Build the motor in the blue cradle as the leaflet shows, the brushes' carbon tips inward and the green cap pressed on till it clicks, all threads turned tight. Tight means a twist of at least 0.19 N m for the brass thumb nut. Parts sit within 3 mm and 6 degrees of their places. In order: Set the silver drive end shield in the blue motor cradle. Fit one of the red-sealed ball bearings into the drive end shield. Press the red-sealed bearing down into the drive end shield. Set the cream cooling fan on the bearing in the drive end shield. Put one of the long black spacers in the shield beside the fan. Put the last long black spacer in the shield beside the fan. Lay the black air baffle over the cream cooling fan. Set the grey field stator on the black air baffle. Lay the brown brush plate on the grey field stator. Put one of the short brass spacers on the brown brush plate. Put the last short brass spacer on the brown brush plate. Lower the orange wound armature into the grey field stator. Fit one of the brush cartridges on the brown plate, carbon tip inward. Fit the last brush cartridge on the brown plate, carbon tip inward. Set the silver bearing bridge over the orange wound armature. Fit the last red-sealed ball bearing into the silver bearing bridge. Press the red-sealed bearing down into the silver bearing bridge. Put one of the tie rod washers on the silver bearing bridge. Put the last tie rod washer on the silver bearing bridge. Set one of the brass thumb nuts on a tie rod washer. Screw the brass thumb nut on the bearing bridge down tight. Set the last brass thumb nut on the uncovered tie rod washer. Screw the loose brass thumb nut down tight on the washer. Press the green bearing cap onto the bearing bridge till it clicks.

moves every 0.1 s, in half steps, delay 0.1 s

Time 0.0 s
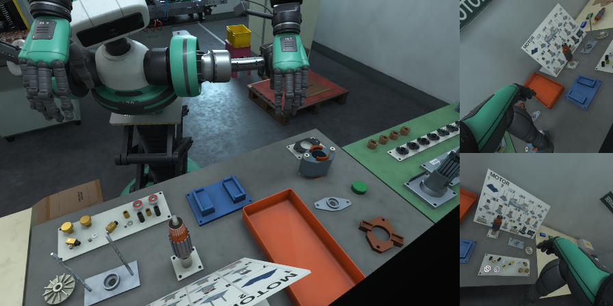C543 R425565359501600500504500400096t515488623i521606624m504606625r487607622l472604602e343544395 L526581385500600500497500600096t515512623i521394624m504394625r487393622l472396602e539593466

hold
R500492502 L500492502
R501476506498500500500e504490496 L500476504498500500500e503494490
R499458508e504476498 L499460506e503478490
R499444508e504464504 L499446506e501460492
R498446504e506464503 L498448504500500500500e501456490
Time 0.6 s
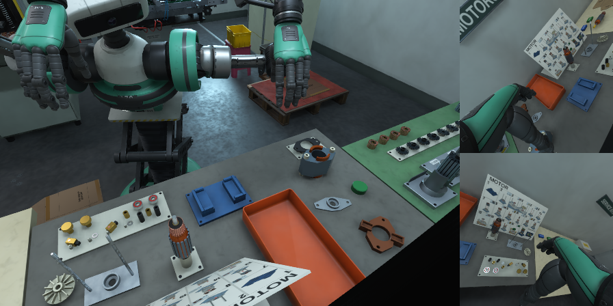C543 R425557360501600498504498400096t515488623i521606624m504606625r487607622l472604602e344539395 L526573386500600499497501600096t515512623i521394624m504394625r487393622l472396602e540589464

R502450498e507462507 L500450498e501454494
R500462496e503464508 L500460496e500456502
R500468498e501468506 L500466496e500460504
R500466498e501466506 L500464498e500460502
R500470496e501466506 L498468498502500500500e498462502
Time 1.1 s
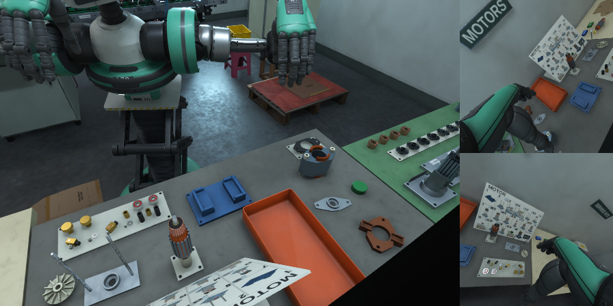C543 R425545360501600499504499400096t515488623i521606624m504606625r487607622l472604602e345529397 L526561385500600499497501600096t515512623i521394624m504394625r487393622l472396602e540577463

R500482496e498474502 L500482496e498474502
R500496496502500500500 L500498496e498494500
R500504496 L500504496e500504496
hold
hold
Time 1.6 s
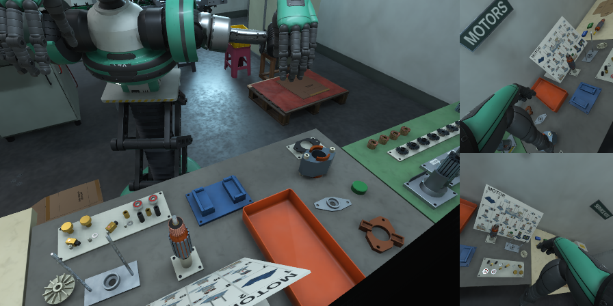C543 R425544359501600500504500400096t515488623i521606624m504606625r487607622l472604602e345527397 L526560385500600500497500600096t515512623i521394624m504394625r487393622l472396602e540574463

hold
R500496504 B500501502
B503505511
B507511526
B512518542
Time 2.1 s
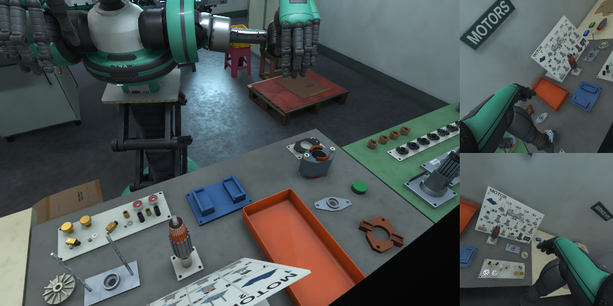C543 R430543358501600499508499400096t515488623i521606624m504606625r487607622l472604602e350527394 L530559388501600500493500600096t515512623i521394624m504394625r487393622l472396602e542574466

B515525555
B518529563
B518531568
B518531569
B517529565
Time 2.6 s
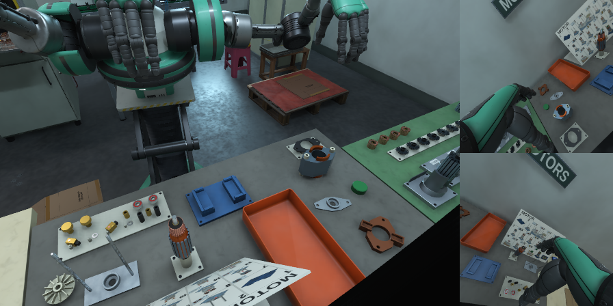C543 R475544358501600500531500405096t515488623i521606624m504606625r487607622l472604602e387527374 L565560410500600500470500595096t515512623i521394624m504394625r487393622l472396602e557574490

B515525557
B512519546
B508513531
B504506514
hold
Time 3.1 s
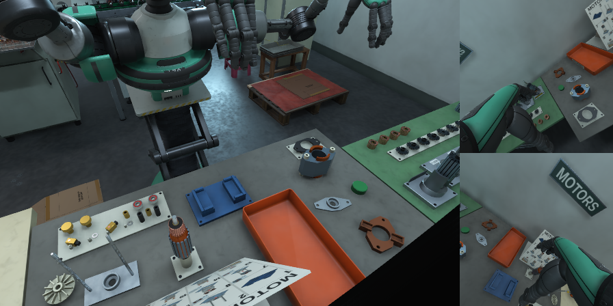C543 R502544364500600500544500410096t515488623i521606624m504606625r487607622l472604602e412527367 L583560429500600500456500590096t515512623i521394624m504394625r487393622l472396602e563574506

hold
hold
hold
hold
hold
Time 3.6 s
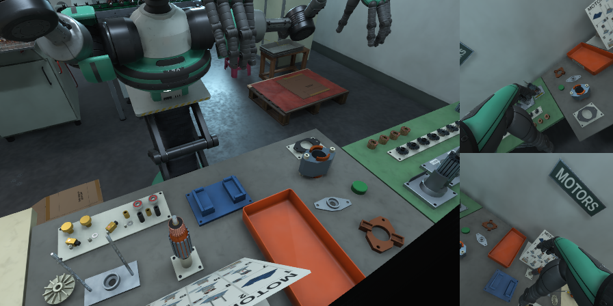C543 R501543364501600500544500410096t515488623i521606624m504606625r487607622l472604602e412527367 L582559429500600500456500590096t515512623i521394624m504394625r487393622l472396602e563574506

hold
hold
hold
L502502496
L501504488498502498500
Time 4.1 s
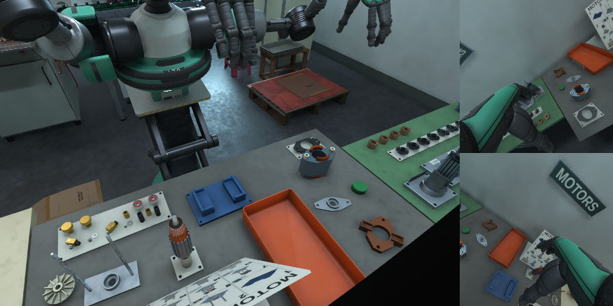C543 R500543364501600500544500410096t515488623i521606624m504606625r487607622l472604602e412527367 L582560428500600500456500590096t515512623i521394624m504394625r487393622l472396602e563574506

L502508478498502496500
L503510468496504494500
L502516458493506493500
L502522448493506491500
L501526440491508489500
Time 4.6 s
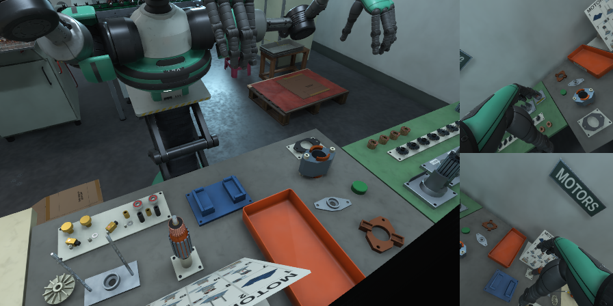C543 R500543364501600500544500410096t515488623i521606624m504606625r487607622l472604602e412527367 L583564418506600496460506592096t515512623i521394624m504394625r487393622l472396602e563573505

L500530434489510487500e503502490
L498536428487512487500e503508492
L492540424485516485500e503506490
L485548421485518485500
L477552420483520485500
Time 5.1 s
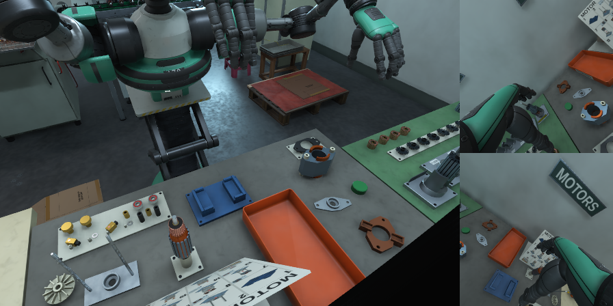C543 R500543364501600500544500410096t515488623i521606624m504606625r487607622l472604602e412527367 L582574398517597484474520594096t515512623i521394624m504394625r487393622l472396602e564572503

L467558420481524486500
L457564423481528486500e501506494
L450566430479532484500e501510494
L450558436476536472500e500510498
L459540443472542448500e500512498
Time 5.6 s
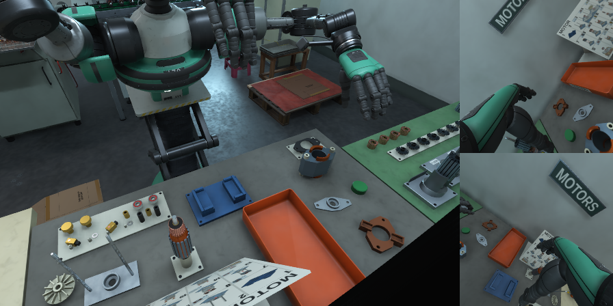C543 R500543364501600500544500410096t515488623i521606624m504606625r487607622l472604602e412527367 L572590378525589462505538592096t515512623i521394624m504394625r487393622l472396602e565572502

L474504450469546420500e500512498
L484478457469546400500
L483454463469544390500
L468456473470542386500
L452456478470542384500
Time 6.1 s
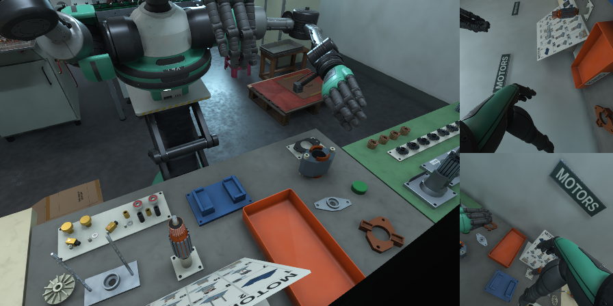C543 R500543364501600500544500410096t515488623i521606624m504606625r487607622l472604602e412526367 L566582366559531425572522565096t515512623i521394624m504394625r487393622l472396602e565574501

L437462485470542384500
L423466492470544384500
L414472501468544382500
L414476507462542379500
L421482513457542377500
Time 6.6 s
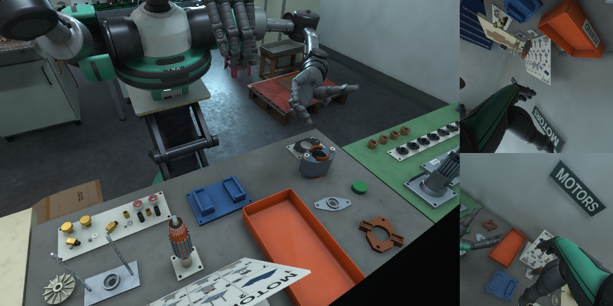C543 R500543364501600500544500410096t515488623i521606624m504606625r487607622l472604602e412526367 L544571364513457411575446538096t515512623i521394624m504394625r487393622l472396602e565576500

L431488518453542375500
L440500521451540378500
L450516522452538384500e503516484
L462530521457538391500e505510484
L472542520461538397500e504510482
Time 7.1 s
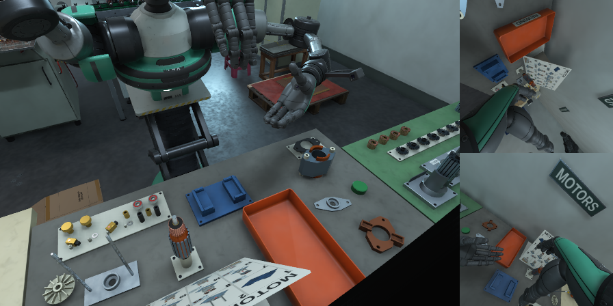C543 R500543364501600500544500410096t515488623i521606624m504606625r487607622l472604602e412527367 L525574371428458445507416554096t515512623i521394624m504394625r487393622l472396602e566580496

L484552519466536405500
L496556520472536412500
L508558519477534420500
L515554517482532427500
L519550514484530435500
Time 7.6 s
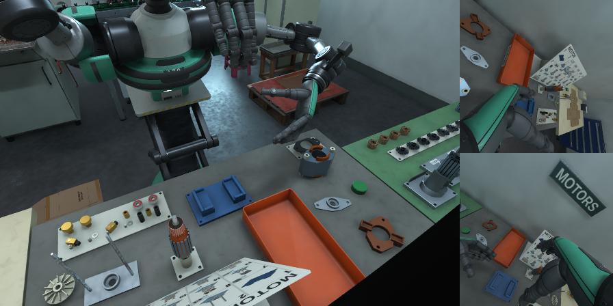C543 R500543364501600500544500410096t515488623i521606624m504606625r487607622l472604602e412527367 L524591377404519478471444577096t515512623i521394624m504394625r487393622l472396602e566582491

L523544512489526445500
L525538510492522453500
L523528508495520460500
L519522508497516470500
L514516505498512478500
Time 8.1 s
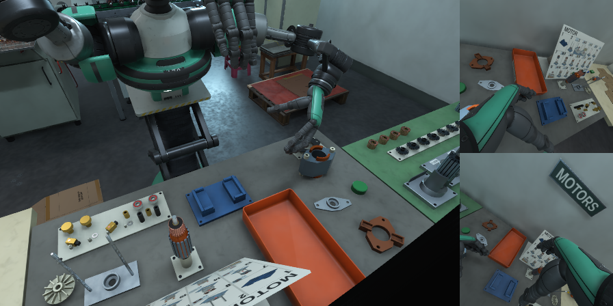C543 R500543364501600500544500410096t515488623i521606624m504606625r487607622l472604602e412527367 L531602381417556495469462587096t515512623i521394624m504394625r487393622l472396602e567583488

L510510503499506486500
L504504502499502494500
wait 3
Rm500498500
Ri498500500m500481499r500489501l500498501
Ri496500500m500456485r500458494l502476507
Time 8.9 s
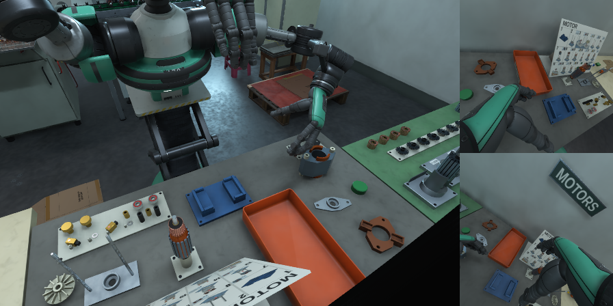C543 R500543364501600500544500410096t515488623i521606624m504605625r487606622l472604602e412527367 L533604381421561497469465588096t515512623i521394624m504394625r487393622l472396602e567583488

Ri495500500m502444462r502436467l506446496
Rm502458456r503448447l507438468
Ri498500500m502481468r502475456l504461454
Rl502488462
Rm500499494
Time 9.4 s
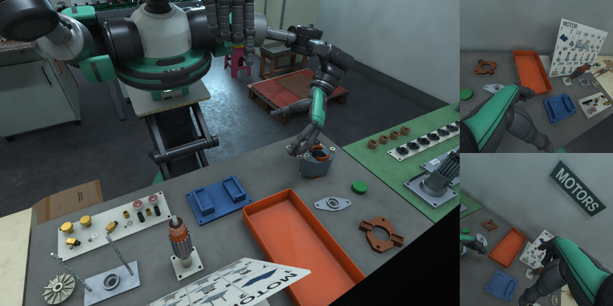C543 R500543364501600500544500410071t515488623i516604624m506544580r490539572l478538570e412527367 L533604381421561497469465588096t515512623i521394624m504394625r487393622l472396602e567583488

Ri500499500m500500495r500501495l501501494
R492504495t500506501i500494501
R481510488t500511501i500489501l500500499
R464528475502506498500t500512501i499485501
R449552464501516494500t500513500i500486500
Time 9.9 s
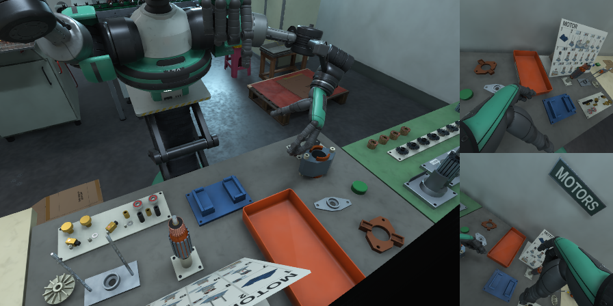C543 R498545362501600500544499410059t515496624i516596625m506543574r490540567l479539559e407529364 L533604381421561497469465588096t515512623i521394624m504394625r487393622l472396602e567583488

R438568457503526492500t500513500i500487500
R434574453505532490500t500513500i500488500
R434574455505536488500t500513500i500494500
R434574455503540486500t500505500i500495500
R432574456501544486500t500503500i500497500
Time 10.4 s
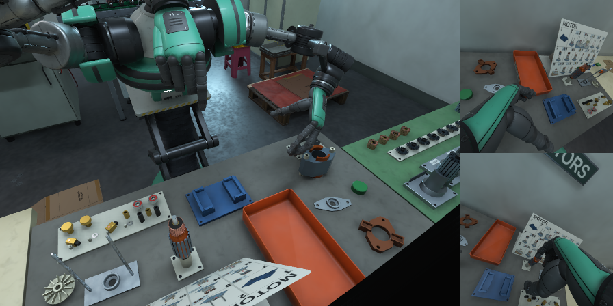C543 R481564350512599502518500402031t515515624i515579625m506543574r490540566l479539560e388540359 L533604381421561497469465588096t515512623i521394624m504394625r487393622l472396602e567583488

R432574458501548484500t500502500i500497500
R434574457499548484500t500499500i499500500
R434574457497548484500t501512498i501488498m500500499r500500498l500500499
R434574457496550482500t500502500i500499500m500500501r500500499l501500500
R434574459494552482500t500511499i501490499m500500499l500500499
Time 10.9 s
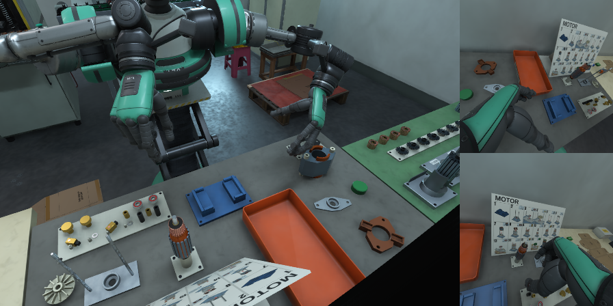C543 R464584338527596492473500404022t516521624i516571625m506543574r490540566l478539559e372552359 L533604381421561497469465588096t515512623i521394624m504394625r487393622l472396602e567583488

R436574459493552485500t499496501i499505501m500500501r500500501l500500501
R436576459491550487500
R436576459489548487500e471528511
R436574459487548487500
R438574459487546489500i500501500
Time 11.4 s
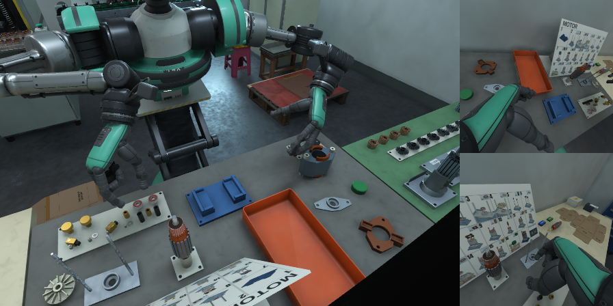C543 R447605325532590471433500426025t515519624i515575625m506543574r490540566l478539560e363561362 L533604381421561497469465588096t515512623i521394624m504394625r487393622l472396602e567583488

R440576459489542491500
R448578454487540493500
R461580447487536493500
R481576445490528495500
R498566448494520497500
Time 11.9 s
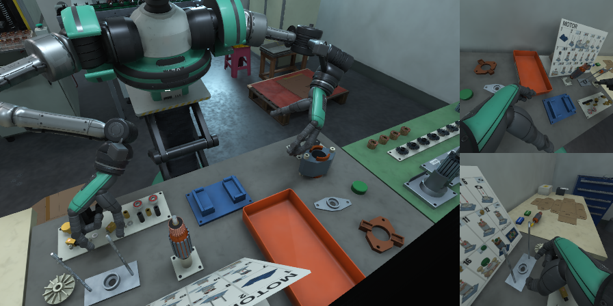C543 R433626311525583450410500456026t515518625i515575625m506543574r490540566l478539560e365570361 L533604381421561497469465588096t515512623i521394624m504394625r487393622l472396602e567583488

R509552459498510498500
R510538473498504500500
R507522487
R504508496
hold
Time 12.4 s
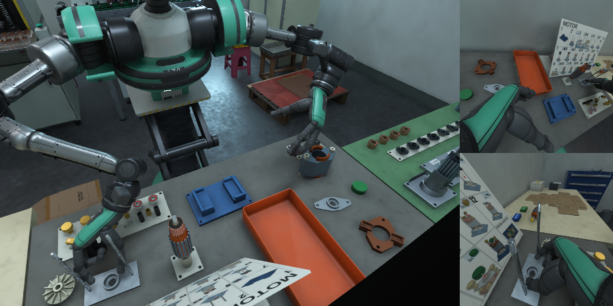C543 R435637303522582447407500462026t515518625i515575625m506543574r490540566l478539560e371574359 L533604381421561497469465588096t515512623i521394624m504394625r487393622l472396602e567583488

hold
hold
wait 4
R502510498
R502522498502498500500
R502524500
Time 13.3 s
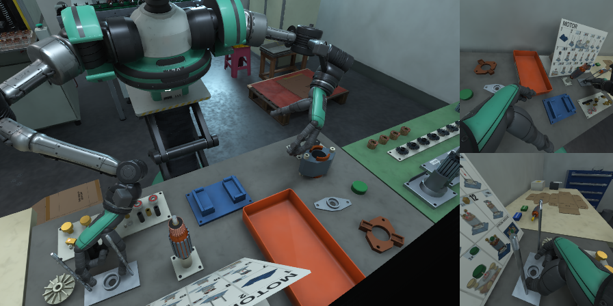C543 R435639303522582447408500462026t515518625i515575625m506543574r490540566l478539560e371575359 L533604381421561497469465588096t515512623i521394624m504394625r487393622l472396602e567583488

R500518500
R500510500
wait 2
Rt500504500i500497500
Rt500506500i500495500
Ri500495500
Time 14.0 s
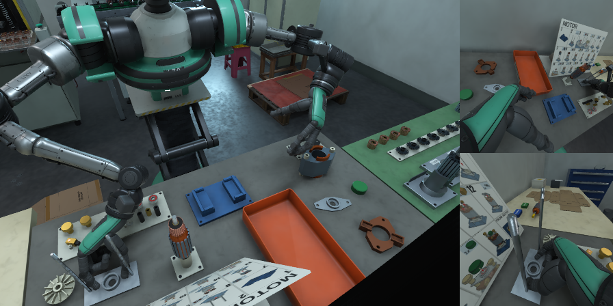C543 R435642303522582448408500461024t515520625i515574625m506543574r490540566l478539560e372576359 L533604381421561497469465588096t515512623i521394624m504394625r487393622l472396602e567583488

Rt500505500i500495500
Rt500500499i500495500
Rt500503499i500496499
Rt501510498i501490498m500500498r500501498l501500498
Rt502517496i502485496m500500497r500500497
Rt502518496i502484496m500500497l501500497
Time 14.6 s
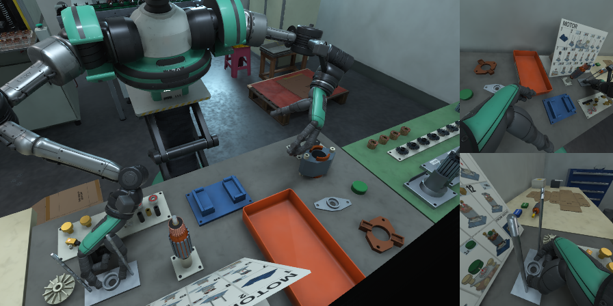C543 R435642303522582448408500461017t515524624i515569625m506543573r490540565l479539558e372576359 L533604381421561497469465588096t515512623i521394624m504394625r487393622l472396602e567583488

Rt501518496m500500497r500500497l501500497
Ri502483496m500500497r500500497
Rm500500497r500500497l501500498
Rt502514496i502486496m500500497r500500497l500500498
R500496502t501507498i501493498m500500497l500500498
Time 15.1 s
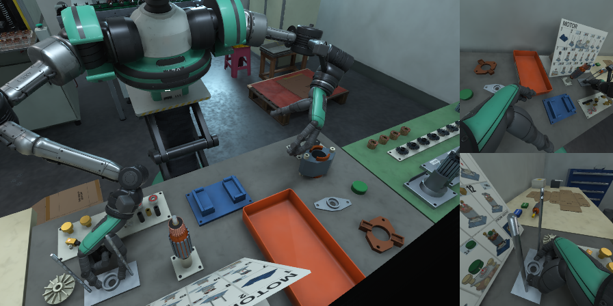C543 R435642303522582448408500461017t515525624i515569626m506543568r490540561l479539555e372576359 L533604381421561497469465588096t515512623i521394624m504394625r487393622l472396602e567583488

R504484504m500500497r500501497l500500498
R513470511t501508499m500500497l500501498
R535468533t501510498i501490498r500501498e519486490
R555470556t501511498m500501498l500501499 Le502494500
R568474569498498500500t501512497i501488497r500501499l500501499
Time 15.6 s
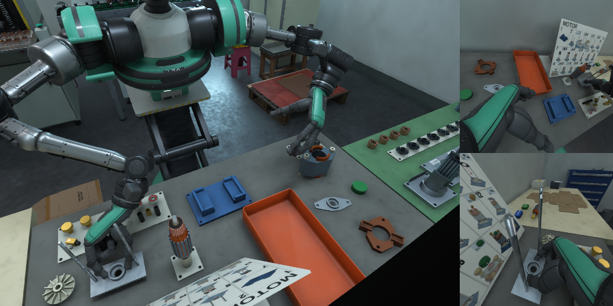C543 R442636310522582448408500461017t515524624i515570625m506544564r490541558l479540552e376574357 L532604381421561497469465588096t515512623i521394624m504394625r487393622l472396602e567583488

R572476572t502514497i502486497e565484482
R572478572500498500500t502516496i502484496m500501499l500501499e579462481
R572476572502496500500t502517496i502483496r499501499e585448487
R572478572502496500500e592446494
R572478570500496500500r499501499e597442502
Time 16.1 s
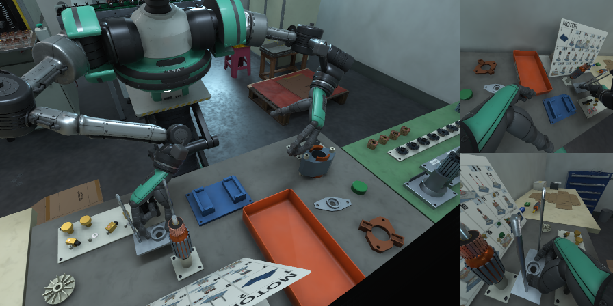C543 R462630329524582448409501458017t515525624i515569625m506545563r490542556l478542551e397564353 L533604381421561497469465588096t515512623i521394624m504394625r487393622l472396602e567582488

R568480569i503483495r500501499e595442510
R566478565502498500500e592440520
R568476567502496500500e593444530
R570478570e589468533
R570488570500498500500
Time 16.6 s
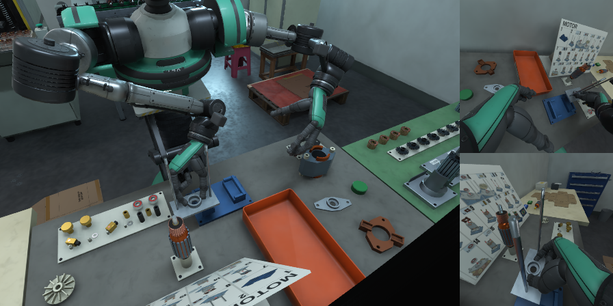C543 R480625348525582449410501456017t515525624i515569625m506545563r490543556l478542551e422551359 L533604381421561497469465588096t515512623i521394624m504394625r487393622l472396602e567583488

R566500565500498500500
R544518544
R520530520
R504524506
hold
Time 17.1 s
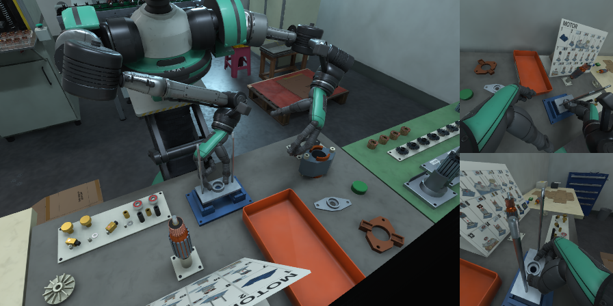C543 R491629358526582449410500455018t515524624i515569625m506545563r490543556l478542551e434556364 L533604381421561497469465588096t515512623i521394624m504394625r487393622l472396602e567583488

hold
hold
hold
R500498500
hold
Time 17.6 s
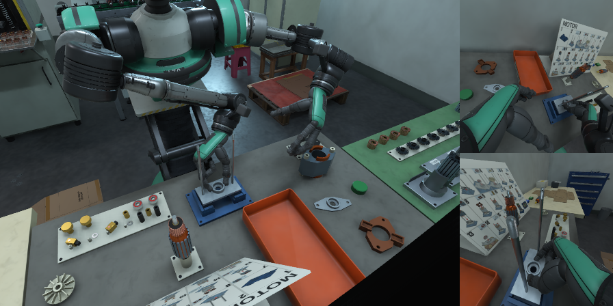C543 R491630358526582449411501455018t515524624i515569625m506545563r490543556l478542551e434556364 L533604381421561497469465588096t515512623i521394624m504394625r487393622l472396602e567582488

hold
hold
R500506504502500500500
R499514506504502498500
R499512506
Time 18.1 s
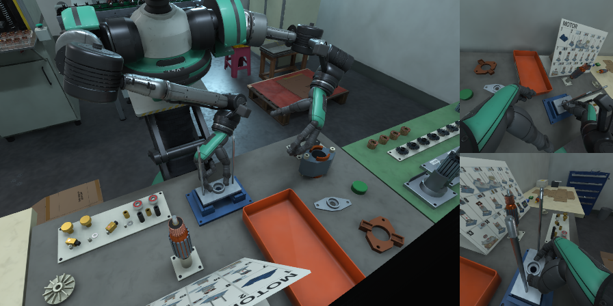C543 R491631359526583450410502456018t515524624i515569625m506545563r490543556l478542551e434557364 L533604381421561497469465588096t515512623i521394624m504394625r487393622l472396602e567583488

R500508502
R500506500
R500508500
R500510502
R498512502
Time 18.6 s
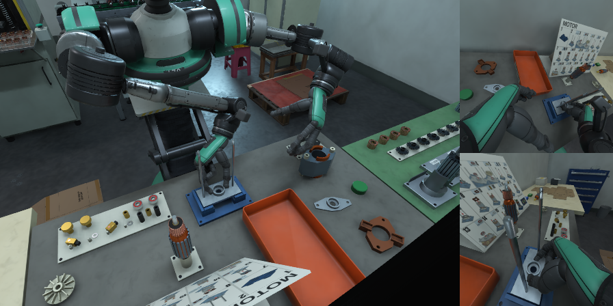C543 R491634359526583450410502456018t515524624i515569625m506545563r490543556l478542551e435558364 L533604381421561497469465588096t515512623i521394624m504394625r487393622l472396602e567582488

hold
R500502500
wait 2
Rt502514497i501488497
Rt500505499i500496499
Rt500499500i500501500
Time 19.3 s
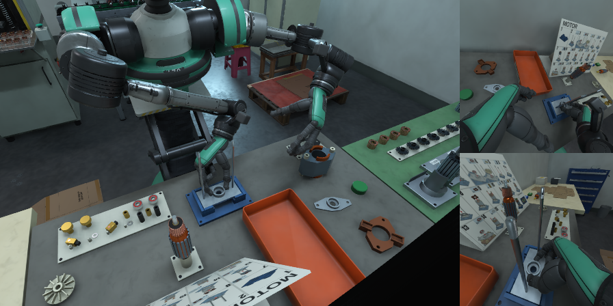C543 R491635359526583450410502456018t515524624i515569625m506545563r490543556l478542551e435559364 L533604381421561497469465588096t515512623i521394624m504394625r487393622l472396602e567583488

Rt500499500
Rt500498500i501501500
Rt500498500i500502500
Rt500496500i500504500
hold
Ri500502500m500499505r500498504l500499504
Rm500498507r500499504l500499503
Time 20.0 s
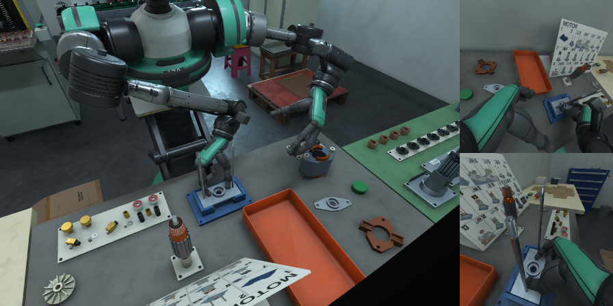C543 R491635359526583450410502456026t515519624i515574625m506545564r490542556l478541551e435559364 L533604381421561497469465588096t515512623i521394624m504394625r487393622l472396602e567583488

Rm500498507r500498507l501498506
Rm500500506l500500503
Rm500500505r500500504l500500503
Rr500500502l500500502
Rm500500502r500500502
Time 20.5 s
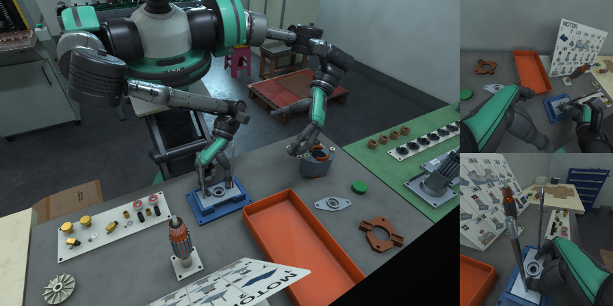C543 R491635359526583450410502456025t515518624i515575625m506543574r490541564l478540558e435559364 L533604381421561497469465588096t515512623i521394624m504394625r487393622l472396602e567583488

R500498500r500500502
R500486500r500500502l501500501
R498474502
R491474515
R480480528500502500500t501503500i500498500l500499501
R455486536500508502500t501505500i500495500e492480499
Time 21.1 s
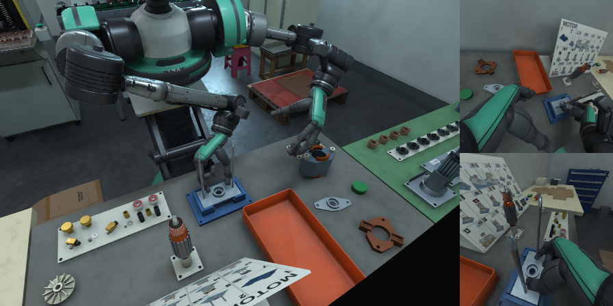C543 R489631361526583450410502456026t515518624i515575625m506543574r490541566l479540559e433556363 L533604381421561497469465588096t515512623i521394624m504394625r487393622l472396602e567582488

R433492534500514502500t500505500e484468497
R416496509500524502500i500498500e465476487
R408498484502532502500t500508499i500493499m500500498r500500498l501500499
R407502472502534502500t500502500i500498500m500501500r500500499l501500500
R409502468502536504500t501508498i501491498m500500499r500500498l500500499e447472486
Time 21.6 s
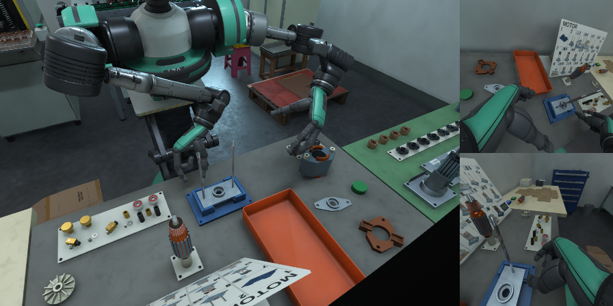C543 R469629363515583447403502474014t515526624i515568625m506543573r490540566l479539559e423552359 L533604381421561497469465588096t515512623i521394624m504394625r487393622l472396602e567582488

R409500468502536504500t500497500i500502500m500500501r500500501l500500501e454450498
R409498470502534502500m500500501e441460495
R409498470502528502500i499505501e429480490
R413502471502520502500e427488492
R436508479e445494495
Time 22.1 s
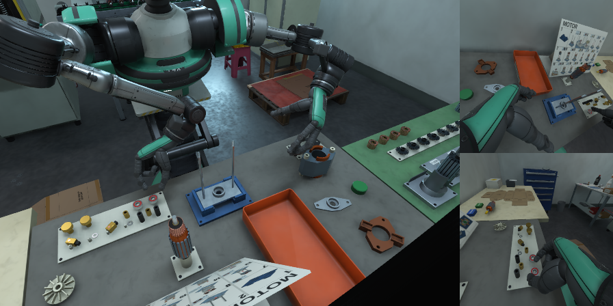C543 R444630355499585447400500503017t515525624i515569625m506544574r490540566l479539560e406543357 L533604381421561497469465588096t515512623i521394624m504394625r487393622l472396602e567582488

R461514487
R483510493
R496502498
hold
hold
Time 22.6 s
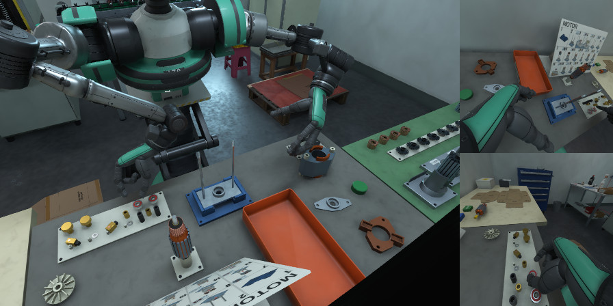C543 R436632352497585447400500505017t515524624i515569625m506544574r490540566l479539560e401544357 L533604381421561497469465588096t515512623i521394624m504394625r487393622l472396602e567583488

hold
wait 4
R500510500500502500500
R500520500
R500528500
R502528500
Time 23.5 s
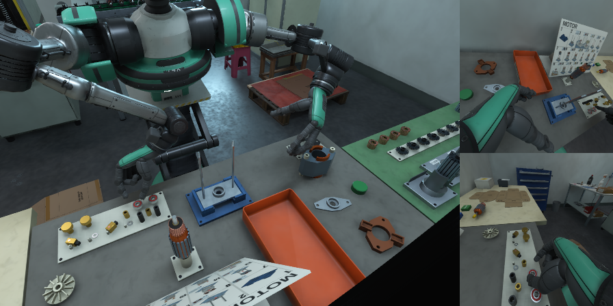C543 R436635352496585447400500506017t515524624i515569625m506544574r490540566l479539560e403546356 L533604381421561497469465588096t515512623i521394624m504394625r487393622l472396602e567583488

R500524500
R500516500
hold
hold
Rt500502500i500498500
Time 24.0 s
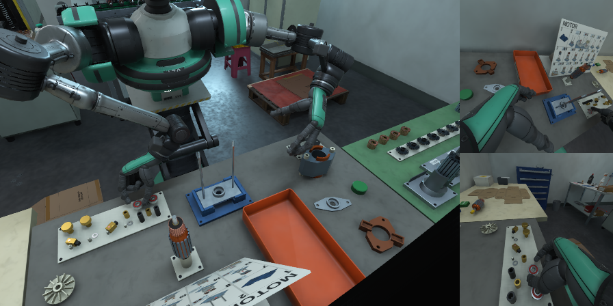C543 R436639352497585447400500506017t515524624i515569625m506544574r490540566l479539560e405549356 L533604381421561497469465588096t515512623i521394624m504394625r487393622l472396602e567583488

Rt500505500i500496500
Ri500496500
Rt500504500i500496500
Rt500503500i500496500
Rt500503500i500496500
Rt500503500i500495500
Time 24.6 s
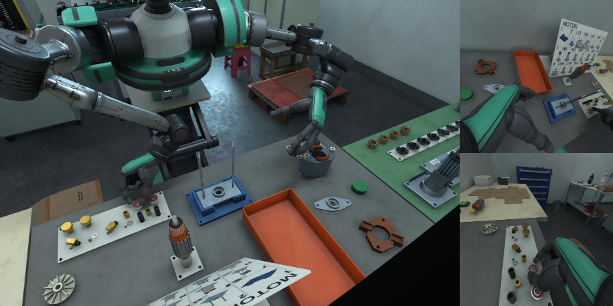C543 R436639352497585447400500506008t515530624i515564625m506544574r490540566l479539560e405549356 L533604381421561497469465588096t515512623i521394624m504394625r487393622l472396602e567583488

Rt499503500i500495500
Rt499503500i500495500
Rt500503500i501495500
Rt500504500i500495500
Rt501500500i500499500
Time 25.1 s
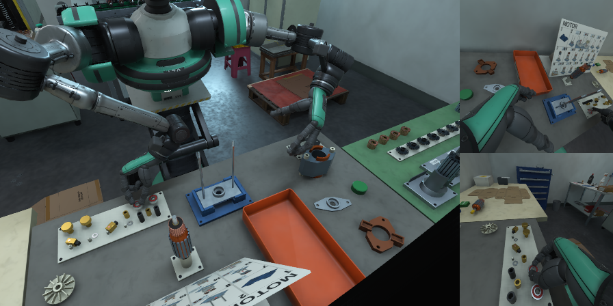C543 R436639352497585447400500506002t515534624i516557626m506544574r490540566l479539560e405549356 L533604381421561497469465588096t515512623i521394624m504394625r487393622l472396602e567583488

Rt501504499i501495498m500500499r500500499l500500499
Rt501506498i502493497m500500497r500500497l501500497
hold
Ri501493497m500500497r500500497
Rt500506498i500494498m500500497r500500497l501500497
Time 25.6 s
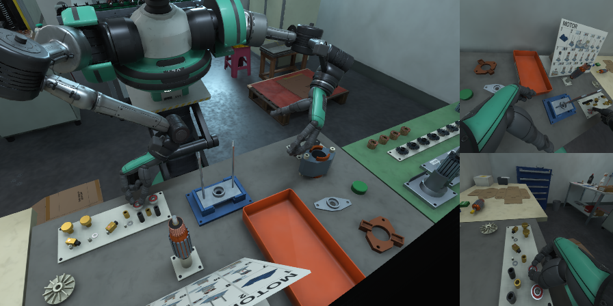C543 R436639352497585447400500506002t515534624i517557626m506544572r490540564l479539557e405549356 L533604381421561497469465588096t515512623i521394624m504394625r487393622l472396602e567583488

Rm500500497
Rt500505499i500495499m500500497r500500497
R500498500t501504499r500501498l500501499
R504484502
R512468505
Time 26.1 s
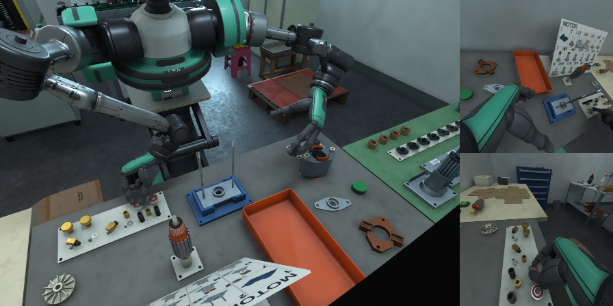C543 R436639352496585447400500506002t515534624i516557626m506544568r490541560l479539554e404548356 L533604381421561497469465588096t515512623i521394624m504394625r487393622l472396602e567583488

R539468515500496500500r500501500
R568476522500492500500
R587482529500482500500
R593482530500472500500
R595482532500464500500
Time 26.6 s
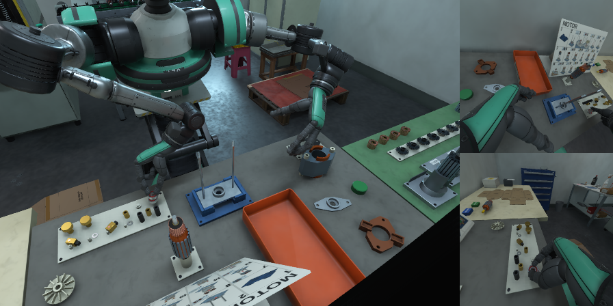C543 R452632357502585447400500496002t515533624i516557626m506544567r491542560l479540554e418547359 L533604381421561497469465588096t515512623i521394624m504394625r487393622l472396602e567583488

R595480532500460498500
R595480532500462498500e561490529
R595482526500464500500e557488531
R593488504500468500500
R587494479500476498500
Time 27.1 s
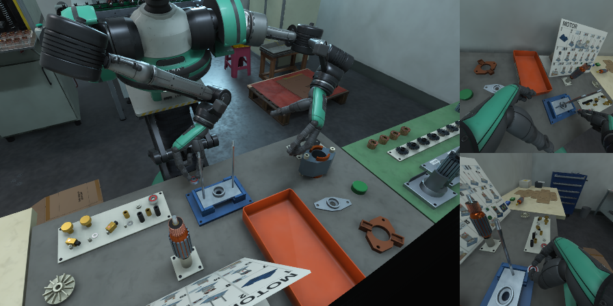C543 R479627365519585451407499463002t515533624i516557626m506544567r491542560l479540554e434545367 L533604381421561497469465588096t515512623i521394624m504394625r487393622l472396602e567582488

R559504465500488498500
R531510465t500505498i501495498
R512508477500498500500t500506498i501494498
Ri501495498m500500499r499500499l500501499
Rt501504499i501496499l500501500
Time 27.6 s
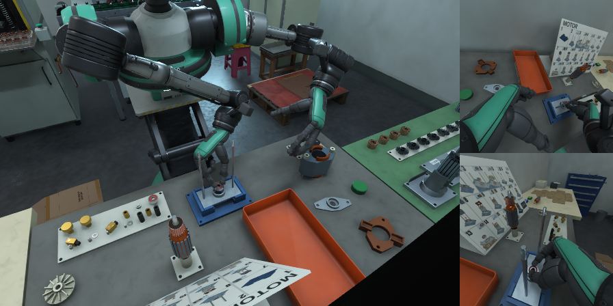C543 R491628358523585453410499455002t515533624i516556626m506544567r490542560l479540554e437547368 L533604381421561497469465588096t515512623i521394624m504394625r487393622l472396602e567582488

R498500500500500498500m500500501r499500500
Rm500500501r500500501l500500501
hold
hold
hold
hold
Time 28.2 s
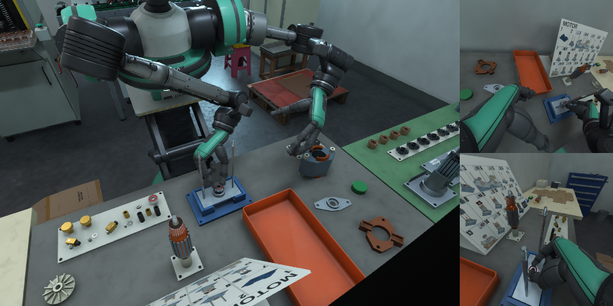C543 R490628358524585453411500455002t515533624i517556626m506544568r490542560l478541555e436547368 L533604381421561497469465588096t515512623i521394624m504394625r487393622l472396602e567582488

R498504502
R496510502502500500500
R498512502
R498508500
R500506500
R500506500e495514492
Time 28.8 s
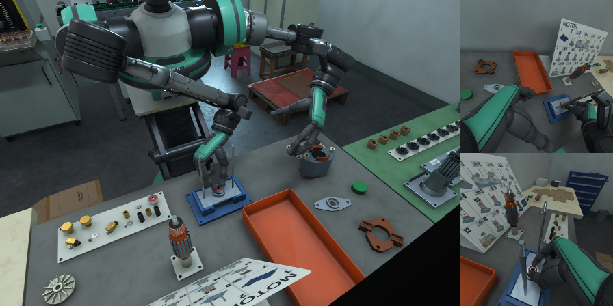C543 R490631359524585453411501455002t515533624i517556626m506544568r490542560l478541555e437548367 L533604381421561497469465588096t515512623i521394624m504394625r487393622l472396602e567582488

R500508500e493522489
R498510500e495524490
R500514500
R500516500
R500514500t500506499i500495498
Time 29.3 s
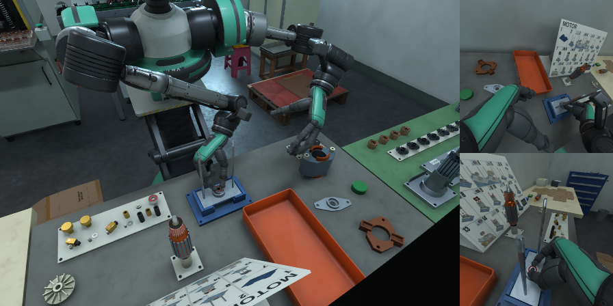C543 R490632359524585453410501455002t516533624i517556626m506544568r490542560l478541555e436552366 L532604381421561497469465588096t515512623i521394624m504394625r487393622l472396602e567582488

Rm500500499r500500499l501500499
R500514498502500500500t499507498i500494497m500500498
Rr500501498l500500498
R500510498i501493498m500500498r500501498
R500504498
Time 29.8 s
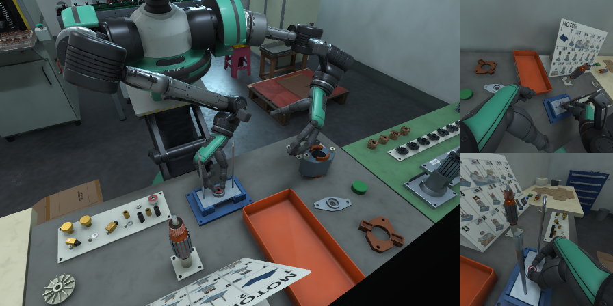C543 R490633359525585453410501455002t516533624i516557625m507544566r490542559l478541553e436552366 L532604381421561497469465588096t515512623i521394624m504394625r487393622l472396602e567582488

R500498500i501493498
Rt499505499i500497499m500500501r500499501l501500501
Rt499500500i499503500m500498504r500500503l501498503
Rt499497500i499507500m500499508r500498506l501499505
Rt499496500i499508500r500499504l500500504
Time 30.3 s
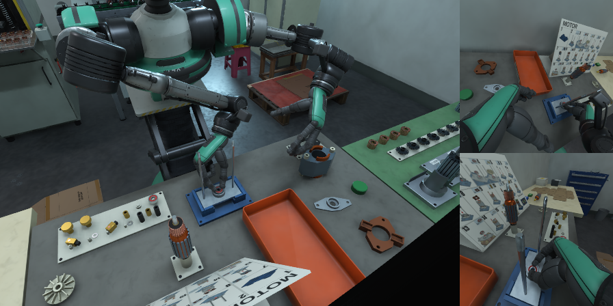C543 R490632359524585453410501455003t516533624i516558625m507543569r490541561l479539556e436552366 L533604381421561497469465588096t515512623i521394624m504394625r487393622l472396602e567582488

Rt499495500r500500503l500500503
Rm500501502r500500502
Rt500497500r500500502l500500502
Rt500499500l500500501
Rt500501500r500499501
hold
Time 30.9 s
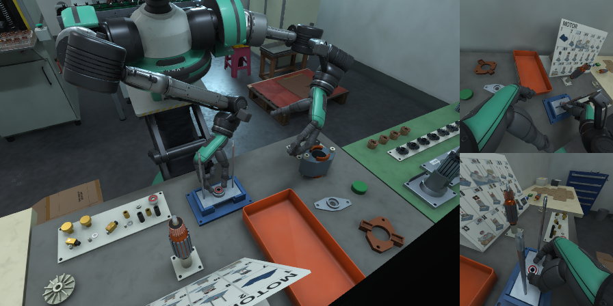C543 R490632359524585453410501455010t515529624i515565625m507544574r490540566l478539559e436552366 L533604381421561497469465588096t515512623i521394624m504394625r487393622l472396602e567582488

hold
R502494500
R504492500498500502500t500502500i500497500
R502494500t500504500i500495500
Rt500504500
Rt500504500i501495500
Rt500504500i501495500
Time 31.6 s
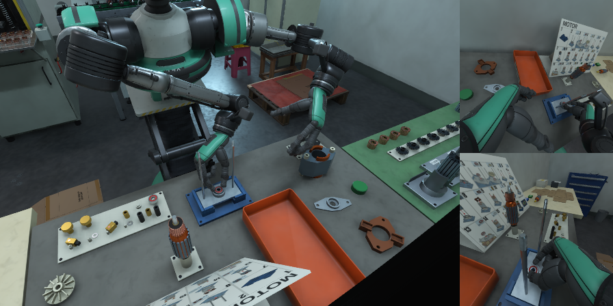C543 R491631359523585453411500455004t515533624i516560626m507544574r490540566l478539559e436552366 L533604381421561497469465588096t515512623i521394624m504394625r487393622l472396602e567582488

Rt500504500i501495500
Rt500504500i501495500
Rt500504500i500495500
Rt500504500i500495500
Rt500504500
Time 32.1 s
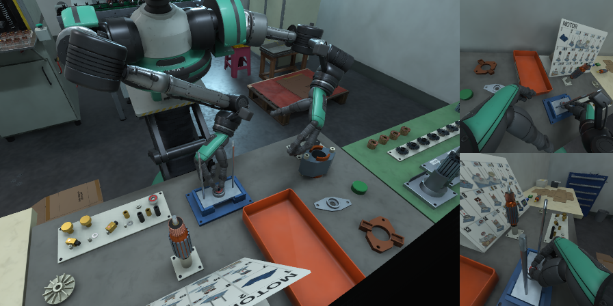C543 R490631359523585453410500455000t515538624i516553626m507544574r490540566l478539559e436552366 L533604381421561497469465588096t515512623i521394624m504394625r487393622l472396602e567582488

R500500500t500504500
R500508500t501513495i503485494m500500499r500501499
R500516500t500507497i501491497m500500497r500500497l501500497
R500522500t501513495i502485494
R498530498t503532483i506466480m500500497r500500497e504530496
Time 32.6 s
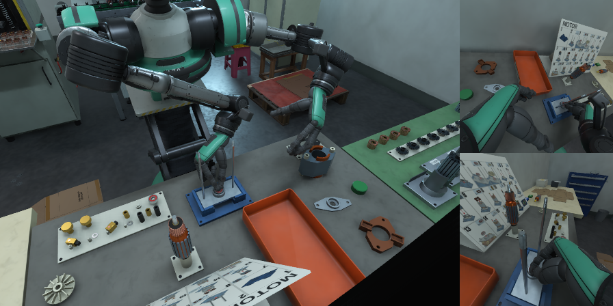C543 R491632359524584452410500456000t517541624i517551626m507544572r490540564l479539558e437552366 L533604381421561496469465588096t515512623i521394624m504394625r487393622l472396602e567582488

R498538498t507547466i513451460m500500497r500500497l500500498
R500540498t507550461i513450455m500500497r500500497l500500498
R498534496m500500497r500500497l500501498
Rm500500497r500500497l501501498
Rt505546463m500500497l501501498
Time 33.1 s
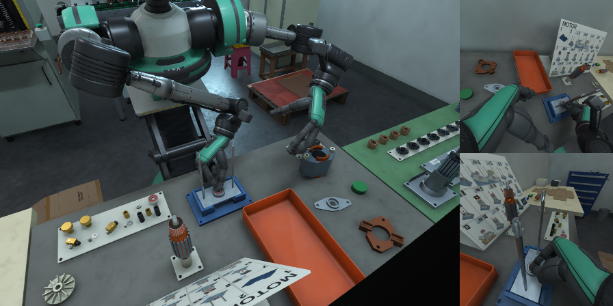C543 R491634360524584451410500455000t520545622i517551625m507544568r490540560l479540554e437555366 L533604382421561496469465588096t515512623i521394624m504394625r487393622l472396602e567583488

Ri513449455m500500497r500501498l500501498
Ri513450456m500500497
Rt503545464m500501498r499501499l500501498
R498526494m500501498r499501499l500501499
R498512494t500541466i513452458
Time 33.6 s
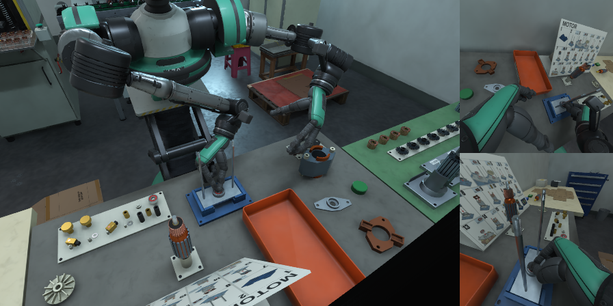C543 R490635359523584451410499456000t528556617i518543622m507544563r490541557l479541552e437556366 L532604382421561496469465588096t515512623i521394624m504394625r487393622l472396602e567583488

R504488498t495526478i510462466r500501499
R502470504t493521483r500502499
R493462515t495520484i509463468r500501499
R464470527t493506497i504478485m500499503r500500502l500499501
R436484527t488474512i498507500m500499506r500499504l500499503
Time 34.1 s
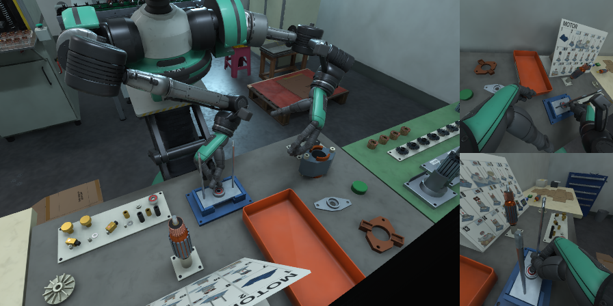C543 R489630361524585453410500455000t532565611i519541621m507545563r490543556l478542551e434552365 L533604381421561497469465588096t515512623i521394624m504394625r487393622l472396602e567582488

R419494493502498500500t486447515i495540504m500499510r500498508l501498504
R414498453t487447513i494544503m499500509l501498507
R414498435502498502500t490456507i495540502
R418498433502498502500t496481500r500500502
R418500433502498502500t497493499i500506500m500500501r500500502
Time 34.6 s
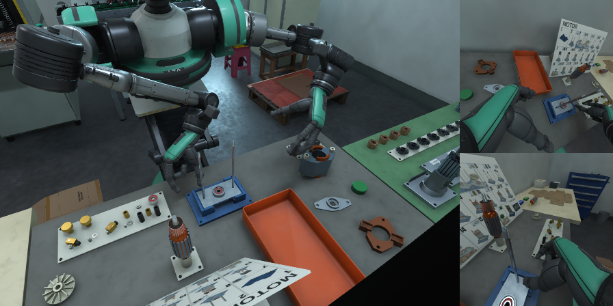C543 R467628353524585454411500453039t519510627i513584624m506544574r490540564l479539559e412546358 L533604381421561497469465588096t515512623i521394624m504394625r487393622l472396602e567582488

R416500431502498502500
R414498427502498502500i501500501
R414498427502498502500t499500499e388498507
R416500429502496502500i501500501e378530510
R416500429502496502500e373550517
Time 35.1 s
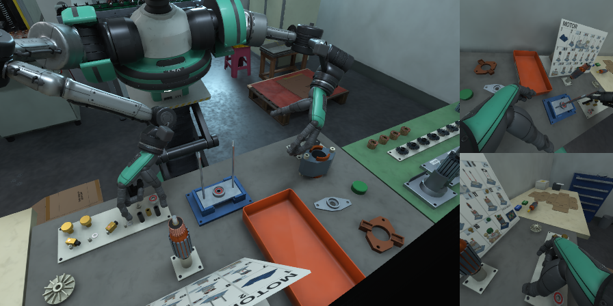C543 R445628334525587457413501451044t516506625i514587624m506544575r490540566l479539559e381546358 L533604381421561497469465588096t515512623i521394624m504394625r487393622l472396602e567582488

R414500429502498502500t499500499i501500501e378560530 Le500502502
R414500429502498502500e387564542
R413498425500498502500e406552546
R412502427e426538546
R416510431500498502500e439534543
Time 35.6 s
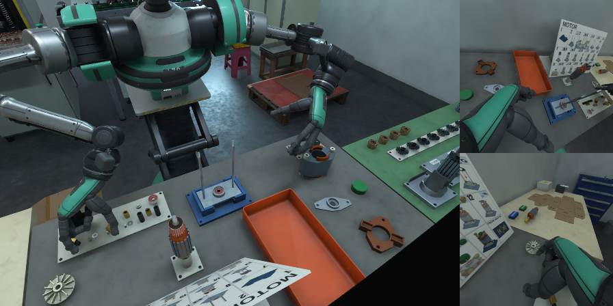C543 R421628314525588460414500449044t515506624i515588626m506544575r490540566l479539559e353561369 L532604381421561497469465588096t515512623i521394624m504394625r487393622l472396602e567583488

R424514434
R448532458500500500500
R476540480
R494528495
hold
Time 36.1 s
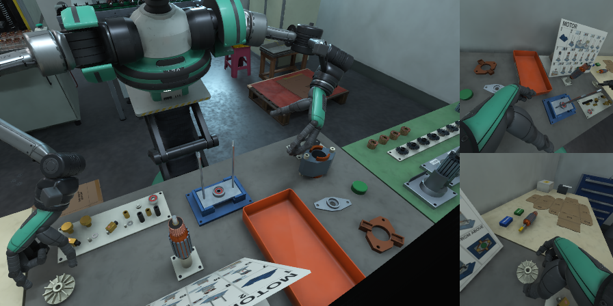C543 R407635302525588460415500448044t515506624i515588626m506544575r490540566l479539559e347565373 L533604381421561497469465588096t515512623i521394624m504394625r487393622l472396602e567582488

R500500500
hold
hold
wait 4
R502516500
R502532500
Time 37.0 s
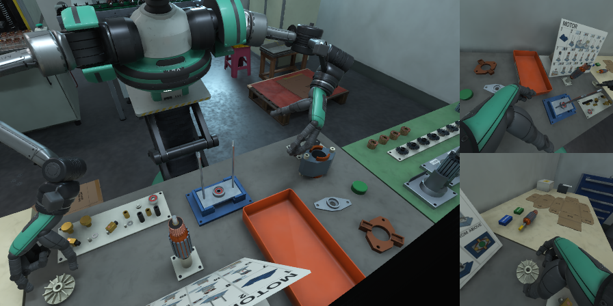C543 R407636302525588460415500448044t515506624i515588626m506544575r490540566l479539559e348565372 L533604381421561497469465588096t515512623i521394624m504394625r487393622l472396602e567582488

R500534500
R500526500
R500514500
hold
R500500500
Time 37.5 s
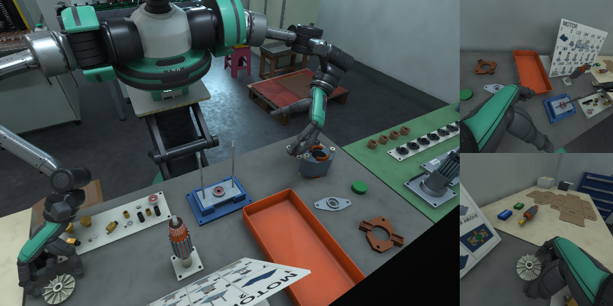C543 R407643302524588460415500448044t515506624i515588626m506544575r490540566l479539559e350566371 L533604381421561497469465588096t515512623i521394624m504394625r487393622l472396602e567582488

Rt500503500i500498500
Rt500505500i500496500
Rt500505500
Rt500505500i500496500
Rt500504500i500496500
Rt500504500i500495500
Rt500504500i500495500
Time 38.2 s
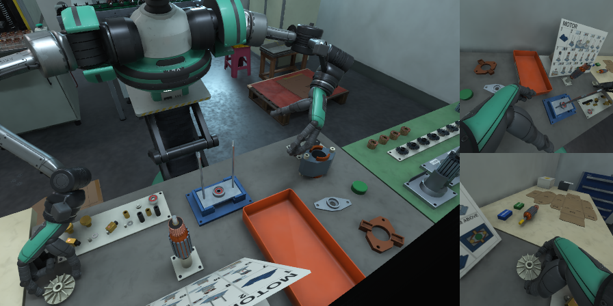C543 R407643302524588460415500448034t515513624i515582626m506544575r490540566l479539559e350566371 L533604381421561497469465588096t515512623i521394624m504394625r487393622l472396602e567582488

Ri500495500
Rt500501500i500498500
Rt501506499i501494499m500500497r500500498l500500498
Ri501493499r500500497
Rt501508499i501492499m500500497l501500497
Rt500508500m500500497r500500497
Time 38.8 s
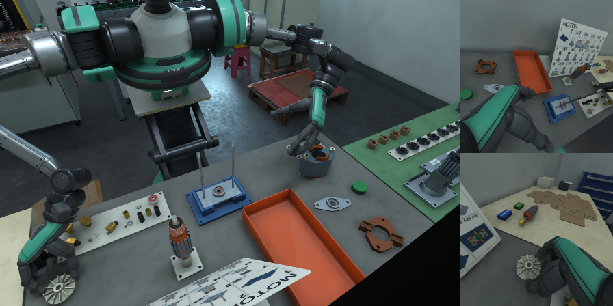C543 R407643302524588460415500448031t515515624i515578625m506544572r490540563l479539557e350566371 L533604381421561497469465588096t515512623i521394624m504394625r487393622l472396602e567582488

Rm500500497r500500497l501501498
Rm500500497l500500498
R500496502m500500497r500500497l500500498
R508484505
R521468512m500500497r500501498l500501498
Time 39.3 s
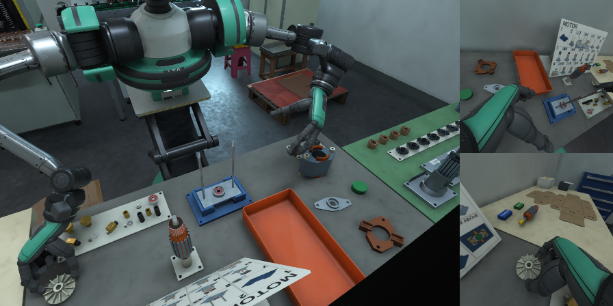C543 R408641302525588460415500448031t515515625i515578625m506544567r490540560l479540554e350566371 L533604381421561497469465588096t515512623i521394624m504394625r487393622l472396602e567583488

R545458528
R568454544
R577458554m500501499r500501499l500501499
R577466562500502500500
R576474570500504500500
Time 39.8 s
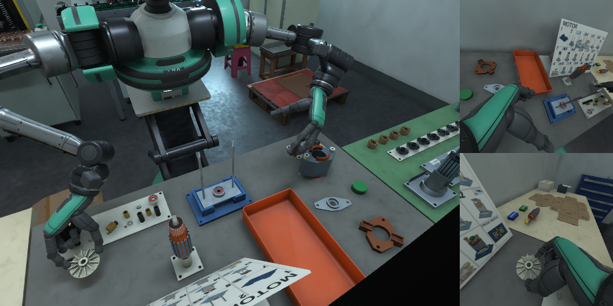C543 R425631314524588460414500449031t515515625i515578625m506545565r490542558l478541552e357563365 L533604381421561497469465588096t515512623i521394624m504394625r487393622l472396602e567583488

R575482574e563486465
R571490578500502500500e571490466
R569496580e578496467
R567500583502502500500e588498470
R569496582502504500500e596482474
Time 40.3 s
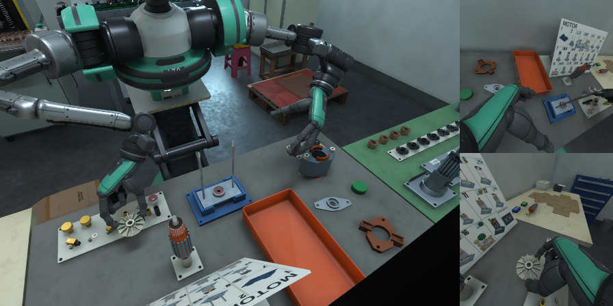C543 R444628336523588459413500451031t515515625i515578625m506545564r490542558l478541552e377561356 L533604381421561497469465588096t515512623i521394624m504394625r487393622l472396602e567583488

R569496582e611464483
R567496583500502500500e622448496
R567496583500502500500e627446509
R567496583500504500500e628446523
R567496581e621456534
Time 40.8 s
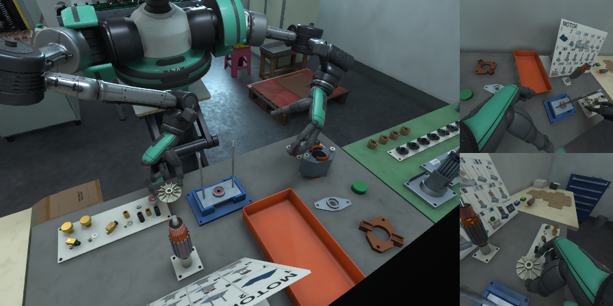C543 R462627359522588458412500453031t515515625i515578625m506545564r490542558l478541552e410549357 L533604381421561497469465588096t515512623i521394624m504394625r487393622l472396602e567583488

R569496576502502500500e608480537
R578498566502502500500
R584500543
R580502493
R566504448500502500500
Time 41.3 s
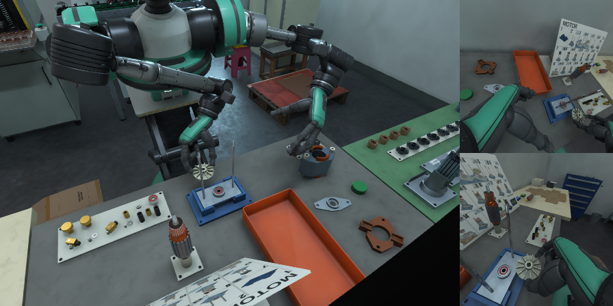C543 R483627371521588458411500455031t515515625i515578625m506545564r490542558l478541552e434549365 L533604381421561497469465588096t515512623i521394624m504394625r487393622l472396602e567583488

R543508440
R524512454
R510508473500498498500
hold
hold
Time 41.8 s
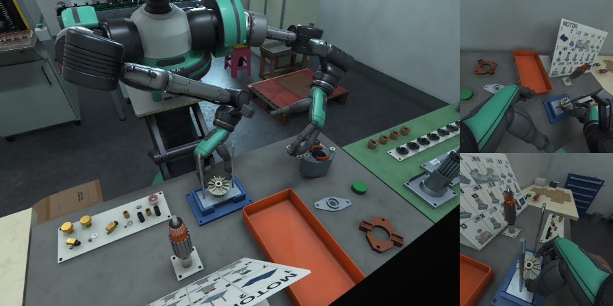C543 R490629361521588458410500456031t515515625i515578625m506545564r490542558l478541552e435551366 L533604381421561497469465588096t515512623i521394624m504394625r487393622l472396602e567583488

hold
hold
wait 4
R500502500500500498500
R500504502498500496500
R498506502498498494500
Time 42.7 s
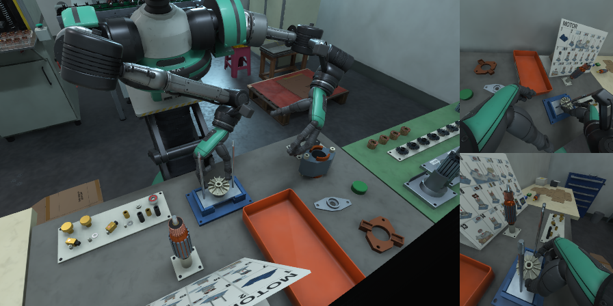C543 R490630361522588457411501455031t515515625i515578625m506545564r490542558l478541552e435551365 L533604381421561497469465588096t515512623i521394624m504394625r487393622l472396602e567583488

R498508502498498496500
R498506500498500498500
R500506500
R500508500
R500508500
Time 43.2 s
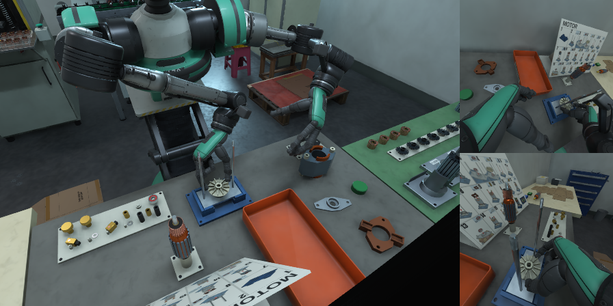C543 R490632361524587456411502455031t515515625i515578625m506545564r490542558l478541552e435552365 L533604381421561497469465588096t515512623i521394624m504394625r487393622l472396602e567583488

hold
hold
Rt501508499r499501499
hold
Rt501506500i500495500
Rt500502500i500498500r501500500
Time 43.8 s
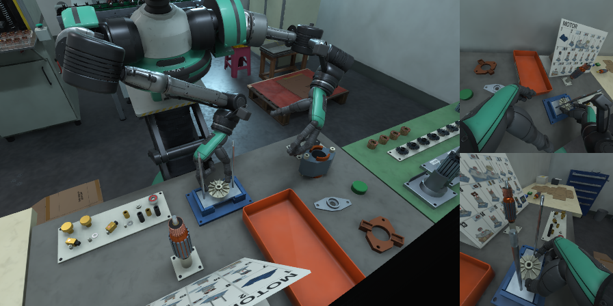C543 R490632361524587456411502455031t515516624i515579625m506545564r490542557l478541552e435552365 L533604381421561497469465588096t515512623i521394624m504394625r487393622l472396602e567583488

Rt500499500i500501500r501499501
Rt499498500
Rt500498500i501502500
Rt500497500i500502500
Rt500496500i500504500
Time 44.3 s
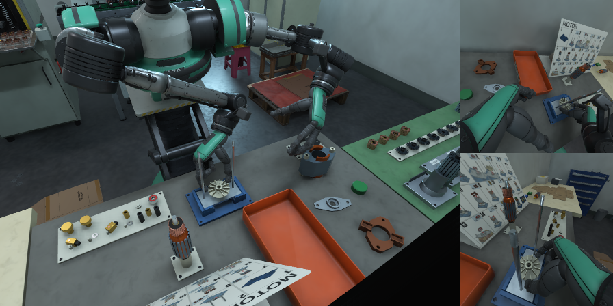C543 R490632361524587456411502455035t515513625i515581625m506545564r491541558l478541552e435552365 L533604381421561497469465588096t515512623i521394624m504394625r487393622l472396602e567583488

Ri500503500m500499502r500500502l500500502
Rm500499505r500499504l500499504
Rm500499507r499499504
Rm500500506r499499504l501498505
Rm500500505r500500504
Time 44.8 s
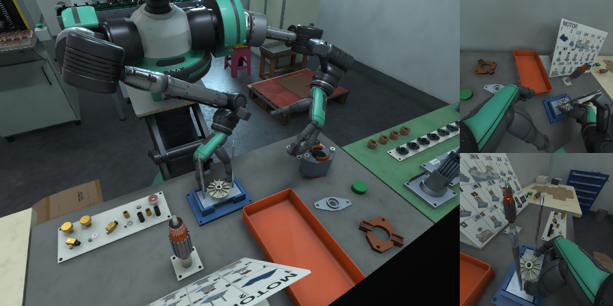C543 R490632361524587456411502455039t515510625i515584625m506544571r490540562l478540557e435552365 L533604381421561497469465588096t515512623i521394624m504394625r487393622l472396602e567583488

Rr500500502
Rr500500502l500500501
Rl500500501
R498498500
R496488500
R494476499
R484474497
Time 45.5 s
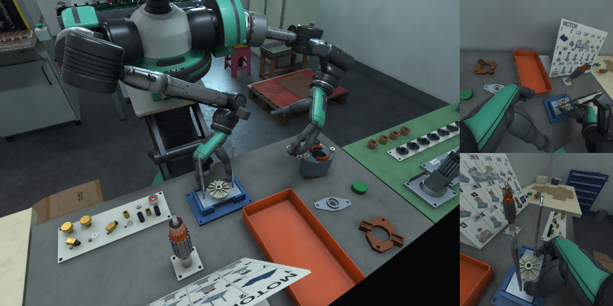C543 R489631361524587456411502455039t515509625i515584625m506544574r490540566l479539560e434551365 L533604381421561497469465588096t515512623i521394624m504394625r487393622l472396602e567583488

R469478493t500502500i500497500
R453480490502496502500t500507500i500492500
R441478485506488503500t500511500i500488500
R428476480511478509500t500510500i500488500
R416476475515468513500t500510500i500490500
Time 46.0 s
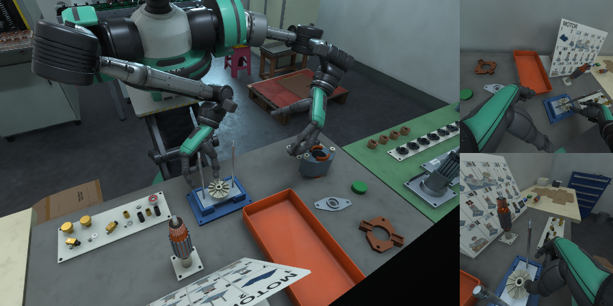C543 R478625359525588461414502449027t515517625i515575626m506544574r490540566l479539560e419544360 L533604381421561497469465588096t515512623i521394624m504394625r487393622l472396602e567583488

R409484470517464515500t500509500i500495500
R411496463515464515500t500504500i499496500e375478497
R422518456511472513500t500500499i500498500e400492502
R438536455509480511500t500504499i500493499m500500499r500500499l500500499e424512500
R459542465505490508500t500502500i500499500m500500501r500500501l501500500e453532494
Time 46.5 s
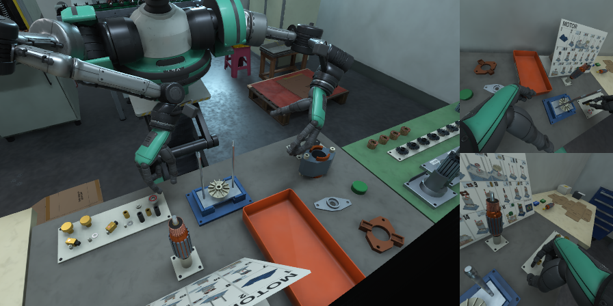C543 R455625349523595480433501426015t515525624i515567626m506544574r490540566l479539560e389540359 L532604381421561497469465588096t515512623i521394624m504394625r487393622l472396602e567583488

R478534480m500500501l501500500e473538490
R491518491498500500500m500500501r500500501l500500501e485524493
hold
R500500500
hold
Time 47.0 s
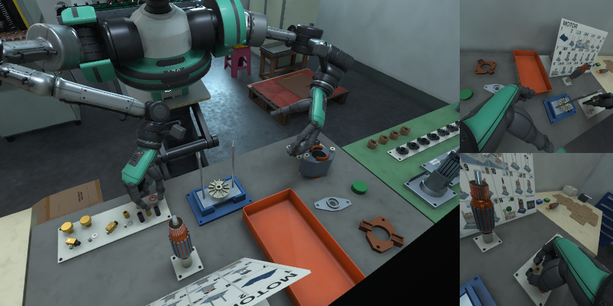C543 R451631345522596482435500424013t515527625i515566626m506543574r490540566l479539560e385546357 L533604381421561497469465588096t515512623i521394624m504394625r487393622l472396602e567583488

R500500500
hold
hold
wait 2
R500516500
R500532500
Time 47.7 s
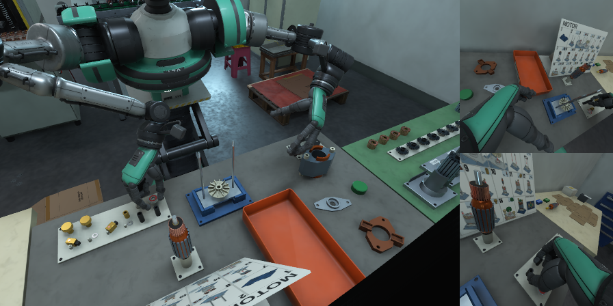C543 R451632345522596481435500424013t515527625i515566626m506543574r490540566l479539560e386546357 L533604381421561497469465588096t515512623i521394624m504394625r487393622l472396602e567583488

R500534500
R500526502e499524492
R500514502
hold
hold
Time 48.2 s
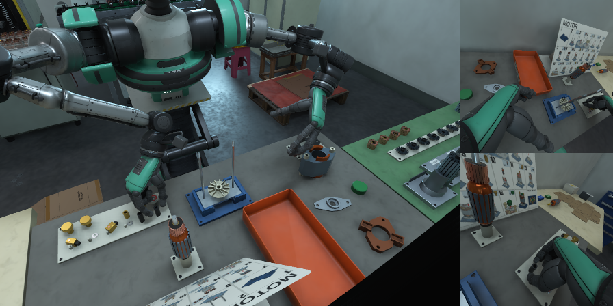C543 R451638345522596481435500424013t515527625i515566626m506543574r490540566l479539560e387551356 L533604381421561497469465588096t515512623i521394624m504394625r487393622l472396602e567583488

Rt500504500i500496500
Rt500506500i500494500
Rt500506500i500494500
Rt500505500i501494500
Rt500505500i501494500
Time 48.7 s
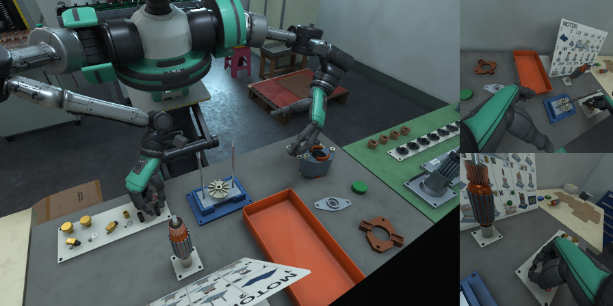C543 R451638345522596481435500424004t515533625i516560626m506543574r490540566l479539560e387551356 L533604381421561497469465588096t515512623i521394624m504394625r487393622l472396602e567583488

Rt500505500i501493500
Rt500504498i500495498m500500499r500500499l500500499
Rt501508497i502491496m500500497r500500497l501500497
Rt501511496i502489495
Ri502490496m500500497r500500497
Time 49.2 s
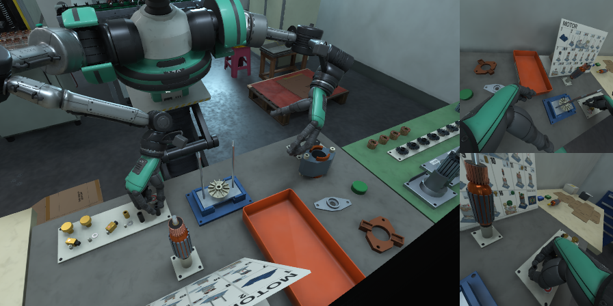C543 R451638345522596481435500424001t515534624i516557625m506544572r490540564l479539558e387551356 L533604381421561497469465588096t515512623i521394624m504394625r487393622l472396602e567583488

Rt501512497i501490497m500500497r500500497l501500497
Rm500500497r500500497
Rm500500497r500500497
R500496500t502510497i502489496m500500497r500500497l500500498
R500484500
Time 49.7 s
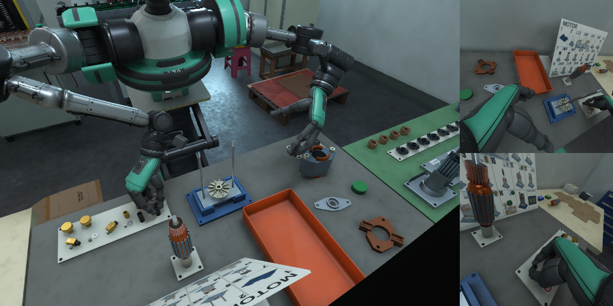C543 R451638345522596481435500424001t515535625i516558626m506544568r490540560l479539554e387551356 L533604381421561497469465588096t515512623i521394624m504394625r487393622l472396602e567583488

R502470502m500500497r500501497l500500498
R511452507
R521438512502496500500m500500497l500501498
R534426519500486500500
R542418525500476500500m500501498r499501499l500501499
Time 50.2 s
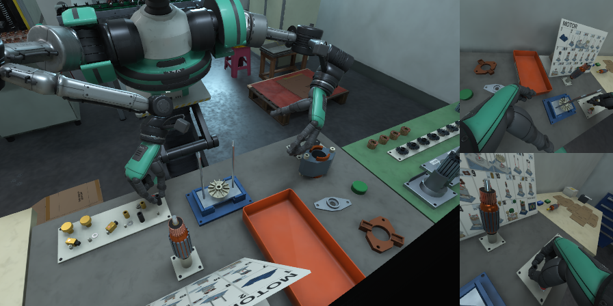C543 R456624348523596482438500421001t515535625i516557626m506544564r490541557l479540552e386544358 L533604381421561497469465588096t515512623i521394624m504394625r487393622l472396602e567583488

R544414526500468500500
R544414526500464500500e492456519
R544414526500460500500r500502499l500501500
R546414526502458500500
R548418524502458500500
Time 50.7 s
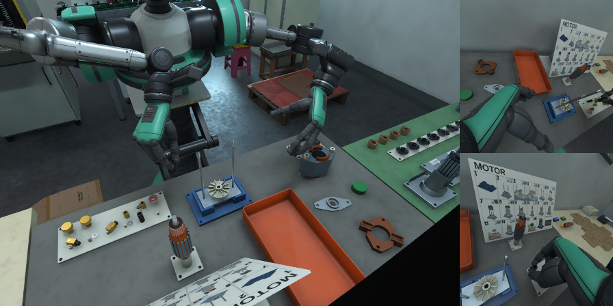C543 R468601356527596491469500405002t515535625i516557626m506545563r490543556l478541551e384534362 L533604381421561497469465588096t515512623i521394624m504394625r487393622l472396602e567583488

R554422524500458498500
R568434522500460498500
R580448519500464500500e539478505
R590468514500470500500e558482501
R591488510500478498500e568492498
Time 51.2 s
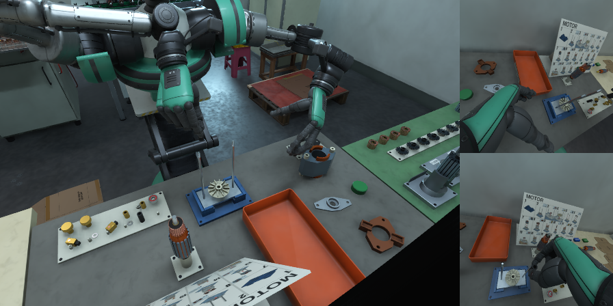C543 R487585362528596501503500400002t515535625i516557626m506545563r490543556l478541551e391529364 L533604381421561497469465588096t515512623i521394624m504394625r487393622l472396602e567582488

R571504506
R545512504
R520508502500500498500
R506502499
hold
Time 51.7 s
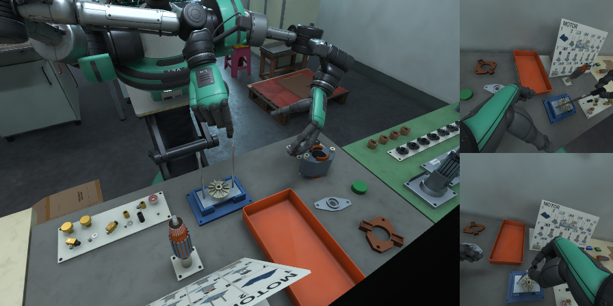C543 R499586363529596502508500400002t515535625i516557626m506545563r490543556l478541551e401529364 L533604381421561497469465588096t515512623i521394624m504394625r487393622l472396602e567582488

hold
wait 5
R502504500502498502500
R506508499504498502500
R510508499506500501500
R510508499504500502500
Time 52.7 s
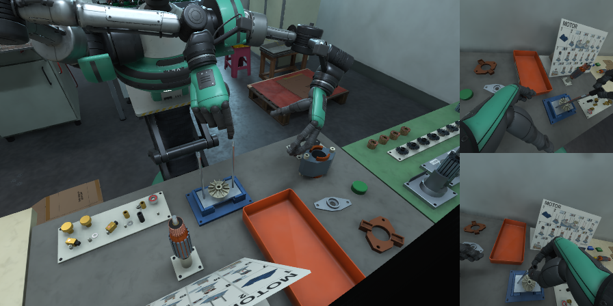C543 R499587363528596504509502400002t515535625i516557626m506545563r490543556l478541551e402530363 L533604381421561497469465588096t515512623i521394624m504394625r487393622l472396602e567582488

R506508499
R500506500
R498506500t502511496i501490497
R498510500502500500500
R500518500
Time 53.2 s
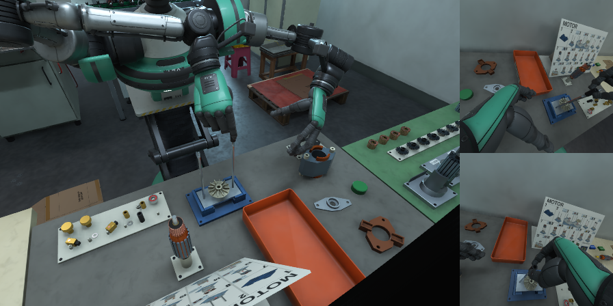C543 R500589363527596506509503400001t516535624i516558626m506545563r490543556l478541551e403531363 L533604381421561497469465588096t515512623i521394624m504394625r487393622l472396602e567582488

R500526502
R500542502
R500556500
R498568500
R498572500e515524491
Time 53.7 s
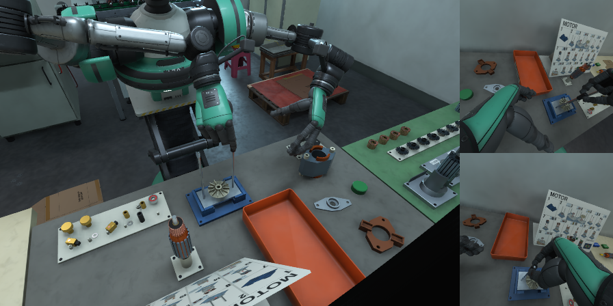C543 R500600363527596506509504400001t516535624i516558626m506545563r490543556l478541551e405536361 L533604381421561497469465588096t515512623i521394624m504394625r487393622l472396602e567582488

R500574500e521526492
R500574500e519530490
R498576500e519532490
R498574500
R500562500
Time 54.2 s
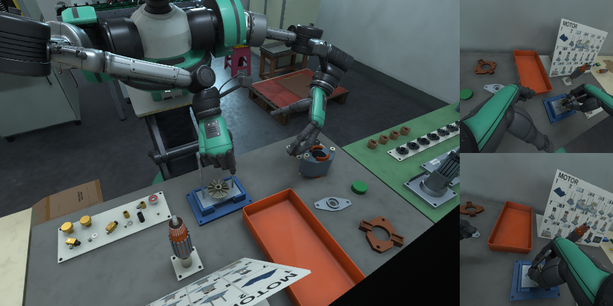C543 R500621363527596506509504400001t517535624i516558626m506545563r490543556l478541551e411543358 L533604381421561497469465588096t515512623i521394624m504394625r487393622l472396602e567582488

R498550502
R500532502
R500520500
R500510500t500510497i502489496
hold
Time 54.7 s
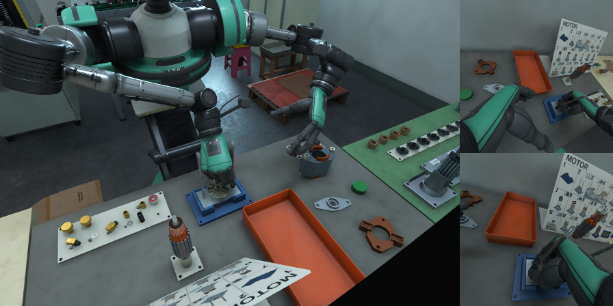C543 R500631363527596506509504400001t517535624i516558626m506545563r490543556l478541551e413548357 L533604381421561497469465588096t515512623i521394624m504394625r487393622l472396602e567582488

hold
Rt500505499i501495499
Rt501500500i499500500
Rt501499500i500501500
Rt501499500i500502500
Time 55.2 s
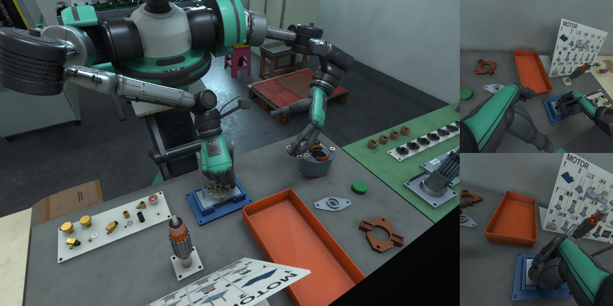C543 R500631363527596506509504400003t516534625i516558626m506545563r490543556l478541551e413548357 L533604381421561497469465588096t515512623i521394624m504394625r487393622l472396602e567582488

Rt500498500i500502500
Rt500498500i499503500
Rt500496500i499504500
Rt499498500i499504500m500501503r500499502l500499503
Rm500500505r500498506
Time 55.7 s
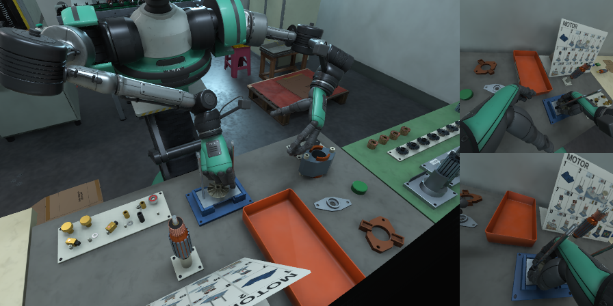C543 R500631363527596506509504400009t517530625i515562626m506545563r490543556l478541551e413548357 L533604381421561497469465588096t515512623i521394624m504394625r487393622l472396602e567582488

Rt499500500m500497506r500499504l501497504
Rt499500500m500499506l501499505
Rm500501504r500498504
Rm500501504
Rl500500502
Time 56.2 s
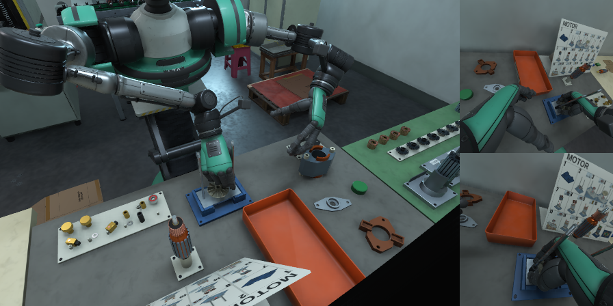C543 R500631363527596506509504400010t515529625i515565626m507544571r490540563l479539558e413548357 L533604381421561497469465588096t515512623i521394624m504394625r487393622l472396602e567582488

Rm500499503r500500502
R500492500
R500478500r500501501
R500464500r500501501
R498460500
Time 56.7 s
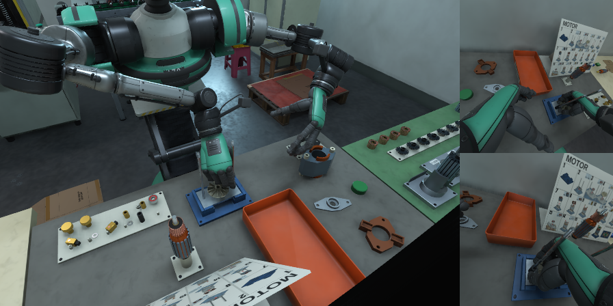C543 R500628363527596506509504400010t515529625i515565626m507543574r490540565l478539559e412546358 L533604381421561497469465588096t515512623i521394624m504394625r487393622l472396602e567582488

R500458500t500498500i500502500
R500458500
R500458500
R500458500500498500500
R500458500
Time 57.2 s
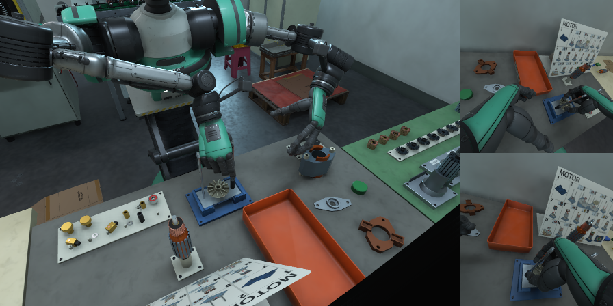C543 R500617363527596506509504400012t515528625i515566626m507544575r490540566l478539559e408541359 L533604381421561497469465588096t515512623i521394624m504394625r487393622l472396602e567582488

R500456500498498500500e489472509
R500452500498496500500
R500444500500496500500
R500440500
R500438500500496500500
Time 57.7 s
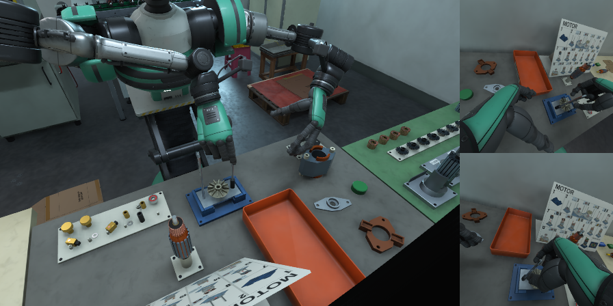C543 R500604363527596506511503401013t515527625i515566626m507544575r490540566l478539559e405535361 L533604381421561497469465588096t515512623i521394624m504394625r487393622l472396602e567582488

R498432498
R492424495500494500500
R469432489500494500500
R438450477498494500500
R415482469498492498500
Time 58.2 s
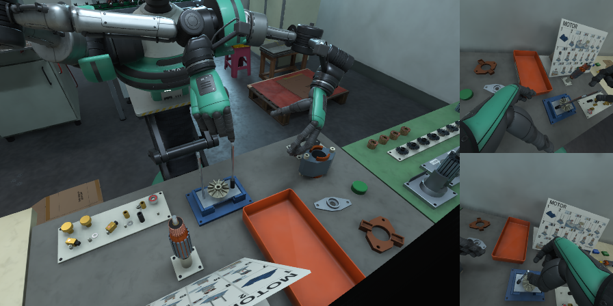C543 R496586361527596507516503401013t515527625i515566626m507544575r490540566l478539559e393531363 L533604381421561497469465588096t515512623i521394624m504394625r487393622l472396602e567582488

R405516464500490498500e388532505
R405538464500492500500
R407544466500492500500
R407544466500492500500
R405544466500492500500
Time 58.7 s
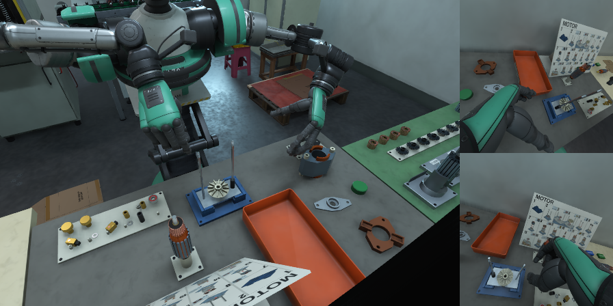C543 R471592351528596508524501403013t515527625i515566626m507544575r490540566l478539559e362544366 L533604381421561497469465588096t515512623i521394624m504394625r487393622l472396602e567582488

R407546466498492500500
R411552467498492500500
R419562471500494500500
R434578476500494500500
R452592482500494500500
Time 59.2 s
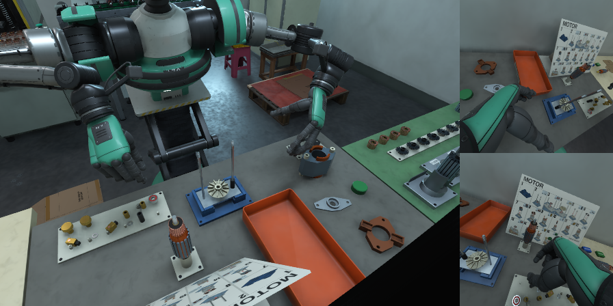C543 R447607342527596509531501405013t515527625i515566626m507544575r490540566l478539559e341562380 L533604381421561497469465588096t515512623i521394624m504394625r487393622l472396602e567582488

R471600488
R486590495498498500500
R496570500
R500542502
R500518500
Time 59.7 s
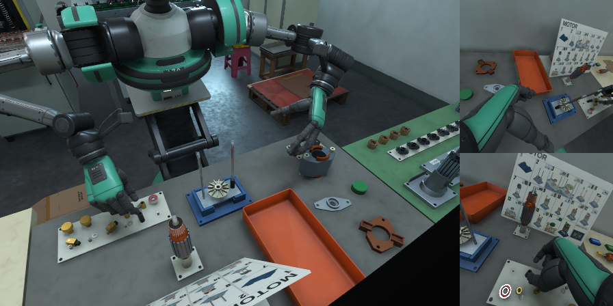C543 R441630340527596510534500406013t515527625i515566626m507544575r490540566l478539559e339567382 L533604381421561497469465588096t515512623i521394624m504394625r487393622l472396602e567582488

hold
R500498500
hold
hold
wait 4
R498516500
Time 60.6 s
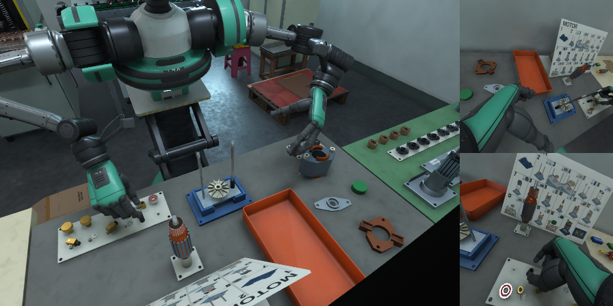C543 R442631340527596509533500406013t515527625i515566626m507544575r490540566l478539559e339567382 L533604381421561497469465588096t515512623i521394624m504394625r487393622l472396602e567582488

R498532500
R498534500
R500526500
R500514502
R500504502500500502500
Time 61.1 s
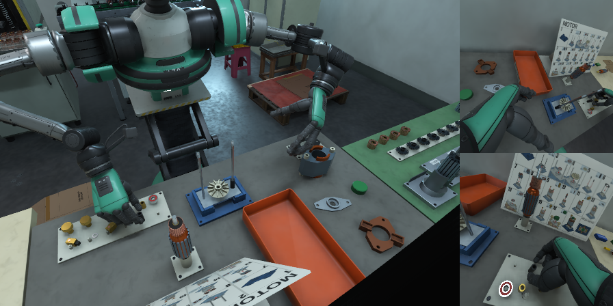C543 R441638340527596509533500406013t515527625i515566626m507544575r490540566l478539559e341567380 L533604381421561497469465588096t515512623i521394624m504394625r487393622l472396602e567582488

hold
Rt500504500i501495500
Rt500506500i501492500
Rt500506500
Rt500505500i501492500
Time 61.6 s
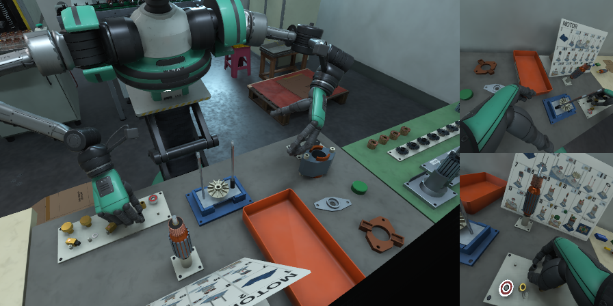C543 R441638340526596510533500406004t515532625i516560626m507544575r490540566l478539559e341567380 L533604381421561497469465588096t515512623i521394624m504394625r487393622l472396602e567582488

Rt500505500i501493500
Rt500502499i500495498
Rt500506497i501492496m500500498r500500499l501500499
Rt501511496i502488495m500500497r500500497l501500497
Ri502490496m500500497
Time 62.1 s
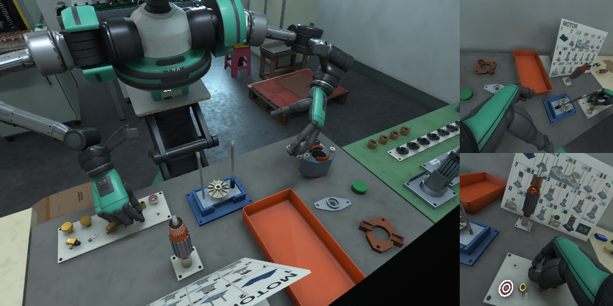C543 R441638340526596510533500406002t515533624i516557626m507544573r490540565l479539558e341567380 L533604381421561497469465588096t515512623i521394624m504394625r487393622l472396602e567582488

Rm500500497r500500497
Rt501510497m500500497r500500497l501500498
Rm500500497l501501498
Rm500500497r500500497l500500498
R500496500m500500497r500500497l500500498
R500486500
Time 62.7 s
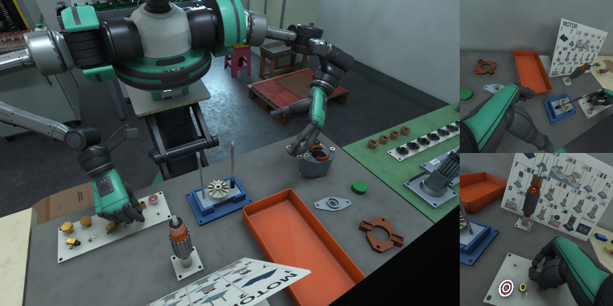C543 R441638340526596510533500406001t515534624i516557626m507544567r490540560l479539554e341567380 L533604381421561497469465588096t515512623i521394624m504394625r487393622l472396602e567582488

R502472500m500500497r500501497l500501498
R512456503
R525444508
R541434515500504500500t502510497m500501498r499501499l500501499
R554426518500510500500
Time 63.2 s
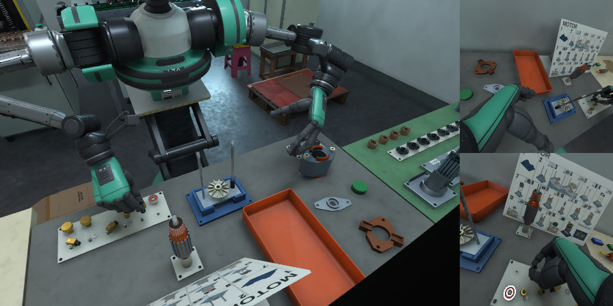C543 R446625342527596509532500405001t515534624i516557626m507544564r490541557l479541552e343565378 L532604381421561497469465588096t515512623i521394624m504394625r487393622l472396602e567582488

R560424521500514500500
R560424521500516500500r500502499l500501499e560452451
R560424521500516500500e568446452
R560424521500516502500e571442460
R560424521500516502500
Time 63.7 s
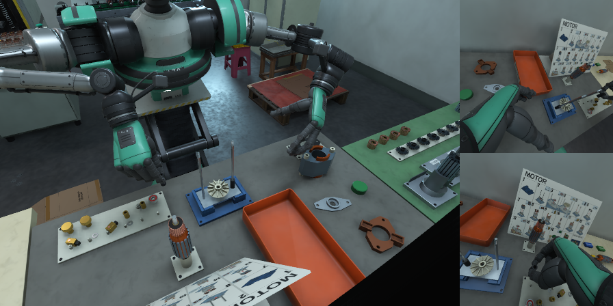C543 R463605347527596505518500402002t516534624i516557626m507545563r490543556l478542551e359552366 L533604381421561497469465588096t515512623i521394624m504394625r487393622l472396602e567582488

R560424521500516500500
R558424521500512500500
R554432520500508500500
R541454515
R529478510500502500500
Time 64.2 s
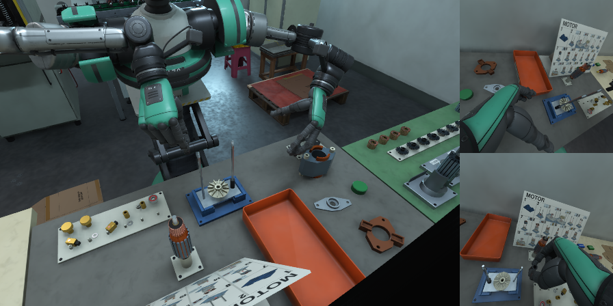C543 R477587353527596503508500400002t516534624i516557626m507545563r490543556l478542551e377540361 L533604381421561497469465588096t515512623i521394624m504394625r487393622l472396602e567583488

R514490505t501508498i501491497
Rt501505499i501494498r500500501l500500501
Rt500504499i500495499m500500502r500499502l501499502
Rm500499503r500499503l501499503
Rm500499503l501499502
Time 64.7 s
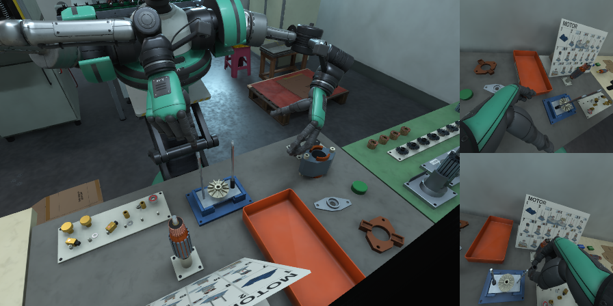C543 R479586353528596503508500400003t516533624i516558626m507545565r490542558l478541553e379539361 L533604381421561497469465588096t515512623i521394624m504394625r487393622l472396602e567583488

Rt501505499m500499502r500499502l500499502
hold
hold
hold
R508508497502498500500i501494498
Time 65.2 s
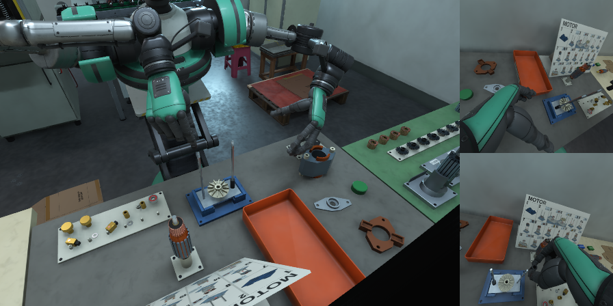C543 R479586353528596503508500400002t516534624i516558626m507544567r490541560l478540554e379539361 L533604381421561497469465588096t515512623i521394624m504394625r487393622l472396602e567583488

R514516495504496500500
R512516495t500505498
R504510498
R500506502
R500508502
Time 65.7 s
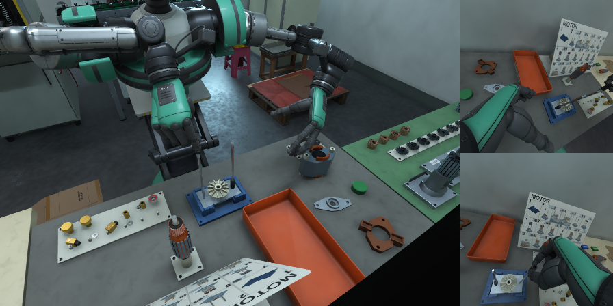C543 R481589353528596505510502400002t516533624i516557626m507544567r490541560l478540554e381541360 L533604381421561497469465588096t515512623i521394624m504394625r487393622l472396602e567583488

R500516500
R500526500e500504498
R498542500e504506498
R498558502e503520492
R498568502e509528489
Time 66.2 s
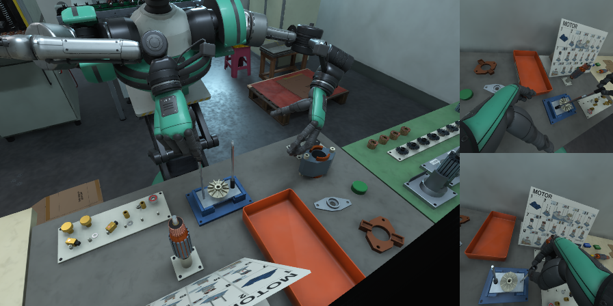C543 R481599353528596505510502400002t516533624i516557626m507544567r490541560l478540554e382543359 L533604381421561497469465588096t515512623i521394624m504394625r487393622l472396602e567582488

R500572500e511528489
R500574500e513526489
R500576500
R498574500
R498570500
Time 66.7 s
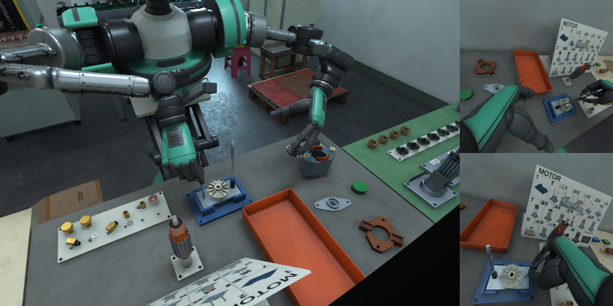C543 R481619352528596505510502400002t516533624i516557626m507544567r490541560l478540554e385551356 L533604381421561497469465588096t515512623i521394624m504394625r487393622l472396602e567583488

R498562502
R500548502
R500534500
R500520500
R500510500
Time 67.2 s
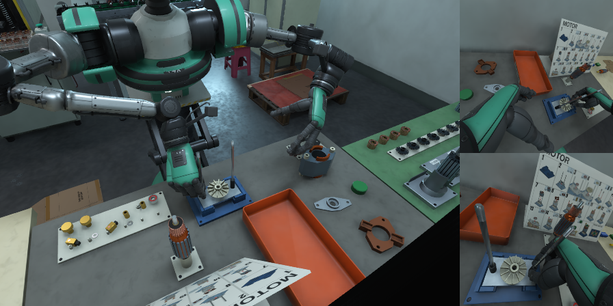C543 R481631353528596505510502400002t516533624i516557626m507544567r490541560l478540554e387557354 L533604381421561497469465588096t515512623i521394624m504394625r487393622l472396602e567583488

hold
hold
R498500500t500504499i501496499
Rt500501500i500499500
Rt500499500i500501500
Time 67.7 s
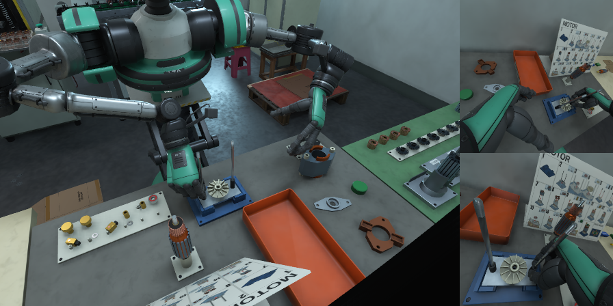C543 R481631353528596505510502400003t516533624i516557626m507544567r490541560l478540554e387557354 L533604381421561497469465588096t515512623i521394624m504394625r487393622l472396602e567583488

Rt500498500i500501500
Rt500498500i500502500
Rt500498500i499503500
Rt500497500i499503500
Rt500498500i499505499m500500502r500500502l500500502
Rt499500500m500501504r500498503l501499503
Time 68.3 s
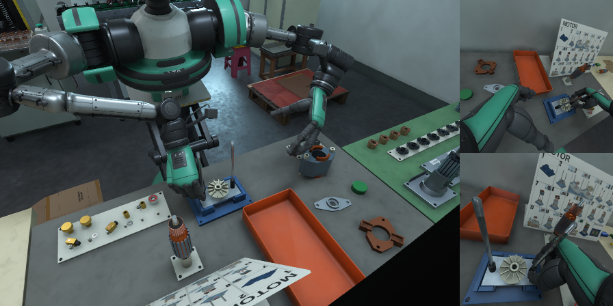C543 R481632353528596505510502400008t516529624i515561626m507544567r490541560l478540554e387557354 L533604381421561497469465588096t515512623i521394624m504394625r487393622l472396602e567583488

Rr500498503
Ri500501500m499501503r500499503l501499503
Rm499500502l500500502
Rr500500502
Rm500500502r500500502l500500501
Rm500500502
Rr500501501
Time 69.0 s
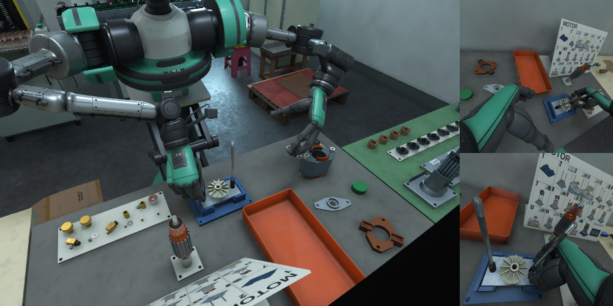C543 R481631353528596505510502400010t515530624i515564625m506544573r490540566l479539559e387557354 L533604381421561497469465588096t515512623i521394624m504394625r487393622l472396602e567583488

Rm500499501 Li499500500m500507500r500502500
Li497500500m500533494r500520501l501508504
Li495500500m501556473r501552487l503537506
Li495500500m502552457r502563457l507561486
Lm502529460r502543447l506555457
Lm501509477r502515460l505527453
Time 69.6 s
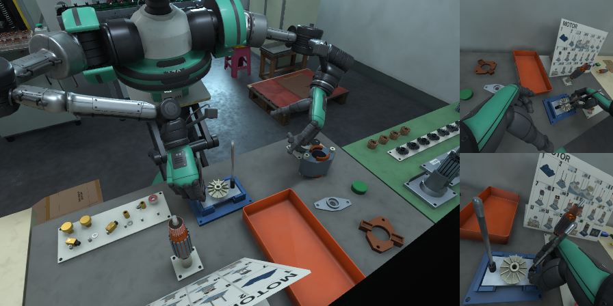C543 R481631353528596505510502400009t515530624i515564625m506543574r490540566l479539559e387557354 L533604381421561497469465588073t515512623i516395624m505453592r489455595l476448601e567583488

Lm501502491r501501486
Lm500500495r500500498l500499491
Lm500500496r500500498
Ll500500499
Ll500500499
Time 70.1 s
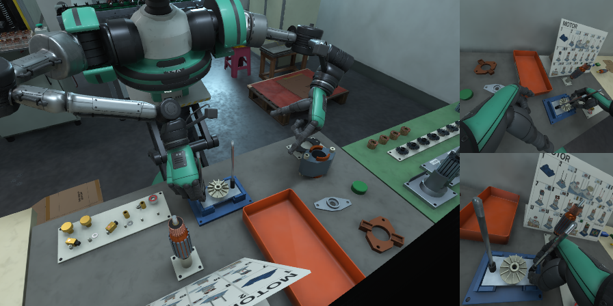C543 R481631353528596505510502400009t515530624i515564625m506543574r490540566l479539559e387557354 L533604381421561497469465588072t515512623i515395624m506457574r490460568l479461560e567583488

Lr500500498
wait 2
R500486500 L517492507t500495502i500511502
R498472498 L537488515500498498500t500490502i500516502
R490464495 L562490525497482492500t500489501i500516501
R477464490 L577496534497462486500t500488500i500511500
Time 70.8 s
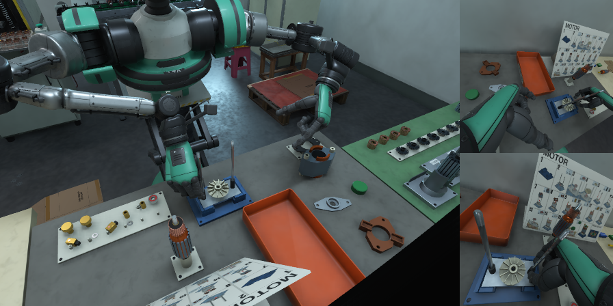C543 R480627352528596505510502400009t515530624i515564625m506543574r490540566l479539559e385555355 L541602384423563492463466587055t515503625i515410626m506457574r490460566l479461560e567578493

R456466480507494491500e420490523 L575506536496450480500t500490500i500511500
R441468471516484481500 L565514531498444478500t500489500i500512500
R435472467528476470500 L552520526500442478500t500489500i500512500
R437476467535472465500 L544528522504444478500t500490500i500505500e478438520
R443474465539472467500 L540534519506444479500t500491500i500504500
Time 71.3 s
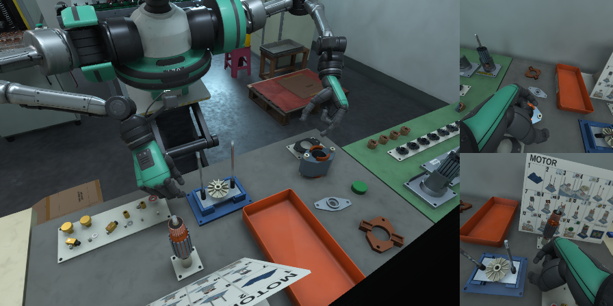C543 R466619346543586527527517405009t515530624i515564625m506543574r490540566l479539559e355558367 L558607390450576459421478557031t515487625i515425626m506457574r490460566l479461560e560550508

R447472466539472469500e434540552 L538536517508444481500t500495500i501509499
R443470463538474473500e459540536 L536538519510444481500t500501500i500502500
R434468459534476477500e474522524 L532538521512442481500t500498500
R443474469523484484500 L526540528514440481500t500497500i499496500
R460488481509492493500 L521542534517440483500
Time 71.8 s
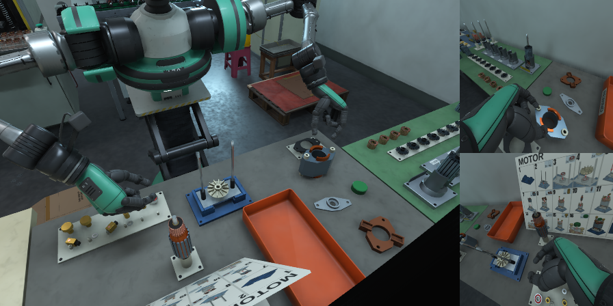C543 R450610337550562560551535421009t515530624i515564625m506543574r490540566l479539559e344565376 L568618396489586451401491507025t515482625i515428625m506457574r490460566l479461560e564559504

R479498492 L516544543517440485500
L509546553519440488500
L501550564521444492500
L498552570520450494500
L499550558514468497500
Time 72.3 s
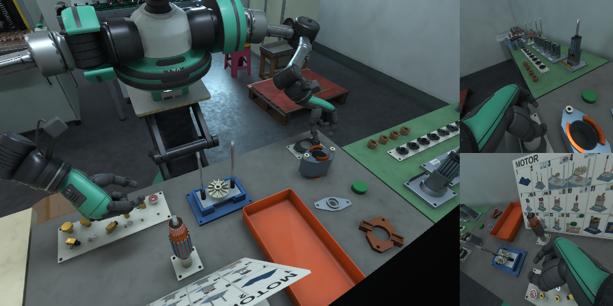C543 R448610336550561561552536422009t515530624i515564625m506543574r490540566l479539559e344566377 L572630411520592467410504458023t515480625i515427625m506457574r490460566l479461560e565582497

L499542540
L500526522
L499510508
hold
hold
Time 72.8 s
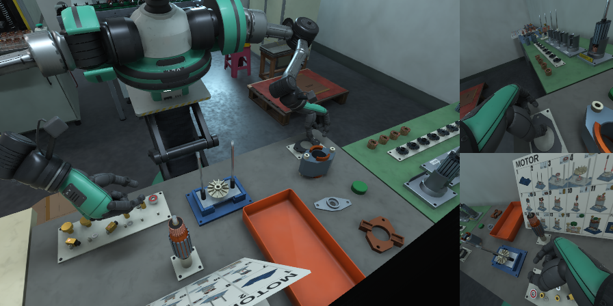C543 R448610336550561561552536422009t515530624i515564625m506543574r490540566l479539559e344566377 L572636417522593471412505453023t515480625i515427625m506457574r490460566l479461560e565581498

hold
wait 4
L497514506
L495528512
L497530510
L500524504
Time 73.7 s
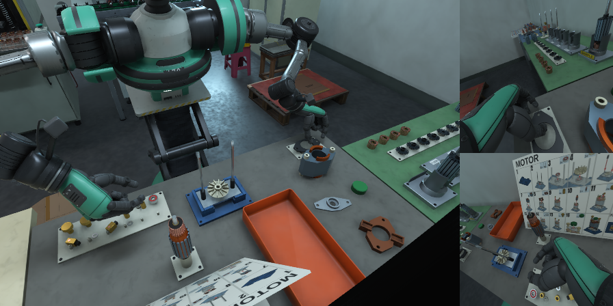C543 R448610336550561561552536422009t515530624i515564625m506543574r490540566l479539559e344566377 L571640418521593471412505453023t515480625i515427625m506457574r490460566l479461560e564582499

L500514500
hold
hold
Lt499497500i500502500
Lt499495500i500504500
Li500504500
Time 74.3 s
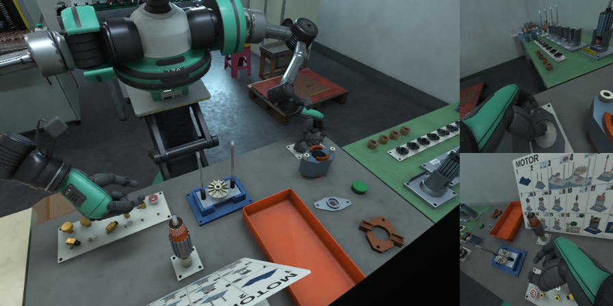C543 R448610336550561561552536422009t515530624i515564625m506543574r490540566l479539559e344566377 L571642418521593470412505453022t515479625i515428625m506457574r490460566l479461560e564583499

Lt500494500i500504500
Lt500494500i500504500
Lt499495500i500504500
Lt499494499i500505500
Lt499496499i500503500
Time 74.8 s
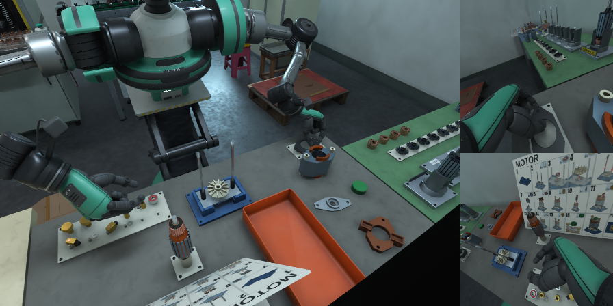C543 R448610336550561561552536422009t515530624i515564625m506543574r490540566l479539559e344566377 L571642418521593470412505453014t516473625i515432626m506457574r490460566l479461560e564583499

Li500503499m500500498r500499498l500499498
Lm500500497r500500497
Lr500500497l501500497
Lm500500497r500500497
hold
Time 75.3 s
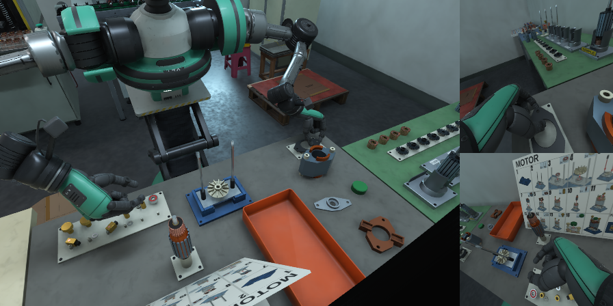C543 R448610336550561561552536422009t515530624i515564625m506543574r490540566l479539559e344566377 L571642418521593470412505453013t516473625i515433625m506457571r490460563l479461557e564583499

L500498500
L496484498
L488468495
L475464488
L464470481
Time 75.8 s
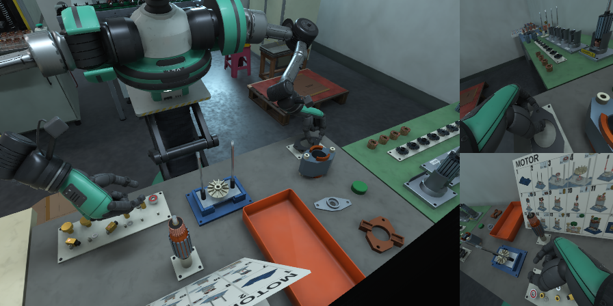C543 R448610336550561561552536422009t515530624i515564625m506543574r490540566l479539559e344566377 L569638418521593471412505453013t515473625i515432625m506457570r490460562l479461556e564584498

L458474477e501534464
L458476477500502500500e510504455
L466478481e518472454
L475484486e519456458
L479486490e515452463
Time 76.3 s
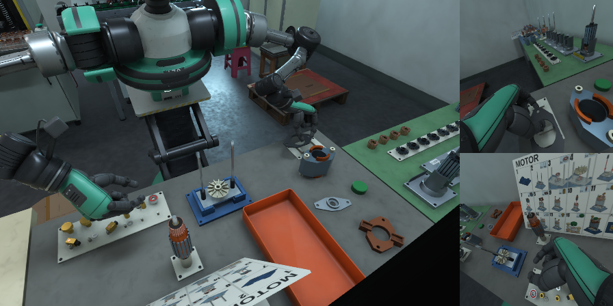C543 R448610336550561561552536422009t515530624i515564625m506543574r490540566l479539559e344566377 L559632412521593471412506453013t515473625i515432625m506457570r490460562l479461556e567583487

L479486490e513454463
L479486490t501496499l500499499e509460463
L479486490e507462465
L479484490e503464464
L473482486e502458454
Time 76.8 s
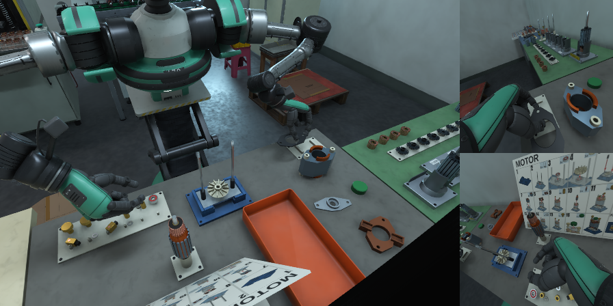C543 R448610336550561561552536422009t515530624i515564625m506543574r490540566l479539559e344566377 L554629409521593470412505453013t515472624i515432625m506457570r490460562l479460556e570572477

L452470476e495438422
L433458466e488422401
L422450458e470422388
L414448457e461426393
L412448457e447426398
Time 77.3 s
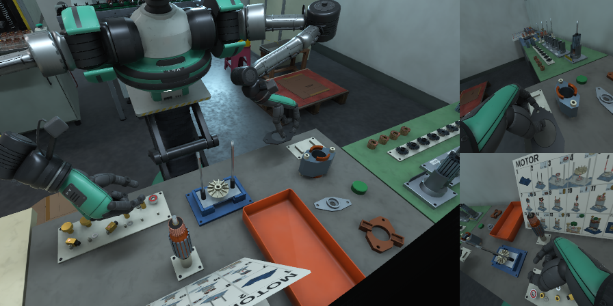C543 R448610336550561561552536422009t515530624i515564625m506543574r490540566l479539559e344565377 L538619401522593471412506453013t516472624i515432625m506457570r490460562l479460556e565554452

R500498502e500500500 L410448457e434420407
L410450457e423416420
L410446455e412412435
L410446455e403412450
L410448455e396418463
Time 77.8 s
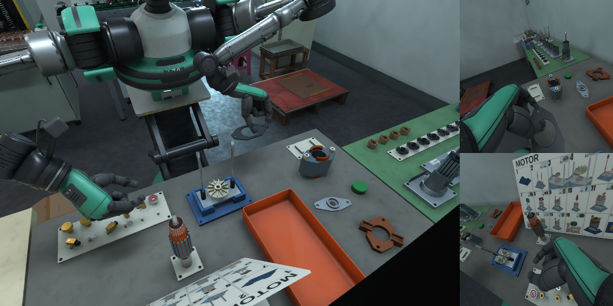C543 R448610336550561562552536422009t515530624i515564625m506543574r490540566l479539559e344566377 L515605390522593471412506453013t516472624i515432625m506457570r490460562l479460556e543531431

L412448457e399434470
L416450455e408452476
L433456441e418470479
L456468427e436492475
L484488433
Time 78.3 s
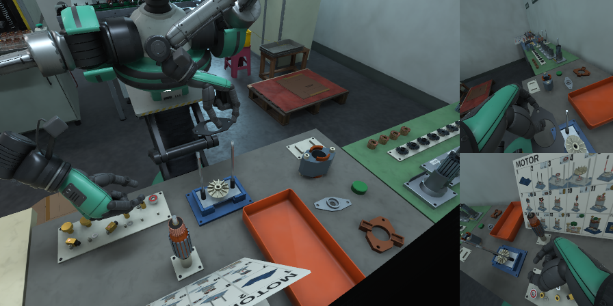C543 R448610336550561561552536422009t515530624i515564625m506543574r490540566l479539559e344566377 L494592375522593471412506453013t516472624i515432625m506457570r490460562l479460556e519520424

L506504451
L512508475
hold
L502500500
hold
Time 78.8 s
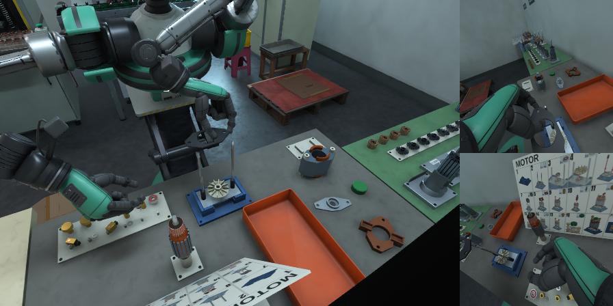C543 R448610336550561561552536422009t515530624i515564625m506543574r490540566l479539559e344566377 L494592367521593471412506453013t516472624i515432625m506457570r490460562l479460555e518522421

hold
hold
hold
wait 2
L509504493
L519508486
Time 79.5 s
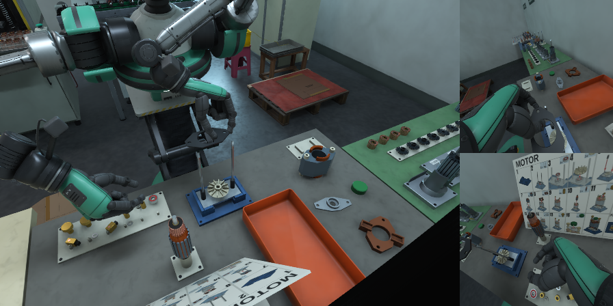C543 R448610336550561561552536422009t515530624i515564625m506543574r490540566l479539559e344566377 L495593366521593471412505453013t516472624i515432625m506457570r490460562l479460555e518522421

L523510484502500500500
L521510486
L513508493502500500500
L504506498
L498506500
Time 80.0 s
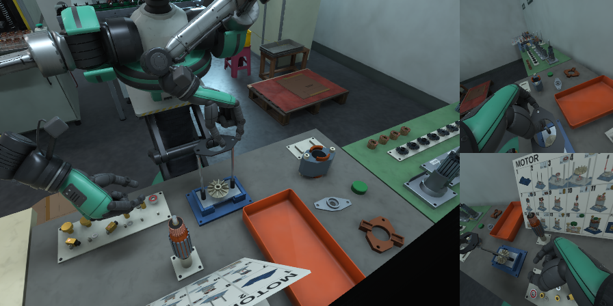C543 R448610336550561561552536422009t515530624i515564625m506543574r490540566l479539559e344566377 L499595363521594472412506453013t516472624i515432625m506457570r490460562l479460555e519524420

L498508502
L500510502
L500508500
L500504500
hold
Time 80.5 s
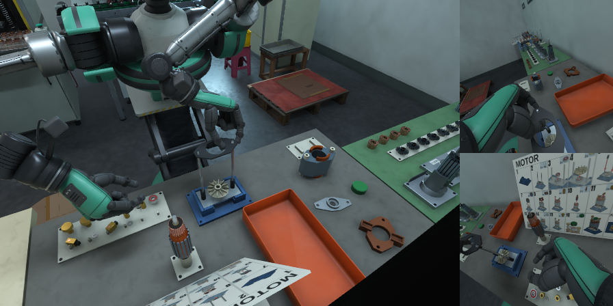C543 R448610336550561561552536422009t515530624i515564625m506543574r490540566l479539559e344566377 L499598363521594472412506453013t516472624i515432625m506457570r490460562l479460555e519525420

hold
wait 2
L500516500
L500538500
L500562500
L500576500
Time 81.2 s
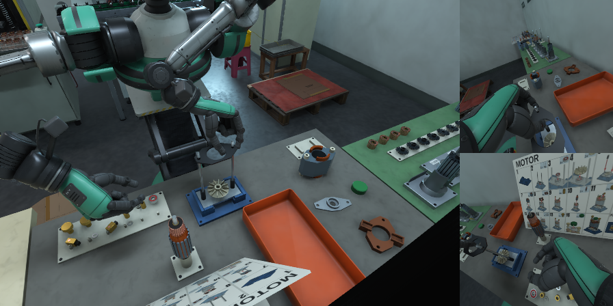C543 R448610336550561561552536422009t515530624i515564625m506543574r490540566l479539559e344566377 L499605363521594472412506453013t516472624i515432625m506457570r490460562l479460555e519528417

L500584500
L500584500e504556472
L500578502e514564475
Re500502500 L500566500e516564479
L500546500e511546487
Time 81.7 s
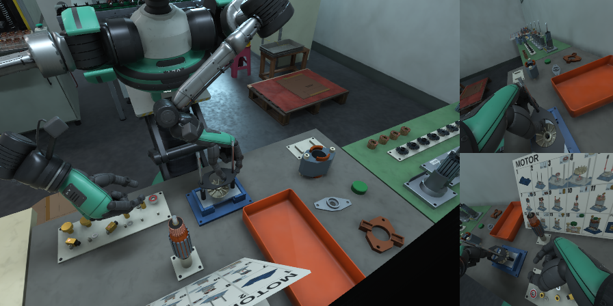C543 R448610336550561561552536422009t515530624i515564625m506543574r490540566l479539559e343566377 L499627363521594473412506453013t516472624i515432625m506457570r490460562l479460555e520543410

L500526502
L500512502
Lt500499500r500499500
hold
hold
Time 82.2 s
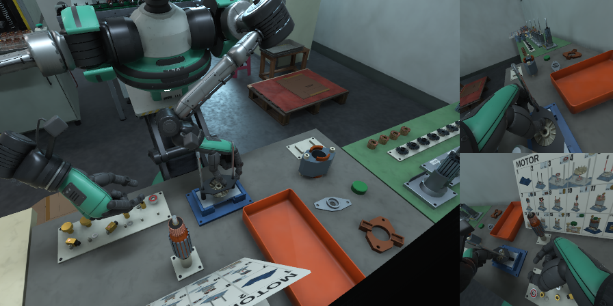C543 R448610336550561561552536422009t515530624i515564625m506543574r490540566l479539559e344566377 L499630363521594472412506453011t517470624i515431625m506457570r490459562l479460555e521546410

hold
Li501503499
Li500501500
Lt500501500i500499500
Lt500502500i500499500
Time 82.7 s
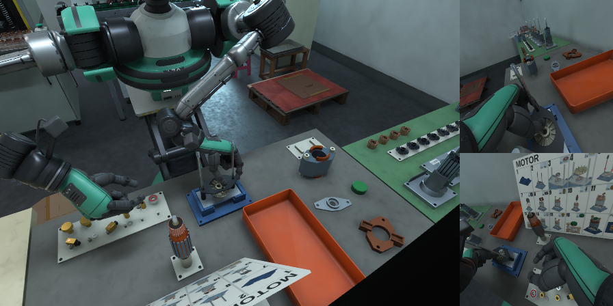C543 R448610336550561561552536422009t515530624i515564625m506543574r490540566l479539559e344566377 L499630363521594472412506453012t517470624i515430625m506457570r490459562l479460555e521546410

Lt500503500i500498500
Lt500504500i500497500
Lt500505501
Lt499506501i500499500
hold
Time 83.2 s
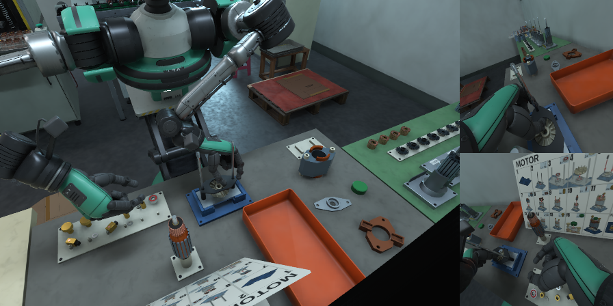C543 R448610336550561561552536422009t515530624i515564625m506543574r490540566l479539559e344566377 L499630363521594472412506453014t518471623i515427625m506457570r490459562l479460555e521546410

Lt499507501
hold
Lt499507502
Lt499507502
Lt498508502
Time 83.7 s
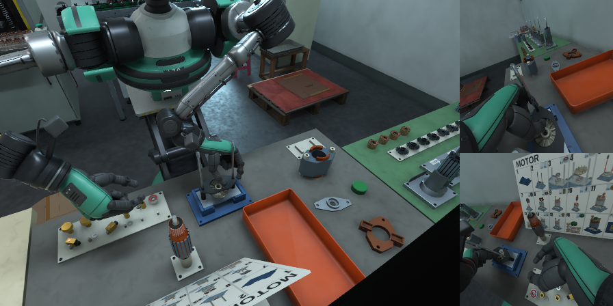C543 R448610336550561561552536422009t515530624i515564625m506543574r490540566l479539559e344566377 L499630363521594472412506453015t518473623i515427625m506457570r490459562l479460555e521546410

hold
L500500500
L498488500t498509502
L496478504t498508501
L493476517t499504500
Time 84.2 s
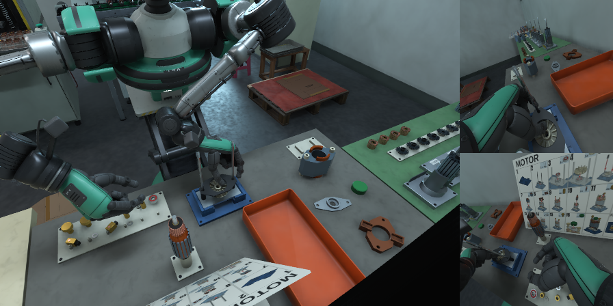C543 R448610336550561561552536422009t515530624i515564625m506543574r490540566l479539559e344566377 L498627363521594472412506453023t516480625i515427625m506457570r490459562l479460555e521545410

L491480533500502500500t500498499m500500501r500500501l500500501
L500484546502510502500m500500503r500500502l500500502
L508488545504514502500m500500504r500501503l500501503
L508492527t499499500m500500502r500501503
Lm500500502
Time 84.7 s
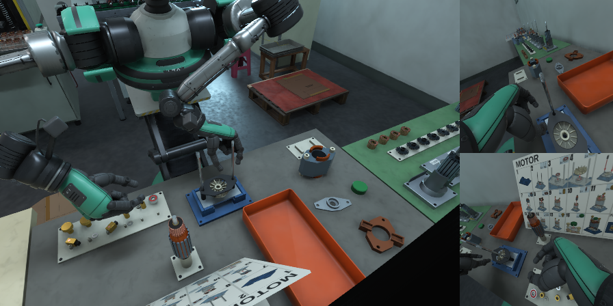C543 R448610336550561561552536422009t515530624i515564625m506543574r490540566l479539559e344566377 L498624373518594472409506460022t516479624i515427625m506457573r490460564l479461558e526540414

Ll500500501
Lr500500501
hold
Lt500505501i500494501m500499507r500500503
Lt500516502i501483502m499492527r500503515l501503508
Lt500527500i504474500m497467546r497483545l500497531
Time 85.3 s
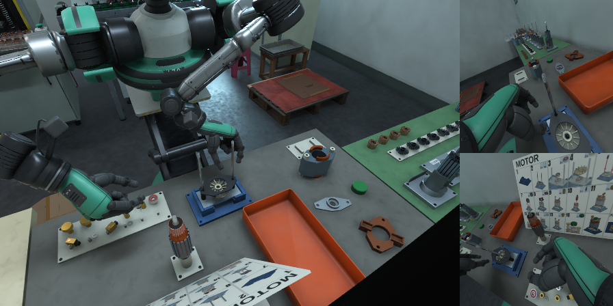C543 R448610336550561561552536422009t515530624i515564625m506543574r490540566l479539559e344566377 L498624373518594472409506459026t515481625i515424626m506457578r490460567l478461559e526540414

Lt500528498i503476498m498444543r496454553l496470547
Li502484497m500450524r496439538l493438536
Li503492498m499466505r500453513l493444515
Lt500503499m500485499r501473500l497467497
Lr501487498l500487494
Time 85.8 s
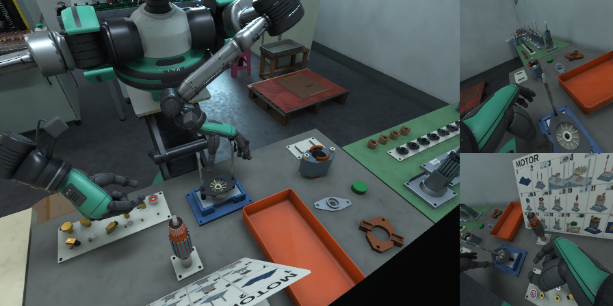C543 R448610336550561561552536422009t515530624i515564625m506543574r490540566l479539559e344566377 L498624373518594472409506459096t515511623i520395624m504398626r487403623l472405607e526540414

Ll500492496
hold
L504498502t500491501i500504501m500505500r500503500l499504502
L518490504t500490501i500509501m500510500r500509500l500509505
L539484507502506502500t500491501i500512501m500513500r500512500
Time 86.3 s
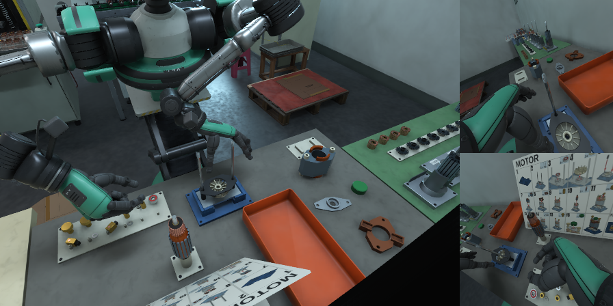C543 R448610336550561561552536422009t515530624i515564625m506543574r490540566l479539559e344566377 L499623373518594472409506460096t515508624i521397625m504396625r488395622l472399604e528539415

L563486511506524503500t500493500i500505500m500505500r500511500l500502501
L579490513510540503500t500495500i500504500m500505500r500504500l500501501
L579492513512550503500t500495500i500501500m500501500r500503500
L571494512514556503500t500499500i500501500m500501500r500500499l501500500
L565494511516558501500i500502500m500502500r500501500l500501500
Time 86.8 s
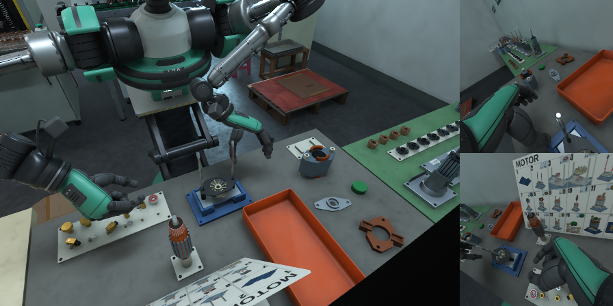C543 R448610336550561561552536422009t515530624i515564625m506543574r490540566l479539559e344566377 L517621376507597476401505490076t515498624i521407626m504406625r488407622l472406608e546534433

L559494509518558498500e565506585
L557494507518558498500l500501500e572536590
L557496507518558496500l500502501e570556592
L557498507516558495500e558558593
L555496507513558491500e544552591
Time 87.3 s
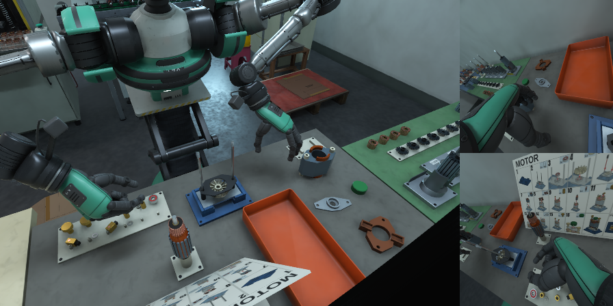C543 R448610336550561561552536422009t515530624i515564625m506543574r490540566l479539559e344566377 L532620379498600491410502544075t515498624i521408625m504408625r488408622l472408608e564543457

L555496509513558489500l500498499e534556587
L557496511513558489500l500498499e521546583
L561496511513558489500e513540577
L565494511511556487500l500501501e508540576
L576496516509552487500
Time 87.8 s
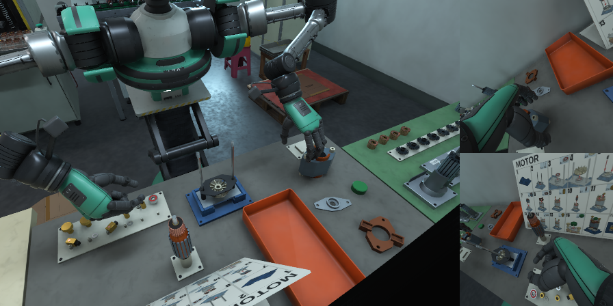C543 R448610336550561561552536422009t515530624i515564625m506543574r490540566l479539559e344566377 L548619382506600503447501585075t515498624i521408625m504408625r488408622l472407608e569555479

L578498516507542489500l500501501
L561504513503522494500l500499500
L539510509
L518508504500502498500
hold
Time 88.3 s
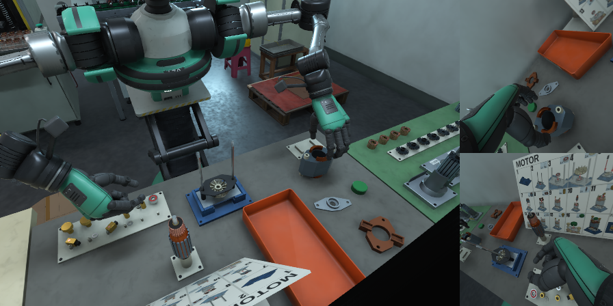C543 R448610336550561561552536422009t515530624i515564625m506543574r490540566l479539559e343566377 L564620385513599504469500595075t515498624i521408625m504408625r488408622l472407608e569561489

hold
hold
hold
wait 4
L497514506500498500500
L495530510
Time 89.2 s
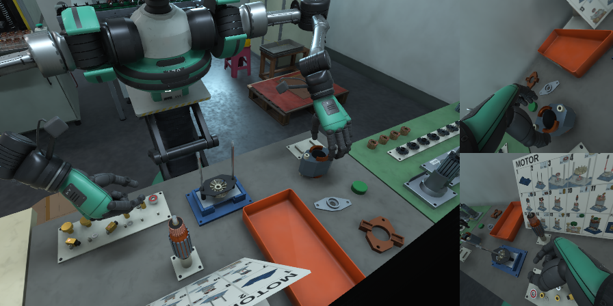C543 R448610336550561561552536422009t515530624i515564625m506543574r490540566l479539559e343566377 L564620385514599504469500595075t515498624i521408625m504408625r488408622l472407608e568561489

L497540508
L500544504
L500538502
L500528500
L500514500
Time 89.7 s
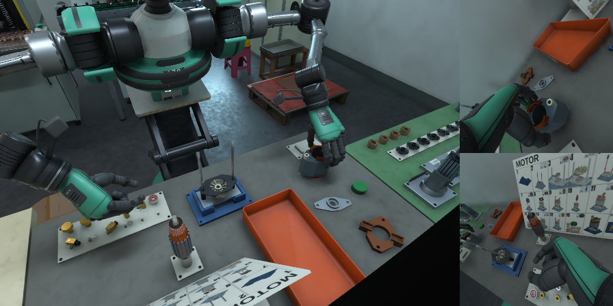C543 R448610336550561561552536422009t515530624i515564625m506543574r490540566l479539559e343566377 L563630387513599504468500595075t515498624i521408625m504408625r488408622l472407608e569563488

hold
hold
Lt500496500i500502500m500503500r500502500l500501500
Lt500494500i500505500m500505500r500505500l500503501
Lt500494500m500505500l500506501
Lt500494500i500505500m500505500r500505500l500508501
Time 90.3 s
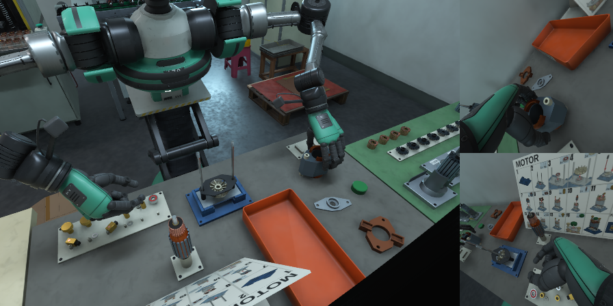C543 R448610336550561561552536422009t515530624i515564625m506543574r490540566l479539559e343566377 L563632387513599504468500595067t515494624i521412625m504412625r488411622l472409608e569563488

Lt500495500i500505500m500505500r500505500
Lt500495500i500505500m500505500r500505500l500505500
Lt500495500i500505500m500505500r500505500l500505500
Lt499500500i500505500m500505500r500505500l500505500
Lt500499500i500501500m499500500r500505500l500502500
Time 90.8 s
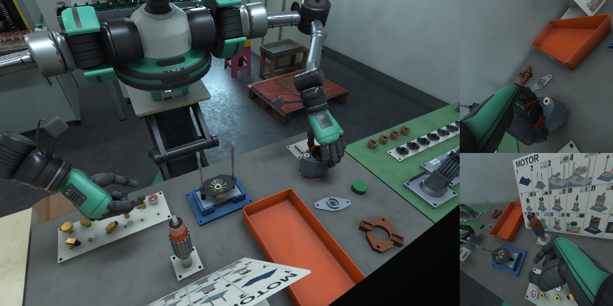C543 R448610336550561561552536422009t515530624i515564625m506543574r490540566l479539559e343566377 L563631386513599504468500595056t515489624i521418626m504418625r488419622l472420609e569563488

Lt501477497i500511499m500505499
Lt504454487i499522496m500511498r500505499
Lt506441474i499531492m501517496r500508499
Li499532491
Lt506442473i499535490m500520495r501509499l500503500
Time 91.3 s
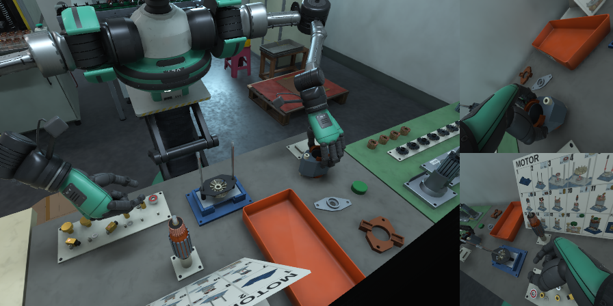C543 R448610336550561561552536422009t515530624i515564625m506543574r490540566l479539559e344566377 L563631387513599504469500595051t515485624i520419625m504419625r487420622l472421609e569563488

hold
Li500535490
Lt507442472m501520495
L500496500
L500480498
L496458496
L485420493
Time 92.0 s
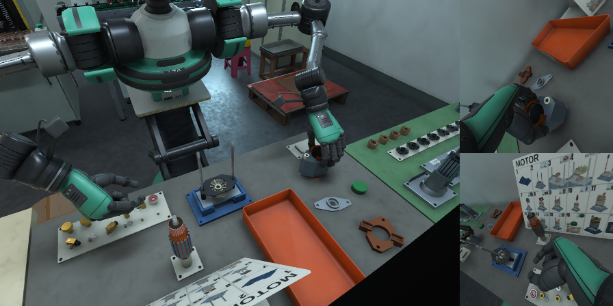C543 R448610336549561562552536422009t515530624i515564625m506543574r490540566l479539559e343566377 L563629387513599505468499595051t518485625i521419625m504419625r487421622l472424609e569563489

L471394490498498500500t504442472r501509498
L450380484498496500500
L434390479500496500500
L421406473500496500500
L415420471500494500500
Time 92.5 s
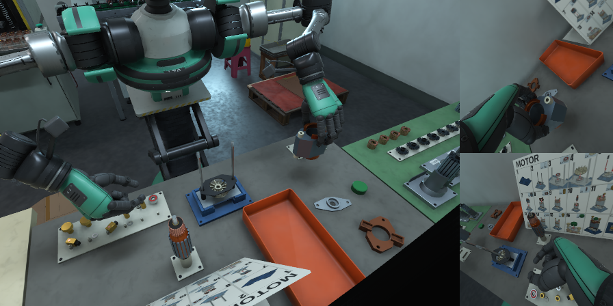C543 R448610336550561561552536422009t515530624i515564625m506543574r490540566l479539559e343566377 L550604382513599505466500594051t518485625i521419625m504419625r487421622l472424609e569555481

L413422469500494500500t503442472
L411424471500494500500e482440427
L411424471498494500500e474438428
L411424473500494500500e468440428
L413426471500494500500e460440429
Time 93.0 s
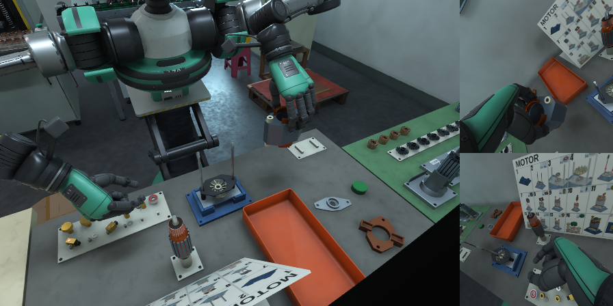C543 R448610336550561561552536422009t515530624i515564625m506543574r490540566l479539559e344566377 L527586374513599506460500592051t518485625i521419625m504419625r487421622l472424609e563539462

L411430469500494500500t502442472e452444428
L409440468e446450430
L405452466500496500500e440456429
L402466460498496500500e434462429
L404480460498496500500e430472430
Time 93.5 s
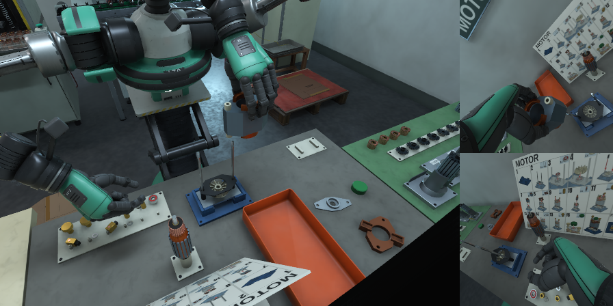C543 R448610336550561561552536422009t515530624i515564625m506543574r490540566l479539559e344566377 L502574364513599507456500590051t517485625i521419625m504419625r487421622l472424609e548527442

L425494468e445486446
L452502478e463494465
L479500490e485498485
Lt502442472r502509499e496498496
hold
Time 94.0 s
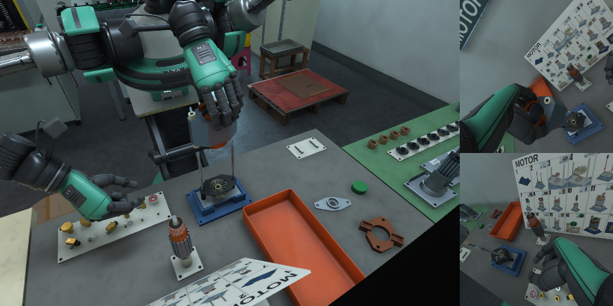C543 R448610336550561562552536422009t515530624i515564625m506543574r490540566l479539559e343566377 L491575358513599507455500589051t517485625i521419625m504419625r487421622l472424609e539525432

hold
hold
L498490502
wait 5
L498488504
hold
L498488504
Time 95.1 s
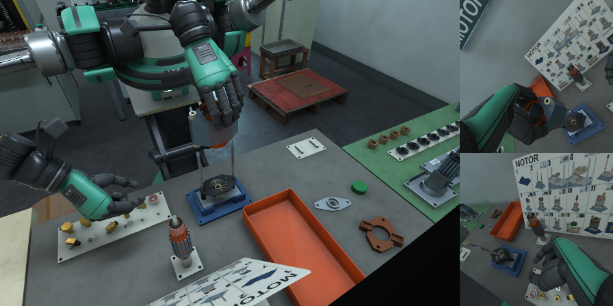C543 R448610336550561562552536422009t515530624i515564625m506543574r490540566l479539559e344566377 L491575358512599507455500589051t515485625i522420626m504419626r488420622l472424609e539525433

hold
hold
L498496502
L500506504500500502500
L500510504
L500510502
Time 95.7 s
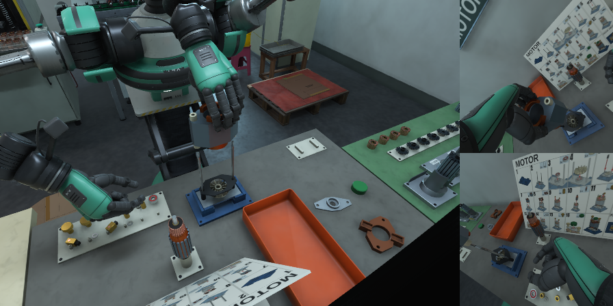C543 R448610336550561562552536422009t515530624i515564625m506543574r490540566l479539559e344566377 L491578359511599507455499589051t515485625i522420626m504419626r488420622l472424609e540526433

L498504502498500500500
L498500502
L498496502
L498500504
L498506504
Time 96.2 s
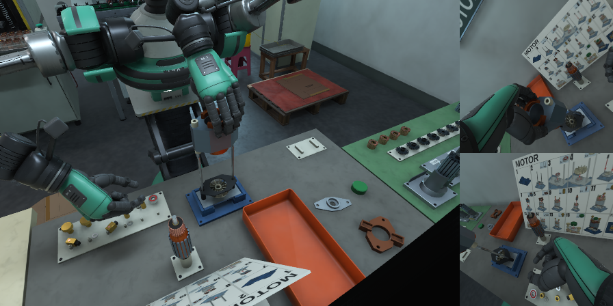C543 R448610336550561562552536422009t515530624i515564625m506543574r490540566l479539559e344566377 L491581359511599506455500589051t515485625i522420625m504419626r488420622l472424609e541527432

L498516502
L498532502
L498548502e501514490
L498558502e501516488
L498564502e499520484
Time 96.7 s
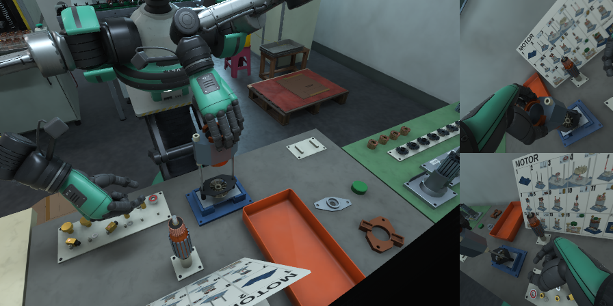C543 R448610336550561562552536422009t515530624i515564625m506543574r490540566l479539559e344566377 L491594359511599506455499589051t515485625i522420626m504419626r488420622l472424609e541531430

L498564502e498524482
L498564502e499522484
L500552502
L500540502
L498522502
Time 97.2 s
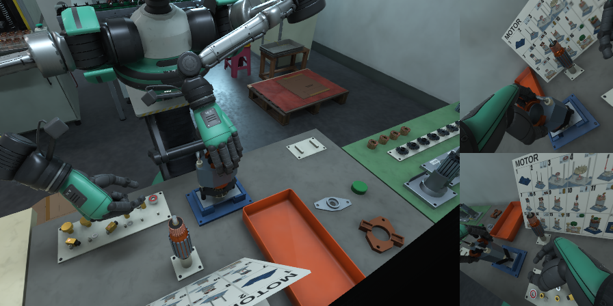C543 R448610336550561562552536422009t515530624i515564625m506543574r490540566l479539559e343566377 L491612359511599506455499589051t515485625i522420626m504419626r488420622l472424609e541537425

L498510502
L498498502t505442472r501509498
hold
hold
L500502502t503453483i498527494m500516496r501507499
Lt500483497i499509499m500505499r500502500
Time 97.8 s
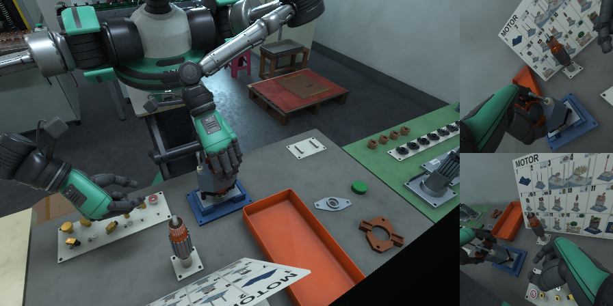C543 R448610336550561561552536422009t515530624i515564625m506543574r490540566l479539559e344566377 L491614359511599506455500589051t515485625i521420625m504419626r487420622l472424609e541538424

Lt500501500i500499500m500499500r500499500l500499500
Lt500501500i501499500m500499500r500499500l500498500
Lt500501500i501498500m500498500r501498500l500497500
Lt500501500i500498500m500498500r501497500l500497500
Lt500504499i500495500m500495500r500494500l500494500
Lt500510499i500489500m500490500r500489500l500489500
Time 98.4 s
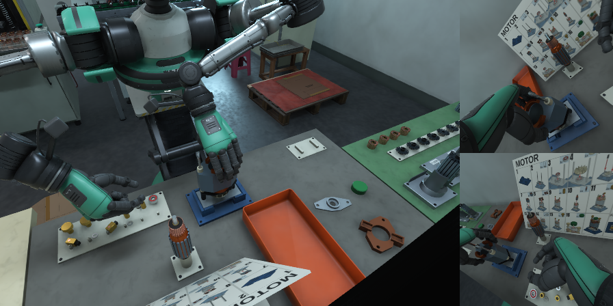C543 R448610336550561561552536422009t515530624i515564625m506543574r490540566l479539559e344566377 L491614359511599506455500589058t515489625i522416625m504416626r488416622l472420609e541539424

Lt500510500i500488500m500489500r500489500l500488499
Lt500506500i499494500m500494500r500494500
Li499500500m500499500r500500499
Lt500499500i500504500m500503500r500503500
Li500504500m500504500r500503500
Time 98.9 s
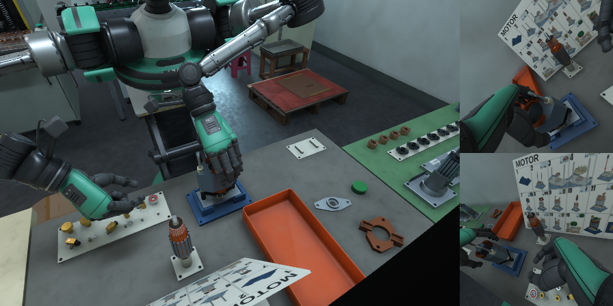C543 R448610336550561561552536422009t515530624i515564625m506543574r490540566l479539559e344566377 L491614359511599506455500589076t515498624i521407626m504406626r488407621l472408608e541539424

hold
hold
Li500501500
hold
hold
L500500498t500499500
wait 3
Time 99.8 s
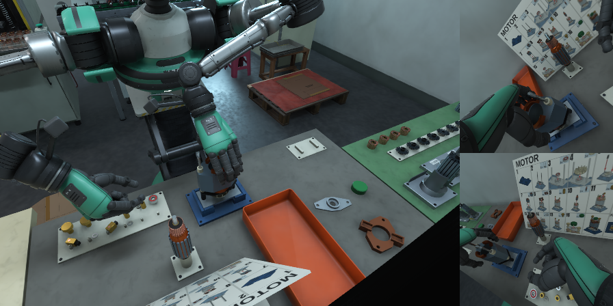C543 R448610336550561561552536422009t515530624i515564625m506543574r490540566l479539559e344566377 L491615359511599506455500589072t515497624i521410626m504409626r488409622l472408608e541539424

L500480502
L500460502
L500452500
L500456500
L500474500
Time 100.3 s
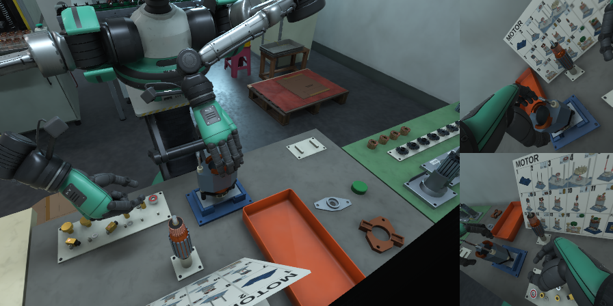C543 R448610336550561561552536422009t515530624i515564625m506543574r490540566l479539559e344566377 L491606359511599506455500589072t515497624i521410626m504409626r488409622l472408608e541535427

L500490500
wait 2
Li500499500m500501499
Lt500504500i498495500m500513497r500507499l501501500
Lt500509501i496490500m501535482r500526491l503519503
Lt500513499i495487498m501541463r501545470l506545491
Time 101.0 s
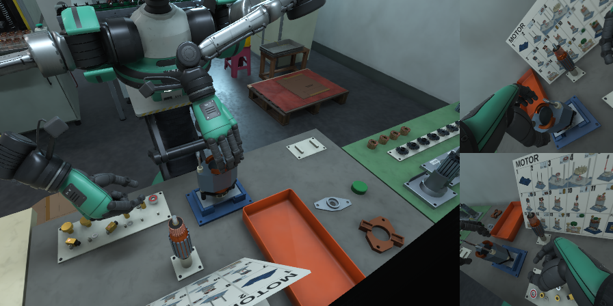C543 R448610336550561561552536422009t515530624i515564625m506543574r490540566l479539559e344566377 L491605359511599506455500589072t515499624i520406626m504417624r488413621l473409608e541535427

Lt500511498i496490498m502532454r502542450l507552465
Lm501514467l504532451
Lr501506478l500509462
Ll500499485
Lm500500499r500500498
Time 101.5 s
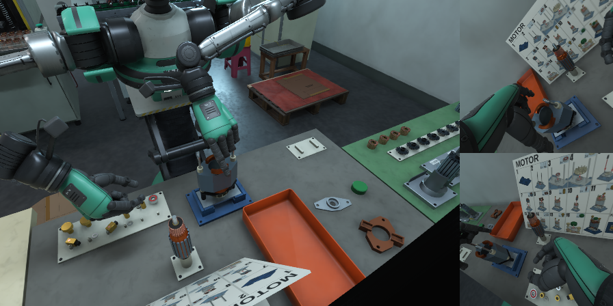C543 R448610336550561561552536422009t515530624i515564625m506543574r490540566l479539559e344566377 L491605359511599506455500589071t515512623i515394624m506457575r490460571l478462563e541535427

Lr500500498l501500498
Ll500500498
Lr500500498
Lr500500498l500499499
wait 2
L510482505r500499499
L527466510500498500500
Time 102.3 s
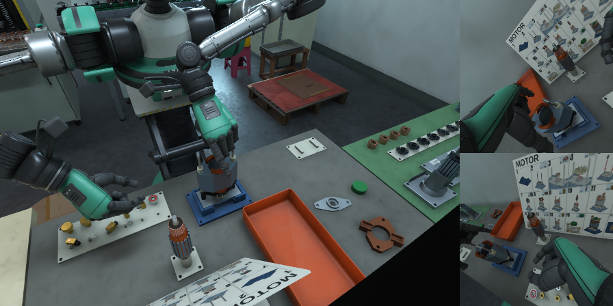C543 R448610336550561561552536422009t515530624i515564625m506543574r490540566l479539559e344566377 L492603359511599506455500589071t515512623i515394624m506457574r490460567l479461560e542535428

L559458513500496500500
L585462511500492500500
L600486496500488502500
L603516481500486500500e533518531
L602536469498484500500e524522518
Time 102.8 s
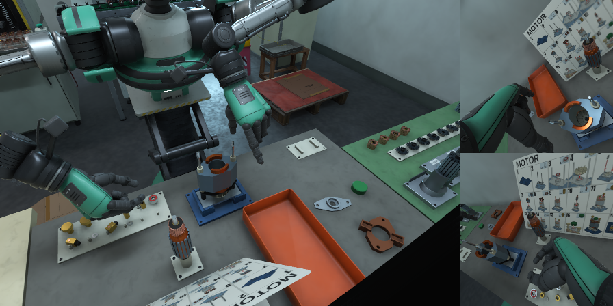C543 R448610336550561561552536422009t515530624i515564625m506543574r490540566l479539559e344566377 L514598359510599507448499585071t515512623i515394624m506457574r490460567l479461560e552536439

L597542464498482500500
L595544466498480500500
L595544466498480500500
L595542466498480500500
L595544466498480498500
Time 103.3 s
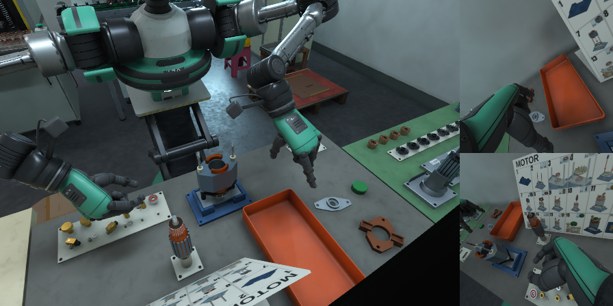C543 R448610336550561561552536422009t515530624i515564625m506543574r490540566l479539559e343566377 L540610350508599508433499574071t515512623i515394624m506457574r490460567l479461560e556543440

L595544464496480498500
L593544464496480500500
L593542464496482500500
L593544464498482498500
L593544464498482498500
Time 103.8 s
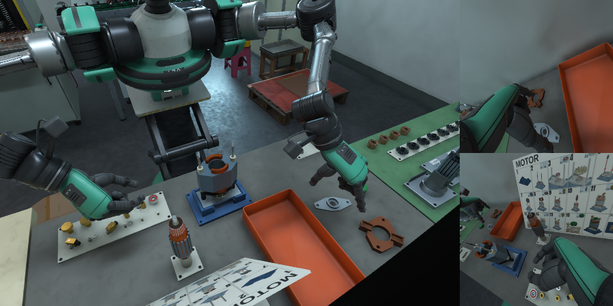C543 R448610336550561561552536422009t515530624i515564625m506543574r490540566l479539559e343566377 L566622340506600507421501561071t515512623i515394624m506457574r490460567l479461560e556553434

L593544464498484500500
L593542464496488500500
L587542465496490498500
L566538472
L539532483
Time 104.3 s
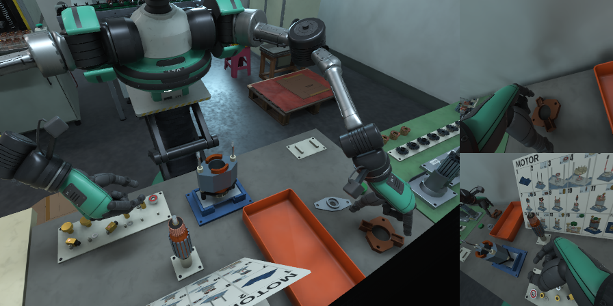C543 R448610336550561561552536422009t515530624i515564625m506543574r490540566l479539559e343566377 L589634332505600507415501552071t515512623i515394624m506457574r490460567l479461560e548566423

L517518491
hold
hold
hold
hold
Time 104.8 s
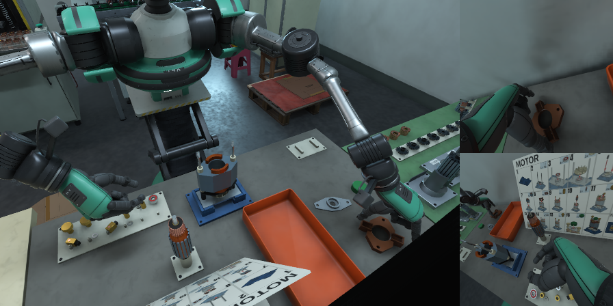C543 R448610336550561561552536422009t515530624i515564625m506543574r490540566l479539559e344566377 L592637331506600506415502552071t515512623i515394624m506457574r490460567l479461560e546569421

hold
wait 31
L501514508
L501528514
L501534510500498500500
L500528504
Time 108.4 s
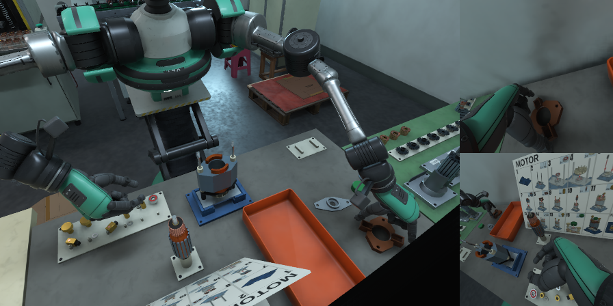C543 R448610336550561561552536422009t515530624i515564625m506543574r490540566l479539559e344566377 L592641333506600506415502552071t515512623i515394624m506457574r490460567l479461560e547571422

hold
L500502500
Lt500491502i500503501
Lt501489502i500505502
hold
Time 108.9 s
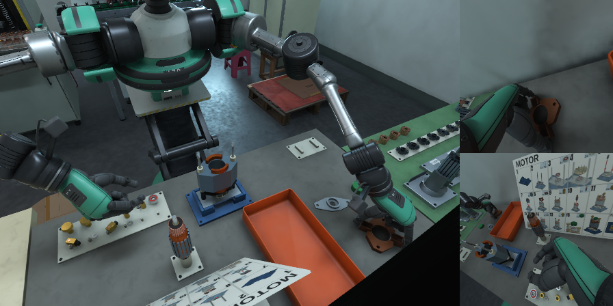C543 R448610336550561561552536422009t515530624i515564625m506543574r490540566l479539559e344566377 L592643333506600506414502552065t515506624i515396624m506457574r490460567l479461560e546572422

Lt500500501i500503501
Lt500496501i500507502m500500499r500500499l500500499
Lt500490502i500511503m500500497r500500497l501500497
Lt500486502i500512503
Lm500500497r500500497
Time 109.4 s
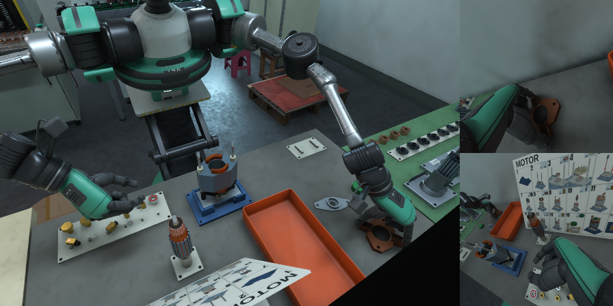C543 R448610336550561561552536422009t515530624i515564625m506543574r490540566l479539559e344566377 L592643333506600506414502552063t515506624i515398625m506457572r490460564l479461557e546572422

Lt500487502i500512503m500500497r500500497l501500497
Lm500500497
Lm500500497r500500497
L498498500m500500497r500500497l500500498
L494484502
L486466505m500500497r500499497l500499498
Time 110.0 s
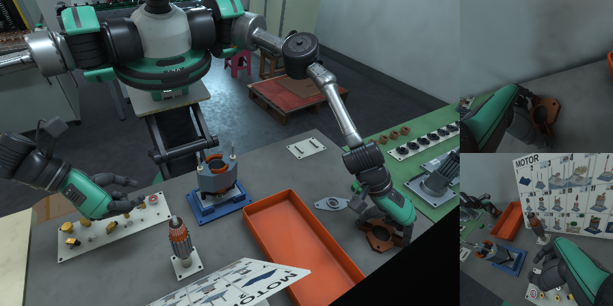C543 R448610336550561561552536422009t515530624i515564625m506543574r490540566l479539559e344566377 L591643333506600506414502552063t515506624i515398625m506457567r490460560l479461554e547571423

L463448513500504500500
L434440524500506500500m500500497r500499498l500499499
L418436531500508500500e532436541
L414436531502512502500m500499498r500499499l500499499e521438538
L414438531502514502500
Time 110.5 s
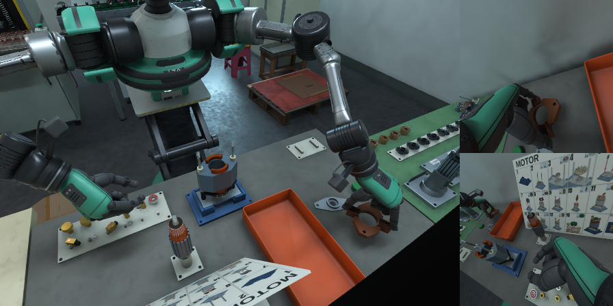C543 R448610336550561561552536422009t515530624i515564625m506543574r490540566l479539559e344566377 L577629338507600506417503556063t515506624i515398625m506457563r490459557l479460552e555556432

L412438532500516502500
L412440532500516502500t499487502m500499500r499499499l500499499
L412436532502518502500
L412436532502518500500
L412438530500518500500
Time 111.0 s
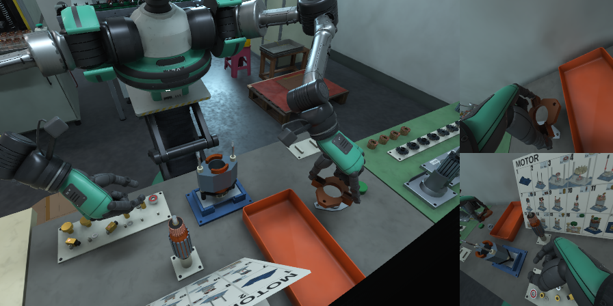C543 R448610336550561562552536422009t515530624i515564625m506543574r490540566l479539559e344565377 L553612346508600505427502568064t514506624i515399625m506455563r490458556l478458551e558545441

L412438530500520502500
L412436532502520502500
L412436532502518502500
L412438530502518500500e487464507
L410438530500518500500e484464505
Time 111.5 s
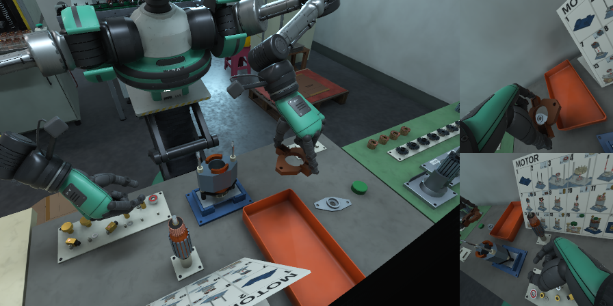C543 R448610336550561561552536422009t515530624i515564625m506543574r490540566l479539559e344566377 L530596354508600503439502579064t514506624i515399625m506455563r490458556l478458551e556536445

L410438532500518502500t501487502r500499500e480464502
L408442528502516502500
L406454524502514500500
L402488508500512500500
L409520494500510502500
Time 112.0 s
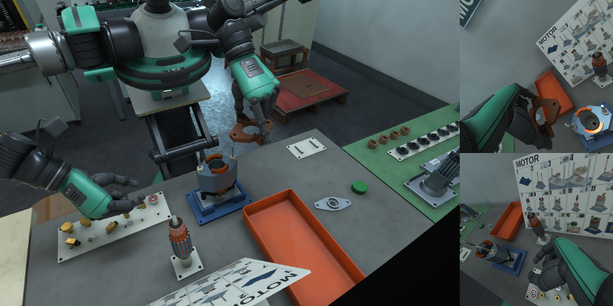C543 R448610336550561561552536422009t515530624i515564625m506543574r490540566l479539559e344566377 L506582361509600502452503588064t514506624i515399625m506455563r490457556l478458551e549528441

L435536487
L461536487
L483522493
hold
hold
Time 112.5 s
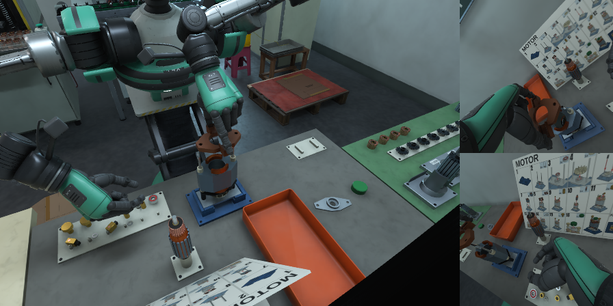C543 R448610336550561561552536422009t515530624i515564625m506543574r490540566l479539559e344566377 L493589359509600502455502589064t514506624i515399625m506455563r490457556l478458551e543529433

hold
hold
hold
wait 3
L492506501498502498500
L486514501496502498500
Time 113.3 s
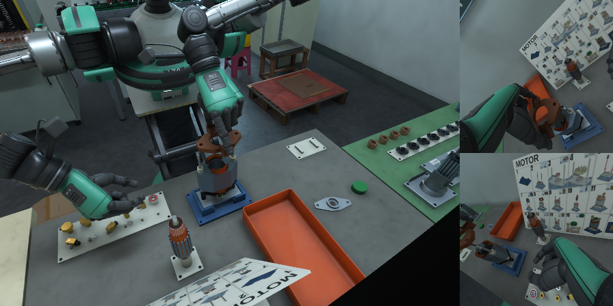C543 R448610336550561561552536422009t515530624i515564625m506543574r490540566l479539559e344566377 L492590359509600501455503589064t514506624i515399625m506455563r490457556l478458551e543529433

L488514503
L496508502
L500506500
L500508500
L500508500
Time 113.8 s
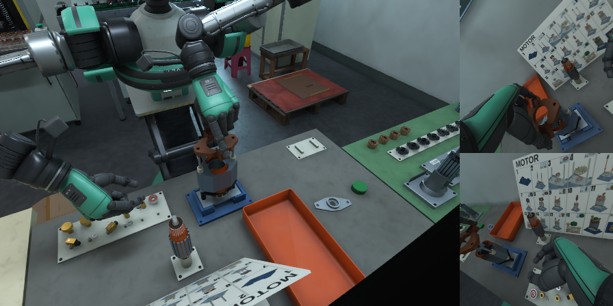C543 R448610336550561561552536422009t515530624i515564625m506543574r490540566l479539559e344566377 L491593359509600500455504589064t514506624i515399625m506455563r490457556l478458551e543530432

L500508500
hold
hold
hold
hold
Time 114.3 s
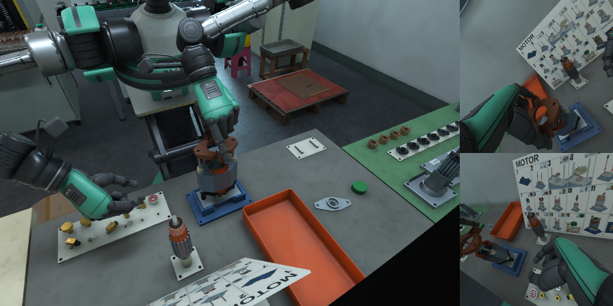C543 R448610336550561561552536422009t515530624i515564625m506543574r490540566l479539559e344566377 L491594359509600500455504589064t514506624i515399625m506455563r490457556l478458551e543530432

hold
L500514502
L500528502
L500540500e497506492
L500544500
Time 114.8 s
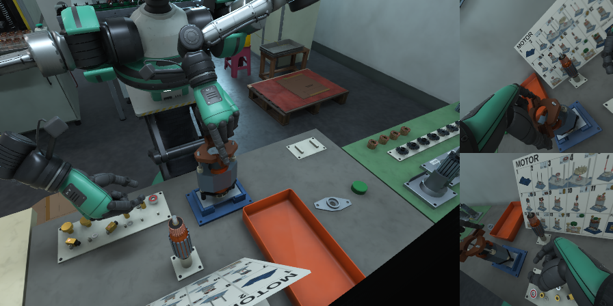C543 R448610336550561561552536422009t515530624i515564625m506543574r490540566l479539559e344566377 L491600359509600500455504589064t514506624i515399625m506455563r490457556l478458551e543532430

L498534500
L500522500
L500510502
hold
hold
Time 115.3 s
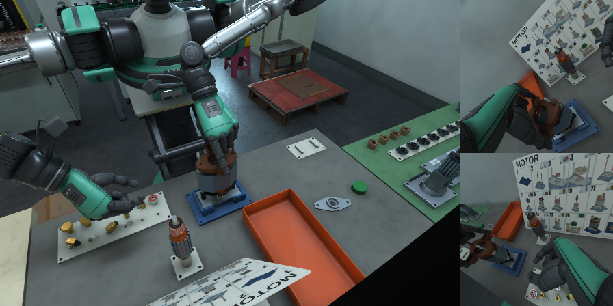C543 R448610336550561561552536422009t515530624i515564625m506543574r490540566l479539559e344566377 L491605359509600500455504589064t514506624i515399625m506455563r490457556l478458551e542533429

hold
Lt501493501i500505501
Lt501500500i500499500
Lt500501500
Lt500501500i500498499
Lt500501500i500498499
L500500500t500502500i500497499
Lt500502499
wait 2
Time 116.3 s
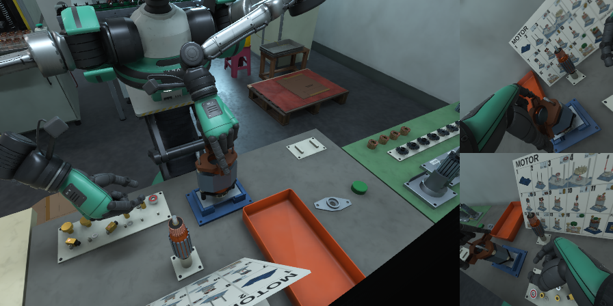C543 R448610336550561561552536422009t515530624i515564625m506543574r490540566l479539559e344566377 L491605359509600500455504589071t514512623i515396624m506455563r490457556l478458551e542533429

hold
Lt500500501
hold
hold
hold
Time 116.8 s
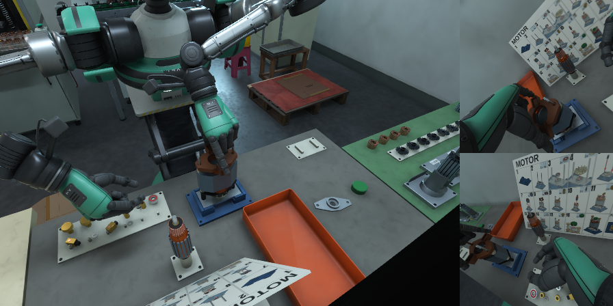C543 R448610336550561561552536422009t515530624i515564625m506543574r490540566l479539559e344566377 L491605359509600500455504589071t515511623i515395624m506455563r490457556l478458551e542533429

Lt500501500m500501505r500501502l500502504
Lm500501506r500502506l500501503
Lm500500506r500501504l501502506
Lm500500506l501501502
Lm500500505r500502504l501502503
Lm500501504l501501503
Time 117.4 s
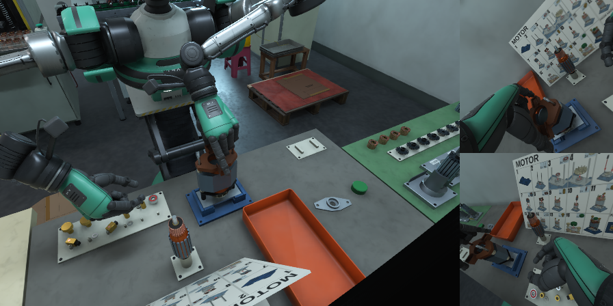C543 R448610336550561561552536422009t515530624i515564625m506543574r490540566l479539559e344566377 L491605359509600500455504589072t515512623i515395624m506456571r490459561l478460556e542533429

hold
R498502494 L500492500r500500502
R493510485 L500478500m500500501l500500501
R486520481496510502500t500497500i500502500 L510472505r500499501
R481530486490530505500 L527476514r500499501
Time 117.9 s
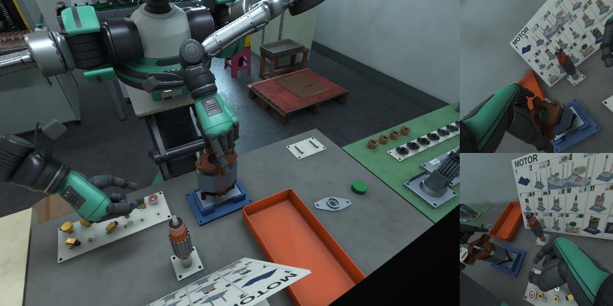C543 R447612334550562561551536422009t515530624i515564625m506543574r490540566l479539559e343566377 L491602359509600500455504589071t515512623i515395624m506457574r490461565l479461559e543532431

R479532494487546507500t500498500 L548486522499500510500
R484526501485554509500 L565500531498500526500
R489518507485556513500 L575512532498500542500
R491516509487558515500 L575516530498498552500
R489516507487558517500 L569516528499498558500
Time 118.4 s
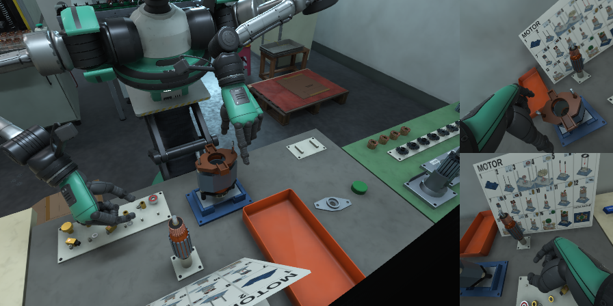C543 R443619332564572527509528404012t515527624i516566625m506543574r490540566l479539559e336568386 L505602365486599498455495589071t515512623i515395624m506456574r490460566l479461559e562542453

R489514507489558517500 L564514527499498560500
R489512509491558517500 L564514527499498560500
R491512511494558519500 L566516526501498558500
R493512511496560520500e558490431 L571518528501498556500
R493510511498560522500e572488424 L579520531500498550500
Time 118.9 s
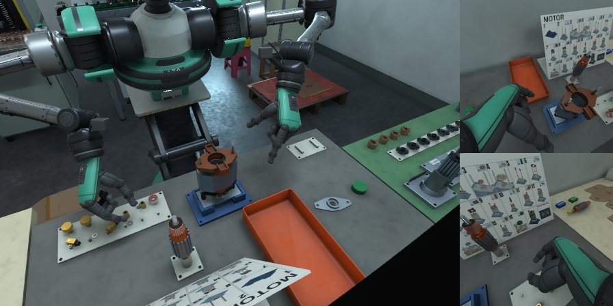C543 R440623333556582488455518412012t515527624i516566625m506543574r490540566l479539559e344567377 L521605373436577497463472589071t515512623i515395624m506456574r490460566l479461559e570560479

R491510513500558522500e584492427 L573522530501500536500
R491512517502558522500e590494430 L550524524501500516500
R491512515506558522500 L525520514
R491512515508558521500
R490512521510556519500e583488461
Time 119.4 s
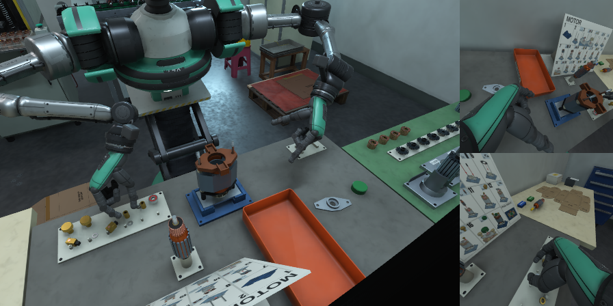C543 R437627336528590466414507449012t515527624i516566625m506543574r490540566l479539559e366566360 L534610379421561497469465588071t515512623i515395624m506456574r490460566l479461559e569565487

R484518527511552517500e568480472
R480522530507538511500e545480484
R480528528504518506500e520486494
R484524519502506502500e506490499
hold
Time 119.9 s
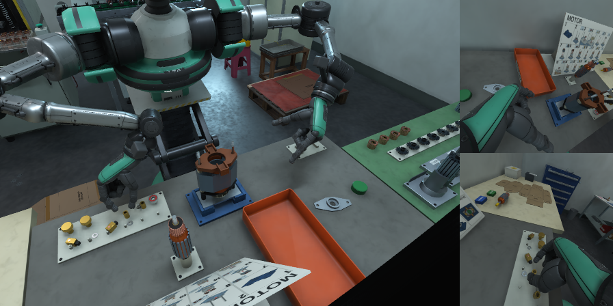C543 R432633343507594466402500480012t515527624i516566625m506543574r490540566l479539559e376562357 L534610379421562497469465588071t515512623i515395624m506456574r490460566l479461559e569564487

R498502502
hold
hold
hold
hold
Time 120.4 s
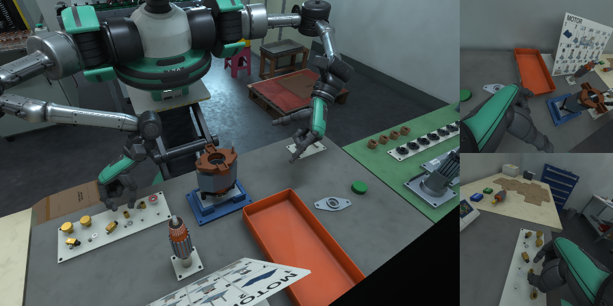C543 R431634344507594466402500480012t515527624i516566625m506543574r490540566l479539559e376562357 L534610379421562497469465588071t515512623i515395624m506456574r490460566l479461559e569564487

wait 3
R500516500e510496497
R500534500e516492495
R500536500e514498495
R500526502
R498514502
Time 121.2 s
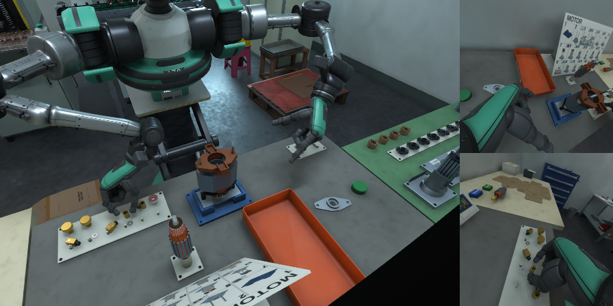C543 R431640343507594466402500480012t515527624i516566625m506543574r490540566l479539559e379562356 L534610379421562497469465588071t515512623i515395624m506456574r490460566l479461559e569565487

hold
hold
R500500500t500503500i499499500
Rt500505500i500496500
hold
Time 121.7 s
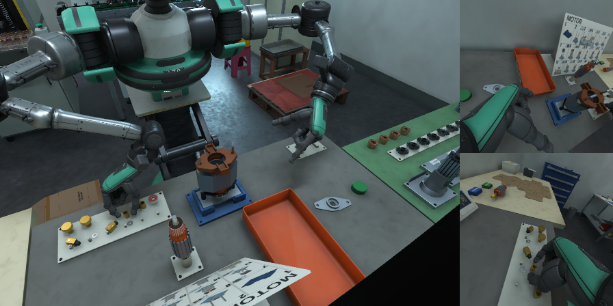C543 R431641344507594466402500480010t515530624i515565625m506543574r490540566l479539559e379562356 L534610379421562497469465588071t515512623i515395624m506456574r490460566l479461559e569565487

Rt500504500i500496500
Rt500504500i500496500
Rt500504500i500496500
Rt500504500i500496500
Rt500501500i500499500
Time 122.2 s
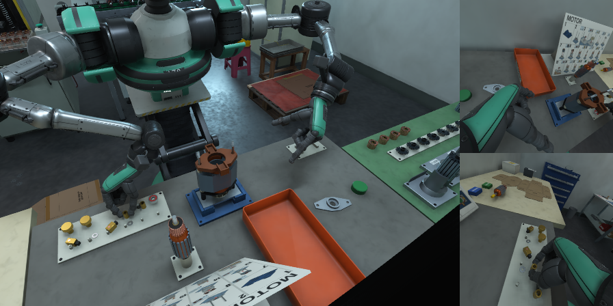C543 R431641344507594466402500480002t515534625i516560626m506543574r490540566l479539559e379562356 L534610379421562497469465588071t515512623i515395624m506456574r490460566l479461559e569565487

Rt501504498i501495498m500500499r500500499l500500499
Rt501509497i502491497m500500497r500500497l501500497
Ri502491497
Rt501509497m500500497r500500497
Rm500500497r500500497l501500497
Ri501491497m500500497
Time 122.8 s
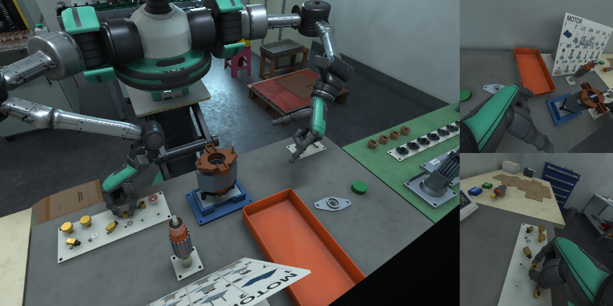C543 R431641344507594466402500480001t515535624i517559625m506543570r490540563l479539557e379562356 L534610379421562497469465588071t515512623i515395624m506456574r490460566l479461559e569565487

Rm500500497r500500497
R500496500m500500497r500500497l500500498
R500484500
R504468502m500500497r499501497l500501498
R523450506500498500500e512472499
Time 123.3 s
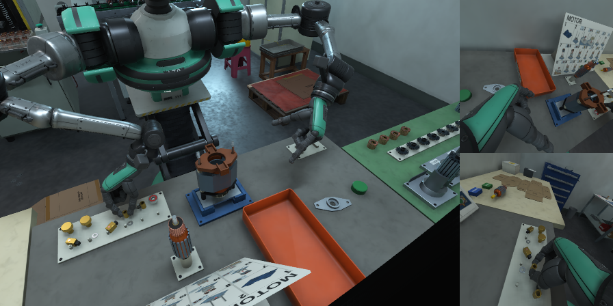C543 R431639344507594467402500480001t515535624i516558625m506544566r491540559l479539553e378561356 L534610379421562497469465588071t515512623i515395624m506456574r490460566l479461559e569565487

R543438510500494500500e540448499
R559430515500482500500m500501498r500501499l500501499e550430502
R570426518500468500500e551428506
R574428522502460502500e543428512
R574424520500454500500r500501499l500501499e536432519
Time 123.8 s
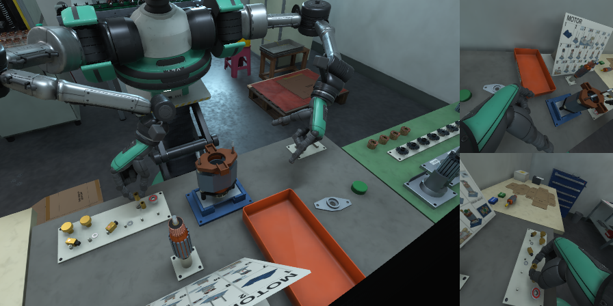C543 R445621348512594468407500463001t515535624i516558625m506545563r490541557l479541551e390544357 L534610379421562497469465588071t515512623i515395624m506456574r490460566l479461559e569564487

R574426520500452500500
R574426520500450500500
R574426518502452498500
R574426518502456498500
R572428518500464500500
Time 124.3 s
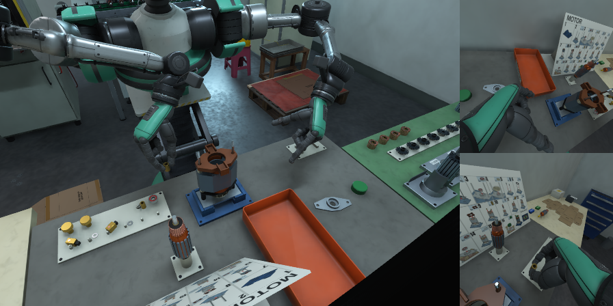C543 R466601353525594477432500427001t515535624i516558625m506545563r490542556l478542551e395533362 L534610379421562497469465588071t515512623i515395624m506456574r490460566l479461559e569564487

R568434516500474500500
R555454513500486498500
R537478511
R518492504e517490507
hold
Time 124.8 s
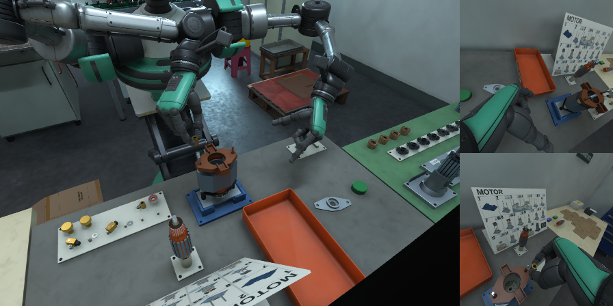C543 R481589357528594482445500417001t515535624i516558625m506545563r490542556l478542551e402528364 L534610379421562497469465588071t515512623i515395624m506456574r490460566l479461559e569564487

hold
hold
hold
hold
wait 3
R499504494
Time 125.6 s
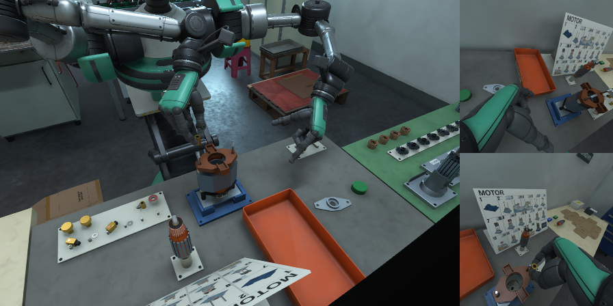C543 R481589357529594481445500417001t515535624i516558625m506545563r490542556l478542551e402528364 L534610379421562497469465588071t515512623i515395624m506456574r490460566l479461559e569564487

R499508488
R501508484498500498500
R501508484
R499508490t502509498r499501500
R500508498
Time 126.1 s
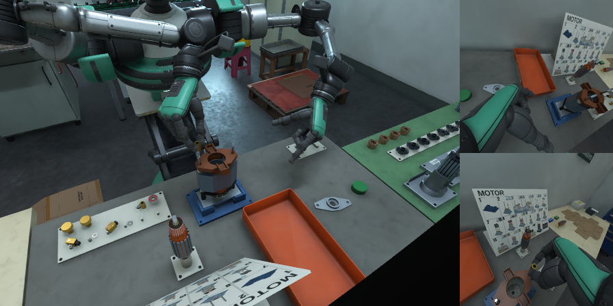C543 R481591354529594481445500417001t515535624i516558625m506545563r490542556l478542550e401529363 L534610379421562497469465588071t515512623i515395624m506456574r490460566l479461559e569564487

R500508500
R500510500
R500516500
R500522502
R498530502
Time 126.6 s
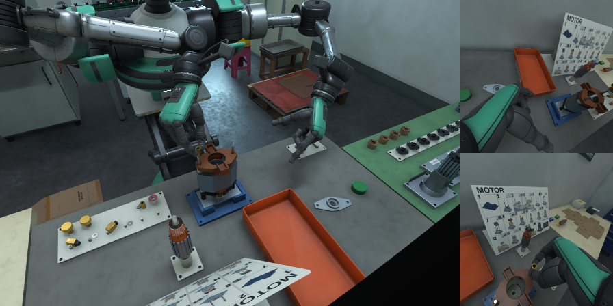C543 R481595354529594481445500417001t516535624i516558625m506545563r489543556l478542550e402531363 L534610379421562497469465588071t515512623i515395624m506456574r490460566l479461559e569564487

R498534500
R500530500
R500520500
hold
hold
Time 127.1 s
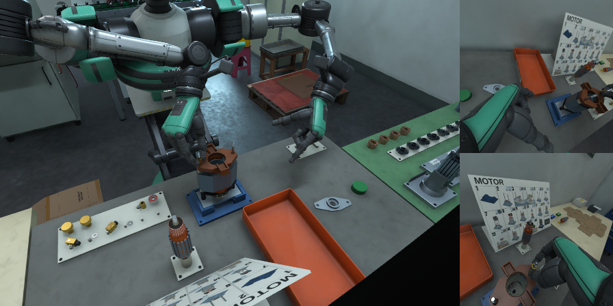C543 R481602354529594480445500417001t516535624i516558625m506545563r489543556l478542550e404534361 L534610379421562497469465588071t515512623i515395624m506456574r490460566l479461559e569564487

hold
R500500500t500504499i500496499
Rt500501500i500499500
Rt500499500i500501500
Rt500498500i500502500
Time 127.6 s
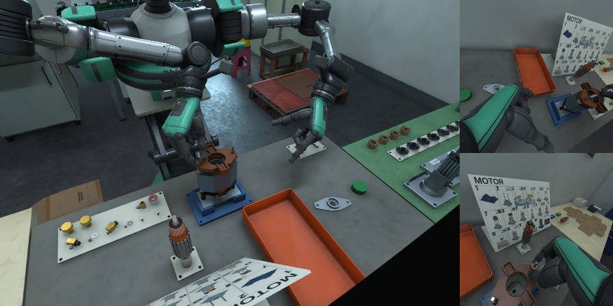C543 R481602354529594481445500417003t516534625i516560626m506545563r489543556l478542550e404534361 L534610379421562497469465588071t515512623i515395624m506456574r490460566l479461559e569564487

Rt500498500i500502500
Rt500497500i500503500
Rt500496500i500503500m500500502r500499501l500499501
Ri499503500m500498504r500498504l501497503
Rm500499507r500499503l500499504
Rm500500504r500499507l500499503
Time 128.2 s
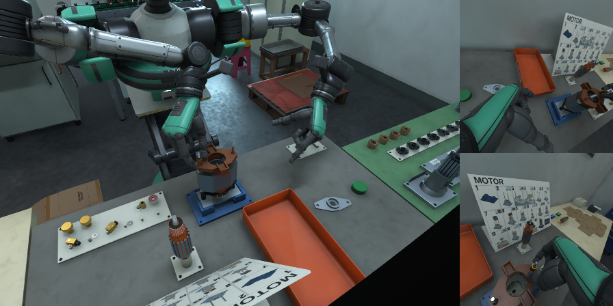C543 R481602354529594481445500417009t516529624i515564625m506543567r490541559l478540553e404534361 L534610379421562497469465588071t515512623i515395624m506456574r490460566l479461559e569564487

Rm500500503l501500505
Rm500500502
Rr500500502l501500504
Rm500500502r500500502
Rm500500502
R498492502m500500502
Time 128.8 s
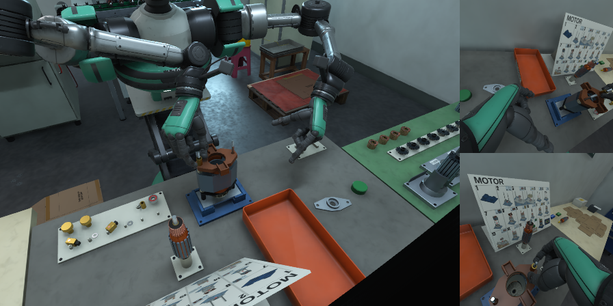C543 R481602354529594481445500417010t516529624i515565626m507543571r490541565l479539559e404534361 L534610379421562497469465588071t515512623i515395624m506456574r490460566l479461559e569564487

R494480504m500500502
R479480510500498500500t500498500i500502500m500500502
R457492518500494500500
R446514505500480500500i500501500
R448540474500462500500
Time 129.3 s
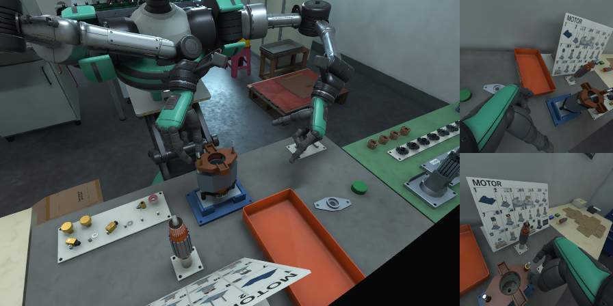C543 R475599356530594482448500415012t515528624i515566626m507543574r490541566l479539559e394533361 L534610379421562497469465588071t515512623i515395624m506456574r490460566l479461559e569564487

R456556456502448500500
R464558453502442502500e388548507
R466554459500442500500e391548519
R463552469500442500500e392564527
R456554478500440500500e387584538
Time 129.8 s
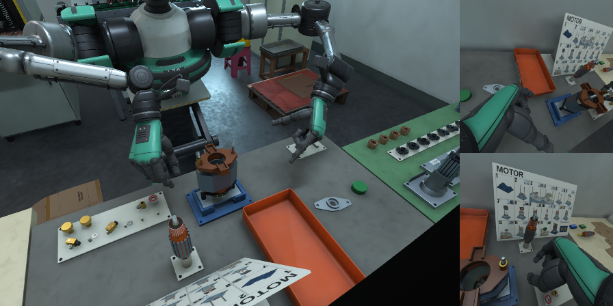C543 R464614346534594498495500400012t515527624i515566626m507543574r490541566l479539559e364547364 L534610379421562497469465588071t515512623i515395624m506456574r490460566l479461559e569564487

R448554484500440498500e388588556
R439554493500446498500e403580566
R430558500500454500500e420564571
R438554501498468500500e439546563
R458544502
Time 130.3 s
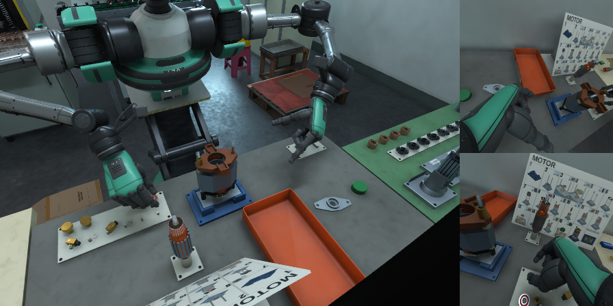C543 R448629344531594514542500409012t515527624i515566626m507543574r490541566l479539559e341566380 L534610379421562497469465588071t515512623i515395624m506456574r490460566l479461559e569564487

R478530502
R492514501
hold
hold
hold
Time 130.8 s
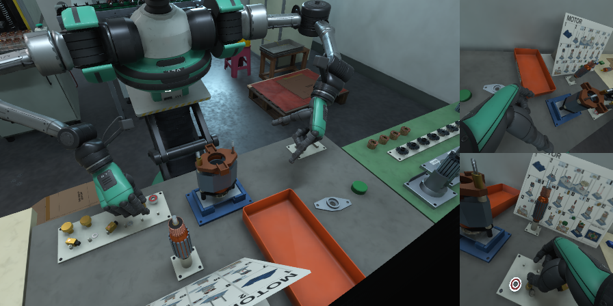C543 R444634344530594515545500410012t515527624i515566626m507543574r490541566l479539559e339567382 L534610379421562497469465588071t515512623i515395624m506456574r490460566l479461559e569565487

hold
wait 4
R500480500
R500460500
R500452500
R500456500
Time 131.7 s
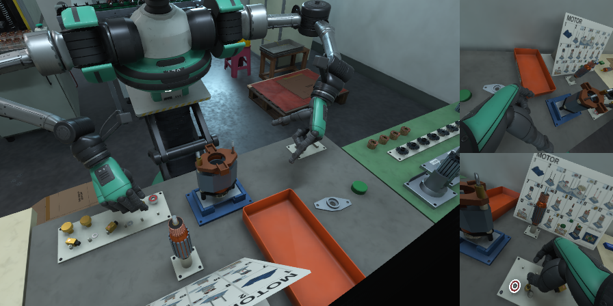C543 R444627344530594515544500410012t515527624i515566626m507543574r490541566l479539559e338567384 L534610379421562497469465588071t515512623i515395624m506456574r490460566l479461559e569565487

R500474500
R500492500502498500500
R500498500
hold
hold
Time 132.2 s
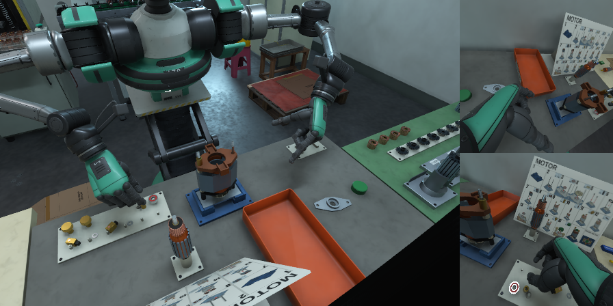C543 R444624344530594516545500411012t515527624i515566626m507543574r490541566l479539559e337567384 L534610379421562497469465588071t515512623i515395624m506456574r490460566l479461559e569565487

R500500500502502500500
R500500498506508499500
R500502498512514497500
R500504496518520496500
R499504494524528496500
R499504492528534496500
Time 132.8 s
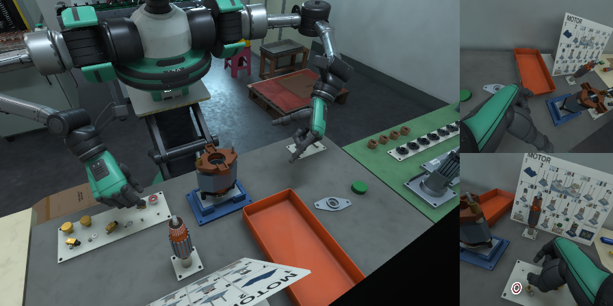C543 R444624344535591522534509406012t515527624i515566626m507543574r490541566l479539559e339566383 L534610379421562497469465588071t515512623i515395624m506456574r490460566l479461559e569565487

R501504492534542497500
R501504490538550497500
R501504488542556496500
R499504488544562498500
R499500488544568500500e524480474
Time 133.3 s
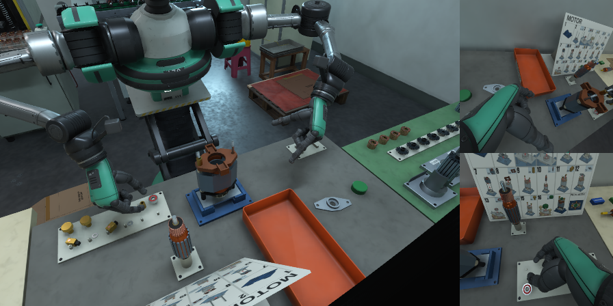C543 R445625341551580533492542410012t515527624i515566626m507543574r490541566l479539559e343564377 L534610379421562497469465588071t515512623i515395624m506456574r490460566l479461559e569565487

R499500488546572502500
R499496488547576504500
R497496492545580508500
R498494494543582512500e532478473
R496490498544584516500
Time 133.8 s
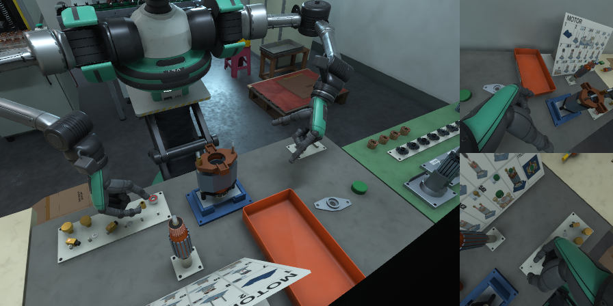C543 R445625338568570521441570460012t515527624i515566626m507543574r490541566l479539559e351559370 L534610379421562497469465588071t515512623i515395624m506456574r490460566l479461559e569565487

R494486501542584519500
R495484506538582523500
R495482510536578527500
R495476514533576529500e538476479
R496472518531572532500
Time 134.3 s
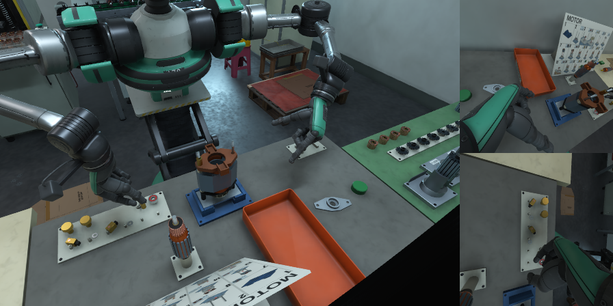C543 R444621339560580497427556539012t515527624i515566626m507543574r490541566l479539559e361554364 L534610379421562497469465588071t515512623i515395624m506456574r490460566l479461559e569565487

R496470520529566532500
R496468522525560532500
R498466522521554534500
R498464522519548533500
R500466522517542531500
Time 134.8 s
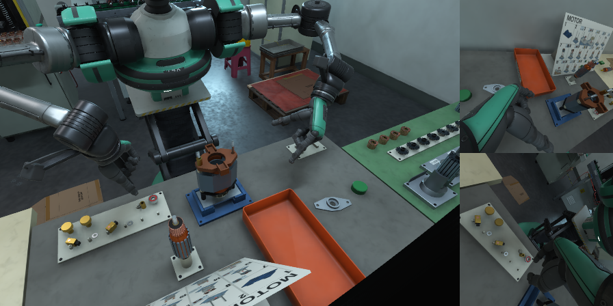C543 R442613345528596492452522585012t515527624i515566626m507543574r490541566l479539559e369549361 L534610379421562497469465588071t515512623i515395624m506456574r490460566l479461559e569564487

R500468520514536527500
R500472518512530525500
R499474514510524521500
R501480512507518515500
R501486508505512510500
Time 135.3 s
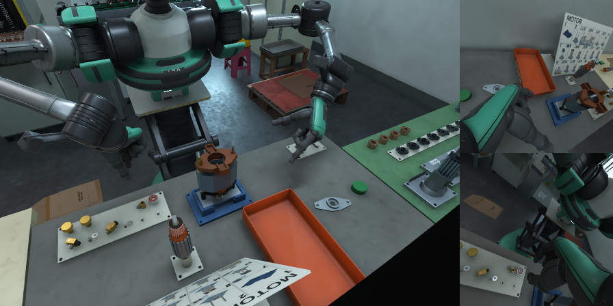C543 R441605350504600498476503597012t515527624i515566626m507543574r490541566l479539559e374546360 L534610379421562497469465588071t515512623i515395624m506456574r490460566l479461559e569564487

R501492506502506506500
R500496502
hold
hold
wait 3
R500518500499500506500
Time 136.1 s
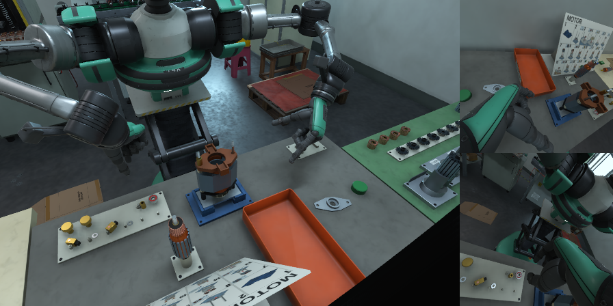C543 R441604351500600500480500598012t515527624i515566626m507543574r490541566l479539559e375546360 L534610379421562497469465588071t515512623i515395624m506456574r490460566l479461559e569564487

R500538500497500512500
R502552502498500518500
R504558502498500520500
R504562500496500520500
R502564502496500520500
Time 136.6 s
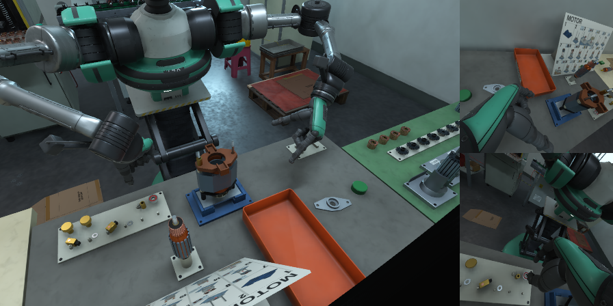C543 R441616351486599498480499598012t515527624i515566626m507543574r490541566l479539559e383549357 L534610379421562497469465588071t515512623i515395624m506456574r490460566l479461559e569564487

R502564502496500520500
R502560502494500521500
R502552502495500516500
R502544500497500512500
R500526500499500508500
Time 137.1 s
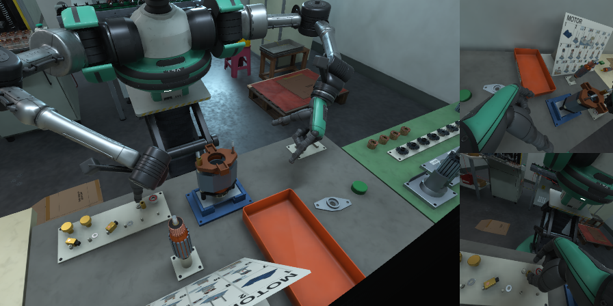C543 R441632351469595494480500598012t515527624i515566626m507543574r490541566l479539559e394555354 L534610379421562497469465588071t515512623i515395624m506456574r490460566l479461559e569564487

hold
hold
hold
hold
hold
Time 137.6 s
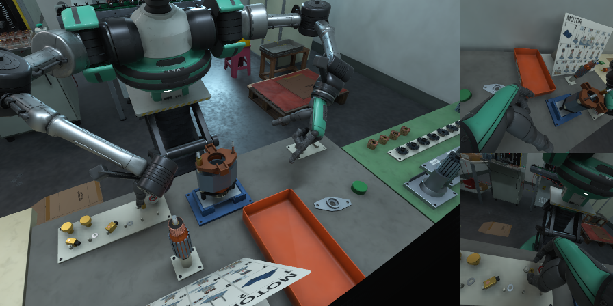C543 R441634351466594494480500598012t515527624i515566626m507543574r490541566l479539559e395556354 L534610379421562497469465588071t515512623i515395624m506456574r490460566l479461559e569564487

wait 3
R500516502498500500500
R502534502
R502536500
R500528500
R498516500
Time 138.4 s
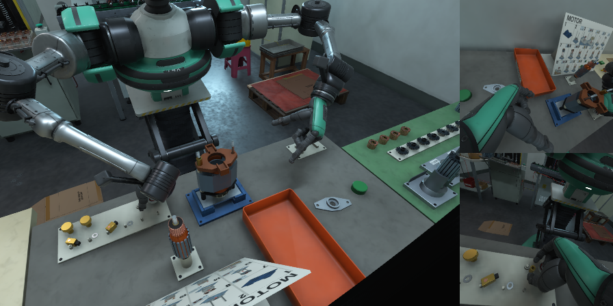C543 R441640351466594493480500598012t515527624i515566626m507543574r490541566l479539559e397559354 L534610379421562497469465588071t515512623i515395624m506456574r490460566l479461559e569564487

hold
hold
Rt500503500i500497500
Rt500506500i500495500
Ri500495500
Rt499505500i500494500
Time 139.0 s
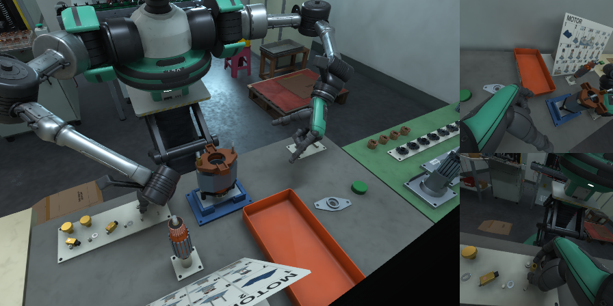C543 R441641351466594493480500598007t516531625i515563626m507543574r490541566l479539559e397559354 L534610379421562497469465588071t515512623i515395624m506456574r490460566l479461559e569564487

Rt500505500i501494500
Ri501494500
Rt500502499i500497499
Rt501506497i501493497m500501499r500500499l500500499
Rt501511496i502490496m500500497r500500497l500500497
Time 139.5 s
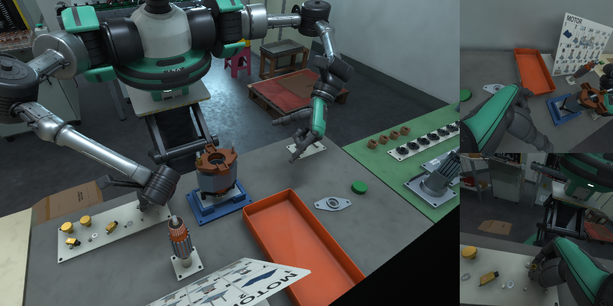C543 R441641351466594493480500598002t515534625i516558626m507543574r490541566l479539559e397559354 L534610379421562497469465588071t515512623i515395624m506456574r490460566l479461559e569564487

hold
Ri501491497m500500497r500500497
Rm500500497r500500497l501501498
Rm500500497l501501498
Rm500500497r500500497l501501498
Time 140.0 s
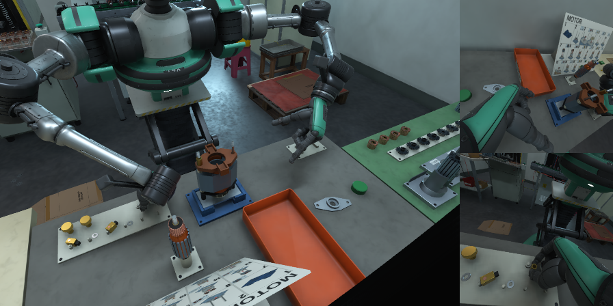C543 R441641351466594493480500598001t515535624i516558625m507544569r490541562l479540556e397559354 L534610379421562497469465588071t515512623i515395624m506456574r490460566l479461559e569564487

Rm500500497r500501497l500500498
R500496502
R500482502m500500497r500501497l500500498
R500466500500498500500
R500442500500494500500
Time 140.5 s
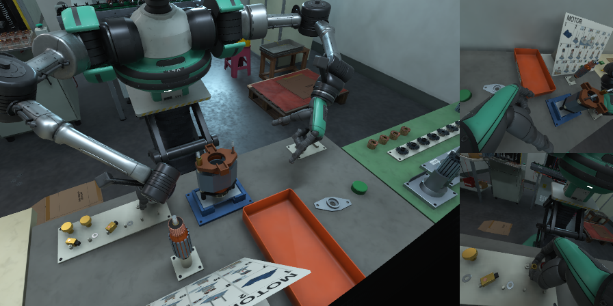C543 R441638351466594493480500598001t515535624i516558625m507544565r490542557l478541552e396558354 L534610379421562497469465588071t515512623i515395624m506456574r490460566l479461559e569564487

R502422502500486500500t502510497m500501498r500501499l500501499
R508414505500468500500
R515418509500448500500e525450510
R525428512500438500500
R531438511500438502500
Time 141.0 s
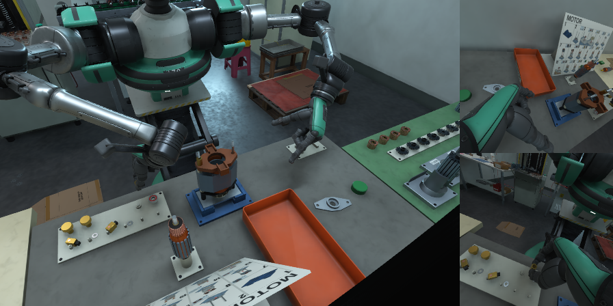C543 R444617352472594481447501585002t515535624i516558625m507545563r490542557l478542551e398546356 L534610379421562497469465588071t515512623i515395624m506456574r490460566l479461559e569565487

R537450513500438502500e548454518
R541458515500438502500e555440527
R544466516500438502500e553442532
R548474516500440500500e545450532
R547476514500440500500e541456533
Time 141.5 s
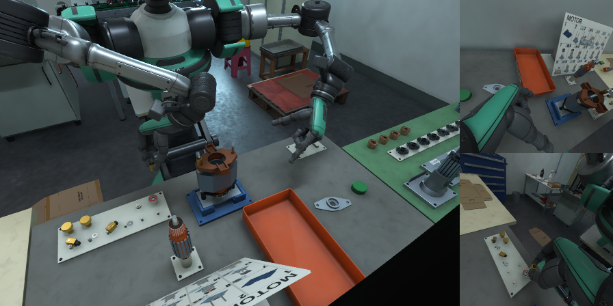C543 R456606355486594468409500541002t515535624i516558625m507545563r490542557l478542551e411532363 L534610379421562497469465588071t515512623i515395624m506456574r490460566l479461559e569564487

R545476514500438500500e530466528
R546478516500438500500e520476520
R547478514500438500500e515482517
R549478514500438500500e509482515
R549478514502438500500e505482514
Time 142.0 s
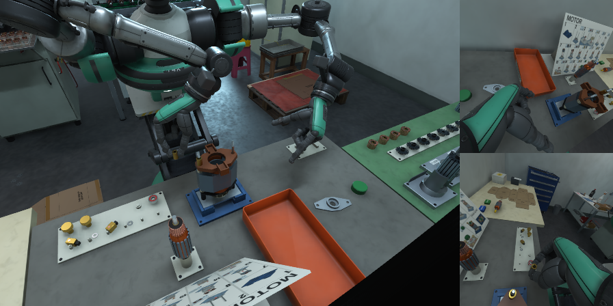C543 R470600359506594466401500484002t515535624i516558625m507545563r490542557l478542551e417526369 L534610379421562497469465588071t515512623i515395624m506456574r490460566l479461559e569565487

R549476514500438500500
R551474514500438498500
R557474515500438500500
R561472515500438500500
R570470518500442500500
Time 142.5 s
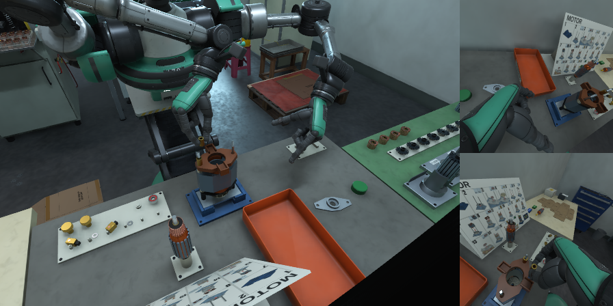C543 R486593364523594474427500432002t515535624i516558625m507545563r490542557l478542551e417522372 L534610379421562497469465588071t515512623i515395624m506456574r490460566l479461559e569564486

R574468518500450498500
R564480517500470498500
R545494512
R525500506
hold
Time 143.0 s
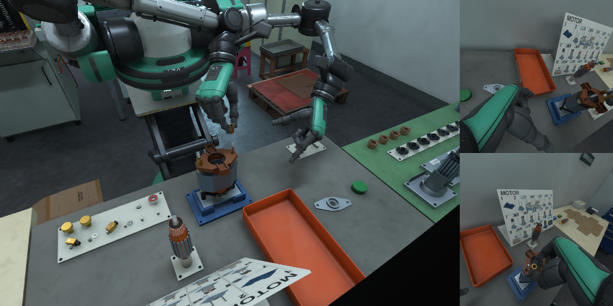C543 R500589368529594481445500416002t515535624i516558625m507545563r490542557l478542551e423522374 L534610379421562497469465588071t515512623i515395624m506456574r490460566l479461559e569564487

hold
hold
hold
hold
hold
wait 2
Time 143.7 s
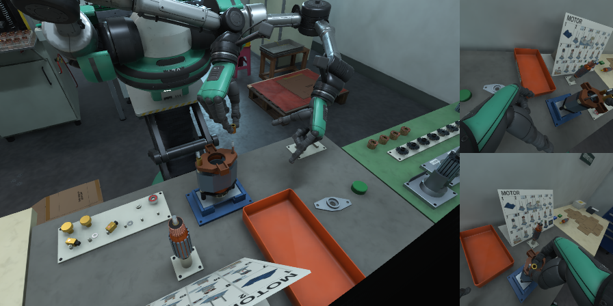C543 R500589367529594481445500417002t515535624i516558625m507545563r490542557l478542551e423522374 L534610379421562497469465588071t515512623i515395624m506456574r490460566l479461559e569564487

R499504492
R499508484
R498510482
R498510482498500498500
R499508488
R500508498
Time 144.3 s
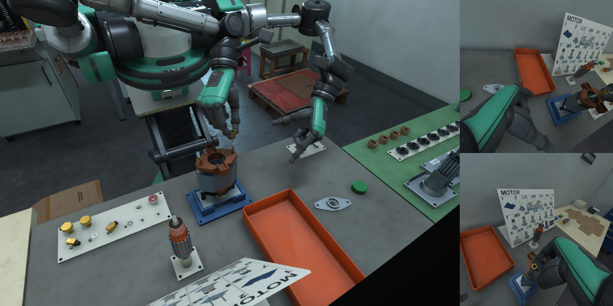C543 R500591363530593480445500417002t515535624i516558625m507545563r490542557l478542551e422524372 L534610379421562497469465588071t515512623i515395624m506456574r490460566l479461559e569564487

R500508502e502498504
R500510502
R500514500
R500522500
R498532500
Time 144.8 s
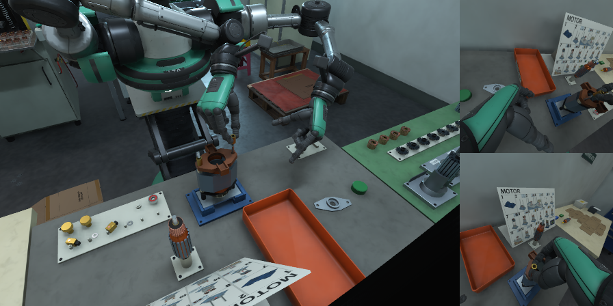C543 R500595363530593480445500417002t515535624i516558625m507545563r490542557l478542551e423525372 L534610379421562497469465588071t515512623i515395624m506456574r490460566l479461559e569565487

R498536500
R500528500
R500518500
R500508500
hold
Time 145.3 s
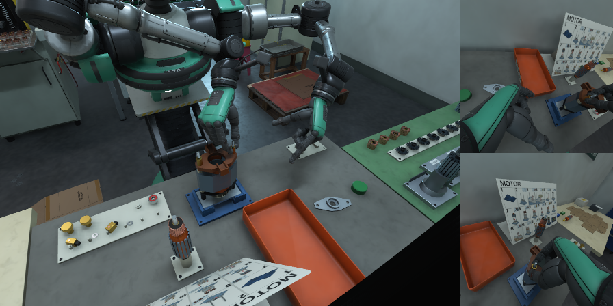C543 R500602363530593480445500417002t516535624i516558625m507545563r490542557l478542551e425527371 L534610379421562497469465588071t515512623i515395624m506456574r490460566l479461559e569565487

hold
Rt501505499i501495499
Rt499500500i500499500
Rt500499500i500501500
Rt500498500i500502500
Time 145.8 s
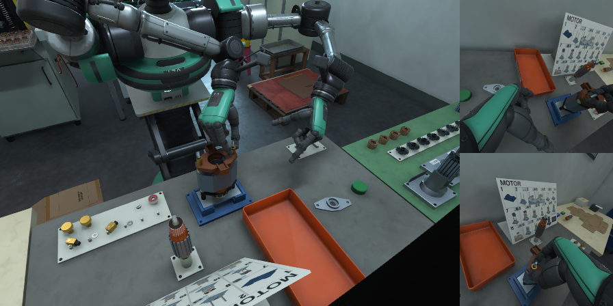C543 R500602363530593480445500417004t515533624i516559626m507545563r490542557l478542551e425527371 L534610379421562497469465588071t515512623i515395624m506456574r490460566l479461559e569565487

Rt500498500
Rt500497500i499503500
Rt500497500i499504500m500500501r500500501l500500501
Ri499504500m500499505r500499502
Rm500499504r500498506l501498505
Rm499499507l500499503
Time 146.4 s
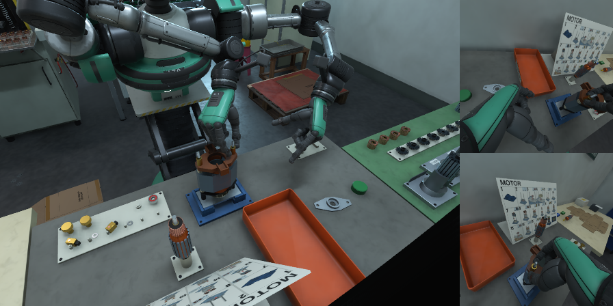C543 R500602363530593480445500417010t515529624i515564626m507544567r490541559l478541553e425527371 L534610379421562497469465588071t515512623i515395624m506456574r490460566l479461559e569565487

hold
Rm499501504r500500502l501498503
Rm500500502r500500502l501498503
Rm500500502r500500502l501499504
Rm500500502r500500502l500500502
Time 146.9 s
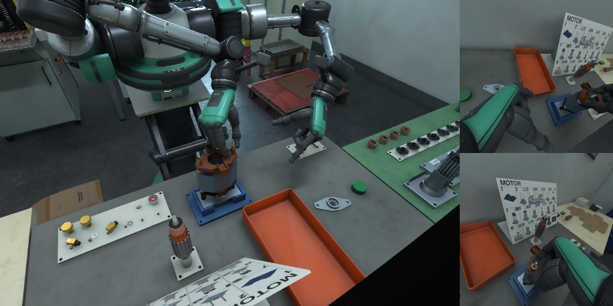C543 R500602363530593480445500417010t515529624i515565626m506543572r490540564l479539559e425527371 L534610379421562497469465588071t515512623i515395624m506456574r490460566l479461559e569565487

R500494502m500500502r500500502
R500484502
R500478500m500500501
R498476498
R498480500
hold
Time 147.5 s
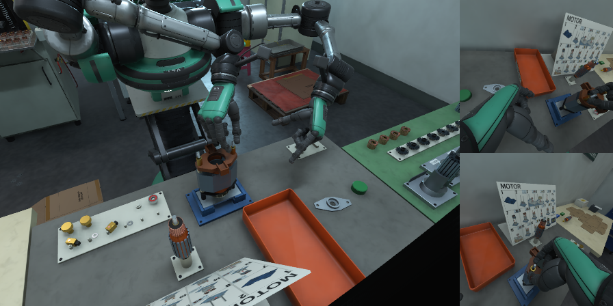C543 R500597363530593480445500417010t515529624i515565626m506543574r490540566l479538559e424525372 L534610379421562497469465588071t515512623i515395624m506456574r490460566l479461559e569565487

hold
hold
Rt500498500i500502500m500500501
Rt499490502i500512502m499501512
Rt499476502i504527502m498512533
Rt500466500i506531500m498542547
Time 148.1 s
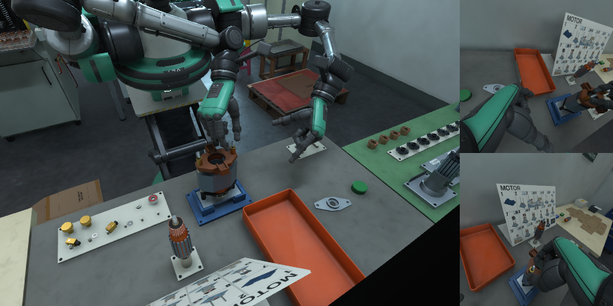C543 R500597363530593480445500417026t514519626i516577628m506544588r490540566l479538559e424525372 L534610379421562497469465588071t515512623i515395624m506456574r490460566l479461559e569565487

Rt501468497i506528497m500555539
Ri506517496m502547518
Rm502529503
hold
Rm500506499
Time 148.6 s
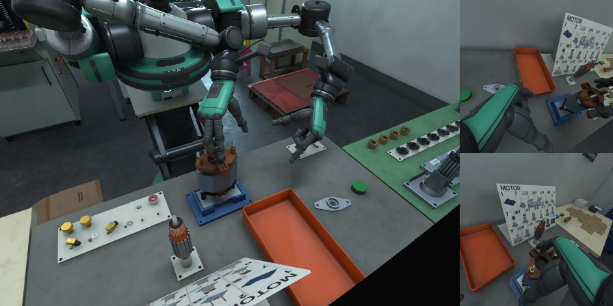C543 R500597363530593480445500417096t515488623i524604625m506605626r490540566l479538559e424525372 L534610379421562497469465588071t515512623i515395624m506456574r490460566l479461559e569565487

R500490498t500505501i500495500m500493499
R498472494t500511501i500489500m500488499
R488462477502500502500t500513501i500490500m500488500
R476466454504500506500t500513500i500494498m500488500
R466480433507500511500t500512500i500493499m500487500
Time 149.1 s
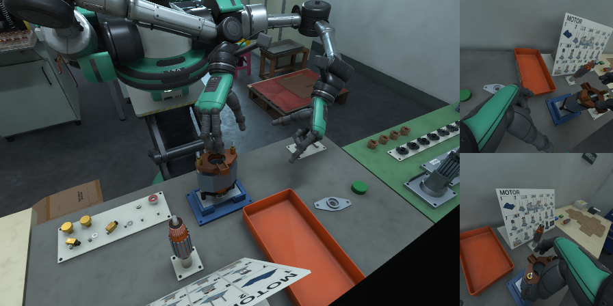C543 R498590358528594481445500416076t515501624i524592625m506592625r490540566l479538559e419524371 L534610379421562497469465588071t515512623i515395624m506456574r490460566l479461559e569564487

R459492417509500515500t500513500i500488500m500488500
R456498409512500519500t500513500i500487500m500488500e469508485
R456500407512500521500t500512500i500488500m500489500
R458500409512500523500t500501500i500499500m500499500
R456500409512502523500t500505500i500498500m500498500r500500498l500501499
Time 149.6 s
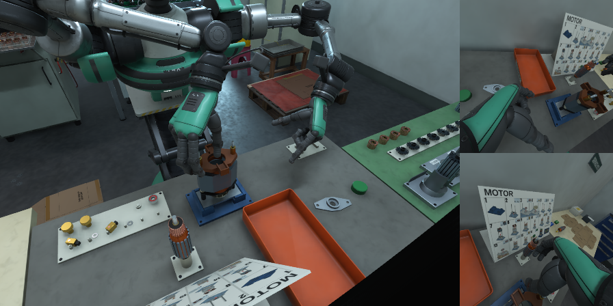C543 R486590335511599492445499416043t515518624i523577625m506575625r490540566l479538559e411527366 L534610379421562497469465588071t515512623i515395624m506456574r490460566l479461559e569564487

R456500409510502519500t500501500i500496500m500498500r499500500l500501500
R456500409507500513500t500504500i500495500r500500501
R462506425505500510500t500501500i500499500m500499500r500500501
R474512450t500506500i500499500m500498500r500500499l501500500
R486512475t500501500m500499500r500500499l501500500
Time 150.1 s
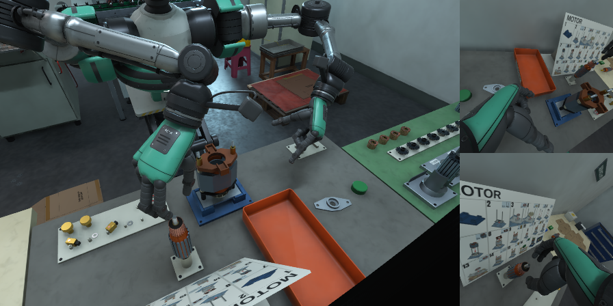C543 R475591314498600499445498417038t515521624i524574625m506574625r490540566l478539559e409532363 L534610379421562497469465588071t515512623i515395624m506456574r490460566l479461559e569564487

R495506492t500503500i500497500m500498500
Rt500498500i500499500m501500500r500500501
hold
Rm500501500
R500498500
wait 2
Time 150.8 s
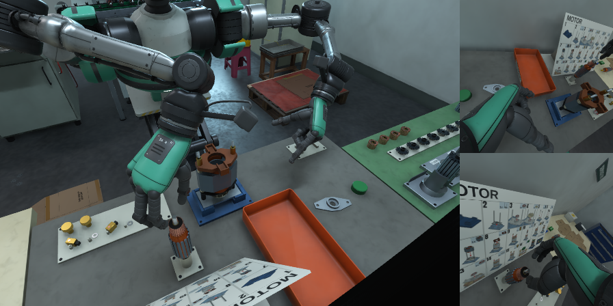C543 R474592313499600498445498417037t515521624i524573625m506573625r490540566l479539559e409532363 L534610379421562497469465588071t515512623i515395624m506456574r490460566l479461559e569564487

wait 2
R500516500
R498534502
R498544502
R498546500498498500500
R500538500
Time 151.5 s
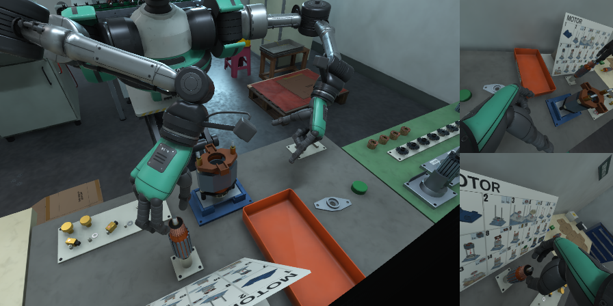C543 R474599313498600498445498417037t515521624i524573625m506573625r490540566l479539559e409535361 L534610379421562497469465588071t515512623i515395624m506456574r490460566l479461559e569564487

R500526500500500500500
R500514502
hold
hold
Rt500503500i500498500m500498500
Rt500505500i500495500m500495500
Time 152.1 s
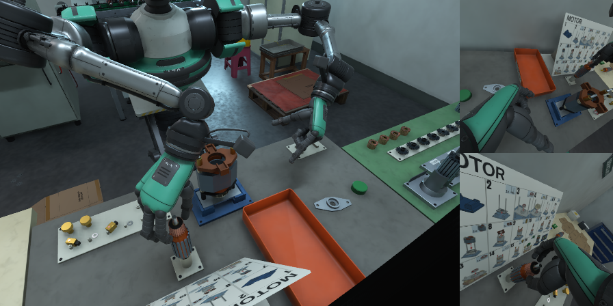C543 R474604313498600498445497416037t515521624i523572625m506573625r490540566l479539559e410537361 L534610379421562497469465588071t515512623i515395624m506456574r490460566l479461559e569564487

Rt500505500
Rt500505500i500495500m500495500
Rt500499500i500495500m500495500
Ri500495500m500495500
Ri500495500m500495500
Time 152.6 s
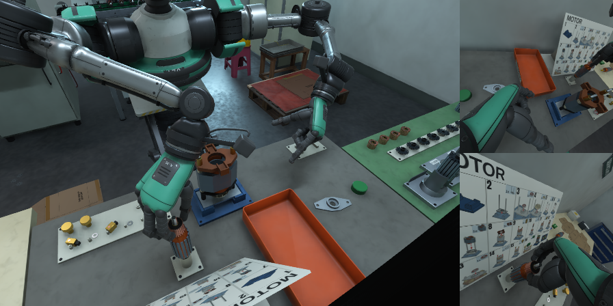C543 R474604313498600498445497416026t515524625i524564625m506565625r490540566l479539559e410537361 L534610379421562497469465588071t515512623i515395624m506456574r490460566l479461559e569564487

Ri500495500m500495500
Ri500497500m500495500
Rt500502500i500499500m500499500
Rt501515497i499495498m500496498r500500499l500500499
Rt502527492i498490496m500491495r500500497l500500497
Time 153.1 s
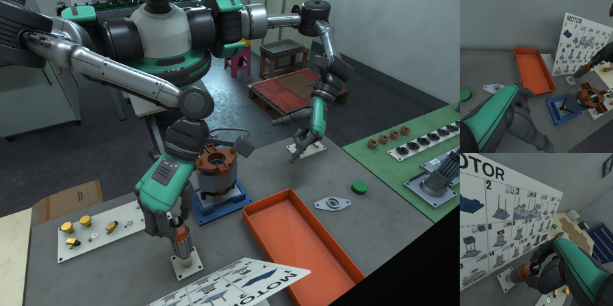C543 R474604313498600498445497416023t515523625i524562626m506561626r490540566l479539559e410537361 L534610379421562497469465588071t515512623i515395624m506456574r490460566l479461559e569564487

Rt503533488i497485494m499486493
Rt503531489i498484494r500500497
Ri498483494m499485493r500500497l501501498
Rl501501498
Rr500500497l500501498
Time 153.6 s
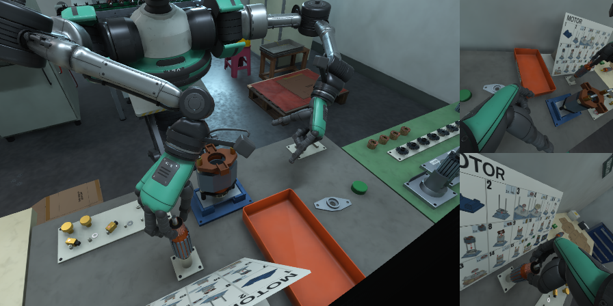C543 R474604313498600498445497416020t515526624i525560625m506561625r490540561l479540555e410537361 L534610379421562497469465588071t515512623i515395624m506456574r490460566l479461559e569564487

hold
R500484500t503531489r500501497l500500498
R500468500
R500450500r500501498l500501498
R500438502e497474512
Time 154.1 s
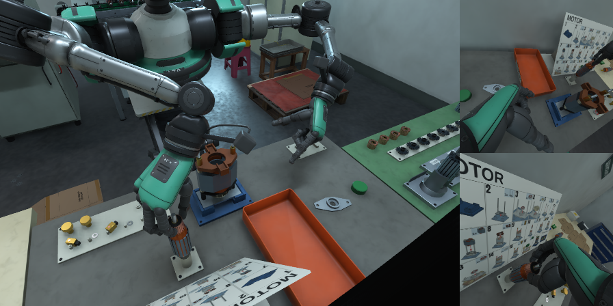C543 R474600313498600498445497416020t515526624i525560625m506561625r490541558l479541553e409535361 L534610378421562497469464588071t515512623i515395624m506456574r490460566l479461559e569564487

R501430506r500501498l500501498e497472514
R503426512e499470516
R511422531 L500500502
R521416552r499502499
R526422572
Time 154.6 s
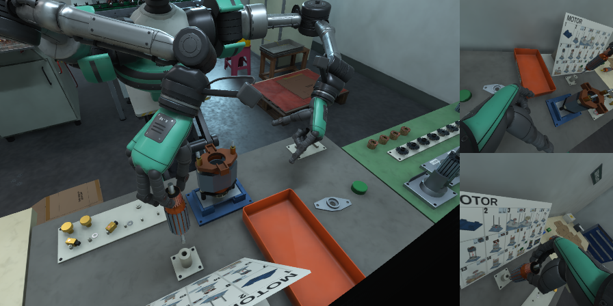C543 R476581319499600498445497416020t515526624i525560625m506561625r490542556l478542551e409527366 L534610378421562497469465588071t515512623i515395624m506456574r490460566l479461559e569564487

R531428582
R531434584
R531434584
R531434584
R531436584
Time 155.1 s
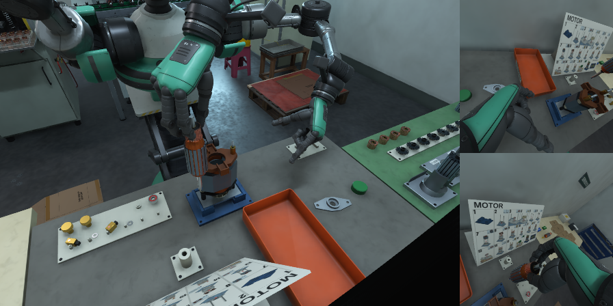C543 R485563341498600497445497416020t515526624i525560625m506561625r490543556l478542551e415518374 L534610379421562497469465588071t515512623i515395624m506456574r490460566l479461559e569564487

R531440584
R529452580e531476539
R519486557
R509516529
R503520508
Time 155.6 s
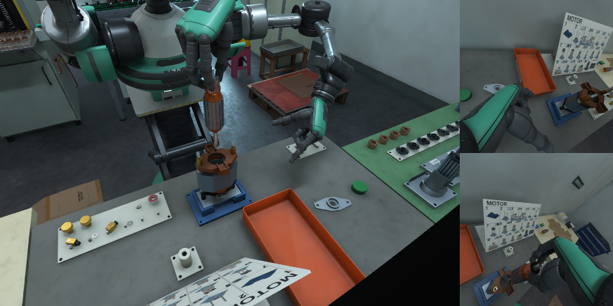C543 R491557358498600497445497416019t515526624i525560625m506561625r490543556l478542551e421514381 L534610379421562497469465588071t515512623i515395624m506456574r490460566l479461559e569565487

hold
hold
hold
hold
Rt504530488i496483493m500484492
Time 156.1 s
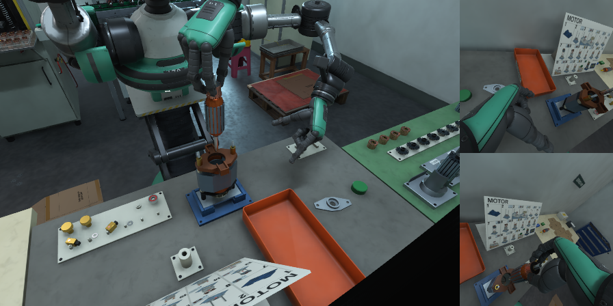C543 R491559358498600498445497416019t515526624i525560625m506561625r490543556l478542551e421515380 L534610379421562497469465588071t515512623i515395624m506456574r490460566l479461559e569565487

hold
hold
hold
hold
hold
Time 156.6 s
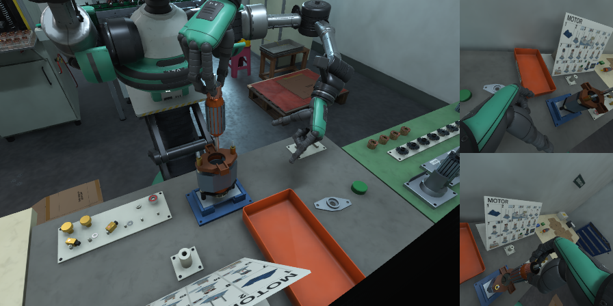C543 R491559358498600498445497416020t516526624i525560625m507561625r490543556l478542551e421515380 L534610379421562497469465588071t515512623i515395624m506456574r490460566l479461559e569565487

hold
hold
hold
hold
hold
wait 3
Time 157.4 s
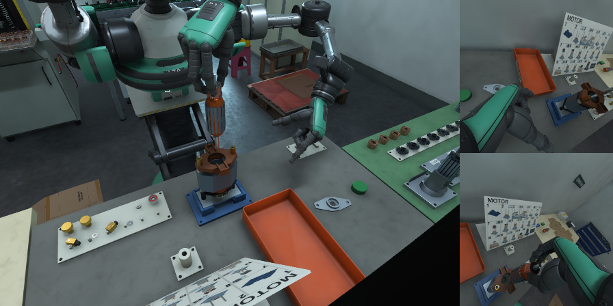C543 R491559358498600498445497416020t516526624i525560625m507561625r490543556l478542551e421515380 L534610379421562497469465588071t515512623i515395624m506456574r490460566l479461559e569565487

hold
hold
R498494504
Rt504531489
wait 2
R496502500
R492510501498500498500
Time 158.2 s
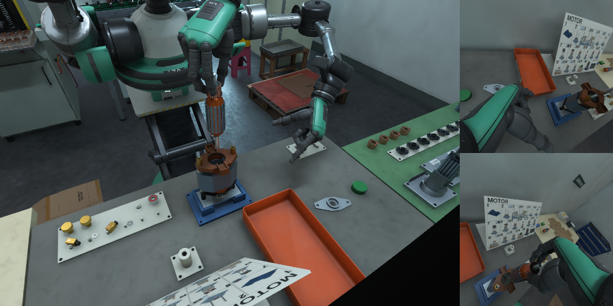C543 R491559358498600498445497416020t516526624i525560625m507561625r490543556l478542551e421515380 L534610379421562497469465588071t515512623i515395624m506456574r490460566l479461559e569565487

R494510501
R496504500
R498502502
R498504502
R498514502
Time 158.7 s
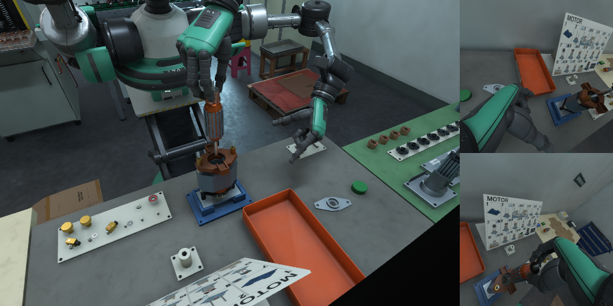C543 R490562358499600497445497416020t516526624i525560625m507561625r490543556l478542551e420515379 L534610379421562497469465588071t515512623i515395624m506456574r490460566l479461559e569565487

R498524500
R500536500
R500546502
R500552502
R498552502
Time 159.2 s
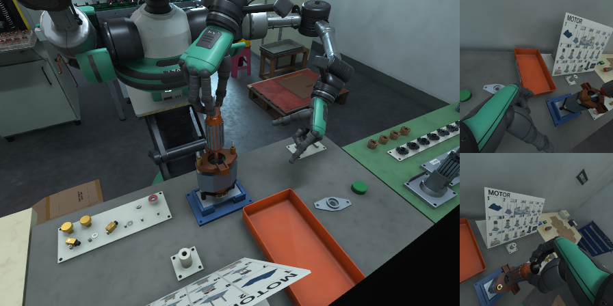C543 R490573358499600497445497416020t516526624i525560625m507561625r490543556l478542551e420519376 L534610379421562497469465588071t515512623i515395624m506456574r490460566l479461559e569565487

R498552502e507512491
R498550502e507510493
R498546502
R498540502
R500530502
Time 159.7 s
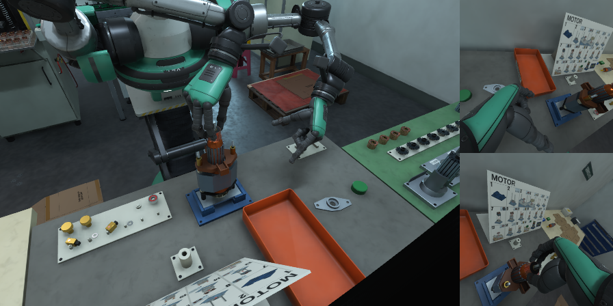C543 R490588358499600497445497416020t516526624i525560625m507561625r490543556l478542551e422523373 L534610379421562497469465588071t515512623i515395624m506456574r490460566l479461559e569564487

R500518500
R498514500
R498514502
R498514502
R500512502
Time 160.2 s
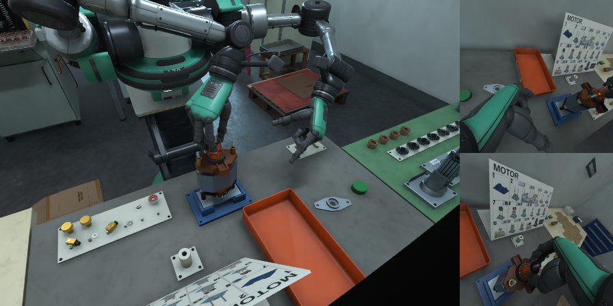C543 R490594358499600497445497416020t516526624i525560625m507561625r490543556l478542551e423525372 L534610379421562497469465588071t515512623i515395624m506456574r490460566l479461559e569564487

R500514500
R498514500
R498514502
R500514502t505531488
R500514502
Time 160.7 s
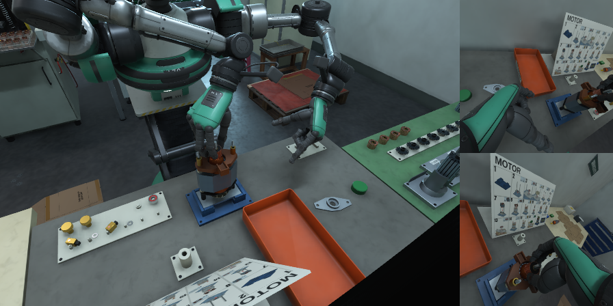C543 R490600358499600497445497416020t516526624i525560625m507561625r490543556l478542551e425527371 L534610379421562497469465588071t515512623i515395624m506456574r490460566l479461559e569564487

R498512502
R498506502
hold
hold
R500498500
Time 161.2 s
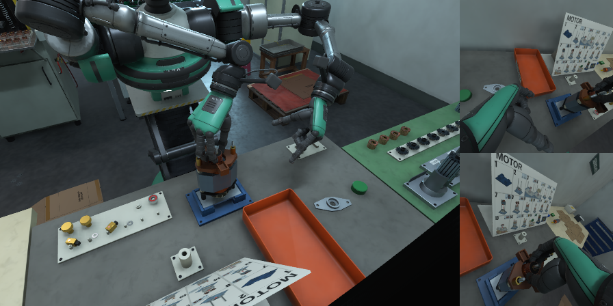C543 R490602358499600497445497416020t518526624i525560625m507561625r490543556l478542551e425528371 L534610379421562497469465588071t515512623i515395624m506456574r490460566l479461559e569564487

R500502500t501524493i496486495m499489495
Rt500508498i498495498m500496498
Rt500499500i500501500m500501500
Rt500499500i501501500
Rt500499500i500502500m500502500
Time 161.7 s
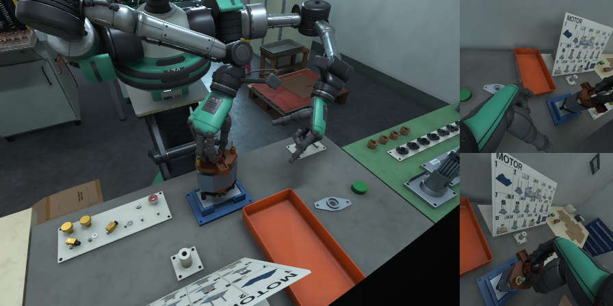C543 R490602358499600497445497416023t518524625i525562626m507562625r490543556l478542551e425528370 L534610379421562497469465588071t515512623i515395624m506456574r490460566l479461559e569564487

Rt500498500i500502500m500503500
Rt500496500i500507500m500508500r500499501l500499501
Rt498496500i499507500m500509500r500499502
Rt497497500m499508500r500498506l501498505
Rt497499500m499505500r500499504l501499504
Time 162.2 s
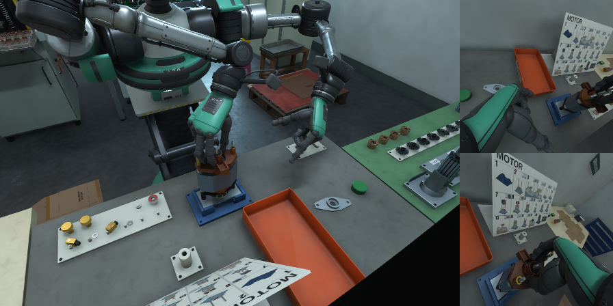C543 R490602358499600497445497416035t517520625i525570626m507571625r490542558l478540552e425528370 L534610379421562497469465588071t515512623i515395624m506456574r490460566l479461559e569564487

Rt497500500i499500500r500499507l501498504
Rt498501500m499501500r500499505l500499505
Rm499500500
Rt499502499m499499500r500500502
Rm499498500r500500501
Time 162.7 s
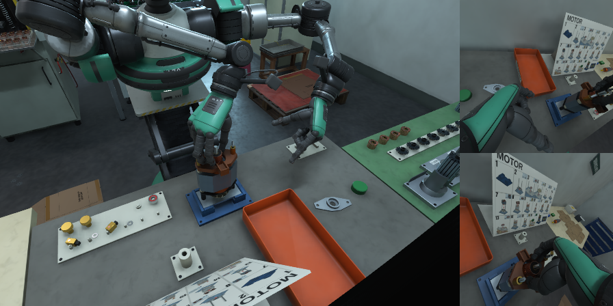C543 R490602358499600497445497416036t514521624i524570625m506573625r490540565l478539559e425528370 L534610379421562497469465588071t515512623i515395624m506456574r490460566l479461559e569564487

hold
Rt501501500m499498500l501500500
Rt501502501m500498500
R498498502m500497500
R498492502
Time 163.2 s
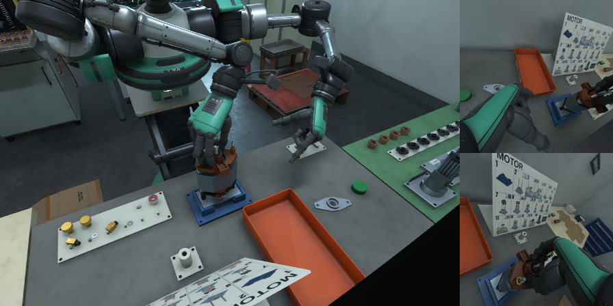C543 R490602358499600497445497416032t515523624i524570625m506571625r490540566l479539559e425528370 L534610379421562497469465588071t515512623i515395624m506456574r490460566l479461559e569564487

R498484502
R500480502
R500482500
hold
Rm500501500
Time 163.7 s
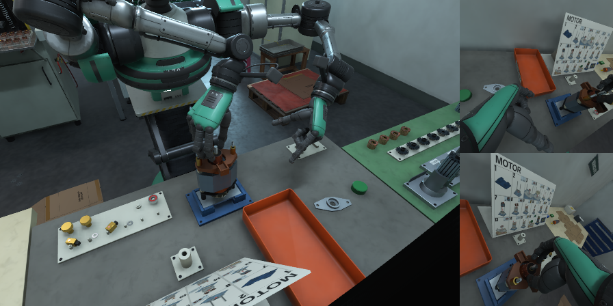C543 R490599358499600497445497416031t515524625i524570625m506569625r490540566l479539559e424527371 L534610379421562497469465588071t515512623i515395624m506456574r490460566l479461559e569564487

hold
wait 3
Rt500498500i500502500m500499499
Rt500490501i498512502m499490494
Rt500478501i496525501m499478477
Rt501470499i494530498m500477462
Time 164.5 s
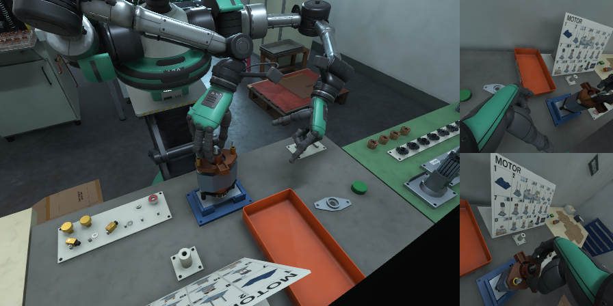C543 R490599358499600497445497416041t515515626i522582627m505559617r490540566l479539559e424527371 L534610379421562497469465588071t515512623i515395624m506456574r490460566l479461559e569564487

Rt501473497i494524496m501484459
Ri495513497m501496476
Rm501498490
Rm500500495
Rt500502501
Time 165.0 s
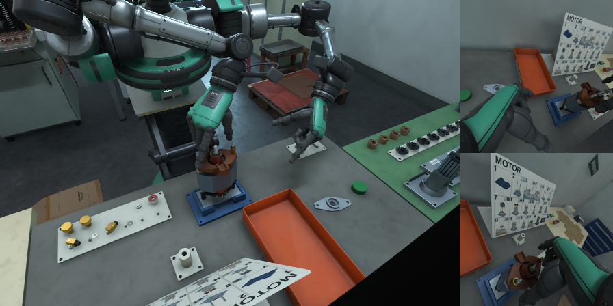C543 R490599358499600497445497416072t516488623i515606624m506543577r490540566l479539559e424527371 L534610379421562497469465588071t515512623i515395624m506456574r490460566l479461559e569564487

R492488505t500512502i500494502
R485474509t500517502i500489502
R469466515498506500500i500488501
R453466516498512500500t500509499i500488500
R437480509500524498500t500508499i500490499e454478500
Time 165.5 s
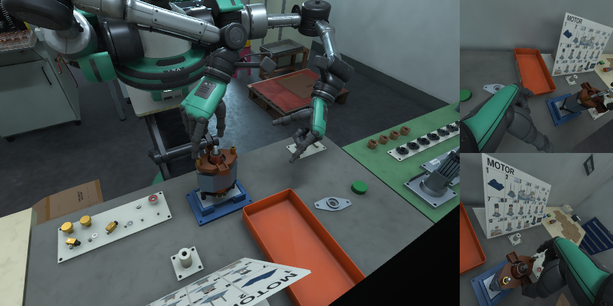C543 R484593361499600496442496419048t516505625i515592625m506544574r490540566l479539559e419523371 L534610379421562497469465588071t515512623i515395624m506456574r490460566l479461559e569564487

R419502495500538496500t500511500i500488500e450474506
R416526479498548496500t500513500i500488500e456480504
R421544471496554496500t500511500i500487500e467502491
R429550466496558496500t500509500i500488500e474516482
R433552466496560496500t500508500i500489500
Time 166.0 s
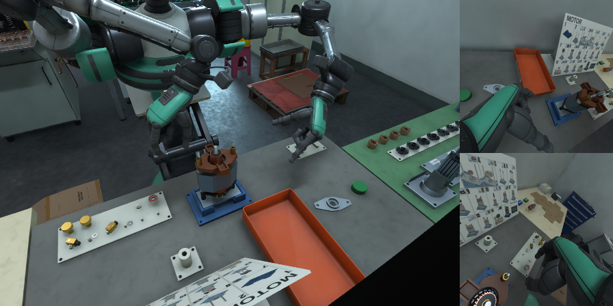C543 R463600355502600493412498452023t516521624i515573625m506543574r490540566l479539559e408521370 L534610379421562497469465588071t515512623i515395624m506456574r490460566l479461559e569564487

R435550465494558497500t500507500i500496500e472532472
R435550467494558499500t500503500i500495500
R435550467494558499500t499500500i500498500
R435552467492558499500t500508498i501490498m500500499r500500499l500500499
R431554466492556501500t500502500i500499500m501500500r500500501l500501500
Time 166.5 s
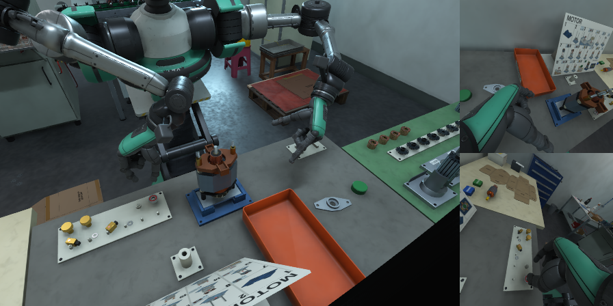C543 R446614345499599487400500505012t515527624i516565625m506543574r490540566l479539559e399530363 L534610379421562497469465588071t515512623i515395624m506456574r490460566l479461559e569564487

R429556464494554501500t501509498i501492498m500500499r500500499l500500499
R429558464494548501500t500497501i499504501m500500501r500500501l500500501e448554476
R429556462496538500500e442564477
R439550469498524500500i499505501e446558484
R460540481e467542491
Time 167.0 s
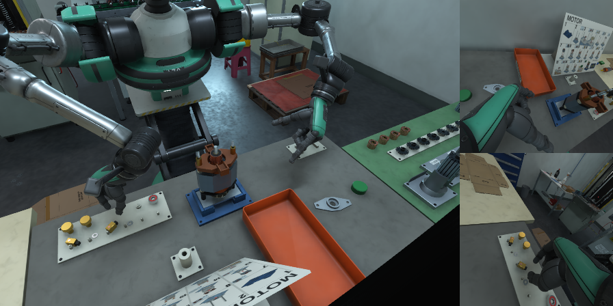C543 R427629336493599485410500544011t515528625i515565625m506543575r490540566l478539560e387543358 L534610379421562497469465588071t515512623i515395624m506456574r490460566l479461559e569564487

R481526492498502502500
R496508496
hold
hold
hold
hold
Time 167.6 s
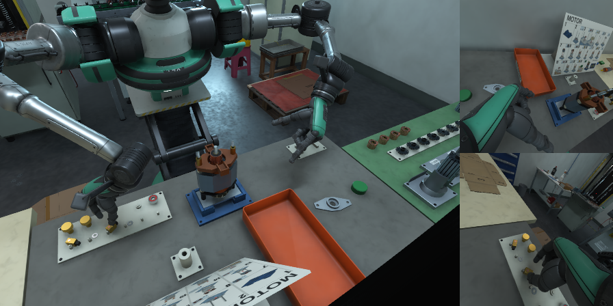C543 R424633334492598484410500544012t515528625i515566625m506543575r490540566l478539560e385546357 L534610379421562497469465588071t515512623i515395624m506456574r490460566l479461559e569564487

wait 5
R500500500
hold
hold
R500502500
R502512502
R502522502500498498500
R500528502e499524494
R498528502e497534492
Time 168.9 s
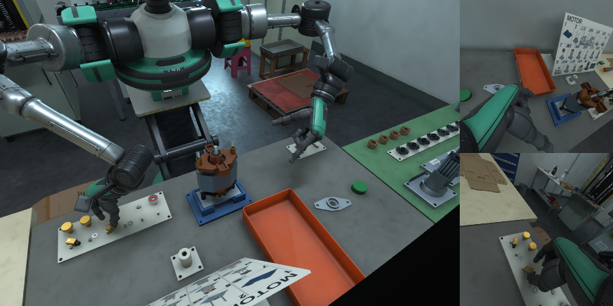C543 R425636334493598484410501544012t515528625i515566625m506543575r490540566l478539560e386549356 L534610379421562497469465588071t515512623i515395624m506456574r490460566l479461559e569564487

R500524500e499526494
R500516500500500500500
R500508500
hold
hold
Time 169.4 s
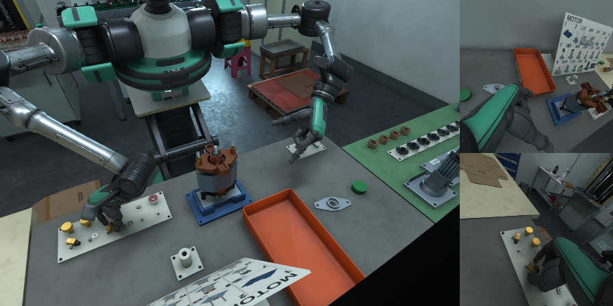C543 R425641334493599484410500544012t515528625i515566625m506543575r490540566l478539560e386552356 L534610379421562497469465588071t515512623i515395624m506456574r490460566l479461559e569564487

Rt500504500i500498500
Rt500506500i500496500
Rt500506500i500496500
Rt500506500i500495500
Rt499505500i500495500
Rt499505500i500495500
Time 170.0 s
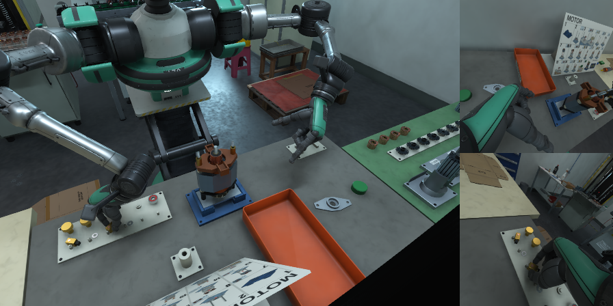C543 R425641334493599484410500544003t515534625i515561626m506543575r490540566l478539560e386552356 L534610379421562497469465588071t515512623i515395624m506456574r490460566l479461559e569564487

Rt500503499i500498499m500500499r500500499
Rt501507497i501494497m500500498r500500498l501500498
Rt501509497i501492497m500500497r500500497
Rm500500497r500500497l501500497
Ri501491498m500500497r500500497l501500497
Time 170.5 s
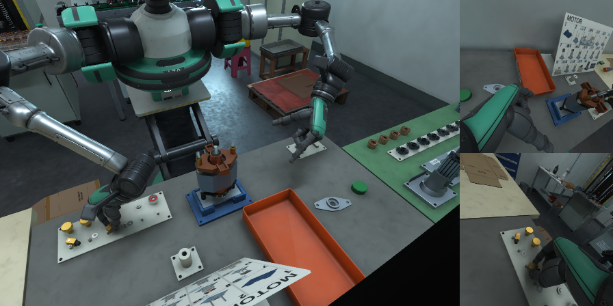C543 R425641334493599484410500544001t515536624i516560625m506544572r490540564l479539558e386552356 L534610379421562497469465588071t515512623i515395624m506456574r490460566l479461559e569565487

Rm500500497r500500497
Rm500500497r500500497l501500498
R500498500t501509497m500500497r500500497l500500498
R506486498
R512476495i501492497m500500497r500501497l500500498
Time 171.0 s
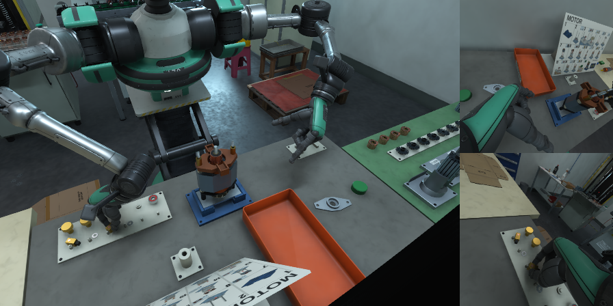C543 R425641334493599484410500544001t515536625i516559626m507544568r490540560l479539554e386552356 L534610379421562497469465588071t515512623i515395624m506456574r490460566l479461559e569565487

R525480488
R539488483
R552490476500494500500m500500497r500501498l500501499
R558484471500486500500
R562462471500478500500
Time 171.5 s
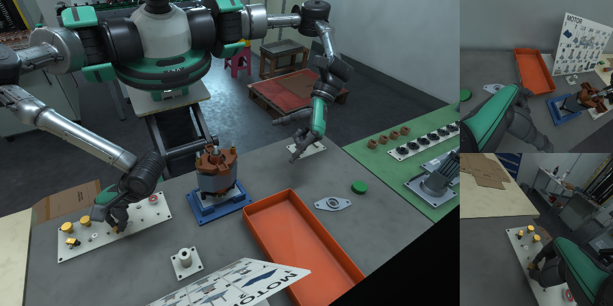C543 R435636330493599484409500541001t515536624i516560625m507544564r490541557l479540552e396552355 L534610379421562497469465588071t515512623i515395624m506456574r490460566l479461559e569565487

R562434473500470500500
R549412482498466498500m500501499r499501499l500501499
R536402497498462498500
R546410516500460500500e511450517
R563426531500460500500e530452520
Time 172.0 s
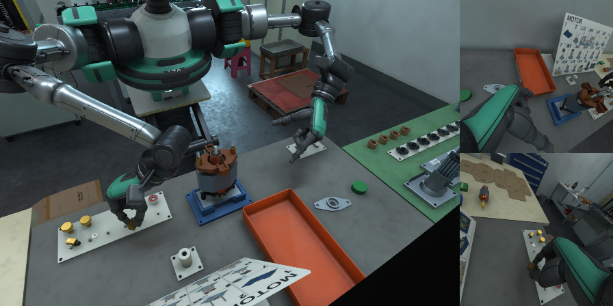C543 R449616326499598483401501512001t515536624i516560625m507545563r490542556l478541551e402542358 L534610379421562497469465588071t515512623i515395624m506456574r490460566l479461559e569564487

R580444541500460500500e542464519
R586460549500460500500e550474518
R589468551500460500500e562468527
R589468551500462500500e565466533
R585470551500468500500e559478529
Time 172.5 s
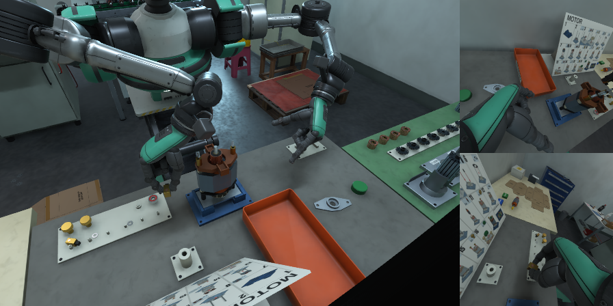C543 R471603338504598483403500474001t515536624i516560625m507545563r490542556l478541551e416532364 L534610379421562497469465588071t515512623i515395624m506456574r490460566l479461559e569565487

R580470547500472498500
R574474542500480498500
R565478535500486498500
R551490528
R534500521
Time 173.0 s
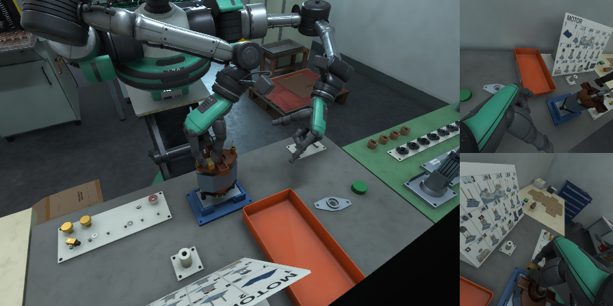C543 R491596349508598484410500455001t515536624i516560625m507545563r490542556l478541551e429531371 L534610379421562497469465588071t515512623i515395624m506456574r490460566l479461559e569564487

R517504511
hold
hold
hold
hold
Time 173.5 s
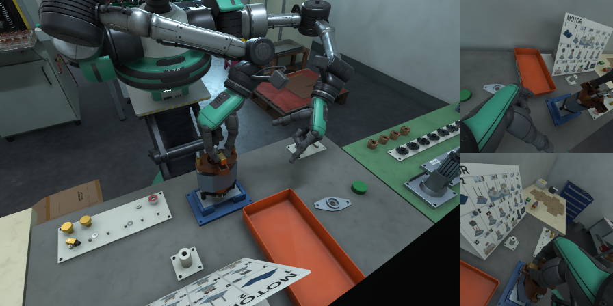C543 R494597351509598485410501455001t515536624i516560625m507545563r490542556l478541551e432532372 L534610379421562497469465588071t515512623i515395624m506456574r490460566l479461559e569564487

hold
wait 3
R502506500498500502500t502508498r500501500l500501500
R502512500498502502500
R502512500498502502500
R502508500
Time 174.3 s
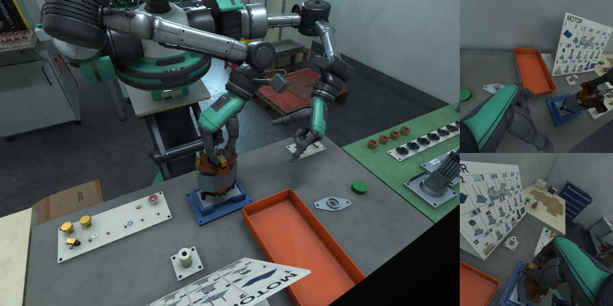C543 R495599351507598483410499456001t516536625i516559625m507545563r490543556l478542551e433533372 L534610379421562497469465588071t515512623i515395624m506456574r490460566l479461559e569564487

R500508500
R498508500
R498508500
R500508500
R500506500
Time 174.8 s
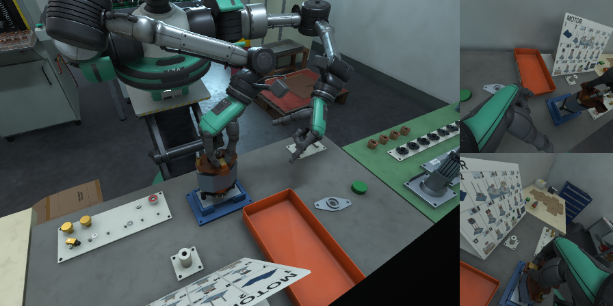C543 R495601351507598483410499456001t516536625i516559625m507545563r490543556l478542551e433534371 L534610379421562497469465588071t515512623i515395624m506456574r490460566l479461559e569564487

hold
hold
hold
Rt501504499i501496499
Rt499500500i500499500
Rt500499500i500501500
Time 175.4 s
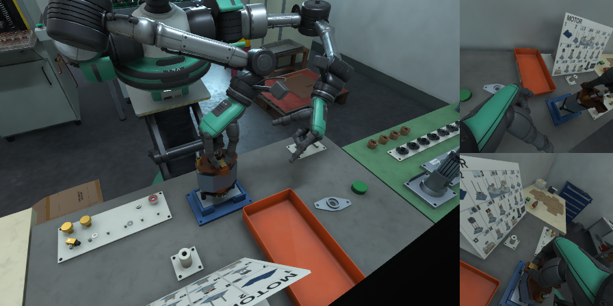C543 R495601351507598483410499456002t516536625i516560625m507545563r490543556l478542551e433534371 L534610379421562497469465588071t515512623i515395624m506456574r490460566l479461559e569564487

Rt500498500i500502500
Rt501498500i500502500
Rt500497500i499503500
Rt500495500m500500502r500499502l500499501
Rm500499505r500497503l501498503
Rt499498500m500497506r500498506l501498506
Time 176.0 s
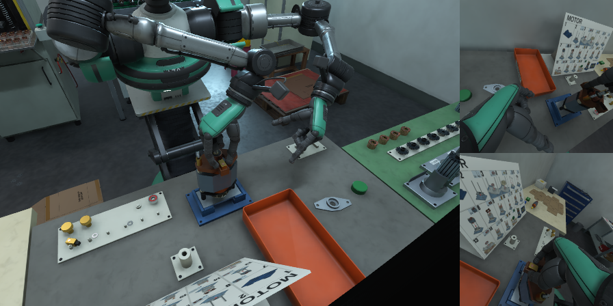C543 R495601351507598483410499456010t516530625i515564626m507545564r490542558l478541552e433534371 L534610379421562497469465588071t515512623i515395624m506456574r490460566l479461559e569564487

Rm500500505r500500504l501499504
Rm500500503r500500503
Rm500500502r500500502l500500502
Rm499500502r500500502
Rm499500502r500500502
Rm500500502r500500502l501500502
R500492502m500500502r500500502
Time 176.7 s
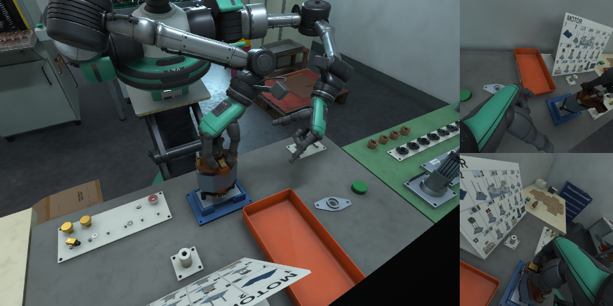C543 R495601351507598483410499456010t515529625i515564626m506543571r490541564l478540558e433534371 L534610379421562497469465588071t515512623i515395624m506456574r490460566l479461559e569564487

R500478500m500500502
R492456499t500499500i500501500m500500502r500499501
R480436496500498500500l500499500
R455440488500492500500i500501500
R426468478502484500500m500501501e416466483
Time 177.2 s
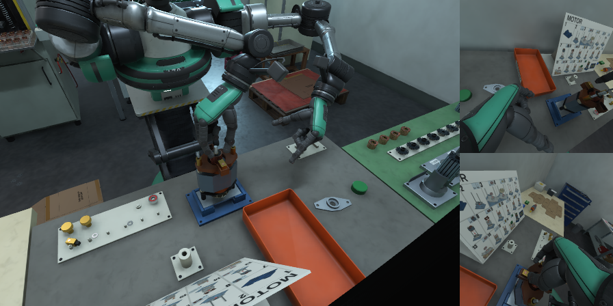C543 R490590350507598483411499454011t515528625i515565626m507543574r490540566l478539559e427528371 L534610379421562497469465588071t515512623i515395624m506456574r490460566l479461559e569564487

R407500472502478500500e398464487
R401520470500476500500e397468493
R403530472500474500500e395484491
R403534472500472502500e386510482
R401536472502468502500
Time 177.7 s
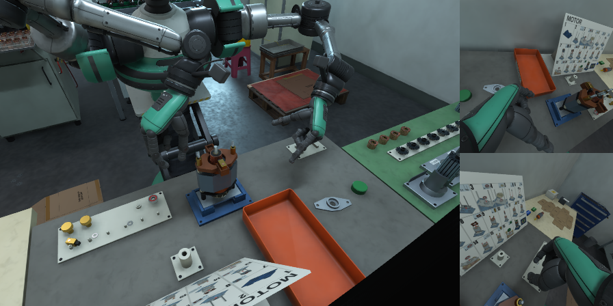C543 R465595342512598486425499434011t515528625i515566626m507544574r490540566l478539559e398524367 L534610379421562497469465588071t515512623i515395624m506456574r490460566l479461559e569564487

R401536470502468500500
R403536472500468500500e370548503
R403536474500466500500e362576510
R403536474502466500500e359602522
R403536472502468500500e359618542
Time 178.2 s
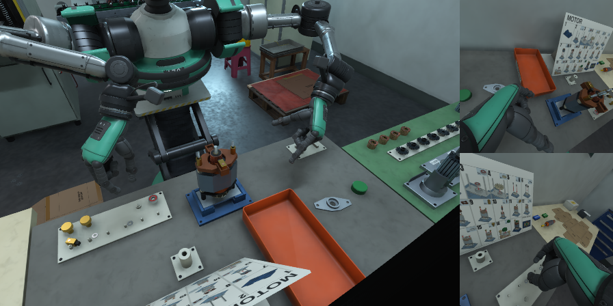C543 R439604334515598491449500414011t515528625i515566626m507544574r490540566l478539559e361541369 L534610379421562497469465588071t515512623i515395624m506456574r490460566l479461559e569564487

R403536472500468500500e375624563
R401536472498470500500e391614586
R401540472498472500500
R407546474500472500500
R420558477500476500500e455558586
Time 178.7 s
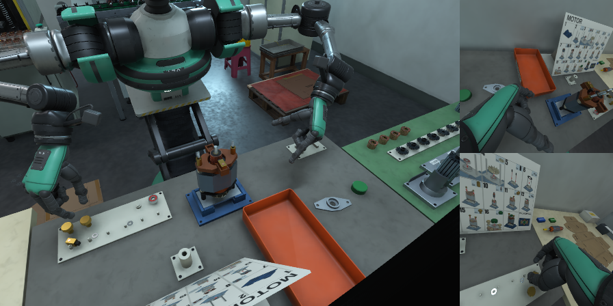C543 R413615327517598496476500403011t515528625i515566626m507544574r490540566l478539559e333570391 L534610379421562497469465588071t515512623i515395624m506456574r490460566l479461559e569565487

R436576481500482502500
R457578488500488502500
R479564494
R494540499
hold
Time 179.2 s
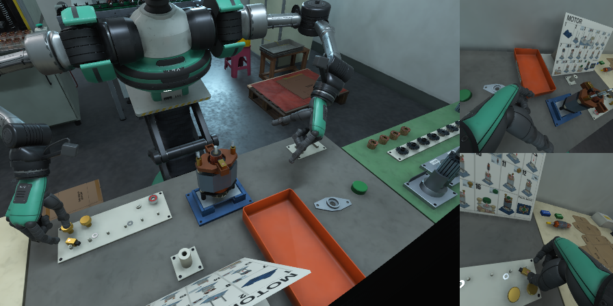C543 R403632324517599498485501401011t515528625i515566626m507544574r490540566l478539559e330574400 L534610379421562497469465588071t515512623i515395624m506456574r490460566l479461559e569564487

R500502502
hold
R500500500
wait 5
R500500500500498504500t500501500i500499500
R500500500501498512500
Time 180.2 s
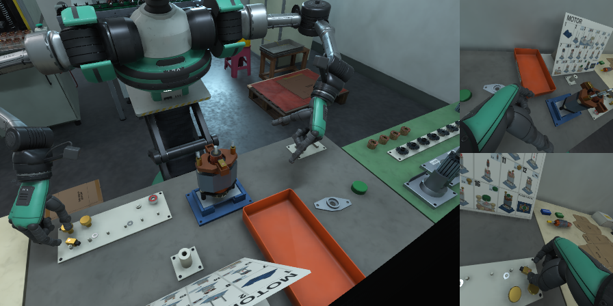C543 R403633324516599498485500401011t515528625i515566626m507544574r490540566l478539559e330573399 L534610379421562497469465588071t515512623i515395624m506456574r490460566l479461559e569564487

R502502500502498520500
R504504500502498526500
R504506500504498528500
R502508500504498526500
R500518500502498518500
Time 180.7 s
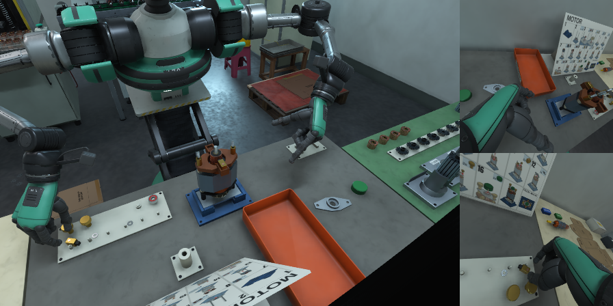C543 R403634324496600500487500401010t515529625i515565626m507544574r490540566l478539559e335569389 L534610379421562497469465588071t515512623i515395624m506456574r490460566l479461559e569564487

R500528502501498508500
R500526502
R500520500
hold
hold
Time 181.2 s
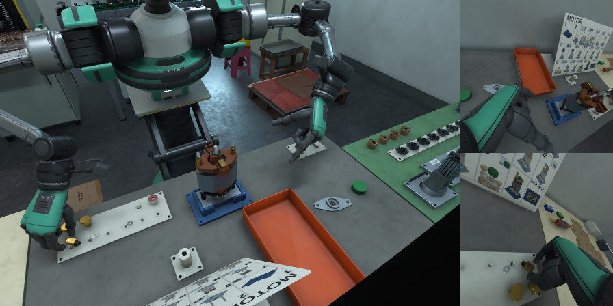C543 R402640324490600501488500401010t515529625i515565626m507544574r490540566l478539559e336568386 L534610379421562497469465588071t515512623i515395624m506456574r490460566l479461559e569564487

hold
Rt500506500i500494500
R500500500
R500500500500500502500t500507500i501494500
Rt500506500i501494500
Rt500503499i500497499
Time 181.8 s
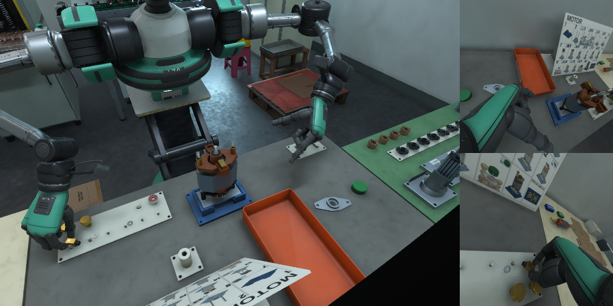C543 R402640324490599501488500401003t515534625i516560626m507544574r490540566l478539559e337568386 L534610379421562497469465588071t515512623i515395624m506456574r490460566l479461559e569564487

Rt501507497i501493497m500500499r500501499l501501499
Rt501512496i502489496m500500497r500500497l501500497
Rt501512496
Rm500500497r500500497l501500497
Rm500500497r500500497l501501497
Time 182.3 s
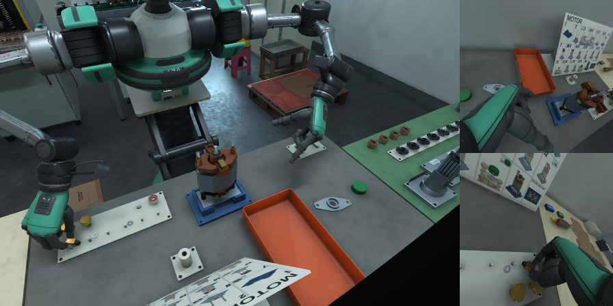C543 R402640324489599501488500401001t515535625i516559626m507544572r490540563l479539557e337568386 L534610379421562497469465588071t515512623i515395624m506456574r490460566l479461559e569564487

Rm500500497
Rt501510497m500500497r500500497l500500498
Rm500500497r500501497l500500498
R500492502
R500478504m500500497r500501498l500501498
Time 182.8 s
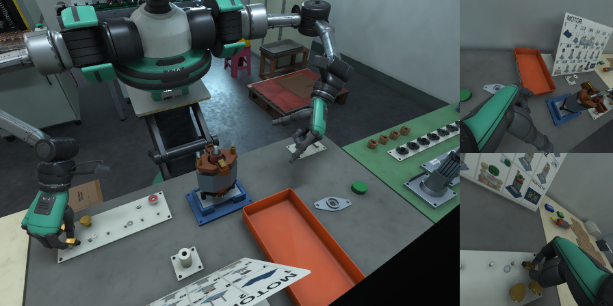C543 R402640324489599501488500401001t515536625i516559626m507544567r490541558l479540553e337568386 L534610379421562497469465588071t515512623i515395624m506456574r490460566l479461559e569564487

R501468512
R504468520t502510497m500500497r500501498
R509466529500502500500
R515460539500508500500m500501498r499501499l500501499
R532452545500514500500
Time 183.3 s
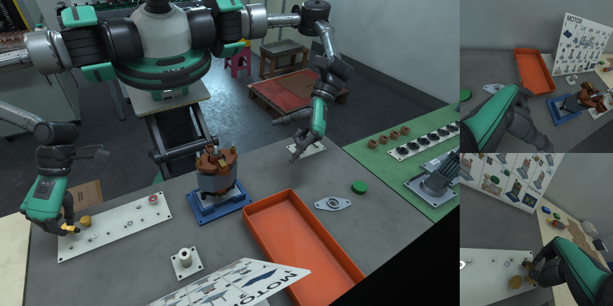C543 R404631330490599501485499401001t515536625i516559626m507544563r490542556l479541551e335568388 L534610379421562497469465588071t515512623i515395624m506456574r490460566l479461559e569564487

R555446552500522500500
R574448550502528500500r500501499
R588456545502532502500
R596460538500536502500
R599462536500538502500
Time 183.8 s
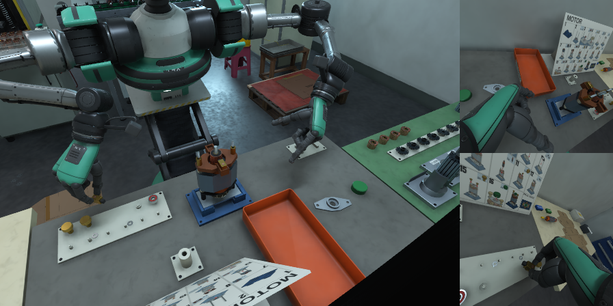C543 R424618343491600503460499408002t515536625i516559626m507545563r490543556l478542551e354558368 L534610379421562497469465588071t515512623i515395624m506456574r490460566l479461559e569564487

R599462536502538500500e639438434
R600462538502538500500e641418462
R597462536500538500500e639412484 Le500498500
R595464536500538500500e635420505
R597458536500538500500e628420523
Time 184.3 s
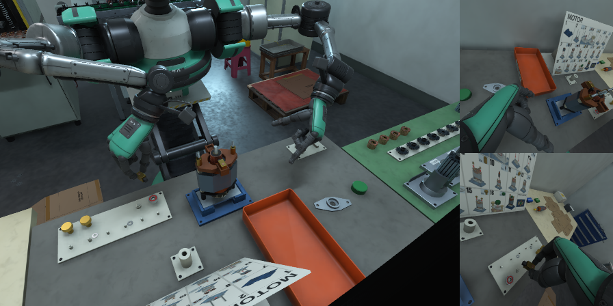C543 R451608353492599507431499428002t515536625i516559626m507545563r490543556l478542551e391538359 L534609379421562497469465588071t515512623i515395624m506456574r490460566l479461559e569564487

R596464538500536500500e626432538
R593462536500532498500e613438551
R589464535500528498500e601458550
R583468533502522498500e585486537
R575470530502516500500
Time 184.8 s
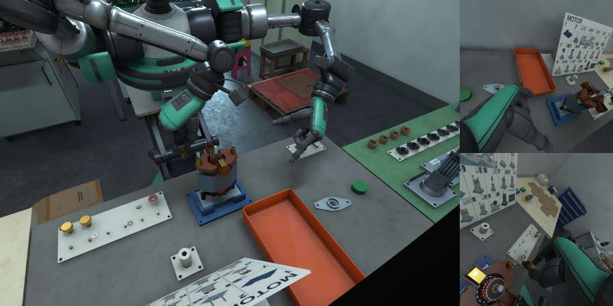C543 R475598363495600508413499451001t515536625i516559626m507545563r490543556l478542551e421525371 L534610379421562497469465588071t515512623i515395624m506456574r490460566l479461559e569564487

R562480523500510500500
R548494516
R529502512
hold
hold
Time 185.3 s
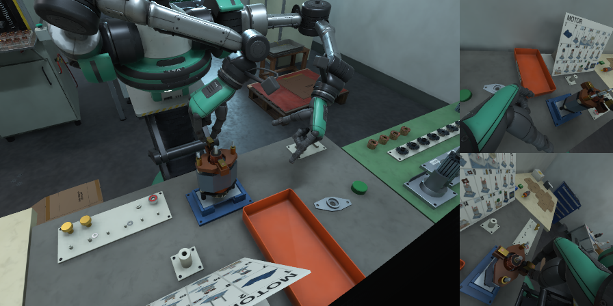C543 R486596367495599509411499455001t515536625i516559626m507545563r490543556l478542551e431527375 L534610379421562497469465588071t515512623i515395624m506456574r490460566l479461559e569564487

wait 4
R500500500
hold
hold
R500502502498504500500
R502506502494506501500
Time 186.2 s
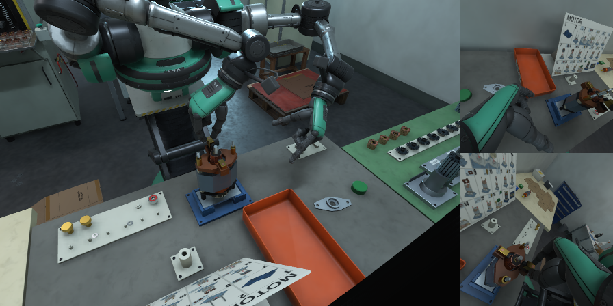C543 R486596367495600509411499455001t515536625i516559626m507545563r490543556l478542551e431527375 L534610379421562497469465588071t515512623i515395624m506456574r490460566l479461559e569564487

R502510502492508501500
R500510502494508501500
R500508502
R500506500
R500508500
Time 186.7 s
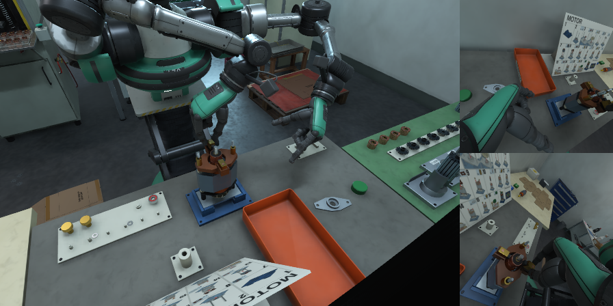C543 R487599367495600504408497460001t515536625i516559626m507545563r490543556l478542551e433528375 L534610379421562497469465588071t515512623i515395624m506456574r490460566l479461559e569564487

R500510500
R500512500e499510492
R498510500
hold
hold
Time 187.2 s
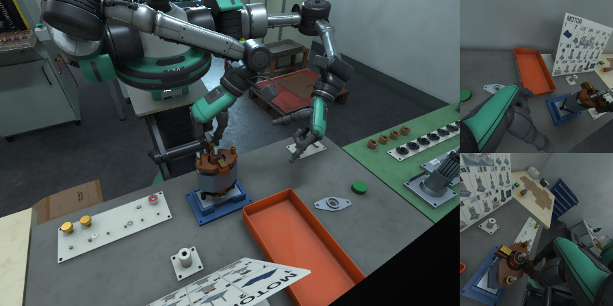C543 R487601367495600504408497460002t515536625i516559626m507545563r490543556l478542551e433530374 L534610379421562497469465588071t515512623i515395624m506456574r490460566l479461559e569564487

R500500500
hold
Rt501507498i501492497
Rt500503499i500497499
Rt500499500i500501500
Rt500499500i500501500
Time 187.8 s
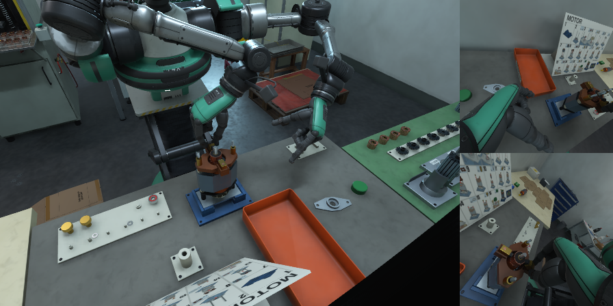C543 R487601367495600504408497460003t515535625i516559626m507545563r490543556l478542551e433530374 L534610379421562497469465588071t515512623i515395624m506456574r490460566l479461559e569564487

Rt500498500i500502500
Rt501498500i500502500
Rt500495500i499505500m500500502r500499502l500499501
Rt500496500i499504500m500501504r500497503
Ri499502500m500499505r500498506l500499504
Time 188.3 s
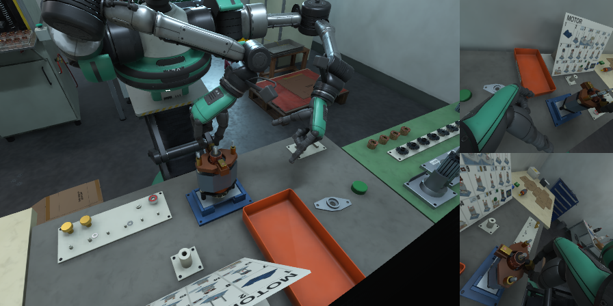C543 R487601367495600505408497460009t515531625i516563626m507545564r490542557l478541551e433530374 L534610379421562497469465588071t515512623i515395624m506456574r490460566l479461559e569564487

Rm500498507r500499504
Rr500500503l501499506
Rm499501503r500501504
Rm499500502l501499504
Rm500500502r500501503
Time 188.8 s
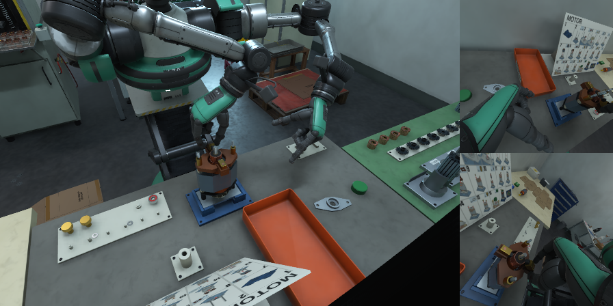C543 R487601367495600505408497460010t515529625i515565626m506544571r490540563l479539558e433530374 L534610379421562497469465588071t515512623i515395624m506456574r490460566l479461559e569564487

Rm500499503r500500502
R500496500m500500502 L502500498t500497501i500503501
R498484500 L511500491t500492501i500508501
R494472495 L525504484500502498500t500489501i500512501
R476476480498498498500 L542520470499506484500t500488500i500511500
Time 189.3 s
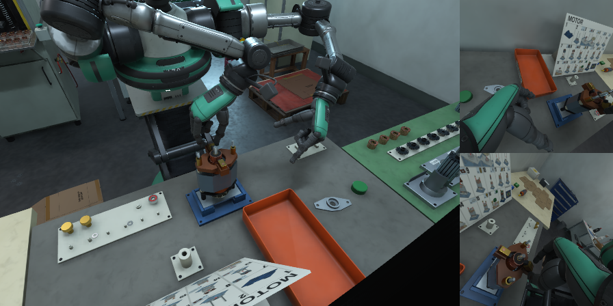C543 R486598367495600504408497460010t515529625i515565626m506543574r490541566l479539559e432528374 L537610377422562497469465588060t515505624i515404627m506456574r490460566l479461559e569564484

R459486463496492496500 L553538459495512468500t500488500
R448496454491476489500 L550540456494518454500t500488500i500507499
R446498454484458479500 L545536460491520447500t500486500i500511500
R448500460484450473500 L541532464489520443500t500499500i500503500
R451500464486448471500 L539532467489520443500t500495500i500505500m500500499r500500499l500499500e497484466
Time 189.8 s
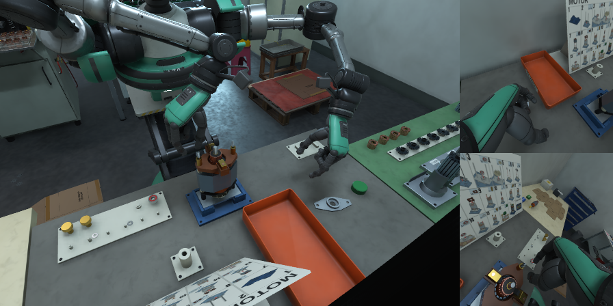C543 R474597355510599495423504437010t515529625i515565626m506543574r490541566l479539559e409523369 L551621367453588503473482595035t515488624i515418625m506456574r490460566l479461559e570562472

R453502466489446469500 L539534467487522445500t501500500m501500500r500501500
R457502466493446468500e353520498 L543536464485522445500t500497500i500505500m501500500r500500501
R459502465495448468500 L549544460486518451500t500497500i500504500m500500501r500500501
R461502469499446466500e344580507 L553548459488514459500i500503500m499500500r500499500
R461502467503446466500e345608517 L541544468492508477500t500492499i500507499m499500498r500500498l500500499
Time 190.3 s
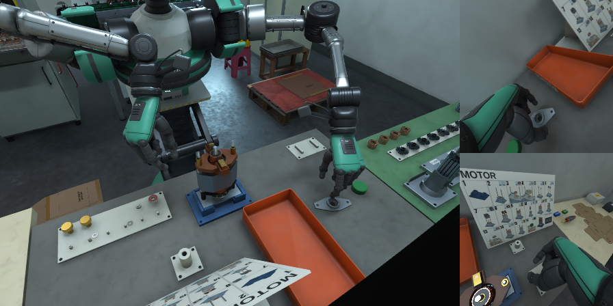C543 R464597346541591502467517407010t515529625i515564626m506543574r490541566l479539559e369532368 L566633356497600497487502599031t515485624i515422625m506457575r490460566l479461559e569562463

R459504463507448467500 L527536482t500501500i500501500m500500499r500500499l500501500
R460506459511448469500 L515520493498500498500t500500501i500499500
R464510457514446471500 Lt500502500m500500501r500500501
R470516452518446470500
R475522446520448472500
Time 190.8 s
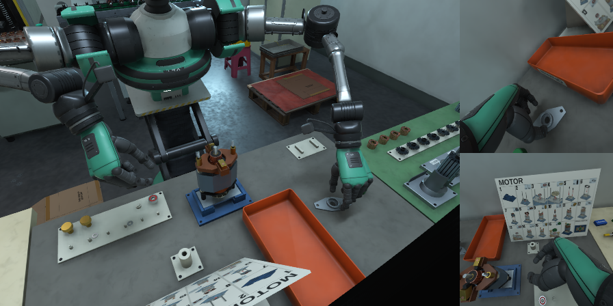C543 R455599337555575537521530407010t515529625i515564626m506543574r490541566l479539559e345556377 L569638354500600495488505599029t515484624i515423625m506457574r490460566l478461559e568564460

R487534437520450476500
R498544434516456481500
R510544449509474487500
R511538469 L500500500
R507522487
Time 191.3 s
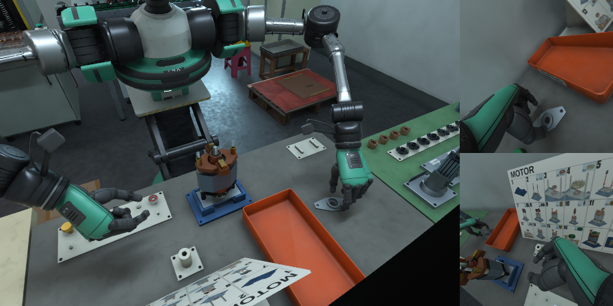C543 R454609323550561561552535422010t515529625i515564626m506543574r490541566l479539559e354559368 L570638354500600496488504599029t515484624i515423625m506457574r490460566l478461559e568564460

R502506498500500500500
hold
hold
L499514508
L497528514502500500500
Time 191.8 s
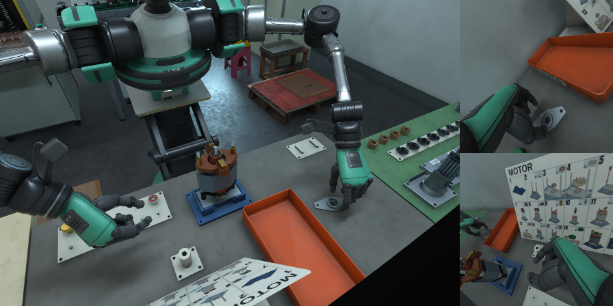C543 R455610322550561562552536422010t515529625i515564626m506543574r490541566l479539559e355559367 L569639354500600495488505599029t515484624i515423625m506457574r490460566l478461559e568564460

L499530510
L500522502
hold
hold
hold
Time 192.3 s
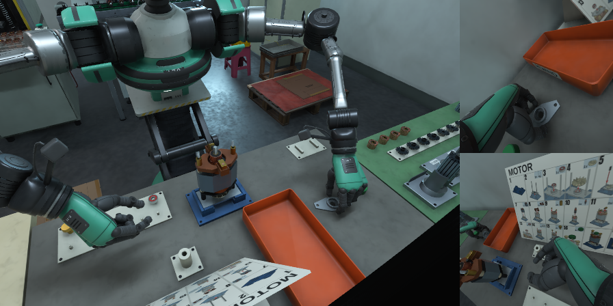C543 R455610322550561561552535422010t515529625i515564626m506543574r490541566l479539559e355559367 L569644356500600496488504599029t515484624i515423625m506457574r490460566l478461559e568566460

Lt500495500i500505500
L500500502
Lt500495500
Lt500496500i500504500
Li500504500
Lt500497500i500504500
Lt500500501i500501500
Lt500496499i500505499m500500498r500500498l501499499
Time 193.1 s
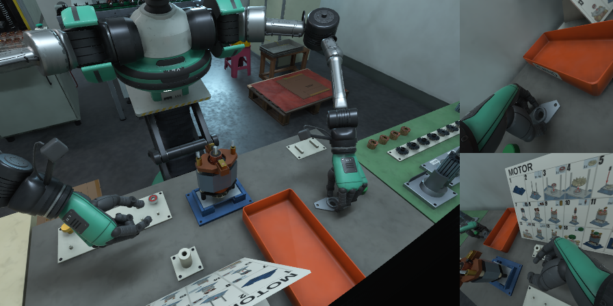C543 R455610322550561561552536422010t515529625i515564626m506543574r490541566l479539559e355559367 L569644356500600496488504599020t515477624i515429626m506457574r490460566l478461559e568566460

Lm500500497r500500497l501499497
Lt500494499i500507499m500500497
Lm500500497r500500497
Lm500500497r500500497l500500498
Lm500500497l500500498
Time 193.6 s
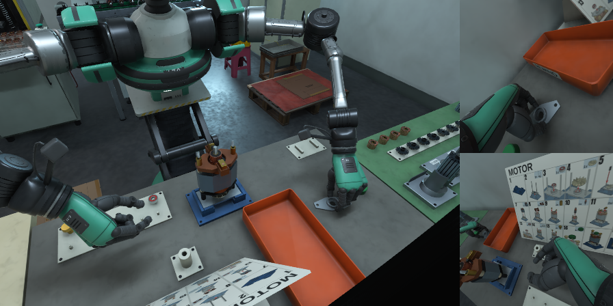C543 R455610322550561561552536422010t515529625i515564626m506543574r490541566l479539559e355559367 L569644356500600496488504599018t515477624i515430625m506457570r490460563l479460556e568566460

L498488500m500500497r500499498l500499498
L496468500
L482442502t501496499i501504499r500499499
L460422503500496500500e501468516
L438416505500494500500m500500501e499462512
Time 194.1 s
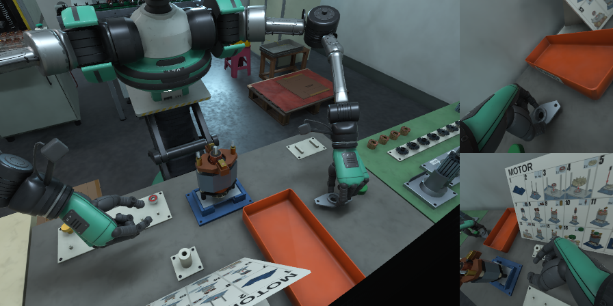C543 R455610322550561562552536422010t515529625i515564626m506543574r490541566l479539559e355559367 L566635356500600496488504599018t515477624i515430625m506457567r490459560l479459554e569562463

L422420509500490500500t500496499
L416426509500488500500l500500501
L414430509502488500500
L414428509502488500500t500495499
L414426509500486500500i500505499
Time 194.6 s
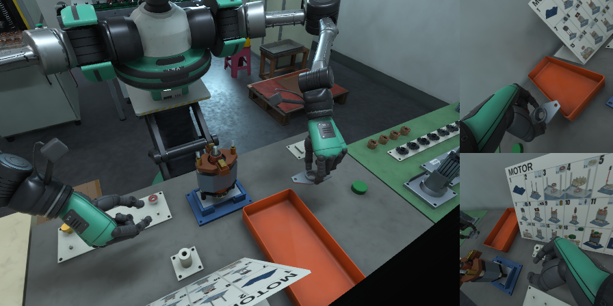C543 R455610323550561562552536422010t515529625i515564626m506543574r490541566l479539559e355559367 L545614358501600496478504597019t515477624i515430625m506457567r490459560l478459555e568553463

L414426509500486500500t500494499m500499499l500500499
L414428509502486502500e481456467
L414428509502486502500r500499499e475450462
L414428509502486500500e471448460
L412428507500488500500e466448459
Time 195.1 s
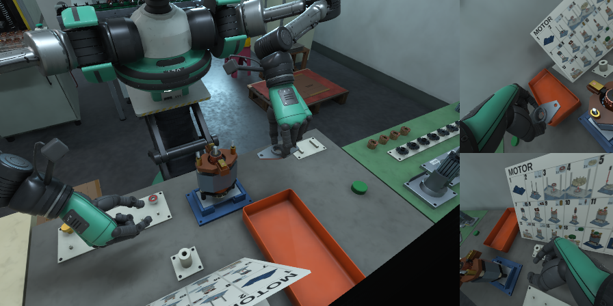C543 R455610322550561561552536422010t515529625i515564626m506543574r490541566l479539559e355559367 L522595360502600497465504594019t515477624i515430625m506456566r490458559l478459554e562542454

L408434506500490500500e458450451
L405460498500490502500e451458442
L404496486502492502500e446470432
R500500500 L420524481502494500500
L446538484t500496500i501504500
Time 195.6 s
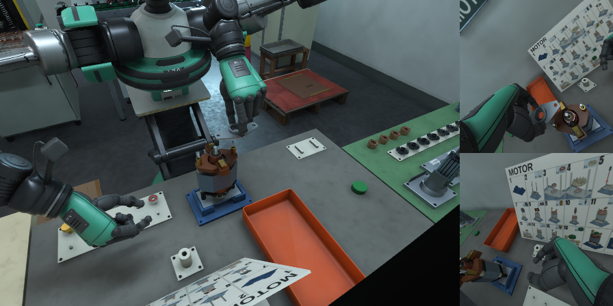C543 R455610323550561561552535422010t515529625i515564626m506543574r490541566l479539559e355559367 L498586359502600497456503590019t515477624i515430625m506456566r490458559l478459554e549532438

L473532490t500495499i501505499
Lt500496500i501504500
Li500504499m500500501r500500501
Ll501500501
hold
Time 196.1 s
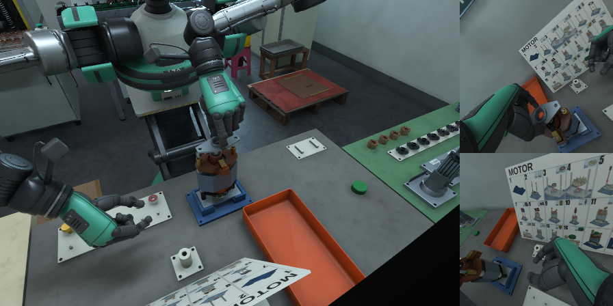C543 R455610323550561561552535422010t515529625i515564626m506543574r490541566l479539559e355559367 L493591358502600497456503590019t515477625i515430625m506456567r490458559l478459554e547533434

hold
hold
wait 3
L494506504502500502500
L489512509504500504500
L491512507502500504500
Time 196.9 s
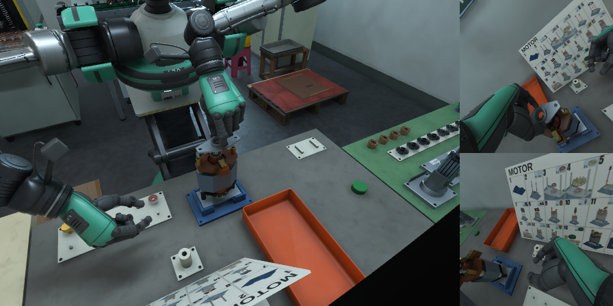C543 R455610323550561561552536422010t515529625i515564626m506543574r490541566l479539559e355559367 L492592358501600498456502590019t515477625i515430625m506456567r490458560l479459555e547533434

L498508502
L500506500
L500508500
L500508500
L500508502
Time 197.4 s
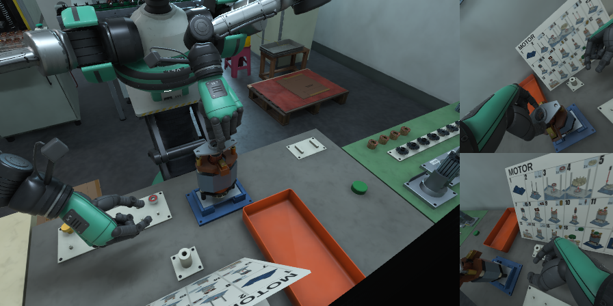C543 R455610323550561561552536422010t515529625i515564626m506543574r490541566l479539559e355559367 L491594359500600499456501590019t515477625i515430625m506456567r490458560l479459555e547534434

hold
hold
L500498500
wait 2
L500506500
L500512500
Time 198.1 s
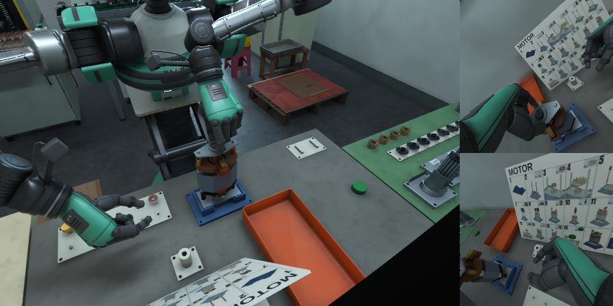C543 R455610323550561561552536422010t515529625i515564626m506543574r490541566l479539559e355559367 L491595359500600499456501590019t515477625i515430625m506456567r490458560l479459555e547535433

L500514500
L500512500
hold
L500502502
hold
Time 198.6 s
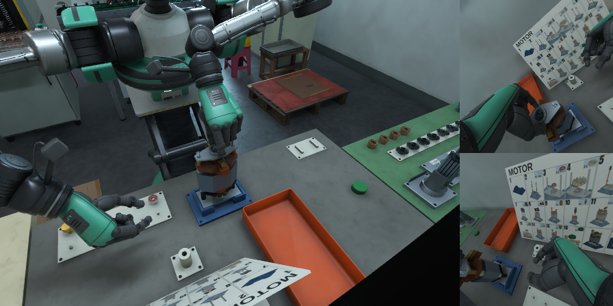C543 R455610323550561561552535422010t515529625i515564626m506543574r490541566l479539559e355559367 L491598359500600499456501590019t515477625i515430625m506456567r490458560l479459555e547536433

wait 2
Lt500497500i500502500
Lt500499500i500501500
Lt500501500i500499500
Lt500502500i500499500
Lt500503500i500498500
Lt500503500i500497500
Lt500504500i500496500
Lt500504500i500496500
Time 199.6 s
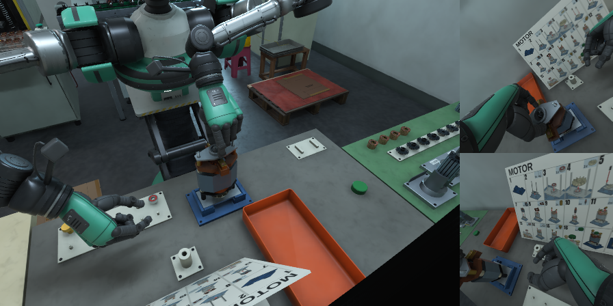C543 R455610323550561561552536422010t515529625i515564626m506543574r490541566l479539559e355559367 L491598359500600499456501590024t514480625i515427625m506456567r490458560l479459555e548536433

Lt500502500
Li500499500m500501502r500500502l500500501
Li500501500m500501504l500501503
Lm500501505l500502503
Lt501499500m500500504r499500502l500501503
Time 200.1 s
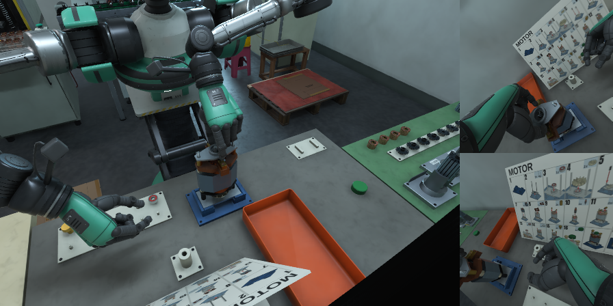C543 R455610323550561561552535422010t515529625i515564626m506543574r490541566l479539559e355559367 L491598359500600499456501590027t514483625i515425625m506457571r490458562l479461557e548536433

Lm500500503
Lr500500502l500500502
R498496500 L500496500
R492490497 L500482500r500501501
R483486491 L496470504r500501501
R466490483 L492470519
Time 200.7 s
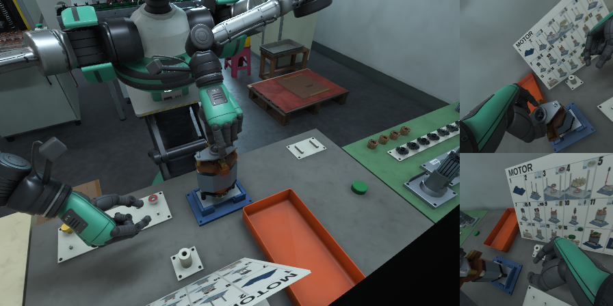C543 R454609322550561562552536422010t515529625i515564626m506543574r490541566l479539559e354559368 L491596359500600499455501590026t515482625i515425625m506457574r490459565l478461560e547535433

R458498479 L481476536t500495500i500504500r500501501
R467508485 L470486551t500494500i500505500
R479512492 L459500558i500505500e490482503
R492508497 L442524553t500496499i500504499l501500499e474484482
L431544534t500499500i500501500l501500500
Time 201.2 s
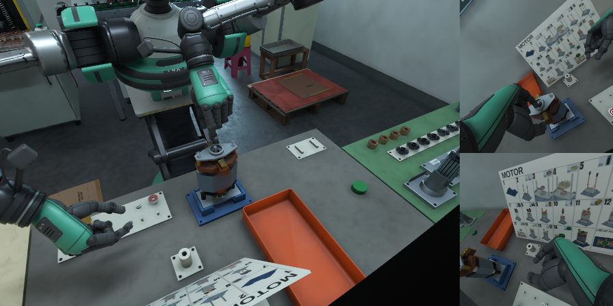C543 R446610318550561561552536422010t515529625i515564626m506543574r490541566l479539559e352561369 L483593370500600498455501589018t515477625i515429625m506457574r490460566l478461560e545530434

L426560502t500497500i500503500
L430568478t500495499i500505499m500500498r500500498l500499498
L433572466t500501500i500501500m500500499r500500499l500500499
L435572463t500502500m500500501r500500501l500500501
L435572463i500497501l500500501
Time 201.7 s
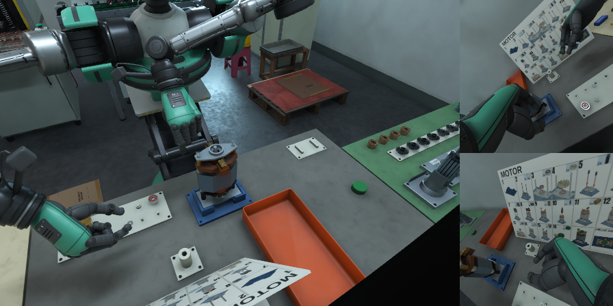C543 R446610318550561561552536422010t515529625i515564626m506543574r490541566l479539559e352560369 L464610367500600499455501589014t515473624i515433625m506457573r490460565l479461558e528537416

L435572463498500500500l500500501
L435570461e442576453
L441564465e458600459
L460554475e474588474
L479540486e485560487
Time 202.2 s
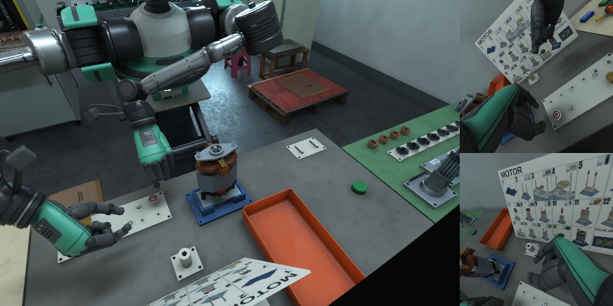C543 R446610318550561561552536422010t515529625i515564626m506543574r490541566l479539559e352561369 L448629358501600499455501590017t515475624i515430626m506457574r490460566l479461560e513556405

Le498528496
L500504500
hold
hold
hold
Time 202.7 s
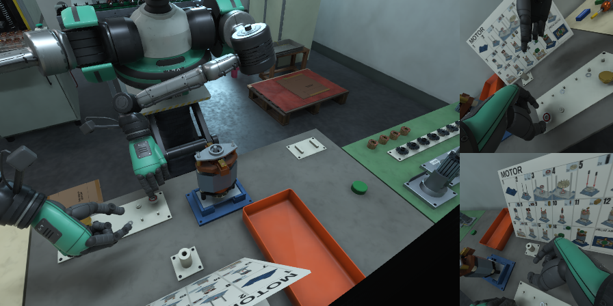C543 R446610318550561561552536422010t515529625i515564626m506543574r490541566l479539559e352561369 L446632357500600499456501590017t515475624i515430626m506457574r490460566l479461560e513560404

hold
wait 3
L502508498e498512498
L502520498e502526498
L502528498e502540498
L502528498e504544500
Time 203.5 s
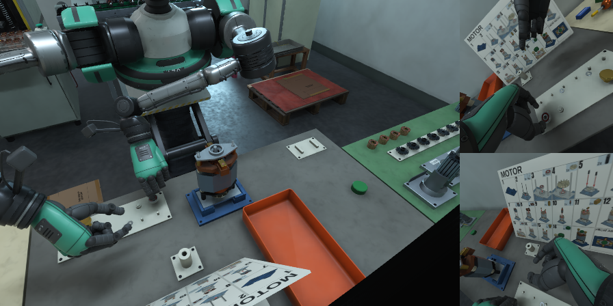C543 R446610318550561561552536422010t515529625i515564626m506543574r490541566l479539559e352561369 L446636356500600499455501590017t515475624i515430626m506457574r490460566l479461560e513565404

L500522500e502538502
L500516502e500528502
Le500514500
hold
hold
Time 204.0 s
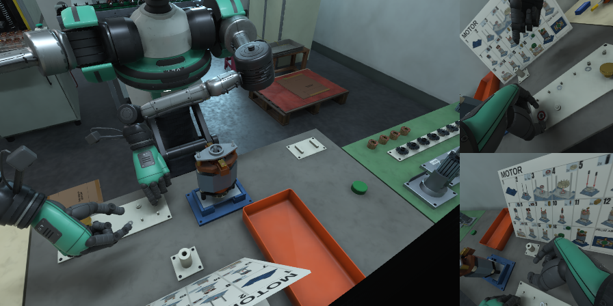C543 R446610318550561561552536422010t515529625i515564626m506543574r490541566l479539559e352561369 L446640356500600499455501590017t515475624i515430626m506457574r490460566l479461560e514571404

Lt500497500i500503500
Lt500495500i500506500
Lt500495500
Lt500495500i500506500
Lt500496500i500506500
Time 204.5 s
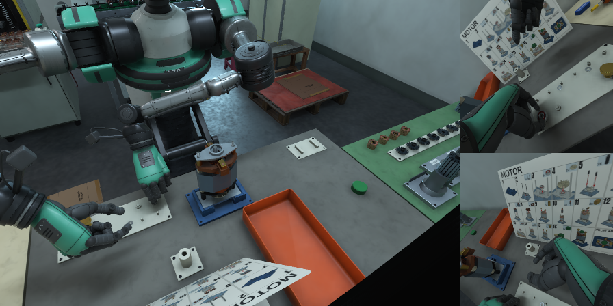C543 R446610318550561561552536422010t515529625i515564626m506543574r490541566l479539559e352561369 L447640356500600499455501590009t515470624i515436626m506457574r490460566l479461560e514571404

Lt500496500i501506500
Lt500496500i501506500
Lt500495500i501507500
Lt499495500i500506500
Lt500495500i501506499
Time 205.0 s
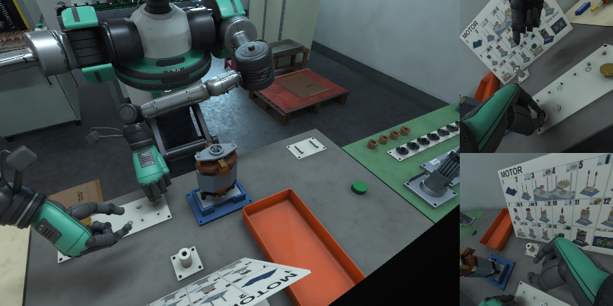C543 R446610318550561561552536422010t515529625i515564626m506543574r490541566l479539559e352561369 L446639356500600498455502590000t515465625i516444627m506457574r490460566l479461560e514571404

Lt500498499
Lt501494498i502509497m500500498r500500498l500500498
Lt501492497i501510496m500500497r500500497l501500497
Lm500500497
Lm500500497r500500497l501499497
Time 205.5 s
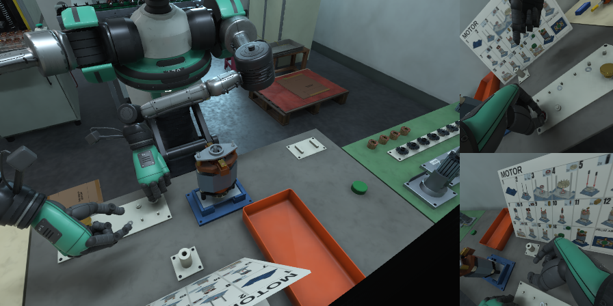C543 R446610318550561561552536422010t515529625i515564626m506543574r490541566l479539559e352561369 L446639356500600499455501590000t515466625i516445626m506457572r490460564l479461557e514571404

Lm500500497r500500497
hold
L500498500m500500497r500500497l500500498
L500482500e504508502
L502458502t500492498i501508498m500500497r500499498l500499498e510504503
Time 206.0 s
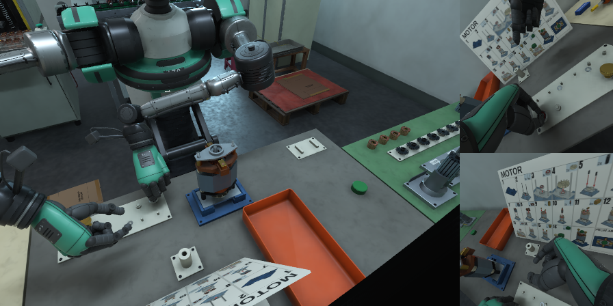C543 R446610318550561561552536422010t515529625i515564626m506543574r490541566l479539559e352561369 L446638356500600499456501590000t515466625i516445626m506457568r490460560l479460554e515571405

L512430503t500494498i501506498m500499498e518474504
L525408506m500499500r500498500l500499500e529452508
L539402511i500502499r500499501l500500501e543452514
L554408516t500497499i500503499
L568416518t501496499i501504499
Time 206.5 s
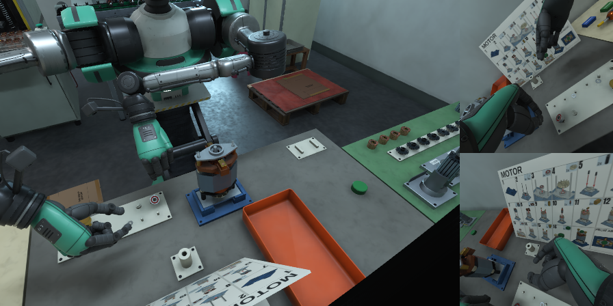C543 R446610318550561561552536422010t515529625i515564626m506543574r490541566l479539559e352561369 L455616358500600498456502590000t515462623i517450625m506456567r490458560l478459554e525562408

L578422519t500498501i500500501m500501508r500501506l500502506
L580424521
L580426521t500497500
L580428521
L578430516t501494498i501506498m500500499l501500499
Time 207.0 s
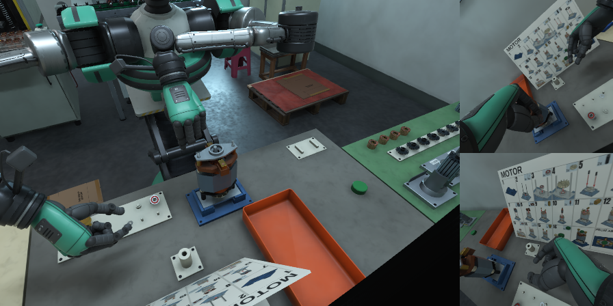C543 R446610318550561561552536422010t515529625i515564626m506543574r490541566l479539559e352561369 L476595364500600498456502590000t515461624i517448626m506457574r490459566l478461560e543553421

L551456506t501492498i501509497m500500497r500500497l501500497
L518486500t501496499i501505498
Lm500500497l500500497
Li500503499m500500497r500500498l500499498
Lt500496499i500499500m500500499r499500500l500499500
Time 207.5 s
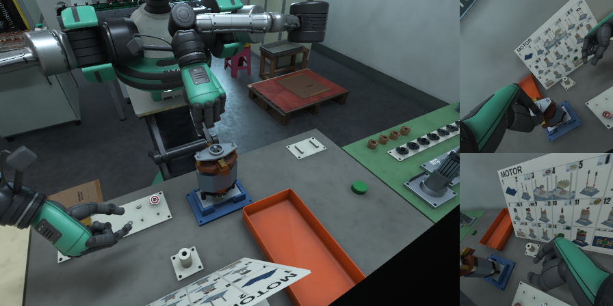C543 R446610318550561561552536422010t515529625i515564626m506543574r490541566l479539559e352561369 L482590365500600499456501590000t515462625i517451625m506457570r490459562l479461556e548551425

Lm500500501l500500501
Lm500500502r500500502l500500502
Lm500500502r500500502
Lt500496499m500500502l500500502
Li500499500r500500501
hold
Lt500497499l501500500
hold
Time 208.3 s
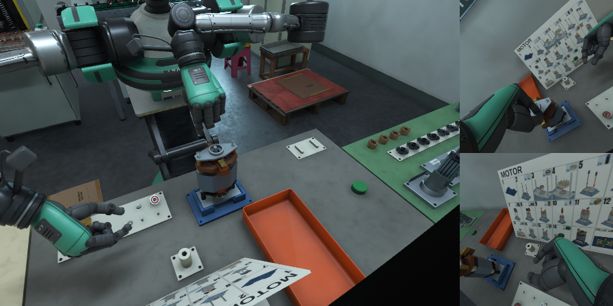C543 R446610318550561561552536422010t515529625i515564626m506543574r490541566l479539559e352561369 L482590365500600498456502590000t514462625i517451625m506457572r490459565l479461559e548551425

hold
Lt500496499
hold
hold
hold
hold
Lt500497499
hold
hold
hold
Lt500496499
hold
hold
hold
hold
hold
Lt500497499
hold
hold
hold
Lt500496499
Lm500500499
hold
hold
hold
hold
Lt500497499i500498500
hold
hold
hold
Lt500496499i500499500r500500499l500500499
hold
hold
hold
hold
Li500498500
Lt500497499
hold
hold
hold
Li500499500
hold
hold
Lm500500499
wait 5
Lt500496498
hold
hold
R501502514 L515492509t500495498i500500499m500500499r500500499l500500499
R503506530498502502500t500499500i500501500 L533488515500500502500m500500498r500499498l500499498
R506518546493512513500t500496500i500504500 L560496525499500514500r500499498
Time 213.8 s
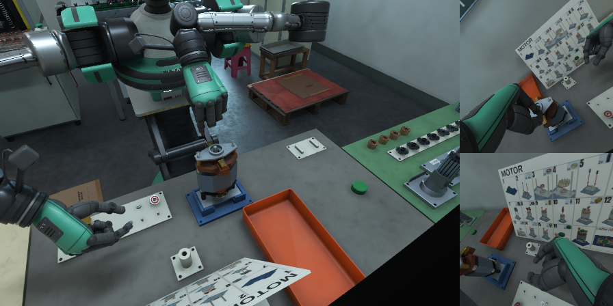C543 R446611321550562561551536422010t515529625i515565626m506543574r490541566l479539559e350561371 L485589366500600498455501590000t514462624i518451625m506457570r490459563l478460557e550551428

R507526554486524523500 L585508531499500530500i500499500m500500498r500499498
R508526551483530532500 L597522530498498544500
R510522545483534538500 L594532524499498554500l501500499
R507520538485538541500e511486489 L588538519501498558500
R507518532488540543500e532478471 L584540515501498558500
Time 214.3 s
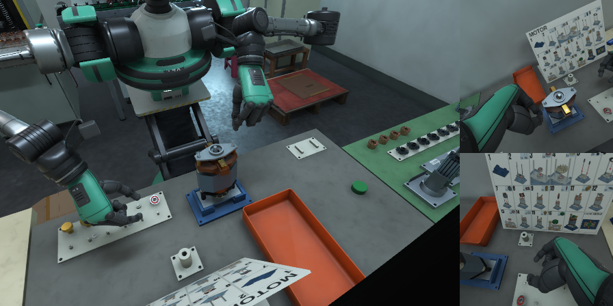C543 R448618333542582538517534407016t515525625i515568626m506544574r490541566l479539559e346559375 L507595373459591497458484589000t514462624i518451625m506457568r490458561l479460555e569566462

R506518528492540545500 L584542515501498556500t500496499
R509518529496538545500 L588542517501498556500
R509524531502538546500 L592548518502498548500i500498500
R509526533506538546500 L590546516501498536500
R509530539510534541500 L563540513500498520500
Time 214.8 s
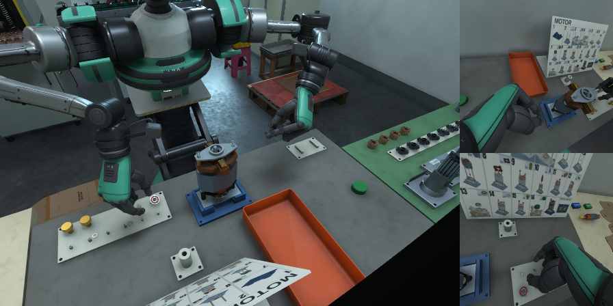C543 R449625341517595525470529409016t515525625i515568626m506544574r490541566l479539559e366549363 L529606378423564497468466588000t514462624i518451625m506457568r490458561l479460555e569572485

R508536545511528533500 L535532509i500498500
R505536540506516520500 L512518505i500498500
R502534528 L502506502i500498500
R501520516 Li500498500
R501506506502500500500 Li500498500
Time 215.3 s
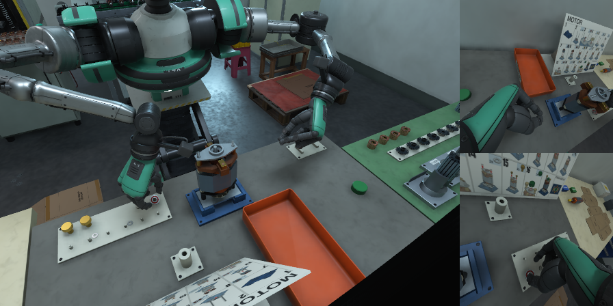C543 R450633350505596528454527415016t515525625i515568626m506544574r490541566l479539559e379549358 L534610379421561496468465588000t514462624i518451625m506457568r490458561l479460555e569573487

Li500498500
Li500498500
Li500498500
Li500498500
Li500498500
Li500498500
Li500498500
Li500498500
Li500498500
Li500498500
Li500498500
R498506504494496499500 Li500498500
R497512508490492499500 Li500498500
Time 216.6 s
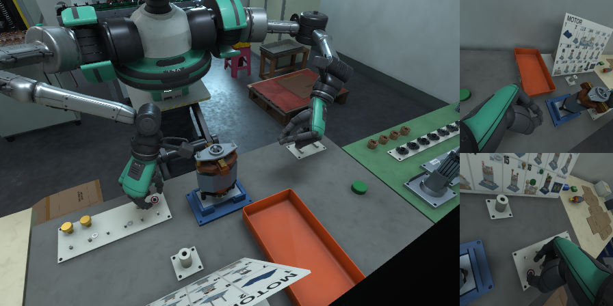C543 R450633350505596528454527415016t515525625i515568626m506544574r490541566l479539559e379549358 L534610379421561496468465588000t514462624i518451625m506457568r490458561l479460555e569573487

R497516512486490499500 Li500498500
R497516514486488497500e502498500 Li500498500
R497516512490492497500e502498500 Li500498500
R495514506494496499500 Li500498500
R492512505 Lt500497499i500498500
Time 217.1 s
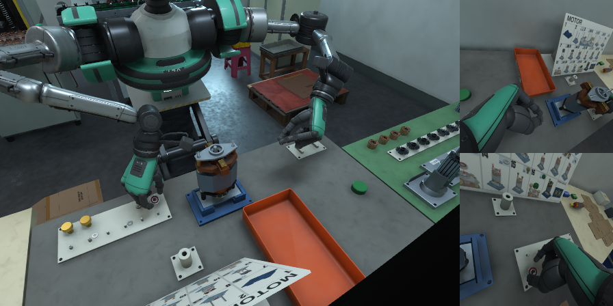C543 R449638352505598518462518409016t515525625i515568626m506544574r490541566l479539559e380550357 L534610379421561496468465588000t514462624i519451625m506457568r490458561l479460555e569573487

R492510505 Li500498500
R496508504 Li500498500
Li500498500
Li500498500
Rt500505500i500495500 Li500498500
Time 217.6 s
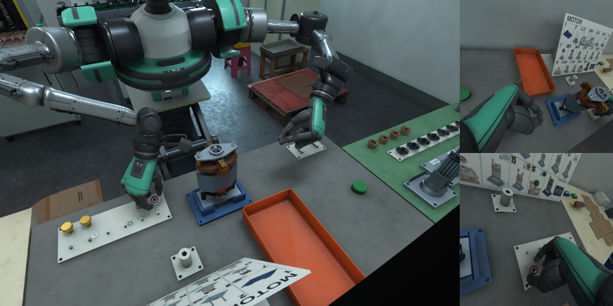C543 R448640353505598517462518409016t515525625i515568626m506544574r490541566l479539559e380550357 L534610379421561496468465588000t514462624i519451625m506457568r490458561l479460555e569573487

Rt500507500i500493500 Li500498500
Rt500507500i500493500 Li500498500
Rt500506500i501493500 Li500498500
Rt500506500i501493500 Li500498500
Rt500501500i501493500 Li500498500
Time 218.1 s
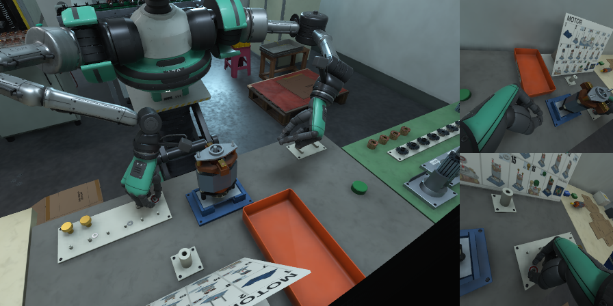C543 R448640353505598517462518409004t515532625i516560626m506544574r490541566l479539559e380550357 L534610379421561496468465588000t514462624i519451625m506457568r490458561l479460555e569573487

Rt500505498i500495498 Li500498500
Rt501508497i501493497m500500497r500500497l500500498 Li500498500
Ri501494497 Li500498500
Rm500500497r500500497l501500497 Li500498500
Rm500500497r500500497 Li500498500
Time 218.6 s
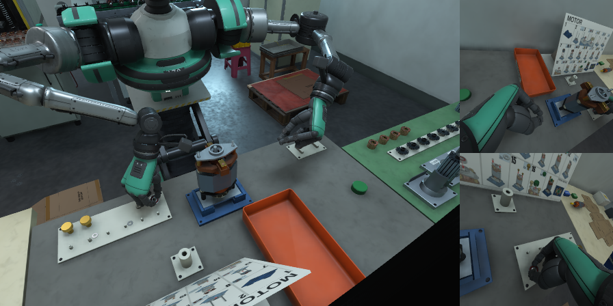C543 R448640353505598517462518409002t515533624i516557625m506544571r490541563l479539557e380550357 L534610379421561496468465588000t514462624i519451625m506457568r490458561l479460555e569573487

Rm500500497l501501498 Li500498500
Rm500500497r500500497l500500498 Li500498500
R498498500 Li500498500
R498492500m500500497r500501497l500500498 Lt501496499i500498500
R500482502 Li500498500
R502470506t500506498i501495498m500500497l500501499 Li500498500
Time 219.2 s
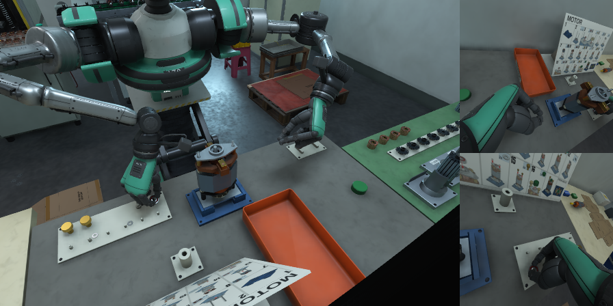C543 R448639353505598517462518409002t515534624i516557625m506544567r490541559l479539554e379550358 L534610379421561496468465588000t514462624i519451625m506457568r490458561l479460555e569573487

R507458513t500504499i500497499m500500499r499501500l500501500 Li500498500
R521442532496502494500m500500501r500500501 Li500498500
R536428547489506487500m500500502r500500502l500500501 Li500498500
R548418544482512479500e529458508 Li500498500
R557416531476516474500 Li500498500
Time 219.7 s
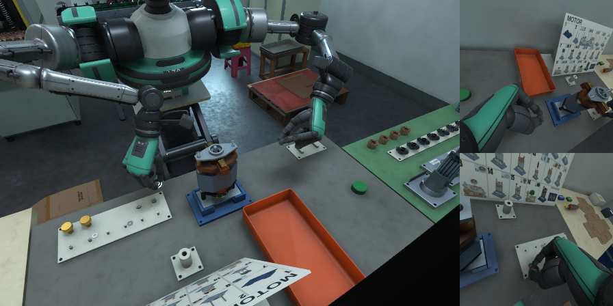C543 R454624361512599511460515409002t515534624i516557626m506544567r490541559l478540554e382542359 L534610379421561496468465588000t514462624i519451625m506457568r490458561l479460555e569573487

R564418519471516470500t500504499i501495499 Li500498500
R569420506469516468500t500505498i501495498 Li500498500
R570420502469516470500t500504499r500500499 Li500498500
R570422502472516472500i500496499 Li500498500
R564430501478512480500r499500500 Li500498500
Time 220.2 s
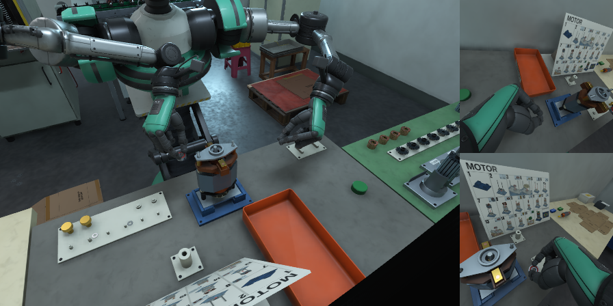C543 R472601363538591481449503414002t515533624i516557625m506544567r490541560l478540554e396532362 L534610379421562496468465588000t514462624i519451625m506457568r490458561l479460555e569573487

R556440499485508487500r500500501 Li500498500
R544460498491504493500m500500501 Li500498500
R534478497e525486510 Li500498500
R518488498 Li500498500
Li500498500
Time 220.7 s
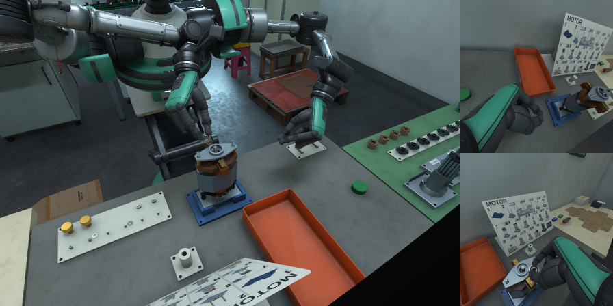C543 R485590362544585470445500417002t515534624i516557626m506544568r490541560l478540554e405527365 L534610379421561496468465588000t514462624i519451625m506457568r490458561l479460555e569573487

Li500498500
Li500498500
Li500498500
R500500500 Li500498500
Li500498500
Li500498500
Li500498500
Li500498500
Li500498500
Li500498500
R502500498 Li500498500
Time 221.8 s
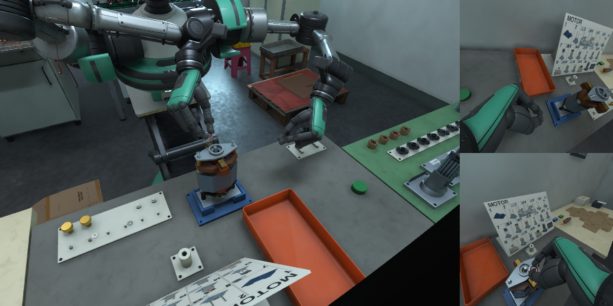C543 R486589363544585471445500417002t515534624i516557626m506544568r490541560l478540554e405528365 L534610379421561496468465588000t514462624i519451625m506457568r490458561l479460555e569573487

R509502491502500504500 Li500498500
R517504483504500506500 Lt500497498i500498500
R522506478505500508500
R520506478503500508500
R513504487502500504500
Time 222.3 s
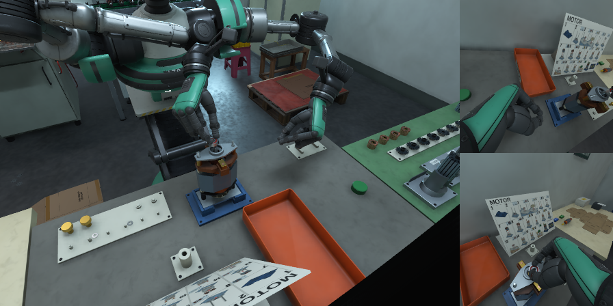C543 R490591358540588473445499417002t515534624i516557626m506544568r490541560l478540554e409529365 L534610379421561496468465588000t514463623i519451625m506457568r490458561l479460555e569573487

R504504496
R500506500
R498508500
hold
Li500498500
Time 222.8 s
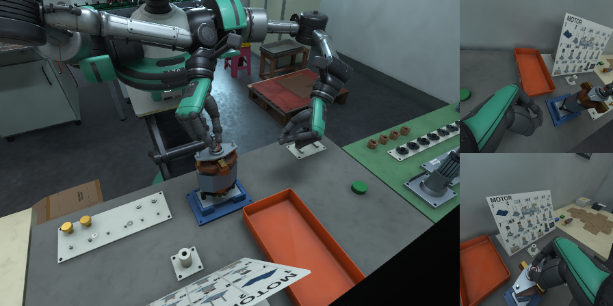C543 R490593358539588474445500417002t515534624i516557626m506544568r490541560l478540554e409530364 L534610379421561496468465588000t514463623i519451625m506457568r490458561l479460555e569573487

Li500498500
Lt500496499i500498500
Li500498500
R502500502
R504500502 Li500498500
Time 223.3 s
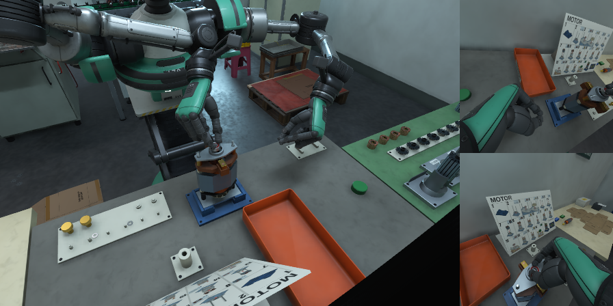C543 R490593358539588474445500417001t515534624i516557626m506544568r490541560l478540554e409530364 L534610379421561496468465588000t514463623i519452625m506457568r490458561l479460555e569573487

Li500498500
hold
R500500500
R500502500
R500506500
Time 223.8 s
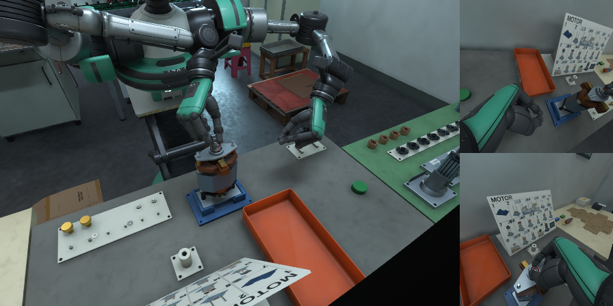C543 R491593358539588474445500417001t515534624i516557626m506544568r490541560l478540554e410530364 L534610379421561496468465588000t514463623i519452625m506457568r490458561l479460555e569573487

R498510500
R498512500
R500512500
hold
hold
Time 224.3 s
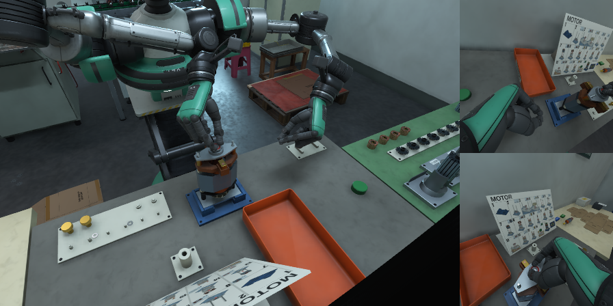C543 R491594358540588473445499417001t516534624i516556626m506544568r490541560l478540554e410531364 L534610379421562496468465588000t514463623i519452625m506457568r490458561l479460555e569573487

R500510500i501496498m500500499
Rt499505498r500500499
Rt499506498i501495498m500500498l500501499
Rm500500498r500501498
R498496502m500500498
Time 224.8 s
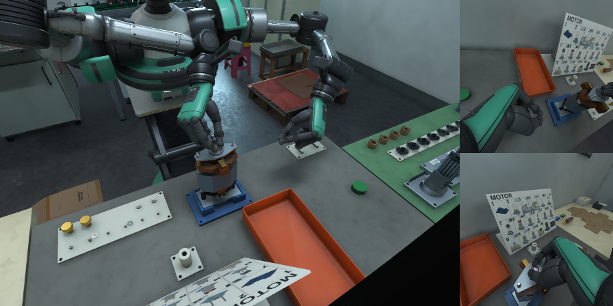C543 R491595358540588474445500417001t516534624i516556625m506544566r490542559l478541553e410531364 L534610379421561496469465588000t514463623i519452625m506457568r490458561l479460555e569573487

R498492502
R500492500t499503499i500499499m500500502r500499501l501499501
Rt499498500i499505500m500499505r500500502l500500503
Rt499495501i498510501m500500504r500497505l501498505
Rt499494501l500500503
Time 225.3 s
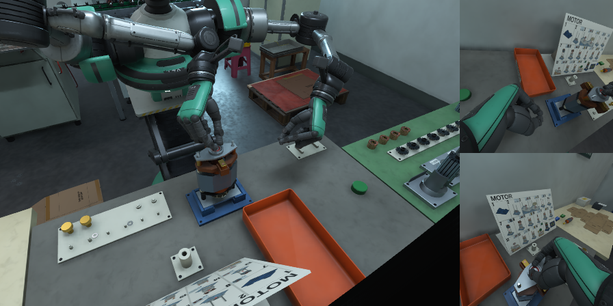C543 R491594358539588474445500417003t515533624i516560625m507544570r490541561l478540556e410531364 L534610379421561496468465588000t514463623i519452625m506457568r490458561l479460555e569573487

Rm500500502r500498504
Rt500498500m500500502l500500502
Rm500500502
Rm500500502r500501501
Rr500501501
Rm500500502
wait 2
R500498500504500506500
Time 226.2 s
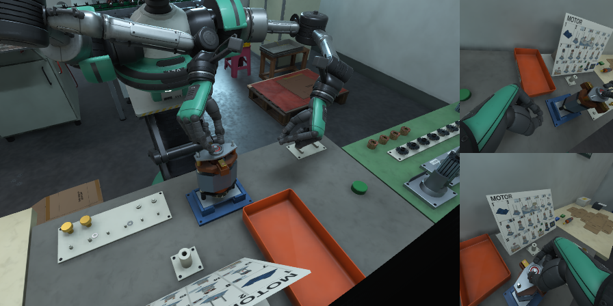C543 R491594358539588474445500417010t515529624i515564625m507544574r490540566l479540559e410530364 L534610379421561496468465588000t514463623i519452625m506457568r490458561l479460555e569573487

R500496500509500511500
R502496500514500519500
R504496500518500525500
R506494499520500526500
R504494498520500526500
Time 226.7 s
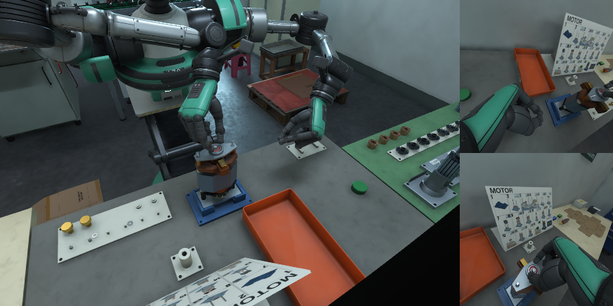C543 R491593358525596484445501417010t515529624i515564625m507544574r490540566l479540559e414531365 L534610379421561496468465588000t514463623i519452625m506457568r490458561l479460555e569573487

R504496498520498526500
R504496500520498524500
R502496500516500519500e527498510
R502496500509500513500
R500498500505500508500e511492509 Li499498500
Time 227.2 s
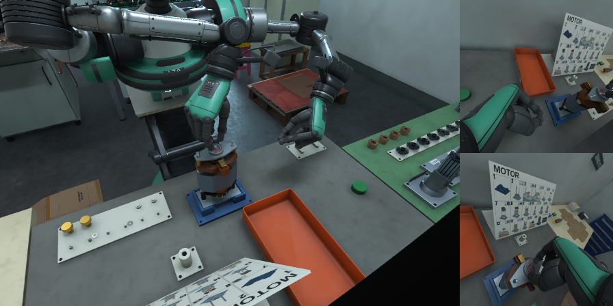C543 R491593358504600501445503417010t515529624i515564625m507544574r490540566l479540559e421531367 L534610379421561496468465588000t514463623i519452625m506457568r490458561l479460555e569572487

hold
hold
Rt500503500i500497500 Li500498500
Rt500505500i501495500 Li500498500
Ri501495500 Li500498500
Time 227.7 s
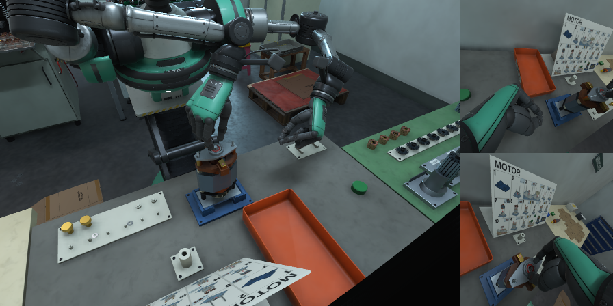C543 R491593358502600503445503417008t515531624i515563626m507544574r490540566l479540559e421531367 L534610379421561496468465588000t514463623i518452625m506457568r490458561l479460555e569573487

Rt500504500i501495500 Li500498500
Rt501512496i502487496m500500499r500500499l500500499 Li500498500
Rt500501500i500498500m499500500r500500501l500499500 Li500498500
R500500500t501508497i501492497m500500499r499500500 Li500498500
R500508500t501509497i501491497m500500497r500500497l501500497 Li500498500
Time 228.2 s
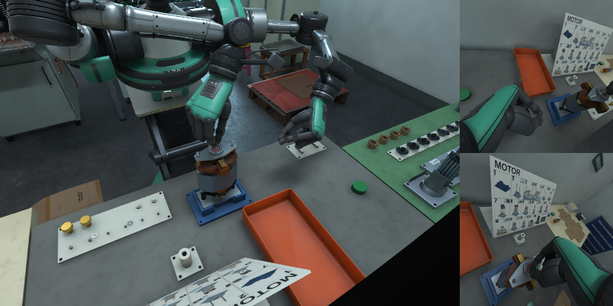C543 R491593358502600502445503417000t515539623i517554624m506544574r490540566l478539559e421531367 L534610379421561496468465588000t514463623i518452625m506457568r490458561l479460555e569573487

R500516500t499497501i499504501m500500501r499500500l501500500 Li500498500
R500520500t499495502r500500501 Li500498500
R500522500l500500502 Li500498500
R498526502i499505502 Li500498500
R498532502i499506502 Li500498500
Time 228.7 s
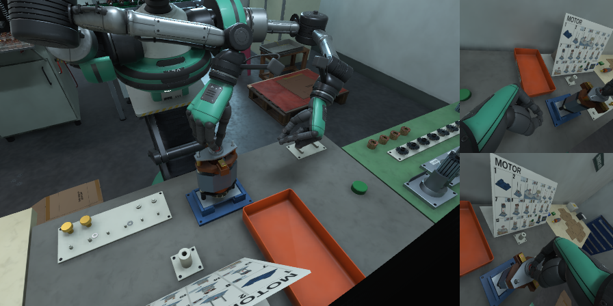C543 R491595358502600502445503417000t515538624i517554624m506544574r490540566l479539559e422532367 L533610379421562496468465588000t514463623i518452625m506457568r490458561l479460555e569573487

R500534500t500497501i499507502 Li500498500
Ri499508502 Li500498500
Li500498500
Rt500496502i498509503 Li500498500
Rt500501500i499502501m500500499 Li500498500
Rt500504499i500498500m500500497r500500498l500500498 Li500498500
Rt501504498r500500497 Li500498500
R500526500m500500497l501500497 Li500498500
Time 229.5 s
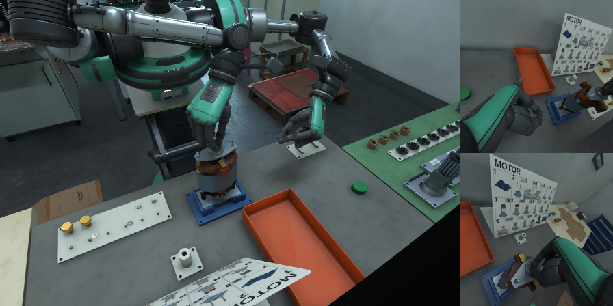C543 R491595358503600501445503417000t515538624i517554624m506544573r490540565l478539558e421532367 L533610379421562496468465588000t514463623i519452625m506457568r490458561l479460555e569573487

R500520500m500500497r500500497 Li500498500
R500512502i500499499m500500497r500500497l501501498 Li500498500
R500506502m500500497r500501498l500501498 Li500498500
R500504502 Li500498500
Rr500501499 Li500498500
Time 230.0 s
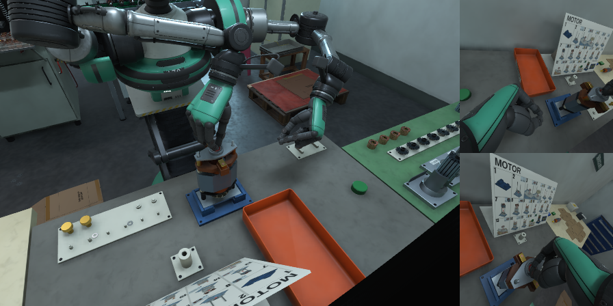C543 R491595358502600502445503417000t515539623i517553623m506544568r490540561l479540555e422532367 L534610379421561496468465588000t514463623i519452625m506457568r490458561l479460555e569573487

Ri500498500m500499501r500501500 Li500498500
Rr500500501l500500501 Li500498500
Rt500503500 Li500498500
Rt500498501i499506502m500500501 Li500498500
Rt500485504i498522505m500500502r500500501 Li500498500
Rt499467504i497541503m500500502r500500502l501500501 Li500498500
Rt498457500i497548499m500500502l501499502 Li500498500
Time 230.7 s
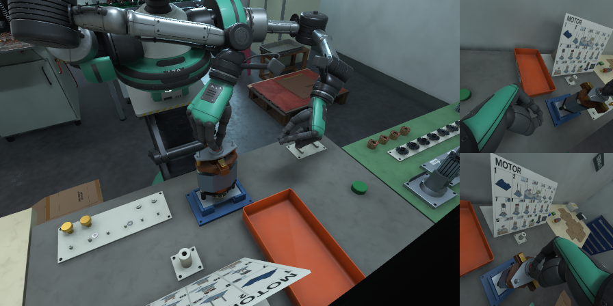C543 R491594358502600502445503417004t515532626i516559627m506543570r490541562l478540556e422532367 L534610379421561496468465588000t514463623i519452625m506457568r490458561l479460555e569573487

Rt501466497i499542497m500500502r500500502l501499503 Li500498500
Rt501477496m500500502r500500502 Li500498500
Ri500540493m500500502r500500502l500500502 Li500498500
Ri500540490m500500502 Li500498500
Ri500511496 Li500498500
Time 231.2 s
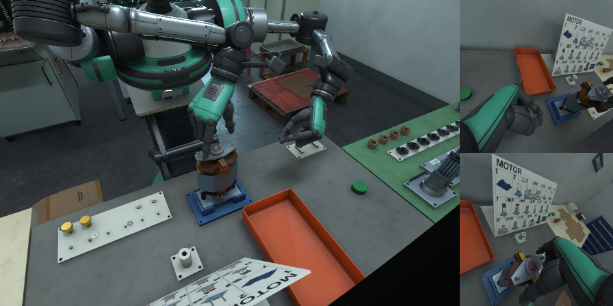C543 R491596358502600502445503417070t515488623i515602625m506543573r490541565l479539559e422532367 L534610379421561496469465588000t514462623i519452625m506457568r490458561l479460555e569573487

Ri500501500 Li500498500
R499496506t500506501i500495502 Li500498500
R485494509t500512501i500491502 Li500498500
R465492515500498500500t500515501i500488502e472484498 Li500498500
R441504515500490500500t500513495i500489501e448468502 Li500498500
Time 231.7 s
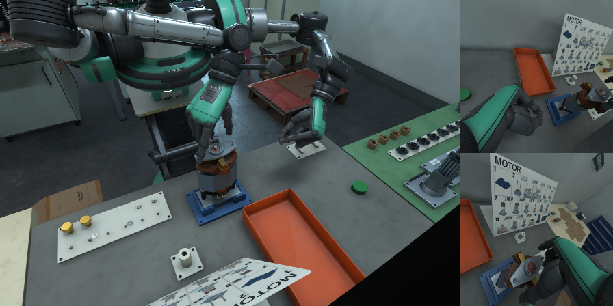C543 R489595359502600502445503417060t515497624i516600625m506543574r490541566l479539559e418531366 L534610379421561496468465588000t514462623i519452625m506457568r490458561l479460555e569573487

R423522511500478500500t500513488i500488494e426472498 Li500498500
R417546493500464502500t500512483i499489489 Li500498500
R421562471500454502500t500509487i500488484
R424570460500448500500t501511492i501490487e387546473
R424572460500444500500t501510498i502490493e378550484
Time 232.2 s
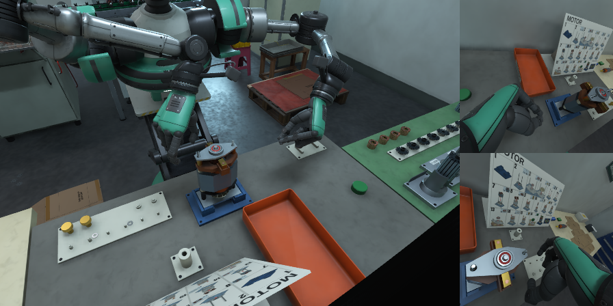C543 R469605357501600502472502404031t516516608i515580612m506543574r490541566l479539559e393532362 L534610379421561496468465588000t514462623i519452625m506457568r490458561l479460555e569573487

R424572460498442500500t501505499i502490497
R427570462498440500500i500495500e364572511
R427570464500444498500i500495500e356602526
R425572462500448498500t500501500i500497500e360612548 Le500500498
R424570458498456498500e379602566
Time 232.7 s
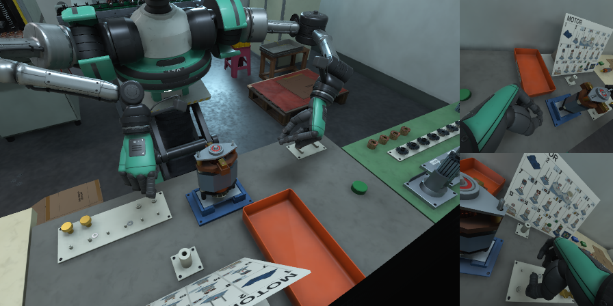C543 R449625346500600502525502403019t517523606i517569608m506543574r490541566l479539559e357554367 L534610379421561496468465588000t514462623i519452625m506457568r490458561l479460555e569573487

R428568460498468500500t500504500e409582566
R443558469498482500500t500502499i500497499
R466546481t501508498i502492497m500500498r500500498l500500498
R485522491t500501500i500499500m500501500r500499500l500500501
R496508496t501505499i501496499m500500499r500500499l500500499
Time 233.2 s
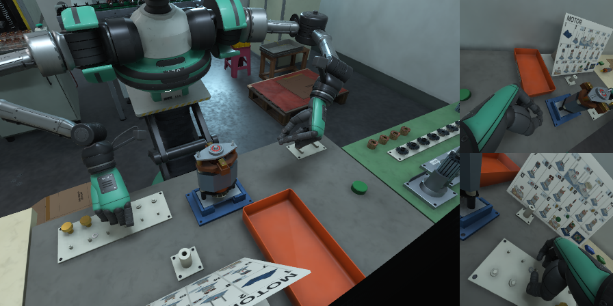C543 R435640338500600500545500411010t517528605i518563606m506543573r490541565l479539559e343566377 L534610379421562496468465588000t514462623i519452625m506457568r490458561l479460555e569573487

Rt500498501i499504502m500500501r500500501l500500501
R500500500i499503501
hold
hold
hold
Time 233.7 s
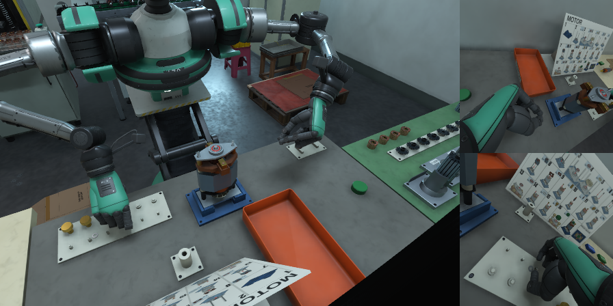C543 R435640338500600500545500411013t517527606i517566608m506543574r490540566l478539559e343566377 L534610379421561496468465588000t514462623i519452625m506457568r490458561l479460555e569573487

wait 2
R500516500
R500530502
R498534502
R498526500
R500514500
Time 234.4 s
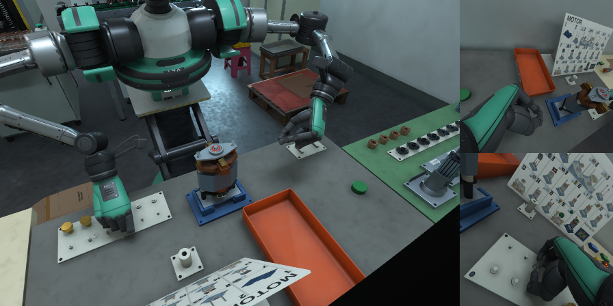C543 R434646338500600500545500411013t517527606i517566608m506543574r490540566l478539560e345567376 L534610379421561496468465588000t514462623i519452625m506457568r490458561l479460555e569573487

Li499498500
Ri500501501
Rt500502500i500498501 Li500498500
Rt500505500i500496501 Li500498500
Li500498500
Ri500496501 Li500498500
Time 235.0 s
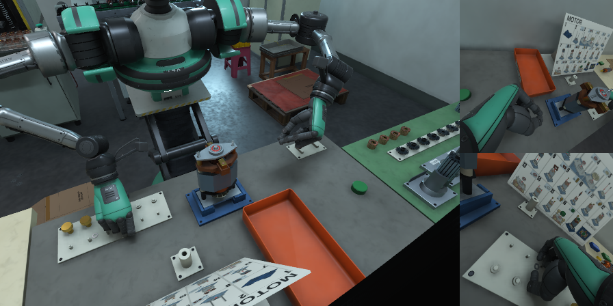C543 R435647338500600500545500411008t517530606i518563607m506543574r490540566l478539560e345568376 L534610379421561496468465588000t514462623i518452625m506457568r490458561l479460555e569573487

Rt500502500i500496500 Li500498500
Rt500502500i500496500 Li500498500
Rt500502500i500496500 Li500498500
Rt500503500i500496501 Li500498500
Rt500501500i500499501 Li500498500
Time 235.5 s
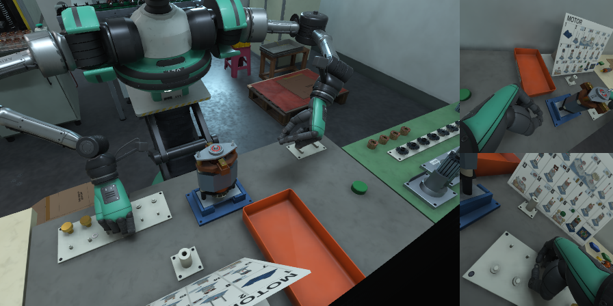C543 R435647338500600500545500411003t517534606i518559607m506543574r490540566l478539560e345568376 L534610379421561496468465588000t514462623i518452625m506457568r490458561l479460555e569573487

Rt500501499i500499500m500500499 Li500498500
Rt501502498i501497498m500500497r500500497l501500497 Li500498500
Li500498500
Rt501504498i501496499m500500497 Li500498500
Rm500500497r500500497l500500498 Li500498500
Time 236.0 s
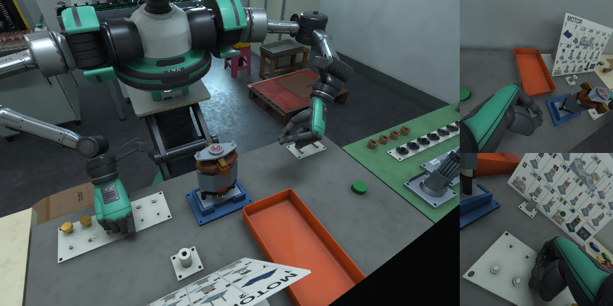C543 R435647338500600500545500411002t518534606i519558607m506543571r490540563l479539557e345568376 L534610379421561496468465588000t514462623i519452625m506457568r490458561l479460555e569573487

Rm500500497l500500498 Li500498500
R498502502m500500497r500500497l500500498 Li500498500
R498496502m500500497r500500497l500501498 Li500498500
R500488502 Li500498500
R502478502m500501498r499501498l500501498 Li500498500
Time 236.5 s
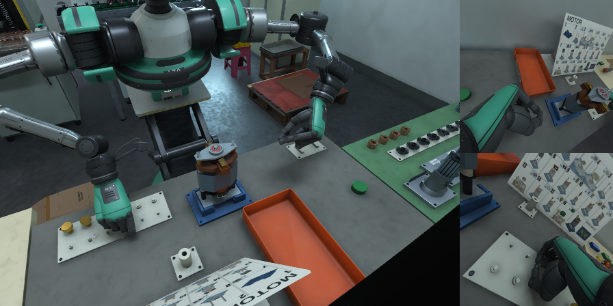C543 R434646338500600500545500411002t518534606i519558608m507544567r491540559l479540554e344567376 L534610379421561496468465588000t514462623i519452625m506457568r490458561l479460555e569573487

R508468501 Li500498500
R525450508 Li500498500
R543432514m500500499r500502499l500501499 Li500498500
R556422517 Li500498500
R564418519 Li500498500
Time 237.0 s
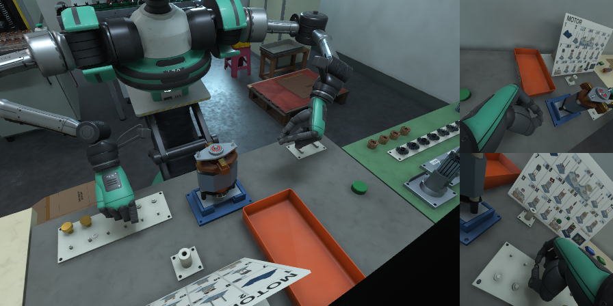C543 R441633340500600500545500411003t518534606i519558608m507544565r490542557l478541552e348564372 L534610379421562496468465588000t514462623i519452625m506457568r490458561l479460555e569573487

R564416521 Li500498500
R564416521 Li500498500
R564416519 Li500498500
R564416519500500500500 Li500498500
R564416521 Li500498500
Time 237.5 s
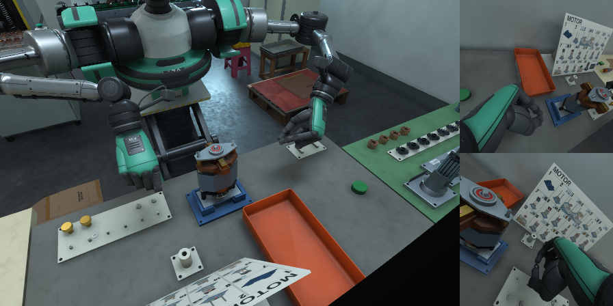C543 R459611346500600500545500411003t518534606i519558608m507544565r490543557l478541552e363553363 L534610379421562496468465588000t514462623i519452625m506457568r490458561l479460555e569573487

R564416521 Li500498500
R566418521 Li500498500
R572426524 Li500498500
R581448531e590456492 Li500498500
R589474537e596466494 Li500498500
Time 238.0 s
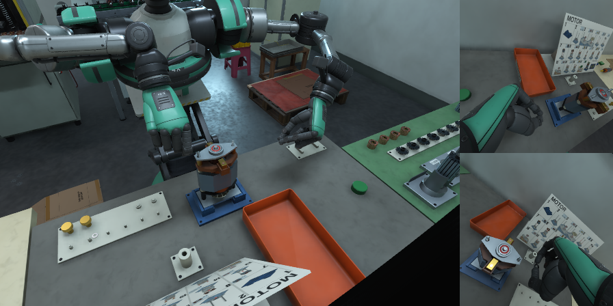C543 R477590352500600500545500411003t518534606i519558608m507544565r490543557l478541552e384541359 L534610379421562496468465588000t514462623i519452625m506457568r490458561l479460555e569573487

R590506541e600478498 Li500498500
R584532539e594496498 Li500498500
R561536529498500498500 Li500498500
R538530519 Li500498500
R517516509t500503499i500496497 Li500498500
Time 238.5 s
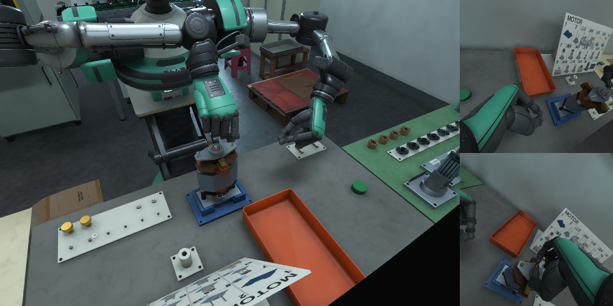C543 R498594362500600500545500411003t518534606i519558608m507544565r490543557l478541552e405539359 L534610379421561496469465588000t514462623i519452625m506457568r490458561l479460555e569573487

Li500498500
Li500498500
Li500498500
R500500500 Li500498500
Li500498500
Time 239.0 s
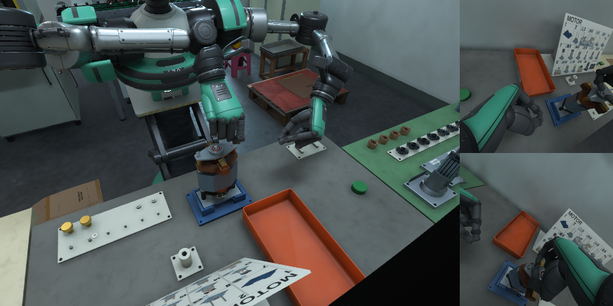C543 R499595362501600500545499411003t518533607i519558607m507544565r490543557l478541552e406539359 L534610379421561496468465588000t514462623i519452625m506457568r490458561l479460555e569573487

Li500498500
Li500498500
Li499498500
hold
Li500498500
Li500498500
R500500502 Li500498500
R506506503498500498500 Li500498500
R512510503498500496500 Li500498500
R510510501 Li500498500
R504508500 Li500498500
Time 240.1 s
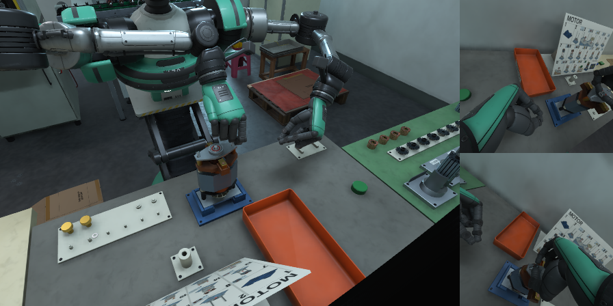C543 R501597363502600499545498411003t518533607i519558607m507544565r490543557l478541552e407540359 L534610379421561496468465588000t514462623i518452625m506457568r490458561l479460555e569573487

R500508500 Li500498500
R500508500 Li500498500
Li500498500
Li500498500
Li500498500
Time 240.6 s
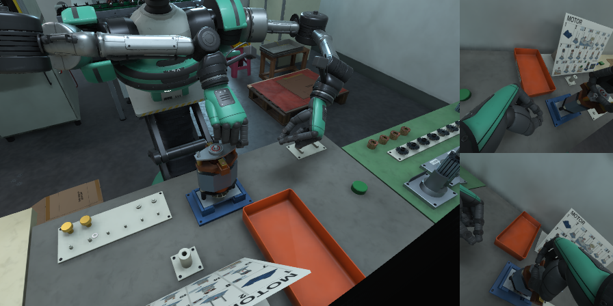C543 R501598363502600499545498411003t518533607i519557607m507544565r490543557l478541552e408541359 L534610379421561496468465588000t514462623i519452625m506457568r490458561l479460555e569573487

Rt500505497i501497499 Li500498500
Li500498500
R498506500 Li500498500
R500512500 Li500498500
R500512500 Li500498500
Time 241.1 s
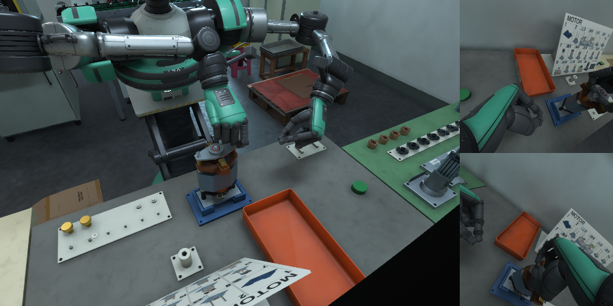C543 R501599363502600499545498411003t518533607i519558607m507544565r490543557l478541552e408541359 L534610379421561496468465588000t514462623i519452625m506457568r490458561l479460555e569573487

R500510500 Li500498500
Li500498500
Li500498500
Li500498500
R500500500 Li500498500
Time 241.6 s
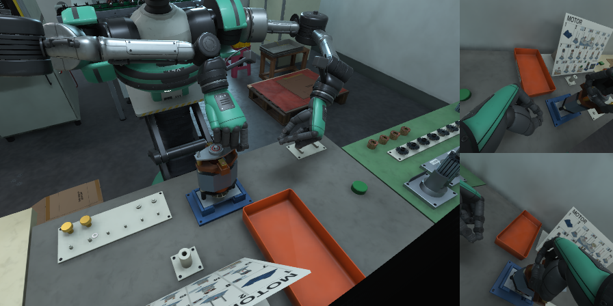C543 R501601363502600499545498411003t517533607i519558607m507544565r490543557l478541552e408542358 L534610379421561496468465588000t514462623i519452625m506457568r490458561l479460555e569573487

Rt500503498i500498499 Li500498500
Rt500501500i500499500 Li500498500
Rt500499500i500501500 Li500498500
Rt500498500 Li500498500
Rt500497500i500503500 Li500498500
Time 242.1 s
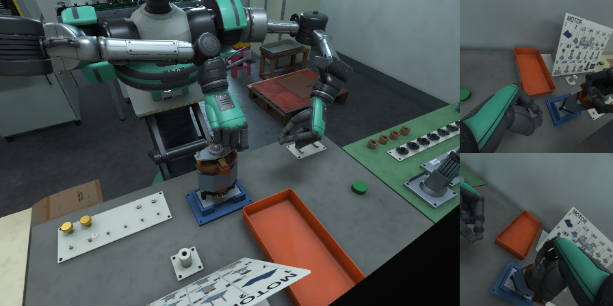C543 R501601363502600499545498411003t517533607i519558607m507544565r490543557l478541552e408542358 L534610379421561496468465588000t514462623i519452625m506457568r490458561l479460555e569573487

Rt500495500i499506500m500499503r500500502l500500502 Li500498500
Ri499506500m500499506r500500504l500500503 Li500498500
Rt500498500m500499507r500498506l501498505 Li500498500
Rm500500506r500499504l500499503 Li500498500
Li500498500
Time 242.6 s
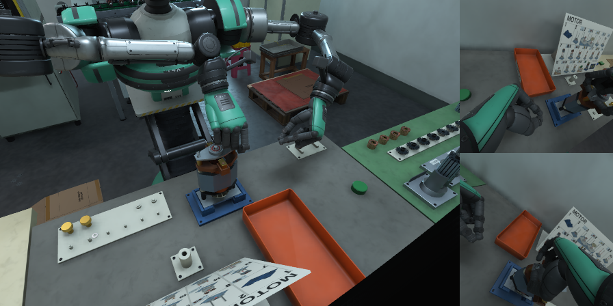C543 R501601363502600499545498411011t517528607i518565607m507543571r490541562l478540556e408542358 L534610379421561496468465588000t514462623i519452625m506457568r490458561l479460555e569573487

Rm500501502r500500502l500500502 Li500498500
Li500498500
Rr500500502 Li500498500
R498498500m500500501r500499501l501500501 Li500498500
R500486500r500499501 Li500498500
R498472500r500499501l500499501 Li500498500
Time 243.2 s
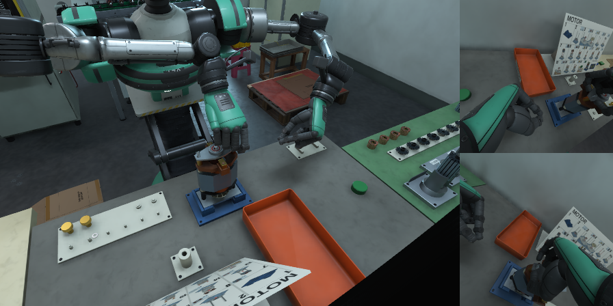C543 R501600363502600499545498411011t517528607i518565607m507544574r490541565l479540559e408541358 L534610379421561496468465588000t514462623i519452625m506457568r490458561l479460555e569573487

R492458497l500499501 Li500498500
R479450492t500499500i499502501 Li500498500
R452452480 Li500498500
R427462468500502500500i499501500 Li500498500
R412490461500506500500 Li500498500
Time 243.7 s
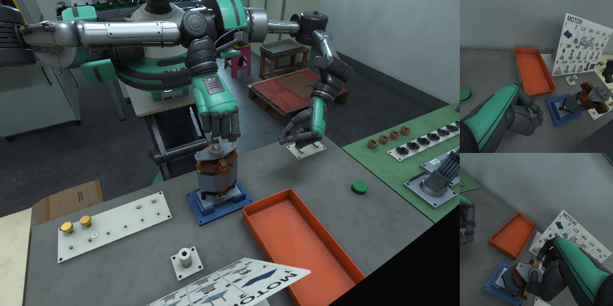C543 R492589358502600498544498410013t517527607i517567608m507544574r490540566l478539560e396538359 L534610379421561496469465588000t514462623i519452625m506457568r490458561l479460555e569573487

R409520464500506502500 Li500498500
R413542467502506502500 Li500498500
R417554471502508502500e418532509
R417558471500508502500e423534515
R417558471500508502500e421540519
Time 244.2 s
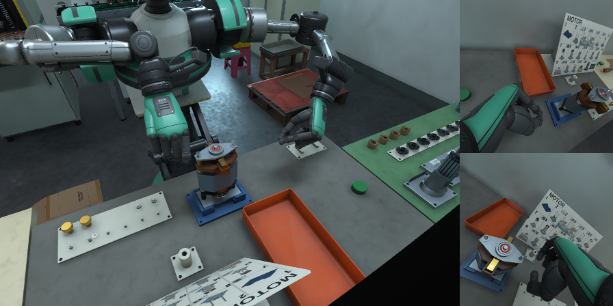C543 R468600349502600499538498408013t517527607i517566608m507544574r490540566l478539560e372547361 L534610379421561496468465588000t514462623i519452625m506457568r490458561l479460555e569573487

R417558471500508502500e424540525
R419560471500510502500e426538528
R419558471500510500500
R419558471502508500500
R417558471500508502500
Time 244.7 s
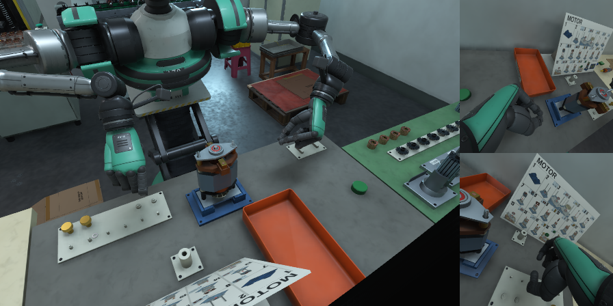C543 R446616341501600500530499405013t517527607i517566608m507544574r490540566l478539560e352558370 L534610379421561496468465588000t514462623i519452625m506457568r490458561l479460555e569573487

R417558471500508502500
R417558473500508502500
R419558471500506500500
R419556471500506500500
R423554472
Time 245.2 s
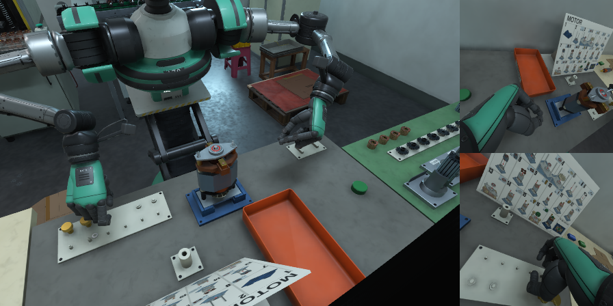C543 R423632333500600500524500403013t517527607i517566608m507544574r490540566l478539560e337568385 L534610379421561496468465588000t514462623i519452625m506457568r490458561l479460555e569573487

R444546481
R467538489
R486522495
hold
hold
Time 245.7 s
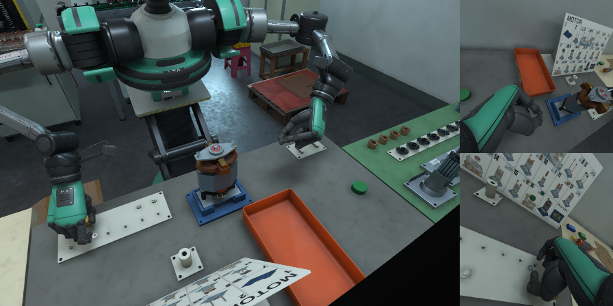C543 R415640330500600500524500403013t517527607i517566608m507544574r490540566l478539560e334570390 L534610379421561496468465588000t514462623i519452625m506457568r490458561l479460555e569573487

hold
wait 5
R500510500500504500500t500501500
R500520498
R500528498
R500528500500502500500
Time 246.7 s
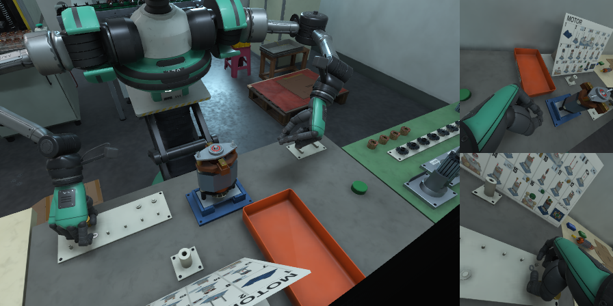C543 R415643329500600500522500402012t517528607i517566608m507544574r490540566l478539560e335570388 L534610379421561496468465588000t514462623i519452625m506457568r490458561l479460555e569573487

R500524500
R500516500500500500500
Li500498500
Ri500500501
Rt500502500i500498501
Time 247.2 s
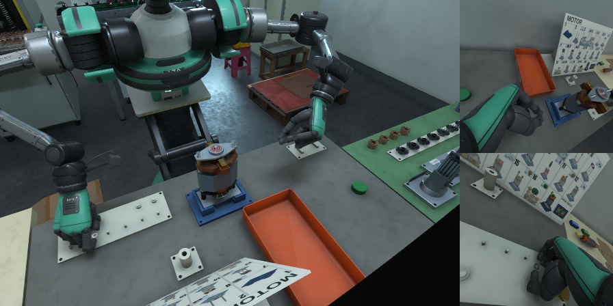C543 R415647329500600500521500402012t517528606i517566607m507544574r490540566l478539560e336570387 L534610379421561496468465588000t514462623i519452625m506457568r490458561l479460555e569573487

Rt500504500i500496501
hold
R498504502t500503500i500496501
Rt500502500i500496501
Rt500502500i501496501
Rt500502500i501495500
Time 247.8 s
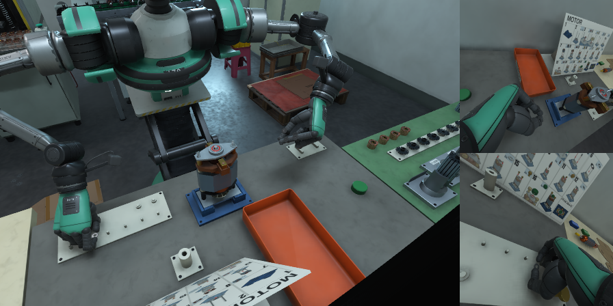C543 R415647329500600500521499402004t518533606i518561607m507544574r490540566l478539560e336570387 L534610379421561496468465588000t514462623i519452625m506457568r490458561l479460555e569573487

Rt500503500i501495500
Rt500501500i500498501
Rt500500498i500499499m500500499
Rt500502498i500497498m500500497r500500497l501500497
hold
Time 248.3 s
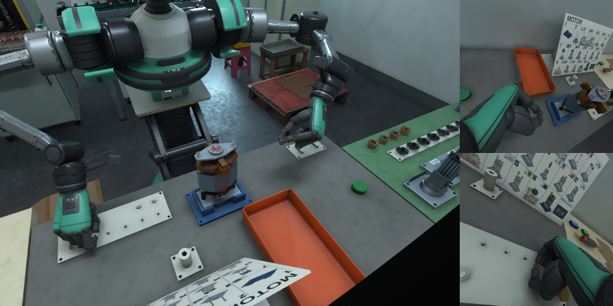C543 R415647329500600500521500402003t518533606i519558607m507544574r490540566l478539560e336570387 L534610379421561496468465588000t514462623i519452625m506457568r490458561l479460555e569573487

Rt500504498i500497499m500500497r500500497
Rm500500497r500500497l501500497
Rm500500497r500500497
Rm500500497
R498496502m500500497r500501497l500501498 Li500499500
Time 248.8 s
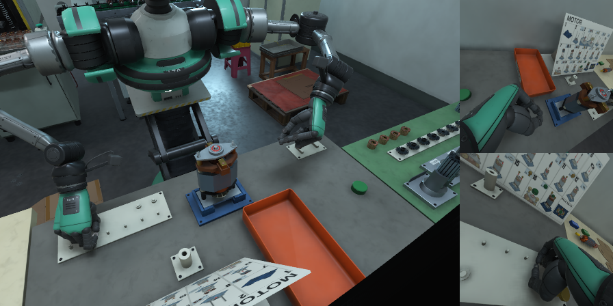C543 R415647329500600500521500402003t518534606i518558607m507544569r490540561l479539555e336570387 L534610379421561496468465588000t514462623i519452625m506457568r490458561l479460555e569573487

R498488502
R504478502t500503499m500500497
R510468503
R533458511t500502499m500501498r499501499l500501499
R556448521t500501499i500498499m500500501r499501500l500501500
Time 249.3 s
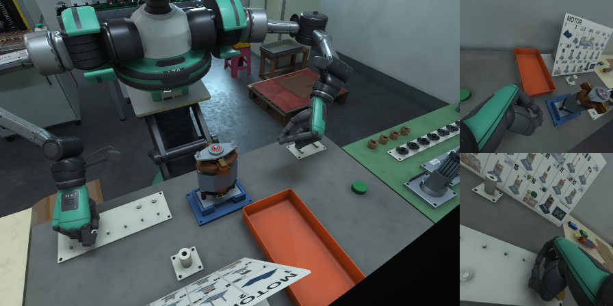C543 R417642330500600500521500402002t518534606i518558607m507544565r490541558l479540553e336569386 L534610379421561496468465588000t514462623i519452625m506457568r490458561l479460555e569573487

R573442528r500501501l500500501
R581438529m500500503e549470440 Lt501496499
R583436531t500502499i500497499
R583436531500502500500 Li499498500
R583438533t500503499i501496499m500500499
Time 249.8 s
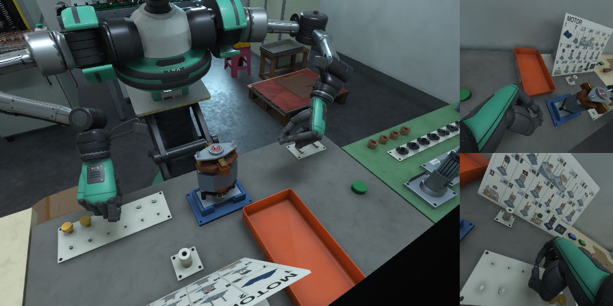C543 R437625338500600500521500402003t518534606i518558608m507544567r490542559l479540554e349562371 L534610379421561496468465588000t514462623i519452625m506457568r490458561l479460555e569573487

R583436531i501496498
R581438531500500500500t500504499i501495498m500500498r499500499l500501499 Li500498500
R581438531t500504498e587452463 Li500498500
R583436533r500501498 Li500498500
R583436533500500500500m500500499l500500499 Li500498500
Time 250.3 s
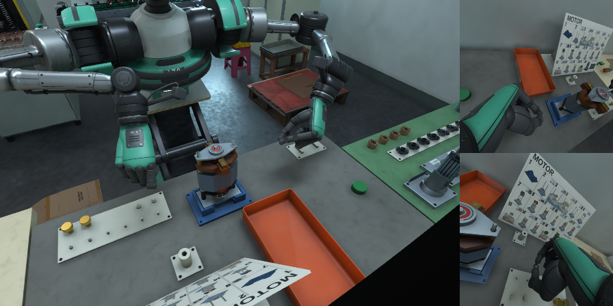C543 R460608347500600500520500402003t517533607i519558608m507544565r490542558l478541553e372550360 L534610379421562496468465588000t514463623i518452625m506457568r490458561l479460555e569572487

R581440531 Lt500496499i500498500
R575444528
R558462521
R539482515t500504498i500496498
R519494506t500503499i500497499m500500501r500499501l501500501
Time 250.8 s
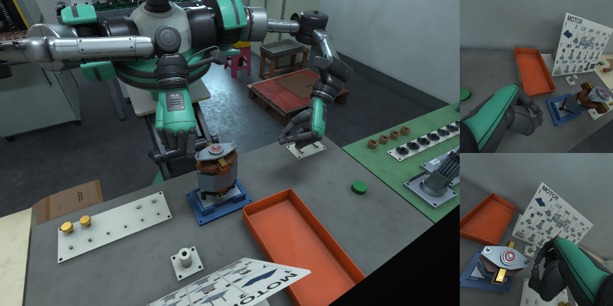C543 R479595354500600500520500402003t518533607i519558608m507544565r490543557l478541552e391543357 L534610379421561496469465588000t514462623i518452625m506457568r490458561l479460555e569572487

Rm500500502r500499502
Rl501499502 Li500497500
Rm500500502r500500502 Li500497500
Li500498500
R500500502 Li500498500
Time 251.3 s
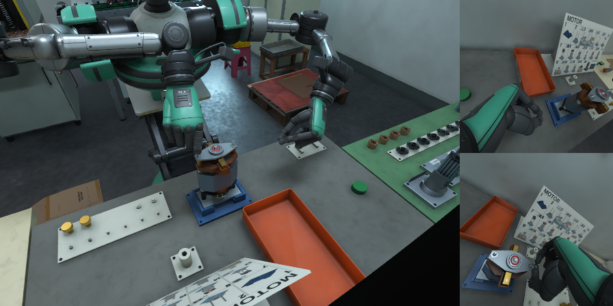C543 R480595355500600500520500402003t517533607i518558608m507544567r490542560l479540554e392543357 L534610379421561496468465588000t514462623i518451625m506457568r490458561l479460555e569572487

Li500498500
R500500500500502500500 Li500498500
Li500498500
Li500498500
Li500498500
Li500498500
R500500500 Li500498500
R505506494496498500500 Li500498500
R509512487494496499500 Li500498500
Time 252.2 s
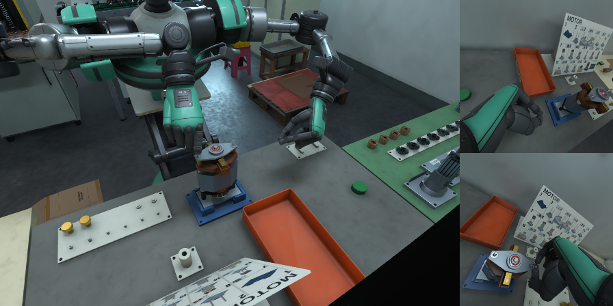C543 R480595354500600500519500402003t517533607i518558608m507544567r490542560l479540554e393543357 L534610379421561496468465588000t514462623i519451625m506457568r490458561l479460555e569572487

R507512491 Li500498500
R502508496 Li500498500
R500506500 Li500498500
R498506500 Li500498500
Li500498500
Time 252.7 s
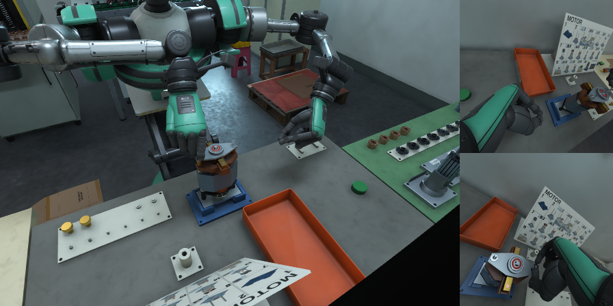C543 R482598353501600497521497402003t517533607i518557608m507544567r490542560l479540554e393544357 L534610379421561496468465588000t514462623i519451625m506457568r490458561l479460555e569572487

Li500498500
Li500498500
Li500498500
Li500498500
Li500498500
R498500500 Li500498500
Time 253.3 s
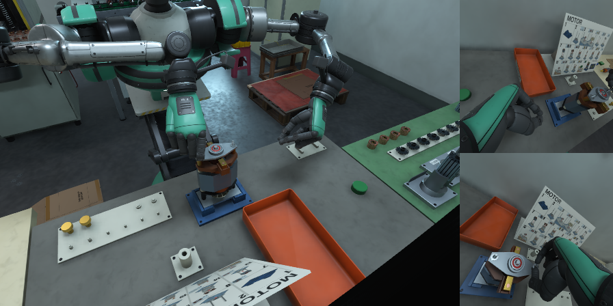C543 R481598353501600497521497402002t517533607i518557608m507544567r490542560l479540554e393544357 L534610379421561496468465588000t514462623i519451625m506457568r490458561l479460555e569572487

Li500498500
R498502500 Li500498500
Li500498500
Li500498500
R500500500 Li500498500
Ri501497498 Li500498500
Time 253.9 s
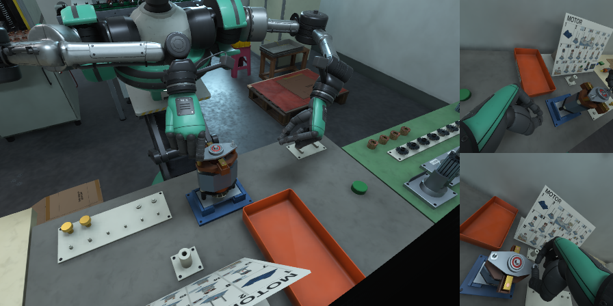C543 R481598353501600497521497402002t517533607i518557608m507544567r490542560l479540554e392544357 L534610379421561496468465588000t514462623i519451625m506457568r490458561l479460555e569572487

Li500498500
Li500498500
Li500498500
Rr499500499 Li500498500
Rt501504498m500500499 Li500498500
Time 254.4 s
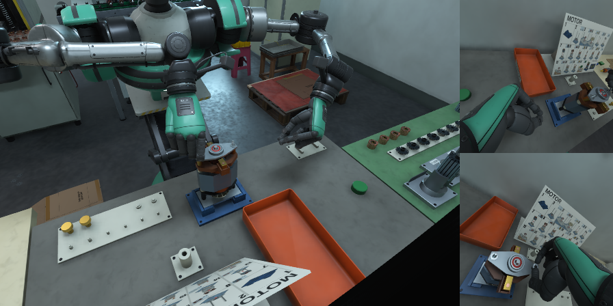C543 R481599353501600497521497402002t517533607i519557607m507544567r490542560l479540554e392545357 L534610379421561496468465588000t514462623i519451625m506457568r490458561l479460555e569572487

Li500498500
Rl500501499 Li500498500
Li500498500
Li500498500
Rr500500499 Li500498500
R500500502m500500499 Li500498500
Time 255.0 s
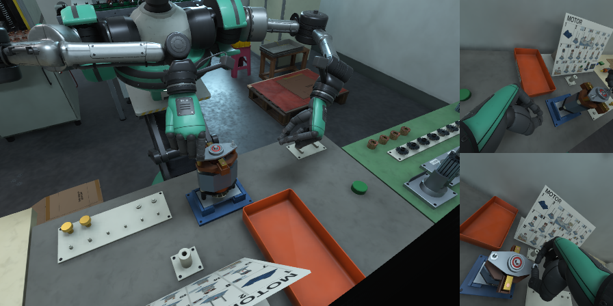C543 R481599353501600497521497402002t518533607i519557607m507544566r490542559l478541553e392545357 L534610379421561496468465588000t514462623i519451625m506457568r490458561l479460555e569572487

R500504502 Li500498500
R500510500 Li500498500
R500512500r500501499l500500499 Li500498500
R500510500 Li500498500
R500506500t500505497m500500499 Li500498500
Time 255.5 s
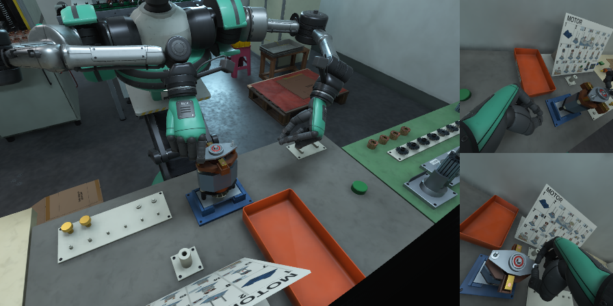C543 R481601353501600498521497402002t518533607i519557607m507544566r490542558l478541553e393545356 L534610379421561496468465588000t514462623i519451625m506457568r490458561l479460555e569572487

Li500498500
Li500498500
Li500498500
Rt501503499 Li500498500
Rt500501500i500499500 Li500498500
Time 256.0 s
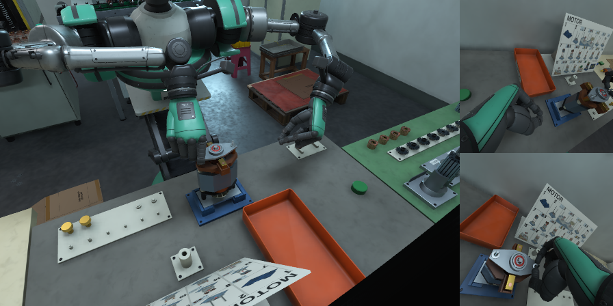C543 R481601353501600497521497402002t517534607i519557608m507544565r490542558l478541552e393546356 L534610379421561496468465588000t514462623i519451625m506457568r490458561l479460555e569572487

Rt500499500i500501500 Li500498500
Rt500498500i500502500 Li500498500
Rt500498500i500503500 Li500498500
Rt500495500i499506500m500500503r500500502l500500502 Li500498500
Rt500495500i499507500m500500506r500499504l501498503 Li500498500
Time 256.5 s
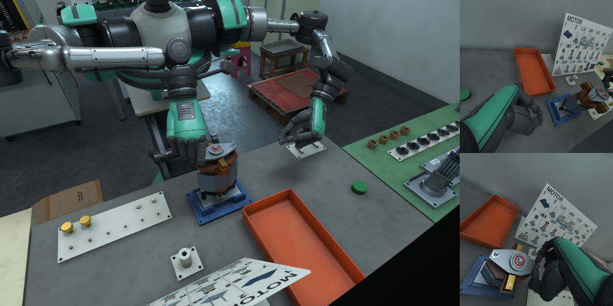C543 R481601353501600497521497402006t517531607i519560608m507544565r490542558l478541553e393546356 L534610379421561496468465588000t514462623i519451625m506457568r490458561l479460555e569572487

Ri499505500m500499507r500500504l501498503 Li500498500
Rt500499500m499500506r500501503l500500502 Li500498500
Rt500501500r500500502l500500502 Li500498500
Rr500500502 Li500498500
Rm500500501l500500502 Li500498500
Rr500500502 Li500498500
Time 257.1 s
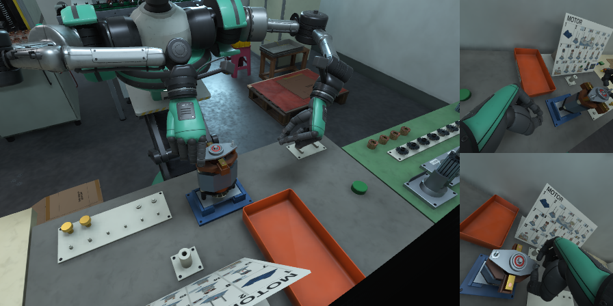C543 R481601353501600497521497402011t517528607i518565608m506544574r490542564l478540558e393546356 L534610379421561496468465588000t514462623i519451625m506457568r490458561l479460555e569572487

Rr500499501l501500502 Li500498500
Rr500499501l501500501 Li500498500
Rr500499501 Li500498500
R500492502l500500501 Li500498500
R500484502r500499501 Li500498500
R500482500 Li500498500
R500484500 Li500498500
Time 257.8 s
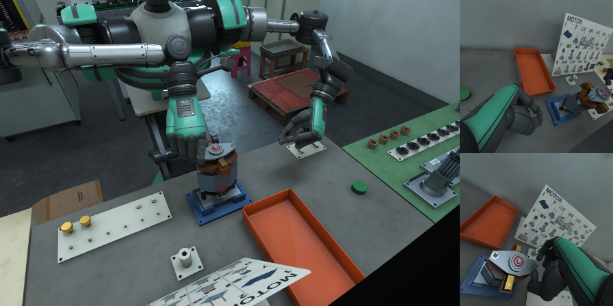C543 R481599353501600497521497402011t517529607i518565608m506544574r490540566l478539560e393545357 L534610379421561496468465588000t514462623i519451625m506457568r490458561l479460555e569572487

R500490500 Li500498500
Li500498500
Li500498500
Lt501496499i500498500
Li500498500
Rt501497504i499504506m500500505 Li500498500
Rt501487513i498516515m499505523 Li499498500
Rt502472517i500529517m498528544 Li499498500
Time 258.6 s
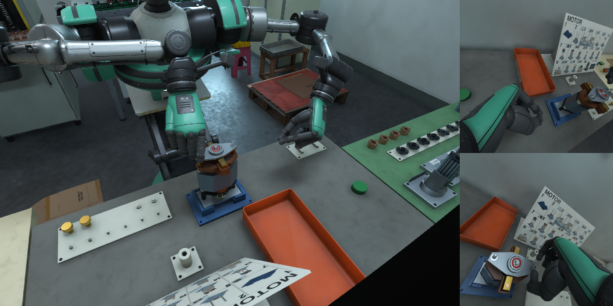C543 R481597353501600497521497402018t518525612i517571615m506543581r490540566l478539560e393544357 L534610379421561496468465588000t514462623i519451625m506457568r490458561l479460555e569572487

Rt499467512i507534509m500552544 Li500498500
Rt499472504i504521502m499553527 Li500498500
Rt496485499i506511499m502538508 Li500498500
Rm501518500 Li500498500
Li500498500
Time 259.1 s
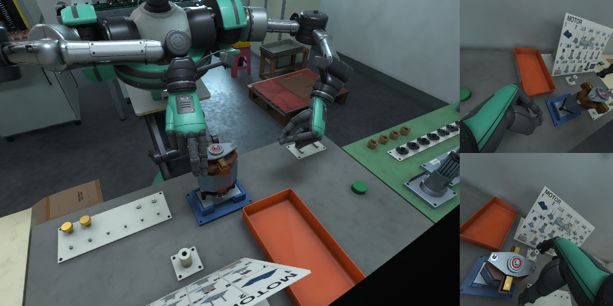C543 R481597353501600497521497402096t516489623i523605625m506604625r490540566l478539560e393544357 L534610379421561496468465588000t514462623i518451625m506457568r490458561l479460555e569572487

Li500498500
Rt500499500 Li500498500
Li500498500
Lt501497499i500498500
R498498500t500502500i500499500m501497500 Li500498500
R488498497t500507501i500493500m501492500 Li500498500
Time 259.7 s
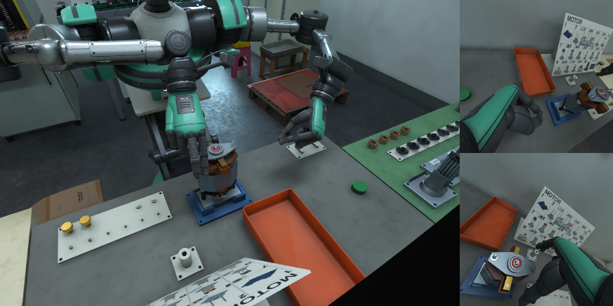C543 R481597353501600497521497402096t515487623i524603625m506606625r490540566l478539560e392544357 L534610379421561496468465588000t514462623i519451625m506457568r490458561l479460555e569572487

R475498490t500513501i500489500m500487500 Lt500497499i500498500
R452510482500498500500t500514501m500487500 Li500498500
R432528474500494500500i500491500m500487501e419516511 Li500498500
R419540469500492500500t500505499i500488500m500488500 Li500498500
R415540467502488500500t500503498i500488500m500488500 Li500498500
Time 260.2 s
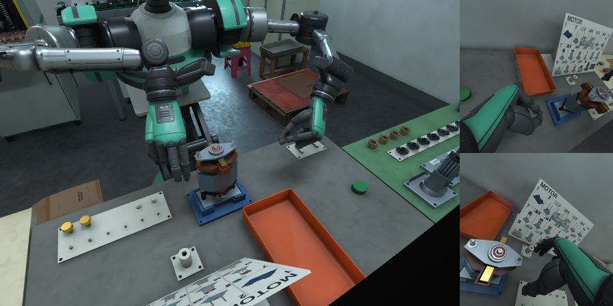C543 R467603347501600497525497403068t515504625i523587626m506586625r490540566l478539560e376548359 L534610379421561496468465588000t514462623i519451625m506457568r490458561l479460555e569573487

R413540467502486502500t500508500i500489500m500488500 Li500498500
R413542467502486502500t500512500i500490500m500490500 Li500498500
R415542467500484500500t500512500i500495500m500495500 Li500498500
R413542467500484500500t500511500i500496500m500497500 Li500498500
R411542473502484500500t500501500i500497500m500497500 Li500498500
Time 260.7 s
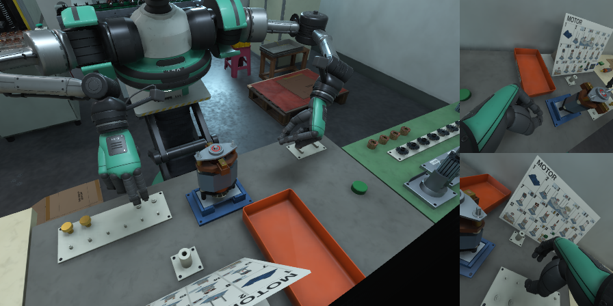C543 R444614338501600498538498408042t515517624i523574626m506574625r490540566l478539560e349560372 L534610379421561496468465588000t514462623i519451625m506457568r490458561l479460555e569573487

R410542482502484500500t500499500i500498500m500499500 Li500498500
R409542488500484502500t500502500 Li500498500
R407542496500486502500t500506499i500498499m500499499r500500499l501500499 Li500498500
R410540504500488500500t500502500i500501500m499500500r500500501l501500500 Li500498500
R412538509500492500500t500502500i500501500m500500501r500500501e462530596 Li500498500
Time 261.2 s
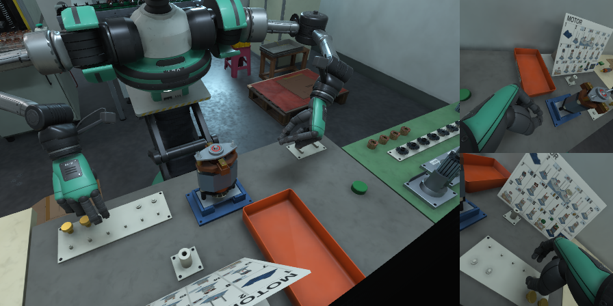C543 R419625335500600499551499414035t515521624i523571625m506572625r490540566l479539559e331570396 L534610379421561496468465588000t514462623i519451625m506457568r490458561l479460555e569573487

R433534510502496500500m500501500 Li500498500
R458530506t500501500 Li500498500
R480520502r500500499 Li500498500
Li500498500
R498500500 Li500498500
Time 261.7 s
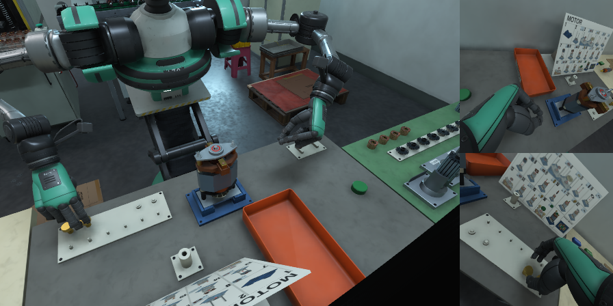C543 R409632336500600500552500415036t515521624i523572625m506573625r490540566l479539560e327573407 L534610379421561496468465588000t514462623i519451625m506457568r490458561l479460555e569573487

Li500498500
R500500500 Li500498500
Li500498500
Li500498500
Li500498500
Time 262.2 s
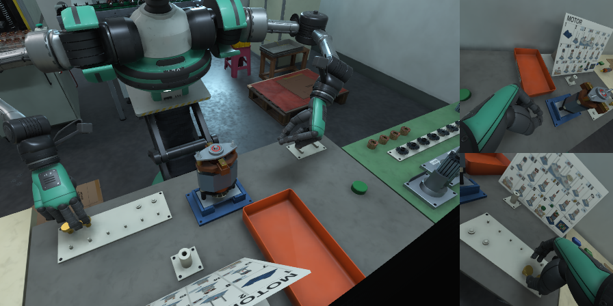C543 R408632336500600500552500415036t515521624i523572625m506573625r490540566l479539560e327573407 L534610379421561496468465588000t514462623i519451625m506457568r490458561l479460555e569573487

Li500498500
Li500498500
Lt501496499i500498500
Li500498500
Li500498500
R498512500 Li500498500
R498528500500498502500 Li500498500
R498532500 Li500498500
R500528500 Li500498500
R500518502 Li500498500
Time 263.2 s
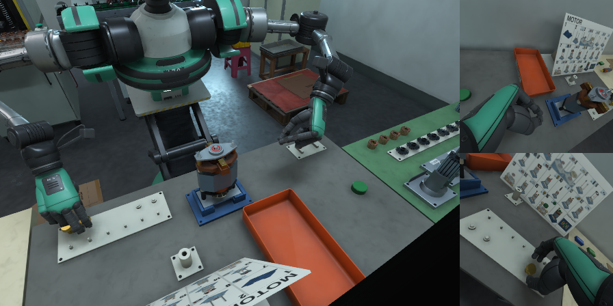C543 R408637336499600500553500415036t515521624i523572625m506573625r490540566l479539560e328572405 L534610379421561496468465588000t514462623i519451625m506457568r490458561l479460555e569573487

Li500498500
Li500498500
Rt500502500i500498500m500499501 Lt501497499i500498500
Rt500505500i500495500m500496501 Li500498500
Li499498500
Rt500504500i500495500m500494500
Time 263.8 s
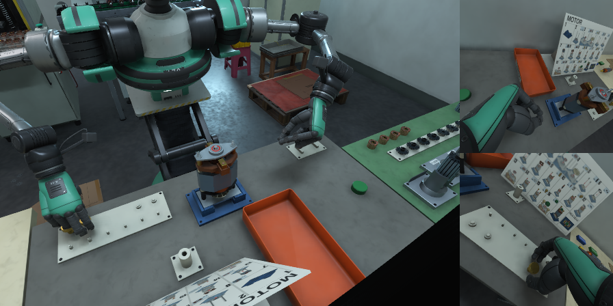C543 R408639336499600500553500415031t515524624i523569625m506570626r490540566l479539560e328572405 L534610379421561496468465588000t514462623i519451625m506457568r490458561l479460555e569573487

Rt500504500i500495500m500494500 Li500498500
Rt500504500i500495500m500494500 Li500498500
Rt500504500i500495500m500494500 Li500498500
Rt500499500i500495500m500494500 Li500498500
Rt500502500i500499500m500498499 Li500498500
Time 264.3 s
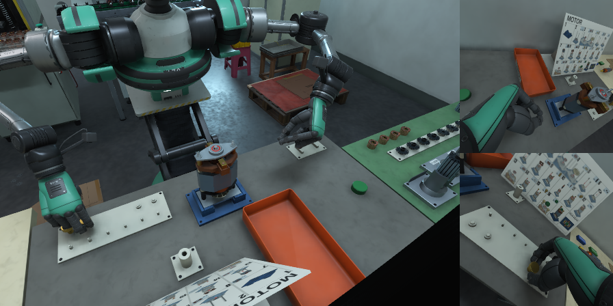C543 R408639336499600500553500415020t515528625i524563626m506563626r490540566l479539560e328572405 L534610379421561496468465588000t514462623i518451625m506457568r490458561l479460555e569573487

Rt500510498i500497499m500497498r500500499l500500499 Lt500497499i500498500
Rt501518495i499495498m500495497r500500497l500500497 Li500498500
Rt501519494i499493497m500492496 Li500498500
Rr500500497l501500497 Li500498500
Rt502517495i498490497m499490496r500500497l501500498 Li500498500
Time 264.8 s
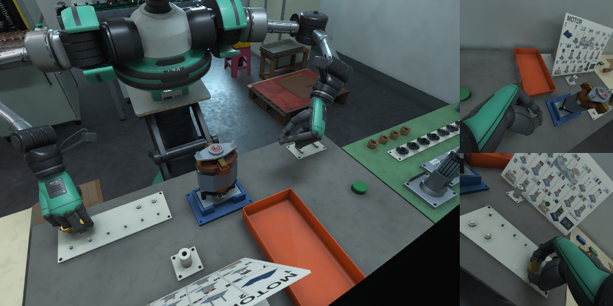C543 R408639336499600500553500415017t515530624i524562625m506563626r490540563l479540557e328572405 L534610379421561496468465588000t514462623i519451625m506457568r490458561l479460555e569573487

Rl501500498 Li500498500
Rr500500497l500500498 Li500498500
Li500498500
R500498500i499491497r500501497l500500498 Li500498500
R500486500 Li500498500
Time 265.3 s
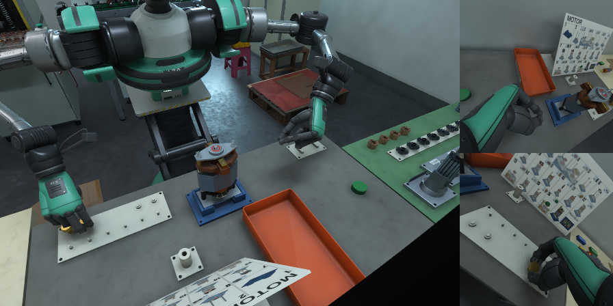C543 R408639336499600500553500415017t515530624i523562625m506562625r490540560l479540554e328572405 L534610379421561496468465588000t514462623i519451625m506457568r490458561l479460555e569573487

R502472500r500501498l500501498 Li500498500
R522458502 Li500498500
R547448504 Li500498500
R569444506500496500500r499501499l500501499 Li500498500
R583446507500490500500 Lt501497499i500498500
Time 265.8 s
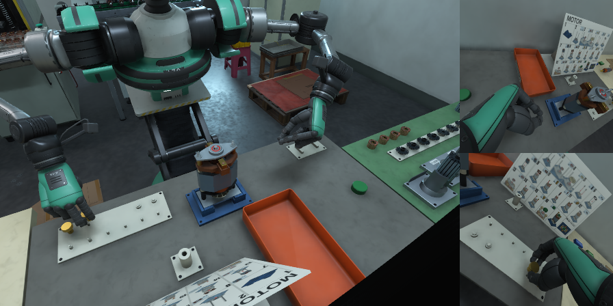C543 R415629337500600500553500415017t515530624i524561625m506562625r490541557l479541552e330570399 L534610379421562496468465588000t514462623i519451625m506457568r490458561l479460555e569573487

R591446508500486500500 Li500498500
R591446508500486500500r500502499 Li500498500
R589444509500484500500 Li500498500
R589444509500484500500e556460427 Li500498500
R589446509500482500500e561456435 Li500498500
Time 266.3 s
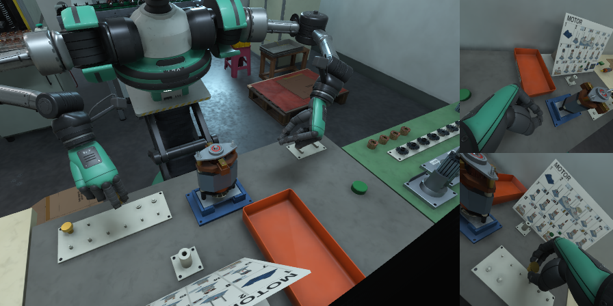C543 R439614339499600500564501423017t515530624i524561625m506562625r490543556l478541551e343562378 L534610379421562496468465588000t514462623i519451625m506457568r490458561l479460555e569573487

R591444508500482500500e565456440 Li500498500
R591446508500482498500e570460446 Li500498500
R589446509500482498500e573460456 Li500498500
R589446509500482500500e573456462 Li500498500
R589444509500482500500 Li500498500
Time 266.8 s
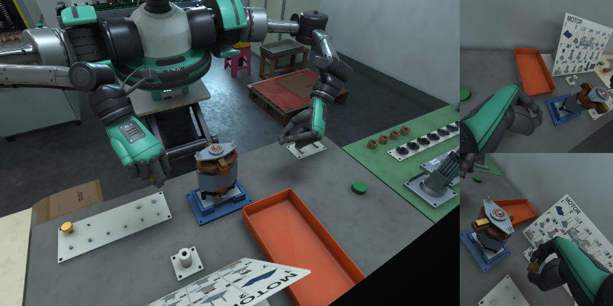C543 R464600342499600500576501435017t515530624i524561625m506562625r490543556l478541551e362551364 L534610379421562496468465588000t514462623i519451625m506457568r490458561l479460555e569573487

R591444510500482498500 Li500498500
R590448514500484498500 Li500498500
R587456529500484500500 Li500498500
R584464545498486500500 Li500498500
R573476562498488498500 Li500498500
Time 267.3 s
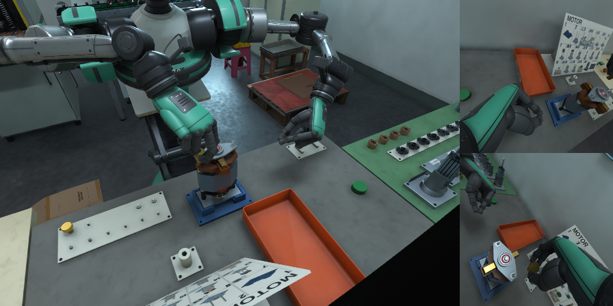C543 R488586347498600500585502448017t515530624i524561625m506562625r490543556l478541551e385542359 L534610379421562496468465588000t514462623i519451625m506457568r490458561l479460555e569573487

R563490575500490498500e556474501 Li500498500
R544502567 Li500498500
R526508548 Li500498500
R512508525 Li500498500
Li500498500
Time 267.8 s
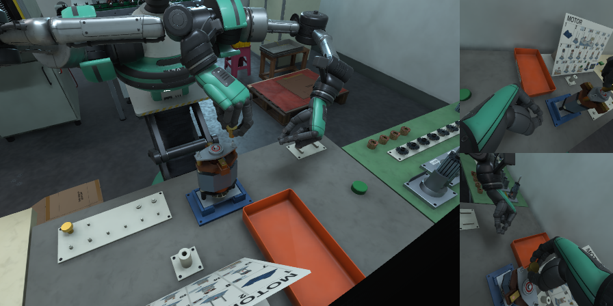C543 R501586363499600500588501453017t515530624i524561625m506562625r490543556l478541551e396538359 L534610379421561496468465588000t514462623i519451625m506457568r490458561l479460555e569572487

Li500498500
Li500498500
Li500498500
Li500498500
Rt502518494i498490497m500492497 Li500498500
Li500498500
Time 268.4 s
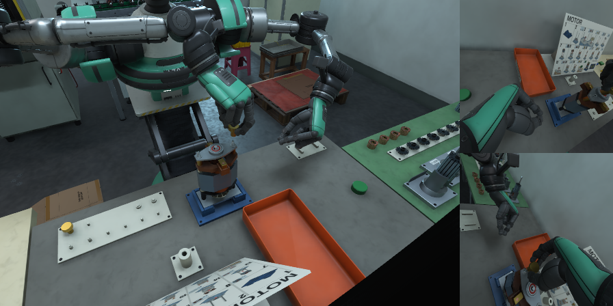C543 R501586363499600500588501453017t515530624i524561625m506562625r490543556l478541551e396538359 L534610379421561496468465588000t514462623i519451625m506457568r490458561l479460555e569572487

Li500498500
Li500498500
Li500498500
Li500498500
R500500500 Li500498500
R498508500500500498500 Li500498500
R496520500502500496500 Li500498500
R496520500504500496500 Li500498500
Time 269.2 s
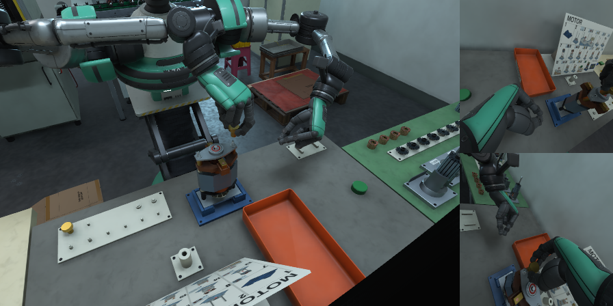C543 R501587363500600500588500453017t515530624i524562626m506562626r490543556l478541551e395540358 L534610379421561496468465588000t514462623i519451625m506457568r490458561l479460555e569572487

R498512500
R498508500
R500508500
R500510500
R500514500
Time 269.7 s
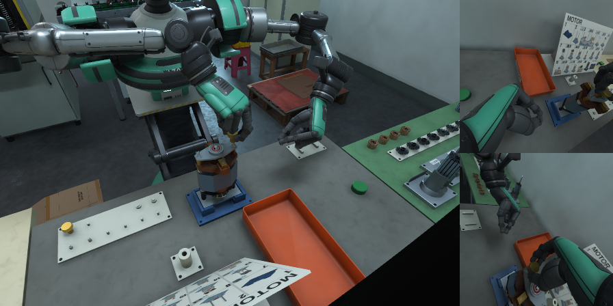C543 R501591363502600501588499453017t515530624i524562626m506562626r490543556l478541551e394541358 L534610379421561496468465588000t514462623i519451625m506457568r490458561l479460555e569572487

R498512500
hold
Lt501496499
Li500498499
hold
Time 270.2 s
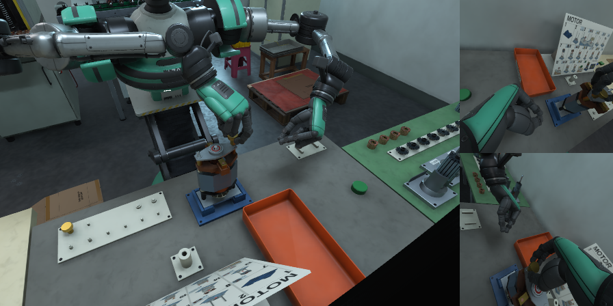C543 R501592363502600501588499453016t515530624i524562626m506562625r490543556l478541551e394542358 L534610379421561496468465588000t514461623i519450625m506457568r490458561l479460555e569572487

R500504500500518500500 Li499500499
R500504500498542500500
R498504502498570502500
R500504500500592502500e570456522
R500502500500604500500
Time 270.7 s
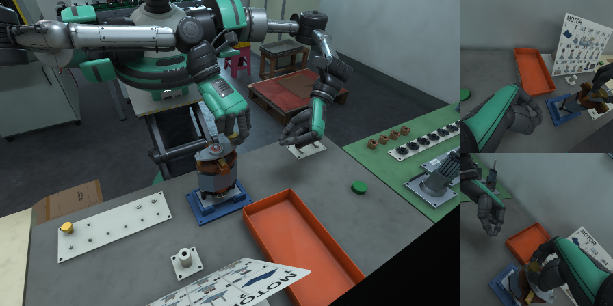C543 R501592363502600501557499418016t515530624i524561625m506562625r490543556l478541551e403535360 L534610379421561496468465588000t514460623i518448625m506457568r490458561l479460555e569573487

R498502500498610500500
R500502500498614502500
R500502500498614502500
R498502500498610502500e592492546
R500502500498606502500
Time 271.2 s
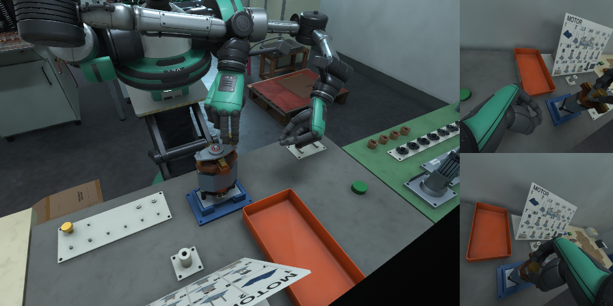C543 R501592363502600499460499409016t515530624i524561625m506562625r490543556l478541551e428531370 L534610379421562496468465588000t514460623i518448625m506457568r490458561l479460555e569573487

R500500500498596500500e570536520
R500500500500582500500e548530516
R498500500500552500500 Lt500498500i500503499
hold
R498500500500504500500 Lt501497500
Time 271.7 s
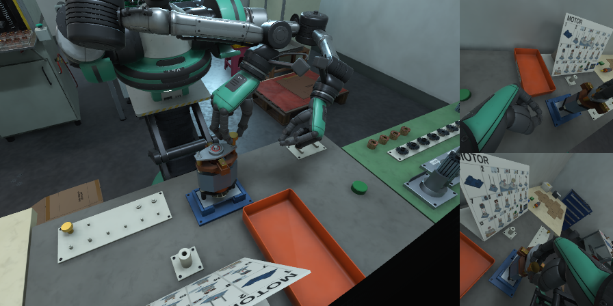C543 R501592363500600497415499447016t515530624i524561625m506562626r490543556l478541551e439536375 L534610379421561496469465588000t514460623i518448625m506457568r490458561l479460555e569573487

hold
R500500500 Lt501505501i500499500m500500506r500500502l500501502
Lt500508502i500494502m500499508
Lt500518503i499476504m499499520r500504511l500502506
Lt500534502i501462502m498481540r499498535l501502523
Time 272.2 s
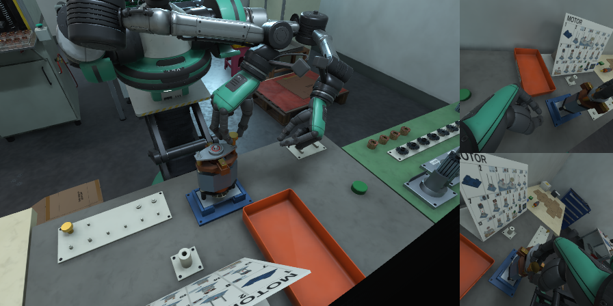C543 R501592363500600498415499447016t515530624i524561625m506562626r490543556l478541551e439536375 L534610379421561496468465588004t514468625i517440627m506457578r490460565l479461558e569573487

Lt501540499i504456497m498448547r496463556l498483545
Lt501536496m499444534r496436548l493447545
Li503482496r498445525l492440525
Rt504518495i498489496 Lm500483500r501465502l495452500
Lt500503499m500491499r501486498l500483495
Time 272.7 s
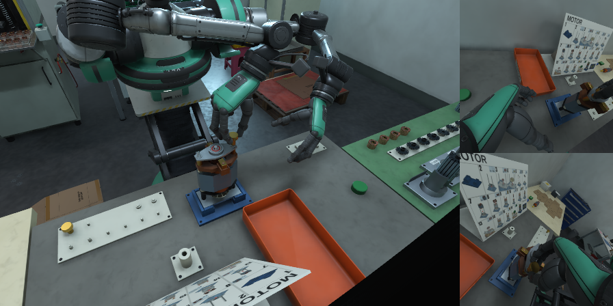C543 R501592363500600498415499447016t515530624i524561625m506562626r490543556l478541551e439536375 L534610379421561496468465588096t515512623i521394624m504400626r487401623l472405607e569573487

Ll500490495
Lt500499500
hold
Rt503516495i498491496m500493497
R500500500500502500500t501507498i499496499m500497499
R500498500500506500500t500499500i500500501m500501500e507494507
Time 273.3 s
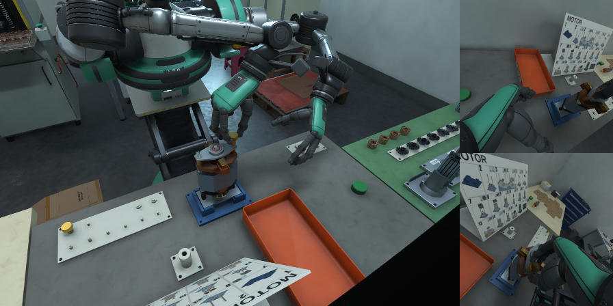C543 R501592363501600498415499447017t515530624i524561625m506562626r490543556l478541551e439536375 L534610379421561496468465588096t515512623i521394624m504394625r487394622l472395602e569573487

R498498502500492500500t500499500i500501500e496496498
R498498502500470500500t500498500i500502500m500502500e485506483
R500498500500438500500t500498500i500502499m500502500e462484483
R500500498500408500500t500497500i500503500m500504500e443452493
R498498500500392500500
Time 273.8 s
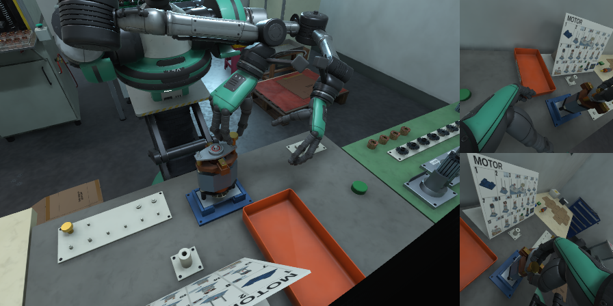C543 R501592363501600498436499423023t515527624i524564625m506565626r490543556l478541551e432531373 L534610379421561496469465588096t515512623i521394624m504394625r487394622l472395602e569573487

R496498502502386500500t500499500i500503500r500499501l500499501
R498500500502384500500r500500503l500499504e401492464
R498500498500384500500t500501500r500499505l500499503
R498500500500384500500r500497505l501499506
R500500502502384500500t500502500i500499500m501498499r500498507l501499506
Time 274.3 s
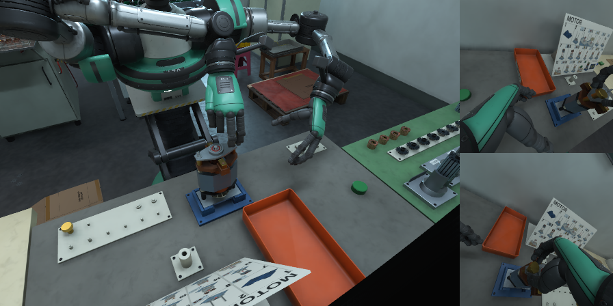C543 R501592363502600499537499407027t515526624i524567625m506567626r490542560l478540554e406531363 L534610379421561496468465588096t515512623i521394624m504394625r487394622l472395602e569573487

R500500500502392500500t500502500
R500500498502404498500t502517496i499491498m500491497r500500502l500500501
R500500498502440498500t500503500i500497500m500497500r500500501l500500501e467530489
R500500498502482500500t501512496i499494498m499494498l500500499
R502500500502532500500t501524491i498489496m499490495r500500497l501500497
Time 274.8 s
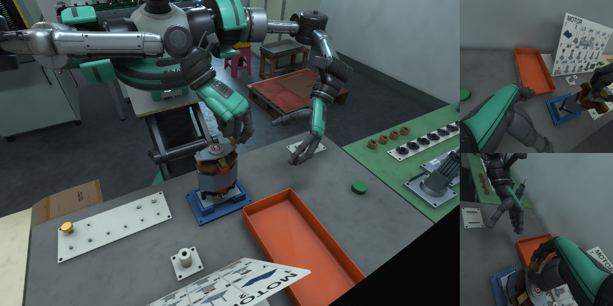C543 R500592363502600501592499460019t516530624i524564625m506564625r490540565l478539560e393540359 L534610379421562496468465588096t515512623i521394624m504394625r487394622l472395602e569572487

R500500500500574500500t501522492i498490497m500491496l501500497
R500498500498600500500t502522492i499490497m500490496
R502498498498612500500t502524491i499489497m500489496r500500497l501500498e591450532
R502498498498616500500t502525490i498488496m499488495l501500498
R500498498498618500500r500500497l500500498
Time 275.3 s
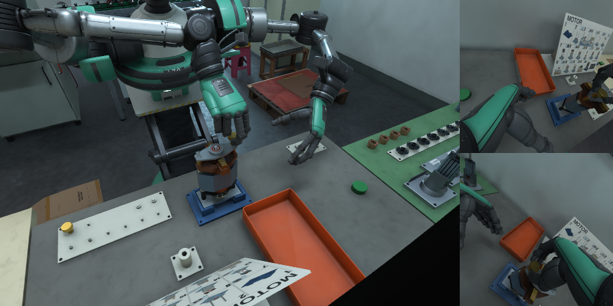C543 R501592364502600500538499407016t515532624i524562625m506563625r490540561l479539556e411529365 L534610379421561496468465588096t515512623i521394624m504394625r487394622l472395602e569573487

R500498498498618500500t502521492i498491497m500490496r500500497l500500498
R500498498498618502500t502518494i499492498m500492497l500500498e600504542
R498496498500618500500t502516495i499494498m501493497r500501498l500501498e591524532
R498496498500618500500t501514496i499495499m500494498l500501498e576548518
R498498498500594500500t501507498i499497499m500497499l500500499e558536517
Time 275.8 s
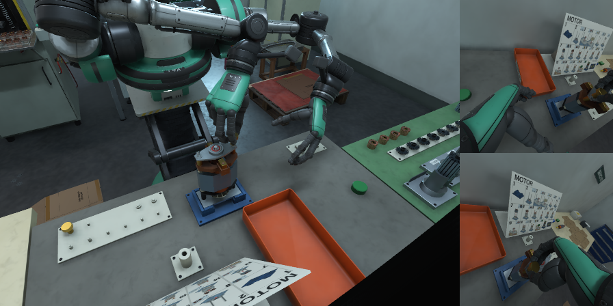C543 R501592363502600497435499424017t515531624i524562625m506563625r490540558l479540553e436534373 L534610379421561496469465588096t515512623i521394624m504394625r487394622l472395602e569573487

R498498500500550502500t500501500i500500499m499500500r500499501l500499501
R498498500500508500500t501500500i500501500m500501500
R498498500502476500500t501499500i500502500m500501500e487504487
R498498500502444500500t501499499i500502500m500502499
R498500500502412500500i500502500e447456490
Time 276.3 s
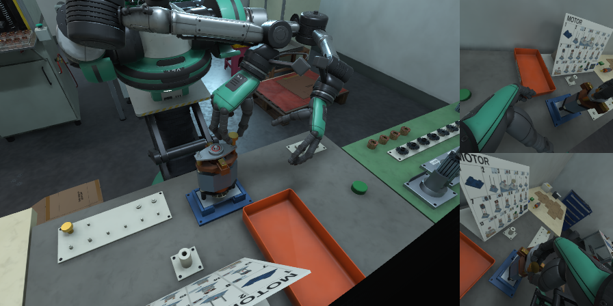C543 R501592363500600498422499438021t515528624i524564625m506564625r491540559l478539553e436535373 L534610379421561496468465588096t515512623i521394624m504394625r487394622l472395602e569573487

R498500500500394500500i500501500
R496500500500386500500t499500500m500501500
R498500500502384500500
R500500500502384500500e396506463
R500500500502382500500
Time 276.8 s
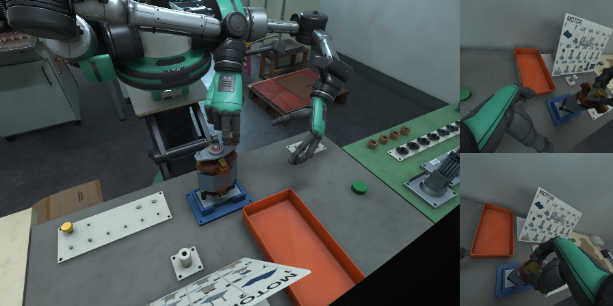C543 R501592363502600499511499401024t515527624i524565625m506566624r491540559l478539553e413529366 L534610379421561496468465588096t515512623i521394624m504394625r487394622l472395602e569573487

R500500502502382500500
R498500500502390498500t500503501i500498501m501497501r499501507l501500506e411546471
R500500500502400498500
R500498500502430498500t501504499i500499500m500499500l500500505
Rt502515495i499493497m499495497r500501500l500501500
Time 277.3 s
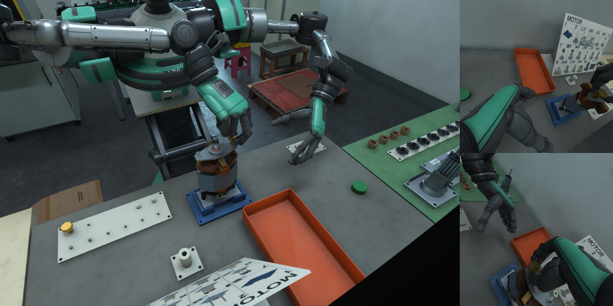C543 R500592363501600500589499455021t515529625i524564626m507564625r490540565l479539558e393540359 L534610379421562496468465588096t515512623i521394624m504394625r487394622l472395602e569573487

R500500500502520500500t502519493i499491496m499493496r500500497l501500497
R502500500500566500500t502520493i498491497m500492497
R502498500500596500500i498491497m500492497r500500497l501500498
R502498498498612500500t503522492i498489497m500491497r500500497l500500498e583446531
R502498498498618500500t503525490i498487496m500489496l500500498
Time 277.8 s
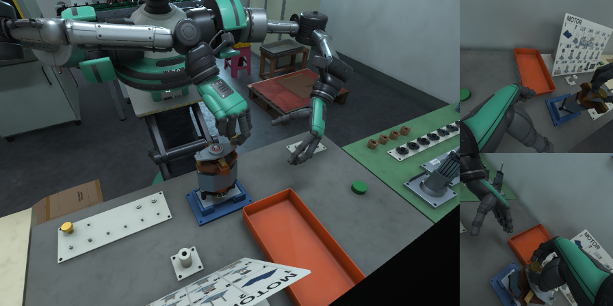C543 R500593364502600501561500420017t515532623i523563625m506563624r490541562l479539556e404532363 L534610379421562496468465588096t515512623i521394624m504394625r487394622l472395602e569573487

R500496498498618500500t503527489r500500497l500500498
R500496498498618500500t503528488i498486495m500488495l500501498
R500496498498620502500t503525491i498487496m500489496r500501497l500501498
R500496498498620502500t503522493i498489497m499491497l500501498
R500496498498618500500t503518494i498492497m499493497r500501498e582548519
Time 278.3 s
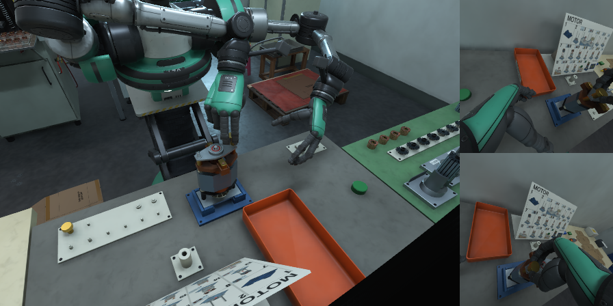C543 R501593363502600498457499410016t514531624i524562625m507563625r490541558l478540553e431530372 L534610379421561496468465588096t515512623i521394624m504394625r487394622l472395602e569573487

R498496500498600500500t503514496i499495498m500495498r500501499l500501499e562538519
R498496500500556502500t503509498i499496499m500497499r500501499l500501499
R498496500t503507498i499497499m500498499r500501499
Rt503506498i499498499m500498499
Rt502505498r500501500
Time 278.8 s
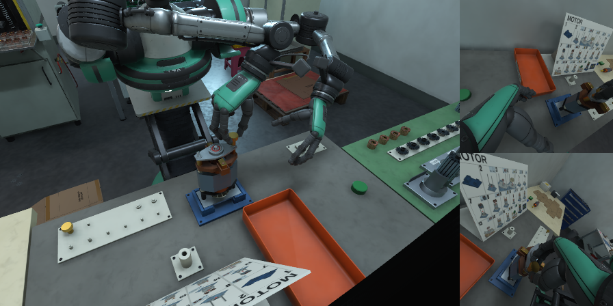C543 R501592363500600497415499447018t514530624i524563625m506563625r490542556l478542551e439536375 L534610379421561496469465588096t515512623i521394624m504394625r487394622l472395602e569573487

Rt502507498r500500501l501500501
Rt502510498i500496499m500497499
hold
R498498500500504500500t501504500i500498500m500499500l500500499
Rt500499500i499501500m500501500r500500499
R498498500500488500500t500498500i499502500
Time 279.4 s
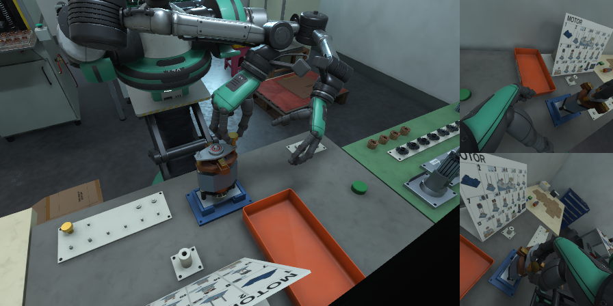C543 R501592363500600497414498449019t514529625i524563625m506564625r490542557l478542551e440536375 L534610379421561496468465588096t515512623i521394624m504394625r487394622l472395602e569573487

R498500500500464500500i500502500m500502500e479500484
R500500500500432498500t500499499e461476485
R498500500502404500500e437454487
R496498500502390500500
R498498500502386500500e409478470
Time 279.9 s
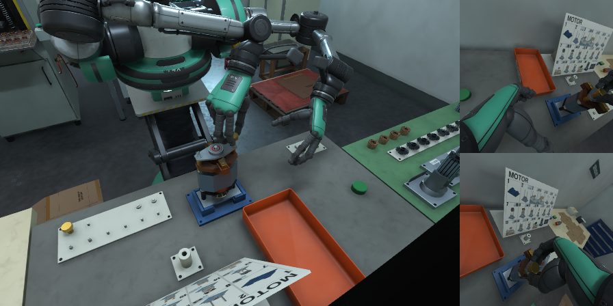C543 R501592363502600498466499406023t514527624i524565625m506566625r490542556l478542551e426529371 L534610379421561496469465588096t515512623i521394624m504394625r487394622l472395602e569573487

R500500500500384500500
R498500500500384500500
R498500502502384500500
R500500500502384500500t501500501i500499500m500498500r500498510l501498509
R500500500502394498500t501503501i500498500e420546475
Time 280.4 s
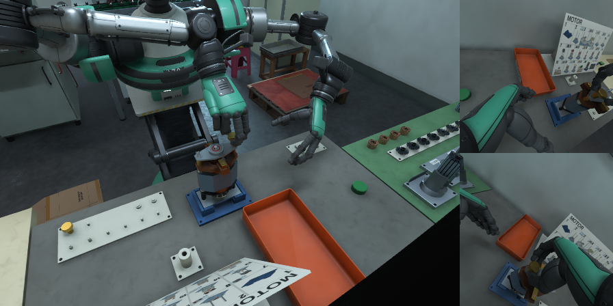C543 R500592363501600500568499426023t514527624i524565625m506565625r490541558l478541552e400534361 L534610379421561496468465588096t515512623i521394624m504394625r487394622l472395602e569572487

R500500498502410498500m500498500
R500498500502448498500t500503499
R502498500502490500500t501512496i499494498m500494497r500500498l500500499
R500500500502540500500t502521493i498490497m500490496r500500497l500500497
R500500500500580500500t502523491i498489496m500489495
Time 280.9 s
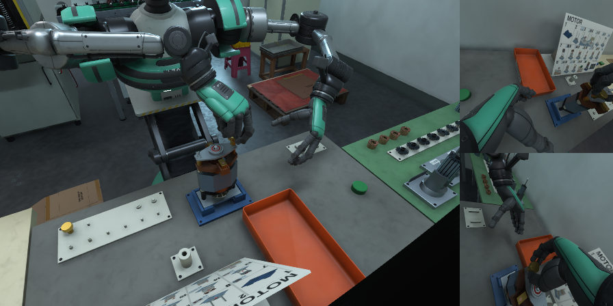C543 R500592363502600501586499449017t515531624i524563625m506563624r490540564l479539558e394538359 L534610379421561496468465588096t515512623i521394624m504394625r487394622l472395602e569572487

R500498500498604500500t503524491i498489496m499488495r500500497l501500497e570448526
R502498500498614500500t503522491m499489495r500500497
R502498498498618500500m499488495l501501498
R500498498498618500500t503521493m500490496r500500497l500500498e606476541
R500496498498618502500t502520493i499491497m500491496l500500498
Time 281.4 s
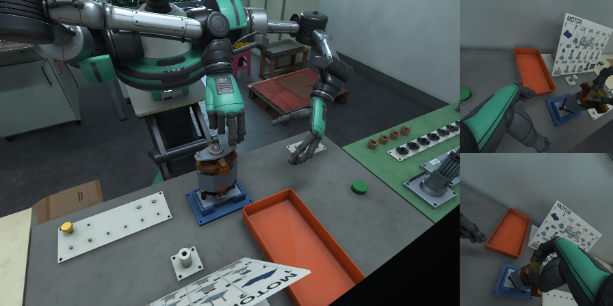C543 R501593363503600499501499400016t515531623i523562624m506562624r491540560l479540554e418528367 L534610379421561496468465588096t515512623i521394624m504394625r487394622l472395602e569573487

R500496498500618502500t502520493r499500497l500500498
R500496498500618500500t502518494i499493498m500492497r499501498l500501498
R500496500498616500500t502516495i499494498m500493497e574546520
R498496500498584502500t501507498i499497499m500497499l501500500e552534516
R498496500500542502500t501500500i500500499m500500499r501499501l500499501
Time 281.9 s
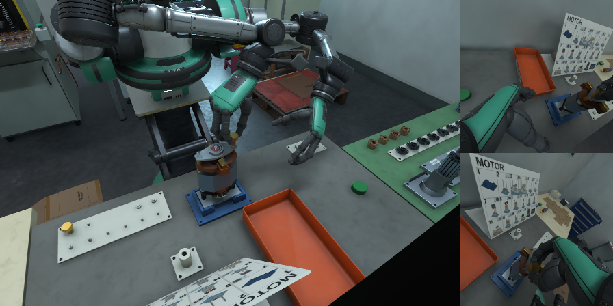C543 R501593363500600497417499445017t514530624i524562625m506563625r490541557l479541552e439535375 L534610379421561496468465588096t515512623i521394624m504394625r487394622l472395602e569572487

R498498500500500500500t500499500i500501500m500501500
R498498500502470500500t501499500i500502500m500501500e483506483
R498498500502438500500t500499500m500502500e462486481
R498500500502408500500i500501500m500501500e443456489
R498500500500390500500
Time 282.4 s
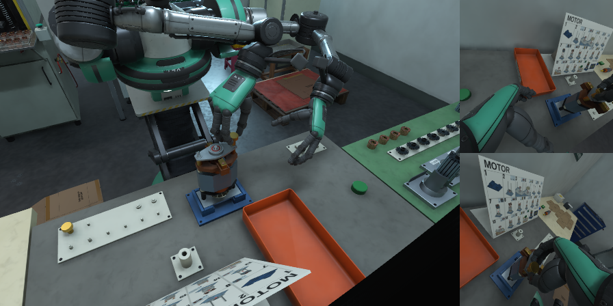C543 R501592363501600498443499418023t515527624i524564624m506565625r491540558l478540553e432531372 L534610379421561496469465588096t515512623i521394624m504394625r487394622l472395602e569573487

R498500500500386500500e411474471
R498500500502384500500
R498500500502384500500t500501499
R500500500502384500500
R500500500502384500500t501500501i500502501r499500506l501499505
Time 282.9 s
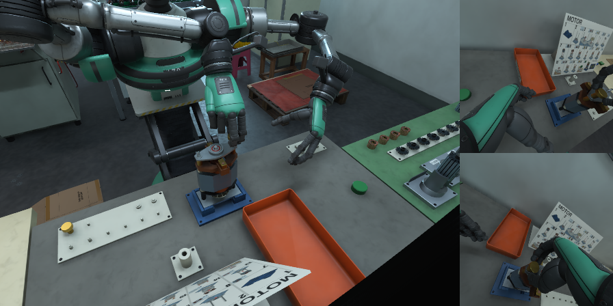C543 R501592363501600500546499411022t515528623i524565624m506565625r491540559l478540553e406531363 L534610379421561496468465588096t515512623i521394624m504394625r487394622l472395602e569572487

R500500500502392498500t500502501i500498501m500498501r499501508l500499507e415546473
R500500500502404498500l500500506
R500498500502438498500t501513497i499493499m500493498r500501502l500501502
R500500498502480498500t504531487i497485494m499484492r500500497l501501498
R500500500502532500500t505538481i497482492m499481490r500500497
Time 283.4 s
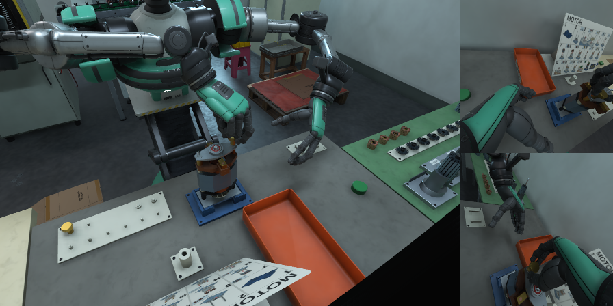C543 R500592363502600501592499460017t515531624i524563625m506563625r490540565l479540559e393540358 L534610379421561496468465588096t515512623i521394624m504394625r487394622l472395602e569572487

R500500500500574500500t503529488i498486495m499487494r500500497l501500497
R502498500500600500500t502523492i498488497m500488496r500500497l500500498e566448524
R502498500500612500500t501519493i498490497m500490496l500500498
R502498498498618500500t501514496i499493498m500492498r500500497l500500498
R500498498498618502500t501511497i499495498m500494498r500500497l500501498e608474541
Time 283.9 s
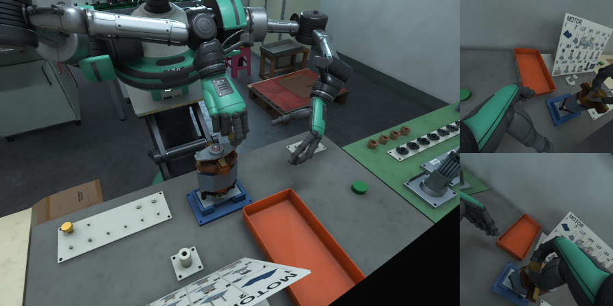C543 R501593363503600500527499404017t515531624i524562625m506563625r490540561l479540555e411530365 L534610379421562496468465588096t515512623i521394624m504394625r487394622l472395602e569572487

R500498498498618502500t501508498i499497499m500496499l500501498
R500498500498618502500t501507499i499498500m500497499r500501497l500501498
R500498500498618502500t501505499i500499500m500498499r500501499l500501498
R500498500498618500500t501504499i500499500m500499499r500502500l500500499e580546521
R500498500498592500500t501504499r500501502l500500501
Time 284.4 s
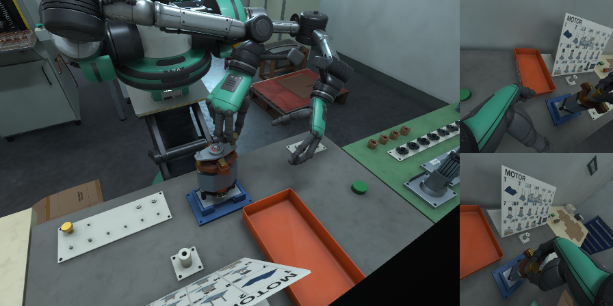C543 R501592363501600497427499432019t514529625i524563625m507563626r490541558l478541552e436533374 L534610379421562496468465588096t515512623i521394624m504394625r487394622l472395602e569573487

R498498500500544502500t501503499i500500499r500500503l501499503
R498498500
Rr500499503l501499503
Rt502507498i500498500m500497499
Rt502512497i499496500m500495499r499500500l499500500
Rt503517495i499493499m499493498r499500497l500500498
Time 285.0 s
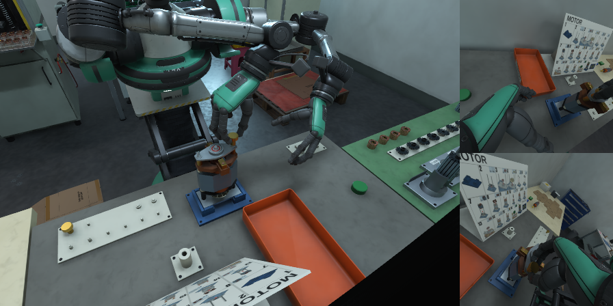C543 R501592363500600497415498447019t514529624i524563625m507563625r490541562l479540556e439536375 L534610379421561496468465588096t515512623i521394624m504394625r487394622l472395602e569573487

R500498500500502498500t502513497i499495499m499494498r500500498
R500500500500504498500t501504499i500499499m500499499r501500500l501500500e502492506
R498500500500504500500t500499500i500501500m501501500r501500502l501500502e504494506
R498500500500486500500t500498500i500502500m501502500r500500502e493502493
R500500500502462500500t500497500i500503500m500503500l500500501e476508478
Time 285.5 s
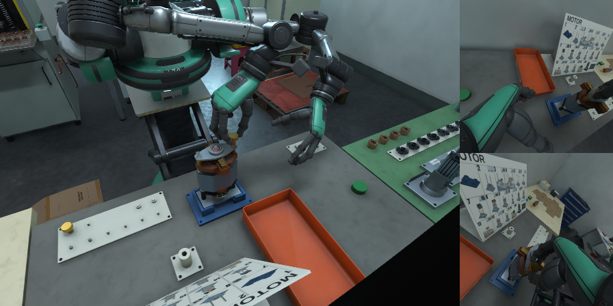C543 R501592363500600497415498448020t514528624i524563625m507563625r491541561l479540556e439535375 L534610379421561496468465588096t515512623i521394624m504394625r487394622l472395602e569573487

R500500500502428500500e459472487
R498500500500402500500e437448491
R496498500500388500500m500501500
R498498500502384500500i500501500m500501500r500500502l500500502
R498500500502384500500t501500500
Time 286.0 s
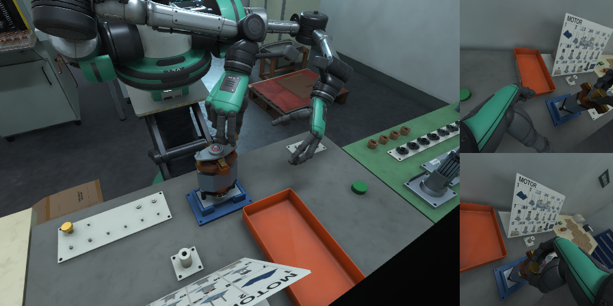C543 R501592363502600499479499402025t514526624i524566625m506566625r490541562l479540556e421529368 L534610379421561496469465588096t515512623i521394624m504394625r487394622l472395602e569573487

R498500500502384500500e397512465
R500500500502384500500r500500502l500500501
R500500500502386500500t500503500i500498500m500497500r500499502l500499502
R498500500502396498500t501506499i499498500m500497499
R500500498502412498500t502524493i498489497m499489496r500500499l501500499
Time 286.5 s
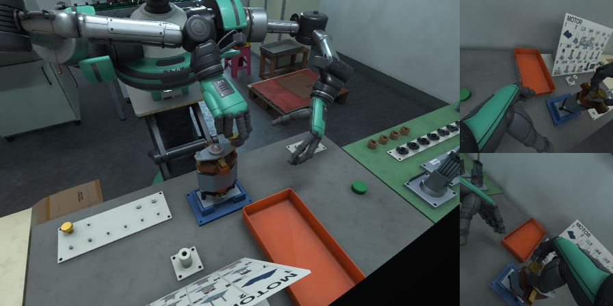C543 R500592363501600500576500435024t515527624i524566625m506566625r490540565l478539559e396537359 L534610379421561496468465588096t515512623i521394624m504394625r487394622l472395602e569573487

R500500498502452498500t500501500i500499500m500499500r499500500l501500500
R502498500500496498500t501514496i499493498m500493498r500500499l500501499e496500500
R502500500500546500500t502528488i498486495m500487494r500500497l500500498e521468512
R500500500500584500500t502532486i498484495m499485493
R500500500500604500500t502530488i498486496r500500497l501501497
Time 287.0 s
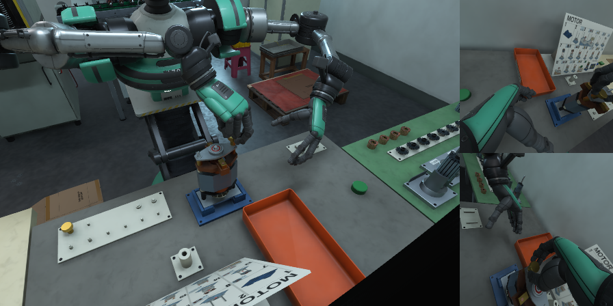C543 R500593363502600501581499441016t516532624i523563625m506563625r490540563l479539558e397535360 L534610379421562496468465588096t515512623i521394624m504394625r487394622l472395602e569573487

R502498498500614500500t502526490i498487496m499487495r500500497
R502498498498618502500t501523491i498489496m500489495l501501498e610464539
R500498498498620502500t501518494i499492497m500492497r500500497l500500498
R500498498498620502500t500513496i499495498m500494498l500500498
R500498498498618502500t500509498i499497499m500496499r500501497l500500498
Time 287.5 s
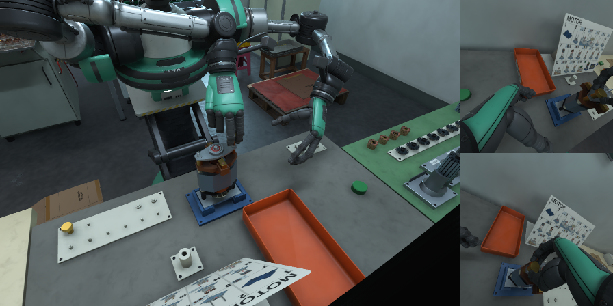C543 R501593363502600499489500401017t515531624i524562625m506563625r490540559l479540554e424529370 L534610379421561496468465588096t515512623i521394624m504394625r487394622l472395602e569573487

R500498498498618500500t500507498i499499500m500497499l500501498
R498498500498616500500t500506499i500499500m500498499e576544522
R498498500498582502500t501503500i500499500m500499500r500500501l501500500
R498498500500536502500t501500500i500500499m500499500r500499501l500499501e523512510
R496500500500496500500t501500500i500501500m500501500
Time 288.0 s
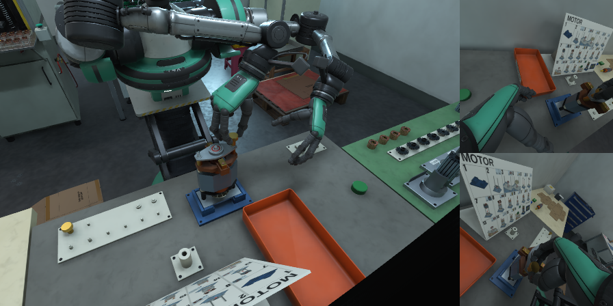C543 R501593363500600497414499448020t514529625i524563625m506564626r491541558l479541552e440536375 L534610379421561496469465588096t515512623i521394624m504394625r487394622l472395602e569573487

R496500502502468500500t501499500i500502500e481502484
R498498500502434500500t500499499i500503500m500503499e462484481
R500500498500406500500t500499499m500502500e441454489
R498500500500390500500t500499499i500501500
R498500502502384500500i500499500
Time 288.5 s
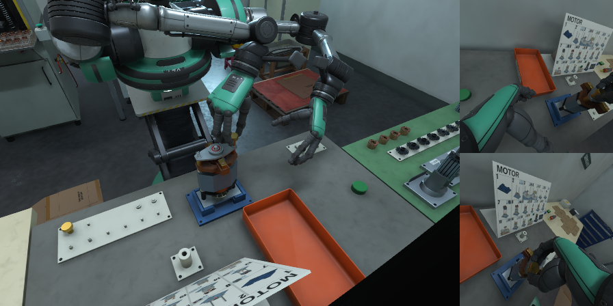C543 R501593363501600498454499411025t515527624i524566625m506566625r491540558l478540553e427529371 L534610379421561496469465588096t515512623i521394624m504394625r487394622l472395602e569572487

R498500500502382500500
R498500500502384500500i500500501m500501500r500500503l501499503e395508465
R500500500502384500500t500499501l500499504
R500500500502384498500t500500501m500498500r499500507l500499506
R500498500502392498500t500504501i500497500m500496500
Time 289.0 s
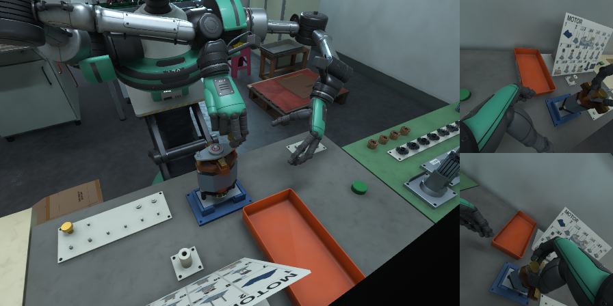C543 R501593363501600500558500418026t515526624i524566626m506567625r491540561l478539556e401534361 L534610379421561496468465588096t515512623i521394624m504394625r487394622l472395602e569573487

R500498500502406498500t500504499i500496499m500498499
R500498498502444498500t502517495i499490497m500493497r500501500l501501499e471526490
R500500500502486498500t502523492i498487496m500489495r500500497l501501497
R500500500500536500500t502520493
R500500500500578500500t502523491i498488496m500490496r500500497l501500497
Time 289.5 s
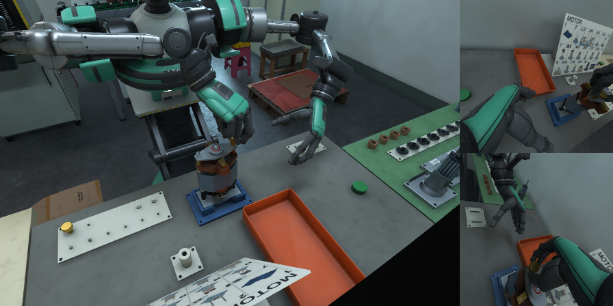C543 R500593363502600501590499456017t515531624i524562625m506563624r490540564l479540557e394538359 L534610379421561496468465588096t515512623i521394624m504394625r487394622l472395602e569572487

R500500500500602500500t502515495i498491497m500493497r500500497
R502498500498612500500l500500498e591452532
R502498498498616500500r500501497l500500498
R500498498498618500500t502517494l500500498
R500498498498618502500
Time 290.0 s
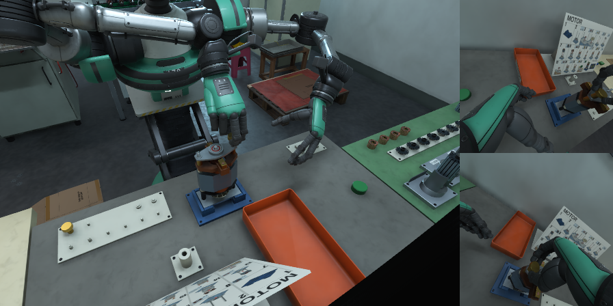C543 R501593363503600500515499401017t515530624i523562625m506563624r490540559l479540554e417529367 L534610379421561496469465588096t515512623i521394624m504394625r487394622l472395602e569573487

R500498500498618502500t502517495m499494498r500501498l500501498e602504542
R500496500500618500500
R500496500500618500500e578548519
R498496500500586502500t502516495i499493498r500501498l500501499
R498496500500540502500t502515496m500494498
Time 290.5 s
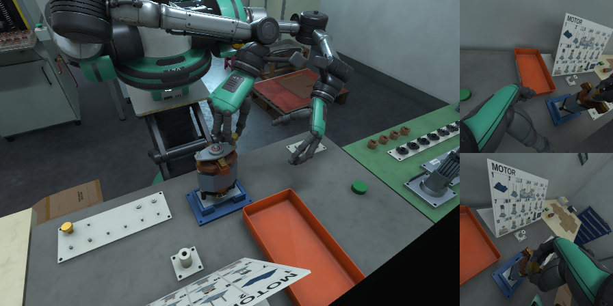C543 R501593363501600498420499440017t515531624i523562625m505563624r490542557l478541552e438536374 L534610379421561496469465588096t515512623i521394624m504394625r487394622l472395602e569573487

Rt501511496i499494498m501496498l500501499
Rt501512496r499501500
Rt501510497i499495498
Rt501511497
Rt501513496i499494498
Rt501511497
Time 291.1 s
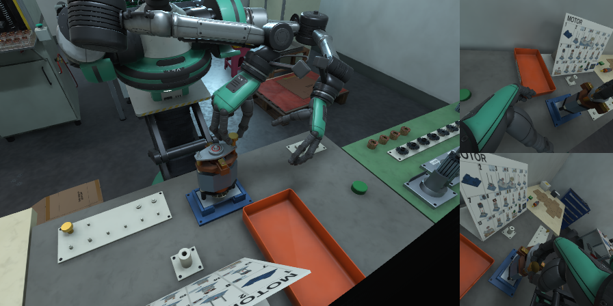C543 R501593363500600498415499447017t515530624i524562625m506563624r489543556l478542551e439536374 L534610379421561496468465588096t515512623i521394624m504394625r487394622l472395602e569573487

Rt501513496
Rt501514496i499493498m499494498
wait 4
Rt501513497m500495498
hold
Rt501512497i499494499
Rt501511497m500496498
Rt501510498i499495499
Rt501508498i499496499m500497499
Rt501506498i500497499m500498499
Rt500505499m500499500l501500501
Rt500504499i500498499r500499501l501499502
Rr500499502
hold
Rr500500501
Rt500507498i499497499m500497499
R498498500500502500500t500503500i500498500m500499500e502492506
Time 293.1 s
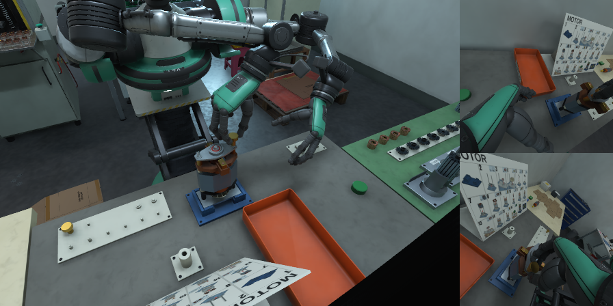C543 R501593363500600498415499447019t515529624i524562625m506563625r490542558l478541553e439536374 L534610379421561496468465588096t515512623i521394624m504394625r487394622l472395602e569573487

R498500500500506500500t500499500i501500500m500501500e505492508
R498500500500496500500i500501500e498500498
R500500500500474500500t500498500i500502500m500502500e483508483
R500500500500444500500t500498500i499503500m500503500
R498498500500414500500e447456490
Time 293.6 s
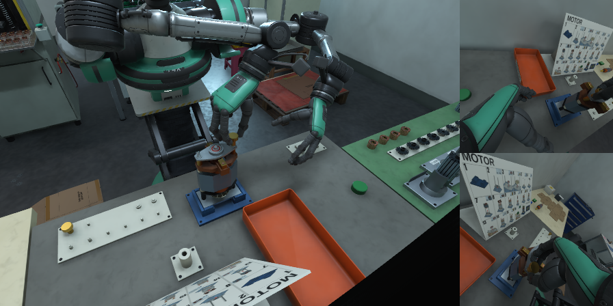C543 R501593363500600498427499432023t515527625i524564625m506565625r490542558l478541553e436535373 L534610379421561496468465588096t515512623i521394624m504394625r487394622l472395602e569572487

R498498500500394500500i500503500r500500502l500500502
R498498502502386500500i500502500r500500503l500500503e414468475
R498500500502384500500
R498500500502384500500r500500502
R498500500502384500500m501501500r500500502l500500502
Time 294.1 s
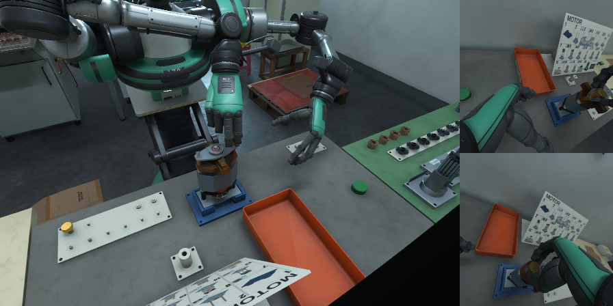C543 R501593363501600499522499402026t515526625i524567625m506567625r490542561l478541556e413529365 L534610379421561496468465588096t515512623i521394624m504394625r487394622l472395602e569573487

R500500500502384500500r500500502e397538465
R500500500502390498500t500502500m501500500r500498504l501498504
R500498500502402498500t501515496i499493498m500493498r500498502l501499502
R500498498502432498500t500503500i500498500m500498500r500499502l501499502
Rt501509498i499496499m499496499
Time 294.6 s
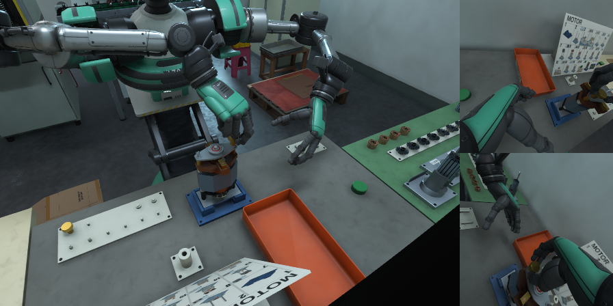C543 R500593363501600500591499458019t516530624i524564625m507565625r490540565l479539559e393540358 L534610379421562496468465588096t515512623i521394624m504394625r487394622l472395602e569573487

R502500498502520500500t502524491i498489497m499489496r500500498l500500498
R502500500500566500500t504539480i497481493m499482491r500500497l501500497e535460515
R500500500500598500500t504534484i498485494m500486493
R502498498500612500500t503533485i498484494m500485493r500500497l501501497
R502498498498618500500t503529487i498485495m499487494r500500497e602456538
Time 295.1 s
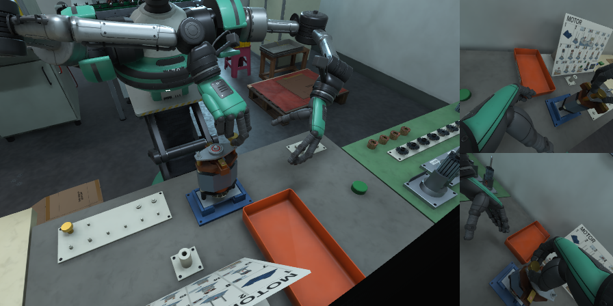C543 R500593364502600501552500415016t515533623i524563624m507563624r490540562l479539556e404532362 L534610379421561496468465588096t515512623i521394624m504394625r487394622l472395602e569572487

R502498498498620500500t502526490i498488497m499489496l500500498
R500498496498620502500t502521493i499491498m499491497r500501497l500500498
R500498496498620502500t501516495i499493498m500494498l500500498
R498498498498620502500t501512496i499495498m500496498r500501497l500501498
R498498498498620500500t501509498i499498499m501498499l500501498e584546521
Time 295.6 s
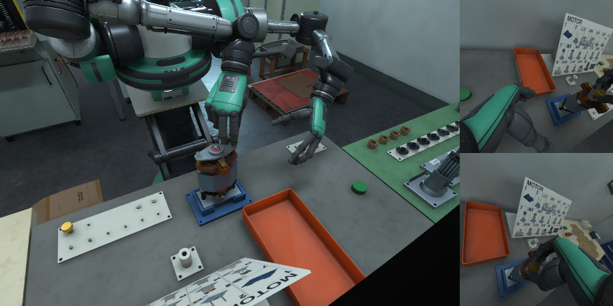C543 R501593363502600499448500415017t514531624i524563625m506563625r490541558l478540553e431530372 L534610379421561496468465588096t515512623i521394624m504394625r487394622l472395602e569573487

R498498498498602502500t501505499i500499500l500500499e566542519
R498498500498560502500t500501500i500499500m500499500r500500501l500499501
R498498500498518500500t501500500i500501500m499500500
R496498500500482500500t501499500i500501500m499501500e491502491
R498498500500452500500t501499500i500502500m500502500
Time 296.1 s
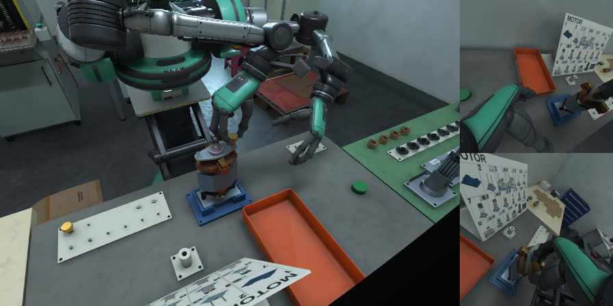C543 R501593363500600497418499443021t514528625i524564625m506564625r490541558l478540553e438536374 L534610379421561496469465588096t515512623i521394624m504394625r487394622l472395602e569573487

R498500500500420500500t500499499i500503500m500503500e453462490
R498500500502396500500i500502500m500501500e431450488
R496498500502386500500
R498500500500384500500
R500500500500384500500
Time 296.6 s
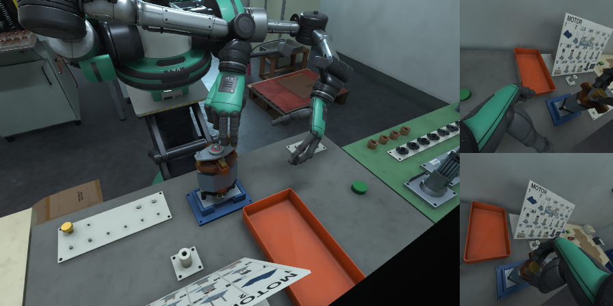C543 R501593363502600499496499400024t515527624i524566625m506566625r490541558l478540553e419529368 L534610379421561496469465588096t515512623i521394624m504394625r487394622l472395602e569573487

R500500500502384500500
R498500500502384500500t500499500r500500502l501500502e397532467
R498500500502388500500t500503500i500497500m501497500r500499508l501499506
R500498500502398498500t501509498i499496499m500496499r500499507
R502498498502424498500t500499500i500500501m501500500l500500504
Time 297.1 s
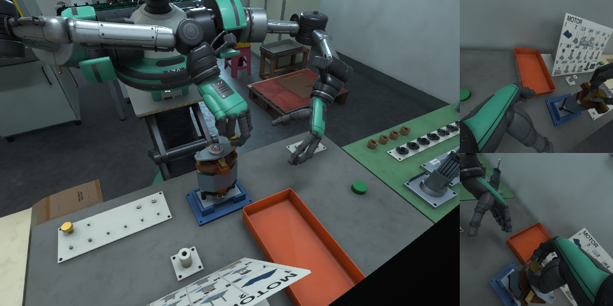C543 R500593363501600500584499446021t515529624i524565625m506565625r490540564l479539558e395538359 L534610379421561496468465588096t515512623i521394624m504394625r487394622l472395602e569573487

Rt500501500i500499500m500499500
R500500500502510500500t501518495i499490498m500491497r500500499l500501499
R500500502502558500500t504536485i497481493m499483492r500500497l501500497
R500500500500592500500t506541479i497479491m499480490l501500497e556450521
R502500500498608500500t506535482i497482492m499482491r500500497l501501497
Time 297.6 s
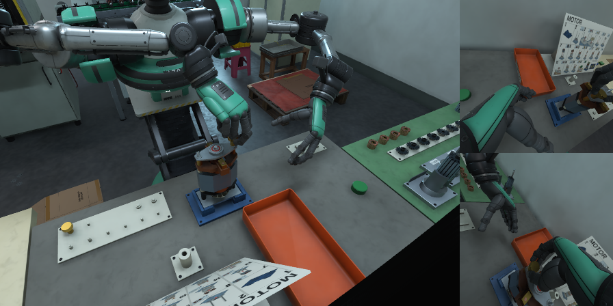C543 R500593363502600501571500429016t514532623i524563625m506563624r490540563l479539557e399535360 L534610379421562496468465588096t515512623i521394624m504394625r487394622l472395602e569573487

R502498500498616500500t505531486i497483494m499484493r500500497l501500498
R502498498498618500500t504526490i497487496m499487495l500500498e608468541
R500498498498618502500t503520493i498489497m500489496r500500497l500500498
R500498498498618502500t502515495i499492497m500493497l500500498
R500498498498618502500t501511497i500494498m500495498r500501497l500501498
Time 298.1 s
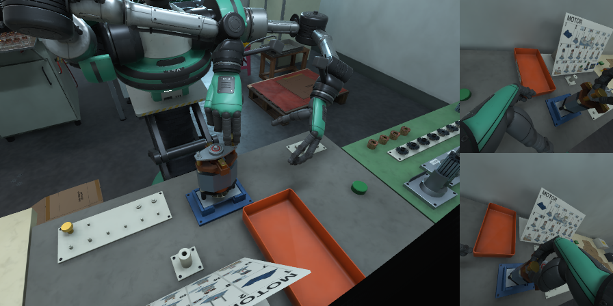C543 R501593363502600499472500404017t515531624i523563625m506562625r490540559l479540554e425529370 L534610379421561496468465588096t515512623i521394624m504394625r487394622l472395602e569573487

R500498500498618500500t501508498i500496499m500496499l500501498e588544523
R500498500498608500500t502507498i500498499m500497499
R500498500500566502500t502506499m500497499r499501499l500501499
Rt502508498i499497499
Rt503511497i499495499m500495498r500501499
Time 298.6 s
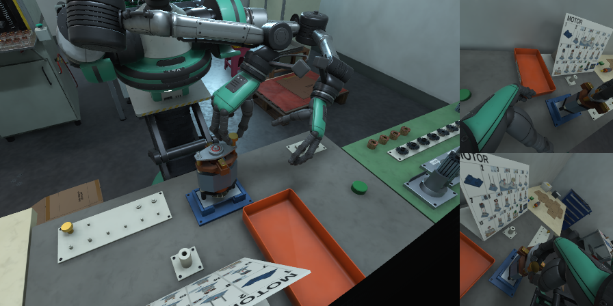C543 R501593363500600498415499447018t514530624i524563625m506563625r490541557l478541551e439536374 L534610379421561496468465588096t515512623i521394624m504394625r487394622l472395602e569573487

R498498500t503514496i499494498m500493497r500502499
hold
hold
Ri499494499
Rt502514496
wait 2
Rt502512497i499495498m499495498
Rt502510498i499496499
Rt502509498i499497499m500496499
hold
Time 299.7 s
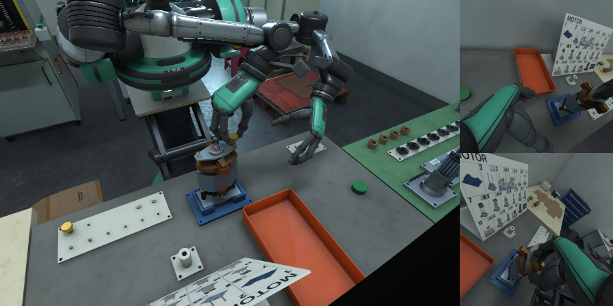C543 R501593363500600498415499447018t515530624i524562625m506563625r490543556l478542551e439536374 L534610379421561496468465588096t515512623i521394624m504394625r487394622l472395602e569573487

Rt502508498
Rt502507498i499498499m500497498
Rt502506499m500497499r500499501l500500501
Rt502505499m500498499r500499502
Rt502508498i499497500m500496499l501499502
Rt502511497i499496499m499495498l501500500
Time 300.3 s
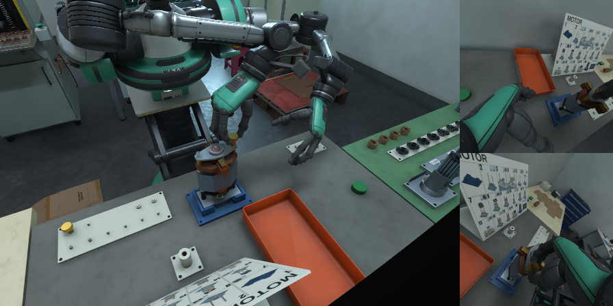C543 R501593363500600498415499447019t515529624i524563625m507563625r490542557l478542552e439536374 L534610379421561496468465588096t515512623i521394624m504394625r487394622l472395602e569573487

Rr500501499
Rt501509498r500501498l500501498
Rm500496498
Ri500496499
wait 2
Ri499497499m500497499
R500498500500502500500t501505499i499498500m500498500e498494504 L496498498498500502500t500490501i500505501m500505500r500504500l500503502
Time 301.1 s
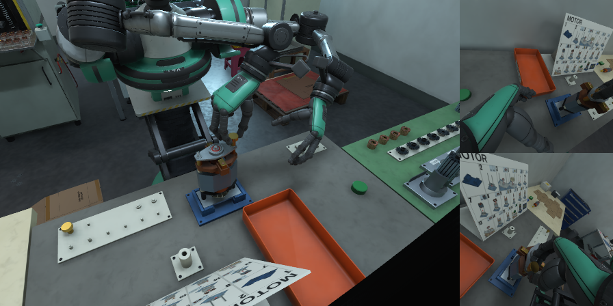C543 R501593363500600498415499447018t515530624i524563625m506562625r490543556l478542551e439536374 L534610379421561496468465588096t515512623i521394624m504394625r487394622l472395602e569573487

R500498500500506500500t500501500i500499500m500499500e503492508 L490500497492498505500i500510501m500511500r500509500l500507504
R498500500500500500500t500499500i500501500m500501500e500496502 L482500496487494507500t500484503i500506502m500504501r500507500l500505503
R498500500500480500500t500498500i500501500e485504487 L471500492479492512500t500497500i500501500m500501500r500499500l500501500
R498500500500452500500t500498500i500502500m500502500 L463500489473490514500t500498500i500502500m500501500r500502500l500502501
R500500500500420500500t500498500i500503500m500503500e451464488 L459502487471488516500t501481500i500513501m500508500r500504500l500503501
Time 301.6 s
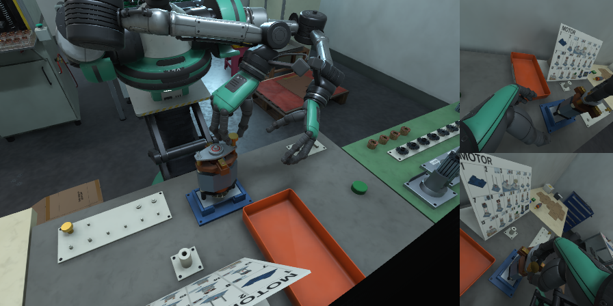C543 R501593363500600498424499435022t515527625i524564626m506564626r490543556l478542551e437535373 L528610376417553483466476591082t515499624i521403627m504401625r487399622l472402606e568573491

R500498500500396500500i500502500e431450488 L459500487471488516500t502460496i499520500m500513500
R498498500502386500500 L459500487469488517500t500506500i500493498m500502500r500501500
R496500500502390500500r500499502l501498502 L461504487471488516500i500491498m500497500r500500499
R498500500500402500500i500501500r500498506l501498503 L467506487477488514500t499520500i501497498m500502500r500508500l500503501
R500500500500412500500m500501500r500499505l501498506 L469506489479490512500t500509499i500501499m500500499r500503500l500498499
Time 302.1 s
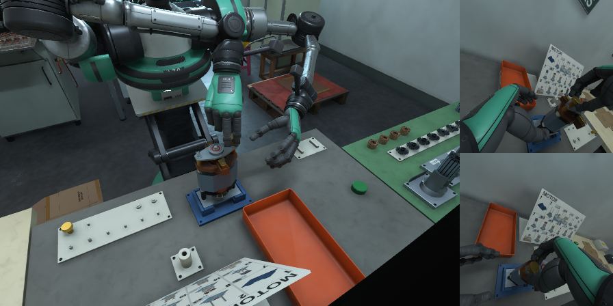C543 R501593363502600499512499401025t515526624i524567626m506567626r490542558l479540553e415529366 L517610372414534463459494591076t515497625i521407626m504407626r488406621l473408608e567577492

R500500500502410500500r500499503l500499505e417518473 L469506489483492509500t500504499i500498499m500498500r500499500l499495498
R500500500502398500500r500500502l500499503 L460508483491496507500r500495500
R498500500502394500500t500502500i500499500m500499500r500499505l500500503 L452508476494498502500l499495498
R498500498502404498500t501514496i499493498m500493497r500499503l500500501 L446510474
R500500498502430498500t500504500i500496500m500496500r500499503l500500502 L446512474500500500500e513476437
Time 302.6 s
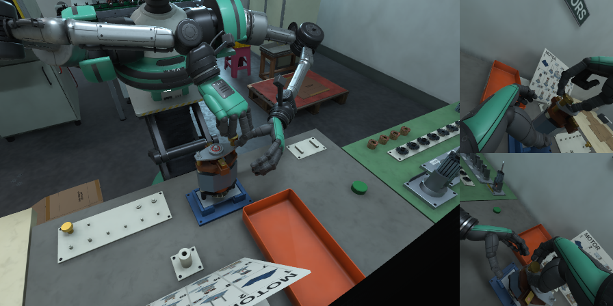C543 R500593363501600500586499448021t515529624i524565625m506566625r490540565l479539559e395538359 L505612367414526457455500589081t515501624i521405625m504405626r487404622l472406607e568583485

Rt501517495i499491498m500492497r500500499l501500500 L448514476e510472429
R502500498502516500500t503531487i498485495m500486494r500500497l501501498 L454516478e504478433
R500500500500564500500t504537482i497483493m499484492l501500497 L460516481e501484444
R500500500500594500500t503530487i498487495m499487494r500500497 L469510485t500495500i500505500m500503500r500503500l500504502e498488454
R502498498500610500500t502527489m500487495r500500497l500500498 L483506493t500489500i500510500m500509500r500509500l500510502
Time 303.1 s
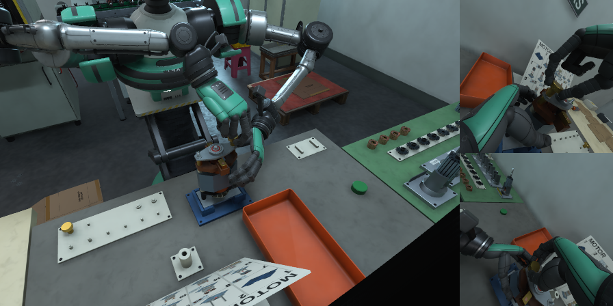C543 R500593364502600501570499428015t516533623i523563625m505563624r490540562l479539556e399535361 L494615361414525457455500589080t515500624i521406625m504405626r487405622l472406608e569578468

R502498498498616502500t501523491i499488496m501489496l500500498e601456536 Lt500487500i500513500m500512500r500511500l500512502
R500498498498618502500t501519493i499491497m500492497r500500497l500500498 Lt500489500i500511500m500512500r500511500l500506500
R500498498498618500500t500514496i499494499m500494498l500501498 Lt500496500i500505500m500505500r500505500l500503500
R500498498498618500500t500510497i499496499m500496498r500501497l500501498 Li500501500m500500499r500505500l500502500
R500498498498618502500t500507498i499498499m500497499l500501498e596516538 Lt501482498i500510499m500504499r500505500l500503500
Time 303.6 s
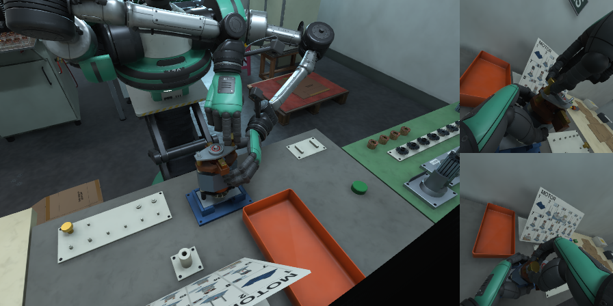C543 R501593363503600498470499405017t515531624i524562625m506563625r491540559l479540553e425529370 L493616360414526457455500589056t515489624i521417625m504417626r488417622l473418609e569577468

R500498500500618502500t501506499i499499500m500498500l500501498e586542525 Lt503462491i500520497m500510498
R498498500500606502500t501504499m500499500l500500499 Lt505451482i499528494m500514497r500507499
R498498500500564502500t501501500i500499500m500499500r500500501l500500501e536518517 Lt504457485i499525495m500513497
R498498502500520500500t500500499i501500500m500500499 Lt503462489i499524496m500514498r500506499l500503500
R498500502500484500500t500499500i501501500m500501500e491502493 Lt501471493i500519498m500511499r501504499
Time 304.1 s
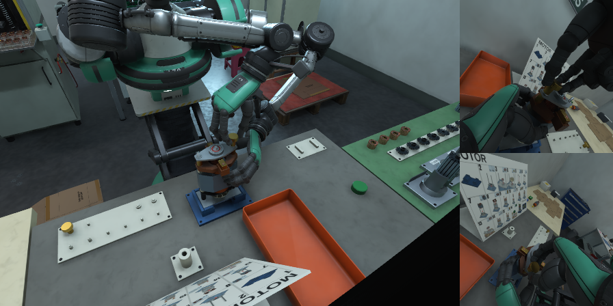C543 R501593363500600497414499449020t514529624i524563625m506564625r491541558l478541553e439535375 L493616360414526457455500589052t516485624i521418625m504418625r487418622l472421609e569577468

R498500500502454500500t500499500i500502500m500502500e474504478 L500502500t500479496i500515499m500508499r501503500
R498500500502422500500t500498500i500503500m500503500e453468486 L498504500t500485498i500511499m500506499
R498498500500398500500m500502500e431446490 L498508500t499489498i500509499m500505499r500502500
R498498500500386500500 L498512500t498492499i500507499m500504499r500501500e499496492
R498500500502384500500r500499501l500499501 L498514500t498494500i500505500m500503500
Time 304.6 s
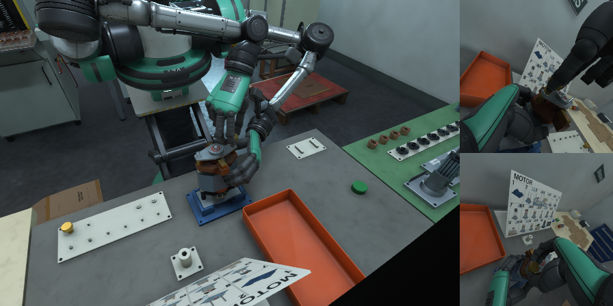C543 R501593363501600498473499404025t514527624i525566625m506567625r491541558l478541553e425529370 L493616360414525456455501589053t517487624i522418625m504418625r488418622l472423609e569578467

R498500498502384500500i499500500r500500503 L498516500t497492500i499506500
R500502500502384500500i499501500r500500504l500500502 L498516500t498486498i499509499m500505499r500502500
R500500500502384500500r500500503l501498503e395532465 Lt499478497i499513499m500507499r500503500
R500498500502388498500t501503500i500496500m500496500r499500505l501499506 Lt499474495i499514498m500508499
R500498498502398498500t501508499i500495499m500496499l501499504 Lt499477496m500507499
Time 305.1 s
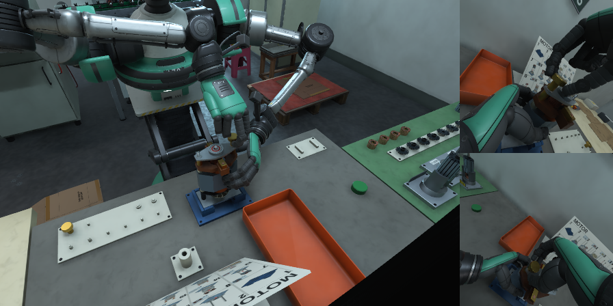C543 R500593364501600500572499430025t515527624i524567626m506566625r490540563l479539557e399535361 L493618360414525456455500589053t516486625i521419625m504418625r488418622l472423609e568578467

R500500498502420498500t503527491i498486496m499487495r499500500l500501501 Lt499479497i499512499
R502500498502460498500t505539481i497480492m499481490r500500497l501500497 Lt498482497i499511499m500506499
R502500500502504498500t503529487i498485494m499486493l501500497 Lt498483497i499510499m500505499
R502500500500554500500t502528488i498485495m500486494r500500497l501501497e523466512 Lt498485498
R502500500500590502500t502525490i498487496m500488495r500500497l500500498 Li500509499
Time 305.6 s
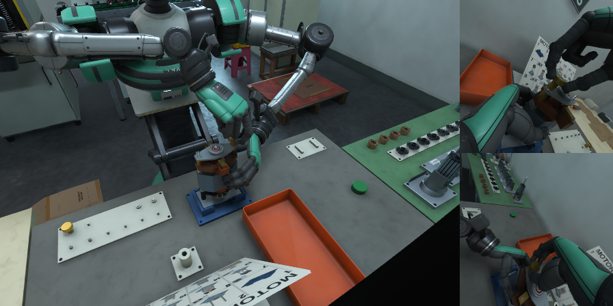C543 R500593363502600501584499446016t516532623i524562625m505563624r490540562l479539556e395538359 L493618360414526456455500589053t516487624i521419625m504419625r488418622l472423609e568578467

R502498498500608502500t501523492i498488497m500489496l500500498 Lt498485498
R502498498498616500500t501518494i498491497m500491497r500501497l500500498
R500498498496620500500t500514496i498493498m500493498l500501498e608464541
R500498498498620500500t500510497i499495498m500495498r500501497l500501498
R500498498498620500500t500507498i499497499m500497499
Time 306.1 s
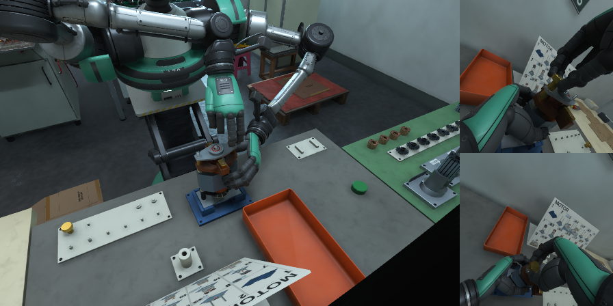C543 R501593363503600500495500400017t515531624i524562625m506564625r490541558l479540553e419528368 L493618360414525456455500589053t516487624i522419625m504419625r488418622l472423609e569578467

R498498498498618502500t500505498i499498499m500498499r500501498l500501499
R500498500498616502500t500507498e586540525
R500498500498608500500t501511497i499496499m500496498r500502499l500501499
R498498500498568500500t501516495i499493498m500493497
Rt502520493i499490497m500490496
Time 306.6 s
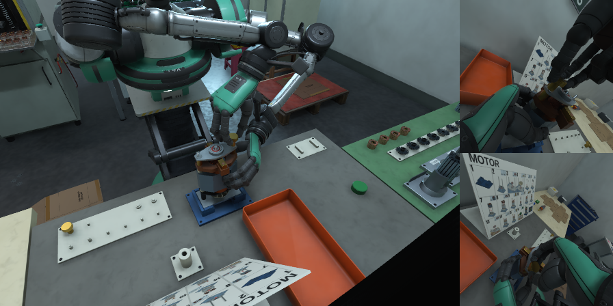C543 R501593363500600497416499446018t515531624i524563625m506564625r490543556l478541551e439536374 L493618360414525457455500589053t516487624i522419625m504419625r488419622l472423609e568578467

R498498500500504500500t502520493
hold
Rt502519494m499491497
Rt501514496i498494498m499494498
R498498500500502500500t500505499i499498499m500498499e500494504
Rt500499500i500501500m501500500 Lt497485498i499509499m501505499
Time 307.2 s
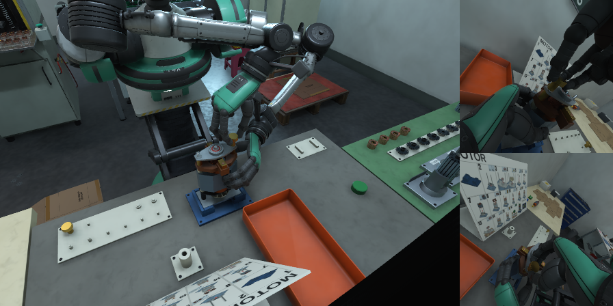C543 R501593363500600497415499448017t515531624i524562625m506563625r490543556l478541551e440536375 L493618360414525456455500589053t516487624i522419625m504419625r488419622l472423609e568578467

R498498500500486500500t500499500m501501500e491500493
R498500500500460500500t500499500i500502500m500502500e476504480
R500500498500428500500t500499500e455472486
R500500498502402500500e437448491
R498498500502388500500t500499499
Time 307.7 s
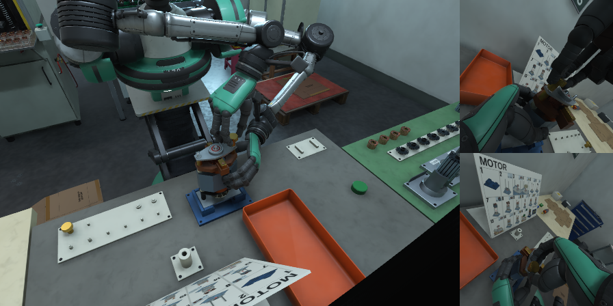C543 R501593363501600498440499420023t515528624i524565625m507566625r490543556l478541551e431531372 L493618360414525457455500589053t516487624i521419625m505419625r488419622l472423609e568578467

R496500500502384500500
R498500500500384500500
R500500500500384500500i500501500r500499502l500499501 Lt497484497
R500500500502384500500t500500501m500501500e395528465
R500500500504384500500i499498500m500498500r500497510l501498509
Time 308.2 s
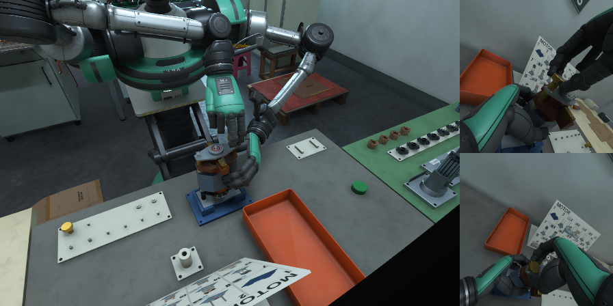C543 R501593363501600499542499409024t515527623i524566625m507566625r490542557l478541551e405532362 L493618360414525456455500589053t516487624i521419625m505419625r488418622l472423609e569578467

R500500500502392498500t500502501i499496500m500495500
R500500498502410498500t500504500
R502500498502448498500t500504500i500501500m500501500
Rt501508498i500496499m499496498
R500500500502504500500t502526490i498487496m499487494r500500498l500500498
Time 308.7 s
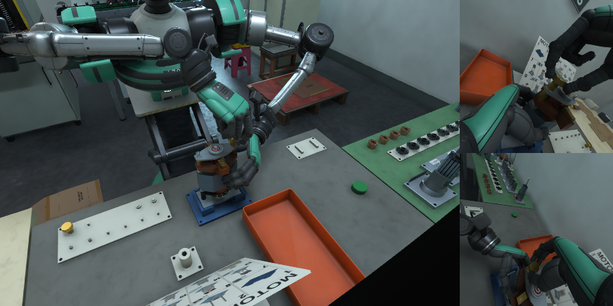C543 R500593363501600501593499463020t515529624i524564625m507565626r490540566l479539560e393541358 L493618360414526456455500589053t516487624i521419625m505419625r488419622l472423609e569578467

R500500500502516500500t505538481i497480492m499480490r500500497
R500500500500548500500i497482493l501500497e523468512
R500498500500584500500t505536483i497482493m499481491r500500497l501501497
R502498500498604500500t505537481i497480492m498480490r500500497
R502498500498614500500t504534483i497482493m498481491r500500497l500500498e595454532
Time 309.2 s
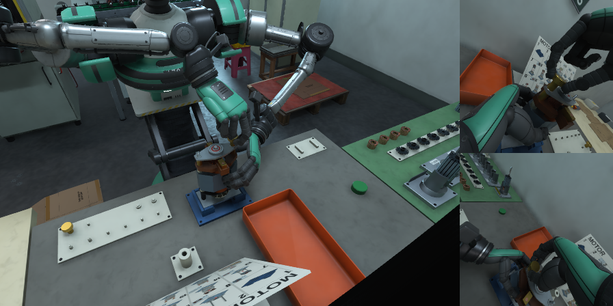C543 R500593363502600501568499427016t515532624i523562625m507563625r490540562l479540556e402533361 L493618360414525456455500589053t516487624i521419625m505419625r488419622l472423609e569578467

R500498498498618500500t504530486i498485494m498484493r500500497l500500498
R500498498498618502500t503526490i498487496m499487495l500500498
R500498498498618502500t502523491i499488496m500488495r500501497l500501498
R500498498498618500500t501521493i498489497m501489496l500501498e596508540
R500496500500616500500t501519494i498491497m500491496l500501498e585530529
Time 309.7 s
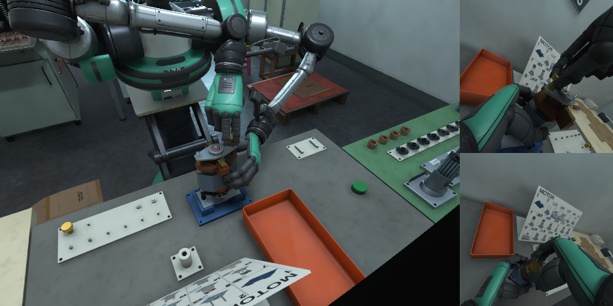C543 R501593363502600498467499406016t516531624i524562625m506562625r491540558l479540553e429530372 L493618360414525456455500589053t516487624i521419625m505419625r488419622l472423609e568578467

R500496500500612500500t501516495i499493498m500492497
R498498500500580500500t501507498i500497499m499496498l501500500
R498498500498536500500t501500500i501500500m500500499r500500501l500499501
R498498500500496500500t501499500i500501500m500501500
R498498500500468500500t501499500i500502500m500502500l500500501e481504484
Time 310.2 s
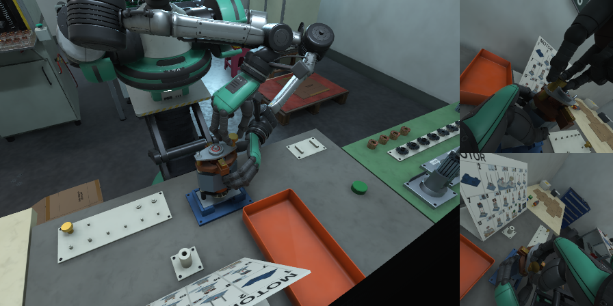C543 R501593363500600497414499448019t515529624i525562625m506563625r491541558l479540552e439536375 L493618360414525456455500589053t516487624i521419625m505419625r488419622l472423609e568578467

R500498500500434500500t500499500i499502500m500502500e464484483
R500500500500406500500t500497500i500504500m500504500e441452491
R498500500500390500500t500496500
R498500500502384500500
R498500500502384500500t500499500i500501500r500500502l500499502e400496462
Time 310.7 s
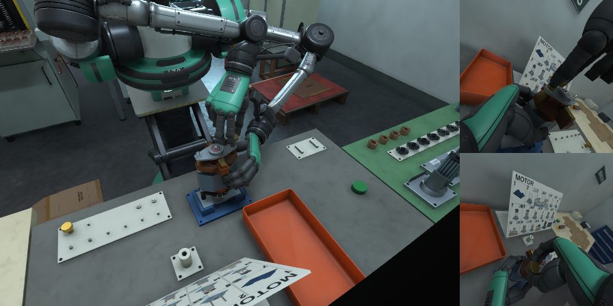C543 R501593363502600498474499403027t516525624i524567625m506568625r491541558l479541553e422529369 L493618360414525456455500589053t516487624i521419625m505419625r488418622l472423609e569578467

R500500500502384500500r500498503l500499504
R500500502502384500500r500499505
R500502500502384500500t499501500l500499504
R500500498502390500500i499501500r499501504e415548473
R500500498502398498500l500500502
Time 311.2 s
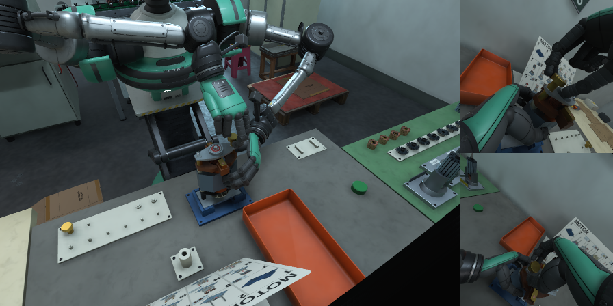C543 R500593364501600500573500432028t515525624i524568625m506568625r491539563l478539558e397537360 L493618360414525456455500589053t516487624i521419625m505419625r488419622l472423609e568578467

R502498498502420498500t500505500i500495500m500495500
R502498498502456498500i500495500r500500501
Rt500505500i500495500m500495500
R500502500502500500500t500501500i500499500m500499500
R500500500502506500500t502520494i499491497m500491496r500500499l501500499
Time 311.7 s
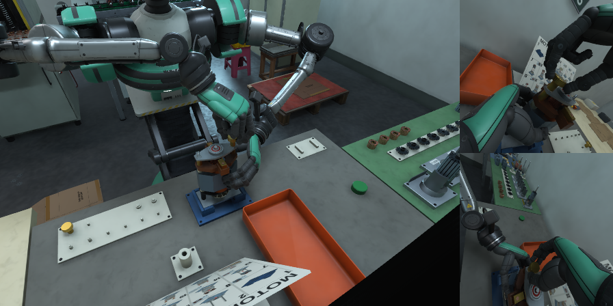C543 R501593363502600501596499474020t515529625i524563626m506564626r490540566l478539559e392543357 L493618360414525456455500589053t516487624i521419625m505419625r488418622l472423609e568578467

R500500498500508500500t505538482i497481493m499482491r500500497l501500497
R500500500500524500500t507546473i496476489m499476487
R500500500500554500500t506543476i496479490m499478488r500500497e519464512
R500500498498576500500t505541478i498477490m500479489r500500497l501501498
R500498496498584502500t502538480m504482491l501501498
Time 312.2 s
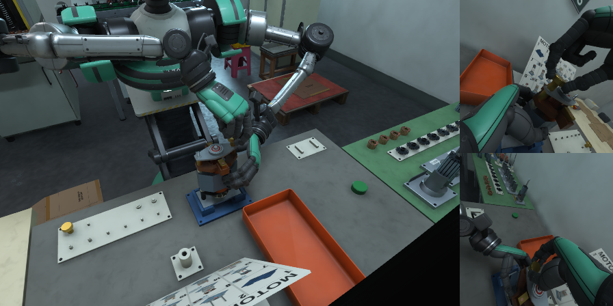C543 R500593364502600501585499447013t519534623i519564625m500559623r490540562l479539556e396537360 L493618360414525456455500589053t516487624i521419625m505419625r488418622l472423609e568578467

R500498496500584500500t499536482i499477491m505486493r500500497l500501498
R502498498498584500500t498532485i494484494m506488494r500501497l500500498e570462526
R502498496498586500500t497525489i493490496m506489495l500500498
R500498496500586500500t497518493i494492497m504490496r500501497l500501498
R500498498500570500500t499511497i497495498m500493498r500500499l500500499
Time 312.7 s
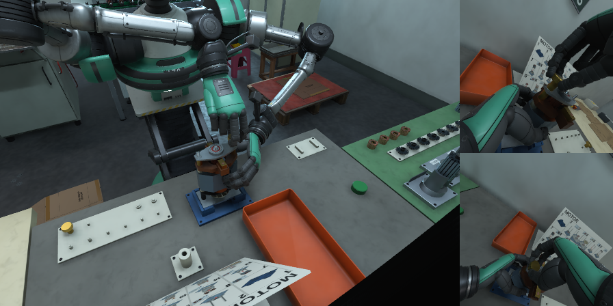C543 R501593364503600499523498403014t514533624i526560625m506563625r490541558l479540553e414529366 L493618360414525456455500589053t516487624i521419625m505418625r488418622l472423609e568578466

R498498498500536502500t503503499i501499499m498498499r500499501l500500501
R496498498500510502500t504501500i502500500m498499500
Rt504501499i502500500m499500499
R500500500t502501499i501501500m499502500
Rt501501499i500502500m499503500
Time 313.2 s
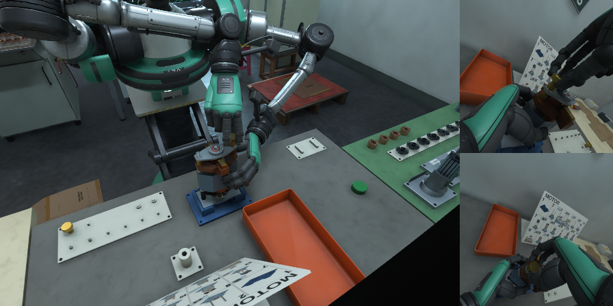C543 R500593363502600498500498400018t516529624i528562625m504563625r490540559l478541554e418528368 L493618360414525456455500589053t516487624i521419625m505418625r488418622l472423609e569578467

Rt500496500i499506500m500506501r500500502l500500502
Ri497506500m502504500r500500503l500500503
Rt499496500i497504500r500500503
Rt499498500m502500500
Rt499500500i498500500r500500502l500500502
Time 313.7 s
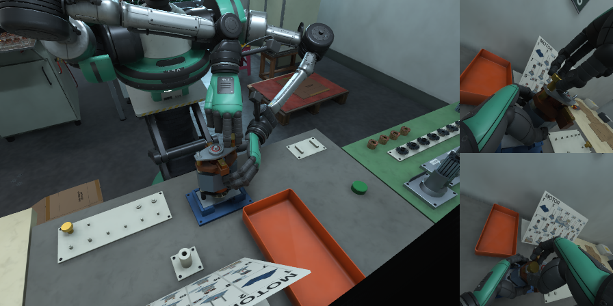C543 R501593363502600499500499400028t516525624i525568625m505568625r490540562l478541556e418528368 L493618360414525456455500589053t516487624i521419625m505418625r488418622l472423609e569578467

Rm501500500r500500502
Rr500500502
Rr500501503l501499502 Lt496483498i499510499m499505499l501500500
hold
R500498500500494500500l501499501
R500500500500478500500
R500500500500454500500
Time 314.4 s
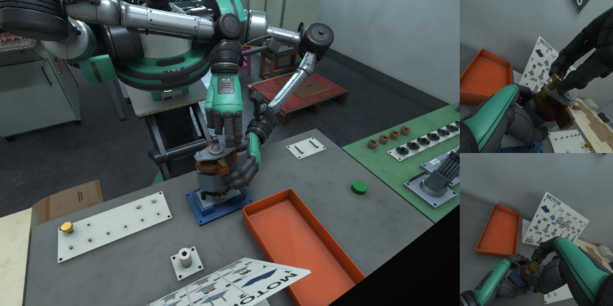C543 R501593363502600499507498400028t515525624i524568625m506568625r490540566l479539560e417529367 L493618360414525457455500589053t515487624i521419625m504418625r488418622l473423609e569578467

R500500500502420500500
R498500500502396500500e407526470
R498502500502386500500
R498500500502404498500t500504500i500496500m500496500
R500500498500448498500
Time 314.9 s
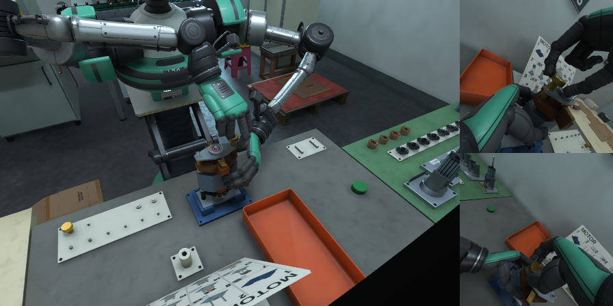C543 R500593363501600501580499440026t515526624i524567625m506567625r490540566l479539559e396537360 L493618360414525456455500589053t515487624i521419625m504418625r488418622l473423609e568578467

Rm500496500
Rt500503500i500496500m500496500
R500500500502504500500t500506499i500498499m500497499
R500500500502508500500t503525491i498489496m500489495r500500497l500500498 Lt498483498r501503499l499501500
R500500500500520500500t505538482i497482493m499483491
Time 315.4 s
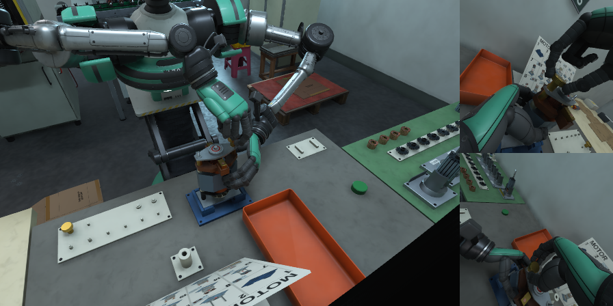C543 R500593363502600501583499444018t515530624i524563624m506563625r490540566l479539559e395538359 L493618360414525457455500589053t515487624i521419625m504418625r488418622l473423609e569578467

R500498500500542500500t505538481i497481493m499481491l501500497
R500498500498558500500t506538480i497480492m499480490r500500497
R500498500498564500500t505536482i497481493m500481491l501500498e550466520
R500498500500564500500t505534484i497483493m499482492r500500497l500500498
R500498500500564500500t505531486i498484494m499483492r500500497l500500498
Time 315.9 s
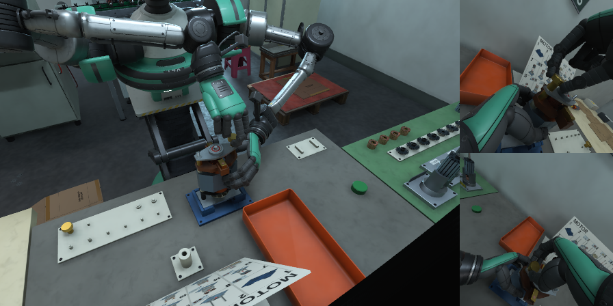C543 R501593363503600500546499411016t514532623i524562625m507563625r491540561l479540555e406531363 L493618360414525457455500589053t515487624i521419625m504418625r488418621l472423609e569578467

R500498498500564502500t505527488i498486495m499485493l500500498
R500498498498564502500t504526490i498487496m500486494r499500497l500500498
R500498500498552500500t504525490i497489496m499487494l500501498
R500498500500528500500r500501498l500501498
R498498500t505525491
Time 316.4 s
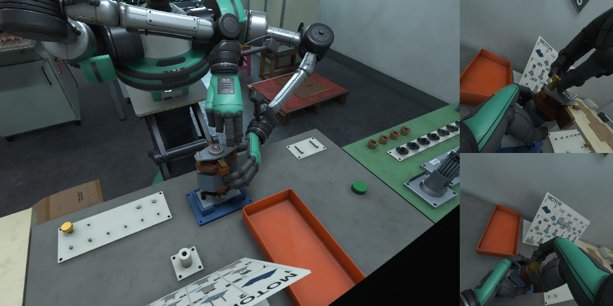C543 R501593363502600499500499400016t514531623i524562625m506563625r490540558l479540552e418529367 L493618360413525457455500589053t515487624i521419625m504418625r488418621l472423609e569578467

Rt506527490i498487496m499486494l500501499
Rt506529488i498486495m499485493r499501499
R498498500500500500500t503517495i499492498m499491497r500501499
R498498500500502500500t500501500i499499500m500499500r500499500l500499500
R500498500500496500500t499499500i499501500m500501500r500499501 Lt498484498r499502500l501501500
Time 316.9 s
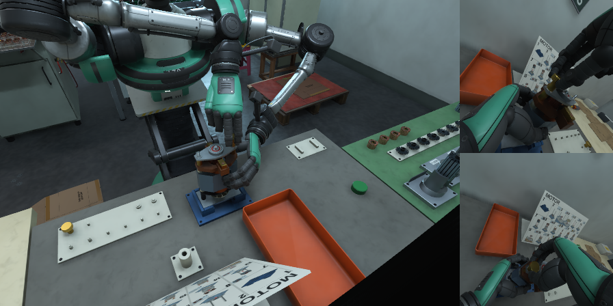C543 R501593363502600499499499400017t515531624i524562625m506563625r490541557l478541551e419529367 L493618360414525457455500589053t515487624i521419625m504418625r488418621l472423609e569578467

R500500500500478500500t500499500i499502500m501502500
R498500500500450500500t500499499i500502499m500502499
R498500500502416500500t500498500i500503500m500503500e424512474
R498500500502394500500t500497500i500503500m500503500
R498500500502386500500i500502500
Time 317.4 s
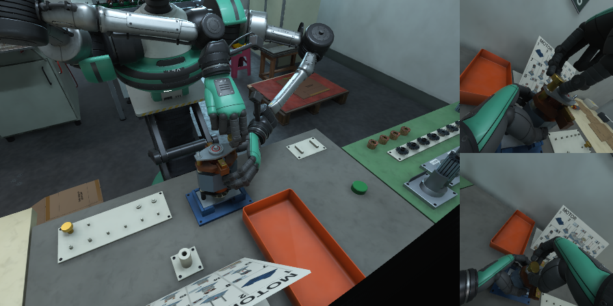C543 R500593363502600500553499415024t514527624i524566625m506567625r490540557l478540551e404532362 L493618360414525457455500589053t515487624i521419625m504418625r488418622l473423609e568578467

R500502500502398498500t500498500r500500502l500500502
R502500500500426498500r500500504l501499503
R502498500500454498500t501505500i500497500m500495500r500500508l501499508
R500498500502478498500t501504500r500500507e486510497
R500500500502492500500t501504500i500497500m500495500
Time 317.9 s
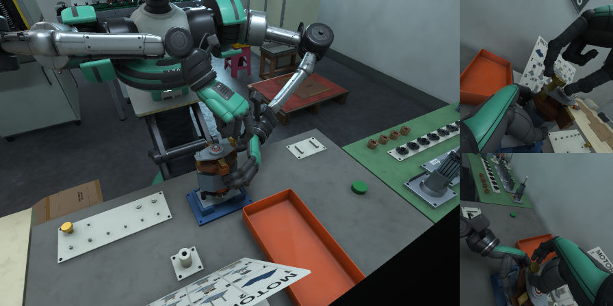C543 R500593363502600501592499460021t515529624i524565625m506565625r490540565l479539558e393540358 L493618360414525457455500589053t515487624i521419625m504418625r488418622l473423609e569578467

R500500500500500500500t500499500i500496500m500499500
R500500500500506500500
R500500500500508500500t502518494i499493498m499491496r500500499l500500499
R500500500500522500500t505538483i497484493m499481491r500500497l500500497
R500500500500548500500t505539481i497483492m499480490l501500497
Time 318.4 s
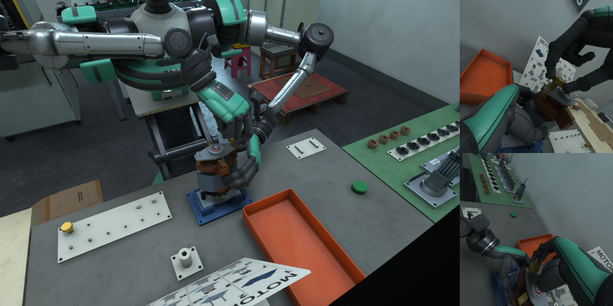C543 R500593363502600501588499453016t514531623i524561625m506563625r490540565l479539559e394539359 L493618360414525457455500589053t515487624i521419625m504418625r488418622l473423609e569578467

R500500500498566500500t506539480i497482492m499480490r500500497
R500498500498574500500m499479490r500500497l501501497e552460520
R500498498500576500500t507538481
R500498498500576500500t508538480m499478489r500500497
R498498498500576500500i496483493m496479489r500500497l500500498
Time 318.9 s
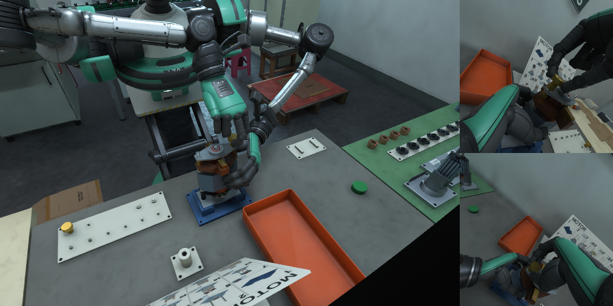C543 R501593363502600500541499409015t512532623i525560624m510564625r490540561l479540555e407531363 L493618360414525457455500589053t515487624i521419625m504418625r488418622l473423609e568578467

R498498500498576500500t509534484i496487495m495481491l500500498
R498498500498562502500t509529488i497489496m497484492r500501497l500500498
R498498498500532502500t508526489i498489496m500484493l500501498
R496498498t508525490m500485493
Ri498490496r499501499
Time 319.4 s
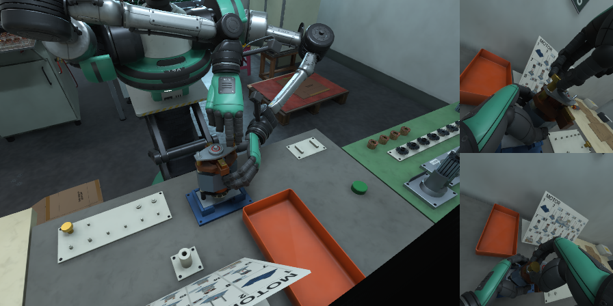C543 R501593363502600499500499400016t513532623i524561624m506564625r491541557l479541552e419529367 L493618360414525457455500589053t515487624i521419625m504418625r488418622l473423609e568578467

R498498498500500500500t508524491l500501499
Rt504514496i498494498m500492497r500501500
R498498498500502500500t500501500i500499500m501499500r501500500l500499500
R498498500500496500500t500499500i500501500m501501500l500499501e496494502
R498500500502478500500i500502500m500502500r500499500e480496496
R498500500502450500500t500499500i500502500m500502500
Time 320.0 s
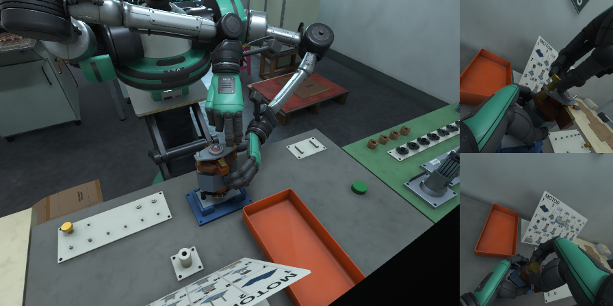C543 R501593363502600498502498400020t512529624i525563625m507565626r491542557l478541551e417528367 L493618360414525457455500589053t515487624i521419625m504418625r488418622l473423609e568578467

R498500500502418500500t500498500i500503500m500503500
R498500500502394500500t500497499i500504500m500503500
R498500500502384500500i500502500
R500500500502388498500t501498500r500500503l501499502e418548475
R502500500502402498500t502499501i499501501r500499504l501499504
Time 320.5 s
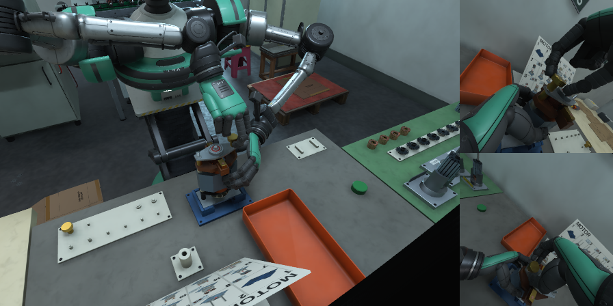C543 R500593363501600501576500435026t513526623i524567625m506568625r490541557l478541552e396537359 L493618360414525457455500589053t515487624i521419625m504418625r488418622l473423609e568578467

R502498500502428498500t502502502i499497501m500495500r500499509l501499508
R502498500502462498500t502503501l500499506
Rt501505500i500495500m500494500
R500500502500500498500t500506500i500496500m500496500 Lt497483497m501505499
R500500500500506498500t501512497i499494498m500495498r499501499l500500499
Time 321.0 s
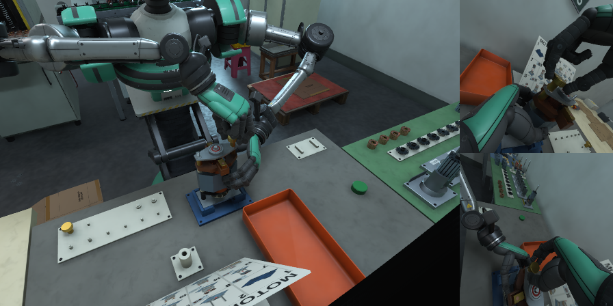C543 R501593363501600501596499474020t515528625i524563626m506564626r491540566l479539559e392542358 L493618360414525457455500589053t515487624i521419625m504418625r488418622l473423609e569578467

R500500500500508500500t503525491i498489496m499489494r500500497l501500498
R500500500500524500500t503529488i498487495m499486493l501500497
R500500500500552500500t503524490i498489496m499488494r500500497
R500498500500574500500t505528489i498486495m499485494r500500497l501500497
R500498498498584500500t507530488i497485495m499483493r500500497e552452522
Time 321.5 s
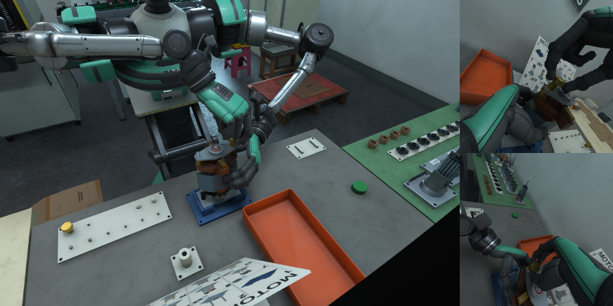C543 R500593364502600501586499448016t511532623i524561625m506564625r490540563l479539557e396537359 L493618360414525457455500589053t515487624i521419625m505418625r488418622l473423609e569578467

R500498498498586500500t510532486i497484494m499481491r500500497l500501498
R498498498500586502500t511530488i497486495m500482492r500500497l500500498
R498498498500586500500t510526490i498488495m500484493l500500498
R498498498498586500500t511523492i497489496m501487495r500501498l500501498
R498498498498570502500t512520493i497492497m500488495
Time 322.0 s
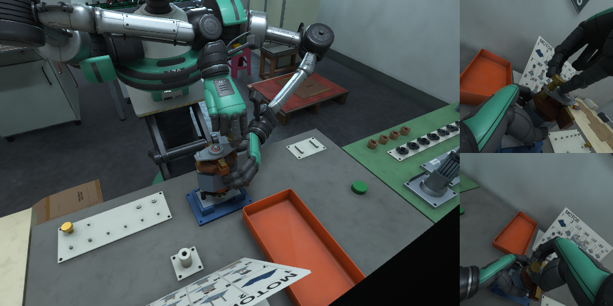C543 R501593363503600499524499403015t509532624i525559625m506564625r491540559l479539553e414529366 L493618360414525457455500589053t515487624i521419625m505418625r488418622l473423609e569578467

R496498498500538502500t511518495i497495498m500489496r499501498l500501499
Rt512516496m499490496r499501499l500501499
Rt511515496i498494498m499490496
Rt510514496m500491496r500502499l500501499
Rt505508498i499496499m500496498r500501500
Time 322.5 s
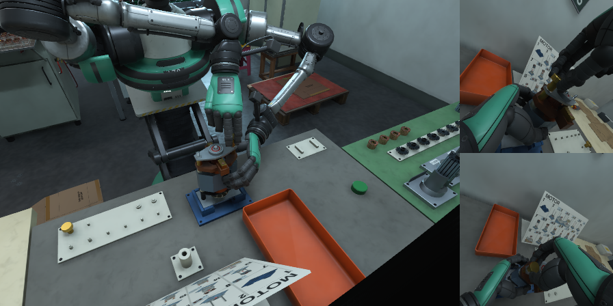C543 R501593363502600498500498400017t513530624i524561625m506563625r490542556l478541551e418529367 L493618360414525457455500589053t515487624i521419625m505418625r488418622l473423609e569578467

R498498500500504500500t500501500i500499500m501500500r500499500l500499500
R498500500500496500500t499499500i500501500m500501500l500499501e496494502
R500500500502478500500t499499500i500501500m500502500
R500500500502452500500t500499500i500502500m499503500
R500502500502418500500t500498500i500502500m500503500
R500500502502394500500t501495500i499505500m500504500r500500502l501500502
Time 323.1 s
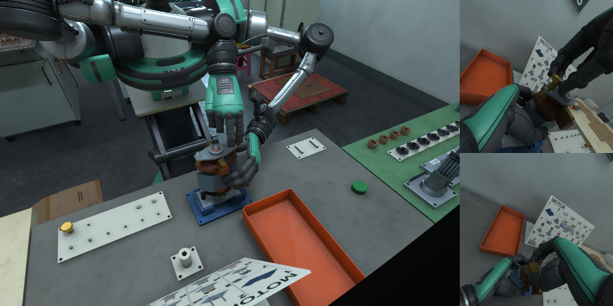C543 R501593363502600500525499403022t512528625i524564626m506566626r490541557l478541552e409530364 L493618360414525457455500589053t515487624i521419625m505418625r488418622l473423609e568578467

R498500502502386500500t502496500r500500506e405540470
R498500500500390498500t502498500l501499505
R500500500502404498500t502501500r500500503
R502498500502430498500t502507500i500494500m500494500r500500504l500499505
R502498500502464498500t501507500i500494500
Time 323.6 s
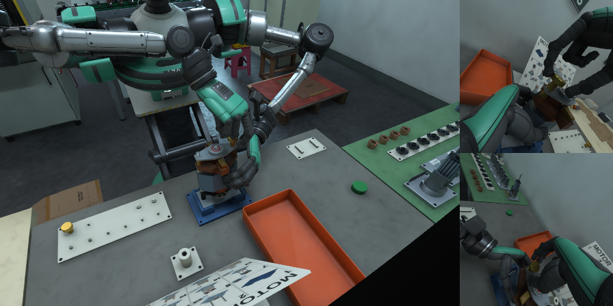C543 R500593363501600501593500464029t514525625i523568626m506569626r490540563l479540557e392541358 L493618360414526456455500589053t515487624i521419625m505418625r488418622l473423609e569578467

R502500500500488500500t501506500i500494500r500500503
R500500500500500500500t501507498i500497499m500497498
R500500500500504500500t503525490i498489495m499489494r500500498l501500498
R500500500500508500500t505539480i497481492m499481490r500500497
R500498500500524500500t504536483i497483493m499483492l501500497
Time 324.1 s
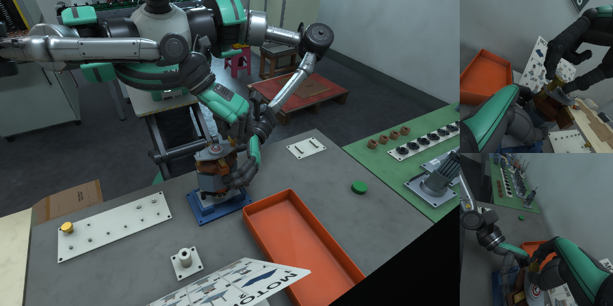C543 R500593363501600501596499471016t515531624i523562625m506563624r490540565l479539558e392542358 L493618360414525456455500589053t515487624i521419625m505418625r488418622l473423609e569578467

R502498500500552500500t504532485i498484494m500485493r500500497l501500497
R502498500500576500500t506535483i497482493m499482492r500500497e536450519
R500498498498584500500t508537481m499481491l500500498
R500498496498586500500t511534483i497485494m499481491r500500497l500500498
R498498494498586500500t514530486i498488495m500483492l500500498
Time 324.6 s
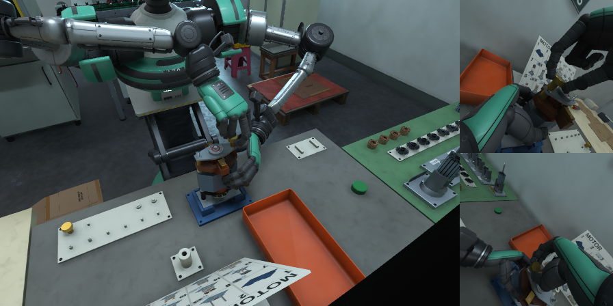C543 R501593364502600501566499425014t506533623i523559624m505565625r490540561l479539555e403532362 L493618360414525457455500589053t515487624i521419625m505418625r488418622l473423609e568578466

R496496494498588500500t517527489i498491496m500485493r500501497l500501498
R496496496500588502500t518524491i498492497m499486494l500501498
R496496496500572502500t518522492i497493497
R494498497498538502500t515521492i498495498m500484493r500501499l500501499
Rm500485494
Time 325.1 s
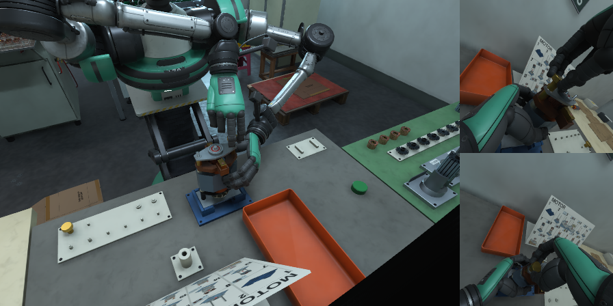C543 R502593364503600499502499400014t515533623i524558624m505566625r490541557l479540552e419528368 L493618360413525457455500589053t515487624i521419625m505418625r488418622l473423609e568578466

Rt503522491i498493497m500482492r499501499l500501499
Rt496520491i498491496m499480491r499501499
Rt493518492m500486494
Ri498491497m500486494r500501499
Rt493516493
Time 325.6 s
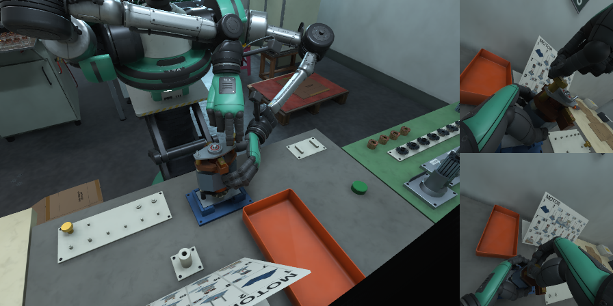C543 R502593363502600498500498400000t527545620i523555622m506561624r490542556l478541551e419528368 L493618360414525457455500589053t515488624i521420625m505419625r488418622l473424609e568578467

R492498501t492512495i499493498m499488495
R492498501502502500500t494510495i499494498m499489495
R492498501502504500500t492501500i500501500m500495498r500500503l501499503
R492500501502502502500t490488503i500509502m501503500r500499504l501498507
R492500503502494502500t489482504i501513502m500507500r500498508l500498505
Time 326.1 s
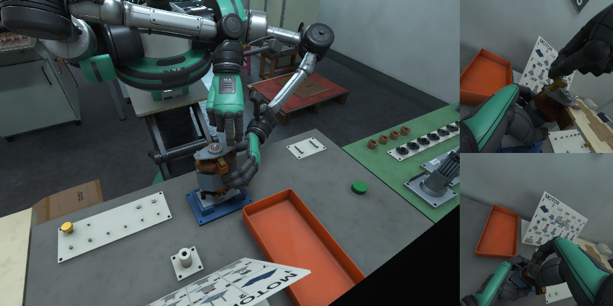C543 R502593363503600498498498400002t527542621i523557624m506561625r490542558l479540553e419528368 L493618360414525457455500589053t515488624i521420625m505419625r488419622l473424609e568578467

R492500503502476502500t488481504i501512502m500508501r500499504l500499503
R492502501502448502500t486482503i501506501m500506501l500500502e450502484 Lt498482498m499504500r501502500l499500500
R496500500502424500500t490490500m500502500r500500502e428510476
R498500502502412500500t498499500
R500500500502422500500t502511500i500494500m500495500r500499503l501500502
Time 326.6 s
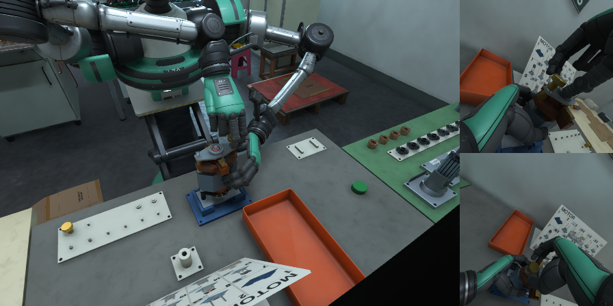C543 R500593363502600499548499412033t511520625i524569626m506569625r490541564l478539558e406531363 L493618360414525456455500589053t515487624i521419625m504418625r488418622l472423609e568578467

R500502500502456500500t503509500i500493500
R500500500500486500500t502508499i500493499m500495500 Lt498484498
Rt501502500i500493500m500494500
Ri499498500m500494500
Rt502506499i499496499m500497499
Rt504530488i497486494m499488493r500500498l500500498
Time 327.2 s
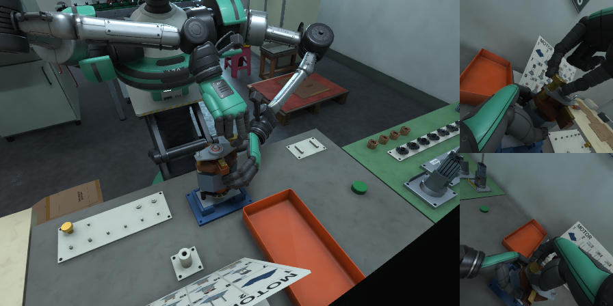C543 R501593363502600500564499423019t514528625i524562626m506562626r490540566l479539559e401533361 L493618360414525457455500589053t515487624i521419625m504419625r488418622l472423609e568578467

Rt507548473i496475488m499479487r500500497
R500500500500506500500t509553464i495471485m498474484l501500497
R500498498500524500500t510551465i496470484r500500497
R500498496500542500500t511551465i497467483r500500497l501501498
R502498500500548500500i495468484m500475485l500500498e542478517
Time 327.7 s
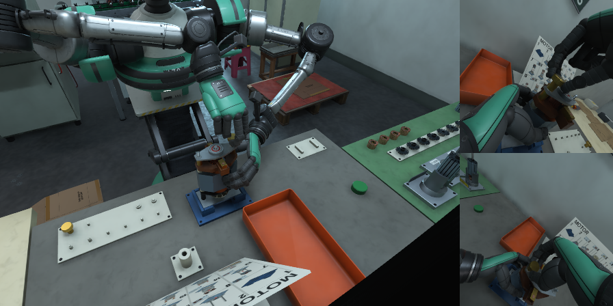C543 R500593363502600500551499414013t512532624i525561625m506561624r490540562l479540556e405532362 L493618360414526457455500589053t515487624i521419625m504418625r488418622l472423609e568578467

R502498500500548500500i493470484m499474485r500500497l500500498
R500498500498548500500t513550467i493472486l500500498
R498498498498548500500t515545474i494476489m499476488r500501497l500501498
R498498498500546500500t517545474i494477489m500476487l500501498
R498496498500540502500t520548468i493475487m499473484r500501498l500501498
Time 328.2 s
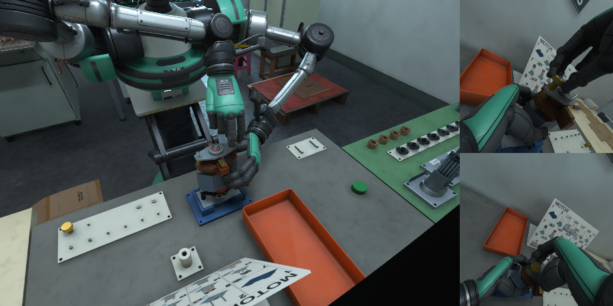C543 R501593363503600499510498401011t504534622i526557625m506562625r490541558l479541553e416528367 L493618360414525457455500589053t515487624i521419625m504418625r488418622l472423609e568578467

R496496498500524502500t522550465i493475486m499471482r500501498
Rl500501499
R494496501t525550465m499470482r499501499
Rt526550465r499502499
Rt518534485i495485493m500481491r500501500
R494496499502504500500t503506499i499497499m500496499r501500500
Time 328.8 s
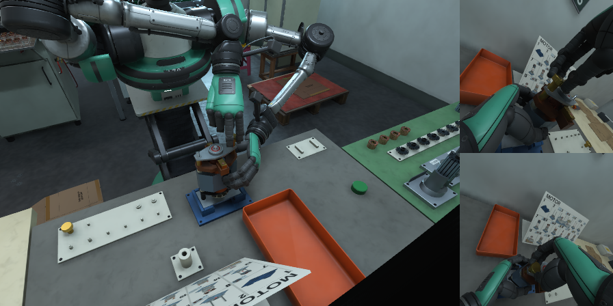C543 R501593363502600498500498400010t502534622i525556624m506563625r490543556l478542551e419528368 L493618360413525457455500589053t515487624i521419625m504419625r488418622l472423609e568578467

Rt500499500i500501500m499500500
R496498500500496502500t500499500i501500500m499501500r500499500
R496498500500478502500t500499499i500501499m499502499
R498498500502448500500t500499499i500501499m500503499
R498500500502424500500t504492500i500507499m500507500r500499502l500499501e430512476
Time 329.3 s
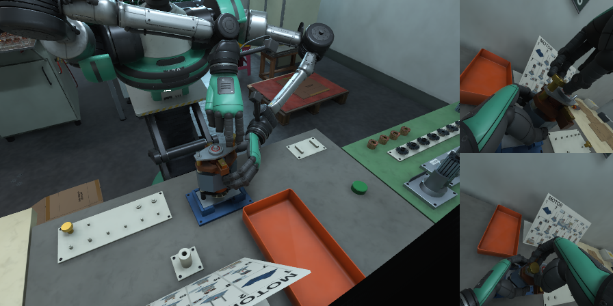C543 R501593363502600499517499401016t502531622i526560625m505565625r490541556l478542551e414529366 L493618360414525457455500589053t515487624i521419625m504418625r488418622l472423609e568578467

R498500502502410500500t509492502i499509500r500499504l501497503
R498500502500420500500t513502503i497503501m501496501r500499510l501498508
R500498500500456498500t510504502i498503501m501496500
R500498500500486498500t505505501i499501501m501495500l500500505
Rt502501500i500502500m500494500
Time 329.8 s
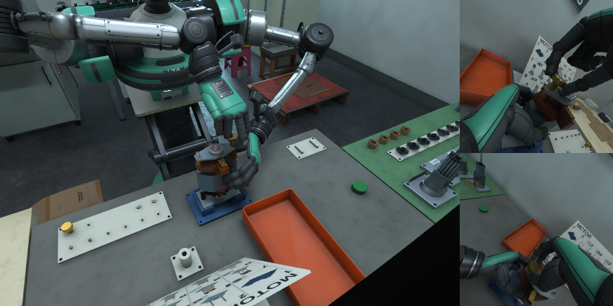C543 R500593363502600500564499423023t514529625i524567625m506565625r491540566l479539559e401533361 L493618360414525457455500589053t515487624i521419625m504418625r488418622l472423609e568578467

Rt501501500m500495500
Rt501505499i500497499m500498499 Lt499485498i500509499m500505499r499502500l501500500
Rt503526491i498487497m499490495r500500498l500500498
Rt506542479i497478493m499481490r500500497
Rt508551467i496475489m499474485l501500497
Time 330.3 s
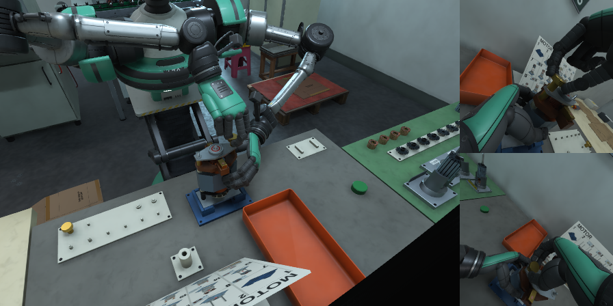C543 R500593363502600500564499423016t515532624i523563625m506563625r491540565l479539558e401533361 L493618360414525457455500589053t515487624i521419625m504419625r487418622l473423609e568578467

Rt509551465i497475488m499473483r500500497
R502498498500508500500t509550466m499473484r500500497l501501497
R500498498500526500500i504472488m500474485
R500498498500540500500r499500497l500500498 Lt499484498
R500498498500546502500r499500497l500500498e542478517 L500502502
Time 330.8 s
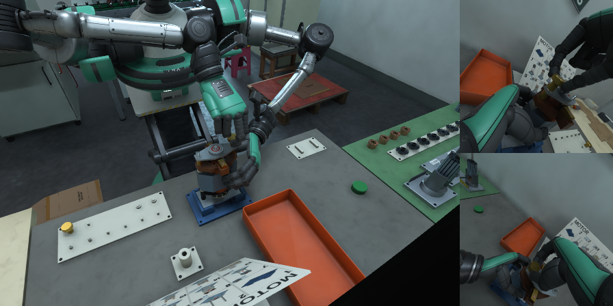C543 R500593363503600500551499414016t512532624i520564624m506563625r490540561l479540554e404532362 L493618360414525457455500589053t515487624i521419625m504419625r487418622l473423609e568578467

R500498500498548502500
R500498500498548500500i499475489m498473484r500501497l500501498
R500498500500548500500
R500498498500548500500
R500498498500540500500t517548467r500501499l500501499
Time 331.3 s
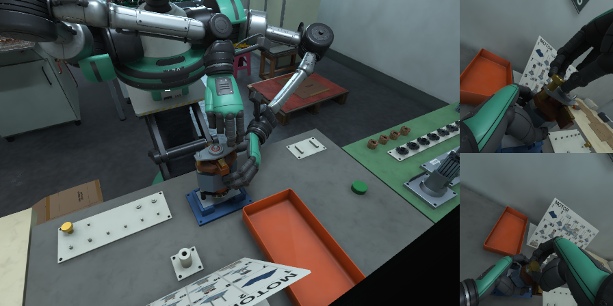C543 R500593363502600499509499400011t505535622i525561624m505562624r490541557l479541552e416528367 L493618360414525457455500589053t515487624i521419625m504418625r487418622l473423609e568578467

R500498500500522500500
hold
Rt522545469i494477488r500502499
hold
hold
Rt523546468i493476488 Le500508504
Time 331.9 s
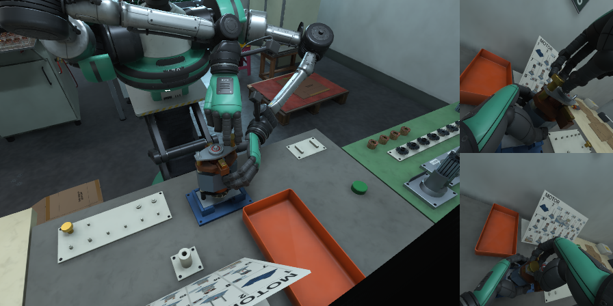C543 R500593363502600499499499400008t505537621i526561624m505559624r490543556l478542551e418528368 L493618360414526457455500589053t515487624i521419625m504418625r487418622l473423609e568578467

Le499516508
Rt517533484i494483493m500484492 L500500502t499489499i500506500m500504500r500501500
Rt503508498i497496499m500497499 L498494502t500498500i500502500m500501500e501504506
Rt499499500i499501500m501502501 L498488502t500501500i500499500m500499500r500499500l500499500e500500504
Rt500499500i500501500m501503501 L498484500t500502500i500499500m500499500r500499500l500498500e502494504
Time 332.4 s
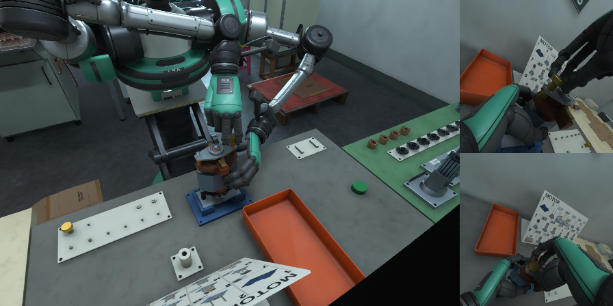C543 R500593363502600499499499400011t504535622i527562624m504559624r490543556l478542551e418528368 L493618360414526457455499589055t515488624i521418625m504417626r487417622l472423609e568580468

Rt501499499i500502500m501503500 L498484500t501502500i500498500m500498500r500498500l500497500
Rt501499499i500502499m500503499 Lt501502500i500498500m500498500r500497500l500497500
Rt504492500i500508500m501508500r500499502l500499501 Lt500507500i500493500m500494500r500493500l500491500
Rt508488502i499510501m501511501r500497503l500499504 Lt500512500i500489500m500489500r500489500l500487498
R500498500t510488503i498508501m502508501r500498506l500499503 L506498503t500511500l501488498
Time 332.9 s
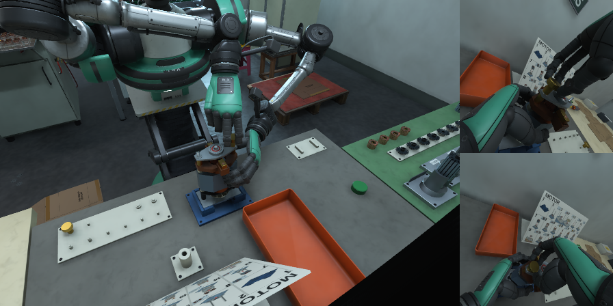C543 R501593363502600499499499400027t508527622i527570624m505569624r490542558l478541552e418528368 L493616360414526457455500589070t515495624i521410626m504411626r487410622l472412609e569579468

R500496500t507495502i498502501m501502501r500499504l501499505 L521494510t500507500
R500492500t503500501i498498500l500500503 L536488517l500497499
R500488502r500500502l500500503 L544484524l500498499
R500486500l500500502 L546484526
R500488500t501501500r500500502 L542486521l499497499
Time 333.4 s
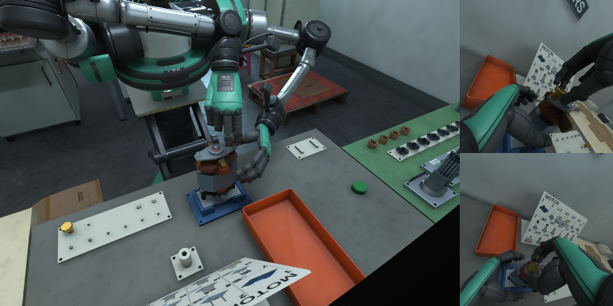C543 R501591363502600499500499400033t514523624i524571625m506571625r490541563l478540558e418528368 L502613365414526457455500589082t515502624i521405625m504405626r487405622l473407608e569579480

R500490500r500500502 L533490515
R498490500r500500502l501500501 L529492514
R498490500r500500502 L538492517502500500500
R500488500l500499501 L546490520504502500500
R500488502l500499501 L546490520510506495500
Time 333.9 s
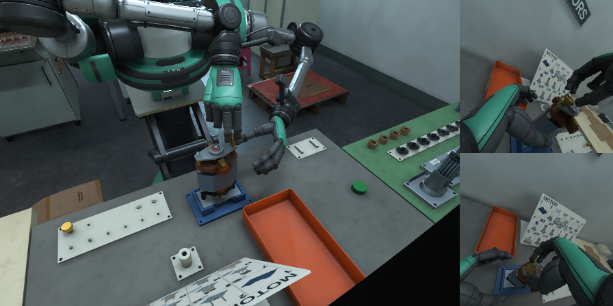C543 R501588363502600499499499400032t515523624i524571625m506571625r490540565l479540559e417527368 L513611370414527458456498590082t515502624i521405625m504405626r487405622l472404607e566585492

R500490502 L540488517519508488500
L539488513525510484500
L541494513529512484500
R500498500 L541498513531512483500
R500498500 L541496513529512484500
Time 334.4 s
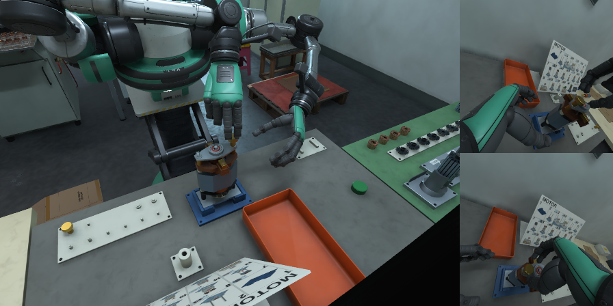C543 R501587363502600499500499400032t515523624i524571625m506571625r490540566l479539560e417526369 L524610375415547475463482591082t515502624i521405625m504405626r487405622l472404606e567577493

L539496513529512484500
L537498513529512486500
L529498510525510488500
L523498508517508489500
L512498505509506493500
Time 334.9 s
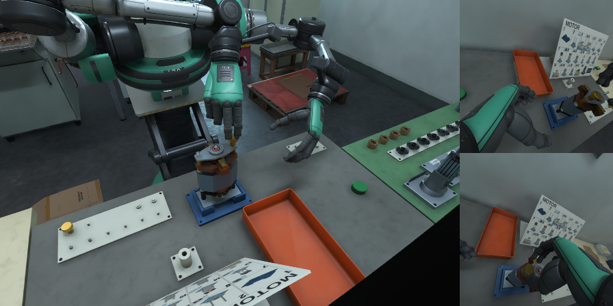C543 R501587363502600499500499400032t515523624i524571625m506571625r490540566l479539560e417526369 L533610379420560495468466588082t515502624i521405625m504405626r487405622l472404606e568578488

hold
hold
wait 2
R486490501
R470482499t500498500i500502500m501502500
R441490493500498500500e441488493
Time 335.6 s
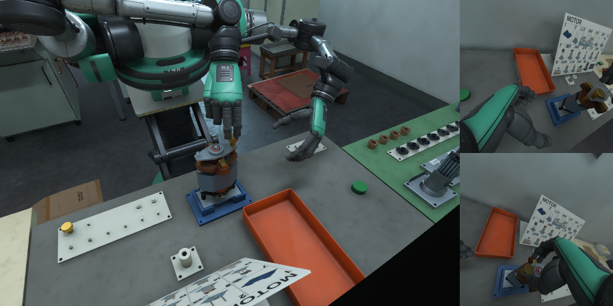C543 R499586363502600499500499400032t515523624i524571625m506571625r490540566l479539560e414525368 L534610379421561497469465588082t515502624i521405625m504405626r487405622l472404606e568578487

R414506485500496502500
R407522472500494502500
R412534461500494502500
R416540459502494502500
R418542457502492502500
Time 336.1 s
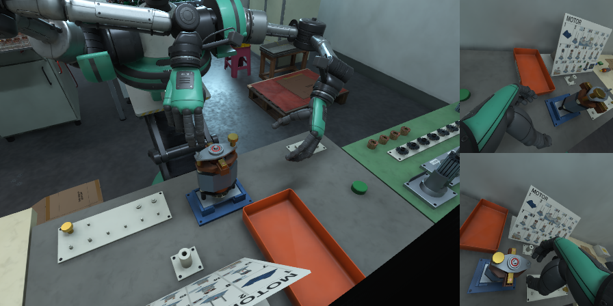C543 R477590356502600499504499400036t515521624i524572625m507573625r490540566l479539560e390529364 L534610379421561497469465588082t515502624i521405625m504405626r487405622l472404606e568578487

R420544457500492500500e406534502
R418544457500492500500
R418544455500490502500
R418544455500490502500
R418544455500490500500
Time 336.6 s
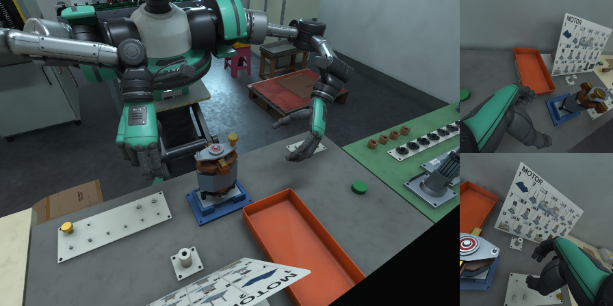C543 R455602344501600500513500401036t515521624i524573625m507573625r490540566l479539560e364542366 L534610379421561497469465588082t515502624i521405625m504405626r487405622l472404606e568578487

R416544457500490500500
R414546461500490502500
R415544465500492502500
R411544473500492500500
R408544482500492500500
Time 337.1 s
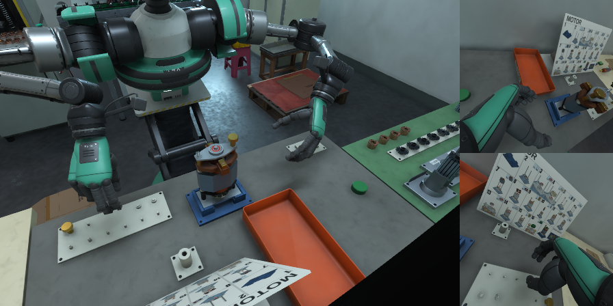C543 R432614333501600500521500402036t515521624i524573625m507573625r490540566l479539560e341561380 L534610379421561497469465588082t515502624i521405625m504405626r487405622l472404606e568578487

R407544490498492500500
R405544498498492502500
R406544502500494502500e460550596
R412540501500496500500
R434536502
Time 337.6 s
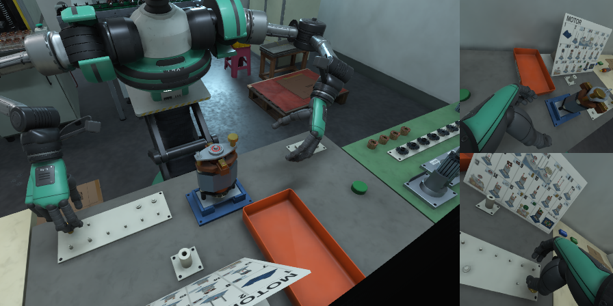C543 R406627331500600500528500404036t515521624i524573625m507573625r490540566l479539560e328576405 L534610379421561497469465588082t515502624i521405625m504405626r487405622l472404606e568578487

R460530501
R482518502
R496506500
hold
hold
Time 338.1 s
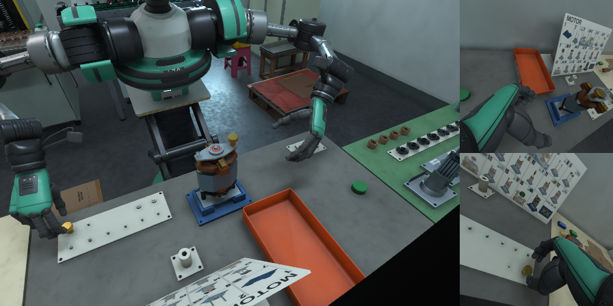C543 R399632331500600500529500404036t515521624i524573625m507573625r490540566l479539560e327578410 L534610379421561497469465588082t515502624i521405625m504405626r487405622l472404606e568578487

hold
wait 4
R500516502
R498532504e500488496
R498532502
R500524502
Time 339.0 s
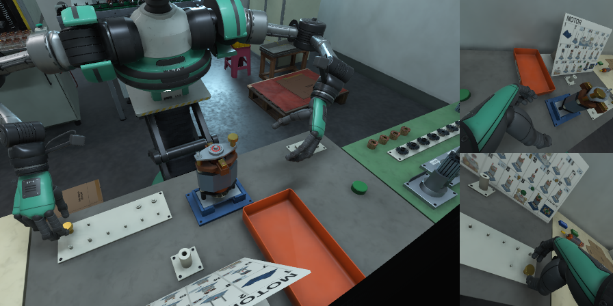C543 R399636332500600500529500404036t515521624i524573625m507573625r490540566l479539560e327576410 L534610379421561497469465588082t515502624i521405625m504405626r487405622l472404606e568578487

R500514502
hold
hold
Rt500503500i500498500m500497500
Rt500505500i500496500m500495500
Rm500495500
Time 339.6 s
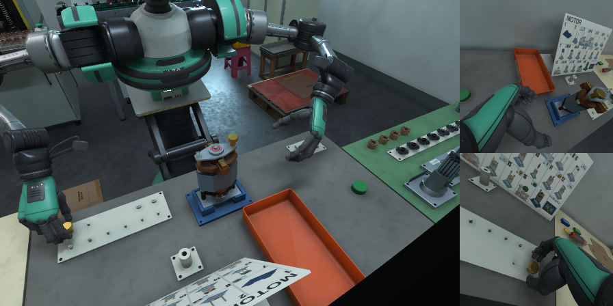C543 R399639332500600500529500404034t515523624i524572625m507571625r490540566l479539560e327576409 L534610379421561497469465588082t515502624i521405625m504405626r487405622l472404606e568578487

Rt500504500i500496500m500495500
Rt500503500i500496500m500495500
Rt500503500i500496500m500495500
Rt500504500i500496500m500495500
Rt500499500i500496500m500494500
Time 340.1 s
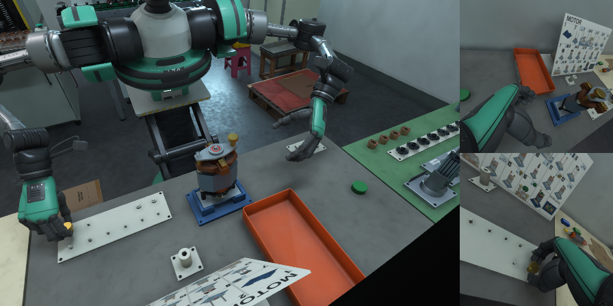C543 R399639332500600500529500404022t515528624i524565625m507564626r490540566l479539560e327576409 L534610379421561497469465588082t515502624i521405625m504405626r487405622l472404606e568578487

Ri500496500m500499499
Ri500496500
Ri500496500
Rt500502500i499500500m499499500
Rt500508498i499498499m499496499r500500499l500500499
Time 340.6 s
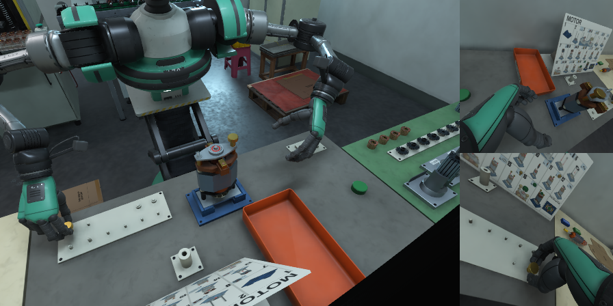C543 R399639332500600500529500404021t515526624i524561626m507562625r490540566l479539560e327576409 L534610379421561497469465588082t515502624i521405625m504405626r487405622l472404606e568578487

Rt501511498i499497499m499495499r500500497l501500497
R500500500t501509498
Rt501509498i499495498m500495498r500500497
Rt501510498i499494498m500494498r500500497l501500497
Rt501511497
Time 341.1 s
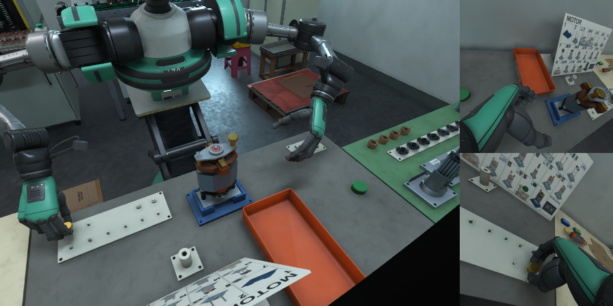C543 R399639332500600500529500404018t515528624i523561625m506561625r491540562l479539557e327576409 L534610379421561497469465588082t515502624i521405625m504405626r487405622l472404606e568578487

Rt501512497m500494498r500500497
R500496500r499500497l500500498
R502482500
R506466501
R531452507500498500500i499494498r500501498l500501498
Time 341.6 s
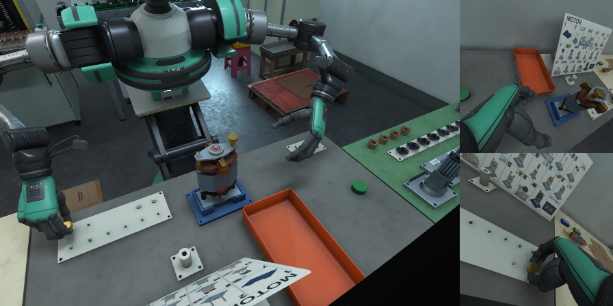C543 R399636332500600500528500404018t515528624i523561625m506561625r490540558l479539553e327576410 L534610379421561497469465588082t515502624i521405625m504405626r487405622l472404606e568578487

R559446515500494500500
R580444519500486502500t501514496i499493498m500493497
R588444523500478502500t501516496i499492498m500492497r500501499l500501499
R592442524502474500500t501517495m500491496r500502499
R594442524502470498500
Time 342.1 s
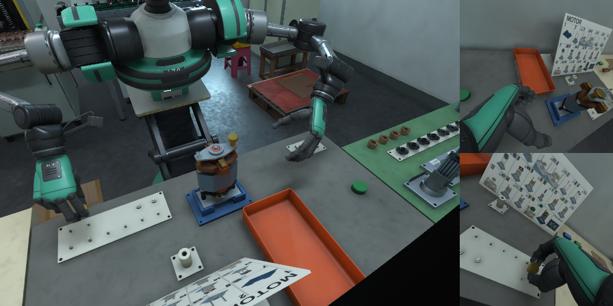C543 R417622336499600500540500408017t515529624i524561625m506561625r490541556l478541551e331570395 L534610379421561497469465588082t515502624i521405625m504405626r487405622l472404606e568578487

R594444524500468498500l500501500
R592444524500466500500
R592444524500466500500e549454434
R592444524500466498500e555446441 Le500498500
R592444522500466498500
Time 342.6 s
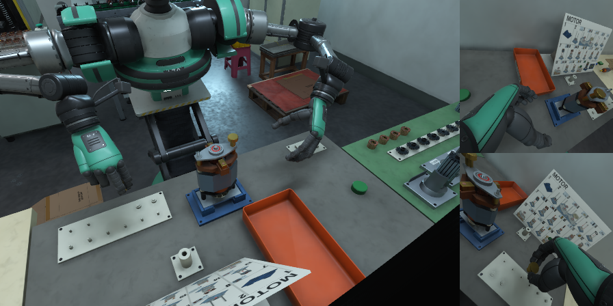C543 R443607343500600500566500425017t515529624i524560625m507561625r490543556l478542551e344558377 L534610379421561497469465588082t515502624i521405625m504405626r487405622l472404606e568577487

R592444522500466498500
R594442524500470498500
R592444524500472498500
R590444524500476500500e578452467
R586448523500482500500e578452475
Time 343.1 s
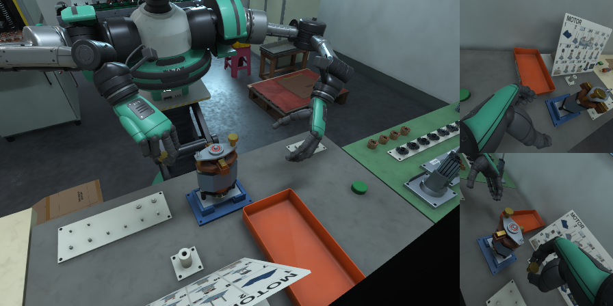C543 R468592350500600500585500447017t515529624i524560625m507561625r490543556l478542551e364545365 L534610379421561497469465588082t515502624i521405625m504405626r487405622l472404606e568578487

R570466516500490498500
R545484512
R521496506
hold
Rt501513497m499492497
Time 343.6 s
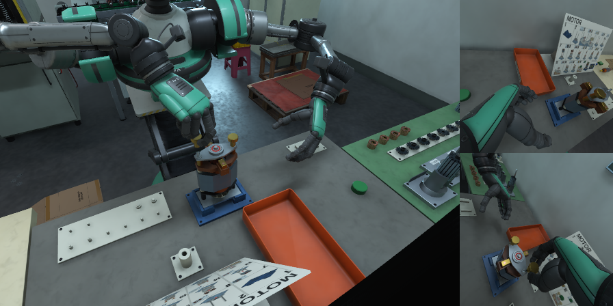C543 R482586354500600500588500453017t515529624i524560625m507561625r490543556l478542551e375540362 L534610379421561497469465588082t515502624i521405625m504405626r487405622l472404606e568578487

Rt501511497i499494498m499494497
hold
hold
Ri499495498
hold
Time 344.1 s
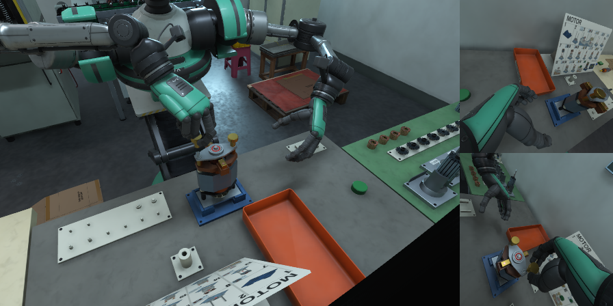C543 R482586353501600500588499452017t515528624i524560625m506560625r490543556l478542551e374540362 L534610379421561497469465588082t515502624i521405625m504405626r487405622l472404606e568578487

hold
R500506498502500500500
R500512498504500498500
R500514498504500496500
R498512498504500496500
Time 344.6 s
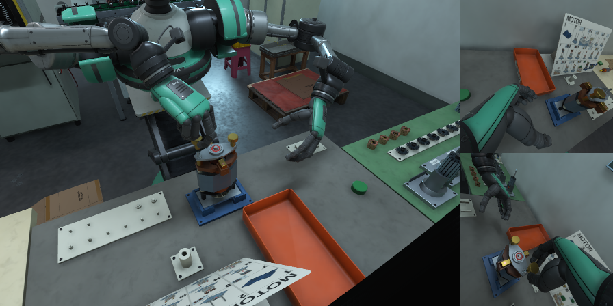C543 R482587353502600501588499452017t515528624i524560625m506560625r490543556l478542551e374542362 L534610379421561497469465588082t515502624i521405625m504405626r487405622l472404606e568578487

R498510500
R500508500
R500508500
R500508500
R500512500
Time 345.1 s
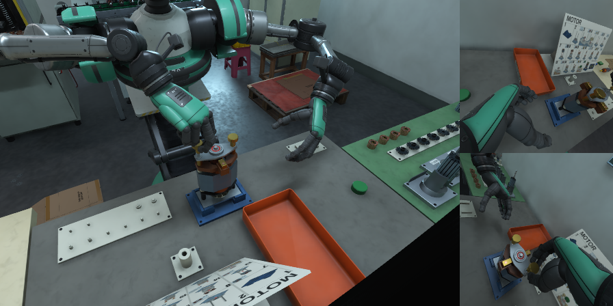C543 R482590353503600503588499453017t515528624i524560625m506560625r490543556l478542551e373543361 L534610379421561497469465588082t515502624i521405625m504405626r487405622l472404606e568578487

R500514500
hold
R500502500
Rt501514496i499494498m500494498
hold
R500502500500504500500t501517495i498492497m500493497
R500502500500524500500m500492497
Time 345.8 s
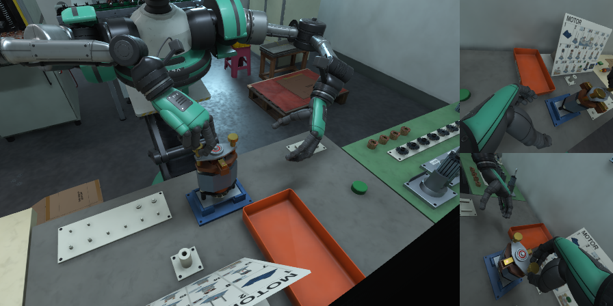C543 R482592353503600503588499452017t515528624i524560625m506560625r490543556l478542551e373544361 L534610379421561497469465588082t515502624i521405625m504405626r487405622l472404606e568578487

R498502500500548500500
R498502500500574500500e540462503
R498502498500594502500
R498502500498606502500
R498502500498612502500e603452507
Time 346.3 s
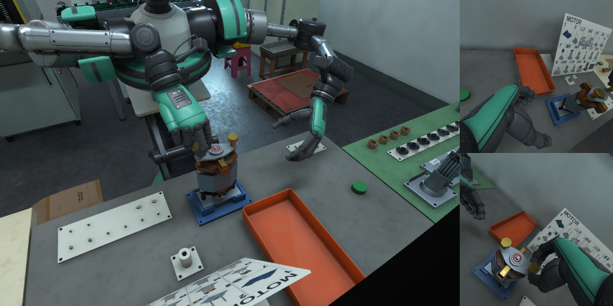C543 R481592353504600501545499411017t514529624i523560625m507560625r490543556l478542551e386535362 L534610379421561497469465588082t515502624i521405625m504405626r487405622l472404606e568578487

R498502498498614500500
R496500500498612502500
R496502500498608502500e603472527
R498502500498604502500e596460544
R498500502498592502500e575476536
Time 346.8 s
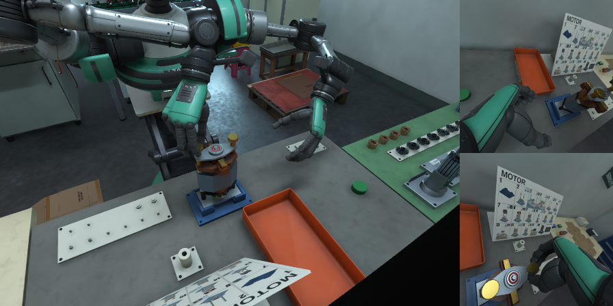C543 R481592353503600497447499415017t514528624i523560625m507560625r490543556l478542551e413525368 L534610379421561497469465588082t515502624i521405625m504405626r487405622l472404606e568578487

R498500502500576500500
R498500500500544500500
hold
R498500500500502500500t503517495i499493498
hold
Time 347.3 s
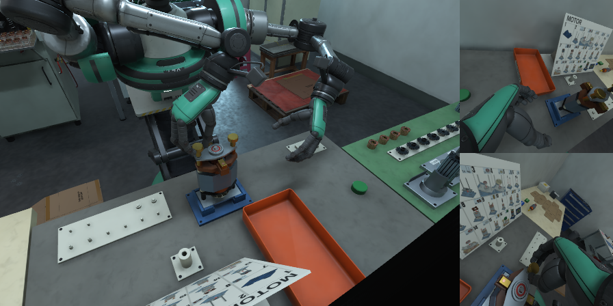C543 R481592353501600496415499448017t514528624i523560625m507560625r490543556l478542551e420526370 L534610379421561497469465588082t515502624i521405625m504405626r487405622l472404606e568578487

Rt502513497i499495499m499494498
R498498500500504500500t500504499i500498499m500498499
Rt499499500i500501500m500501500
R498498500500486500500
R500498500500460500500t500499500i499502500m500502500
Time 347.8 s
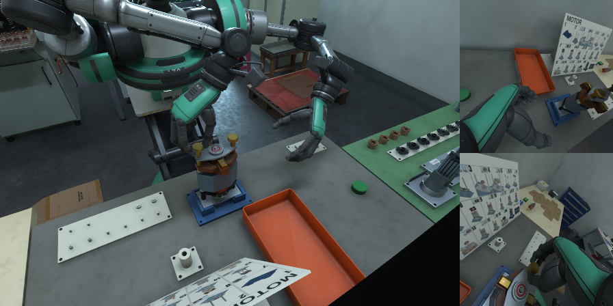C543 R481592353501600496414499448020t514526624i524561625m506561625r490543556l478542551e420526370 L534610379421561497469465588082t515502624i521405625m504405626r487405622l472404606e568578487

R500498498500428500500t500498500i500503500m500503500e454482498
R500498498500402500500
R498500498500388500500
R500500500502384498500i500502500m500502500r500500501l500500501e392508483
R500500500502384498500t500501500m500503500r500500503l501498502
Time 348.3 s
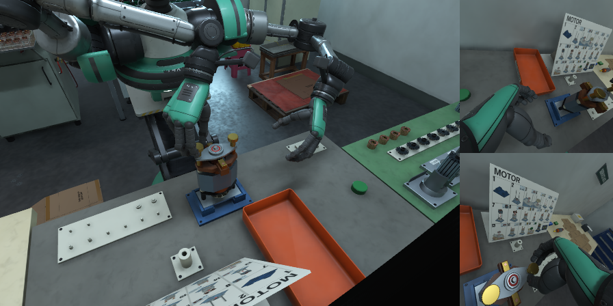C543 R481592353503600498478499402025t514524624i524564625m506564625r490543556l478542551e400524367 L534610379421561497469465588082t515502624i521405625m504405626r487405622l472404606e568578487

R502500500502384500500t500502500i500502500r500499504l500498504
R502500500502386500500i500502500l501498505e395548487
R502500502502388498500t501503500i500499500m500498500r500498507l501499506
R502498502502396496500t501505499i500499500
R500500500502410498500t502522493i499490497m499490496r500499503l500500501
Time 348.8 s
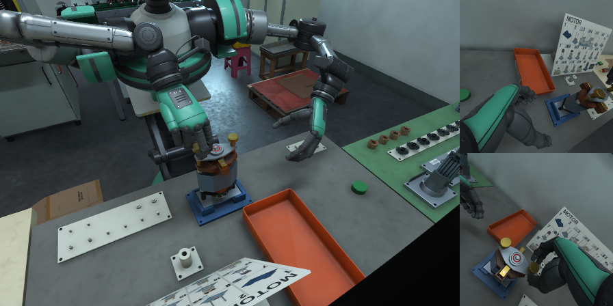C543 R482592353503600502575499433024t515527624i524566625m506566625r490541563l479539558e375537363 L534610379421561497469465588082t515502624i521405625m504405626r487405622l472404606e568578487

R502498496502448498500t500503500i500498500m500498500r500500502l500500501
R502498496502490498500t501515496i499495499m500493498r499500500l500500499
R502498498500538498500t502531487i498487496m500486494r500500498l500501498e509476507
R500500498500576500500t503540480i497483493m499482491r500500497l501500497
R500500498500598500500t503534484i498486495m499485493r500500497l501501497
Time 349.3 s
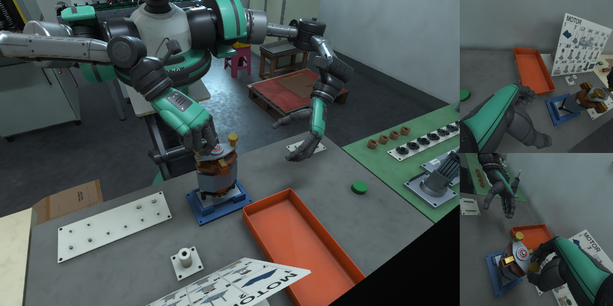C543 R481592353503600502583499444016t516531624i523562624m507562624r490540564l479540557e375536364 L533610379421561497469465588082t515502624i521405625m504405626r487405622l472404606e568578487

R500500496500610500500t502531487r500500497e581440511
R499498494500618500500t501526490i499488496m499487495r500500497l500500498
R499498494498622502500t500521493i499491497m499490496r500500497l500500498
R498498496498622502500t500515495i499495498m499493497r500500497l500500498e620466520
R496498496498620502500t499512497i499497500m500496499l500501498
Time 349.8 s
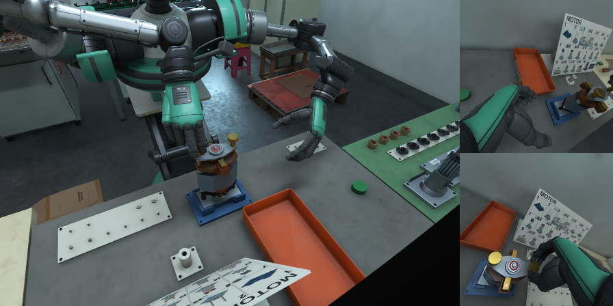C543 R482592353504600499495499400016t516530624i524561624m506562625r490540560l479540554e401524367 L534610379421561497469465588082t515502624i521405625m504405626r487405622l472404606e568578487

R496498498498620502500t499509498i499499500m500497499r500501498l500501498
R496498498498620502500t499508498i500499500m500499499e594510516
R496498500498596502500t500504499i500500499m500499500
R496498500498554502500t501501500r500499501l500499501
R496500500500510500500t502500500i500501500m500501500
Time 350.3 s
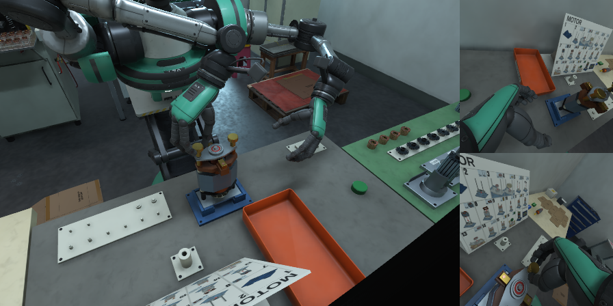C543 R481592353501600496416498446019t514528624i524562625m506563625r490541557l478541552e421525371 L534610379421561497469465588082t515502624i521405625m504405626r487405622l472404606e568578487

R496500500500478500500t502500499i500502500
R498500498500446500500t501499499i500503500m500503499
R500500498502414500500i500502500m500503500
R500500498502394500500e415488487
R498498498502386500500
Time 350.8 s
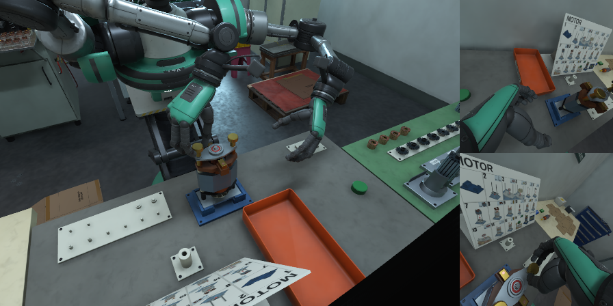C543 R481592353503600497448499414025t516525624i524565624m506565625r491540558l478540553e408523368 L534610379421561497469465588082t515502624i521405625m504405626r487405622l472404606e568578487

R500500500502384500500
R502500500502384498500e386530484
R502500500502384498500
R500500502502386498500r500500502l501500501
R500500502502392498500t500504501i500498501m500497501r500500508l501499507
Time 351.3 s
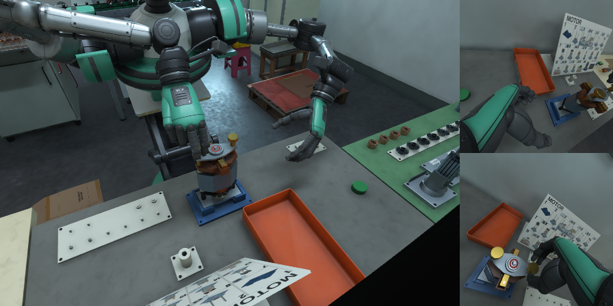C543 R481592353503600501551500414025t515525624i524565624m506566625r491540558l478540553e380532364 L534610379421561497469465588082t515502624i521405625m504405626r487405622l472404606e568578487

R502498500502402498500e445552493
R502498498502428496500t500504500
Rt500507498i500498499m500497498r499501501l500500501
R502500498500514498500t501515495i499494498m500494497r500500497l500500498
R500500500500556500500t501516495m500494497e521464508
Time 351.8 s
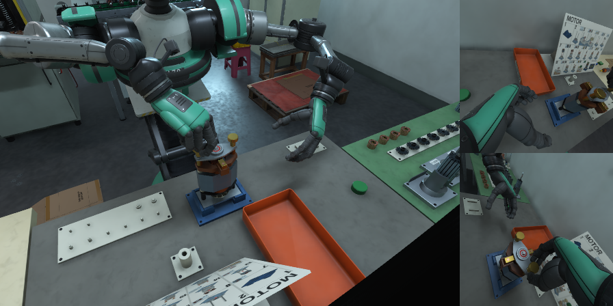C543 R481592353503600503591499458019t516528624i524563625m506562625r490540566l479539559e373540363 L534610379421561497469465588082t515502624i521405625m504405626r487405622l472404606e568578487

R500498500500586500500t501517495i499494498r500500497l501500497
R500498498500604500500t502518494i499493497m500493497r500500497l501501497
R500498498498614500500t502519494i499491497m500492497r500500497e593440512
R500498498498618502500r500500497l500500498
R500496498498620502500m500492497r500500497l500500498
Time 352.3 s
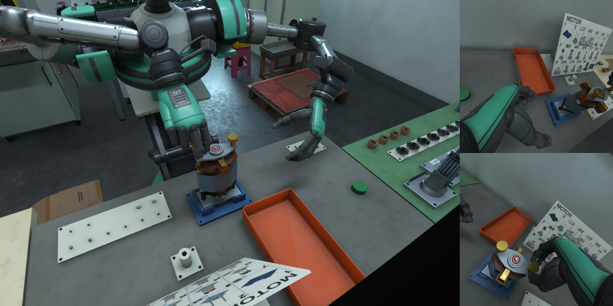C543 R481592353505600500528499404017t515530624i524562624m506562624r491540561l479540555e392526366 L534610379421561497469465588082t515502624i521405625m504405626r487405622l472404606e568578487

R498496498498620502500e618476520
R498496498498620502500t502517495i498494499m499493498r500501498l500501498
R498496498498620502500t502516496m499494498l500501498
R498496500498610502500t502514496i499495499m499495498r499501498e584512515
R498496500498570502500t502511497i499497499m500497499l500501499
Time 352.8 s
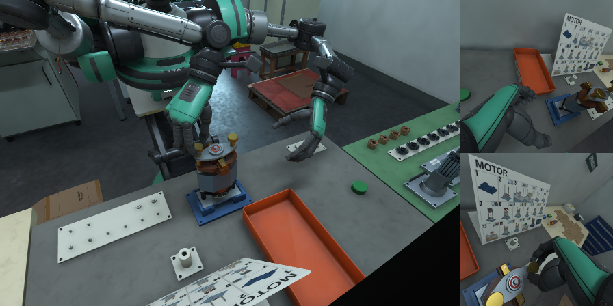C543 R481592353502600497428499431017t515529624i523561625m506561625r491541558l479540552e418525370 L534610379421561497469465588082t515502624i521405625m504405626r487405622l472404606e568578487

R498496500498528500500t502509498i500498499m500498499r499501499l500501499
Rt502507498i500499499m500499499r500502500
Rt502505499l500500501
R498498498t501504499i500499500m500499500r500500501
R498498498500504500500t500502500i499500500m500499500r500499500l500500501
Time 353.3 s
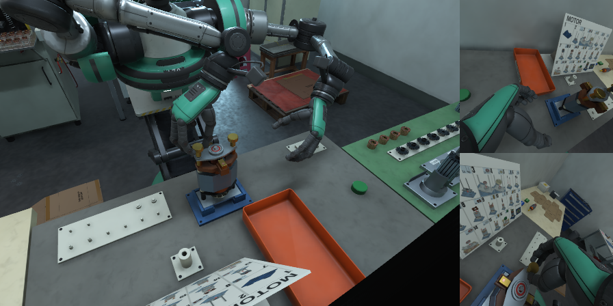C543 R481592353501600495415499448019t515528625i524562625m506562625r490542557l478541552e421525371 L534610379421561497469465588082t515502624i521405625m504405626r487405622l472404606e568578487

Rt500501500i500501500m500501500l500500499
R498498498500486500500t500499500
R500500498500462500500i500502500m500503500
R498500498500430500500t500498499i500503500m500503500
R498500500502402500500
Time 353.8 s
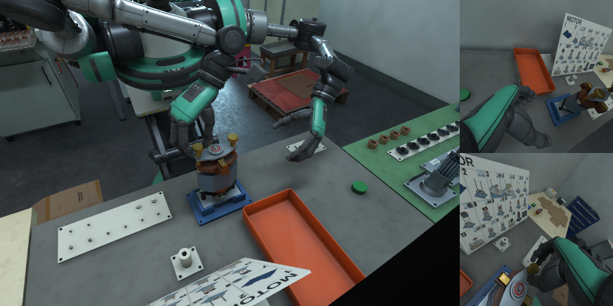C543 R481592353502600496432499427024t515525625i524564625m506564625r490541557l478541551e415524370 L534610379421561497469465588082t515502624i521405625m504405626r487405622l472404606e568578487

R500498500502388500500e407492488
R500498500502384500500
R500500500500384500500t500501500i500501500m500502500r500499502l501499504
R502500500500384498500t500502500r500499506l501499503e386538484
R502500502502386498500l501498506
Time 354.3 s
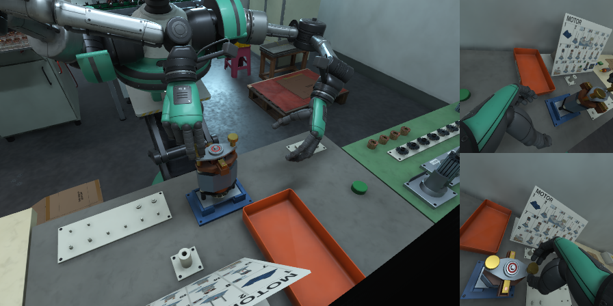C543 R481592353504600500532499405027t515525624i524566625m506566625r490540559l478540554e388528365 L534610379421561497469465588082t515502624i521405625m504405626r487405622l472404606e568578487

R500500502502388500500i500499500m501499500r500500507l501499506
R500500500502396498500t500504500i500497500m501496500
R502500498502410498500e457544494
R502500498502448498500t500504500l500500501
R502500500502492498500t501510497i499497499m499497498r500500499l500500499
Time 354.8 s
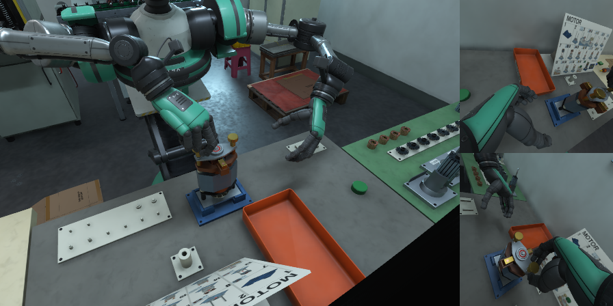C543 R481592353502600503592499460021t515527624i524564625m507563625r490540566l479539560e373539363 L534610379421561497469465588082t515502624i521405625m504405626r487405622l472404606e568578487

R500500500502538500500t503526490i498489496m499490495r500500497l500500498
R500500500500574500500t505539482i497483494m499483492l501500497
R500498498500596500500t505535484m499484493r500500497
R500498498500610500500t505535484i498482494m499484493r500500497l501501497e581440511
R500498496498618500500t504532486i498484494m499485494r500500497
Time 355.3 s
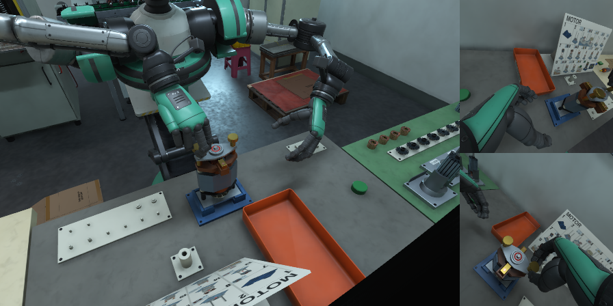C543 R481592353504600502548500412016t515531623i523562625m506561624r490540562l479539556e383530365 L534610379421561497469465588082t515502624i521405625m504405626r487405622l472404606e568578487

R500498496496620502500t503527489i499487495m500489495r500500497l500500498
R500498498498620502500t502522492i499491497m500492497r500500497l500500498e620466520
R498498498498620502500t501515495i499495498m500495498l500500498
R498498498498620502500t501511497i499497499m500497499r500501497l500501498
R498498498498620502500t500508498i499498499m500499499l500501498
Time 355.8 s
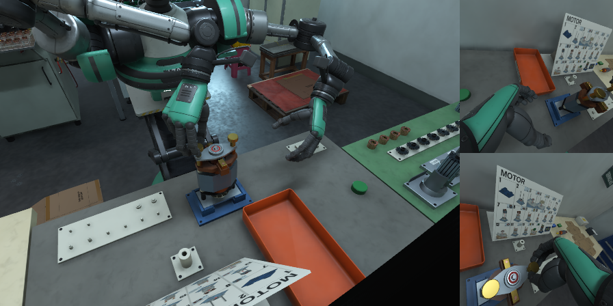C543 R481592353503600497444500417017t515529624i523562624m506561624r490540558l479540553e412523369 L534610379421561497469465588082t515502624i521405625m504405626r487405622l472404606e568578487

R498496500498596502500t500505499i500499500m500499500r500500499l500500499e569514512
R498498500498552502500t501501500m500499500r500499501l500499501
R496498498498510500500t501500500i500501500m500500499
R496498498500478500500t502499500i500502500m500501500
R498498498500446500500i500503500m500502500r500500501
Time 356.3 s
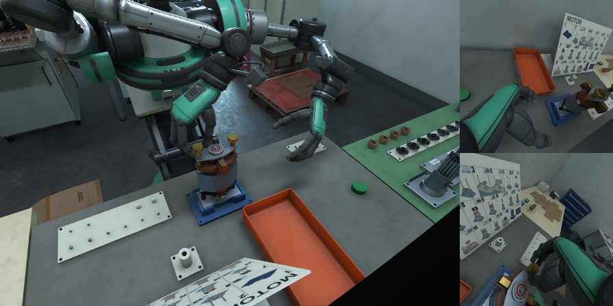C543 R481592353501600496418499443022t514526624i523563625m506562624r491540558l478540553e419525370 L534610379421561497469465588082t515502624i521405625m504405626r487405622l472404606e568578487

R500500498500414500500t501499499m500503500
R500500498502394500500t500500499e417488489
R500500500502386500500
R500500500502382500500
R500498500502382498500e384530484
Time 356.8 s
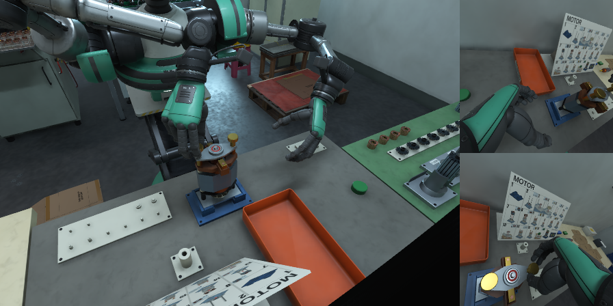C543 R481592353503600499499499400025t515525624i524565625m506565624r491540559l478540553e397525366 L534610379421561497469465588082t515502624i521405625m504405626r487405622l472404606e568578487

R500500502502384498500
R502500502502386498500
R502500500500392498500t500503501i500498501m500498501r499500507l500499507e421556491
R502498500500402498500
R502498500502426498500t500503501
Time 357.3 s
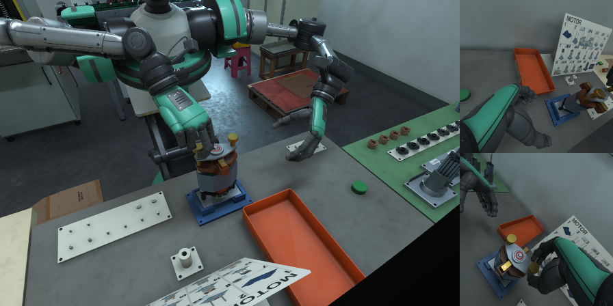C543 R482592353502600502585499447022t515527624i524564626m506564625r490539564l478538558e375537363 L534610379421561497469465588082t515502624i521405625m504405626r487405622l472404606e568578487

Rt500502500r500501502
R500500498502514498500t501511497i499495498m500496498r500501499l501501498
R500500500500558500500t501518494i499491497m500493497r500500497
R498500500500586500500i499492497r500500497l501501497e537450511
R500500500498604500500r500500497l501500497
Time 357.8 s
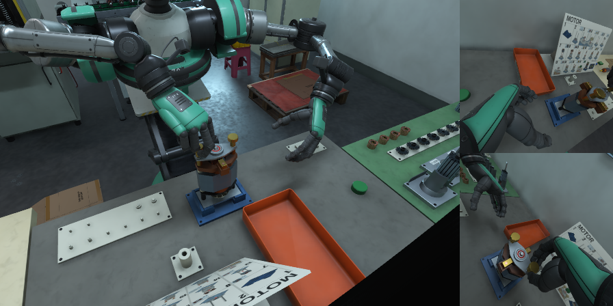C543 R481592353504600503572499430017t515530624i524562625m506562624r490540564l479540558e377534364 L533610379421561497469465588082t515502624i521405625m504405626r487405622l472404606e568578487

R500498498498614500500t502516495i498492497m500493497r500500497
R500498498498618500500t503517495i498491497l500500498e610446517
R498498498498620502500t503518494r500500497l500500498
R498496498498618502500
R498496498498618502500i499492498r500501497l500501498e610490521
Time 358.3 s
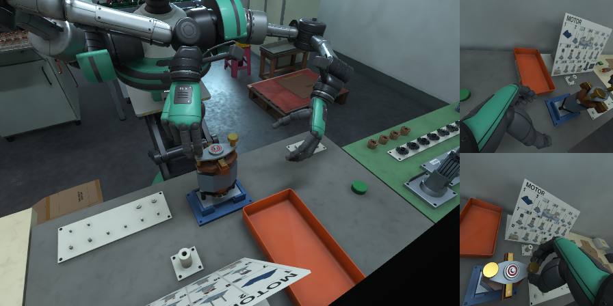C543 R481593353504600498473499404017t515529624i523561625m506561624r490540560l479540554e404523368 L534610379421561497469465588082t515502624i521405625m504405626r487405622l472404606e568578487

R498496500498618502500t502517495m499495498l500501498
R498496500498610502500
R498496500498570502500t503516496i499494498r500501498l500501498
R498496500500528500500t503513496i499495498m500497498
Rt503511497i499496498m500497499r500501499l500501499
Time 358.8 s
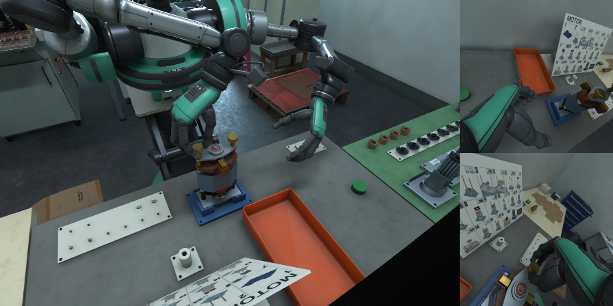C543 R481593353501600495415498448018t515529624i524561625m506561624r490541557l478541551e421525371 L534610379421561497469465588082t515502624i521405625m504405626r487405622l472404606e568578487

R498496498500500500500t502510497m500498499r500502499
Rt501507498i500497499r500501500
R498498498500504500500t500503500i500499500m500499500
Rt499500500i500501500m500501500r500499500
R498498498502486500500t500499500i500502500m500502500r500499500
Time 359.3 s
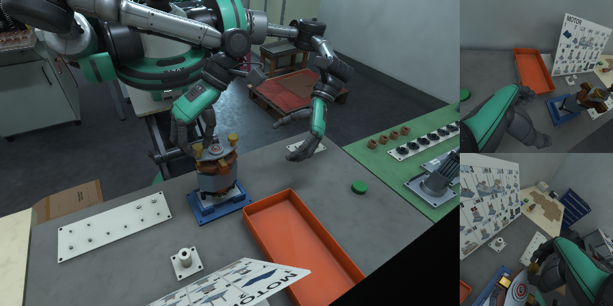C543 R481592353501600495414498449020t514527624i524562625m506561624r490542556l478542551e421525371 L534610379421561497469465588082t515502624i521405625m504405626r487405622l472404606e568578487

R498498498502462500500t501499499i500503500m500503499
R498500498500428500500m500502500e452480498
R500500500500402500500
R500498500502388500500
R500500500502384500500t499501500
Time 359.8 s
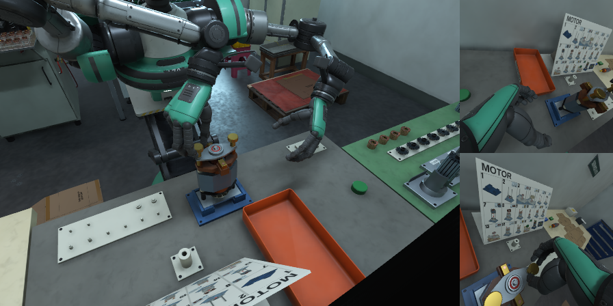C543 R481592353503600498467499406024t516525624i524565625m506564624r490542556l478542551e406523368 L534610379421561497469465588082t515502624i521405625m504405626r487405622l472404606e568578487

R500500500502382498500e386522484
R500500500502382498500
R502500502502384498500
R502500502500388498500m501500501r500499510l501497509
R502500500500398498500t500504500i500498500m501499501e433550494
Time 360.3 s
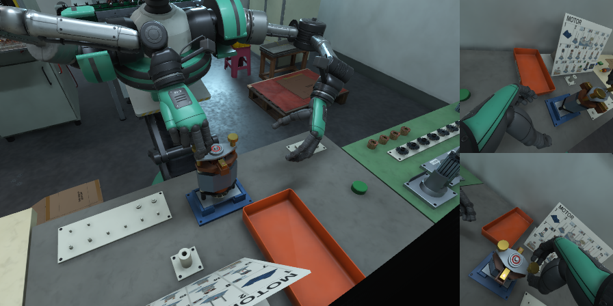C543 R482592353503600502568499426024t515525624i524565625m506564624r490541558l478541553e378534364 L534610379421561497469465588082t515502624i521405625m504405626r487405622l472404606e568578487

R502500500502410498500t500504501
R502498500502446498500
R500500498502490498500t501509498i499497499m500496498r499500500l500501499
R500500500500536500500t502524491i498491497m499489495r500500497l500500498
R500500500500572500500t503531487i498487495m499486493l501500497
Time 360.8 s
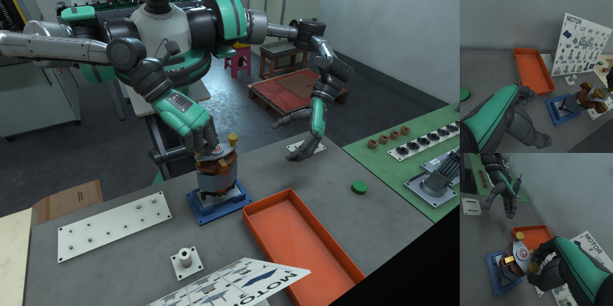C543 R481593353503600503586499450018t515529624i523562624m506562624r490541565l479539559e374538363 L534610379421561497469465588082t515502624i521405625m504405626r487405622l472404606e568578487

R500498498500596500500t503526490i499489496m499488495r500500497l501500497e553444512
R500498498498610500500i499487496m499487495r500500497
R500498498498618500500t502523492i498488497m499488496r500500497l501500497
R500498496498620500500t502520493i498490497m500490496r500500497l500500498e614454516
R498498498498618502500t501516495i498493498m500493497r500500497l500500498
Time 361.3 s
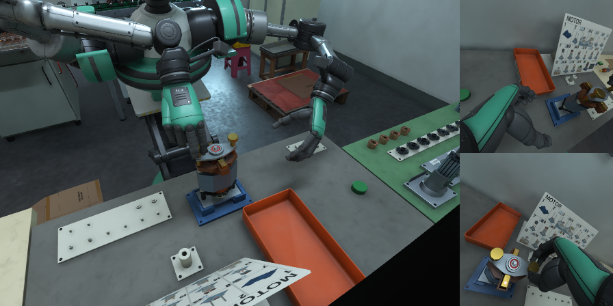C543 R481593353505600500506499400016t515529624i523561625m505560624r490540560l479539555e395524367 L534610379421561497469465588082t515502624i521405625m504405626r487405622l472404606e568578487

R498498498498618502500t501512497i499496499m501496499l500500498
R498498500498620502500t501509498i500498499m500497499r500501497l500501498e606498519
R498498500500618502500t501507499i500499500m500499500
R498498500500594502500t501504499r500500499
R498498500500552502500t500501500i499500500m500499500r500499501l500499501
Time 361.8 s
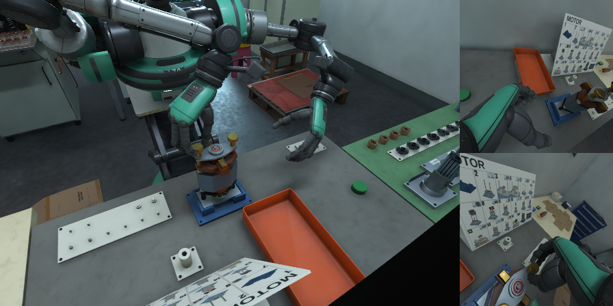C543 R481593353502600496418499443019t514527625i524561625m506561625r490541557l479540552e420525371 L534610379421561497469465588082t515502624i521405625m504405626r487405622l472404606e568578487

R498498500500510500500t501500500i500501500m500500499l500499501
R498498500500476500500t501499500i500502500m500501500r500500501
R498500500500444500500t501499500i500502500m500502500
R500500498502414500500t500498499i500503500m500503500e439482495
R500500498502394500500
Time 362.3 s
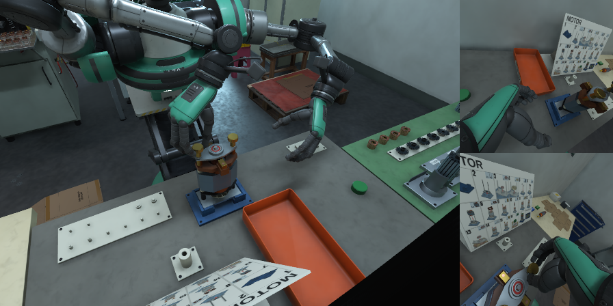C543 R481593353503600497440499420024t515525625i523564625m506563625r491540559l478539553e413523370 L534610379421561497469465588082t515502624i521405625m504405626r487405622l472404606e568578487

R500500500500386500500
R500500500502384500500m500502500r500500501l501500501e390514481
R500500500502384500500t500501500i500501500m500502500r500500503l501500502
R500500502502384498500t500502500i500502500m500502500r500500504l500501504
R502500502502386498500l500500504e399554489
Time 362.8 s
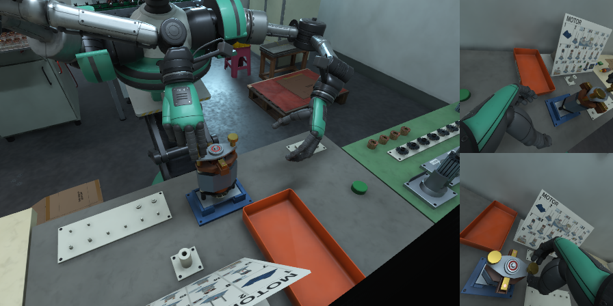C543 R481593353503600501542499409027t515525624i523566625m506566625r491540561l479539555e385529365 L534610379421561497469465588082t515502624i521405625m504405626r487405622l472404606e568578487

R502500500502392498500t500504500i500497500m500497500r499500505l500500505
R502500500502402498500t500504500
R502498498502428498500t500504500l500500502
Ri500499500
R500500500502514498500t501515496i499494498m500494498r500500498l500500498
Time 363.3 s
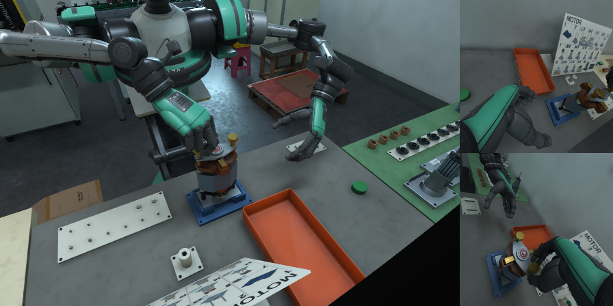C543 R482592353502600503592499460021t515527624i523563625m506563625r490540566l478539560e373540363 L534610379421561497469465588082t515502624i521405625m504405626r487405622l472404606e568578487

R500500500500558500500t503528490i499488496m500488495r500500497l501500497e515464509
R500500500500586500500t504530488i498487495m499488494
R500500498500604500500i498486495m499487494r500500497l501501497e567440512
R500498498498614500500t504526491i498488496m499488495r500500497
R500498496498618502500t503522492i498489496m500490496l501500498
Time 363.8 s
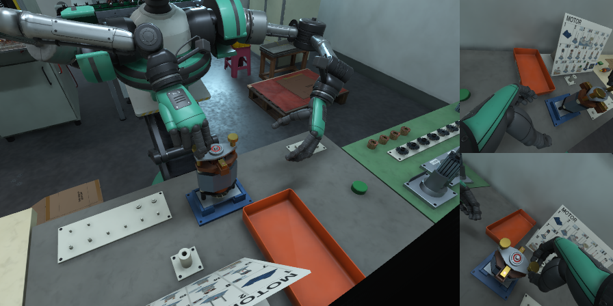C543 R481593353505600501538499407016t515530624i524562625m506561624r490540562l479540556e386528366 L533610379421561497469465588082t515502624i521405625m504405626r487405622l472404606e568578487

R500498498498620502500t502520493i498490497m500492497r500500497l500500498e618458518
R498498498498620502500t502516495i499494498m500495498l500500498
R498498498496620502500t502512497i500495499m500496499r500501497l500500498
R498498498498620502500t501510498i500497499m500498499l500501498e600506518
R498498500498612502500t501508498r500501498l500501498
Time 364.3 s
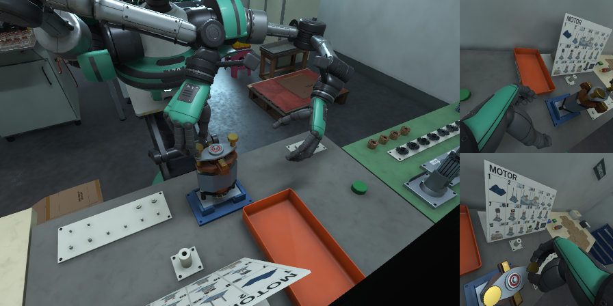C543 R481593353503600497435499424018t514528624i524561625m506561625r490541558l478540553e415523370 L534610379421561497469465588082t515502624i521405625m504405626r487405622l472404606e568578487

R498498500498570502500t502508498i499498499m500499499r500501499
R498498500498526500500t502507499i499499500r500502499l500501499
R496498498500506500500t503510498i499497500m500497499
Rt503514496i499494499m500495498
Rt503515496 L500500500
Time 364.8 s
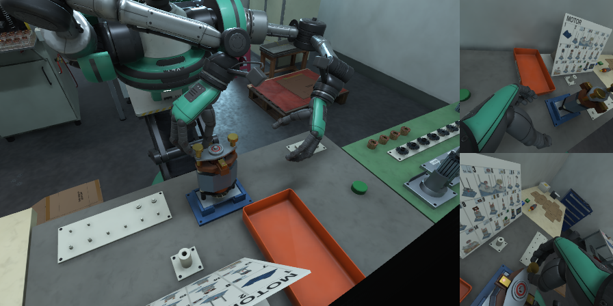C543 R481593353501600496415499447018t515528624i523561625m506561624r490543556l478542551e421525371 L534610379421561497469465588082t515502624i521405625m504405626r487405622l472404606e568578487

Rt502510497i500497499m500497499
R498498500500506500500t501503500i500499500m500499500
Rt500499500i500501500m500501500
R498500498500488500500t500498500i500502500m500502500
R498500498500462500500t500498500i500503500m500503500
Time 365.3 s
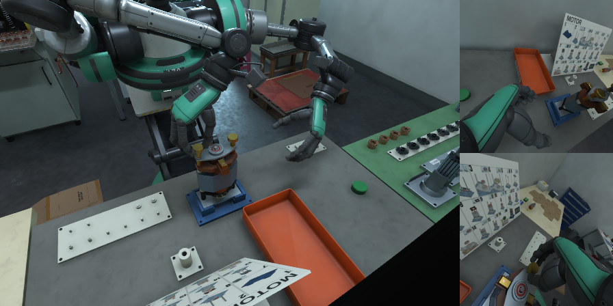C543 R481593353501600496416499446021t514526625i523562625m506562624r490543556l478542551e420525371 L534610379421561497469465588082t515502624i521405625m504405626r487405622l472404606e568578487

R498500498500428500500t500498500i500503500m500503500
R500500498500402500500e427484492
R500498500500388500500
R500498500502384500500
R500500500502384500500e386522482
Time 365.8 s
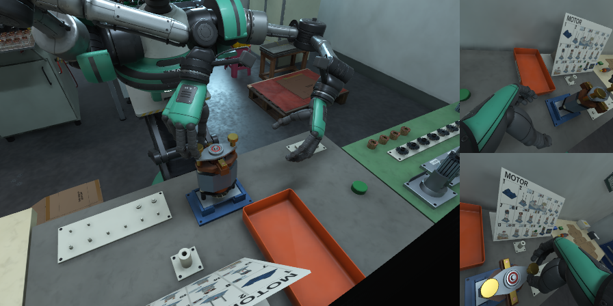C543 R481592353503600498489499401026t514524625i523565625m506565624r490543556l478542551e400523367 L534610379421561497469465588082t515502624i521405625m504405626r487405622l472404606e568578487

R500502500502384498500t500501500i500502500m500501500r500498502l500499501
R502500502502386498500m500502501r500499504l501498505
R502500502502388498500t501505500i500498500m500499501r500498509l501498508e411556489
R502500500502398498500t501507499m500499500
R502498500502412498500t502522493i499490497m500491496r500499503l500500502
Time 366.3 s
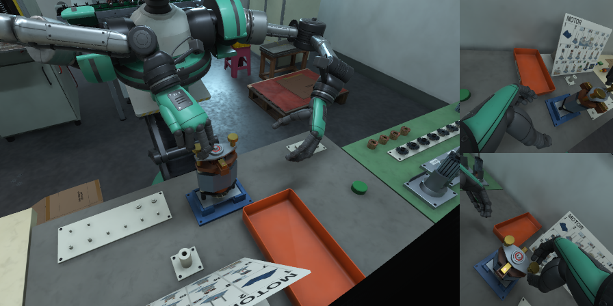C543 R482593353503600502580499440022t515527625i523565625m506565625r490540564l479539558e375536364 L534610379421561497469465588082t515502624i521405625m504405626r487405622l472404606e568578487

R502498498502448498500t504536485i498483494m500484493r500500497l500500498
R502498496502490498500t504537483i498484494m499484493r500500497l501500497
R502498498500536498500t502530488i498487496m499488495r500500497
R500498498500574500500t501527489i498489496r500500497l501501498e529454512
R500498496500598500500t500524491i498490497m501491496l500501498
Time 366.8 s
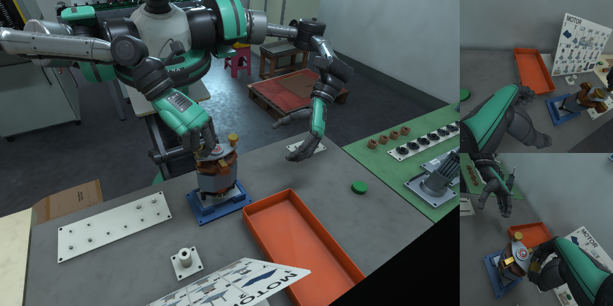C543 R481593353503600502578499437016t517531624i523562625m505562624r490540561l479540556e375535364 L534610379421561497469465588082t515502624i521405625m504405626r487405622l472404606e568578487

R500498496500612500500t500518494i499493498m501493498r500500497l500500498
R498498496500616500500t499514495i499495498m501495498r500501497l500500498e602442515
R498498496498618502500t499511497i499496499m500496499l500501498
R498498496498620502500t498508498i499498499m500498499l500501498
R496498498498620502500r499501499e614484520
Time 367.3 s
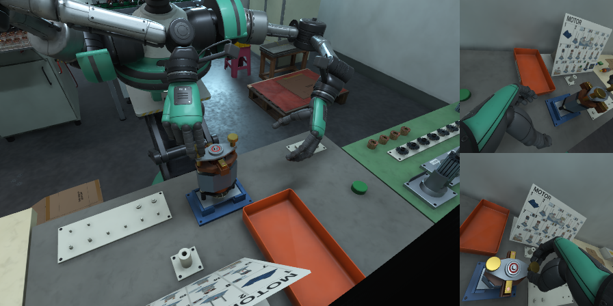C543 R482593353505600498484499401018t516529624i523562625m506563624r490541557l479541552e401523368 L534610379421561497469465588082t515502624i521405625m504405626r487405622l472404606e568578487

R496498498500618502500t499512497m500497499r499501499l500501499
R496498500500618502500t500514496i500497499l500501499
R496498502500594502500t501507498i500498499m500498499
R496498502500552502500t501500500i500500501m499500500r501499501l500499500
R496498500502510502500t501499500i500501500m500501500
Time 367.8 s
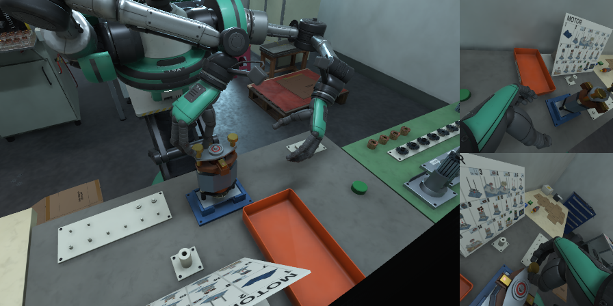C543 R481593353501600495414498448020t514528624i523562624m506563624r490542557l478542551e421525371 L534610379421561497469465588082t515502624i521405625m504405626r487405622l472404606e568578487

R496498500502478500500t501499500i500502500m500502500
R498500500502444500500t500499500i500503500m500503500e464484499
R498500500502412500500i500502500m500502500
R498500500502394500500
R500500500500386498500e400498484
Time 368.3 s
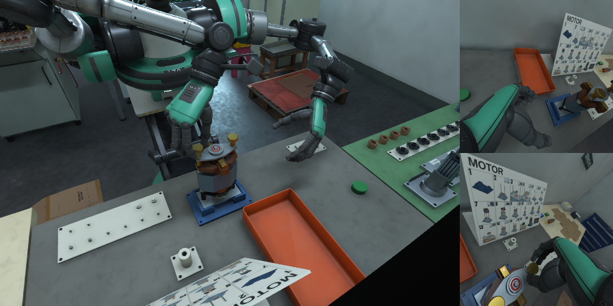C543 R481593353503600497458499409025t515525625i523565625m506566624r491541557l478541552e409522369 L534610379421561497469465588082t515502624i521405625m504405626r487405622l472404606e568578487

R502500500500384498500
R502500500502384500500r500500501l501500501
R502502500502386500500e388546483
R502500500502386498500i500502501m500501501r499499502l500500503
R500500500502392498500t500505500i500499501m500497501r499499508l500498507
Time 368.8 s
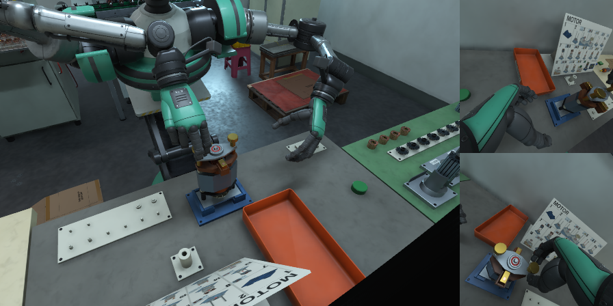C543 R482593353503600501560499420025t515525625i523565625m506566625r491541559l479541553e381531365 L534610379421561497469465588082t515502624i521405625m504405626r487405622l472404606e568578487

R500498500502402498500t501514497i500497499m500496499r499500507
R502498500502428498500t500503500i500499500m500499500e471538492
Rt500507498i500497499m500497499
R502500498502514498500t500514496i499494499m500494498r500500498l501501498
R500500498502558500500t501523492i499490497m500490496r500500497
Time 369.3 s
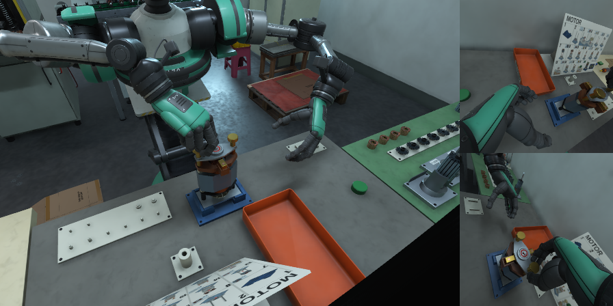C543 R481593353503600503589498455019t516529625i523562625m506563625r490540565l478539559e373539363 L534610379421561497469465588082t515502624i521405625m504405626r487405622l472404606e568578487

R500500498500586500500l501501497e543450510
R500500498500604502500t501520494r500500497l501500498
R498498496500614502500t501518494i499493498m499492497r500500497l500500498e594438514
R498498496498618500500t501516495i499494498l500500498
R498498498496618500500t501514496i499495499m499494498r500501497l500500498
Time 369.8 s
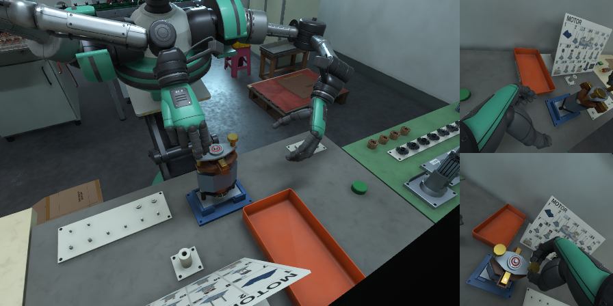C543 R482593353505600500516499401017t516530624i524561625m506563625r490540561l479540555e392525367 L534610379421561497469465588082t515502624i521405625m504405626r487405622l472404606e568578487

R496498498498618502500t500513496i499497499m500495498l500501498e616478520
R496498498500618502500t500511497r500501497l500501498
R496498498500618500500t500510497i499498499m500497499l500501498
R496498500500610500500t500510498r500501498l500501498e581514513
R496498502500570502500
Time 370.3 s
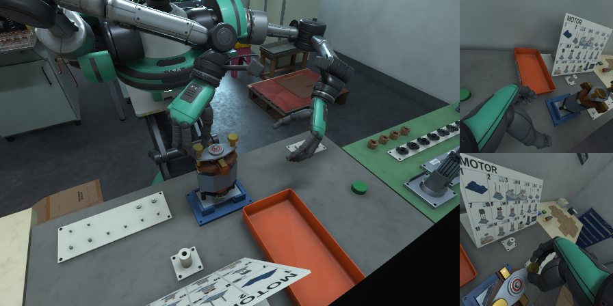C543 R481593353502600495421499438019t515528625i524561624m506562625r490542557l478541552e419524371 L534610379421561497469465588082t515502624i521405625m504405626r487405622l472404606e568578487

Rt502513497r500501499
R498500498502504500500t503512497r500501499
Rt503510498m500499500
R496500500502502500500t502507498i500499500
R496500500502504500500t501502500 L492500497494498502500
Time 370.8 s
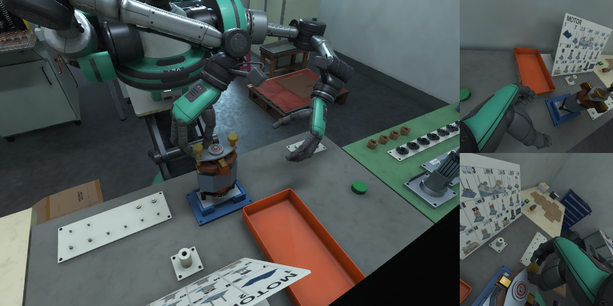C543 R481593353501600495415498448019t515528625i524562625m506562625r490543556l478542551e421524372 L534610379421561497469465588082t515502624i521405625m504405626r487405622l472404606e568578487

R498500498t499500500i500501500m500501500 L481500494489494507500
R498500498502486500500t500499500m500502500 L471500492481492512500
R498500500502462500500t500499500i500503500m500503500 L465500491475490514500
R498500500502428500500t500499500i500503500m500503500 L461502487471488514500
R500500498502402500500t500499499i500501500 L459502487471488516500
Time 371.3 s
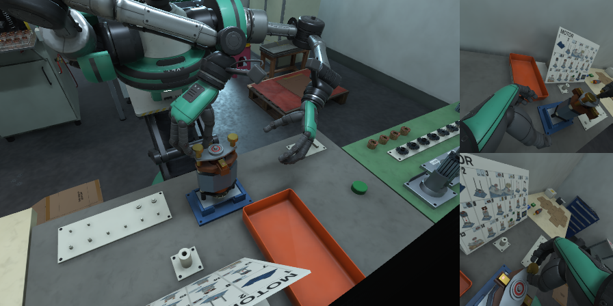C543 R481593353502600496432498427024t515525625i524564625m506564625r490543556l478542551e416523370 L526610376416551480465479591082t515502624i521405625m504405626r487405622l472404606e567577492

R500500498502388498500e407492488 L459502487471488516500
R500500500502384498500 L459502485469486517500
R500500502502384500500 L459504485471488516500
R502500500502384500500i500501500m500501500r500499502l500499502e386538482 L461506485473488514500
R502500500502384498500t500501500i500502500r500499504l500499503 L460508481483492509500
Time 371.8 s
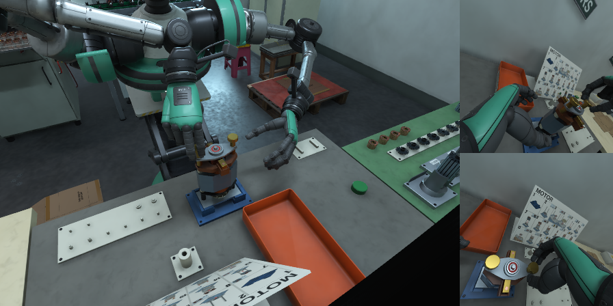C543 R481593353503600500531499405026t515525624i524564625m506566625r490543556l478541551e388527366 L515610371414530460457498590082t515502624i521405625m504405626r487405622l472404606e566583493

R502500502502390498500t500503500i500500501m500499500r500498510l501498508 L456508480492496505500
R500500500500420498500t500505500i500498501m500497500e443544493 L458504481496500502500
R500500498502452498500t500505500l501499505 L473504488e513468465
R502498500502466498500t501512497i499495498m500495498r500500501l500500501 L483506493e509470469
R502498500502470498500t502524492i498490496m499490496r500500497l500500498 L485506493
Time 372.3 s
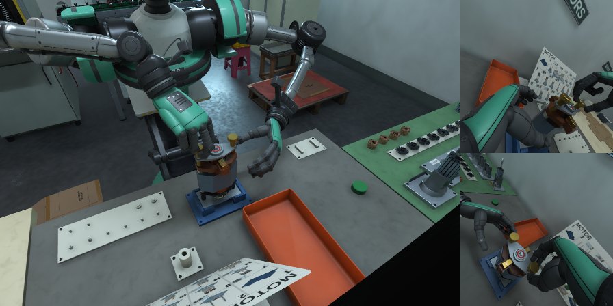C543 R481593353503600502584499445020t515528624i524563625m506563625r490540566l479539559e374537364 L506612367413525457456500590082t515502624i521405625m504405626r487405622l472404606e568580484

R502500500502472498500t503531487i498487495m499487494l501500497 L483506493
R502498498502474498500t503528489i499489496m500489495r500500497 L481508490
R502498498500486500500r500500497l501501498 L467510485
R502498500500506500500t501525490m500490496l500500498 L456514478
R502498500500544500500t500523492i498491497m499491497r500500497l500500498e515468509 L458514479
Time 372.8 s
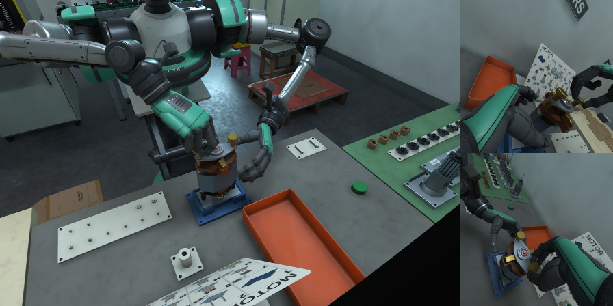C543 R481593353503600503591499458016t516531624i524562624m506562624r490540561l479540555e373539363 L498614363413525457456500590082t515502624i521405625m504405626r487405622l472404606e569577474

R502500500500578500500t500519494i498493498m499493498r500500497l500500498 L464512483
R500500500500598502500t500516495i499494499m500494498l500501498 L477506490t500494500i500506500m500506500r500505500l500505502
R500500498500610502500t500513496i499496499m500495498r500501497l500501498e583440513 Lt500488500i500512500m500511500r500511500l501511503
R500500496498618500500t500510497i499497499m500496498l500501498 Lt500488500i500512500m500511500r500511500
R498498498496620502500t500508498i499498499m500497499 L500500500t500489500i500510500m500511500r500511500l500507501
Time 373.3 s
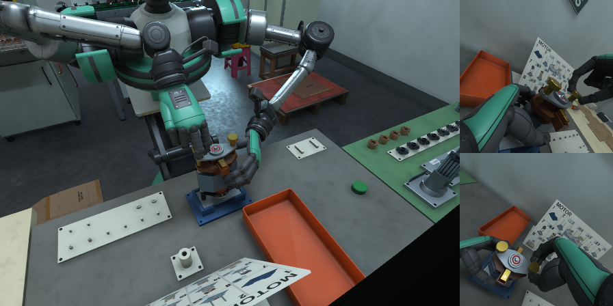C543 R482593353505600501526500403017t515530624i523562625m506562624r490541557l479541552e390526366 L493616360413526457455500590063t515492624i521415625m504414626r487414622l473413609e569577467

R498498498498620502500r499501499l500501499e618468520 Lt500492500i500504500m500502499r500506500l500504500
R498498498498620502500t501514496i499496499m500495498 Lt501474496i500513499m500506499r500504500l500504500
R496498500498618502500t502517495i499495499m500494498r499501499 Lt504455486i499523495m500511497r501506499
R496498500498618502500 Lt505450481i499528494m500514497r501508499
R496498500498590502500t501508498i500498499m500497499e561512513 Lt504453483i499529493m500516496
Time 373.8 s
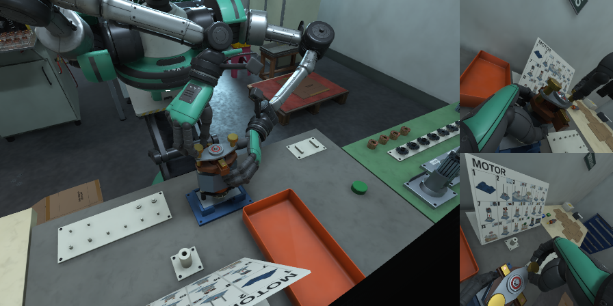C543 R481593353502600496426499433017t515529624i523562625m506562624r490542556l478542551e418524371 L493616360413526457456500590052t515485624i521419625m504418625r488418622l473419609e569577467

R496498500498546502500t499499500i500500499m500501500 Lt503461488i500524495m500514497r500507499l500505500
R496498500500504500500t499498500i500501500 Lt502469492i500519497m500511498r500504499
R496498498500474500500t499498500i500502500m500502500 Lt501477495i500515498m500508499
R498500498500442500500t500499500i500502500m500503500 L498502500t501485498i499510499m500506500r500502500
R498500498502410500500 L498506500t500489499i499508500m500505500
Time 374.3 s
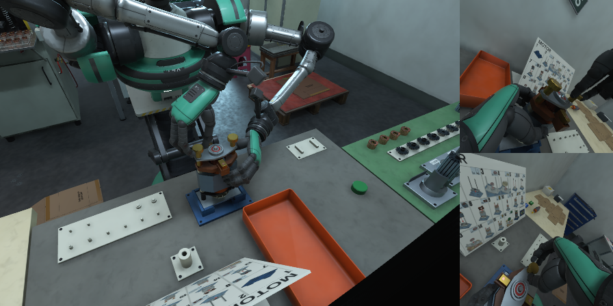C543 R481593353502600496427498432023t514526625i523564625m506564625r490542556l478542551e417523371 L493616360413526457456500590053t515486624i521419625m504418625r487418621l473423609e569577467

R498500498502392500500 L498508500t500491499i499506500m500504500r500501500
R500500498502386500500e398498485 L498512500t499493500i500505500m500503500
R502500500502384498500 L498514500t499494500
R502500500502382498500 L498514500t498489499i500507499m500504499
R502500500500384498500r500500502l500500501e388544485 L498512502t498482498i499510499m500506499r500502500
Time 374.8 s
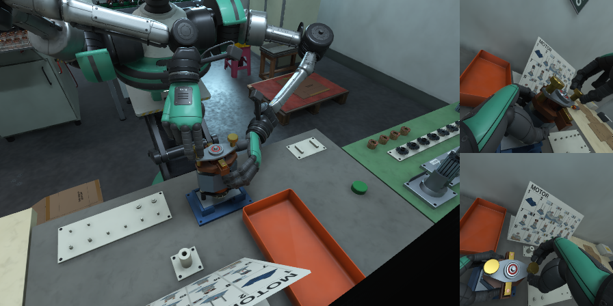C543 R481593353504600500523500403024t514526625i523565624m506566625r490542556l478542551e391526366 L493618360413526457455500590054t517488625i522419626m504419626r487418622l473423609e568579467

R502500500500386498500i500502501m500501501r500499504l501498503 Lt499476495i499513498m500507498r500503500
R502498500502394498500t500505500i500498501m500497501r501498510l501497508 L498506502t499476496m500507499
R502498500502402498500t501514497i500497500m500495499r500499507l501498506 Lt498479497
R502498498502430498500t500503500i500499500m500498500r500500505l500499505 Lt498482497i499511499m500506499
R502500498502472498500t501507498i500498499m500497498r500500501 L498506500502500500500t497484498i499510499
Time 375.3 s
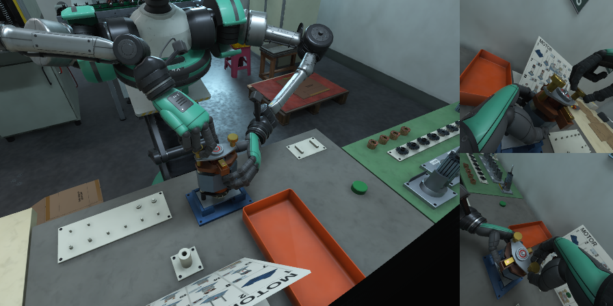C543 R481593353502600503591499458019t516529624i523563625m506564625r490540565l479539559e373539363 L493618360414526457455500589053t517487625i521419625m504419625r487419622l473423609e568579467

R502500498502520498500t500513496i499495498m500494497r500500498l500501498e502484506 Lt497487498i499508499m500505499r500502500
R500500498500562500500t501520493i499491497m500491496r500500497l501501497 Lt497488498l500499500
R500500498500588500500t502522493i499491498m499491497 L498506502t496488499i500507500m500504500
R500498498500604500500t502523492i499490497m499489496r500500497l501501498 Lt497486499
R500498496498614500500r500500497l501501498e596442514 Lt497484498i499509499m500505499
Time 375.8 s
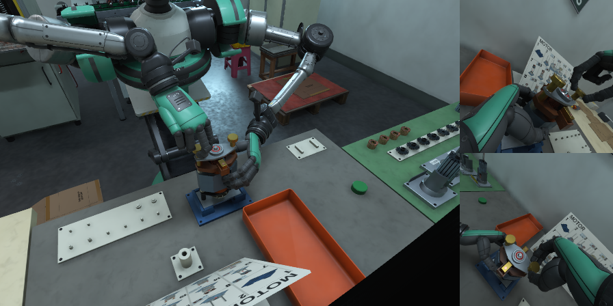C543 R481593353504600502555499416017t515531624i524562625m506563625r490541562l479540556e381530365 L493618360414526457455500589054t516487624i522419626m505419626r487419622l473423609e568579467

R500498496498618502500t501520493i498491497m500491496l500500498 Lt497483498i499510499m500506499
R498498496498618502500t501517494i498494498m500493497r500500497l500500498e616460522
R498498496498618502500t500514496i499495499m500495498l500500498 Lt497484498
R496498498498618502500t500512497i499497499m500496499r500501497l500501498
R496498498500618502500t500511497m500497499l500501498e596508516
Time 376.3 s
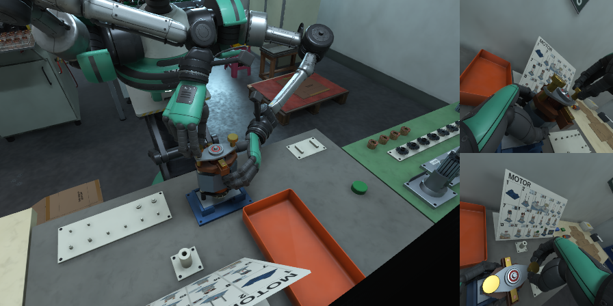C543 R481593353504600497451499413018t515529624i524562625m506562625r490541558l479540553e411522370 L493618360414526457455500589053t516487625i522419625m505419626r487419622l473423609e569579467

R496498500500608502500t500510497i499498499m500498499 Lt496485498i499509499m500505499l500499500
R496498500500566502500t500509498i500499500r500501499l500501499
R496498500t500508498i500499500m500499500
Rt501511497i500498499m500498499r499501499
Rr499501499
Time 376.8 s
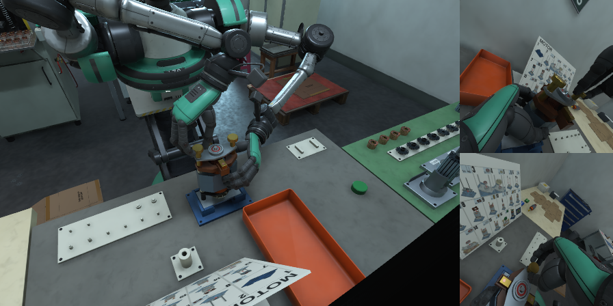C543 R481593353501600495415498448019t515528624i524562625m506562625r490542556l478542551e421524372 L493618360414526457455500589053t516487625i521419625m505419626r487419622l473422609e568579467

Rt500508498i500498499r500501500
R498500498500504500500t500502499i500499500m500499500r501500500
Rt500499500i500501500m500501500
R498500500502484500500t500499500i500502500m500502500
R498500498504458500500t500499500i500503500m500503500
R498500498502426500500t500498500i500503501m500503501
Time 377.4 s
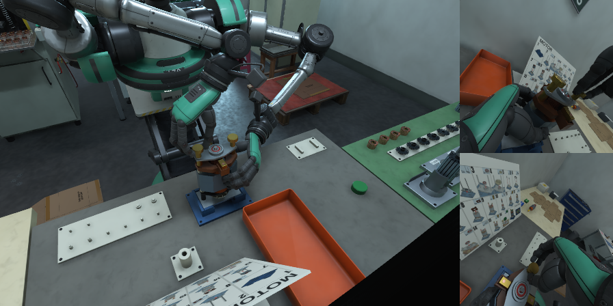C543 R481593353501600495419498441022t515526625i524563624m506563625r491542556l478542551e419524371 L493618360414526457455500589053t516487625i521419625m505419625r487419622l473422609e568579467

R500500498502400500500e423482490
R500500500502386500500i500501500m500501500
R500500500502384498500
R502502500502384498500t500501500i500501500m500501500r500499504l501498503e386524482
R502500500502382500500r499499504l500499503
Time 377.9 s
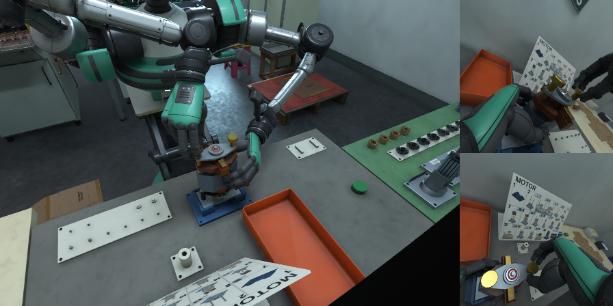C543 R481593353504600499501499400026t515524625i524566625m506566625r491542556l478542551e394524367 L493618360414526457455500589053t516487625i521419625m505419625r487419622l473422609e568579467

R502500500502384500500m500501500r499498507l500498505
R502500500502388498500t500504500i500498500m500497500r499499507l500499506e411558488
R502500500502398498500t500506500i500495500m500495500
R502500500502410496500t500506500r500500503
R502500498502446496500t500509498i499497499m500497499
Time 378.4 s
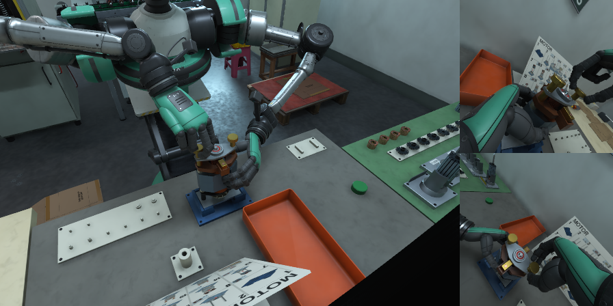C543 R481593353502600502585499448021t515528625i524564625m506564626r490540566l478539559e374538363 L493618360414526457455500589053t516487625i521419625m505419625r487419622l473422609e568579467

Rt502527489i498490496m499489494r500500498l501500498 Lt495485498r501502500l500499500
R502500498500502500500t504541479i497483492m499482490r500500497
R502498498500512500500t503536483i498485494m499485492l501500497
R502498498500542500500t503536483i498484494m499484492r500500497e513470509
R502498498500576500500t503535484m499484493r500500497l501500498
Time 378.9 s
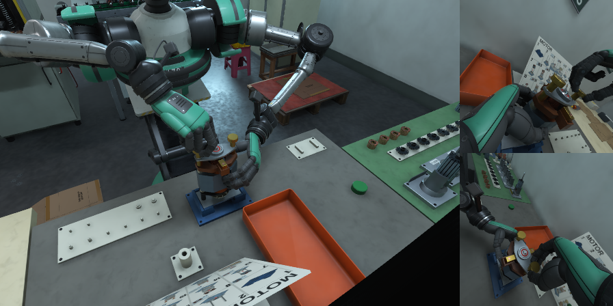C543 R481593353503600503590499456016t516531624i523561624m506562624r490540563l479540557e374537364 L493618360414526457455500589053t515487624i521419625m505419625r488419622l473421610e568579467

R500498498500598500500t503532486i498486495m500485494l500500498
R500498496500610500500t502528489i498488496m500487495r500500497l500500498e581440513
R500498496498616500500t501524491i498490497m499489495l500500498
R500498496498620502500t501521493i498492498m499490496r500501497l500501498
R498498496498620502500t500518494i498494498m499492497r500501497l500501498e618468522
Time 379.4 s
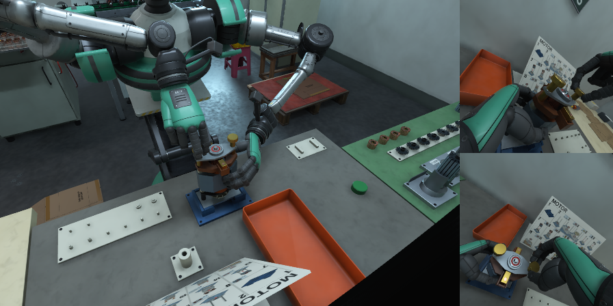C543 R481593353505600500517499401016t516531624i524561625m506562625r490540559l479540554e395524367 L493618360414526457455500589053t515487624i521419625m505419625r488418622l473421610e568579467

R496498496498620502500t500516495m500493497l500501498
R496498498498620502500t500515495i499495498m500494497r500501498
R496498498498618502500t500517495l500501499e594512516
R496496500498594502500t500509498i499498499m500497499r500501500 Lt497485498l500499500
R496496500498552502500t500501500i500500501m499500500r500499501l500500501
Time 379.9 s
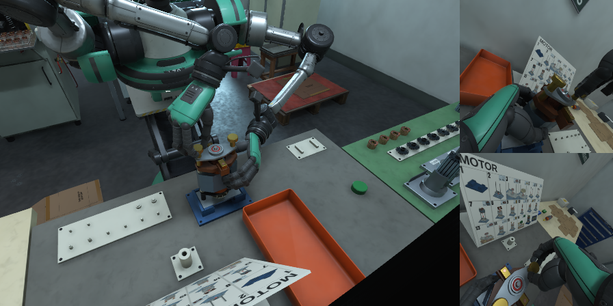C543 R481593353502600496422499438017t515529624i524561624m506562625r490541556l478541551e420524372 L493618360414526457455500589053t515487625i521419625m505419625r488419622l473421610e569579467

R496498500500510500500t500499500i500501500m500501500r500499501
R496498500500478500500t501499500i500502500m500502500
R498500498502444500500t500499499i500503499m500503500
R500500498502414500500t500499499i500503500m500503500
R500500498502394500500t500499499e415484489
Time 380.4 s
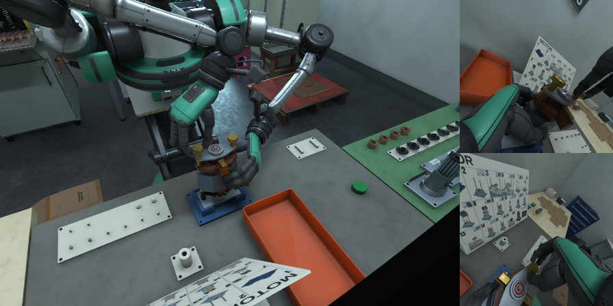C543 R481593353502600496432499426023t516526625i524564624m506565625r490540557l478541552e414522371 L493618360414526457455500589053t515487625i521419625m505419625r488419622l473420610e568579467

R500500498500386500500
R500500500500384500500
R502502500502384498500 Lt498485498i500509499r499502500l500499500
R502500500504384498500m500501500r500500502l500500502e386544484
R500500500502386500500t499500500i500501500r500500504
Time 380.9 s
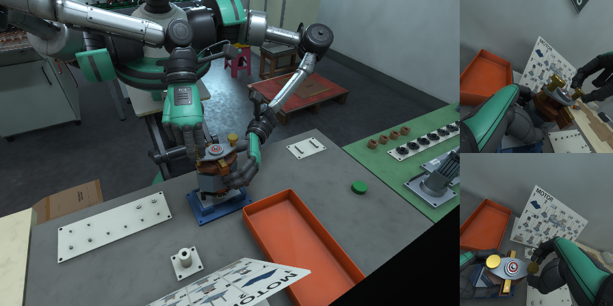C543 R481593353504600500531499405026t516525624i524565625m506566625r490540557l478541552e386527366 L493618360414526457455500589053t515487624i522419625m505419625r488419622l473420610e568579467

R502500500502392498500t499504501i500497501m500496501r500500508l501498507
R502502500502402498500
R502500498502422496500t500505500i500496500m500495500
R502498498502462498500t500505499m500498499
Rt502520494i499492497m500492496r500500498l500500499e498496502
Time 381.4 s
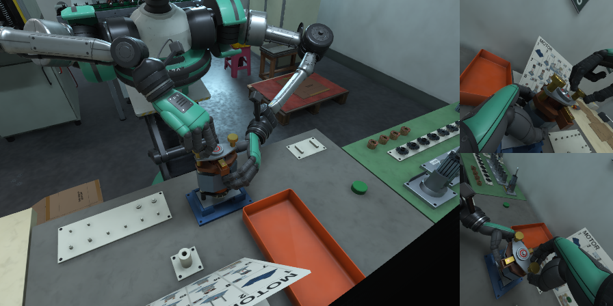C543 R482593353503600503592499461020t515528625i524562625m506563626r490540566l479539559e373540363 L493618360414526457455500589053t515487624i522419625m505419625r487419622l473419610e568579467

R502500500500506500500t502527490i498489496m500489495r500500497l501500497
R500500498500522500500t502525491
R500498498500556500500t502526490i498490496m499489495r500500497l501501497
R500500498500584500500t503527489i498488496m499488494r500500497 Lt499484498l500499500
R500500498498602500500t502523492i498490497m499490496l500500498
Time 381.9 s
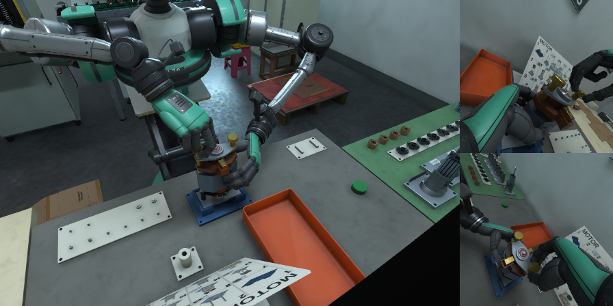C543 R481593353503600503578499438016t515531624i524561625m506562625r490540562l479540556e377533365 L493618360414526457455500589053t515487624i522419625m505419625r487419622l473419610e568579467

R498498496498612500500t502524491i498490496m500489495r500500497l500500498e590440514
R498498496498618500500t502523491l500500498
R498498496498618502500t501521492i498491497m500491496r500501497l500501498e618458522
R498498498500618502500t501520493l500501498
R496498498500618500500i498492498
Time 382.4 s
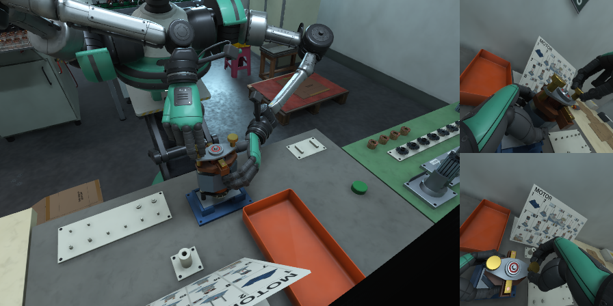C543 R482593353504600498486499401017t515530624i524561625m507562625r491541558l479540553e404521369 L493618360414526457455500589053t516487625i522419625m505419625r487419622l473418610e568579467

R496498498498618500500r499501499l500501499
R496498500500614502500e586514515
R496496502500574502500i499494498m499492497r499501499l500501499
R496496502500528502500t504519494r500501499
R494498502502506500500m499492497
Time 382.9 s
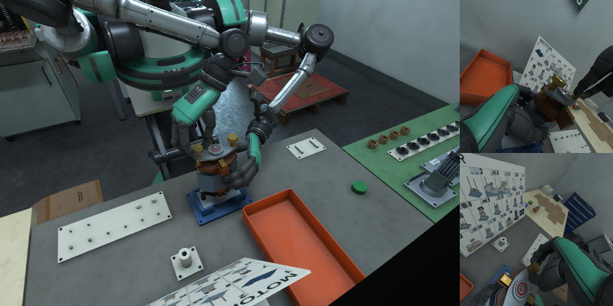C543 R482593353501600495415498447017t513530624i523560625m506562625r490542557l478542551e422523372 L493618360413526457455500590053t516487625i522419625m505419625r487419622l473418610e568579467

Rt504518495r500501499
Rt503514496i499496499m500495498
R496498500502504500500t501506498i500498499m500498499
R496498500502506500500t499500500i500501500m500501500r500499500
R496498500502488500500t500499500i500501500m500502500
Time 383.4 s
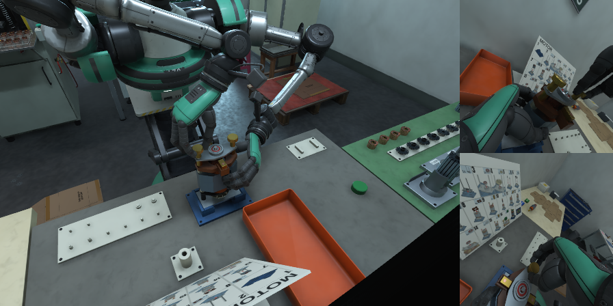C543 R481593353501600495414498449018t514528624i524560625m506562625r490543556l478542551e422524372 L493618360414526457455500589053t516487625i522419625m505419625r487419622l473418610e568579467

R498500500502464500500i500502500m500503500
R498500500502432500500t500499499i500503500m500503500
R500500498502404500500t499498499i500504500m500504500
R500500498502388500500t499497499e408492486
R500500500502384500500i500502500
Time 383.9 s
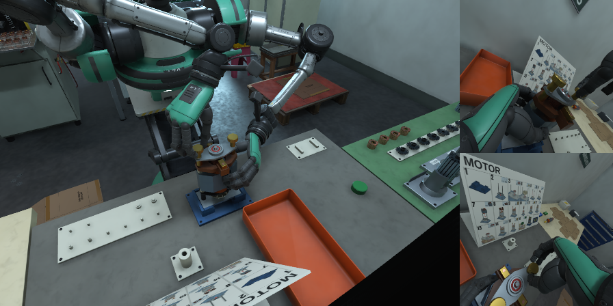C543 R481593353503600497455498411026t514524624i524564625m506566625r490542556l478542551e407521370 L493618360414526457455500589053t516487625i522419625m505419625r487419622l473418610e568579467

R500500500502384500500t501500500i500502500m500501500r500499502l500499501
R502500500502382500500i500502500r500499506l501497503e384536482
R502502502502384498500t501502501i500502500m500501500l501498505 Lr501503499l500499500
R502502502502388498500
R502500500502396498500r500500502l500500502e429556490
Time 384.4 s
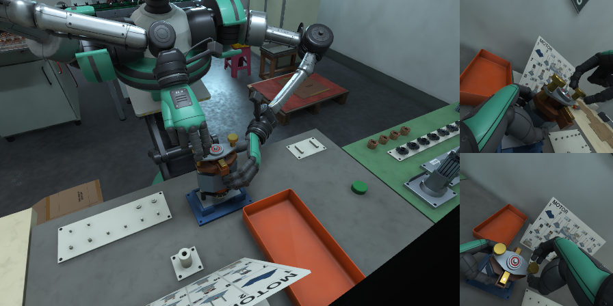C543 R482593353503600501558499418028t514524624i524567625m506568625r490541561l479539555e379532365 L493618360414526457455500589053t516487625i522419625m505419625r488419622l473418610e568579467

R502500500502404498500t501501500r500500502l500500502
R502498500502418498500t501504500i500497500m500497500r500500504l500500504
R502498498502452498500t501506500i500496500m500496500
R500500498502484498500t500505500m500496500
Rt500500499i500496500m500495500
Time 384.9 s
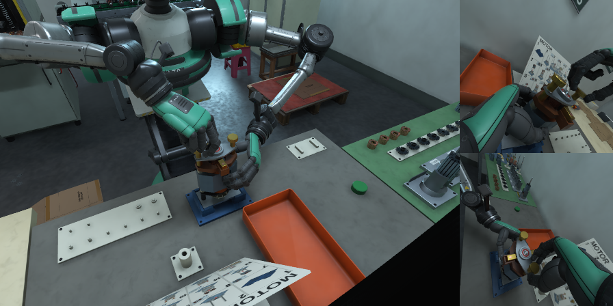C543 R482593353502600503596499473023t515527625i524565625m506565625r490541566l479539559e373541363 L493618360414526457455500589053t516487625i522419625m505419625r488419621l473417610e569579467

R500500500502504500500t500503499i499500500m500499500
R502500500502508500500t501519494i499493498m500493497r500500499l500500499
R500500500500518500500t504537484i498485494m499485492r500500497l500500497
R500500498500546500500t505543479i498482493m499482491l501500497e509466511
R502498498500572500500t507545475i497480491m499480489r500500497
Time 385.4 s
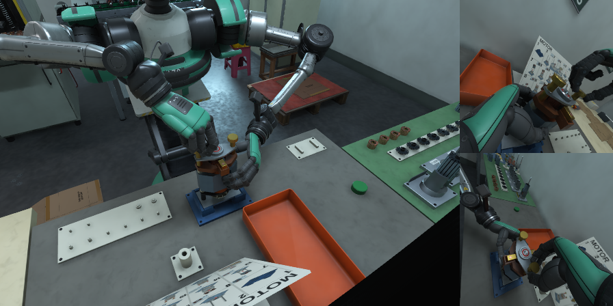C543 R481593353503600504593499462016t514531624i524561624m506562624r490541564l478540558e373538364 L493618360414526457455500589053t516487625i522419625m505419625r488419621l473417610e568579467

R502498498498584500500t509547472i496478490m500478488r500500497l501501498
R502498496498586500500i495479490m500478488l501500498
R502498496498586500500t510542477i493483492m502483491r500500497l500500498 Lt498483497i498510499r500502500l500499500
R504496496498586500500t510534483i492486494m503489495r500500497l500500498e579452513
R502498496498588502500t509528488i496485495m502491496l500500498
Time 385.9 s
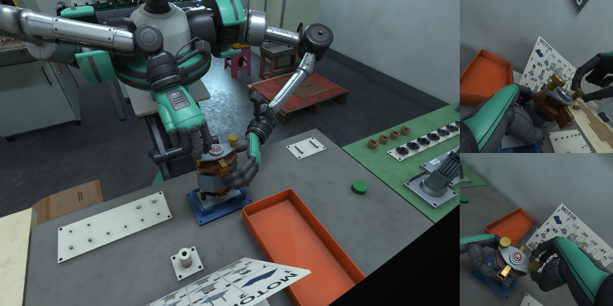C543 R481593353505600501541499409013t512533623i524563625m505560623r490541560l479540554e387526367 L493618360414526457455500589053t516487624i521419625m505419625r488419621l473417610e568579467

R504498498498576500500t506519494i498491497m500494498
R504498498498544500500t503505499i498498499m499498499r500500501l500500501
Rt502500500i499501500m499500500
Rt503500500i500502500m499501499
R502498498t503500499i500503500m500502499
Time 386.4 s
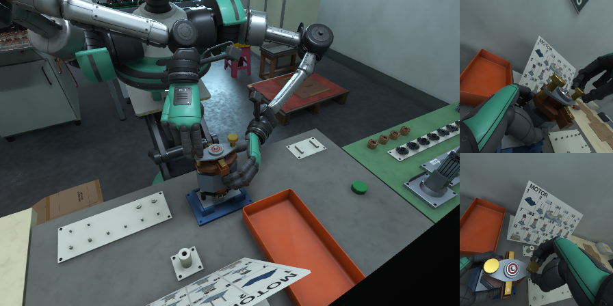C543 R481593353504600499500499400017t509530624i524564625m505561624r490540560l479540554e397522368 L493618360414526457455500589053t515487624i521419625m505419625r488418622l473416610e568579467

Rt503499500i500503500m500503500 Li500511499l500499500
Rt504495500i500504500m500505501r500500502l500500501
Rt505496501m501505502l501499503
Rt505496500i500501500r500499503l501499504
Rt503499501m501502501r500499503
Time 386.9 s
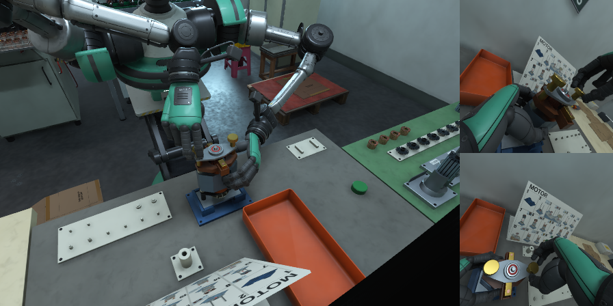C543 R481593353504600499500499400027t513525624i524568625m505566624r490540562l479539556e397522368 L493618360414526457455500589053t515487624i521419625m505419625r488418622l473415610e568579467

Rt501501500r500500502l500500502
Rm501501500r500500502
Rl500500501
R500500500500496500500r500500502
R500500500500482500500
R500500500500460500500
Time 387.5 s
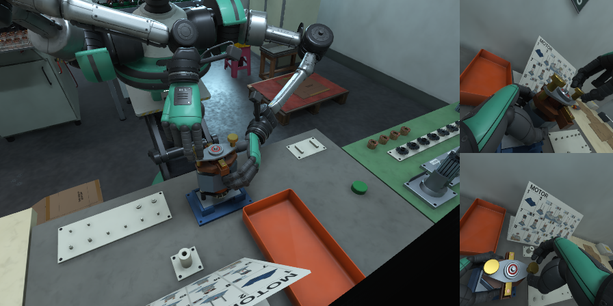C543 R481593353504600499505499400028t515525624i524568625m507568625r491540566l479539559e396522368 L493618360414526457455500589053t515487624i521419625m505419625r488418622l473415610e568579467

R502500500502426500500e431524492
R502500500502402500500
R500500500500398498500
R500500500500402498500
R502500500502420498500
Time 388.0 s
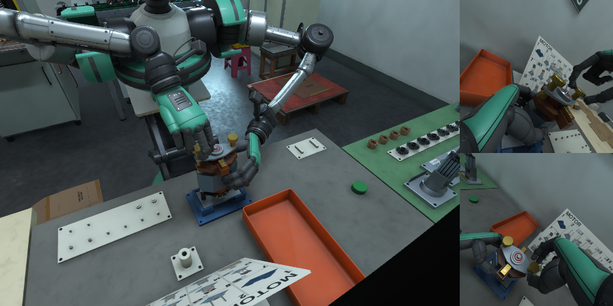C543 R481593353503600502576499435028t515525624i524568625m507568625r491540566l479539559e376534365 L493618360414526457455500589053t515487624i521419625m505419625r488418622l473415610e568579467

R502498498502444498500m500499500e477530494
R502498498500468498500t500504500i500497500m500496500
R500500500500484500500
R500500500500496500500m500496500
R500500500500502500500t500498500i500497500m500496500
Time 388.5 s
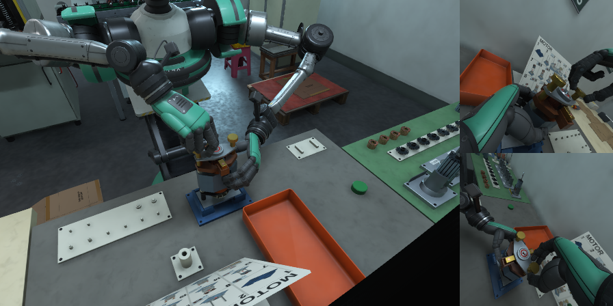C543 R482593353503600503592499460022t515527624i524565625m507564625r491540566l479539559e373538364 L493618360414526457455500589053t515487624i521419625m505419625r488418622l473415610e568579467

R500500500500506500500i500497500
R500500500500510500500
R500500500500532500500t500505499i499500500
R500500500500558500500t502526492i498491497m499489495r500501498l500500499
R498500500500572500500t505544479i497481492m498479489r500500497l500500497e537456511
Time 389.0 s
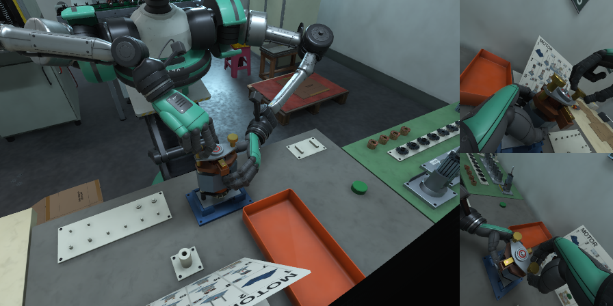C543 R481593353504600503579499439019t514528624i523562625m507562625r491540566l479539559e375534365 L493618360414526457455500589053t515487624i521419625m505419625r488418622l473415610e568579467

R500498498498574500500t509552467i497474487m498473483l501500497
R500498498498576502500t510549469m500475485r500500497
R502498496498576502500t511547471i496473487m503479488r500500497l501501497e569458512
R502496498498576500500t510545474i497475490m501479489
R502496500498574500500t510541478i498478491m499482491r499500497
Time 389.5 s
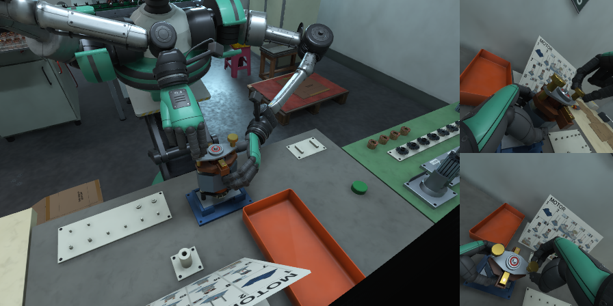C543 R481593353504600499521499402012t510532623i526561624m506558624r491540561l479540555e391524368 L493618360414526457455500589053t515487624i521419625m505419625r488418622l473415610e568579467

R504498500500550500500t511534484i495483493m499485493r499500497l500500498
R504498500500520500500t512526489i491488495m499489495l500500498
Rt514519494i495492497m498492497r500501497l500500498
Rt515511497i496495498m498496498l500501498 Lt499483498
R504498500t512508499i498496499m499498499
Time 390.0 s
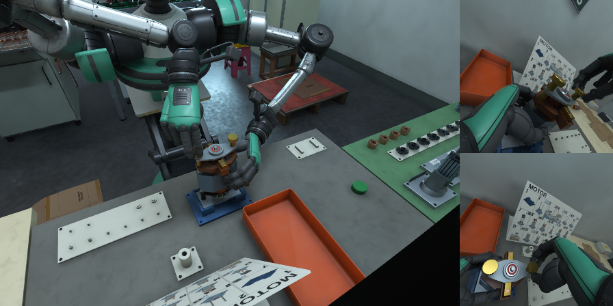C543 R481593353504600498499498400014t509531623i524561625m507559624r490541557l479540552e397522369 L493618360414526457455500589053t515487624i521419625m505419625r488418622l473415610e568579467

R504498500t510506499i499497499r500501499l500501499
Rt508507499i499496499m500499500
R504498500500502500500t503504500i500498500m500499500
R504498500500504500500t499501500i500500499m500500499r500499500
R504500500502498500500t499500500i500501500m500501500
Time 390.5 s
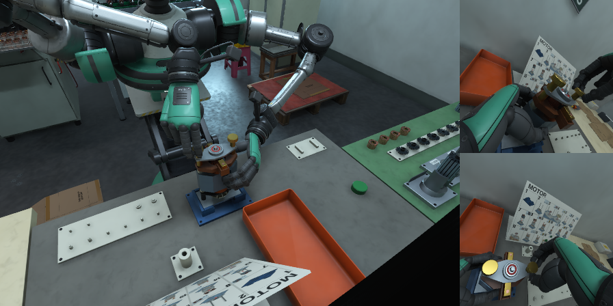C543 R481593353504600498498498400018t510528624i523562625m506559625r490541556l478541551e398522369 L493618360414526457455500589053t516487624i521419625m505419625r488418622l473415610e568579467

R504500500502488500500t500499499i500502500m500502500
R502500500500464500500t501499499i500503500m500502500e466506497
R502500500500434500500t502497499i500505500m500505500r500500501l500499501
R500500500502416500500t504497500i500504500m500507500r500499502l500499504
R500500500502412500500t505501501i500500501m500501501r500500510l501498509
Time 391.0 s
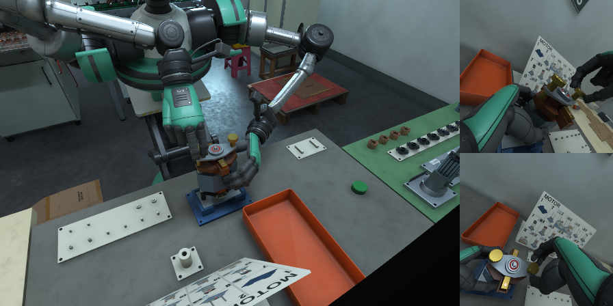C543 R481593353504600500540499408026t511525623i523567625m506565625r490540557l478540552e386526366 L493618360414526457455500589053t516487624i521419625m505419625r488418622l473415610e568579467

R500500500500438500500t504504501i500496500m500497500e449528494
Rm500496500
Rt501502500i500494500m500495500l500500501
Rt501499500m500496500
Ri500495500m500501500
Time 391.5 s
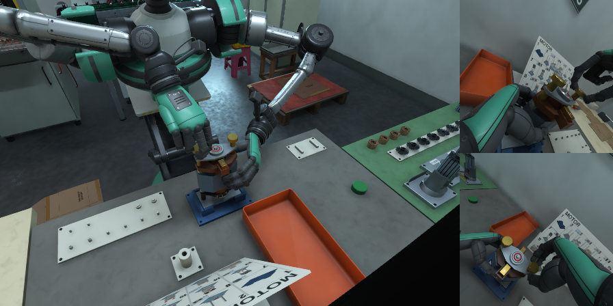C543 R481593353504600501563498423020t514526624i524562626m506562626r490540566l479539560e379530366 L493618360414526457455500589053t516487624i521419625m505419625r488418622l473415610e568579467

Rt502519495i499493497m500493497r500500499l500500499
Rt505541482i497483492m499483491r500500497l500500497
Rt507548474i496478489m499478488l501500497
R502500500500514500500t505540480i497481491m499482490r500500497
R500498498500534500500t506542478i498477490m500480489r500500497l501501497
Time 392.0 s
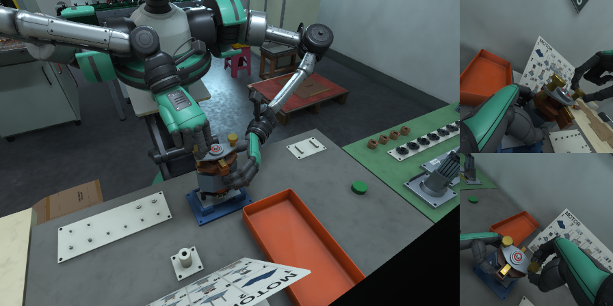C543 R482593353504600501560499420016t514530624i521562625m504560624r491540563l479539557e380529366 L493618360414526457455500589053t516487624i521419625m505419625r488418622l473415610e568579467

R500498496500546500500t507546474i499475489m501478488
R500498498500548500500t509550469i494474487m500476486r500500497
R500498496498548500500t511551466i491477488m501474484r500500497l500500498
R496498496498548500500i495474486l500500498
R496498496500548500500r499501497l500500498e547478512
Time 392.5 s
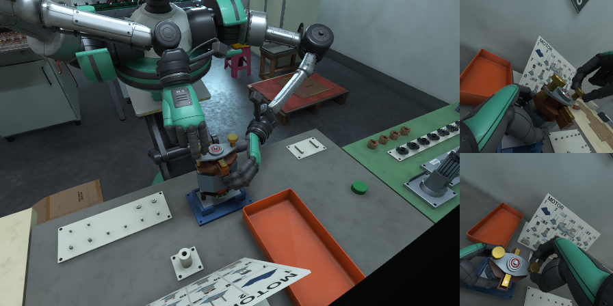C543 R482593353505600500522498403013t509532623i525558624m505561625r491540559l479540553e391524367 L493618360414526457455500589053t516487624i521419625m505419625r488418622l473415610e568579467

R498498496500546502500
R496498496498534502500
Rt518550467i494476488m499472483r500501499l500501499
R494498497500504500500
Rt520550467m499471483r500501499
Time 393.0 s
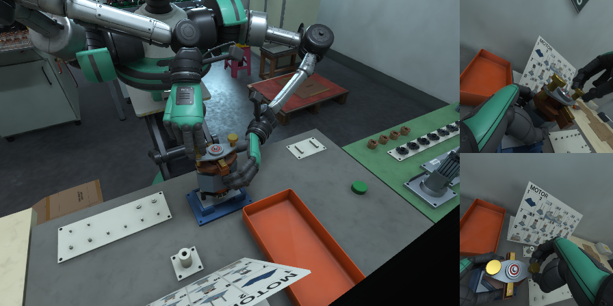C543 R482593353504600498500498400012t506532623i525557624m506561625r490541557l479541551e398521369 L493618360414526457455500589053t516487624i521419625m505419625r488418622l473415610e568579467

Rt519548472i495480490m498475486
R494498499500504500500t508522493i497491496m499489495
Rt499500500i501500500m499500500
R496500498500500502500t499499500i501500500m499501500
R496500498502492502500t500499500i500501500m500502500
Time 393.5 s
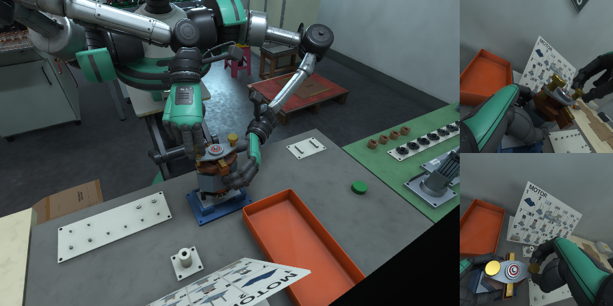C543 R482593353504600498499498400017t506529623i526559625m506563625r490542556l478541551e398521369 L493618360414526457455500589053t516487624i521419625m505419625r488418622l473415610e568579467

R496500498502482500500t500499499i500502499
R498500498500476500500t501497499i500504499m500504500r500499501l500500501
R498500498500474500500t505494500i500508500m500506500r500499502l501498503
R500498500500472500500t507496501i498508501m500504500r500499506l500498505
R500498500500480500500t506499501i498505501r500500504l500499504
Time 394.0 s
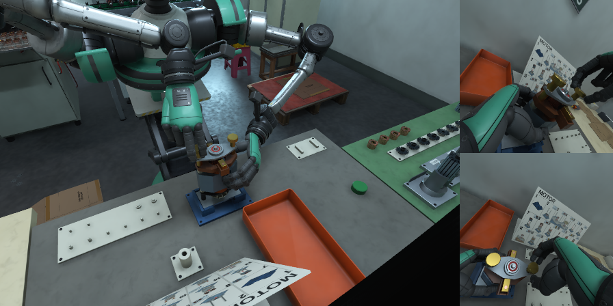C543 R481593353504600499520498402029t510524623i525567625m506568625r490541559l479539554e392524367 L493618360414526457455500589053t516487624i521419625m505419625r488418622l473415610e568579467

R500500500t504501501i499501501r500500503
Rr500500502l501500502
Rt502501501m500499500r500499504l501500504
Rt501504500i500495500m500495500
Rt501505500i500494500r500500503l500500502
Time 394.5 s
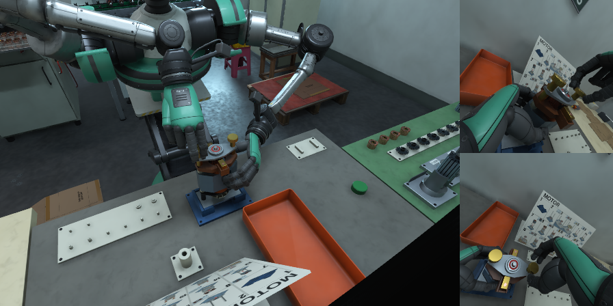C543 R481593353504600500523499403027t515526624i524567626m506567625r490540565l479539559e391524367 L493618360414526457455500589053t516487624i521419625m505419625r488418622l473415610e568579467

Rt500505500i500494500m500495500
Rt500499500i500494500m500495500
Ri500494500m500495500
Ri499499500m500495500
Rt501508499i499496499m500498499
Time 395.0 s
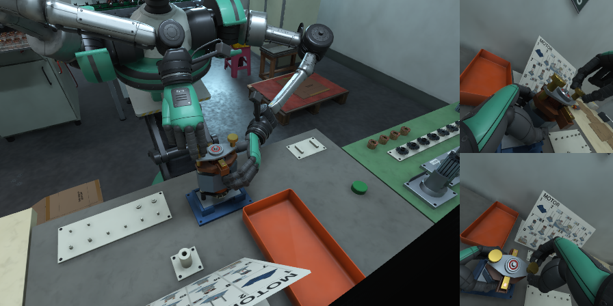C543 R481593353504600499523498403020t515525624i524560626m506560626r490540566l479539560e391524367 L493618360414526457455500589053t516487624i521419625m505419625r488418622l473415610e568579467

Rt503531489i497485494m500489494r500500498l500500498
Rt505543480i496477490m499481489r500500497l501500497
hold
R500498500500508500500t505541480i495477489m498480489r500500497l501501497
R500498500500516500500t506543478i494476489m498479488r500500497
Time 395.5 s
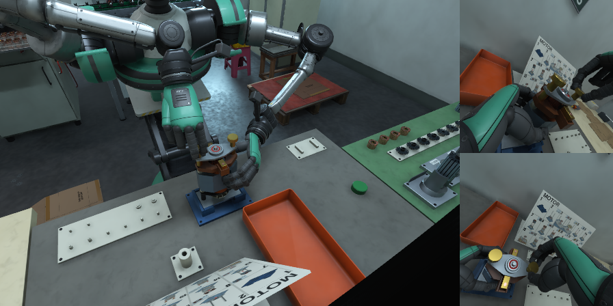C543 R481593353504600499521499402015t515530624i525559626m508560625r490540563l479539557e391524367 L493618360414526457455500589053t516487624i521419625m505419625r488418622l473415610e568579467

R502498500500520500500t506544477i494475488m497478488l500500498
R500498500500522500500t506541480i495477490m497480489r500500497l500500498
R498498500500522500500t509545475i495474487m499477487l500500498
R498498500500522500500t511549470i494473486m499475485r500501497l500501498
R500498498500514500500t510545475i493476488m500478487r500501497l500501498
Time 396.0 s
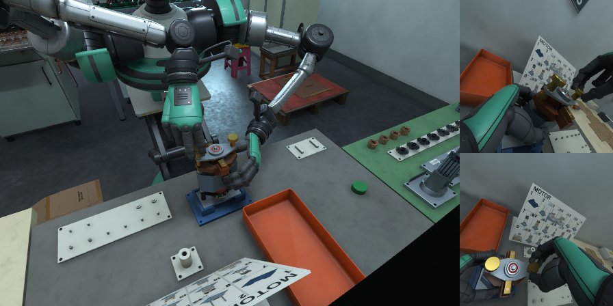C543 R481593353504600499502499400013t512530624i526558625m506559625r490540559l479540553e397522368 L493618360414526457455500589053t516487624i521419625m505419625r488418622l473415610e568579467

R500498498500506500500t510540480i493478490m499480489l500501498
Rt512544476i493476488m499478488r499501498
Rt513549471i493473486m500476486l500501499
Rt512545476i493475488m499478487
Rt505521493i497489496m500490495r501500500
Rt500499500i500501500m501500500l500499501
Rt500499500i500501500m500501500
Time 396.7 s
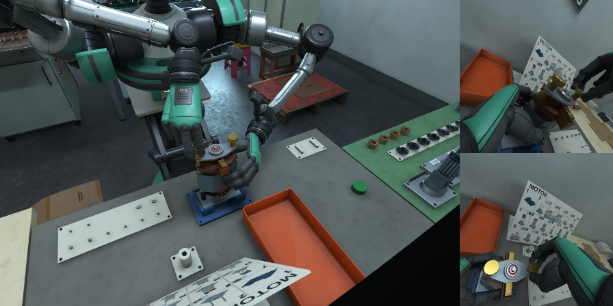C543 R481593353504600499499499400015t511529624i526559626m506560625r491541556l478542551e397522368 L493618360414526457455500589053t516487624i521419625m505419625r488418622l473415610e568579467

Rt500499500i500502500m499502500
Rt500499500i500502500m499502500
Rt500497500i500505500m500504500r500499501
Rt502494499i499510499m501508500r499499504l500500502
Rt504496500i498508499l501499505
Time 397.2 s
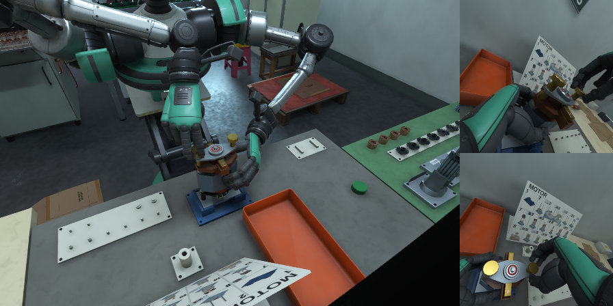C543 R481593353504600499499499400026t511524624i526565626m506565625r491541558l478541552e397522368 L493618360414526457455500589053t516487624i521419625m505419625r488418622l473415610e568579467

Rt503499500r499500507
Rt502500500i499502500m500503500r500500505l500500503
R500496502t501499500i499503500m500503500r500500504l500500502
R500490500r500500502l500500502e501490508
R500482500t501496500i500505500m500505500r500500502e501488510
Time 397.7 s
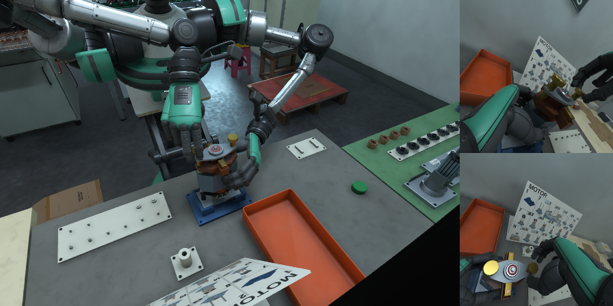C543 R481592353504600499499499400035t515522624i524572625m506572625r490540565l478540558e397521369 L493618360414526457455500589053t516487624i521419625m505419625r488418622l473415610e568579467

R500478500t500498500i500502500m500503500e497492506
R500480500t500494500i500505500m500506500
R500484500l501499501
R500490500
hold
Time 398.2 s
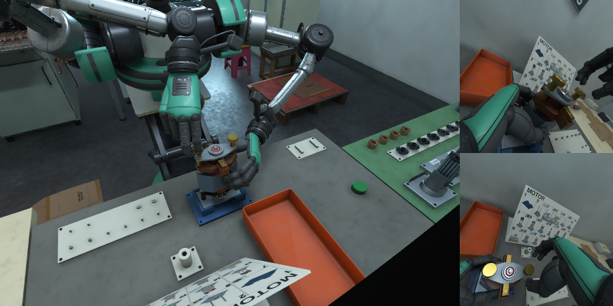C543 R481588353504600499499499400047t515516624i524578625m506578625r490540566l479539560e396520370 L493618360414526457455500589053t516487624i521419625m505419625r488418622l473415610e568579467

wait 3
Rt500498501i499503501m500497499
Rt500491502i497512502m499484491
Rt500481501i494521501m499469473
Rt501477499i494523498m500470458
Rt500482497i494515496m501482464
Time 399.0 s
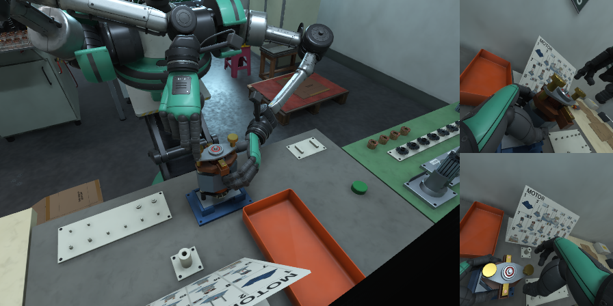C543 R481588353504600499499499400061t515498625i519599626m505549599r490540566l479539560e396520370 L493618360414526457455500589053t516487624i521419625m505419625r488418622l473415610e568579467

Rm501497480
Rm500498492
Rm500500494
Rm500499496
hold
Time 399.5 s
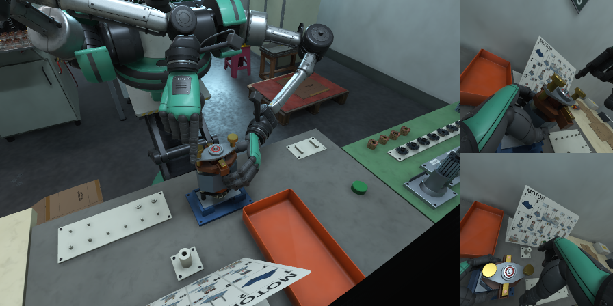C543 R481588353504600499499499400069t515488623i515601625m506544575r490540566l479539560e396520370 L493618360414526457455500589053t516487624i521419625m505419625r488418622l473415610e568579467

Rt500508501i500498500
R498500498501496494500t500514501i500493500
R498502498505492488500t500517501i500490500
R496502498509488483500t500514500
R496502498510486479500t500514500i500491499
R496502496510484475500t500507501i500489500
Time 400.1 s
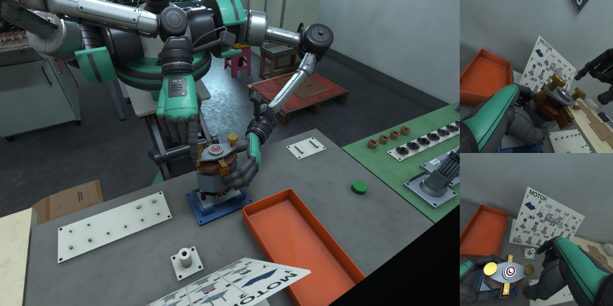C543 R481588353514599504506503400045t515507624i515590626m506543575r490540566l479539560e387524368 L493618360414526457455500589053t516487624i521419625m505419625r488418622l473415610e568579467

R496504496512482473500t500506500i500488500
R496504496512482473500t500504500i500495500
R494504497512482473500t500502500i500496500
R496502496512482473500t500498500i500499500
R496504496514482475500t501508499i501488498m500500498r500500499l500500499
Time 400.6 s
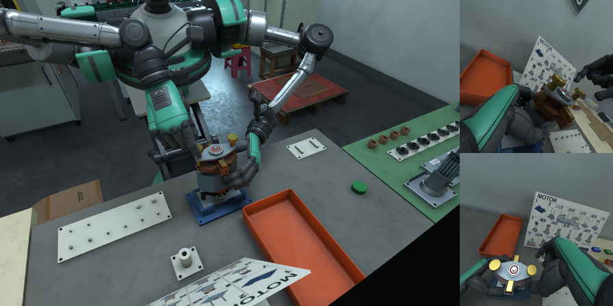C543 R481589352536592518524510403031t515515624i515578625m506543575r490540566l479539560e370535366 L493618360414526457455500589053t516487624i521419625m505419625r488418622l473415610e568579467

R496506496514482475500t501501500i500499500m500500499r500500499l500501500
R496506498512482473500t501509499i501492499l500500499
R498506498512482473500t500498501i499506501m500500501r500500501l500500501
R498506496514482473500
R498506496514482473500e471536509
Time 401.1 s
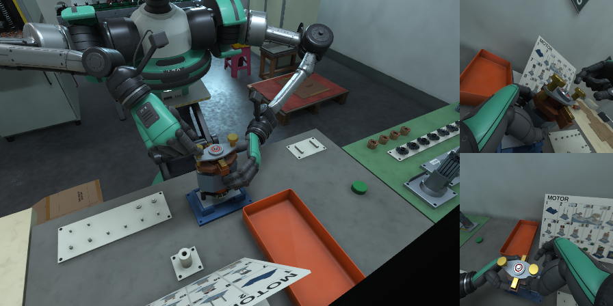C543 R480589352552578536543513411024t516519624i516574625m506543574r490540566l479539559e359548367 L493618360414526457455500589053t516487624i521419625m505419625r488418622l473415610e568579467

R498506496512482473500t500498500
R498506496512482473500
R498506496512482473500
R498506496512482473500
R500508498512482473500r500500499
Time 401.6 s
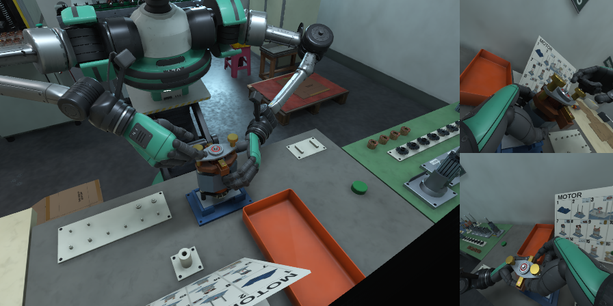C543 R480590352561558553560509421029t515516625i515578626m506543574r490540567l479539560e354558368 L493618360414526457455500589053t516487624i521419625m505419625r488418622l473415610e568579467

R500508498512482473500
R500508498512482473500
R500506498510484477500
R502506500508486481500
R504510502505492488500
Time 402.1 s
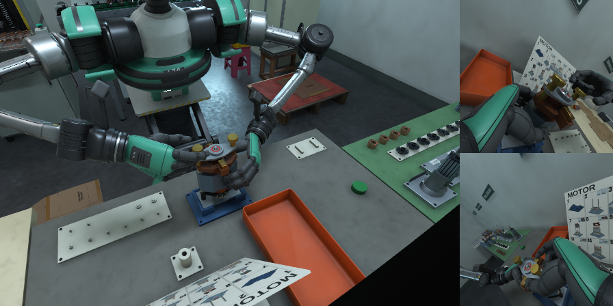C543 R480592352563538568573502432029t515516625i515578626m506543574r490540566l479539560e354570367 L493618360414526457455500589053t516487624i521419625m505419625r488418622l473415610e568579467

R502516504
R500512502
hold
hold
hold
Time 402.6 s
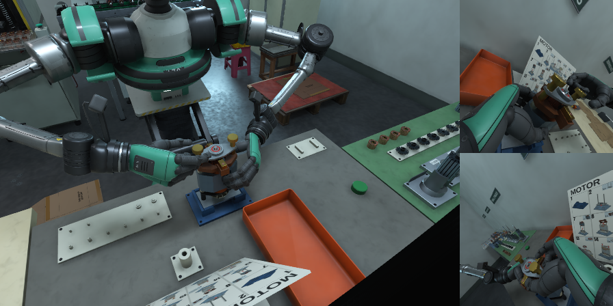C543 R480594352562535570575500433029t515516625i515578626m506543574r490540566l479539560e355573367 L493618360414526457455500589053t516487624i521419625m505419625r488418622l473415610e568579467

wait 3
Rt500504500i500496500
Rt501517497i502484497m500500498r500500498l500500498e500514502
Rt500505499i501495499m501500500r499500500l500500499
Rt500498500i500502500m500500501r500500501
Rl500500501
Rt499501501i499499501
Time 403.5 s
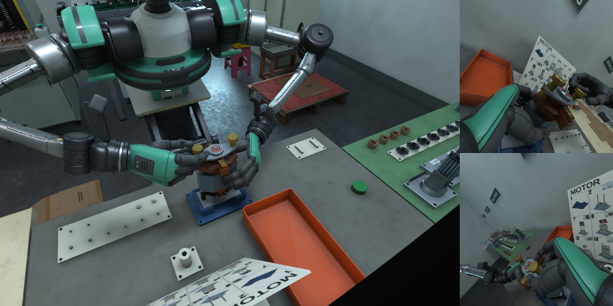C543 R480594352562535570575500433023t515521624i516573625m506543574r490540566l478539559e355574368 L493618360414526457455500589053t516487624i521419625m505419625r488418622l473415610e568579467

hold
Rt500506500
Rt500506500i500495500
Rt500505500i500495500
Rt500504500i500494500
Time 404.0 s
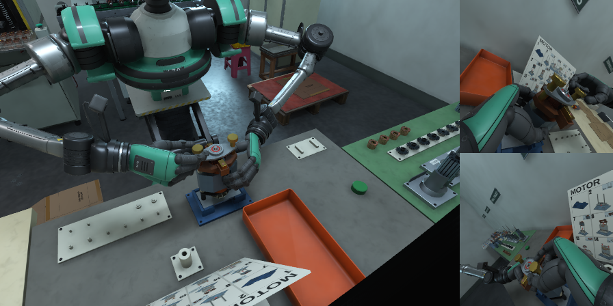C543 R480594352562535570575500433013t515528624i515568626m506543575r490540566l478539560e355574368 L493618360414526457455500589053t516487624i521419625m505419625r488418622l473415610e568579467

Rt500504500i500494500
Rt500499500i500497500
Rt502521493i503479492m500500498r500500498l501500499
Rt505541479i508460478m500500497r500500497l501500497
Rt508553465i512450463m500500497
Ri512452464m500500497r500500497l501500497
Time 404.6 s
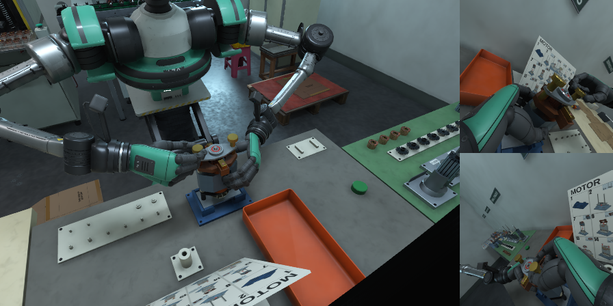C543 R481594352562535570575500434007t515532624i515563625m506543572r490540564l479539557e355574368 L493618360414526457455500589053t516487624i521419625m505419625r488418622l473415610e568579467

Ri512450463m500500497r500500497l501500497
Rt508548468m500500497r500500497
Rt508546470i512446463m500500497r500500497l500500498
Rt508545470m500500497r500500497l500500498 L498504502
hold
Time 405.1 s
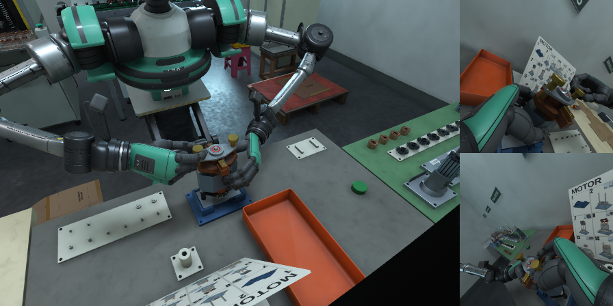C543 R480594353562535570575500434004t515536622i515567624m506543567r490540560l479539554e355574368 L493618360414526457455500589053t516486624i521419625m505418625r488418622l473415610e568579467

R499498494m500500497r500501498l500501498
R496498498500506498500 Lt498484498i500511499r499502500
R496500500500514500500e481502514
R496500500500520500500t508543471i513444462m500501498r499501499l500501499
R498500498500524500500
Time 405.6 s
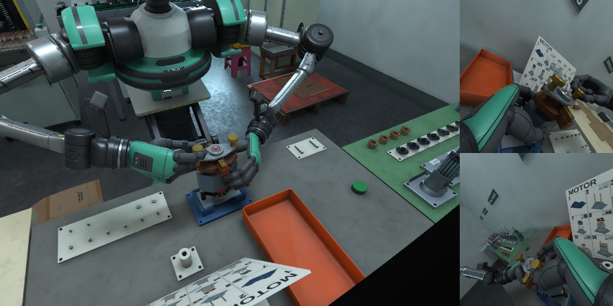C543 R480594354567535565570500428004t514538622i515569625m506544564r490541558l479540552e352574370 L493618360414526457455500589053t516487624i522419625m505418625r487418622l473415610e568579467

R498500496500526500500
R498500496500520500500t508542472i513443461m500501499r500501499l500501499
hold
R499500492500504500500
hold
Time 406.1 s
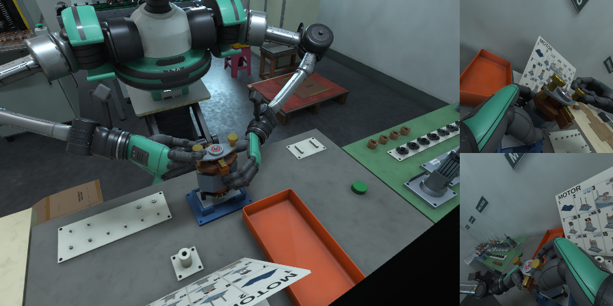C543 R480594354575534557560500420004t514538622i515569625m506545562r490542556l478542551e349572372 L493618360414526457455500589053t516487624i522419625m505418625r487418622l473415610e568579467

hold
hold
Re500514502
Re498524504
R498500494e497524506
Re499524506
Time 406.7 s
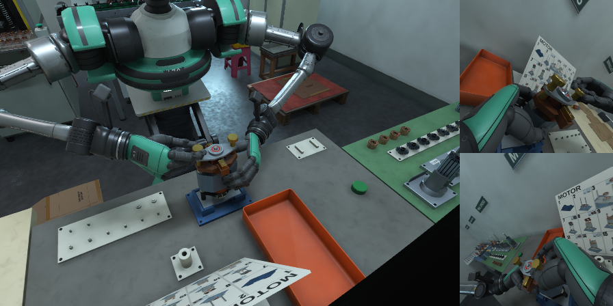C543 R480594354575534557560500420004t514538622i515569625m506545562r490542556l478542551e349575372 L493618360414526457455500589053t516487624i522419625m505418625r487418622l473415610e568579467

Rt509541473r500501499e499524506
Re501526506 Lt498483497
Re501528506
R499500492500504500500e501526506
R499500492500510500500e495508506
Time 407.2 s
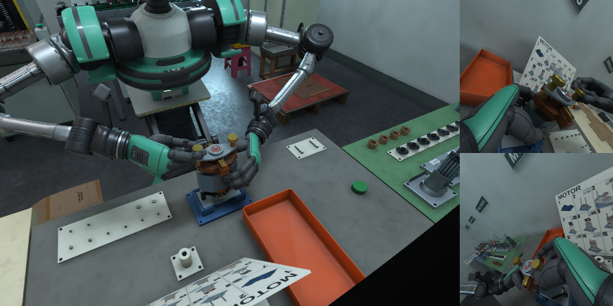C543 R480594354575535556560500420004t514538622i515569625m506545562r490543555l478542550e349582374 L493618360414526457455500589053t516487624i522419625m505418625r487418622l473415610e568579467

R498500494500518500500
R498502496500520500500
R498500496500518500500
hold
hold
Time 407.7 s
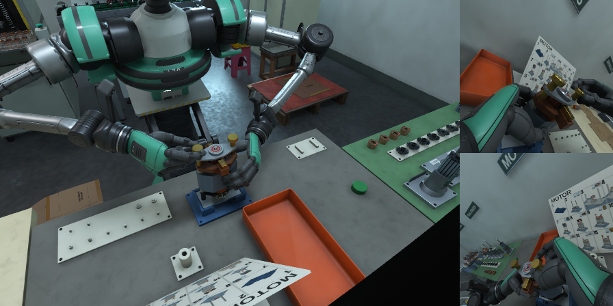C543 R480594354581535547550500413004t514538622i515569625m506545562r490543555l478542550e347580375 L493618360414526457455500589053t516487624i522419625m505418625r487418622l473415610e568579467

hold
R498500496500514500500
R496500498500524500500
R496500498500528500500e493528515
R498500496500530500500
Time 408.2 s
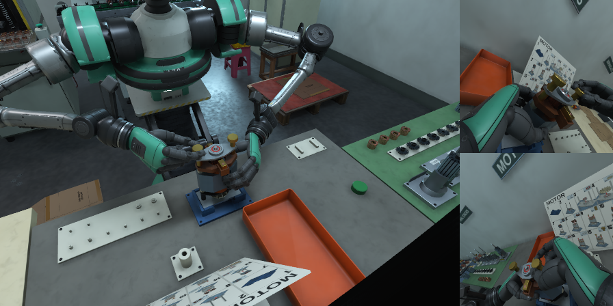C543 R480594355587535536538500408004t514538622i515570625m506545562r490543555l478542550e346582377 L493618360414526457455500589053t516487624i522419625m505418625r487418622l473415610e568579467

R498500496500530500500
R498500496500528500500
R496500494500518500500
hold
hold
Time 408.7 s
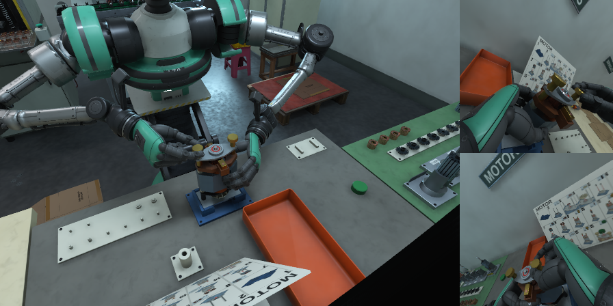C543 R480594355592534521522500403004t514538622i515570625m506545562r490543555l478542550e347589378 L493618360414526457455500589053t516487624i522419625m505418625r487418622l473415610e568579467

Rt507532483i510452475
Rt502512496i502482496
Rt500499500i500501500
R498500498i500503500 Lm499506500r501503500
Rt500501499i500504500
Rt500500499i500503500
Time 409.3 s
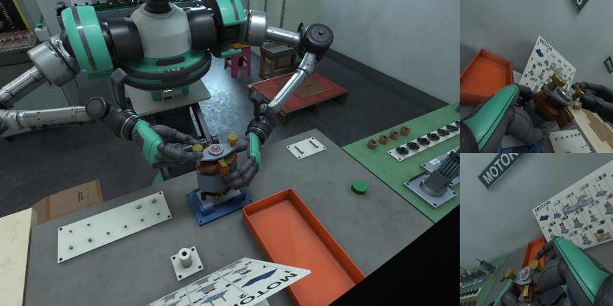C543 R480594354592534520521500402010t514534623i515571625m506545562r490543555l478542550e347589378 L493618360414526457455500589053t516487624i522419625m504418626r487418622l473415610e568579467

Rt500495500i500506500m500499502r500499502l500499501
Rt500486501i500506500m500499505l501497503 Lt497485498i499510499m500505499
Rt501484501i500503500m500499506r500499505l500499504 Lt497486498i499509499r500502500
Rt501490501m500500506r500499504l500499503 Ll500499500
R500500500500498500500i500498500m500500506r500499507l500499506
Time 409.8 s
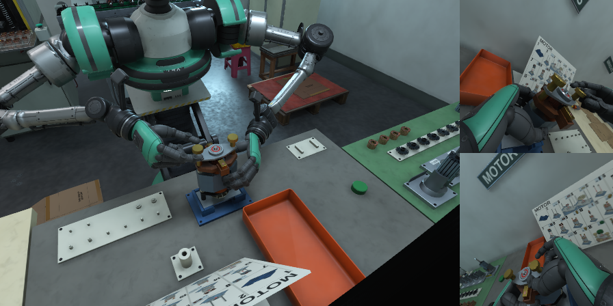C543 R480594354592535520521500402027t515519624i515577625m506544568r490541560l478540554e347589378 L493618360414526457455500589053t515487624i521419625m504419626r488418622l473415610e568579467

R502500496500486500500i500497501m500500505
R503502494500472500500t500501501r500499504l501500504
R501500492500468500500i500499500m500500502r500500502
R499498494500470500500
R499498494500472500500
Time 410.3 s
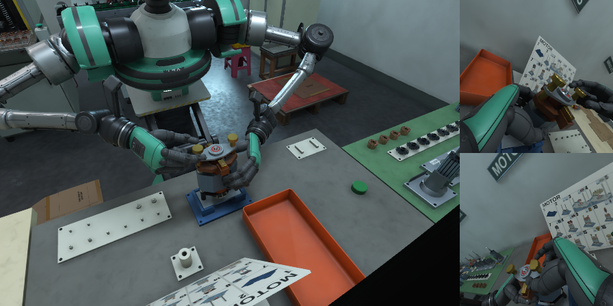C543 R480594353585535539542500409025t515519625i515574625m506544574r490540566l479539559e346582376 L493618360414526457455500589053t515487624i521419625m504419626r487418622l473414610e568579467

R499498494500474500500
R502498496500476500500
R504498498500472500500
R504500498500468500500
R504498498500464498500
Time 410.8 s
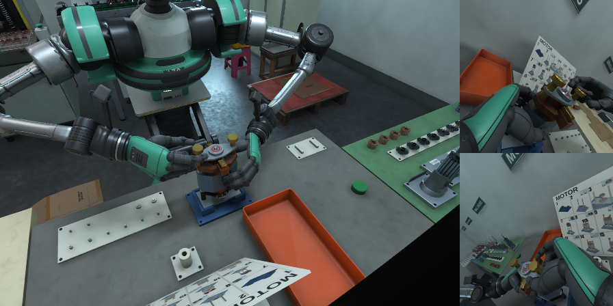C543 R480594353572535559563501423025t515519625i515575625m506544574r490540566l479539559e351583373 L493618360414526457455500589053t515487624i521419625m504419626r487418622l473414610e568579467

R504498498500464498500
R504498498500464498500
R504498496500464500500
R504498496500466500500
R504500498500466500500
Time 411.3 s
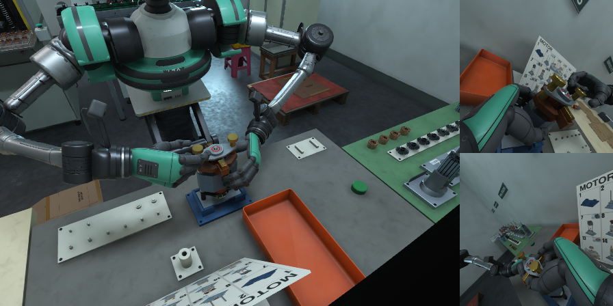C543 R480594352549534580585500448025t515519625i515575625m506544574r490540566l479539559e363591367 L493618360414526457455500589053t515487624i521419625m504419626r487418622l473414610e568579467

R504500500500476500500
R502500500500490500500
hold
R500498500t500502500i500499500
Rt500505500i500495500
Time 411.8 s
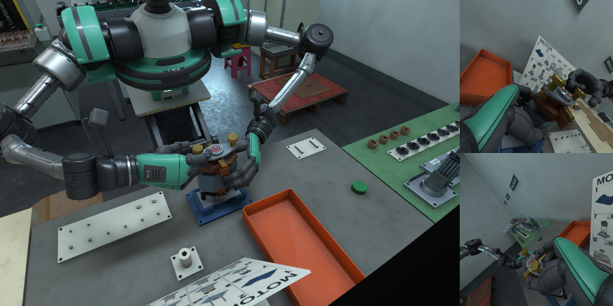C543 R480594352540534585590500457025t515520625i515575625m506544574r490540566l479539559e368593365 L493618360414526457455500589053t515487624i521419625m504419626r487418622l473414610e568579467

Rt500505500
Rt500505500i500495500
Rt500505500i500495500
Rt500505500i500495500
Rt500505500i500495500
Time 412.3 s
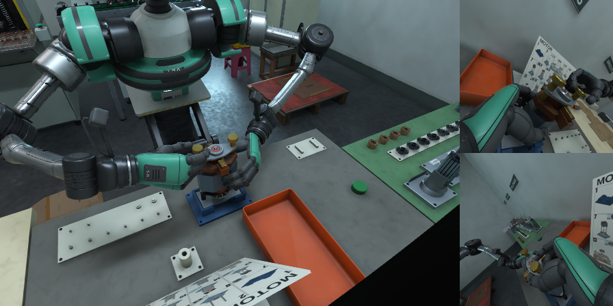C543 R480594352540534585590500457013t515527625i515567625m506544574r490540566l479539559e368593365 L493618360414526457455500589053t515487624i521419625m504419626r487418622l473414610e568579467

Rt500505500i500498500
Rt500505500i500501500
Rt500503499i500496499
Rt502525490i504473490m500500498r500500498l500500499
Rt506543476i509455475m500500497r500500497l500500497
Rt508551464i512449463m500500497
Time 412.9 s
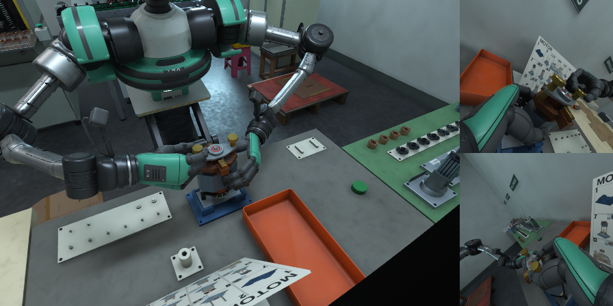C543 R480594353540534585590500457006t516533624i515564625m506544572r490540564l479539558e368593365 L493618360414526457455500589053t515487624i521419625m504419626r487418622l473414610e568579467

R498500498500510500500t508550465i512450464m500500497r500500497
R496500498500524500500m500500497r500500497l501501498
R496500498500534500500t507547468i512448464m500500497l501501498 Lt498484498i499510499m501506499
R498500498500536500500t507544470i512445463m500500497r500500497l501501498 Lt498483498i499511499
R498500498500538502500t507542471i512444462m500500497l500500498 Li499512499m501507499
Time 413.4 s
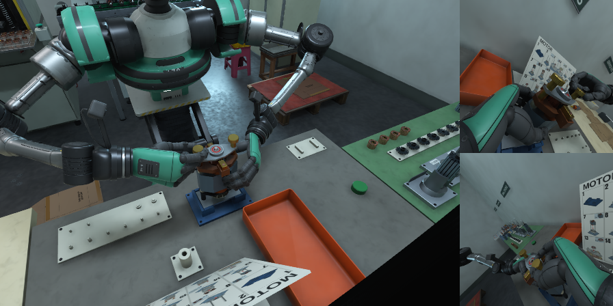C543 R480594353557534575580500440003t515539622i515569625m507544568r490540560l479540555e358590369 L493618360414526457455500589053t516486624i521418625m504418626r487418622l473414610e568579467

R498502496500538502500i513444462m500500497r500501497l500500498
R496502496500538500500 Lt497484498
R496502494500538500500t508541472m500500497r499501498l500501498
R491502491500534502500e471452512
R489500491500528500500t507539473i512447464m500501498r499501499e481454508
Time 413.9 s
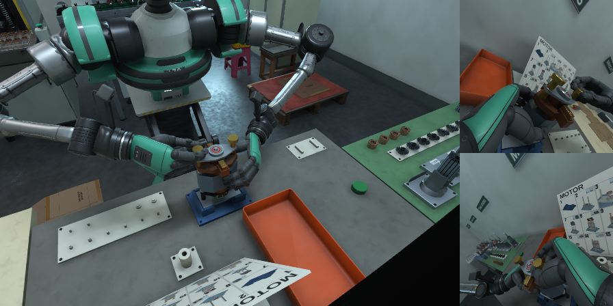C543 R481594354577535554557501418000t516541621i516566623m507544563r490541557l479541552e349580373 L493618360414526457455500589053t516486624i521418625m505418626r487418622l473414610e568579466

R489500489500526500500e483474509 Lt497486498
R489500493500526500500t504534476i509460473r500501499l500501499e487498513
R492500495500526500500e491512513
R492500495500528500500e493522513
R492500495500520500500t500532475i510460471r500501500e493518511 Li499510499m499506499
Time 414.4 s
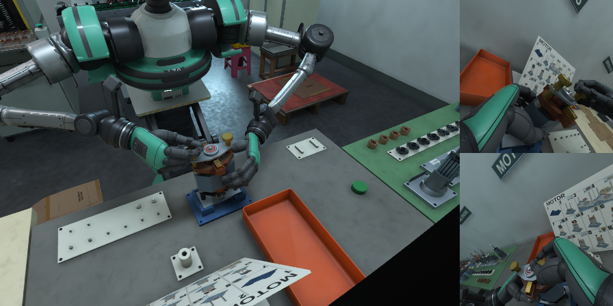C543 R481594354587535535537500407000t525553617i517555622m507545562r490542556l478542551e347581375 L493618360413525457456500590053t516487624i521419625m505419626r488418622l473414610e568579466

Ri510459469
hold
Rt497522482i510461471 Lt497485498i500509499m500505499
Rt495517487i508467475 Li500507499m500504499
Lt496484498
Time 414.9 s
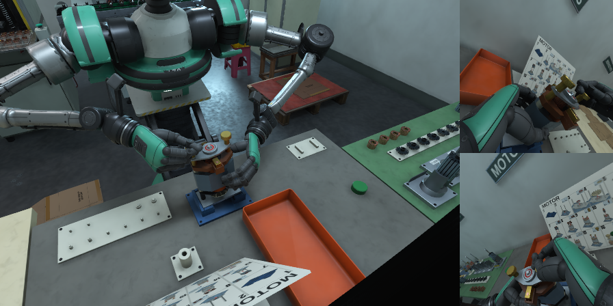C543 R481594354588535532534500406000t528564610i518546619m507545562r490543556l478542551e347582376 L493618360413526457456500590053t516488625i521421625m505420626r488419622l473414610e568579467

Ri508467474
Rt494516487i508467473
R490500497500504500500 Lt496482497
R490500499500510500500t493514489i508468475m500500499r500501499
R490500499500510500500t493508495i506474481m500501497r500501498l500501498
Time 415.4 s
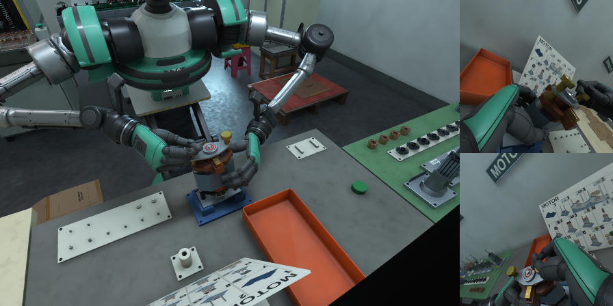C543 R481594354589535530532500405000t528564611i518547620m507545562r490543556l478542551e347583376 L493618360413526457456500590053t516488624i521421625m505420626r488419622l473414610e568579467

Rt492502500i503480486
Rt492496504i502487491r500501498
R498500500500500500500t491490507i500494495m500501498r500501498l499501498 L498500500500500500500
Rt490484509i498501498m500501498
Rt490478511i497509501r499501498
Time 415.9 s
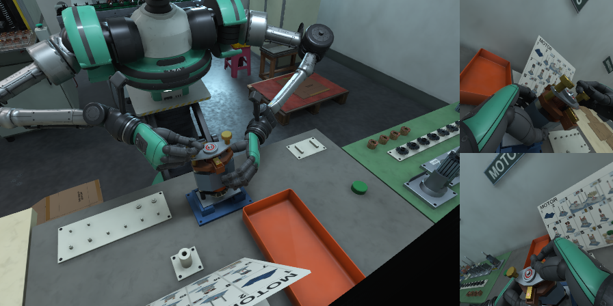C543 R482594354589535529530500405000t528560614i518549620m507546559r490544553l477544548e348584376 L493618360413525457455500590053t515488624i521420625m505419626r487418622l473414610e568579467

Rt490475511i496511503m500499502r499500501l501499502
Ri496510503m500498505r500499503l502498504
Rt492495502i499494498m500498507r500498505l502497505 L496498500
R492502497500504500500t498527484i505468483m500499506r500498504l501498504 Lt501482498i500511499m500507499
R484504495500514500500t503546465i511453466m500500502 Lt502481498
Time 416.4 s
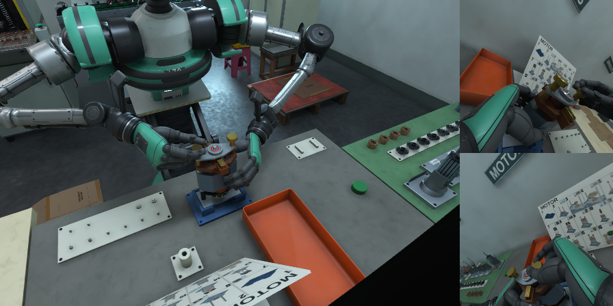C543 R482593354590534528529500404000t524543623i516560623m507544565r490542558l479541552e347584376 L493618360413525457455499590053t513487624i521419625m504418626r487418622l473414610e568579467

R478502496502520502500t502542466i510454465m500501499r500501499l500501500
R482500498502514500500t499529476i509459468l500501499 Lt502481497i500508499m500505499
Rt495514489i507470476m500500498r500501498 Li500505499m500502499r500502500
Rt494510493i506473479m500500499l500500499 Lt503477497i500504500
Rt493511492i506473479
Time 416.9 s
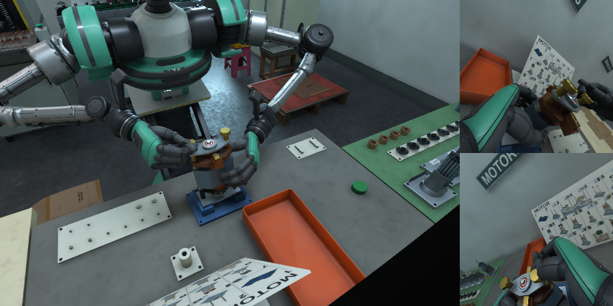C543 R480594353592534519520500402000t530567608i519543617m507545563r490543557l478542552e347585377 L492618361413525458456500590054t513491624i521423625m505421625r488419622l473414610e568579467

Rt493512491i506473478 Lt504477498
Rt492512491i507471477m500500499
Rt493511492i507472475 Lt504478498
Rt486470518i495519507m499499511r500498510l501497508 Li499504500
Rt487469518i495519506 Lt505479498
Rt488472516i495518505r500498508
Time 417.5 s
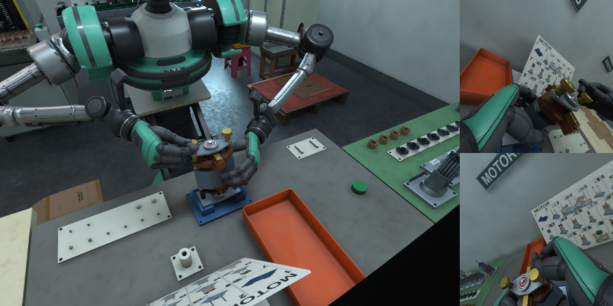C543 R479594353592534519520500402000t526556618i516555623m506543571r490541564l479539557e346585377 L493619361413526457456500590049t514485624i521422626m505421625r487419622l473414610e568579467

R496500502500500500500t492485508 Lt504485498i500507499m500505500r500502499
Rt493494503i498496497 Lt504488499i500505499m500504500l500499500
R499504506t496516490i503473487m500500498r500500497l500501498 Lt504491499i500503499m499503500r500501500
Rt500532473i507458472m500500497l501500497 Lt504492500i500502500
Rt501534469i506458467r500500497l501501497 Lt503493500i500502500m500502500l500499500
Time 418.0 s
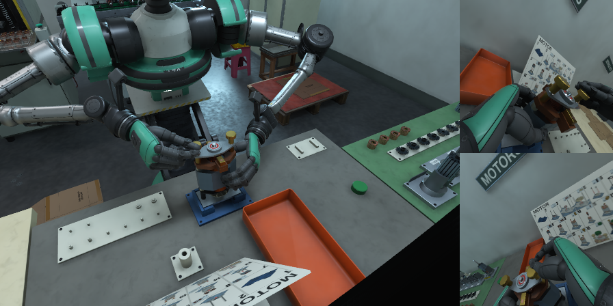C543 R479594352592534519520500402000t529555619i522558623m506544572r490540564l479539557e346584377 L493619360413526457456500590053t515488624i521420625m504420625r487419622l472413610e568579467

Rt496526478i499465475m501500497r500500497l501501497 Lt502491500i500504500r500501500
Rt494512490i500478486m501500497r500500497 Lt503484499i500505500m500504500
Rt492496504i498494499m500500497r500500497l500500498 Lt504476497i500507499r500502499
Rt491490508i495502502m500500497r500500497l500500498 Lt505471496i500509499m500504499r500503499
Rt487484511i492508503m500500497l500500498 Lt505474497
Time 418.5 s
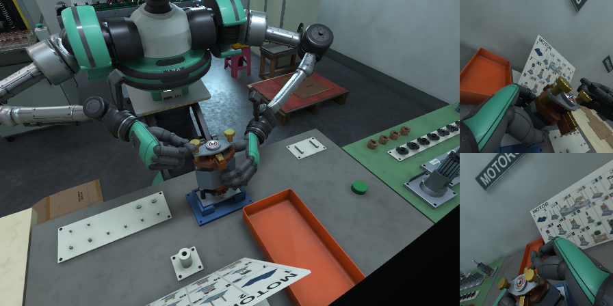C543 R478594352592534518520500402000t537564611i522545618m506544568r490540560l479540554e346584378 L492619361413526458456500590053t514490624i521423625m504421626r487420621l472412609e568579467

Rt484480512i489515504m500500497r500501497l500501498 Lt504477497i500508499r500502500
Rt491477512i493515504m500500497r500501497l500501498 Lt503480498i500507499m500504499
Rr500501499l500501499 Lt502483498
Ri494505501m500501500r500502500l500500501 Lt502485499i500508499
Rt494497501i497496499m500500503r500501503l500499503 Li500511499
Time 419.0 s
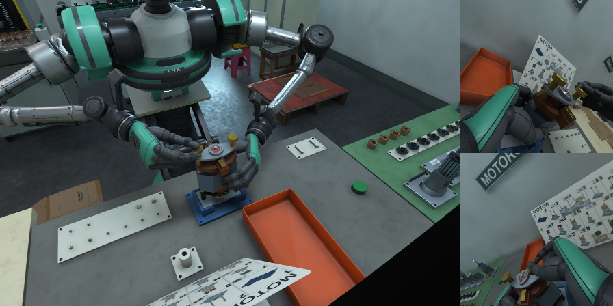C543 R479593352592534519520500402000t526547623i515564623m507544564r490541557l478541552e346584378 L493619360413526457456500590053t516487624i520420626m503419626r487419622l472412609e568579467

Rt494500499i498493498m500500504r500500504l501499504 Lt501484498i500512499m501506499
Rt493502499i499492498m500499504 Lt501482497i500513498m501507498
Rt493503499i499491498r500499502 Lt502480497
Rt493505498i500490498m500500502l500500501 Lt501481497
Rt493506497i501488497 Lt501482498
Rt493507497i501487497
Rt493508497i501486496
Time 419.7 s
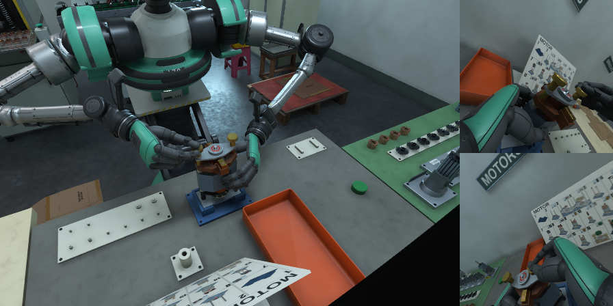C543 R479593352592534519520500402000t525549621i516561624m507544570r490541562l479540556e346584378 L493619360413526457456500590053t515488624i520420625m504419625r487419622l472412609e568579467

Rt493508497i502486496
Rt493508496i502485495
Rt493509496i503485495
R500500504t492504498i502488496
R500494504t492493502i501494499m499500502r500500502l500500502
R500490504t491478504i499505501m500499503r500500504 Lt502480497
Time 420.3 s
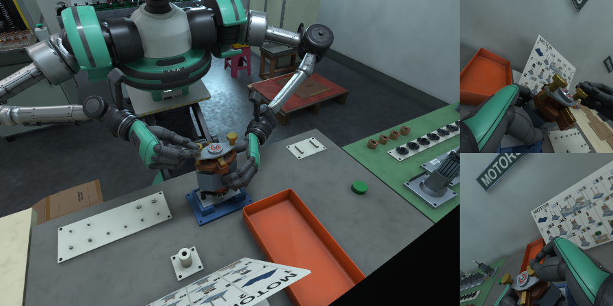C543 R479593352592534519520500402000t523552620i516558624m507544570r490541562l479540556e346584377 L493619360413526457456500590053t514488624i520421625m504420625r487419622l472412609e568579467

R500488504t492481504i499503501m500499504
R498490504t493476503i499508501m500500502l500500502
R498492502t494483502i499506501m500501502r500500501
R498494502t497486501i499507501
Rt500491500i500509500l501499501
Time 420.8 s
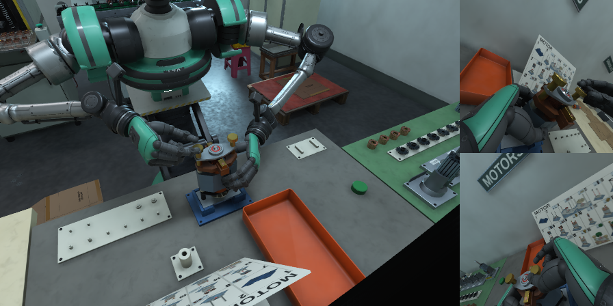C543 R479591353592534519520500402017t513523625i515566626m507544574r490541566l478540559e346583377 L493619360413526457456499590053t515487624i520420625m504419625r487419622l472412609e568579467

Rt502495500i500509500
Lt502482498
Rt501499500
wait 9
Lt501481498i501513499
hold
hold
hold
Lt501482497i501512498
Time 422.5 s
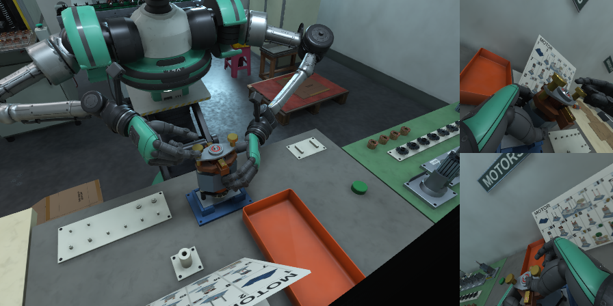C543 R479590353592534519520500402026t515519624i515575626m507544575r490541566l479539560e346583377 L493619360413526457456499590053t515487624i521420625m504419625r487419622l472412609e568579467

R498498502
Lt501483498
hold
R498498502 Lt501482498
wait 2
R498500502500494500500
R500502500500488498500
R500504498502478498500
R500508498502470498500
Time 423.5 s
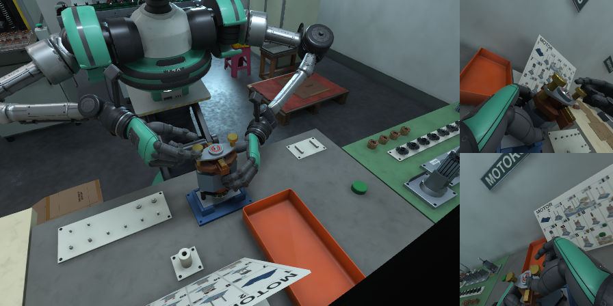C543 R479591353590534528529501404026t515519624i515575626m507544575r490541566l479539560e345581377 L493619360413526457456499590053t515487624i521420625m504419625r487419622l472412609e568579467

R500504498502472496500
R500502496502478496500
R500502498502482498500
R500502498502482498500
R500504498502480498500
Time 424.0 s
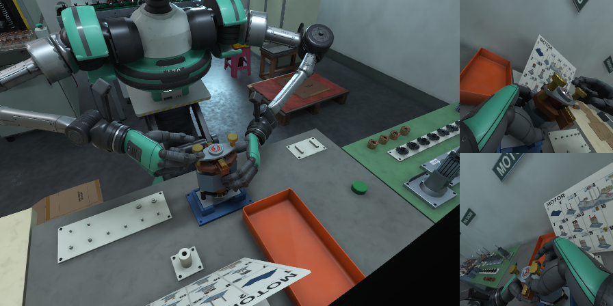C543 R479593352583531546548502412026t515519624i515575626m507544575r490541566l479539560e346577375 L493619360413526457456499590053t515487624i521420625m504419625r487419622l472412609e568579467

R502504498502476496500
R502502498501472494500
R502502500501470494500
R500502500501472494500e525532488
R500502500500480496500
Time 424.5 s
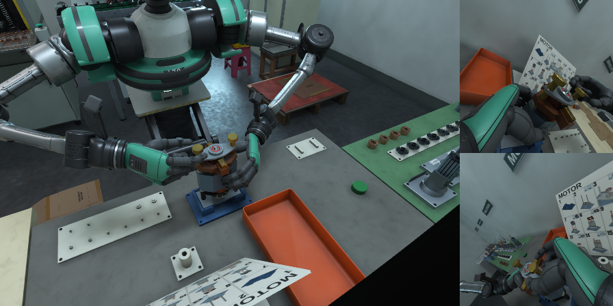C543 R479594352570526566568501427026t515519624i515575626m507544575r490541566l479539560e351585373 L493619360413526457456499590053t515487624i521420625m504419625r487419622l472412609e568579467

R500502502500488498500
R500502502
R498502502500498500500
R498500502
hold
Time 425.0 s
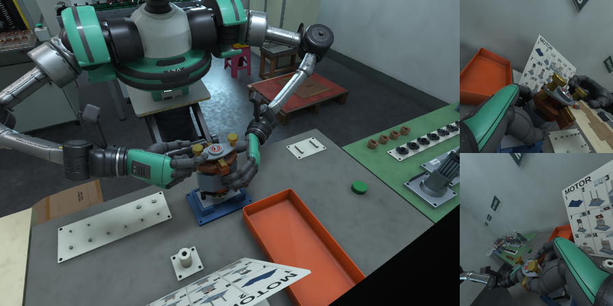C543 R479595352567526570572500431026t515519624i515575626m507544575r490541566l479539560e353587372 L493619360413526457456499590053t515487624i521420625m504419625r487419622l472412609e568579467

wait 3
R500498504t500504499i500496499
R502498506t501512498i501488498m500500498r500500498l500500498
R502498506t500505499i500495499m500500499r499500500l500500499
Rt501512498i502488498m500500497r500500498l500501498
Rt499495501i499505501m500500501r500500501l500500501
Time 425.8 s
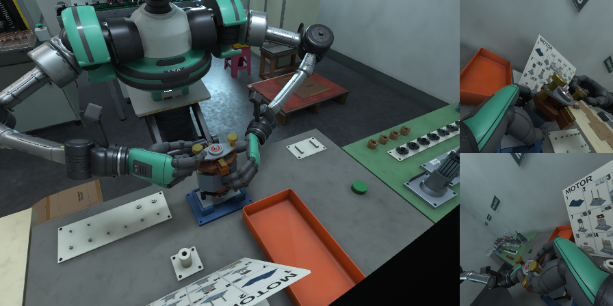C543 R480595352567526570572500431014t515527623i516567624m507544573r490540565l479539559e353587372 L493619360413526457456499590053t515487624i521420625m504419625r487419622l472412609e568579467

Rt499497501i499504501
Rt500501500i500497499
Rt502521495i503478494m500500498r500500498l500500498
Rt504535487i506465486m500500497r500500497l501500497
Rt500498501i500501501m499500501r500500501l500500501
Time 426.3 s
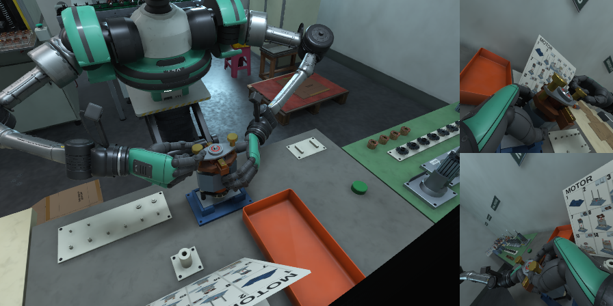C543 R480595352567526570572500431008t516531623i516564624m507544572r490540564l479539558e353587372 L493619360413526457456499590053t515487624i521420625m504419625r487419622l472412609e568579467

Rt501513496i502487496m499500500r499500500l500501500
Rt503527489i505473489m500500498r500501498l500501498
Rt504536483i506465482r500500497
Rm500500497r500500497
Rt504536482i507464481m500500497r500500497l501501498
Rm500500497l501501498
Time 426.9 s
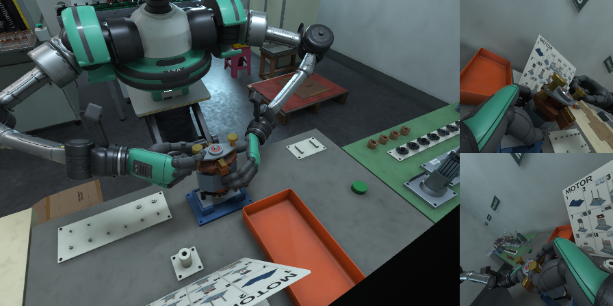C543 R480595352567526570572500431007t516532623i516564624m506544569r490541561l479540555e353587372 L493619360413526457456499590053t515487624i521420625m504419625r487419622l472412609e568579467

Rm500500497r500500497l500501498
Rm500500497r500501497l500500498
R498498502500502500500
R498498504500510500500m500500497r500501498l500501498
R496498504500518500500
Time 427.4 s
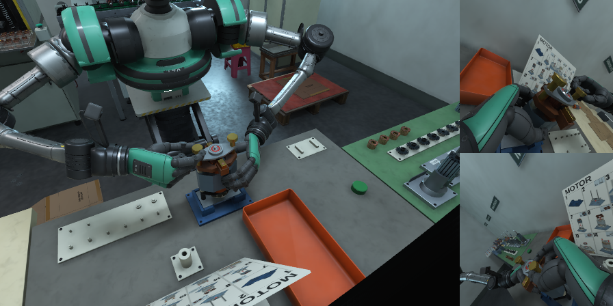C543 R480595352569526568570501428007t515532623i516564624m506544565r490542557l479541552e352586372 L493619360413526457456499590053t515487624i521420625m504419625r487419622l472412609e568579467

R496500504500524500500
R497500506500526500500t505535483i507463481m500501499r499501499l500500499
R496500504498526500500
R498502502498526502500
R498500502500520500500
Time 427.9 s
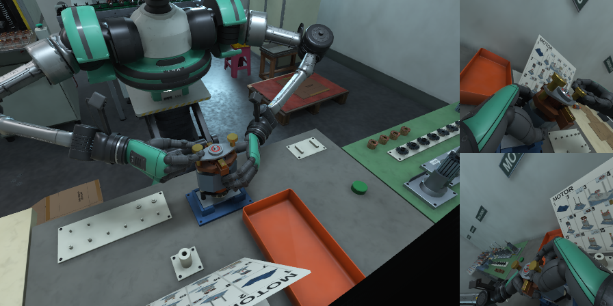C543 R480594353582527550552500415007t515533623i516565625m506545563r490542556l478542551e347578375 L493619360413526457456500590053t515487624i521420625m504419625r487419622l472412609e568579467

R498498502e494476501 Lt502482498i499513499m501508499
Re496490500
hold
hold
R501502506500502500500e500516504
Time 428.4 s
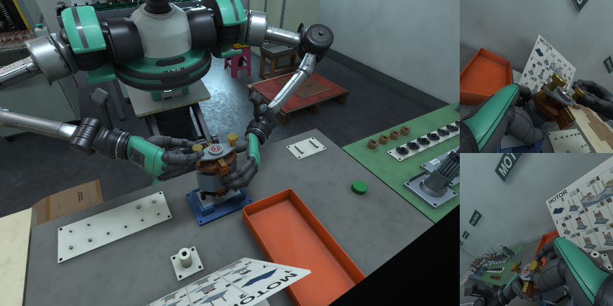C543 R480594353584526548549501413007t514533622i515566625m506545563r490542556l478542551e346575375 L493619360413526457456500590053t514487624i520420626m504419625r487419622l472412609e568579467

R500502504500508500500e499536510
R498502502500512500500e495538514 Lt503483498i500511498m500507498
R498500500500514500500t506532484r500501500
R500500502500516500500
R500502502500520500500 Lt503482498i501512499
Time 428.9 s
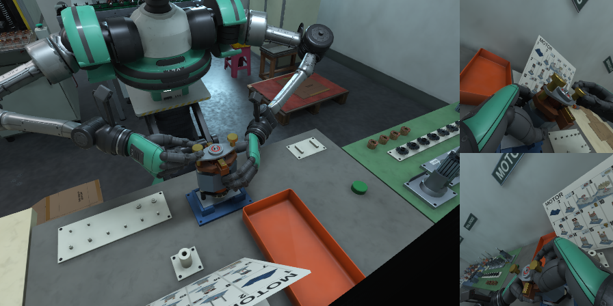C543 R480594354588525540541500409006t514535622i515566625m506545563r490543556l478542551e345583378 L493619360413526457456500590053t514488624i520420625m504419625r487419622l472412609e568579467

R498500500500520500500 Lt503480497i501513498
Lt503479497m501508499
Li500514498
Rt507532486i508460479 Lt503480497
Rt506530486i507462480 Lt502482498i500513499
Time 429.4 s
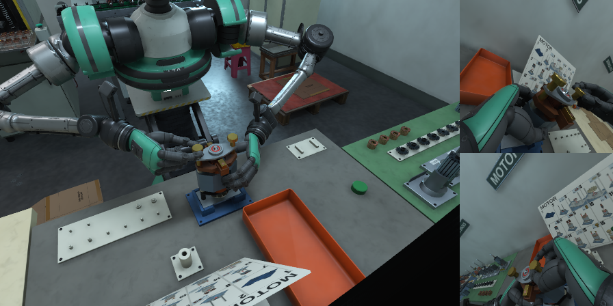C543 R479594354591525533534500406006t514534622i515566625m506545563r490543556l478542551e345587380 L493619360413526457456500590053t515487624i520420625m504419625r487419622l472412609e568579467

Rt503515495i503480493 L498494502t501491499i500506499m500504499r500501500
R500498502t500501500i499500500 L498488502t500501500i501500500m500499500r500499500
Ri499500500 Li500499500l500499500
Ri500499500 L498494502t501502500i500498500m500498500r500498500l500498500
Rt501499501i501496499m500499511r500497510l501497509 L498496502t501502500i500498500m500498500r500498500l500497499
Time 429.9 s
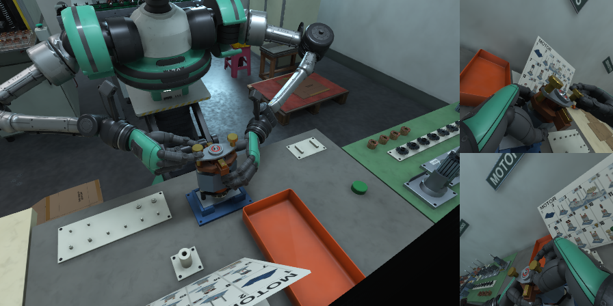C543 R479594354591525532533500406009t514532623i515569626m506545563r490543556l478542551e345587380 L492617360413526457456500590057t514489624i520417625m504417625r487417622l472411609e568578467

Rt502505500i502490498m500499510r500497509l501498508 L500494502t500503500i500497500m500497500r500497500l500497499
Rt502513497i502483495m500499505r500499504l501499504 L500494500t500508500i500492500m500491500r500492500l500492497
Rt502521493i503477492m500500497r500500497l501501498 Lt500512500i501488500m500488500r500488500l500492497
Rt502520493i503479493m500500497r500500497 L506494503t501510500i501491500m500491500l500492497e502488502
Rt502516495i503482495m500500497r500500497l500500498 L517490509r501495500l500497499e505484516
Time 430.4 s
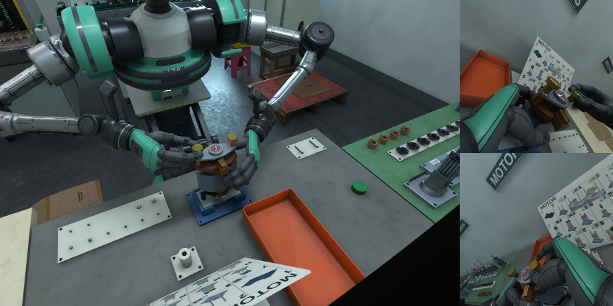C543 R480594354591525532533500406007t514533623i515567625m507544569r490541561l479540555e345588380 L493616360413525457456500590080t514500624i521405625m504405625r487405622l473403606e569576467

Rt502513496i502484496m500500497r500501497l500500498 L523482512l500499500
Rt502511496i502486496l500500498 L527480514l500501501
Rt502510497i502487496m500500497r500501497l500501498 L527478514
Rt501507498i501490497m500500497l500501498 L525480512
Rt501505499i501492498m500501498r500501498 L517486509
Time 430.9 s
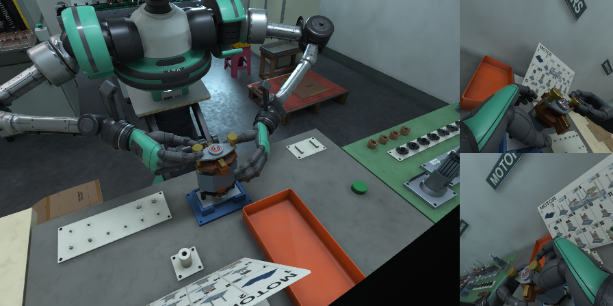C543 R480594354591525532533500406008t514533624i515567625m507544564r490542557l478541552e345588380 L500611364413526457456500590083t515502624i521405625m504404625r488404622l473404606e570574475

Rt501509497i501489497l500501499
Rt502511497i502486497m500501499r500501499l500501499
Rt502512496
Rt502513496i502485496
Lm500502500
Lt500502500i498496500m500517496r500510499l500502501
Lt500506500i496493500m500537482r500531491l501520504
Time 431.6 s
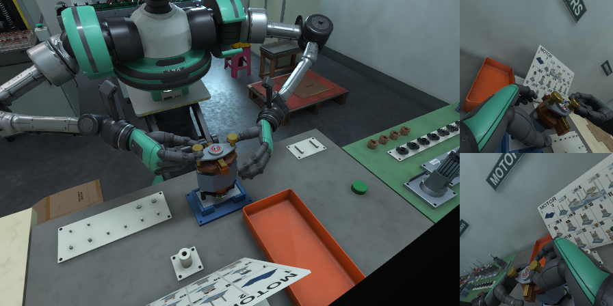C543 R480594354591525532533500406008t514533623i515567626m507545563r490543556l478542551e345588380 L500610364413526457456500590081t515503624i521404625m504409625r488406622l473404606e570574476

Lt500509499i495491499m501546461r502553465l506549492
Li496494498m502534456r502544449l507556465
Lt500504499m502515468r502523460l504534453
Lr501504481
Lm500500495l500498483
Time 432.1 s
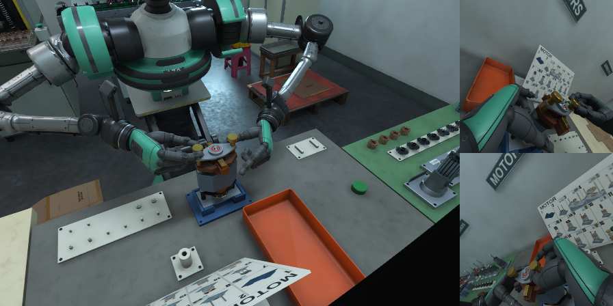C543 R480594354591525532533500406008t514533623i515567626m507545563r490543556l478542551e345588380 L500610364413526457456500590069t515512623i515398625m506456576r490460572l479462566e570574476

Lt500499500i499500500r500499495
Rt502510497i502488497 L502494502t500494501i500506500l500500497
Rt501508498i501490498 L506484505500498500500t500489501i500511500
Rt501507498i501491498 L508478505t500485501i500511500
Rt501506499i501492498 L510476505500498500500t500487500i500511500r500500499
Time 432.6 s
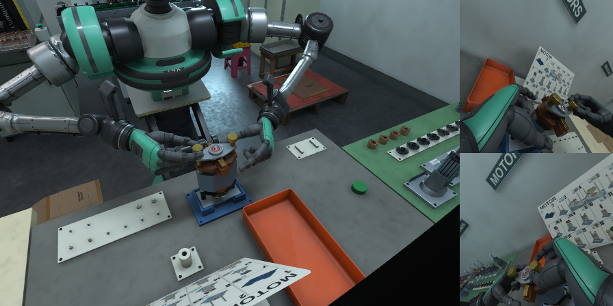C543 R479594354591525532533500406009t514533623i515567626m507545563r490543556l478542551e345588380 L502608365414525456455500589054t515501624i515409625m506456574r490459567l478461560e570572478

Rt501504499i501493498m500500501 L508478505500498500500t500488500i500512500
Rt501503500i501495499m500500502r500500501l501499501 L506476505t500487500i500512500
Rt501502499i501496499m500499503r500499502l501499502 L504476504500498500500t500498500i500501500
Rt501505499i501494499m500499503r500499503 L504478502t501482498i501515498m500501498r500500498l501500498
Ri501493498r500500501 L500478500500498498500t500499500i500503500m500501500r500501500l501500500
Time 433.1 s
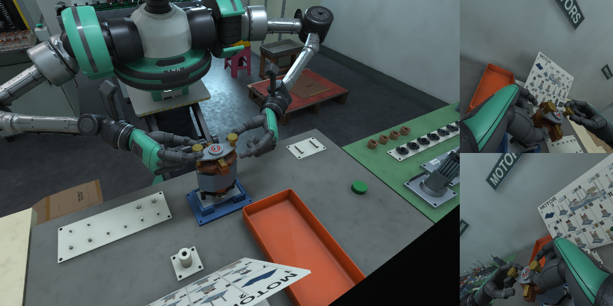C543 R479594354591525532533500406009t514532624i515568626m507544565r490542558l479541553e345588380 L503602366415525455453500588032t515486624i515422625m506456574r490460566l479461560e570568480

Rt501508498i501490498m500501500 L498478500t500497500i500503500
Rt501510497i501488497m500501498r500501499l500500499 L498478500500498500500t500491499i500509499m500500501r501500500l500499500
Rt501511497r500501498 L498480500500496500500t500499500i500499500r500499500l500499500
Ri502488497m500500498l500501498 L496482500l499500500e500474496
Rt501509497i502489497 L492484499l500501500
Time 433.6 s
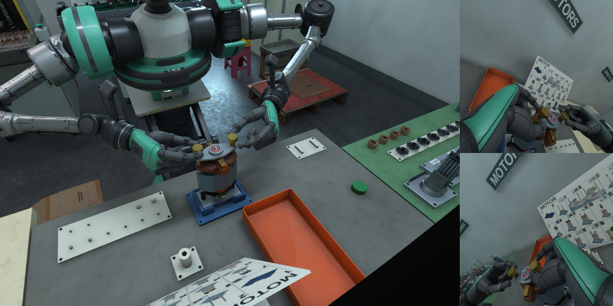C543 R480594354591525532533500406008t514533624i515567626m507545564r490543557l478541552e345588380 L503596365416526453451500587022t515479624i516427625m506457574r490460566l479460559e570562480

Rt502508498i502490498 L492488495
Rt501507498i501491498r499500499 L490494495l501500500
L492498495
Rm500501499
hold
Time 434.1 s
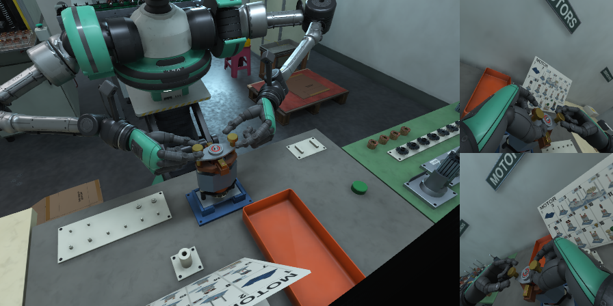C543 R479594354591525532533500406009t514533624i515567626m507545563r490543556l478542551e345588380 L501595364416526453451500587026t515482624i516425625m506457574r490459566l479461559e570560477

L500498502
hold
Rt501506498i501492498
hold
Rt501507498m500499501
Rt501510497i501489497
Rt502513496i502486496
Rt502514496i502485496 Lt500499500
Rm500501499 Li500501500
Rt502514495 Lt501487498i501513498m500500499r500500499l500500499
Lt500498500i500502500m500499500r500501500l500500501
Rt502512496i503486496 Lt501488498i501511498m500500499r500500499l500500499
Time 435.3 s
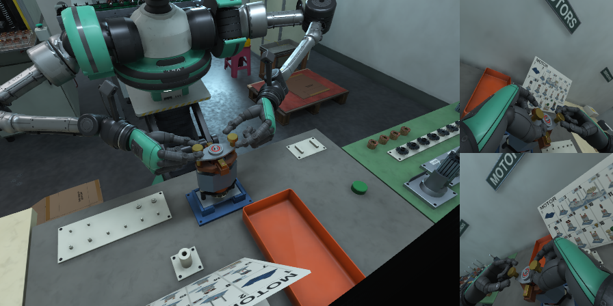C543 R480594354591525532533500406008t514533623i515567625m507545562r490543556l478542551e345588380 L501595364416526453451500587017t516476624i516431625m506457574r490459566l479461559e570560478

Ri502487497 Lt502476493i503522493m500500497r500500497l500500498
Ri502486496 Lt499499501i499502501m500500501r500500501l501500500
Rt502514496i502485496 Lt500495499i500506499m500500501r500500501l500500501
Ri502484496 Lt502473490i503527489m500500499r500500499l500500499
Ri502485496 Lt506454474i508544473m500500497r500500497
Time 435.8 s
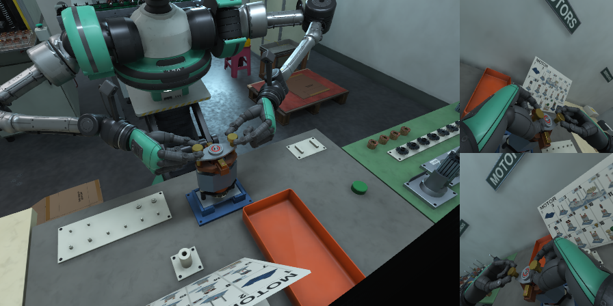C543 R480594354591525532533500406008t514533623i515567626m507546562r490543556l478542551e345588380 L501595364416526453451500587009t516470623i517435625m506457573r490460565l479461559e570560478

Rt502513496 L498498500t507452470i508546468m500500497l501500497
Rt501511497i502488497 Lt507451468i507548465m500500497r500500497l501499497
Rt501509498i501490498 Lt508452469m500500497r500500497
Rt501507498i501491498 Lt508454470i510550466m500500497l500499498
Rt501505498i501492498 Lt508455471m500500497r500500497l500500498
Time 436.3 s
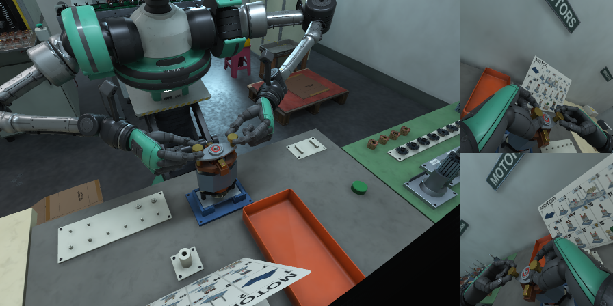C543 R479594354591525532533500406009t514533624i515568626m507546562r490543556l478542551e345588380 L500595365416526453451500587005t515465622i516433624m506457567r490460560l479460554e570559477

Rt501502499i501494498m500499502r500500501l500500501
Rt501501500i501495499m500499503r500499502l501499502 L504498498500504502500m500500497r500499497l500499498
Rt501504499i501493498m500499504r500499503l501499503 L504498498500512502500
Rt502509497i502488497 L504498496500516500500
Rt502516495i503481495m500500501l501500500 L503500494500520500500m500499498r499499499l500499499
Rt502519493i503478493m500500498r500501498l500500499 L503500494500522500500
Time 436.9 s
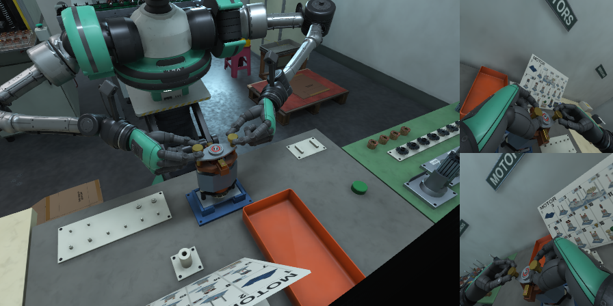C543 R480594354591526532533500406008t515533623i515568625m507544566r490542559l478541554e345588380 L500594365412526461460500592005t515465622i515433624m506457564r490459557l478459552e570566478

Rt502520493i503477493l500501498 L503500494500522500500
Rt502518493i503478493m500501497 L503500494500522500500i511550467m500499500r500498499
Rt502517494i503480494r500501498 L502500496500522500500t508455471i511549469e495544488
Rt502514495i503483495l500500499 L502498496500518502500t507455472i510548471
Rt502512496i503485496
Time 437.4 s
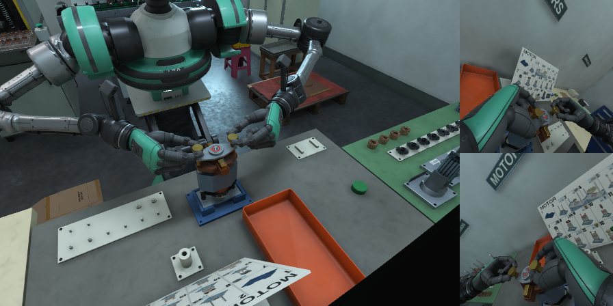C543 R480594354591525532533500406008t514534623i515567625m507545563r490543556l478542552e345588380 L501595364406526479478500598007t516467623i515435623m506455563r490457556l478458551e569579477

Rt502510497i502487497
Rt501509497i501488497
Ri501488497 Lt506456472i510547472
Rt501508498i501489497 L500498500500506500500
L500498498500512500500
L502498496500518500500e494524480
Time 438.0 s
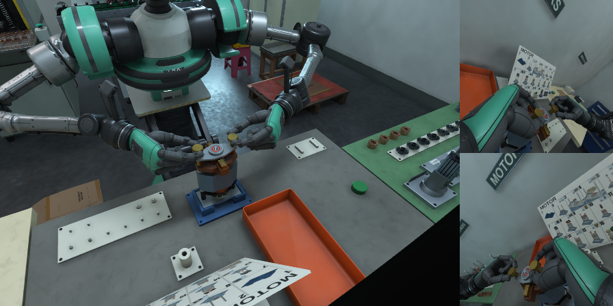C543 R480594354591525532533500406009t514533623i515567625m507545563r490543556l478542551e345588380 L501595364405526483483500598007t516467623i515435623m506455563r490457556l478458551e569580476

Rt501510497i502488497 L502498496500520500500
L502498498500516500500i510546473
L500498498500510500500
hold
hold
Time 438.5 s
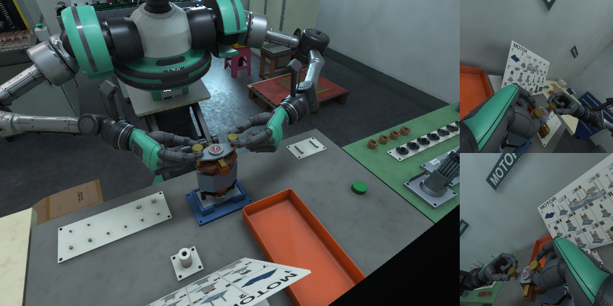C543 R480594354591525532533500406008t514533623i515567625m507545563r490543556l478542551e345588380 L501595364404526494494501600007t517467623i515435623m506455563r490457556l478458551e568583472

Rt501508498i501490498 Lt504462480i508539481
Rt500503499i500496499 Lt501484495i503516496
Rt500499500i500501500 Lt500501500i500499500
Rt500499500i500501500
Rt500498500i500502500 Lt500500499i500497500
Rt500498500i500502500 Lt500501499i500498500
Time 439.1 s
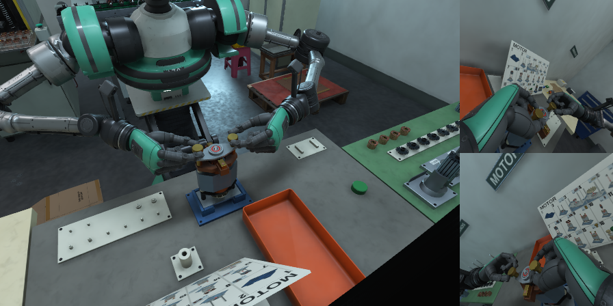C543 R479594354591525532533500406011t514531624i515569626m507545563r490543556l478542551e345588380 L501595364404526495495501600011t517470624i515433623m506455563r490457556l478458551e568583472

Rt500494500i500505500m500500501r500499501l500500501 Lt500505500i500495501m500500501r500501501l500500501
Rt501487501i501509500m500499505r500498503l501499504 Lt499516501i499485502m500501505r500502503l501502503
Ri501506500m500500506r500497505l500499503 Lt499516501i500484502m500500506r500501503l501503504
Rt501491501i500503500m499500506r500498506l501498505 Lt499511500i500490501m500500506r500502506l500501504
Rt500496500m499500506l500500503 Lt499504500i500498500m500500506r500500504l500500503
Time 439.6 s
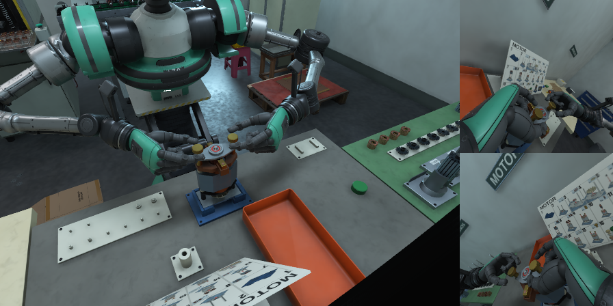C543 R479594354591525532533500406027t515519624i515577626m507545568r490541560l478541554e345588380 L501594364404526495495500600033t516485624i515418625m506455568r490458559l479460554e568583472

Rt500498500m500499505l500500503 Li500502500m500501505r500500503l500500503
Rr500500502l500500502 Li500503500r500500502
Rr500500502 Lr500500502l500500502
Rr500500502 Lm500500501r500500502
Rr500500502l501500501 Lr500500502l501500501
hold
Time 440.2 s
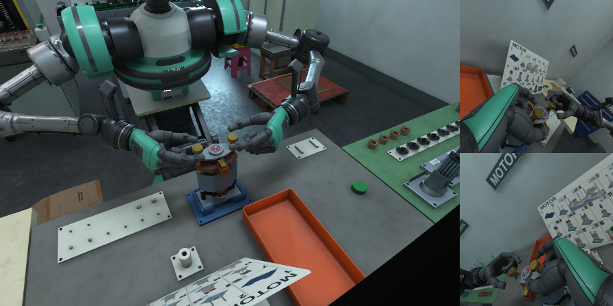C543 R479594354591525532533500406029t515516625i515577626m507544574r490540565l478540559e345588380 L501595364404526495495500600034t515487624i515420625m506456574r490459565l478460559e568583472

Lr500501501
Rl500499501 Ll500501501
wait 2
Re501516506
Re503530510
R500500502e505538514
Re507542515
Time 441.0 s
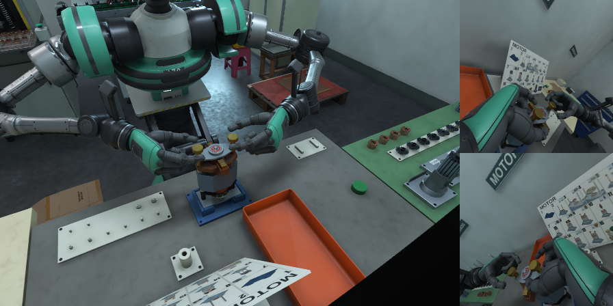C543 R479594354591525532533501406029t515516625i515577626m507544574r490540566l478539560e346593382 L501595364404526495495500600034t515487624i515420625m506456574r490460566l478461560e568584472

Re512546519
Re514552521
Re518556525
Re524560528
Re529562532
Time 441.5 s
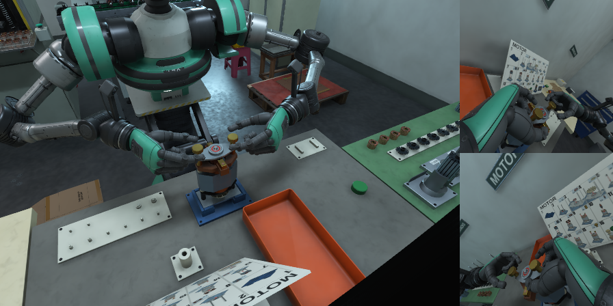C543 R479594354591526532533501406029t515516625i515577626m507544574r490540566l478539560e350607388 L501594364404526495495500600034t515487624i515420625m506456574r490460566l478461560e568583472

Re537566535
Re541566537 Lt500501500i500499500
R496498498500494500500e524536520 L510496501t500507500i500493500e498506504
R490496497500488500500 L526490502t500509500i500491500e499508510
R481494492498484500500 L538484503e497510512
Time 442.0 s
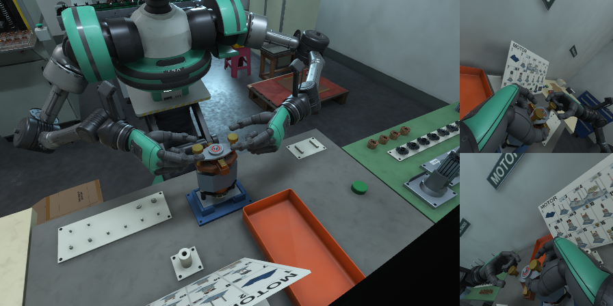C543 R478594353590526536537501407029t515516625i515577626m507544574r490540566l478539560e356617394 L503594364404526495495501600042t515492624i515414625m506456574r490460566l478461560e568584473

R473492486500480500500 L542482502e497510510
R460488479500482500500 L540484503e499506508
R447488472500486500500 L536486503
R441488471500486500500 L526490502
R439486471500486498500
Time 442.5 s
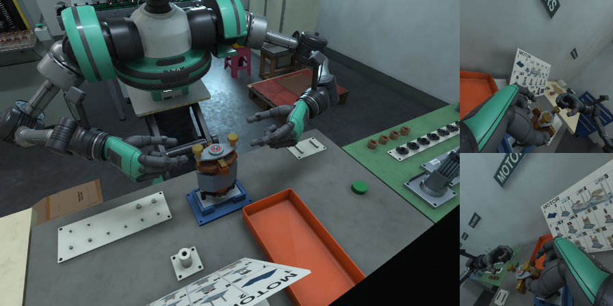C543 R466592348583526549550500414029t515516625i515577626m507544574r490540566l478539560e349609392 L513590365404526495495500600047t515496624i515411625m506456574r490460566l478461560e568585475

R446486474500488498500 L500498500
R454490480500490500500
R471492488500494500500
hold
hold
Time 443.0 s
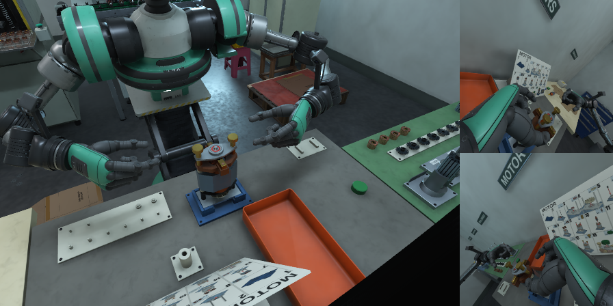C543 R456589344580526554556500417029t515516625i515577626m507544574r490540566l478539560e348609393 L513590365404526495495500600047t515496624i515411625m506456574r490460566l478461560e567585475

hold
R500500500
R500500498
R502502498
hold
hold
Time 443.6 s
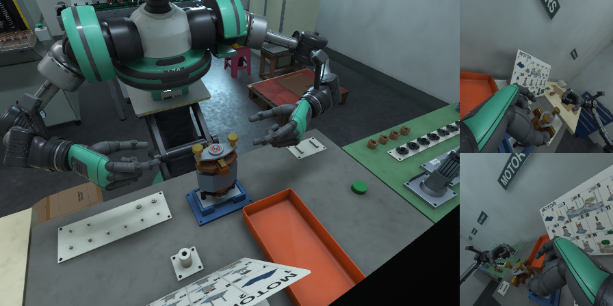C543 R457590343580526554556500417029t515516625i515577626m507544574r490540566l478539560e348610393 L513590365404526495495500600047t515496624i515411625m506456574r490460566l478461560e567585475

hold
Lt500501500i501498500m500500501
Lt500505501i503494501m499498516
Lt500511500i506488500m499481539
Lt500514499i506487499m500457547
Lt500511498i506490498m501446533
Lm501458513
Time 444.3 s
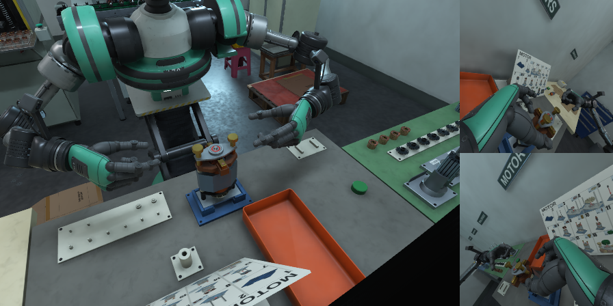C543 R457590343580526554556500417029t515516625i515577626m507544574r490540566l478539560e348609393 L513590365404526495495500600087t515510624i522396625m506419624r490460566l478461560e567585475

Lm501475501
hold
hold
Lm500498500
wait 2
L516502501t500496501i500503501m500502500
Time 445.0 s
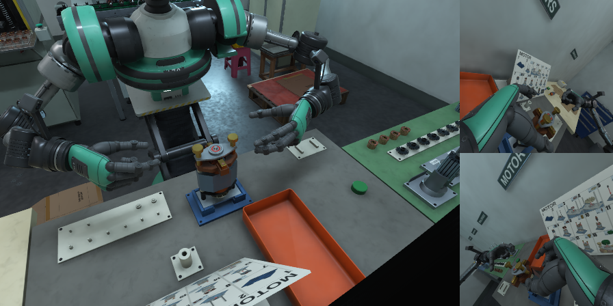C543 R457590343580526554556500417029t515516625i515577626m507544574r490540566l478539560e348609393 L513590365404526495495500600096t515512623i524394624m506394625r490460566l478461560e567585475

L536508503500498498500t500488501i500512501m500507500e497510506
L562524503501494488500t500484501i500517501m500512500
L583542505502492474500t500486500i500514500m500513500
R500500500 L591548504505488459500t500487500i500512500m500512500
L591548504506484451500t500493500i500507500m500512500
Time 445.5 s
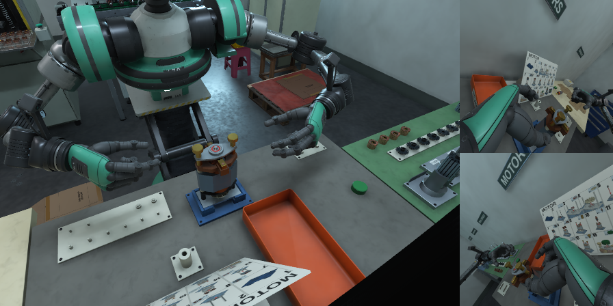C543 R457590343580526554556500417029t515516625i515577626m507544574r490540566l478539560e348609393 L529597365408539491490500600071t515495624i524411625m506407625r490460566l478461560e568584478

L589548505507482445500t500493500i500506500m500511500
L589548505509482441500t501492500i500504500m500502500l500500499
L587548503511480441500t502474496i499512499m500508498r500499498l501499498
L582548501513480441500t500498500i500502500m500502500r500499500l501500500
L582548501517480440500t499506501r500500501
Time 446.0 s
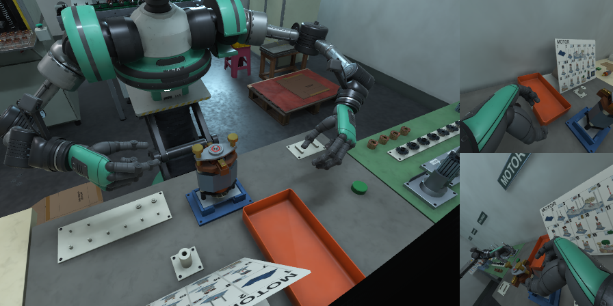C543 R457590343580526554556500417029t515516625i515577626m507544574r490540566l478539560e348609393 L554612366442580483474501596038t516475623i523424625m506419624r490460565l479461559e569578481

L582550501517480442500m500499501l500500501
L584552501518482446500
L586554499520484450500i500499500e502500474
L586556499519486458500
L582554499513488467500
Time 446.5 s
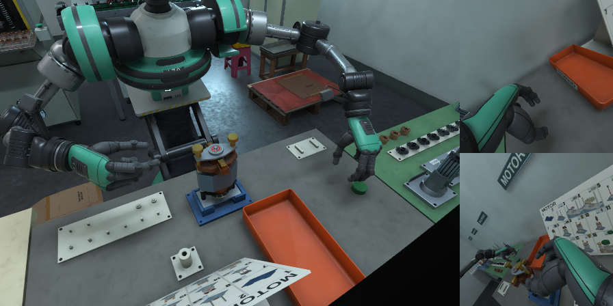C543 R457590343580526554556500417029t515516625i515577626m507544574r490540566l478539560e348610393 L579627367489599493459502591052t514487625i524420625m506419625r490460566l479461560e569578476

L562550501508494481500
L538540503503498492500
L516524503500500498500
hold
hold
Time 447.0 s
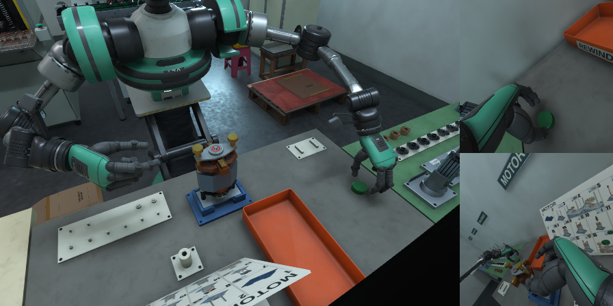C543 R457590343580526554556500417029t515516625i515577626m507544574r490540566l478539560e348610393 L592637367501600498455502589052t514487625i524420625m506419625r490460566l479461560e569580474

hold
hold
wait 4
L498514504
L499528508
L499532508
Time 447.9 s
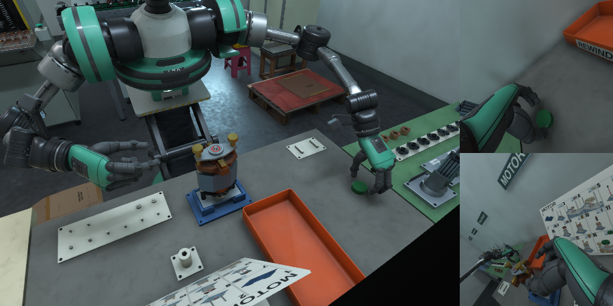C543 R457590343580526554556500417029t515516625i515577626m507544574r490540566l478539560e348610393 L592640368501600498455502589052t514487625i524420625m506419625r490460566l479461560e569581474

L500526504
L500516500
hold
hold
Lt501497499i500502500m500502500
Lt501494499i500505500m500505500
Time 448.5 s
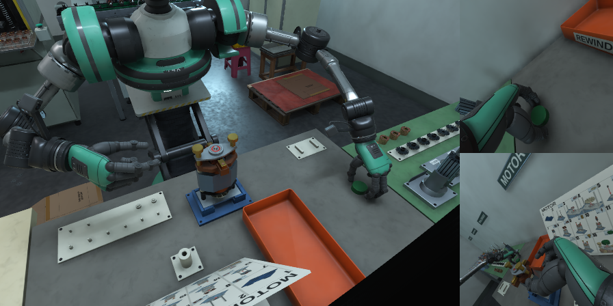C543 R457590343580526554556500417029t515516625i515577626m507544574r490540566l478539560e348610393 L592643368501600498455502589051t515486625i524420625m506420625r490460566l479461560e568582474

hold
Lt500496500i500505500m500505500
Lt500497500i500504500m500505500
Lt500497500i500504500
Lt500497500i500504500m500505500
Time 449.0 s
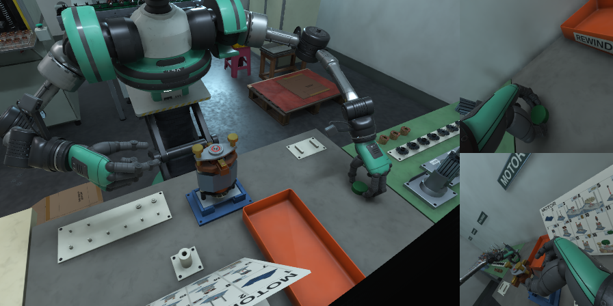C543 R457590343580526554556500417029t515516625i515577626m507544574r490540566l478539560e348610393 L592643368501600498455502589038t515480624i524427625m506427625r490460566l479461560e568582474

Lt500501500i500504500m500505500
Lt500494499i500502500m500503499r500500499
Lt501479495i499507498m500508497r500500497l500500498
Lt503465489i498513496m499513494
Lt503464488i498516496m499515494r500500497l501500497
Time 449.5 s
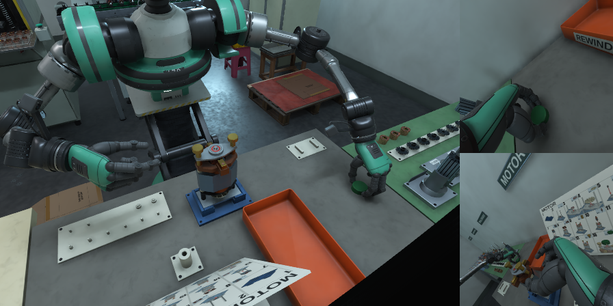C543 R457590343580526554556500417029t515516625i515577626m507544574r490540566l478539560e348610393 L592643368501600498455502589034t515478624i524429625m506429625r490460564l479461558e568582474

Li498518495m499518493r500500497
Lr500500497l501499497
Lt503465487r500500497
Lr500500497l500500498
Ll500500498
L498496500r500499497l500500498
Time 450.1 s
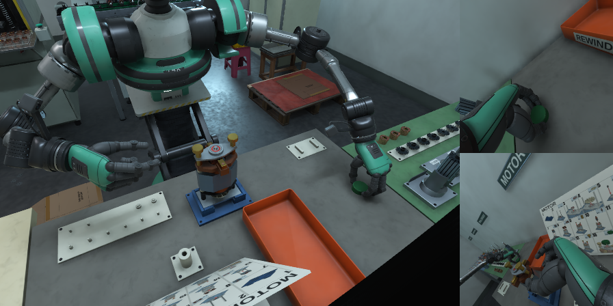C543 R457590343580526554556500417029t515516625i515577626m507544574r490540566l478539560e348610393 L592643368501600498455502589033t515477624i524430625m505430625r490460560l479460554e568582474

L492480501
L482462500l500499498
L454448498
L425442496r499499499
L413440495
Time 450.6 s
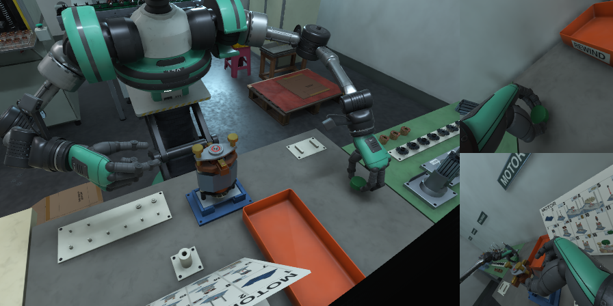C543 R457590343580526554556500417029t515516625i515577626m507544574r490540566l478539560e348610393 L585635368501600498455503589033t515477624i524430625m505430625r490459557l479459551e569579476

L411440493
L409440496r500498499l500499500
L409438496
L409438496
L409440494e499486464
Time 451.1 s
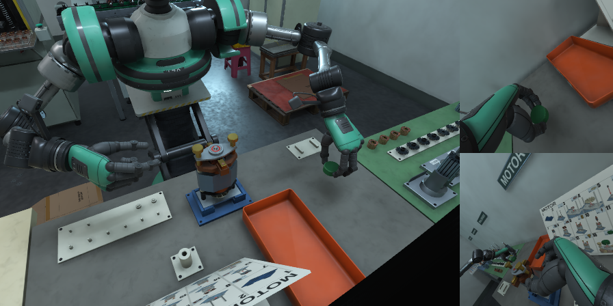C543 R457590343580526554556500417029t515516625i515577626m507544574r490540566l478539560e348610393 L560619367501600498455503589033t515477624i524430625m505430625r490457556l478458551e569577472

L409440496
L409440496
L409442496
L411438495
L411438495
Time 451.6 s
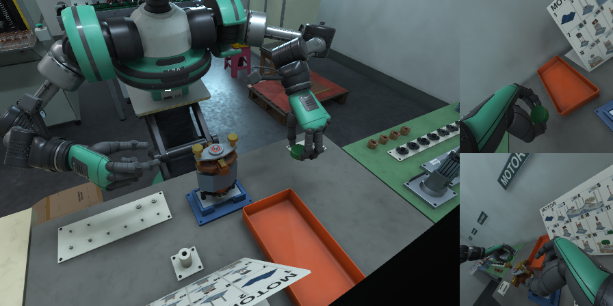C543 R457590343580526554556500417029t515516625i515577626m507544574r490540566l478539560e348609393 L536602365501600498455503589033t515477624i524430625m505430625r490457556l478458551e567574458

L409440496
L409440496
L409442496
L405450492
L403464488e456460427
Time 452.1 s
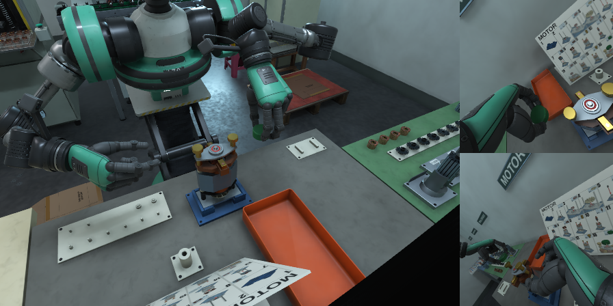C543 R457590343580526554556500417029t515516625i515577626m507544574r490540566l478539560e348609393 L512587364502600498455503589033t515477624i524430625m505430625r490457556l478458551e559567438

L408496482e457460439
L420524479
L444536481
L469534487
L485522493
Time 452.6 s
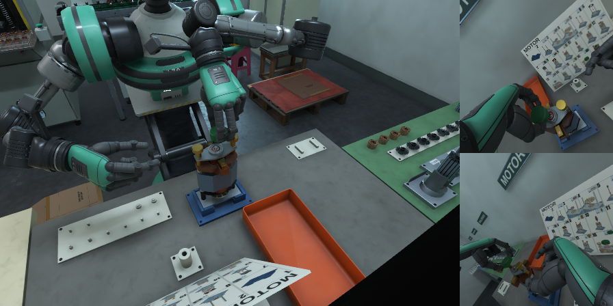C543 R457590343580526554556500417029t515516625i515577626m507544574r490540566l478539560e348609393 L491589359502600498455502589033t515477624i524430625m505430625r490457556l478458551e550563425

hold
hold
Lt502465487m501517494
hold
hold
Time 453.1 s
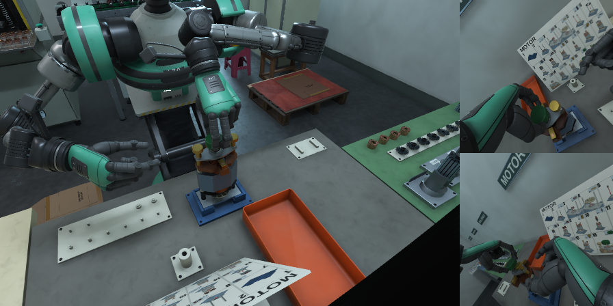C543 R457590343580526554556500417029t515516625i515577626m507544574r490540566l478539560e348609393 L490591358501600498455503589033t515477624i524430625m506429625r490457556l478458551e549564425

hold
hold
hold
L502506502500500502500
L504514502
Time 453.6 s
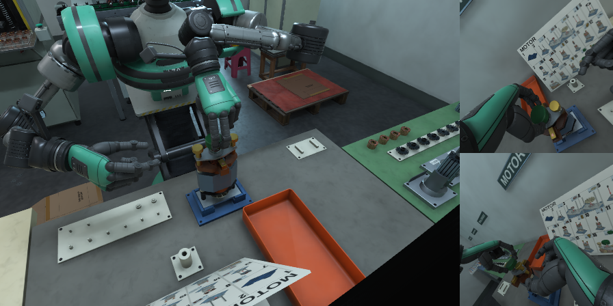C543 R457590343580526554556500417029t515516625i515577626m507544574r490540566l478539560e348609393 L490592359501600498455502589033t514477624i524430625m507429625r490457556l478458551e550564425

L502514502
L502508502
L500506500t505465487
L500508500
L500510500
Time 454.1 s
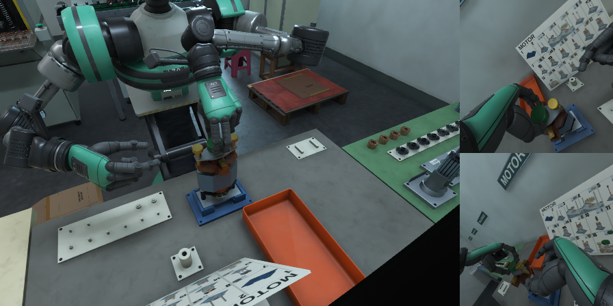C543 R457590343580526554556500417029t515516625i515577626m507544574r490540566l478539560e348609393 L491595359500600498455502589033t515477624i524430625m507429625r490457556l478458551e550566426

L500510500
L500506500
hold
hold
L500506500
L500512500
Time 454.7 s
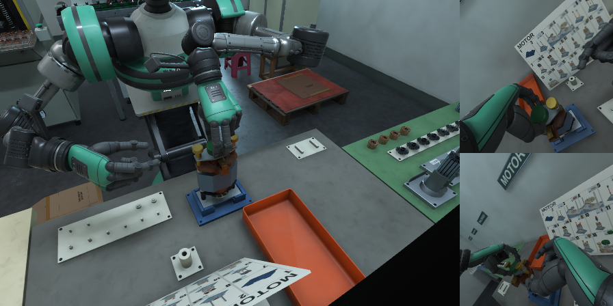C543 R457590343580526554556500417029t515516625i515577626m507544574r490540566l478539560e348609393 L491596359500600498455502589033t515477624i524430625m507429625r490457556l478458551e551566426

L500516502
L500522502
L500528500
L500532500
L500536500
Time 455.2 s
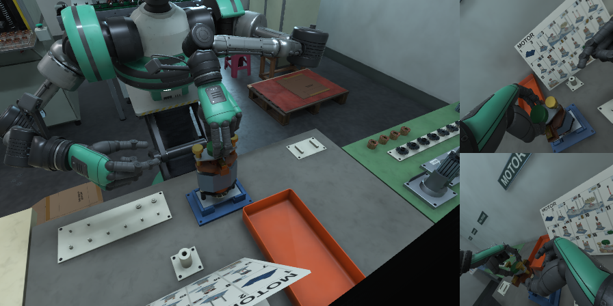C543 R457589344580526554556500417029t515516625i515577626m507544574r490540566l478539560e348609393 L491597359500600496455503589033t515477624i524430625m507429625r490457556l478458551e551567426

L500540500
L502538500
hold
L500536502
hold
hold
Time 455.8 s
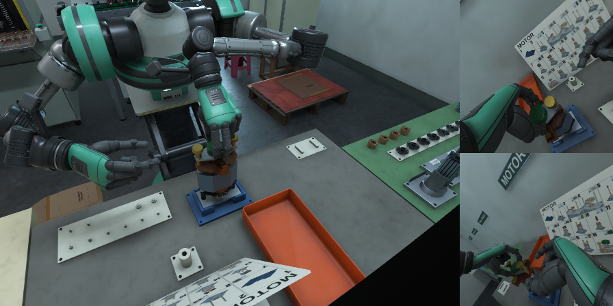C543 R456589344580526554556500417029t515516625i515577626m507544574r490540566l478539560e348609393 L491598358501600495455504589033t515478624i524431624m507430623r490457556l478458551e551567427

L500524502
L500514502
L500502500
L500494502
L500494502
L500494502
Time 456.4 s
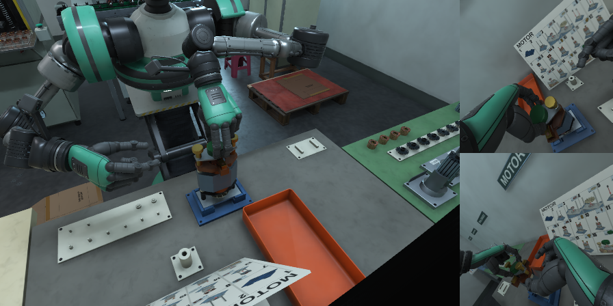C543 R457590343580526554556500417029t515516625i515577626m507544574r490540566l478539560e348609393 L491598359501600498455502589033t515478624i524430625m507430624r490457556l478458551e551567426

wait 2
Lt502472492i498513497m499513496
Lt501490498i499504499m500505499
Lt500501500i500499500m500499500
Lt500501500i500499500
Lt500501500i500498500m500498500
Lt500502500i500498500m500498500
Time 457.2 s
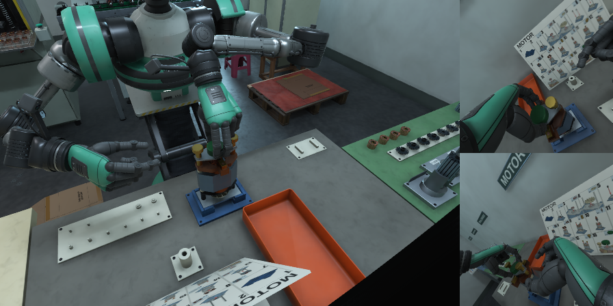C543 R457589343580526554556500417029t515516625i515577626m507544574r490540566l478539560e348609393 L491597359501600498455502589037t515480624i525428625m507428625r490457556l478458551e551566426

Lt500506500i500495500m500495500r500501501l500501501
Lt500507500i499492500m500493500r500500503l500500503
Lt500505500i499494500m500495500r500501504l500501504
Lt500501500i499498500r500503505l501503504
Lr500502506l501502505
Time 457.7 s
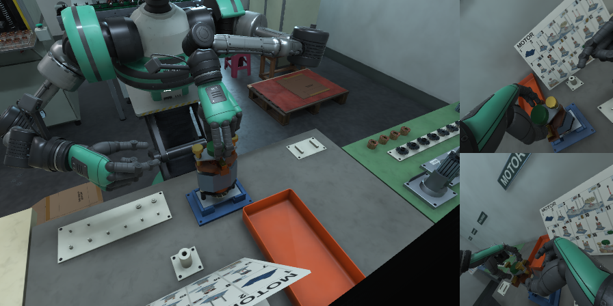C543 R457590343580526554556500417029t515516625i515577626m507544574r490540566l478539560e348609393 L491597359500600498455502589051t515487624i524420625m507421625r490458559l478459554e551566426

Lr500500504
Lr500499503
Lr500500502l500500502
hold
L500498500
L500484500
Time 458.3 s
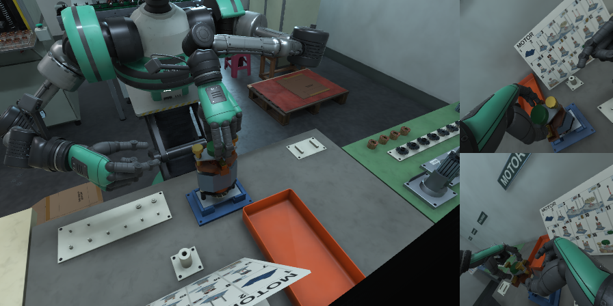C543 R457590343580526554556500417029t515516625i515577626m507544574r490540566l478539560e348609393 L491597359500600498455502589050t515486624i524421625m507420625r490459566l478461560e551566426

L500468500
L500458502
L501452506
L504454520e505470508
L505460538e514460521
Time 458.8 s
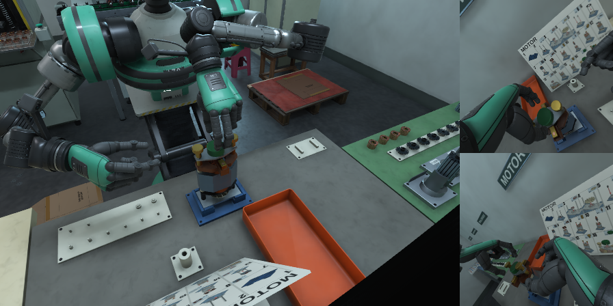C543 R457590343580526554556500417029t515516625i515577626m507544574r490540566l478539560e348609393 L491587360500600498455502589050t515486624i524421625m507420625r490459566l478461560e551561426

L509468559e523454536
L510474575e533446553
L511480581e529452556
L511482579e525458556
L507486564e518466547
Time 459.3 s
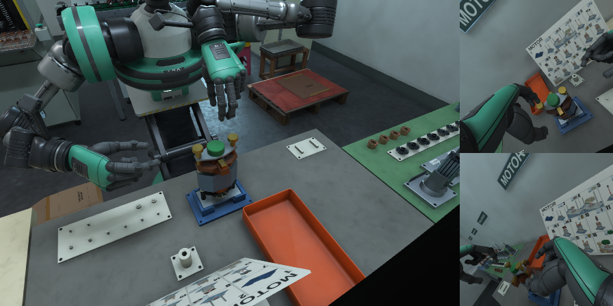C543 R457589343580526554556500417029t515516625i515577626m507544574r490540566l478539560e348609393 L493580377501600497455503589050t515486624i524421625m507420625r490459566l478461560e558548440

L506490544e511480533
L504494524
hold
hold
hold
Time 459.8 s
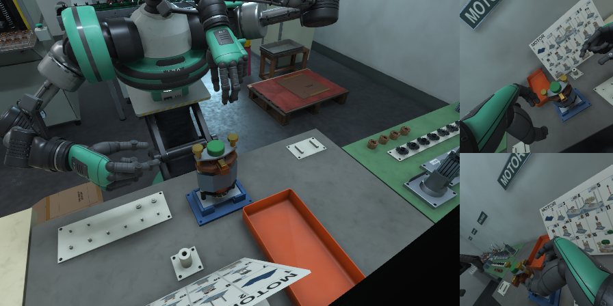C543 R457590343580526554556500417029t515516625i515577626m507544574r490540566l478539560e348610393 L494578385500600498455502589050t515486624i524421625m507420625r490459566l478461560e559545444

hold
hold
hold
hold
hold
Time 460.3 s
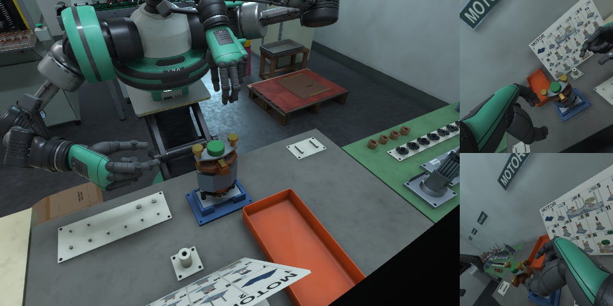C543 R457590343580526554556500417029t515516625i515577626m507544574r490540566l478539560e348610393 L494578385500600498455502589050t515486624i524421625m507420625r490459566l478461560e559546444

hold
hold
hold
hold
hold
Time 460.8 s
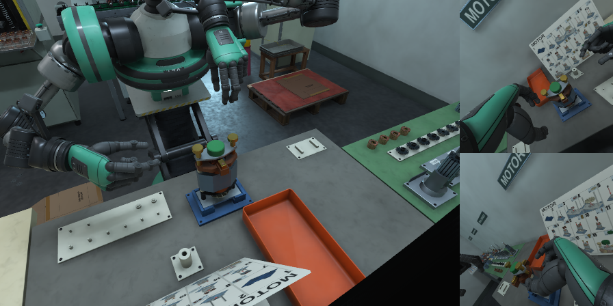C543 R457590343580526554556500417029t515516625i515577626m507544574r490540566l478539560e348610393 L494578385500600498455502589050t515486624i524421625m507420625r490459566l478461560e559546444

done
